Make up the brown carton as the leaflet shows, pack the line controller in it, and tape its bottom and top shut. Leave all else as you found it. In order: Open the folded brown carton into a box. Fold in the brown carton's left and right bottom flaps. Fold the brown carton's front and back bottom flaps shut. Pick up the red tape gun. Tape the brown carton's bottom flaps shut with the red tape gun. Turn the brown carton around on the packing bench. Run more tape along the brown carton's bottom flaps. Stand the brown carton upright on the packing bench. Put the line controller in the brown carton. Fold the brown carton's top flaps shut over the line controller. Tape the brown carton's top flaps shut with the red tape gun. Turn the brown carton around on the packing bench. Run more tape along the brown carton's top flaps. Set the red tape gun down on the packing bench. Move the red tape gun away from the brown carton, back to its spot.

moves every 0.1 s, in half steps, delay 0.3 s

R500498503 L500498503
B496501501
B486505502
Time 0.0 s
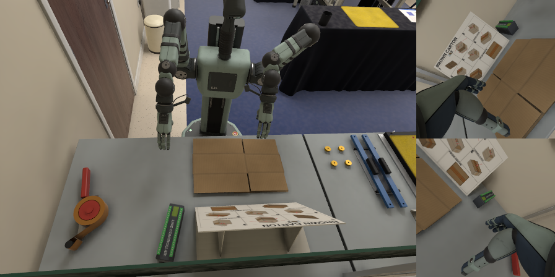C554 R473686383500600500494500400081t513490603i518589604m503590605r489590602e476618478 L566683398500600499506501600081t513510603i518411604m503411605r489410602e614622474

R501498504 B473511505
L504496510 B460516507
B449519509
B443521509
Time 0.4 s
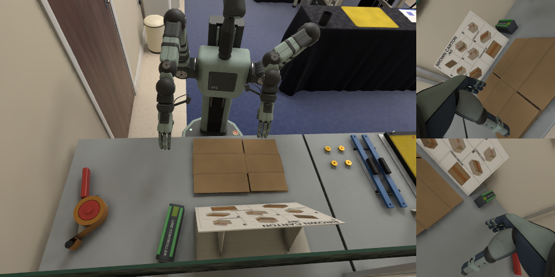C554 R474687385501600501495501400081t513490603i518589604m503590605r489590602e477618480 L568683401500600500505500600081t513510603i518411604m503411605r489410602e615622477

B442522510
B444522510
B449519509
B458516507
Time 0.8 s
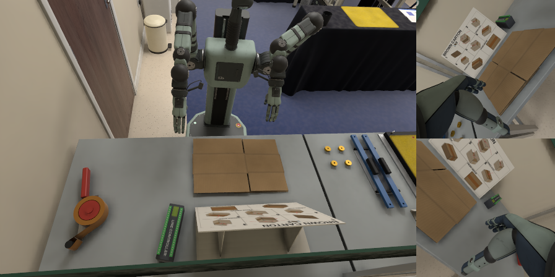C554 R487685406500600500497500400081t513490603i518589604m503590605r489590602e486617498 L580682424500600499503501600081t513510603i518411604m503411605r489410602e624622498

B470511505
B484506503
hold
hold
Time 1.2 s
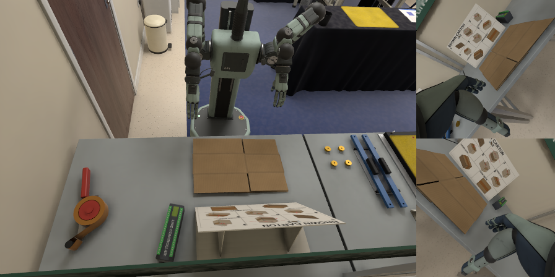C554 R499685424500600500500500400081t513490603i518589604m503590605r489590602e496618517 L591682445500600499500501600081t513510603i518411604m503411605r489410602e633622520

hold
hold
hold
hold
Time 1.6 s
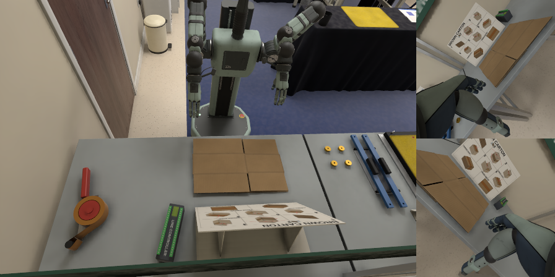C554 R499686425500600500500500400081t513490603i518589604m503590605r489590602e498618520 L592683446500600500500500600081t513510603i518411604m503411605r489410602e635622525

hold
hold
hold
hold
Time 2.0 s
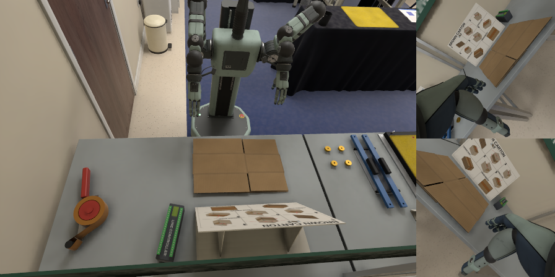C554 R500686426500600500500500400081t513490603i518589604m503590605r489590602e498618521 L592683447500600499500501600081t513510603i518411604m503411605r489410602e635622525

R511504494493496499500 L477508469490508504500t500498501i500502501m500502500r500502500e508516458
R523512483484494499500 L455520432480518506500t500496501i500505501m500505500r500505500e514534421
R528520472482492499500 L446528412476522507500t500496501r500505500e505538412
R528520472482492499500 L446526412475522509500t500496501i500505500m500505500r500505500
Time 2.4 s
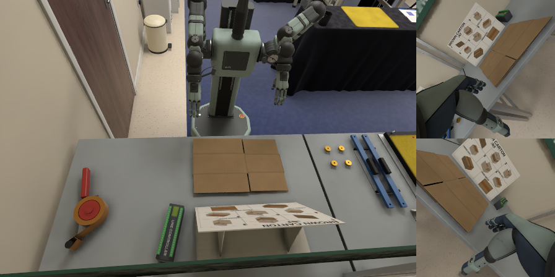C554 R500686426500600500500500400081t513490603i518589604m503590605r489590602e498618521 L592683446500600499500501600081t513510603i518411604m503411605r489410602e635622525

R528516477483490497500 L443522415475522509500t500494500i500505500m500505500r500505500
R528514480480490497500 L443522418475522509500i500505500m500505500r500505500
R527516479480492497500 L443524418473522510500t500496500i500505500m500505500r500505500
R528518477482492499500 L446526415475522511500t500496500i500505500m500505500r500505500
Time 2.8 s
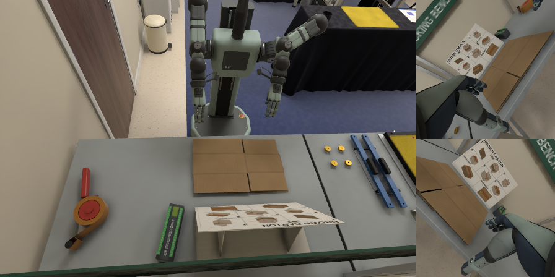C554 R506690420502599487506487401081t513490603i518589604m503590605r489590602e498618518 L581688427493598483515518597076t513506605i518417605m503416605r490416602e636629509

R530518476483490497500 L446526412476522510500t500495500i500505500m500505500r500505500
R530518476483490497500 L445524414475522509500i500505500m500505500r500505500
R527516476480492497500 L443524415473522510500t500496500i500505500m500505500r500505500
R525516477480492497500 L443524415473522510500t500495500i500505500m500505500r500505500
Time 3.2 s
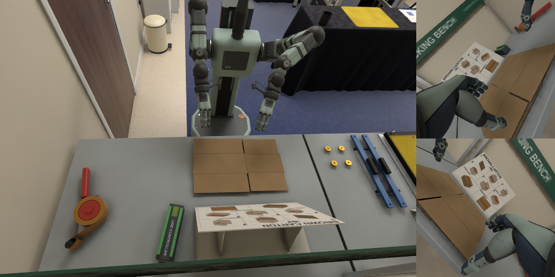C554 R512693414505597474512474404081t513490603i518589604m503590605r489590602e499620514 L569693409483593468528535589064t513500605i518424605m503422605r490422602e632636496

R528518477482492499500 L445524414473522510500i500505500m500505500r500505500
R530518476483492497500 L445524414475524509500t500496500i500505500m500505500r500505500
R528516477483490497500 L445524414475524509500t500496500i500505500m500505500r500505500
R524516479483492497500 L448522419475522509500t500496500i500505500m500505500r500505500
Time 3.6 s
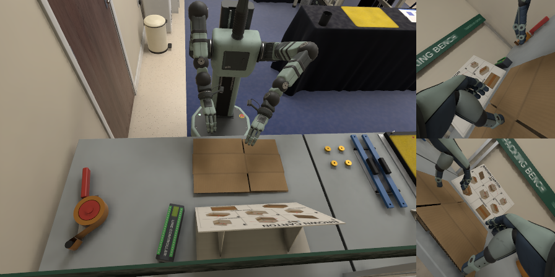C554 R518697409508592462517461409081t513490603i518589604m503590605r489590602e499623508 L558698390472585456538552577053t513494605i518430605m504428605r490428602e626648483

R516510487487494499500 L465514451483514506500t500496500i500505500m500505500r500505500
Lt500496500i500505500m500505500r500505500
Lt500496500i500505500m500505500r500505500
Lt500496500i500505500m500505500r500505500
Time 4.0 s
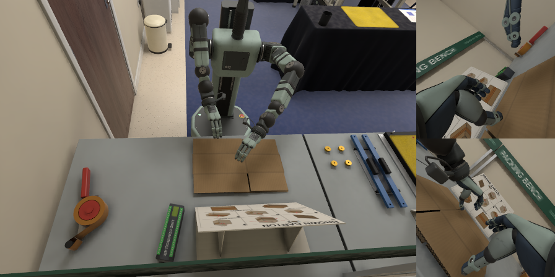C554 R523701403512587453521451415081t513490603i518589604m503590605r489590602e500626501 L547704372460576448545565561042t513490605i517436605m504434605r490434602e615666472

Lt500495500i500505500m500505500r500505500
Lt500495500i500505500m500505500r500505500
Lt500495500i500505500m500505500r500505500
Lt500495500i500505500m500505500r500505500
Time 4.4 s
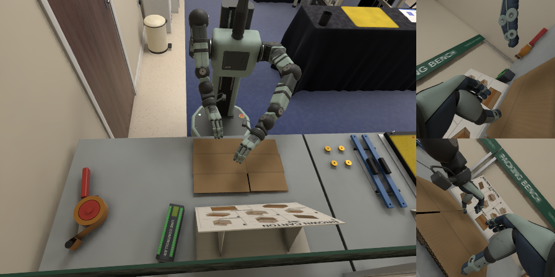C554 R524700403512586451522450417081t513490603i518589604m503590605r489590602e500627500 L546703372459574447545567559032t513485605i517442605m504440605r490440602e612669471

Lt500495500i500505500m500505500r500505500
Lt500495500i500505500m500505500r500505500
Lt500495500i500505500m500505500r500505500
Lt500495500i500506500m500505500r500505500
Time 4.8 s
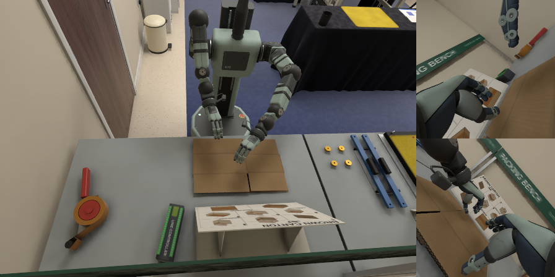C554 R523701403513586451522450416081t513490603i518589604m503590605r489590602e500627500 L546703372459575447545567559021t513480605i517447605m504446605r490446602e612669471

L500500503t499495500i500506500m500505500r500505500
R500512500 L493518507t499495500i500506500m500505500r500505500
R497532497501502499500 L484542510499500501500t500494500m500505500r500505500
R497546494 L482560510t500494500m500504500r500504500
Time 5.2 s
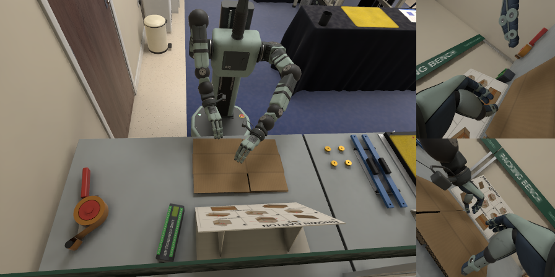C554 R523701403513587451522450416081t513490603i518589604m503590605r489590602e500627500 L546703372459575447545567559009t513474605i517453606m504452605r490452602e612669471

R499548493 L484562507t500494500
R501544493 L490550507t500494500
R501538496 L497536506t501491497i500505498m500503499
R501530496 L501530504t502482492i499512495m500506497
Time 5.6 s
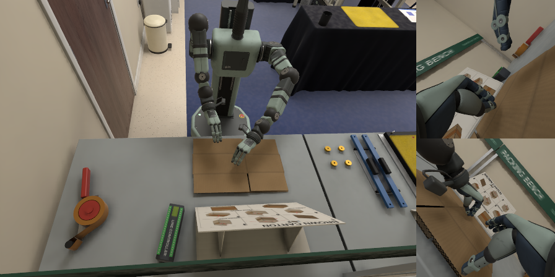C554 R523708402513587452521450416081t513490603i518589604m503590605r489590602e500630497 L543713373459574447545567559000t513468605i518458605m504457606r490457602e611673470

R500526494 L500536503t503479489i498516493m500508496
R499518490 L499534501t507466475i496527485m501513492
R499508487 L500532500503500497500t506471480i495524486m502513493r500504500
R500508486 Lt505478485i496519489m502512494
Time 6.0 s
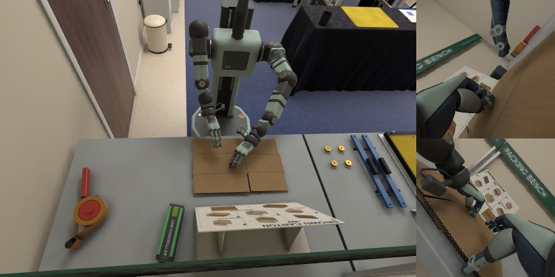C554 R524715401513587452521450416081t513490603i518589604m503590605r489590602e500634491 L543718373458573446544568558000t512459602i519457606m503458605r490458602e610678469

R500508486 Lt504486491i497516491m502511495
R499502493489498497500t499503501 Lt503490495i498512494m501509497
R497492500473498493500 Lt503495498i498510496m501507498r501503498
R496486504463500492500t499505502 Lt503500501i499506498m502505499r500502499
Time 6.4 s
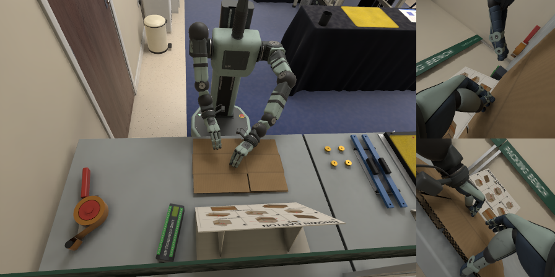C554 R523716399513587452521450416081t513487602i518589604m503590605r489590602e500636489 L542718373458572445544569557000t512454600i518461604m503457605r489461603e609679469

R497482506460500492500 L501532499t503505502i500504499m502504499r500501499
R497482506460500489500t498506502 Lt501506502i500502499m502503499
R496482504460500489500 Li500502499
R496480501462500490500t499508502 Lt500505501i500502499
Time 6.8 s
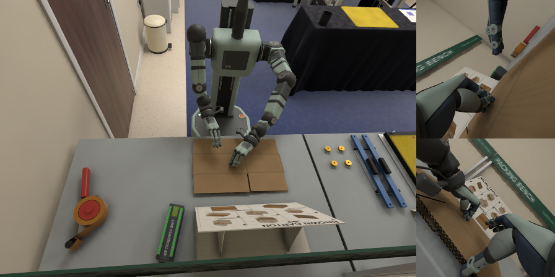C554 R523713399516576438519435426081t513486602i518589604m503590605r489590602e498638488 L542718373458572444544569557000t511456601i518460605m502458605r490462602e609679469

R497478497463500492500t499509503 Lm501504499r500501500
R499476487476498493500t500510503 Lt499506501i500502499r500501500
R503476475492492497500t500511504 Li500502499r500501500
R507476462504484501500t501514505
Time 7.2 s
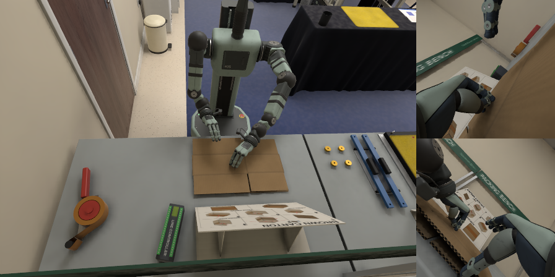C554 R522709400521557420514418445081t512485602i518589604m503590605r489590602e500643483 L543718373459572444544569557000t512456601i519459605m503457606r489461602e609679469

R510482453516478504500t502516505 Li500502500
R507488462514482503500t503519506
Rt504519506 Lt500501500i499505498m501508496r502504498
R506496492500498500500t504518505 Lt501501500
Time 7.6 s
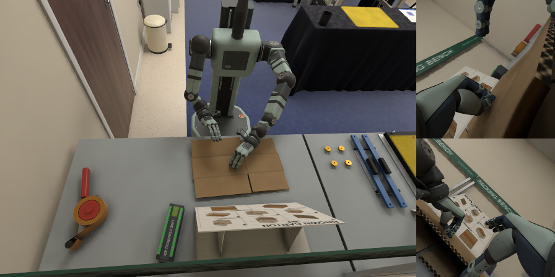C554 R523706395527555421518416448081t510482600i518589604m503590605r489590602e503645481 L543719372459572444544569557000t511459601i520458605m503454607r488459603e609680469

Lt501500501i498506498
Rt503515504 Li497506498
Lr500503498
Rt503512503 Lt501500501
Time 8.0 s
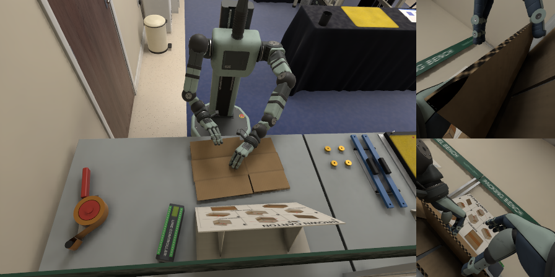C554 R523705392531560426522420444081t512490603i518589604m503590605r489590602e501645482 L543719372459572444544569557000t511459600i521458605m503454608r489459603e609680469

hold
Ri500499500m500499500r500499500 Lt503500501i497507497
R504500493t501502501i500496501m500496500r500496500 Lr501503499
R503502494496498496500t501500500i500495501m500495500r500495500
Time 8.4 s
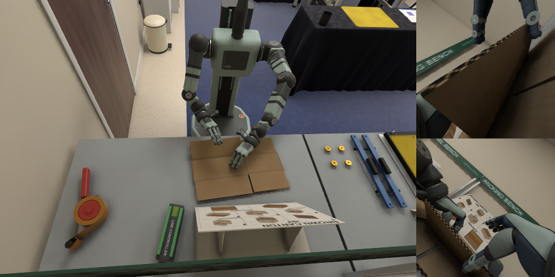C554 R523705393530560426522420444081t512493604i518589604m503590605r489590602e501645482 L543719372459572444544569557000t511458601i520458606m503454607r489459603e609680469

R501504496497498494500t500499500i500493501m500495500r500495500
R500506497497498494500t500499500i500494500m500495500r500495500
R501504499497498494500t500502501i500495500m500495500r500495500
R500504500497498494500i500496500m500495500r500495500
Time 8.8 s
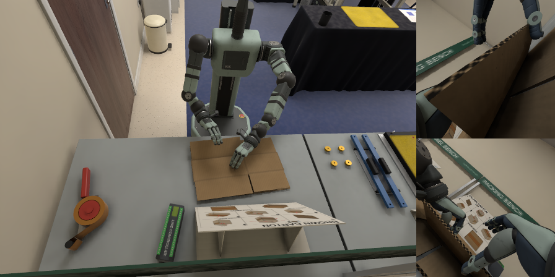C554 R523705392532559426522419445081t513489603i518585605m503586605r490586602e501645481 L543719373459572444544569557000t510457601i518457606m503453608r489458603e609680469

R499504499497500494500i500495500m500495500r500495500
R499504499497500494500i500495500m500495500r500495500
R500504500497498494500i500496500m500495500r500495500
R497504500499498496500i500495500m500495500r500495500
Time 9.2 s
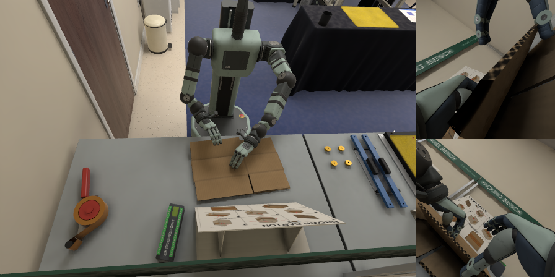C554 R523706393535557426519418446081t513485601i518578605m503580605r490580602e500647480 L543719373459572444544569557000t510457601i518457606m503453608r489458603e609679469

R497504500499498496500i500495500m500495500r500495500
R500504500499498496500i500495500m500495500r500495500
R499504501497498494500i500495500m500495500r500495500
R497504500497498494500i500495500m500495500r500495500
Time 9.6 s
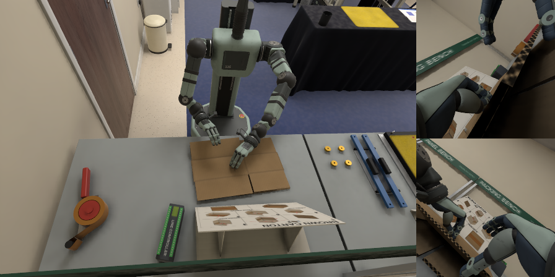C554 R522707393537556426517417446075t513486602i518572605m503574605r490574602e499649479 L543719373459572444544569557000t510457601i518457606m503453608r489458603e609679469

R497506500500498494500i500495500m500495500r500495500
R497506500500500494500i500495500m500495500r500495500
R497504500499500496500i500495500m500495500r500495500
R499504501497498494500i500495500m500495500r500495500
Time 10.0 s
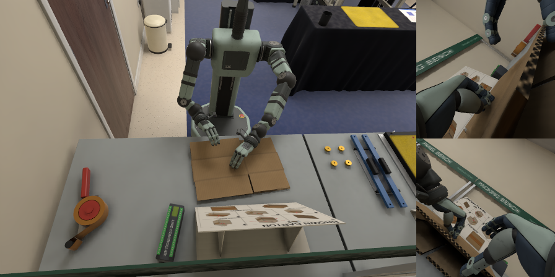C554 R522709394540554426515416447068t513486602i517566605m504568605r490568602e498652477 L543719373459572444544569557000t510457601i518457606m503453608r489458603e609679469

R499506501i500495500m500495500r500495500
R499506501499498496500i500495500m500495500r500495500
R499506501499498496500i500495500m500495500r500495500
R497508500500498494500i500495500m500495500r500495500
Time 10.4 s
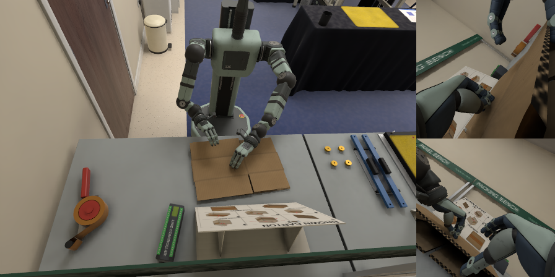C554 R522710394542552426512416448061t513488603i517560605m504562605r490562602e497654476 L543719373459572444544569557000t510457601i518457606m503453608r489458603e609679469

R499508501500498494500i500495500m500495500r500495500
R499510501499500496500i500494500m500495500r500495500
R499510501499500496500i500494500m500495500r500495500
R500512500499498496500i500494500m500495500r500495500
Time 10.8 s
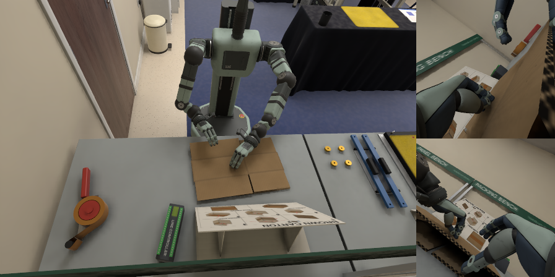C554 R521710395545550426510415448052t513490604i517554605m504556605r490556602e496656475 L543719373459572444544569557000t510457601i518457606m503453608r489458603e609679469

R500512500497498494500i500494500m500495500r500495500
R500514500497498494500i500494500m500495500r500495500
R500514500500498494500i500495500m500495500r500495500
R501516499500498494500m500495500r500495500 L497528506
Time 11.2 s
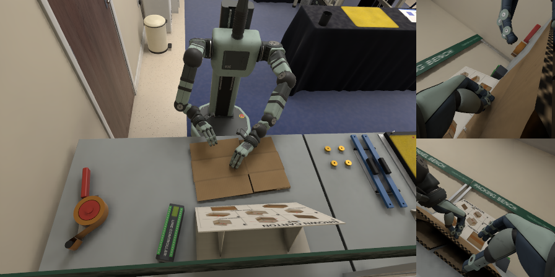C554 R521711396547548426508414449043t513493604i517548606m504550605r490550602e495658474 L543719373459572444544569557000t510458601i518457606m503453608r489458603e609679469

Rt500501500i500497499m500499499r500496500e489518494 L506500508507498499500
Rt500513502i499491497m500497498 L517462514507492499500
Rt500529499i498484492m500494496 L528424523507488499500m500508497
Rt501543492i498478487m501489494 L535400532506488497500i499503499m500505497r500498499
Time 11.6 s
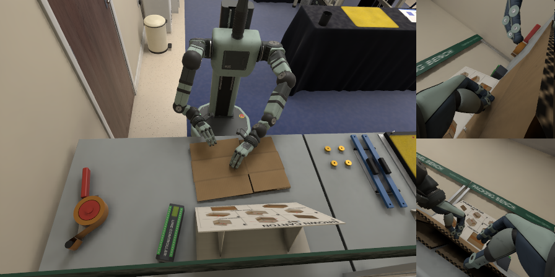C554 R520712396549546426505414449034t513497605i517542606m504544606r490544602e494660473 L543719373459572444544569557000t510457601i518457606m503453608r488457604e609679469

Rt502538491 L540416554511490491500t503497499i499503499m500505497e547414535
Rt504534484i498486490m502487496r500496500 L541442572518494487500t504496499i499504499m501505497r500498500e548420542
Rt504533482i497483488 L544466583525498483500t504495498i500506498m501506497e544426547
R500500503i497482487 L543486588530502482500t504494498
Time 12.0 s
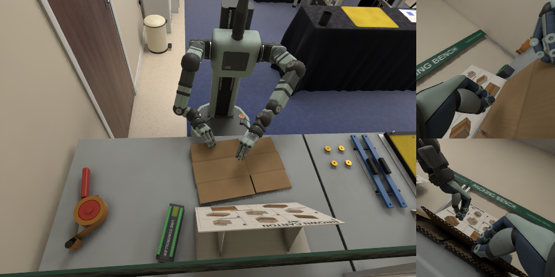C554 R521714395550546426505414449000t513521606i516531600m504537601r490542602e493662473 L549705378465576445541565564000t510460602i517459605m503456607r489461601e616665473

Ri497483487m501491495 L543494590531502480500
Rt505534483i497484488 L541496592531502480500t502503501i500499500m500503498r500499500
L541500592530502482500t502504501
L543506590528502483500i500499500
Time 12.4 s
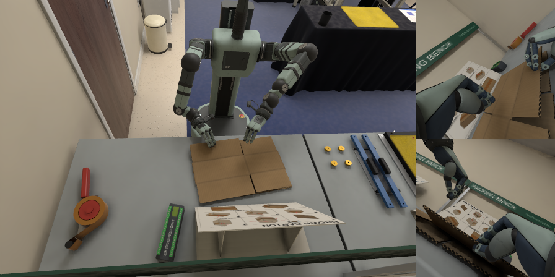C554 R521714395550546426505414450000t513521604i516530600m504533602r490539602e493662473 L557699395475588460547548574000t510459602i518461605m503456607r489459602e626649483

Rm501491493 L543524585521502487500t502502500i500501500
L543542576514502491500i500501500
L531540554i500501500
L514518525m500503499
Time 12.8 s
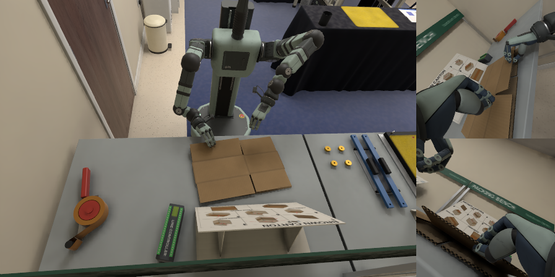C554 R521713395549546426505414450000t513521604i516530600m504533602r490539602e492662473 L566700415486596478552526581000t510461602i518459605m503456606r489458602e632639493

Lt501501501
hold
Rt505534484m501490492
Lt501501500
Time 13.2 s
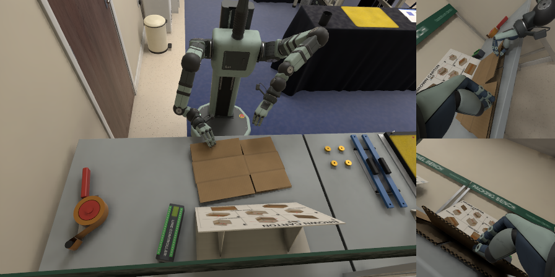C554 R521713395550546426505414450000t513521604i516530600m504533602r490539602e492662473 L571706424488598482553521582000t510461602i519459605m503456606r489458602e638638498

hold
R500498506 Lt501502500
Rm502489491 L500498503i501500500
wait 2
Lt500505501i501499500
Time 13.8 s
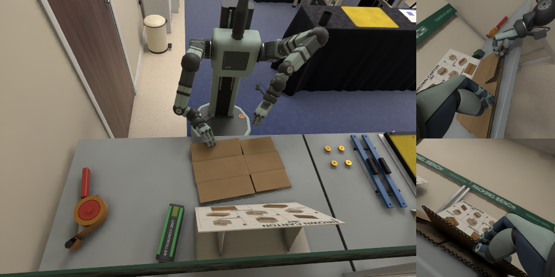C554 R521714396550546426505414450000t513521604i516530600m504533602r490539602e492662473 L571706424488598482553521582000t510461602i519459605m503457606r489458602e638638498

Lt505500500i501491502m500500499
Lt524490496i504472504m499484504r499491503
Rm502488490 Lt537478486i506446497m497455504r497470505
Lt537467474i505431480m500425489r496439495
Lt519462466i504444473m502434480r497435483
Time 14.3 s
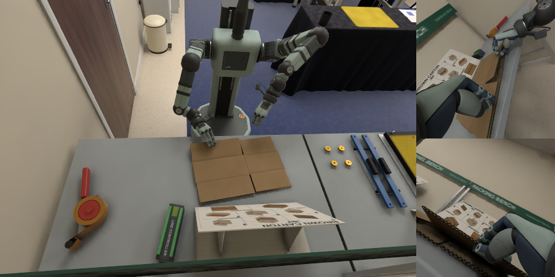C554 R521713396550546426505414450000t513521604i516530600m504533602r490539602e493662473 L571706424488598482553521582000t512462601i520458605m503457606r489458602e638638498

Lt502469470i499466477m503456476r499450476
Rt505534485m502487489 Lt496481481i498486487m502482484r500476482
Lt495491491i497494494r500491491
L500500503t496496498r500496495
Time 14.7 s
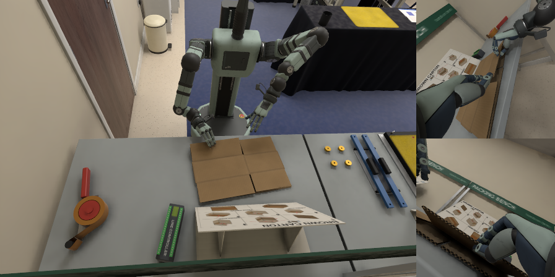C554 R521713396550546426505414450000t513521604i516530600m504533602r490539602e492662473 L571706424488598482553521582029t553428575i526389591m503383598r485395597e638638498

L500530494500498500500t499498500i499497497
Rm502486488 L500572483500494500500t499498500i499498497m500499499e490538456
R500500503 L500594477500494500500t499499501i500498497
L500588480500496500500t500500501
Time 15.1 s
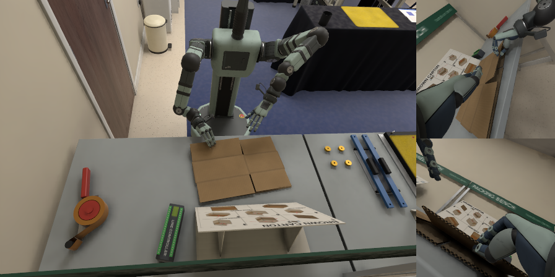C554 R521713396550546426505414450000t513521604i516529600m504533602r490539602e492662473 L571706424488598482553521582025t547414562i523380583m504371586r485380583e638638498

L500568489i500499498
L501552496499498499500i500498497
Rt506533485m502485487 L500532500
Li500499498m500502502
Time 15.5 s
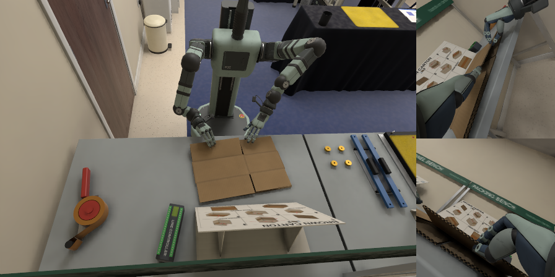C554 R521714396550546426505414450000t513521604i516529600m504533602r490539602e492662473 L571724419489598482550521584025t546413563i522380583m504371586r485379581e636645490

L503510503m500503503r500501501
Li500503503m500503503r500501501
Li501500500r500499500
R503488494508498503500m502485486 Li500503503m500503503
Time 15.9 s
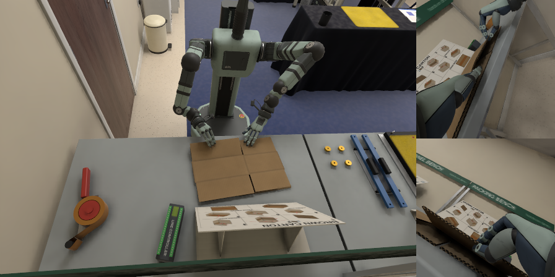C554 R521713396549546426505413450000t513520604i516529600m504533601r490539602e493662473 L571729418489597480550523584026t547413563i522379581m503369583r485378581e635649486

R504470484518494504500 Li500500499r500500501
R506464480527496504500 Li500500499r500501501
R504468482530498504500 Li501500498
R503470483530500504500 Li501501499
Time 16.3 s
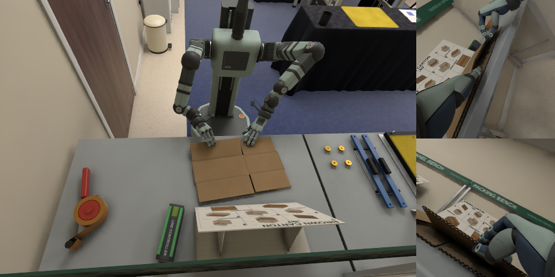C554 R521712395550549428507415447000t513520604i516529600m504532601r490539602e493660474 L571729418488597480550524584026t547413563i522379581m503369583r485377581e635649486

R503472480530500504500 Li501504502m501503504
R501480484521502504500t505536485i498487490 Li501501499r500502502
R500488494511502503500 Li502502500m501504505
R497498506497502500500 Li502501498m501505507r500503503
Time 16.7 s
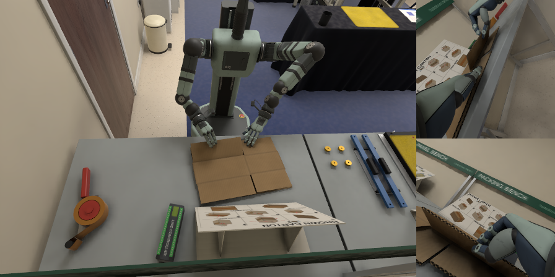C554 R522707391550564441510428431000t513519604i516528599m504531600r490539602e495648480 L571729418488597479549524584027t547413563i522378580m503368582r485377580e635649486

R496508516486500497500 Li501501500m501506508
R494514520480500494500 Li501501501m501507509
R496514521480500494500 Li500501502m501508509
R499508516486500497500 L496494507i499501503m501508509
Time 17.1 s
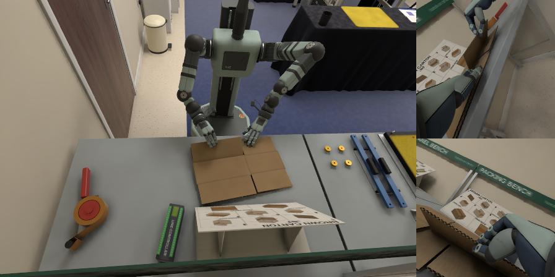C554 R522706390548567443511431428000t513519604i516528599m504531600r490539602e496645482 L571729418488597479550524584027t547413563i523379577m503367581r485377579e635649486

R500502508493500499500 L487476507i499501503r500503504
L465474513i499502503m501508508
L442484516503502500500m502507506r500499500
L428498516i500500501
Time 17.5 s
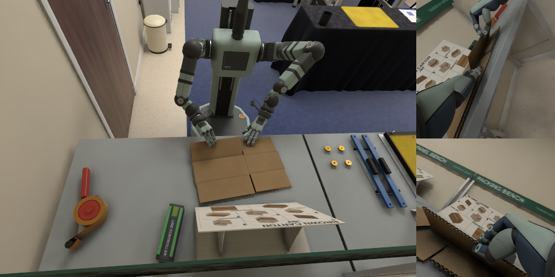C554 R522708393550558436509423437000t513519604i516529599m504531600r490539602e494650479 L571728419489597480550523584025t547413563i523379579m503370585r485379582e635649487

L428504510501502499500i500500501m501502502
L438510500m501499500r500499498
L450512490i500499500m500496497e458520475
L472520489r500498498e474526477
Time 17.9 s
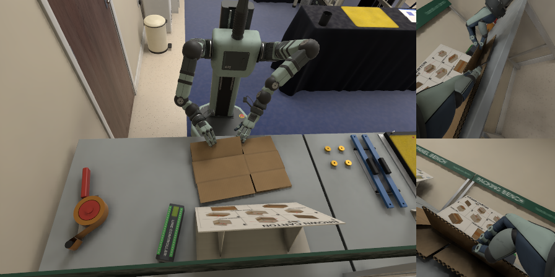C554 R522708393550558436509422437000t513519604i516528599m504531600r490539602e494650479 L559726421489598482550522584021t547413563i523380582m505378591r485378582e627646485

L490526493m499499498r500499498
L500522497i500500499m499499499
Li500499498m499499499
Li500500499m499501501r500500501
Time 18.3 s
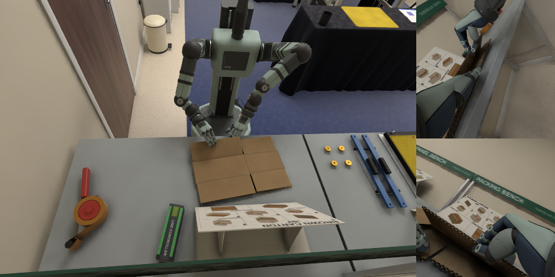C554 R521708393550558435509422438000t513519604i516528599m504531600r490539602e494650479 L550729419489598482551521584024t547413563i523379581m504373588r485378582e618648481

hold
Li500501501
R504478507496500499500 Lm499502503r500500499
R509448511487500496500 Lr500501500
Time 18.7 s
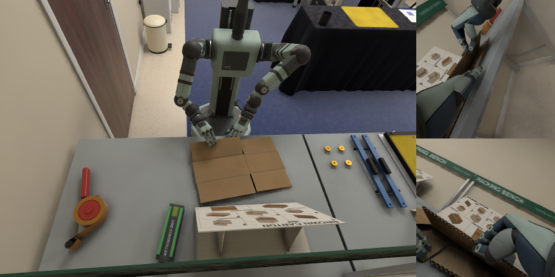C554 R521708393550558435509422438000t513520604i516528599m504531600r490539602e494650479 L550731419489598481551522583026t547413563i523379580m504370583r485377581e618650480

R517426514486498494500 Lr500500499
R527418513t506535485i498486489 Lm499503504r500501502
R535418510499498499500 Lm500504505
R542422511501498499500 Lr500501502
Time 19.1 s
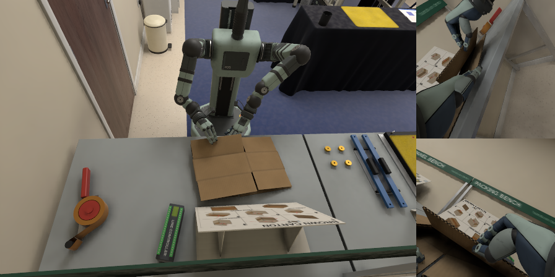C554 R522702394551553432507419442000t513520604i516529600m504531600r490539602e494649480 L550731418488597481551522583026t547413563i523379581m504369583r485378581e618650480

R550428513501498499500 Li499500501m500505505r500500499
R555432513501498499500 Lr500501500
R562440514
R566446515501498499500 Li500501500m499504504
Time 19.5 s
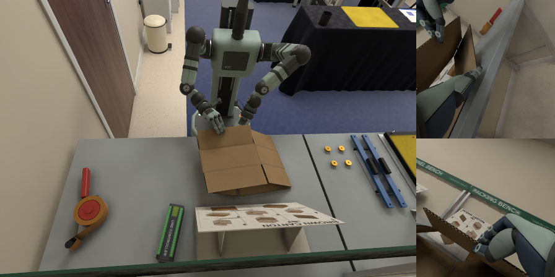C554 R530686395553551432507418444000t513520604i516529600m504531600r490539602e497639487 L550731419488597481551522583026t547413563i523380581m504370584r485378582e618650480

R574454517500498497500 Li501499499
R576460517500498497500 Li501500500
R581470518 Lm499504504r500499498
R582478517501498499500 Li500501500
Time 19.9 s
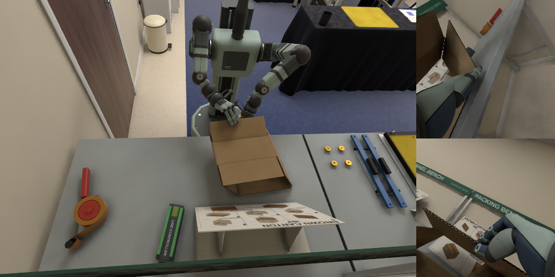C554 R543674398554551433508418444000t513520604i516529600m504531600r490539602e504631496 L550730418488597481551523583025t547413563i522380582m504371585r485379583e618650480

R585488517 Lm499504505r500499497
R585498517500498497500e520506494 Lm499504504r500499497
R562502514e503508489 Lm499504505r500499497
R527500507 Lr500498496
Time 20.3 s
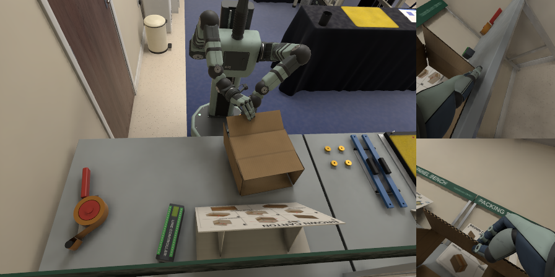C554 R560669401556550434508418444000t513519604i516529599m504531600r490539602e511628501 L550730418488597480551523583025t547413563i523380582m504371585r485379583e618650480

R503498503501500499500 Li500500501r500498495
Lr500497494
Rt504534487i498487490m502488490 Lr499497494
R482496499500504503500t502516497i499494496m501494496 Lm500505505r500500501
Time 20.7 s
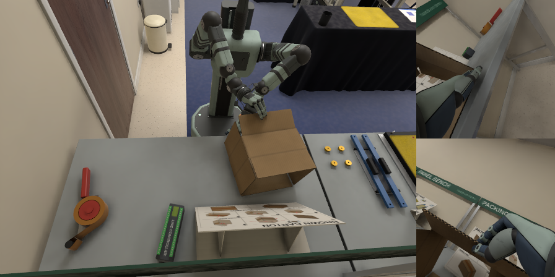C554 R570669403556550434507417444000t513519604i516529599m504531600r490539602e514629500 L550730418488597480551523583025t547413563i523380581m503371585r485379583e618650480

R458496494499510507500t501500500i500501500m500501500 Lr500502503
R438498492499510507500t500499500r500501500 Lm501505505r500502503
R431500490i500501500 Lr500502502
R432506489t501500499m500501500r500502500
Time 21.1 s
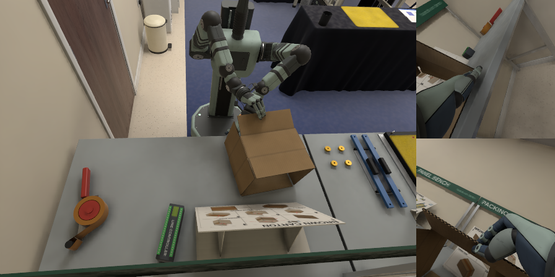C554 R568669402554551433508418444000t513519604i516529600m504531600r490539602e513628501 L550730418488597480551523583025t547413563i523380582m503371585r485376578e618650480

R434512490t501500499i500501501m500502500r500503500
R436516490t501498499i501507502m499507501r500507500 Lm501505506r500500501
R438518492t501498500i501517504m499518504r500511500
R451496518t500496500i501527505m499521504r500514500
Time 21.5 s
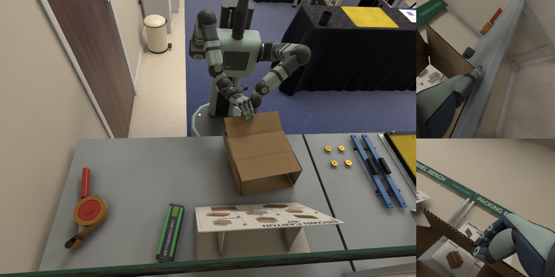C554 R554670400551552431508418444003t512515604i516530600m504532600r490540602e508627501 L550730418488597481551523583025t547413563i523380582m503371585r485378581e618650480

R468462555t500494501i501526504m500521504r500515500
R482436581t500495500i500518501m500516502r500510500 Li500500499
R486432588t500498500i500509500r500509500
R490454561t500502500
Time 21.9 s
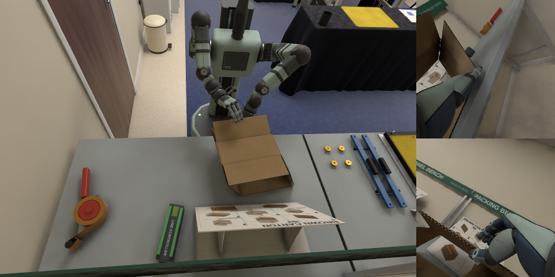C554 R543671401551552431507418444027t513510604i517550605m503550603r490552602e502628499 L550730418488597481551523583025t547413563i523380582m504370585r485378581e618650480

R496480527t500504500m500502500r500504500 Lm500505505
Rt500504500
Rt500504500 Li500500501m501505505
Rt500503500 Lm501506506
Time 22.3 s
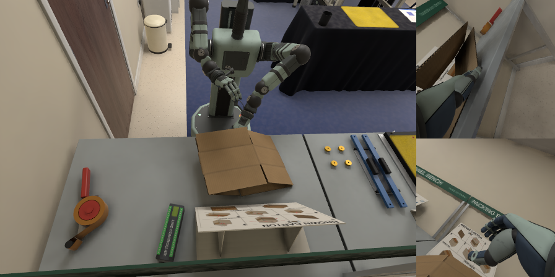C554 R540660416551551431507417444042t513508604i518563605m503562605r490563602e499619517 L550730419488597481551522583025t547413563i523380581m503371585r485378582e618650480

Rt500503500
R499498501t500503500
R499496501
Lm500506506
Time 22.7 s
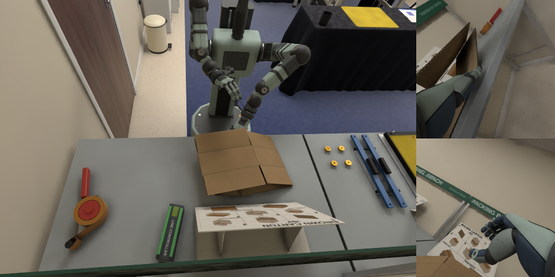C554 R540660415551552431507418444038t513512604i518563605m503563605r490564602e499619517 L550730418488597481551523583025t547413563i523379581m504371585r485378582e618650480

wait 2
Rt500501500i500502500 Lm500506507
Rt516505500i501513500m500507502r500502500
Rt536526493i502530495m500522503r499510501
Rt544544479i504544486m500550493r498528498
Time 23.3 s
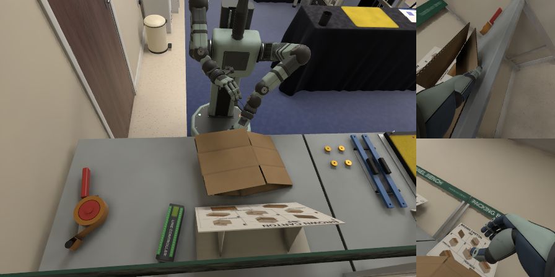C554 R540659415551552431507418444036t513515604i518563605m503563605r490564602e499619518 L550730418488597481551523583025t547413563i523380582m504371585r485378582e618650480

Rt529557466i504541481m500552485r497544490
Rt503552463m500542479r497542484
Rt489534475r498531482
Rt488516489i501507493m500509491
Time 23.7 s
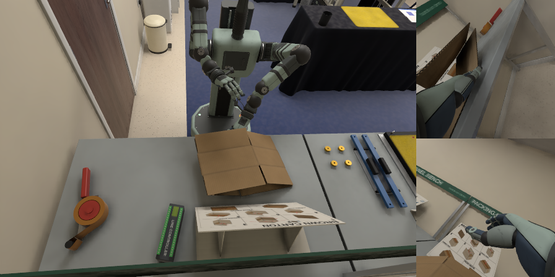C554 R540659415551552431507418444043t554542595i520598598m503597606r488581603e499619518 L550730418488597481551523583025t547413563i523380582m504371586r485378582e618650480

Rt493507496i500505494m500504496r499507493 Lm501506506
R490504493501500501500t495503498r499503497
R456514470506496508500t497502499i500502498
R425524448510490516500r500501499
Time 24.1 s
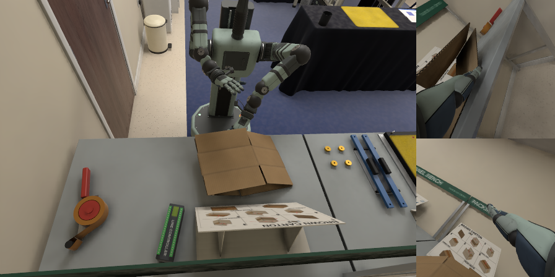C554 R540659415551552431507418444025t550585564i522618585m503627587r486620584e499619518 L550730418488597481551523583025t547413563i523380582m504371586r485378582e618650480

R409530438511488517500 Lm500506506
R408532439511490517500
R409530441511490517500
R411528439513490518500
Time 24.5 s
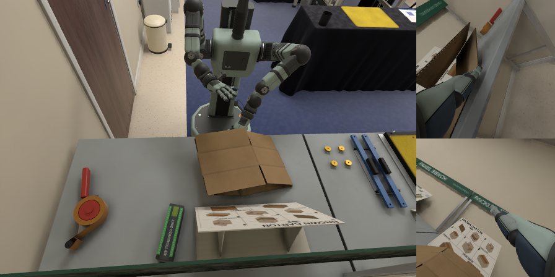C554 R530663408550559436516421440025t547587562i522621581m503629586r485622582e494621512 L550730418488597481551523583025t547413563i523380582m504371585r485378582e618650480

R412532438513490518500
R414534439511490517500
R416538442511490517500
R422542445510490516500
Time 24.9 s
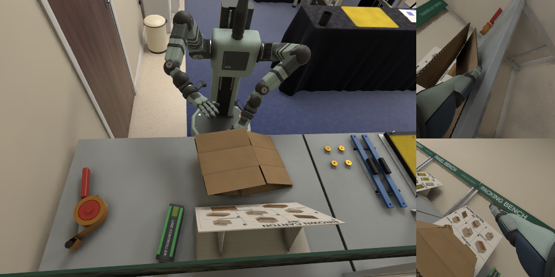C554 R511670395546570445530430435025t547587562i522621581m503629586r485622582e483630500 L550730418488597481551523583025t547413563i523380582m504371586r485378582e618650480

R436546453510490516500
R448550462509492514500e463618446
R458556469507492516500e473628453
R462574473507492516500e491636458
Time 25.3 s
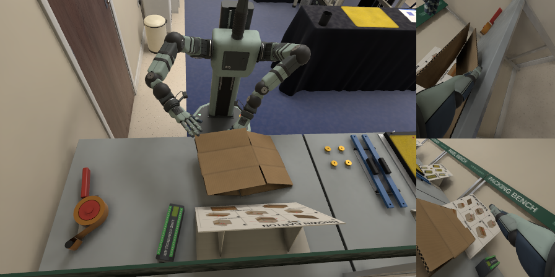C554 R494680383541580455543440433025t547587562i522621581m503629586r485622582e474647487 L550730418488597480551523583025t547413563i523380582m504371586r485378582e618650480

R470596482510492516500e508616466
R486610494511492517500e518584479
R501592501510492516500
R507552504
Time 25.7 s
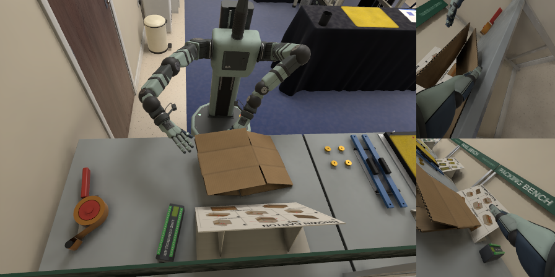C554 R485694377534587463554450432025t547587562i522621581m503629586r485622582e468672477 L550730418488597480550523583025t547413563i523380582m504371586r485378582e618650480

R506514503501498504500
Lm500505506
hold
Lm501505506
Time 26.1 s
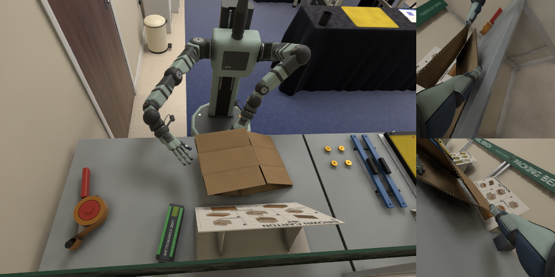C554 R483710376528591470561459432025t547587562i522621581m503629586r485622582e471684474 L550730418488597480551523583025t547413563i523380582m504371586r485378582e618650480

Lm501505505
Lm501506506
R506498506
hold
hold
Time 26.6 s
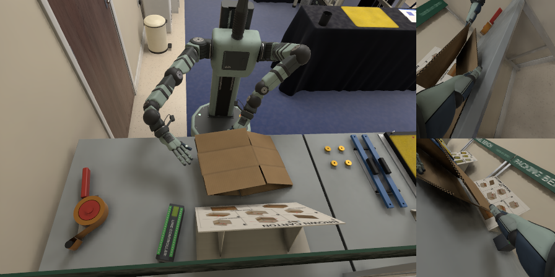C554 R483710376527591470561459432025t547587562i522621581m503629586r485622582e471684473 L550730418488597481551523583025t547413563i523380582m504371586r485378582e618650480

R503498506 Lm501505505
hold
R503500506 L504502504
R513518507 L520486506
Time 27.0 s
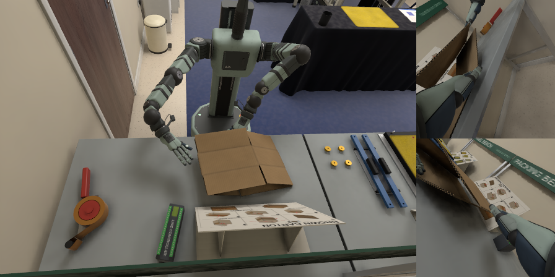C554 R484710376527591470561459432025t547587562i522621581m503629586r485622582e471684474 L550730418488597480550523583025t547413563i523380582m504371586r485378582e618650480

R523540511 L542466508
R531552514 L569466510501496499500
R535550515 L588482511m499498498
R538542513e514498494 L582504508500496500500m499496496
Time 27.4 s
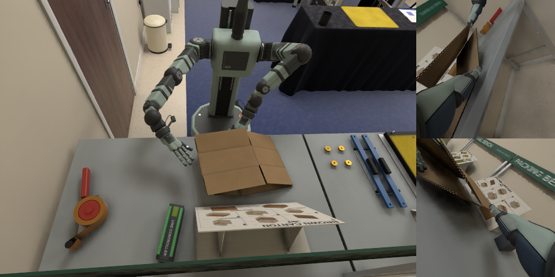C554 R485713376527591470561459432025t547587562i522621581m503629586r485622582e471684474 L552729419489598481551522583024t547413563i523380582m505374589r485378582e619649481

R538534513 L562518503m499496496
R538518513 L535526499
R537504514 L517528494
R527496513 L506518497m500499499
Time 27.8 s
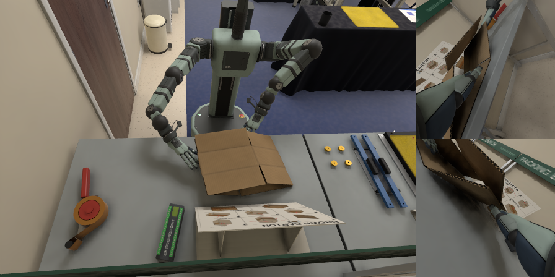C554 R492723378527591470561459432025t547587562i522621581m503629586r485622582e472683473 L568726420489598481549522585024t547413563i523380582m504373588r485378582e631646487

R513496507 L503510500
Li500500499
hold
Li499501500
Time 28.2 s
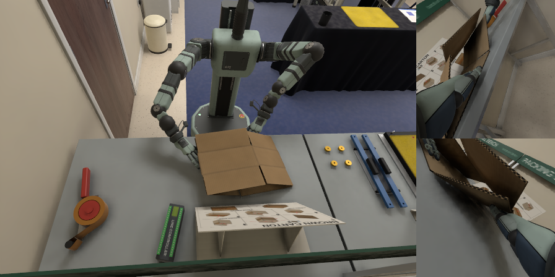C554 R498724380527591470561459432025t547587562i522621581m503629586r485622582e477675473 L571731419489598481549522585026t547413563i523379581m504370584r485378581e634649486

Li499501501m499503503
Li499499500
R500500503 Lm499503504
Li500501502m499503504
Li500501501m499504505
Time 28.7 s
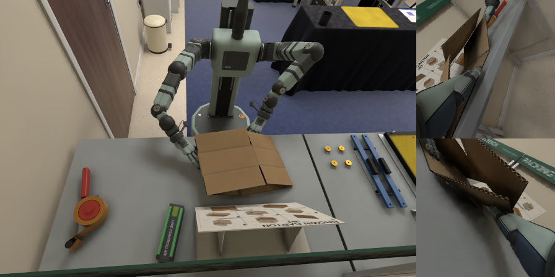C554 R498724380527591470561459432025t547587562i522621581m503629586r485622582e477675473 L571731419489597480549523584026t547413563i523379580m504369583r485378581e635649486

R501498504 Li501500500m499505505r500501501
hold
R508486506 Li500501501r500501500
R525456508 Li500501500m498505505
R542428511
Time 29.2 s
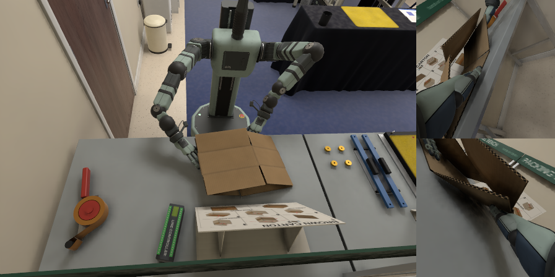C554 R497725380527591470561459432025t547587562i522621581m503629586r485622582e476675473 L571731419489597480549523584026t547413563i522379580m504370584r485378581e635649486

R552420515501500501500 Li500501500r501502501
R558424518504500504500 Li500500501m499504505r500500501
R564430518509498508500 Lr500499499
R568436520513498513500
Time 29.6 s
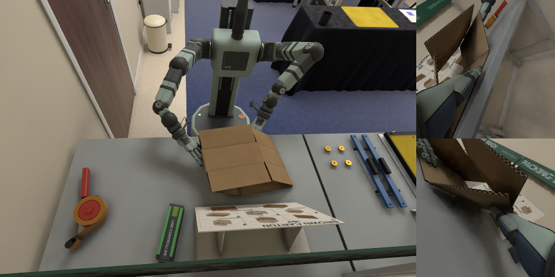C554 R502717381528591470561459432025t547587563i522621581m503629586r485622582e480667474 L571731419489597480548523584025t547413563i523379580m504371584r485378581e635649486

R574444522516500513500 Lm499505506r500500501
R581452524516500513500 Li500502502m499506507
R586466524513500513500t501500499 Li500503502
R588480522511500511500 Li500502502r500501500
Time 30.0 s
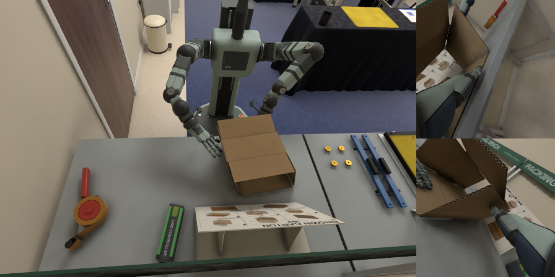C554 R514703384523594475564466431025t546587563i522621581m503629586r485622582e489654477 L571731419489597480549523584026t547413563i523379581m503370584r485378581e635649486

R591498522507500507500 Li500500499r500499499
R588512522504500504500 Lm500505505
R582524522 Lr500499499
R572528518501500501500 Lr500498498
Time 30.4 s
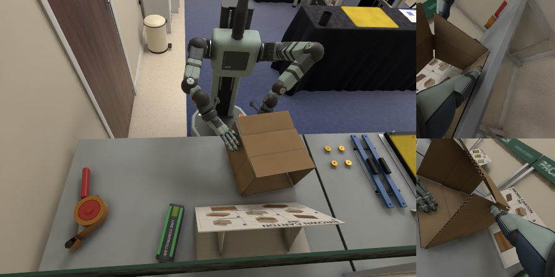C554 R531695389514598485566479427024t545588563i522621581m503629586r485622582e501647480 L571731419489597480548523584025t547413563i523380582m503371585r485378582e635649486

R554530514501498501500 Lm499506506
R535524510i502500500 Li500500501
R517512506 Lm499506507
hold
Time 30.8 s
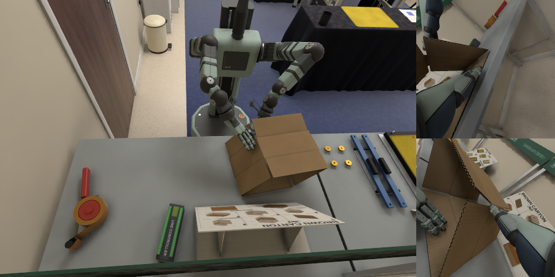C554 R548699393512598487566482427025t547587562i521620582m503629586r485622582e513645483 L571731419489597480548523584025t547413563i523380581m504370585r485377581e635649486

Ri503500500 Lm500507507
R500502503 Lm500506507
L500504503504500499500
Lm500507507
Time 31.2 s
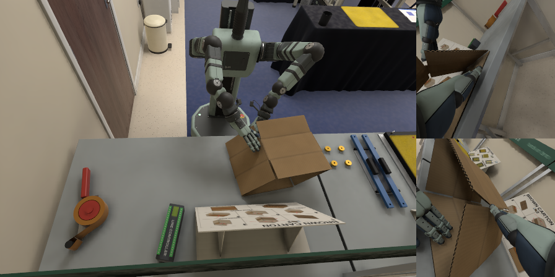C554 R552702394512598487566482427025t547587562i521621581m503629586r485622582e516646483 L571731419489597480548523584025t547413563i523379581m503370585r485377581e635649486

Ri503499500
R489492500i504499500 Lm501508507
R459474493i504499501 Lm501506506
R429462486497500500500i502499501
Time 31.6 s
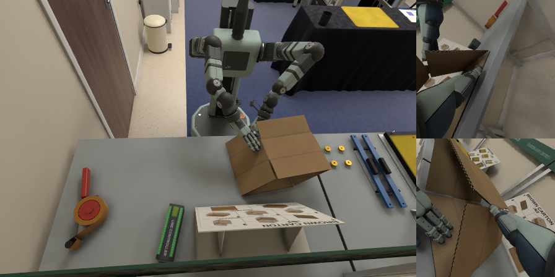C554 R552703394512598487566482427025t547587562i521621580m503629586r485622582e516646483 L571730419489597480548523585025t547413563i523380582m503371586r485377581e635649486

R412464483497500497500i499499501 L499506504m500506507
R409476483496500496500i498500501
R408490482494500494500
R409504480492500494500i499500500 Lm500506506
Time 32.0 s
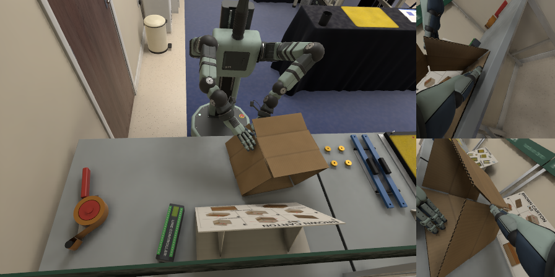C554 R543698391512598486566481427025t547587562i525620581m503629586r485622582e511645482 L571730419489597480548523585025t547413563i523380582m504371585r485377581e635649486

R409516480490500493500i499500500
R421520483493500493500i499501498 L500498508
R448514490i500501498 L501476518m500507506
R472504497 L507458535
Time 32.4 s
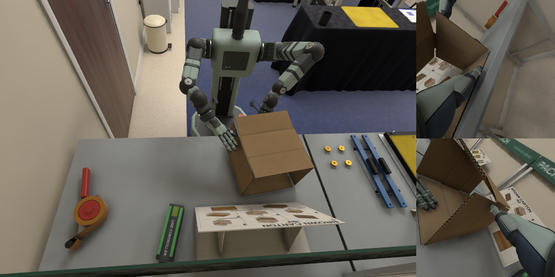C554 R524696387516597482565476428025t547587562i523620582m503629586r485622582e498648480 L571730419489597480548523585025t547413563i523380582m504371585r485377581e635649486

R484498501 L521452561m501505504
R484498501 L533458581m500498498e550472555
R483500500 L541460586m500496496e558478564
R482502499501500501500 L545456576m500495496e558482572
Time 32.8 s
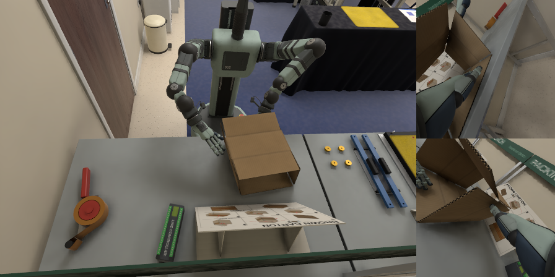C554 R514699384519596480565473429024t547587562i522619584m503629586r485622582e490653478 L572725424489598481548522585022t547413563i523380582m503378591r485377581e636646489

R482502499 L552444564e560486582
R480500500 L557434548m500498498e561496583
R480500500 L559424537m500498498e565518576
R483500500501500501500 L551434525e561534555
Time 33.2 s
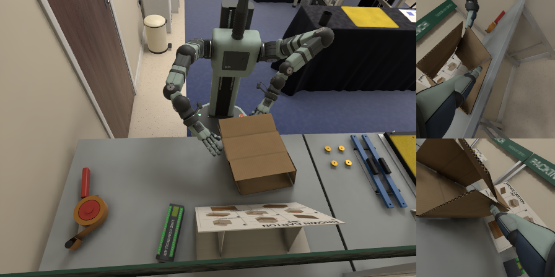C554 R511699384518596481565473429024t547587562i522618584m503629586r485622582e487655477 L581716440489598481548522585024t547413563i523380582m504373588r485377581e647641503

L530462513m500499499
L510488504
hold
hold
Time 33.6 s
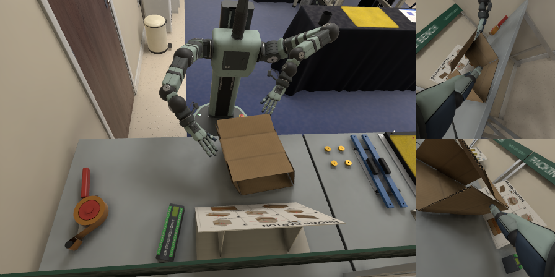C554 R507699383518597481565474429024t547587562i522618584m503629586r485622582e484658476 L592703447489598481548522585025t547413563i523380582m504371585r485377581e661644519

L499496501
R501492504e503498497 L499492501e499494496
R500482503e503488497 L499484501e499484496
R500472503e503478497 L500474503e499474496
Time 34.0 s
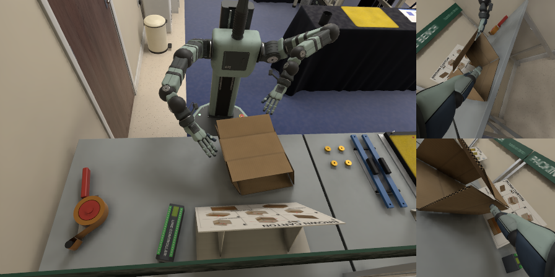C554 R507700383518597481565474429024t547587562i522618584m503629586r485622582e484659476 L592703447489598482549521585025t547413563i523380582m504371586r485377581e662644520

R499464504e500470497 L500464503e499466496
R501458504e501464499 L500456503e499458496
R501448504e500460497 L499448501e497452497
R500442503e500458497 L499440501e496448501
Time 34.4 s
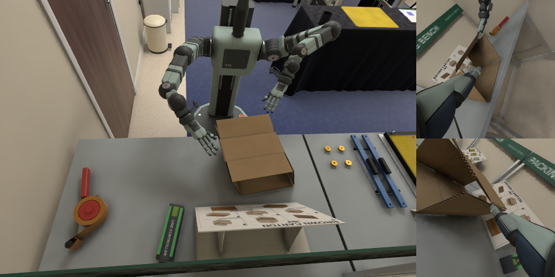C554 R507696383517597481565474428024t547587562i522618584m503629586r485622582e484656476 L592698447489598482549521585025t547413563i523380582m504371586r485377581e662641520

R499444504e499458499 L500442503e497450500
R499448504e500460497 L500448503e499454499
R499452504e501460499 L499454501e499454496
R500454503e500460497 L499454501e497454497
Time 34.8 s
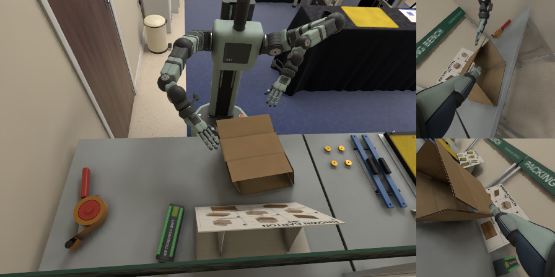C554 R507685383518597481565474429024t547587562i522618584m503629586r485622582e484646476 L592687447489598481549521585025t547413563i523380582m504371586r485377581e662632520

R500456503e501460499 L500454503e497456497
R501452504e503460497 L500452503e499454499
R500452506e503460497 L500452503e497454497
R500454506e501462496 L500456503e499454496
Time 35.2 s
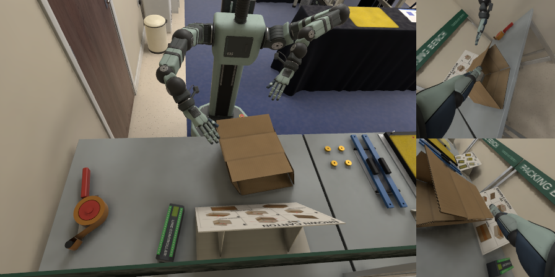C554 R507675383518597481565474429024t547587562i522618584m503629586r485622582e484636476 L592678447489598482549521585025t547413563i523380582m504371586r485377581e662622521

R499456504e500460497 L500454503e499456496
R500454503e500460497 L499454501e499454496
R500452503e500460497 L499452501e499454496
R499450504e500460497 L500450503e497452497
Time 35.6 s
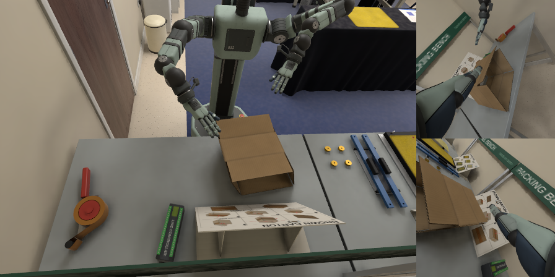C554 R507665383518597481565474429024t547587562i522618584m503629586r485622582e484627476 L592668447489598482549521585025t547413563i523380582m504371586r485377581e662612521

R500452506e501458499 L500450503e497452497
R500454506e501460499 L500454503e499454496
R501456504e501462496 L500456503e499456496
R500452503e500462497 L499452501e497454497
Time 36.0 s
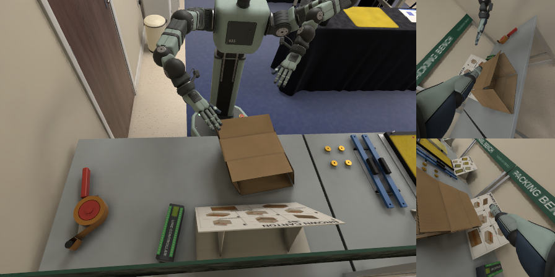C554 R507655383518597481565474429024t547587562i522618584m503629586r485622582e484617476 L592658447489598482549521585025t547413563i523380582m504371586r485377581e662603521

R500452503e500460497 L499452501e497454497
R499452504e500460497 L499452504e497454497
R500454506e501460496 L499454504e499454496
R500458506e503460497 L500458503e499456493
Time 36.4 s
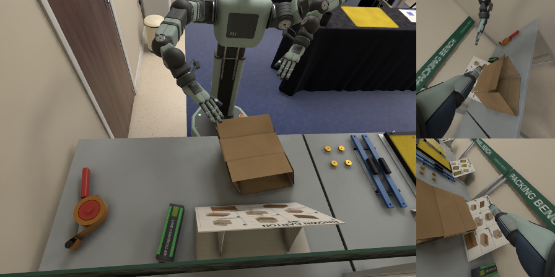C554 R507646383518597481565474429024t547587562i522618584m503629586r485622582e484607476 L592649447489598482549521585025t547413563i523380582m504371586r485377581e662593521

R500466506e503460497 L500464503e500458492
R500474503e501474496 L500474503e499468493
R500484503 L499484501
hold
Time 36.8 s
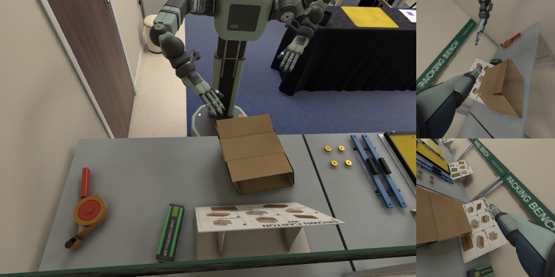C554 R507637383518597481565474428024t547587562i522618584m503629586r485622582e484598476 L592640447489598482549521585025t547413563i523380582m504371586r485377581e662583521

hold
L500496503
hold
hold
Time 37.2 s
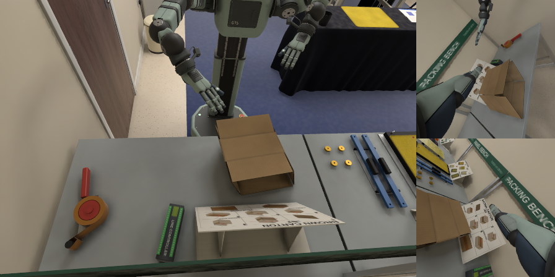C554 R507635383518597482565475429024t547587562i522618584m503629586r485622582e484594476 L592637447489598482549521585025t547413563i523380582m504371586r485377581e662579520

B501499502
B507492511
B518480525
R497500500 B529469539
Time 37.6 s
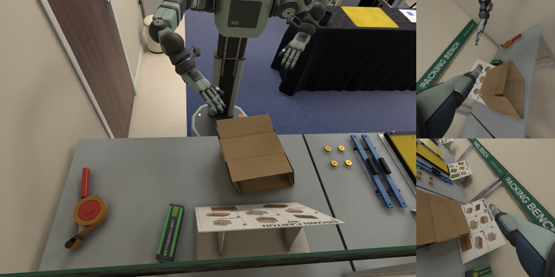C554 R507634383518597481565474429024t547587562i522618584m503629586r485622582e484593476 L592637447489598482549521585025t547413563i523380582m504371586r485377581e662579520

B536462549
B539459553
B539460552
B533466545
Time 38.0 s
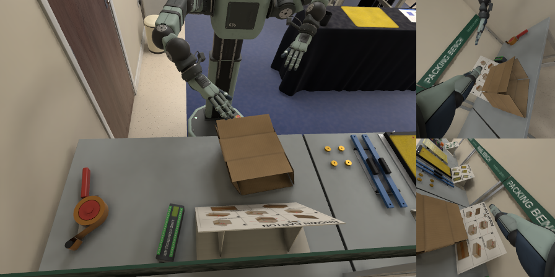C554 R514633372519597482571474434024t547587562i522618584m503629586r485622582e482594465 L593637443491598480541522588025t547413563i523380582m504371586r485377581e657579520

B524475533
B512487517
hold
hold
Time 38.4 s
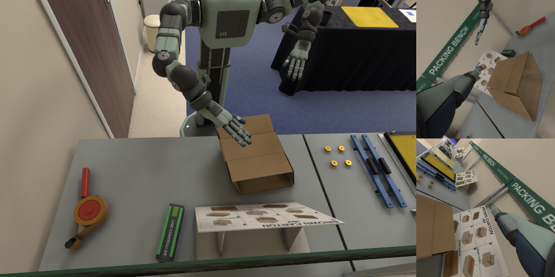C554 R523635351522597486579474444024t547587562i522618584m503629586r485622582e481593440 L592637432494598480529521594025t547413563i523380582m504371586r485377581e646579520

hold
hold
hold
hold
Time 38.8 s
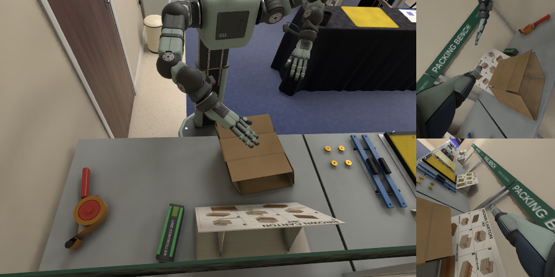C554 R526633351522597486580474446024t547587562i522618584m503629586r485622582e482592435 L594637433494598479527522594025t547413563i523380582m504371586r485377581e644579521

hold
hold
hold
hold
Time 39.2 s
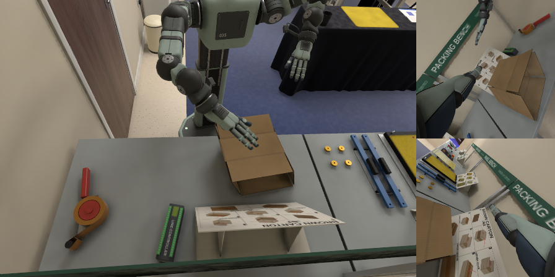C554 R526635349522597486580475446024t547587562i522618584m503629586r485622582e482594435 L593637432494598480527521594025t547413563i523380582m504371586r485377581e644579520

R493518516508506489500 L501516493500496514500e521532490
R489538528517510475500 L504534484501494530500e540564486
R487546535520512469500 L510544482503492537500e544574490
R490544535520512469500 L510542484500492537500
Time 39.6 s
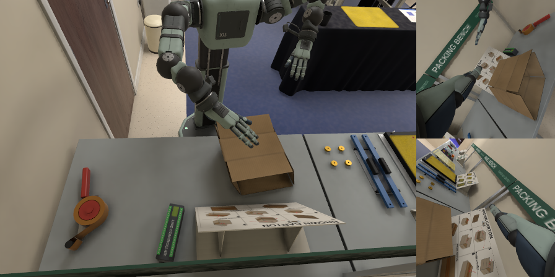C554 R526634350522597486580474446024t547587562i522618584m503629586r485622582e482593435 L593637433494598479527522594025t547413563i523380582m504371586r485377581e644579520

R486544537521512470500 L508542486500492537500
R486542537521512470500 L507542484500492537500
R486544537520512469500 L506542483500492537500
R487546535520514469500 L506544483500492537500
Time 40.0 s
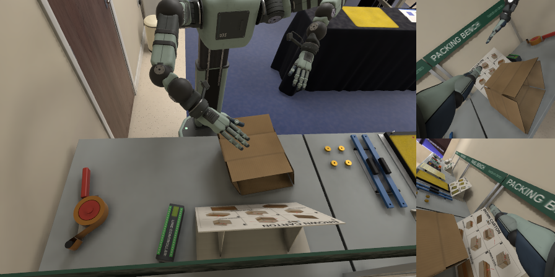C554 R524644357542591497568467435024t547587562i522618584m503629586r485622582e478590436 L594646428470593479516526595025t547413563i523380582m504371586r485377581e652592519

R487546535521512470500 L506542483500492537500
R487546535521512470500 L507542484501492535500
R487546535520512469500 L507544484503492537500
R487546535520512469500 L506544486501492538500
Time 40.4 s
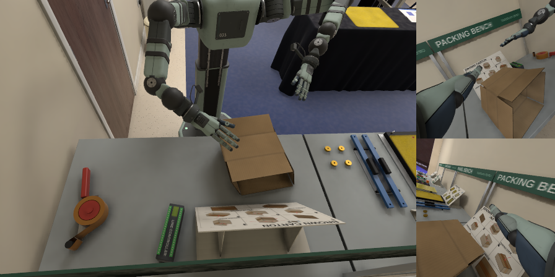C554 R522653364561579505554464424024t547587562i522618584m503629586r485622582e471592436 L595655424448582478503528596025t547413563i523380582m504371586r485377581e656603519

R487546535521512467500 L506544486500492537500
R487546535521512470500 L506542483500492537500
R489546537521512470500 L506544483500492537500
R489546537520512469500 L506544483501490535500
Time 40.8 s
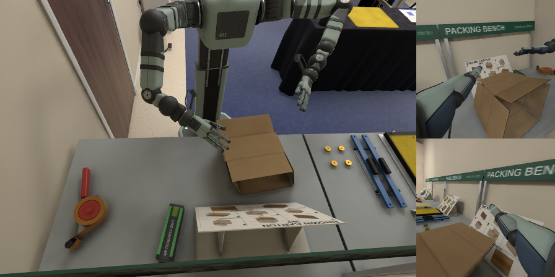C554 R520662371577563509539466414024t547587562i522618584m503629586r485622582e464598435 L597663421429566475490526596025t547413563i523380582m504371586r485377581e657611516

R489546537520512469500 L504544484501490535500
R489548537520512469500 L504544484500492537500
R492548537521512470500 L506544486500492537500
R492548537521512470500 L504544484500492537500
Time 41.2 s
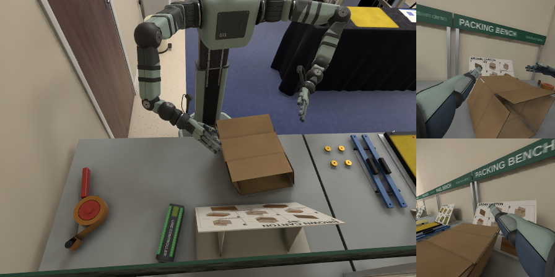C554 R519671378590543510523472407024t547587562i522618584m503629586r485622582e457609434 L598672416416546471478521595025t547413563i523380582m504371586r485377581e657619509

R492546537520512469500e468580516 L504544484500492537500
R490548538520512469500e462584524 L504546484503492537500
R490546538520512469500e465586530 L503544486503490537500
R490540535518512470500e477578528 L500540486500490534500
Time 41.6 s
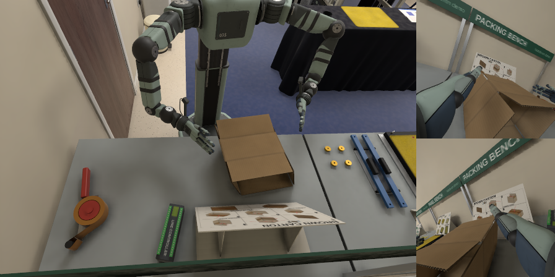C554 R517681385597522506510483402024t547587562i522618584m503629586r485622582e453622434 L599681413409523466469514594025t547413563i523380582m504371586r485377581e654630502

R493530524513508482500e486552520 L501530493500494523500
hold
hold
R500498503500500500500
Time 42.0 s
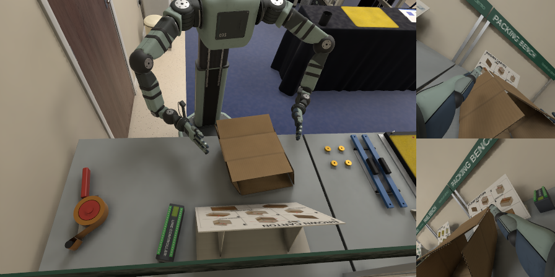C554 R515690392600500499499496400024t547587562i522618584m503629586r485622582e446639440 L599690409408501461461504592025t547413563i523380582m504371586r485377581e648645496

R506502503 L493504501
R534524506e521534499 L460526494
R561544507500498500500e540554497 L429546489501498499500
R568544508 L425544487
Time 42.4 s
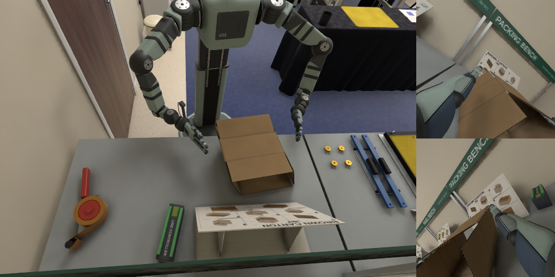C554 R515690393600499499499497400024t547587562i522618584m503629586r485622582e445641441 L600690409408499461461504592025t547413563i523380582m504371586r485377581e647648496

R558528510 L441528489
R547510513 L453512493
R538500513 L460502497
R535496513 L463498497
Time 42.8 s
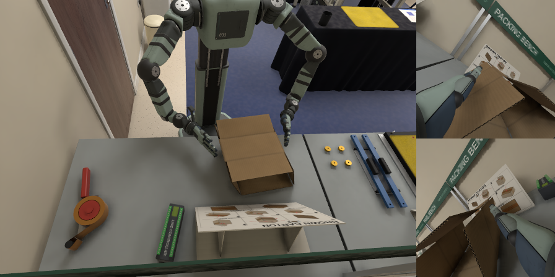C554 R527698394600499500500497400024t547587562i522618584m503629586r485622582e451649440 L587698406408500460460503592025t547413563i523380582m504371586r485377581e641654490

R535498510 L465498496r499502502
R527500507i499499501 L469500497r499503503
Rt499500501i497497504m500498502 Li499500500m499502503r499504505
Ri496496504 Li499501501m498503505r498505506
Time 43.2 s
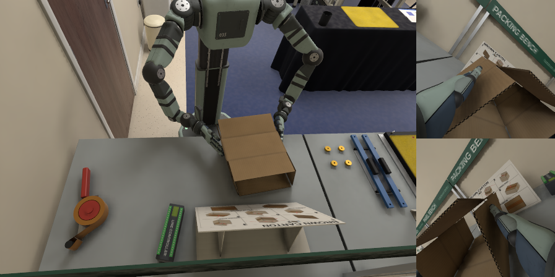C554 R534698395600499498498496400026t547587562i524622579m503630585r485622582e456651439 L581699405409500458458504591026t547413563i523380582m505368582r486374576e637657487

Ri496496504m500496504 Lm498504506r498506507
R510494507504492499500i496495505m499497504 L482492501i499502502m498506508r498506508
R508460506514492503500i496495505 L480458503514510506500i499503503m497508510r498507508
R506422506525492506500i496495505m499495506r500498502 L479420501525510508500m498509510r498507508
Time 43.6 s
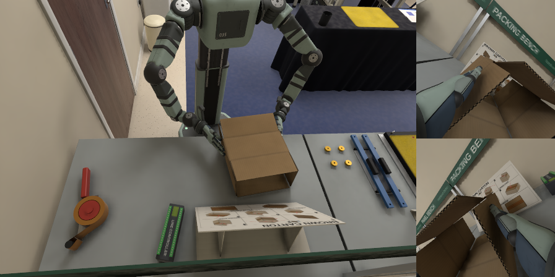C554 R535698395600499496496496400027t547588562i525624577m504631582r485622582e457652439 L580699404410501456456504590028t547413563i523378579m505366579r486373575e636657487

R506402506534490506500i496494505m500495506r501497503 L479400501533508510500i500503503m499509510r499507507e551404511
R506406508537490506500t501500500i497494504m501494507r502497503 L479406504535508510500r500506505e541406513
R508414506537490506500i498495503r502496504 L479414501537510511500i501503503m500508509r501505503e528410508
R510422501537490506500i499497501m501494507r502496504 L479422496537510511500i501503504m501508509r501503502e516416501
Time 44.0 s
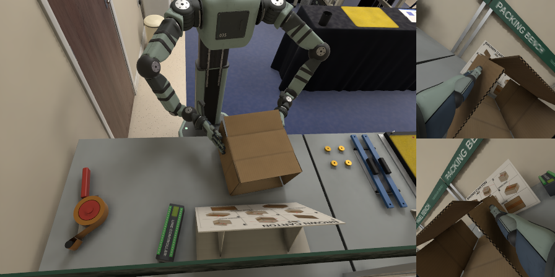C554 R535689394600502496496508400027t546587563i522621580m503632582r484624580e453642437 L579689403410503456456492589027t547413563i521378579m502369583r484378581e641649487

R511430497538488504500t501500500i500501498m501493508r502496504 L480432492537510511500i502503504m501509509r501503501e508424500
R510436496538488504500i500498502r502497502 L480436492537510511500r501504503
R510440496538490504500m501492509r502495504 L480440492537510511500m501510510r501504503
R510442493538492504500i500497504r501497501 L482442490537508511500i501504505r501505504
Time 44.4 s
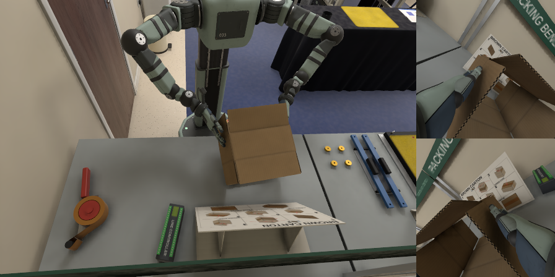C554 R534673393600508497495533406026t547587563i521620580m503631582r485623580e443619439 L578673403410508456456467584027t547413563i522378579m502369583r484378580e649631491

R511448491538492504500t499500500i500497504m500491510r501495504 L482448487537508511500m501509510
R511452489537492503500i501497504m500491510r501496502 L482454484538508513500i501504505m501509510r501504505
R513460487538492501500i500497505m500490511r501497501 L483460483537506514500i500504505m501510510
R513466487540492503500i500497505m500489511 L484464482535506513500m501510511r500504505
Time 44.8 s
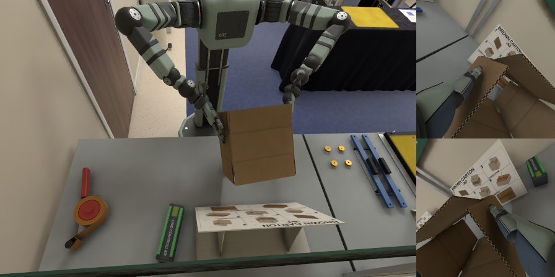C554 R533663390599514501493557418027t548587563i522621579m504631582r485623580e441602444 L577663400410514459459444572026t547413563i523379580m503370583r485379580e649617491

R513470484540492503500m500489512 L484470479535506513500m501511511
R514474483538492501500m500488513r500497503 L484474479537506514500i500503504m501511511r500504505
R514482483538492501500i500496504 L484480479535504515500m501511511r500504505
R514488483538494501500m500487513r500497504 L483486477535504515500i500504504m501511511r500504505
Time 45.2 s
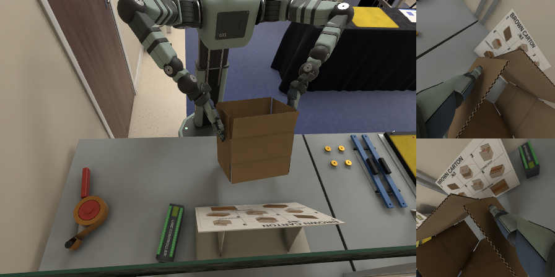C554 R533656386598519506489576436027t547587563i522621580m504631583r486622579e445593446 L577657396409519463463424553026t547413563i523379581m503370584r485380582e644607487

R516494482538494501500m500487513 L484492476534504514500i499504505
R516500482538494501500i501497504m500487513r500497505 L484498476535504515500m501511511
R516506482540494500500i501497504r500497505 L484506476535504515500i499503504r500503504
R518512482537496500500i501497503m500487513 L484512476534504517500i499504504r500503503
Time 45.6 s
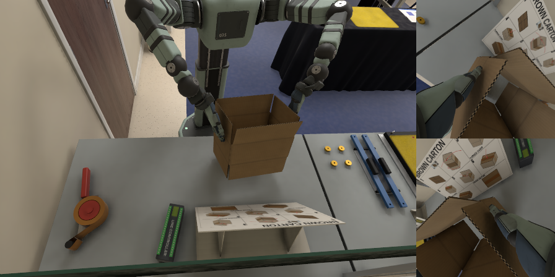C554 R533654381597522511484590458026t547587563i522620582m504631584r485622579e453590443 L577655391408523468467411531026t547413563i523379581m504371585r486380583e638602480

R517520486533496499500i501498502 L484518479530504515500i499505505r500502502
R516524490527496496500m500486513r500496505 L483522483523502514500i499504504r500501501
R516526499517496494500m500487513 L482526493513502513500m501512511
R517524506r500496505 L483524500i499505504
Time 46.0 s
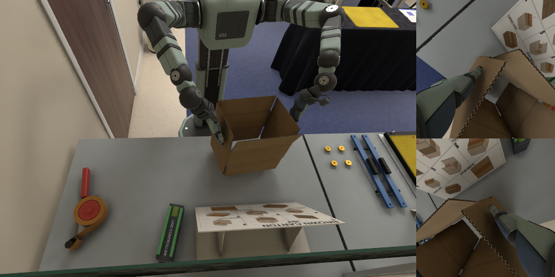C554 R533657375595524518479596482025t547587563i522619583m504630584r485622580e463594437 L578657386407525474473404506026t547413563i523379581m504371585r485380583e627602471

R517514511m500486513r500496505 L483514506i499505505r499501502
Ri500499501m499486513 Li499505505m500512512
Rr500495506 Li499504504m500512512
Rm499485513 Lr500504504
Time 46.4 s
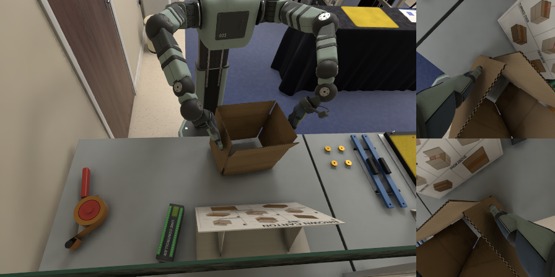C554 R533663373595525521477597491025t547587563i522620582m504630584r485623580e469601433 L578663383406525476475403497025t547413563i523379581m504371585r485379583e621606465

hold
R513496507 L486494503r500501501
R493496504i501500500m500485513 L504494507m500513512r500502501
R472496500m500485513 L527494513r500501500
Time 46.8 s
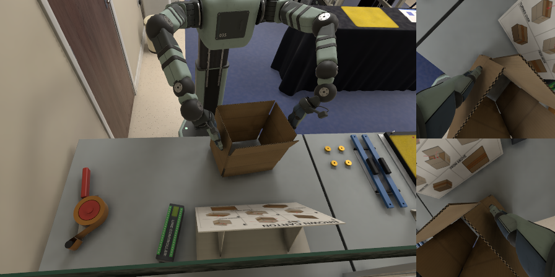C554 R533663373595525521477597491025t547587563i522620582m504629585r485622581e469601433 L578664384406525476475403497025t547413563i522379580m504370585r485379583e621607465

R455498494i500501499r501497504 L544496515i500503504r500500499
R448496493500502494500m500493506r500502497 L552494518497500506500i500498499m500510508r500498498
R452476500490502493500m500506496r500503496 L545476523487500501500i501497497m500497497
R460452511477500492500m500511492 L530454527477500497500i500497497m500489490
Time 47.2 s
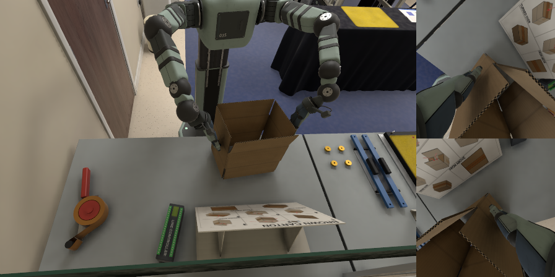C554 R529663373595523522479597491020t547587563i523619583m504619595r485618586e467602433 L582663385405523477477403498019t547413563i522383584m504379594r485381584e622607466

R466440520470500493500m500510492r500502497 L523440531472500494500m500489490
R468438521470500493500m500507493 L521440532470500493500i500499499m500492493
R468440518470500493500m500504495 L523442531470500493500m500497496
R469444514470500493500r500501500 L523444525470500493500
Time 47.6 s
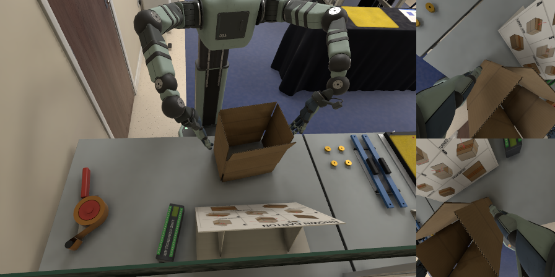C554 R520657372596520520483597482022t547587563i523620582m503623592r485621583e459599436 L589657389406521475476403509022t547413563i522380582m504377591r485379582e631604473

R470444513470500493500 L521442524470500493500
R472446514475500494500 L520446525472502494500m500501500e531494548
R480462511483500497500 L513464518483502497500m500501500e520502528
R493486507493500499500r500500499 L504486510
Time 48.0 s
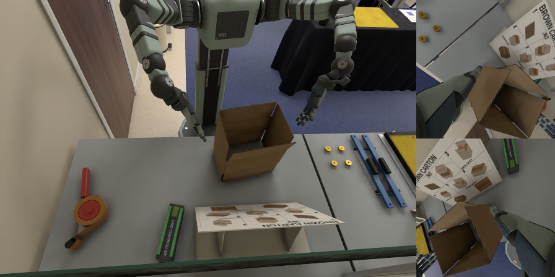C554 R514645376597519515488591461025t547587563i523620582m503628586r485622581e448591445 L594645394407520470471409529024t547413563i522380581m504373588r485379582e641599485

Rr500499500 L500500503500500500500m500496495
R500502500
L500500500
Rr500501500
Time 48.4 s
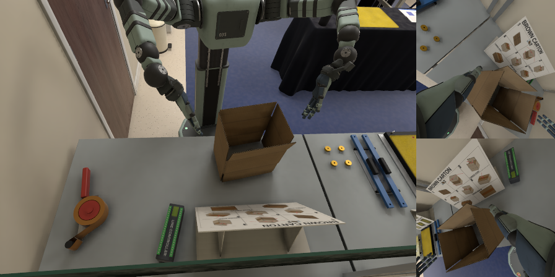C554 R511639377597518513490587452025t547587563i523620582m503628586r485622582e442588451 L596639397407519469469413538022t547413563i522380581m504376592r485379582e645598492

hold
hold
L500498503
R499498501r500501499 L500498503m500501500
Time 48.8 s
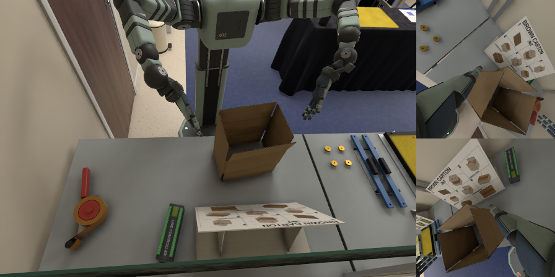C554 R511639377597518513490587452025t547587563i523620582m503628586r485622581e442588451 L596640397407519469469413538024t547413563i522380581m504374589r485379582e645598492

Lm500497496
Lm500497496
hold
hold
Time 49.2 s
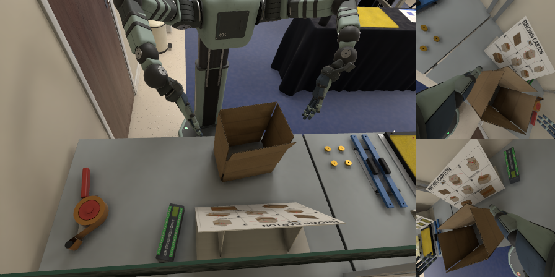C554 R510639377597518513490587452025t547587563i523620582m503628586r485622581e442588451 L596639397407519469469413538023t547413563i522380581m504375591r485379582e645598493

R501498504 L501500504
R506500506 L506500508 B501499498
R513500507500498500500 L510498513500498500500 B503497497
R518498510 L516498516 B504496495
R521500510500498500500 L520500520500496500500 B505494494
R525500514500496500500 L524500524 B506493492
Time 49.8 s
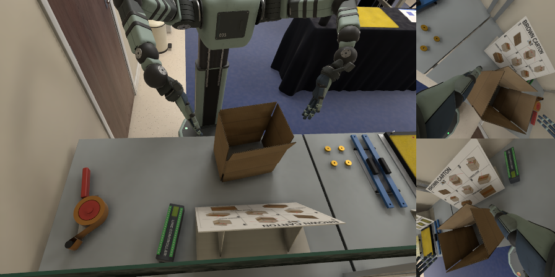C554 R511639377597518513490587452025t547587563i523620582m503628586r485623581e442588451 L596640398407519469469413538023t547413563i522380581m504374589r485379582e645598493

R533498518 L530496530500496500500 B507492491
R537498520500496500500 L531498534500496500500 B508491489
R540498523500496500500 L537498537500496500500 B509490488
R542498523500494500500 L540498540500496500500 B509489487
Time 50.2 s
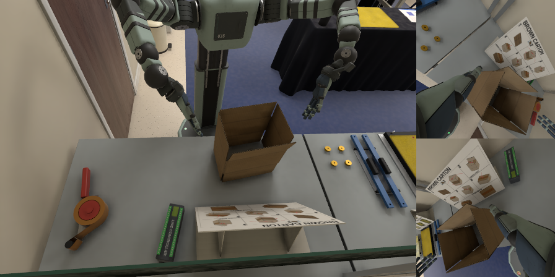C554 R511639377597518513490587452025t547587563i523620582m503628586r485623581e440587449 L597639397407519468469413538023t547413563i522380581m504374589r485379582e646599493

R545500523500494500500 L540498540500494500500 B510488486
R548500525500494500500 L543500542500494500500 B511487486
R548498525500494500500 L544498544500496500500 B511487486
R551500525500494500500 L547498544500494500500 B511487485
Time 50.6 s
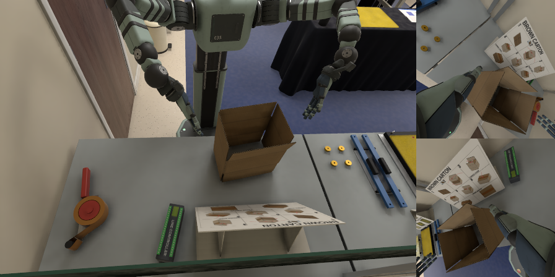C554 R511639377597518513490587452025t547587563i523620582m503628586r485623581e437586447 L597639397407519468470413538023t547413563i522380581m504374589r485379582e645600493

R550500527500494500500 L545498545500494500500 B511487485
R550498527500494500500 L545498545500494500500 B511488485
R548498525500494500500 L544500544500496500500 B510488486
R548498525500494500500 L543498542500496500500 B510488486
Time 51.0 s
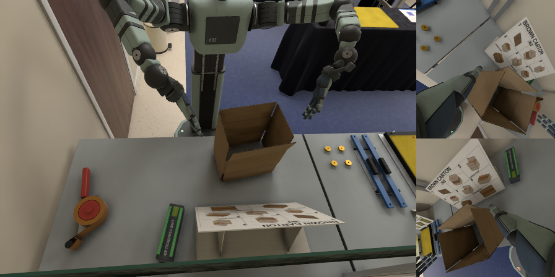C554 R511639377597518513490587452025t547587563i523620582m503628586r485623581e433584444 L597639397407518468470413538023t547413563i522380581m504374589r485379582e644603493

R544498524 L540498540500496500500 B510488487
R538500521499496499500 L535498535500496497500 B509489487
R535500518499496499500 L531498531500496497500 B508490489
R531500517500496500500 L530498530500496500500 B508492490
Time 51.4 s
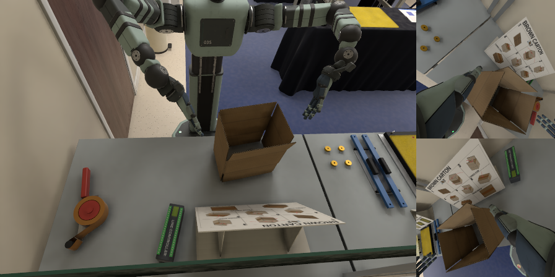C554 R511639377597519514490587452025t547587563i523620582m503628586r485623581e429583441 L597639397407518468470413538023t547413563i522380581m504374589r485379582e642608492

R528498517500496500500 L526498528500496500500 B507493492
R525498514 L523498523 B505494493
R517498511500498500500 L516498518500498500500 B504495494
R510498510 L509498514 B503497496
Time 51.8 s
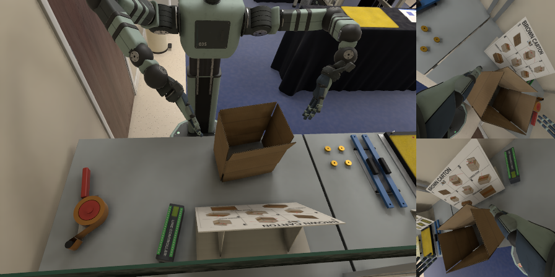C554 R511639376597518513490587452025t547587563i523620582m503628586r485623581e426582438 L597639397407519468469413538023t547413563i522380581m504374589r485379582e639613490

hold
L500498503
L500498503
hold
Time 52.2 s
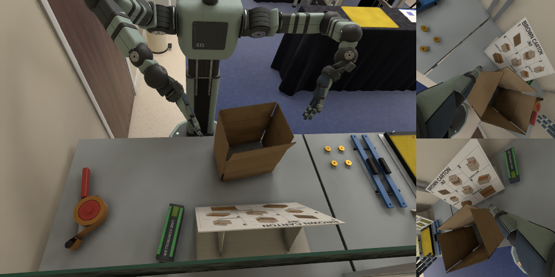C554 R511639376597518513490587452025t547587563i523620582m503628586r485623581e425581437 L597639397407519468469413538023t547413563i522380581m504374589r485379582e637616489

hold
hold
Lm500499498
Lt510505501i500501501
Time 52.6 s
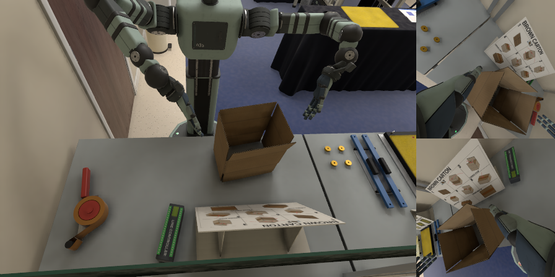C554 R511639377597518513490587452025t547587563i523620582m503628586r485623581e425581436 L597639397407519469469413538023t547413563i522380581m504374589r485379582e637616489

Lt524527512i498504504m500501499r501501501
Lt521556526i496507506m500505500r502504503
Lt496582533i496507506m500512501r503505503
Lt457590521i497507505m500515502r504506503
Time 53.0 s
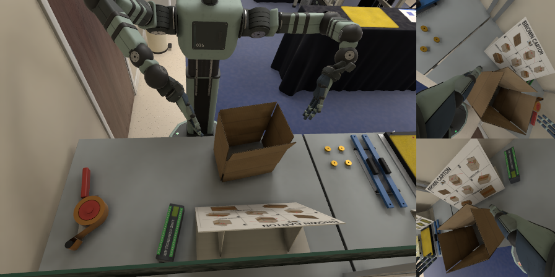C554 R511639376597518513490587452025t547587563i523620582m503628586r485623581e425581436 L597639397407519469469413538024t548414563i522380582m504375590r485379582e637616489

Lt447569505m500508498
Lt460540494r501503501
Lt480517492r500503501
Lt491508493
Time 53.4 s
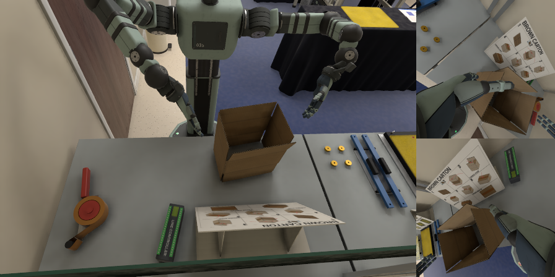C554 R511639376597518513490587452025t547587563i523620582m503628586r485623581e425581436 L597639397407519469469413538081t557489597i518388588m504387593r488384586e637616489

Lt495504495
hold
R496500499490490501500 L493498499490508496500
R494502497480478503500 L490498493480518492500
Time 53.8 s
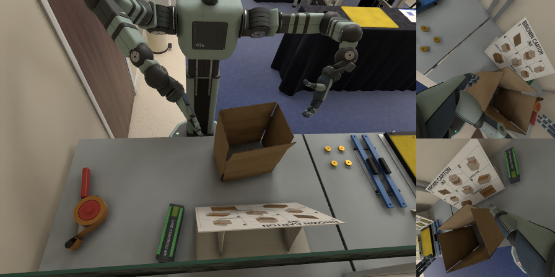C554 R511639376597518513490587452025t547587563i523620582m503628586r485623581e425581436 L597639397407519469469413538081t515529592i518390590m504389591r489388587e637616489

R493504496476472504500 L489500492475524489500
R492504494475470506500 L487500490475526489500
R492502494475470506500 L487500490475524489500
R493502496476470504500 L487498490475524489500
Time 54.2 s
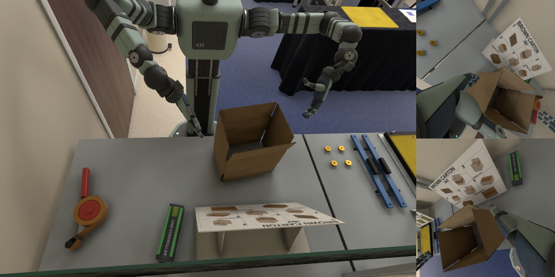C554 R511639376596520519493584446025t547587563i523620582m503628586r485623581e426582436 L596639396406520473469417546081t513531589i518390590m504389591r489389587e637616488

R493504496476472504500 L489500492475524489500
R493502496475472503500 L489498492475524489500
R493502496473470504500 L486498492475524489500
R493502496475472506500 L486498492475524489500
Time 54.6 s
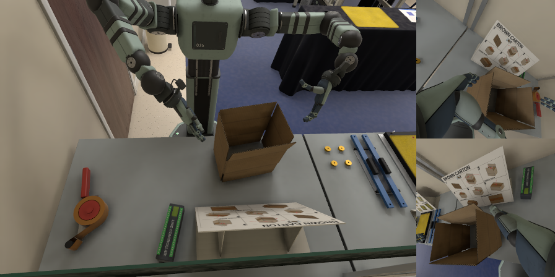C554 R509641375589529534503573431025t547587563i523620582m503628586r485623581e428582434 L594640394404524486473429565081t513531589i518390590m504389591r489389587e637615487

R493502496476472504500 L487498490475524489500
R493502496476470504500 L487498493475524489500
R493504496476470504500 L487500493476524490500
R494502497475472503500 L486498492475524489500
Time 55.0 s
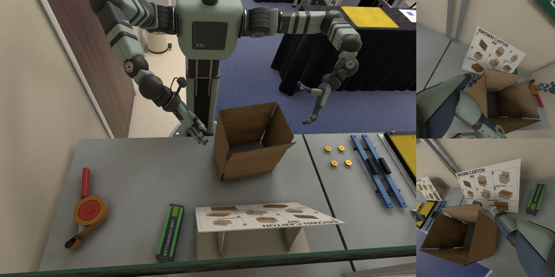C554 R508642374580539546516559421025t547587563i523620582m503628586r485623581e431583432 L592640392405531498480445581081t513531589i518390590m504389591r489389587e637613484

R494502497475472503500 L486498492475524489500
R493502499475472506500 L486498492475524489500
R493502499475470506500 L486498492475524489500
R494502497476470504500 L486498492475524489500
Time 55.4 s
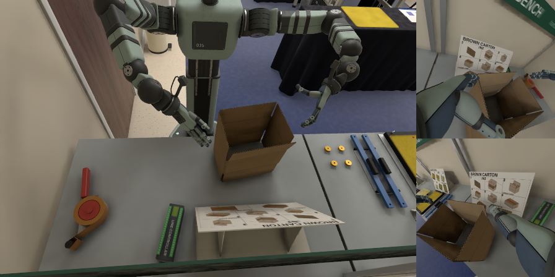C554 R507643373568550554532546417025t547587563i523620582m503628586r485623581e434584430 L590641390408539508492462592081t513531589i518390590m504389591r489389587e636611481

R494504497476472504500 L487498493476524490500
R494502497476472504500 L484498493476524490500
R493502499473472504500 L486498492473524490500
R494502500475472506500 L484496493473524490500
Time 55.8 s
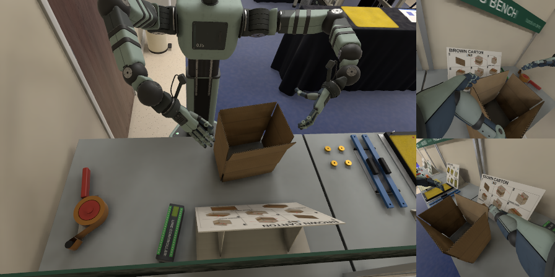C554 R506644372554562556548532418025t547587563i523620582m503628586r485623581e438584429 L588641388414549516506479598081t513531589i518390590m504389591r489389587e634608477

R494500500476470504500 L486498494475524489500
R494502500476470504500 L486498494475524489500
R493504499476472504500 L487498493475524489500
R493502499476472504500 L486498492475524489500
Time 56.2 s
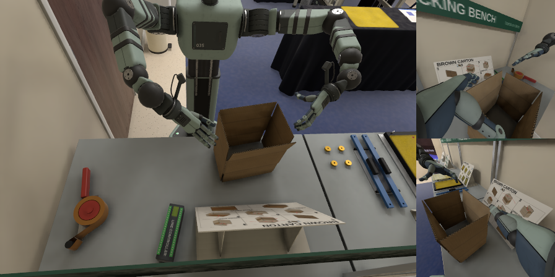C554 R504645371540574553563520425025t547587563i523620582m503628586r485623581e441584428 L585641386421558521523496597081t513531589i518390590m504389591r489389587e632606472

R493502501476472504500 L484498493475524489500
R493502501473472504500 L486498494475524489500
R493502501473470504500 L486498494475524489500
R494504500476470504500 L486498494476524490500
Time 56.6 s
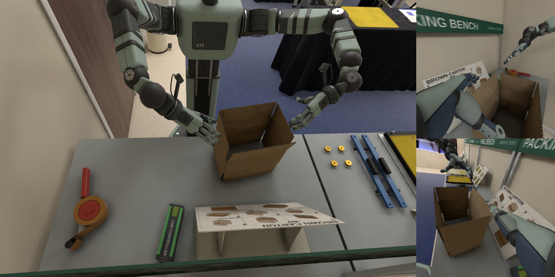C554 R503646370527584547578510438025t547587563i523620582m503628586r485623581e444585427 L583641384431569522540511591081t513531589i518390590m504389591r489389587e630604468

R493504501476472504500 L486498494476524490500
R493504501476472504500 L484498493475524489500
R493502501475472506500 L483498494475524489500
R493504501475470506500 L484498496475524489500
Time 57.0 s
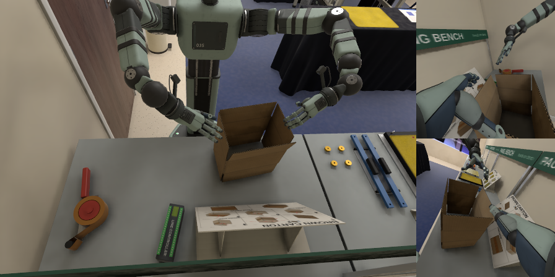C554 R502647369515592535589503454025t547587563i523620582m503628586r485623581e447584426 L581642382440578520556523580081t513531589i518390590m504389591r489389587e627601463

R493504501476470504500 L484498496475524489500
R493504501476472504500 L486498494475524489500
R493504501475472503500 L486498494475524489500
R492504503476472504500 L487498496475522489500
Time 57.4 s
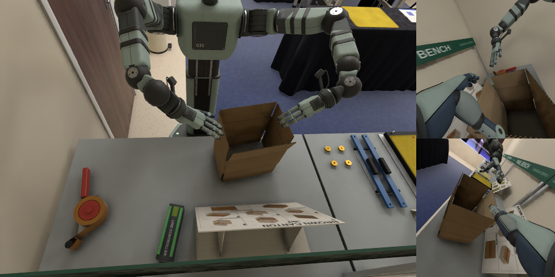C554 R501648368506598520596499473025t547587563i523620582m503628586r485623581e451582427 L579642380450585515571530564081t513531589i518390590m504389591r489389587e624599459

R494502503483482503500 L490498499484516493500
R497500503493492501500
hold
L497498503
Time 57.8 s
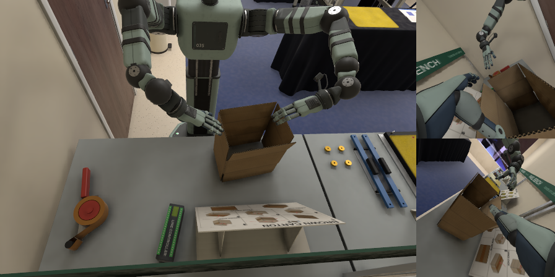C554 R499650367501600503600499494025t547587563i523620582m503628586r485623581e453581428 L577642378459591506583534544081t513531589i518390590m504389591r489389587e621596456

hold
hold
R496498504
R494500503 L494498503
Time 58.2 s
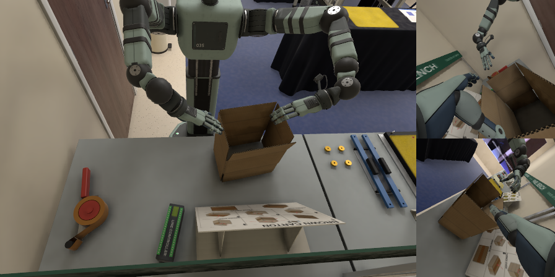C554 R499650367500600500600500498025t547587563i523620582m503628586r485623581e454581428 L576642377461592506585534541081t513531589i518390590m504389591r489389587e621596455

hold
L496498501499500499500
L497498503
hold
R497514503 L497514506
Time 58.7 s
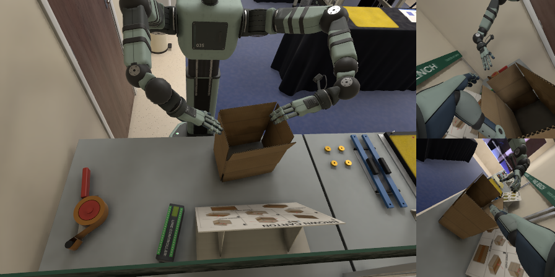C554 R499650367500600500600500498025t547587563i523620582m503628586r485623581e454581428 L576642377461592506585534541081t513531589i518390590m504389591r489389587e621596455

R494548503 L497546508499498501500
R494576503 L499572510
R496586501 L500582506500498500500
R499568501 L497568503
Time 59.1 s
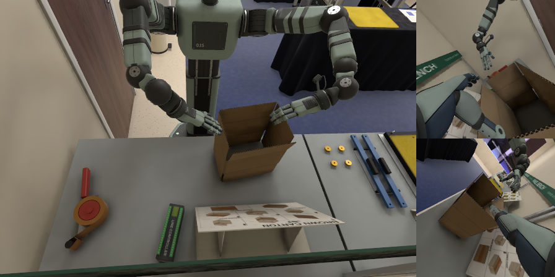C554 R499652367500600500600500497025t547587563i523620582m503629586r485623581e454581428 L576644378461592505585534541081t513531589i518390590m504389591r489389587e621596455

R497536503 L497536503
L496508504
R497498506
hold
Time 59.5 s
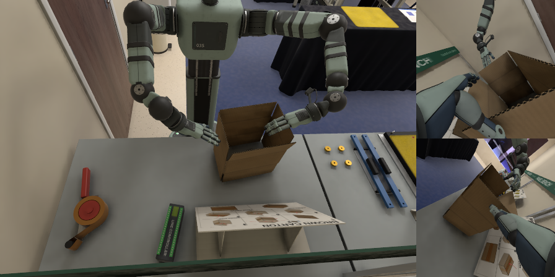C554 R498667366500600500600500498025t547587563i523620582m503629586r485623581e456587424 L576660378461592505584534542081t513531589i518390590m504389591r489389587e622602454

hold
hold
R500500500 L499498499
hold
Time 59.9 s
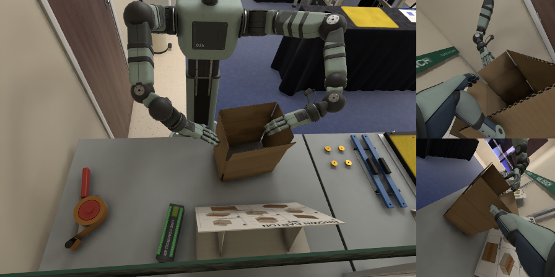C554 R498668367500600500600500497025t547587563i523620582m503629586r485623581e456588423 L576660379461592504584534542081t513531589i518390590m504389591r489389587e622602454

hold
hold
R517490508 L482490499497498506500
R538486513 L465482493494498511500
R554490517 L450482490494496517500
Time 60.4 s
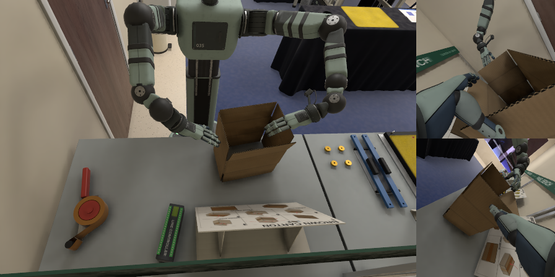C554 R499668366500600500600500498025t547587563i523620582m503629586r485623581e456588423 L576660378461592504584534542081t513531589i518390590m504389591r489389587e622602453

R558498518 L443488489493496518500e501534487
R561512518 L439504487494496514500
R558524518m502504496 L441520489497498503500
R551538517m503505495 L446540492504502490500
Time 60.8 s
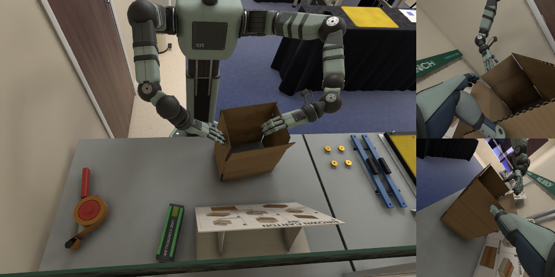C554 R505666368500600500600500497024t547587563i523620582m503627588r485623581e460587424 L570657376454589501581541542081t513531589i518390590m504389591r489389587e622604453

R542542514 L453552493508506480500
R528538511m504504495 L466554497508506475500
R513528507m504503497 L479544501510506473500
R507522507 L487540504510506473500
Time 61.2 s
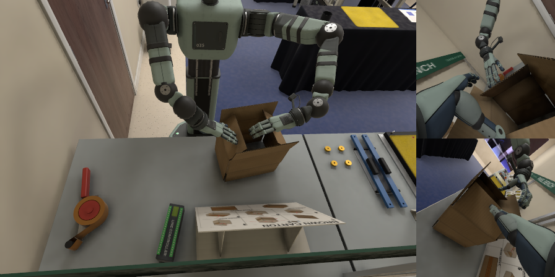C554 R517670371500600500600500497024t547587563i523620582m501627588r485623581e467588424 L559661373452588500579544542081t513532589i518390590m504389591r489389587e620608448

R506520506m503501499 L489538503510506473500
R504516504m502500500 L493538504510506473500t500499501
R503508503r500500499 L494538506511506472500m500501500
Rm502498503r500502498 L496542507513506470500
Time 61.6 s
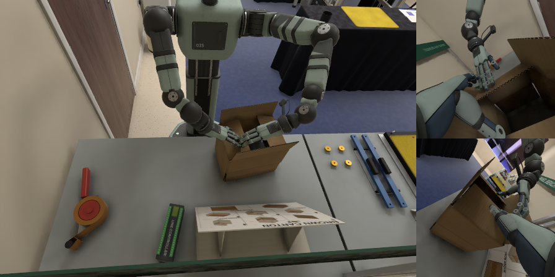C554 R521676372501600500600499497026t547587563i523620582m504632582r485623581e470591423 L555671373469595509588525541081t513532589i518390590m504389591r489389587e611604441

R507492501m500496504 L496548510513506470500t498499500m501502501
Rm498497504r502506493 L493542510510506476500t497499500i499506505m501502501
Rr503509490
Rr503511488 L493524510507502487500t497499501i500510509
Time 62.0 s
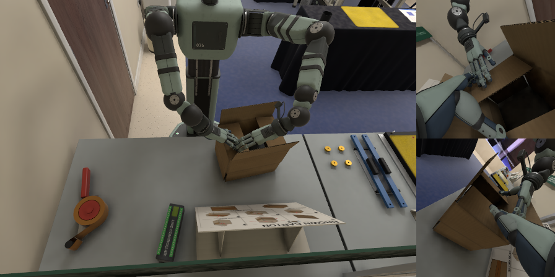C554 R520680372499600501600501496027t547587563i523620582m506632582r484615589e471594422 L555676373486598515592507539081t515531589i518385586m502388590r489389587e603600436

Rm498501499 L494520508i500508506m500498500
R507478501m498501499r503514485 Lm499498501
R507440501m497501498r504516484 L494520508t497499501
R506396503m497501498r504518483 L494522508t497499501m498497501
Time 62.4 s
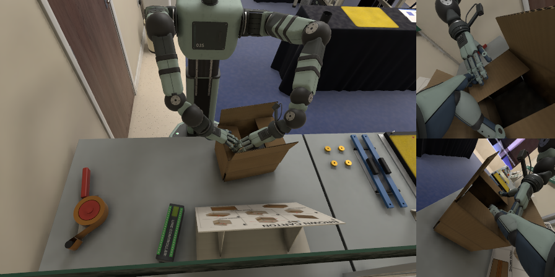C554 R520681372497600502600503496025t547587563i523620582m505628587r483608594e471594422 L555679373493598518593500538081t514531588i518389589m504392590r489389587e600600434

R504380516496500493500r504519482 Li501501501m500494499
R501392535497506494500m496504495r502510488 L496514510i501499500m501496500
R499424569500512494500m499503496r499500500 L497510506i501496498
R499454595500518494500m501503497r497497505 L497510506i500496497m502497499
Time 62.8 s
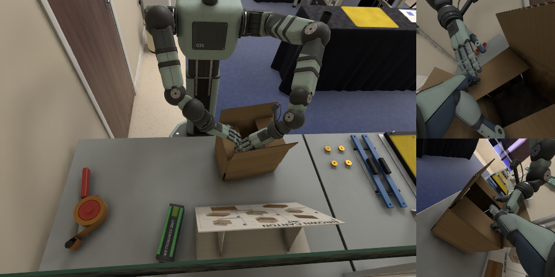C554 R521671373498600501600502497023t547587563i523620582m506625590r486618584e471588425 L555680373494598519592498538081t512531588i517395593m502391591r489389587e599600433

R500480610500522494500
R500494616497524494500r499497505 L497508506t499500501i500498498m502498499
R500500616499524493500m500502497r500498502 L499508504t500500501
R499504615500522494500m500501499r500498502e503458574 L499510504m502499500
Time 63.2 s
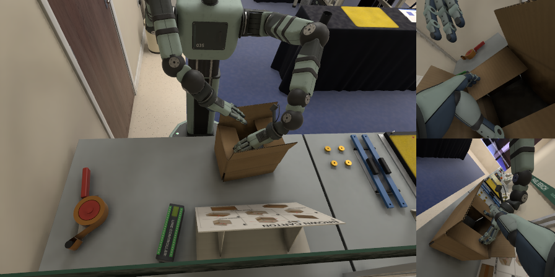C554 R522654385502600500599498489024t547587563i523620582m503627588r486625577e469571438 L555681374496598520593496538081t512531589i518392591m502389591r489389587e598600433

R499520606501520496500m500499500e490472550
R500542593500518497500e500488523 Lt499499500m502500500
R499574561500512497500m500499501e507518467 L497508503
R499592527e508542424 L499510504m502501500
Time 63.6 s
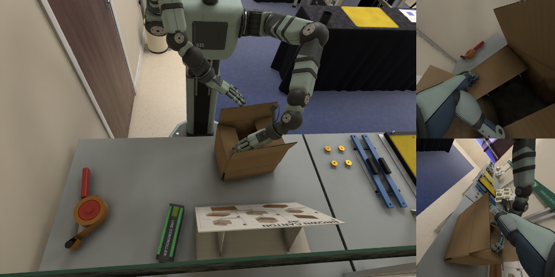C554 R523654409506600497596493472026t547587563i523620582m503630584r485622582e471558455 L555682374496598520593496537081t512531589i518390590m503388590r489389587e598600433

R497568506e504540434
Re501518473 Lt500500501m502501501
Lm501502502
hold
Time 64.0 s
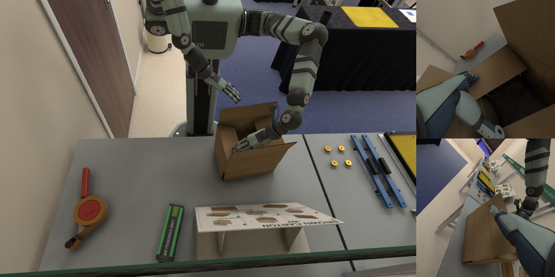C554 R523667422508600497593491464025t547587563i523620582m504629585r485621582e472561451 L555682374496598519593496537081t512531589i518390589m503388590r489389587e598601432

R499498504 Lt498499500
Lt498499500m501503502
Lt498499500m500503502
R501486490500502500500 Lt500499500
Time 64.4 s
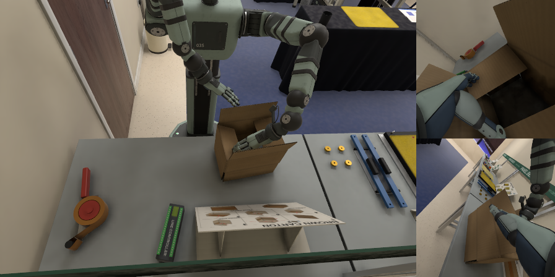C554 R523670422508600497593491464025t547587563i523620582m504629585r485621582e472562449 L554682374496598520593496537081t513531589i518390589m504388590r489389587e598601433

R507466476500504500500
R510462462499504499500 Lm500503503
R511474452499502496500 Lm499503503
R511496446497502492500 Lt500499501
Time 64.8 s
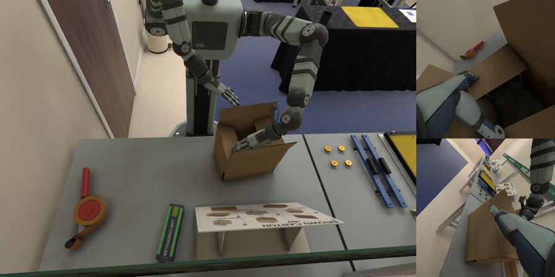C554 R523670421508600497593492463025t547587563i523620582m504629585r485621582e472562449 L554682374496598520593496537081t512531588i518390589m504388590r489389587e598601433

R511514443494500489500r499501499 Lm500504502
R510528448494500486500
R510538453494500486500r496502498 L499506504
R507532467496502490500r496501499 Lt502499501m502500501
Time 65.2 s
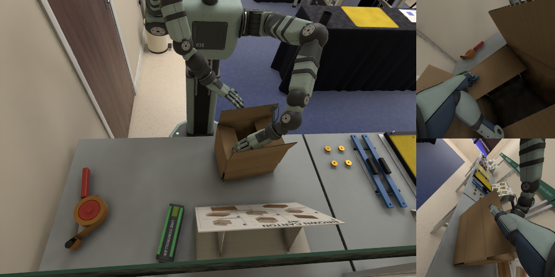C554 R526665412511599496592489462025t547587563i523620582m504629585r487620584e470562448 L554682374496598519593496537081t512531588i518390589m503389591r489389587e598601432

R503518486
Rr495497503 Lt503499502m502499500
Lm502498500
Rr494496504 Lm502498499
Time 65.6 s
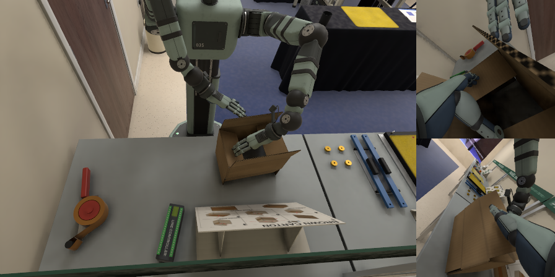C554 R528670403520598492590478463025t547587563i523620582m504629585r489625578e468571437 L554683374497598520593496537081t511531588i518390589m502392592r489389587e598601432

R497504497 Lt502500501m502498499
R497504497501502501500r493497503 Lm502498499
R500502494494500494500r493496505 Lm502498499
R506500492484500487500r492495506 Lm502497499
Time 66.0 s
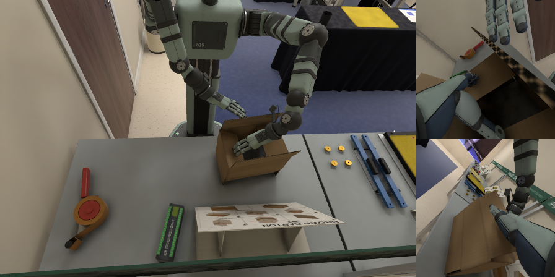C554 R529671402521597491590477463025t547587563i523620582m504629585r489624578e468571437 L555682374497598520593496537081t512531589i518390589m503391592r489389587e598601432

R508500489477500480500r492496504 Lt501500500
R508498489476500479500r492497502
R506498489476500479500 Lt501500500m501498499
R506496486476500479500r493500500
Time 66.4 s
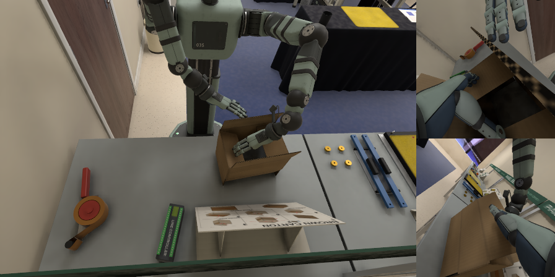C554 R530671401526596485589471466025t547587563i523620582m504629585r487621582e466573435 L555682374497598520593496537081t513531590i518390589m504390591r489389587e597601432

R507496482476500479500r494501499 Lt502500500
R508496475477500480500r496502498
R507502470486500486500 Lt502500499m501501501
R506506466r497501498
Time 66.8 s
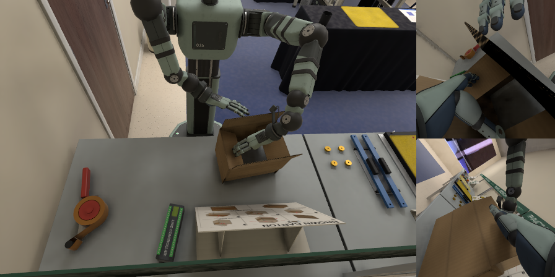C554 R532670398540587470584452474025t547587563i523620582m504629585r483618585e461581427 L555682374496598520593496537081t512531589i518390589m504388590r489389587e598601432

R506512466r498501499
R506516469500502500500r498500500 Lt502500500m502502502
R506520469
R506522469r496498502 Lt502500501
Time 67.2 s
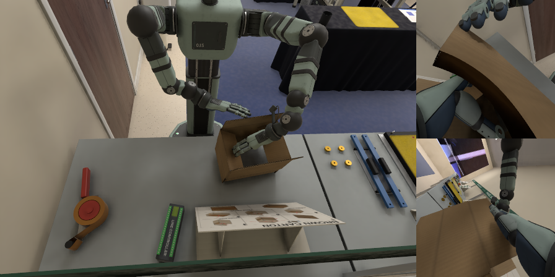C554 R534670392548578461579442480025t547587563i523620582m504629585r483622582e459590422 L554682373496598520593496537081t512531588i518390589m503388590r489389587e598601432

R503516477
R501508490
Rr496496505
Rr496495506 Lm502501501
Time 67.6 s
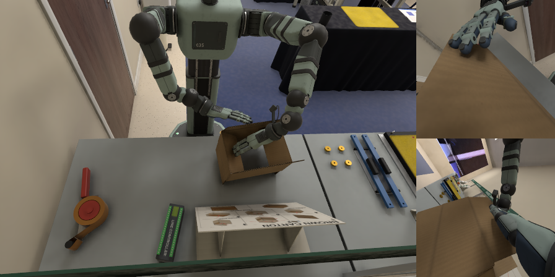C554 R536674386549578460578441481025t547587563i523620582m504629585r485625577e460595420 L554682374497598520593496537081t513531588i518390589m503389591r489389587e597601432

R499504501r496494507
R496508510r497494507
R493516518r497493508
R493522524r498492508 Lm502500500
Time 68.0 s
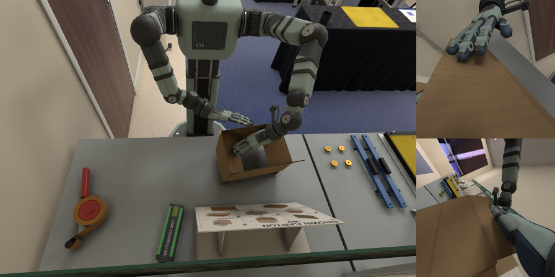C554 R536674385549577460578441481025t547587563i523620582m504629585r485625577e460596420 L554682374497598520593496537081t513532589i518390589m503389591r489389587e597601432

R492524525r498491510 Lt500499500
R492526523 Lm499499500
R493528521r499492509
R496522513r500491509 Lt498499500
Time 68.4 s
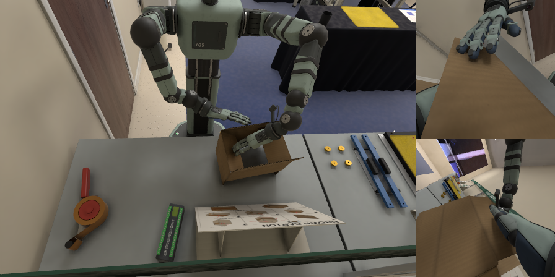C554 R535677389549577460578441481025t547587563i523620582m504629585r483624579e460597419 L554683374497598520593496537081t515532589i518390589m506391591r489389587e598601432

R497514506r500491509 Lm498498499
Rr500492508 Lt499500501m498498499
Rr500495505 Lt499500501
Rr499496504 Lt500500501
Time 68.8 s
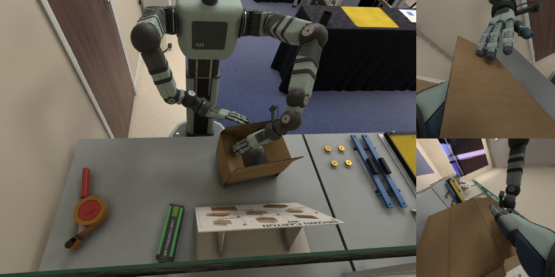C554 R534681392549578460578441481025t547587563i523620582m504629585r484619584e460601418 L554683374497598520593496537081t514531588i518390589m505390591r489389587e598601432

R500494506r499496503 Lt499500500
R497476514507504501500r499500500 Lt500500501
R496454521510506501500r499501499
R496434513507506501500
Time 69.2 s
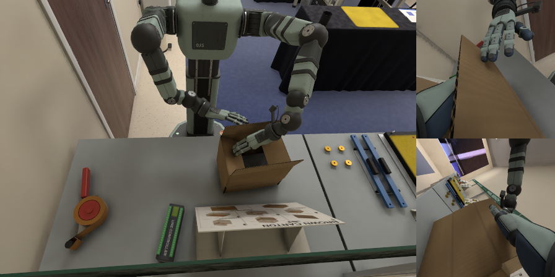C554 R534681392548578460579441480025t547587563i523620582m504629585r485616588e460601418 L554683374497598520593496537081t513531589i518390589m503390591r489389587e598601432

R497430494504504501500r500505495 Lt498499500m499498499
R501450462r501506494
R504474445 Lt498499500
R503492458 Lt500499500
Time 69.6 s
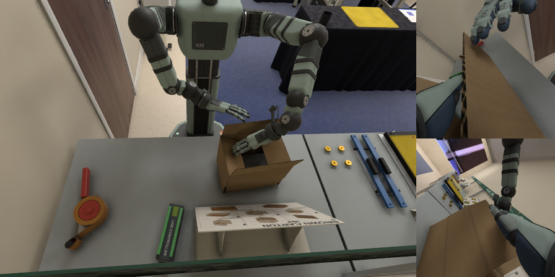C554 R534671394546580462578443475025t547587563i523620582m504629585r484616588e459591422 L554683374497598520593495537081t513531589i518390589m504390591r489389587e597601432

Lt501500500
hold
Lt499500501
hold
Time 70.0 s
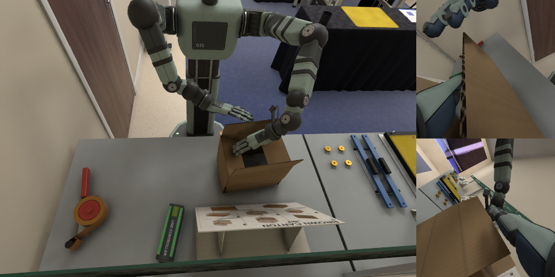C554 R534666385546581463578444474025t547587563i523620582m504629585r485622582e459585425 L554683374497598520593495537081t513531589i518390589m504389591r489389587e597601432

R499498501 Lm499499500
R499504501
R499512499 Lt498499500
R499518499
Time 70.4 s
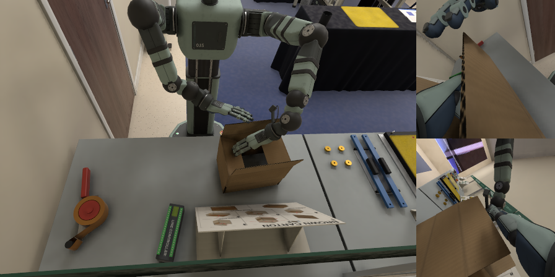C554 R534666386546581463578443474025t547587563i523620582m504629585r485622582e459585425 L554683374497598520593495537081t513531589i518390589m503389591r489389587e598601432

R500518497
R501516493 L501502493t499500500
R503510483 L503502477
R503508477 L503500466
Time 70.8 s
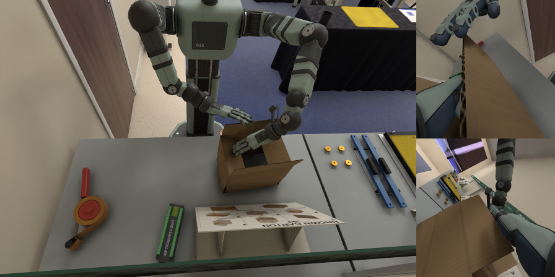C554 R534668385546581463578443474025t547587563i523620582m504629585r485622582e460587424 L554683374497598520593496537081t512531589i518390589m503389591r489389587e598601432

R503508475 L503500463
R503510475 L504500462
R503512477 L504500462
R503514480 L503500463
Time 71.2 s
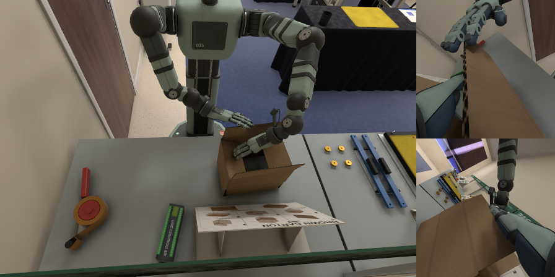C554 R535671381546581463578444474025t547587563i523620582m504629585r485622582e461590422 L555683369497598520593496537081t512531589i518390589m503389591r489389587e595603430

R503516480 L503498463t499499501
R501516487 L501500473
R500512494m501496504r500499501 L501500487m499500500
Rm501496505
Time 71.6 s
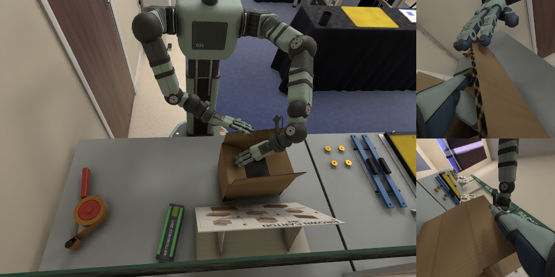C554 R536673376546580462578443474026t547587563i523620582m503632582r485622581e461594421 L556682361497598520593496537081t513532589i518390589m503389591r489389587e590609427

hold
Rm502494507r501498503
R497508517m502493508 L499502516m499501501
R493508541m502494507r501497503 L494502540
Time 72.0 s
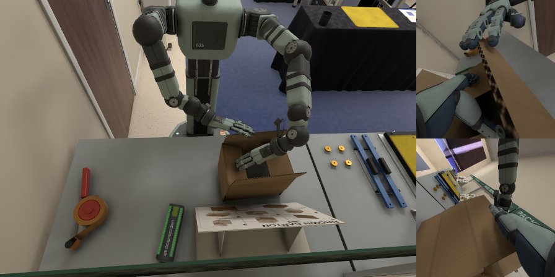C554 R536674375547580462578442474027t547587563i523620582m503632581r485623580e462596420 L556682358497598520593496537081t513531589i518390589m503389590r489389587e587612425

R490510561 L493502561
R489510565m502495506r501497504 L492502568t499500500m500501501
R489508565m502493508r501498502 L492502568
R489506565m502493509r501498502 L492502565m502502501
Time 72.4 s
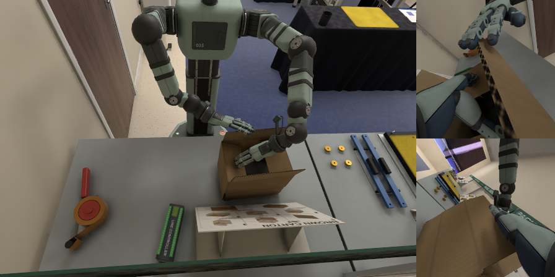C554 R536674379547580462577442474026t547587563i523620582m503631582r485622581e461595420 L555682363497598520593496537081t512531589i518390589m502388590r489389587e590609426

R489506565503498503500m502494507 L492502565e533482524
R489508562m502494506 L492504565
R492508545m501496505 L494504548t501500500
R494506523m501496504r499500499 L497502525r501501501
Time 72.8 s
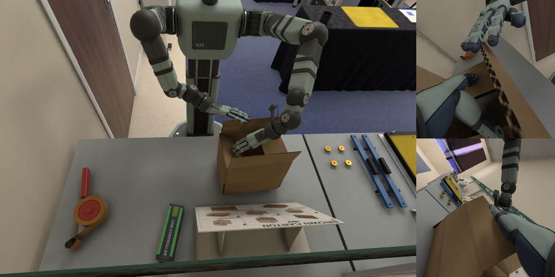C554 R534674393547580462577442474025t547587563i523620582m504629586r486621583e460593421 L554682376496598520593496537081t511531589i518390589m502389590r489389587e597600432

Rr499501498 Lt501500500m500499500
Rm500497502r499501497
Rm499497503r499502496 Lt501500500r501502502
Rm499499501r499502496 L500500492
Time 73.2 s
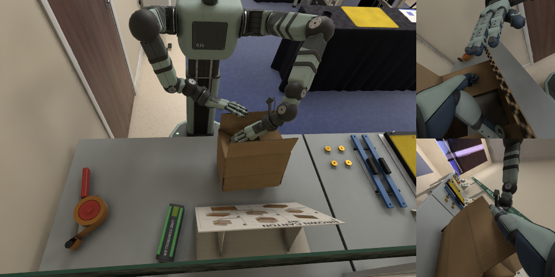C554 R533674400547580463578443475024t547587563i523620582m505627588r486618586e459593421 L553682383496598520593496537081t512531589i518390589m504390591r489388587e602597437

Rr499502495 L500498475
Rm499500501r499503495 L501496459
R496504501m500499501r499502495 L501496453
Rr500502498 L501496453r498500500
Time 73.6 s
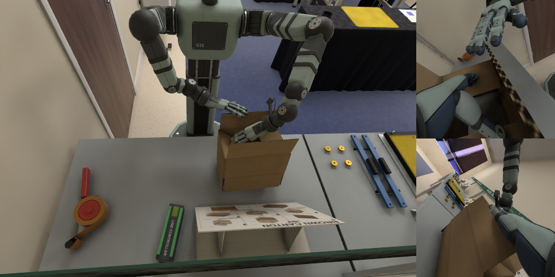C554 R533674400547580463578443475024t547587563i523620582m504627588r485619585e459593421 L553682382496598520593496537081t514531589i518390589m504389591r491389588e602597437

Rm502495506 L503494455t497499500
Rm501494506r501500502 L501496467m499500499
Rm501498501 L501498484t497499501m498499499r499499499
Rr500499501 L500498497
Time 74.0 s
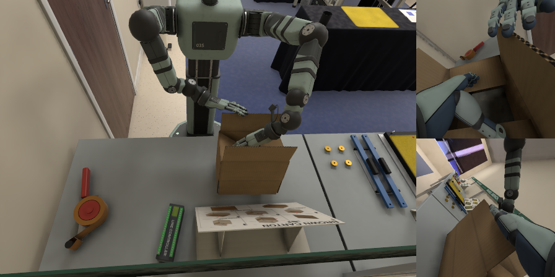C554 R533674400547580463578443474025t547587563i523620582m503629586r485622580e459592421 L554681373497598520593496537081t515531589i518390589m504390591r490390589e597600432

Rr500500499 Lt498500501m499500500
Rr500499500 Lr499499499
R497496494m502498502 L499500496t497500500m501500500
R496492479 L499502490
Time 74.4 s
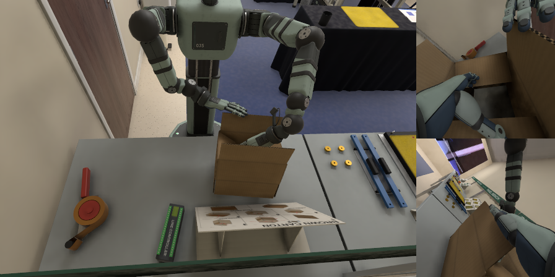C554 R533675400546581463578443474025t547587563i523620582m503628586r485622582e459592421 L554681369497598520593496537081t514531589i518390589m503389591r489389588e595602430

R496490467r500501500 L497504486
R496490465m502498503r500501500 L496504484t496499500
R496488465 L496504484m500499500r501500500
R496486465m501498502 L497504486
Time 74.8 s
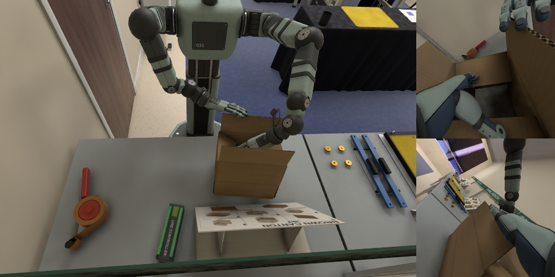C554 R533674397546581463578444474024t547587563i523620582m504628586r485621582e459592422 L554681368497598520593495537081t514532589i518390589m503390591r489389587e594603430

R497484466m501500500r500501499 L497506486m500498500
R499484467 L497506486
R497482469 L499506487t499499501
R497480469m499501499 L499506487t501499501
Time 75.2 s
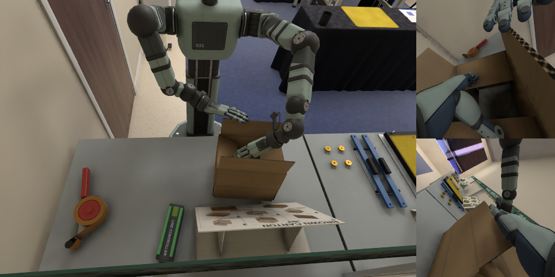C554 R532671389546581463578443474024t547587563i523620582m505627588r485622582e459590422 L554681364497598520593495537081t511531588i518390589m503390591r490389587e591605428

R496478467 L499506487
R497478469 L499508487t502500501
R497484477 L499506493t503500501
hold
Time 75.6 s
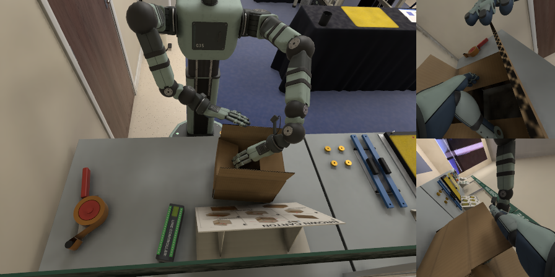C554 R532668382546581463578443474025t547587563i523620582m505628586r485623581e458588423 L553681360497598520593495537081t510531588i518390589m503389591r490389587e588608426

Lt503499501
hold
Lt503499501m500500499
hold
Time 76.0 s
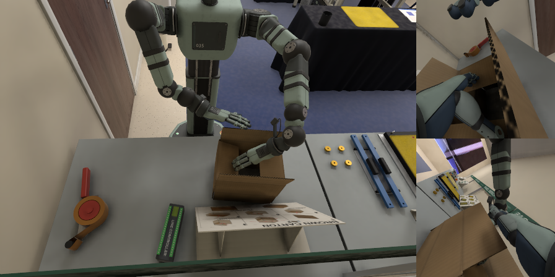C554 R531666378546581464578444474025t547587563i523620582m504628586r485623581e458587424 L553681358497598520593495537081t511531589i518390589m504389591r490389587e585611425

R499500504 L500506508501498501500t503499502
R497500517500494500500 L501510524501494501500
R494498531500488500500 L503514542501488501500
R492498537500486500500 L504512552500484500500m499501501
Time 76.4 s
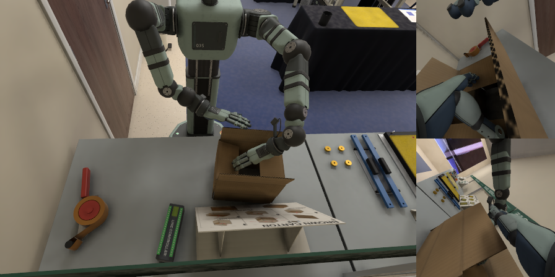C554 R531665378546581463578443474025t547587563i523620582m504628586r485623581e458587424 L553682358497598520593495537081t512531589i518390589m504389590r490389587e585611425

R493498535500488500500 L504508552500486500500m499502502
R496498521500492500500 L503504534
L500504514501496501500t499500500m500503502
L499504504
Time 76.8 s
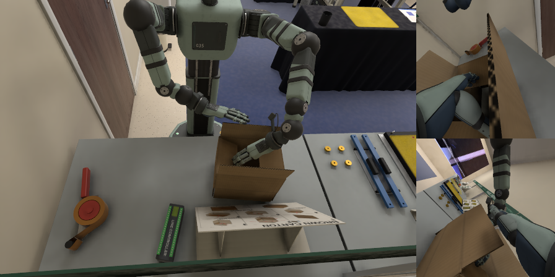C554 R530666384549581467580444480025t547587563i523620582m504628586r485623581e457586424 L554683365496598520590495544081t515531590i518390589m503388589r490389587e592606428

Lm501502502
Lt499500500m501502502
hold
R489496506 L500500497t498500500
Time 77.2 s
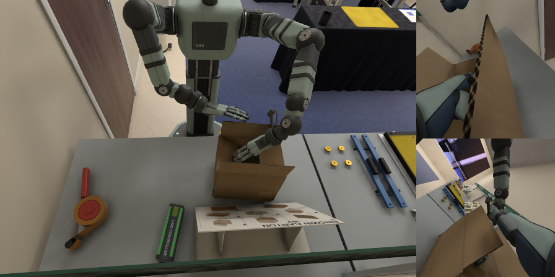C554 R530665385550581468581444482025t547587563i523620582m504628586r485623581e456586424 L554683367494598520588496546081t514531589i518390589m503389590r490389587e595604430

R467494504 L499494482
R451492504 L496486470
R443490503 L496474467t498499500
R443488506 L496460470t498499500
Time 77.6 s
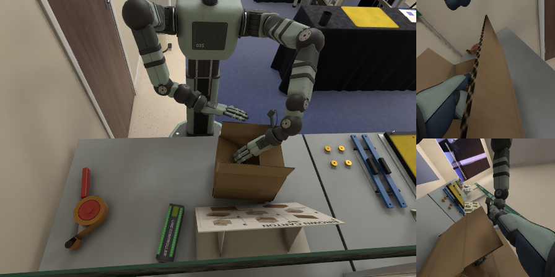C554 R529665386549581468581444482025t547587563i523620582m504628586r485623581e455586425 L554683367494598520588496547081t513531589i518390589m503390592r490389587e595604430

R446488506 L497450477m500499499
R448490507 L497432486t500500499
R446490506 L500412494t501500500
R446490506 L500394500m500499499
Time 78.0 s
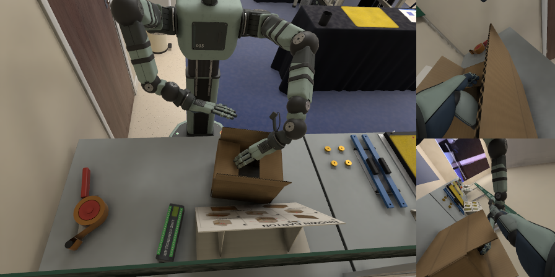C554 R518663386550581468581444482025t547587563i523620582m504628586r485623581e448584427 L553677360494598520588495546081t511531589i518390589m504391592r490389587e590605428

R446488506 L500388506t501500500
R458490506 L499412507
L499456507
R496500501
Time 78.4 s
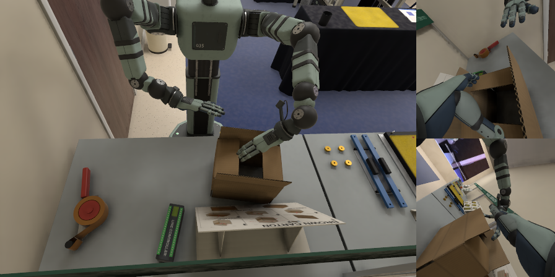C554 R507661387550581468581443482025t547587563i523620582m504628586r485623581e440582429 L553658358494598520588496546081t512531589i518390589m504390591r490389587e588598429

hold
hold
hold
hold
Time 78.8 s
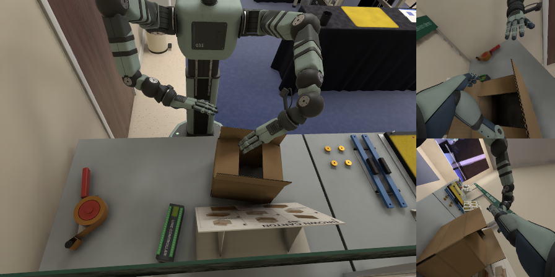C554 R502661387550581468581444482025t547587563i523620582m504628586r485623581e436581431 L553650359494598520588495546081t512531588i518390589m504389591r490389587e587593431

R500496506 L500496508
L501498507
hold
hold
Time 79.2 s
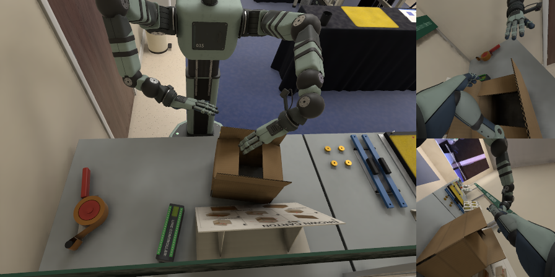C554 R503661387550581468581444482025t547587563i523620582m504628586r485623581e436581431 L553650359494598520589495546081t512531588i518390589m504389591r490389587e587593431

hold
hold
Lt512493506i500499499m500499500
Lt538470509i502495497m500497501r499498500
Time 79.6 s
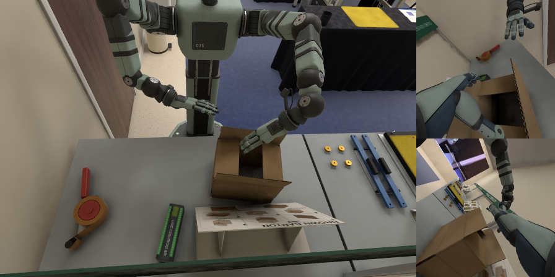C554 R503660387550581468581444482025t547587563i523620582m504628586r485623581e436581431 L553650359494598520588495546081t512531588i518390589m504389591r490389587e588593431

Lt555441500i503494496m500488499r498497500
Lt546416481i504493495m500484495r497492497
Lt510410467i503495496m500487495r497493497
Lt484433470i502496496
Lt474462483r498497497
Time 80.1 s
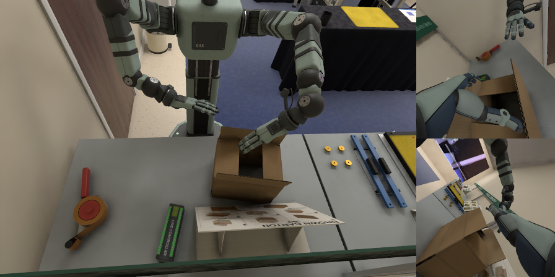C554 R503660387550581468581444482025t547587563i523620582m504628586r485623581e436581431 L553650359494598520588495546081t546508597i519386587m504385591r489387587e588593431

Lt482486495
L500498503t491495499i500499499r499499498
R500492503508508494500 L503486503506492503500t495498500
R499484501520514489500 L503474503513482507500
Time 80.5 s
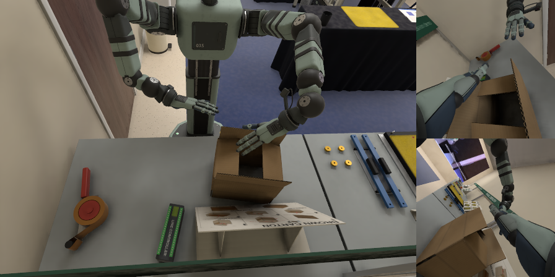C554 R503660387550581468581444482025t547587563i523620582m504628586r485623581e436581431 L553650359494598520588495546030t556418564i522380582m504371586r486379584e588593431

R499476501527518484500 L507470501516476510500
R499474501528520483500 L508474503517476511500
R499470501528520483500 L513480501517476511500
R499468501527518484500 L516486501517476511500
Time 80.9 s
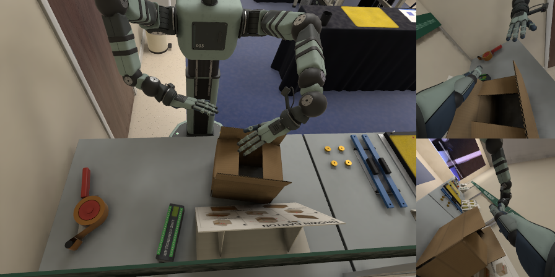C554 R503659387551581471577442474025t547587563i523620582m504628586r485623581e435581432 L554647359491597524586495551025t547413562i523379581m504371586r485379582e588593431

R499470501527518484500 L518490501517476511500
R499474501528520483500 L520492503518476510500
R500476500528520483500 L523494503518476510500
R501476496527520484500 L524496504516476510500
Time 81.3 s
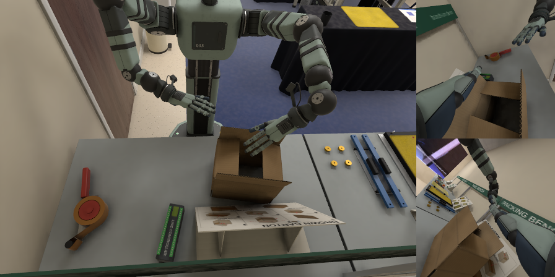C554 R503653387557579480565441452025t547587563i523620582m504628586r485623581e433578436 L556643359478592533576495565025t546413562i523379581m504371586r485378582e590594432

R504476493528518486500 L527496504516476510500
R504474490528518486500 L533496504517476511500
R506474489527520484500 L537498503518476510500e504520493
R507480487527520484500 L538498501517478508500
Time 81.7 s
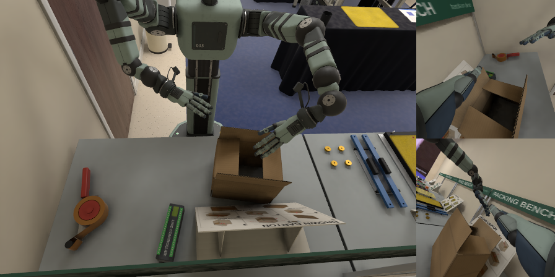C554 R503648387564575487550446432025t547587563i523620582m504628586r485623581e432575439 L560642359465585539564491576025t546413562i523379581m504371586r485378582e593596432

R507486487528520483500 L534498503516478510500
R504490487528520483500 L533500504517476511500
R506492489527520484500 L528500506518476510500
R507494487527518484500 L524500504518476510500
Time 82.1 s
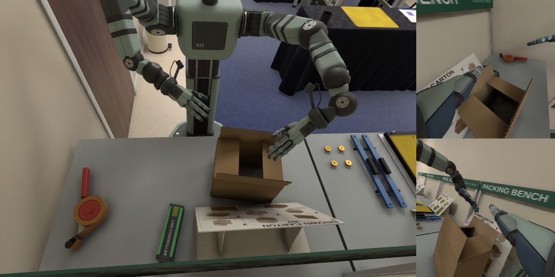C554 R504643384571570493534457417025t547587563i523620582m504628586r485623581e433571441 L567641359452577542551486585025t546413562i523379581m504371586r485378582e596599432

R507496484527518484500 L521502504517476508500
R508498480528520483500 L521502504516476510500
R510500476528520483500 L520502506516476510500
R513502476527520484500 L523502506517476511500
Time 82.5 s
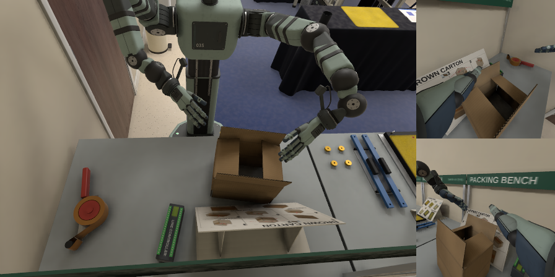C554 R506641381578562496517472406025t547587563i523620582m504628586r485623581e435570442 L573641359439567542538478590025t546413562i523379581m504371586r485378582e600601433

R511502477527520484500 L524504504518476510500
R510504482528520483500 L527506504518476510500
R508508483528518483500 L528510506517476508500
R507512484527518484500 L531512506516476510500
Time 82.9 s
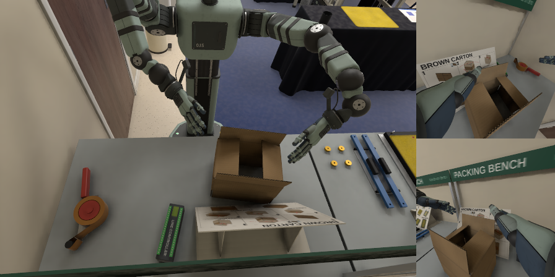C554 R509641376584553496502490400025t547587563i523620582m504628586r485623581e438570440 L577642359427557538524469592025t546413562i523379581m504371586r485378582e604603435

R507516484527520484500 L528516506516478510500
R508520486528520483500 L525520506517476511500
R507520487528520483500 L520520506518476510500
R503520492527520484500 L514518506517476508500
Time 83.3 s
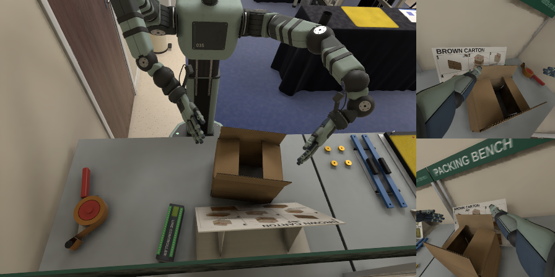C554 R511643371590544494488511401025t547587563i523620582m504628586r485623581e441571438 L583643359418547531510459591025t546413562i523379581m504371586r485378582e607605437

R500522497527520484500 L507518507516476510500
R497524500527520484500 L503518508517476511500
R499526501528518483500 L501520507518476510500
R499530501528518483500 L499520504517478508500
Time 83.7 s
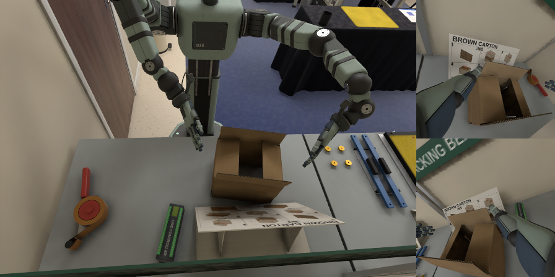C554 R513647368593535489477533408025t547587563i523620582m504628586r485623581e443573436 L588647359410538522499448585025t546413562i523379581m504371586r485378582e611609439

R497532503530520484500 L497524506517476508500
R496528504528520486500 L497524506517476511500e516532513
R497522506527518484500 L499528507517476511500e514536511
R499518504527518484500 L497530506516478510500
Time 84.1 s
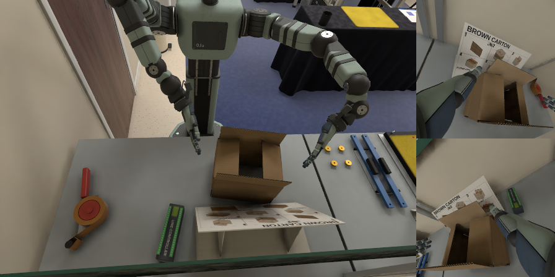C554 R513652368595527483470553421025t547587563i523620582m504628586r485623581e443576433 L589651359405528510489437577025t546413562i523379581m504371586r485378582e616613443

R497510503517512489500 L496520504510486504500
R497504503 L497506503504494501500
L497500503
hold
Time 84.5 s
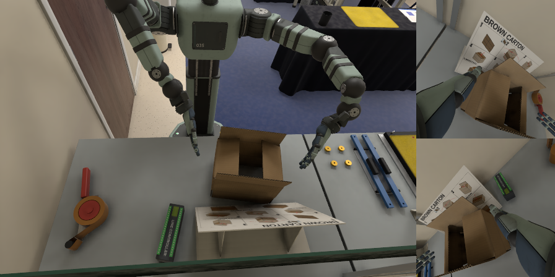C554 R513658368594520474468571438025t547587563i523620582m504628586r485623581e443579431 L589657359402520496482427566025t546413562i523379581m504371586r485378582e621620447

hold
hold
hold
L494496503
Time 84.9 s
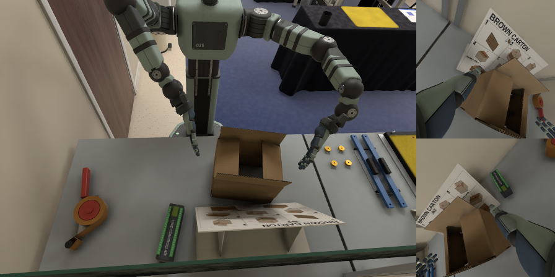C554 R513658368594519473468574440025t547587563i523620582m504628586r485623581e442579431 L589659359402520494481426565025t546413562i523379581m504371586r485378582e621621448

hold
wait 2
R520534500501502501500 L475532506
R540566497503502500500 L455564509
R549576496 L448576507
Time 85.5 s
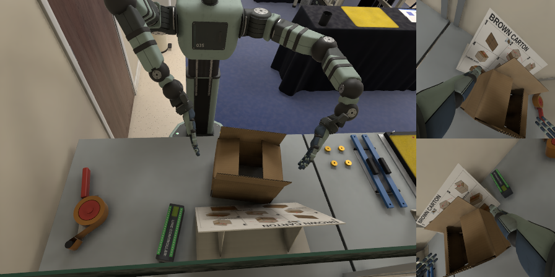C554 R513658368594519473468573440025t547587563i523620582m504628586r485623581e443579431 L589658359402520494481426565025t546413562i523379581m504371586r485378582e621620448

R547560493 L452558506
R538534499 L455534509
R530512501 L462510510
R525498503 L467498510
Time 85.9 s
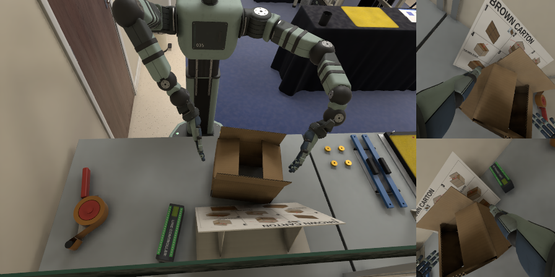C554 R520669367594520473467574442025t547587563i523620582m504628586r485623581e449586425 L582669360402520494481426565025t546413562i523379581m504371586r485378582e622627449

R524498501 L470496507
R516498499 L482498504
L486500503r500501501
Rr500499502 Lr500501502
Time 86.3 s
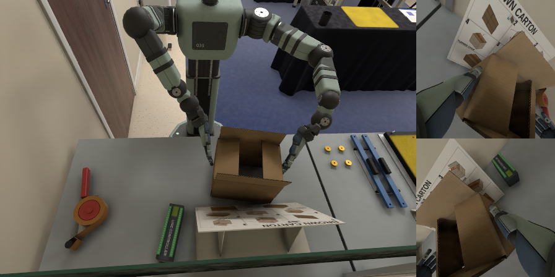C554 R527673366594520473467574441025t547587563i523620582m504629586r485623581e456591422 L574673361402520494481426565025t546413562i523379581m504371585r485378582e622630450

Rm499497504 L490500504500504503500i500502502m500503504
R504498504m499496505 L490498504i500502503m500504504
Ri499498503r499499501 Li500503503m500504505r500502503
L490498504m500505506
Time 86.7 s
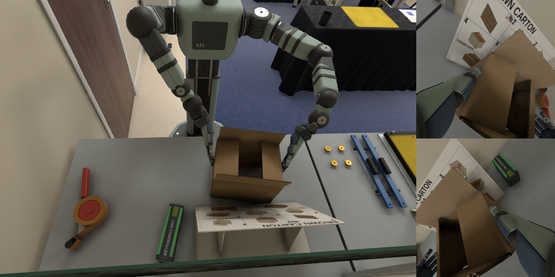C554 R529673366593521471465574442027t547587563i523622580m504631583r485624580e457591422 L573673361402521493479427565027t546413562i523378580m504369583r485377580e623630450

R504490510500494497500 L490488513500502503500i500503503m500504505r501503503
R504484518500490497500i499496504m499495505r500498501 L490478524500498503500m500505506r501504504
R504480530501484496500i499495505m499495506r500498502 L492480548500492503500m500506506
R506482540500480494500i500496504m499494507r501497503 L493490575500484503500i500503503m500506507r500502502
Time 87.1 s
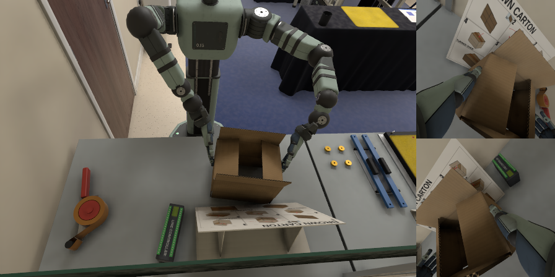C554 R529673366593521471465573442027t547587563i523622580m504631583r485623580e458591422 L573673361402521493480427565026t546413562i523379580m504369583r485377581e623630450

R507488549500476494500i500497503r501497503 L492494591500482503500
R509492554499472496500 L490494592500480503500
R509494554499470496500i501497502m500494506r501497503 L487496589499480504500m500506507
R510496552500472494500r501498502 L486498588500482506500
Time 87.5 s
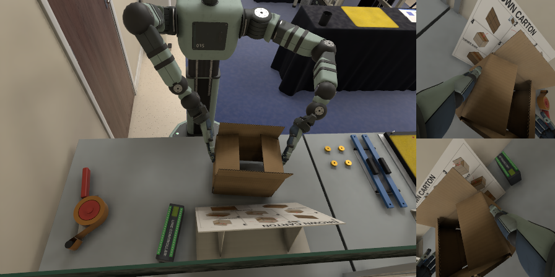C554 R528671370595522479470574440026t547587563i522621581m503630584r485622581e455588423 L573671369404522485474427563025t546413562i523380581m504370584r485378582e629629460

R509500545501474496500i501497503 L487500583500484506500i499502503m500506506r501502502
R509504537501478496500i501499501m500494507r501499502 L487502578500484506500m500507507
R510510527i501500501 L487510552499490504500m500507507r501502503
R507512518500490494500i501499502m501494507 L489516523i500503503r501502503
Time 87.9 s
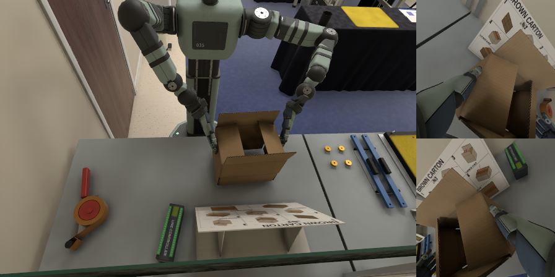C554 R529671381597522495480573435025t547587563i522620581m503630584r485621582e451587424 L574671386407522469464427558026t546413562i523380581m504370584r485378581e636627479

R507508510r501497503 L490512504r500502502
Ri500497504 Lm500507507r500501501
Lr500501501
Rr500497503
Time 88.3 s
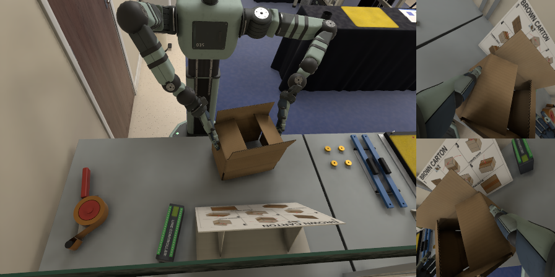C554 R530673386597522504486574434026t547587563i523621580m503630584r485622581e451589423 L573673397411521460458427554025t546413562i522380582m503371585r485378582e638626489

R503496508m499494506 L490498504
R492496506i499498502r500497503 L503498506i500502502m500507507
R477496500m499494506r500497503 L517498508
R465494496m500494505r500498503 L530494510i500501502m501506507r500500499
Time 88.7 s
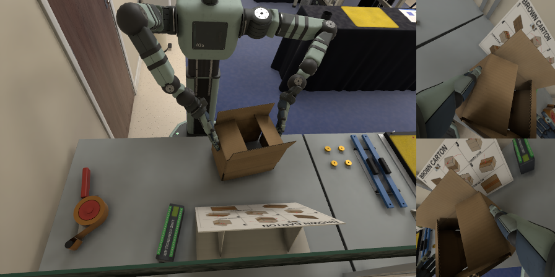C554 R530674386597522504486573433025t547587563i523620582m504630585r486621582e451589423 L573673397411521460458427554025t546413562i522380582m504371585r485379583e638626489

R459488493i500502498r499502499e476494507 L535488510i500498498m501502503r500499499
R459460493m500503497r499503497 L537460511m500496496
R460432494i500502498 L537432511m500495495r500499499
R462416496m500504496 L534416511m500495495
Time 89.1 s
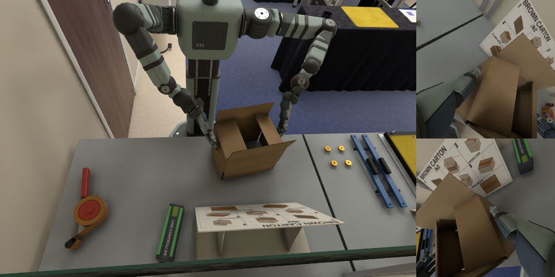C554 R526673385598521505488574434021t547587563i522618584m503624591r486618585e447589423 L577673398410520461460426555021t546413562i522382584m503377592r485380584e638625492

R463412497m500503497r500501499 L531412511m500497496
R465410493500500500500 L531410508e497486517
R466418492 L530418507m500498498
R479448496 L517448506m500498497
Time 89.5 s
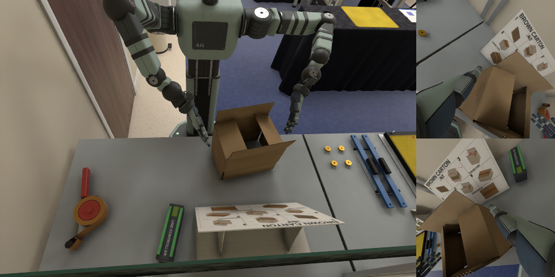C554 R518662384598520506489574434024t547587563i522621582m503626588r485621582e440581430 L585662400410520461460426555024t546413562i522380582m504372587r485379582e638622499

R490480499 L506476503500500500500m500498497
hold
R499500501
hold
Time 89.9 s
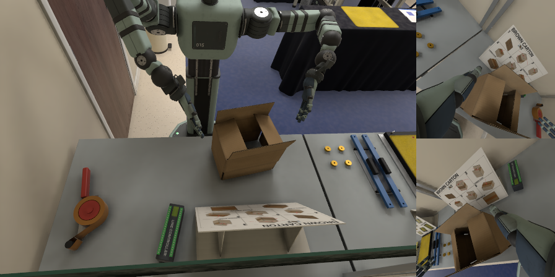C554 R512646382598520506489574434025t547587563i522621582m503629586r485622582e435572440 L591646401410520461460426555024t546413562i522380582m504372587r485378582e637620502

hold
R496498504
hold
hold
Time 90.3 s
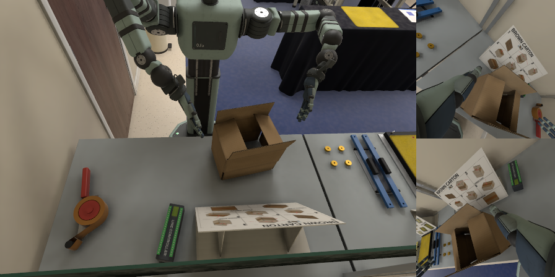C554 R512646382598520506489574434025t547587563i522621582m503629586r485622582e435572440 L591646401410520462461426555024t546413562i522380582m504373588r485378582e637620502

hold
Lt504502500m500498497
Lt520518508i499502503m500500499
Lt525546522i497506505m500509504r501502502
Lt507575532i496507506m500513504r503504503
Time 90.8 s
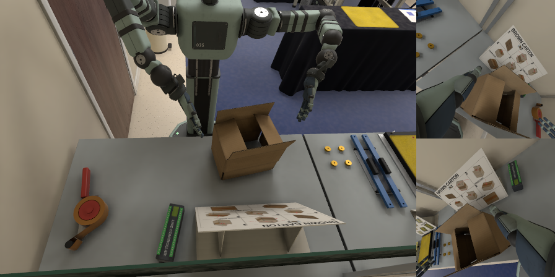C554 R512646382598520506489574434025t547587563i522621582m503629586r485622582e435572440 L591646401410520461461426555024t546413562i522380582m504373588r485378582e637620502

Lt470590527i496508505m499513501r504509505
Lt446578510i498505503m499509498r503506503
Lt452549497m500502497
Lt472522493m500501498r501503501
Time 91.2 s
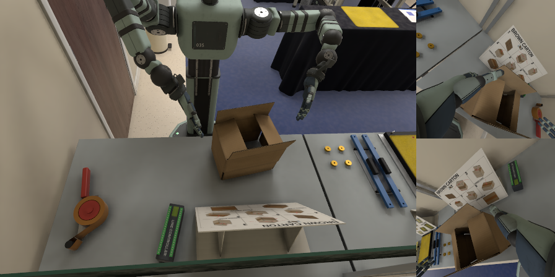C554 R512646382598520506489574434025t547587563i522621582m503629586r485622582e435572440 L591646401410520461461426555067t568465589i519386587m504384594r487381584e637620502

Lt489511493
Lt499506495
Lt496503496
R499502504494496503500 L493500499496506496500t498501498
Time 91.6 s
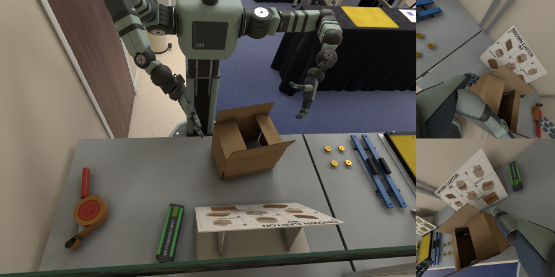C554 R512646382598520506489574434025t547587563i522621582m503629586r485622582e435572440 L591646401410520461461426555081t516527594i518390589m503389591r489388587e637620502

R503506506482490507500 L486504492489518492500
R509508508473484510500 L479506484484528487500
R511510508469482511500 L476508484482532487500
R510510510469482511500 L476506484482532487500
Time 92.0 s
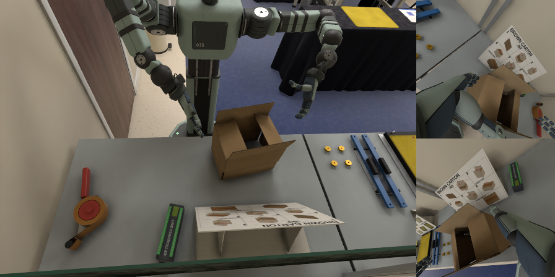C554 R512646382597522507489572431025t547587563i522621582m503629586r485622582e435572440 L590646401409521464461428557081t512531589i518390589m503390591r490389588e637620501

R507508510469484511500 L476506484480530486500
R509508511469484511500 L475504486482530484500
R509508511469482511500 L475506486482530484500
R510508510469482511500 L476506484482530487500
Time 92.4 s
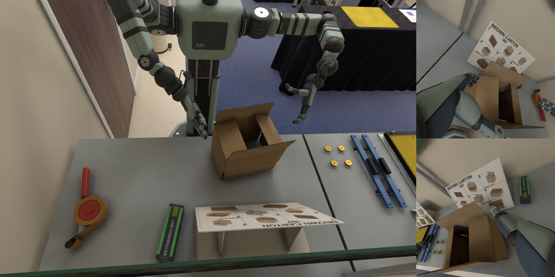C554 R515649384594532513493555416025t547587563i522621582m503629586r485622582e438572438 L586648397405526482469440574081t513531589i518390589m503390591r490389588e638621495

R510508510469484511500 L475506483482530487500
R510510510470484513500 L476504484483532486500
R509510511472482511500 L475504486482532484500
R510508513470482510500 L475504486480530486500
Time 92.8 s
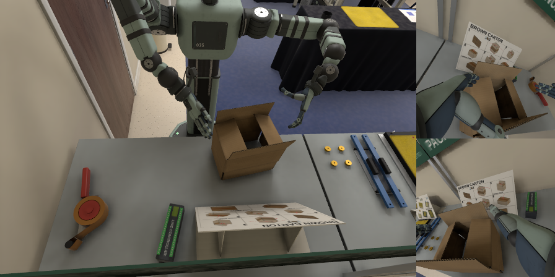C554 R517651386589543516501534406025t547587563i522621582m503629586r485622582e441572437 L581650394406534498481453586081t513531589i518390589m503390591r490389588e637623486

R509508511469484511500 L472506486482530487500
R511508511469484511500 L473504487483530486500
R511508511469482511500 L475504486483530486500e480508446
R511510511470482510500 L475504486482530487500e482506448
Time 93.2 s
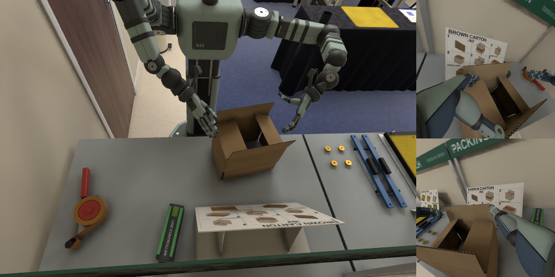C554 R519653388583554516511514402025t547587563i522621582m503629586r485622582e444573436 L577652391412545513497466594081t513531589i518390589m503390591r490389588e636624477

R509510511470482513500 L472506486480532486500
R509510511470482513500 L473504484482530484500
R510508513469484511500 L473506487483530486500
R510508513470484510500 L473504487482530487500
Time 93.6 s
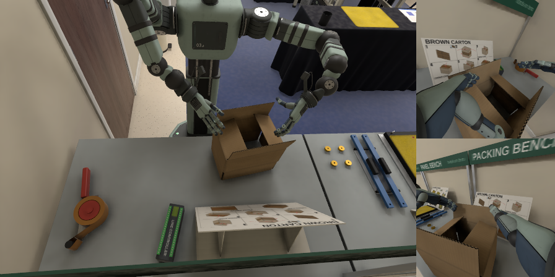C554 R522656389576564513523493403025t547587563i522621582m503629586r485622582e447574434 L572653388421556526516478596081t513531589i518390589m503390591r490389588e633625467

R510510513470482510500 L473504487480530486500
R510510513469482511500 L473504487482530484500
R509510511469482511500 L473506487482532484500
R510510513469484511500 L473504487482532487500
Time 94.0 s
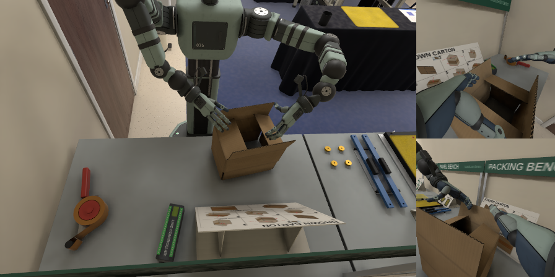C554 R524658391569572507536475410025t547587563i522621582m503629586r485622582e449575433 L567655385434567534535488593081t513531589i518390589m503390591r490389588e628623457

R510510513470484510500 L472506489482530487500
R510508513469482511500 L472504489482530484500
R510510513470482513500 L473506490482530484500
R510510513469482511500 L472504489480530486500
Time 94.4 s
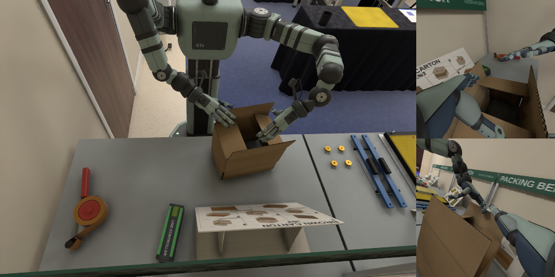C554 R526661393562579498549460422025t547587563i522621582m503629586r485622582e452577431 L563657382449578537554495584081t513531589i518390589m503390591r490389588e622619449

R510510513470482510500 L472506489482530487500
R510510513469484511500 L472504489483530486500
R510510513469484511500 L473506490482530484500
R510510513469482511500 L473506490480530486500
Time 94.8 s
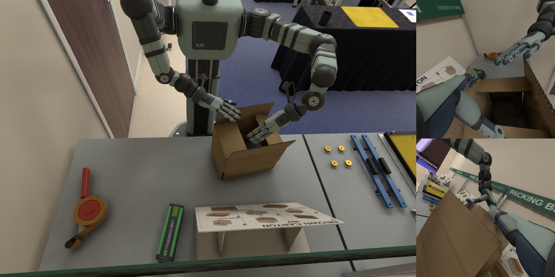C554 R528663395556582488562449440025t547587563i522621582m503629586r485622582e455579429 L558659379466587535571499571081t513531589i518390589m503390591r490389588e615615442

R510512513472482511500 L473506490480530486500
R510510513472482511500 L473506490483530486500e450486470
R510510513469484511500 L473506490483532486500
R506508511475488509500 L479506493486524489500
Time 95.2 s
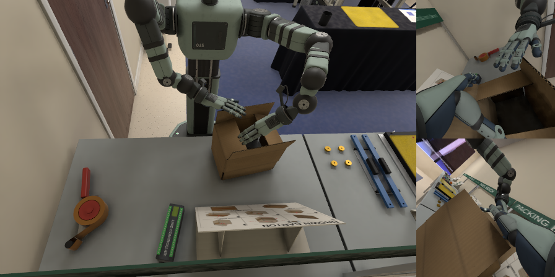C554 R531666396551583476573444460025t547587563i522621582m503629586r485622582e458582427 L554660376483594529584499554081t513531589i518390589m503390591r490389588e607610436

R503504508 L487502499492512494500
hold
R500498503500498500500
hold
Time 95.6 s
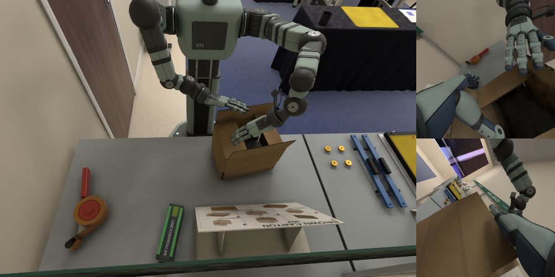C554 R532668398548581466580444478025t547587563i522621582m503629586r485622582e461584425 L550662373496598521593495537081t513531589i518390589m503390591r490389588e599607431

R499500501500500500500
hold
hold
hold
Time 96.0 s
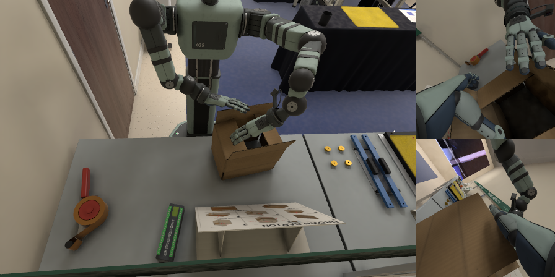C554 R533668398548581466580444479025t547587563i522621582m503629586r485622582e461584425 L550662373496598520593496537081t513531589i518390589m503390591r490389588e598607431

hold
L500538503
R499500504499498499500 L501574504
L501580504
R499502501 L499558504
R497502503 L499548504
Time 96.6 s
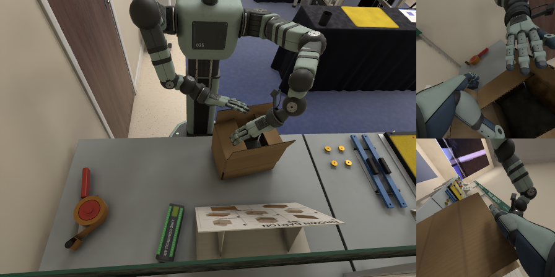C554 R533668398548581466580444479025t547587563i522621582m503629586r485622582e461584425 L550664373496598520593496537081t513531589i518390589m503390591r490389588e599608431

L500544506
R497502503 L500532506
Lm500502502
L500510503m500503503
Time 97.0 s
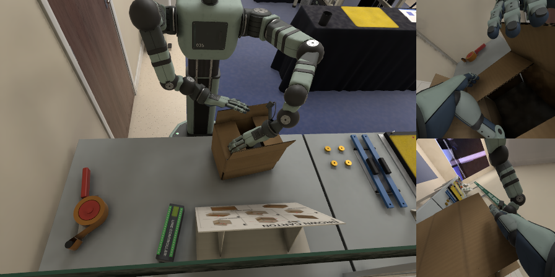C554 R533668398549581466580443480025t547587563i522621582m503629586r485622582e461585425 L550678373496598520593496537081t513531589i518390589m504389590r490389588e600615430

Lm499504504
R499498501
Lm498505504
R500498500 Lm498505504
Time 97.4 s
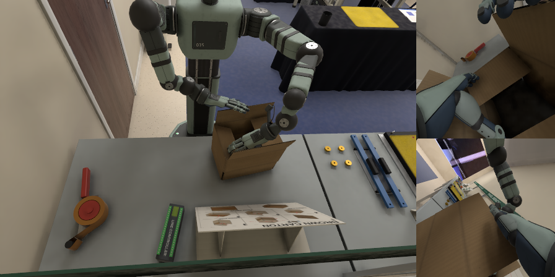C554 R533669398549581466580443480025t547587563i522621582m503629586r485622582e461586424 L550681373495598520593497537081t513531589i518390589m504387588r490389588e600617430

Lm498506504
Lm499506504
R500500500 Lm499506504
Lm499505504
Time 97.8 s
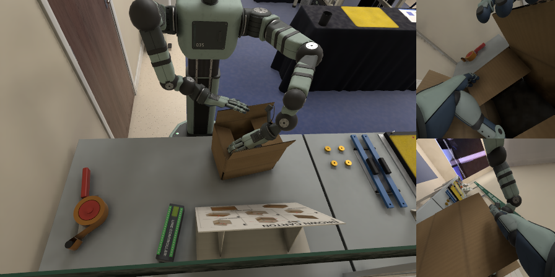C554 R533669398549581466580443480025t547587563i522621582m503629586r485622582e461586424 L550681373495598519593497537081t513531589i518390589m504387590r490389588e600617430

hold
hold
Lm499503502
hold
R499502501 Lm499502501
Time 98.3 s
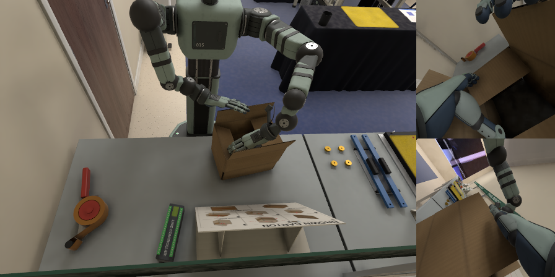C554 R533669398549581466580443480025t547587563i522621582m503629586r485622582e461586424 L550681373495598520593497537081t513531589i518390589m503390592r490389588e600617430

R499510501
R499516501
R497518500 Lm499501500
R500514492 Lm499500500
R504512479
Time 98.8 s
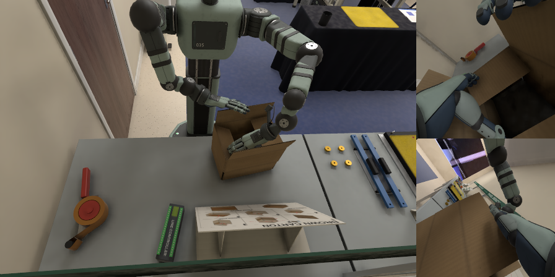C554 R533670398549581466580443480025t547587563i522621582m503629586r485622582e461587424 L550681373495598520593497537081t513531589i518390589m503391592r490389588e600617430

R507514470i501497503 Lm500499500
R506518466i501496504
R506522466i501496505
R506526469i501497503 Lm500499500
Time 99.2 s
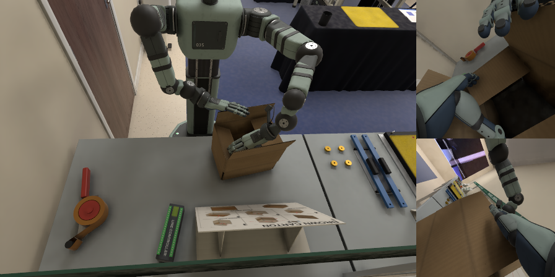C554 R533672396549580466579443480026t547587563i522623578m503629586r485622582e461590422 L550681373496598520593497537081t513531589i518390589m503391591r490389588e600617430

R504524479
R501518490i501496505 Lm501498500
R499512499m501500500
Ri501496505
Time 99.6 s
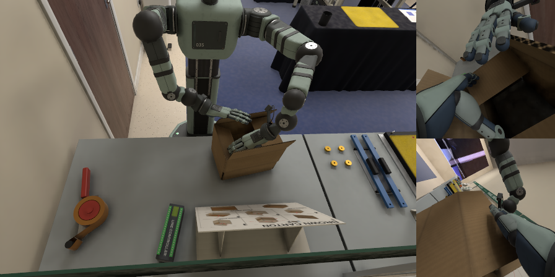C554 R535675389550580466579442480026t547587563i522623577m503629586r485622582e462593421 L550681373496598520593496537081t513531589i518390589m503391591r490389588e600617430

Lt499501500
R497516497503494506500i501495506
R499526487504486507500i501495507 Lm500498500
R497534483507478510500i502495507 Lt499500500
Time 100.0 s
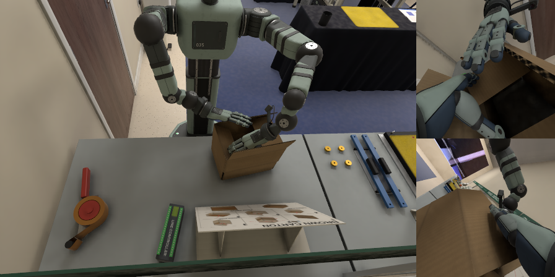C554 R536676388550580466579442480027t547587563i522623577m504629585r485622582e463595420 L550682373496598520593496537081t513531589i518390589m503390591r490389588e600617430

R494538486511474514500 Lt498500500m500497499
R490536493514472514500i504490511
R486534503516472516500i504490512 Lt498500500
R483532511514472517500i504489512 Lt499500500
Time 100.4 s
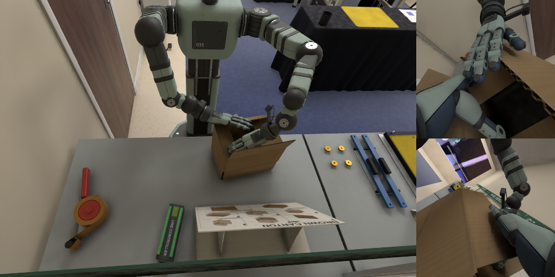C554 R536679385550582472582445485027t547587563i520624576m504629585r485622582e463597419 L550682373496598520593496537081t513532589i518390589m504390591r490389588e600617430

R482528521511474517500i505489511 Lm498500500
R482524527510478516500i506490511 Lm497500500
R482520530507484516500i506492508 Lr498499500
R486516523506488514500i505493506m500500501 Lm497501501
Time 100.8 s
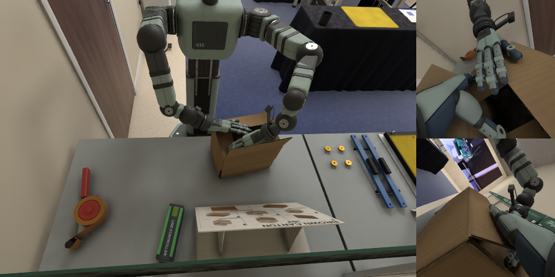C554 R534684385546588490588453495026t547587563i518623579m504629586r485622582e464602418 L550682373496598520593496537081t513532589i518390589m505388590r490389588e600617430

R492510514503494508500i504491507 Lt499499500r499500500
Ri504493506 Lt498499500
R496506504i504494505m500500499
Ri503495505 Lm498502501r500500499
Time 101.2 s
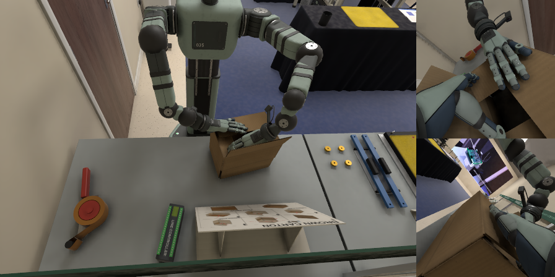C554 R531688390539592501592461503025t547587563i523619583m504629585r485622582e465602418 L550682373496598520593496537081t512532589i518390589m504388590r490389588e600617430

R494506508m500501498
R493506518i502495505m500500499 Lt499500501m498502502
R490504524i502496504m500499500 Lt500500501m498502502r500499500
R492504525m501500499
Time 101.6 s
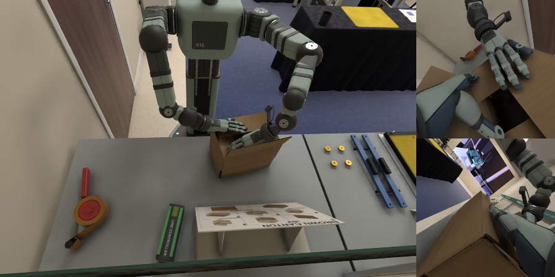C554 R531688390539592501592461503024t547587563i524618583m504629586r485622582e465602418 L550682373496598520593496537081t511531589i518390589m503388590r489389588e600617430

R493508518
R494512511i501497503m502501498 Lm498502501
R496512507m502501498 L499474504
Ri501497503m502501498 L499430507m499502501e497466503
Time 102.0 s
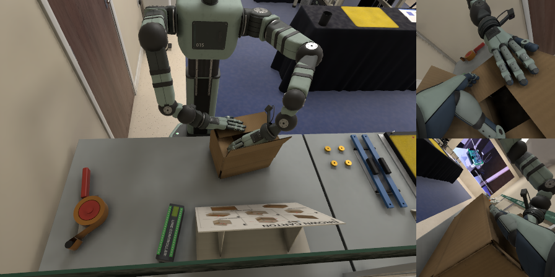C554 R530688393539592501592461503024t547587563i524619583m502628587r485622582e465600419 L550682373496598520593496537081t512531589i518390589m503389591r490389587e600617430

R497508506m502500498 L497394506501498499500e492450503
Ri500497504m502499499 L499382507t501500499m501500499e483442503
Rm503500498 L510392501496492499500m502499499
Ri500496504m503500498 L528412494489480500500
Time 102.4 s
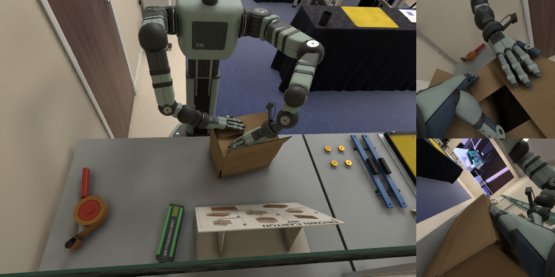C554 R530689394539592501592461503025t547587563i524620582m503629585r485622581e465600418 L550676373496598520593496537081t512531590i518390589m501390592r489389588e601614431

Rm503501497 L542440489484472501500
Ri500494506m502501497 L549468487483468503500
Ri500496503m502502495 L552490487482466501500
Rm501502495 L549500487482466501500
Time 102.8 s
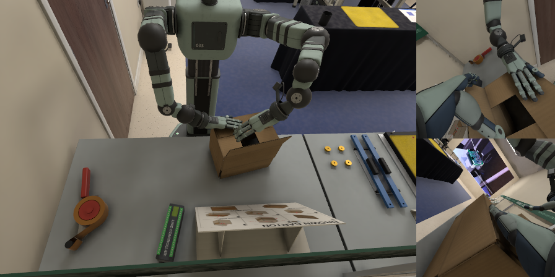C554 R529689394539592501592461503026t547587563i523621582m504630585r485622581e465600418 L552654373495598517590497544081t513531589i518390589m503390591r489389588e602604434

Rm501503494 L547504487482468501500
Ri500497503m500503494r501499501 L547506487482468501500
Ri500498503m499503494 L540526491484472501500
Rm499500499 L525556497490480501500
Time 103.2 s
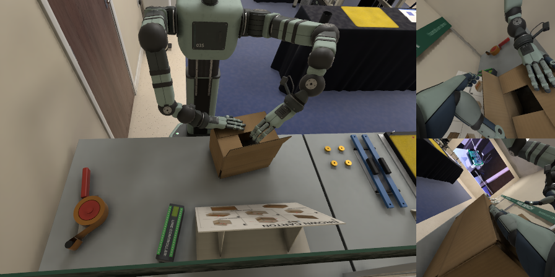C554 R529689394539592501592461503026t547587563i523620581m505631584r485623581e465600418 L563650369492600502577505563081t513531589i518390589m504390591r489389588e614606443

Rm499499501r501498502 L513580501494490500500e520550511
Ri500495505m499499501r501497503 L504590504497496500500
Ri500495506m499499502 L499570504
L497534506
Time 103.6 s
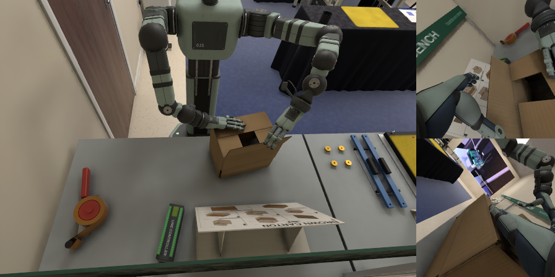C554 R529689394539592501592461504027t547587563i522621580m505632582r485623580e465600418 L571656367491599490563513576081t513531589i518390589m504390591r489389588e622611450

Ri500495506m499499501r501497503
Ri500495505m499499501 L497504506
Rm499500500
Rm499499501r501497503 Li500502502
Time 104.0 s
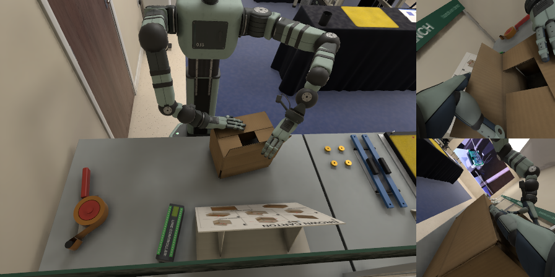C554 R530689394539592501592461504026t547587563i522621581m504631584r485622581e465600418 L572669367491599489562515577081t513531589i517389589m504390591r489389588e624618451

L494498517
R497506500m500498502r502497504 L489490534
R497506500 L487484547503502497500i501502502
R497506500i500496505m500498502r501497504 L487482550
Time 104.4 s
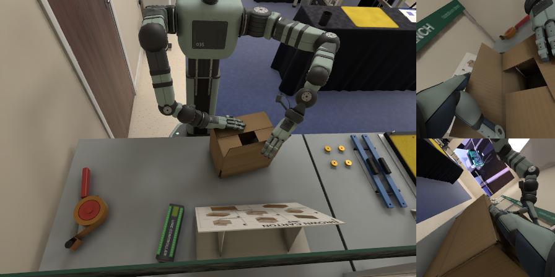C554 R530689395539592501592461504026t547587563i522620581m503630584r485621581e465600418 L572669367491599488562515577081t513531589i517389589m504390591r489389588e624618451

R497506500m500498502r500498503 L487484550504506496500
R499506499 L487490550506508494500
Ri499496504m500498502 L487496550508512491500i502501501
R499506499i498496505 L490500550510514490500
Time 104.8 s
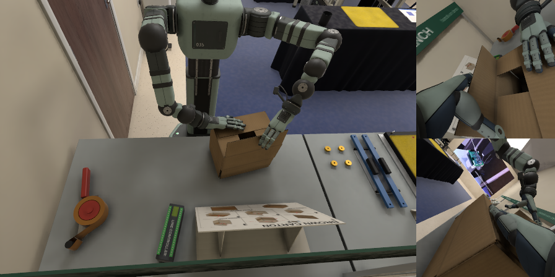C554 R530689394539592501592461504025t547587563i523620582m504630585r486622582e465601418 L570666376492599490562513577081t513531589i517390590m504390591r489389588e626617455

R497508497m499497503r499497503 L493500535508512491500
R497508497i497497503m498497503 L496502518
Ri496494506r498497503 Li505504503
Ri496493506m498497504r497498502
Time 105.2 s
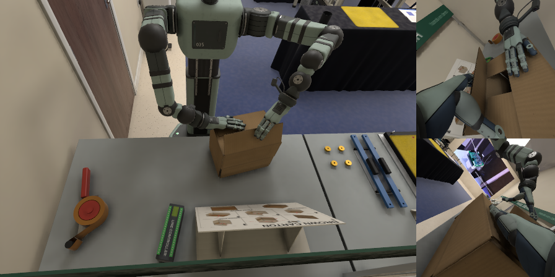C554 R530689394539592501592461505025t547587563i524620582m505629585r487622582e465601418 L568665385497600496568505573081t513531589i515388588m504390591r489389588e628615458

Ri496497502m498497504 L497502506i506505504
Ri496498501r497498501 L496506513503506497500i506505504
Ri496498501m498498502 L494514523507510493500i506506504
Ri495498500r498499501 L494520528508514491500i507506504
Rm498499501 L496524527510514490500i507507505e493508487
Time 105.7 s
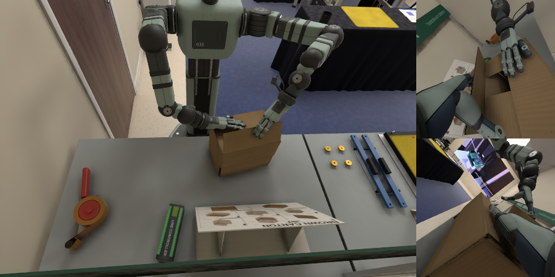C554 R530688394540592501592460505024t547587563i524619584m504628586r486621583e465601418 L568666386497600497569504573081t513531588i515388588m504390591r489389588e628614457

Ri496498500r501501499 L496534524510516487500i507508506
R496504504i498497501r502502499 L497544520511516486500i506508506
Ri499500500 L499548516510516487500i505508506
R496504504i500500499r501501499 L500550511510512490500i504508506
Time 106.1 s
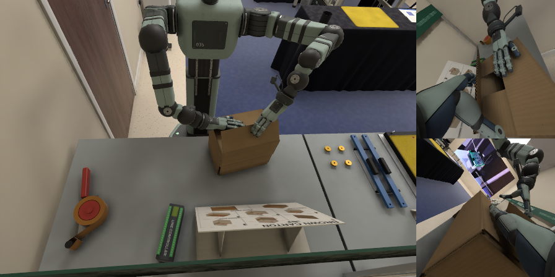C554 R530689394539592501592461505025t547587563i521620582m504629585r483620583e465601418 L567668390502600501573498568081t513531588i517387587m504390591r489389588e627615457

R496502504i501501499m500497504r500499501 L500538508508508491500
Ri501497504r499501498 Li502508506
Rm501495506 Li501509506m501502503
Ri502496505m502495506r501501499 Li501510507
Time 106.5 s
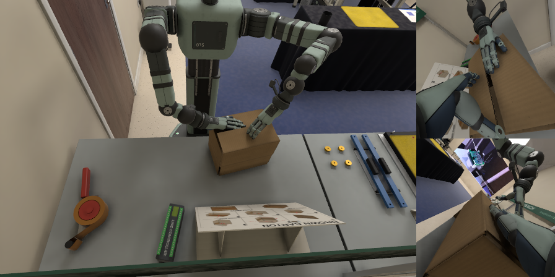C554 R530690394538592501592462504026t547587563i519621579m502630583r486621583e466601418 L567675392507600505579491561081t513531588i521389589m503389589r489389588e626616454

Ri502496505r501502497 Li500510507m501503504
Ri503498503m503495506 L497530508i500510507m501503504
Ri503498503m503494506r501503495 Li499511508m501503505
R496502496i503497504r501503496 Lm502504505
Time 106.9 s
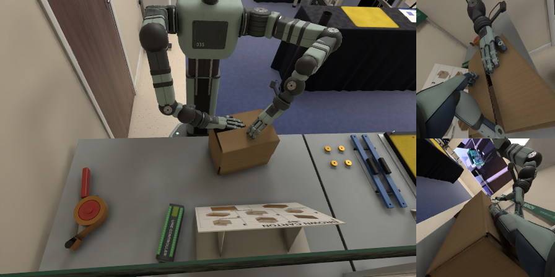C554 R529690395538592501592462503026t547587563i520621580m501631584r484620584e465601418 L568675392506600503579493561081t513531588i520388588m503388588r489389588e626616455

Ri503496505m503494507r501503496
Rm503493507 Li500511507
Ri502495506m503493508r500503496 Li499512507m504504504
Lm504505505
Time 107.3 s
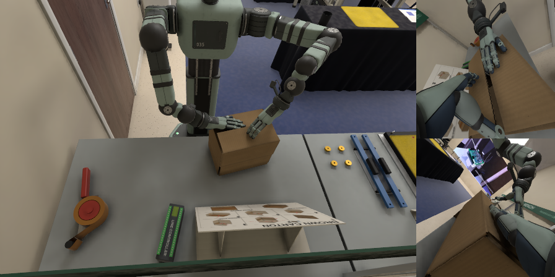C554 R529690395538592501592462503027t547587563i521621580m502631583r485620583e465601418 L567675392505600503579494561081t513531588i519389589m502388590r489389588e626617455

R497500494i502494506m503492508r500504495 L500528503
R501500482i502495506m503492509 L504520493m505505505
R506500472i502495506m503492509r499504495 L507516482i499512507
R507502465i501494506m503492509 L510518473i499511507
R507502465i501493507r497504496 L513520470
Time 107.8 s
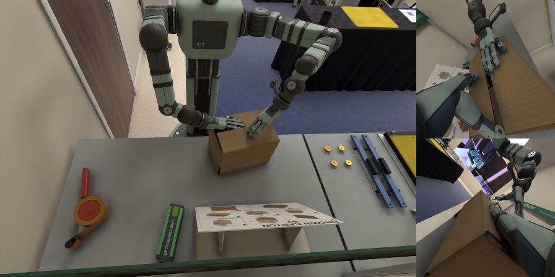C554 R529689394538593501592462504026t547587563i522621580m503630584r486620583e465601418 L567675392505600503579494561081t513531588i519390589m502389590r489389588e626616455

R508502466i500492508m502492508r496504495 L513522470i498510506m505504503
R506504472i500494506 L510520476
R501504482m501492507r495504494 L507520487m505504502
Rm500492507r495504494 Li497508505
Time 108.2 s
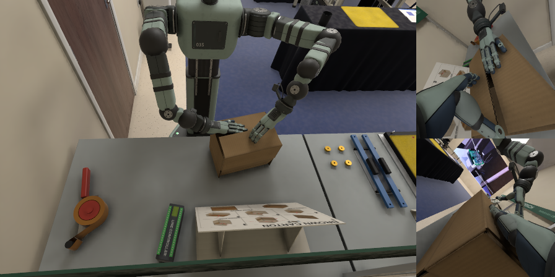C554 R531689388538592501592462504026t547587563i524621581m505630585r488621583e465605417 L569674386507600504579492560081t513531588i519391590m503390592r489389588e623615451

Ri499496504m500493507r494504494 Lm502502501
Rm499493507r494505493 Li497507504m502501501
Ri498496504r493505493 L501512501i497506504m501501501
Rr492505493 L500492497m501501501
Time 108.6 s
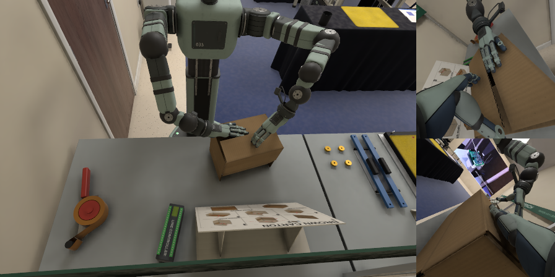C554 R532689385539592501592461505024t547587563i524620582m505628586r488621583e465607417 L570674382508600505580491560081t513531588i519393592m505391592r489389588e621614448

Rr492504493 L501474490i497506503m501501500
Ri498496504m499493507r494503494 L504462482i499505503m500501500
Ri497497504r501501499 L507458476m498499498
Rm497493507r504500501 L507456476i500501500m498498498e474482477
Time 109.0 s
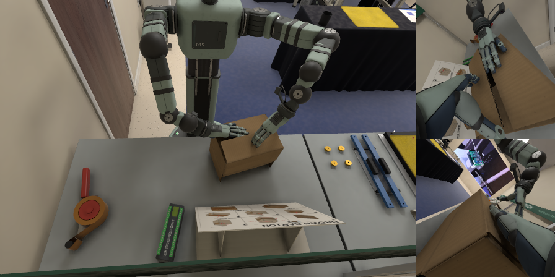C554 R532689384539592501592461505024t547587563i524619582m505628587r483624579e465607416 L570672382509599507580489559081t513531588i516393592m506391593r489389588e620614447

Rm496494506 L506448477i501499499
Ri498497503r503499501 L503428483i502495497
L500410489i502494496e470438496
R497508503m496495505r501499502 L500400494e466424503
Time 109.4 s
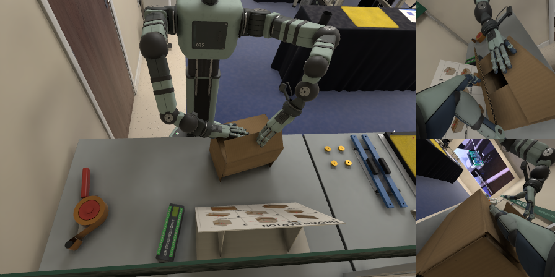C554 R532689384539592501592461505024t547587563i523619583m506627587r483624579e465607417 L572664377511599508579486559081t513531588i516396594m504390591r489389588e616609444

R496500504i499498502r500498502 L500410497e466430506
R493482507 L499446499
R493464510m497496504r500499501
R493454516i501500500
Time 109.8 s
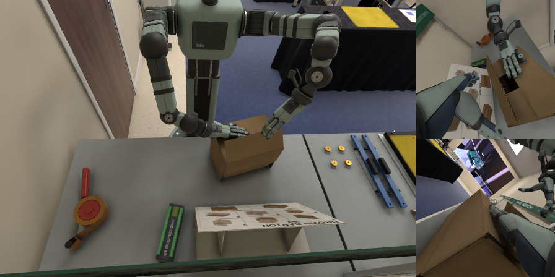C554 R532688384539592501592461505024t547587563i522619583m504627587r485623580e465607417 L573645374511599508580486559081t513531588i518391590m504390591r489389588e611598443

R493452524i501502497m499498503
R492454528i501503497m500498502
R490448527
R490432521i501501499m502499501
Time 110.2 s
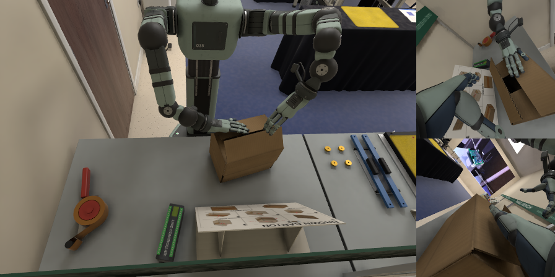C554 R531681386538593501593462504022t547587563i521618584m501626589r485622582e465600419 L573642374511599509579486559081t513531588i518390589m504390591r489389588e609592444

R493416516m502504496
R496404513m502505494
R497414511
R497450508m501503496
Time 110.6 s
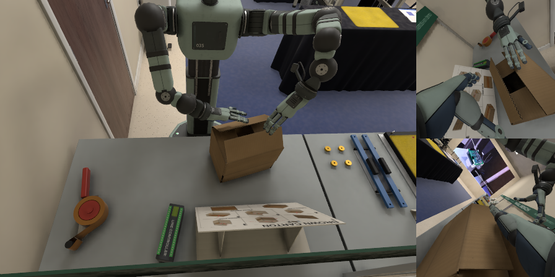C554 R530669390537593501593463504022t547587563i522620582m502622593r485622582e464588423 L573642374511599509579486559081t513531588i518390589m504390591r489389588e609592444

hold
hold
hold
hold
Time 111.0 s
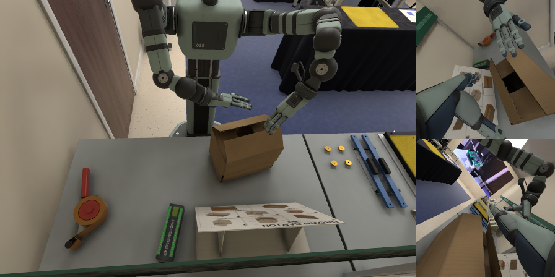C554 R529655392537593501593463504023t547587563i523620581m504625590r485622582e462578430 L573641374511599508579486559081t513531588i518390589m504390591r489389588e609592444

hold
R499498507
R499498507
hold
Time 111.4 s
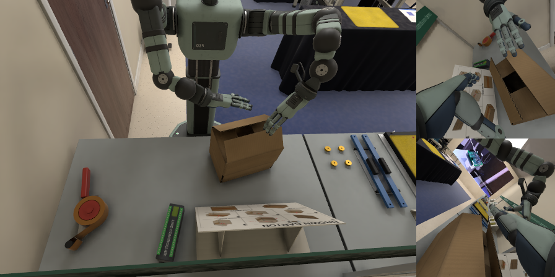C554 R529655392537593501593463504023t547587563i523620581m504626590r485622582e462578430 L573642374511599509579486559081t513531588i518390589m504390591r489389588e609592444

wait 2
Lt500499501i500501501
Lt501495505i500506506m500503503r500502502
Lt501489510i500512511m500507507r500506505
Lt499484512i500518513m500515512r500515511
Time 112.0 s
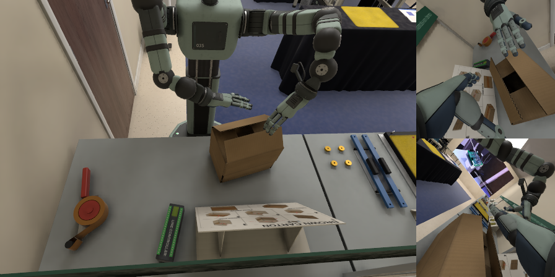C554 R530655392537593501593463504024t547587563i523620581m504626590r485622582e462577430 L573642374511599509579486559081t513531588i518390589m504390591r489389588e609592444

Lt499485510i500518511m500517512r500517511
Lt501489506i500511505r500512508
Lt500494503m500508504
Lr500505503
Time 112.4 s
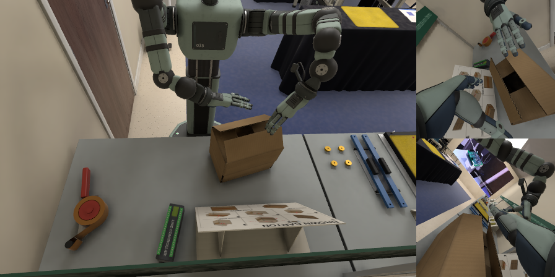C554 R530655392537593501593463504024t547587563i523620581m504626590r485622582e462577430 L573642374511599509579486559081t513519599i518403601m504399599r490398595e609592444

Rm500504495
Rt504498501i499498502
Rt517482511i498491510m500499501r501498503
Rt517458527i497484515m500485511r502490510
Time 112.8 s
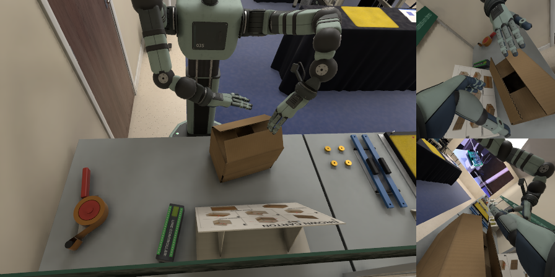C554 R530655392537593501593463504024t547587563i523620581m504626589r485622582e462577430 L573642374511599509579486559081t513511603i518411604m504410605r490408601e609592444

Rt497434538i496477518m500471516r503481515
Rt460421533i497477514m500469513r503477515
Rt454439519i498483509r503481510
Rt461462504m500488502r502485506
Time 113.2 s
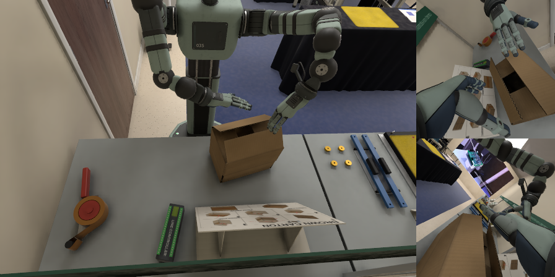C554 R530655392537593501593463504038t564564578i520610592m504619596r486617588e462577430 L573642374511599509579486559081t513511603i518411604m504410605r490410602e609592444

hold
Rt491493498
hold
hold
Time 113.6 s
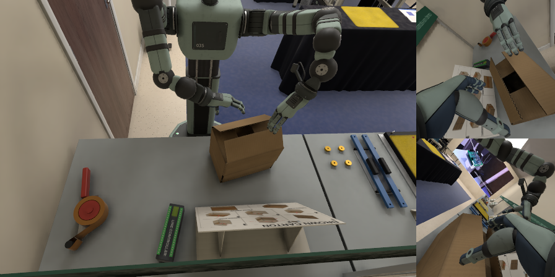C554 R530655392537593501593463504081t518494605i518589604m504592605r489593601e462577430 L573642374511599509579486559081t513511603i518411604m504410605r490410602e609592444

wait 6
R466500492503512494500t500502501i500498501m499498500r500497500 L501498507499496501500t500493502i500507502m500503500r500502500
R435502480506526489500t500506501i500494501m499494500r500493500 L506498511496492501500t500489502i500511502m500507500r500506500
R417502473508534486500t500509501i500491501m500491500r500490500 L507498516496492501500t500487501i500513501m500510500r500509500
R415502475508534486500t500511501i500490501m500489500r500489500 L504498516496492501500t500488500i500512500m500511500r500510500
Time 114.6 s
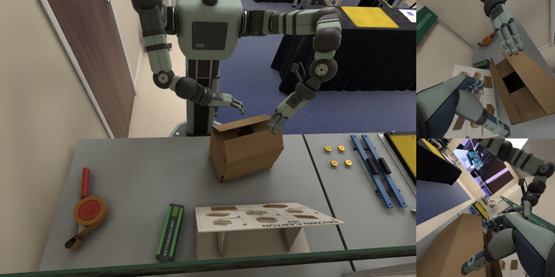C554 R530655392537593501593463504081t513490603i518589604m504590605r490590602e462577430 L573642374511599509579486559081t513511603i518411604m504410605r490410602e609592444

R419502476508532486500t500511500i500490500m500489500r500489500 L506498514497492503500t500491500i500509500m500511500r500511500
R422502476508534486500t500510500i500490500m500489500r500494500 L509500514497490503500t500497500i500503500m500511500r500511500
R426502475508534486500t500510500i500495500m500498500r500496500 L509500514497490503500t500496500i500503500m500505500r500504500
R428502476508532486500t499500500i500501500m500499500 L510500513496492501500t500501500i500499500m500501500r500504500
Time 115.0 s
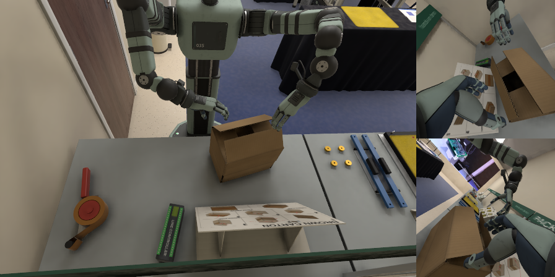C554 R515656387545589497588455482070t513498605i518580606m503581605r490580602e450578430 L574642376510599507576488564063t513498605i518425606m504419605r490419602e613594448

R431502479508532486500t500501500i500500499m500498500r500496500 L509498514497492500500t500489499i500506499m500501499
R432504480508534486500t500505500i500497500m500497500 L509498514499492501500t500500499i500501500m500502500r500501500
R431502479508534486500t501523496i500487499m500493499 L509498514497490503500t500497500i500502500r500501500
R428502476508534486500t500500499i500498500m500498500 L509500514497492503500t500503500i500498500
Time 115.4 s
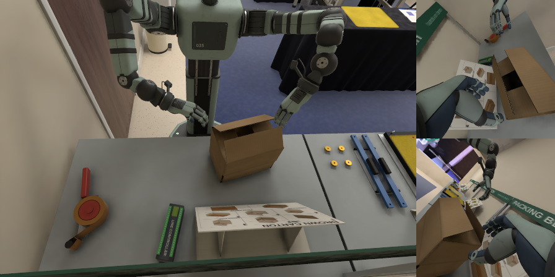C554 R500656381553584491576448460052t513509605i518572606m503574605r490573602e438580432 L576642378507600505572491569052t513493605i517429606m504428605r490427602e617596451

R426502475507532487500t500495500 L509500514496492501500
R424504475507532487500 L509498514496492501500
R422502476508534486500 L510498513497490503500
R422502476508534486500 L509498514497490503500
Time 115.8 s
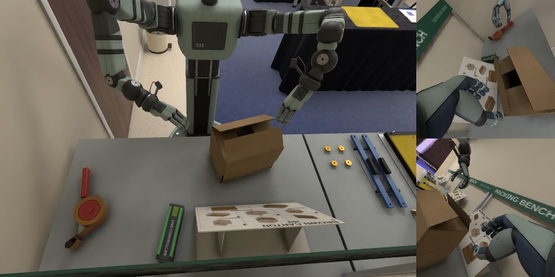C554 R486657376558579483558445440033t513521603i518565605m503568605r490570602e427583434 L578642381506600504568494573047t513490604i517431605m504430605r490429602e621597455

R422502476508534486500 L509500514496492501500
R424502475508532486500e475514511 L509500514496492501500
R424502475508534486500 L510500513497492503500
R424504475507534487500 L510498513497490503500
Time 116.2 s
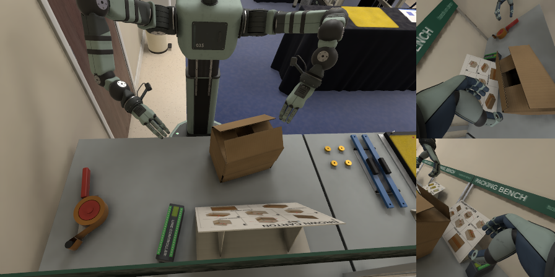C554 R470658370561575473536444425047t513509605i518570605m503569605r490570602e418586438 L580642383504600501563496578049t513491604i518430605m504430605r490429602e624599459

R425504476507534487500 L510498513499490501500
R425504476508534486500 L509498514499492501500
R424504475508534486500 L509500514497492503500
R424504475508532486500 L510500513496492501500
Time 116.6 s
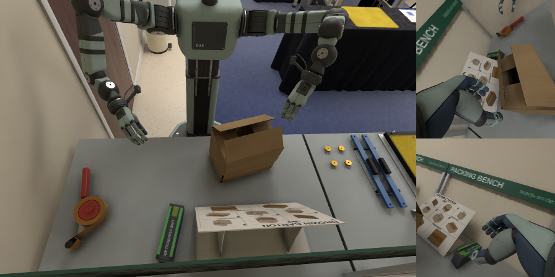C554 R454658364560571463511447416048t513509605i518570605m503569605r490570602e412588441 L582642385502600499558499582049t513491604i518430605m504430605r490429602e627601462

R424506475507532487500 L510498513496490501500
R426508475507534487500 L509498514497490503500
R425510476508534486500 L510500513497492503500
R426508475508534486500 L511500514496492501500
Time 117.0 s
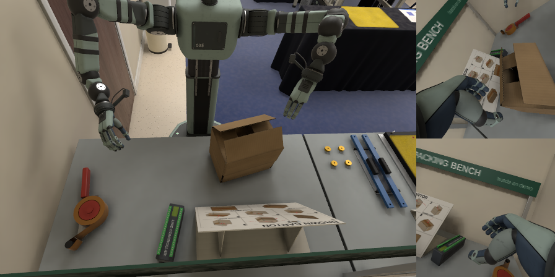C554 R438660358558567454486452413048t513509605i518570605m503569605r490570602e408590444 L584642387501600497553502585049t513491604i518430605m504430605r490429602e629602466

R426510475508534486500 L511498514496492501500
R428514476508534486500 L510498516497492503500
R429516478508534486500 L509500514499492501500
R432516478510534487500 L510500513499490501500
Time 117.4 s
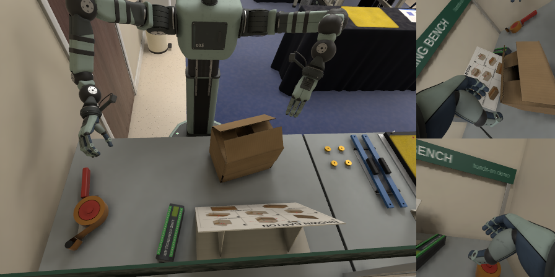C554 R422662352552565444461460417048t513509605i518570605m503570605r490570602e406592445 L586642390500600495547505588049t513491604i518430605m504430605r490429602e631604469

R439518479508534489500 L510500513496490501500
R443522480507534487500 L510500513496492501500
R450530485508532486500 L510500513497492503500
R453538485508534486500 L510498513497490503500
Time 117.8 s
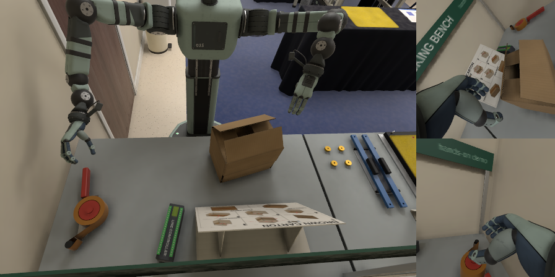C554 R407665346544564437438471427048t513509605i518570605m503570605r490570602e405595444 L588642392499600493541507591049t513491604i518430605m504430605r490429602e632606473

R460550486508534486500 L510498516497490503500
R466560489508534486500 L510500516496492501500
R477568494510534487500 L510500513497492503500
R486572497510534487500 L510500513497492503500
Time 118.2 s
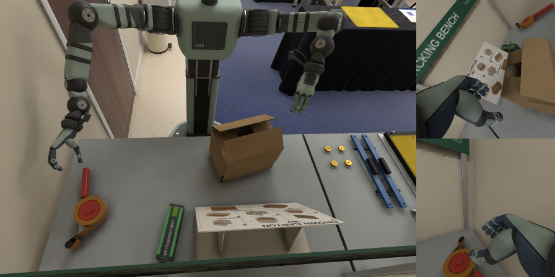C554 R396671342535564431420482443048t513509605i518570605m503570605r490570602e406599441 L590642394498600490535510593049t513491604i518430605m504430605r490429602e634608476

R494578500508534486500 L510498513497492503500
R501574501507532487500 L509498514497492500500
R503546503504520493500 L504498510497494500500
R500516503
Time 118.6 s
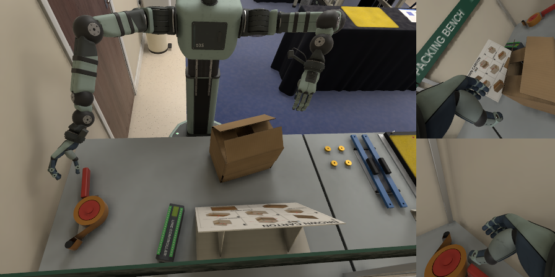C554 R390685340524566428407493463048t513509605i518570605m503570605r490570602e409608434 L592642396497599488529512595049t513491604i518430605m504430605r490429602e635610480

R499500504
R500496503500500500500
hold
R501498501 L501500501
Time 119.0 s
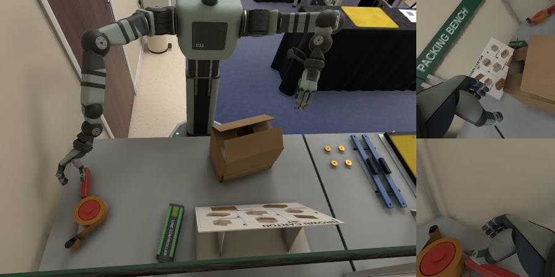C554 R390696339517567428403500477048t513509605i518570605m503570605r490570602e413615430 L593642398497599486525514596049t513491604i518430605m504430605r490429602e636611482

hold
R501498501
R503496500
hold
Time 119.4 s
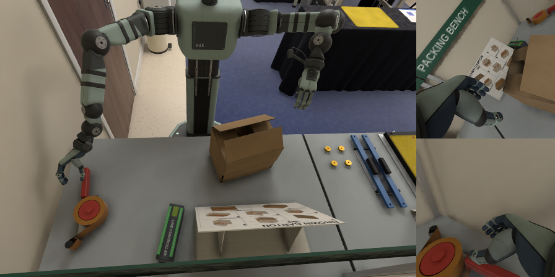C554 R389696340517567428403500477048t513509605i518570605m503570605r490570602e413615430 L593642398497599486525514596049t513491604i518430605m504430605r490429602e636611482

hold
hold
R513538496
R524574487
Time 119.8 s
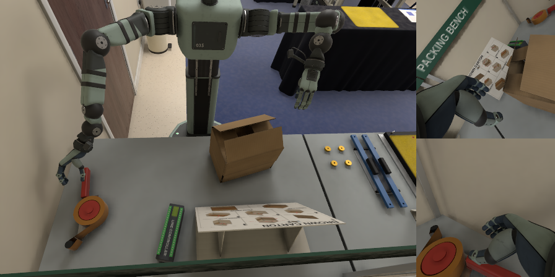C554 R390695339517567428403500477048t513509605i518570605m503570605r490570602e413615429 L593642398497599486525514596049t513491604i518430605m504430605r490429602e636611482

R523588486
R513572484
R503558492
R500544497
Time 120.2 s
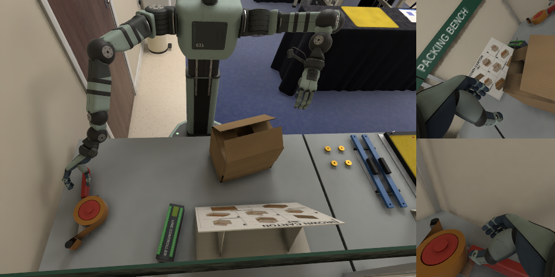C554 R393705337517567428403500477048t513509605i518570605m503570605r490570602e417621427 L593642398497599486525514596049t513491604i518430605m504430605r490429602e636611482

R500524503
hold
R500498503500500500500
hold
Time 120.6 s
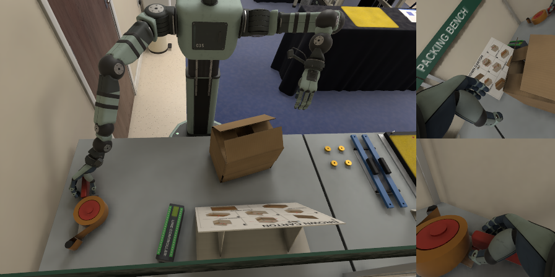C554 R394717335517567428403500477048t513509605i518570605m503570605r490570602e422635424 L593642398497599486525514596049t513491604i518430605m504430605r490429602e636611482

Rt500502500i500498500m500498500r500498500
Rt500505500i500495500m500495500r500495500
Rm500495500
Rt500505500i500495500m500495500r500495500
Rt500504500i500495500m500495500r500495500
Rt500504500i500495500m500495500r500495500
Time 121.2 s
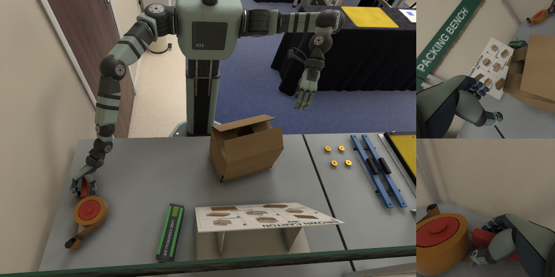C554 R394717335517567428403500477045t513511605i518568605m503568605r490569602e423636424 L593642398497599486525514596049t513491604i518430605m504430605r490429602e636611482

Rt500504500i500495500m500495500r500495500
Rt500504500i500496500m500494500r500495500
Rt500504500i500496500m500494500r500496500
Rt500505500i500496500m500494500r500496500
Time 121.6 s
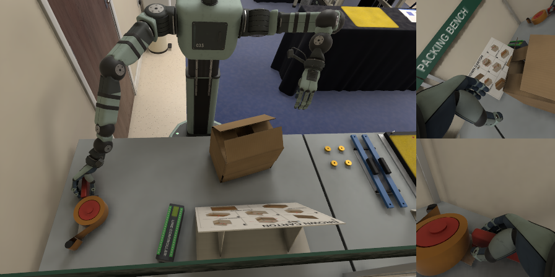C554 R394717335517567428403500477033t513516605i518562605m503562605r490562602e423636424 L593642398497599486525514596049t513491604i518430605m504430605r490429602e636611482

Rt500505500i500496500m500500499r500496500
Rt499505500i500496500r500496500
Rt499500500i500495500r500496500
Rt500507498i500496499m500497500r500495500
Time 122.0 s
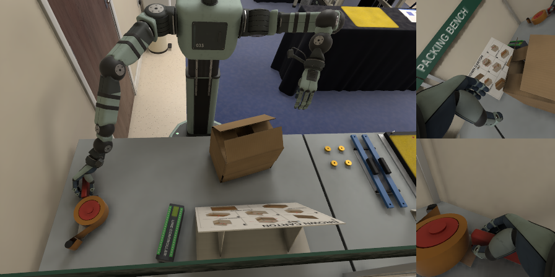C554 R394717335517567428403500477023t513520605i518557605m503556606r490557602e423636424 L593642398497599486525514596049t513491604i518430605m504430605r490429602e636611482

Rt502524491i499488496m500492498r500497499
Rt505538480i499480491m500487495r500495498
Rt506541477i499478490m501488495r501493498
Rt506540477i499477489m501488495r501494498
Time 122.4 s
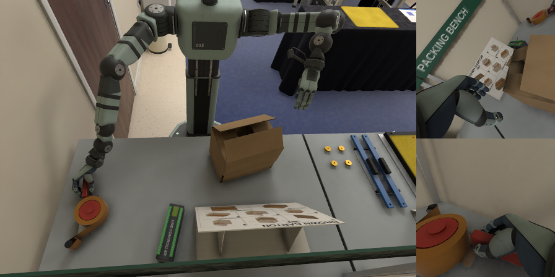C554 R394717335517567428403500477021t513522605i518554606m503557605r490553602e423636424 L593642398497599486525514596049t513491604i518430605m504430605r490429602e636611482

hold
Rr500493497
hold
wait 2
R499494501
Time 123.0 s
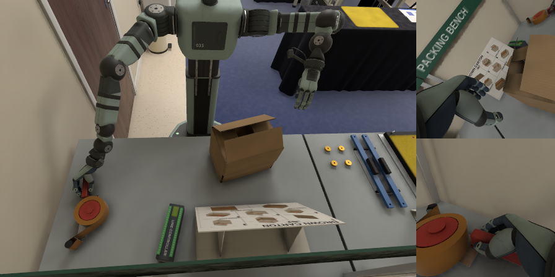C554 R394717335517567428403500477016t514525604i520553605m504553605r489553602e423636424 L593642398497599486525514596049t513491604i518430605m504430605r490429602e636611482

hold
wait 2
R499478504
R500454506
R497422511
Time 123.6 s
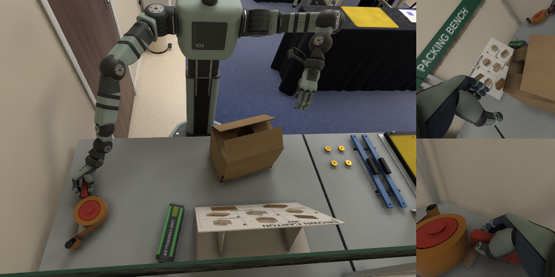C554 R394717335517567428403500477016t514525604i520553605m504553605r489553602e423636424 L593642398497599486525514596049t513491604i518430605m504430605r490429602e636611482

R497398520
R493380527
R496388527
R497428517
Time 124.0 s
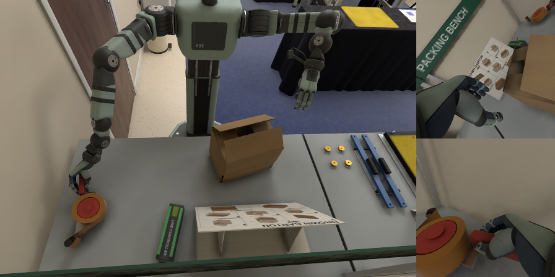C554 R393707336517568428403500477016t512525604i520552605m504554605r489552602e420628425 L593642397497599486525514596049t513491604i518430605m504430605r490429602e636611482

R500470506
hold
R501496499
R504498507497502497500t508540476i497477489
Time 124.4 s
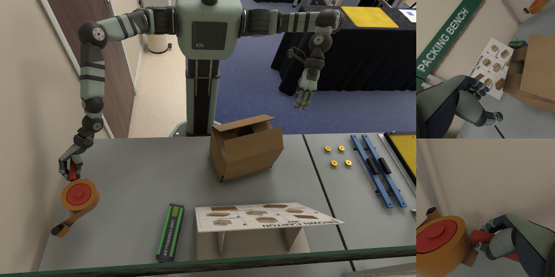C554 R392689341517568428403500477016t512525604i520552605m504554605r489552601e413609431 L593642398497599486525514596049t513491604i518430605m504430605r490429602e636611482

R526496531496516496500
R550498555496530496500
R567498566494536497500
R571498565494538497500
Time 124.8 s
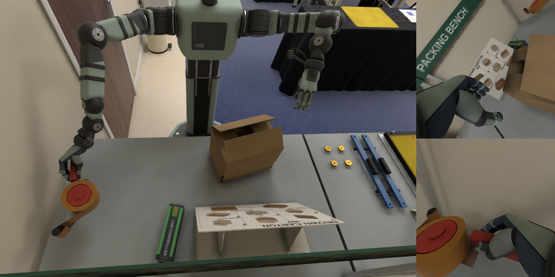C554 R393690341516567428402501479016t512525604i518553605m504554605r489552601e413609431 L593642397497599486525514596049t513491604i518430605m504430605r490429602e636611482

R569500563496538496500
R567502564497538497500t504539478
R565502565497540497500e579520452
R568502565496540496500e600508450
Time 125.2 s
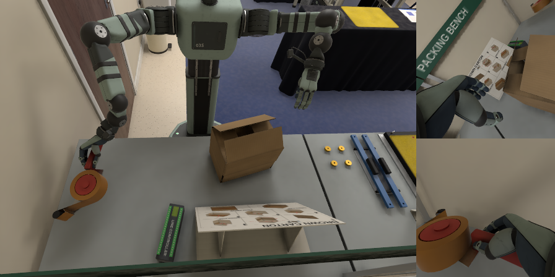C554 R405690353499565424400503504015t515526604i514554605m503553604r489550601e416608429 L593642398497599486525514596049t513491604i518430605m504430605r490429602e636611482

R569502566494540497500e620492456
R567500566496540499500e630484466
R564498566496540499500t502538477r501497499e627488477
R561500566496540499500e613492488
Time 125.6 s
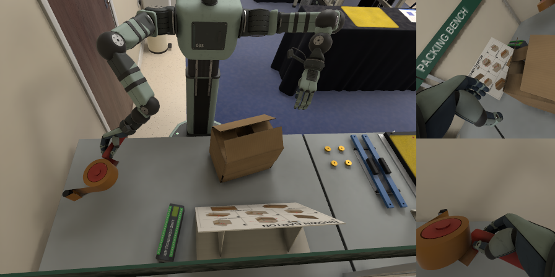C554 R418691366480565426405506530015t516526604i514554605m503553604r489550601e430611421 L593642398497599486525514596049t513491604i518430605m504430605r490429602e636611482

R561502566496540499500e603500496
R557500562496538499500e586502501
R535498541497526500500e554502503
R511498520t502538478i502475488e524504501
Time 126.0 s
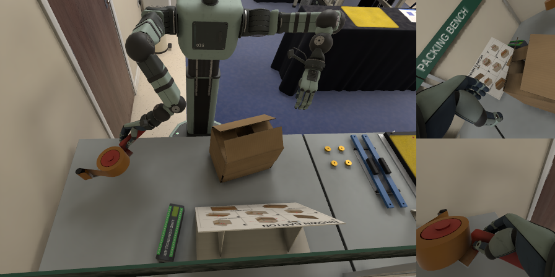C554 R431691379462564433417508555015t515526604i514554605m503553604r490550601e454607416 L593642398497599486525514596049t513491604i518430605m504430605r490429602e636611482

R497498506
hold
hold
hold
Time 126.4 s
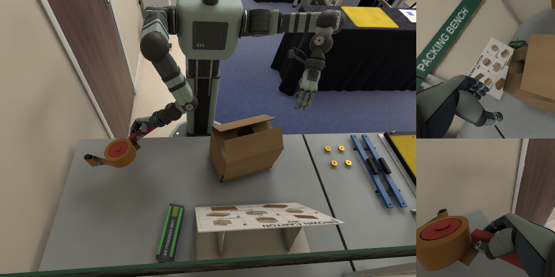C554 R438692386453563439426509566015t515526604i516554605m503553604r490551601e465607417 L593642398497599486525514596049t513491604i518430605m504430605r490429602e636611482

hold
R499498504
hold
hold
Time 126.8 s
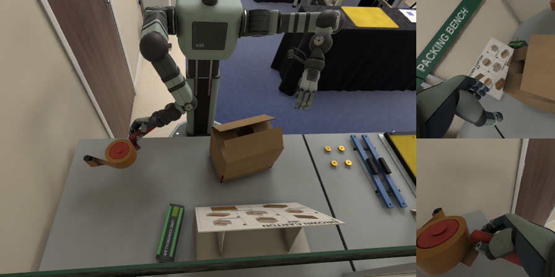C554 R437691385453563439426509566016t513525604i519553605m504553604r490552601e465607417 L593642398497599486525514596049t513491604i518430605m504430605r490429602e636611482

R497498503
hold
R496518501497496506500e521518499
R492554497496486510500e549546498
R487582493496484510500e566570501
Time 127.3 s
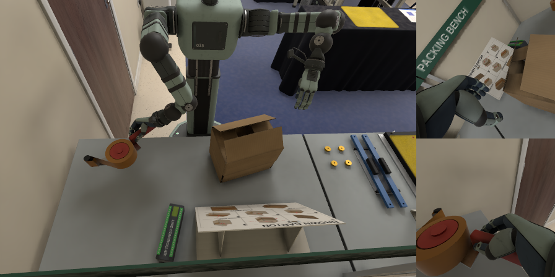C554 R437692386453563439426509566016t513524604i519553605m504553604r490552601e465607417 L593642398497599486525514596049t513491604i518430605m504430605r490429602e636611482

R487588490e551580503
R491574492e528574503
R494554497e510552504
R496534501t505540477i498478489m500489496
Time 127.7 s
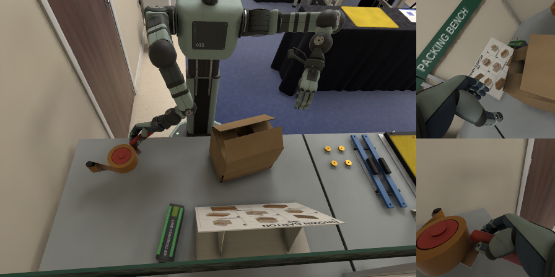C554 R436702384454560435421506561016t512524604i519552605m504553604r490552601e473615416 L593642398497599486525514596049t513491604i518430605m504430605r490429602e636611482

R497524503
R499518504
hold
hold
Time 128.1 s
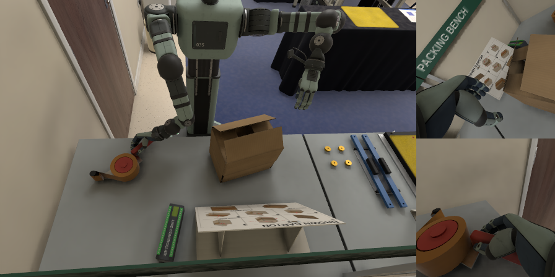C554 R434714382454560434420506560016t512524604i518552605m504553604r490552601e477627417 L593642398497599486525514596049t513491604i518430605m504430605r490429602e636611482

hold
hold
hold
R499498501
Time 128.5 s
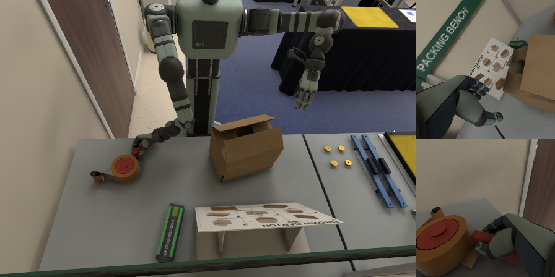C554 R435717383454559434420505560016t512524604i516552605m503553604r489552602e477630417 L593642398497599486525514596049t513491604i518430605m504430605r490429602e636611482

R499500501
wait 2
R499500501501500499500t503523492i500488496m500494498r501497499
Rt499500500i500499500m500499500r500499500
Rt500499500i500501500m500501500r500501500
hold
Rt500501499i500501500m500501500r500502500
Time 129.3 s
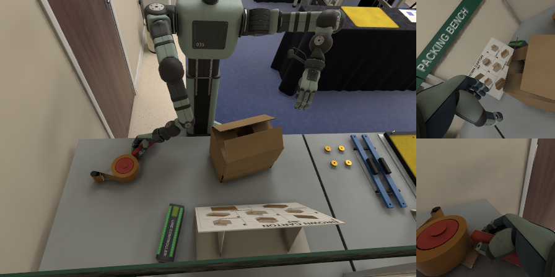C554 R435717383454560434420505560016t512524604i516553605m503553604r490552602e477630417 L593642398497599486525514596049t513491604i518430605m504430605r490429602e636611482

Rt500500499i500501500m500501500r500502500
R497500503t500496499i500505500m500505500r500505500
Rt500492500i500511500m500510500r500508500
Rt501489500i501513500m500512500r500511500
Ri501511500m500510500r500510500
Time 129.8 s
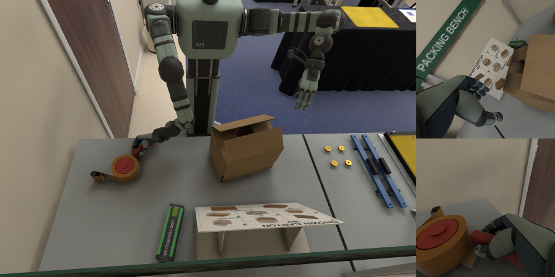C554 R435717382454560434420505560021t512521604i516555605m503555605r489555602e477630417 L593642398497599486525514596049t513491604i518430605m504430605r490429602e636611482

Rt501495500i501505500
Rt500499500i501501500m500501500
Ri500499500
hold
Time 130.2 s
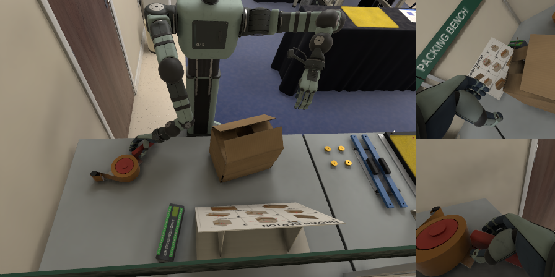C554 R434717383454560434420505560044t513511604i517568605m503567605r489566602e477630417 L593642398497599486525514596049t513491604i518430605m504430605r490429602e636611482

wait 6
R500488503
R501466507
R504448510
R507440513
R509432514
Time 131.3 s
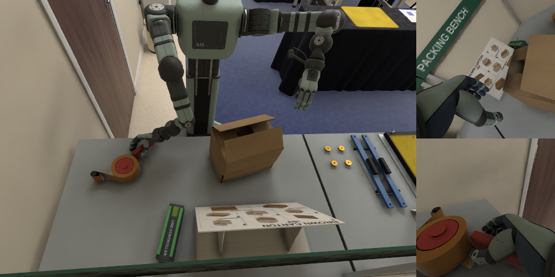C554 R435715383454560434420505560044t513511604i517568605m503567605r489568602e477629417 L593642398497599486525514596049t513491604i518430605m504430605r490429602e636611482

R511422517
R511416520
R511414520
R510432516
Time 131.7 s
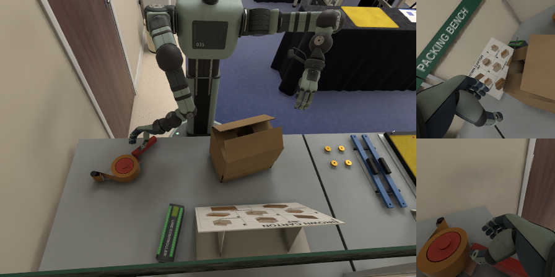C554 R437702385455560434420506560044t513511604i517568605m503567605r489568602e477617417 L593642398497599486525514596049t513491604i518430605m504430605r490429602e636611482

R504466510
hold
hold
hold
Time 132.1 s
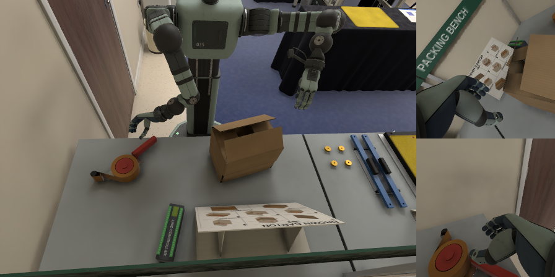C554 R440687388455560434420506560044t513511604i517568605m503567605r489568602e476601420 L593642398497599486525514596049t513491604i518430605m504430605r490429602e636611482

hold
B499499499
B495494493
B486485480
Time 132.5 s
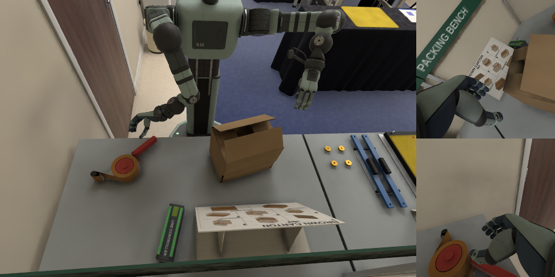C554 R439687388454560435421506560044t513511604i517568605m503567605r489568602e476601420 L593642398497599486525514596049t513491604i518430605m504430605r490429602e636611482

B476475466
B466466454
B460459445
B456456440
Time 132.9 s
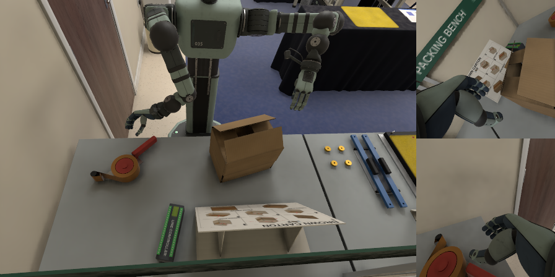C554 R433687394452560436423505563044t513511604i517568605m503567605r489568602e471601423 L587643397495599487528514595049t513491604i518430605m504430605r490429602e632611481

R500498503 B456456440
B458459444
B464464451
B472473462
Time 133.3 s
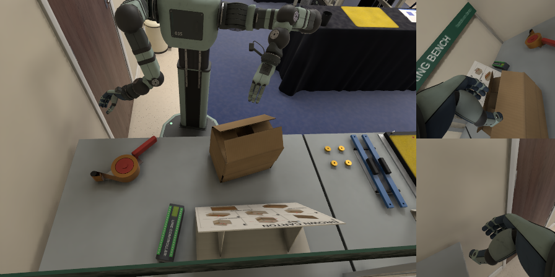C554 R396687425443560445434506575044t513511604i517568605m503567605r489568602e442600445 L548642404495599487543514589049t513491604i518430605m504430605r490429602e611610478

B483483476
hold
L508504494501500501500
hold
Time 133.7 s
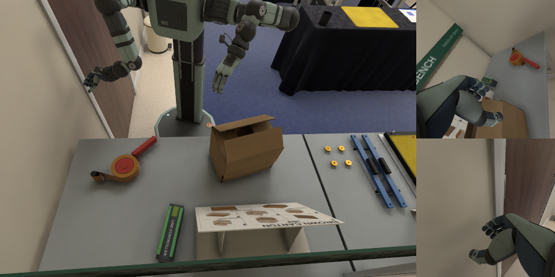C554 R372687454436560452444506583044t513511604i517568605m503567605r489568602e419601470 L520642414493599488555514583049t513491604i518430605m504430605r490429602e590611479

L503500500
hold
hold
hold
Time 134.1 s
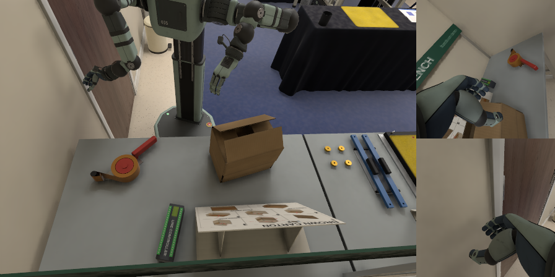C554 R372687454435560453445505583044t513511604i517568605m503567605r489568602e416601473 L520643412492599489555514582049t513491604i518430605m504430605r490429602e587611479

hold
hold
hold
R499498504500498500500 L496500504
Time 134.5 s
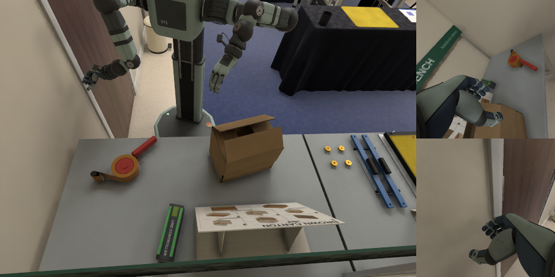C554 R371687455435560453445506583044t513511604i517568605m503567605r489568602e416600473 L519642414492599488555514582049t513491604i518430605m504430605r490429602e587610479

R497490506506486503500e516492501 L482508501500492506500
R496482507511474506500e524484504 L466518494499486510500
R497476506514468508500 L460524492500482511500
R497476503516466510500 L460526489500480514500
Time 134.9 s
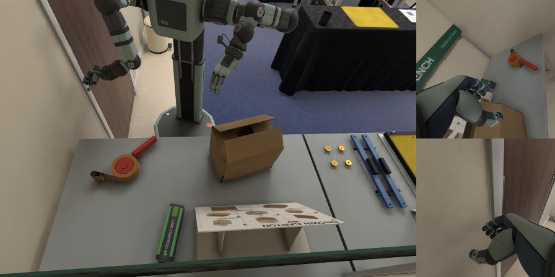C554 R371687455436560452444505582044t513511604i517568605m503567605r489568602e416600473 L519643413492599488555514583049t513491604i518430605m504430605r490429602e587611479

R497476503517466508500 L460526489500480514500
R496476504517466508500 L459526490500482514500
R497476506514466508500 L458524492499482513500
R497476506514466508500 L460526492499480513500
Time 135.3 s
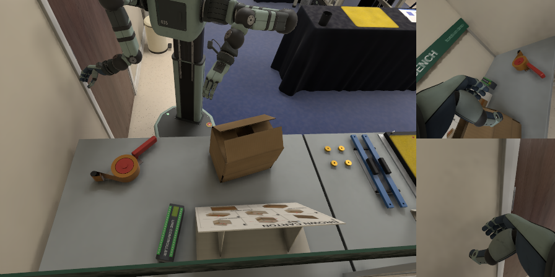C554 R371682455444562445426493567044t513511604i517568605m503567605r489568602e421597474 L511648411484598487541519589049t513491604i518430605m504430605r490429602e585610476

R497476506514468508500 L460526492500482514500
R496476504516468510500 L460526492500482514500
R497476503516466510500 L459526490501482513500
R497476503514466508500 L459526490500480511500
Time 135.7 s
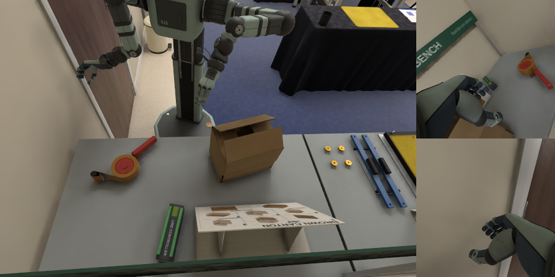C554 R371678455454566440413482546044t513511604i517568605m503567605r489568602e423593476 L503654408477596484527522594049t513491604i518430605m504430605r490429602e581609470

R496476504516466507500 L459526490499480513500
R494476506516468507500 L460526492499482513500
R496476504514468508500 L460524492500482514500
R497476503514466508500 L460524492500482514500
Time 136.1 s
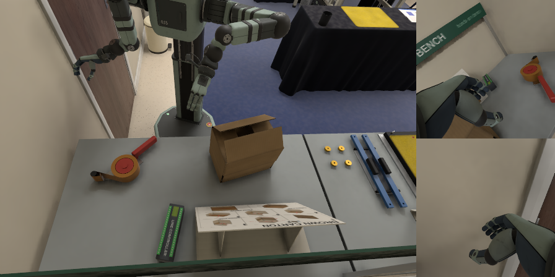C554 R371673455465570438406472521044t513511604i517568605m503567605r489568602e424589477 L494659405470594481512523597049t513491604i518430605m504430605r490429602e575608463

R497476503516466510500 L460526492499480513500
R497476503516466510500 L459526490499480513500
R497476503516466507500 L458526492501482513500e446518463
R496476504516468507500 L460524492501482513500e448520468
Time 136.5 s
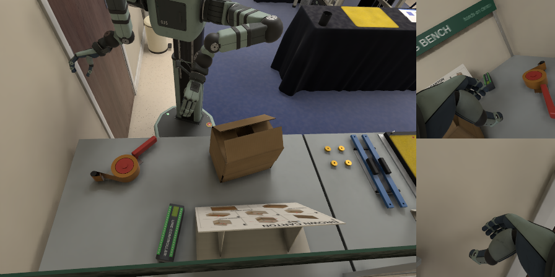C554 R371668456475575439406465495044t513511604i517568605m503567605r489568602e422585480 L486665402464590477497523597049t513491604i518430605m504430605r490429602e567608456

R496478504514470508500 L463524494500482511500e445516470
R496482504513472507500e377448595 L466520494499484510500e449512477
R497482503511474506500e338464626 L469518494499486510500e452512480
R499480501511474506500e322496650 L469518494499486510500
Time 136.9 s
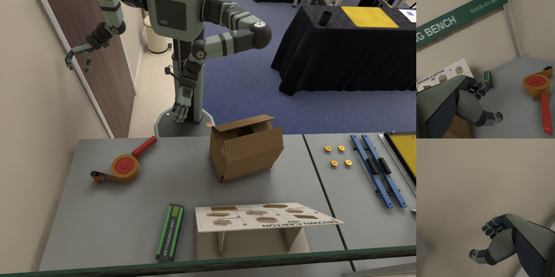C554 R371663456484581443413462469044t513511604i517568605m503567605r489568602e412575487 L478670400459587472482522596049t513491604i518430605m504430605r490429602e556611449

R499480504513474507500e338528654 L469518494499486510500
R500478506513472507500e360558660 L469520494501486510500
R501476504514470508500e384580656 L466522492500484511500
R503476503516466510500e418584633 L465524490499482513500
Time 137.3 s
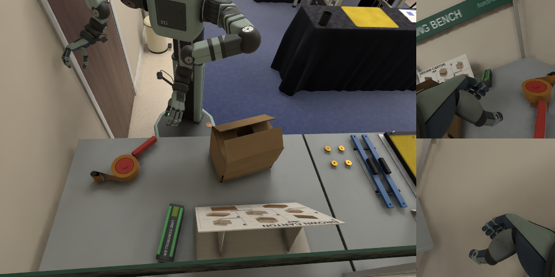C554 R370660456491585448422461451044t513511604i517568605m503567605r489568602e383568510 L471675398456584467470521593049t513491604i518430605m504430605r490429602e546613445

R504476499516464510500e434600606 L465526490500482514500
R499502504501500501500 L501496504500502500500
hold
hold
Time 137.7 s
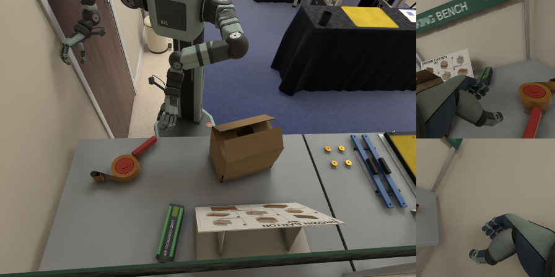C554 R371656456495588453433462436044t513511604i517568605m503567605r489568602e360580540 L465680395453580462458517589049t513491604i518430605m504430605r490429602e536618441

hold
R499500499
R501498496500498500500 L497500500
R520492472503490506500 L483512494500490506500
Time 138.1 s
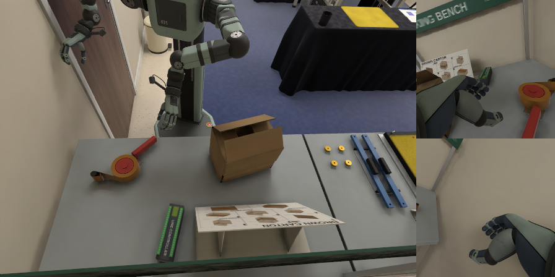C554 R371656457495588453433462436044t513511604i517568605m503567605r489568602e361580539 L465678396453580463460518590049t513491604i518430605m504430605r490429602e536617442

R538486439504480513500 L460528489500478514500
R549482416507474518500 L443540486501472518500
R554482409507472518500 L441544483501472518500
R556480409507470518500 L442542482500472520500
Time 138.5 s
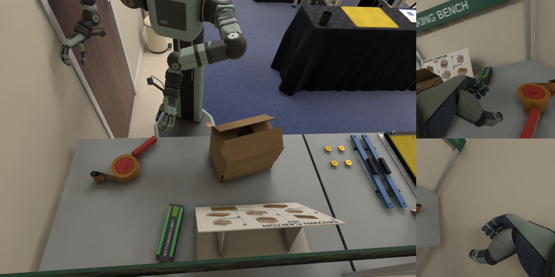C554 R373655452495589454437461432044t513511604i517568605m503567605r489568602e361579537 L463680395452579461456517588049t513491604i518430605m504430605r490429602e534618441

R558478414507470518500 L445540485500470520500
R556476415506472517500 L445538487500470520500
R554478418506472517500 L445538487500472520500
R538486442504480513500 L462526490499482513500
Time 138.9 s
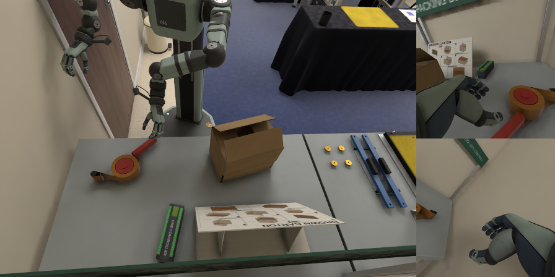C554 R383652433491590458458458419044t513511604i517568605m503567605r489568602e370574521 L450689390451573452437508577049t513491604i518430605m504430605r490429602e516628441

R518494476 L486510497
L501498501499498501500
L504496504
hold
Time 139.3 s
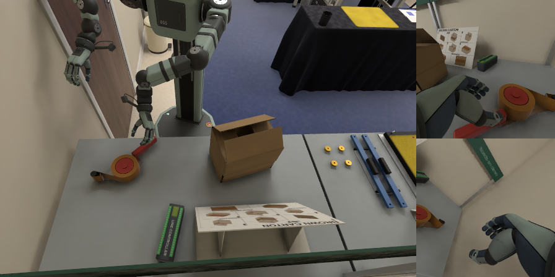C554 R392649419489591460476458412044t513511604i517568605m503567605r489568602e378572510 L440696387452568444425501566049t513491604i518430605m504430605r490429602e501636445

hold
hold
L503498500
R503498500 L506498497
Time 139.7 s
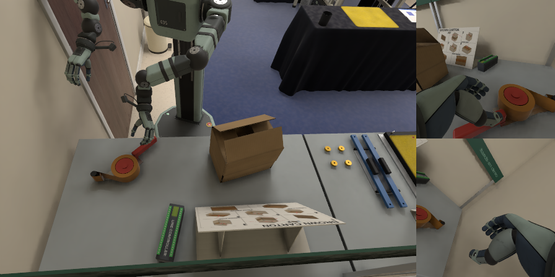C554 R392649419489591459476458413044t513511604i517568605m503567605r489568602e379572510 L440696387452567444425501566049t513491604i518430605m504430605r490429602e500636445

hold
R504498501
hold
L503498503
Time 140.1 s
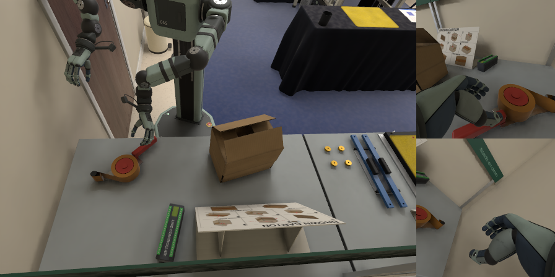C554 R392649419489591460476458413044t513511604i517568605m503567605r489568602e378572510 L441696387452567444425501566049t513491604i518430605m504430605r490429602e500636445

L501504501
L490534496
L482566490501500501500
L480576489
L486570489
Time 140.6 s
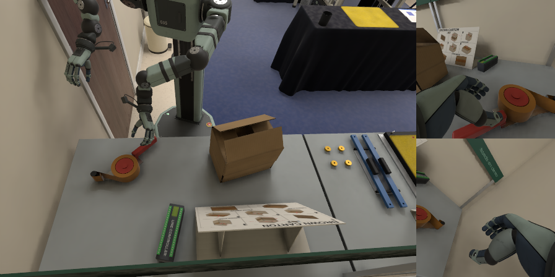C554 R392649419489591460476458413044t513511604i517568605m503567605r489568602e379572510 L441696386452567444425501566049t513491604i518430605m504430605r490429602e500636445

L493558493499502501500
L499544499
L501524501
hold
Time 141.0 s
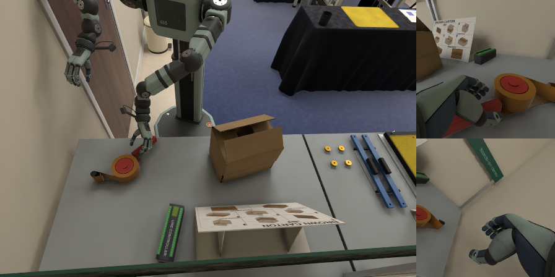C554 R392649419489591460476458413044t513511604i517568605m503567605r489568602e379572510 L437711383452567444424500565049t513491604i518430605m504430605r490429602e493643450

hold
hold
L504498501
L506498503
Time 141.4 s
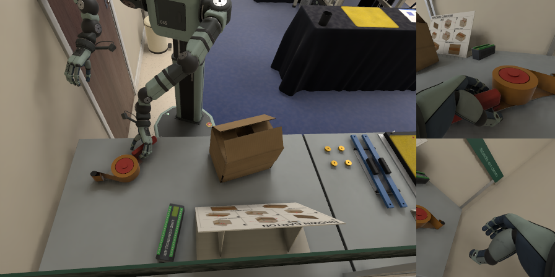C554 R392649419489591460476458413044t513511604i517568605m503567605r489568602e379572510 L436717383451567444425500566049t513491604i518430605m504430605r490429602e491647453

hold
L506498503
hold
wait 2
Lt500496500i500504500m500504500r500503500
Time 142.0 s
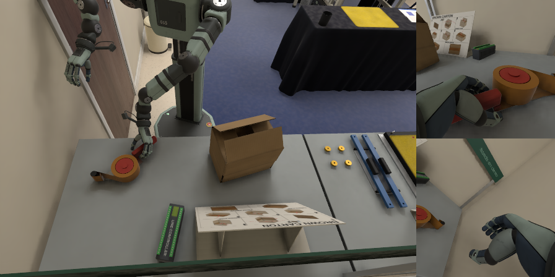C554 R392649419489591460476458413044t513511604i517568605m503567605r489568602e379572510 L436717383451567444425500566049t513491604i518430605m504430605r490429602e491647452

Lt500495500i500505500m500505500r500505500
Lt500495500i500505500m500505500
Lt500495500i500505500m500505500r500505500
Lt500496500i500505500m500505500r500505500
Lt500496500i500505500m500505500r500505500
Lt500496500i500504500m500505500r500506500
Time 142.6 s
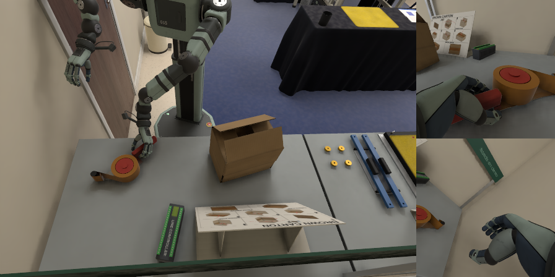C554 R392649419489591460476458413044t513511604i517568605m503567605r489568602e379572510 L436717383451567444425500566040t513487604i517434605m504434605r490433602e491647452

Lt500496500i500504500m500505500r500506500
Lt500496500i500504500m499505500r500506500
Lt500496500i500504500m499505500r500506500
Lt500496500i500504500m500500499r500506500
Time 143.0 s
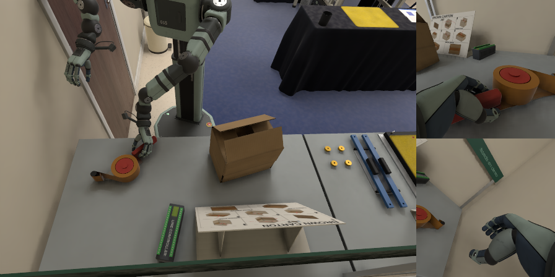C554 R392649419489591460476458413044t513511604i517568605m503567605r489568602e379572510 L436717383451567444425500566030t513483604i517440605m504440605r490439602e491647452

Lt500496500i500505500m500499500r500506500
Lt500496500i500505500r500504500
Lt500494499i500503500m500502500r500502499
Lt501480493i500510496m500507498r500504498
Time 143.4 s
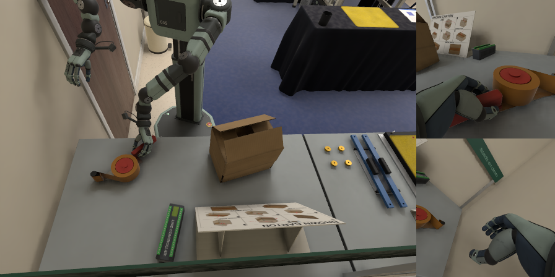C554 R392649419489591460476458413044t513511604i517568605m503567605r489568602e379572510 L436717383451567444425500566021t513479605i517444605m503445605r490446603e491647452

Lt503467485i499517493m501511496r500505498
Lt505463480i499521490m501510495r501507497
Lt505463480i499523490m501511495
Lt504467484i501521492m500510497r501506498
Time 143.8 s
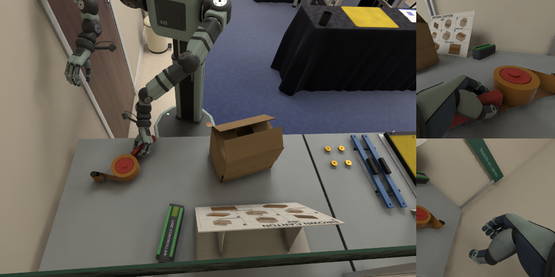C554 R392649419489591460476458413044t513511604i517568605m503567605r489568602e379572510 L436717383451567444425500566017t513476604i518446605m503446605r489448603e491647452

Lt504464481i502523490m500511496
Lt503465481i498522490
Lt502463480i495523489
Lt503467483i500521491
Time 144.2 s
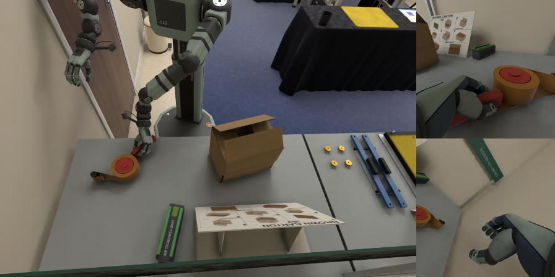C554 R392649419489591460476458413044t513511604i517568605m503567605r489568602e379572510 L436717383451567444425500566016t515475604i522447605m504446605r490450602e491647452

Lt504464480i500523490r501506498
Lt504462479i500524489m500512495
L503496503t505461477i502525488
L503496503t503463480i498523489
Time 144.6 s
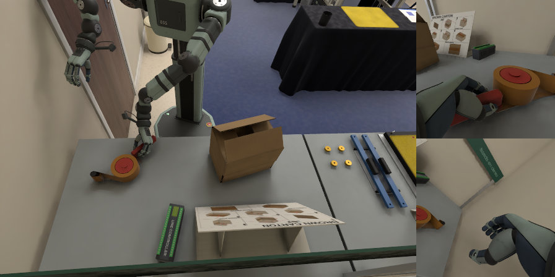C554 R392649419489591460476458413044t513511604i517568605m503567605r489568602e379572510 L436717383451567444425500566016t513475604i514447605m504446605r489450602e491647452

Lt502470486i499519492m500509496r501504498
Lt501471487i499518493
hold
L503492503r500503499
L503478503
L504458504
L508430506t501467484i498521491m501510496r501504499
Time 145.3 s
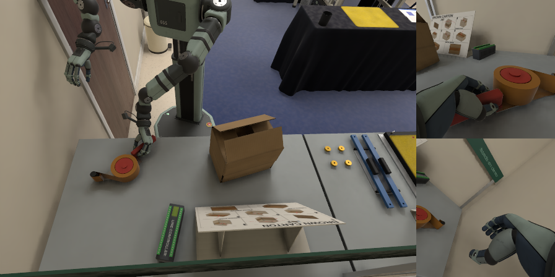C554 R392649419489591460476458413044t513511604i517568605m503567605r489568602e379572510 L436717383451567444425500566016t514475604i519447605m503446605r490450602e491647452

L513408510t502464480i498524489m501511495
L514392514t503461477i499526488m501512495r501505498
L514388517e532460479
L514388514
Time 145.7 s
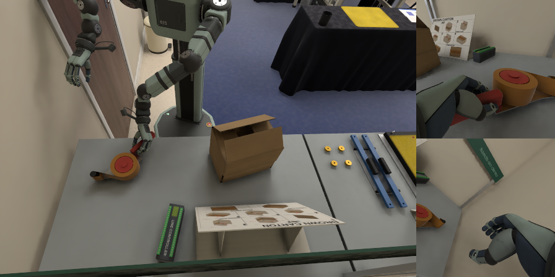C554 R392649418489591460476458413044t513511604i517568605m503567605r489568602e379572510 L437710384451567445425500566016t514475604i518446605m503447605r489451602e494642449

L514392514t502462478i500526487
L511396514
L509400514e489410500
L511398514e483368509
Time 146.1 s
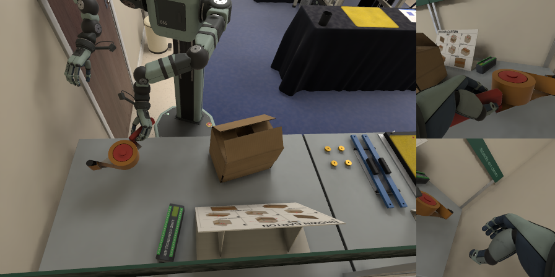C554 R392649419489591460476458413044t513511604i517568605m503567605r489568602e379572510 L439688386451567445425499566015t515474604i517446606m503447605r490452602e501633445

L517392514497498500500t500462478i500527487e487362518
L518392516e497380525
L518392516e503392531
L517392514e509400537
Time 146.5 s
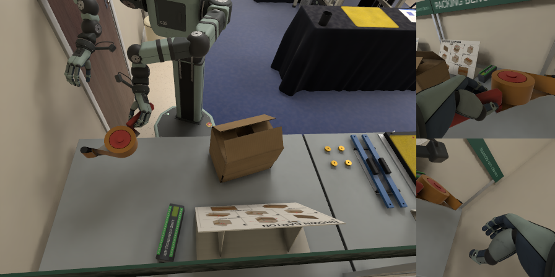C554 R392649418489591460476458412044t513511604i517568605m503567605r489568602e379572510 L441668389450567445425499567015t516474604i516446605m503447605r490452602e500616444

L514392514e506406545
L511422511e503434537
L506462508
hold
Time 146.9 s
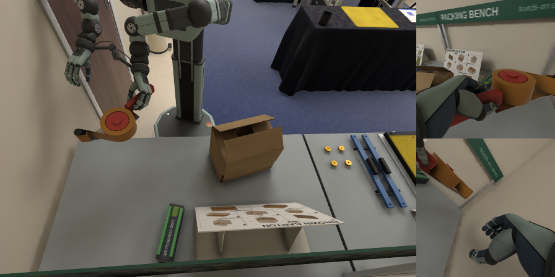C554 R392649419489591460476458413044t513511604i517568605m503567605r489568602e379572510 L444646391451567445425499566015t515474604i518446606m503447605r490452602e501592451

Lt499462478r501504499
hold
hold
L504494504496500501500r500503499 B500501501
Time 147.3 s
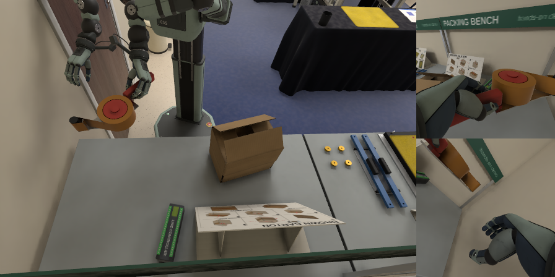C554 R392649419489591459476458413044t513511604i517568605m503567605r489568602e379572510 L445637393451567445425499566015t515474604i518446606m503447605r490452602e502583456

B502507505
B506517511
Lt499462478r501502499 B510528518
B513539525
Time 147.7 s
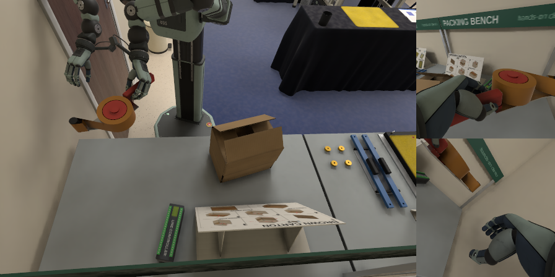C554 R392649418489591460476458412044t513511604i517568605m503567605r489568602e379572510 L445637393451567445425500566015t514474604i518446606m503447605r490452602e502583456

B516548531
Lr501504498 B518556535
B520560539
Lr501506498 B520564541
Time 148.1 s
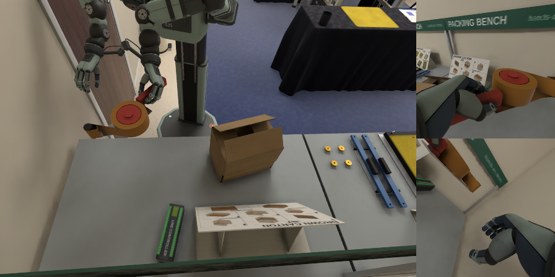C554 R406649409491591459480458412044t513511604i517568605m503567605r489568602e390572498 L460636385454567442422500562015t513474604i518446605m503447605r489451603e516583450

B521566542
B521566542
Lt502461478r501504498 B520563541
B518558538
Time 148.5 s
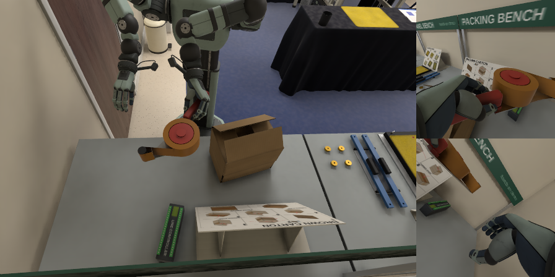C554 R445649387495591458490458410044t513511604i517568605m503567605r489568602e417572476 L501637370460567437416500554015t512475604i518447605m503447605r490451602e548583441

B517553534
B515545528
B512535522
B508524516
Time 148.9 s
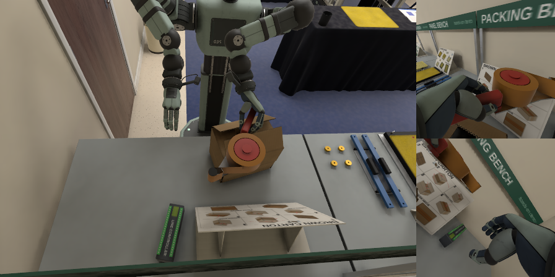C554 R487649370500591458501458409044t513511604i517568605m503567605r489568602e449572455 L545637359468567433410500543015t512475604i518447605m503447605r490451602e583583436

B504513509
hold
hold
hold
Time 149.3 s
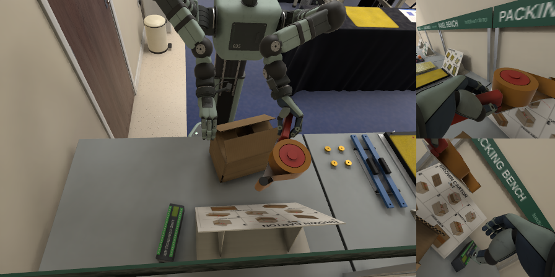C554 R514649362503591458507458409044t513511604i517568605m503567605r489568602e469572444 L572637355472567431407499537015t512475604i518447605m503447605r490451602e603583434

hold
hold
hold
hold
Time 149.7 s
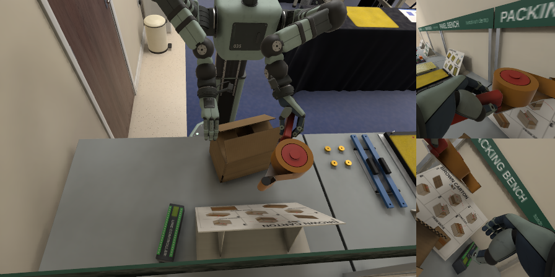C554 R513649362504591458507458410044t513511604i517568605m503567605r489568602e470572443 L572636356473567431407500537015t512475604i518447605m503447605r490451602e605583434

hold
hold
hold
hold
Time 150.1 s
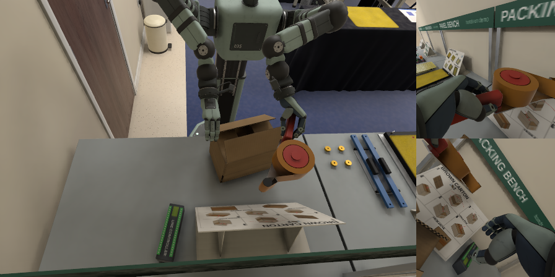C554 R515649362503591458507458409044t513511604i517568605m503567605r489568602e470572443 L573637355473567431407500536015t512475604i518447605m503447605r490451602e605583434

Rt513507501i501509500m500504501r500501500
Rt536525495i502525496m500519502r500510501
Rt545544481i504543484m500539497r498529497
Rt533557466i504541479m500551485r497544487
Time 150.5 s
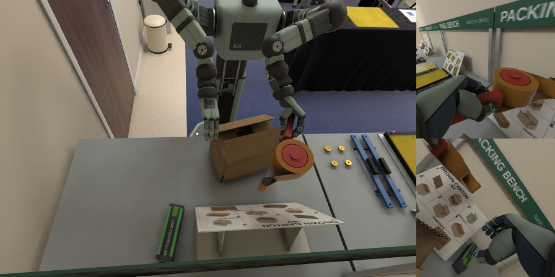C554 R514649362503591458507458410044t513511604i517568605m503567605r489568602e470572443 L572637356473567431407500537015t512475604i518447605m503447605r490451602e605583434

Rt503557461i503525484m501542480r497539483
Rt490539472i501509493r498522487
Rt486521486i501506494m500510490r499509493
Rt493506496m500504496r499506494
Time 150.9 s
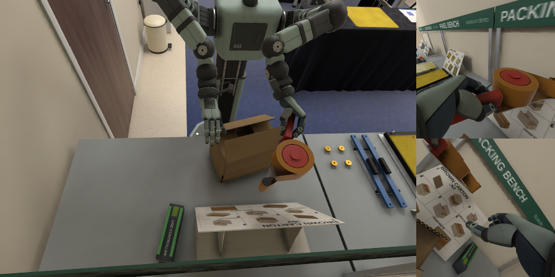C554 R514649362503591458507458409044t559548590i521606594m503604604r488594600e470572443 L573637356473567431407500537015t512475604i518447605m503447605r490451602e605583434

R500498503t495502501r499505495 L504496504499502499500
R493500504500496500500t498501500 L511488511496510490500e510486510
R484504504500492500500r500502498 L521480518494520480500t503461478m501512494e523470520
R479506507500492500500 L527476521493526473500e537474520
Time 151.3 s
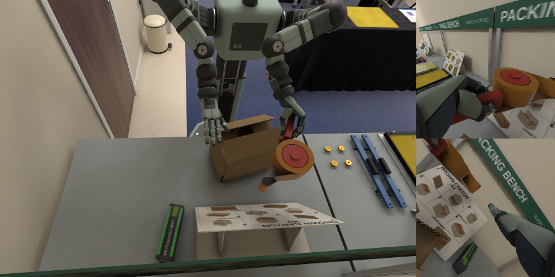C554 R514649362503591458507458409024t549587562i522619583m504628586r486618586e470572443 L573637356473567431407500537015t512475604i518447605m503447605r490451602e605583434

R477504506497492500500 L527476521493528473500
R479506504499490501500t501500500 L528478520493528473500
R480506503500490500500 L527476518494526475500
R480506503500490500500 L527476518494526475500
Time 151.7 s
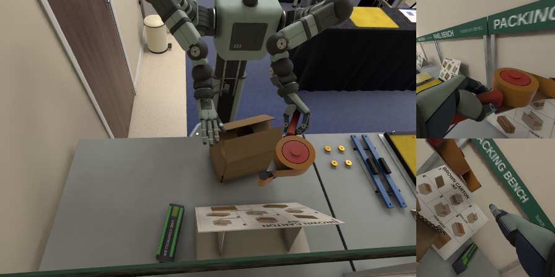C554 R511650362505591459511458410025t547587562i522620582m504629586r485622582e465574444 L576634358473569433413512547015t512475604i518447605m503447605r490451602e609578438

R482506504499492499500t498501500 L525476520494526475500
R490506507500492500500t497501500 L527476521493526473500
R500508508500490500500 L524476521493528476500
R504508507500490500500 L525476520493528476500
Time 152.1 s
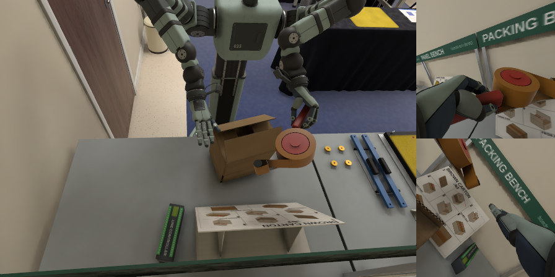C554 R507652362508591459517458411025t548587562i522620582m504629586r485622582e458578447 L581630361474572436427529562016t512475604i518447605m503447605r490451602e619575442

R506510506500492500500t501499500 L525476520494528475500
R506508506500492500500 L524474521494526475500
R504510507500490500500 L520474523494526475500t505460477m501511495
R506508508500490500500 L516472524493528476500
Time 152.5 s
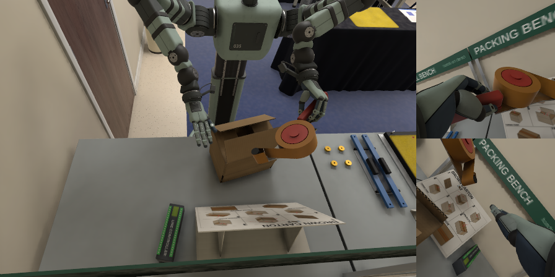C554 R505654363510591459523458412024t545588562i522620582m504629586r485622582e454581448 L586626365476575439448544573016t512476604i518448605m503447604r490451602e630572449

R509508508500490500500 L511470525493528476500e557516534
R516504507500492500500 L509470525494528475500e550516532
R520504506500492500500 L504470524494528475500e540512531
R521504504500490500500 L501472521494526475500t507459477i498523488r500504499e533512527
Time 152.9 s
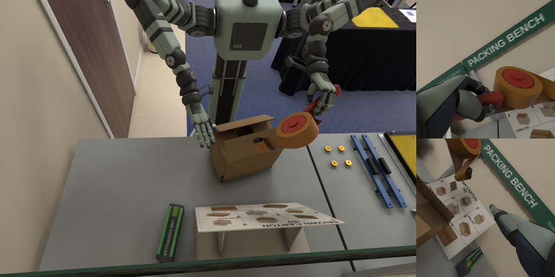C554 R507656364513591460529458414025t546587562i522620582m504629586r485622582e452583448 L590622369479578440472554580016t511476604i518449605m504447604r490450602e642572457

R521504504499490499500 L499474518493526476500
R520502506499490499500 L494476517493528476500
R520502506500490500500 L492480517494528475500
R521502507500490500500 L487478518494526475500t509459477
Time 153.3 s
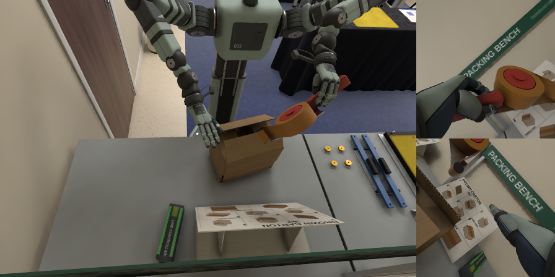C554 R510657365515591461534458416025t547587562i522620582m504629586r485622582e453584446 L592616373484579442499559581016t510476604i518449605m505447604r490451602e651574464

R521502507500492500500 L484476518494526475500
R521502507500492500500 L480474520496526476500
R521502504500492500500 L477474520496528476500
R521504504500490500500 L476474518496528476500
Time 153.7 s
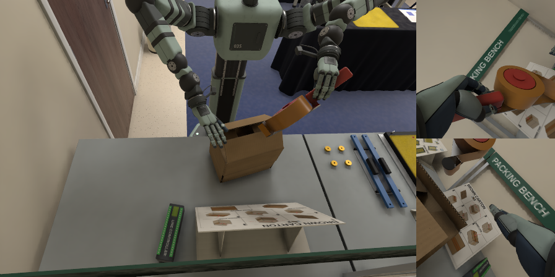C554 R515658365518591462540458418025t547587562i522620582m504629586r485622582e454584445 L590613376488580442526559576016t511477604i518449605m505447604r490451602e655576468

R523502506500490500500 L475476517494528475500t508458476r500502499
R521502507500490500500 L473476518494526475500
R520502506499492499500 L473478518494526475500
R520502506499492499500 L472478517496526476500
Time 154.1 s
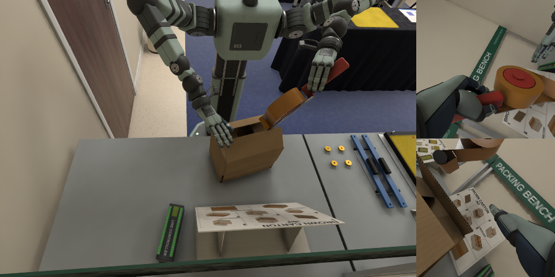C554 R519659366521591464545458421025t547587562i522620582m504629586r485622582e456585443 L586608379492581442551554567016t512477604i518449605m505447604r490451602e655575471

R523502506500490500500 L472476517496526476500
R524502507500490500500 L472478517496526476500
R524502507500492500500 L472478517494528475500
R523502506500492500500 L472478517494528475500
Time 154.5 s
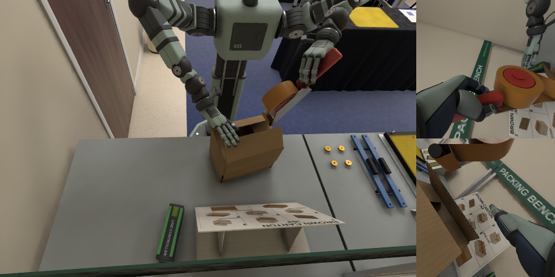C554 R524660366523591465550458424025t547587562i522620582m504629586r485622582e457585441 L580604382496580440572544554016t512476604i518449605m505447604r489451602e652571471

R524502504500490500500 L473478518496526476500t509458476m499511496r501503499
R525502506500490500500 L473478518496526476500
R523502506500492500500 L475480517496524476500
L483486511496516484500
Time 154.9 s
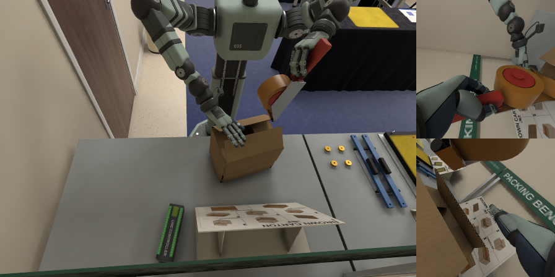C554 R529661367525591467555458427025t547587562i522620582m504629586r485622582e459586439 L574600384500578438588530537016t512476604i518449605m505447604r489451602e647568472

R504500504
hold
hold
Li498525487m500511495r500501500
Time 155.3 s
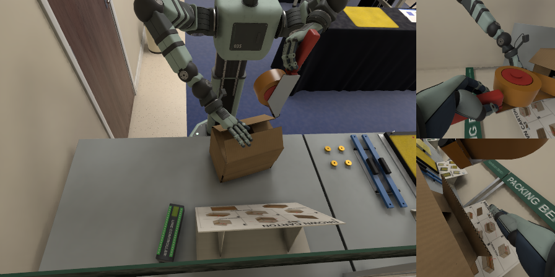C554 R533661367527591468559458431025t547587562i522620582m504629586r485622582e462586437 L569597387502576436597515521016t514476604i518448605m504447605r490452602e642564472

L501496504
hold
R499496504 L499496504500500500500t505460476r500499500
hold
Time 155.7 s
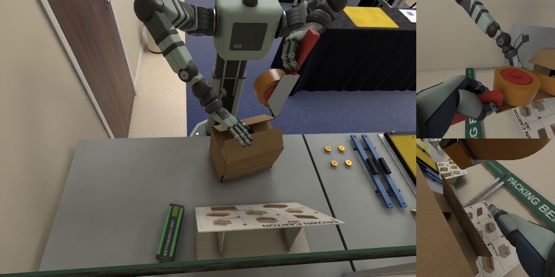C554 R533662367527591468559458431025t547587562i522620582m504629586r485622582e462586437 L569597387502576435597515521016t515476604i518448605m504447605r490452602e642564472

hold
Lr500502499
Lr501504499
R503520503497498500500 L496500501499494501500
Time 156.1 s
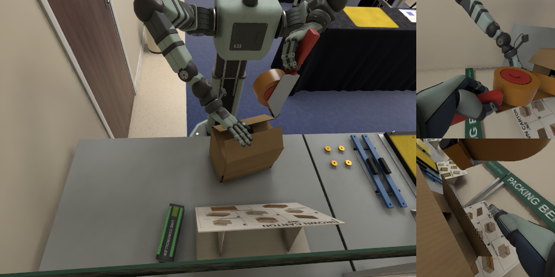C554 R533661368527591468559458431025t547587562i522620582m504629586r485622582e462586437 L569597387502576436597515521015t515475604i518447605m503447605r490451603e642564472

R503560500497496500500 L490506499496484504500
R500582503 L484510496496482504500r500500499e480494486
R496570510 L480512494499488499500
R497550511 L479514496
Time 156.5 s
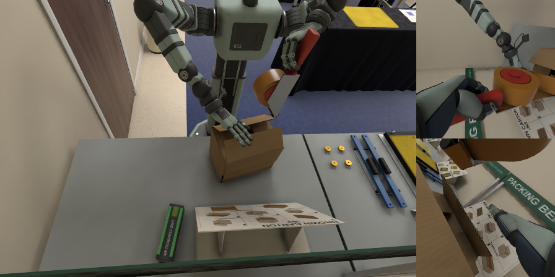C554 R533662368527591468559458431025t547587562i522620582m504629586r485622582e462587436 L569597386503576435596515522015t515475604i518447605m503447605r490451603e641564472

R500544506t502499501e500540483 L480514500501500496500t504461477r500505498
R503546497500500500500e507542479 L483514500
R503550492 L483514497501500496500
R506554489 L483514494
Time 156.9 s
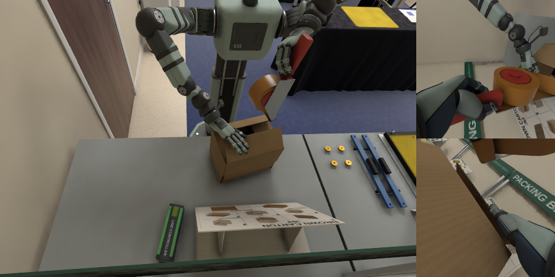C554 R533677368528590468560457432025t547587561i522620582m504629586r485622582e462596431 L565600385509575435594515531015t515475604i518447605m503447605r490451602e637562469

R507554487t498500502 L482514493501500496500r501502499
R504544490 L487510496
L494504500
Rt496500503 Lt503461477r501504499
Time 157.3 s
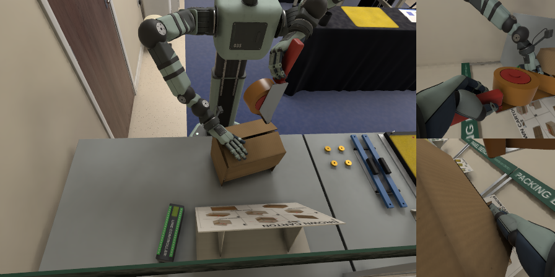C554 R533685367529590468559457432025t549587561i522620582m504629586r485622582e464604427 L561604384512576436594512531015t515475604i518447605m503447605r489452602e632561467

hold
hold
Rt498500502 Lr500502499
hold
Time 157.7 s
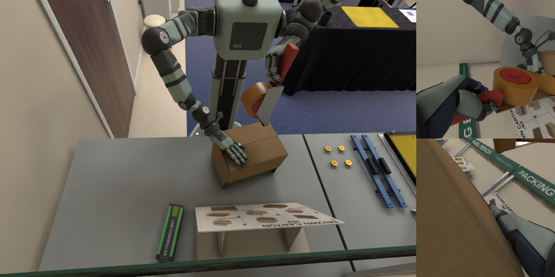C554 R534690366529590467560457432025t549587562i522621581m504629586r485622582e466607425 L560605383513576436595510531015t515475604i518447605m503447605r490451602e630561465

L500496500
Rt497500502 L500496500
Rt498500502
hold
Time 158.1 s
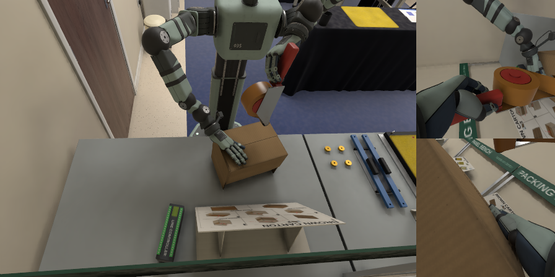C554 R534690366529590467560456432025t548587563i522621581m504629586r485622582e466607425 L560605383513576436595510531015t514475604i518447605m503447605r490451603e630561465

hold
L484530482500500503500
L469562460499498504500
L460584449497498506500r501504498
L462576453497498506500
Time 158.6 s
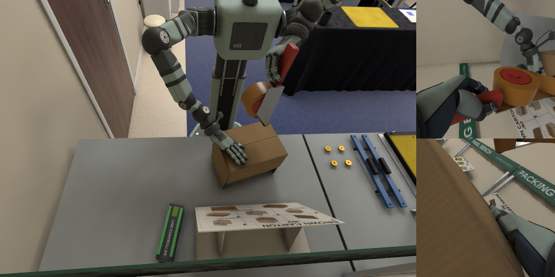C554 R534690366529590467560457432025t547587563i522621581m504629586r485622582e466607425 L560605383512576436595510531015t514475604i518447605m503447605r490451603e630561465

L476560473499498504500
Rm500500499 L491538492
R499506504 L499526504e503518480
Rm500499500 L503524506
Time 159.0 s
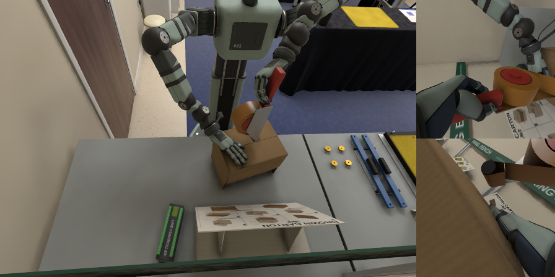C554 R534690365529590468560457433025t547587563i523621581m504629585r485622582e466607425 L552620373511576436594513532015t514475604i518447605m503447605r490451602e623566453

Rm500499501 L504518504
Rt498500501m500500501
Rm500501500 L504516501
Rt498500501i500499501m500499501
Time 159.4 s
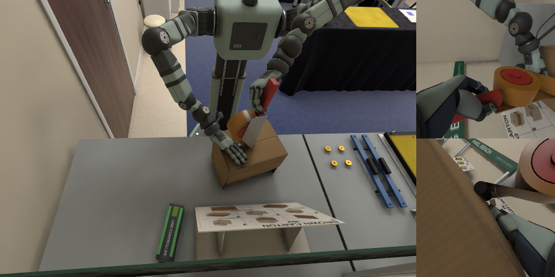C554 R534690366529590467560457432025t547587563i523621581m504629585r485622581e466607425 L551626372511575435593515532015t513475604i518447605m503446605r490450602e623569449

Rm500499501 L508516503
L527514510
Ri499499502 L550512518
L562512523
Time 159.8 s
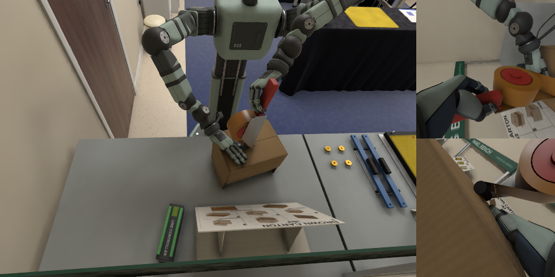C554 R534690366529590467560457432025t546587563i523621581m504630585r485622581e466608425 L551626372510575434593515532015t512475604i518447605m503446605r490450602e623569449

Rt499500500r499499501 L567512524
Ri499500500m500499501 L565510522
Ri500499501m500499502 L562508523t500461477i500527486r500501500
Rt499500500 L562506523
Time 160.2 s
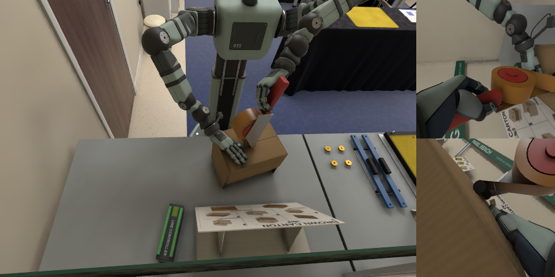C554 R534690366529590467560456433025t546587563i522621581m504629585r486622581e466608425 L558626375510575434593516532015t515475604i517446605m503447604r490452602e630569453

Rt501500500i500500501 L562506523
Rm499499501 L562504523t497461477i501527487m501508497r500499501
Ri499498502 L561504524500500500500
Ri499496504m500499501 L565506525499500510500e572544535
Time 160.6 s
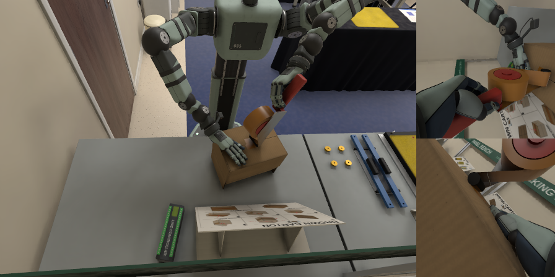C554 R534690366529590467560456433025t545588563i522621581m504630585r485622582e466608425 L570627379510575435593516532014t518475604i516446605m503449604r490454601e641570459

Ri500499501m500498501 L574510525496500521500
Rm500499500 L578512527492502528500
Ri500500499m500500499 L578514527489500534500t497461477r500500499
Rt500499501m500500499r501500500 L574514528487500535500
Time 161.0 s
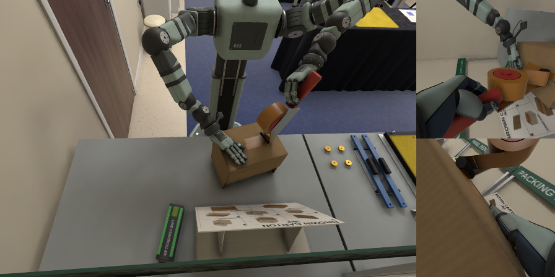C554 R534690366529590467559456433024t546588562i522620582m503629586r485622582e466608425 L583628383508575434593519532015t517475604i516446605m503449604r490453602e653575467

Rm500500499 L569518527489500534500t497461478i500526487r500502499
Rt501499500i501500499m500500498 L564526524489500534500r500506497
Rt501500500i501500498m500500498 L558536521489500534500
Rt502500500i501500498m500500498 L555542518487500535500
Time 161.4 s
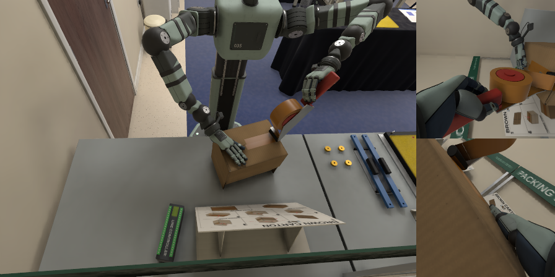C554 R534690365529590466559456433024t546588563i522620583m503628587r485621582e466608425 L598630389490569428586543529015t515475604i516446605m503448604r490451602e673597480

Ri501500498m500501497 L552544518489500534500
Ri501500497m501501496 L552544518489500534500
Rm501502495 L552544518489500534500
Rt499500500i501498499m501502495 L550546518487500535500
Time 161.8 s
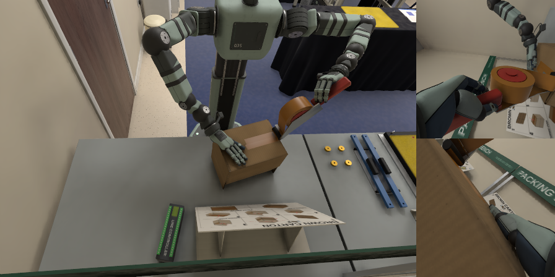C554 R534690366529590467559456433024t547587563i522620582m503628587r485621582e466608425 L611636393474557422572565524015t514475604i518447605m503447605r489453601e679623495

Ri501500497m500501498 L547548518487500535500e493536513
Rt499500500m500501501 L541548515487500535500t509459478i498519491m500512495e483568514
Ri500501499m500500501r499500500 L534552514487500535500t515459479i499515492r502509497e468602518
Rt499500500i499500502m500498504r499500501 L525556514486500537500
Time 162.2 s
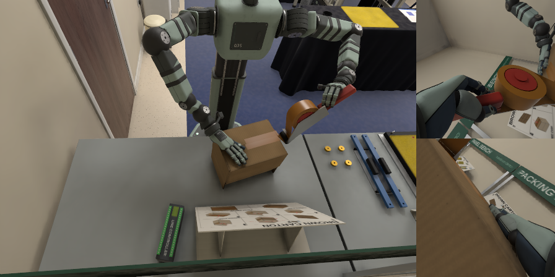C554 R534691366528590467559456432025t547587562i523620580m504630583r486622581e466608425 L621646397461542418553583518015t505477604i518452603m504446605r489451602e678635504

Rt501500501i499500503 L524560513487500538500t518459478i499515492
Ri499499503 L524560510487500538500t519459478i502515493r501510496
Ri500498503m499500500r500499500 L524556510489500534500t520458478i502514493
Rt499500501i500499501r500499501 L513536507493500521500
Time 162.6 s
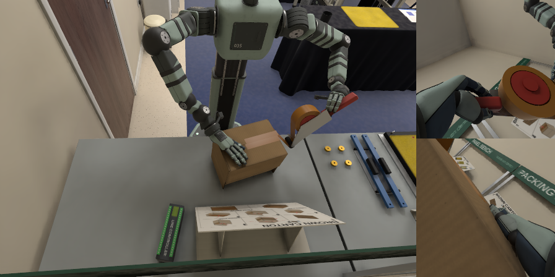C554 R534691366528590467560457432026t546588562i523621578m504631583r485623581e466608425 L629657399453524415530595510014t499477603i515454603m504447605r489449603e672653507

Rt499500501i500499502 Lt521457477
Rm500499501r500499501 L499498501
Rr500500499 L499498501500500503500t522457476
Rr500499500
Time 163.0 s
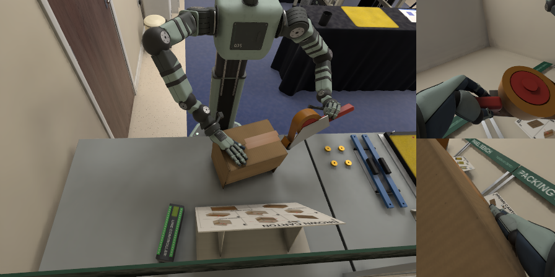C554 R534690366528590467560457432025t547587562i522620580m503630584r485622582e466608425 L633668401449507414509600502014t500477603i514453603m503447605r489449602e661670508

Rr500500499 L499496501t522457475
Rr500500499
Rt500499500r500500498
Rr500500498 L497496503t520457475i502517492
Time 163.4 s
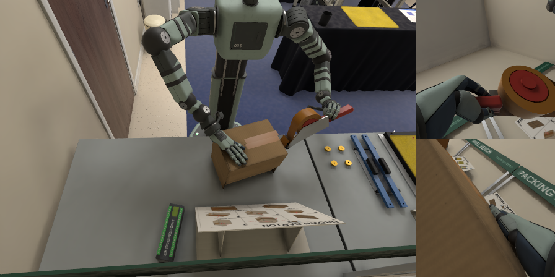C554 R534690366528590467559456432025t547587563i522621581m503630585r485621582e466608425 L634668401449506414508600502015t503477603i515452603m503447605r489450602e661670508

Rt500500501r500500498 L496496504
Rt500500501r500500498 Lt517458475i502520490
Rr500501497 Lt514459476i500523489m500513494r501506497
Rr500501496 Lr501504498
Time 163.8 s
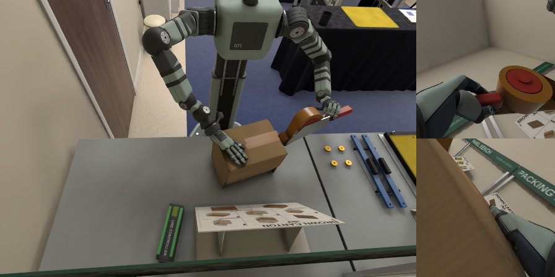C554 R534690365528590467559456433025t546587562i523621581m503629585r485621583e466608425 L633668401449506414508600502016t508476604i515449604m503446605r489451602e661670508

Rt501500500r500502495 Lt510462477r501503499
Rr500502495 L494508500493498507500t507463478i500527487r501502499
Rt502499500r500500501 L487528499482494518500
Rm500499501 L477534494480494520500t503464479i500528486m501511494
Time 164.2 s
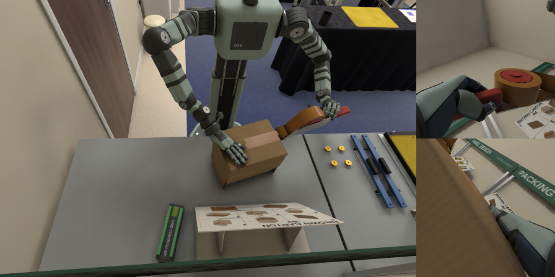C554 R534690366528590467559456432025t546587563i522621581m503630585r485622582e466608425 L633668401449506414508600502015t517474603i517446605m503446605r489453602e661670508

Rt501499500r500497505 L472518492
Rr500498502 L473502493t501464480
Rm501498502r500499501 L472498494500502503500
Ri501499502 L476506496t501464480r501504498e483516497
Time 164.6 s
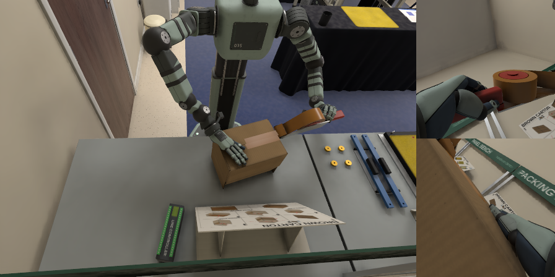C554 R534690365528590467559456432025t547587562i523621581m503630585r485623580e466608425 L632673401452494412500600493014t520473603i517445605m502448605r489453602e653679506

Rt503499500r501499501 L482520496e472524500
L490522499e472522500
Ri500497504 L493512501i500526488r501507497e483512500
Rt501499501i500496505m501498503r501499502 Le493504499
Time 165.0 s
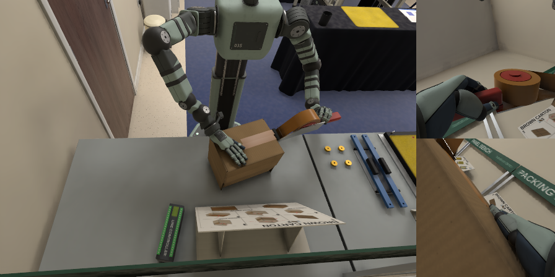C554 R534690365529590467559456432026t547587562i522621581m503629585r485622581e466608425 L627674399452493413499600492015t517474604i516446605m502447605r489452602e650681504

Rt499500501 Lt506461478
Rm501498503
Rt498500501i500499501m501498502 L513486504503500494500
Ri500496504 L541464513506500480500
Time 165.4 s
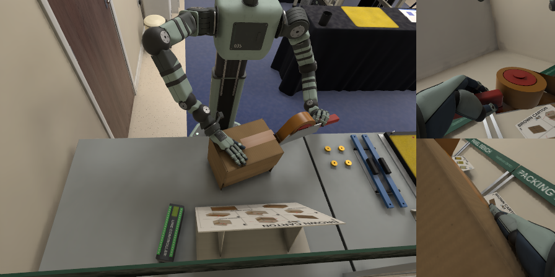C554 R534690365528590467559456432026t549586562i522621581m503629585r485622581e466607425 L627677399452493413499600492016t513475604i518448605m502446605r489451602e647683504

Rt498501500i501499500m501498502 L554436514510500470500
Rt499500500i500496504 L540412506511500466500
Ri501499500r500499501 L520396494511500466500e579398511
Rt498501500i501499499 L507388487511500466500e569390501
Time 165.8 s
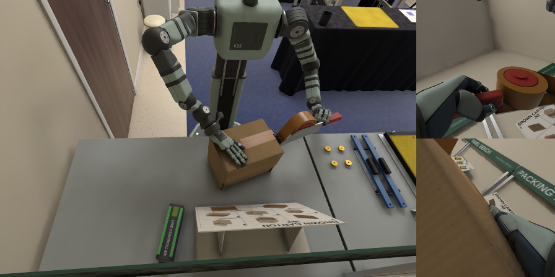C554 R534690365529590467559456432026t547587563i522620582m504629586r486622582e466607425 L630674400452498413506600495016t513476604i518448605m502446605r489451602e652679506

Rt501500500i501500499 L504384484511500466500e561384498
Ri501499499r500500499 L503384486511500466500e545392494
Rt499500500i501499499 L496386484511500466500e530414493
Ri501499498r500499500 L489390483511500466500e518436484
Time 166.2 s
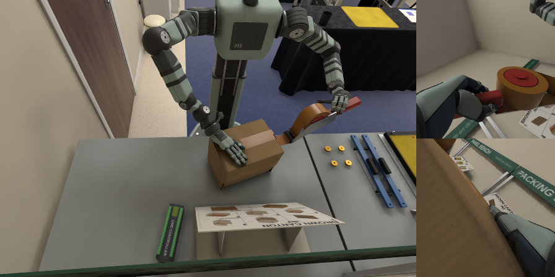C554 R534690365529590467559456432025t546587563i522620582m504629586r485622582e466608425 L636655399454519413531595504016t513476604i518448605m502446605r489451602e669657509

Rr500500501 L480392480508500466500e515442470
Rt498501500i501499498r500501500 L472396477508500466500
Ri501499498m501498502r500500501 L466402475510500465500
Rt498501500r500499501 L463402475510500465500
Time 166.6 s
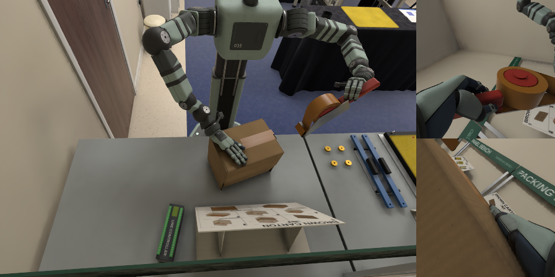C554 R534690365528590467559456432025t545587563i522621581m504629586r485622581e466608425 L636634396461538416554583512016t513476604i518448605m502446605r489451602e677638508

Rt499500500r500497503 L460406475511498466500r502508496
Rt501499500i500501501m501497503 L458404475511498466500
Ri499500503r500499501 L465424482508500475500
L480458492504500487500
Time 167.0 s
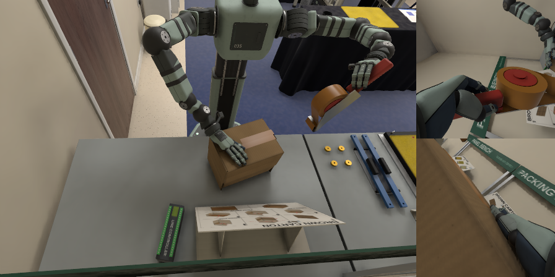C554 R534690365528590467559457432024t544588562i523620579m504630585r485623581e466607425 L630615390472553420574565518016t513476604i518448605m502446605r489451602e679623497

Rt502499500i499499503m501497503r499499501
Rt503499500i499499501m501496504
Ri499499502 L500498503499500501500
Rm501497503
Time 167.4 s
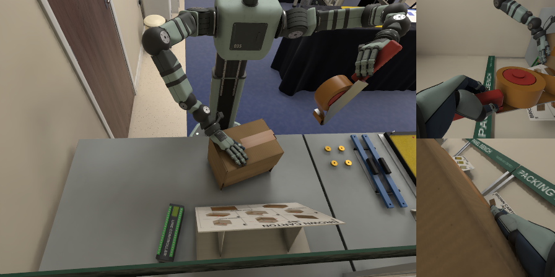C554 R534690365528590467559457432025t544588562i523621580m504629585r486622581e466607425 L624601386484563424584549522016t514476604i518448605m502447605r489452602e676606488

Rt501499500
Rt499500501 L497500503
Rm500498503r500498501 L497500503
Rt501499501
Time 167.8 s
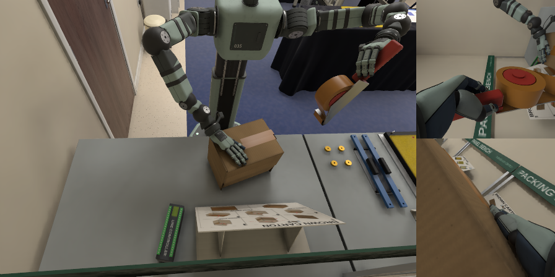C554 R534690365528590467559456432025t546587562i522621581m504629585r485622581e466607425 L624601386484563424584549523016t514476604i518448605m502447605r489452602e676606488

Rt499500501i500499502r500498502
Rt498500500m501497504 L497496503500500500500
R497500503t499500500r500498503
R496464504t499500500i501497503m501496504
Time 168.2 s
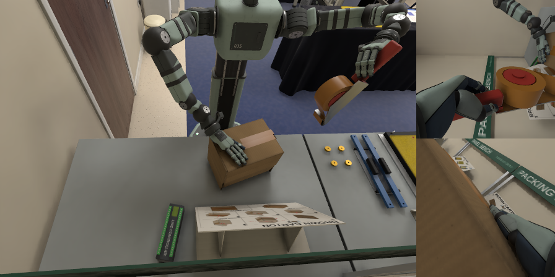C554 R534690365528590467559456432025t546587562i522621581m503629585r485621581e466607425 L624601386484563424584549522016t514476604i518448605m502447605r489452602e676606488

R496422504t501499500i500496504m501497503
R497392503t501500500i500500499m500499500r500501499
R497394506t502500500m499503497 Lt504460478m502512494r501506497
R499432507i500503497r500502498
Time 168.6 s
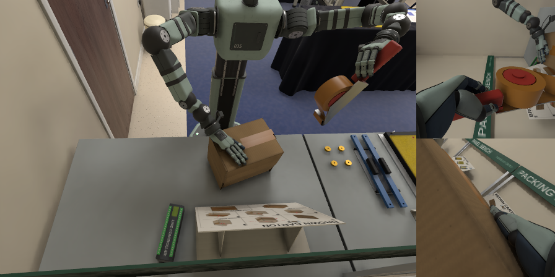C554 R534688366528590468560457432024t544587562i522620583m504627588r485620583e465605426 L624601386484563424585548523016t514476604i518448605m502447605r489452602e676606488

R499474504
hold
hold
hold
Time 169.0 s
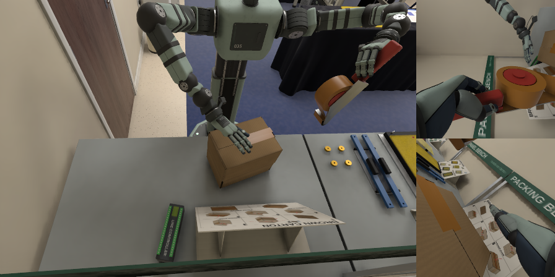C554 R534669366528590467560457432024t546587562i522620582m504628586r485621582e463592432 L624601386484563424585548522016t513476604i518448605m504447605r489451602e676606488

hold
hold
R496498504
hold
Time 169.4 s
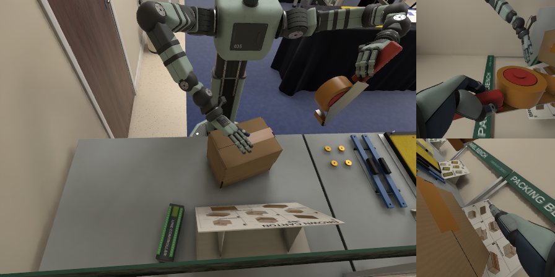C554 R534669366528591468560458432025t547587562i522621581m503629586r485622582e463591432 L624601385484563424585548523016t513476604i518448605m504447605r489451602e676606488

hold
hold
R497498503
Rt504498501i500499501
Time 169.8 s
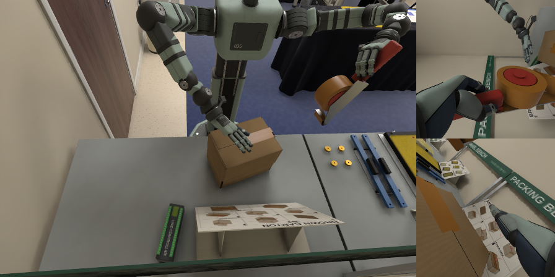C554 R534669366528590468560457432025t547587562i522621581m503629586r485622582e463591433 L624601386484563424585548523016t513476604i518448605m504447605r489451602e676606488

Rt520482508i499497503m500498502r500499501
Rt524454522i497493506m500492504r502497502
Rt507426532i496492506m500487504r503493505
Rt471410527i496492505m500488502r504492504 L497496503
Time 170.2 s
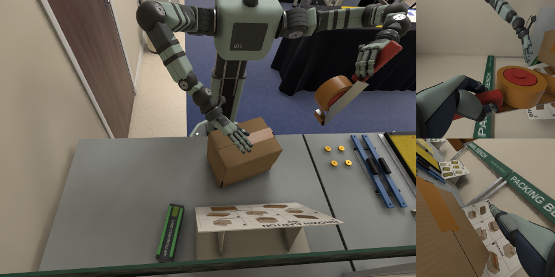C554 R534669366528590468560457432026t549586563i522620582m503629586r485622582e463591433 L624601386484563424585548523016t513476604i518448605m504447605r489451602e676606488

Rt447423510m500490500r503495502
Rt451451497r502497501
Rt472474490r501498501
Rt488489493r500498501
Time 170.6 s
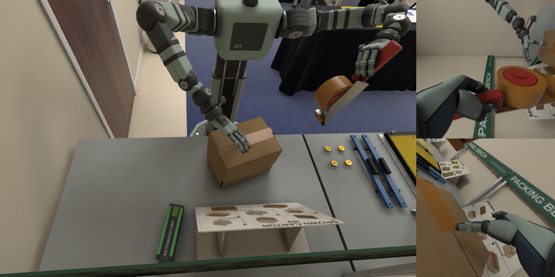C554 R534669366528590468560457432081t553507598i518611589m503615591r488614587e463591433 L624601386484563424585548523016t513476604i518448605m504447605r489451602e676606488

Rt497494495
Rt498498497
R500498506499492501500
R506494511499478507500
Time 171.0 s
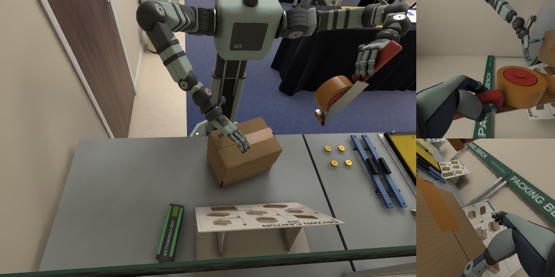C554 R534669366528590468560457432081t514470591i517610589m504611591r490611588e463591433 L624601386484563424585548523016t513476604i518448605m504447605r489451602e676606488

R507492516497468511500e501500499
R510492518496466513500
R510494518497466511500
R510494518499464513500
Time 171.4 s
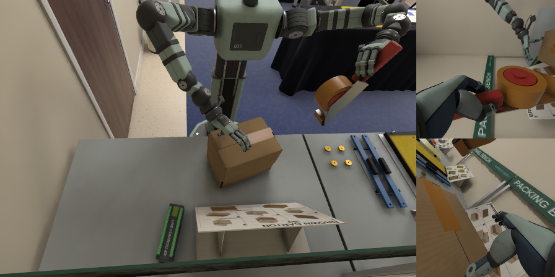C554 R535668367528591470568459439081t513469589i517610589m503611591r490611588e463591433 L624601386484563424585548523016t513476604i518448605m504447605r489451602e676606488

R510492516499464513500
R511492517497464511500
R510492518497466511500
R510492518497466511500
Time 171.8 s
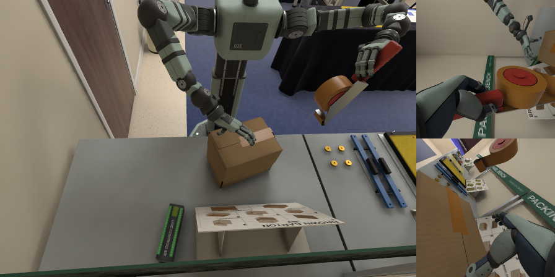C554 R537667370527593475584465459081t513469589i517610589m503611591r490611588e464590433 L624601386484563424585548523016t513476604i518448605m504447605r489451602e676605488

R510492518499466513500
R510494518499464513500
R511494517497464511500
R511494517497466511500
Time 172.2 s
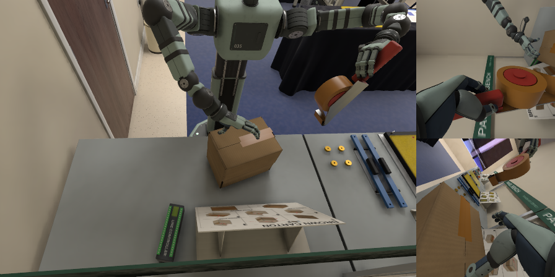C554 R540666374524595480594472482081t513469589i517610589m503611591r490611588e468587432 L624601386484563424585548523016t513476604i518448605m504447605r489451602e676605488

R510494518497466511500
R510492518497466511500
R510492518497464514500
R510492518497464514500
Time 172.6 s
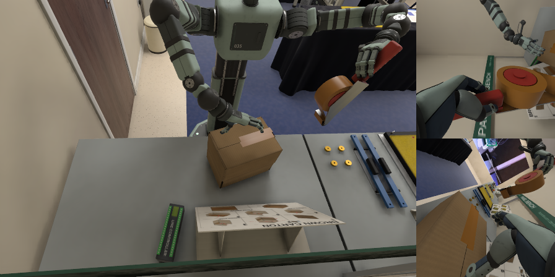C554 R542665377520597484598481507081t513469589i517610589m503611591r490611588e474586430 L624601386484563424585548523016t513476604i518448605m504447605r489451602e676605488

R510494518497466511500
R510494518497466511500
R510494518497464511500
R510494518499464513500
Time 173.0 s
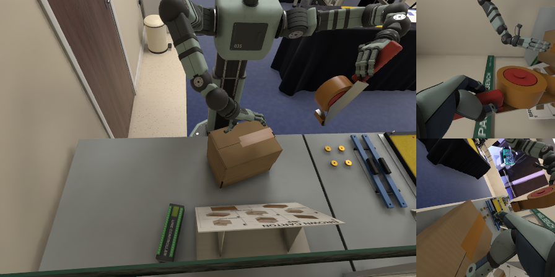C554 R545664380515598486594490532081t513469589i517610589m503611591r490611588e482584429 L624601386484563424585548523016t513476604i518448605m504447605r489451602e676605488

R511494520499466513500
R511494520497466511500
R510492518497466511500
R510492518499464513500
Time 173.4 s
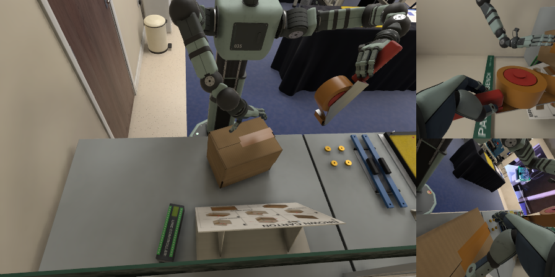C554 R547663383509599488583499555081t513469589i517610589m503611591r490611588e489583428 L624601386484563424585548523016t513476604i518448605m504447605r489451602e676605488

R510494518499464513500
R510496518497466511500
R510494518497466511500
R511492520497466511500
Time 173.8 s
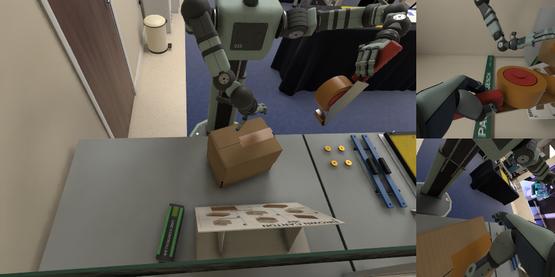C554 R550661387504599488566506574081t513469589i517610589m503611591r490611588e498582427 L624601386484563424585548523016t513476604i518448605m504447605r489451602e676605488

R511492520497466511500
R509494520497466514500
R507496516497472511500 Lt506460478i499525487m500513494
hold
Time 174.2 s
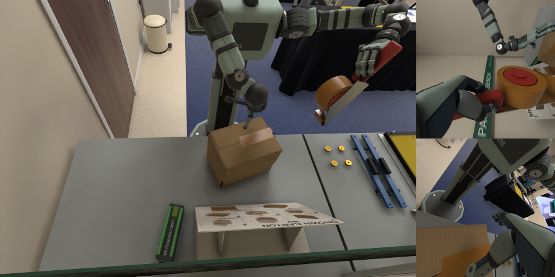C554 R553660390499599487545513588081t513469589i517610589m503611591r490611588e507582428 L624601386484563424585548523016t513476604i518448605m504447605r489451602e676605488

R499498504500496500500
R494498503 Li500524488
hold
hold
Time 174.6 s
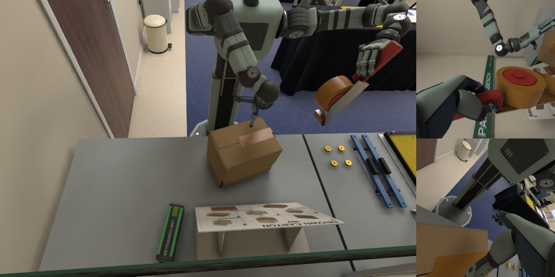C554 R554660392495599485530516594081t513469589i517610589m503611591r490611588e514582430 L625601386484563424585548523016t513476604i517448605m504447605r489451602e676605488

R496534501
R494570500
R494584500
R497572500
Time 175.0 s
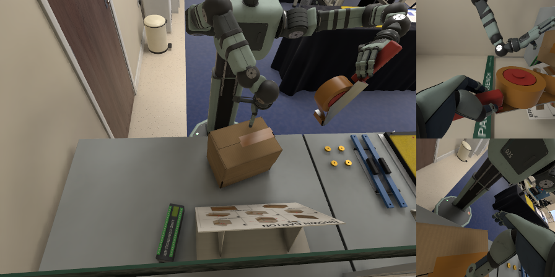C554 R554660392495599485530516594081t513469589i517610589m503611591r490611588e514582430 L624601386484563424585548523016t513476604i517448605m504447605r489451602e676605488

R497550503499502499500
R497534506
R497524506
R497524503
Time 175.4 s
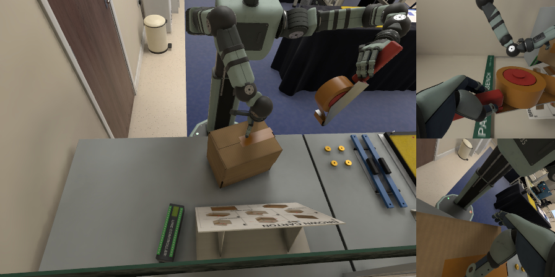C554 R553676391495599485530516594081t513469589i517610589m503611591r490611588e517589426 L624601385484563424585548523016t513476604i517448605m504447605r489451602e676605488

R497514500
hold
R497500503
Lt504460478
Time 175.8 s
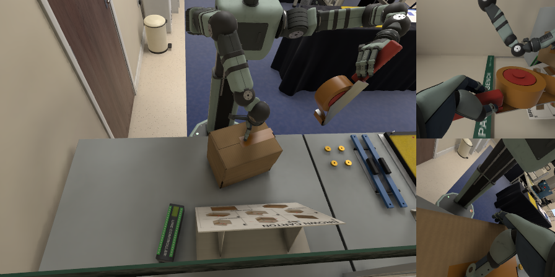C554 R553682391495599485531516594081t513469589i517610589m503611591r490611588e519592425 L624601386484563424585548523016t513476604i517448605m504447605r489451602e676605488

R500500503500502500500
R506500500501514499500
R514500494501530499500
R517500491500538500500
R517500491500540500500
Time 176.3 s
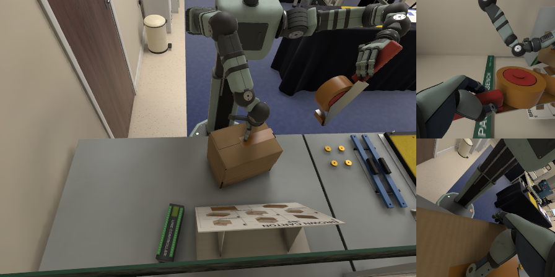C554 R553682391495599484531516594081t513469589i517610589m503611591r490611587e519592425 L624601386484563424585548523016t513476604i517448605m504447605r489451602e676605488

R517500491501540499500r499499501
R516498490501540499500
R516500487500540500500r498499501
R513500487500538500500
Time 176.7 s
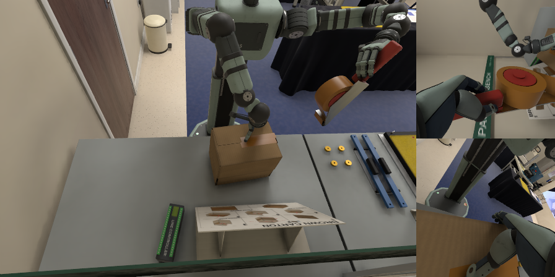C554 R557682389492599486552516584081t512469589i517610589m503611591r490612587e517593424 L624601386484563424585548523016t513476604i517448605m504447605r489451602e676605488

R513500484501538499500
R510500484501540499500t502500500e482510493
R510500484500540500500r499499500e483508494
R508500483499540499500e489506494
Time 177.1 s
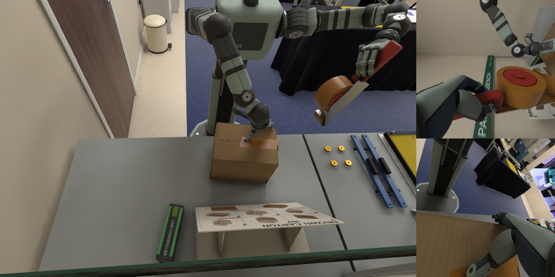C554 R561682387488599489573516566081t512469589i517610589m503611591r490611588e514593423 L624601386484563424585548523016t513476604i517448605m504447605r489451602e676605488

R507498482499538499500t502501501
R506498480500538500500
R506500480501538499500
R503498480500540497500
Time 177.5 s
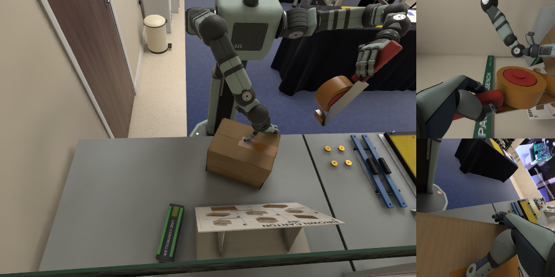C554 R563682383486599493589516544081t513469588i517610589m503611591r489611588e511594422 L624601386484563424585548523016t513476604i517448605m504447605r489451602e676605488

R500498480499540499500
R499500479499540499500
R500500480499538499500r500501500
R497500480500538500500t500501501
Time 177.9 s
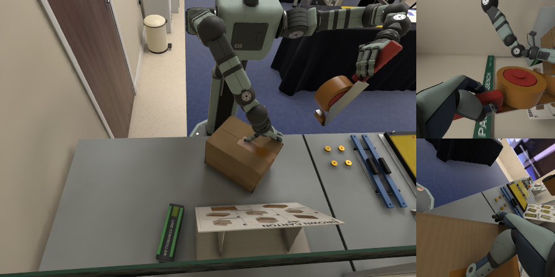C554 R565682378485599497597516518081t513469589i517610589m503611591r489610588e510594422 L624601386484563424585548523016t513476604i517448605m504447605r489451602e676605488

R494498480500538500500
R493500479499538499500
R491500480499538499500
R490500482500540497500
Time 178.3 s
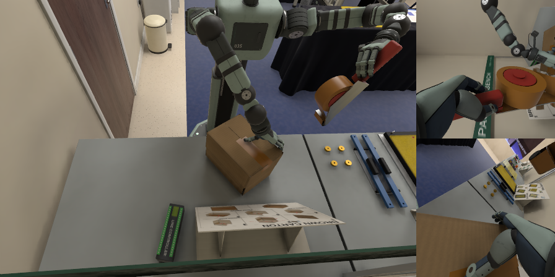C554 R565682374484599501598516490081t513469589i517610589m503611591r490611587e509594422 L624601386484563424585548523016t513476604i517448605m504447605r489451602e676605488

R489498483501540499500r499499501
R487500482500540500500
R484500482499540499500t502500501
R483500483499538499500r499499501
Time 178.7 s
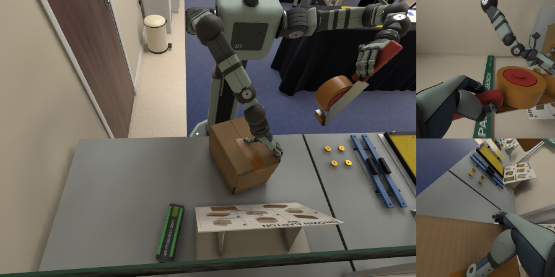C554 R564682369485599506592516464081t512469589i517610589m503611591r490612587e509594422 L624601386484563424585548523016t513476604i517448605m504447605r489451602e676605488

R482500484500538500500
R483500486500540500500r499499501
R482500487499540499500
R480500489499538499500r499498501e497506497
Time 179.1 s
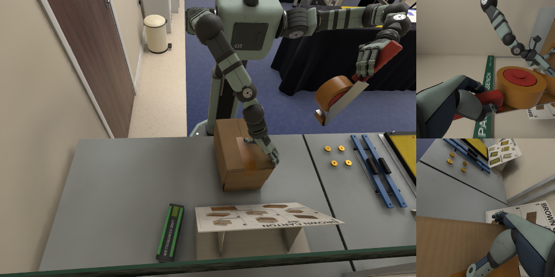C554 R561682365488599509579516440081t512469589i517610589m503611591r490611588e508593422 L624601386484563424585548523016t513476604i517448605m504447605r489451602e676605488

R479500490500538500500
R477500492500540500500
R477500492499540499500t501500500
R476500493499538499500r499500500
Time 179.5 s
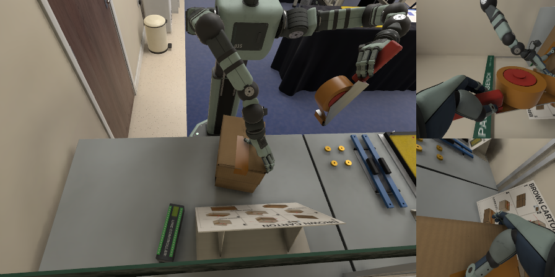C554 R558682362491599512559515421081t513469589i517610589m503611591r490611588e508593422 L624601386484563424585548523016t513476604i517448605m504447605r489451602e676605488

R476500496500538500500
R475500497500540500500t501501499
R476500499499540501500
R475500500499538501500
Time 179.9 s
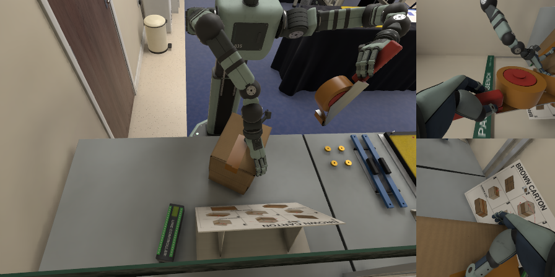C554 R554682359495599515535515408081t513469589i517610589m503611591r490610588e509593422 L624601386484563424585548523016t513476604i517448605m504447605r489451602e676605488

R476500501500538500500r499500500
R475500503499538499500t501500500
R473500504500538500500t502500500
R473500507500540500500r499500500
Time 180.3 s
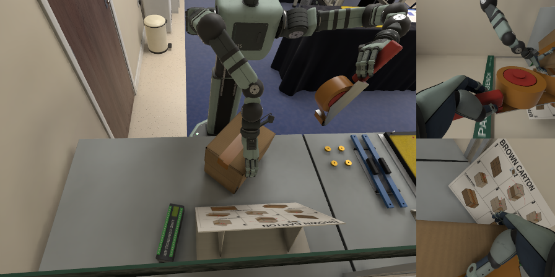C554 R550682358498599515508516402081t513469588i517610589m503611591r489611588e510593423 L624601386484563424585548523016t513476604i517448605m504447605r489451602e676605488

R476500507500540500500
R477500509500536500500
R484500507500524500500
Rt501500501
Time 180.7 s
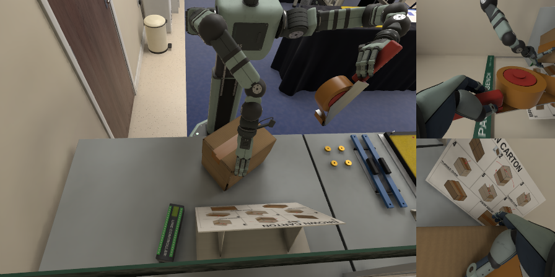C554 R545682359503599515481516403081t514469588i517610589m503611591r489611588e511593423 L624601386484563424585548523016t513476604i517448605m504447605r489451602e676605488

hold
hold
R503468500499490501500t500500501
R507436499499480501500
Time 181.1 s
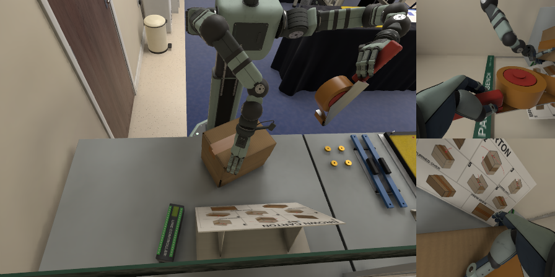C554 R542682359506599515464516408081t514469588i517610589m503611591r489611587e513594423 L624601386484563424585548523016t513476604i517448605m504447605r489451602e676605488

R507414499499482499500t499500500r501500500
R503412503499490499500
R501410504500492500500t499500499
R501418504500494500500
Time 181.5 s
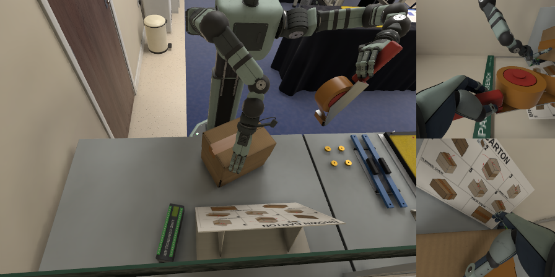C554 R543676359504599515471515406081t514469589i517610589m503611591r489611587e512590424 L624601385484563424585548523016t513476604i517448605m504447605r489451602e676605488

R500446503500496500500
hold
hold
hold
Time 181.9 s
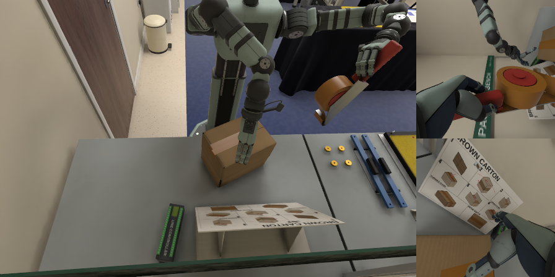C554 R544658359504599515477515404081t513469589i517610589m503611591r490611587e511581429 L624601386484563424585548523016t513476604i517448605m504447605r489451602e676605488

hold
hold
B499496500
R497498503 B497486500
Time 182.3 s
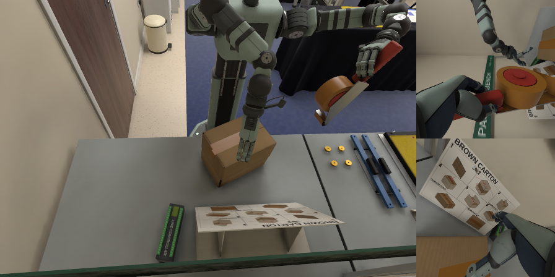C554 R544656359503599515478515404081t513469588i517610589m503611591r490611587e511580430 L624601386484563424585548523016t513476604i517448605m504447605r489451602e676605488

B494471499
B491457499
B489446498
B488441498
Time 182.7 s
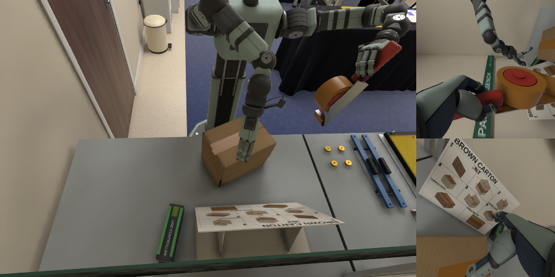C554 R544656359503599515478515404081t513469588i517610589m503611591r490611587e509580430 L624602386484563424584549523016t513476604i517448605m504447605r489451602e674605488

B488442498
B489448499
B492459499
B495473499
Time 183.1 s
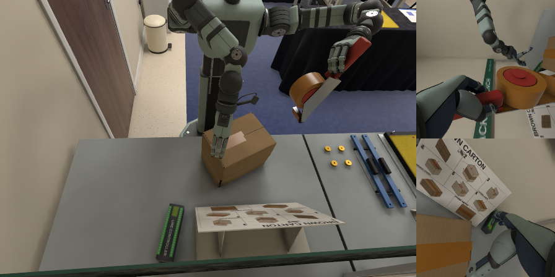C554 R520656362504599515477515404081t513469588i517610589m503611591r490611587e487580433 L600601389484563424585548522016t513476604i517448605m504447605r489451602e653605490

B498488500
hold
Lt506460478r502506498
hold
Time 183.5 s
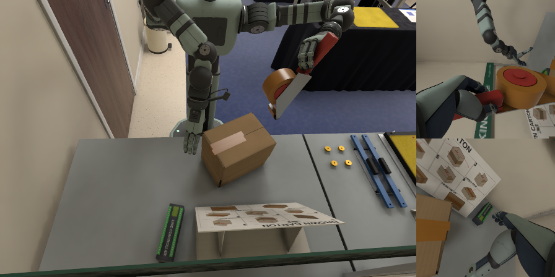C554 R501656365504599515477515404081t513469588i517610589m503611591r490611587e470580436 L581601391484563424585548522016t513476604i517448605m504447605r489451602e635605492

hold
hold
hold
hold
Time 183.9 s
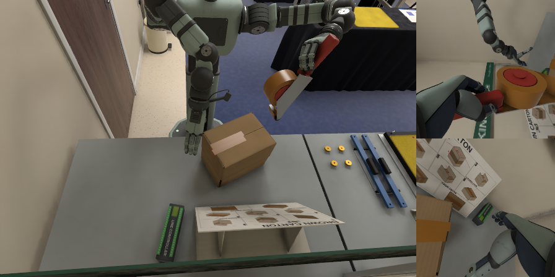C554 R503656364503599515477515404081t513469588i517610589m503611591r490611587e469580436 L583602390483563424585549522016t513476604i517448605m504447605r490450602e635605492

hold
hold
hold
Rt504503503i500501500
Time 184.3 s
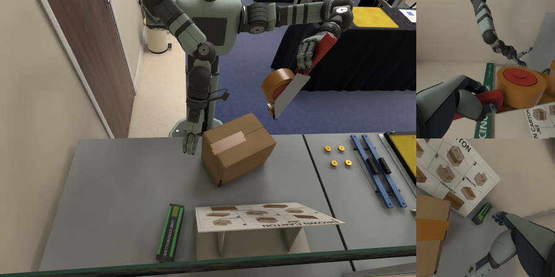C554 R501656364504599515477515404081t513469588i517610589m503611591r490611587e469580436 L581601391484563424585548522016t513476604i517448605m504447605r490450602e635605492

Rt527520509i502503498m500503500r500501500
Rt550548505i503507496m500509500r499504499
Rt553576489i504509493m500513498r497505498
Rt526590471i503507494m500515494r496508496
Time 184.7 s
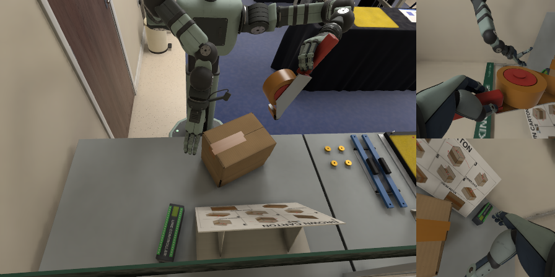C554 R502656364503599515477515404081t514469589i517610589m503611591r490611587e469580436 L582601391484563424585548522016t513476604i517448605m504447605r490450602e635605492

Rt491579466i502504496m500509496r497505497
Rt478548478
Rt480520493r499502498
Rt490506499
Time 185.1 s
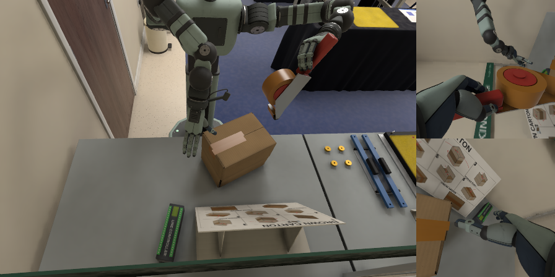C554 R502656364504599515477515404072t573537584i521619583m503625588r487617585e469580436 L582601391484563424585548522016t513476604i517448605m504447605r490450602e635605492

R501502504496492499500t492504500 L490494504500498500500
R513506504489480497500 L483492503500496497500
R520510506483470494500 L475490503501496496500
R523512506482466493500 L470492501503496494500
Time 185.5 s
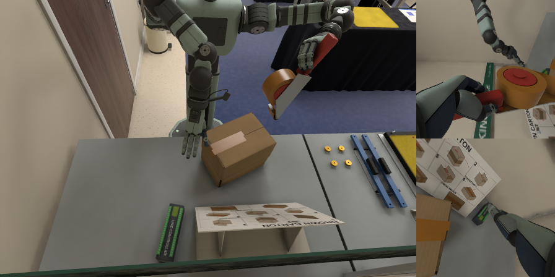C554 R502656364504599515477515404028t552585563i522621581m503629586r485621582e469580436 L582601391484563424585548522016t513476604i517448605m504447605r490450602e635605492

R523512506482466493500t501500500 L470492501503496494500
R523510506482466493500t501500500 L473490501501494493500
R523512506482468493500 L475490500501494493500
R523512506482468493500t498500500 L475490500503494494500
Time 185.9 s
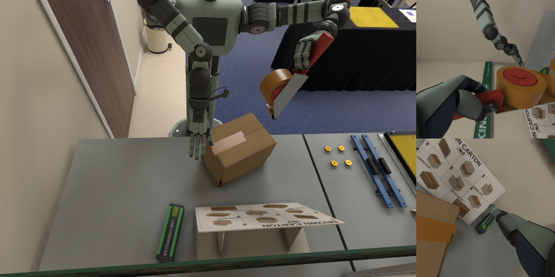C554 R506658364505600506496506400025t547587563i522621581m503629586r485621582e464579436 L578600390488565425586545525016t513476604i517448605m504447605r490450602e634602491

R523512506482466493500t499500500 L473490501501494496500
R523512506482466493500 L472490503501494496500
R521512504482466493500 L473492501503496494500
R523512503482468493500 L473490501503496494500
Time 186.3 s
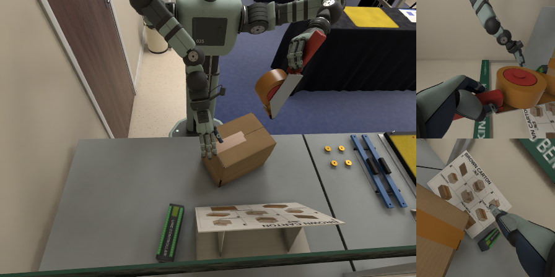C554 R511661365509599494519493402025t547587562i522621581m503629586r485621582e459579435 L573599390494567426587540529016t513476604i517448605m504447605r490450602e631597489

R521514504482468493500 L473490501503494494500
R523514506482466493500 L473490501501494493500
R523512506482466493500 L473492501501494493500
R521512504482466493500 L473492501501494496500
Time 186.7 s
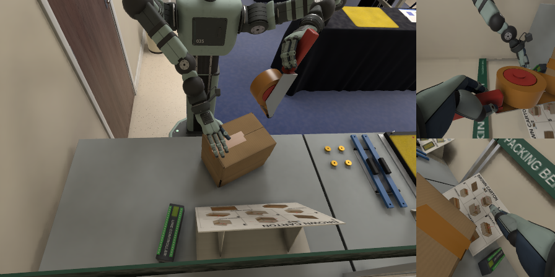C554 R517663365516597484542479411025t546587562i522621581m503629586r485621582e454582433 L568598389500568427587536533016t513476604i517448605m504447605r490450602e629591486

R523512503482466493500 L473490501501496496500
R523512503482466493500 L473490501503496494500
R517510503486474494500 L479492501501496496500
R506504503493488496500
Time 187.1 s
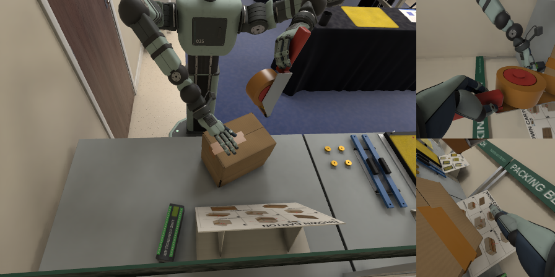C554 R522667365525594477560466428025t546587562i522621581m503629586r485621582e451588430 L564597389506570428587531538016t513476604i517448605m504447605r490450602e625585484

hold
L497494506500500500500
hold
L497496503
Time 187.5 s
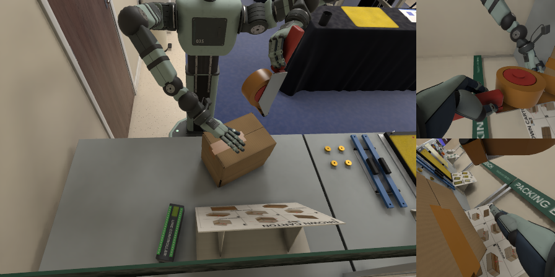C554 R526669365533591473570458443025t546587562i522621581m503629586r485621582e450593428 L560597388510570430587528540016t513476604i517448605m504447605r490450602e621581482

R497520506 L490504501500496500500
R499558510 L479514499499488499500
R497582511e506562477 L469522497500488497500
R496584507 L466524492501492496500
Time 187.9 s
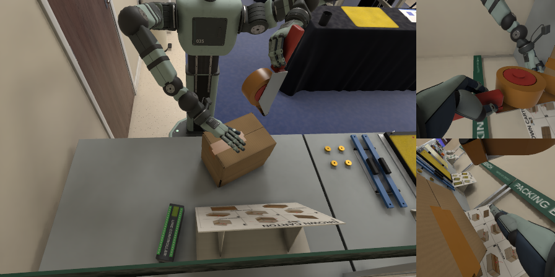C554 R526669365533590473570457443025t546587562i522621581m503629586r485621582e450593428 L560596388510570430587527540016t513476604i517448605m504447605r490450602e621581482

R496572504500500500500 L466524489503498494500
R499554501 L467524487504500493500
R500534503 L475518492
Rm500501499r500500501
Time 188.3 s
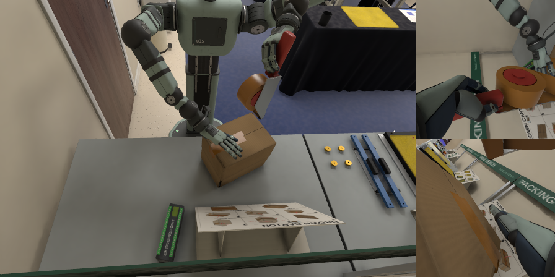C554 R526683366533591473570458443025t546587562i522621581m503629586r485621582e451603424 L555601387517571431585525546016t513476604i517448605m504447605r491451602e617577479

Rt501500500r500499501 L496500504
R499508504m501500500r500498502
Rt499500501i501498502m501499501r500499501 L500498503500500500500
Rt500500501m501498502r501498502 L487514496
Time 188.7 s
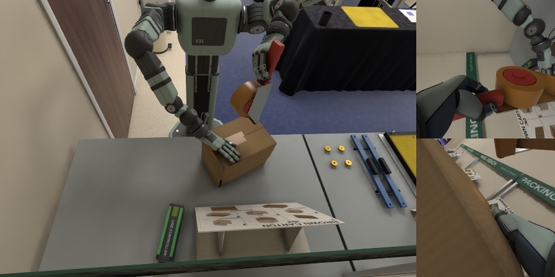C554 R526690366534590472570456443026t546588562i522622580m503631584r485623580e452609422 L550605384519571433586521547016t514476604i517448605m504447605r491451602e613575475

Ri501498502r501499501 L466544486499500501500e487510462
Ri501498502m501498502r501498502 L450570479499500504500
Rt501499501i501498502m501499500r501499500 L446578477
Rt500500501i501498502m500498501r500499501 L456568485497502503500
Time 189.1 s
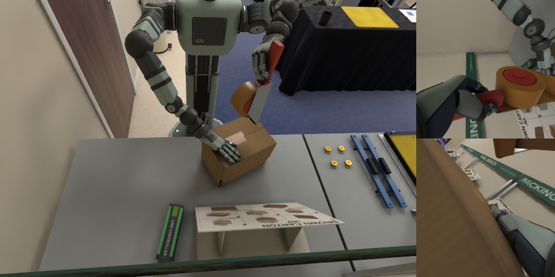C554 R527690366534590472570456443026t547588562i522621580m503630585r485622581e452610422 L550606384519571433586521547016t514476604i517448605m504447605r491451602e613575474

Ri501498503m500499500r500500499 L477546494
Rm500498501r500500499 L494530503
Rt500500501i500498503m500499499r500500499 L500524506
Rt499500500i500498502m500498500r500499499 L501518504
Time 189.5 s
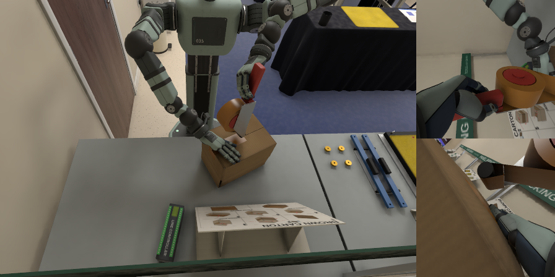C554 R527690365534590472569455443025t548587563i523621581m504629586r486622582e452610422 L540622379518571432586523547016t514476604i517448605m504447605r491451602e608578464

Ri500499501m500500498 L500516503
Rt498501500m500500498r500500498 L501514501503500500500
Rt495502500i500498502m500499498r500499499
Rt498501500m500499500r500498500
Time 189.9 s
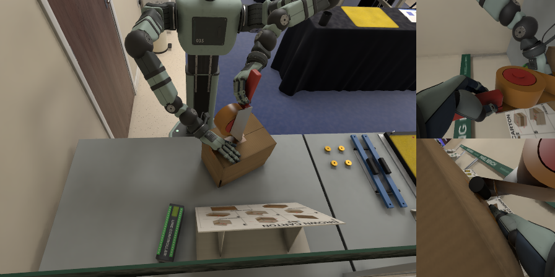C554 R526690366534590472569456443026t547587563i523621581m504630585r485622582e452610422 L539626379517570431585525546016t513476604i517448605m504447605r490450602e609580462

Ri500497503r500498500 L514514506
Rt501499500i500497504m500499502r500499501 L535512518
Rr500499502 L554510528
Rt502498501i500496504 L559510531
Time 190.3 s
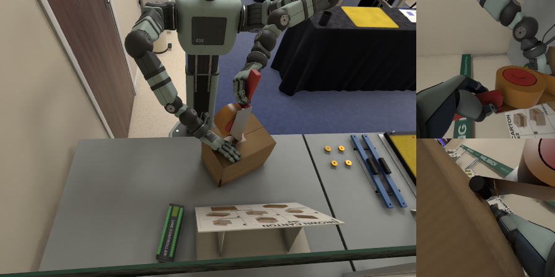C554 R526690366534590472570456443024t544588562i523621580m504629582r485622579e452610422 L539626379517571431585525546016t513476604i517448605m503446605r490450602e609580462

Rt502498501i499497503m500499502r500499502 L559510531
Rt503498501m500499503r500499503 L557508531t501461477m500511495r500503499
Rt504498501i499496504 L555504532e543538542
Rt505498500 L555502532t498462478i501526487m500509496r499500500
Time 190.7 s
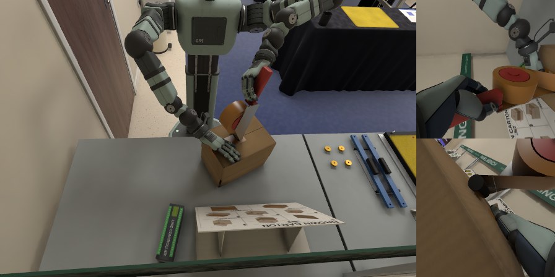C554 R526690366534590472570456443025t544588562i523621581m504629583r485621580e452610422 L548626384516571431585525546015t516475604i516447605m503448604r491453601e616583469

Rt505498500r500497504 L554500531t497462478i501527487m501508497r500499501
Rt505498500i499496505m500498502r500498503 L554500531
Rt500500501m500498503 L557502531499500504500
Rr500498503 L561504535493500516500t496462478r500498500
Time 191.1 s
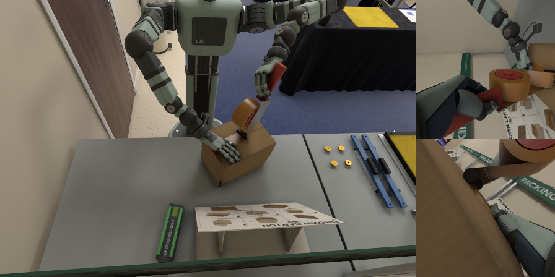C554 R526690366534590472570456443026t546587562i523621581m504630584r485622581e452610422 L559627390517571431585525546014t519474604i516446605m502449603r491456601e626591478

Rt498501501i499496504r500498502 L568508539487500524500
L569510541485500530500
Rm500497503 L568512537483500531500t497462478r500504498
L565514537482500533500
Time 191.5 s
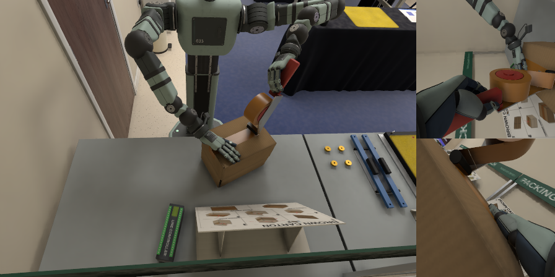C554 R526690366534590472569456443026t548586562i523621581m504630585r485622581e452610422 L571627397513570430584530545014t518474604i516446605m502449604r491454602e634604491

Rt501500500m501497502r501498503 L559520534482498533500t496467484i500523490m501508497
Rm501498502 L555528532482498533500t495472487i500520492m501507497
L552538530483500534500t497468484i499521490m501508496r501505498
Rt499501500i500497504m501497503r501498502 L550542530485500533500t499463481i498522490m501509496r501505498
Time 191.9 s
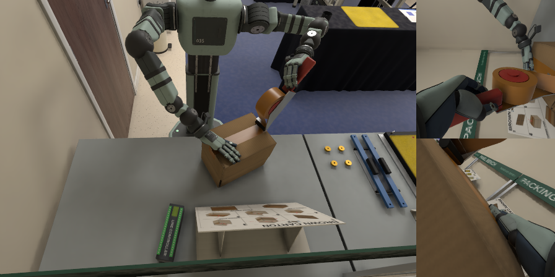C554 R527690366534590472569456443025t547587563i522620581m503629586r484622582e452610422 L585630404498562421575553540015t514475604i516447605m502447604r490452602e636635508

Rm501498502r501499501 L548544528483500531500t501460478i499524488m501510496r501506498
L547544527483500531500t502458476i494521489r500503499
Rt501500500i501497503m501497503r501498502 L547546527482500533500t502458477i495522489e459534541
Rt499500500 L544546524482500533500t504459477e472514537
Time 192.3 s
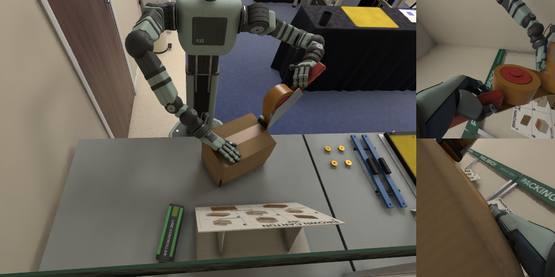C554 R527690366534590472569456443025t548587562i522620581m503629585r485622582e452610422 L597637411485549414559574532016t512477605i523450604m503448604r490453601e626657523

Ri501497503m501497504 L540548523482500533500t513459479i499517492m500512495r501510496e477510526
Ri500496504m501498503 L531552520482500533500t517459479i500514493e477518511
Rt499500501 L527558518480500534500t518459479e476526501
Rm500497504r501498503 L524560516482500535500t519458478e476534490
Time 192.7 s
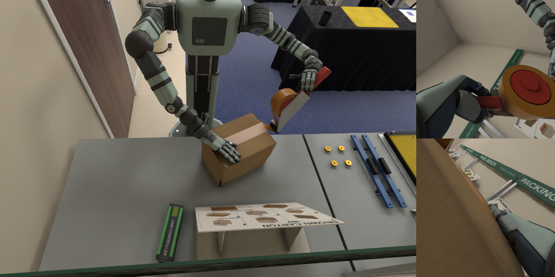C554 R527690366534590472569456443025t548587562i523621581m504629585r485622581e452610422 L606647416475533409540589521014t499477603i517454603m503446604r490448603e617665532

Rt499500501 L525562514482500535500t520458478i503514493m501510496e470542482
Rt501499500 L524560516480500534500t521457477e466548475
Rt500499500m500498502 L517546511484500527500e470540476
Rm500497503r501497504 L506522506t521457476
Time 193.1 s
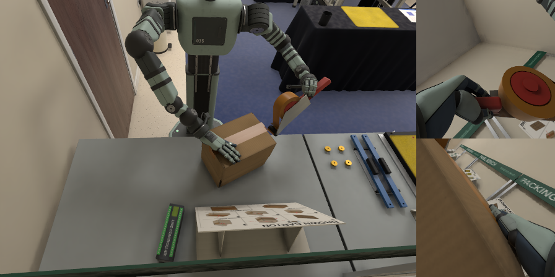C554 R527690366534590472569456443025t546587563i523620581m504629585r485622581e452610422 L613658419470514406518598509015t500478603i514454603m502447604r489449603e612669533

Rt499500500r501496504
Rt501500500 L499496501t522457476
Rt500501500r501498502
Rt501500500r500499501 L496500501504498510500
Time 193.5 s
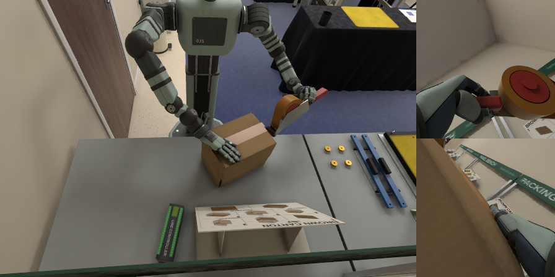C554 R527690365534590472569456443025t546587562i523620581m504629586r485622582e452610422 L617668421468499405500600499015t501478603i515453603m502447604r489450603e607676529

L490506499510498524500e493500510
Rr500499500 L483514494517498534500t518457475i502519491r501507497e497494514
Ri500498503m501497502r501499500 L477516492520496537500e500492514
Rr501499500 L472512489517496531500t513459476i501522490r501505498e503494508
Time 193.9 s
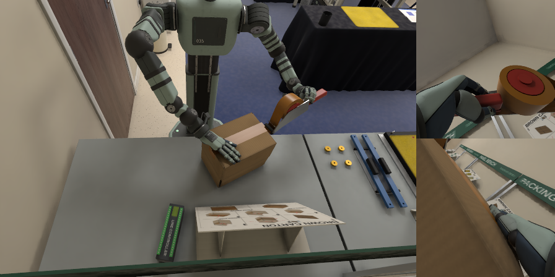C554 R527690365534590471569455443024t546587563i523620582m504629586r485621583e452610422 L617668421469500405498600500016t507477604i514450604m502446604r489451603e606676530

Rt501500500r501499499 L469508489511498523500t510460477i499525488r501503498e506496500
Ri500497504m500496504r501499499 L475510489504500513500t507462478i498527487e507498490
Rt499500500i499496504m500497503r500499499 L486522494e506502486
Rt499500500i499495505r500499498 L494524500t505463479m502510496r501504498e504504487
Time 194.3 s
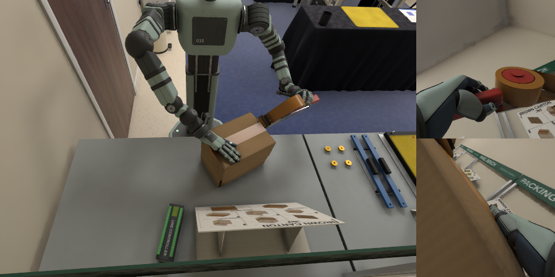C554 R527690366534589471569455443025t546587562i523620582m504628586r485621583e452610422 L613672420471505405475596513015t517474604i519446605m501446605r489453602e607675532

Ri499495505r500500497 L499514501e501504493
Ri500498501r500500496 Lt501464479i501528486e500502497
Rr500500497
Ri501499500m501498503r500500501
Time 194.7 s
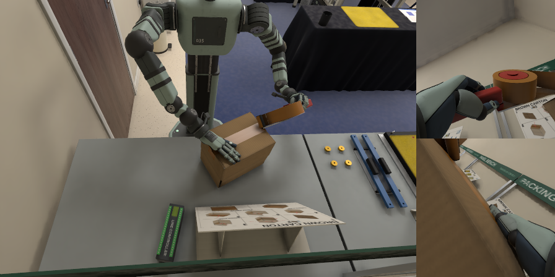C554 R527690366534589471569455444024t546587562i522620583m504628586r485622582e452610422 L610676418471506405471594515014t520473603i516445606m501448604r490454601e608675530

Ri501498500r500501501 Lt499464480m501510495
Rt502500500r500500503
Ri500495503r500499503 L499496501
Rt501500500i500497502m501498503r500499501 Lt498464480
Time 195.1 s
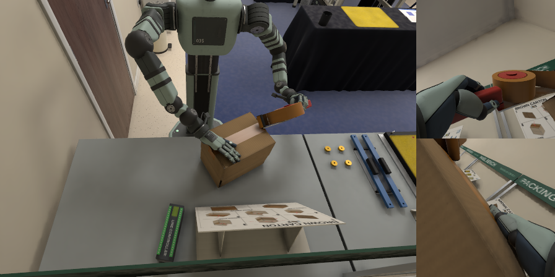C554 R527690366535589472569455443024t546587562i522620582m503628585r485621579e452610422 L610676418470506405471594515014t520473603i516445606m502448605r490454601e608675530

Rt499500500r500499501
hold
Rt498500501r500501500
Rt499500501m500498502r500500501 L504494504501498499500t497464480
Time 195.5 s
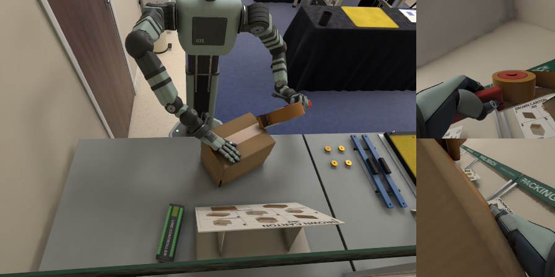C554 R527690366534590472569456443025t548587562i522620580m504629585r485622581e452610422 L610676418470506405470594515014t519473603i516445606m501448605r490454601e608675530

Rt499500501r500499502 L525476517507498487500
Ri500497504 L545450525514498475500
Rt499500501i500498503m500497504 L541422518515500467500
Ri501497504m500496504r500498502 L524402501517502466500t500462479i501526487m502511495r501506497
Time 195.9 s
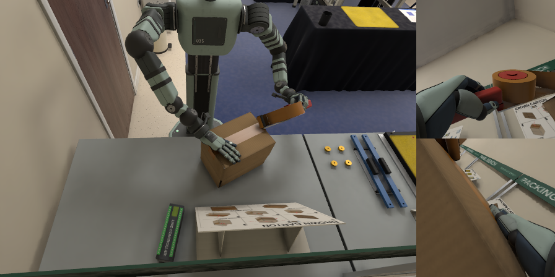C554 R527690366534590472570456443025t547587562i522620580m504630585r485623580e452610422 L610676418471506405471594515014t518473604i516445606m501448605r490453602e609674530

Ri501496505r500497503 L510390490517500469500t505460478i500522489
Ri501496505m501498503 L503386486517500469500t510458478i500518491e533400510
Rt500500501m501497504r501499501 L501382484515500467500e517418517
Rt501500500 L503382486515500467500t516457478i498513493e509436511
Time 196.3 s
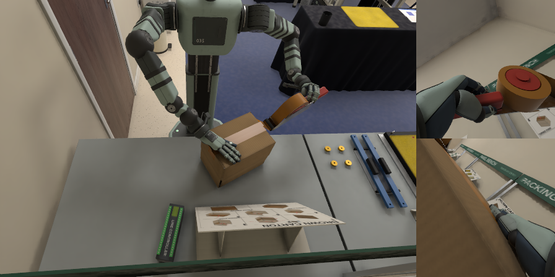C554 R527690366534590472570456443025t546588562i522621580m503630585r485623581e452610422 L619663421474523406491596526016t507478604i516452604m502447604r490451602e622653536

Rm501498503 L497386483515500467500e508450503
Rt498501500m501497504 L489390480515500467500t517457477
Rt500500501i500497504m500497503r500498501 L479396476515500467500
Rt501499501 L472398472515498467500t517457476i493512493
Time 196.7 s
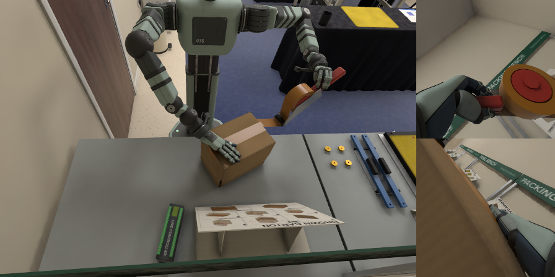C554 R527690366534590472570456443025t547587563i523620581m504629586r485622581e452610422 L620641418481541411513591539015t503478604i520455603m502447604r490450602e627635538

L466402469515498467500
Rm500497502r500498502 L465402468515500467500t517456476i493515492m501512495
Rt501500500m500497503r500498503 L463404466515500467500
L466410469515500470500t516457476i494518490
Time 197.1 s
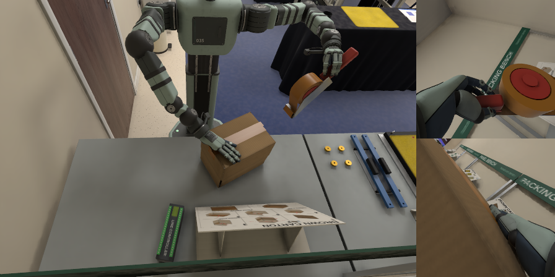C554 R527690366534590472569456443025t546587563i523621581m504629586r485622581e452610422 L617621413493556417534579550015t505478604i524456602m503447604r490450602e630627533

Rm500496504r500498502 L477440483510500482500
Rt499500500m500497503r500498503 L489472497
Ri500497503 L497492506499498499500t510460476i498524488
Rt500499500m500496504r499499502
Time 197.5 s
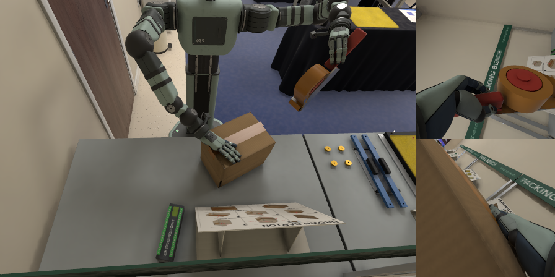C554 R527690366534590472570456443025t547587563i523621581m504629585r485622581e452610422 L610603405507566425551562559016t511477604i519450605m503446605r490451602e637620512

Rt501499500r499498502 Lt507461478i498526487
hold
Rt504499500m500497504 Lt503463479r500503498
Rt504499500r500498502 L496498501
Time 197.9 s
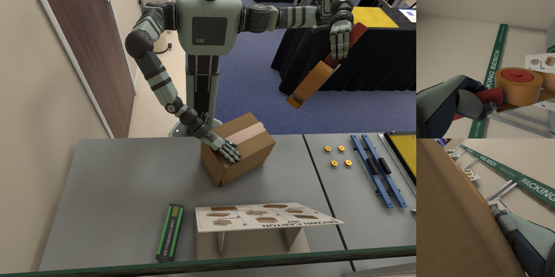C554 R527690366534590472570456443025t546587562i522621581m504629585r485622582e452610422 L609600405510567426553559561015t517474604i517446605m502447605r490453602e637618508

L494498503t501464479i500528486
Rt499500500
Lt500464480m501512494
Rt498501500
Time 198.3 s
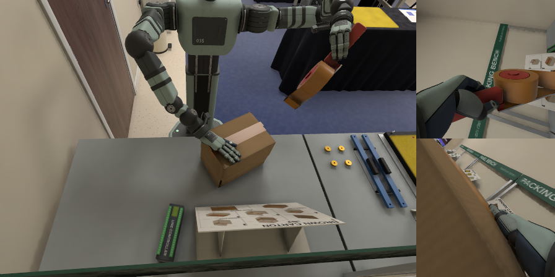C554 R527690366534590472570456443026t549586562i523621581m504629586r485622582e452610422 L609600405510567426553559561014t520473603i517445605m502447605r490454601e637618508

Rt500500501
R497486506
R496444504t497501501 Lt500464480r501504498
R497406503t498501500m501497503r500499501 L497494503
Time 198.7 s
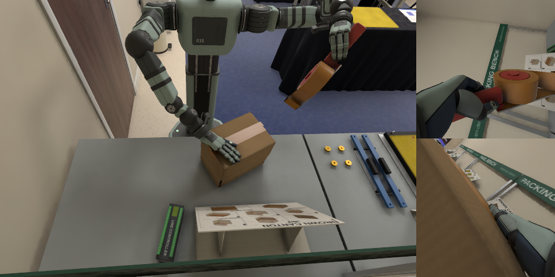C554 R527690366534590472570456443025t548587562i523621581m503629586r485622582e452610422 L609600405510567426553559561014t518473604i516445605m502447605r489454601e637618508

R497388506i500501498m500501498r500501499
R496410507t501500499i500502497m500503497 L496494507t500463480
R496452504
Rm500502498r500501499
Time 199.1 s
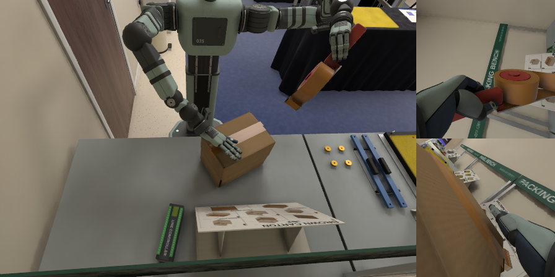C554 R527680365533590473570457443022t547587563i523618584m504626589r485620584e451601424 L609600404510567426553559561015t517474604i516446605m502447605r489453601e637618508

Rt499500500 Lt500463479i501527487r501505498
Rt499500500
hold
R497502506 L490496504499502501500t503461479i501524488
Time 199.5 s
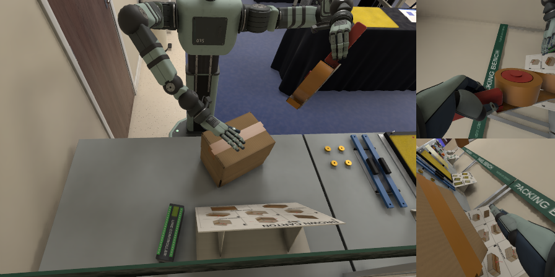C554 R526669366533591473570458443024t547587562i523620581m504629586r485621582e449593428 L609600405510567426553559561015t515475604i516447605m502447605r489452602e637618508

R496522507500498500500 L460504497501508493500
R493546507e499540484 L426516489504514484500
R492558506500498500500 L408522482506518477500t507459478i501522490r501507497
R493556504500498500500 L404524480506518477500
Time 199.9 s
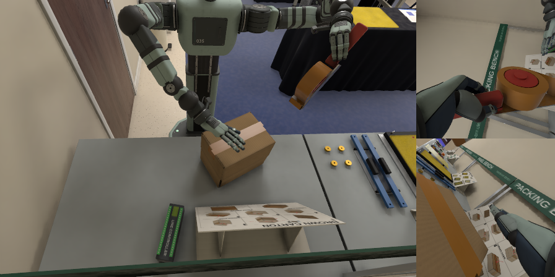C554 R527669366533591473570458443024t546587562i523620581m504629586r485622582e449593428 L609600404510567426553559561016t510476604i516449605m502447605r489451602e637618508

R494546506499498499500 L407522483507518479500
R497540508499498499500 L408522487507518479500
R496534507 L409520489504518479500
R499530504 L407522486504520479500
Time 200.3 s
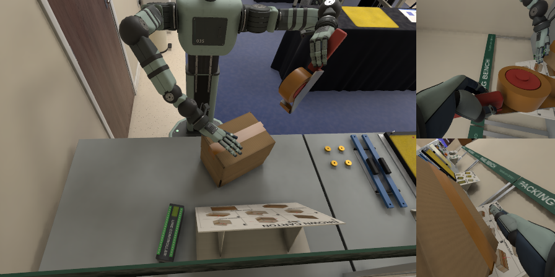C554 R526680367533591474571458444025t546587562i523620581m504629586r485622582e449601425 L592605400511568428567548556016t509477604i516449604m502447605r489451602e637616496

R497526503 L407520483507520479500t509459477
R497524503 L414520485507516479500
R496514501 L442512493504510487500
Ri500501500
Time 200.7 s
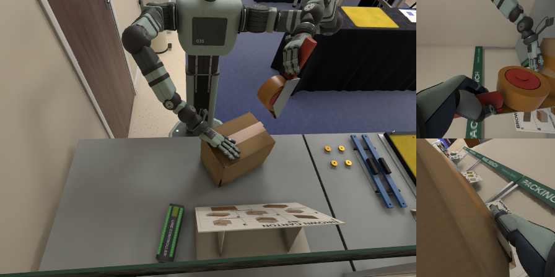C554 R526688368533591474572458445025t546587562i523620581m504629586r485622582e450607423 L574610397512570430581534548016t509477604i516449605m502447605r489451602e633612480

Rt502499501i500501500
Ri499499502m499498503r500498502 L501496504
hold
Rt499500501i500499501r501498503
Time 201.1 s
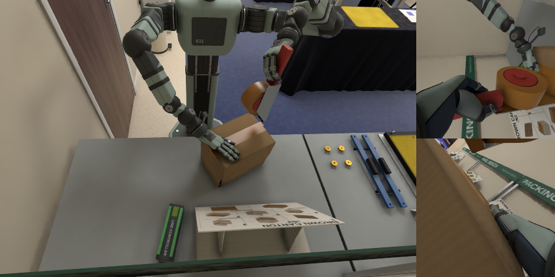C554 R526690367534590474571457445026t546587562i523622579m504630584r485623580e451609423 L562614394514571431587524543016t512476604i516448605m502447605r489452602e628608469

Rt499500501m500498502 L492514500499496501500
Rm500497503 L487544499496488504500
Ri500498502r500497503 L486556497496486504500
Rr500497503 L489544500
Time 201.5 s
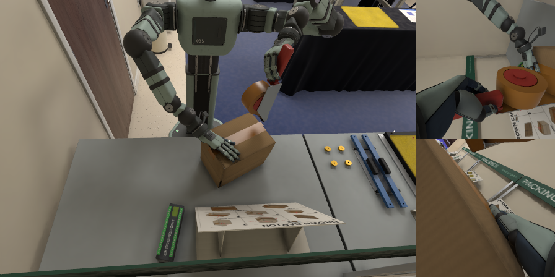C554 R526690367534590473571457445026t547587562i523622580m504630584r485623580e451609423 L562614394514571431587524542016t512476604i516449605m502447605r489452602e628608469

Rm500497503 L494528503
Ri499498502m500497503 L497524503
Rm500496504 L499518504
Ri499498503
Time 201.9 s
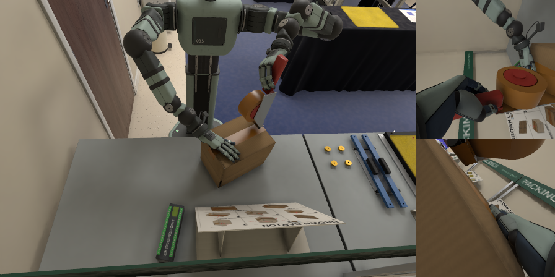C554 R526690367534590473571456445026t547587563i523621580m504630585r485622581e451609423 L560623393517570431584527548016t512476604i516448605m502447605r489452602e628611469

Ri499498503
hold
Ri500498502m500496504
Rm499496505 L510510507
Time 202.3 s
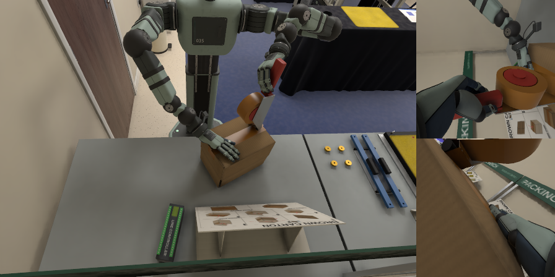C554 R526690368534590473571456445025t547587563i522621581m504629585r485622582e451609423 L560626394517570430583528548016t511476604i516448605m502447605r489452602e629612470

L530510518
Rt499500500i499498502 L550512530499500507500t507460478i501523488
L564514538493500518500
L569518541487500524500
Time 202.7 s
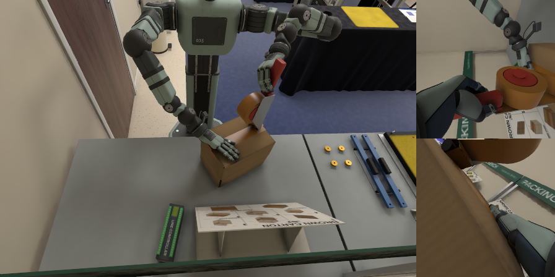C554 R526690367535590473571456445025t547587563i523621581m504629585r485622582e451609423 L561626394517570430583527548016t511476604i516448605m502447605r489452602e630613471

Rr500497503 L571518542485500530500t504461478i502525488r501503499
Rt499501500 L567518541483502531500
Rm500496504 L564516538482502533500
Rt500501500i500498503 L558518535480500531500r501501499
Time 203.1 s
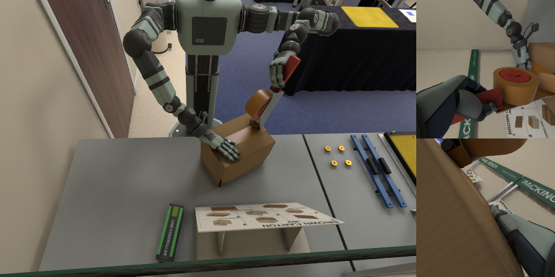C554 R526690367535590473571456445025t546587563i522621581m504629586r485622582e451609423 L573627401510567426580539546015t515475604i515447605m502447604r489454601e637618493

Rt501500500 L551524531482500530500
L545530528482500530500
Rt499500500i500499501 L544532527483500531500t501462479r501504498
Rt499500500i500498502 L544534527483500531500
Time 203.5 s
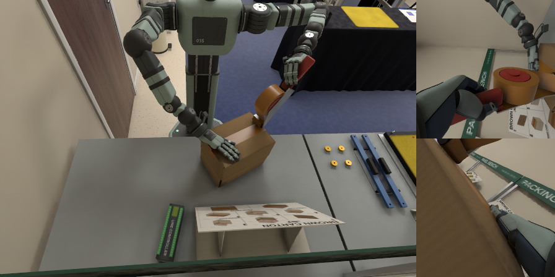C554 R526690367535590473571456445024t545588563i522621581m503629586r485621582e450609423 L586631408495558419569561540015t515475604i515447605m502447604r490454602e635621520

Rt501500500 L542534525482500530500
Ri500498501 L541534527482500530500
Ri499498502 L541534527482500530500
L537534523483500528500
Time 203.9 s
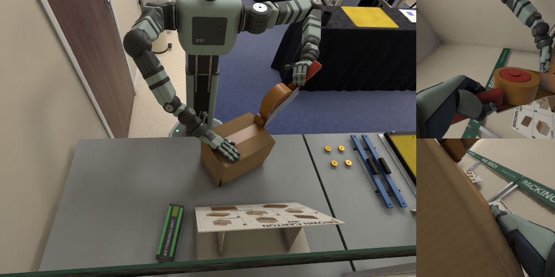C554 R526690367535590473571456445024t545588563i523621581m504629586r485621582e451609423 L595638414484546412554578531015t515475604i516447605m502447604r490453601e632622529

Ri499497503 L530536518483498528500t505459478i501522489m502511495e517520455
L523536514484500527500i501519490e518520436
Ri500498502 L518538513486500525500t511458477i501517491e517522418
L516532510487500521500e513522422
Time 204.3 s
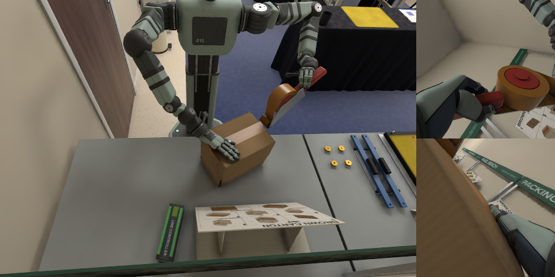C554 R526690367535590473571456445025t547587562i522621581m504629586r485621582e451609423 L604646419477531408537591521016t509478604i516451604m502447604r490452602e633625528

L509520508490498516500t516458478i501515493e506522446
Ri500498503 L506508506492500511500t517457477e500520466
Ri500497504 L504504507494500508500t519457477i503514494e497524494
Ri500497503 L507506507496500507500
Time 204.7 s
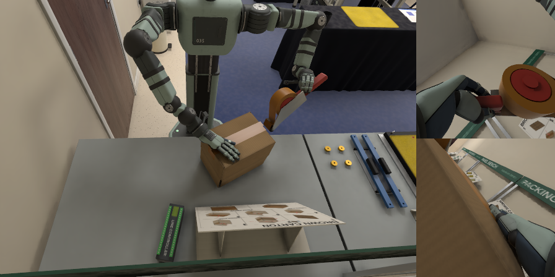C554 R526690367535590473571456445025t547587562i522620581m504629586r485621582e450609423 L609654422473518405521597512015t503478604i515453603m504447604r490450602e636630514

L504510507496500510500
L504514507493500513500t515456476i496516492m499512495e476570547
Rr501498503 L506520508490500516500e465586550
Ri499497504 L509526508492500517500t515457476i494517491m499513494r500507497e460586540
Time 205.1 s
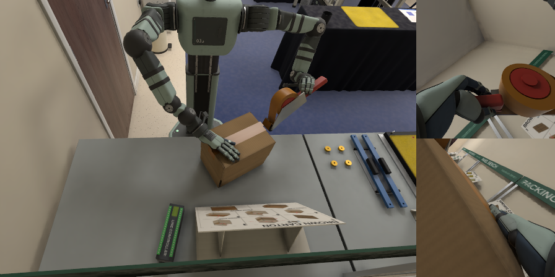C554 R526690367535590473571456445025t547587562i523620582m504629586r485621582e450609423 L611657423472512405515598508016t507478604i520453603m504447604r490450602e636635512

L507524507492500517500
Rr500498502 L506524506492500514500
Ri499497503r500497503 L504522504492500514500t516456475m501512495
Rr500498503 L501518504494500511500
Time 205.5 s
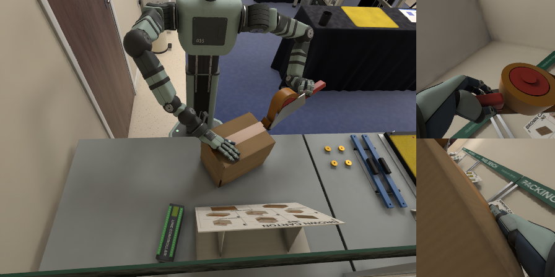C554 R526690367535590473571456445025t547587562i523620581m504629586r485622582e450609423 L612661424471504404506600503016t508478604i522453603m503447604r490451602e629650521

Rr500498502
hold
Ri500498503r500497503 L499496501
Rr500498502
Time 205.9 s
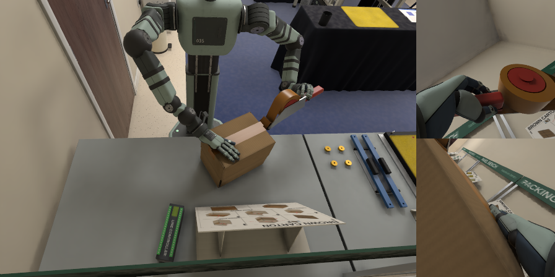C554 R526690367535590473571456445025t547587562i522620582m504629586r485622582e450609423 L614666424471497404497600498016t510478604i519451604m503447604r489452602e623661522

L496502501501496510500t513458475i497521489m501512494
L493512501506492525500
Rm500497504 L492522500507492530500
Ri500498502 L492526500503496520500
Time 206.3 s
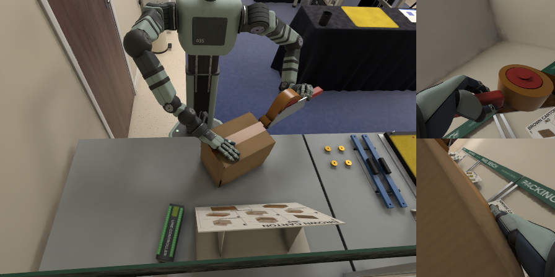C554 R526690367535590473571456445025t547587562i522621581m504629586r485621582e450610423 L614666425471497404497600498016t512477604i519450604m503447605r489452602e623661522

L487520496500498508500
Ri500498501m500498503 L480510492t509460477i498524488r501503499
L475500489
Ri500497502m500497504 L473498487
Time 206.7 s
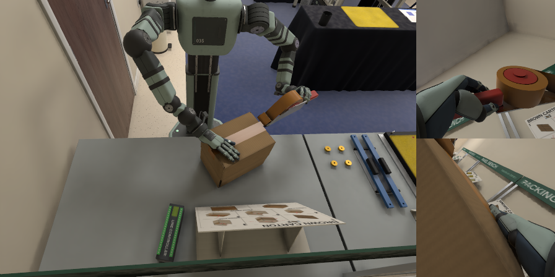C554 R526690367535590473571456445025t547587562i523621582m504629586r485622582e450610423 L613671424476496403482598501016t516476604i519448605m503447604r490453601e619666524

Rr500498502 L477506489499500501500t504462479i499527487r500501499
Ri499497503m499497503 L487520496
L496524501t502463479
Ri500498502 L499512501
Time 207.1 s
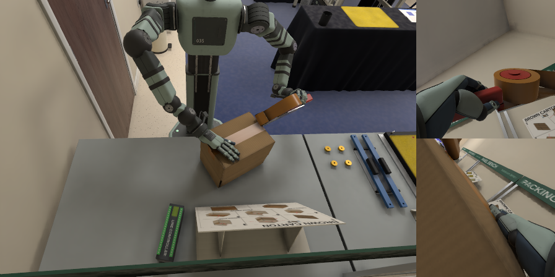C554 R526690367535590473571456445025t547587562i523620581m504629586r485622582e450610423 L609672422476496403481598501015t520474603i518446605m503448604r490455601e618668523

Rt499500500m500497503 Lt499464480r501502499
hold
Ri500497503m500496504
Ri500497504 Lt498464480
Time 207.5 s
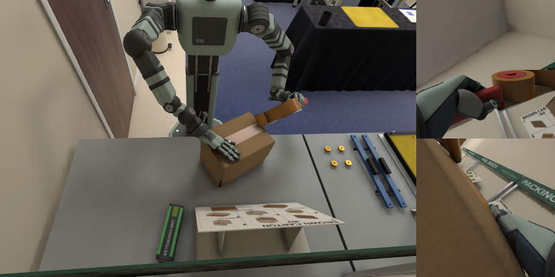C554 R526690367535590473571456445025t547587562i522620581m503629585r485622582e451609423 L608676421476496403481598501013t521473603i516445606m503448604r490455601e615672522

Rr500498503
Rt501500500 L499496501
L500496503t497464480
hold
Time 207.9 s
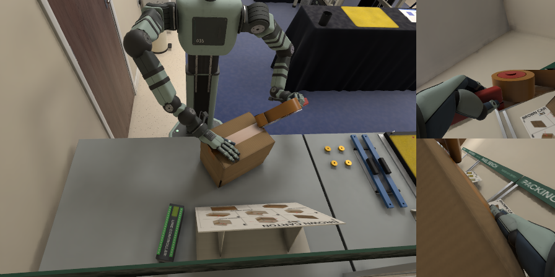C554 R526690367535590473571456445024t546587562i522620581m504629585r485622582e451609423 L608676421476496403481598501014t521473603i516445606m503448604r490455601e615672522

Rr500497503
Lt496464479i501528486
L500496503501500499500
Rr500499502 L514486511504500493500
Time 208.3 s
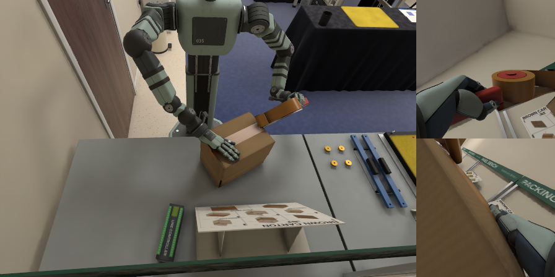C554 R526690367535590473571456445025t547587562i522620581m504629585r485622582e450609423 L608676421476496403481598501014t519473604i516445605m503448604r490454601e615672522

Ri500497504 L530474518507500484500
L535460521510500479500t496463479r500503499
Ri500498503r500497503 L531450517513500476500
Rr501497504 L520438506513500479500i500523489r501506498e554398497
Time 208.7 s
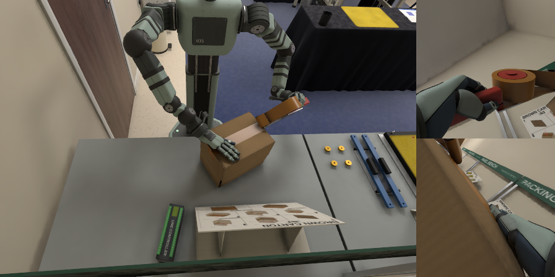C554 R526690367535590473571456445024t547587562i522620581m504629585r485622582e451609423 L609675422477498403483598502014t518474604i516446605m503448604r490454601e617670522

Rr501497503 L508434497510500482500t511458479i500517492r501508497e544402493
Ri500496504r501498502 L503432494508500483500t519457479i500510495m501510496e531410497
Rr500497503 L500436494508500483500e517424508
Rr500499501 L500436494507500484500t519456478e501446530
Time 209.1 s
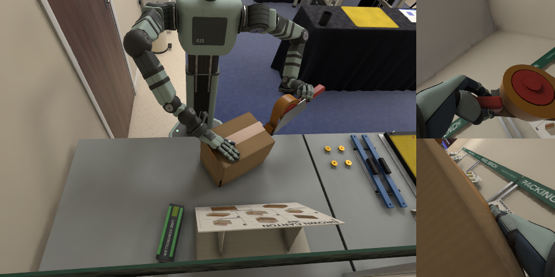C554 R526690367535590473571456445025t547587562i522621582m504629585r485622582e450610423 L616667425477511403499599511014t499479603i517457602m503448603r490450602e628651524

Ri500498502 L503430494508500483500t519455476i499513494e489460551
L506418494510500482500e482464555
L503412492511500477500t518456476i498514492m499511495e483460548
L500410489513500476500
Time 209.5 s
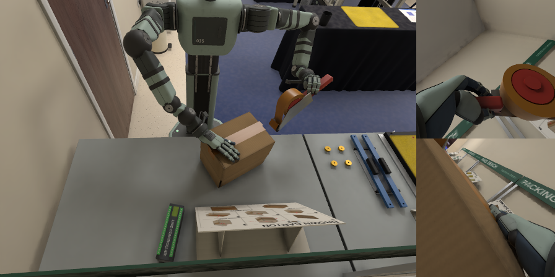C554 R526690367535590473571456445024t547587562i523620582m504629586r485621582e450609423 L617655423479521404511598519015t502479603i518455603m504448604r490451602e633634526

L496410487513500473500t517457476i497516491
L489408483513500473500
L482406479514500472500t517456476i496517491r500506497
L474406475515500470500r500505498
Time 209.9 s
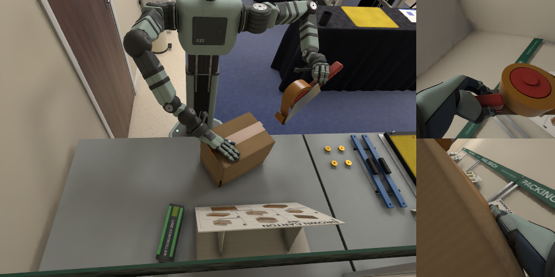C554 R526690367535590473571456445025t547587562i523620581m504629585r485622582e450609423 L618639421483533407527592528015t506478604i521454603m504447604r490452602e629626536

Rr500498502 L470406470515498470500
L465406468515500470500i500519490r501503498
L465410468515500470500i501521490r501501499
L466412469515500470500t510459476i500523489
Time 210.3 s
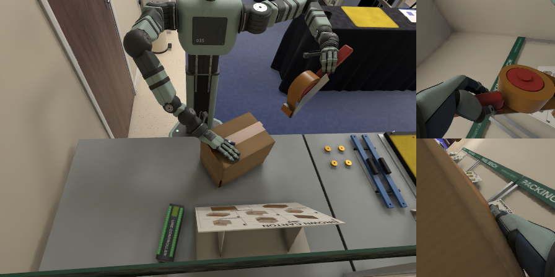C554 R526690367535590473571456445025t547587562i523621581m504629585r485622582e450609423 L615622416491547412545581538016t510477604i516450604m503447604r489453602e628619537

Rm499496505 L473428479511498477500t507461477i498526487r501504498e525500412
L484458493e514508446
R496508504 L496482501500500497500
Rm499497504 L499492504497500500500
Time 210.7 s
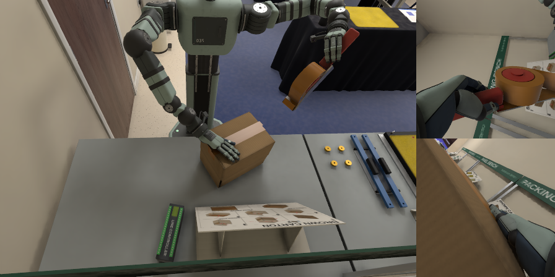C554 R526690367535590473571456445025t547587562i523621581m504629585r485622582e450609423 L609605409503558419561563548015t517475604i518447605m503447604r489453602e633614525

Rm499496504 Lt504462478
Rm500495505
Rm500494506 L483502497500502497500
Rm500497504 L456512490503508492500e507510459
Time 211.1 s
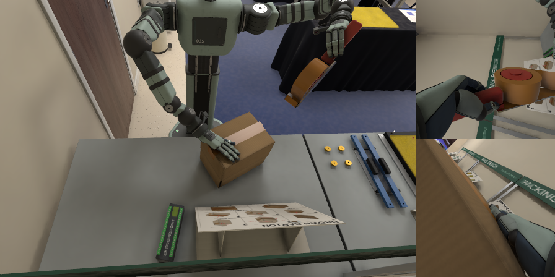C554 R526690367535590473571456445025t547587562i522621581m503629586r485622582e450610423 L608600408506560420564558550015t518474604i518446605m503447604r490454601e635615518

Rm500496504r500498502 L432520483506512486500t503462478e511516429
Rm500497503 L421522478506514483500e508512418
Rm500495505 L421522478506514480500
Rm500496504 L424524480507512482500
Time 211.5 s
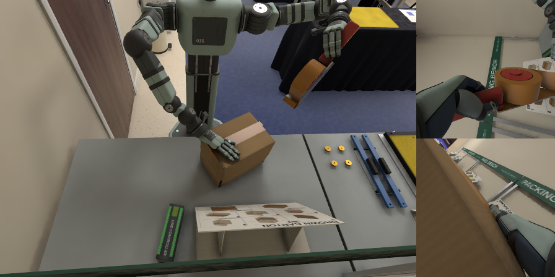C554 R526690367535590473571456445025t547587562i522621581m503629586r485622582e450610423 L604601407507561421567556549015t517474604i518446605m503447604r490454601e636616515

L425522482507512482500t502462478m501512494e491488424
Rr500498503 L424524480506514483500e487482428
L424522480506514483500
Ri500497503 L424524480507512482500
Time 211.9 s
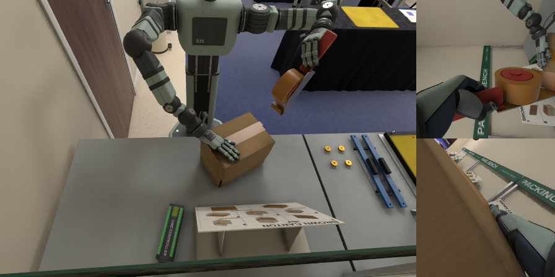C554 R526690367535590473571456445025t547587562i522621581m504629585r485622582e450610423 L589607402508564424578543544015t517474604i518446605m503447604r490454601e637618498

Rr500498502 L424524480507512482500
Rr500497502 L424524480507514482500
L436520485506512486500
Rr500498502 L465508493501506493500t502462478
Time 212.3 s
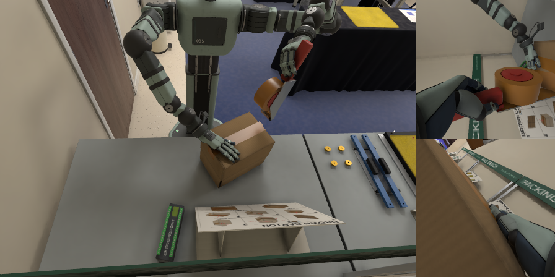C554 R526690367535590473571456445025t547587562i522621581m504629585r485622582e450609423 L574613397510567426587530539015t516474604i517446605m502447604r490453601e634614482

Rr500497503
hold
Rm500496505 Lt501462478
Rr500497504 L497498503500500500500
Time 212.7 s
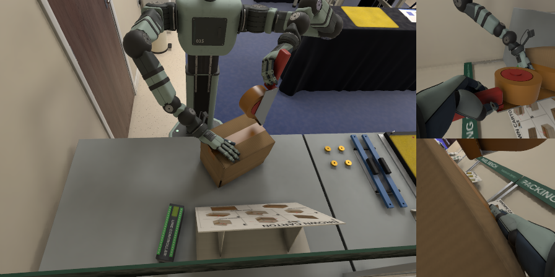C554 R526690367535590473571456445025t547587562i523620581m504629585r485621581e451609423 L561617393511569428593519533015t516474604i517446605m502447604r490453601e629610470

L496500501
Rm500497504 L493516501501496501500
Rm500496504r500498502 L492534500501492504500
Rm500495505 L493538501501492504500e500522494
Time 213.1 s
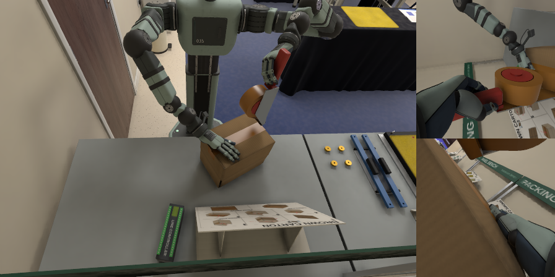C554 R526690367535590473571456445025t547587562i522620581m504629586r485621582e451609423 L562617394511569428593519533015t515474604i517446605m502446604r489453601e629610470

Rm500494506 L496528501
Rm500496504 L497522503500500500500
L497518503t502462479m502513494r501505498
Ri500497503 L497512503
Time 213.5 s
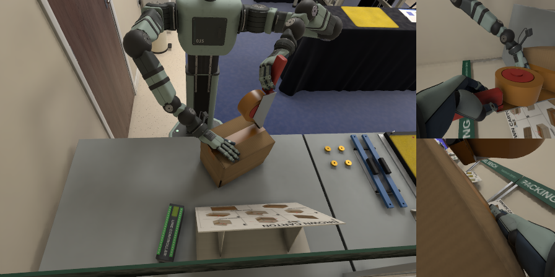C554 R526690367535590473571456445024t547587562i523620581m504629586r485621582e451609423 L561623393513570429591520537015t514474604i517447605m502446605r489453602e629612470

L497512503
Ri499497504
Ri499498503m500497503
Rr500499502 L504510501
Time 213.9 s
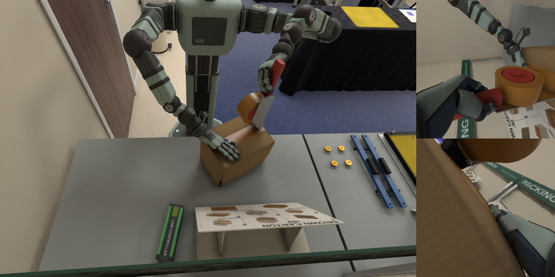C554 R526690367535590473571456445024t547587562i523620582m504629586r485621582e451609423 L561626393513569429591521537015t513474604i517447605m504446605r489452602e630614471

L516510510
Ri500498502 L533510518
Ri500497503m499496504 L544512527499498504500
L550514530497498511500
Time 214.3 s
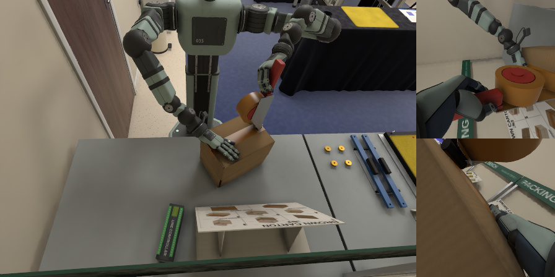C554 R526690367535590473571456445025t547587562i522621582m504629585r485622582e451610423 L561626393513569429591521537015t513475604i517447605m504446605r489452602e630615471

Rr500499501 L552516532494498517500r501503499
Rr500498502 L554518531492496520500
Rm499496505r500499501 L552518532490496521500r501500500
Rr500498501 L551516531490496524500
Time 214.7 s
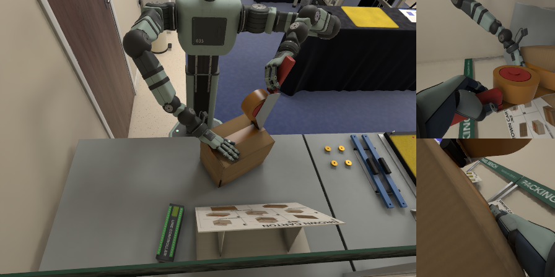C554 R526690367535590473571456445024t547587562i523620581m504629585r485622582e451610423 L568626398511568427589526537015t514475604i517447605m504447604r490454601e634617482

Ri499498502m500496504r500499500 L550516530490496524500
L547516530489496525500
Rm500497503r500500499 L544518530489496525500t499461478m500511496
Ri500499502r500500499 L541524527487496524500e485494564
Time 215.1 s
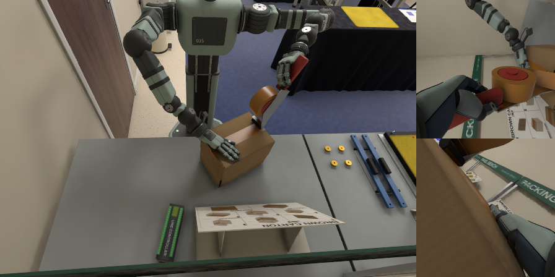C554 R526690367535590472571456445024t547587562i522620582m503629586r485621583e450610423 L579629404502563423582543537015t516475604i517447605m504448604r490455601e637620506

Rm500497504r500500499 L538528524487496524500e486492548
Rm500497504r500500499 L538532524489496525500
Rr500499498 L537532523489498525500
Rm500497503r500500498 L538532521489498525500
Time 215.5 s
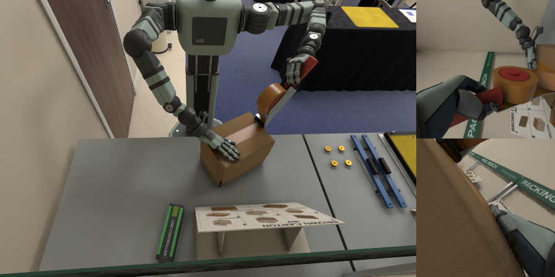C554 R526690367535590472571456445024t547587562i522620582m503628586r485621583e450610423 L588632410493556417572560535015t515475604i517447605m504448604r491454601e634620523

Ri500499501m500498503r500500497 L538532521489496525500
Ri500498502r501499498 L534532523489496525500
Ri500499501m500497503r501499501 L533528521486498525500i499522488r500508497
Ri500498502m500495505r500499502 L530526521486498525500t514458478i499516491
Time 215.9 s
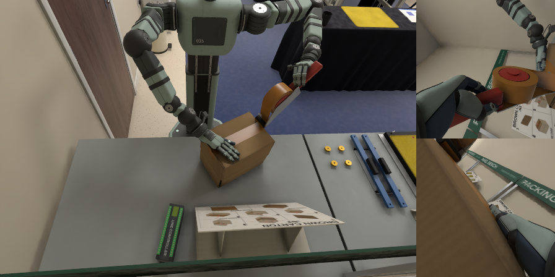C554 R526690367535590473571456445025t547587562i522621582m504629586r485622581e451610423 L597639414485546413558576530015t514475604i517447605m504448604r491454601e632620529

Ri500499501 L525528517487498524500
Ri500498502m500496504 L521530516489498523500t517458478m499511495r501509496
Ri501499501 L518534513489500523500
Ri501499500r500500502 L517534511487500521500t517457477i497516492
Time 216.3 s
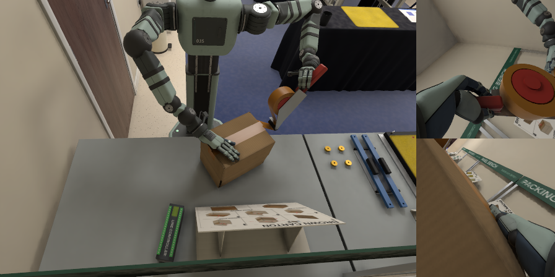C554 R526690367535590473571456445025t547588562i522621581m503629585r486621580e450610423 L604646418480536409543587525014t502478603i518455602m505447604r490450603e632623529

Ri501499500 L513530510487500518500i497516491r500507497
Ri501499500 L510526510489500517500t517457476e510520428
Ri501498501 L510520510492498514500e506518438
Ri501499499r499500500 L511510508493498510500t518456476i499516492e501518467
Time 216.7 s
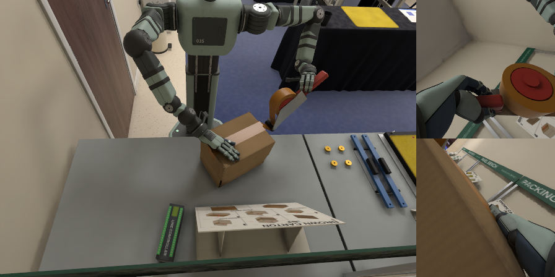C554 R526690367535590473571456445025t547588562i522620582m503629585r485621581e450610423 L609653421476525406529594518015t504478604i519454603m504447604r490451602e635627521

Ri501500498r500499501 L507508507496498507500e496526499
Ri501500497 L501506504494500508500e494530508
Rr500499501 L499508504494502508500t517456475i499518491
Ri501501496 L499508504494502508500
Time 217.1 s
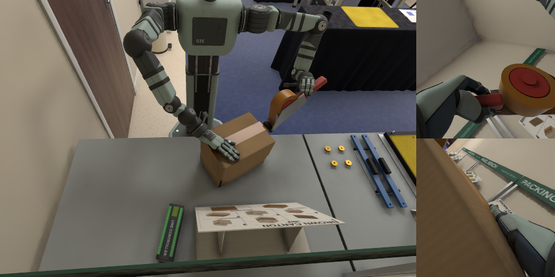C554 R526690367535590473571456445025t547587562i523620582m504629585r485622582e450610423 L611658423474517405520597512015t506478604i518453603m504447604r489452602e637631510

Ri500500497 L501512507496500510500
Ri500499501 L506514508494500511500e477558534
Ri499499503 L507520507493500513500t517457474e470568535
Rm500495505 L504520504493500513500e469566528
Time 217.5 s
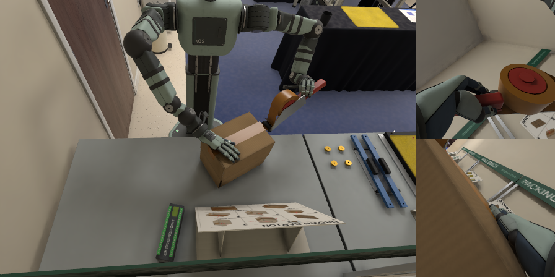C554 R526690367535590473571456445025t547588562i523621579m504629585r485623581e450610423 L612660423473513405516598509016t508478604i517452604m504447604r489452602e635638514

Rt500499501i499499503r500498502 L501518504493500513500e470558518
Ri499498503 L501516504494500511500t514458475i499522489r501504499e472552514
Ri499498503m501495506 L500516503496500510500t510459476i500524488r501502499e472546511
Rt500500501i500499502m500495506r500498502 L500514503497500508500t507461477i499526487r501500500
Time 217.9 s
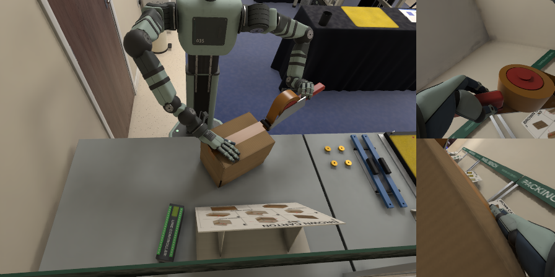C554 R526690367534590473571456445025t547588562i523621579m503629585r485623581e451609423 L613665424472507404508600505016t512477604i517450604m504447605r489453601e630650520

Ri500499502 L497510503496500507500t504462478r500498500
Ri500499501r500498502 L497508503r501500500
Ri500499501r500498503 L496506501497500503500t502463479i500527486r500502499
L499506501499500504500r500504498
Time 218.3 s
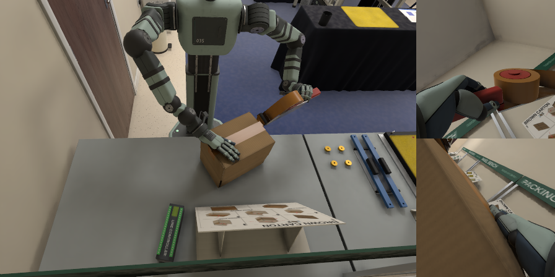C554 R526690367535590473571456445025t546587563i522621581m504629585r485622581e451609423 L614668424472502404502600502014t520474603i516446605m503448604r490455601e624659523

Rt501500500 L499506501
Rr500499502 L497504500497500503500t501462479r500502499
Ri500499502m501495505r500498503 L496502501
Rt501500500r500497503
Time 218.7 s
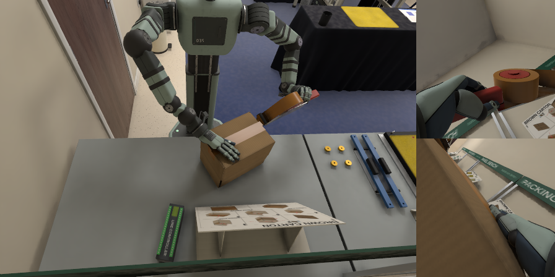C554 R526690367535590473571456445025t546587563i523621581m503629586r485622582e451609423 L614670424472500404500600500014t520474603i517446605m503448605r490454601e622662523

Rr500498502 L499498501
Ri499497503r500496504
Rt501499500i499496504r499498502 Lt503461478i500525487r501504498
Rt500500499i499497503r499499501 L497498500497500500500
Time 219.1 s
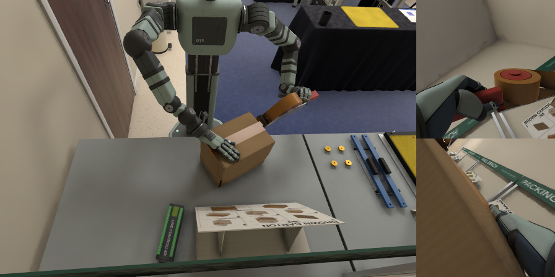C554 R526690367535590473571456445025t547587563i523621581m504629586r485622582e451609423 L614672424472499404499600500015t517475604i516447605m503448605r490453601e621664522

Rt499500500i500499500r500499501 L494506494492500497500
L489510489487500496500
Rt502500500 L483506486
Ri500499501 L479500487
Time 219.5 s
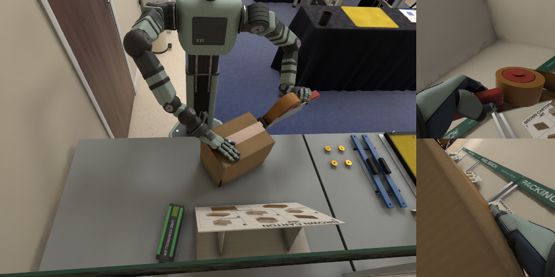C554 R526690367535590473571456445025t548587562i522620582m504628586r485621582e451609423 L614672424472499404500600499016t515476604i518448605m503447605r490452602e621664522

Rt501500500i500500501 L476498490
Rt498501501 L479500493499500501500
L487506496
Ri500498502r500498502 L493514499t511458477i499520490m500512494r501507497
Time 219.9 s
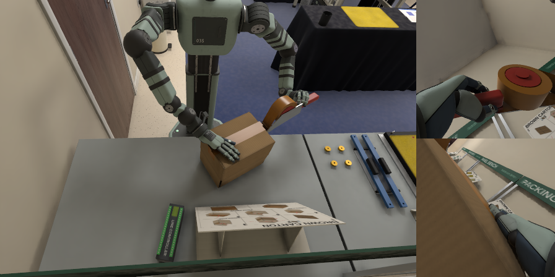C554 R526690367535590473571456445025t549587562i522621580m504629585r485622582e451609423 L611673421472495404502600494016t511477604i518449604m503447605r490451602e618669519

Rt498501500 L497516500
Rt498500500m500495506 L499512501t514457476i499519491
L499506501i500518492
Ri500498502
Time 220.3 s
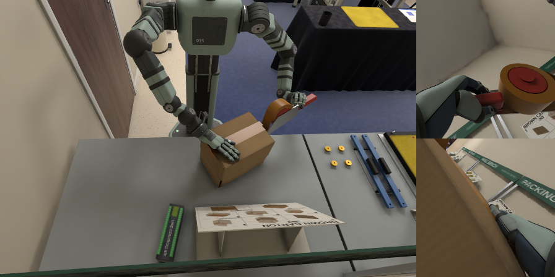C554 R526690367535590473571456445025t547587562i522621581m504629585r485622582e451609423 L609675420472495404503600494016t508478604i518451603m503447605r490451602e617671518

Rt499500501m500496505 Lt514457476i499519490r501506498
Rt501500501m500496504 Li496520489
Ri500498503 L503492506501500499500
Rm500495505 L521478516506500492500t514457475i498519490
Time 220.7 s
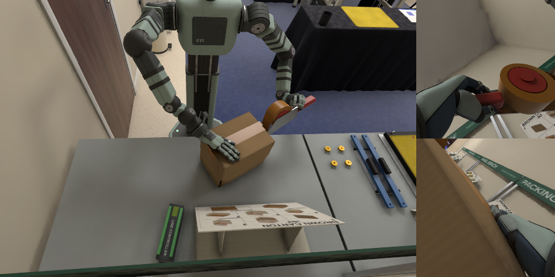C554 R526690367535590473571456445025t545588562i522621581m504629586r485622582e451609423 L609677420472495404503600494016t509478604i520452604m503447604r490451602e616672517

Rt501500500m500496504 L535462521508500483500
L537448520511500477500
Rt501500499i500499501 L527440510513500479500
Ri500498502m500497503 L513440501508500483500t514457475i498520490
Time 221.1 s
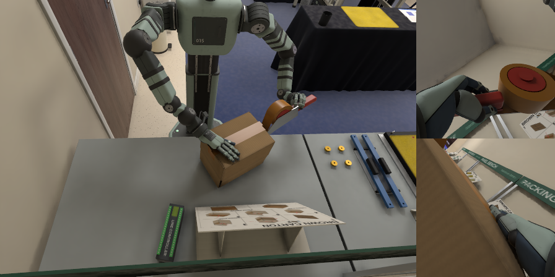C554 R526690367535590473571456445024t546587563i523620582m504628586r485621582e451609423 L611676421472498404506600496016t509478604i518451604m503447604r490451602e619669519

Ri500499501r500499501 L504444496507500487500
L501448496507500487500e531414477
Rm500497502 L501454496506500489500e521426484
Ri500499501m500497502 L499462496504500493500e510452499
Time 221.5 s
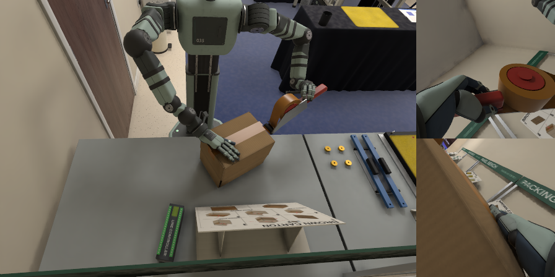C554 R526690367535590472571455445024t547587562i522620582m503628587r485621582e450610423 L617666424472511405521598505016t511478604i518451604m503447604r490451602e631648519

Rm500497501 L499462499504500493500
Rm500498501 L499462499503500492500i499523488m501511495r500505498
Ri500499501m500498500 L501456499503500492500
Rm500497501 L504440496507500487500
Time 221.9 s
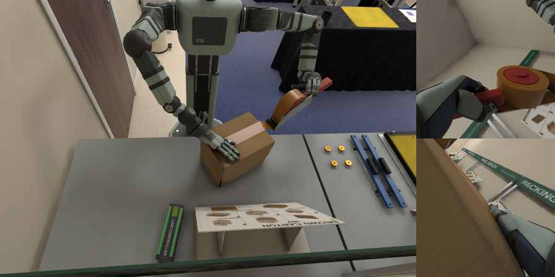C554 R526690367535589472571455445024t547587562i522620582m504628587r485621582e450610423 L618657422473518405530595510016t515476604i518449605m503447604r490453602e635633516

Rm500498500 L503424494510500482500t507459477i499524488r501502499
Rt500500501m500500499 L500414492511500477500
Rm501498503 L497412489513500476500
Rr500498503 L493410484514500475500
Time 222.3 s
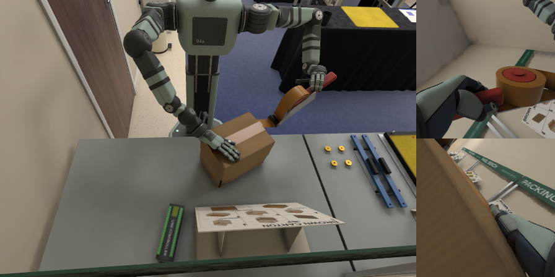C554 R526690367535590473571456445025t547587562i522621581m504629584r485622581e450610423 L619650421475525407537592515016t516476604i518448605m503447604r490454601e634628525

Ri500498503 L486408480513500473500
Rm500497504 L479406476514500472500
Ri500497503r500498502 L472406472515500470500t505460477r500504498
Rt499500501i500496504m500500501r501498503 L467408470515500470500
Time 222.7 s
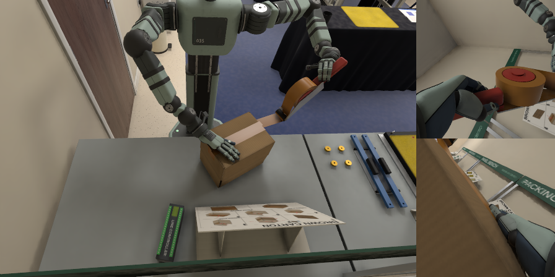C554 R526690367534590473571456445025t547587562i522621580m504629584r485622581e451610423 L619633419480539410553582524016t516475604i518448605m503447604r490453602e631620533

Rm500499502 L466410469515500470500
Ri501497502r500498502 L469418472514500475500e521494425
Rt501500500m500497504r500498502 L472424475511500477500e525514407
Rm500496505r500499501 L477438480508500480500e521522394
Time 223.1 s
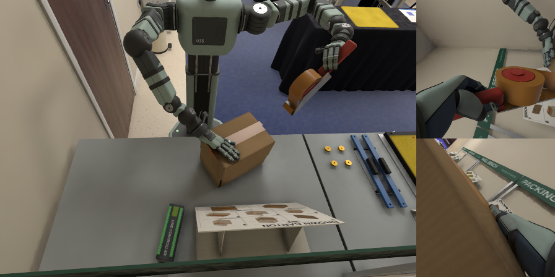C554 R526690367535590473571456445025t547587563i522621581m504629585r485622582e450610423 L614616413490553416569565533015t516475604i517447605m503447604r490453602e632614530

Rt499500500i500499502m500496504r500498502 L486462492e511516429
Ri500499501m500496504 Lt504461477i500526487m501512494r501503499e503502472
Rt499500501i500499502 L497494506500498500500
Ri500497504
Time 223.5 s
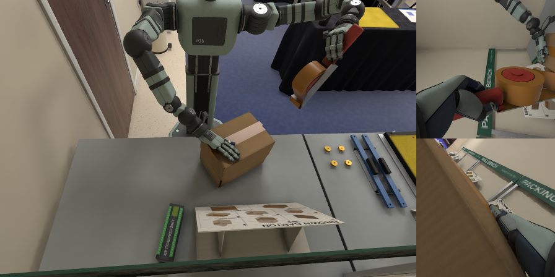C554 R526690367535590473571456445025t547587562i523620581m504629585r485622581e451610423 L609602407500562421579548538015t516475604i517447605m503447604r490453601e636616512

Rm500496505 Lt503461478i501525488r501502499
R496494504t501499500m500496505
R496454504i500497503r500498502
R497412503t501500500
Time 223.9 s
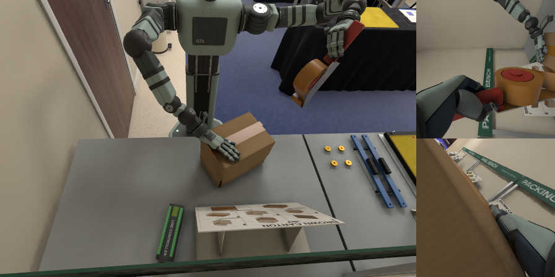C554 R526690367535590473571456445025t546587563i523621581m504629585r485622582e450609423 L609600407502562422580546539015t516475604i516447605m503447604r490453602e637616509

R497386503i500501499m500501499r500501499 Lr500504498
R497382506i500503497m500503497
R496384504m500503496
R496400501e487444530
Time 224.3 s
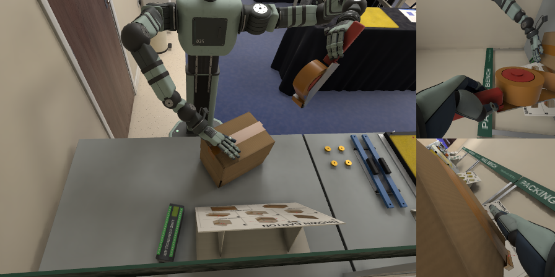C554 R525681367534590474571457445022t547587563i523618584m504625590r485620584e449602425 L609601406502563422580546539015t515475604i517447605m503447604r490453602e637616509

R497442503e492472517
Rm500501499 Lt503461478i500525487
hold
hold
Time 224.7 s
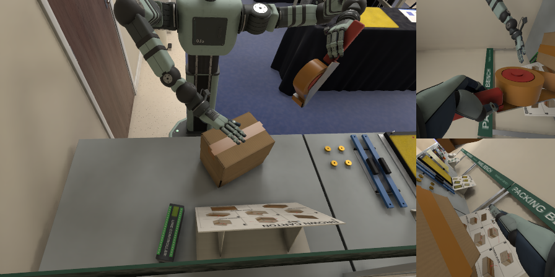C554 R525658367534590474572457445025t547587563i523620582m504628587r485621582e446587431 L609600407502562422580546539015t515475604i517447605m503447604r490453602e637616509

R497498503
L497496506
hold
R496498501
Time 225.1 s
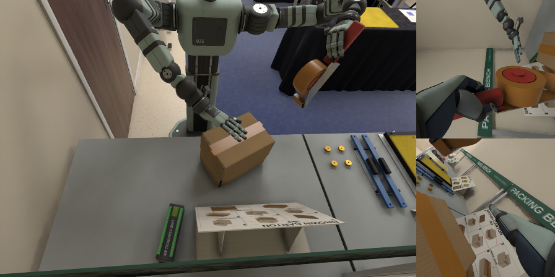C554 R525656367534591474572458444025t547587563i523621582m504629585r485621582e446585432 L609600406502563422580546539016t514475604i518448605m503447604r490453602e637616509

hold
hold
hold
hold
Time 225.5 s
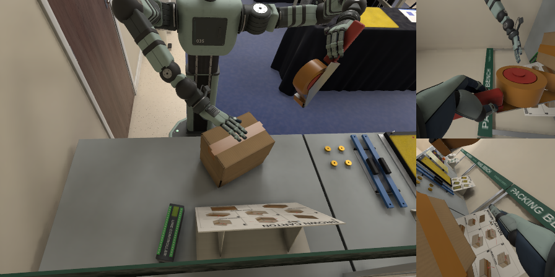C554 R525656367534591474572458445025t547587563i523621582m504629585r485621582e446585432 L609600407502562422580546539016t514476604i518448605m503447605r490453602e637616509

B500502505
B501507516
R499498504 B502514532
Lt503461478i499525487 B502521547
B502526559
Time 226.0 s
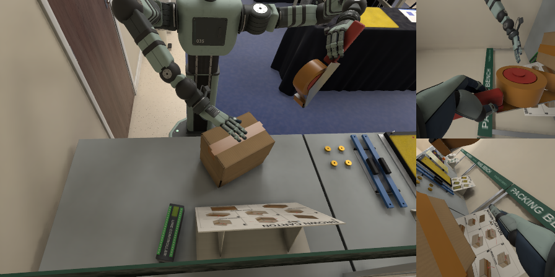C554 R526656367534591474572458445025t547587563i523621582m504629585r485621582e446585432 L609600407502563422580546539016t514476604i518448605m503447605r490453602e637616509

B502530568
B502533573
Li500524488r501506498 B502534575
B502532574
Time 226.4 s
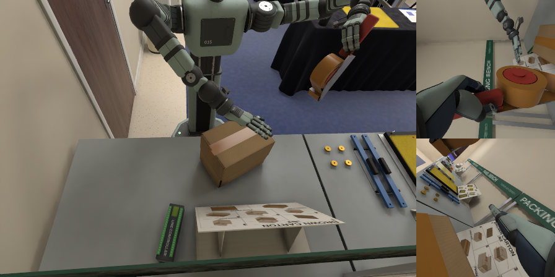C554 R551656370537590479578457454025t547587563i523621582m504629585r485621582e465585425 L629600419512563423574546549016t513476604i517448605m503447605r490452602e645616525

B502530568
Li501523489r501504498 B502526560
B501521549
B501515535
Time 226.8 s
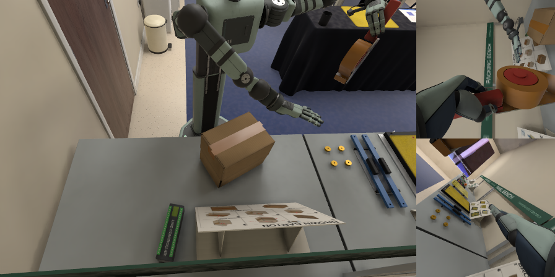C554 R596656384540591487586458472025t547587563i523621582m504629585r485621582e499585418 L662601448528562427562546563016t512476604i516448605m503447605r490452602e653616554

Lr501506497 B501509519
hold
hold
hold
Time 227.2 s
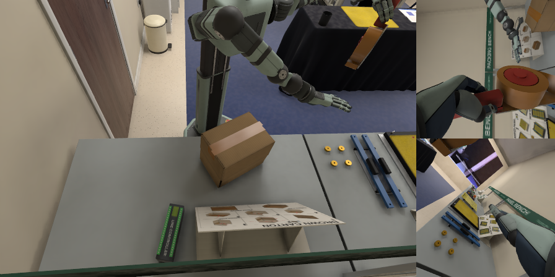C554 R624656398542591493589458485025t547587563i523621582m504629585r485621582e522585418 L679601472538562432552546572016t511476604i516448605m503446605r490451602e655616575

hold
hold
hold
hold
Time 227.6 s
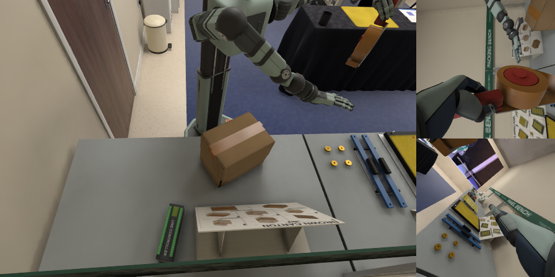C554 R624656398542591493589457485025t547587563i523621582m504629585r485621582e524585418 L679600472539562432552546572016t511476604i516448605m503446605r490452602e656617576

hold
Lt507460478
hold
R492498500 L490496499
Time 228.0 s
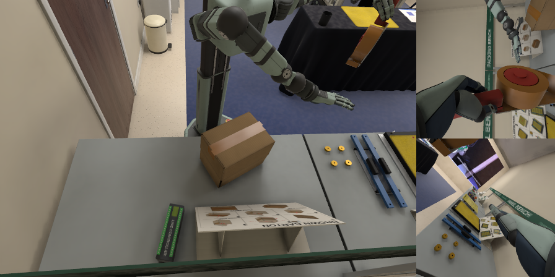C554 R625656399542591493589458485025t547587563i523621582m504629585r485621582e524585418 L680601474539563432551546572016t511476604i516448605m503446605r490452602e655616577

R465498493500504500500 L460494480500506500500
R435496483500510500500 L425490456500510497500
R417498476500512500500 L402486439501512496500e534504435
R412498475500512500500e466492497 L397484437503514494500e532492431
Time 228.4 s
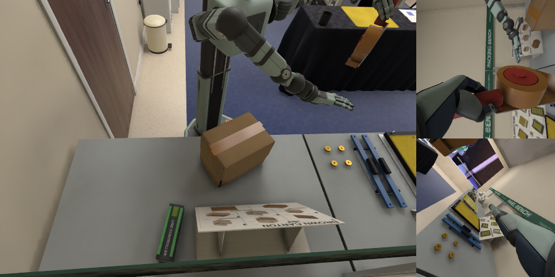C554 R625656399542591493589458485025t547587563i523621582m504629585r485621582e524585418 L679600473539563432551546572016t512476604i516448605m503447604r490452602e656616576

R414498473500512500500e435494497 L401484438501514496500e527478433
R417498476500512500500 L405484442501514496500e520470435
R418496480500510500500 L407486444503514497500e517466429
R418496478500510500500 L404486444501514496500e514466421
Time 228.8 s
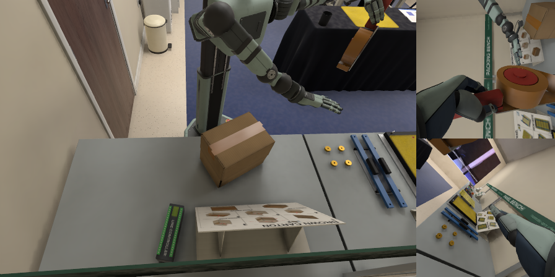C554 R610656394541591490588457479025t547587563i523621582m504629585r485621582e513582417 L662599461535563430559543568016t512476604i516448605m503447604r490452602e662617565

R417498476500512500500 L405486442501514496500
R417498476500512500500 L404486441501512496500
R417498476499512501500 L404486441503512497500
R417498476500512500500 L405486442501514499500
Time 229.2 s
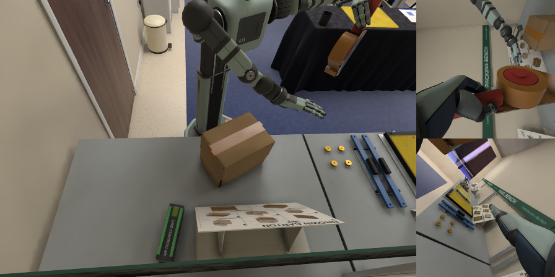C554 R593656389541590487586457472025t547587563i523621582m504629585r485621582e497582417 L643597449530563429566540563016t512476604i516448605m503447604r490452602e665610550

R417498476500512500500 L405486442500514497500e481466402
R418498478500512500500 L405486442501514496500e474466401
R418496478499512501500 L405488442501514496500e467468405
R418496478499512501500 L407486444500514497500e459468411
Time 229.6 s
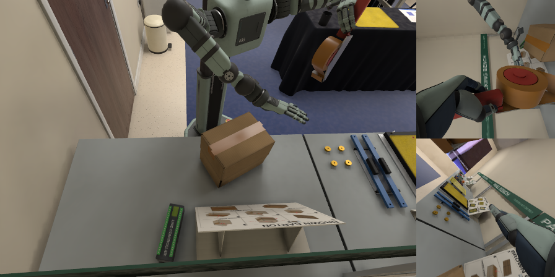C554 R576656383539590483583457464025t547587563i523621582m504629585r485621582e483582420 L624595435525565428573537558016t512476604i516448605m503447604r490452602e665601532

R418496478500510500500 L407488444500512497500
R417498479500512500500 L407486444500514497500
R418498480501512501500 L408486445503514497500
R421498480501512501500e477488531 L408486445503514497500e433474425
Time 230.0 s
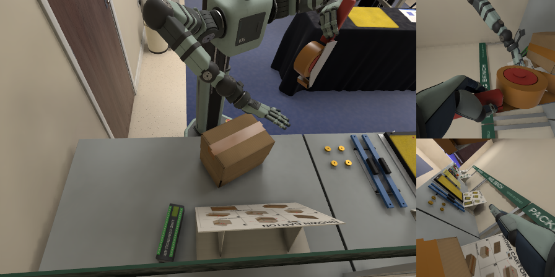C554 R560655378538590480580457457025t547587563i523621582m504629585r485621582e468585426 L605593422520565427580533551016t512476604i516448605m503447604r490452602e659594512

R422498479500512500500e514452525 L408486445501514496500e428478425
R422496479499512501500e535440518 L411488445500512497500e423482432
R422496479499512501500e534452511 L414486445500512497500
R426496480500510500500e523472508 L416488448501512499500
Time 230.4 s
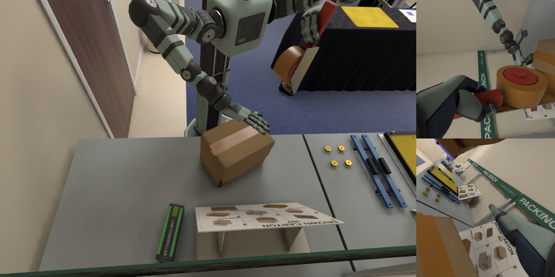C554 R543656373536591478576458451025t547587563i523621582m504629585r485621582e458587433 L585590409514566427585530543016t512476604i516448605m503447604r490452602e646587497

R452498489500506500500e511488503 L443490469501508499500
R482498499
hold
L510496510497500503500
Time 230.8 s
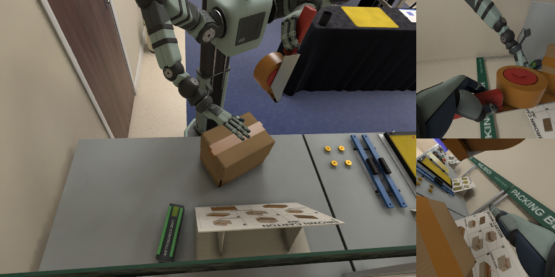C554 R526655368534590474572457445025t547587563i523621582m504629585r485621582e464577437 L566589396510568427589526536016t512476604i516448605m503447604r490452602e630583484

hold
hold
hold
hold
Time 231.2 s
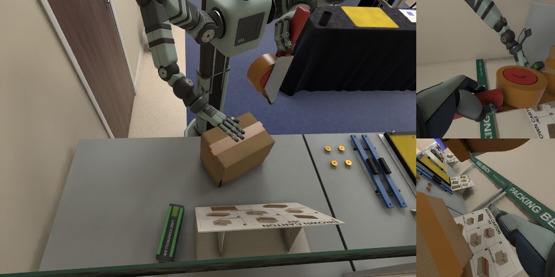C554 R524655367534591474571457444025t547587563i523621582m504629585r485621582e464576437 L563588395509567427590526535016t513476604i516448605m503447604r490452602e627583483

L499496507500500500500
R504498507
L504496510
hold
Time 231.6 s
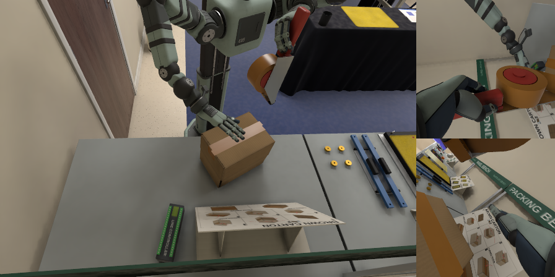C554 R524655367534591474571458444025t547587563i523621582m504629585r485621582e464576437 L563589395509567427590526535016t513476604i516448605m503447604r490452602e627583483

hold
hold
R500504503 L499502504
R500516503e501520496 L500514506e497516497
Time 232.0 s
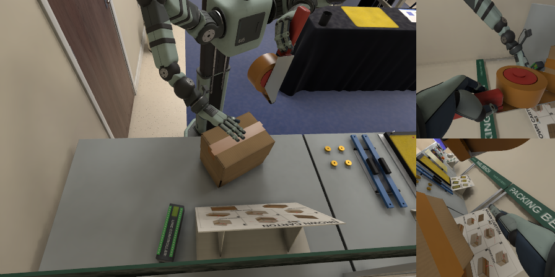C554 R524655367534591474571458444025t547587563i523621582m504629585r485621582e464576437 L564588395509567427590526535016t513476604i516448605m503447604r490452602e628583483

R501532504e501536496 L501532504e496534499
R501546504e501548496 L501544504e499546499
R500550503e500550494 L501548504e500548497
R500548503e500550494 L500546506e500550497
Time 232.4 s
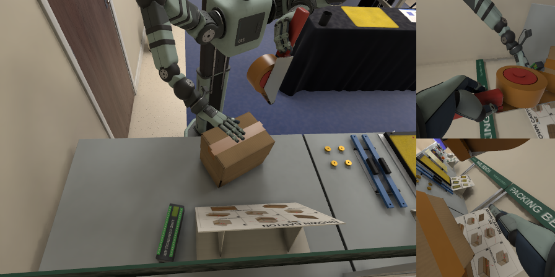C554 R524657367534591474571457444025t547587563i523621582m504629585r485621582e464577436 L563590395509567427590526535016t513476604i516448605m503447604r490452602e628584483

R499538504e500544500 L500536506e496544499
R501520504e501530504 L500518506e493530499
L501504507
hold
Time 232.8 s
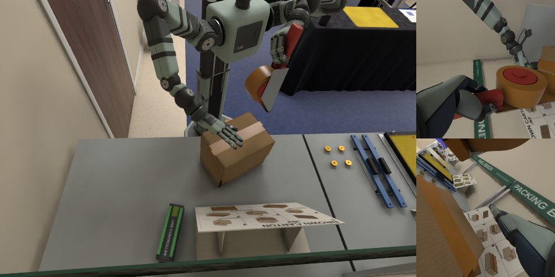C554 R524668367534591474571458444025t547587563i523621582m504629585r485621582e464588436 L563601395509568427590526535016t513476604i516448605m503447604r490452602e628594483

hold
hold
hold
R510536493500498500500e525518460 L504514493500484506500
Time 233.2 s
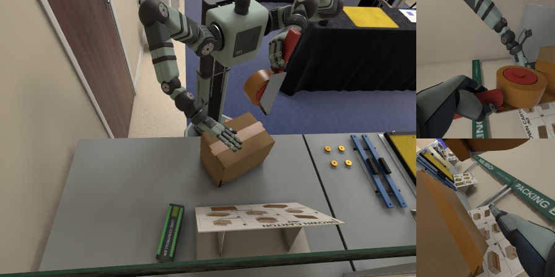C554 R524670367534591474571458444025t547587563i523621582m504629585r485621582e464591437 L563603395509567427590526535016t513476604i516448605m503447604r490452602e627597483

R520572483499496501500e547536428 L507530484499472510500
R517586486500496500500e534550429 L503540486499476507500
R508572494 L496538490501490501500
R500554503 L489538500503498497500t506460477r501505498
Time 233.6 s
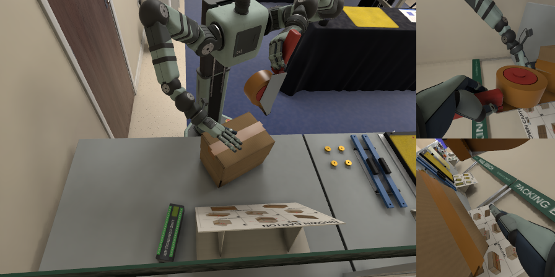C554 R525672366534590474571457445025t547587563i523621581m504629585r485621582e466592434 L564604395511567427588527538016t513476604i516448605m503447604r490452602e627598482

R496538507 L487532504
R500518508 L493518507
R500508506i499500500 L501504504500500500500
Ri500499501 L503498503
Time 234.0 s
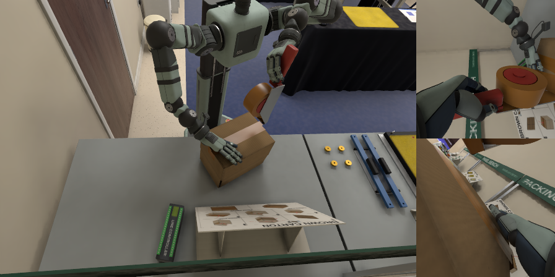C554 R527689364534591475573458446025t547587563i523621582m504629585r485621582e470602423 L564613391518569429583528548016t513476604i516448605m503447604r490452602e626600480

hold
hold
Ri501498503
Ri501497503 L503496503
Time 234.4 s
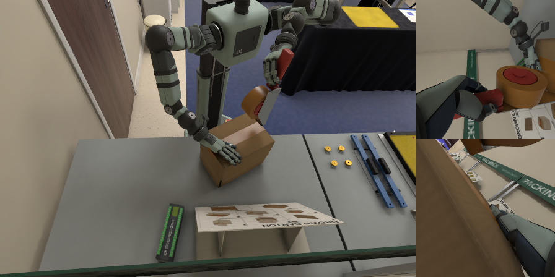C554 R527690364535590474572457446025t546588562i522622579m504629585r485622582e470604422 L563616391518569430584527548016t513476604i516448605m503447604r490452602e626601479

L506494503
Ri501497503
Ri501497503
hold
Ri500497504
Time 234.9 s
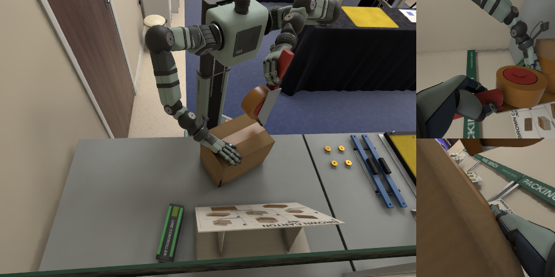C554 R527690364535590474572456446025t546588562i522622580m504629585r485622582e470604422 L563616391518569430584527548016t513476604i516448605m503447604r490452602e626601479

L500506503
Ri500496504 L497530503
Ri500496505 L497546503e507528487
Rt500499501 L499540501e507528487
Ri501496505 L500528503e506522492
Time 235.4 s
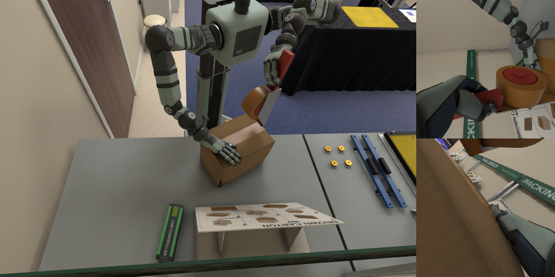C554 R527690364535590474572456446025t547588562i522622580m504629585r485622582e469604422 L563617391518569430584527548016t513476604i516448605m503447604r490452602e626601479

Ri501495505 L500522506e504516493
R500506506t501499502 L500518506
Rt500499502 L501514504
Rt500499501
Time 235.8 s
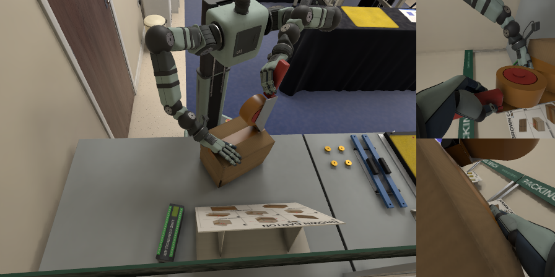C554 R527690364535590474572456446025t546588562i523621581m504629585r485622582e469604422 L562626391518569430584527548016t513476604i516448605m503447604r490452602e628606477

Rt501499501
hold
Rt502499501 L507512504
L518512510
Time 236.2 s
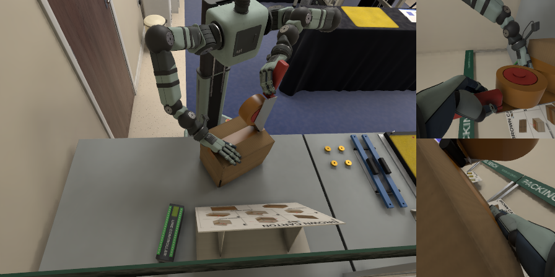C554 R527690364535590474572456446025t545587563i522621581m504629585r485622582e469604422 L562626391518568429583528548016t512475604i516448605m503446604r490452602e629607477

L528512514
Rt501499500 L533512518
Ri500495505 L535512521500500503500
L544516527494500511500
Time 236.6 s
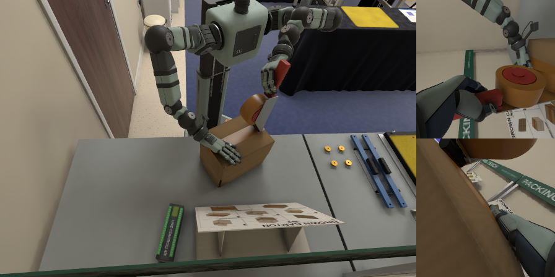C554 R527690364536590474572456446025t547587563i523621581m504629585r485622582e469604422 L564626392518568429583528548016t512475604i516448605m503446604r490452602e630608478

Rt501500500 L554518531490500518500i501525488m501512495r500502499e571556534
Rt503499500i500495506 L557518534487500521500
L557518534487500524500
Rt501499501 L552516532487502524500
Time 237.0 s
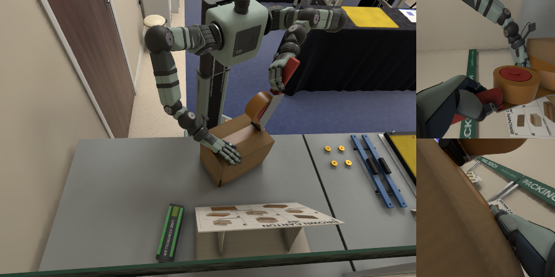C554 R527690364536590474572456446025t546587562i523621581m504629585r485622582e469604422 L571627397514566426581535546015t514475604i516447605m503447604r490454601e638610483

L552514532486502523500
Ri501495505 L550514532484500524500t501461477m501510496r500500501
L548518531486500525500e541574555
L542524528486500525500e533580555
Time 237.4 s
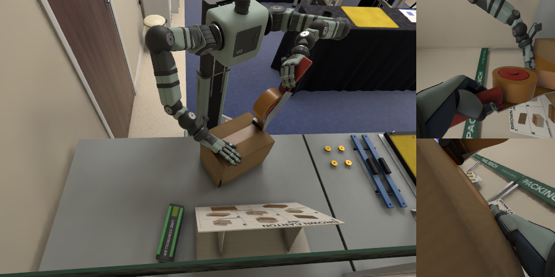C554 R527690364536590474572456446025t547587562i522621581m504629585r485622582e469604422 L582630403502560420574552542015t516475604i516447605m502448604r490455601e653623493

L540528525484500524500r500498500e524578555
L537530525484500524500e514572551
Rt500500501i501495506 L535532524484500524500e510570552
L537532523484500524500t501461478r500504499e506564551
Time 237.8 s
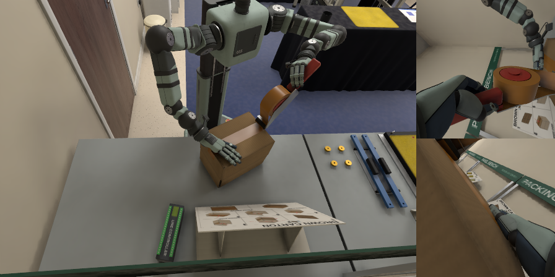C554 R527690364536590474572456446025t547587562i522621581m504629585r485622582e469604422 L591634409493551414564569535015t515475604i516447605m502448604r490453602e662638505

L538530524484500524500r501506498e500556548
L538532524486500525500e497554548
Rt498500501i501494506 L535532524484500527500m502511495r500501500
Rt497501501i501493506 L531532520483500525500i500522489r500504498
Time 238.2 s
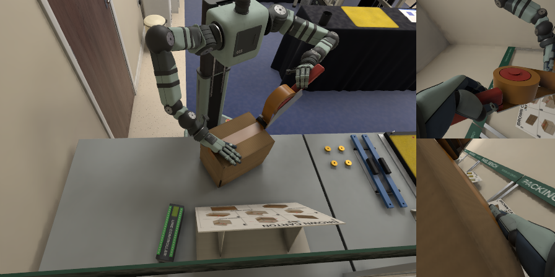C554 R527690364536590474572456446025t547587563i522621581m504629585r485622582e469604422 L599640413485539409551582527015t514475604i516447605m502447604r490452602e664653516

L527536518483500525500t510458477i500519490r500505498
Rt501500500i502494505 L524540516484500527500t513458477i500517491
Rt501499500i502494506 L521544516484500527500t515457477i499516492r501508497
Ri502495505 L520546514484500527500
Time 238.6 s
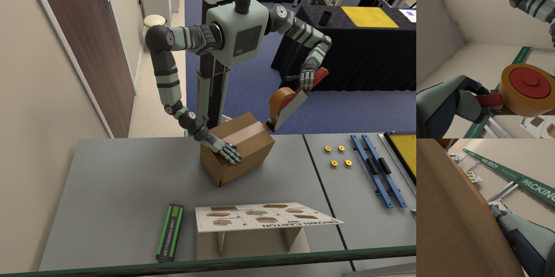C554 R527690364536590474572456446025t546588563i522620581m504629585r485622582e469604422 L606648418479527406536592518015t504478604i517453603m504447604r489450603e663663525

Rt498500501 L520546514483500525500t516457476
Rt500500501 L518548513483500525500
Rt498500501 L516548513484500527500e462558501
L514548511484500527500t516457476
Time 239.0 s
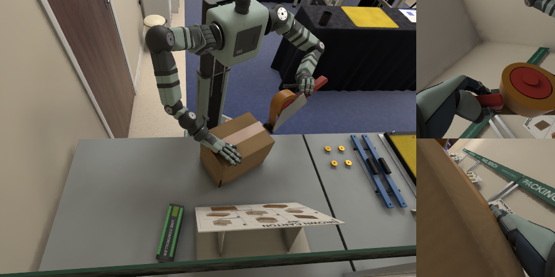C554 R527690364535590474572456446025t547587562i522621581m504629585r485622582e469604422 L611657420476512404519598508015t505478604i519453603m504447604r490451602e659672529

Rt501499500i502495506 L513550510484500527500
L510552507484500527500t516456475r500506498
Rt501499500 L507554504484498527500
Rt502499500i501494507 L503554503484498527500
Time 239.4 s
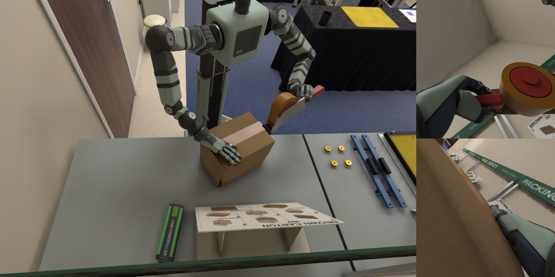C554 R527690364536590474572456446024t544588563i523620581m504629585r485622582e469604422 L614667423475497403502600497015t507478604i520453603m504447604r490451602e652683529

Rt503499500 L501556501484500527500t516456474i497517491r501504498
L500556503484500527500
Ri500495505 L500548503486500523500
Ri500494506 L500526503492500514500t516457474r500505498
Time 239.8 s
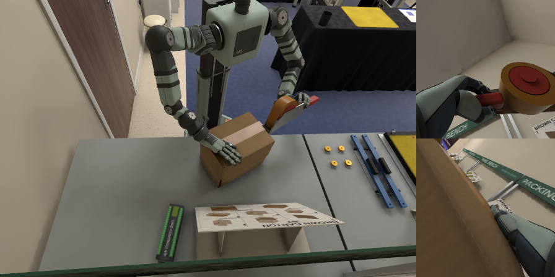C554 R527690364536590474572456446025t545587562i523621581m504629585r485622582e469604422 L615678423477482404484598486016t508478604i520453604m504447604r489452602e640695526

Rt501500501i500495506
Rt500500501i500494506
Rt501499501i500495505 Lt512458475r501501499
Ri501494506 Lt509460476i501524489r501499500
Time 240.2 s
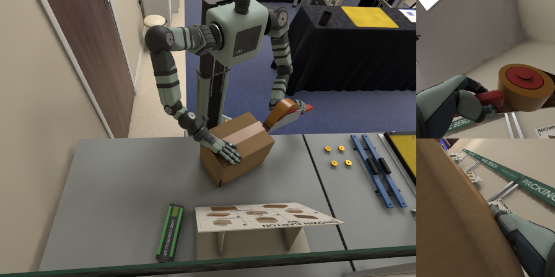C554 R527690364536590474572456446025t547587562i523621581m504629585r485622582e469604422 L615686424479473406472594479016t511477604i516449604m504447604r489453602e626703522

L494498497t505462478i501526488
Ri501494506 L489498494500498503500t501464479i501528486r500502499
Rt502499501 L484496490t498466480m500509496r500504499e487504493
Rt503499500 L483496489500498500500e487504493
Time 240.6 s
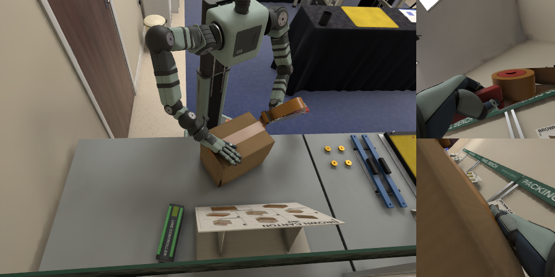C554 R527690364536590474572456446025t547587562i522621581m504629585r485622582e469604422 L615686424479473406472594479013t523472603i515445606m504448604r490454601e626703522

Rt502499500 L482496490t497465480r500501500
Rt500500501 L483498492t496465480i499529486r500496501
Ri500494506 L487502493
L494508497t496464480r500499500
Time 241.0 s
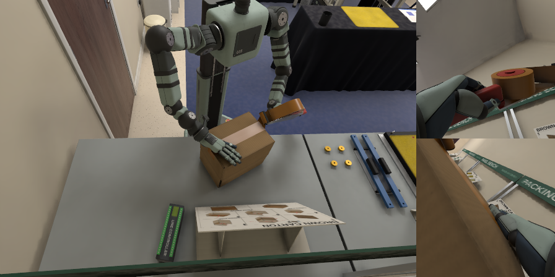C554 R527690364536590474572456446025t548587562i523621581m504629585r485622582e469604422 L612686421481473406473594479013t524472603i518445606m503449604r490456601e624704521

L499514501i499528486r500504499
Rt499500501 L500516503
L500512503
Lt497463478r500497501
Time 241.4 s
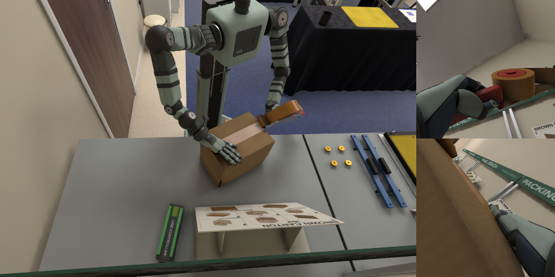C554 R527690364536590474572456446025t548587563i522620581m504629585r485622582e469604422 L610687420481473406473594479014t520473603i517445606m503448604r490453601e622704519

Rt500499500i501494506 Lr500494502
Rt501500500
Rt500500501 Lt497462478r500501499
L500506500t496462478r500505498
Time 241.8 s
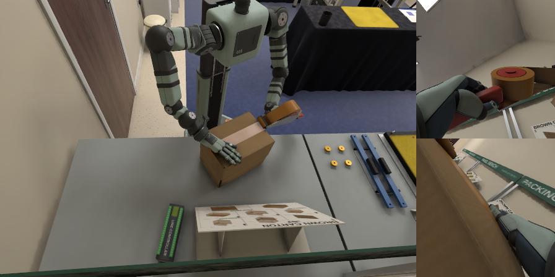C554 R527690364536590474572456446025t547587563i522620581m504629585r485622582e469604422 L610690420481473406472594479014t519474604i518446605m503449604r490455601e619705518

L501516501
Rt499500500 L501524501
Ri501494507 L501528501t496462478r500499500
L500528503
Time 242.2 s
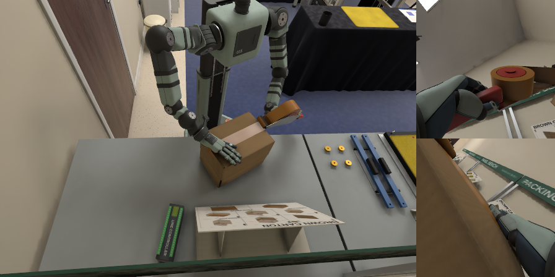C554 R527690364536590474572456446025t547587563i522620581m504629585r485622582e469604422 L610691420481473406472594479014t519474604i518446605m503449604r490454601e619705518

L499528501
Rt499500501i502494506 L497528500501500499500t495461477m501508497r501501500
Ri502495505 L494526497i499525488r501503499
L494526497
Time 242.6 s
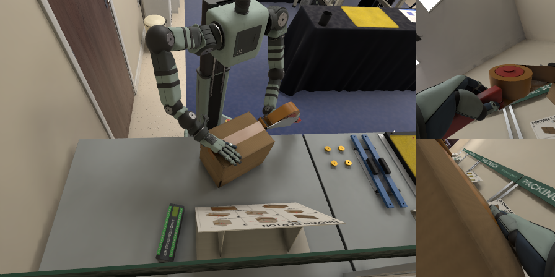C554 R527690364536590474572456446025t546588562i522621581m504629585r485622582e469604422 L611697420481472406472593478014t518475604i518447605m503449604r489454601e614706516

Rt501499500i503494506 L494526497t508460479i499519491m501513495r501508497
Rt502499500i504494506 L500518500t517458480i500511495m500511496r500509496
Lt519458479m500510496
Rt500500501
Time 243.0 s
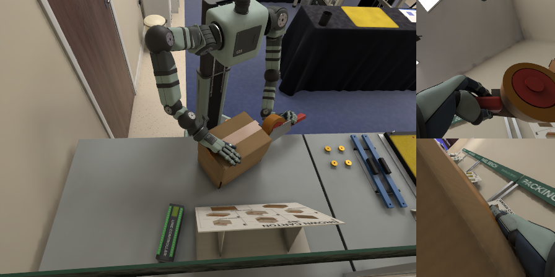C554 R527690364536590474571456446025t545588563i521621581m504629585r485622582e469604422 L610703420481473406473594479013t498478602i517456602m504447604r490450602e607707513

Rt500500501 Lt519457477
Ri503494506
Rt501499500 L510494507t520457477i496511494r501507497
Rt502499499 L524488516
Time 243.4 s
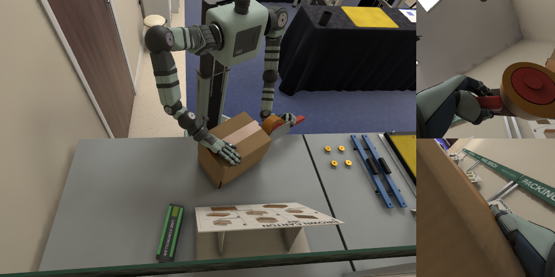C554 R527690364536590474571456446025t546587563i522621581m504629585r485622582e469604422 L610705420481474405473594479014t501478603i520456602m503447604r490451602e605707512

Rt502499500i504494506 L534482523500500503500t520457476i497513493m500511495
Rt501500500 L537476525501500504500t521457476i501513494
Rt501499500 L534466523507500507500
L530456518514498511500t519457475i498515492
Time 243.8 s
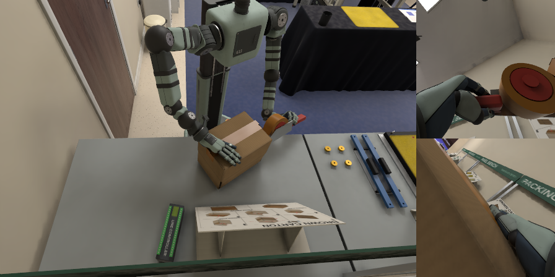C554 R527690364536590474571456446025t546587562i522621581m504629585r485622582e469604422 L613704421481474405473594479015t502478603i515453603m503447604r490451601e607707513

L524450516520498514500
Rt503498500 L518446516521500516500e578470558
R499494507t505498500i502494506 L514448514524502516500t518457476r500505498
R499476507t501499501 L510452510525504514500
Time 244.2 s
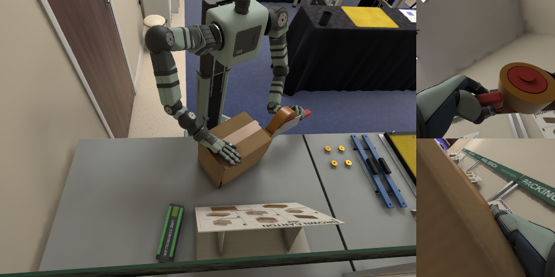C554 R527690364536590474571456446025t546587562i523620581m504629585r485622582e469604422 L620697425483480403468594487016t507477603i516451604m503446605r490453601e621705523

R500460506t501500501 L509454508528504511500
R501450504i500497503 L507454507528504511500t513460476i500522490
R500448503t499501500i498504496 L506456508528504511500t509462477i501526488r501502499
R500448503t497501500i497505495 L506456508528504511500t503465480i500529487r501500500
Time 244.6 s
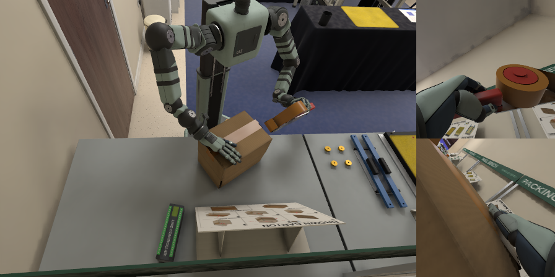C554 R527687364535590475572457446024t549586562i525616586m504629585r485622582e470602423 L623688427482497402459591505016t514475604i516447605m502446605r489455600e637698534

R499450504i498505495 L506456506528504511500t499466481i499530486
R500450503e525462517 L507456504528504511500t498467481r500501500
R500450503e538460515 L507456504528504511500
R500452503e542462514 L507456507528504511500t496467481
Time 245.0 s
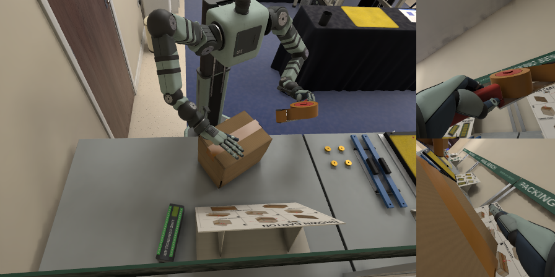C554 R527677364534590475572457446025t548587563i523619583m504629585r485622582e471595428 L624680428480518404453584526012t524471603i516444606m502449604r490456600e647689540

R500464503e531474511 L507468507521504510500t495467481r500499500
R500480503e516488504 L503482506
R500494503500500500500e503498500 Lt494467482i502530486
Lr500501500
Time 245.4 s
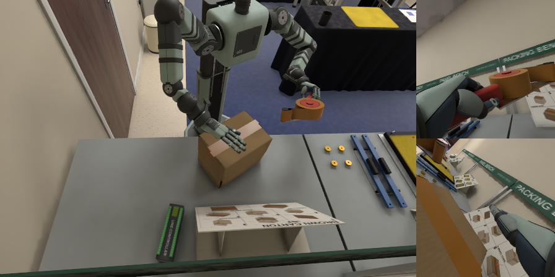C554 R527667364534591475572458446025t546587563i523620582m504629585r485622582e477587432 L625673428475537410448573544012t523471603i515444606m502449604r490457600e655679543

hold
Lt494466481r500502499
Lt495465480i501529486r500501500
R501498504
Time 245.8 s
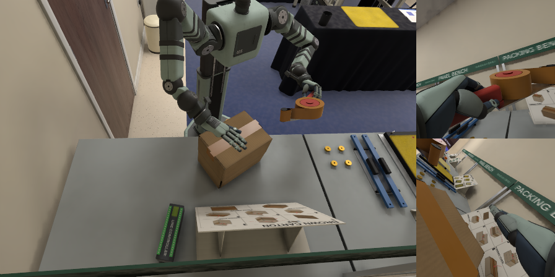C554 R527666364534591475572458446025t546587563i523620582m504629585r485622582e479585433 L625672429474538411447571546013t521472603i515444606m502449604r490456600e657676543

hold
Lt498462479i500526487m502511495r500501499
hold
Lt505459477i499521489
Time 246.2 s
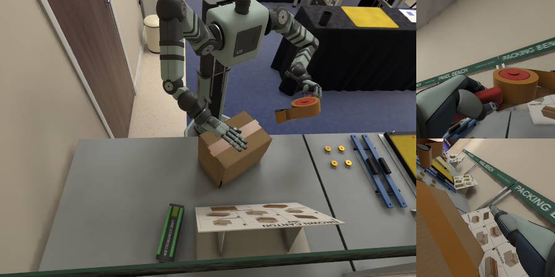C554 R527666364534591475573458446025t546587563i523620582m504629585r485622582e479585433 L625672429474538411447571546015t515475604i517447605m502447604r489455601e657676543

L500494503499502504500t509459478i500519491r501505498
L501484501501510513500t513458478i499516493
L504474501506520523500
L504470501509524528500t514458477i499516492r501505498
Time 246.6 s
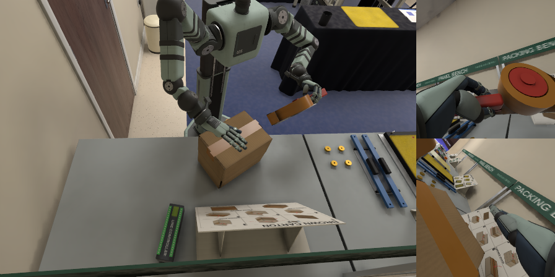C554 R527666364534591475573458446025t546587563i523620582m504629585r485622582e479585433 L625672429474538411448571546015t504478604i518453603m504447604r489453601e657676543

L504472499510524530500t514457477
L501474490511524528500e514468497
L501478484513524527500t515457476
L500480480516524527500
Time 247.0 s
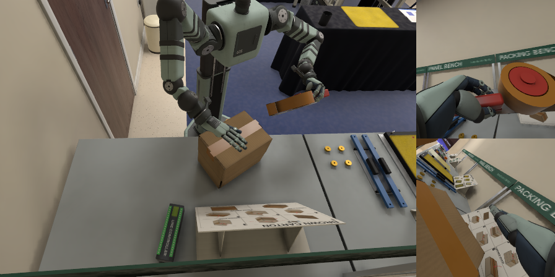C554 R527666364534591475573458446025t546587563i523620582m504629585r485622582e479585433 L625668428456537418445561557015t505478604i522454603m504447604r489454601e661668545

L499482476516524527500t515457475
L499486470518522527500t515457475i494517491
L497488466521522524500
L496490465524522521500t513458476i494520490r501503498
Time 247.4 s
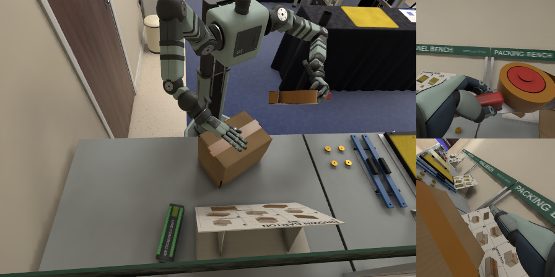C554 R527666364534591475572458446025t546587563i523620582m504629585r485622582e479585433 L625664425437535431446544572015t508478604i523453604m504447604r489454601e664662544

L494492463525522520500i496523488r500501499
L494494463527520518500t507461478i497526487
L494492466527518516500e496486434
L494494466530516513500t500464480i499530486m501509496r501502499e493480431
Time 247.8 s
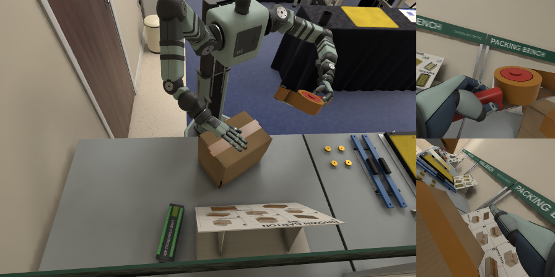C554 R527666364534591475573458446025t546587563i523620582m504629585r485622582e479585433 L623662418421533448454523585015t517474604i520446606m503447604r490456600e665659534

L494494466531514511500t496465480r501500501e491470424
L493494465533512507500t493467481e487464422
L493496462534508503500e481458419
L491496458535504501500t492467481i501530485m500506497r500498501e474452415
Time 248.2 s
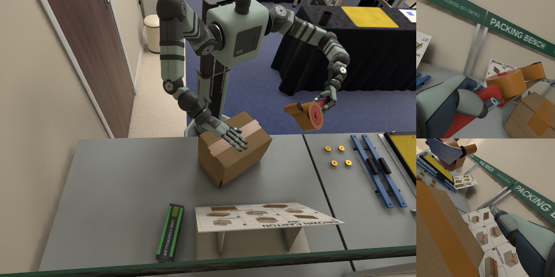C554 R527666364534591475573458446025t546587563i523620582m504629585r485622582e479585433 L622661410412533466464499593011t525471603i515444606m504451604r490457599e665655521

L491498458535502499500e467444414
L490500459535498493500t491467481i501531485e459442417
L490502462534494489500
L490508465531490486500t490466481
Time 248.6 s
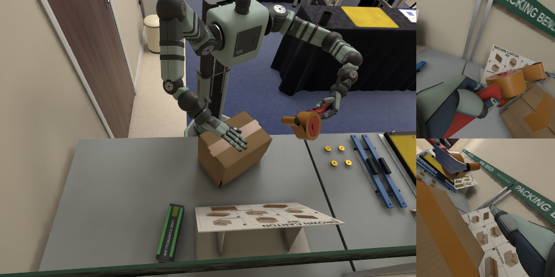C554 R527666364534591475572458446025t546587563i523620582m504629585r485622582e479585433 L621662402410538481469474591012t524471603i516443606m504450604r490456601e661646505

L491506469528486486500
L493512473525482483500
L493512476523480480500t492465480
L494516480518476479500
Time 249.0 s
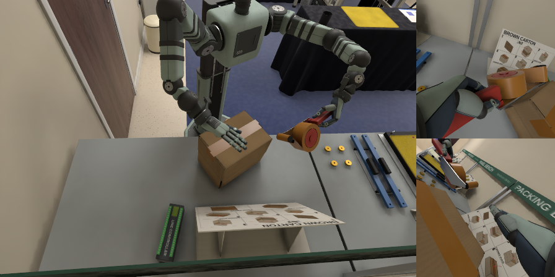C554 R527666364534591475572458446025t546587563i523620582m504629585r485622582e479585433 L619664393414549487462454581013t521472604i516443606m503449604r490455601e652634489

L494520486514474477500
R501498504 L496522490511472477500
L494522494506472477500t495464479i500529486m501510496r500502499
L496524499503472477500
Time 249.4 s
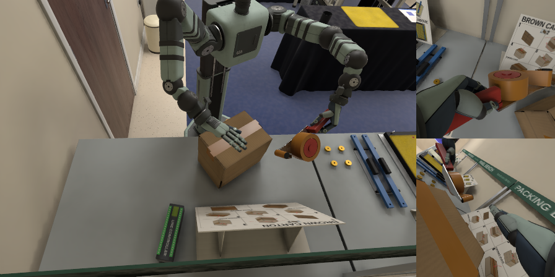C554 R527666364534591475572458446025t546587563i523620582m504629585r485622582e479585433 L618668387424563484444449565015t517473604i517444606m503448604r490454601e641626479

L496524501500470477500
L496522501496470479500
L496524504493470479500
L497526506490470479500
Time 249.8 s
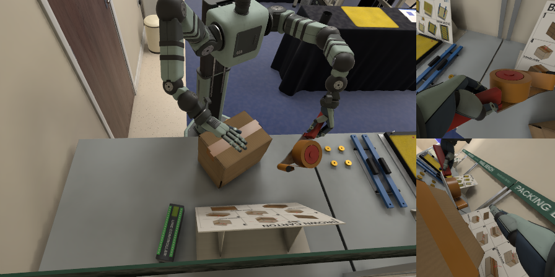C554 R527666364534591475572458446025t546587563i523620582m504629585r485622582e479585433 L617674385440576474424456549015t514475604i517446605m503448604r490454601e636625476

L497526506487470479500
L496526507483470480500t499461478i500525487m501509496
L496526507482472482500
L497526508480472480500e470512479
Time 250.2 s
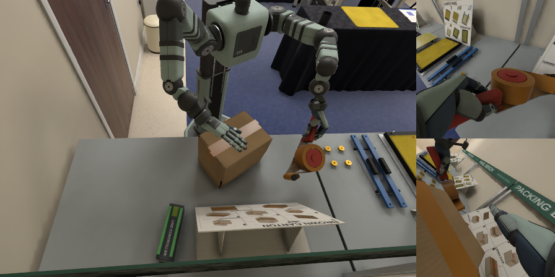C554 R527666364534591475572458446025t546587563i523620582m504629585r485622582e479585433 L617680385460582460410471532016t511476604i517447605m503448604r490454601e633626474

L496526507479472482500t503460478i500524489m500509497e460504477
L496522507476474482500e459506479
L496522507475476483500e453510476
L499522507475476483500e446516475
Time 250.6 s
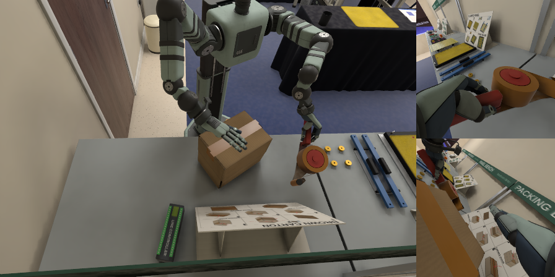C554 R527666364534591475573458446025t546587563i523620582m504629585r485622582e479585433 L617686385481581444402487515016t507476604i517449604m504448604r490454601e629629471

L500518506476478484500t507460478i499522489
L500508506483486492500
L500500506492494497500
L501496504497498497500
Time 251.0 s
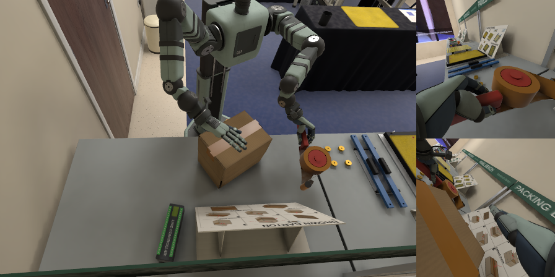C554 R527666364534591475572458446025t546587563i523620582m504629585r485622582e479585433 L617691385501571430400500499016t507477604i517449604m504448604r490454601e620631466

Lt508459478i497521490
L500496506
hold
Lt508459477m500508497
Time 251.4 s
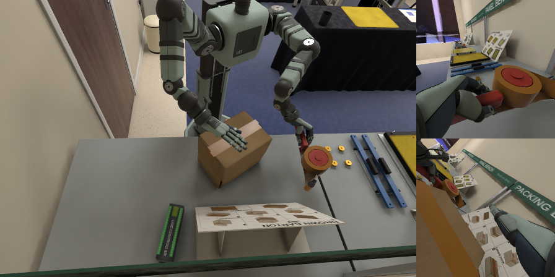C554 R527666364534591475572458446025t546587563i523620582m504629585r485622582e479585433 L617692385507568427400503494015t508477604i519450604m504448604r490454601e616633465

L501504504496502501500
L506536511489510511500
L509570517486516520500t509459477i498522489
L507588510489512517500
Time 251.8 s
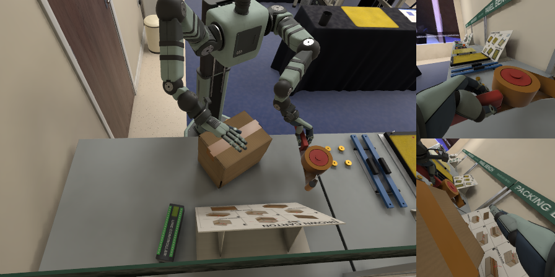C554 R527666364534591475572458446025t546587563i523620582m504629585r485622582e479585433 L617692385506568427400503494016t509477604i518449604m504448604r490454601e616633465

L503584497
L497560494
L496536499
L499524501t507459477r499500500
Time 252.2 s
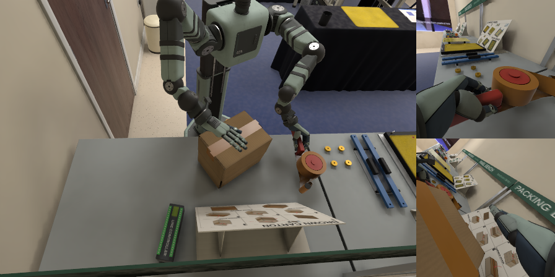C554 R528666364534591475573458446025t546587563i523620582m504629585r485622582e479585433 L618707386494563423400493502016t511477604i518448605m504448604r490455601e624638468

L501522504
hold
L500502506r500499500
hold
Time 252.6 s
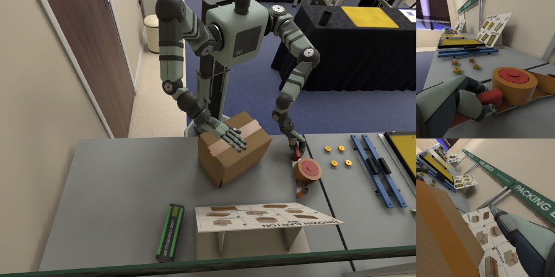C554 R527666364534591475572458446025t546587563i523620582m504629585r485622582e479585433 L617716385494563423400493502016t512476604i518448605m504448604r490455601e622645467

L499498504
Li498524488r501501500
Lt507460478i498523489
L500498503500500500500t503479493i499511496m500504499r500501500
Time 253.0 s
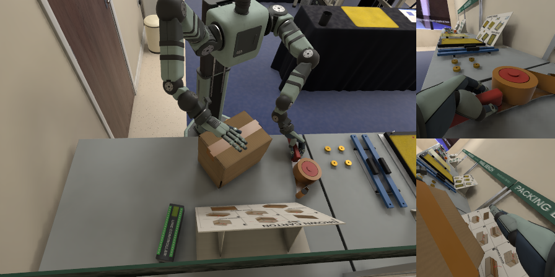C554 R527666364534591475572458446025t546587563i523620582m504629585r485622582e479585433 L617717385494563422400493502016t512476604i518448605m504448604r489454601e621646467

Lt499500500i501500500m500500501r499500500
Lt500501500i500499500m500499500r499499500
Lr500498500
Lt500500499i500499500m500499499r500498500
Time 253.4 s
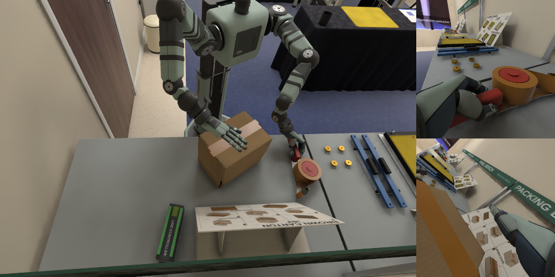C554 R527666364534591475572458446025t546587563i523620582m504629585r485622582e479585433 L617717385494563423400493502017t512477605i518448605m504448605r490455601e621646467

Li500498500m500498500r500497500
Lt501504499i500494500m500494500r500494500
Lt501508499i500491500m500490500r500488500
Lt501509500i500489500m500488500r500482500
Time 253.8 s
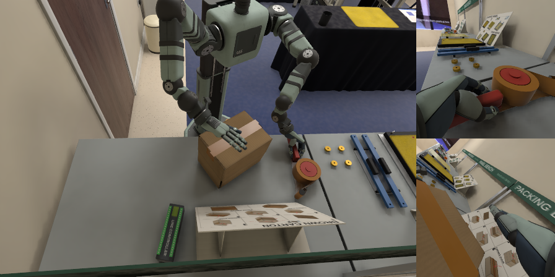C554 R527666364534591475572458446025t546587563i523620582m504629585r485622582e479585433 L617717385494563422400493502021t512479605i518446605m504446605r489452601e621646467

Lt500508500i499490500m500490500r500479499
Lm500495500r501488500
Lt500502500i499498500r501497500
hold
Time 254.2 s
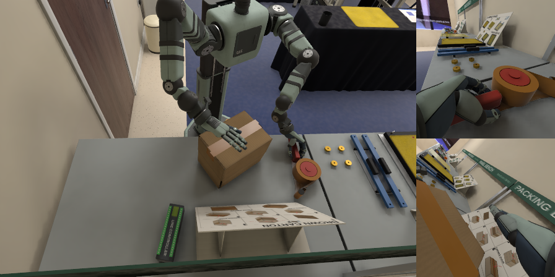C554 R527666364534591475572458446025t546587563i523620582m504629585r485622582e479585433 L617717385494563422400493502038t513486604i518436605m504435605r489438602e621646467

hold
hold
hold
hold
hold
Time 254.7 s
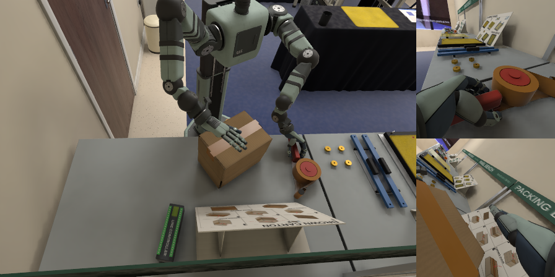C554 R527666364534591475572458446025t546587563i523620582m504629585r485622582e479585433 L617717385494563422400493502045t513490604i517432605m504432605r490431602e621646467

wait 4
L501484507
L501464510
L501446513
L500438517
L501430521
L500422523
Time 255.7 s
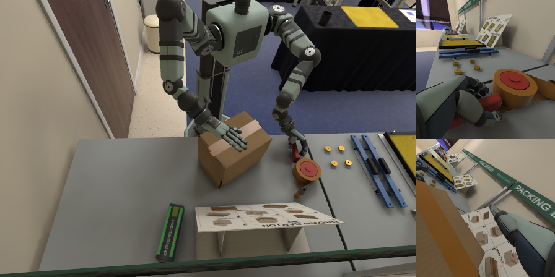C554 R527666364534591475572458446025t546587563i523620582m504629585r485622582e479585433 L617712386494563422400493502045t513490604i517432605m504432605r490431602e623644467

L501416524
L500414525e504430510
L501410527e493412510
L499408524e483402514
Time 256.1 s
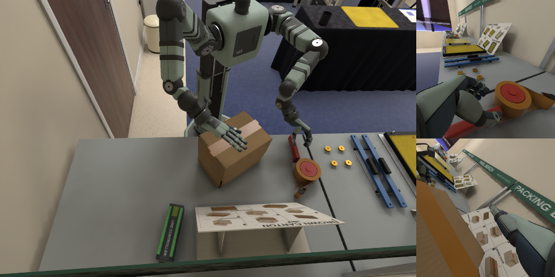C554 R527666364534591475572458446025t546587563i523620582m504629585r485622582e479585433 L617698389494563422400493502045t513490604i517432605m504432605r490431602e627635469

L500410523e476398521
L501408521e470394530
L501410521e468400535
L501408521e463404543
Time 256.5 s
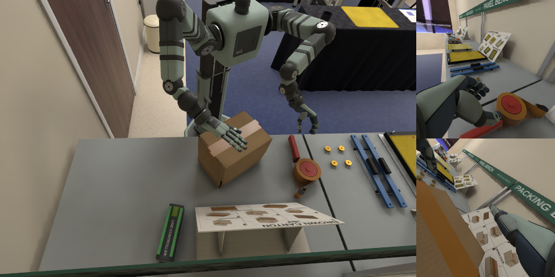C554 R527666364534591475572458446025t546587563i523620582m504629585r485622582e479585433 L617679394494563422400493503045t513490604i517432605m504432605r490431602e627618472

L501408521e463412548
L501408521e477432548
L500432517
L501468510
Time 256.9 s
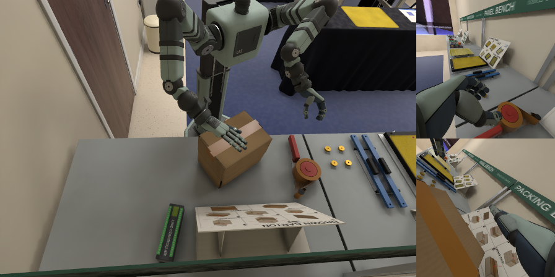C554 R527666364534591475573458446025t546587563i523620582m504629585r485622582e479585433 L617661398494563422400493502045t513490604i517432605m504432605r490431602e620597479

hold
L501498501500498500500
hold
hold
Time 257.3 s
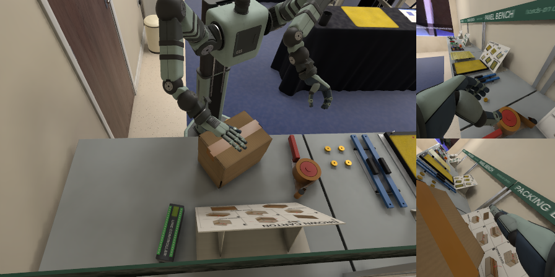C554 R527666364534591475572458446025t546587563i523620582m504629585r485622582e479585433 L617649400493563423400493503045t513490604i517432605m504432605r490431602e617587487

B499497500
B497491500
L500500503 B494481501
B491472501
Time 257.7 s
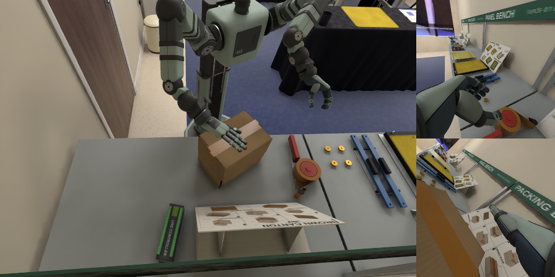C554 R527666364534591475572458446025t546587563i523620582m504629585r485622582e479585433 L617649400494563423400493502045t513490604i517432605m504432605r490431602e617587487

L492498500 B488463501
B485455501
B483448502
B482444502
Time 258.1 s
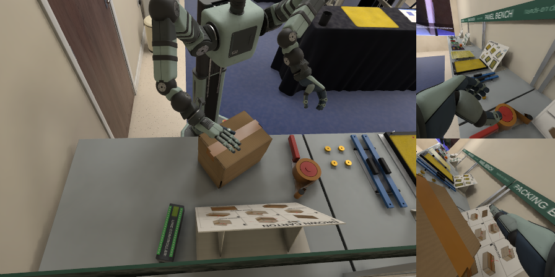C554 R520666362534591475573458446025t546587563i523620582m504629585r485622582e472585431 L609650398494563422400492502045t513490604i517432605m504432605r490431602e610587485

B481441502
B480439502
B480440502
B481442501
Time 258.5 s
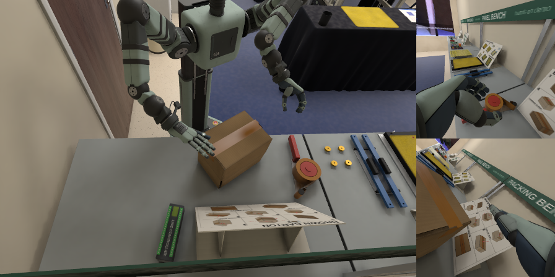C554 R497666356534591475573458446025t546587563i523620582m504629585r485622582e452585425 L587649393495563422400493501045t513490604i517432605m504432605r490431602e589587480

B482445501
B484450501
B486457502
B488463501
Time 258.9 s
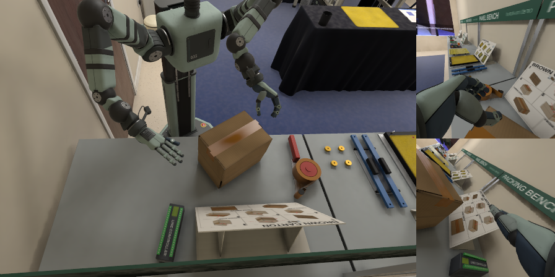C554 R472666350534591475573458446025t546587563i523620582m504629585r485622582e427585419 L562649387495563422400493501045t513490604i517432605m504432605r490431602e564587474

B491472501
B494482500
B497491500
hold
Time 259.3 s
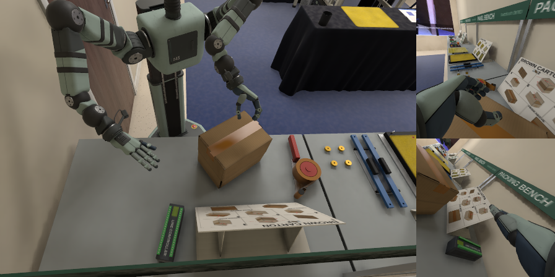C554 R456666345535591475573458447025t546587563i523620582m504629585r485622582e408585413 L545649382495563422400493500045t513490604i517432605m504432605r490431602e546587469

hold
hold
hold
hold
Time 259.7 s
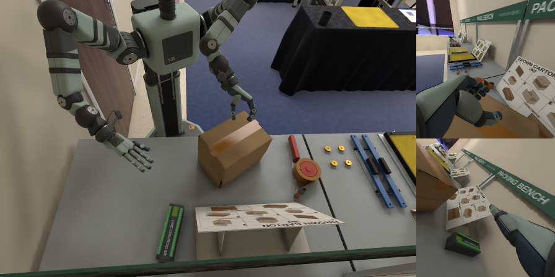C554 R453666344534591475573458447025t546587563i523620582m504629585r485622582e403585412 L542650381495563422400493500045t513490604i517432605m504432605r490431602e541587468

L497498503t502499501i500498500
Lt519490501i501487499m499494502r499498501
Lt539470492i503469493m499478502r499486501
Lt544452477i504459485m500458495r497467495
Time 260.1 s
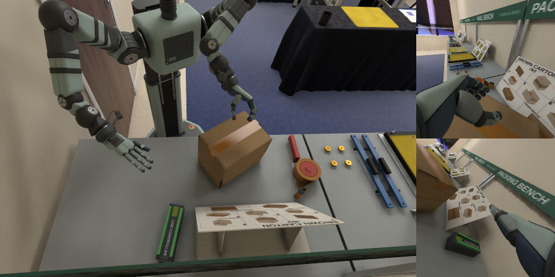C554 R452666344534591475573458447025t546587563i523620582m504629585r485622582e403585412 L541649381495563422400493500045t513490604i517432605m504432605r490431602e540587468

Lt526441464i504461478m500448480r496455483
Lt500447463r497462481
Lt487466476i501489490
Lt488483487i501495495m500492493r499491492
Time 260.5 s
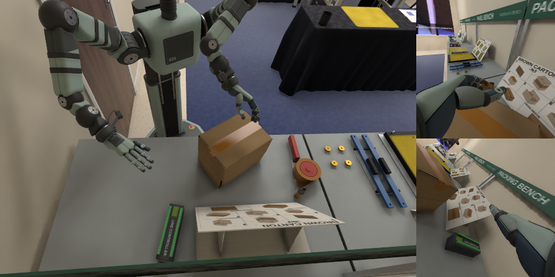C554 R453666344534591475573458447025t546587563i523620582m504629585r485622582e403585412 L542650381495563422400493500045t556457593i520398597m503402605r488409601e540587468

Lt494495497m500497498
R506500508503500497500 L504502510497502500500t496497499m500499499
R516504516514500489500 L510512524492508503500
R524508524523500480500 L516522535486514503500t498500501
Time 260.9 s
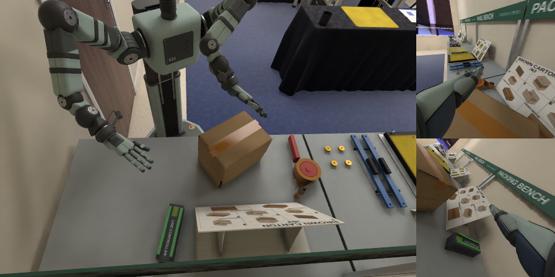C554 R452666344534591475573458447025t546587563i523620582m504629585r485622582e403585412 L542650381495563422400493500026t550414562i522380582m503371586r485379583e540587468

R526508528528502477500 L518526541484516504500t499500500
R527510530528502477500 L517526542484516504500
R528510528527502476500 L514526542484516504500
R527512527527502476500 L513526541484516504500
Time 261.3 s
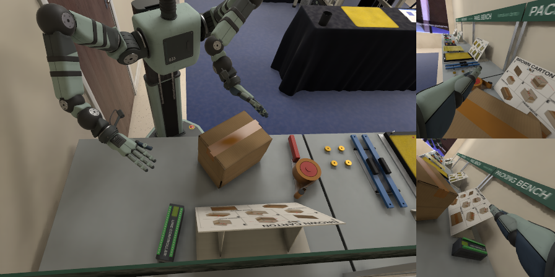C554 R456668347543589485569457442025t546587563i523620582m504629585r485622582e402587411 L543653386489558419401492507024t546413563i523379581m503372586r485378582e546587471

R524512527527500476500 L514528540484518504500
R526512528528500477500 L516528541484518504500
R528512528527500479500 L516528541483518506500
R528510528525502477500 L513526541483516506500
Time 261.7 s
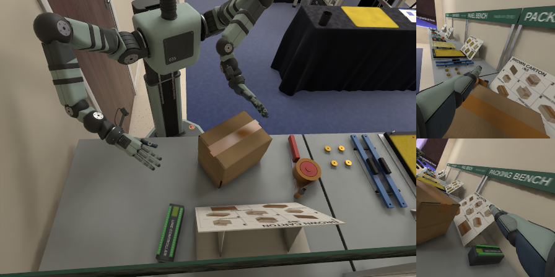C554 R462670353557582502561459432025t546587563i523620582m504629585r485622582e398592408 L546658394478548415402491520025t546413562i523379581m503372586r485378582e557589477

R524512527524502479500 L513524538484514504500
R521510524523500480500 L509520534487514504500e581592583
R521512524523500480500 L510520533487516504500e574612588
R523512525524502479500 L513520535484516504500e555614580
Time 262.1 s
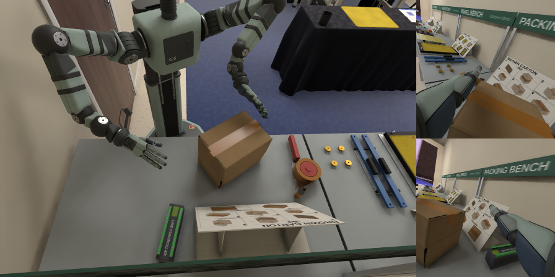C554 R468672359570570516554463424025t546587563i523620582m504629585r485622582e394598404 L549663401467537413406491532025t546413562i523379581m503372586r485378582e573599489

R526512528527502479500 L517520537482516504500e535598566
R526512528527500479500 L516520538480516503500
R526514528525500477500 L514522537480518503500
R526514528527502476500 L514524537482518504500
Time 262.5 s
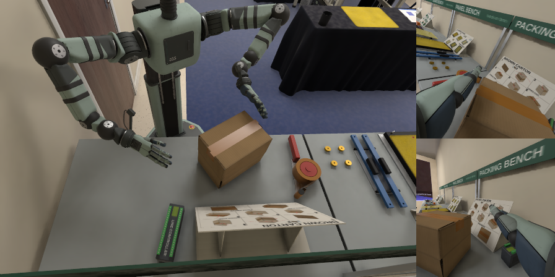C554 R473675364579555527549470418025t546587563i523620582m504629585r485622582e391606401 L551668408458528414409491542025t546413562i523379581m503372586r485378582e587619505

R526514528527502476500 L514526537482518504500
R527514530528502477500 L516524538483516503500
R528514528528500477500 L514526540483516503500
R528514528527500476500 L513526538483516506500
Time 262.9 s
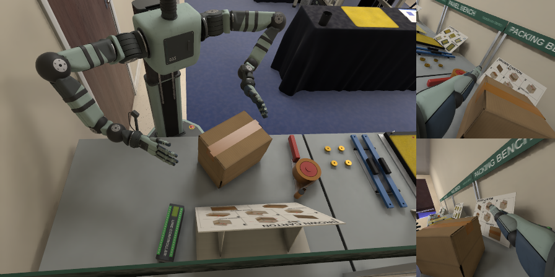C554 R479677370587535535544479413025t546587563i523620582m504629585r485622582e390617398 L554673416447517417415495553025t546413562i523379581m503372586r485378582e590633517

R527516530527502476500 L514526537483516506500
R527516530528502477500 L514526537484516504500
R520510523521502482500 L510520530487514501500
R510504513 L504508516
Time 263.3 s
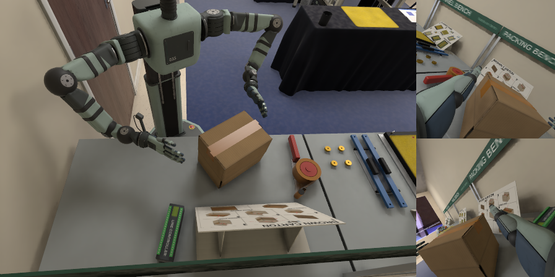C554 R485680375591513539541489409025t546587563i523620582m504629585r485622582e391628394 L557678423438505422422500562025t546413562i523379581m503372586r485378582e590639524

hold
hold
hold
hold
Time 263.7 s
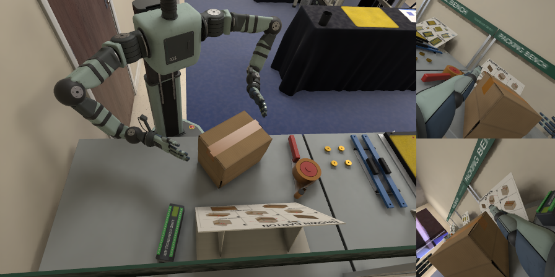C554 R489681379592499539539497408025t546587563i523620582m504629585r485622582e396636391 L559681428432499427427504568025t546413562i523379581m503372586r485378582e590642526

hold
L497500500
R499498501
hold
hold
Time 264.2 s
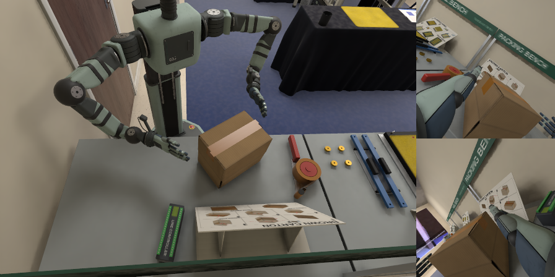C554 R488681379592499539539496408025t546587563i523620582m504629585r485622582e396636391 L559681428432499427427504568025t546413562i523379581m503372586r485378582e590642526

R531524511500498500500 L473524473
R561548521500496500500 L448546448500498500500
R567550527 L442548445500498503500
R552530527 L452530460
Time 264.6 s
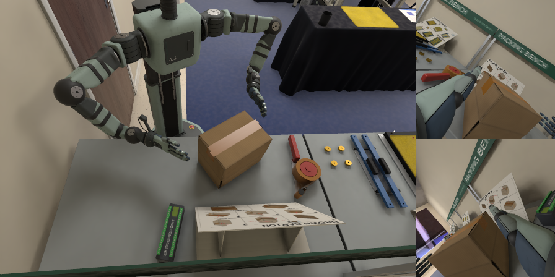C554 R489681379592500539539496408025t546587563i523620582m504629585r485622582e396636391 L558681428432499427427504568025t546413562i523379581m503372586r485378582e590643525

R537510531 L459510476
R528498531 L465500485
R526496525 L467498485
R525498520 L470498482
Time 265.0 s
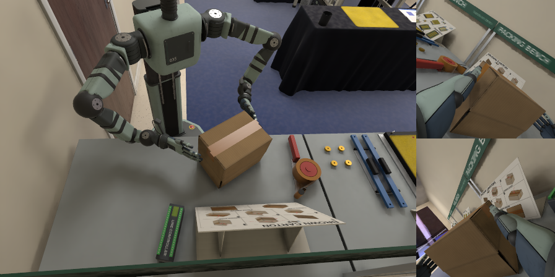C554 R501690384591500541541497409025t546587563i523620582m504629585r485622582e409644386 L548690417433499426426503567025t546413562i523379581m503372586r485378582e589651508

R518500516 L480498486
Li500502502m501502503r500503503
Rm500496505 L487498499500506500500
Rr500496504 Li500503504r500504504
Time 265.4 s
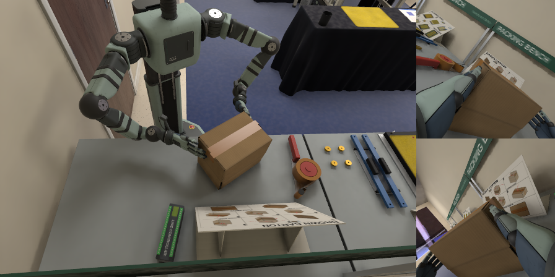C554 R506690387592500539539496408028t546587563i523623578m504633580r485624579e413646386 L543690414434499425425503566028t546413562i523377578m503368581r485376579e587654502

Ri499496505m500495506r500496505 Li499504506m501505506
R507492507504494501500m500495507 L489492497501508501500i499505506m501505507
R507460504513494507500i499495506m500494507r499495506 L491460492511508508500m501506507r500503504
R508426500523494514500m499493508 L491426486523510517500i500504505m501506508r500503504
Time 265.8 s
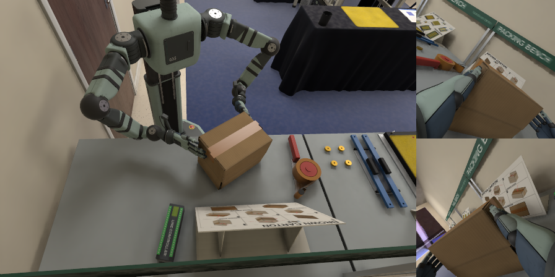C554 R506690388593500538538496407029t546587563i523623578m504633580r485624578e414646386 L543690413435499424424503565029t546413562i523376577m504367580r485375578e587655501

R508416500530492518500i499494507m500491511r500494507 L491414483527510521500i500506507m501507508r500504504
R510424499533492521500i499494507m500490511r500494507 L491424483530510521500i500506507m501508509r501505506
R513436496533492521500i500493507m501490511r501494507 L493436479530510521500m501509510r501507508e500400523
R516444493533494521500i500493507r501493507 L496444476531512523500i500507508m501509511r501507508
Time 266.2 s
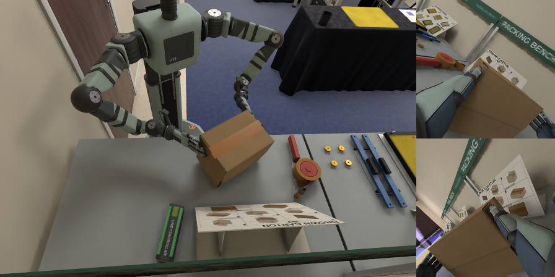C554 R507681386593502536536509407028t546587563i522622579m503632581r484624579e410637386 L543681411434502425425490565028t546413562i522376577m503367580r485375578e589646504

R517452491533494521500m501490511r501494507 L494452475531512523500i500508508m501510511
R517456491533492518500i500494507r501494506 L496454473531512523500i500508509m501511511r500505506
R516460490533492518500i500494507m501490511 L496460470530512524500m501512512r500506506
R517464489534492517500m501489511r501494506 L497464469530510524500i499507508r501506507
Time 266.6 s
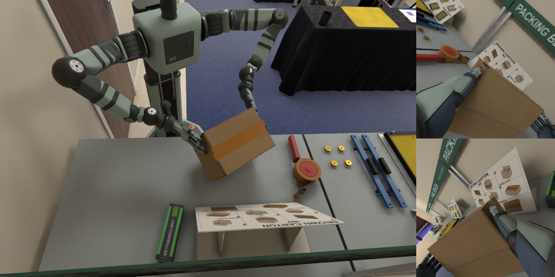C554 R508669382593509536531535411026t546587563i522620581m503631583r485622581e404615391 L545669408433508426429465561027t546413562i523378579m503368582r485377579e589626510

R520468486535494518500m501489511 L496468467530510524500
R523474486537494517500i499495505 L496472467528510525500r501506507
R523478486535494515500 L497478466528510525500i499506506m501511511r501505506
R523484486535494515500m501489511 L497484463528510525500i499507506
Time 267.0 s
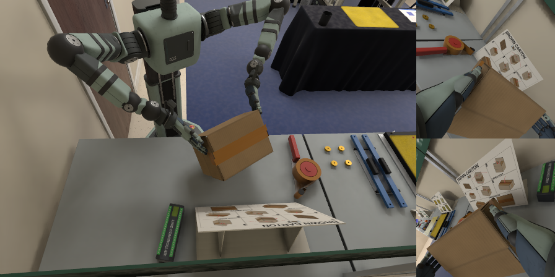C554 R509663377592514537522558421025t546587563i523620582m504630585r485621583e406600397 L547663402431514429436442551025t546413562i523380582m504371584r485379582e585611509

R521490484535494515500 L496490462530510527500i499506505
R523496483537494514500i499496504 L496496462528510528500m501510510r501506506
R524502484537496511500m500489511r500496504 L496500462527508527500r500504504
R525506483537496511500 L496504462526508525500i500504504
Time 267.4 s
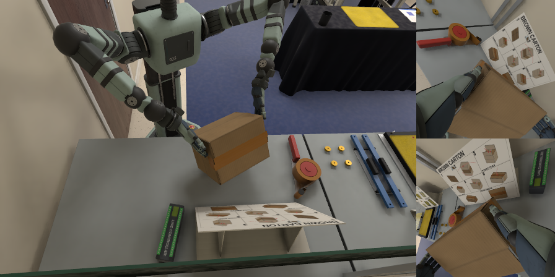C554 R511660371590520539511577437025t546587563i523620582m504630585r485621583e412594400 L550660396427519434447424536024t546413562i522381583m504371586r485379583e581603502

R524512482537496511500i499496504 L496510462527508527500r501505505
R524516482535496513500m500488511r500496504 L496514462527508527500r501504504
R523522483537496511500 L494520460527506527500i499504504r501504503
R523526483537498511500i499497503m500488512 L493526462526506525500
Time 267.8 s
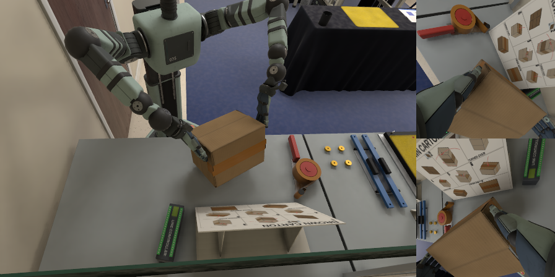C554 R514662365588523543498590456025t546587563i522620582m504630585r485621582e420595398 L553662389423523440460410518024t546413562i522381582m504371586r485379583e577603492

R521532487534498508500 L490530467521506524500
R518534493527498504500 L490532473516504521500i499504504r500505505
R514532503516498499500m501487512 L487530484507502516500
R513526510508498494500m501488512 L483526494i499503504
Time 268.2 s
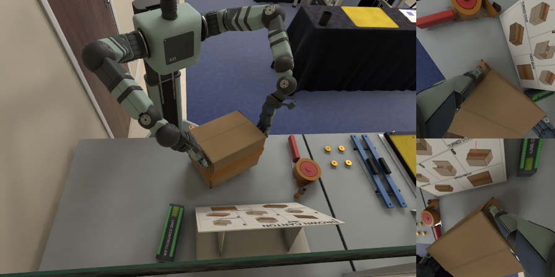C554 R516668358585525547485596477025t546587563i522620582m503630584r485621582e430602393 L555668382419525447472404497024t546413562i523381582m504371585r486379582e573608478

R513512516i500496504m501487512 L482512499
Rm501487512 L482502499494502508500
Rm501486513
Ri499496505r501497504
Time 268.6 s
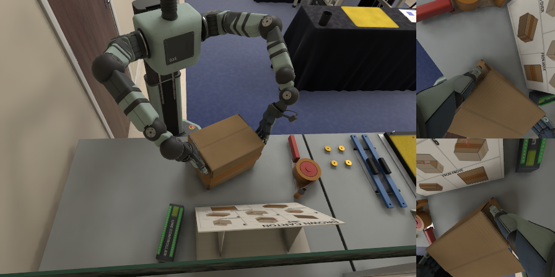C554 R516676356584525549480597485025t546587563i522620581m504630585r485621582e435609390 L556675380418525449477403490025t546413562i523380582m504371585r485379582e571614471

R509496511 L486496497r500505506
R493496501i499496504 L503496508
R473496490i499497503m500486513 L523496520
R458496480i499498502r500499501 L538496527r500502503
R452498477501500493500i500503497m500493505r499503497 L545500531496500504500i500498498m500506505r500498498
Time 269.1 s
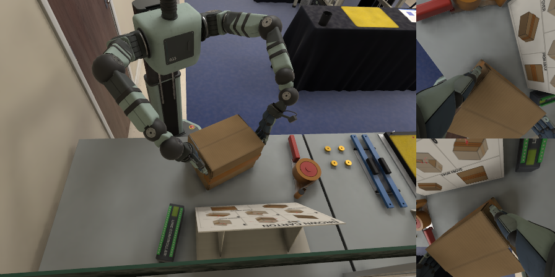C554 R516676356584525549480597484025t546587563i523620582m504629585r485621583e435609390 L556676380418525449477403490025t546413562i522380582m504371585r485379582e571615471

R463506492490500490500m500504497r499503496 L527506530484500496500i501497496m499497497r500496495
R479512510476500484500i501503497m500509492 L503512525473500487500i501497496m499493494r500495494
R487512521469500480500i501502498m500510491 L489514523469500483500m499492492r500496495
R487512524467500479500m500508492r500499500 L486514523467500482500m500494493r500497497
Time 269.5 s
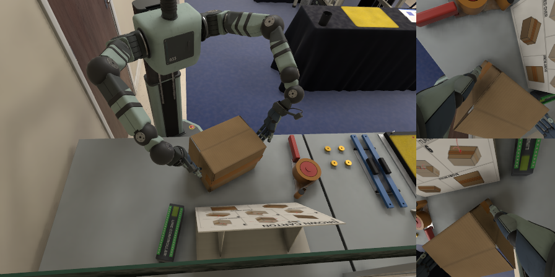C554 R509675353584522550484598485017t546587563i522617585m504616597r486619585e430611389 L563675384417522449480402492018t546413562i522383586m504381595r485381586e574616475

R489514523469502480500t500501500r500499500 L486514523467500482500i500499499r500498498
R489516520469502483500r500503496 L487516521467500482500
R489516520467500482500 L489516520467500482500r500498497
R489516523467500482500 L489516520467500482500
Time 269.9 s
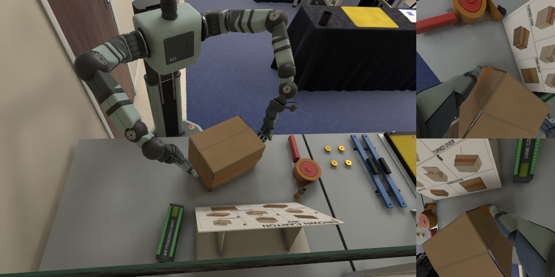C554 R506678355587520546496594467024t546587563i523621581m504626588r485619586e422608390 L562678389419520445469406512023t547413562i523380582m503373588r485379583e579614484

R489516523469500480500 L487516521467500482500
R489514523469500480500 L484516521467500482500r500499498
R489518523469500480500 L486516520467500482500
R490516521469500480500 L486516520469500483500r499499498
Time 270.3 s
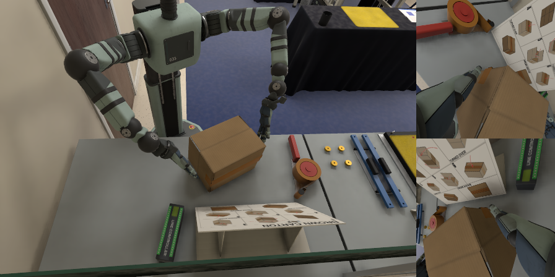C554 R504682359589518541508584446024t547587562i523621581m504628586r485619586e415608391 L560682392421517441457416533025t546413562i523379581m504372585r486378582e583616492

R489516520469500480500 L486516520469500483500r499498497
R489516520469500480500 L486516520467500482500
R490516521469500480500 L487516521467500482500
R490516521469500480500 L486516520467500482500
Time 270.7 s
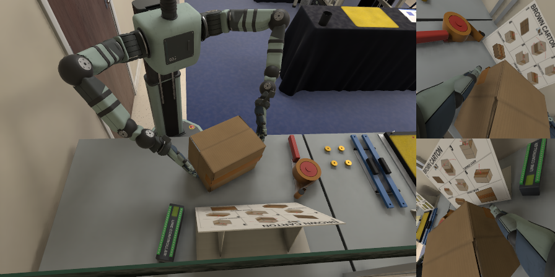C554 R502685363592514538519568429024t546587562i523621581m504628586r485619585e410613390 L557685396423514437446433551025t546413562i523379581m504372585r486380584e586621497

R490516521467500482500 L487516518467500482500
R489516523467500482500 L487516518467500482500
R490516521467500479500 L486516520467500482500
R489516520467500479500 L486516520467500482500
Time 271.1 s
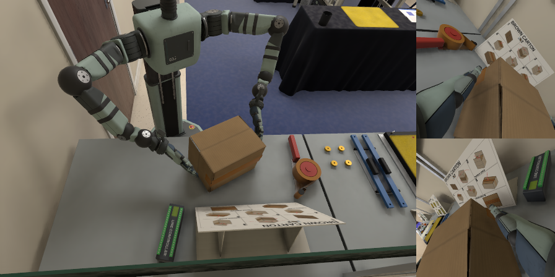C554 R500689367593510535527546416024t546587562i523621581m504628586r485619585e407622388 L554689399425510434438454564025t546413562i523379581m504372585r485380584e588630499

R489516520469500480500 L486516520466500483500
R492516523469500480500 L487516518466500483500
R499514524473500482500 L482514513470500485500
R510512527477500486500e516556501 L473510504477500486500
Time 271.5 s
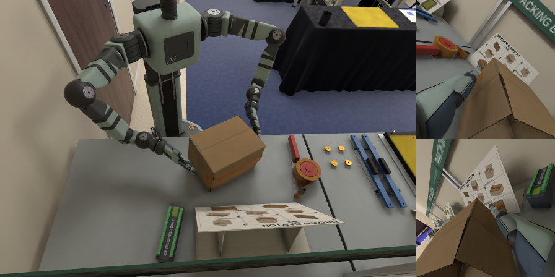C554 R498692371594505533531521407024t546587562i523621581m504628586r485619585e407635387 L552692403426505433433478571025t546413562i523379581m504372585r485380584e588641499

R520504525e508538503 L469506494487500493500
R526500523496500496500e511520500 L467502487
R530498521e520512497 L467498485
R531498520 L467498485
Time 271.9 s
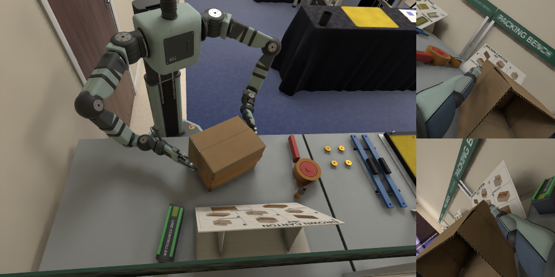C554 R498695375595500533533499405024t546587562i523621581m504628586r485619585e409647387 L548695405427500432432501573025t546413562i523379581m504372585r485380584e586652496

R521500516 L476498490r500500499
Ri499500500m499498503 Lm500504505
R510498513i500499501r499497504 Li500503505m500505507r500504504
Rm499496505r499496504 Li500504505
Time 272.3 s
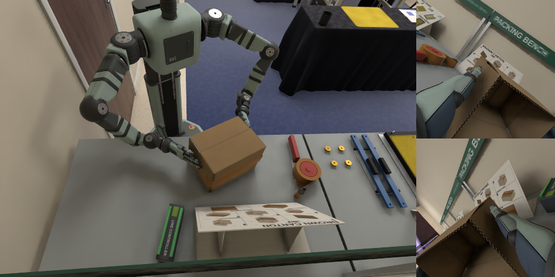C554 R503695378595499531531496405026t546587562i523621581m504631583r486623581e412651387 L543695402428499431431503572027t546413562i523378579m504369582r485377581e584655491

R510492510504492501500i500498502m499494507r499496504 L486492497501508501500m500505507r500504504
R511462506514492508500i499497504r499496503 L490462493511508508500i500503504r500502501
R513432504525494514500i499496504 L493432490524510516500i500504505m500505507r501505504
R513424504531494517500i500496505r500497503 L493422490531510520500i500505506m500505506r501502500
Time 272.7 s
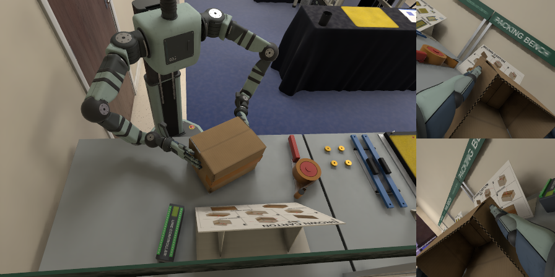C554 R504695379596500529529496404028t546587562i523623578m504633580r485625578e412651387 L542695402429500430430503571028t546413562i523377578m504368581r485377581e584656491

R513434507534494517500i500495505m500493508r500496504 L493432490533510521500r501505503
R514446503534492517500i501496505r500495505 L494446486533512521500i500505506m500506507r501502500e504416518
R517454500535492518500i501495506m501492509r500495506 L497454483531512520500m501506507r500503500
R517460500535492518500i501496505m501492510r501495507 L497460483531510520500i500505506m501507507
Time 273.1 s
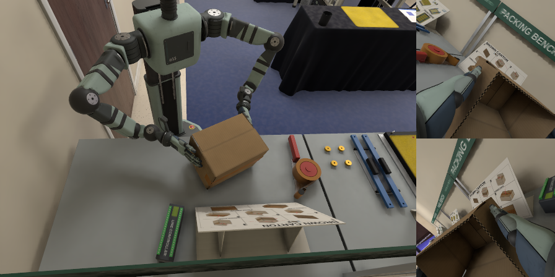C554 R505686377596504528528513405028t546587562i522623578m503633580r484624577e407637387 L543686400429503430430487571027t546413562i523378579m503369583r485377581e587642495

R517464500534494517500i500495506m501491510r501495507 L496464484533510521500i500506506r500502501
R516468499534494517500i500494507m501491511 L494468483533512521500m501507507r500501502
R517472497535494515500m501490512 L496470482533510521500m501506506r500500502
R518476496537494514500i500494507m501490511 L494474480533510521500m501507507
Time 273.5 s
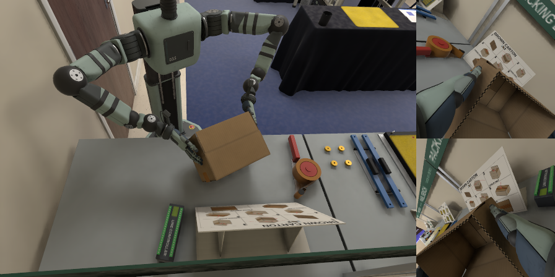C554 R506677376595509529523538411027t546587562i522622579m503632581r485624578e402620390 L545677397427509432435462566026t546413562i522378580m503369583r485380580e588626499

R520480494537494514500m500488512r500495506 L496478479531510523500m501506506r500500502
R520482494537496514500i500494506m500488513r500495506 L494484477531510523500m500508507
R520486494535496513500i500495505m500488512r500494507 L494486477531508523500m500507506r500501502
R518490496535496513500m500488512r501494507 L493490479531508523500i500506506r500500501
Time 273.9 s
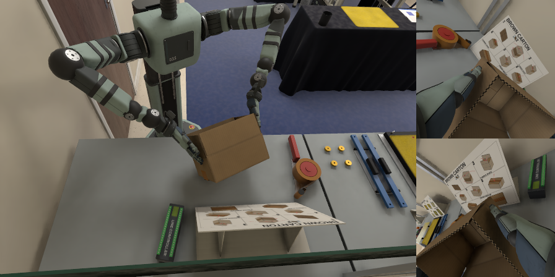C554 R507673373594515530515561422026t546587562i522621581m504631583r485623580e405608394 L548672394424515436442439555026t546413562i523379580m504370584r485379581e584615498

R520494494537496511500m500489510 L494496477531510523500m500508506
R521500493537496511500m500489510 L494500477530510524500m500506505r500502503
R521506493537496511500m500489510 L494506477530508524500m500507507r501503504
R521510493537498511500i501498502 L494510477530506524500m500508508
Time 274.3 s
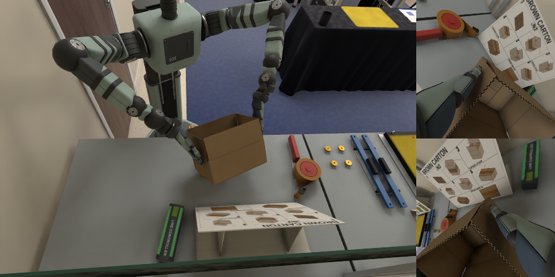C554 R509671369593520532505578438024t546587562i522619583m504629586r485621583e410602395 L550671390422519441452421538026t546413562i523378580m504369582r485377580e581609492

R521512493538498510500 L493514476530506524500m500508509
R520516494537498508500i501499501 L493518476530508524500m500509509
R518520493537498508500i500499501r500496504 L491520477528508523500i499507508m500509510r500503504
R518526496533500507500i500499501 L489524480525506520500
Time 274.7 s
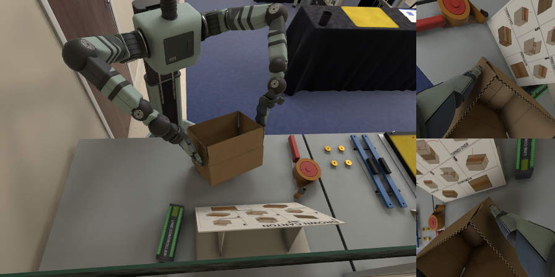C554 R511674366590523536493591459023t546587562i522619583m504628586r485621583e418602394 L552673386418522447463409519026t546413562i523378579m504369581r485376580e577610483

R518528499525500503500i500499501 L489530483518504518500m500509511
R516528504517498497500r501497503 L487530490510502516500i499508509r500505505
R514524508i500499501 L483526497m499510511
R511512511i500499501 L483514500i499508509
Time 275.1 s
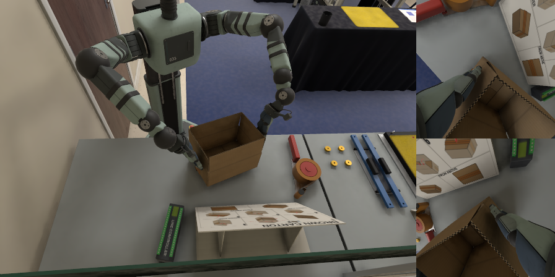C554 R513679362588525540482596481024t546587562i523619583m504629585r485621583e426607391 L554679382414524454474404498026t546413562i523378580m504370582r485377580e572616472

R513500513503500492500m500488512 Lm500510511r500504503
Rr500496504 Lm500510511
Rm499488513 Li499505505m499510510r500503502
R511496508i500498503m499487513 L483504500m499508508r500503503
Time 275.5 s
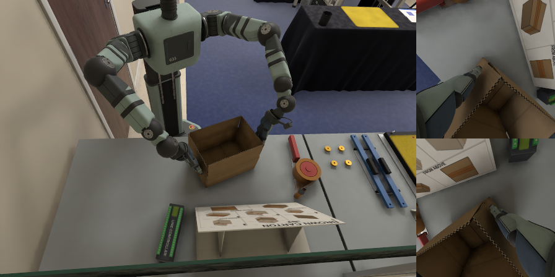C554 R513685361587525542479597486025t546587562i523621581m504630584r486622582e429611389 L555684381414524456476403492024t546413562i523381583m504372585r485379583e570620468

R493496501m499486514r500495505 L500504508i499504504m499508508
R473496490 L521504518i499503502m499508508
R458496483i500499501r500496504 L538504524m499508507r500500501
R449494480500500494500i500501499m500493506r500502498 L547496530497500506500i500498498r500497498
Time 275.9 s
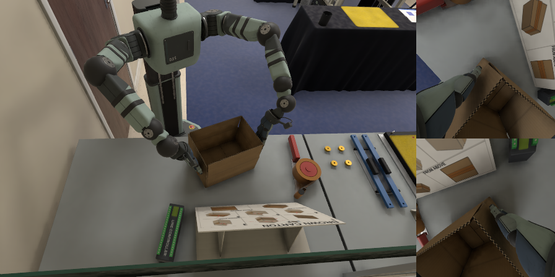C554 R513685361587525542479597486026t546587562i523621581m504630584r485622581e429611389 L555684381414525456476403492023t546413562i523382585m504373588r485381584e570620468

R452474489490500493500i500501498m500506494r500504497 L538474532487500499500i500495495m500497497r500496497
R459452501480500489500i500501498m501511490r500504496 L526452534477500492500i501495495m501493493r500496496
R465440510475500486500m501510490 L516440535473500487500m501492493
R463440511472500486500 L514440537473500487500m501493493
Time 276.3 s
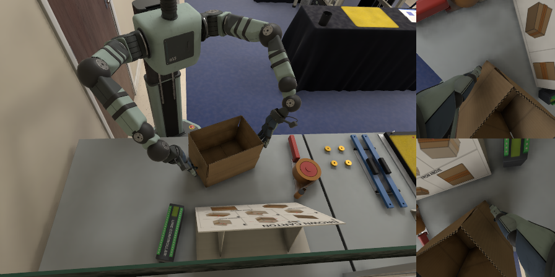C554 R506685358588522543482598487018t546587562i523619583m503617597r485617586e423612389 L562685385412521457479402494017t546413562i522385587m503381596r485382586e573622471

R466442509472500486500r500499500 L516442532473500487500i500499499m500496496
R467444507473500487500m500499500r500502497 L517444531473500487500
R467442507473500487500m500503496 L516444530473500487500
R467446507476500487500 L514446531475500489500
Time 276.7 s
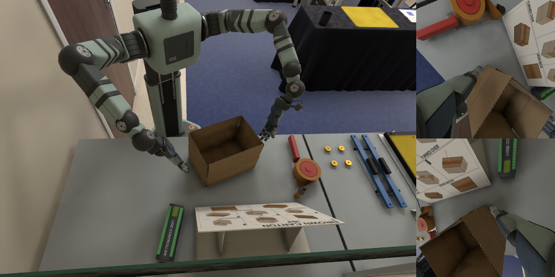C554 R498674358590520539491595471023t546587562i523620581m504627589r486619585e411605394 L566674391414520453472405511024t546413562i523380582m504373588r485378582e579613484

R479464507484500493500 L507464521484500493500
R490486504494500497500
hold
L501502499500500500500
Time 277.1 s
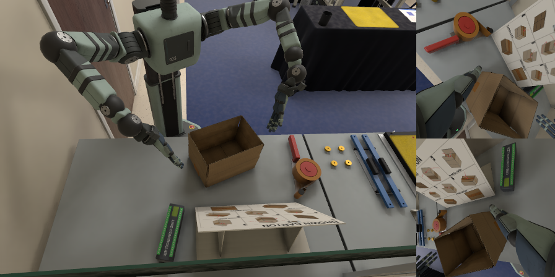C554 R491663359592519535500589453023t546588562i523620581m504625590r486619586e399600401 L569663397416519449463411528025t546413562i523379581m504371586r485378582e582607497

Rm500499500
Rm500503496
Rm500503496
R499496504 L500496506
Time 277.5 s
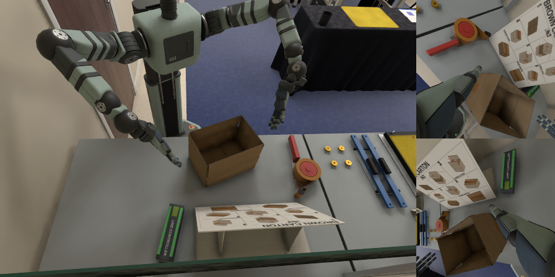C554 R490661359592519535501587451023t546588562i523620581m504626589r486619585e397600401 L570661398416519449462413530025t546413562i523379581m504371586r485378582e582607499

R499496504 L500496506
hold
hold
R497498503
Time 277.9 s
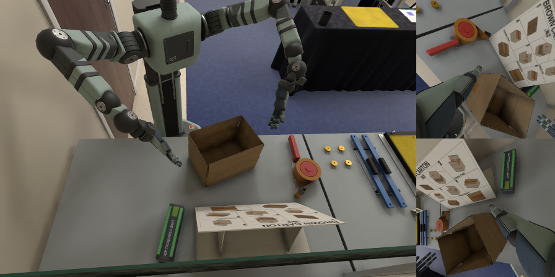C554 R490661360592519535501587451023t546588562i523620581m504626589r486619585e397600402 L570661398416519449462413531025t546413562i523379581m504371586r485378582e582607499

R496498504 L496498504 B501501500
R490500507 L492500506 B503502500
R486500509 L489500509 B506503500
R484500510 L484500510 B508504500
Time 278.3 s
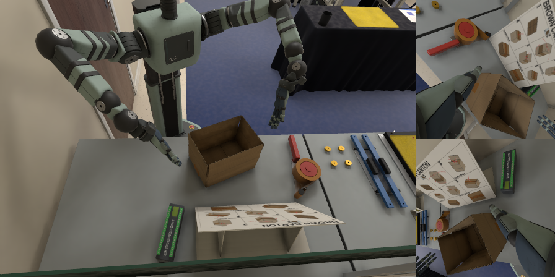C554 R490660360592519535501587451023t546588562i523620581m504626589r486619585e397600402 L570661399416519449462413530025t546413562i523379581m504371586r485378582e582607499

R482498513 L479500513 B510505500
R476498516 L476500516 B512506501
R472498517 L475498517 B513507501
R472498517 L473498518 B514507500
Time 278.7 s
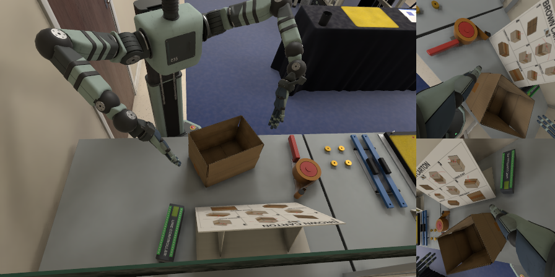C554 R490661360592519535501587451023t546588562i523620581m504626589r486619585e397600402 L569661399416519449462413530025t546413562i523379581m504371586r485378582e584606499

R473498518 L473498518 B514507500
R475498517 L473498516 B513507500
R475500514500502500500 L475498514 B512507500
R477498514 L477498514 B510506500
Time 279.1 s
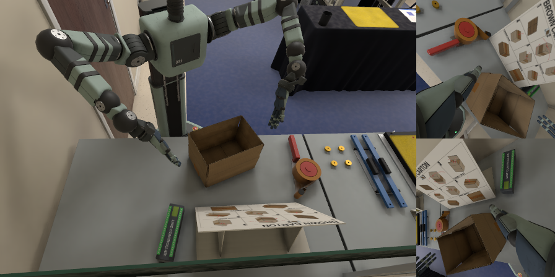C554 R490660360592519535501587451023t546588562i523620581m504626589r486619585e397600402 L569661399416519448462413530025t546413562i523379581m504371586r485378582e589605500

R482498513 L483498511 B509504501
R486498511 L487500510 B506503501
L492498506500502500500
R494498503 B501501500
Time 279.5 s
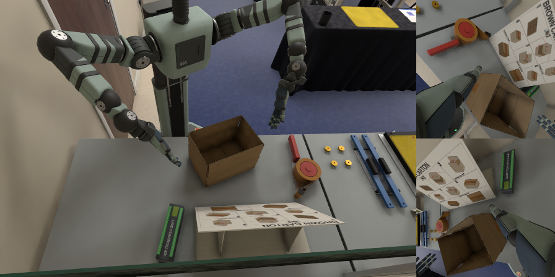C554 R490661360592518534501587451023t546588562i523620581m504626589r486619585e397601403 L570661399416519448462413530025t546413562i523379581m504371586r485378582e594604500

hold
hold
hold
Rr499503496
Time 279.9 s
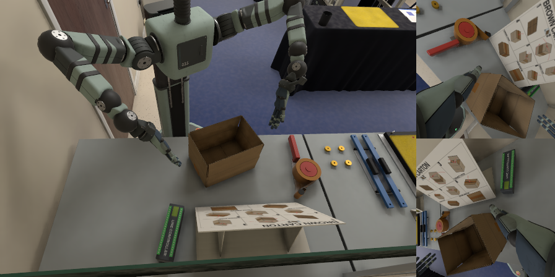C554 R490661360592518534501587451023t546588562i523620581m504626589r486619585e397602403 L570660399416519449462413531025t546413562i523379581m504371586r485378582e596604499

Rt506496502i499498503m500502497r499503497
Rt519477514i498489511m500496503r500500499
Rt516452530i496478519m499484511r502493507
Rt492429539i496477517m499473514r503480514
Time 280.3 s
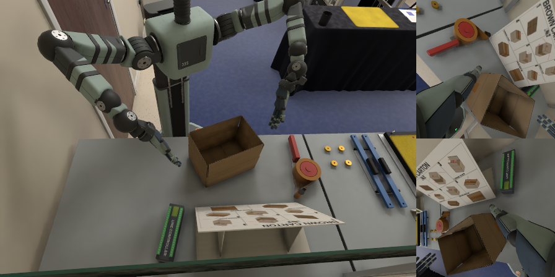C554 R490661360592518535501587452023t546587562i523620581m504626589r486619585e397602403 L570661399416519449462413531025t546413562i523379581m504371586r485378582e596604499

Rt453421530i497479513m500471511r503477514
Rt454443516i498487507r503479511
Rt464467501m500489501r502487505
Rr501493503
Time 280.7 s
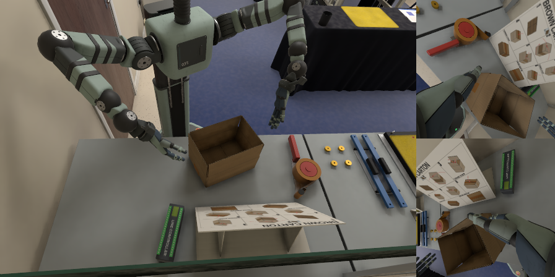C554 R490661360592518535501587451054t559535596i519599599m503605603r487608594e397602403 L570661399416519449462413531025t546413562i523379581m504371586r485378582e596604499

Rt493494498
L499500504499502499500
L496502504497506494500
L494506506496510487500e491486489
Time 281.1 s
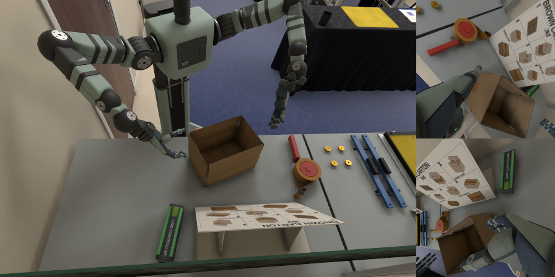C554 R490661360592518535501587451081t515491604i517590604m503590605r490591602e397602403 L570661399416519449462413531025t546413562i523379581m504371586r485378582e596604499

L493512510493518479500e483476483
L493516516489526472500e479468482
L494520520486530466500e472462480
L503520525484534459500e465456479
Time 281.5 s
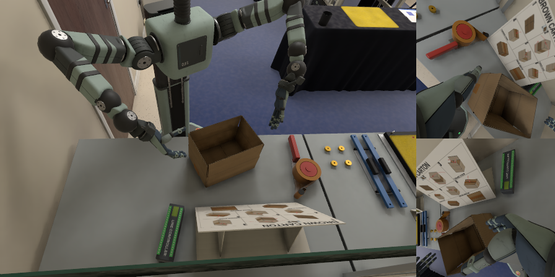C554 R490660360592518534501587451081t513489603i517590604m503590605r490590602e397602403 L569662399415523453459416535025t546413562i523379581m504371586r485378582e595602499

L511518534484538453500e458452480
L523512540483542449500e450446482
L535504547482544445500e443444483
L548494551481542442500e436444487
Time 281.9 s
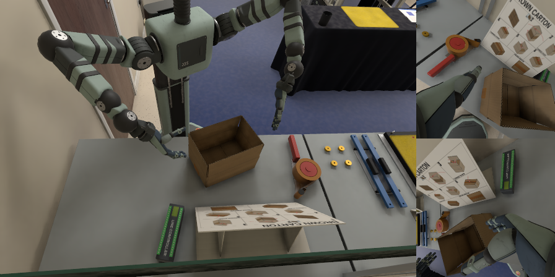C554 R490661360592518535501587452081t513489603i517590604m503590605r490590602e397602403 L569667404414542470448433553025t546413562i523379581m504371586r485378582e589595495

L557482556483540441500e432446492
L564468561484538439500e428448496
L567454561486536441500e428452499
L567444561487534442500e428458502
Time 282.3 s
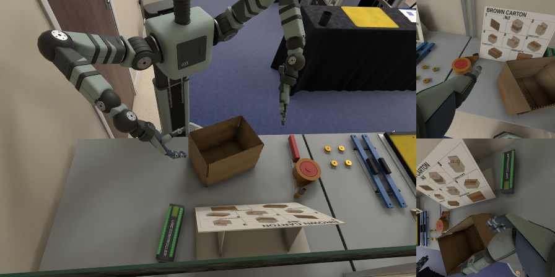C554 R490661360592518535501587452081t513489603i517590604m503590605r490590602e397602403 L577668414431571486446463576025t546413562i523379581m504371586r485378582e578583493

L561436561489530443500e429466506
L555432558489524446500e432472509
L544434552490520453500e439478507
L535440547493516462500e451482504
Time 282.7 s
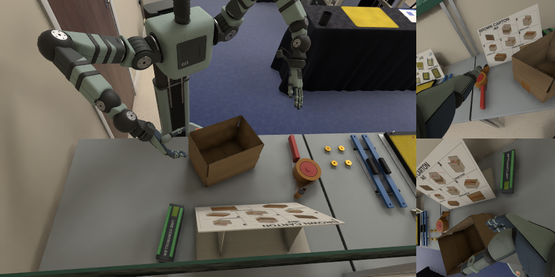C554 R490661360592518535501587451081t513489603i517590604m503590605r490590602e397602403 L592659426465593491458492590025t546413562i523379581m504371586r485378582e562572493

L527450538496512467500e459488504
L518462527496508476500e470492504
L511478517497504486500e484496501
L506490508
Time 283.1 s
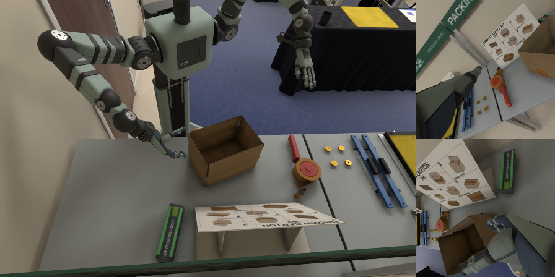C554 R490660360592518535501587451081t513489603i517590604m503590605r490590602e397602403 L601646436495599488471510595025t546413562i523379581m504371586r485378582e549567495

L501498504
hold
hold
hold
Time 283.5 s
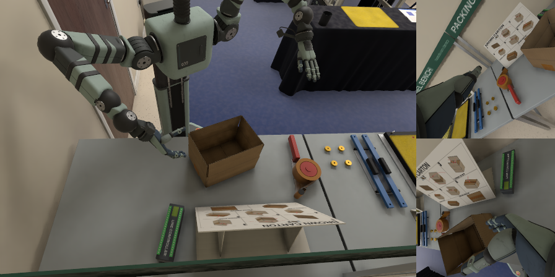C554 R490661360592518535501587451081t513489603i517590604m503590605r490590602e397602403 L604642439504599486474514596025t546413562i523379581m504371586r485378582e545566496

hold
L500502500
hold
hold
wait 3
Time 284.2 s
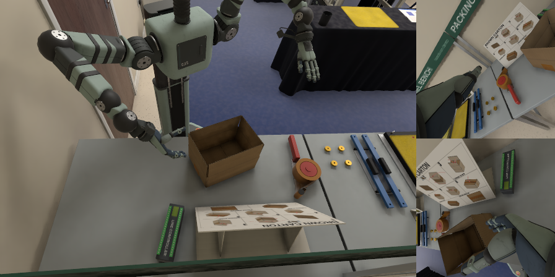C554 R490661360592518535501587451081t513489603i517590604m503590605r490590602e397602403 L604642439504599487474514596025t546413562i523379581m504371586r485378582e545566495

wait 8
B505497503
B517489510
B529482518
B533479521
B528482518
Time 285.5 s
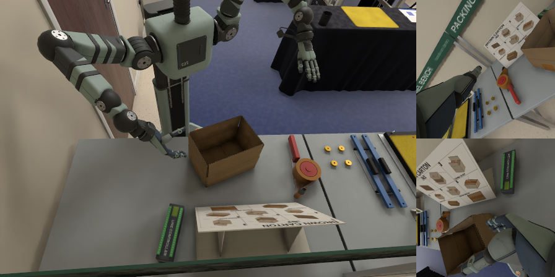C554 R491660359592518535501587451081t513489603i517590604m503590605r490590602e397602402 L604642439504599486474514595025t546413562i523379581m504371586r485378582e545566495

B516489510
hold
hold
hold
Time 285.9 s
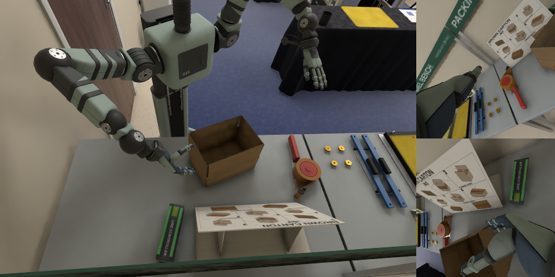C554 R499662342590518540503588452081t513489603i517590604m503590605r490590602e403602384 L608643428504599488469513594025t546413562i523379581m504371586r485378582e546566484

hold
hold
hold
hold
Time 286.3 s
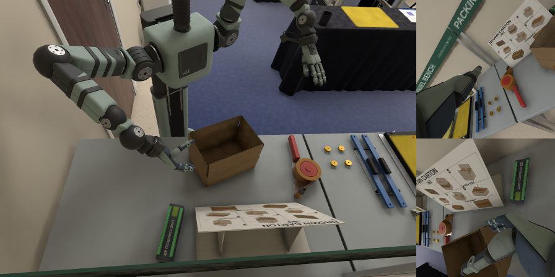C554 R498659347590519540504587451081t513489603i517590604m503590605r490590602e403601383 L607642433505599486468515594025t546413562i523379581m504371586r485378582e545566484

hold
hold
hold
hold
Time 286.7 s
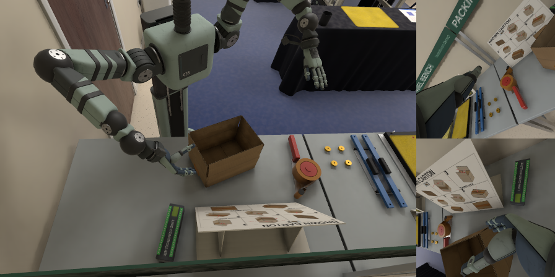C554 R499661344590518540504588452081t513489603i517590604m503590605r490590602e403602382 L607643429504599487468514594025t546413562i523379581m504371586r485378582e545566483

hold
hold
R496504493490488501500t500504501i500496501m500497500r500496500
R491508483480476503500
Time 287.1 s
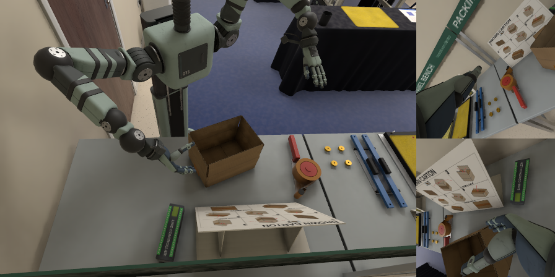C554 R498661345590518540504587452081t513489603i517590604m503590605r490590602e403602382 L607642430504599487468514594025t546413562i523379581m504371586r485378582e545566483

R491512475476470504500i500497501m500497500
R493514473476470504500
R493514476476470504500
R491512477476470504500
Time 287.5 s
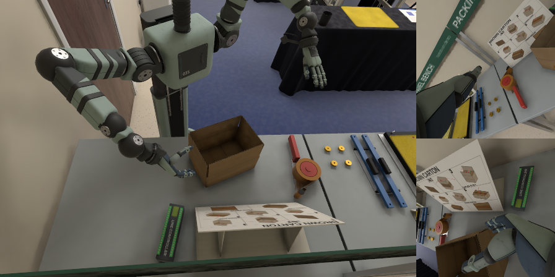C554 R497662342585523548508583445081t513492604i517586605m503587605r490587602e405601381 L607642430504599487468514594025t546413562i523379581m504371586r485378582e545566483

R491512477476470504500
R491512477477472503500
R494512477477470503500
R494512477477470506500
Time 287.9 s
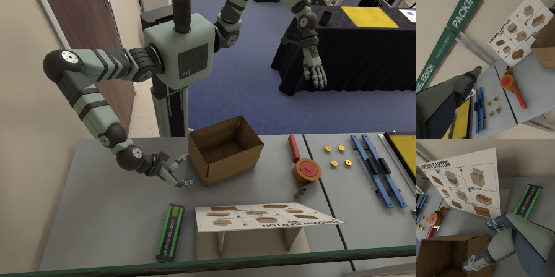C554 R495666337572535560519573434081t513493604i517586605m503586605r490586602e412599377 L607642430504599487468514594025t546413562i523379581m504371586r485378582e545566483

R493514476477470506500
R491514477476472504500
R493512479477472503500
R491512480477470503500
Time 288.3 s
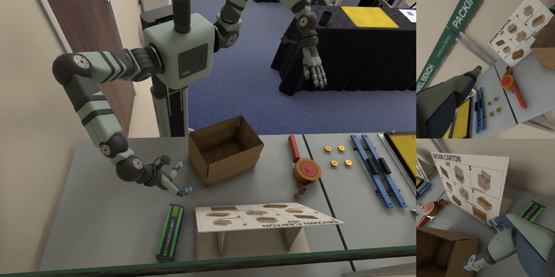C554 R493669331557548567532563429080t513493604i517586605m503586605r490586602e419599374 L607642430504599487468514594025t546413562i523379581m504371586r485378582e545566483

R491512480476470504500
R493512479476470504500
R493512479476472504500
R493514479476472504500
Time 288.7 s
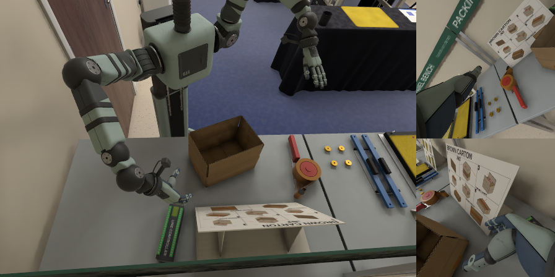C554 R491672326541560569546551428080t513493604i517586605m503586605r490586602e426600371 L607642430504599487468514594025t546413562i523379581m504371586r485378582e545566483

R493514479476470504500
R491512480477470503500
R491512480477470503500
R491514480476472504500
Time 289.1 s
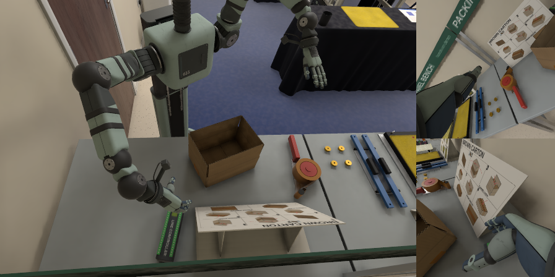C554 R489676321525573564560541431080t513493604i517586605m503586605r490586602e432601369 L607642430504599487468514594025t546413562i523379581m504371586r485378582e545566483

R493514482476472504500
R493512482476470504500
R491514480476470504500
R493514482476470504500
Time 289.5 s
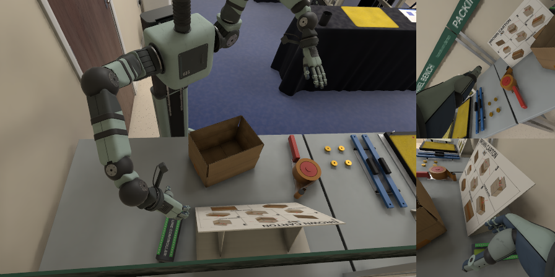C554 R487679316510583555573532439080t513493604i517586605m503586605r490586602e437603367 L607642430504599487468514594025t546413562i523379581m504371586r485378582e545566483

R491514483479472504500
R490512482476470504500
R490514482476470504500
R490514482476470504500
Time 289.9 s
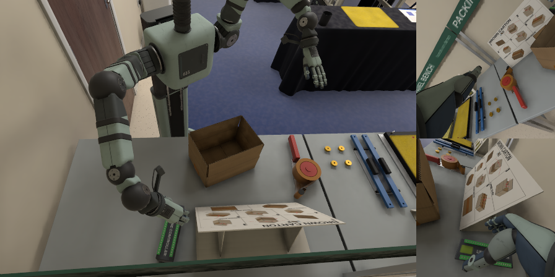C554 R485683311496591541584525451080t513493604i517586605m503586605r490586602e442605365 L607642430504599487468514594025t546413562i523379581m504371586r485378582e545566483

R491514483477472503500
R491514483476472504500
R491514483476470504500
R491514483479472504500
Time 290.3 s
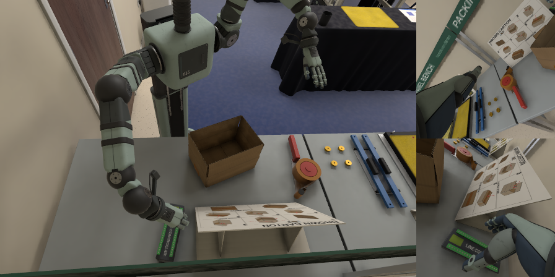C554 R483686306487596523592521467080t513493604i517586605m503586605r490586602e445607364 L607642430504599487468514594025t546413562i523379581m504371586r485378582e545566484

R493510490486482503500
hold
hold
hold
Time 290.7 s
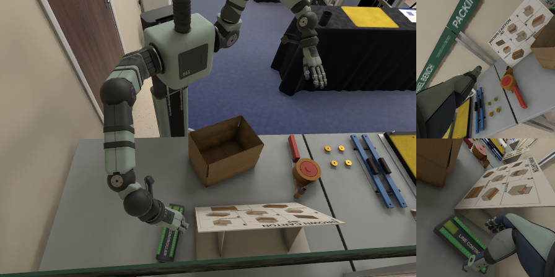C554 R481689301481598504597519483080t513493604i517586605m503586605r490586602e448609364 L607642430504599487468514594025t546413562i523379581m504371586r485378582e545566484

hold
R500498503
R501500501
R501500501
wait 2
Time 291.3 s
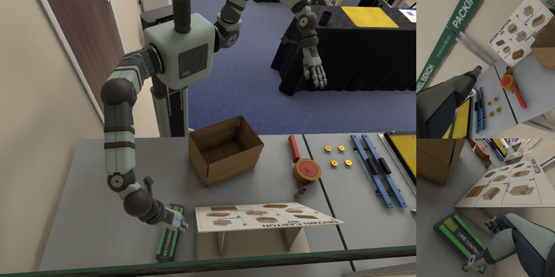C554 R481690301481598503597519484080t513493604i517586605m503586605r490586602e448609364 L607642430504599487468514594025t546413562i523379581m504371586r485378582e545566484

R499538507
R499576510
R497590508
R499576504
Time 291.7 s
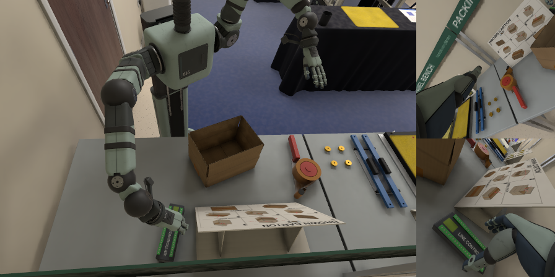C554 R481690301481598503597519483080t513493604i517586605m503586605r490586602e448609363 L607642430504599487468514594025t546413562i523379581m504371586r485378582e545566484

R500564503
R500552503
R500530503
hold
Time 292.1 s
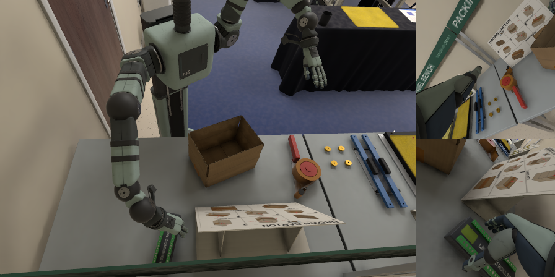C554 R480708302481598503597519484080t513493604i517586605m503586605r490586602e450618361 L607642430504599487468514594025t546413562i523379581m504371586r485378582e545566483

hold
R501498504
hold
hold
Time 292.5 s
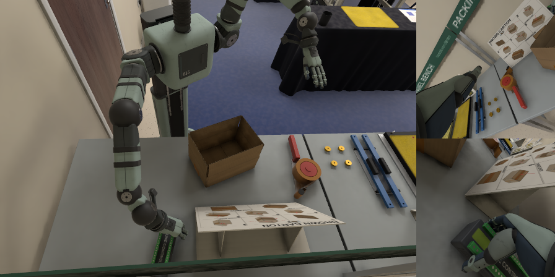C554 R480713302481598503597519484081t513492604i517586605m503586605r490586602e450624359 L607642430504599487468514594025t546413562i523379581m504371586r485378582e545566484

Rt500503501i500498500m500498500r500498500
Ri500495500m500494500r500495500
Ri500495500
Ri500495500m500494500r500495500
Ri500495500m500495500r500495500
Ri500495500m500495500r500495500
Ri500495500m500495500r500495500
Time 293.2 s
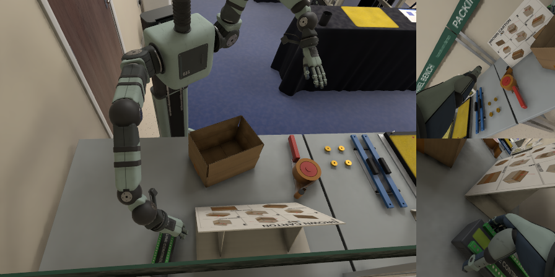C554 R480713302481598503597519484076t513493604i517581605m503582605r490582602e450624359 L607642430504599487468514594025t546413562i523379581m504371586r485378582e545566483

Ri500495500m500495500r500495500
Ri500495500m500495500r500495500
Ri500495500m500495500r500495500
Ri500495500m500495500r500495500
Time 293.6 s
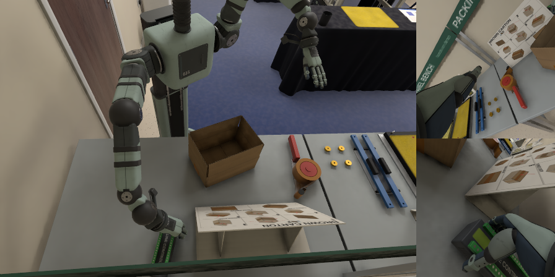C554 R481713302481598503597519484070t513493604i517575605m503576605r490577602e450624359 L607642430504599487468514594025t546413562i523379581m504371586r485378582e545566483

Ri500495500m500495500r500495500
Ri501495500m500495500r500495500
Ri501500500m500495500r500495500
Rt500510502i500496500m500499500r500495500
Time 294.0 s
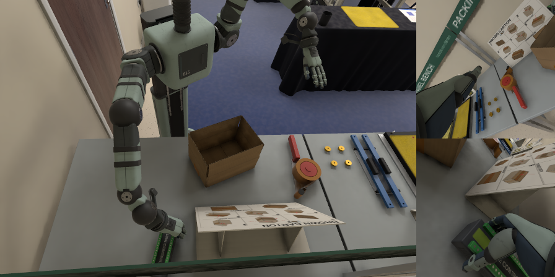C554 R481713302481598503597519484064t513493604i517570605m503570605r490571602e451624359 L607642430504599487468514594025t546413562i523379581m504371586r485378582e545566483

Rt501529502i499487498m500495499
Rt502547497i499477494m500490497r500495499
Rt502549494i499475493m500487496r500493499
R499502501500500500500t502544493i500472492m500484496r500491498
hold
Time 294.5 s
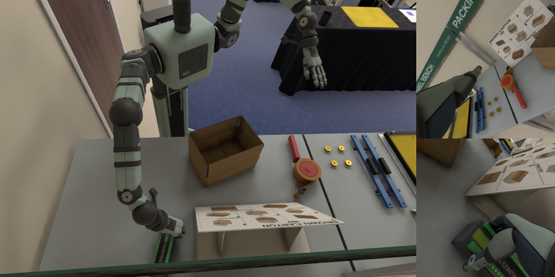C554 R481713302481598503597519484059t513496605i518567605m503567605r490566602e450624359 L607642430504599487468514594025t546413562i523379581m504371586r485378582e545566483

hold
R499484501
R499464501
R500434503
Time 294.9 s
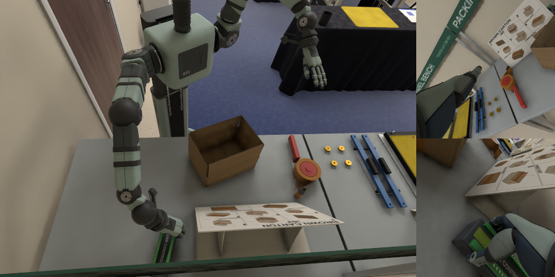C554 R481713302482598503597519484051t513504605i518567605m503567605r489567602e450624359 L607642430504599487468514594025t546413562i523379581m504371586r485378582e545566483

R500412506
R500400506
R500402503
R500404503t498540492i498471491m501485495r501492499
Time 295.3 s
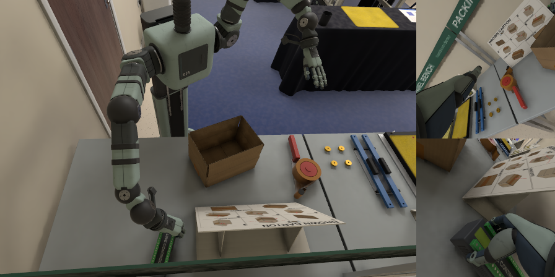C554 R480707302481598503597519484051t514504605i518567605m503567606r489566602e450619360 L607642430504599487468514594025t546413562i523379581m504371586r485378582e545566484

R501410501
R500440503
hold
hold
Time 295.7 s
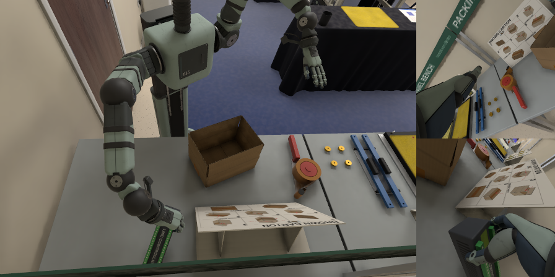C554 R480688302482598504597519484050t515504606i518567605m503566606r489564602e448608364 L607642430504599487468514594025t546413562i523379581m504371586r485378582e545566484

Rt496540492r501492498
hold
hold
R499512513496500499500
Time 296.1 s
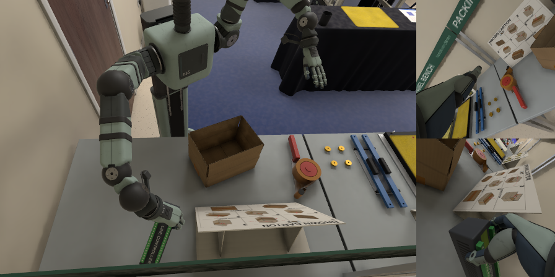C554 R480681302482598504597519484050t515504605i517567605m503565605r489564602e447604366 L607642430504599487468514594025t546413562i523379581m504371586r485378582e545566484

R497532520496500496500
R494544525496500493500
R494544523496500493500
R493544524496500493500t496541493i500472492r501492499
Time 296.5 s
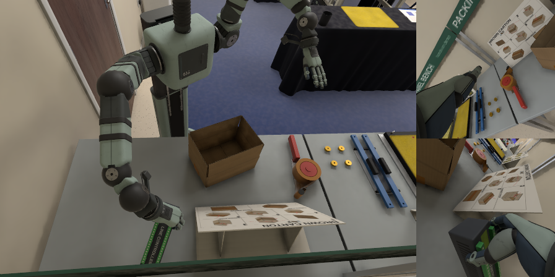C554 R480682302482598503597518484050t514503605i517566605m503565605r489564602e447604366 L607642430504599487468514594025t546413562i523379581m504371586r485378582e545566484

R494542525496500496500
R499536527494500497500
R506530525492500500500
R507528527492500503500
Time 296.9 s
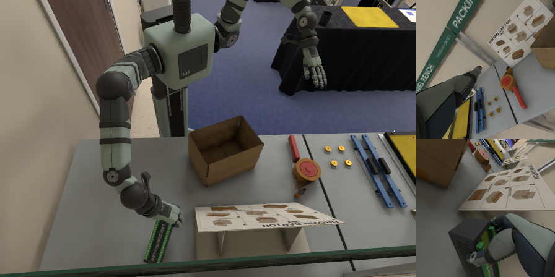C554 R479692306487599501598513483050t513503605i517566605m503565605r490564602e446605365 L607642430504599487468514594025t546413562i523379581m504371586r485378582e545566484

R507528527492500503500
R509530525493498501500
R507532524494498503500t500542493i498474492
R506532523494498503500
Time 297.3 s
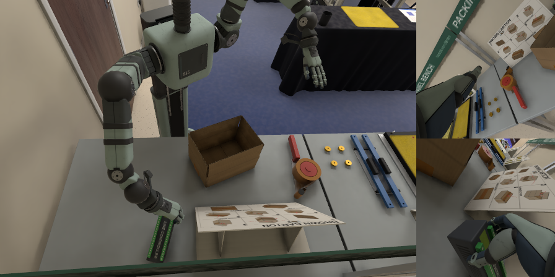C554 R480700311488599497598511482050t511502605i519565605m503565605r490564602e448604366 L607642430504599487468514594025t546413562i523379581m504371586r485378582e545566484

R504532521494500503500
R504532518496500501500t502542493
R506530517496500501500
R501520513
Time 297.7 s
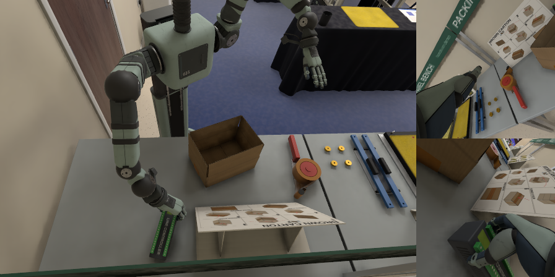C554 R481707315486599491598512482050t510502605i517565605m503565605r490564602e452605366 L607642430504599487468514594025t546413562i523379581m504371586r485378582e545566483

R501506507
hold
hold
R499504504501500501500t502533497i501481495m501491498r500494499
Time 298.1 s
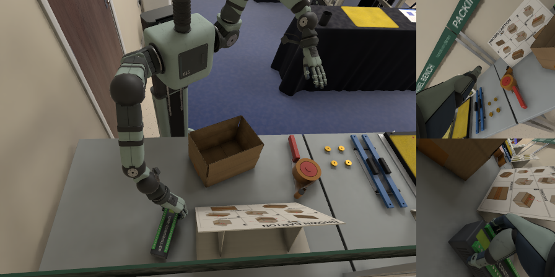C554 R482712318485598486598512482050t510502605i516564605m503564605r490564602e455606365 L607642430504599487468514594025t546413562i523379581m504371586r485378582e545566483

R497504506t500511500i500493499m500497499r500498500
Rt500499500i500501500m500501500r500501500
R494502506
Ri500501500m500501500r500501500
R496496504t500501501i500501500m500501500r500501500
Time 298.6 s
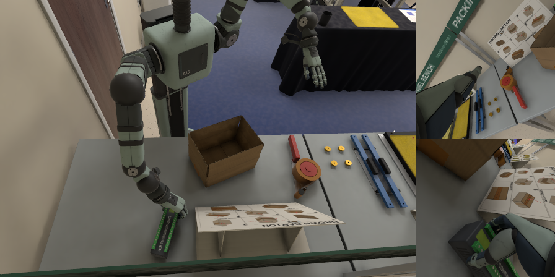C554 R482712318486598486598512481051t510501605i516565605m503564605r490564602e455606366 L607642430504599487468514594025t546413562i523379581m504371586r485378582e545566483

R497496503t500499501i500502500m500503500r500503500
R497496500t501495499i500508500m500509500r500510500
R493500484506502500500t502493498i501517499m501518500r500517499
R489502466510506499500t503493498i501519499m501518500r500518499
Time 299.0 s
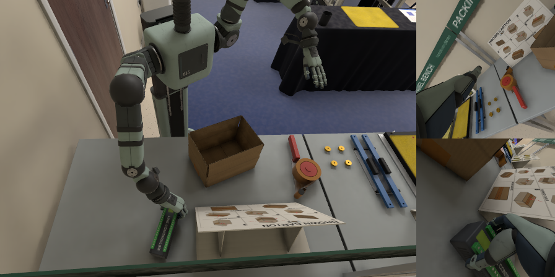C554 R481713318485598487598512482057t510498605i516567605m503567605r490566602e454606365 L607642430504599487468514594025t546413562i523379581m504371586r485378582e545566483

R487506456514506497500t502495499i501512500m501511500
R487506453516506499500t501498500i501503500m500504500r500506500
R486506455516506499500
R487504459513508499500
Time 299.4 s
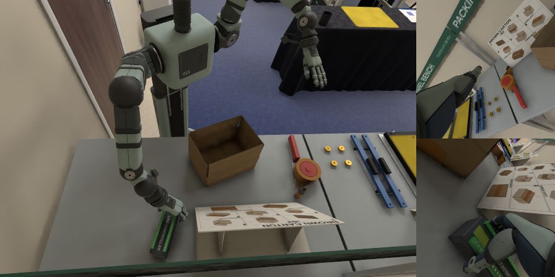C554 R480713315485598491597513480079t512491603i517583605m503582605r490581602e453609364 L607642430504599487468514594025t546413562i523379581m504371586r485378582e545566484

R490502476
R496498493501502499500t500501500
Rt500502501
R501498504500500500500t500502501
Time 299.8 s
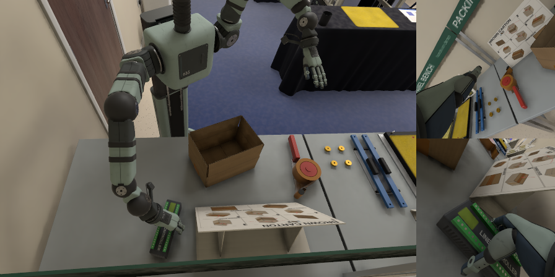C554 R477715306486599502596514478081t513489603i517583606m503586605r490587602e448619360 L607642430504599487468514594025t546413562i523379581m504371586r485378582e545566484

Rt500503501
Rt500505501m500498500r500498500
Ri500500499m500494500r500495500
Rt500505500i500500499r500495500
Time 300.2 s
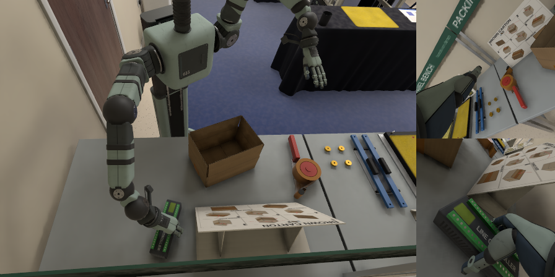C554 R477715304487599503596514477081t513490603i517583606m503586605r490587602e447621360 L607642430504599487468514594025t546413562i523379581m504371586r485378582e545566484

Rt500505500i500500499m500494500r500495500
Rt500505500i500502499m500495500r500495500
Rt500505500i500503498m500495500r500495500
Rt500505500i501508498m500495500r500495500
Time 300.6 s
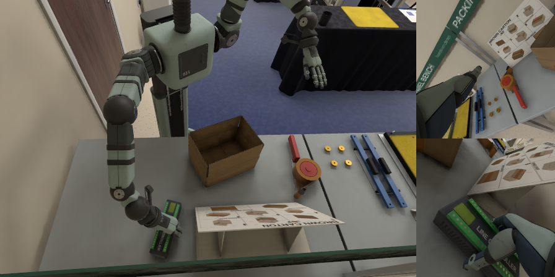C554 R477715304487599503596514477073t513496605i517581607m503582605r490583602e447621360 L607642430504599487468514594025t546413562i523379581m504371586r485378582e545566484

Rt500505500m500495500r500495500
Rt500505500m500495500r500495500
Rt499500500i500503499m500495500r500495500
Rm500495500r500495500
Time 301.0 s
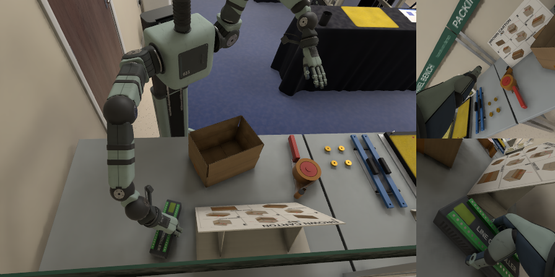C554 R477715304487599503596514477064t513502604i517580607m503576605r490577602e447621360 L607642430504599487468514594025t546413562i523379581m504371586r485378582e545566484

Rt500508500i500497501m500498500r500502500
Rt502527497i499486503m500494499
Rt503543489i499476503m500490498
Rt503544487i499475502m500485497
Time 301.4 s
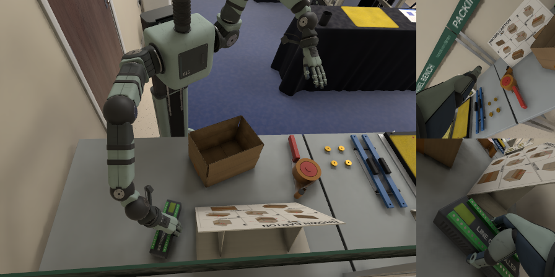C554 R477715304487599503596514477064t513503604i518587605m503571605r490571602e447621360 L607642430504599487468514594025t546413562i523379581m504371586r485378582e545566484

Rt503541485i500481500m501478495r500491500
Ri500480499m501477495r500490500
hold
hold
R499478504
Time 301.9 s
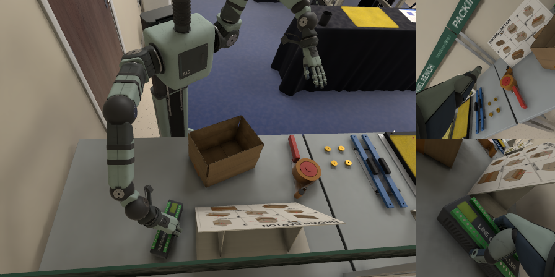C554 R477715304487599503596514477051t514512605i517576608m503574605r490575602e447621360 L607642430504599487468514594025t546413562i523379581m504371586r485378582e545566483

R499452504
R501422507
R500400514t499541485r501492499
R501390521
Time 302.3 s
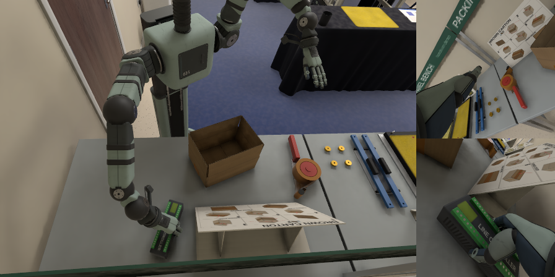C554 R477714305487599504596514477050t515511605i517575607m503573605r489573602e447620360 L607642430504599487468514594025t546413562i523379581m504371586r485378582e545566484

R504394524
R514404531501504501500
R526408537501510501500
R540416545499512501500e513430549
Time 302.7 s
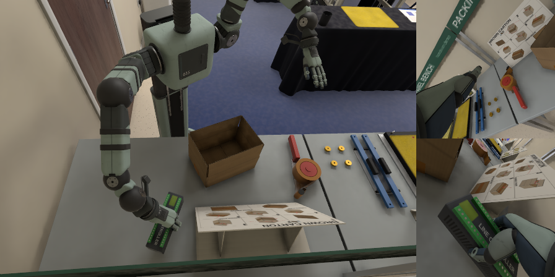C554 R477696306487599503596513477050t516511605i517575607m503573605r490573602e446606365 L607642430504599487468514594025t546413562i523379581m504371586r485378582e545566484

R548424554499514501500
R554430559500516500500t498541485
R555436558500516500500
R558438558500516500500
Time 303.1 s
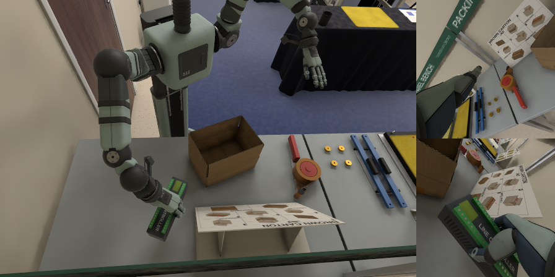C554 R481678313487599504595514471050t515511605i517575607m503573605r490573602e447591374 L607642430504599487468514594025t546413562i523379581m504371586r485378582e545566484

R555442555500516500500
R534460537500512500500
hold
hold
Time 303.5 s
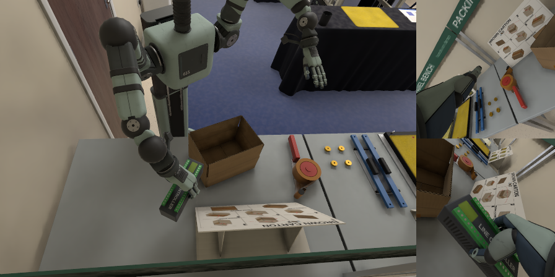C554 R493665325487599506591514461050t514511604i517575607m503574605r490573602e452579387 L607642430504599487468514594025t546413562i523379581m504371586r485378582e545566484

R497498500
B500501499
B498507491
B495519477
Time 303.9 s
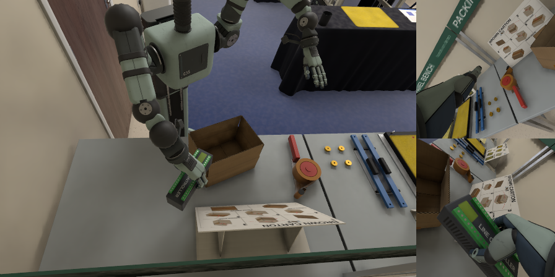C554 R498661329487599506589514456050t514511604i517575607m503574605r490573602e454576392 L607642430504599487468514594025t546413562i523379581m504371586r485378582e545566483

Rt498541485 B492534460
B489547447
B488555437
B487560431
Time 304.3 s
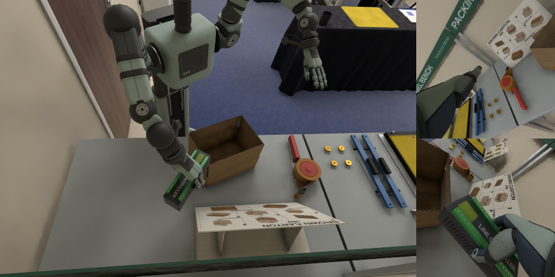C554 R495662330488599507587514454050t514511604i517575607m503574605r490573602e453576395 L607642428504599487471514595025t546413562i523379581m504371586r485378582e547566484

B487560431
B488556434
B490548443
B492537456
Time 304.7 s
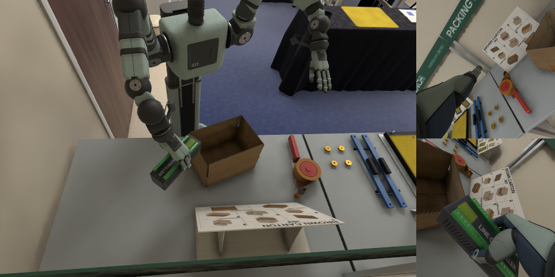C554 R485660347489599509578514439050t512511604i517574607m503574605r490574602e454576417 L613642424501599486488514598025t546413562i523379581m504371586r485378582e563566488

B494524472
hold
hold
Rt502541485i500482499
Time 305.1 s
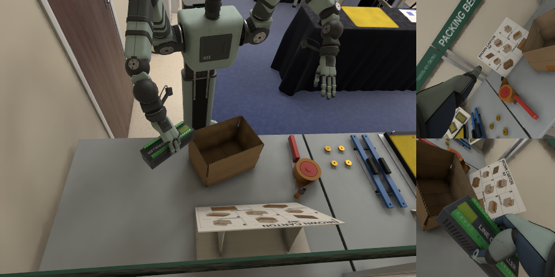C554 R478661362490599511567514427050t512511604i517574607m503574605r490574602e458576436 L617643417499599486504514599025t546413562i523379581m504371586r485378582e577566489

hold
hold
hold
hold
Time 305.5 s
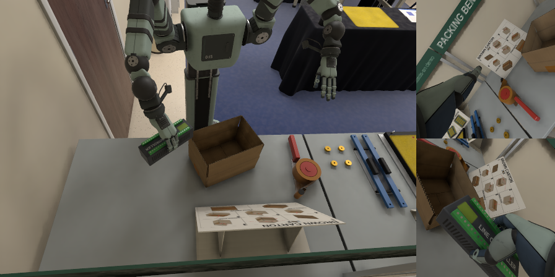C554 R476661364491599511565514426050t512511604i517574607m503574605r490574602e459576438 L616642416499599486506514599025t546413562i523379581m504371586r485378582e578566489

hold
hold
R506496503
R544496513500506500500
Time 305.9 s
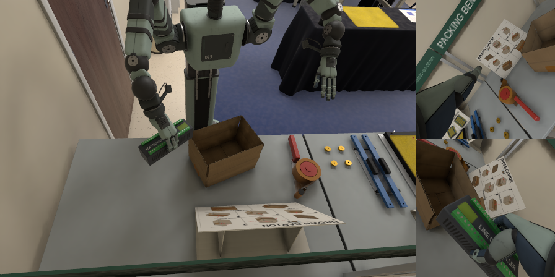C554 R477661364491599511566514426050t512511604i517574607m503574605r490574602e459576439 L616642416499599486506514599025t546413562i523379581m504371586r485378582e579566489

R585496522501512501500
R608496528503514503500
R612496529503514503500
R609498527501514501500
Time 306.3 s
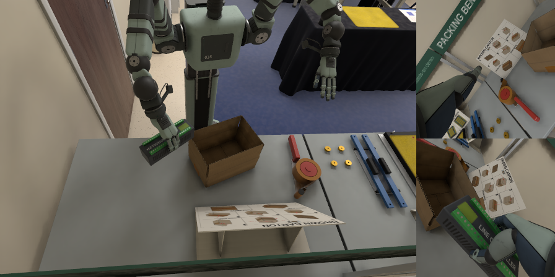C554 R479661365491599511564514425050t512511604i517574607m503574605r490574602e461575439 L616642416499599486506514599025t546413562i523379581m504371586r485378582e579566489

R606498527501514501500
R605498525501514501500
R603498527501514501500
R605498528501514501500
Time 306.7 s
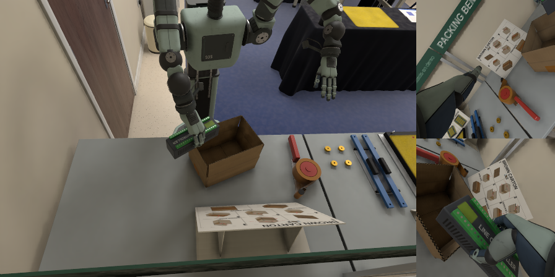C554 R502661370491599514556517419050t512511604i517574607m503574605r490574602e475574443 L617642416499599486506514599025t546413562i523379581m504371586r485378582e579566489

R600496527501512501500
R562496517500508500500t503541485e531512500
R521496507e507506493
R496496501
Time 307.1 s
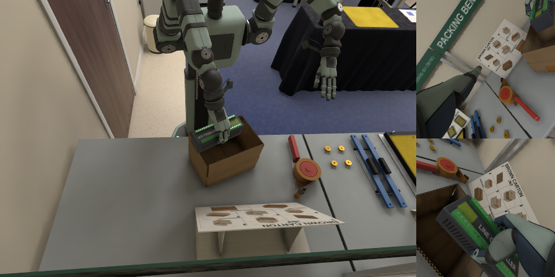C554 R524662375491598516547519414050t512511604i517574607m503574605r490574602e488575446 L616642416499599486506514599025t546413562i523379581m504371586r485378582e579566489

hold
hold
hold
R499494501
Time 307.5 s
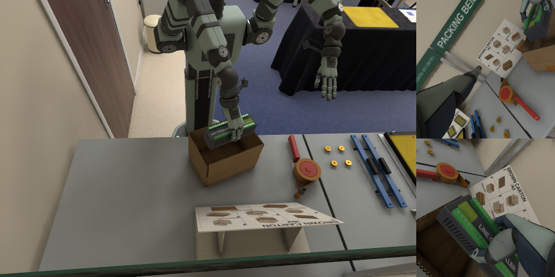C554 R533662377492598517544519412050t513511604i517574607m503574605r490573602e492576446 L617643416499599486506514599025t546413562i523379581m504371586r485378582e579566489

hold
hold
hold
R493530501
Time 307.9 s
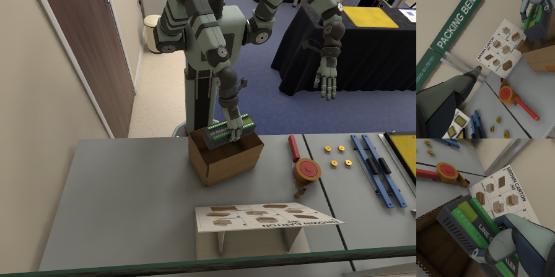C554 R533662377492598517544519412050t513511604i517574607m503574605r490573602e492576446 L616642416499599486506514599025t546413562i523379581m504371586r485378582e579566489

R492564500501498501500e499524459
R493586501e503534449
R496582499500500500500
R497582503
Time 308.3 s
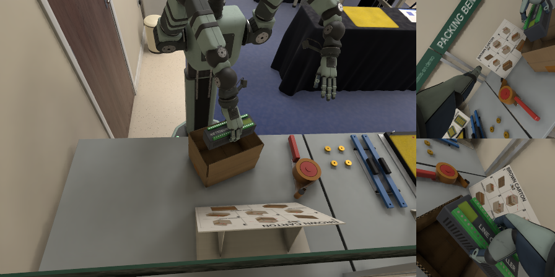C554 R532663377492598516544518412050t513511604i517574607m503574605r490573602e492577446 L616642416499599486506514599025t546413562i523379581m504371586r485378582e579566489

R499580504
R499582504e507548450
R497582503e501552448
R497580500
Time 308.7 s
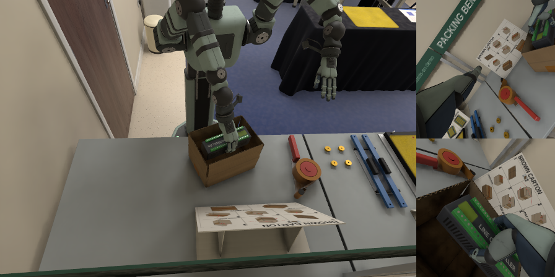C554 R531682376491598518545520413050t513511604i517574607m503574605r490573602e494584437 L616643416499599486506514599025t546413562i523379581m504371586r485378582e579566489

R499578501
R497558503
R499536504
R497524503
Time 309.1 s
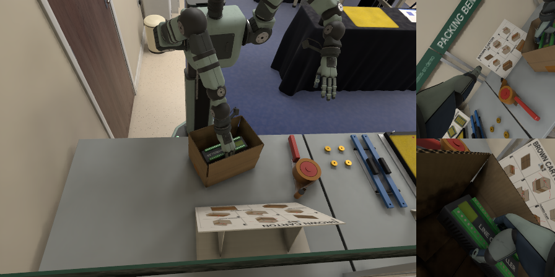C554 R531700377491598518545520413050t513511604i517574607m503574605r490573602e496594427 L616642416499599486506514599025t546413562i523379581m504371586r485378582e579566489

R497524503
R499514501
hold
hold
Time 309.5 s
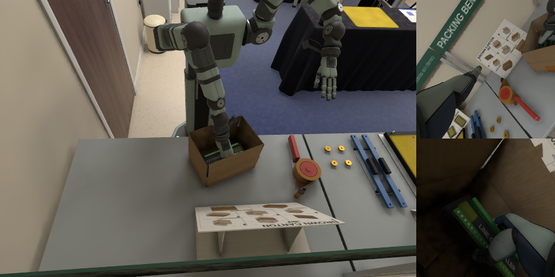C554 R531710377491598517545520413050t513511604i517574607m503574605r490573602e498601423 L616642416499599486506514599025t546413562i523379581m504371586r485378582e579566489

R499502501t500533491i500487500m501483497r500494500
Rt499512499i500496501m501494500r500498500
R497502503t500499500i500501500m500501500r500501500
hold
Ri500501500m500501500r500501500
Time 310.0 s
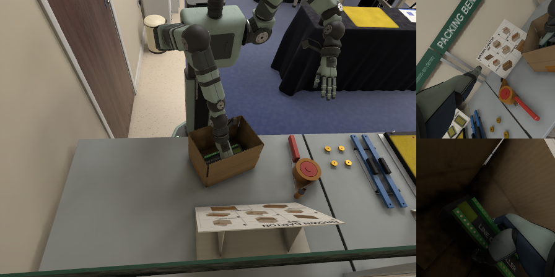C554 R531712377491598517545519413051t513511604i517574607m503573605r490573602e499602423 L616642417499599486506514599025t546413562i523379581m504371586r485378582e579566489

Rt500501500i500501500m500501500r500502500
Rt500499500i500503500m500503500r500503500
Rt500495500i500506499m500507500r500507500
Rt499489499i500509498m500509500r500509500
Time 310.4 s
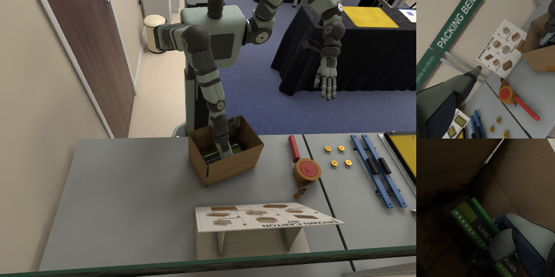C554 R531713377491598517545519413056t514507604i517576607m503575605r490574602e499603423 L616643416499599486506514599025t546413562i523379581m504371586r485378582e579566489

Rt499484499i500508498m500508500r500508500
Rt499491500i500507498m500504500r500504500
Rt500498500m501500500r500501500
Rm500498500r500499500
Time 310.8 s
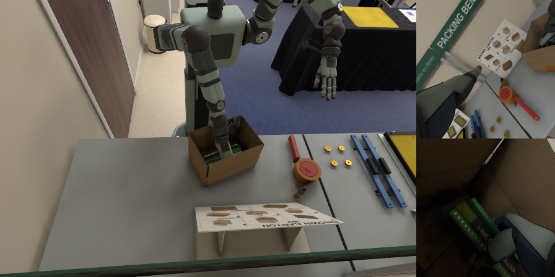C554 R531713377491598517545519413070t513500604i517583606m503583605r489582602e499603423 L616642416499599486506514599025t546413562i523379581m504371586r485378582e579566489

Rm500498500
Ri500501500
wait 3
R499494501i500499500
R499472501
R499444501i500499500
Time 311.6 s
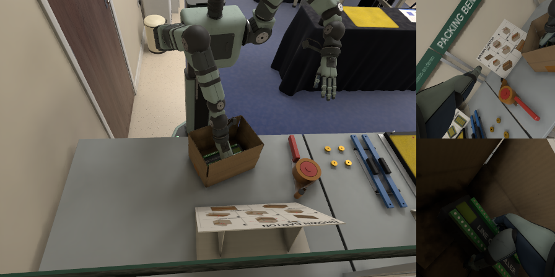C554 R531713377491598517545520413078t513495604i517588605m503583605r489584602e499602423 L616642416499599486506514599025t546413562i523379581m504371586r485378582e579566489

R499426501i500501500
R497418503i500501500
R496406501i500500499
R496396501
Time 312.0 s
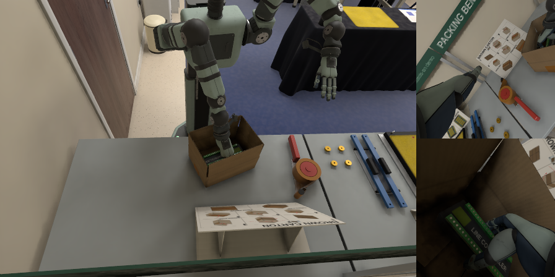C554 R531705377491598517545519413075t513496604i517584606m503583605r489584602e498599425 L616642416499599486506514599025t546413562i523379581m504371586r485378582e579566489

R499390501
R499388501
R499388501
R499396501
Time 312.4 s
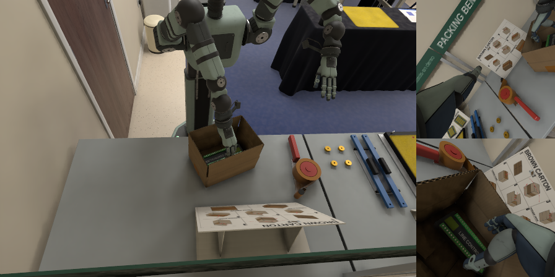C554 R531686377491598517545519413075t513495604i517583605m503583605r489584602e493587432 L616642416499599486506514599025t546413562i523379581m504371586r485378582e579566489

R497432500
R497474500
hold
hold
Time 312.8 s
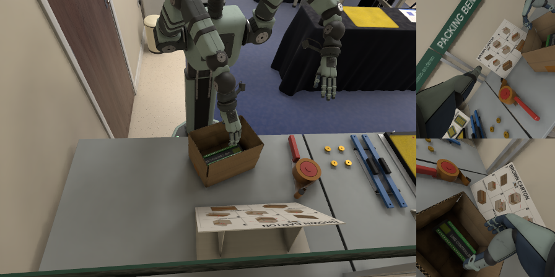C554 R532664377491598517545519413075t513495604i517583605m503583605r489584602e488577442 L616642417499599486506514599025t546413562i523379581m504371586r485378582e579566489

hold
hold
R496500504
hold
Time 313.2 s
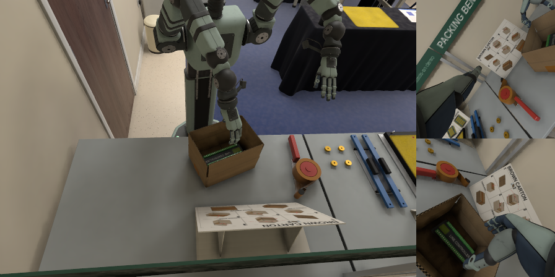C554 R532663376491598517545520413075t513495604i517584605m503583605r489584602e487576443 L616643416499599486506514599025t546413562i523379581m504371586r485378582e579566489

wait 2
Rt504502501i501502500
Rt526517501i501509497m500508500r500503500
Rt545541491i503525488m500518498r499512497
Rt545563474i504532479m500537487r497525491
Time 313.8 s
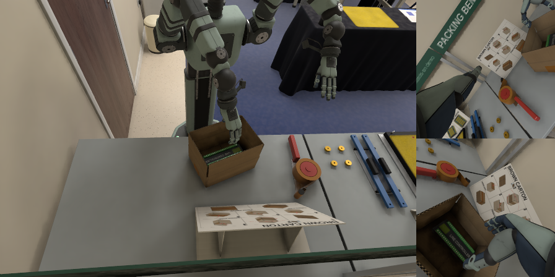C554 R531663377491598517545519413075t513495604i517584605m503583605r489584602e487576443 L616642416499599486506514599025t546413562i523379581m504371586r485378582e579566489

Rt519572461i504525482m501534485r496531484
Rt494557465m501523486r497525484
Ri501506494
Rt486514492i500504496m500506493r499506493
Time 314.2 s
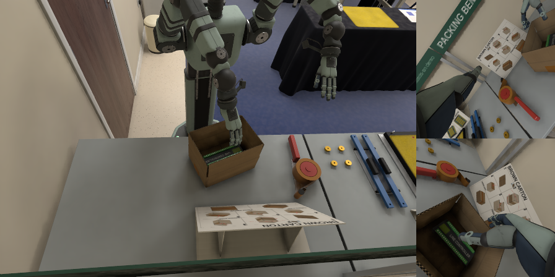C554 R531663377491598517545520413063t556528598i520605595m503602603r489595600e487576443 L616642416499599486506514599025t546413562i523379581m504371586r485378582e579566489

Rt492506497m500505495
Rt495503499m500503497 Lt504502501i500501501
Rt497502499m500501499 Lt520518509i498503503m500502501r500501501
Lt525546522i497507505m500506503r501503503
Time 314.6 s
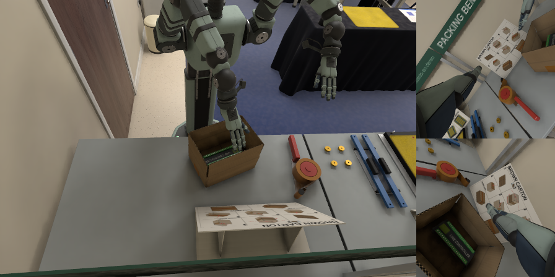C554 R531663377491598517545519413026t552584564i522620583m504625589r485620584e487576443 L616642416499599486506514599025t546413562i523379581m504371586r485378582e579566489

Lt507575533i496509507m500514505r503505503
Lt470590527m500514503r504509504
Lt446579509i498504503m500509500r503506502
Lt453549497m500505499
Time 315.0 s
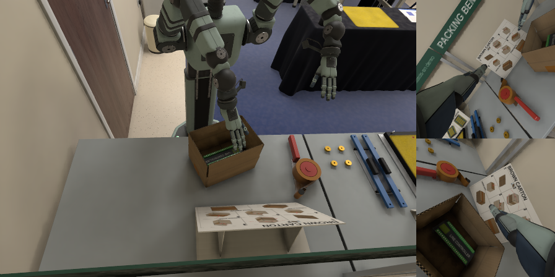C554 R531663377491598517545519413025t547587563i522621581m504628586r485621582e487576443 L616642416499599486506514599036t563427570i521383584m504374588r485379583e579566489

Lt473526490r501502501
Lt489511493
Lr500502501
R487496510503492503500
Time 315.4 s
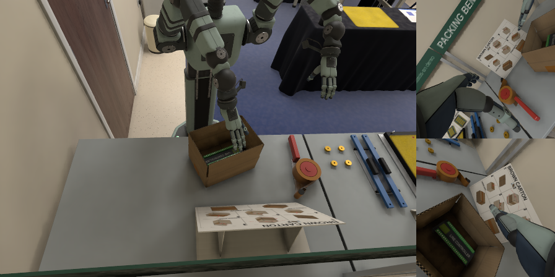C554 R531663377491598517545519413025t546587562i522621581m504628586r485621582e487576443 L616642416499599486506514599081t524521596i518390589m504388591r489387587e579566489

R472494520507478507500 Lt497500499
R459490527509468511500 Lt498500499
R453488530509466511500 Lt499500499
R452488531511466511500
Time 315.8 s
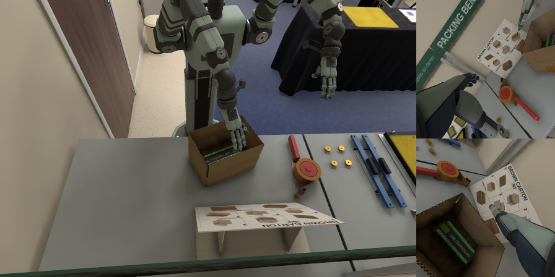C554 R531663377490598518546520414025t546587562i522621581m504628586r485621582e487576443 L616642416499599486506514599081t514531589i518390589m504389591r490389588e579566489

R455488531511466511500 Lt501500500
R456490530511466511500
R456490530511466511500
R456490530511468511500
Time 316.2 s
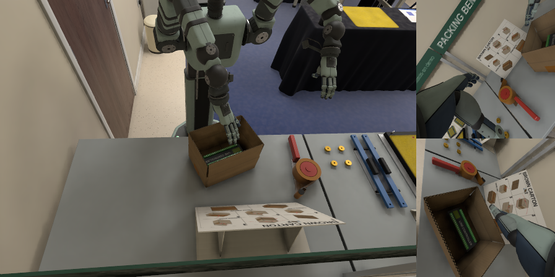C554 R522661383478595520563530428025t546587562i522621581m504628586r485621582e482573445 L616642416499599486506514599081t512531589i518390589m504389591r489389588e579566489

R456490530510468513500
R456490530510466513500
R455490531511466511500
R466492523509476508500
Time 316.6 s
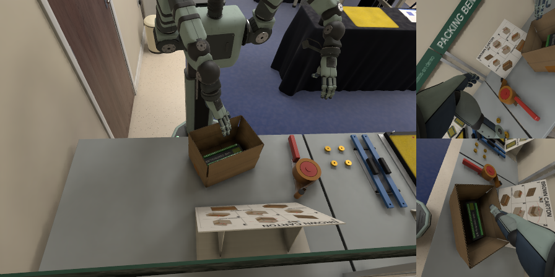C554 R512659389465591521575541448025t546587562i522621581m504628586r485621582e479571448 L616642416499599486506514599081t513531589i518390589m504389591r489389588e579566489

R483496511
hold
R499498501500500500500
hold
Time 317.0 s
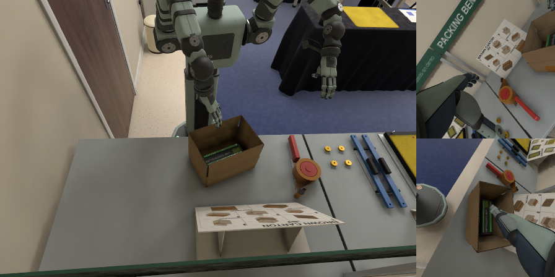C554 R504657394454587518581549469025t546587562i522621581m504628586r485621582e478570451 L616642416499599486506514599081t513531589i518390589m504389591r489389588e579566489

L496498501
L492502494503504497500
L483506483510508493500e496506482
R499500501 L472512466517512491500e493508470
L459518453523516489500e489512460
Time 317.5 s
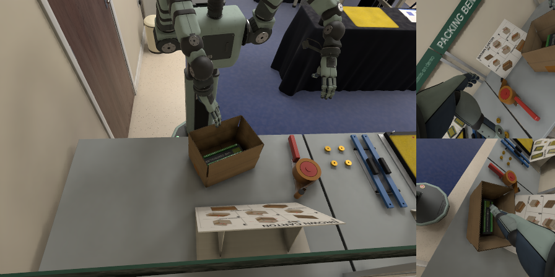C554 R503657394453587517581550470025t546587562i522621581m504628586r485621582e478570451 L616642416499599486506514599081t513531589i518390589m504389591r489389588e579566489

L443524444527520484500e484516451
L426526435528522483500e479518445
L407528429527524484500e476522439
L390530430525524486500e474528438
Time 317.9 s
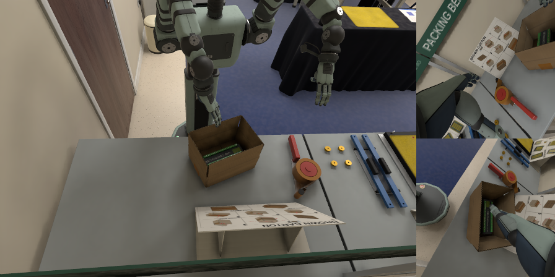C554 R503657394453587517581550470025t546587562i522621581m504628586r485621582e478570451 L611645410504600497515503599081t513531589i518390589m504389591r489389588e577567484

L377530434524522487500e474532441
L364530444523520491500e473536442
L360528456521518496500e473536445
L363524471517514500500e476534451
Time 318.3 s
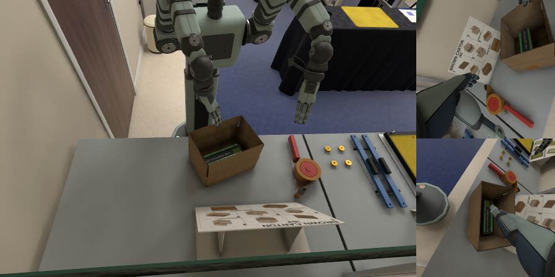C554 R503657394453587517581550470025t546587562i522621581m504628586r485621582e478570451 L594651396516598515530480593081t513531589i518390589m504389591r489389588e572572472

L370518483516512504500e479532459
L388512493514508506500e482530465
L412508500510506504500e484526473
L438504503507504504500e490518482
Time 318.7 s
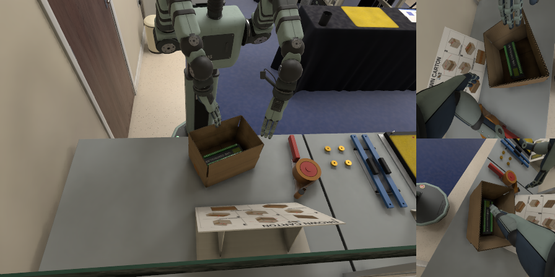C554 R503657394453587517581550470025t546587562i522621581m504628586r485621582e478570451 L566657386523593528541465584081t513531589i518390589m504389591r489389588e566578461

L465502504e496512487
L487500504
hold
hold
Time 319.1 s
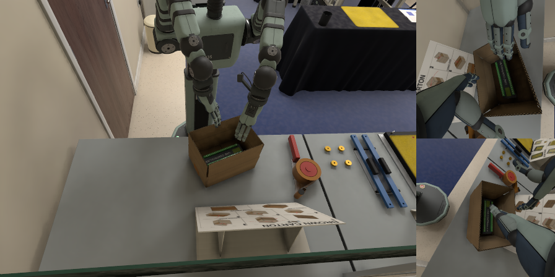C554 R503657394453587517581550470025t546587562i522621581m504628586r485621582e478570451 L546659385521591535546459579081t513531589i518390589m504389591r489389588e563583456

R500506503 L501504501
R497536506 L501534499
R496570507 L503566494
R497590506 L504584493
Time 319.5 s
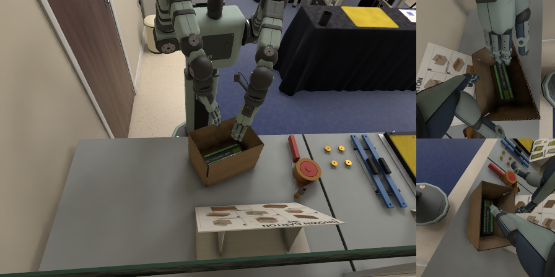C554 R503657394453587517581550470025t546587562i522621581m504628586r485621582e478570451 L545660385521591535546459579081t513531589i518390589m504389591r489389588e563583456

R497588508 L506582489
R489560525 L511556475
R482528544 L520524458499500501500
R477510554 L525506449499500501500
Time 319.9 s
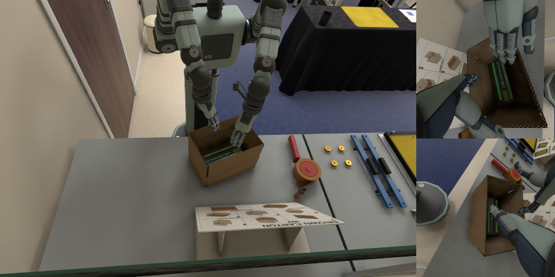C554 R503669395453587518581550470025t546587562i522621581m504628586r485621582e481573446 L545671384521591535546459579081t513531589i518390589m504389591r489389588e562588451

R479508555i501501499 L528504446
R477510551 L530506442r497497498
R480508542501498501500i503499501 L528506446r494495497
R497492508i504497504 L508490491r492493496
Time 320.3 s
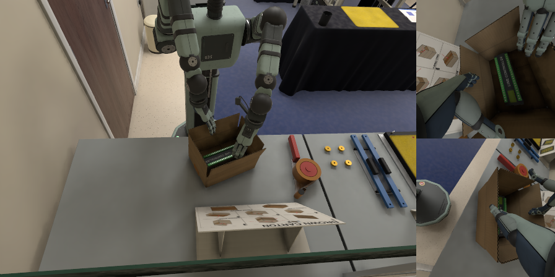C554 R499677402453587517581550469025t546587562i521622580m504628586r485621582e481573446 L548679376520591535547459578081t513531589i518390589m504389591r492391589e564597444

R515472470i505495506m500499501 L485474544r491492495
R524454453m500501500 L470456572r492492495
R523440455i505495506 L469446574r494494496
R517430466i503496504 L475432559r499499499
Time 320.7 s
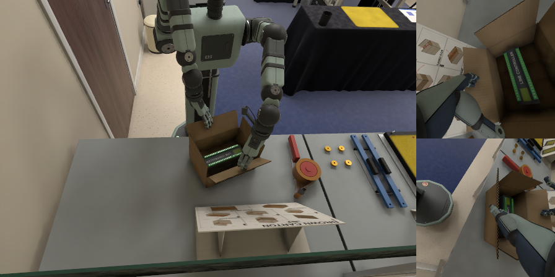C554 R497678408453587517581550469027t546587562i518625575m504629585r485621582e480571450 L552680368520591536548459578081t513531589i518390589m504389590r494393590e566605440

R511428480i500499501 L482428544r502503502
R506450492i498501499m500501499 L490450524r503503503
Lr503503502
hold
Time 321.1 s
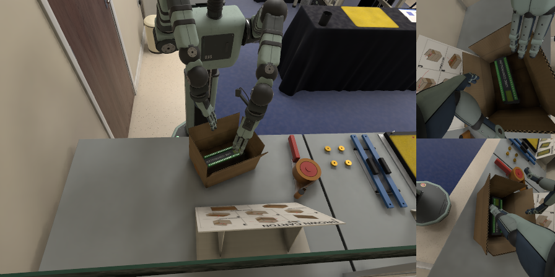C554 R501667399453587517581550470025t546587562i524619582m504630585r485621582e479571450 L546669381520592535547460579081t513531589i518390589m504389590r486385585e563589450

Lr501501500
hold
hold
R503498506 L500496506
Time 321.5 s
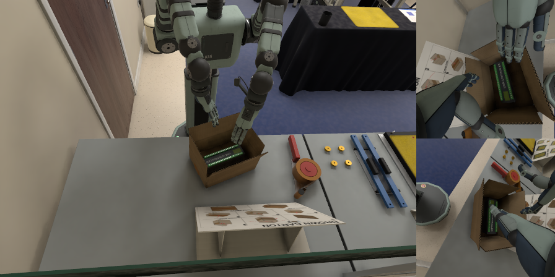C554 R501661398453587517581550470025t546587562i522620581m504630584r485621582e478569452 L545663384520591535547460579081t513531589i518390589m504389590r489389588e563585454

hold
R503498503 L501498504
hold
hold
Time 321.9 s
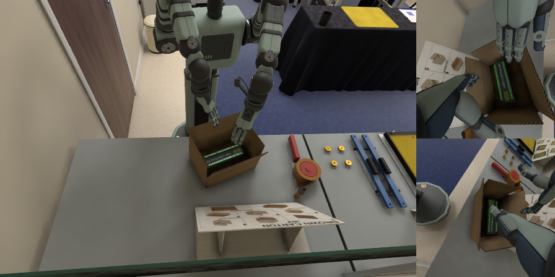C554 R502661398453587517581550470025t546587562i522620581m504630584r485621582e478569452 L545663384520591535547460579081t513531589i518390589m504389590r490389588e563585454

hold
R484506479499490490500 L506502500494508511500
R467514453497482480500 L513504499487514524500
R459520439497478475500 L517506494482516530500
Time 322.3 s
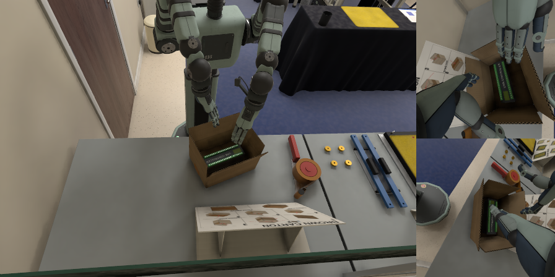C554 R502661398453587517581550470025t546587562i522620581m504630584r485621582e478569452 L545663384520591535547459579081t513531589i518390589m504389590r490389588e563585454

R460520438499476476500 L516506496482518530500
R459518439499476476500 L517506497483518531500
R460518441496478476500 L517506497485518530500
R460518441496478476500 L517508497485518530500
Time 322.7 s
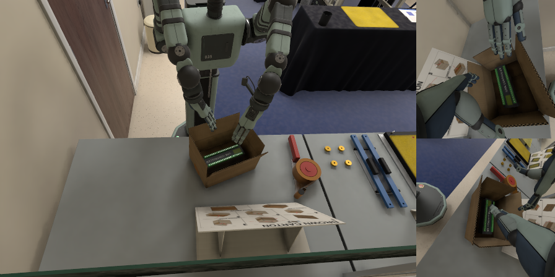C554 R497664390461592512589540478025t546587562i522620581m504630584r485621582e472572445 L547664383510596527557472577081t513531589i518390589m504389590r490389587e571584454

R460518441497476475500 L516508499482518530500
R459520439497476475500 L516508496483518531500
R459520439497478475500 L516508496485518530500
R460520441497478477500 L516508496485518530500
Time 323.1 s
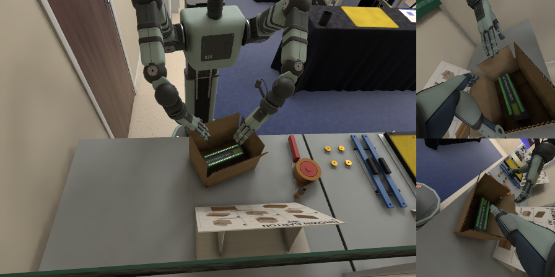C554 R489668376476597505597524493025t546587562i522620581m504630584r485621582e460580433 L549665381492599515571495571081t513531589i518390589m504389590r490389587e585587454

R462522445497480477500 L517512497483516528500
R474538466497486486500 L513530501487510521500
R490554490 L506548503493502513500
R503562503 L501558504496498510500
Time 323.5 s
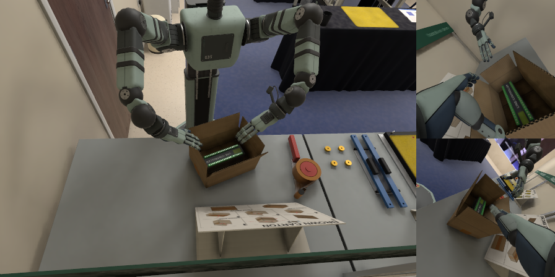C554 R481673363493600501599506510025t546587562i522620581m504630584r485621582e448595422 L552667379473596505578519560081t513531589i518390589m504389590r490389587e597595452

R506558506 L501554504494498508500
R517532511 L489526497493498510500
R533504518 L472496489493496513500
R547492524 L456482482490496516500
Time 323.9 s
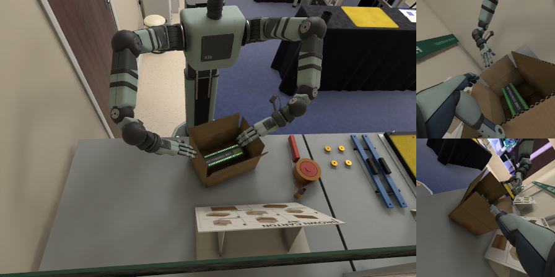C554 R478683358500600500599500516025t546587562i522620581m504630584r485621582e445606416 L553676379462592500577532556081t513531589i518390589m504389590r490389587e603605449

R557498528m500500499 L448488482489496517500
R559510528m501501498 L445504479
R558522527 L448518479
R544526521m501503496 L456526485503500497500
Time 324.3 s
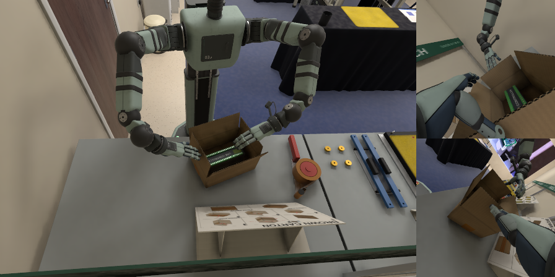C554 R483687361499600500599501515024t546587562i522620581m503628587r485621582e448605415 L548678376454589494572541555081t513531589i518390589m504389590r490389587e604610447

R528526514m501504495 L469530492506502492500
R520524511 L475530494506502489500
R517524511500500500500m502503497 L476532496507502487500
R513524510m502503497 L482536499510504484500
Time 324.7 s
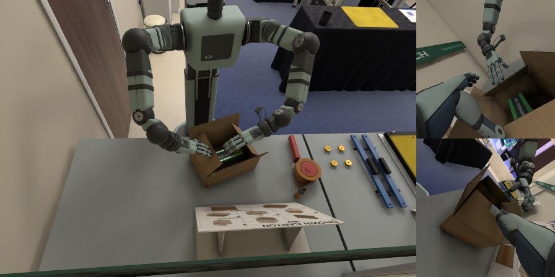C554 R494690365500600500599500515024t546587562i522620581m503627587r485621582e454603415 L538681371451587492570545555081t513531588i518390589m504389590r490389587e599615442

R510522507 L486538500513506479500
R510520507m502501499 L487540501516506476500
R508518506 L489540503516506476500t501500501
R506514506m501499501 L494540506516506476500
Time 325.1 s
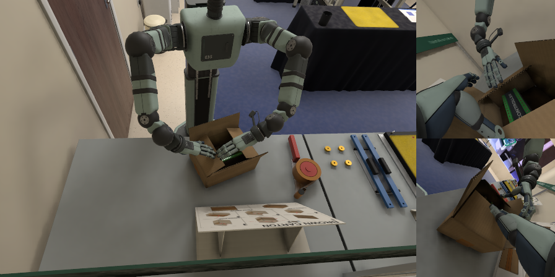C554 R497695367500600500599500515025t546587562i522620581m503630584r485621582e456605413 L534687370459591498576535555081t512531588i518390589m504389590r490389587e592617439

R504508504m501499502r500501500 L499540507514506475500
R504502504 L500540508516506473500t501499501
R504494504m501498503r499501499 L501538510516506473500t500499501i501502502
R504456501r498500500 L503528511511504483500
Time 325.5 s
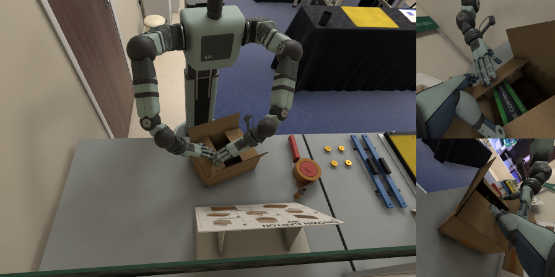C554 R498699367500600500599500515026t546587562i522620581m504632582r486620583e457607412 L532695370476597510582515554081t513532589i517389589m504389590r490389587e583619436

R503414503m500499501r498501498 Li502502502m499502502
R499394513499504499500m499499501r497502498 L503514511i502502502m500503503
R496396530500508497500r496502497 L503514511i502502502
R490424561500514497500r499501499e470430558 Lt499500500i500501500m500505504
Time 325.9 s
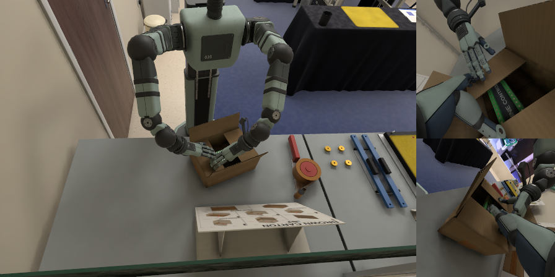C554 R498697368500600500599500516025t546587562i522620581m505630585r487620585e457606413 L532700370491598518585498552081t514531589i517389589m503387589r490389587e576622434

R487452586501518496500r500500499 Li499499499
R483476602500522494500 L503510508m501506505
R483490605500524494500 Lm501507504
R485498609500524494500 Lm502507505
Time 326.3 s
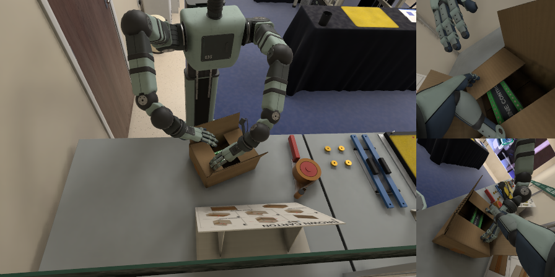C554 R498678373501600499599499510025t546587562i522620581m504629585r484621583e453591423 L532701370491598519585497552081t513531589i518391591m503386589r490389587e576622434

R485504606501522496500 L504512507m502508505
R486522599501520496500 Lt499499500
R487544586501518496500 Lm502508505
R493574552500512497500
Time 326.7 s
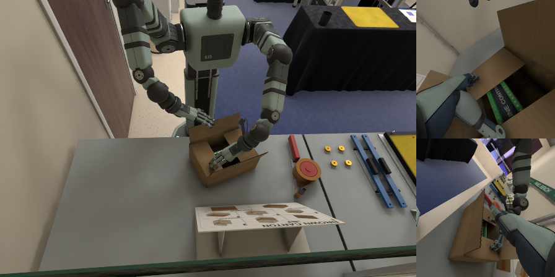C554 R494674394506600498600494494025t546587562i522620581m504629585r485621582e446579439 L532701370491598519585498552081t513531589i518390590m502387589r490389587e576622434

R499588521 L504514507m502508504
R501562504 Lm501508504
R501524501
hold
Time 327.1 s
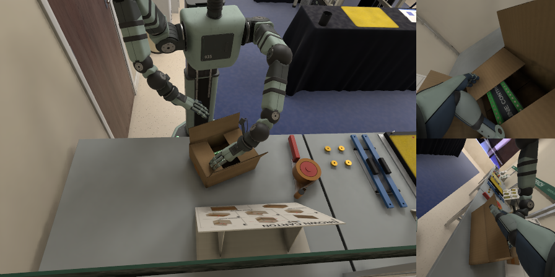C554 R491683411508600498598491481025t546587562i522620581m504629585r485621581e441578442 L532701371491598518585498552081t512531589i518390590m503388591r490389587e576623434

hold
Lm499507504
Lt499499501
R503498497 Lt499499502
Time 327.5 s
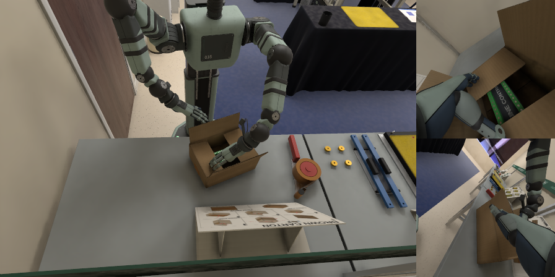C554 R491691412508600498598492481025t546587562i522620581m504629585r485621582e441584435 L532701370491598518585498552081t513531588i518390590m505389590r490389587e576622434

hold
Lt498499502m499507505
R503500500
hold
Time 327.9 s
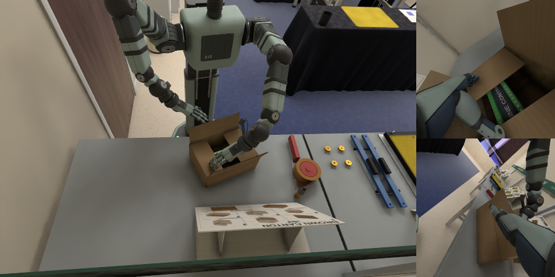C554 R491691412508600498598491481025t546587562i522620581m504629585r485621582e441584435 L532701370491598518585498552081t513531588i518390590m504390590r490389587e576623434

Lm499507504
R504492490 Lt499500500
R515478467501500499500 Lm498507504
R524474448500500497500
R530486436499500493500
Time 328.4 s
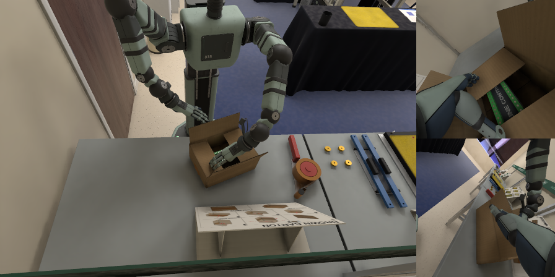C554 R492691411508600498598492481025t546587562i522620581m504629585r485621582e441584435 L532701370491598518585498552081t513531590i518390590m504389591r490389587e576622434

R531506435496500487500
R531526438496502482500
R528542443496502479500r496504497 Lt499499500
R525554449497502480500r496504496
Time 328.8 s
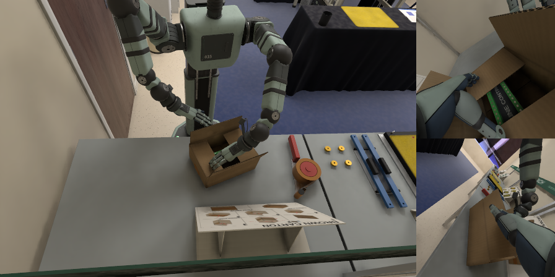C554 R495688402510599498598490481025t546587562i522620581m504629585r488619584e444584433 L532701371491598518585498552081t512531589i518390590m503389591r490389587e576623434

R523564458496502482500r495503497
R518572467496502482500r494499501 Lm500506504
R513562479497502486500r494498503
R506536492r493500499 Lt500499500
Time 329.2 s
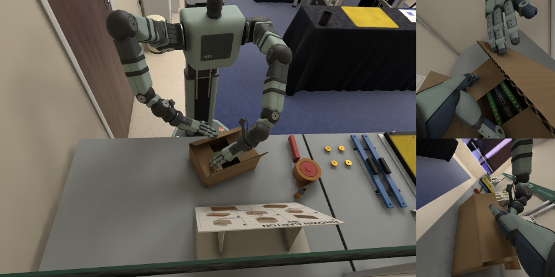C554 R501695391524597496595476482025t546587562i522620581m504629585r491623581e441597422 L532701371491598518585498552081t512531589i518390590m503390591r490389587e576623434

R501514499r492497502
Rr492499500
Rr493499500 Lt500500501
R497506503501502504500 L504510507t501500501
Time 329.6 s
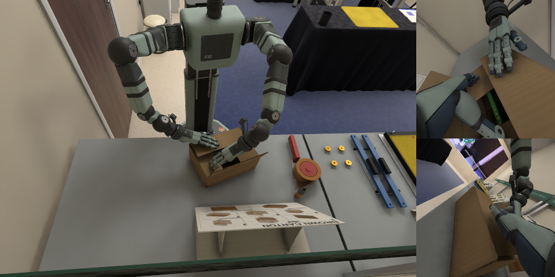C554 R504706386534594493592465483025t546587562i522620581m504630585r488623581e440612415 L532701370491598518585499552081t513531588i518390590m504390591r490389587e576623434

R494504508504502510500 L504504507
R492504511504502513500m499498502r498498503 L507486499t500500501
Rr498497504 L514452483
Rm500496504r499496505 L517422475m499504502
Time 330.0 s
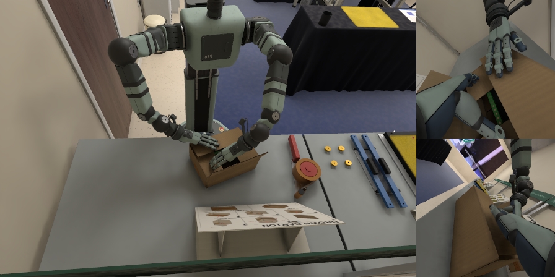C554 R504706386534594493592465483025t546587562i522620581m504630584r481624578e440612415 L532701370491598518585499552081t513531589i518390590m504389591r490389587e576623434

Rm500495505r501497505 L513404482m499500500
Rr502496505 L511402494499496499500t500500499m500496497
R496504507r502496505 L517404497496490499500m501495496
Rm500496505r503494507 L527422499490484499500m501495497
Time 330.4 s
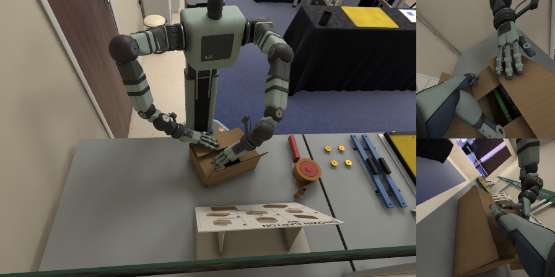C554 R504706387530595494593469482026t546587562i522620581m503631582r479625578e441610415 L534692367492598520585497552081t513531589i518390590m503395594r490389587e576621434

Rm501496505r503495506 L535450496487476499500
Rm501496505r504494507 L542474494484472499500
Rm501495506r504494506 L544492493483470500500
R497506506501500504500r505495506 L544498496483472500500
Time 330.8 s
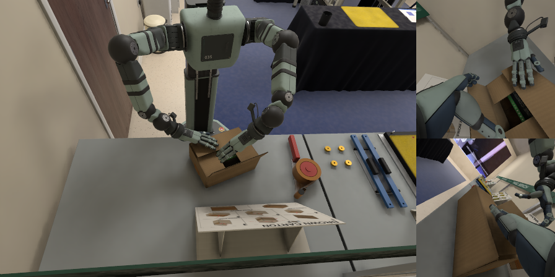C554 R503706387530595494593469482025t546587562i522620581m503630583r480623579e441609416 L537674365492598516582498557081t513531589i518390590m503390591r490389587e578609438

R497506506m501495506r505495505 L544502496483472497500
Rr505495506 L541502496482470499500
Rr504496505 L541504496482470499500e516482516
Rm500496504r503496504 L534518497486476500500e514496506
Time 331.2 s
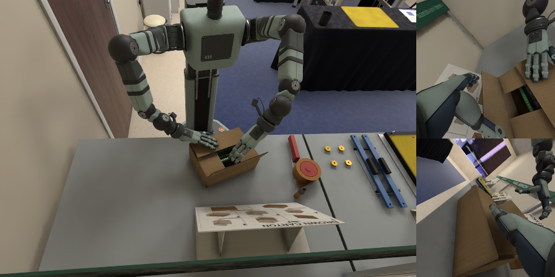C554 R503706387530595494593469482025t546587562i522620581m503629586r483621582e441609416 L546671363490599503568505573081t513531589i517390590m504389591r490389587e581599444

Rr502497503 L518552501
Rm500497503 L506580506
Rr501498502 L499590507
L499574507
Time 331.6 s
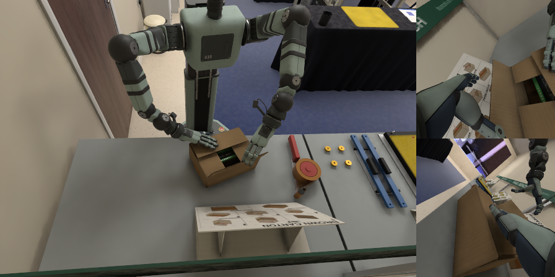C554 R503706387530595493593469481024t546587562i522620581m504628587r486620584e441609416 L554672361492599489553514584081t513531589i517390590m504389591r490389587e584594448

Rm500498503r500498502 L499540507
Rr500498502
Rm500498503r499499501 L499506507501500499500i501502502
Rm501495505 Li501503502
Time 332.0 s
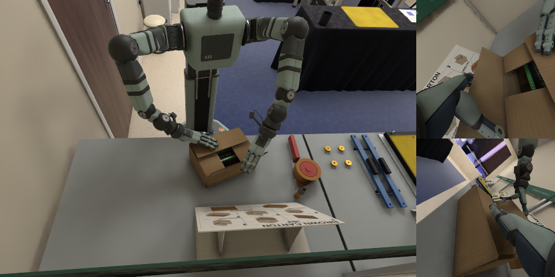C554 R503706387530595494593469482024t546587562i522620581m504628586r487620583e441609416 L554689362492599488552514585081t513531589i517389589m504389591r490389587e584602443

Rm501498502 Li502503503
Rm501494505 L496500516
Rm501497503r499499501 L487490538i502503503
Rm501498501 L479484558503502497500
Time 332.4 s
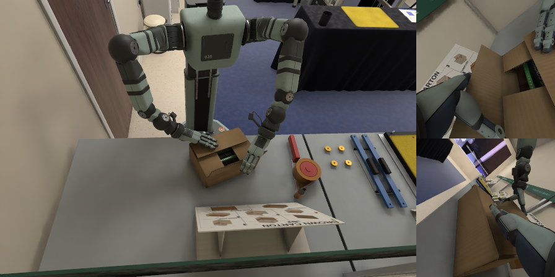C554 R503706387530595494593469481024t546587562i522620581m503629587r486621583e441609415 L554689362492599487551515585081t513531588i517388588m504389591r490389587e584603442

L476482567504506496500i501504503
Rr499499501 L478484568510510493500
Rm500497503r499499501 L479494567514516489500
L482510564517522486500
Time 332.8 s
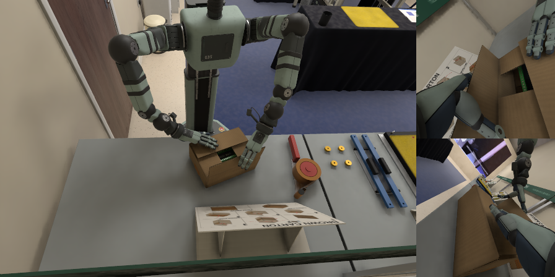C554 R503706387530595494593469482024t546587562i522620581m504628586r486621582e441609416 L552688368492599488551514585081t513531588i518390590m504389591r490389587e584598445

L483530557520526486500i504501500
L487548547521526484500
Rr498499502 L494562531520524483500
Rm498498503 L499558518516520487500i506504504
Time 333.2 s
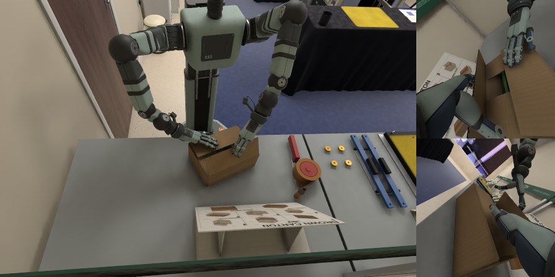C554 R503706387530595494594470482024t546587562i522620581m505628585r486622582e441609416 L548687381498600497559504580081t513531588i514390590m504389591r490389587e580591449

Rm497498503 L499538510510512493500i505504504
Rm497497504r499497503 Lm502503502
Rm497498503r499496504 Li501501501
Rr500497503 Li500501501m503504504
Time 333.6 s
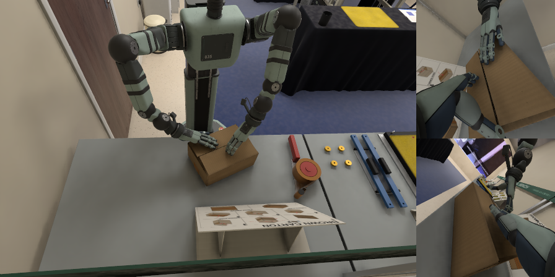C554 R503706387530595494594469482024t546587562i522620581m505629585r485622582e441609415 L547696387508599508570489570081t513531588i519391590m502387589r490389587e576595446

Rr500499501 Lm503505504
R496502490500514500500m498499501r500500499 Li500500501m504505504
R493498476500528497500 Lm504506505
R500500463499538496500r500500499 Li499500500m505507505
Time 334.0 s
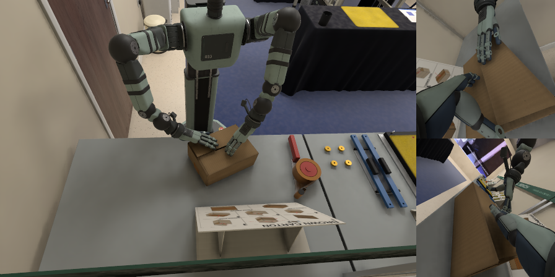C554 R503706387530595494594470482024t546587562i522620581m504628586r485621583e441609415 L547697387508599507571489569081t513531588i519391590m501387588r490389587e576595445

R514502458499538496500m498499501r500501499
R528506455497538494500m500499501 Li499500499m505508505
R537508449497538494500m502500499 Lm505508506
R540512452497536494500i500498502m502501499 Li499499499m506508506
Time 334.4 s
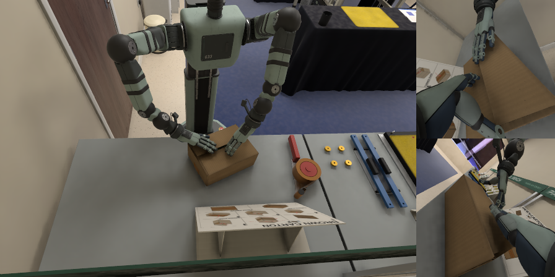C554 R503706383531594488589467468025t546587562i523621580m502629586r485620583e439610416 L547697387508599507571490569081t513531588i519391591m501387589r490389587e576595445

R538514453494532494500i500500501 Lm506508506
R527520467494522494500 Lm506509506
R514526480494510494500 L500512508
R506522492t499500501i500500499 Lm505510506
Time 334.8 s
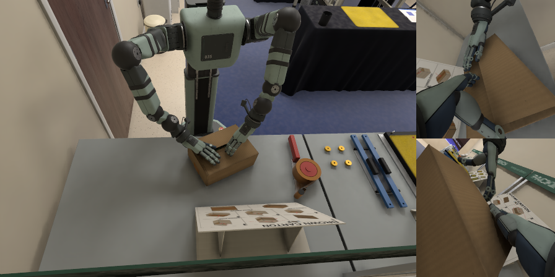C554 R510707372531593478575462446024t548587562i522620581m503628586r485622582e444614412 L546697387508599507571490569081t513531588i518391590m502388589r490389587e576595445

Ri500498502
Rt498500501
Rt499500501i500499500 Lm505511506
Rt499500500i500497503 L501510507
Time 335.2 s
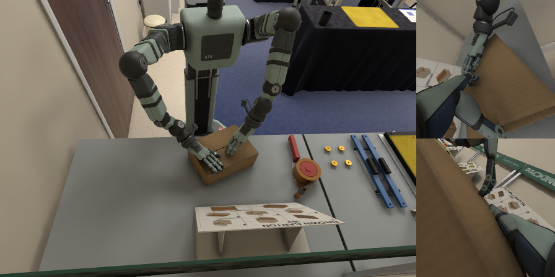C554 R514711367532590472568457440026t547587562i523622580m504629585r485622582e447621410 L547697387508599507571490570081t513531588i518390590m503387590r490389587e576595445

Ri500500499 L501490507507502496500m506511507
Ri500500499 L503462506506500497500m506512507
Ri499500498 L506448497503490503500m503508505
Rt499500500i499500498 L510448487499478510500m500498498
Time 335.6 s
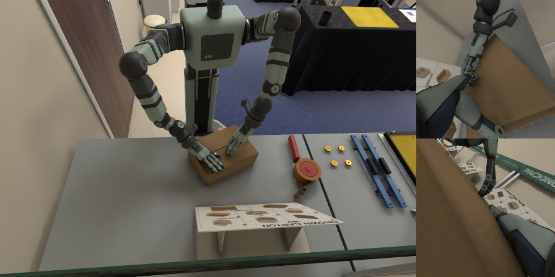C554 R514711367533590471568457441025t546587563i523620582m504629585r485622582e447621410 L546697387508599507571490569081t513531588i518390590m503388590r490389587e576595445

Ri499500498 L513462482494468514500m496492495
Rt499500501i499499498 L514472480493466516500m498492495
Ri498497501 L513480482494466517500m497494497
Ri499498499 L513484482494466517500
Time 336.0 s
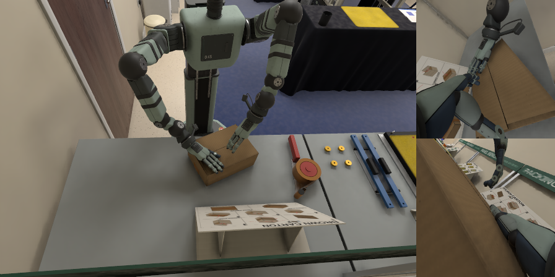C554 R514711366533590472568456441025t545588562i523621581m504629585r485622582e447621410 L547688386504600509566491574081t513531588i518390590m508398596r490389587e577590449

Rt500500501i499500498 L513486482493466516500m498499499
Rt501499501i500501498 L513486482493466516500
Rt502499501i500500499 L513486482494466517500
Ri501500502 L511488483494468517500
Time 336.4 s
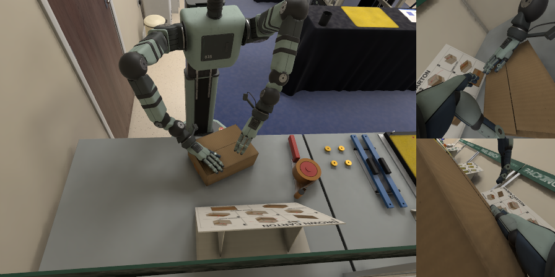C554 R514711366533590472568457440024t545588562i522620580m504629585r485622582e447621410 L549684382491600504546501589081t513531588i518390590m504389591r490389587e582589452

Rt502498502 L511490483493466516500
Ri501499503 L511490483493466516500
Ri500498503 L511488483493466516500
Ri500497504 L513490484493466516500
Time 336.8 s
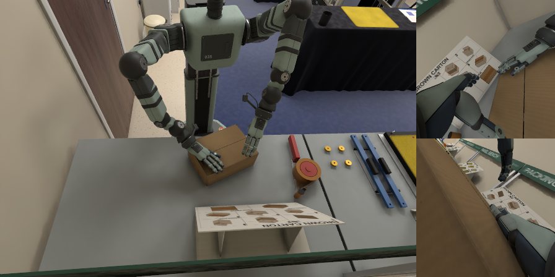C554 R514711367533590472568457440024t546588562i522620579m504629585r485622582e448621410 L551681378479598496523509597081t513531588i518390590m503389591r490389587e585588453

Ri500499502 L511490483494466517500
L511492483494468517500
L511492483493466516500
L510492484494466514500
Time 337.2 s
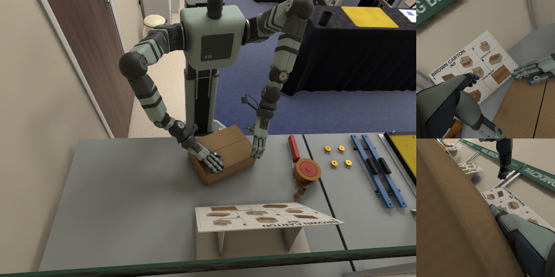C554 R514711366533590472568457440025t547587562i523621581m504629585r485622582e447621410 L553679374471594485497515599081t513531588i518390590m503389591r490389587e586588453

Ri499499501 L510492484493466516500
L511494483493466516500
Ri499499502 L510496484494466517500
L510496484494466517500
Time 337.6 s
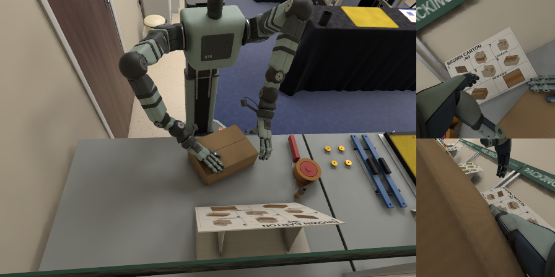C554 R514711366533590472568457440025t547587563i523621581m504629585r485622582e447621410 L555677369465590473472517594081t513531588i518390590m503389591r490389587e585589452

L510494484493466516500
Ri500499501 L511494483494466514500
Ri500499501 L508496483493466516500
Ri500499502 L508498483493466516500
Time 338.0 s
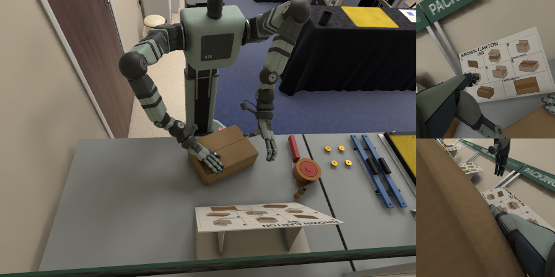C554 R514711366533590472568457440025t547587563i522621581m504629585r485622582e447621410 L557676365462584460448516584081t513531588i518390590m503389591r490389587e583590450

Ri500499501 L508496483493466516500
L510496484494466517500
Ri500499501 L510498484494466517500
Ri500499500 L510498484493466516500
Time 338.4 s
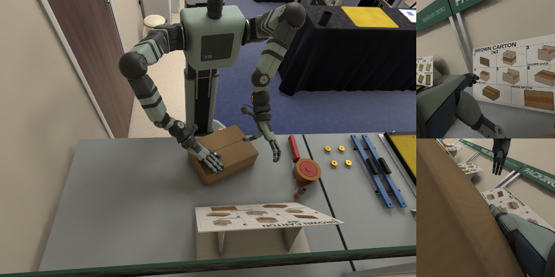C554 R514711366533590472568457440025t547587563i522621582m504629585r485622582e447621410 L559674361465577447427513568081t513531588i518390590m503389591r490389587e579593447

L508496483493466516500
Rt500500501i500498501 L507496484494468514500
Ri500498502 L507498490496478510500
Ri500500501 L503500497499490504500
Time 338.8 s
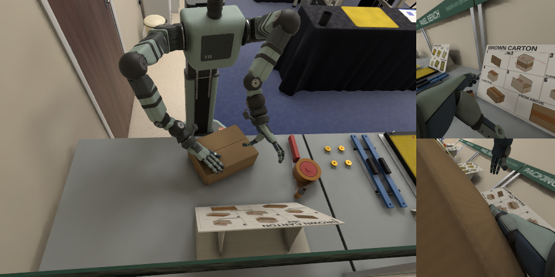C554 R514711366533590472568457440025t547587563i522621581m504629585r485622582e447621410 L561674357470571436412506548081t513531588i518390590m503389591r490389587e575597444

Rt500499501
Ri500499501 L501498501
Rt500499501i500498503
Lt500499502i500502502m500501501
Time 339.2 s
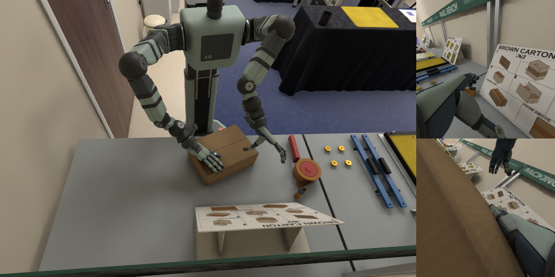C554 R514711366533590472568457440025t547587562i522621580m504629585r485622582e448621410 L562673354476567430405500533081t513531588i518390590m503389591r490389587e572600442

Rt499500501i500498503 Lt501494506i500507507m500505504r500502502
Rt501499501i500497503 Lt500487511i500515512m500510509r500508507
Ri500495504 Lt501484511i500516511m500517512r500512510
Rt500499501i500496504 Lt500485509i500515508m500513509r500514511
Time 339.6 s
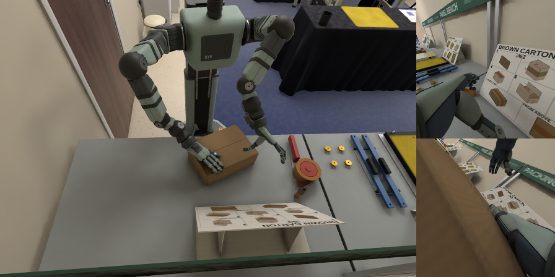C554 R514711366533590472568457440025t546587562i523621581m504629585r485622582e447621410 L562673354476567430405500533081t513531589i518390590m503389591r490389587e572600442

Rt499500501i500498502 Lt500490505i500509504m500512506
Ri500498502 Lr500510505
Lm500504502r500507503
Rt500499501
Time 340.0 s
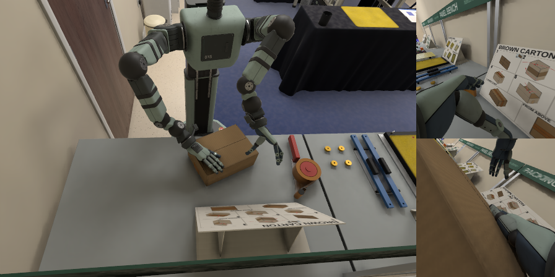C554 R514711366533590472568457440025t546587562i523620581m504629585r485622582e447621410 L562673354476567430405500533081t513516600i517406602m503404602r490400597e572600442

R496506504500500503500 B500500501
R490506501i500497503 L501500501 B500501503
R484508501500502503500t501499501 B499501506
R479506501t502498501 B498502508
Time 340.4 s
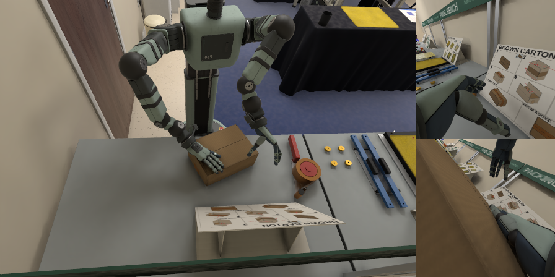C554 R514711366533590472568457440025t546588562i522620581m504629585r485622582e447621410 L562673354476567430405500533081t513511603i517410604m503410605r490409602e572600442

R473506501500504503500t502498501 B498502511
R466508500500504503500i499497504 B498503513
R460508500500506503500t503498501 B498503515
R456508499500506503500t498500501e469504509 B497504517
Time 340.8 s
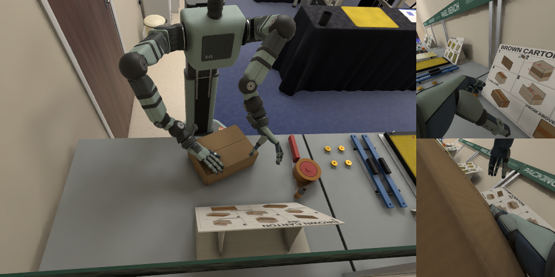C554 R514711366533590472568457440025t546587562i523620581m504629585r485622582e448621410 L565673355477567430405500531081t513511603i517411604m503410605r490410602e573600443

R452508500500508503500i498498503 B497504519
R448508499500508503500t495501501i498498502 B496504521
R443506497501508504500t497501501 B496504522
R441506494500508503500t501500501i498497503 B496505522
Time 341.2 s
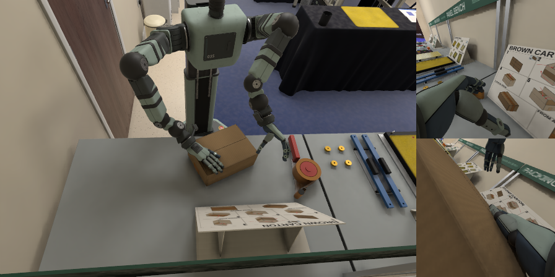C554 R514711366533590472567457440026t547586562i523620582m504629585r485622582e448621409 L572673359480567429404500527081t513511603i517411604m503410605r490410602e577600447

R438508494500510503500t501499501i499498502 B496505523
R436508493500510503500t499500501 B496505524
R435508494500510503500t497500501 B496505525
R435508494500510503500t499500501 B496506525
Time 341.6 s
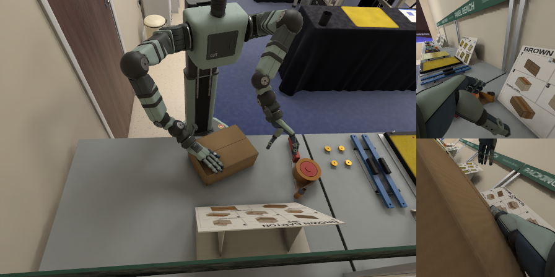C554 R513710366533590472568457440024t544588562i522620581m504629585r485622582e449620410 L583673365484567428402500521081t513511603i517411604m503410605r490410602e582600453

R435508494500510503500t498500501 B496505524
R438506494500510503500 B496505523
R441506494501508501500 B496505523
R442508496501508501500i499498503 B496505522
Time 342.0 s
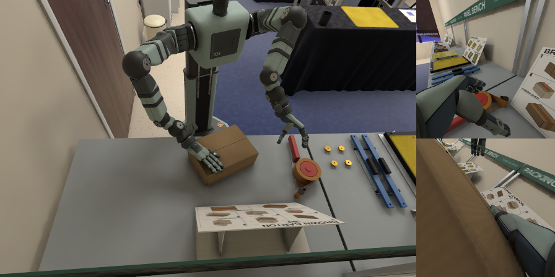C554 R513711366532590472567457440025t544588562i522621581m504629585r485622582e450620410 L595673373489567427401500514081t513511603i517411604m503410605r490410602e587600461

R445506496501508501500 B497504521
R449506497500508503500 B497504519
R453506496500508503500i499497503 B497504517
R460508497501506501500i499496504 B498503515
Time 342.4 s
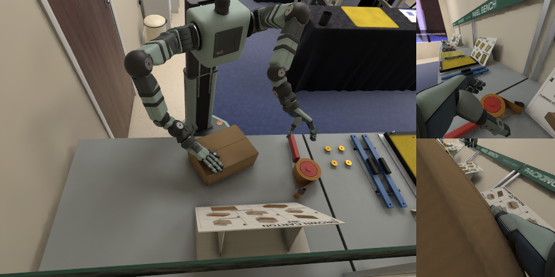C554 R513711366532590472568457440025t544588562i522621581m504629585r485622582e452620411 L605673380494567426400500508081t513511603i517411604m503410605r490410602e592600468

R465508499501504501500 B498502513
R470508499500504503500i499498502 B498502510
R476508499 B498502508
R482508501501502501500 B499501505
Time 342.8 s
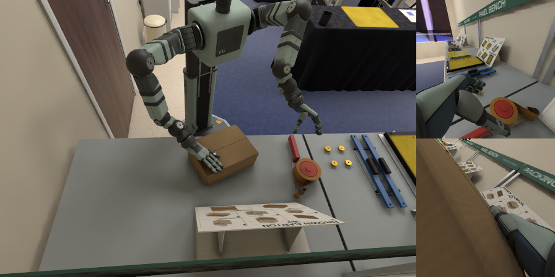C554 R513711366532590472567457440024t544588562i522620582m504629585r485622582e453620412 L613673387498567426400500502081t513511603i517411604m503410605r490410602e595600473

B500501503
R492508503i500498502
hold
hold
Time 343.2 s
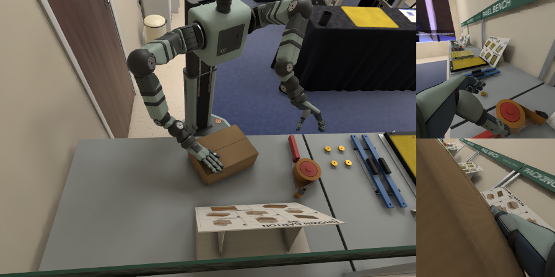C554 R513711366532590471568457440024t544588562i522620581m504629585r485622582e454620412 L617673390500567426400500500081t513511603i517411604m503410605r490410602e597600476

hold
R500498503500500500500
hold
hold
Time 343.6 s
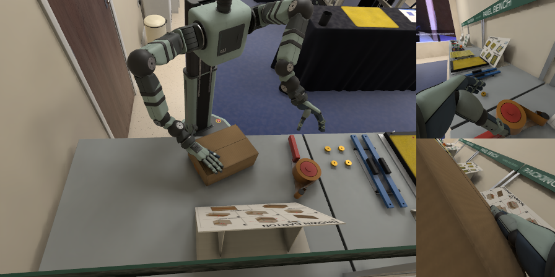C554 R513711366533590472567457440024t544588562i523621581m504629585r485622582e454620412 L617673390500567426400500500081t513511603i517411604m503410605r490410602e597600476

Ri499500500
Ri499500500
Ri500501500
Ri500501499
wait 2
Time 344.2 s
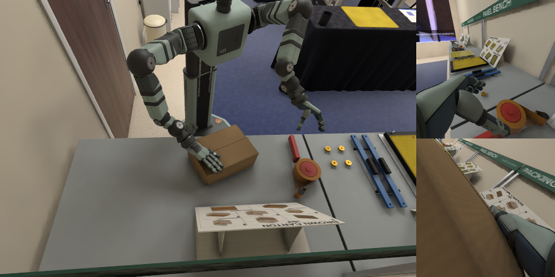C554 R513710366533590471567456440024t544588562i522619582m504629585r485622582e454619412 L617673390500567426400500500081t513511603i517411604m503410605r490410602e597600476

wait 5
Rt499500500
hold
hold
Rt500500501
hold
hold
Rt498500501
R499504501
hold
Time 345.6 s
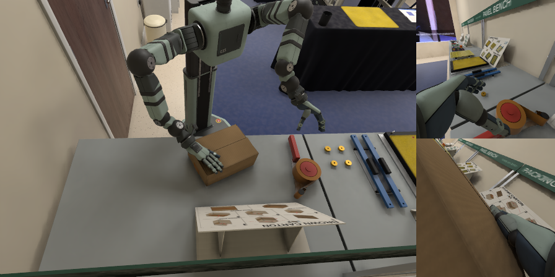C554 R513710366533590472567456440024t545588562i522620581m504629585r485622582e454619412 L617673390500567426400500500081t513511603i517411604m503410605r490410602e597600476

L500502503
R499502504e501502501 L501508501e500510497
Re501504504 L501516501e499520499
Re499504507 L500524503e500528500
Re499504510 L500528503e500534500
Re500504511 L500532503e501538499
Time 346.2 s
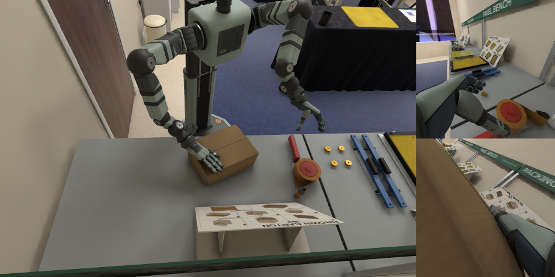C554 R513710366533590471567456440024t544588562i522620581m504629585r485622582e454619412 L617674390500567426400500500081t513511603i517411604m503410605r490410602e597601476

Re501506513 L501536501e500542497
Re501506513 L500538503e499542499
Re503506514 L500538503e499542499
R497502503e504506513 L500534503e499538499
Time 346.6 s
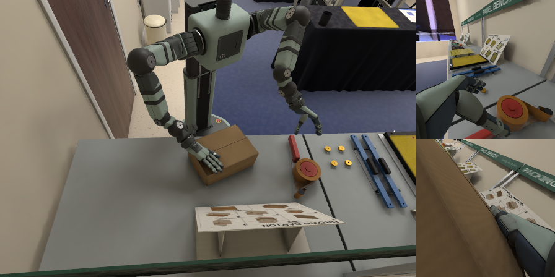C554 R513710366533590472567456440024t544588562i522620581m504629585r485622582e453620414 L617681390500567426400500500081t513511603i517411604m503410605r490410602e597607476

Rt499500500e503506511 L501530501e500534497
Re501506507 L501522501e500526497
R499504504 L499514501e500518497
R499504504t500500501 L499506501
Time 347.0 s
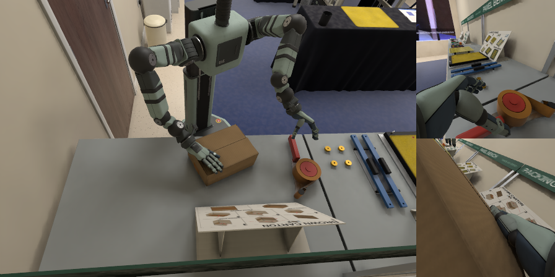C554 R513710366533590472567456440024t544588562i522620581m504629585r485622582e454621418 L617689390500567426400500500081t513511603i517411604m503410605r490410602e597615476

hold
hold
Rt497500500
L500500503
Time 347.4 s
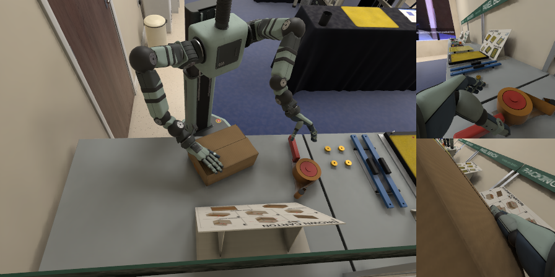C554 R513710366533590472567456440024t545588562i522620581m504629585r485622582e454621419 L617692390500567426400500500081t513511603i517411604m503410605r490410602e597619476

Rt496501500
Rt499500501
hold
Rt499500501
Rt498500501
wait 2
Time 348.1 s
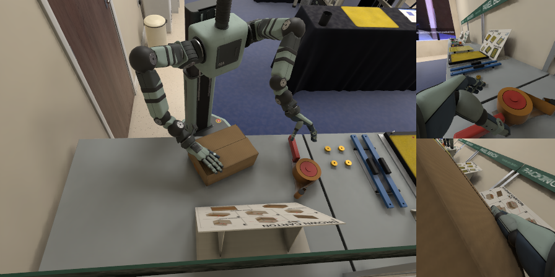C554 R513710366533590472567456440024t543588562i522620581m504629585r485622582e454621419 L617692390500567426400500500081t513511603i517411604m503410605r490410602e597619476

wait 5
L499546490t500494501i500505501m500501500r500501500
R499506504t499500500 L496590479t500490501i500509501m500505500r500504500
R499508501 L496604476t499488501i500512501m500508500r500508500
R497508503 L499586479t499488501i500511501m500510500r500510500
R499508504 L499566487t499494500i500506500m500511500r500511500
Rt499500501 L500548494t500494500i500505500m500510500r500510500
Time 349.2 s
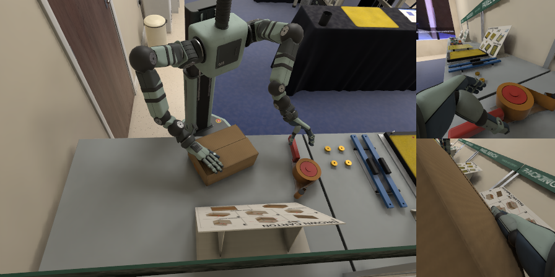C554 R513710366533590471567456440024t541589562i522620581m504629585r485622582e454621419 L616701388500567426400500500080t513506604i517415605m503412605r490411602e596626472

R499508504t500500501 L500526500t501489500i500506500m500502500r500505500
Ri501500501 L501510501t500499500i500501500m500501500r499500500
Rt498500501 Lt500501500i500501500m500502500r500502500
Ri501499501 Lt500503500
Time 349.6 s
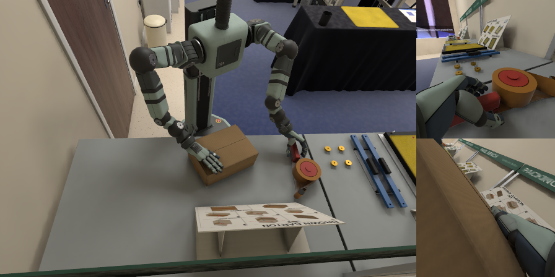C554 R513711366533590471567456440024t542589562i522621581m504629585r485622582e454622419 L616716384500567426400500500058t512495604i517426605m503424605r490424602e595638467

Ri501500500 Lr500502500
hold
Ri500499500 L501498501
Ri500499501 L503498500
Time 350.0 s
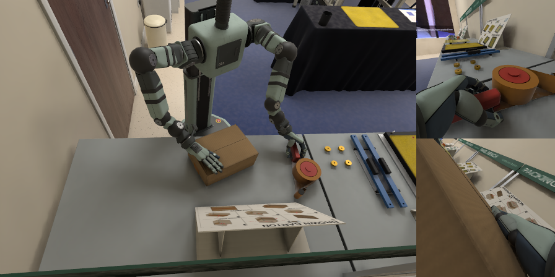C554 R513711366533590471567456440024t542589562i523621581m504629585r485622582e454622419 L616717384500567426400500500053t513493605i517428605m503427605r490427602e595639467

hold
hold
Ri499499502
hold
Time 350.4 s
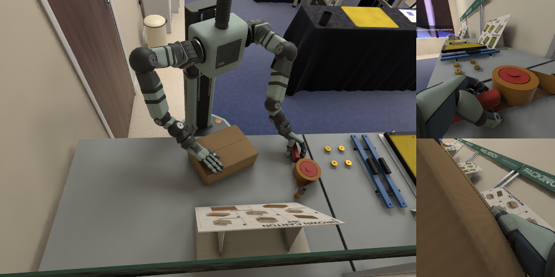C554 R513711366533590471567456440024t541589562i523621580m504629585r485622582e454622419 L617717384500567426400500500053t513493605i517428605m503428605r490427602e595639467

Ri499499501 Lt500497500i500504500m500504500r500503500
Ri499497503 Lt500496500i500505500m500505500r500505500
Ri499496504 Lt500496500i500505500m500505500
Ri500499500 Lt500496500i500505500m500505500r500505500
Rt499500501 Lt500496500i500505500m500505500r500505500
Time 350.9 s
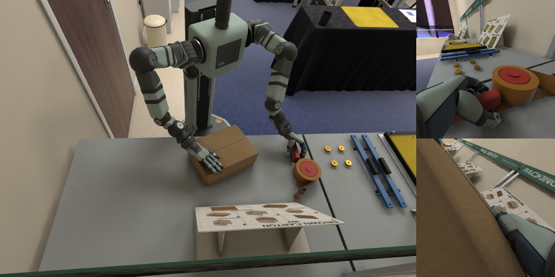C554 R513711366533590471567456440024t541589562i522621581m504629585r485622582e454622419 L617717384500567426400500500052t513493605i517429605m503428605r490428602e595639467

Ri500500499 Lt500496500i500505500m500505500r500505500
Ri500500499 Lt500496500i500505500m500505500r500505500
Ri500500498 Lt500496500i500505500m500505500r500505500
Ri500500498 Lt500496500i500505500m500505500r500505500
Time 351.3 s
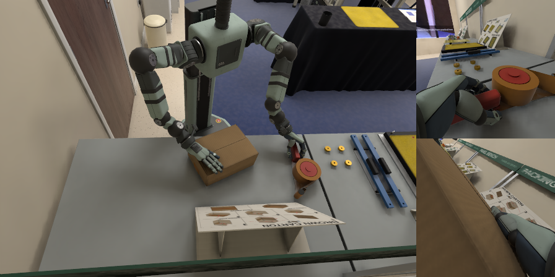C554 R514711366534590471567455440023t541589562i522620582m504629585r485622582e453622419 L617717384500567426400500500040t513488605i517435605m503435605r490434602e595639467

Ri501500498 Lt500496500i500505500m500505500r500505500
Ri501500498 Lt500495500i500505500m500505500r500505500
Ri501500497 Lt500495500i500505500m500505500r500505500
Ri501501496 Lt500495500i501500500m500505500r500505500
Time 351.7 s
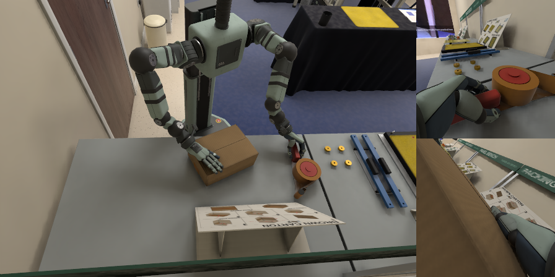C554 R514711366534590471567455440023t542589562i522620582m504629585r485622582e453622419 L617717384500567426400500500030t513484605i517441605m504441605r490440602e595639467

Ri501501496 Lt500495500m500505500r500505500
Ri500501496 Lt500499500i500502500m500501500r500506500
Ri500500501 Lt501483495i499512497m500505498
Ri499499503 Lt503468486i499520493m500510495r500505498
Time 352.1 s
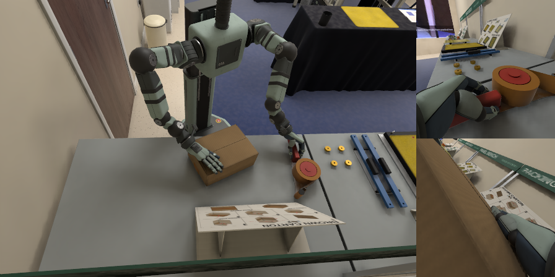C554 R514711366534590471567456440024t542589562i523621580m504629585r485622582e453622419 L617717384500567426400500500020t513479605i517446606m504446606r490446602e595640467

Lt504466484i499519492r501506498
Ri499498503 Lt503469486i499518493m500511495
Ri500499502 Lt503467485i499520492
Ri500501500 Lt504464481i500522490m501513494r501506498
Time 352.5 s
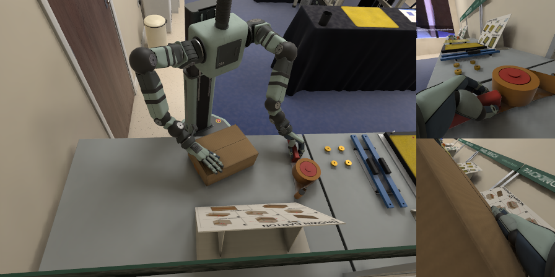C554 R513711366533590471567456440024t542589562i523621579m504629585r485622582e454622419 L617717384500567426400500500017t513477605i517447605m503447605r489450603e595639467

Lt505461478i500524489m501514494
Ri500499502 Lt505460476i500525488r501507497
Ri500499501 L500490503
Ri500500499 L500476503t505460477i499525488m502514493
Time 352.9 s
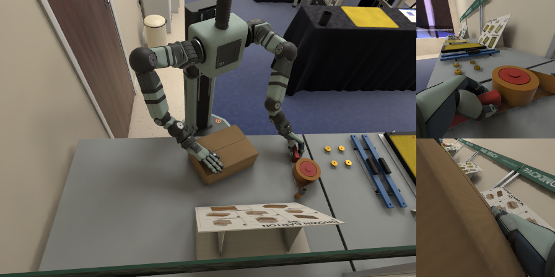C554 R513711366533590471567456440024t542589562i523621580m504629585r485622582e454622419 L617717384500567426400500500016t513476604i517448605m502447605r490450603e595640467

Ri500499501 L500452506
Ri500499500 L501430510
Ri500499501 L503412514
Ri500500499 L500404520
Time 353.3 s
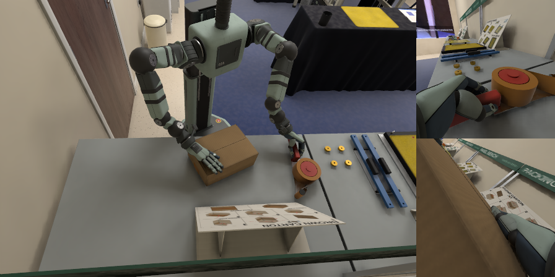C554 R514711366533590471567456440024t542589562i522621581m504629585r485622582e454622419 L617715384500567426400500500015t513475604i517447605m502448605r490451602e595638467

Ri500499500 L501400521t502461477i499526487r500504498
Ri500500499 L501400521
Ri500499500 L500402520
Ri500499499 L500402520
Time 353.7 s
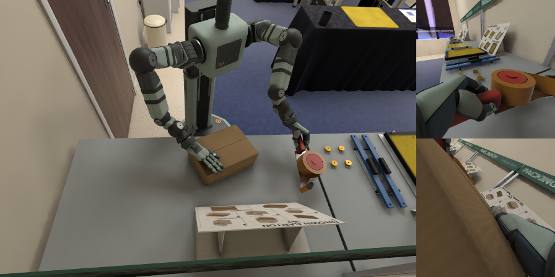C554 R514711366534590471567456440024t542589562i522621582m504629585r485622582e453622419 L617699387500568426400500500015t515475604i518447606m503448605r490452602e596625472

Ri500500498 L500422517
Rt499500500i500499499 L501460510
Ri500500497 Lt500462478i500527487
Rt499500500i500501497
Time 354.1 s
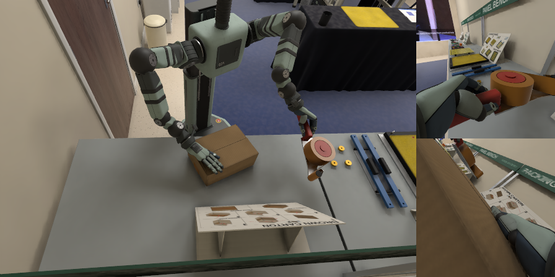C554 R514711366534590471567456440024t542589562i522620582m504629585r485622582e453622419 L617679391500568426400500500015t516475604i516447606m503448605r489453601e596612481

Ri500501496
Ri501502496 L500496503496500499500
Ri500500501 L500494503
Ri500501501 L500460503
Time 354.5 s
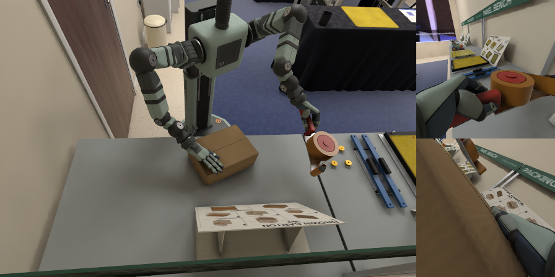C554 R514711366533590471567456440024t542589562i522621580m504629585r485622582e454622419 L617675392500568427400499500015t515475604i517447606m503448605r489453601e596609483

L500416503
Ri500498503 L500386506
L500384506
Rt499500501 L499386504t499461478r501503499
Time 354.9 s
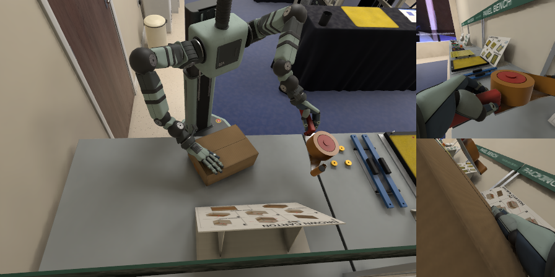C554 R513711366533590472567456440024t542589562i523623578m504629585r485622582e454622419 L617673391500567426400500500015t515475604i517447606m503448605r489453602e596608484

L500388503
L500420503
Ri500498502 L500464503
Rt498500501
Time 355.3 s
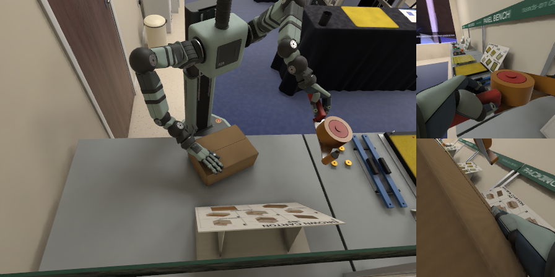C554 R513711366533590471567456440024t541589562i523622580m504629585r485622582e454622419 L617649392500567426400500500015t515475604i517447606m503448605r489453602e593600491

hold
Rt498500502i500498502
Ri500498503
hold
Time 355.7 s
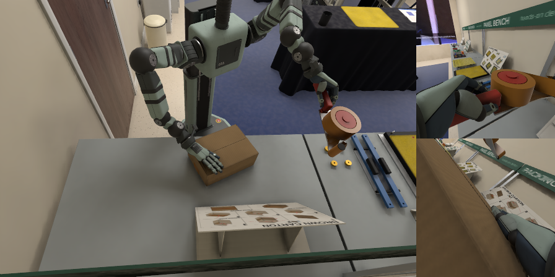C554 R514711366533590471567456440024t542589562i523621580m504629585r485622582e454622419 L617640392500567426400500500015t514475604i517447606m503448605r490452602e591597493

Rt500498501
hold
Rt502498501
Rt502499501
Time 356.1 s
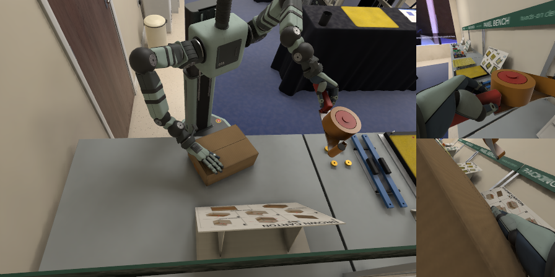C554 R514711366533590471567456440024t542589563i522621581m504629585r485622582e454622419 L617640392500567426400500500015t514475604i517447606m503448605r490452602e591598493

Rt504498501i499498502 Lt499461478r500504498
Rt502499501 L499496504
Rt501500500 L494498503499502499500
L486500500501508499500
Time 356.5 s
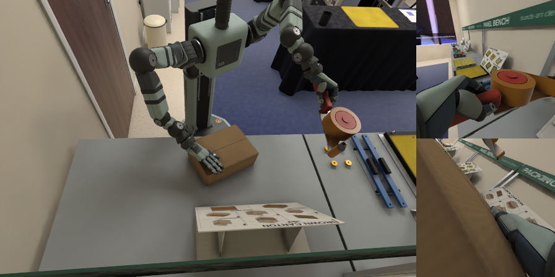C554 R513711366534590471567456440024t542588563i523621581m504629585r485622582e453622419 L616640392500567426400500500015t514475604i517447606m503448605r490452602e591598493

L476504496504516499500e508506497
Rt500500501i498498502 L466506492507524496500e514508497
L459510490511532494500e517510494
Rt500499500 L452508489513538493500e517508494
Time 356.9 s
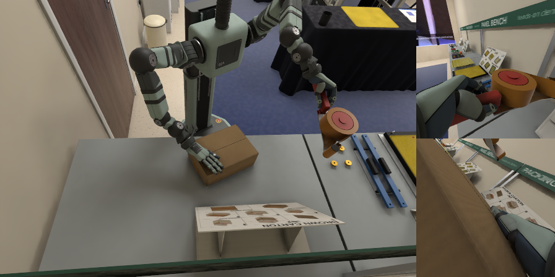C554 R513711366534590471567456440024t542588562i523621581m504629585r485622582e453622419 L614640391498568427400500504015t512476604i517447606m503448605r489452602e591597493

Rt500499500 L443510489517542491500e514510491
Rt501499500 L438510489517546489500e511512489
Rt501500500i500498502 L434508490518550484500e508514486
Rt503499501 L434506493520554480500e503514483
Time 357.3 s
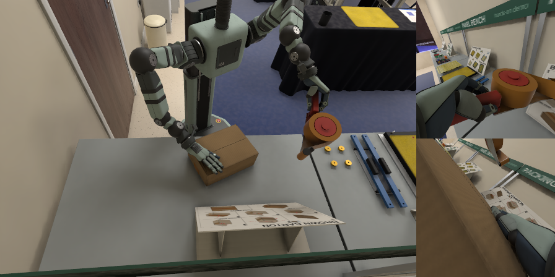C554 R514711366533590471567456440024t541589562i522621581m504629585r485622582e454622419 L605643389485576436404503527015t512476604i517448606m503448605r489452602e594599493

Rt502499501 L432502494520556475500e494514480
Rt500500501 L431502496520560472500e487514476
Ri499498503 L429500497518562467500e479512476
L429496500514564463500e473508476
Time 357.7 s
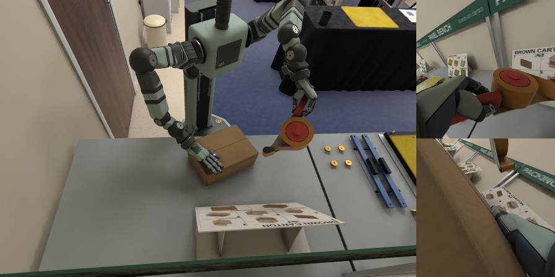C554 R513711366533590471567456440024t542588562i522620581m504629585r485622582e454622419 L591646387475587457421507560015t511476604i517448605m503448605r489452602e595601491

Rt500499500i500498503 L429492503511566458500e470510479
L432488503507568453500t505460478i499524488m501513494e467506482
L432486503500568452500e473504484
Rt501500500i500497503 L432482503494570452500e482502493
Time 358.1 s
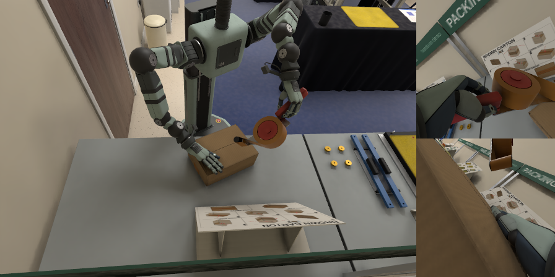C554 R514711366533590471567456440024t542589562i522621581m504629585r485622582e454622419 L576647386485597479457513590016t509477604i518449605m503448605r489452602e591603487

Rt503499501 L435480506489570452500e492500497
L438474509483570455500t507459477i499523488r501504499e503500497
Rt501499501i499498502 L443470506479566462500e516502499
Rt500500501 L449470506479562468500e521508496
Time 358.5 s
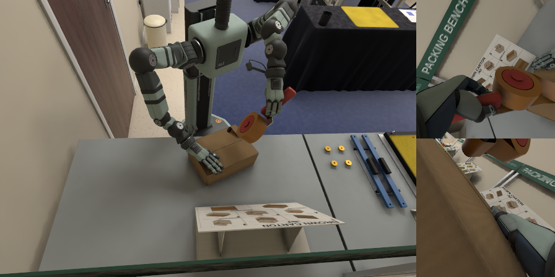C554 R513711366534590471567456440024t542588562i523621581m504629585r485622582e454622419 L563644386511598481511518598016t509477604i517450605m505448605r489452602e585604484

Rt500499500 L453468504477558472500e524512493
Rt499500500 L458468506479552479500e524514493
L462468504479546484500e523514491
Rt501499501i500498502 L469470506482540490500t508459477i498522489r501504498e520514489
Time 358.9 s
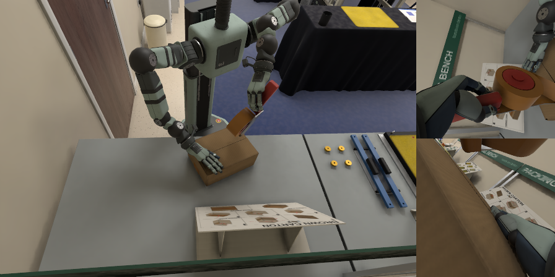C554 R513711366534590471567456440024t543588562i522621581m504629585r485622582e454622419 L551639386525588459558520579015t509477604i518450605m505448605r489452602e588604485

Rt502499501 L475470506483534492500e514512489
L480474506487526493500e508514489
Rt502499501 L484478504490520496500t509458477e503512489
L489486503493514499500e500508492
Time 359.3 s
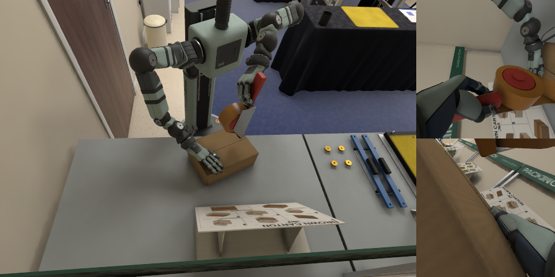C554 R513711366534590471567456440024t541588562i522621581m504629585r485622582e454622419 L544632386519578441582521554016t510477604i519450605m505448605r490452602e593607484

L493490504497508500500e499504496
hold
Lt508458476r500503499
Rt501500500
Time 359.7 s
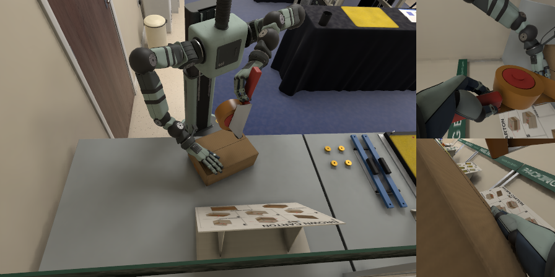C554 R513711366534590471567456440024t542588562i523620581m504629585r485622582e454622419 L540629385513574434589521541016t511477604i519450605m505448605r490452602e595609483

Rt501499500
Rt501500500
Rt500500501 Lt509458476m499514494r501504499
Rt501499501 L501496504
hold
Ri500498503
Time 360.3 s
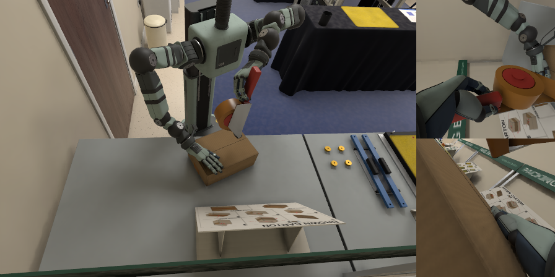C554 R513711366534590471567456440024t542588562i523621581m504629585r485622582e454622419 L540629386513574434589521541016t511477604i519450605m505448605r489453602e594609483

Rt500500501 L501496504
Rt502499501
hold
Rt500499500i500497503 L484514496500496500500
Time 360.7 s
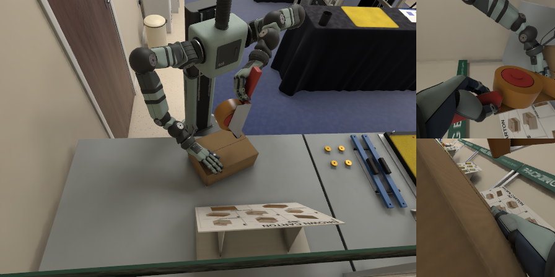C554 R513711366533590471567456440024t542588562i523621581m504629585r485622582e454622419 L540629386513574434589521541016t513477605i519450605m505448605r490453602e595609483

L459542482501490499500
Rt501500500 L439564470501486499500
Rt504499501i500498502 L435570469501486499500
Rt503499501 L453556479501490499500
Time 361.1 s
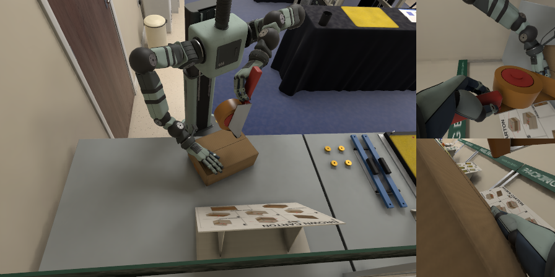C554 R513711366533590471567456440024t542588562i522621582m504629585r485622582e454622419 L540629385514574434588521542016t513477604i519450605m505448605r490453602e594609482

Rt501499501 L479540493500494500500
Rt499500501 L499526501
Ri499498502 L503526506
L501518504e507516490
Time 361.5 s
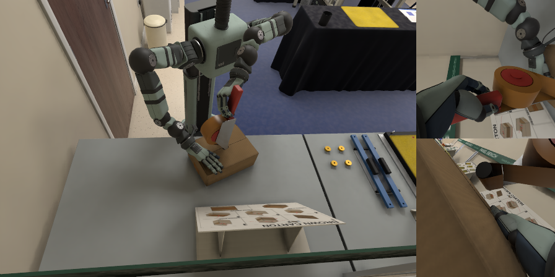C554 R513711366534590471567456440024t544588562i523621581m504629585r485622582e454622419 L528643379521575437585518550016t514477604i519449605m505448605r490453602e581614476

Rt499500500 L499512504
Ri500497503
Lt509458476i497524488r500505498
Ri500497504
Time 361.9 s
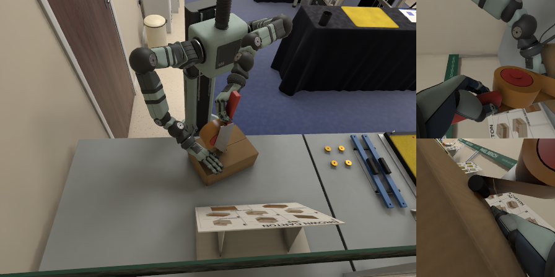C554 R513711366533590471567456440024t542588563i522621581m504629585r485622582e454622419 L527647379521575437584519551016t513477604i519449605m505448605r490453602e583616474

L513510510
L531510517
L547510524
Ri500496504 L552512527501500499500i498525487r501502499
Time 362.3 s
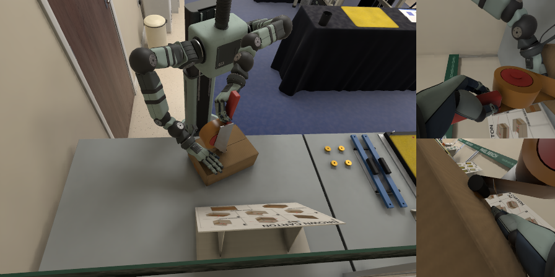C554 R513711366533590471567456440024t541588562i522621580m504629585r485622582e454622419 L527648379521575437584519551016t513477604i519449605m504448605r489454602e583616474

L550510527
L548508525t503460476i498527486m499512494r500499501
Rt501499500 L548506525e548504517
Rt501500500 L550504527t498462478m500509496r500502499e550506518
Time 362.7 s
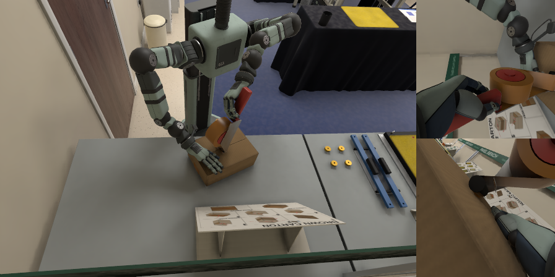C554 R513711366533590471567456440024t541588562i522621581m504629585r485622582e454622419 L536648383521574436584519550014t519476604i517447606m504450605r490456601e592615477

Rt502499500 L551500528t496462478m501507497r500501499
Rt502500500i500496504 L550500527
Rt501500500 L547500527t494463479r500501500
Ri500496504 L547500527
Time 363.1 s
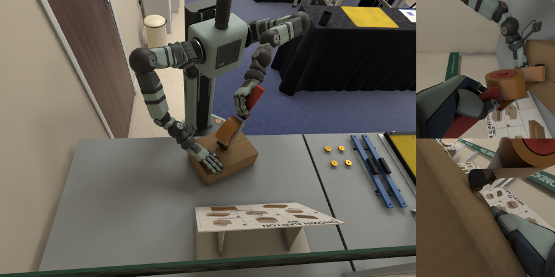C554 R513711366533590471567456440024t542588562i523621581m504629585r485622582e454622419 L546649388521574437584519551012t523474604i517446606m502452604r490457601e602615481

Ri500496505 L551502528497502506500t493463478
Rt499500500 L557504531492502517500t492463478r500499500e576538537
L564506532487502524500e588556545
L565508534484502527500
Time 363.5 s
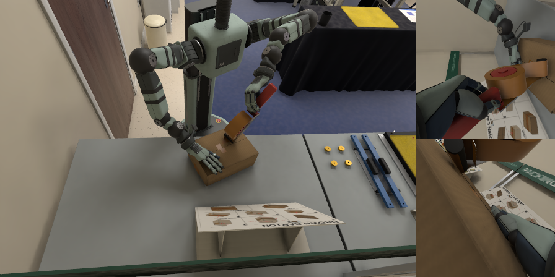C554 R513711366534590471567456440024t543588562i523620581m504629585r485622582e454622419 L556649393521574437584519550013t522474604i517446606m502451605r490457601e611615487

Rt500500501i500496504 L561508532484504527500t493463479m502509495r501506497
L558510532486504528500m502510495r502509496
L555514530486504528500
Ri500496504 L552520530483502528500
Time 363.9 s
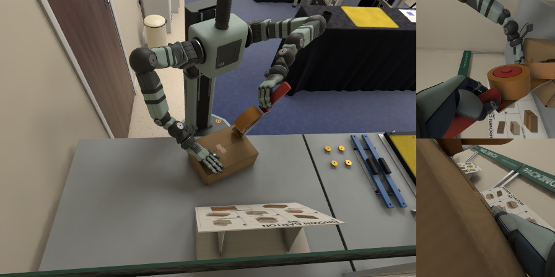C554 R513711366534590471567456440024t542589562i523621581m504629585r485622582e453622419 L568651400507570429580538546014t518474604i517446606m502449605r489453603e628624497

Rt500499500 L550524527483502528500
L545528525483502528500t495461478i498526487
L542526525483502528500t502459478i498521489
L542530525485502530500t508458478i498516492r501511495e518574541
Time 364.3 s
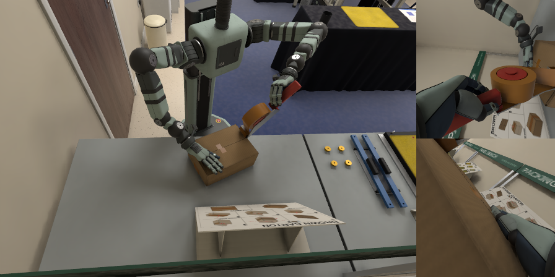C554 R514711366534590471567456440024t543589562i522620581m504629585r485622582e453623419 L579655405492562422571558539015t514476604i518448605m503448605r490452603e640638509

Rt503499501 L542530525485502530500t513457479i498513494e513574541
L544530524485502530500t515458479i498512494e506570534
Rt503498501 L542532523482502530500e501558527
Rt501499501 L538536521482502530500t516457477e497558520
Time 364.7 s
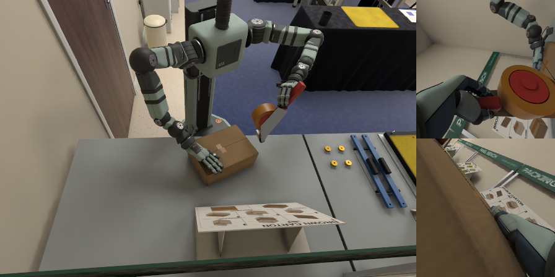C554 R513711366534590471567456440024t542588562i523620581m504629585r485622582e453622419 L588661410480551416558575531014t501478603i520456603m504448605r490451603e645653518

Ri500497504 L533540518485500530500
Rt503499501 L527544516485500530500
Rt502499500 L523546514485500530500t516457477r501511494
Ri500497503 L521548513486500531500
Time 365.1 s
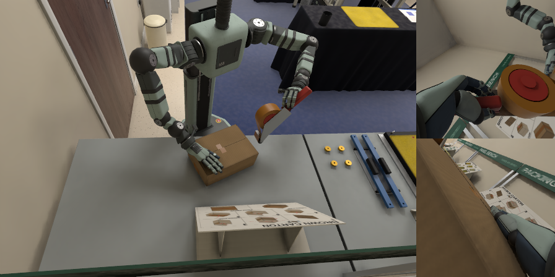C554 R514711366534590471567456440024t543588562i522620582m504629585r485622582e453622419 L596668414470535411542588521014t504479604i523456603m504448605r490452603e646665525

Rt501500500 L521548513486500531500t518456476i494512493
Rt503499500 L521550513483500531500i493514492r501509495
Rt498501500 L518550510483500531500
Rt501500500 L514552508486500531500
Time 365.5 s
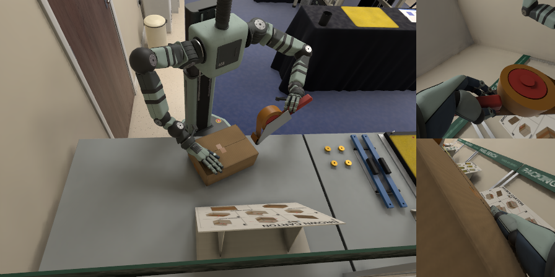C554 R513711366534590471567456440025t543588562i523620582m504629585r485622582e453622419 L601678416464520409523597512014t505479604i523456603m504448605r489453602e644677526

L510552507486500531500t517456476i495517491r502508496
Rt500500501 L506552506485500530500
L501556501485500530500
L500556500485498530500e411586470
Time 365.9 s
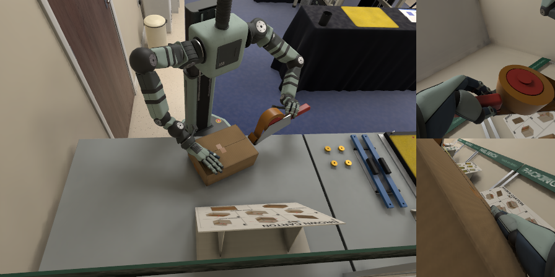C554 R514711366534590471567456440024t543588562i522620581m504629585r485622582e453622419 L605689418462502408502600501015t507479604i520453604m504448605r489454601e637691523

Rt499500500 L499542501489498525500e425566479
Lt516456475
L501500501
Rt499500501
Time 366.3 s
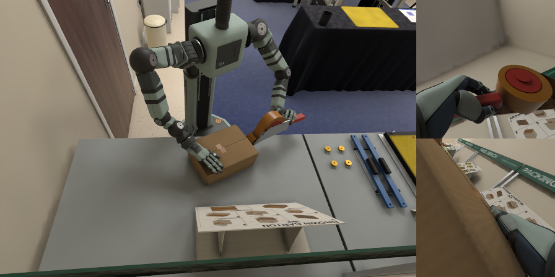C554 R514711366533590471567456440024t544588562i522620581m504629585r485622582e453622419 L606700419463485408483598491016t509478604i520452604m504448605r489454601e623707518

Lt515457475i497520490m500512495
L496496501501498510500i497522489
L493494499506494520500
Ri501497503 L489494497506494520500
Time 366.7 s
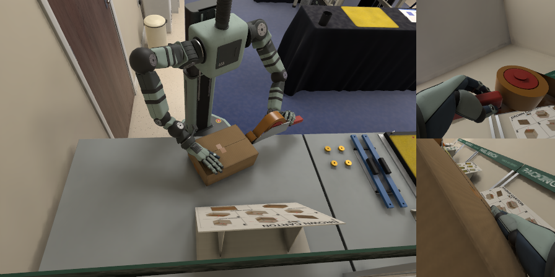C554 R514711366534590471567456440024t543588562i522620581m504629585r485622582e453622419 L606701419464483408480597490016t512477604i520450605m504448605r490454601e619711517

L486494494501496513500t509460477r501506496
L484496493t505462479i500527487r501506497
L486496494t499465481i500529486
L489496497
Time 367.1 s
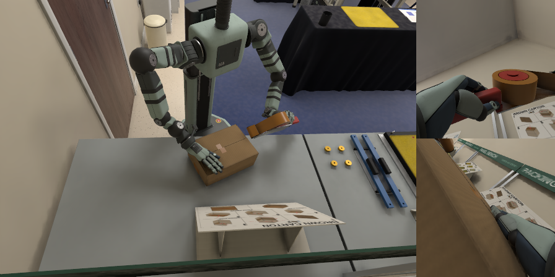C554 R514711366534590471567456440024t543588562i522620581m504629585r485622582e453622419 L604701418469483407470595492014t522474603i517446606m504449605r490457600e619712518

Lt494466482
hold
Lt493465481i500529485
hold
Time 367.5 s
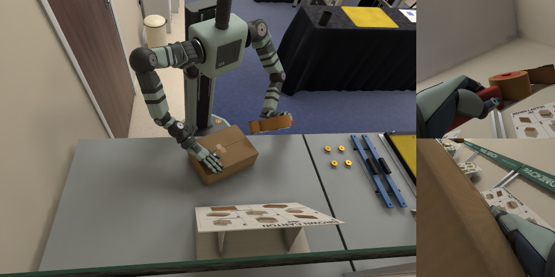C554 R514711366533590471567456440024t543588562i522620581m504629585r485622582e453622419 L602700417469482407469595492011t526472603i516446606m504451605r490460599e617712516

L504480501500502492500t492468484i500525488m500507496r500502499
Ri502497504 L510454504501502479500t491470486i500523490m500506497
Rt499499501 L517432506503502469500t490472487r500502499
L514428506504502465500t490472487i500522490
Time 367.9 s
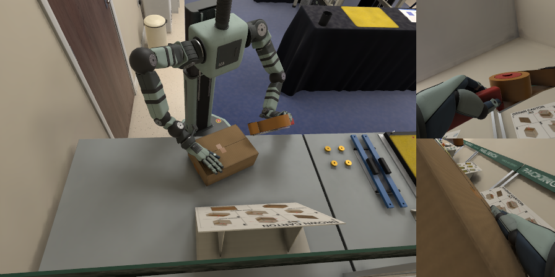C554 R514711366533590471567456440024t543588562i522620581m504629585r485622582e453622419 L602700417469482407470595492012t524473603i517446606m504451605r490459599e617712516

Ri501498502 L510426504504502465500t492472488i501520491m501506497
Ri501497503 L504426501504502465500t495471488i500517493e555426521
Rt501500500 L497424497507502465500t502469488i499511495
Rt502499500i501498502 L490424496510502467500t510467488i498505498m499506498
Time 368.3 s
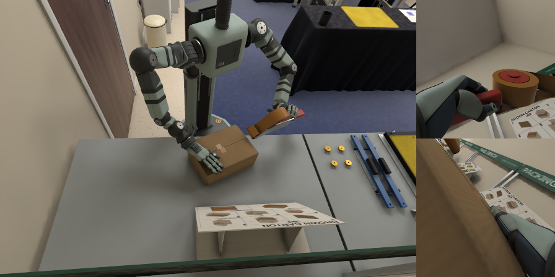C554 R514711366533590471567456440024t542588562i523621582m504629585r485622582e453622419 L604688417465493407492600495016t514478605i517450605m503450605r489456601e630700519

Rt501500500i500497503 L483424494511502469500t513467488r502508496
L480426492511500469500
Rt502499501 L476426490513500467500
Rt500500501 L472426489515500467500t511468488m500506498r501507496
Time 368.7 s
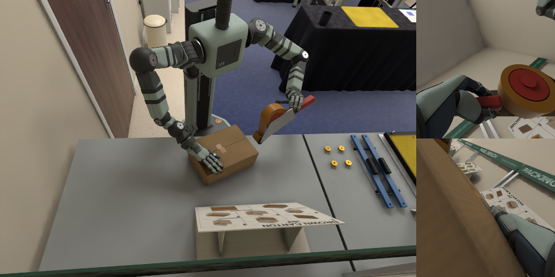C554 R513711366534590471567456440024t543588562i523621581m504629585r485622582e453622419 L603673416464508407517598502016t505481604i517454603m504449605r489454602e641684523

L465428487517500469500e508428491
Rt499500500 L459432485515500470500e503436483
L452436480514500469500t511468489r501506497
L449438477514500469500
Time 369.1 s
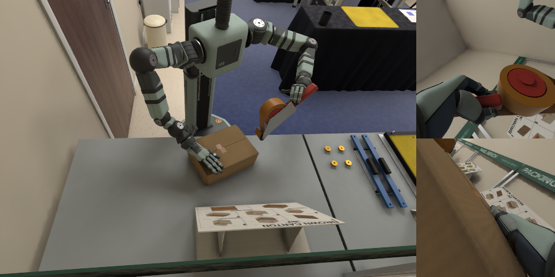C554 R514711366534590471567456440024t544588562i523620581m504629585r485622582e453622419 L598659413468527409541591512017t508480604i517453604m503448605r490454601e646667524

L443444475514500469500
L438448472515500470500i500511496
L431454468517500469500
Rt501499501 L424456466515500467500e452416432
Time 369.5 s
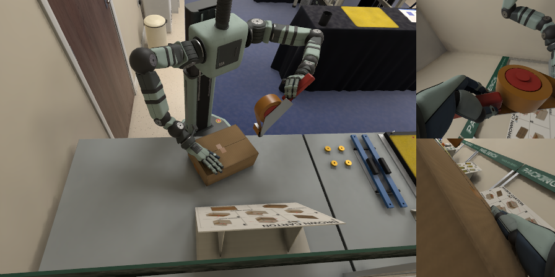C554 R514711366534590471567456440024t542588562i523620581m504629585r485622582e453622419 L588647409476543413560577522017t511479605i517450605m503448605r489454601e646652520

L419462465514498469500t505471489i499514495m501509497e440422429
L416466462515498470500
L414472462515500470500
Rt502499501 L411478462514500469500
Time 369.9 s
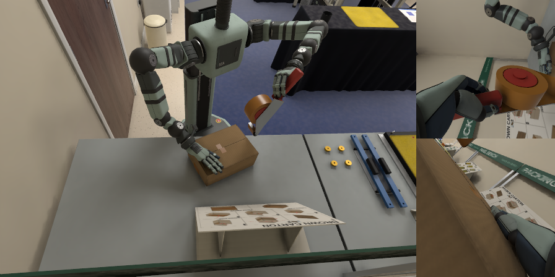C554 R514711366534590471567456440024t543588562i523620581m504629585r485622582e453622419 L574639401488558419576558530017t514477605i518449605m503447606r489454601e639635507

Rt501500501 L411486462513500470500
Rt501499501 L411494462513500473500e384454441
Rt499500500 L411502462513500473500e375468444
Rt498500500 L408506462511500475500e366478448
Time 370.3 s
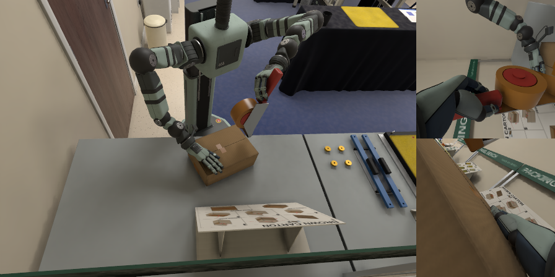C554 R513711366534590471567456440024t543588562i523620581m504629585r485622582e453622419 L556635392503567426587535535017t514477605i517449605m504447606r489454601e621618493

Rt499500500 L433504473507498482500
Rt500500501i499498503 L470500490t502473489i499516494m500509496r501506497
Rt502499501 L499494501
Rt500500501
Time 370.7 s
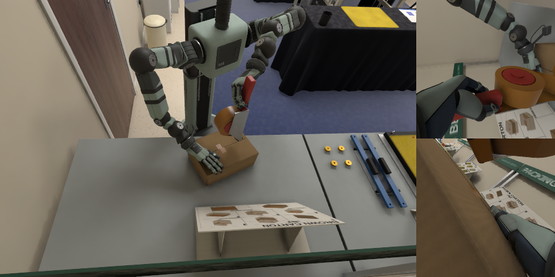C554 R513711366534590471567456440024t543588562i523620581m504629585r485622582e454622419 L537636384516573433592514538016t515477605i517448606m504447606r489455601e595610482

Rt499500500i499495505
Rt499500500i500497502 L482512493500500503500
Ri500495504 L459534479497500508500t500473489i500516493
Ri500498502 L455546477496498510500
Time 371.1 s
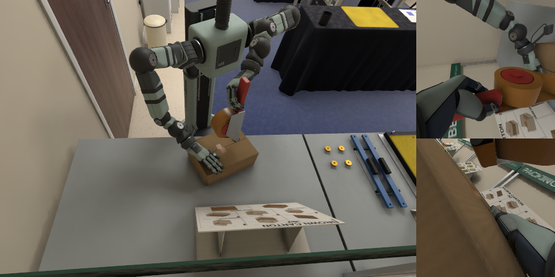C554 R513711366533590471567456440024t543588562i522621582m504629585r485622582e454622419 L536636383518572433591513538016t516476605i517448606m504447606r489456601e589609480

Ri500497503 L470540485496498507500
Rt501499501i500498502 L486532497t499474489
Ri499497503 L496526504
L501518504
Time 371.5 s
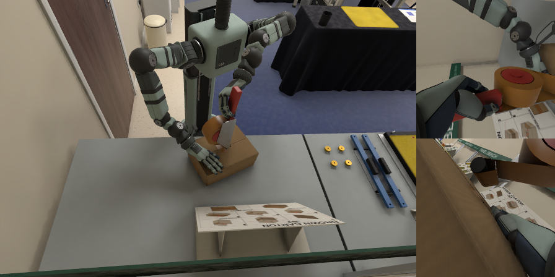C554 R513711366534590471567456440024t542588562i523620581m504629585r485622582e454622419 L529644379515572433590517539016t515476605i517448605m504447606r489455601e586613477

hold
hold
Rt501500500
Rt502499500
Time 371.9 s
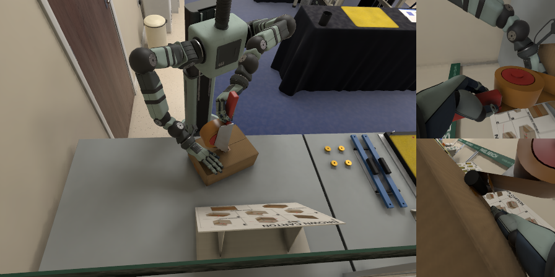C554 R513711366533590471567456440024t542588563i522620581m504629585r485622582e454622419 L528647378514572432590519539016t514477604i517448605m504447606r489455601e586616475

Rt501500500i500497503 L510508507
L523508514
Ri500497504 L534508517e534504506
Ri500498503 L538508518e537506506
Rt499500500i500497504 L535508518
Ri500496505 L534508520
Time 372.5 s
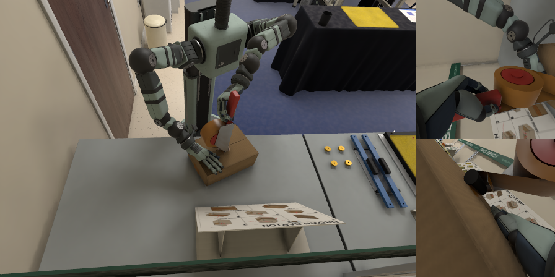C554 R513711366533590471567456440024t543588562i523621580m504629585r485622582e454622419 L529647379514572432590519539016t514476604i517448605m504447606r489455601e588615476

L534508520
L535508518
Rt501500500i500497503 L535508518
Rt502499500 L535508518t500474490m500510496r502506497
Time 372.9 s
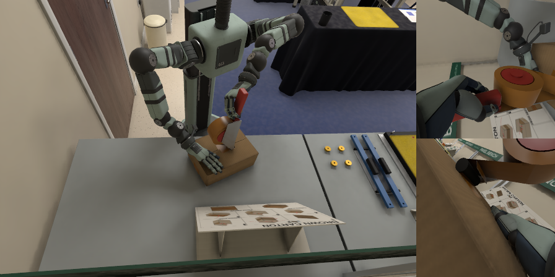C554 R513711366533590471567456440024t542588562i522621581m504629585r485622582e454622419 L536647383514571432590519539016t514476604i517448605m504447605r489455601e596615478

Rt501500500 L537508520
Ri500496504 L537508520
Rt502499501 L535508518
Rt500500501i500496505 L535508518
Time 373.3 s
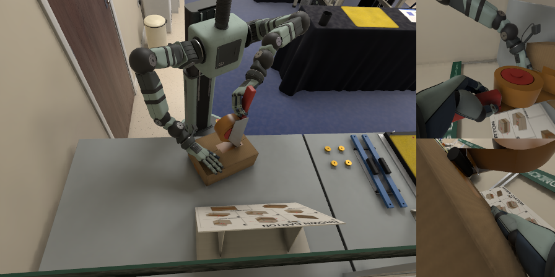C554 R513711366533590471567456440024t543588562i523621581m504629585r485622582e454622419 L543647386514571431590519539016t514476604i517448605m503447605r489455601e602615482

L535508518
Rt499500500 L534508520e530510513
Ri500497504 L527508516
L517508508
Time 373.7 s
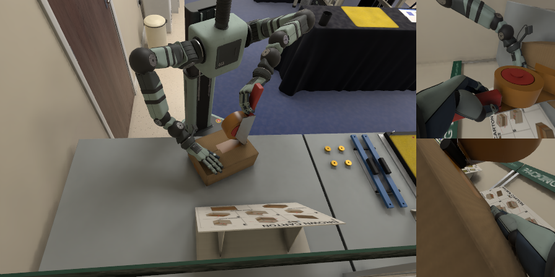C554 R513711366533590471567456440024t543588562i523621581m504629585r485622582e454622419 L549647389514571431590519539016t514477604i517448605m503447605r490455601e608614485

Ri500496504
hold
Rt501499500 Lt499473490i499515495
Rt501500500 L510508507500498503500
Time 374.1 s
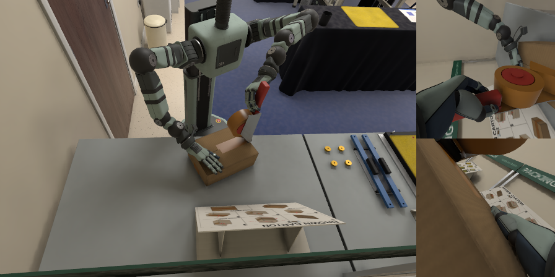C554 R513711366533590471567456440024t542588562i522621581m504629585r485622582e453622418 L554647392514571432590519539016t514477604i517448605m503447605r490455601e613615488

Rt502499501 L523508514497494508500
Ri499496504 L537508520496490513500
L545510523493490516500
L548514525492492520500
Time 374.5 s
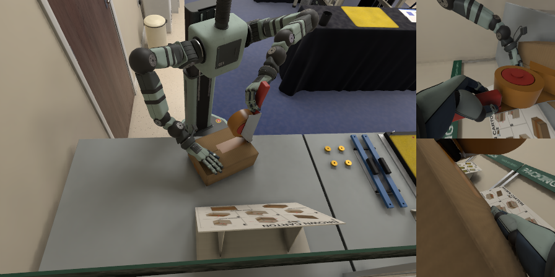C554 R513711366534590471567456440024t542588562i523621581m504629585r485622582e454622418 L555648392514571431590520539016t513477604i517448605m503447605r490455601e614615488

Rt500500499 L557516528489494525500
Ri500496504 L558506532486496531500t501472489i501512495m501509496
L561508535486498534500e569574552
Rt502500501i499496505 L558512532486498534500
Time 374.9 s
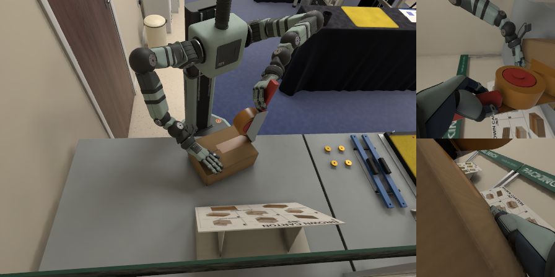C554 R513711366534590471567456440025t543588563i522621581m504629585r485622582e454622419 L563650396511570429584532544017t512478605i516450605m503447605r490455601e623620494

Rt504498501i499495505 L555518530485498533500
Rt501499501 L551526528485498533500t504470489i498509497r500506496
Rt497501500i500495505 L547532527485498533500
Rt499500500 L545534525485498535500
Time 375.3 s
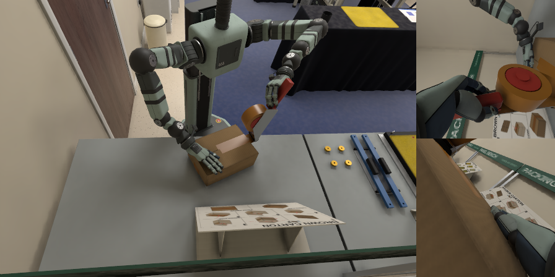C554 R513711366534590471567456440024t543588562i522621581m504629585r485622582e453623419 L574652402497563422573554541017t510479605i519451604m504448605r490454601e637634505

Rt501500500i500495505 L545532525485498535500t506470488m499508497r501505497
Rt499500500i500495505 L545534525483500534500
Rt500500499 L544534524483500534500
Rt499500500i500495505 L541536521486498534500t507470489
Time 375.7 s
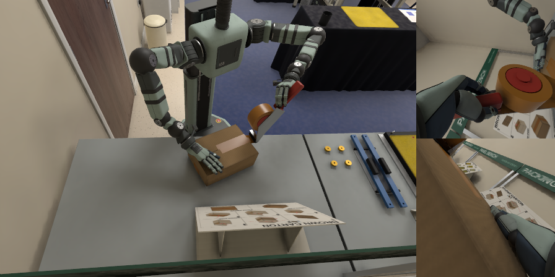C554 R514711366534590471567456440024t543588562i522620581m504629585r485622582e453623419 L584658407485552416558573536017t509479605i517451605m504448605r489455600e644649515

Ri500496505 L540538520486498534500
Rt501500500 L534544520483498534500
Rt502499500 L530550518483500534500t508470488e486576506
Rt501500500 L525554517483500534500
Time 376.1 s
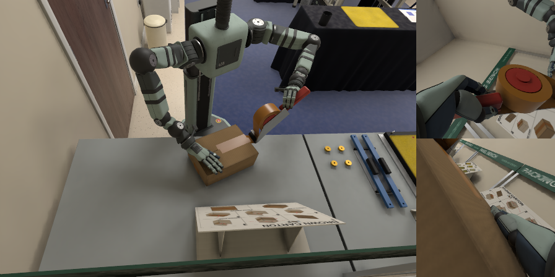C554 R514711366534590471567456440024t543588562i522620581m504629585r485622582e453623419 L593665411476539411539588528017t509479605i517451605m503448605r489454600e646662522

Ri501496504 L525554514485500535500
Rt501500500 L523554511485500535500
L521554510485498535500
Rt499500500 L516558510483498534500
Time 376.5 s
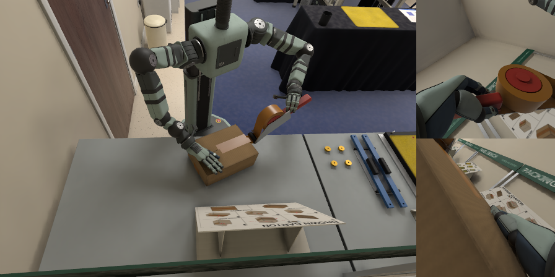C554 R513711366534590471567456440025t544588562i522621582m504629585r485622582e453623419 L600676415469522408517597518017t510479605i517451605m503448605r489454600e644676524

Rt499500500 L511562508483498534500t509469488r501504498
L507564504483500534500
Rt501499501 L504564501483500534500
L501548501487500527500
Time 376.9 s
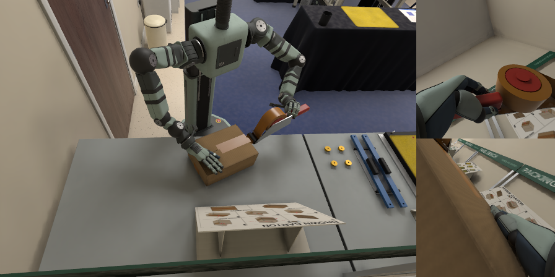C554 R513711366534590471567456440024t544588562i522620581m504629585r485622582e453623419 L604687417466505406494600507017t510479605i517451605m503448605r490454600e637691522

Rt502499501 L500522503
Rt501500500
Rt502499500
Rt501500500
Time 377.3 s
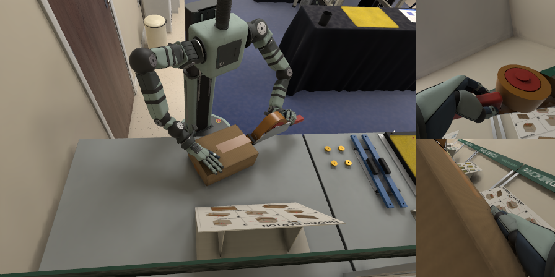C554 R513711366534590471567456440025t544587562i523620581m504629585r485622582e453623419 L606700417467487407473596497017t511479605i517451605m503448605r490454600e623706516

Rt499500500
Rt501499500i500496505 L499496501
Rt499500500
Rt502499500 L499496501
Ri499495505 Lt509469488
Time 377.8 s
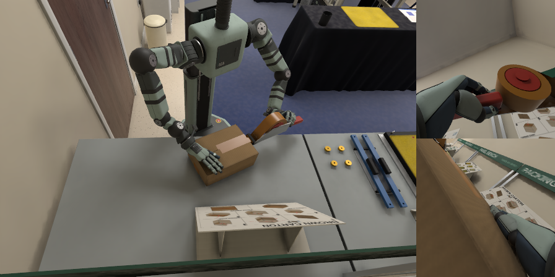C554 R513711366534590471567456440025t545587562i523620581m504629585r485622582e453623419 L606700417467487407472596496017t511479605i517451605m503448605r490454600e623707516

Rt499501500i499494506
Rt501500500i499494505
Rt498501500i500496503 L499496501
Rt499500500 L492494497
Ri500496504 L486492494
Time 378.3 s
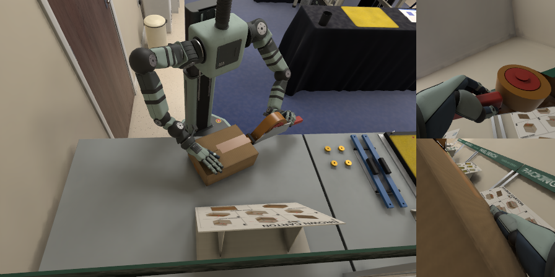C554 R513711366534590471567456440025t545587562i522620582m504629585r485622582e453623419 L606700417467487407472596496017t512479605i517451605m503448605r490454600e623707516

Ri500495505 L483492494
L484494496
Rt502499500 L489496497t510469488
Rt501500500
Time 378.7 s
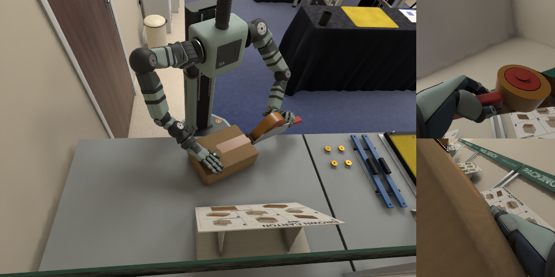C554 R514711366534590471567456440024t544588562i522620581m504629585r485622582e453623419 L604700416467487407472596496017t512479605i517451605m503448605r490454600e622707515

Rt499500500
Rt501500501i502496505
L494500500
Rt501500501 L493508499
Rt498500500i503496505 L493514499e480518497
L493518499e477522500
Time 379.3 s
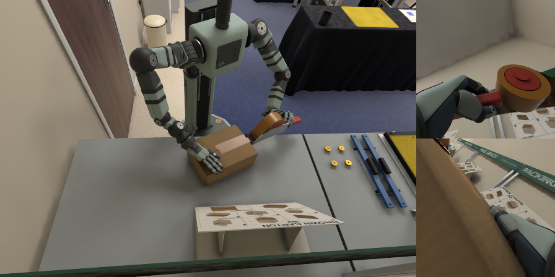C554 R514711366534590471567456440024t544588562i521620581m504629585r485622582e453623419 L603699416467487406472596496017t512479605i517451605m503448605r490454600e622707514

Ri503496504 L493520499500500503500e477520500
Ri503496504 L493520499e476518499
Rt502500500 L492518500e477516497
Rt503499500 L492510500t506471488i500513495e483512497
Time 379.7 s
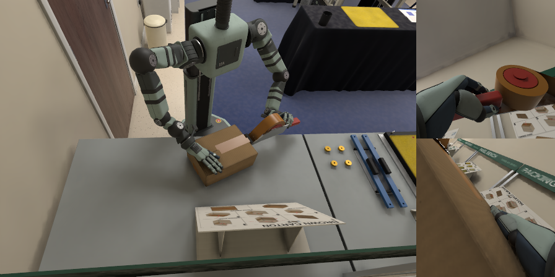C554 R513711366534590471566455440024t543588562i522621582m504629585r485622582e453623419 L603702416468486406472596496017t513478605i517450605m503448605r490455600e620709515

Rt502500500
Rt500500499
Rt501500500
Rt499500500 L493500499t504472489i499514495
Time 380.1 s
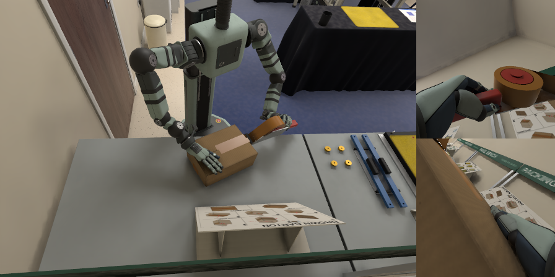C554 R513711366534590471566456440024t544588562i522620582m504629585r485622582e453623419 L603706416468486406471596496016t516477604i517448606m503448605r490455600e616712515

Rt500500501 L493502499501502499500
L493506499503502494500
L493508499503502492500
Rt498500500i503497504 L493508499503502492500t503472489r500503499
L493508499504500493500
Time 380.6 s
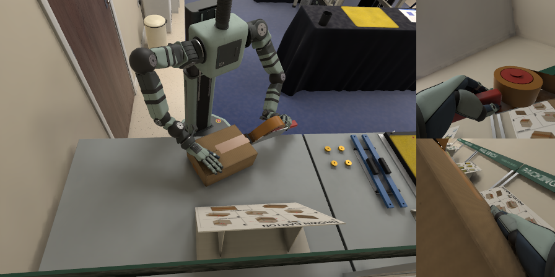C554 R513711366534590471566456440024t544588562i522620581m504629585r485622582e453623419 L603706416468487406472596496016t516477604i517448605m503448605r490455600e616712515

Ri503497503 L494508500504500493500
hold
Rt502499500i502496504
Rt502500500i502497503
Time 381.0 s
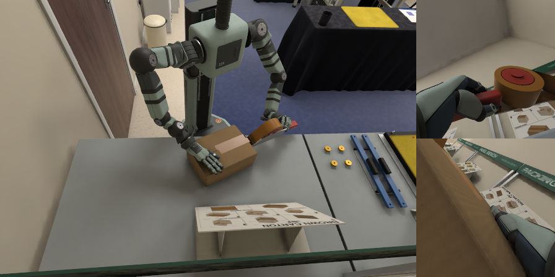C554 R513711366534590471566456440024t542588562i523621581m504629585r485622582e453623419 L602708416467491406478598499016t514477605i517448605m503447605r489455601e618711515

Rt503499500
L499496501
Rt501500500i501498502 L513484510497500497500
Rt501500500i501498501 L527468518496498490500t504471488i500513495r501504498
Rt497501500i501498501 L535452521497498486500
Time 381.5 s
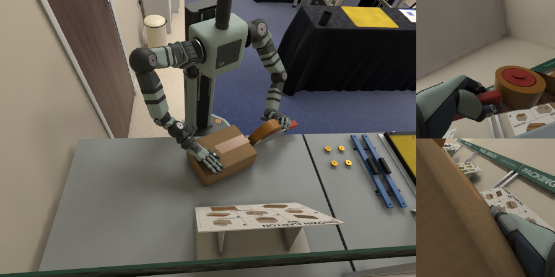C554 R513711366534589471566455440024t544588562i523620582m504629585r485622582e453623419 L602709416467493406480598500017t513477605i517449605m503447605r489455601e618711515

R499500507t499500500i500498501 L531440517500500483500
R499476507t499500500i501498500 L521426507504500479500
R499452507501496504500t499501500i501499499 L511416500508500475500i499511496
R503436508499490504500t500501500i500501497 L506408497511500472500e561410527
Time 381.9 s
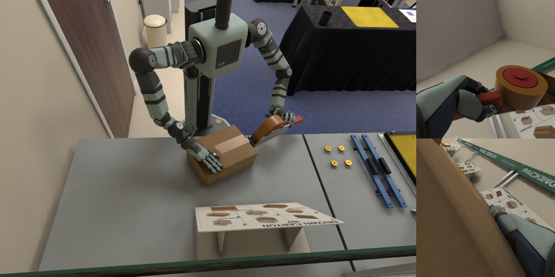C554 R513711366534589471566455440024t544588562i523620582m504629585r485622582e453623419 L607702418467495406488599499017t512478605i518450605m503448605r489455601e625706518

R506436514499482507500t501500500i499502497 L504406496513500470500e551410528
R509446517497474511500t503499500i499502499 L501406493514500469500e542408525
R509454517497470511500i499501500 L500406492515502470500e534410523
R510464516497468511500 L500406492515502470500e525414520
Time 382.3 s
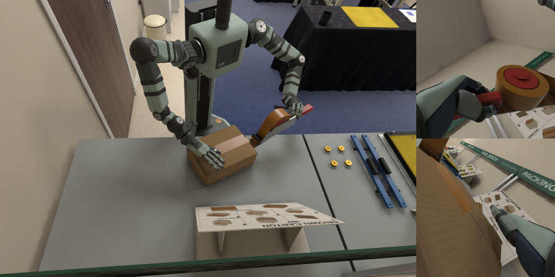C554 R514702367533590472570457443023t544588562i524619582m504629585r485622582e455615423 L610686418467508406507600506017t512478605i517450605m503448605r489455601e638689524

R510466516497466511500 L500406492515500470500e518420518
R510468518496466510500 L499406490513500470500
R510470518496468510500 L494406489513500470500
R511472517497468511500 L489408486515500470500
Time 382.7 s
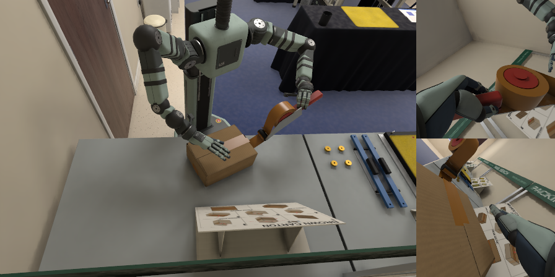C554 R516693370531592477584462461025t547587562i523620581m504629585r485622582e458607428 L610667415471526408530594517017t512478605i517450605m503448605r489455601e646670529

R510470516497468511500 L484410482515500470500
R510470516497468511500 L479412479514500469500
R510470518496468510500 L473414476514500469500
R510470518494466511500 L469414475515500470500e476420456
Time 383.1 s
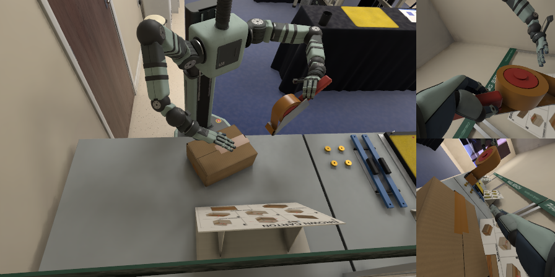C554 R518687373528594482593469483025t547587562i523620581m504629585r485622582e461604430 L609650412479542412550582527017t512478605i517450605m503448605r489455601e647654529

R510470518496468513500 L466416472515500470500e466418449
R511470517497468511500 L466416472515500470500e456414448
R510472516499470510500 L470422476513500473500e452418452
R504484510499482507500 L480450489507500484500e467450470
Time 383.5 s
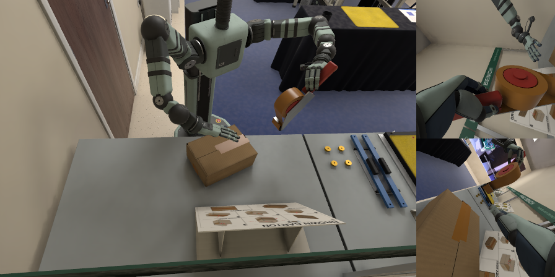C554 R520681376524596485597476507025t547587562i523620581m504629585r485622582e465601431 L603633406489556418567565536017t513478605i517449605m503448605r489455601e644637522

R501494507 Le487484487
hold
L503498506497498500500
hold
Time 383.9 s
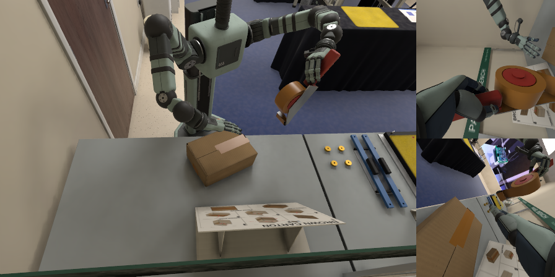C554 R521677378520597488596483523025t547587562i523620581m504629585r485622582e468600431 L598621402499564423576551541017t514477605i517449605m503447605r489455601e636622514

hold
hold
hold
R499498504
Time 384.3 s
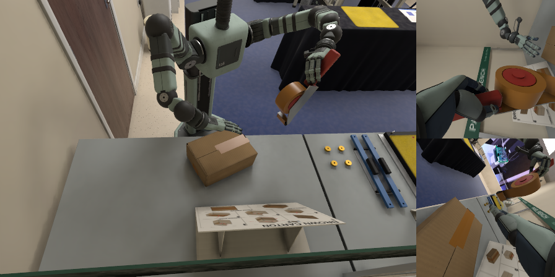C554 R522677378520597488596483523025t547587562i523620581m504629585r485622582e468600431 L599622402500563422576550541017t514477605i517449605m503447605r489455601e635622514

hold
L500496506
R499498504
Lt502471488
hold
Rt505498501i499499501
Rt521479509i498497503m500498501r501499501
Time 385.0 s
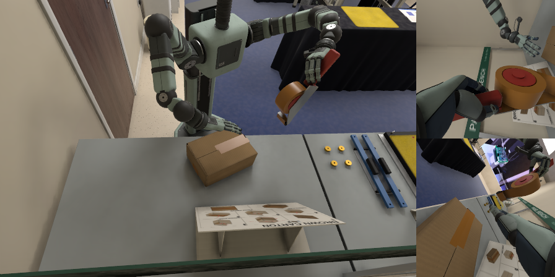C554 R522677379520597488596483523025t547587562i523620581m504629585r485622582e468600431 L599621402500563422576550541017t514477605i517449605m503447605r489455601e636622514

Rt524451524i497493506m500493504r502497503
Rt504423532i496491507m500488504r503495503
Rt467410526m500484503r504491505
Rt444423508i498496503m500489501r503493503
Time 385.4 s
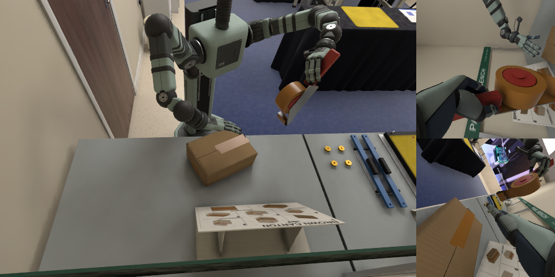C554 R522677379520597488596483523032t558579567i521619583m504628587r485621582e468600431 L599621402500563422576550541017t513477604i517449605m503447605r489455601e636622514

Rt453453495r502495502
Rt473476490
hold
Rt498496496
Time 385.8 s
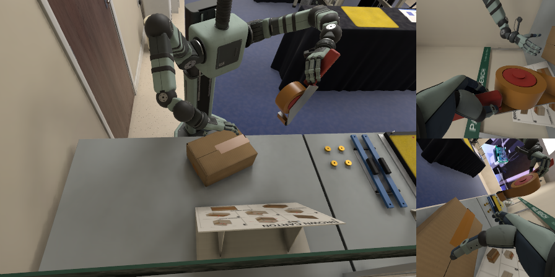C554 R522677379520597488596483523081t530484598i518610589m504611591r489612587e468600431 L599621402500563422576550541017t513477604i517449605m503447605r489455601e636622514

R500498506500498500500t499499498
R503502511497486503500
R507508518496472507500
R510510521494464511500
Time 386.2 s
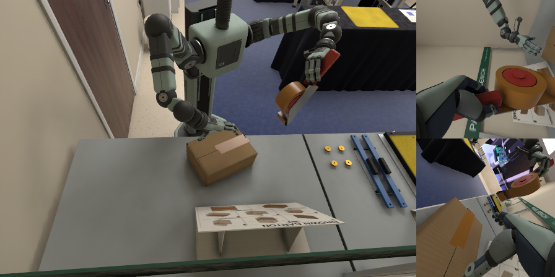C554 R522677379520597488596483523081t514469590i518610590m504611591r490611588e468600431 L599621402500563422576550541017t513477604i517449605m503447605r489455601e636622514

R511510523496464513500
R513510524496464513500
R511510523497464511500
R510510524497464511500
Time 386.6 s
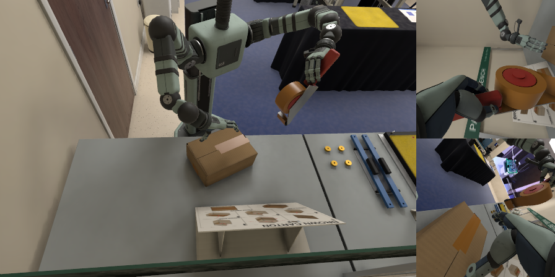C554 R523679382517598489590489542081t513469589i518610590m504611591r490611588e471600430 L599621402500563422576550541017t513477604i517449605m503447605r489455601e636622514

R510510524494464511500
R510510524494462511500
R510510524496462513500
R510512524496464513500
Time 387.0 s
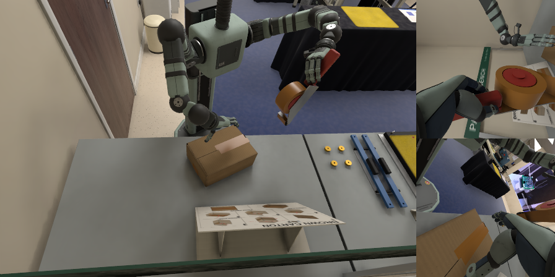C554 R525681386512599490577497564081t513469589i518610590m504611591r490611588e478601427 L599621402500563422576550541017t513477604i517449605m503447605r489455601e636622514

R510512524496464513500
R510512524496464513500
R510510524496464510500
R510514524496464510500
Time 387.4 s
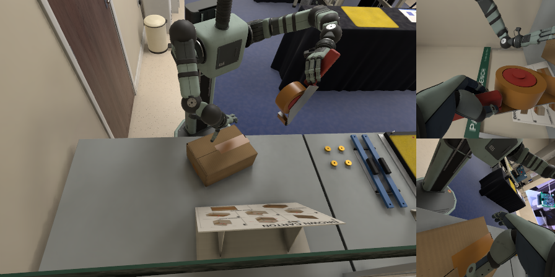C554 R527684390506599489557506582081t513469589i518610590m504611591r490611588e487601427 L599621402500563422576550541017t513477604i517449605m503447605r489455601e636622514

R509520523494464511500
R507538521497466511500
R506554520497472508500
R504558513497484506500
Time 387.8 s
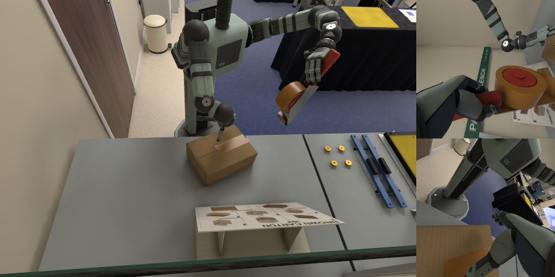C554 R529687394501599487533512593081t513469589i518610590m504611591r490611588e498601428 L599621402500563422576550541017t513477604i517449605m503447605r489455601e636622514

R500550506
R497542503500498500500
R497534503 Lt501471488m501509496r501505498
R499520501
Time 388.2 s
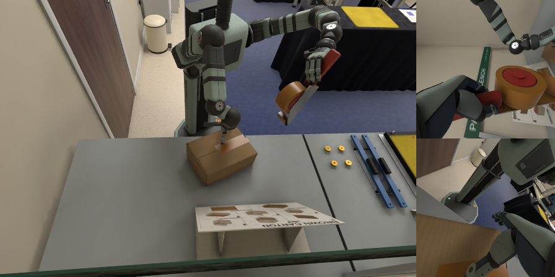C554 R531697397498599484517516597081t513469589i518610590m504611591r490611588e511605429 L599621402500563422576551541017t513477604i517449605m503447605r489455601e636622514

hold
Rt499500500
R497504503
hold
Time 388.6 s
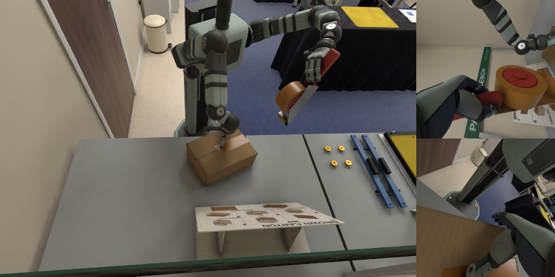C554 R531703397498599484516516597081t513469589i518610590m504611591r490611588e514608428 L599621402500563422576550541017t512477604i517449605m503447605r489454601e636622514

R499502501503502500500
R506502500503514500500
R516502499503530500500
R520502494501538499500t499501501
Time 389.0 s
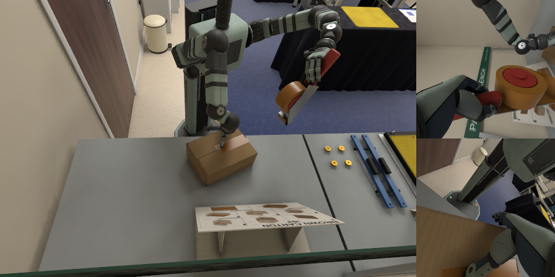C554 R531703397498599483516517597081t513468588i518610590m504611591r490611588e514608428 L599621402500563422576551541017t512477604i517449605m503447605r489454601e636622514

R521502493501540499500
R520502491503540500500r498499501
R520502491503542500500r497499501
R518502490501542499500t504500501r496499501
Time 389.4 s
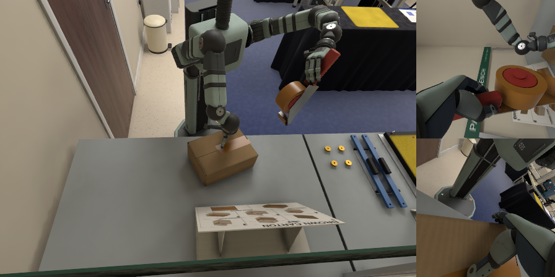C554 R534703396495599484535517592081t510469588i518610590m504611591r492612587e512608427 L599621402500563422576551541017t512477604i517449605m503447605r489454601e636622514

R517502489503544497500t505500501
R516502487503544497500t506500501r496498502
R516502484501544499500t507500501r496498502
R513502484501542499500t508500501r496498502 Lt503471489r501506497
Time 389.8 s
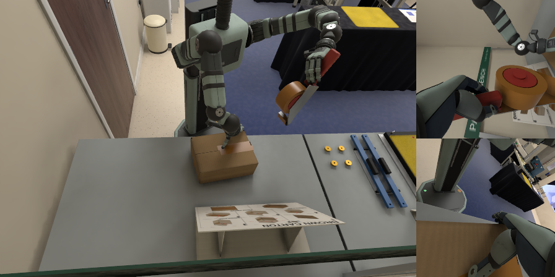C554 R538703394491599486558517580081t509469588i518610590m504611591r491612587e509608426 L599621402500563422576551541017t512477604i517449605m503447605r489454601e636622514

R511502483501542499500
R510502482503544497500t506501501r496499501
R511502480503544497500r496499501
R508502480501542499500
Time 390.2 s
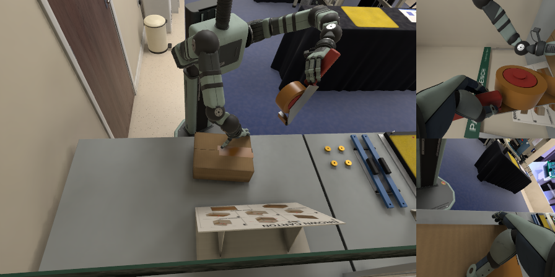C554 R541703391487599489578517561081t512469589i518610590m504611591r490611588e506607425 L599621402500563422576551541017t512477605i517449605m503447605r489455601e636622514

R508502480501542499500
R506502480501542499500
R504502479501544499500r498499500
R501502479501544499500t502501502
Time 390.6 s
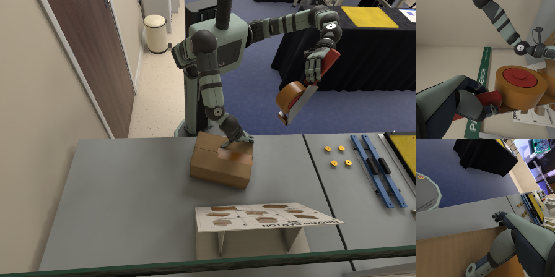C554 R544703386485599493591516537081t514468588i518610590m504611591r489611588e504607424 L599621402500563422576551541017t512478605i517449605m503447605r489455601e636622514

R500502477500542497500
R497502477500542497500t502501502
R496502479500544497500
R496502479501544496500r498500500
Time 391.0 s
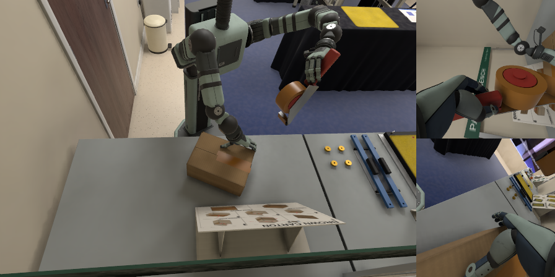C554 R545703382484599498598516510081t513469589i518610590m504611591r489610588e503607425 L599621402500563422576551541017t512478605i517449605m503447605r489455601e636622514

R493502479501544496500t505501501
R491502477500544497500
R490502479500544497500r498500501
R490502482500542497500t505501501
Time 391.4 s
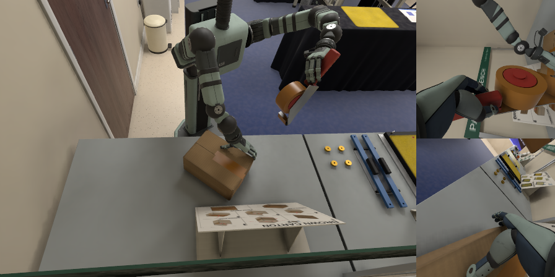C554 R545703377484599503597516483081t511469589i518610590m504611591r489611587e503606425 L599621402500563422576551541017t512478605i517449605m503447605r489455601e636622514

R487502482500542497500
R484502482500542497500
R483502483500544497500
R483502483499544499500t503501501r498498501
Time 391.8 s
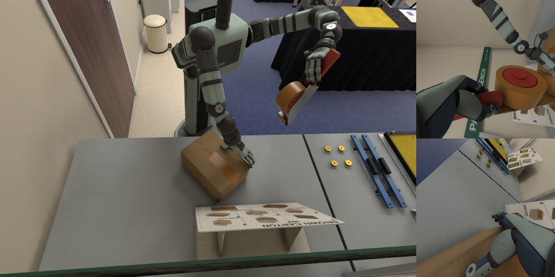C554 R543703373485599507589516457081t513469589i518610590m504611591r489612587e503605426 L599621402500563422576551541017t512478605i517449605m503447605r489455601e636622514

R482502484499542499500
R480502486499542499500
R479502487499542499500
R477502489499544499500
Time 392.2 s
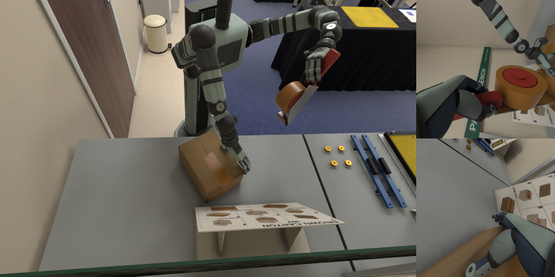C554 R540703369488599511573516434081t514469589i518610590m504611591r489612587e503604427 L599621402500563422576551541017t512478605i517449605m503447605r489455601e636622514

R476502490499544499500t502501501
R477502492499542499500
R476502493499542499500
R475500494499542499500t499500500r499498501
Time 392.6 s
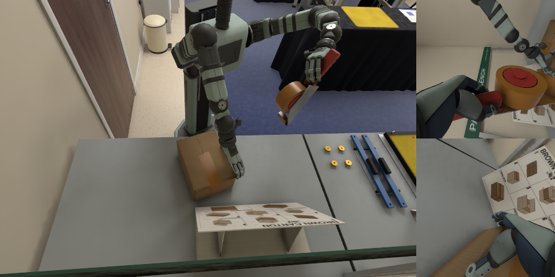C554 R537703366491599514552516416081t514469589i518610590m504611591r489611587e504604428 L599621402500563422576551541017t512478605i517449605m503447605r489455601e636622514

R473498496499540499500t498500500
R475498497499540499500
R476498499500540500500r500500501
R475498500500540500500
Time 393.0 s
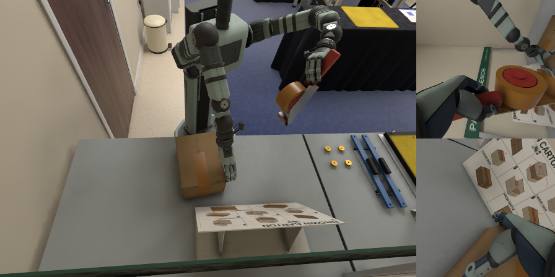C554 R532704364496599515526516405081t515469589i518610590m504611591r489610588e505603429 L599621402500563422576551541017t512478605i517449605m503447605r489455601e636622514

R475498503500540500500t499499499
R473498504500538500500
R475498506500536500500 Lt504470488m501509497
R483498506500526500500r498500500
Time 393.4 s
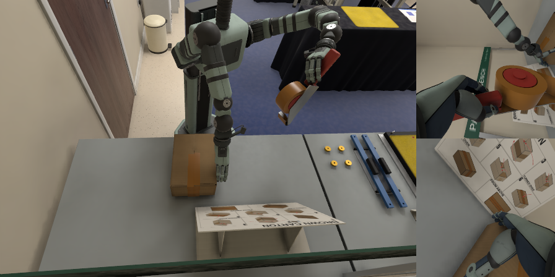C554 R528704363501599516498516401081t513469589i518610590m504611591r490611588e507603430 L599621402500563422576551541017t512478605i517449605m503447605r489455601e636622514

hold
hold
R506460500500488500500
R511420500500474500500
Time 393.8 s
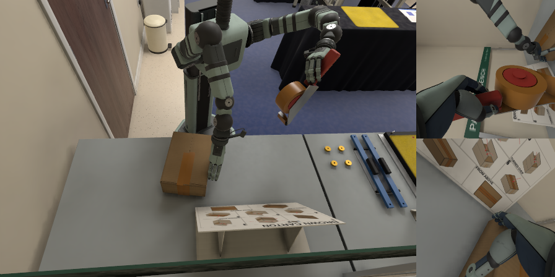C554 R524703364504599515477516404081t513469589i518610590m504611591r490611588e508603430 L599621402500563422576551541017t513478605i517449605m504447606r489455601e636622514

R514396500499470499500 L497496506
R514402503499474499500r501500500
R510436501500484500500
hold
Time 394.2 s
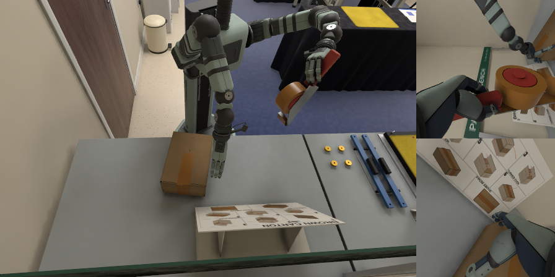C554 R526693363502599516488516402081t513469589i518610590m504611591r488611588e506599434 L599622402500563422576550541017t513478605i517449605m504447606r489455601e636622514

hold
hold
R497498503
hold
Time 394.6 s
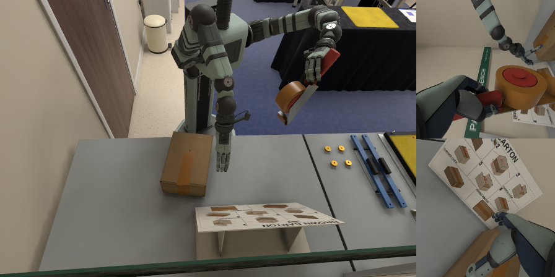C554 R527683364501599516498516401081t513469589i518610590m504611591r489611588e503594439 L599621402500563422576551541017t513478605i517449605m504447606r489455601e636622514

R496496504
hold
hold
hold
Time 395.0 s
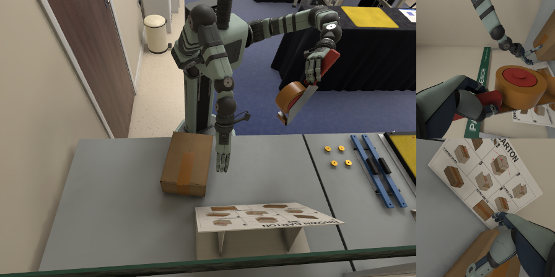C554 R527683364501599516498516401081t513469589i518610590m504611591r489611588e503594439 L599621402500563422576550541017t513478605i517449605m504447606r489455601e636622514

Rt504503502i500501500
Rt528520509i501503498m500502500r500501499
Rt551549505i503505496m500508500r499504498
Rt553576489i504506495m500515496r497507497
Rt525590470i504508493m500515494r496507497
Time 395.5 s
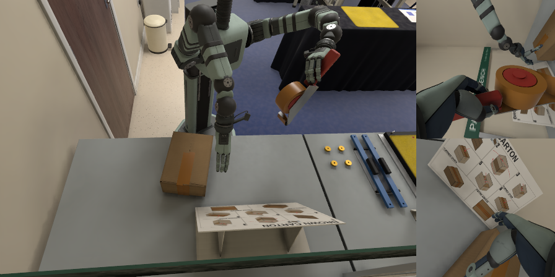C554 R527683363501599516498516401081t515470590i518611590m504611591r489611588e503594439 L599622402500563422576551541017t513478605i517449605m504447606r489455601e636622514

Rt489578467m500507497r497506496
Rt477549476i501503497
Rt479523490m500500501r499502498
Rt491508496
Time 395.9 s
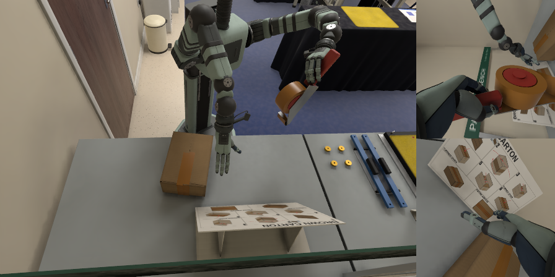C554 R527683363501599516498516401059t572552578i522619583m504627586r486618585e503594439 L599622402500563422576550541017t513478605i517449605m504447606r489455601e636622514

Rt499501499r500501499
Rt518482508i499497503m500497502r501500500
Rt523452523i497494505m500494503r502497502
Rt505423533i496491507m500490503r503495504 Lt502471488i500511496m499509496r502506497
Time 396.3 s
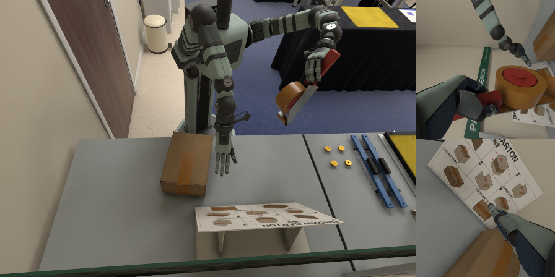C554 R527683364501599516498516401025t550586562i522620581m504628586r485621582e503594439 L599622402500563422576550541017t513478605i517449605m504447606r489455601e636622514

Rt467409527i496492506m500486502r503494504
Rt443423509r503493503
Rt453452496
Rt474476490r501497501
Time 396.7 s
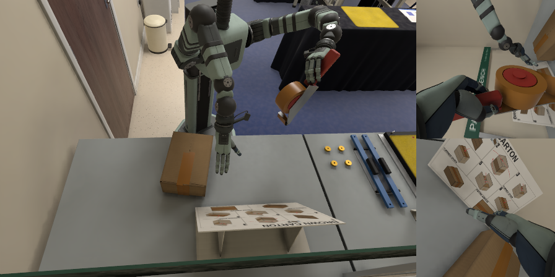C554 R527683363501599516498516401070t569534589i519613587m504619590r487618585e503594439 L599622402500563422576551541017t513478605i518449605m503447606r489455601e636622514

Rt491490493
Rt496496496
R494498500500496500500
R483500497499482499500t498500499
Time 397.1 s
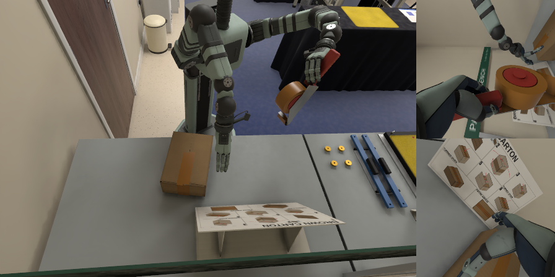C554 R527683364501599516498516401081t516471592i518610590m504611591r490612587e503594439 L599622402500563422576551541017t513478605i518449605m503448605r490455601e636622514

R472502494499470499500
R465504493497464500500
R465504493497464500500
R466504492499464499500
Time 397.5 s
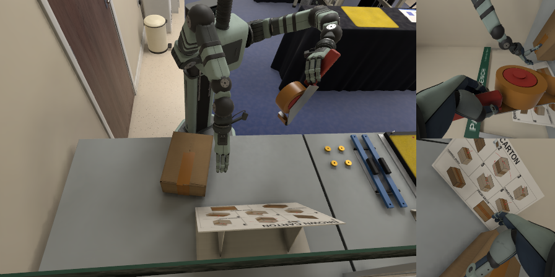C554 R525683363500599516506516401081t513469589i518610590m504611591r490611588e501594439 L599622402500563422576551541017t513478605i518449605m503448605r490455601e636622514

R467504493500464500500
R467504493499464499500
R467504493497464500500
R466504494497464500500
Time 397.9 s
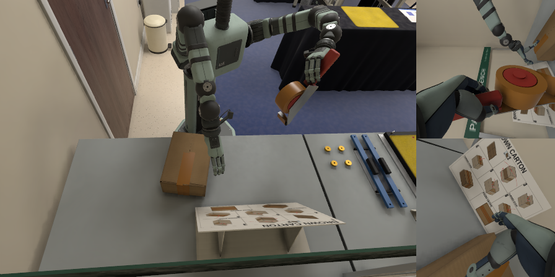C554 R518684361496599514531514406081t513469589i518610590m504611591r490611588e493594436 L599621402500563422576551541017t513478605i518449605m503448605r490455601e636622514

R466506494499462499500
R467514493499462499500
R470530493500468500500
R479554496500480500500
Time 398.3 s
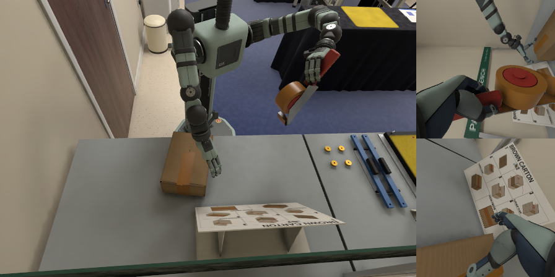C554 R512685359493599511555513417081t513469589i518610590m504611591r490611588e486596433 L599622402500563422576550541017t513478605i518449605m503448605r490455601e636622514

R492568500500490500500
R497558503
R500540503
R500530503
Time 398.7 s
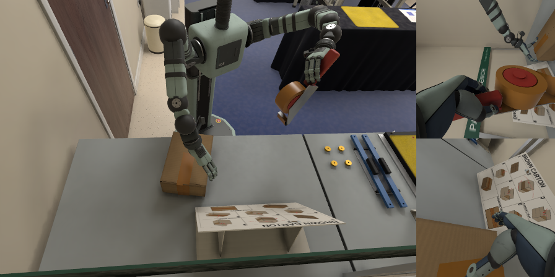C554 R506694357491599510570513429081t513469589i518610590m504611591r490611588e480601427 L599621402500563422576550541017t513478605i518449605m503448605r490455601e636622514

R497524503499504499500
R489512497499518499500
R479510493500530500500
R470510493500536500500
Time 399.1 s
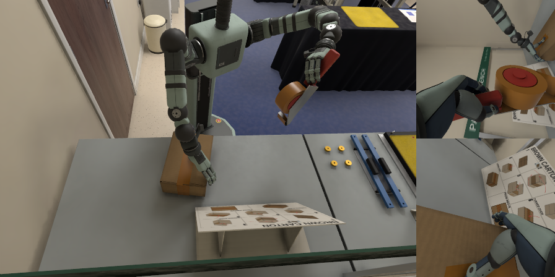C554 R506703357491599509570513430081t513469588i518610590m504611591r490611588e480606422 L599622402500563422576550541017t513478605i518449605m503448605r490455601e636622514

R462508496499540499500t501500501e489498503
R458508500499542499500t503500501r497498502
R459508501499542499500t505500501r496497502
R459508504499542499500t507500501
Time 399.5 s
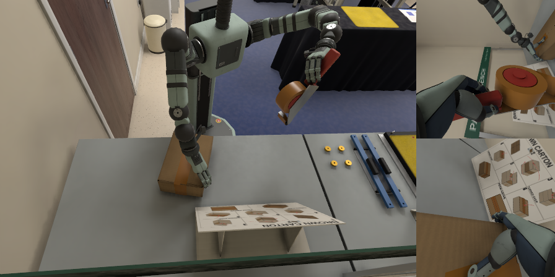C554 R503703355492599511555514418081t510469588i518610590m504611591r493613586e481606422 L599621403500563422576551541017t513478605i518449605m503448605r490455601e636622514

R462508507499542499500t508500501
R462508510497542497500t509500501r495497503
R466508511497538497500t509500501r495497503
R477508509499526499500t510500501r494496503
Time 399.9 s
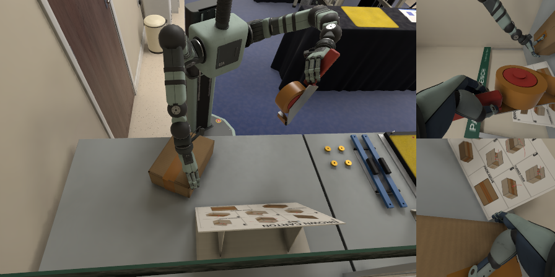C554 R495703355495599513532514406081t508469588i518610590m504611591r493612586e479604424 L599621402500563422576551541017t513478605i518449605m503448605r490455601e636622514

Rr494496503
R494508503497506500500t509501501r494496503
R496508504
hold
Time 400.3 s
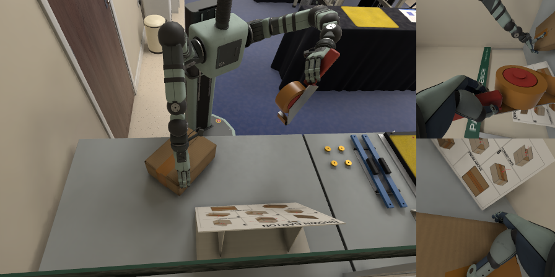C554 R490703356498599514514514402081t512468588i518610590m504611591r491611587e479603425 L599621402500563422576551541017t513478605i518449605m503448605r490455601e636622514

R493510507499510499500t507501502r495497503
R480510514499524499500r495497503
R468508521497538500500
R463510526497544500500
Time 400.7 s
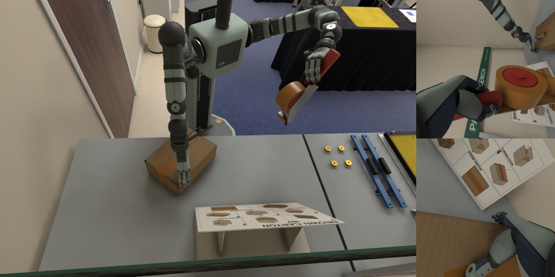C554 R490703356498599513515513402081t514468588i518610590m504611591r490611587e479603425 L599621402500563422576551541017t513478605i518449605m503448605r490455601e636622514

R466510528499544499500t505502502
R466510531499544499500
R472500528499536501500
R489470517499510501500t504502502
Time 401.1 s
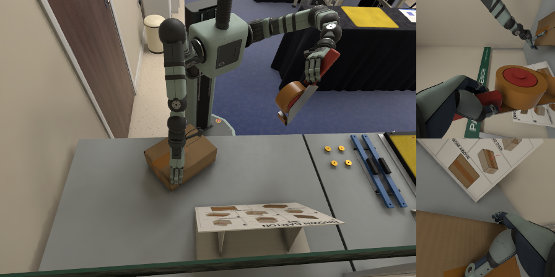C554 R485703359501599513493513401081t514468589i518610590m504611591r489611588e479601427 L599621403500563422576551541017t513478605i518449605m503448605r490455601e636622514

R507440507497486500500r497497502
R516430504497472500500t498500500r500499500
R520438506499468501500t495499499r503502498
R520446503500468500500r504503498
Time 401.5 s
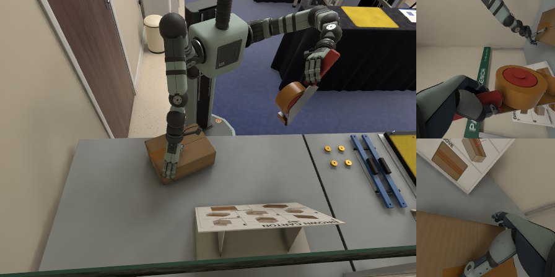C554 R482699363503599513480514403081t518470590i518610590m504611591r485609590e480598431 L599622402500563422576550541017t513478605i518449605m503448605r490455601e636622514

R518448501500468500500
R518450501500468500500
R517456503500472500500
R508472503500484500500
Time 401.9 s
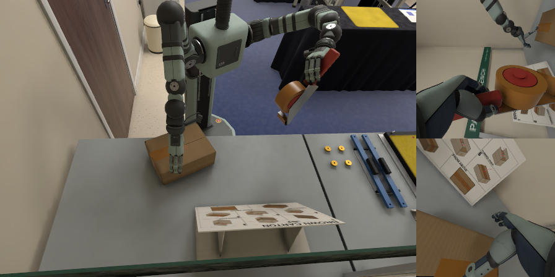C554 R486687363500599513502513401081t514469589i518610590m504611591r488610588e477593438 L599621402500563422576551541017t513478605i518449605m503448605r490455601e636622514

hold
R500498503
hold
hold
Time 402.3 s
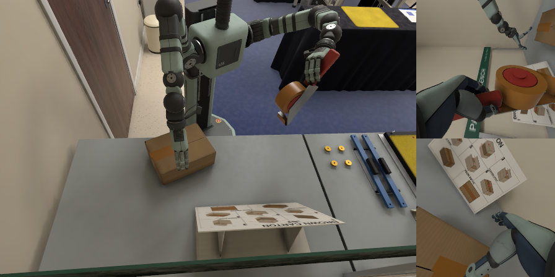C554 R488680363497599513518513403081t513469589i518610590m504611591r489611588e476591442 L599621402500563422576550541017t513478605i518449605m503448605r490455601e636622514

hold
R500500503
R501500501
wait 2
Lt503471488m501510496r501506497
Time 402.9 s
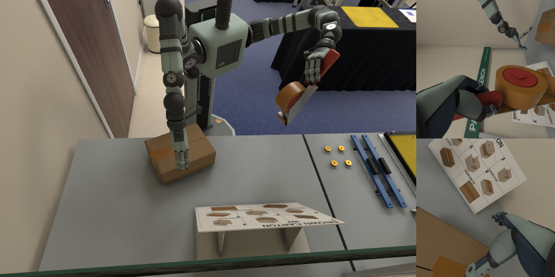C554 R489680363497599513518513403081t513469589i518610590m504611591r489611588e476591442 L599621402500563422576550541017t513478605i518449605m503448605r490455601e636622514

hold
R501498504
R503498503 B499499500
R506498503 B498498500
R507498504 B497496501
R507498504 B497495501
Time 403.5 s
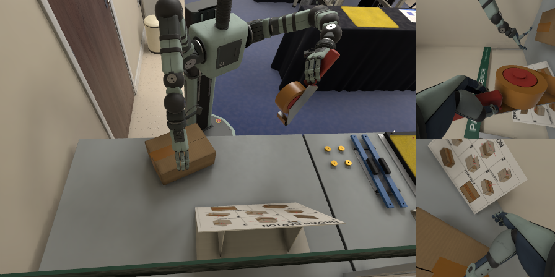C554 R489680363497599513518513403081t513469589i518610590m504611591r489611588e476591442 L599621402500563422576550541017t513478605i518449605m503448605r490455601e636622514

R510498504 B496494501
R513500501 B495493500
R517500503 B495492501
R517498503 B494491501
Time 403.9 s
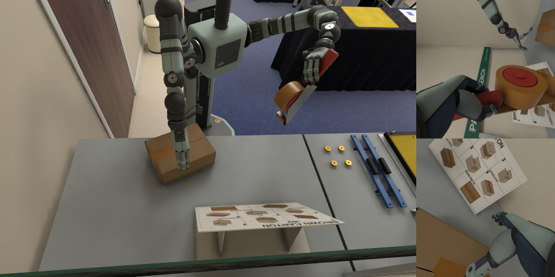C554 R489680363497599513518513403081t513469589i518610590m504611591r489611588e475591442 L598621402500563422576551541017t513478605i518449605m503448605r490455601e634622514

R520498503 B493490501
R521498504 B493489501
R523498506 B493489501
R525498503499502499500 B492488501
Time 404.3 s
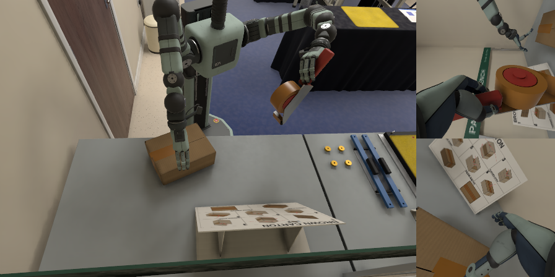C554 R489680363497599513518513403081t513469589i518610590m504611591r489611588e474591442 L594621403500563422576550541017t513478605i518449605m503448605r490455601e630622515

R528498503 B491487501
R527498504 B491487502
R527500504 B491486502
R528498503 B490486502
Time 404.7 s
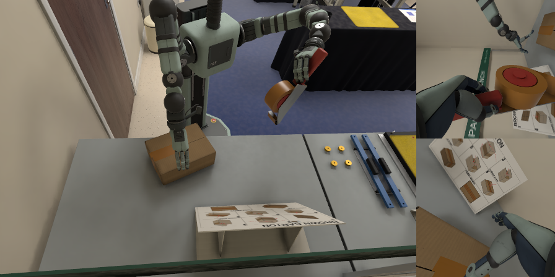C554 R489680363497599512518513402081t513469589i518610590m504611591r489611588e471591441 L589622403500563422576550541017t513478605i518449605m503448605r490455601e625622515

R528498503 B490486501
R528498503 B490486501
R531498506500502500500 B490485502
R531498503 B490485502
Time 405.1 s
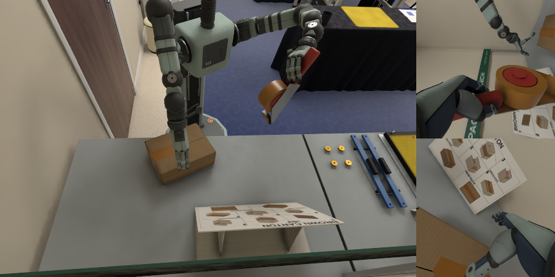C554 R489680363498599512518512402081t513469589i518610590m504611591r489611588e468591441 L582622403501563422576550542017t513478605i518449605m503448605r490455601e618622516

R530498504 B490485501
R528500503 B490486501
R528500503 B491486502
R527498504 B491487502
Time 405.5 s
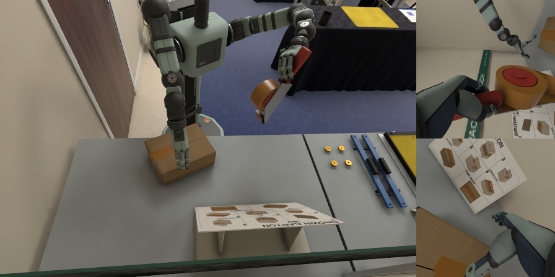C554 R489680364498599512518513402081t513469589i518610590m504611591r489611588e465591441 L575622404501563422575550542017t513478605i518449605m503448605r490455601e610622516

R528496503 B491487501
R525498503 B491487501
R524498504500502500500 B492488501
R521500504 B493489502
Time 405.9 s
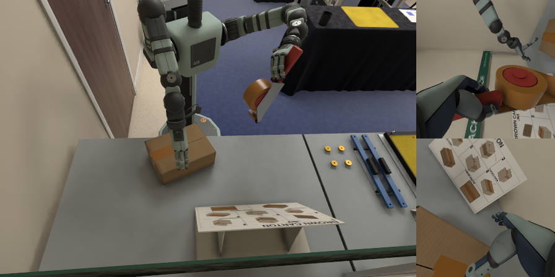C554 R488680364498599512518513403081t513469589i518610590m504611591r489611588e462591440 L569621404502563422575550542017t513478605i518449605m503448605r490455601e603622517

R520498503 B493490501
R520498503 B494490501
R517498503 B494491501
R514498503 B495492501
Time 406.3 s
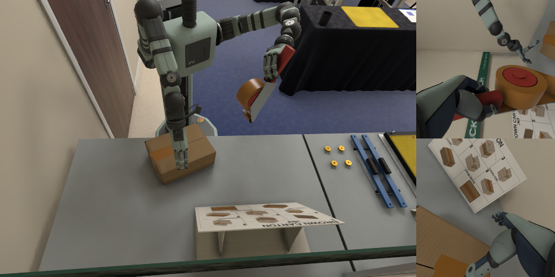C554 R488680364498599513518513402081t513469589i518610590m504611591r489611588e460592440 L563621404502563422575550543017t513478605i518449605m503448605r490455601e597622517

R511498503 B495494501
R510498504 B496495500
R508498503 B497496500
R506498503 B498497500
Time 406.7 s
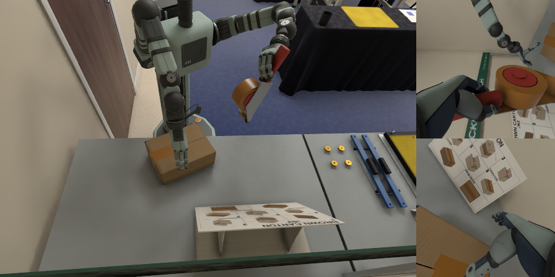C554 R488680364498599513518513402081t513469589i518610590m504611591r489611588e458593439 L559622404502563422575550543017t513478605i518449605m503448605r490455601e593622517

R503498503
hold
R500498503
hold
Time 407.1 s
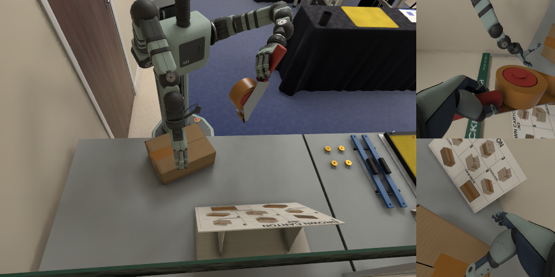C554 R488680364498599513518513402081t513469589i518610590m504611591r489611588e456593439 L557621404502563422575550543017t513478605i518449605m503448605r490455601e591622517

hold
hold
Rt503502502i500501499
Rt527520509i502504498m500503500r500501499
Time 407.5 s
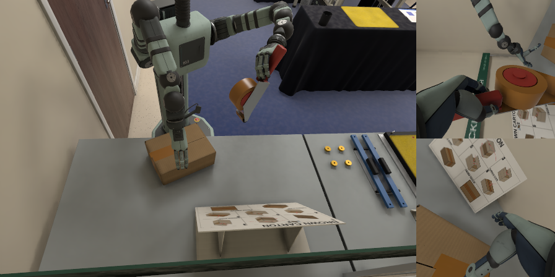C554 R488680364497599513518513402081t513469589i518610590m504611591r489611588e457593439 L557622404502563422575551543017t513478605i518449605m503448605r490455601e590622517

Rt550548505i503505496m500509500r499503499
Rt553576489i504507495m500513498r498505498
Rt526590470i503507493m500515494r497509495
Rt492578466m500508496r497506497
Rt476550477i501503497
Rt477523491m500501500r499502498
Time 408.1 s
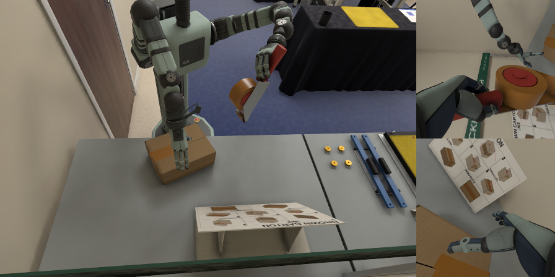C554 R488680364498599513518513402081t560508596i520615586m504620590r488614587e457593439 L557622404502563422575551543017t513478605i518449605m503448605r490455601e591622517

hold
R493504504496494499500t494503500 L482500499500500500500
R482516507487484493500t497501500 L453504490501502496500
R472526509483476489500m500501499 L429506483504502493500
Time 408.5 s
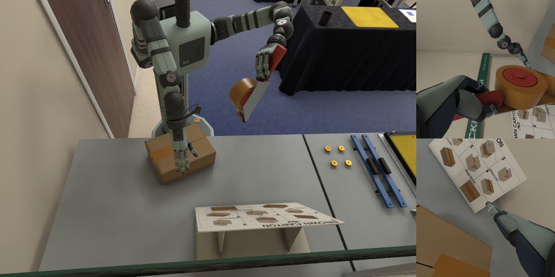C554 R488680364498599513518513402027t553585562i522620581m503629586r485620583e457593439 L557621404502563422575551543017t513478605i518449605m503448605r490455601e591622517

R466530509482474487500 L419504479504502490500
R466530509480474489500 L419506479504502490500
R469530509480474489500 L426506480504500493500
R472530509480474489500 L428506482504500493500e460482455
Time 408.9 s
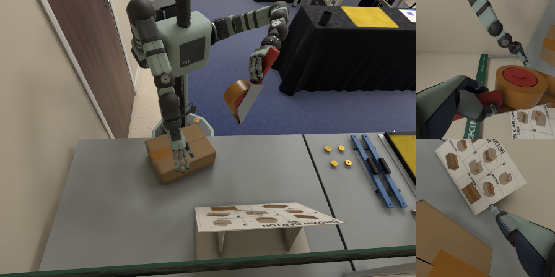C554 R486683365501600505528505404025t547587562i522620581m503629585r485622581e452592439 L550623402503564423577548543017t513478605i518449605m503448605r490455601e588619514

R472528509479474487500 L428506482503502492500e459484453
R470528510479474487500 L425508482503502492500e455484455
R470528510480474489500 L425506482504502493500e449484458
R470530510480474489500 L425508482504502493500e445486456
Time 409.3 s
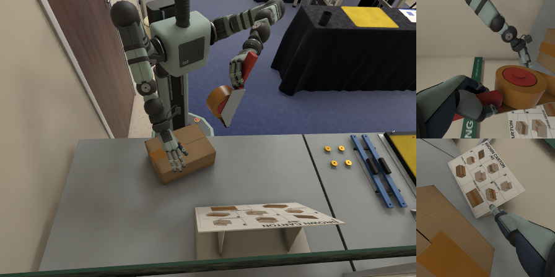C554 R479690365509599492545489411025t547587562i522620581m503630584r485622581e440594435 L534625397507567426580540544017t513477605i518449605m503448605r490455601e580614505

R472528509480474489500 L426508483503502492500e443486458
R472532509480476489500 L429512483503502492500e442488459
R473538507482478490500 L431512482504500493500e439492459
R479542507486482492500 L431516482503500494500
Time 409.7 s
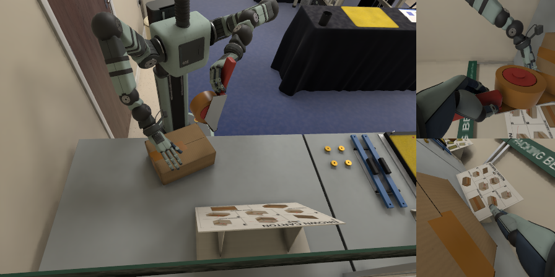C554 R474696366520596481559472424025t547587562i522620581m503630584r485622581e425601428 L518627392510569428583534544017t514477605i518449605m503448605r490455601e570610497

R489538506492488494500 L429518480503500494500t501471488i498512496m501511495
R496536504 L432520480503500494500
R501536504 L433520482501500493500
R501526504 L448518487501500496500
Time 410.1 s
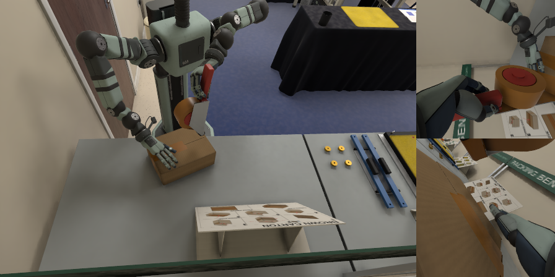C554 R468704367531591473567459438025t547587562i522620581m503630584r485622581e412613422 L503631387514570430585527545016t514477605i518449605m503448605r490455601e557608489

R500512503 L473508496
Rt499500501m500499501
R500506503500500503500t499500501i500498502m500499500r500499501
Rm500499501
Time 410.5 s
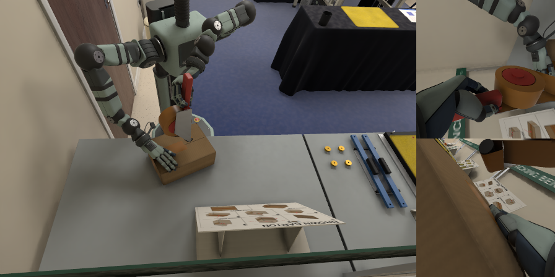C554 R468711367533590472568457440026t547587562i522622580m503630584r485622581e409621418 L490636382518571432587522545016t514477604i516448606m504448605r490455601e544608482

Rt500500501i501498503
Rm500499501r500499501
hold
Rt501499501i501498502r500499502 L501496501
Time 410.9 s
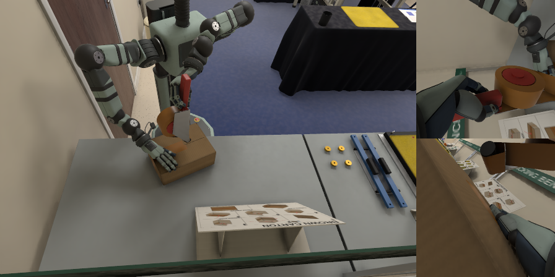C554 R468711367533590472568457441025t546588562i522622580m503630584r485622581e409621418 L489636382517571432586522545016t514477604i516448606m504448605r490455601e544609482

Rt500499501
Rm500499501 Lt500471488m500510495
Rt500499502i500497503m500499502
Ri500497504r500497503 L501496504
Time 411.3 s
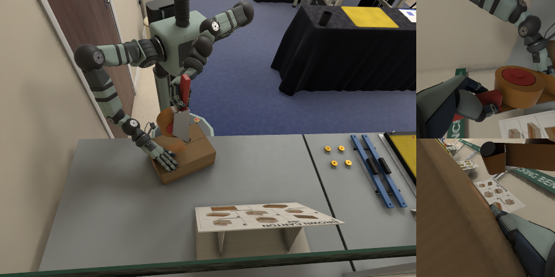C554 R468711367533590471568456441025t547588562i523622580m503629585r485622581e409621418 L489636382517571432587522545016t514477604i516448606m504448605r490455601e543609482

Ri500497504 L500500503500500500500
R499506504 L486526494500500497500
Rm501498502r501500500 L472550489501500496500
Ri500497503 L475552492
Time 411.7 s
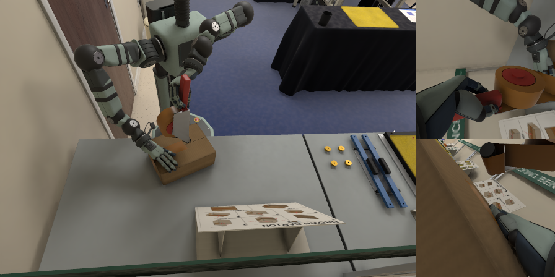C554 R468711367533590472568456441025t547587563i523621580m503629585r485622582e409621418 L489636382517571432587522545016t513477604i516448606m504447605r490455601e543609482

Rt501499501 L490534499e497522483
Rm501500500 L501522504
L504518504
Rt500499500m500499500r500499500 L503510506
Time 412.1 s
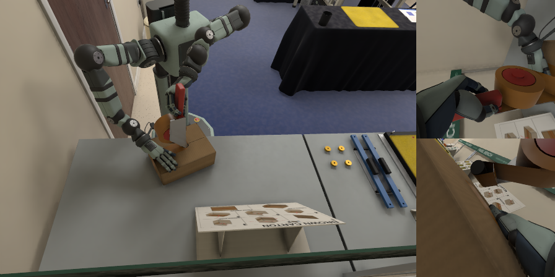C554 R468711367533590471568456441025t547587563i523621581m504629586r485622582e409622418 L485644380519571433587519545016t513477604i516448606m504447605r490455601e540612479

Ri500497503m500499500 L507508507
L521508513
Rt500500501r500499501 L535508518501500499500
Rt501500501m500501500 L541508524
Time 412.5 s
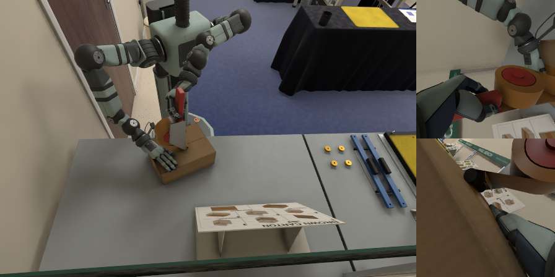C554 R468711367533590471568456441025t547587563i523621581m504629586r486621582e409622418 L486647380519571432587520545016t513477604i516448606m504447605r490455601e541614478

Rt500500501i500496504r499499501 L541508524t499473489
Rt501499501i500496504m500499501r500499502 L540508520
Rm500499501r500499502 L540508520
Ri500496505 L541508521
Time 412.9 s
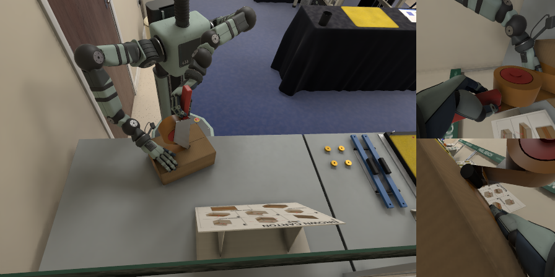C554 R468711367533590472568456441025t546587563i522621581m504629585r485621582e409621418 L491647383519571432587520545016t514476604i516447606m504447605r490455601e547613480

Rr500500501 L542508523e537504514
L542508523e537506514
Rt501500500r500500499 L541508521t497473489i501515495
Rr500499500 L540508523
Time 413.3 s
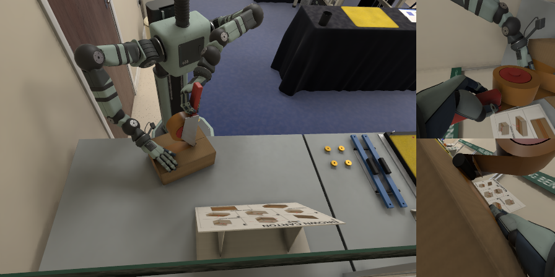C554 R468711367533590471568456441025t547587563i522621581m504629585r485621582e409622418 L499647387519571432587521545016t514476604i516447606m504447605r490456601e555612484

Rr500500499 L537508520
Rr500500501 L525506514
Rr500500501 Lt494473488i499516494m501509497
Rr500500501
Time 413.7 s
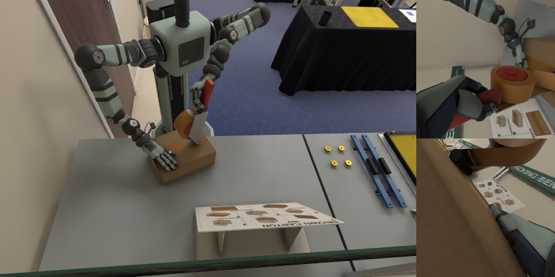C554 R468711367533590471568456441025t547587562i522621581m504629585r485622582e409622418 L507648391518571432587521545016t516476604i517447606m504448604r490458600e563612489

Ri501495505r500500499
Rr500499500
Rm499499501r500500499 L506506503504504493500
Rr500499500 L507506504506506489500
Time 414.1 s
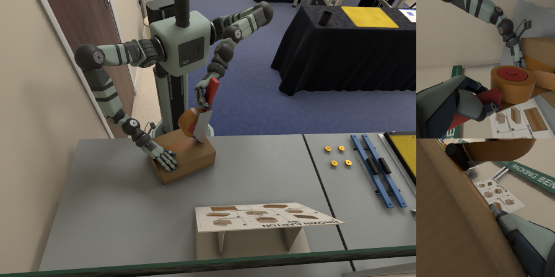C554 R468711367533590471568456441025t547587562i522621581m504629585r485622582e409622418 L509648392518571432587521545016t516476604i517447606m504448605r490458600e565612490

L507504504507508487500t493473488r500502499
Rt500499501r500501499 L506504506507508487500
Rr500501498 L507506504507508487500
Rt499500501r500501498 L507504504507506487500
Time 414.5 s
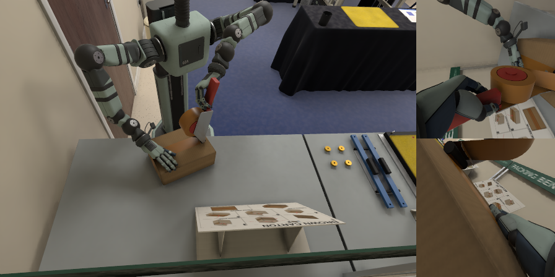C554 R468711367533590471568456441025t547587562i523620581m503628586r485622582e409622418 L510647392519572433589517543016t516476604i516447606m505448605r490458600e564611491

Rm501500500r500500498 L503494503503504492500i501511496
Rr500500498 Lt501471489i501509497m499508497
Ri500496505r500500498
Rr500500497 Lt502470488m499509497
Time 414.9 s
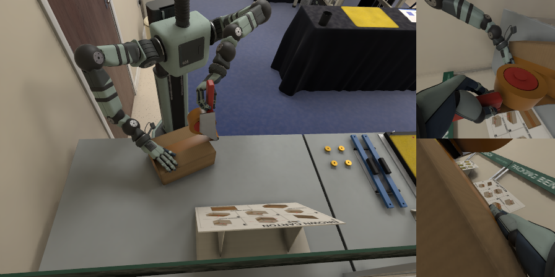C554 R468711367533590471568456441025t547587563i523620581m503628586r485622582e409622418 L512649393522573436592507540016t509478604i517450605m505448605r489456601e562610490

Rt500499500r500501496 L503496506500498503500
Ri500496504r500502495 L518498513496494513500
Rt500499500i500497504r500500501 L537500520492490523500t503470488m500509496
Rt499500501m499500500r500501501 L550502524489486528500e571536528
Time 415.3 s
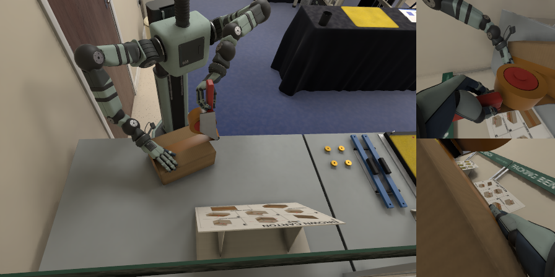C554 R468711367533590471568456441025t547587563i523621581m504629586r485622582e409622418 L512648393523573436592506539017t509478604i518450605m504448605r489456600e561609490

Rt500500501i499496504m499500500 L548500525487486530500e568540528
Ri499495505r500499502 L544500524489486528500e561540530
Rt500500501r500498502 L542500523489486528500t504470488e555540532
L544502521490486530500
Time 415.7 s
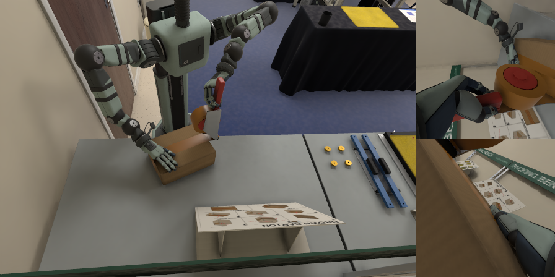C554 R468711367533590472568456441025t545587562i523621581m504629585r485623580e409621418 L519649396517572433586522545017t510478604i518450605m504448605r489456600e571613495

Rt501499501 L545502523489486531500
Rt501499500 L545506523487488530500
Ri500495505 L544510524487490530500
L544516524487494530500t505469488
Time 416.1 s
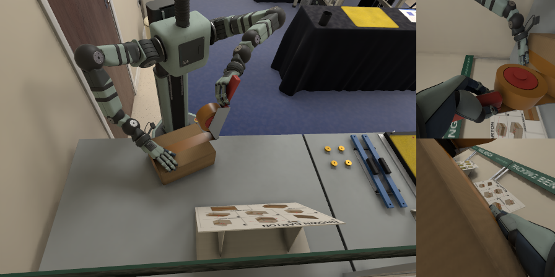C554 R468711367533590471568456441025t546588563i522621581m503629585r485622582e409622418 L528650400509569428575543551017t510478604i518450605m504448605r489456600e583621502

Rt500500501 L542522525486496531500
Rt501500501 L541530524486498531500
L540530525485500533500
Rt502499500 L538532524483500531500
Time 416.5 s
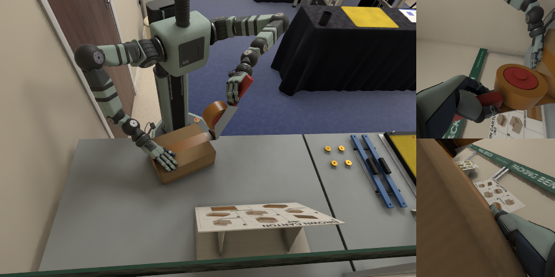C554 R468711367533590471568456441025t546587562i523621581m503629585r485622582e409622418 L536652404500564423560562551017t511478605i518450605m504448605r489456600e592631510

L538532524483500531500
L540532523483500531500t506470488
L538532524485500533500
Rt501499501 L535536521485500533500
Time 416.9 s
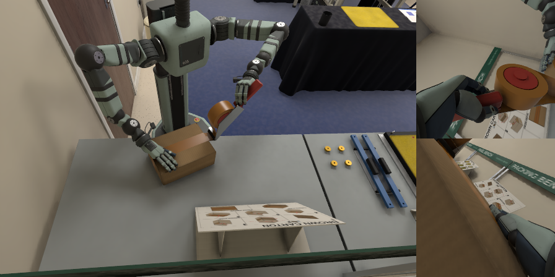C554 R468711367533590471568456441025t546587562i522621581m503629585r485622582e409622418 L545659409488554416545578544017t511478605i518450605m504448605r489456600e599646519

L531542520483500531500e499572516
Rt500500501 L528548517483500531500
L525550514483500534500
Rt501499500i500495506 L521550513483500531500
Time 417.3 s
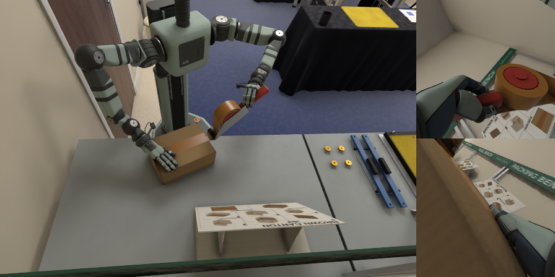C554 R468711367533590471568456441025t547587562i522621581m503629585r485622582e409622418 L552667413478541411527590535017t511479605i518450605m504448605r489456600e601659525

L521552513483500531500
Rt501499500 L521554513485500533500t507469487m500508497r501503498
Rt500500501i500495505 L518554513485500533500
Rt501500501 L513558510485500533500
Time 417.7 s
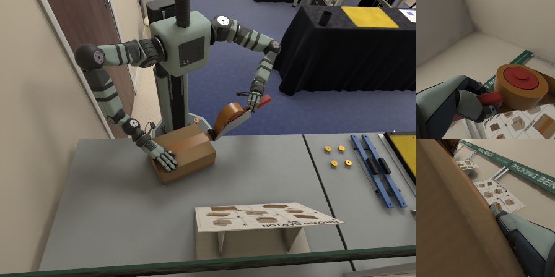C554 R468711367533590471568456441025t546587562i522621581m503629585r485622582e409622418 L557677416471525408507597524017t511479605i518450605m504448605r489456600e599673525

Ri500495505 L510560507483500531500
Rt501499500 L507564504483500531500
L506560506485498530500
L501536504490498521500
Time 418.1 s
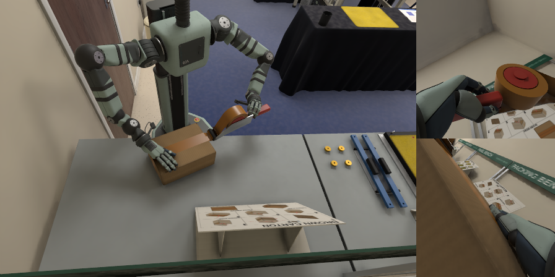C554 R468711367533590471568456441025t547587563i522621581m503629585r485622582e409622418 L561689418467508406485598514017t512478605i518450605m504448605r490456600e593687523

Rt500500501 L500510503
Rt503499501
Rt502499501 Lt508469487i499510496r500502499
Rt499500501 L499498501499500501500
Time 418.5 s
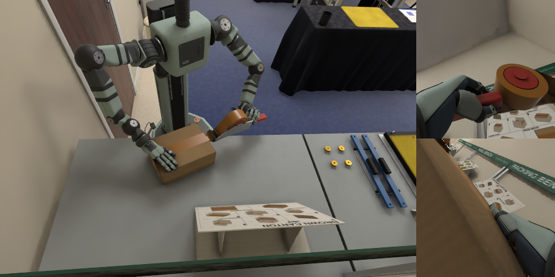C554 R468711367533590471568456441025t547587562i523621581m503629585r485622582e409622418 L562699418467495406469595505017t512478605i518450605m504448605r490456600e583701518

L492498500496500496500
L483496497494498489500e493506496
Rt500499500 L482494496496498490500
L486496497
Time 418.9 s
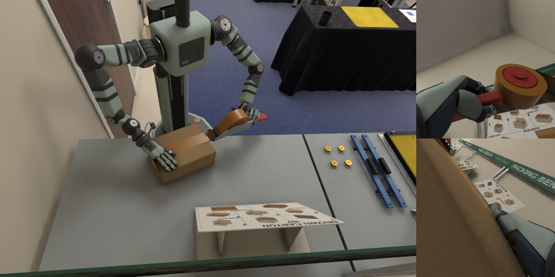C554 R468711367533590471568456441025t548587562i522621581m503629585r485622582e409622418 L562699418467494406470595505017t513478605i518450605m504448605r490456600e583701518

Rt499500501 L489496497
Rt501499501i501494506 L489498497
hold
Rt499500501
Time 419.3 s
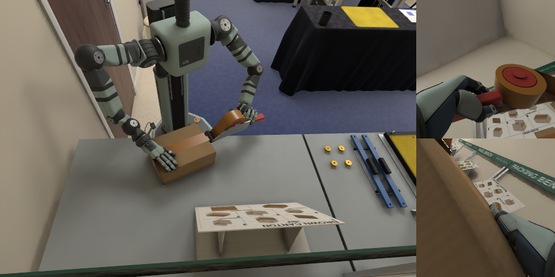C554 R468711367533590471568456441025t546587562i522621581m503629585r485622582e409622418 L559699417468495406476597503017t513478605i518450605m504448605r489456600e582702517

Rt499500500
Rt498500500
Rt499500500 L496498499
Ri501495506 L494504500
Rt502499500 L493512499
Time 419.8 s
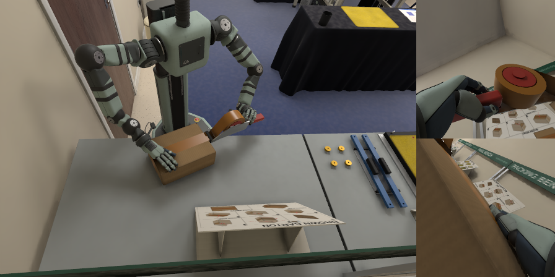C554 R468711367533590471568456441025t546587563i522620581m503629585r485622582e409622418 L558699417468494406475597503017t513478604i518450605m504448605r489456600e582702517

L493518499499502499500
Ri501496505 L493522499
Rt503499500i501495505 L492524497501500499500
Rt504499500 L492520497
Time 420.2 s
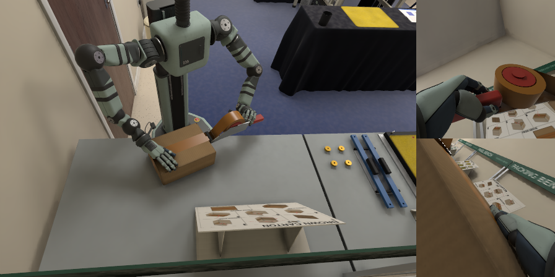C554 R468711367533590471568456441025t545587562i522621581m503629585r485622582e409622418 L558701417468494405476597502017t513478604i518449605m504448605r489456600e581703516

Rt503499500 L490512499
Ri501496504
Rt500499500i501495505 L493500499
hold
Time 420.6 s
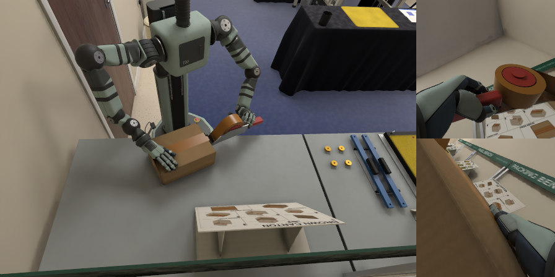C554 R468711367533590471568456441025t547587562i523621581m503629585r485622582e409622418 L558705417468495405477597503017t513478604i518449605m504448605r489456600e578705516

L493500499
Rt500500501 L493506499
Rt495502502 L493512499500502500500e486514500
Rt496501501 L492516497e483516503
L493516499e483516503
Rt497500501i501494505 L493516499e482512499
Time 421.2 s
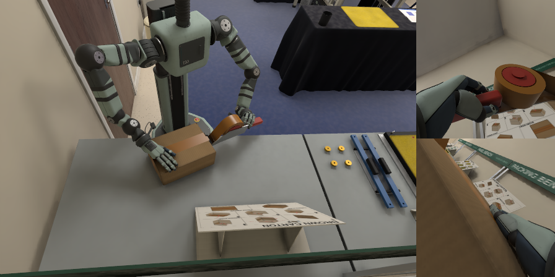C554 R468711367533590471568456441026t546587562i523621581m503629585r485622582e409622418 L558706417468495405477597503017t513478604i518449605m504448605r489456600e578706515

Rt497500501 L493514499e483510497
Rt499500501 L493510499
Ri501494506
Rt499500500
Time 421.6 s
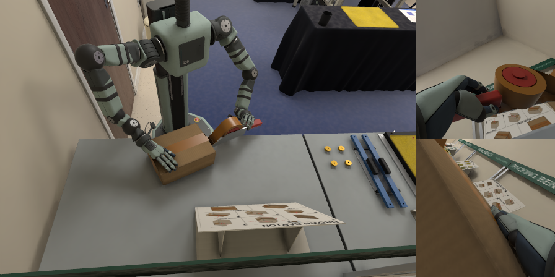C554 R468711367533590471567456441024t543588562i522620581m503629585r485622582e409622418 L558710417468496406478598503017t513478604i518449605m504448605r489456600e575709516

Rt498501500i502495506 L494496500
hold
Ri502494507 L499496501t508466484i498514495m500510496
Ri502494506 L514486508t508463482i498516494m500511496r501504498
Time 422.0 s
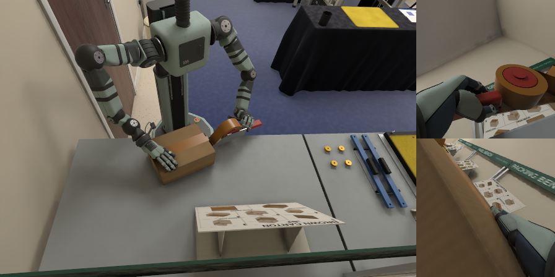C554 R468711367533590471568456441024t542588563i522620581m503629585r485622582e409622418 L557711416468496406478598503017t513478604i518449605m503447605r489455601e574710516

Rt499500500i502495506 L533470515501500501500t508463481
L544448513506496503500
R497502506 L544428501511494503500
R497480506i501495505 L538408487516490504500t507464482m501511495
R499456504 L531398477521486504500e558426524
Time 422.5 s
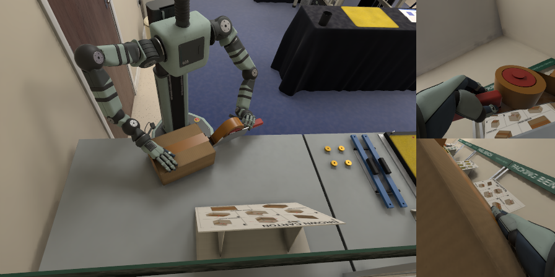C554 R468711367533590471567456441023t541589563i523621581m503629585r485622582e409622418 L560709418467497406478598504016t513477604i515449605m503448605r489455601e577707518

R499430504t504499500i501495505 L523400472527484504500e547428518
R499414504t505499500i499503497e545422537 L517406469530482504500
R500398506i499504495e575410544 L513418467531480506500i502518492
R501398504t503499500e586418546 L508430466531480506500
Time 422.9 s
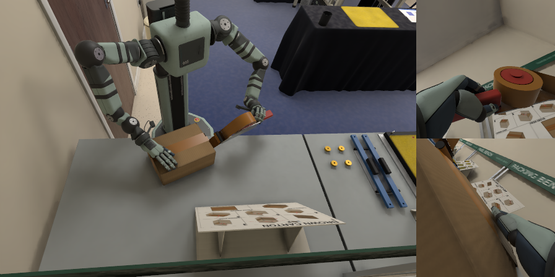C554 R468707367532590472568457440021t540589563i523616586m503629585r485622582e410618420 L569692415474507404476596514016t514476604i515448606m503448605r489455600e590694523

R503430503i499502497e558450532 L506442466530480507500
R500472503 L503448466527480510500t504464482
Rt501500500 L499458467525480514500
Ri500501500 L496468470523478520500
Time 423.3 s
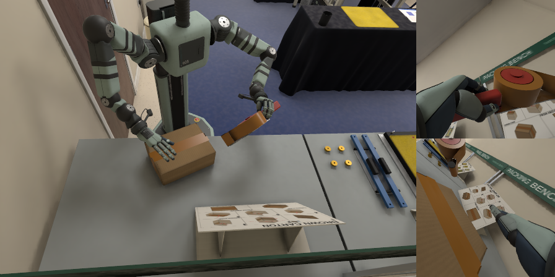C554 R468688367532591472568457440024t545588563i523619583m503629585r485622582e422601430 L572677408486529405470590532016t515477604i518448606m503448605r489456600e596680523

L496480476517476523500
L497490480513476527500
L496500484509476528500
Ri500501499 L496508487504478530500
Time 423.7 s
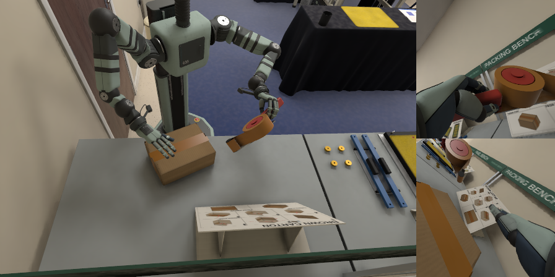C554 R468685367532591472568458440025t547587563i522620581m503629585r485622582e425598432 L573669400496546411456579543016t515476604i519449605m503448605r490456600e597672517

L494516489503478531500e476528462
L493518490503478531500e473532462
L491520492501478530500e470530462
L494522492501478530500
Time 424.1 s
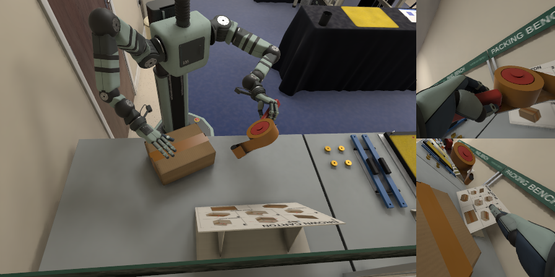C554 R468685367532591472568458440025t547587563i522621581m503629585r485622582e425598432 L572669396501552415435565539016t515476604i519448605m503448605r490455600e594672508

L494528494503478531500
L494530494503476531500t503465483i498519492
L494532494501476530500
L493534496501478530500
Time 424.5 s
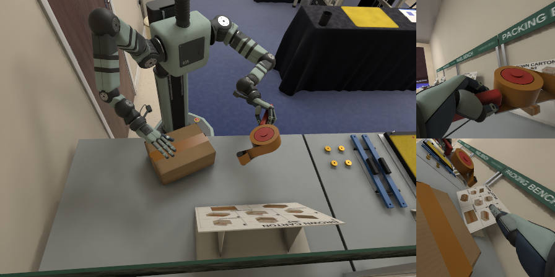C554 R468685367532591472568458440025t547587563i522622580m503629585r485622582e425598432 L571674394503555417417548529016t515476604i519448605m503448605r490456600e588678501

L493538496501478530500
L493540496501478530500i495520491
L494540497501478530500
L496536499501478527500
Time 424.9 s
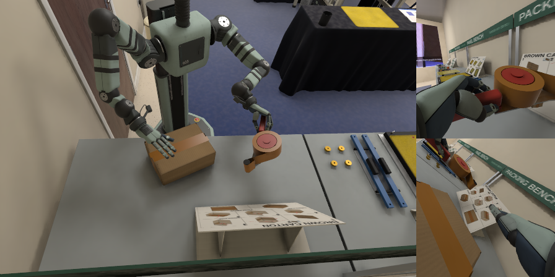C554 R468685367532591472568458440025t547587563i522622580m503629585r485622582e425598432 L570682392504559419405528515016t514476604i522449605m503448605r490455600e581684495

L497522500499486516500i503520492m501512495r501505498
Lt499469485i504523491
L499496504497500500500t496471485i504525489m501513494
hold
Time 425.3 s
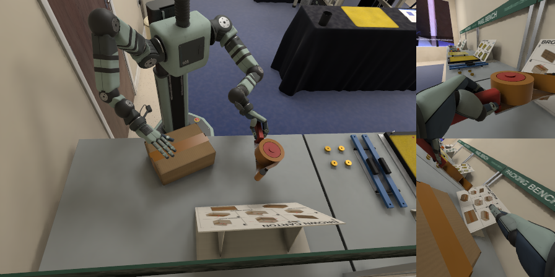C554 R468685367532591472568458440025t547587563i522622580m503629585r485622582e425598432 L568691391504562421400507500014t517473603i512445606m503448605r489456600e574689490

Lt494471485i502526489m501512494r501504498
L500496503
L500512500499500496500t493472487i502525490r501503498
L500540494500502489500t492473487i502524490m501511495
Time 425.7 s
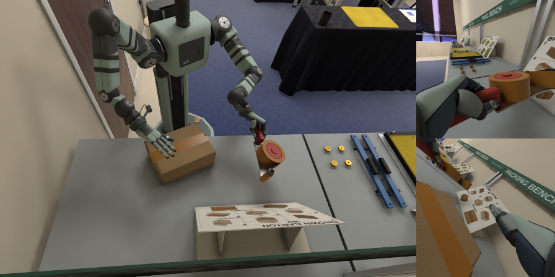C554 R468685367532591472568458440025t547587563i522622580m503629585r485622582e425598432 L568692390504561421400504498013t520472603i515444606m503448605r489457600e573690490

L501564490500504486500t491474488i502524491
L501570487500504486500t491474488i501523491
L500562492499502487500m501510495
L499548496499502490500i501519492
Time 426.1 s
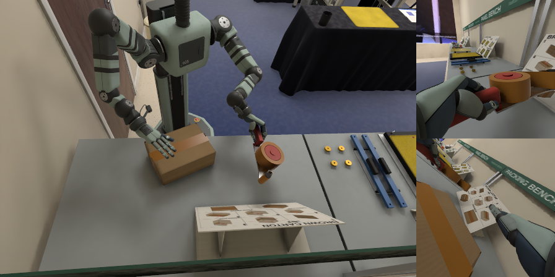C554 R468685367532591472568458440025t547587563i522622580m503629585r485622582e425598432 L568696389506562422400507498014t518473604i515445606m503448605r490457601e573689490

L500536500
L500526503
L499524504i500516494m500509496
L501522504i499514495
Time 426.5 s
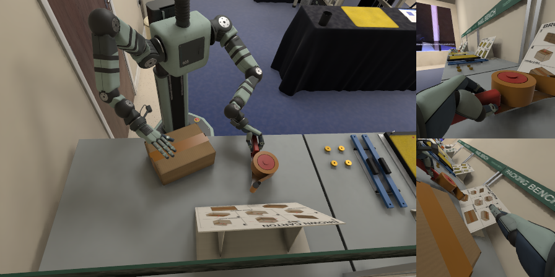C554 R468685367532591472568458440025t547587563i522622580m503629585r485622582e425598432 L568710387510562422401516500016t513476604i513447605m504448605r489455601e573688489

L501518504
L501506504
Lt501470488
hold
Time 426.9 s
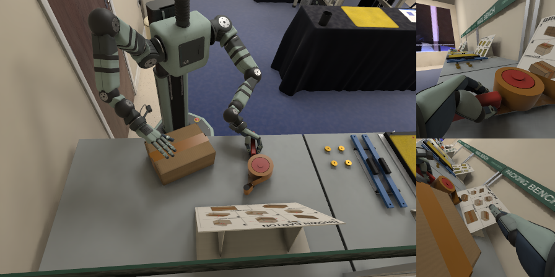C554 R468685367532591472568458440025t547587563i522622580m503629585r485622582e425598432 L568716386510562422401516501016t509477604i517449605m505448605r489453602e572690489

hold
L500498503500488506500t502470488
L497498503500478511500
L497498503499474513500
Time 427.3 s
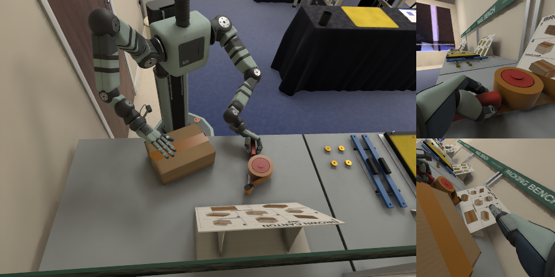C554 R468685367532591472568458440025t547587563i522622580m503629585r485622582e425598432 L568717386510562422401516501016t510477604i517449605m505448605r489453602e572690489

L499496501497472514500
L499496501497472514500
L497496503497474511500
L499494504496484507500t502470488
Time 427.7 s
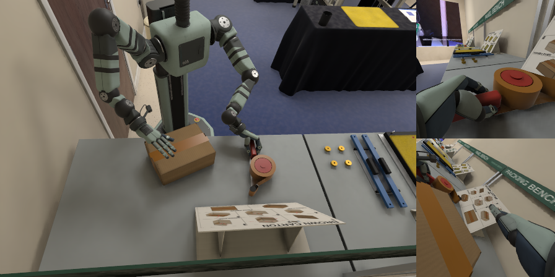C554 R468685367532591472568458440025t547587563i522622580m503629585r485622582e425598432 L568717387515563424401510489016t511477604i517448605m505448605r489454602e568691486

L500494503497494503500
hold
hold
L500498503499500499500t502477492i500511496m499506498r501505497
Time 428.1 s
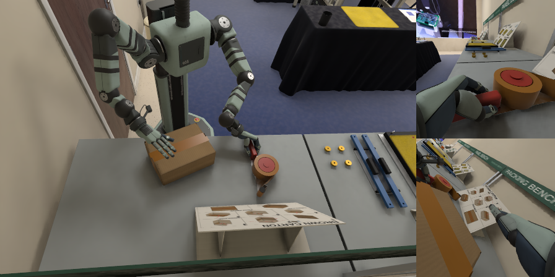C554 R468685367532591472568458440025t547587563i522622580m503629585r485622582e425598432 L568717386522564426404501472016t511477604i517448605m505448605r489453602e562691482

Lt500492498i500504499m500502499r500502499
Lt500501500i500499500m501500500r500499500
Lm501500500
Li500499500m500499500r500499500
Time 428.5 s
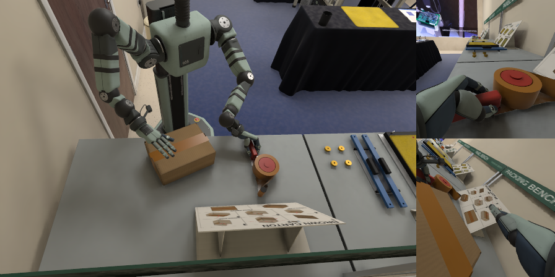C554 R468685367532591472568458440025t547587563i522622580m503629585r485622582e425598432 L568717386522564427404501471016t511477604i517448605m504448605r489453602e562691482

Lt500500499i500499500
Lt500502500i500497500m500497500r500497500
Lt501505499i500493499m500493499r501494499
Lt501507500i500491500m499491500r500484499
L501498504500500500500t501508500i500489500m499489500r501480499
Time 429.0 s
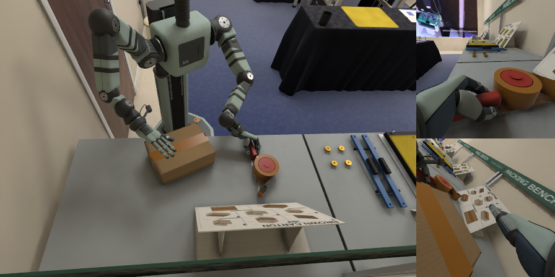C554 R468685367532591472568458440025t547587563i522622580m503629585r485622582e425598432 L568717386522564426404501471021t511479604i517446606m505446606r488451602e562691482

Lt501506500r501485500
Lr501494500
L500500503r500500501
hold
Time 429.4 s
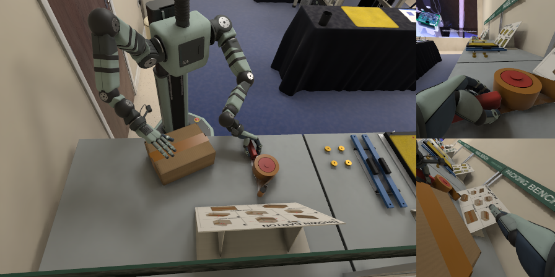C554 R468685367532591472568458440025t547587563i522622580m503629585r485622582e425598432 L568717386522564426404501472038t512486604i517436606m504435606r489434601e562691482

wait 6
L500494503
L499470507
L499444513
L499424518
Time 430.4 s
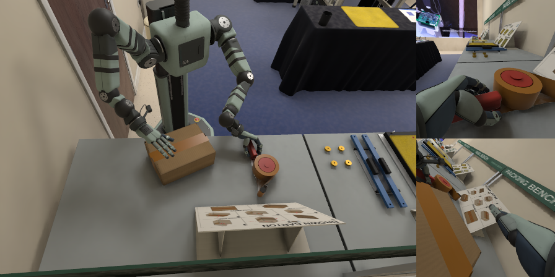C554 R468685367532591472568458440025t547587563i522622580m503629585r485622582e425598432 L568717386522564427404501472044t512489604i517433606m504433606r489432602e562691482

L497416523
L494404520499504493500
L492398517497506486500
L489400506497510477500
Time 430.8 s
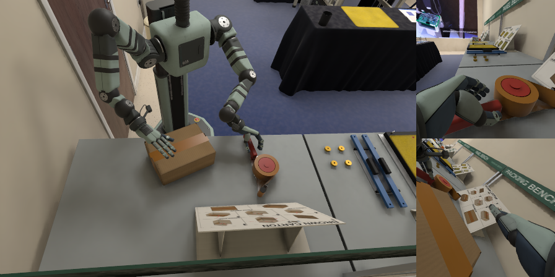C554 R468685367532591472568458440025t547587563i522622580m503629585r485622582e425598432 L568708388522564426404501472044t512489604i517433606m504433606r489432602e565688482

L489408497497514472500
L487416490497516469500
L489422489497518466500
L489426489497518466500
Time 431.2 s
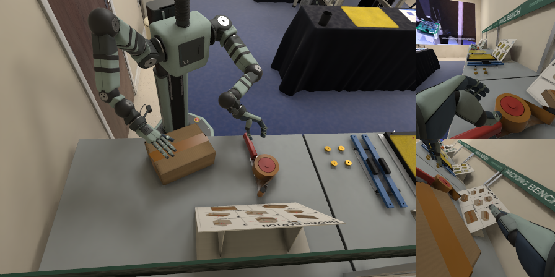C554 R468685367532591472568458440025t547587563i522622580m503629585r485622582e425598432 L566688391525561425403509476044t512489604i517433606m504433606r489432602e570678481

L489426489496516467500
L490426487496516467500
L490428487496516467500
L490428487496518467500
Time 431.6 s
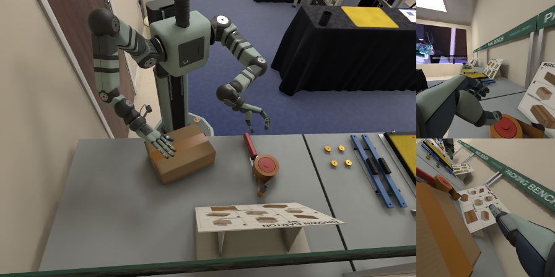C554 R468685367532591472568458440025t547587563i522622580m503629585r485622582e425598432 L564671388529553420406532487044t512489604i517433606m504433606r489432602e573667480

L489428489496518467500
L491426489496518467500
L491426489496516467500
L491426489497516466500
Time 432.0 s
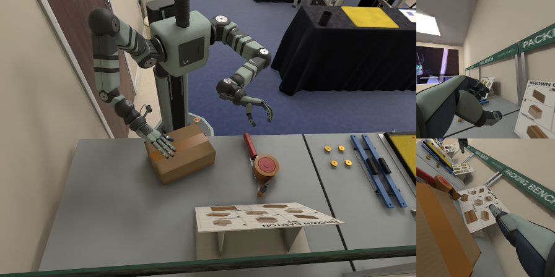C554 R468685367532591472568458440025t547587563i522622580m503629585r485622582e425598432 L561656384531544416415553496044t512489604i517433606m504433606r489432602e575656480

L489428489499516467500e503458508
L491428489497518469500e500460511
L491426489496518467500e497458511
L491426489496518467500
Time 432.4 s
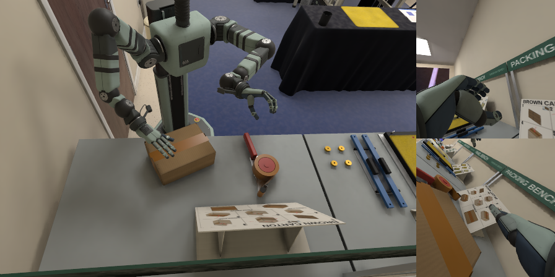C554 R468685367532591472568458440025t547587563i522622580m503629585r485622582e425598432 L559640381530534411431572504044t512489604i517433606m504433606r489432602e576645482

L491428489496516467500
L491426489496516467500
L491430489496516470500
L496456496499510482500
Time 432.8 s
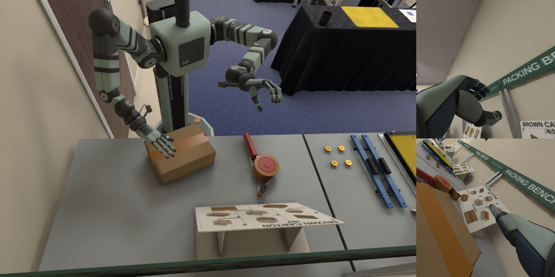C554 R468685367532591472568458440025t547587563i522622580m503629585r485622582e425598432 L557625378526526407450586510044t512489604i517433606m504433606r489432602e576636485

L499482501499504493500
hold
hold
R500496503 L501498504500500500500
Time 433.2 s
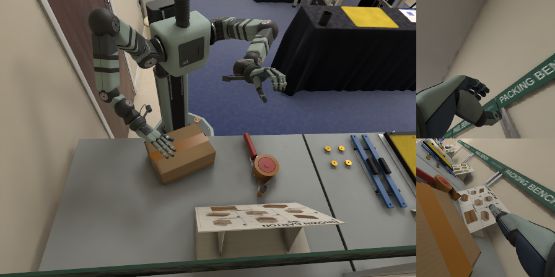C554 R468685367532591472568457440025t547587563i522622580m503629585r485622582e425598432 L555612375521520404469594513044t512489604i517433606m504433606r489432602e575628487

R500488503e503492497 L501490504e500494497
R500472503e503476497 L501472504e500478497
R500456503e501460499 L500456506e500464497
R500446503e503452503 L500446506e499456499
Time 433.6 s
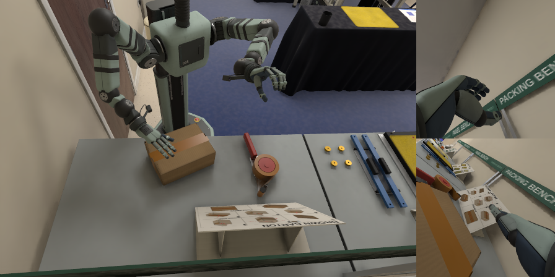C554 R468684367532591472568458440025t547587563i522622580m503629585r485622582e425598432 L555612375521519404470595513044t512489604i517433606m504433606r489432602e575627487

R501444504e503454503 L499446504e497456497
R501450504e503456500 L500450503e497458497
R500460503e501460493 L500460503e500460497
R500474503e500470486 L503476503e500466497
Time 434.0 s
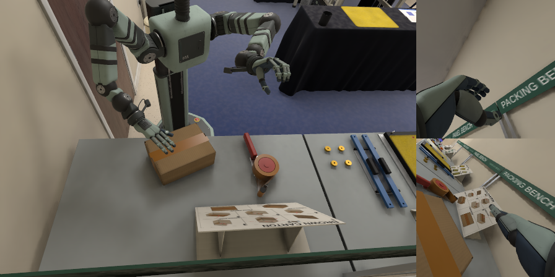C554 R468675367532591472568457440025t547587563i522622580m503629585r485622582e425591433 L555602375521519404470595512044t512489604i517433606m504433606r489432602e575621487

hold
hold
hold
hold
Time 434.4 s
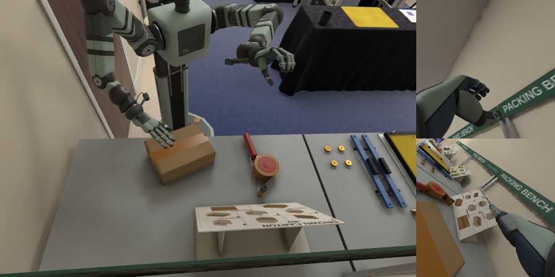C554 R468668367532591472568458440025t547587563i522622580m503629585r485622582e425582432 L555596375521519404470595513044t512489604i517433606m504433606r489432602e575612487

hold
L500496506 B501502500
B505508498
L501498504 B511519495
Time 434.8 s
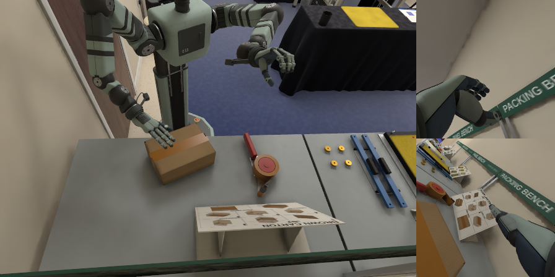C554 R468668367532591472568458440025t547587563i522622580m503629585r485622582e425582432 L556596375521519404470595513044t512489604i517433606m504433606r489432602e575611487

B517530493
B522540491
B527547489
B530553487
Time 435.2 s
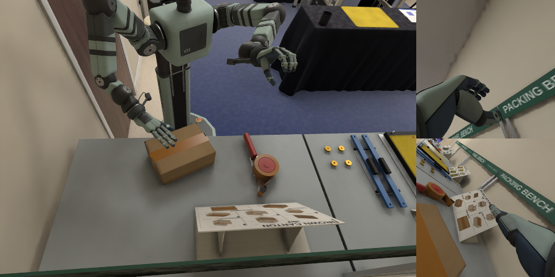C554 R471669368532590472567457440025t547587563i522622580m503629585r485622582e428582432 L558595374520519404471595513044t512489604i517433606m504433606r489432602e579611487

B533557486
B534560486
B534559486
B532557487
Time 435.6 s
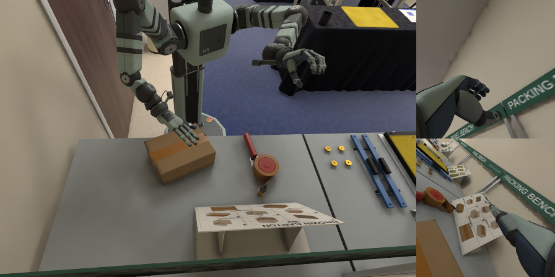C554 R491668370531591471566458438025t547587563i522622580m503629585r485622582e447582436 L579596374517519403470595514044t512489604i517433606m504433606r489432602e599611486

B530552487
B526546489
B522539491
B516529493
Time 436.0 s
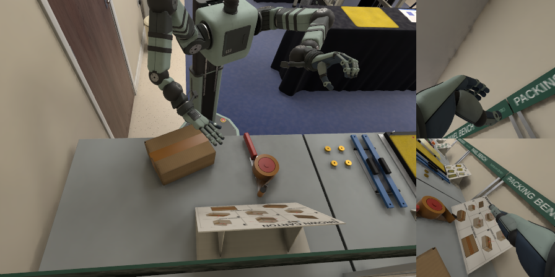C554 R513668372529591469563458435025t547587563i522622580m503629585r485622582e471582440 L601596373513519403471595515044t512489604i517433606m504433606r489432602e625611483

B511518495
hold
hold
hold
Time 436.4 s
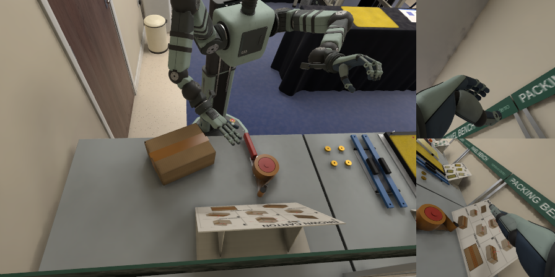C554 R526668373528591469562458433025t547587563i522622580m503629585r485622582e488582442 L614596371511519402471594516044t512489604i517433606m504433606r489432602e643611481

hold
hold
hold
hold
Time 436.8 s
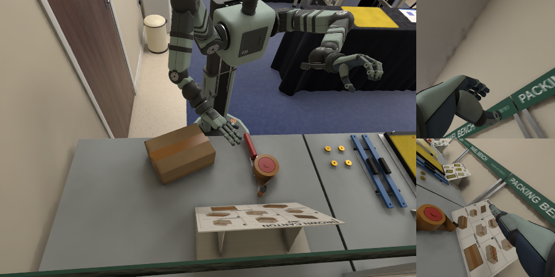C554 R525668373529590469561457433025t547587563i522622580m503629585r485622582e490582442 L613595371510519402472595516044t512489604i517433606m504433606r489432602e645611481

hold
hold
Rt501500500i500498501 L499498504
Rt509494502i499495505m500498502
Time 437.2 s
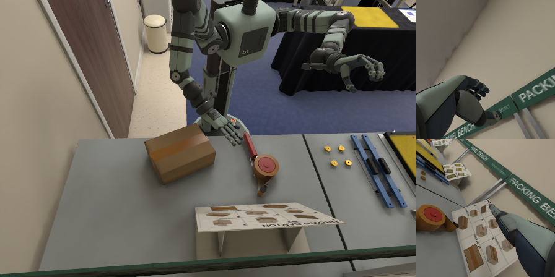C554 R526668373529591469561458433025t547587563i522622580m503629585r485622582e490582442 L614596371511519402471595516044t512489604i517433606m504433606r489432602e645611481

Rt518476515i498486514m500489510r501495505
Rt513451531i497478519m500479516r502488511
Rt488430539i497477517m500470516r504475518
Rt454426530i497481511m500470511r503479514
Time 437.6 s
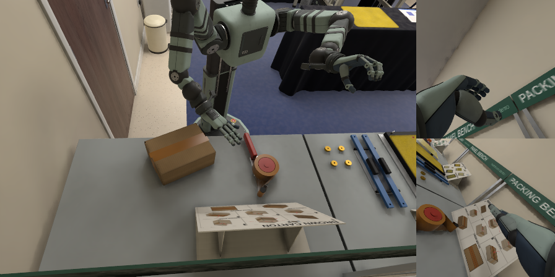C554 R526668373529591469561457433026t551585564i522618583m503628586r485621582e490582442 L614596371510519402472595516044t512489604i517433606m504433606r489432602e645611481

Rt451443514i498488506m500480505r502485508
Rt468467501r501489504
hold
Rt494495498
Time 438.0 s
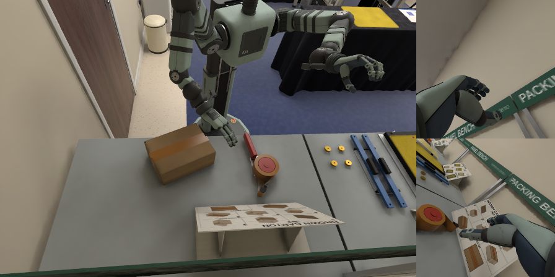C554 R526668373529591469561458433070t538512606i518594602m503595604r489599599e490582442 L614596371511519402472595516044t512489604i517433606m504433606r489432602e645611481

Re486504503
Re470506507 L501498504
R501498504500502500500t499506501i500499500m500499500r500498500e462510510
R513502510501512493500t500509501i500495501m500495500r500495500e466510509
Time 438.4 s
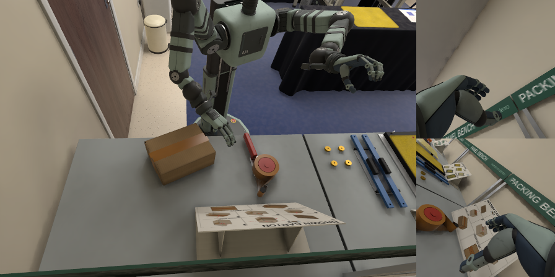C554 R526668373529591469561458433081t515490603i518589604m503590605r489590602e490582442 L614596371510519402472595516044t512489604i517433606m504433606r489432602e645611481

R528506517501524484500t500512501i500492501m500492500r500492500e482508501
R533508521501530482500t500512501i500490501m500489500r500490500
R530508518501532482500t500506500i500490500m500489500r500489500
R527508518504532482500t500506500i500490500m500489500r500489500
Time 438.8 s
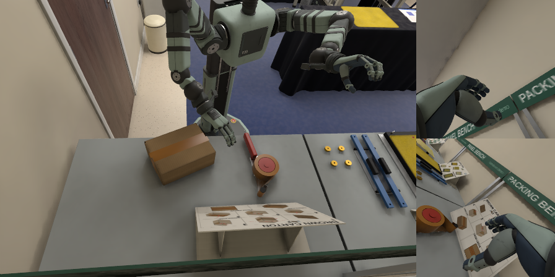C554 R528669374530590468556456430078t513496604i517586605m503587605r490587602e483583444 L613596371510519402472595516044t512489604i517433606m504433606r489432602e645611481

R527508518503532480500t500505500i500499500m500499500r500495500
R531510520503532480500t500518499i500493501m500497500r500496500
R535512521503532480500t500502500i500498500m500498500
R537512523503532483500m500495500r500497500
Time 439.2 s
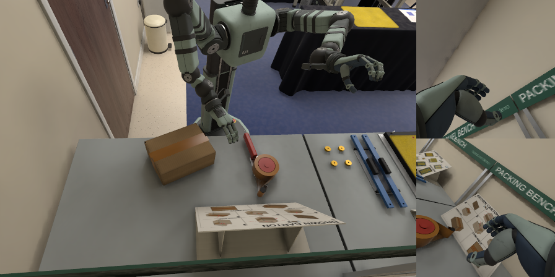C554 R534671377534586462532452418055t513506604i517574605m503574605r490574602e484584443 L614596371511519402472595516044t512489604i517433606m504433606r489432602e645611481

R534512523503530483500t500496500i500502499m500499500e603482487
R527510518503526486500t500497500i500499500m500498500r500499500e615480498
R517506514501520487500e619484508
R509504511501518490500e632492512
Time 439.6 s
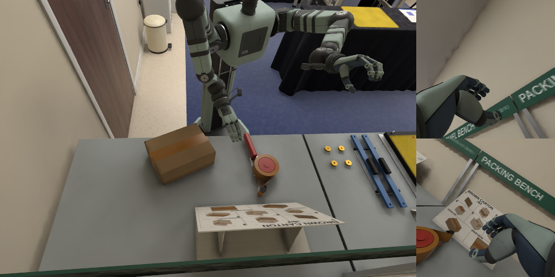C554 R541673380536582456506451413048t513511605i517571606m503571605r490571602e494583438 L614596371511519402472595516044t512489604i517433606m504433606r489432602e645611481

R506504508501516490500t500499500e639508517
R510502507501518490500e644524520
R517504508503520489500e644542522
R523502511501522487500e624548522
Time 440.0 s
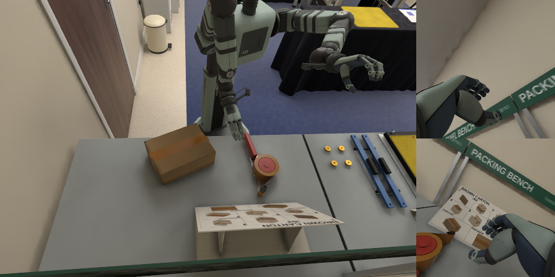C554 R544675383536580452490452413048t513510604i517570606m503570605r490570602e518580439 L614596371511519402472595516044t512489604i517433606m504433606r489432602e645611481

R525504514501526484500e599548522
R528508517500530483500e575544521
R531510520500532480500e551536514
R531512520501534479500e530526504
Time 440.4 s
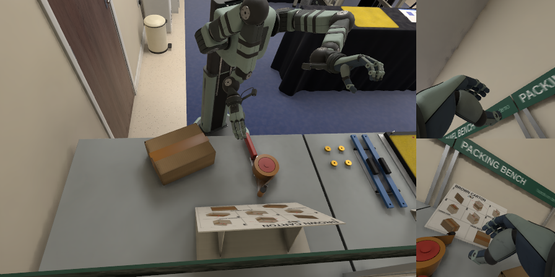C554 R549676385536578449475455414048t513509604i517570606m503570605r490570602e545587444 L614596371511519402471595516044t512489604i517433606m504433606r489432602e645611481

R530512518501534479500e514518494
R524512516503534480500e508514494
R523514514503532480500e507514493
R527516516503532480500e510518493
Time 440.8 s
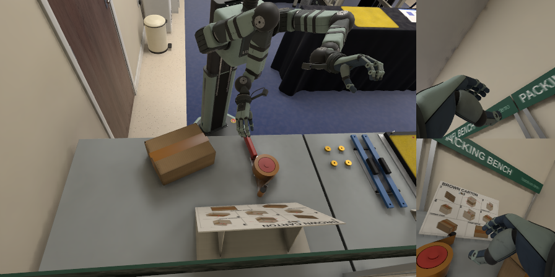C554 R555678388534574442450462422048t513509604i517570606m503570605r490570602e557594448 L614595371511519402472595516044t512489604i517433606m504433606r489432602e645611481

R530522518503532480500e516524496
R530526518503532480500e518528493
R525528517503532480500e514532486
R518530513504532482500
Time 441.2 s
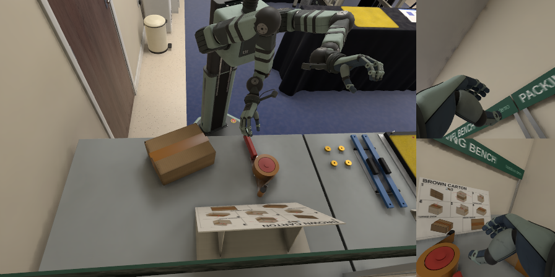C554 R561681391530571436429472436048t513509604i517570606m503570605r490570602e559597447 L614596371511519402472595516044t512489604i517433606m504433606r489432602e645611481

R510528510504532482500
R506528506503532480500e514522497
R501530504503532480500
R500536503503532480500
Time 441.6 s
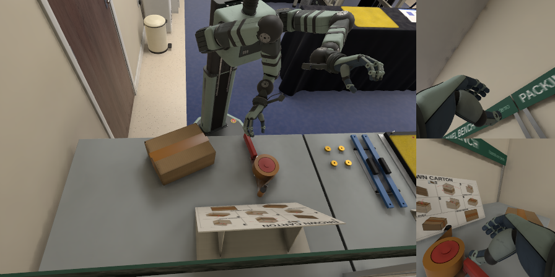C554 R565688393523569431413484454048t513509604i517570606m503570605r490570602e562602445 L614596371510519402471595516044t512489604i517433606m504433606r489432602e645611481

R499532501501526484500
R499518501
R499504501500504497500
hold
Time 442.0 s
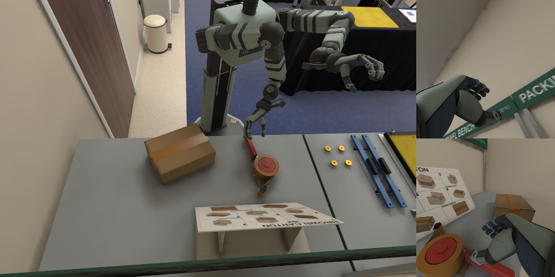C554 R566694394517567428403498475048t513509604i517570606m503570605r490570602e564607444 L614596371510519402471595516044t512489604i517433606m504433606r489432602e645611481

hold
hold
hold
R497498500
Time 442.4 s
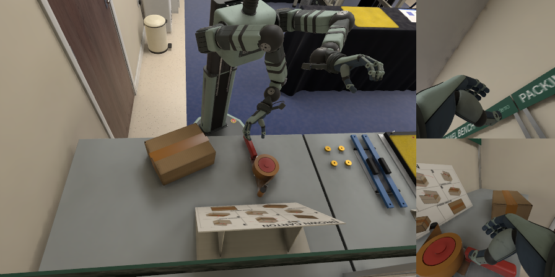C554 R566696393515567427402500479048t513509604i517570606m503570605r490570602e565609442 L614596371510519402472595516044t512489604i517433606m504433606r489432602e645611481

R497498500
R497498500
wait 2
R501536484500498500500
R504574470
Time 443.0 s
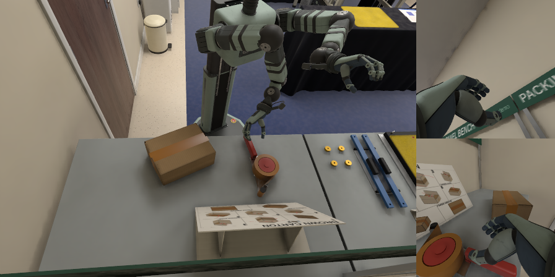C554 R566696393516567427402500479048t513509604i517570606m503570605r490570602e564609442 L614596371510519402472595516044t512489604i517433606m504433606r489432602e645611481

R504584467501498499500
R504572476
R501558487500498500500
R499546499
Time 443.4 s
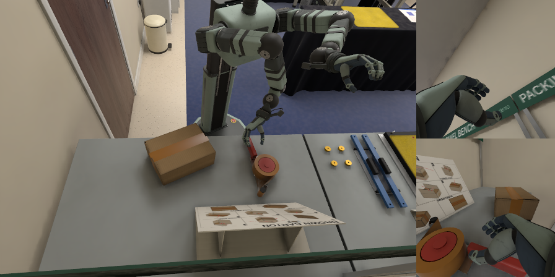C554 R566705389516567427402500478048t513509604i517570606m503570605r490570602e566616440 L614596371511519402472595516044t512489604i517433606m504433606r489432602e645611481

R499524501
R499508501
hold
hold
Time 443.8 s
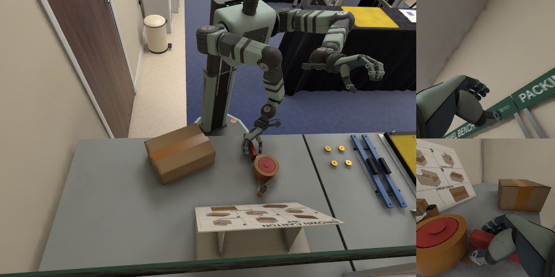C554 R567717386517567428403500477048t513509604i517570606m503570605r490570602e568628438 L614596371510519402472595516044t512489604i517433606m504433606r489432602e645611481

Rt500502500i500499500m500498500r500498500
Rt500505500i500496500m500495500r500495500
Rm500495500
Rt500505500i500495500m500495500r500495500
Rt500504500i500495500m500495500r500495500
Rt500504500i500494500m500495500r500495500
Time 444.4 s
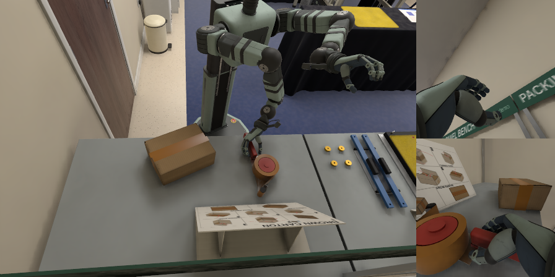C554 R567717386517567428403500477045t513511604i517569606m503569605r490569602e568629438 L614596371510519402472595516044t512489604i517433606m504433606r489432602e645611481

Rt500504500i500494500m500495500r500495500
Rt500504500i500494500m500495500r500495500
Rt500504500i500494500m500495500r500495500
Rt500504500i500493500m500495500r500495500
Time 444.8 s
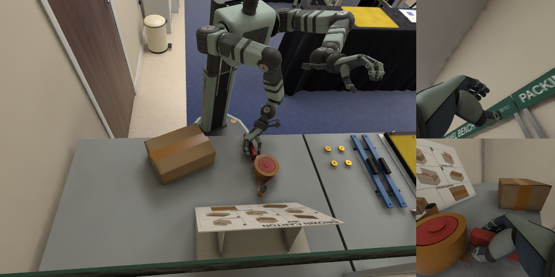C554 R567717386517567428403500477034t513516605i517563606m504562605r490562602e568629438 L614596371510519402472595516044t512489604i517433606m504433606r489432602e645611481

Rt500504500i500498500m500495500r500495500
Rt499505500m500495500r500495500
Rt499505500m500495500r500495500
Rt500506499i500493499m500498499r500494500
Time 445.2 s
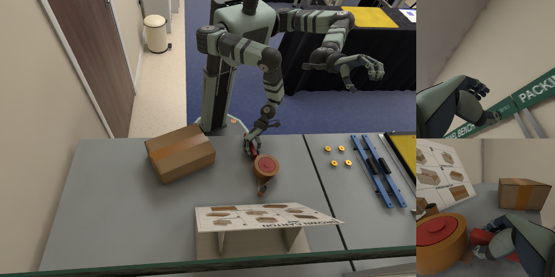C554 R567717386517567428403500477023t513520605i517556606m504557605r490557602e568629438 L614596371510519402472595516044t512489604i517433606m504433606r489432602e645611481

Rt502519493i500486496m500494497r500497499
Rt504531486i499480492m500491495r500495498
Rt504534483i499481491m500490495r501494498
Rt504534484i499479492m501489496r501495498
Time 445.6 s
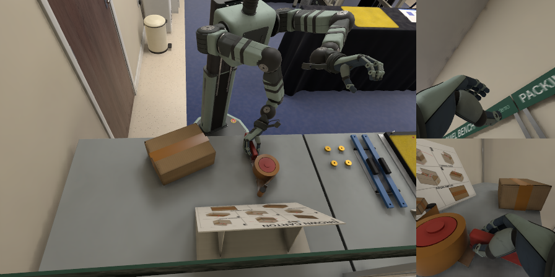C554 R567717386517567428403500477019t513522605i517555606m503554606r489552603e568629438 L614596371510519402472595516044t512489604i517433606m504433606r489432602e645611481

hold
Ri501479492r501495498
hold
R499496501
R499480501
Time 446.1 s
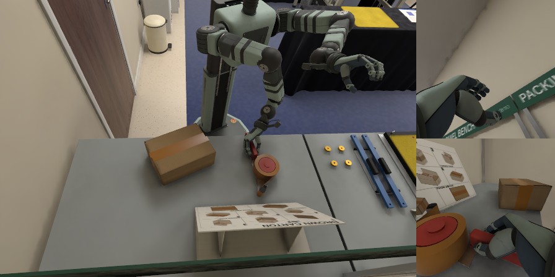C554 R567717386517567428403499477016t513524604i514552606m504552605r489551602e568629438 L614596371510519402472595516044t512489604i517433606m504433606r489432602e645611481

R499460501
R492430503
R484406501
R479390501t507535483i496483492r500497499
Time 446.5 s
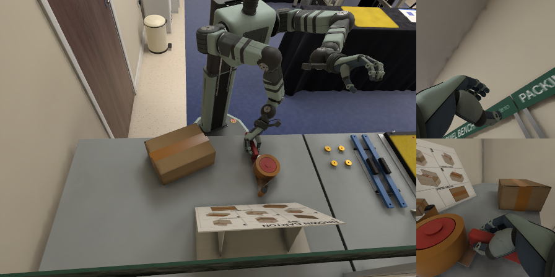C554 R567715386517567428403500477016t514523605i521551606m505552605r490549602e568628438 L614596371510519402472595516044t512489604i517433606m504433606r489432602e645611481

R475390503
R463392500
R448404496e446416517
R426422492t509536483e445426518
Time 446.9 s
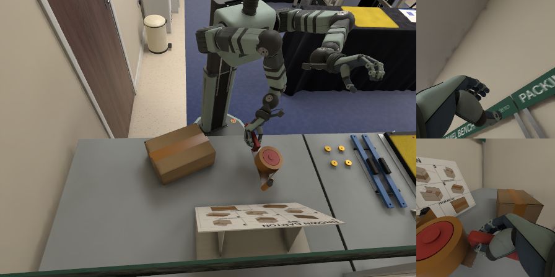C554 R564697386517568428403500477016t511522605i521549605m505553605r490549602e563612439 L614596371510519402472595516044t512489604i517433606m504433606r489432602e645611481

R409444489e441442506
R398464486
R392478483496500499500
R391488485t509536482i495482491
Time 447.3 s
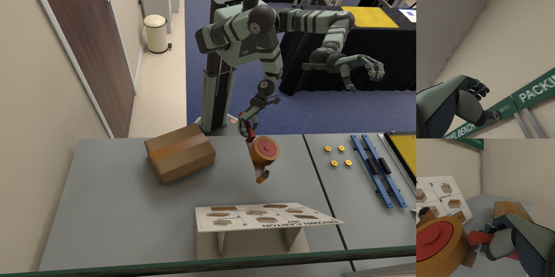C554 R552679385517568428403500477016t511522605i521549605m505552605r490549602e552593443 L614596371510519402472595516044t512489604i517433606m504433606r489432602e645611481

R391490485
R392490486
R392488486
R392488486t510536482i493482491m499489495
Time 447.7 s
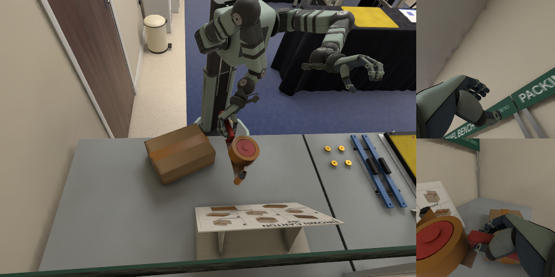C554 R530676381517567428403500477016t512522605i523549605m505552605r490549602e538586439 L614596371510519402472595516044t512489604i517433606m504433606r489432602e645611481

R392488486
R392490486
R401490486t511536481i500482492e374502513
R435490492t508535482e414506513
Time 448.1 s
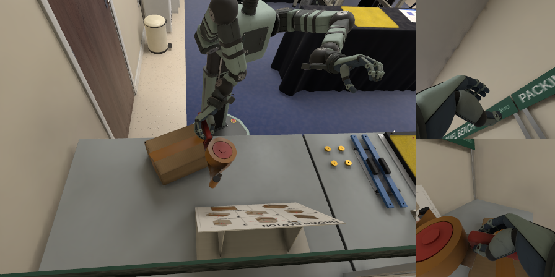C554 R507674377517567428403500477016t511522605i519550605m504552605r490548601e519583436 L614596371510519402472595516044t512489604i517433606m504433606r489432602e645611481

Rt505534483i502479492m501491496e466504506
Rt500531485i501476490r500498499
Rt498530485
hold
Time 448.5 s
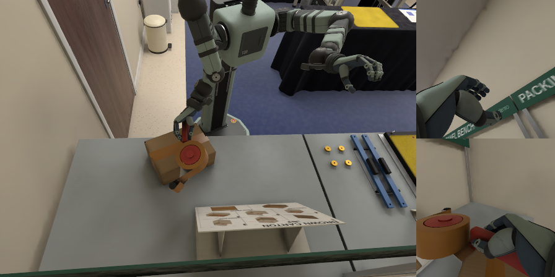C554 R490674374517567428403500477014t521526603i516555606m503551605r490547601e496583438 L613596371510519402472595516044t512489604i517433606m504433606r489432602e645611481

R499496504t497529486
hold
R499496507t496530486i502475490
hold
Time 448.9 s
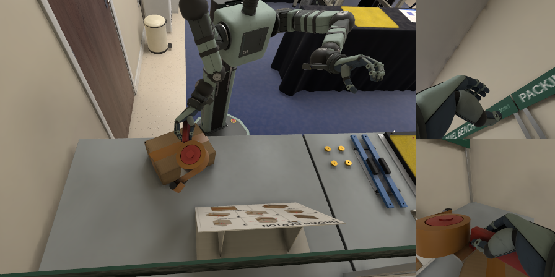C554 R491673374517567428403500477013t521527604i514555606m504551605r490546600e496583438 L614596371511519402471595516044t512489604i517433606m504433606r489432602e645611481

Rt496531485
hold
Rt501534483i498480491m500492496
B501496498
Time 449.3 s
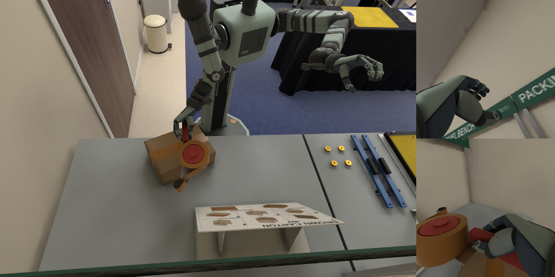C554 R491673375517567428403500477015t516524605i519552606m504551605r489547601e496583438 L614596371511519402472595516044t512489604i517433606m504433606r489432602e645611481

Rt505536483i499483492 B504486490
B507471481
B509459473
B510453469
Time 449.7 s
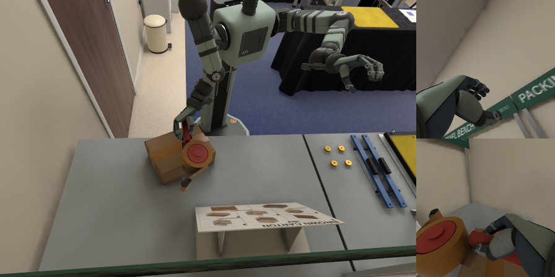C554 R490673375516567428403499477016t510522605i514550605m504551604r489548601e495583438 L613596370510519402471595516044t512489604i517433606m504433606r489432602e645611480

B511454469
Rt508536483m500491497 B509462474
R510488510 B506476484
Rt509536483i495483492
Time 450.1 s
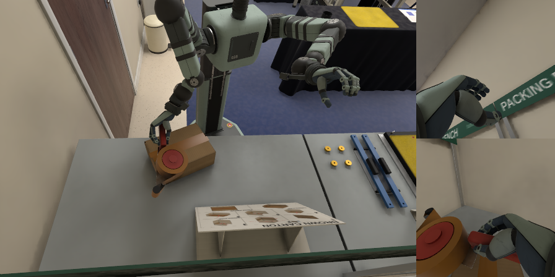C554 R465674368511567427401500485016t510522605i522549605m504552604r489547601e478583431 L586596353502520402473595518044t512489604i517433606m504433606r489432602e630611463

hold
hold
Rt509537482i491482491r501498499
hold
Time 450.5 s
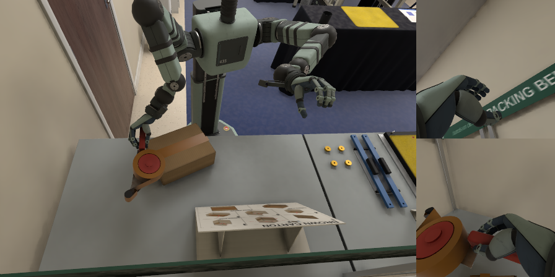C554 R452673365508567426401500489016t511521605i524548605m504552605r489547601e466582428 L573596346499519402474595519044t512489604i517433606m504433606r489432602e619611452

hold
Rt510537482i495481491
hold
hold
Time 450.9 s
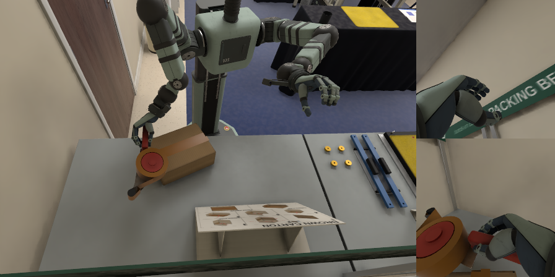C554 R453673366508567426401500489016t511522605i521549605m504552605r490547601e465583428 L574596347499519402474595519044t512489604i517433606m504433606r489432602e619611452

Rt510537481i498481491m500492497
R497496503
R462498487496496499500i499482492
R424496469494492497500t507535482i502482493e411516536
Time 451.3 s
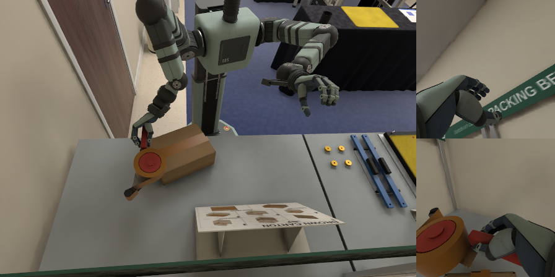C554 R453673366508567426401500489016t512522605i518550605m504552605r490547601e465583428 L575596347499519402474595519044t512489604i517433606m504433606r489432602e619611452

R398496461494490497500e419514541
R391494459493488499500t502532484i503479492r500498499e455508528
R395498461494488500500t499531485i501476490m500492497e483510503
R398502458493488501500e497520477
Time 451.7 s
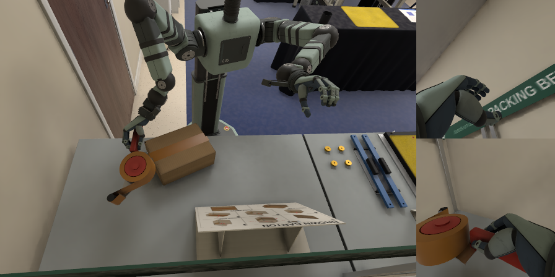C554 R443674361511566426401501486014t519526604i515554606m504552605r490546601e456584431 L574596347499519402474595519044t512489604i517433606m504433606r489432602e619611452

R401516458493488499500t498532484i497475489e498538453
R402530459493488499500e486558446
R409550463493490499500i499477490r501497499
R416566468494492500500
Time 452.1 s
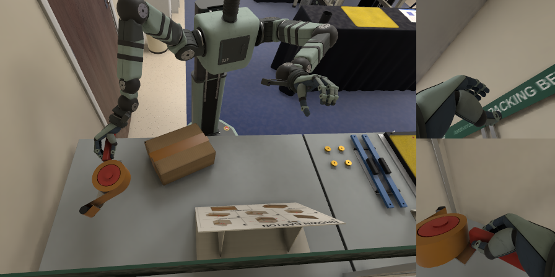C554 R421675352517564425403500478015t518525604i518553606m503551605r490546601e450587433 L574596347499519402474595519044t512489604i517433606m504433606r489432602e619611452

R428576473496492499500
R438580475496492499500t499533484
R459556485
hold
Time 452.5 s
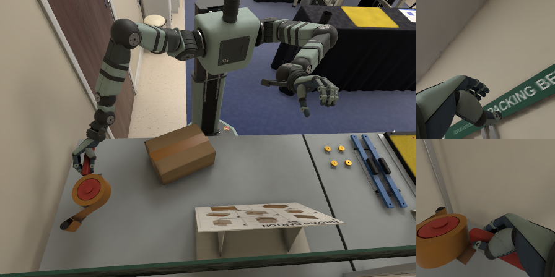C554 R403687343523563425404500471015t517524604i517553606m503552605r490546601e443601424 L574596347499519402474595519044t512489604i517433606m504433606r489432602e619611452

R501494501
R506492506496500499500
hold
R500496503
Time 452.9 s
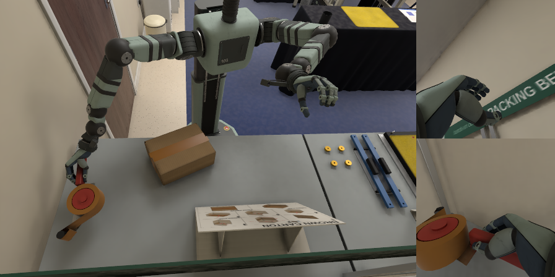C554 R395698340525562426405500468016t516524604i517553606m503552605r490546601e436616422 L574596347499519402474595519044t512489604i517433606m504433606r489432602e619611452

R499498501t500534484i500479491
R500520497497500500500
R503546492497498503500
R501564490496498504500
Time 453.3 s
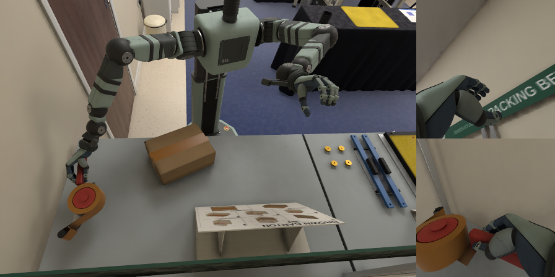C554 R396697340525561425405500468016t515524604i517552606m503552605r490546601e435616422 L574596347499519402474595519044t512489604i517433606m504433606r489432602e619611452

R499562490t500534484i503480492r501495498
R497548497496500501500
R499530501
R504520504
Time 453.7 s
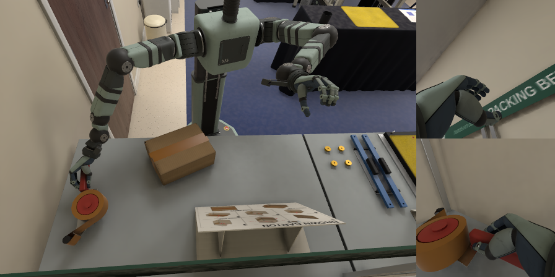C554 R396708338524561425406498467016t514524604i513552605m503552605r490547601e434625421 L574596347499519402474595519044t512489604i517433606m504433606r489432602e619611452

R504518504t500534483
R503512506
hold
hold
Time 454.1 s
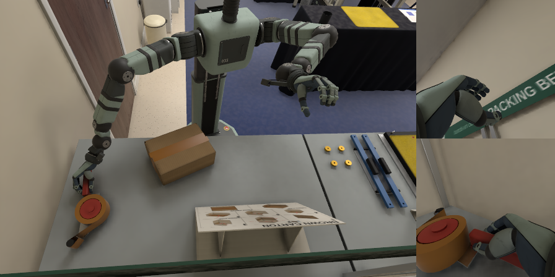C554 R395716337524561424406497467016t514524605i513552605m503552605r490547601e433634420 L574596347499519402474595519044t512489604i517433606m504433606r489432602e619611452

Rt499534484
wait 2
R501500504501500501500t499522492i503487495m501495498r500497498
R503502503t500504499i501498500m500499500r500499500
R503500503t500499500i499500500m500501500r500501500
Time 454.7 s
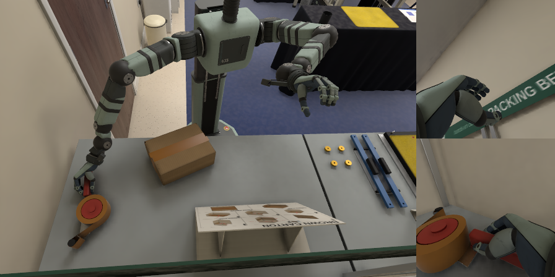C554 R395717337524560424406497467016t513524604i513552605m503552605r490547601e433637420 L574596347499519402474595519044t512489604i517433606m504433606r489432602e619611452

R503498503i499501500
Rt499500500m500501500r500501500
Rt499500500i499501500m500501500r500502500
Rt499497499i498504499m500504499r500505500
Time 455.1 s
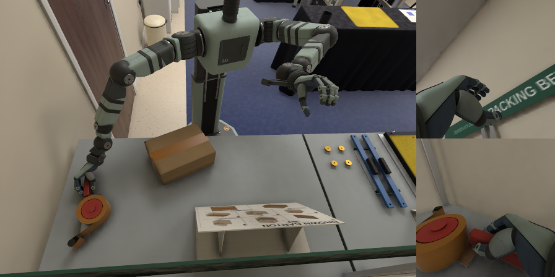C554 R395718337524561424406496467019t514522605i514554606m503553605r489548602e433637419 L574596347499519402474595519044t512489604i517433606m504433606r489432602e619611452

Rt499494499i500508499m500509499r500512500
Rt499492499i502509499m500510500r501512500
R501492504t499491500i502510500m500511501r500512500
R500468508t500491500i501510500m501511500r500513500
R500440511t500490500i503511500m501511500r500513500
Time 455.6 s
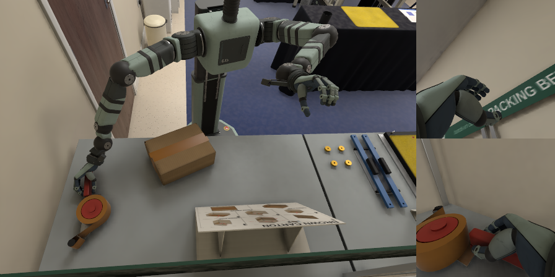C554 R395718337524561424406496467029t513518604i513559605m503559604r489556602e433637419 L574596347499519402474595519044t512489604i517433606m504433606r489432602e619611452

R501420516t500491500i503510500m500510500r500512500
R504410521m500506500
R509402525e524408507
R516394530
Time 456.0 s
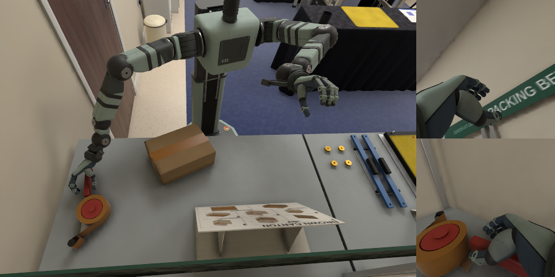C554 R395711338524561424406497467052t512507604i516572605m504572605r490571602e432632421 L574596347499519402474595519044t512489604i517433606m504433606r489432602e619611452

R528396540
R543404548
R555414555e569410510
R565422556e589418498
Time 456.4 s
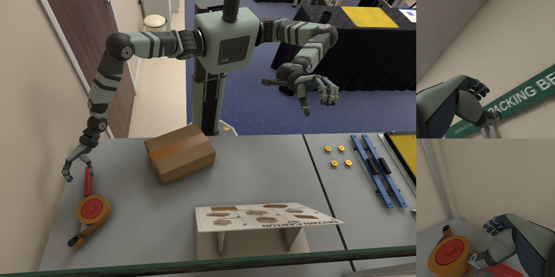C554 R397691343524561424406496467061t512502604i518576605m503576605r490576602e436612423 L574596347499519402474595519044t512489604i517433606m504433606r489432602e619611452

R572430555e598428498
R569436552e599442500
R547460535e568468497
R520484514
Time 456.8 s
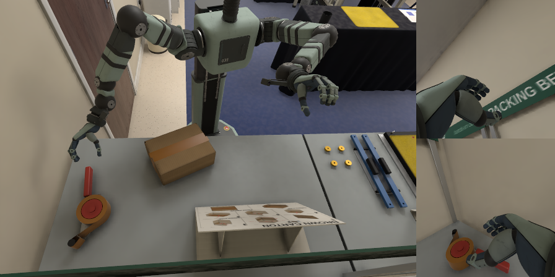C554 R408673354523561424405496468062t512502604i518576605m503576605r490576602e450592427 L574595347499519402474595519044t512489604i517433606m504433606r489432602e619611452

R503500503
hold
hold
hold
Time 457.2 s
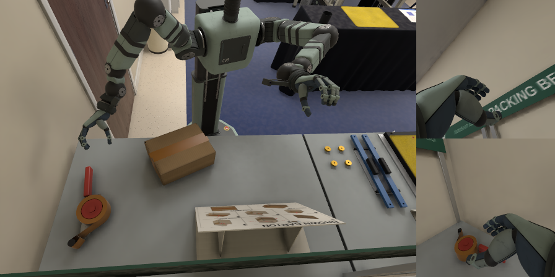C554 R416666360523561424405496468062t512502604i518576605m503576605r490576602e463584427 L575596347499519402474595519044t512489604i517433606m504433606r489432602e619611452

R506496503
R507496501
hold
hold
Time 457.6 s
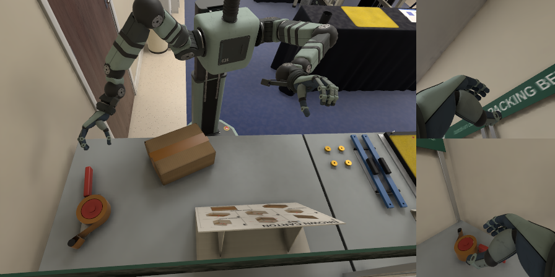C554 R416666360524561424405497468062t512502604i518576605m503576605r490576602e463584427 L574596347499519402474595519044t512489604i517433606m504433606r489432602e619611452

hold
hold
hold
hold
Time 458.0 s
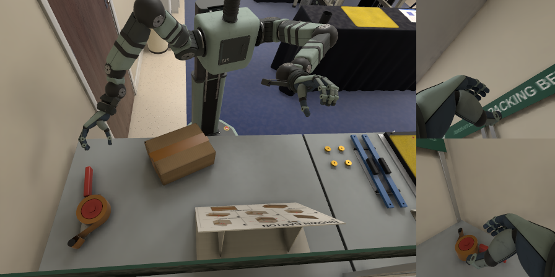C554 R417666359524561424406497467062t512502604i518576605m503576605r490576602e464584427 L574596347499519402474595519044t512489604i517433606m504433606r489432602e619611452

hold
hold
hold
hold
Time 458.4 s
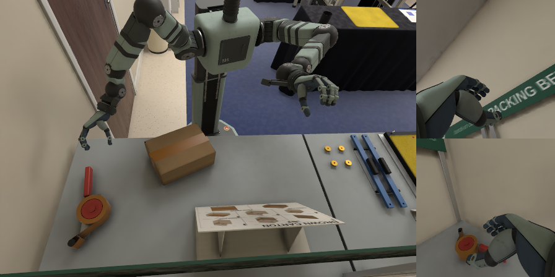C554 R417666360524561424406497467062t512502604i518576605m503576605r490576602e464584427 L574596347499519402474595519044t512489604i517433606m504433606r489432602e619611452

hold
hold
hold
hold
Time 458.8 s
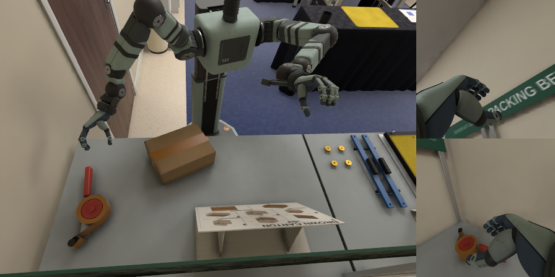C554 R417666359524561424406497467062t512502604i518576605m503576605r490576602e464584427 L574596347499519402474595519044t512489604i517433606m504433606r489432602e619611452

done
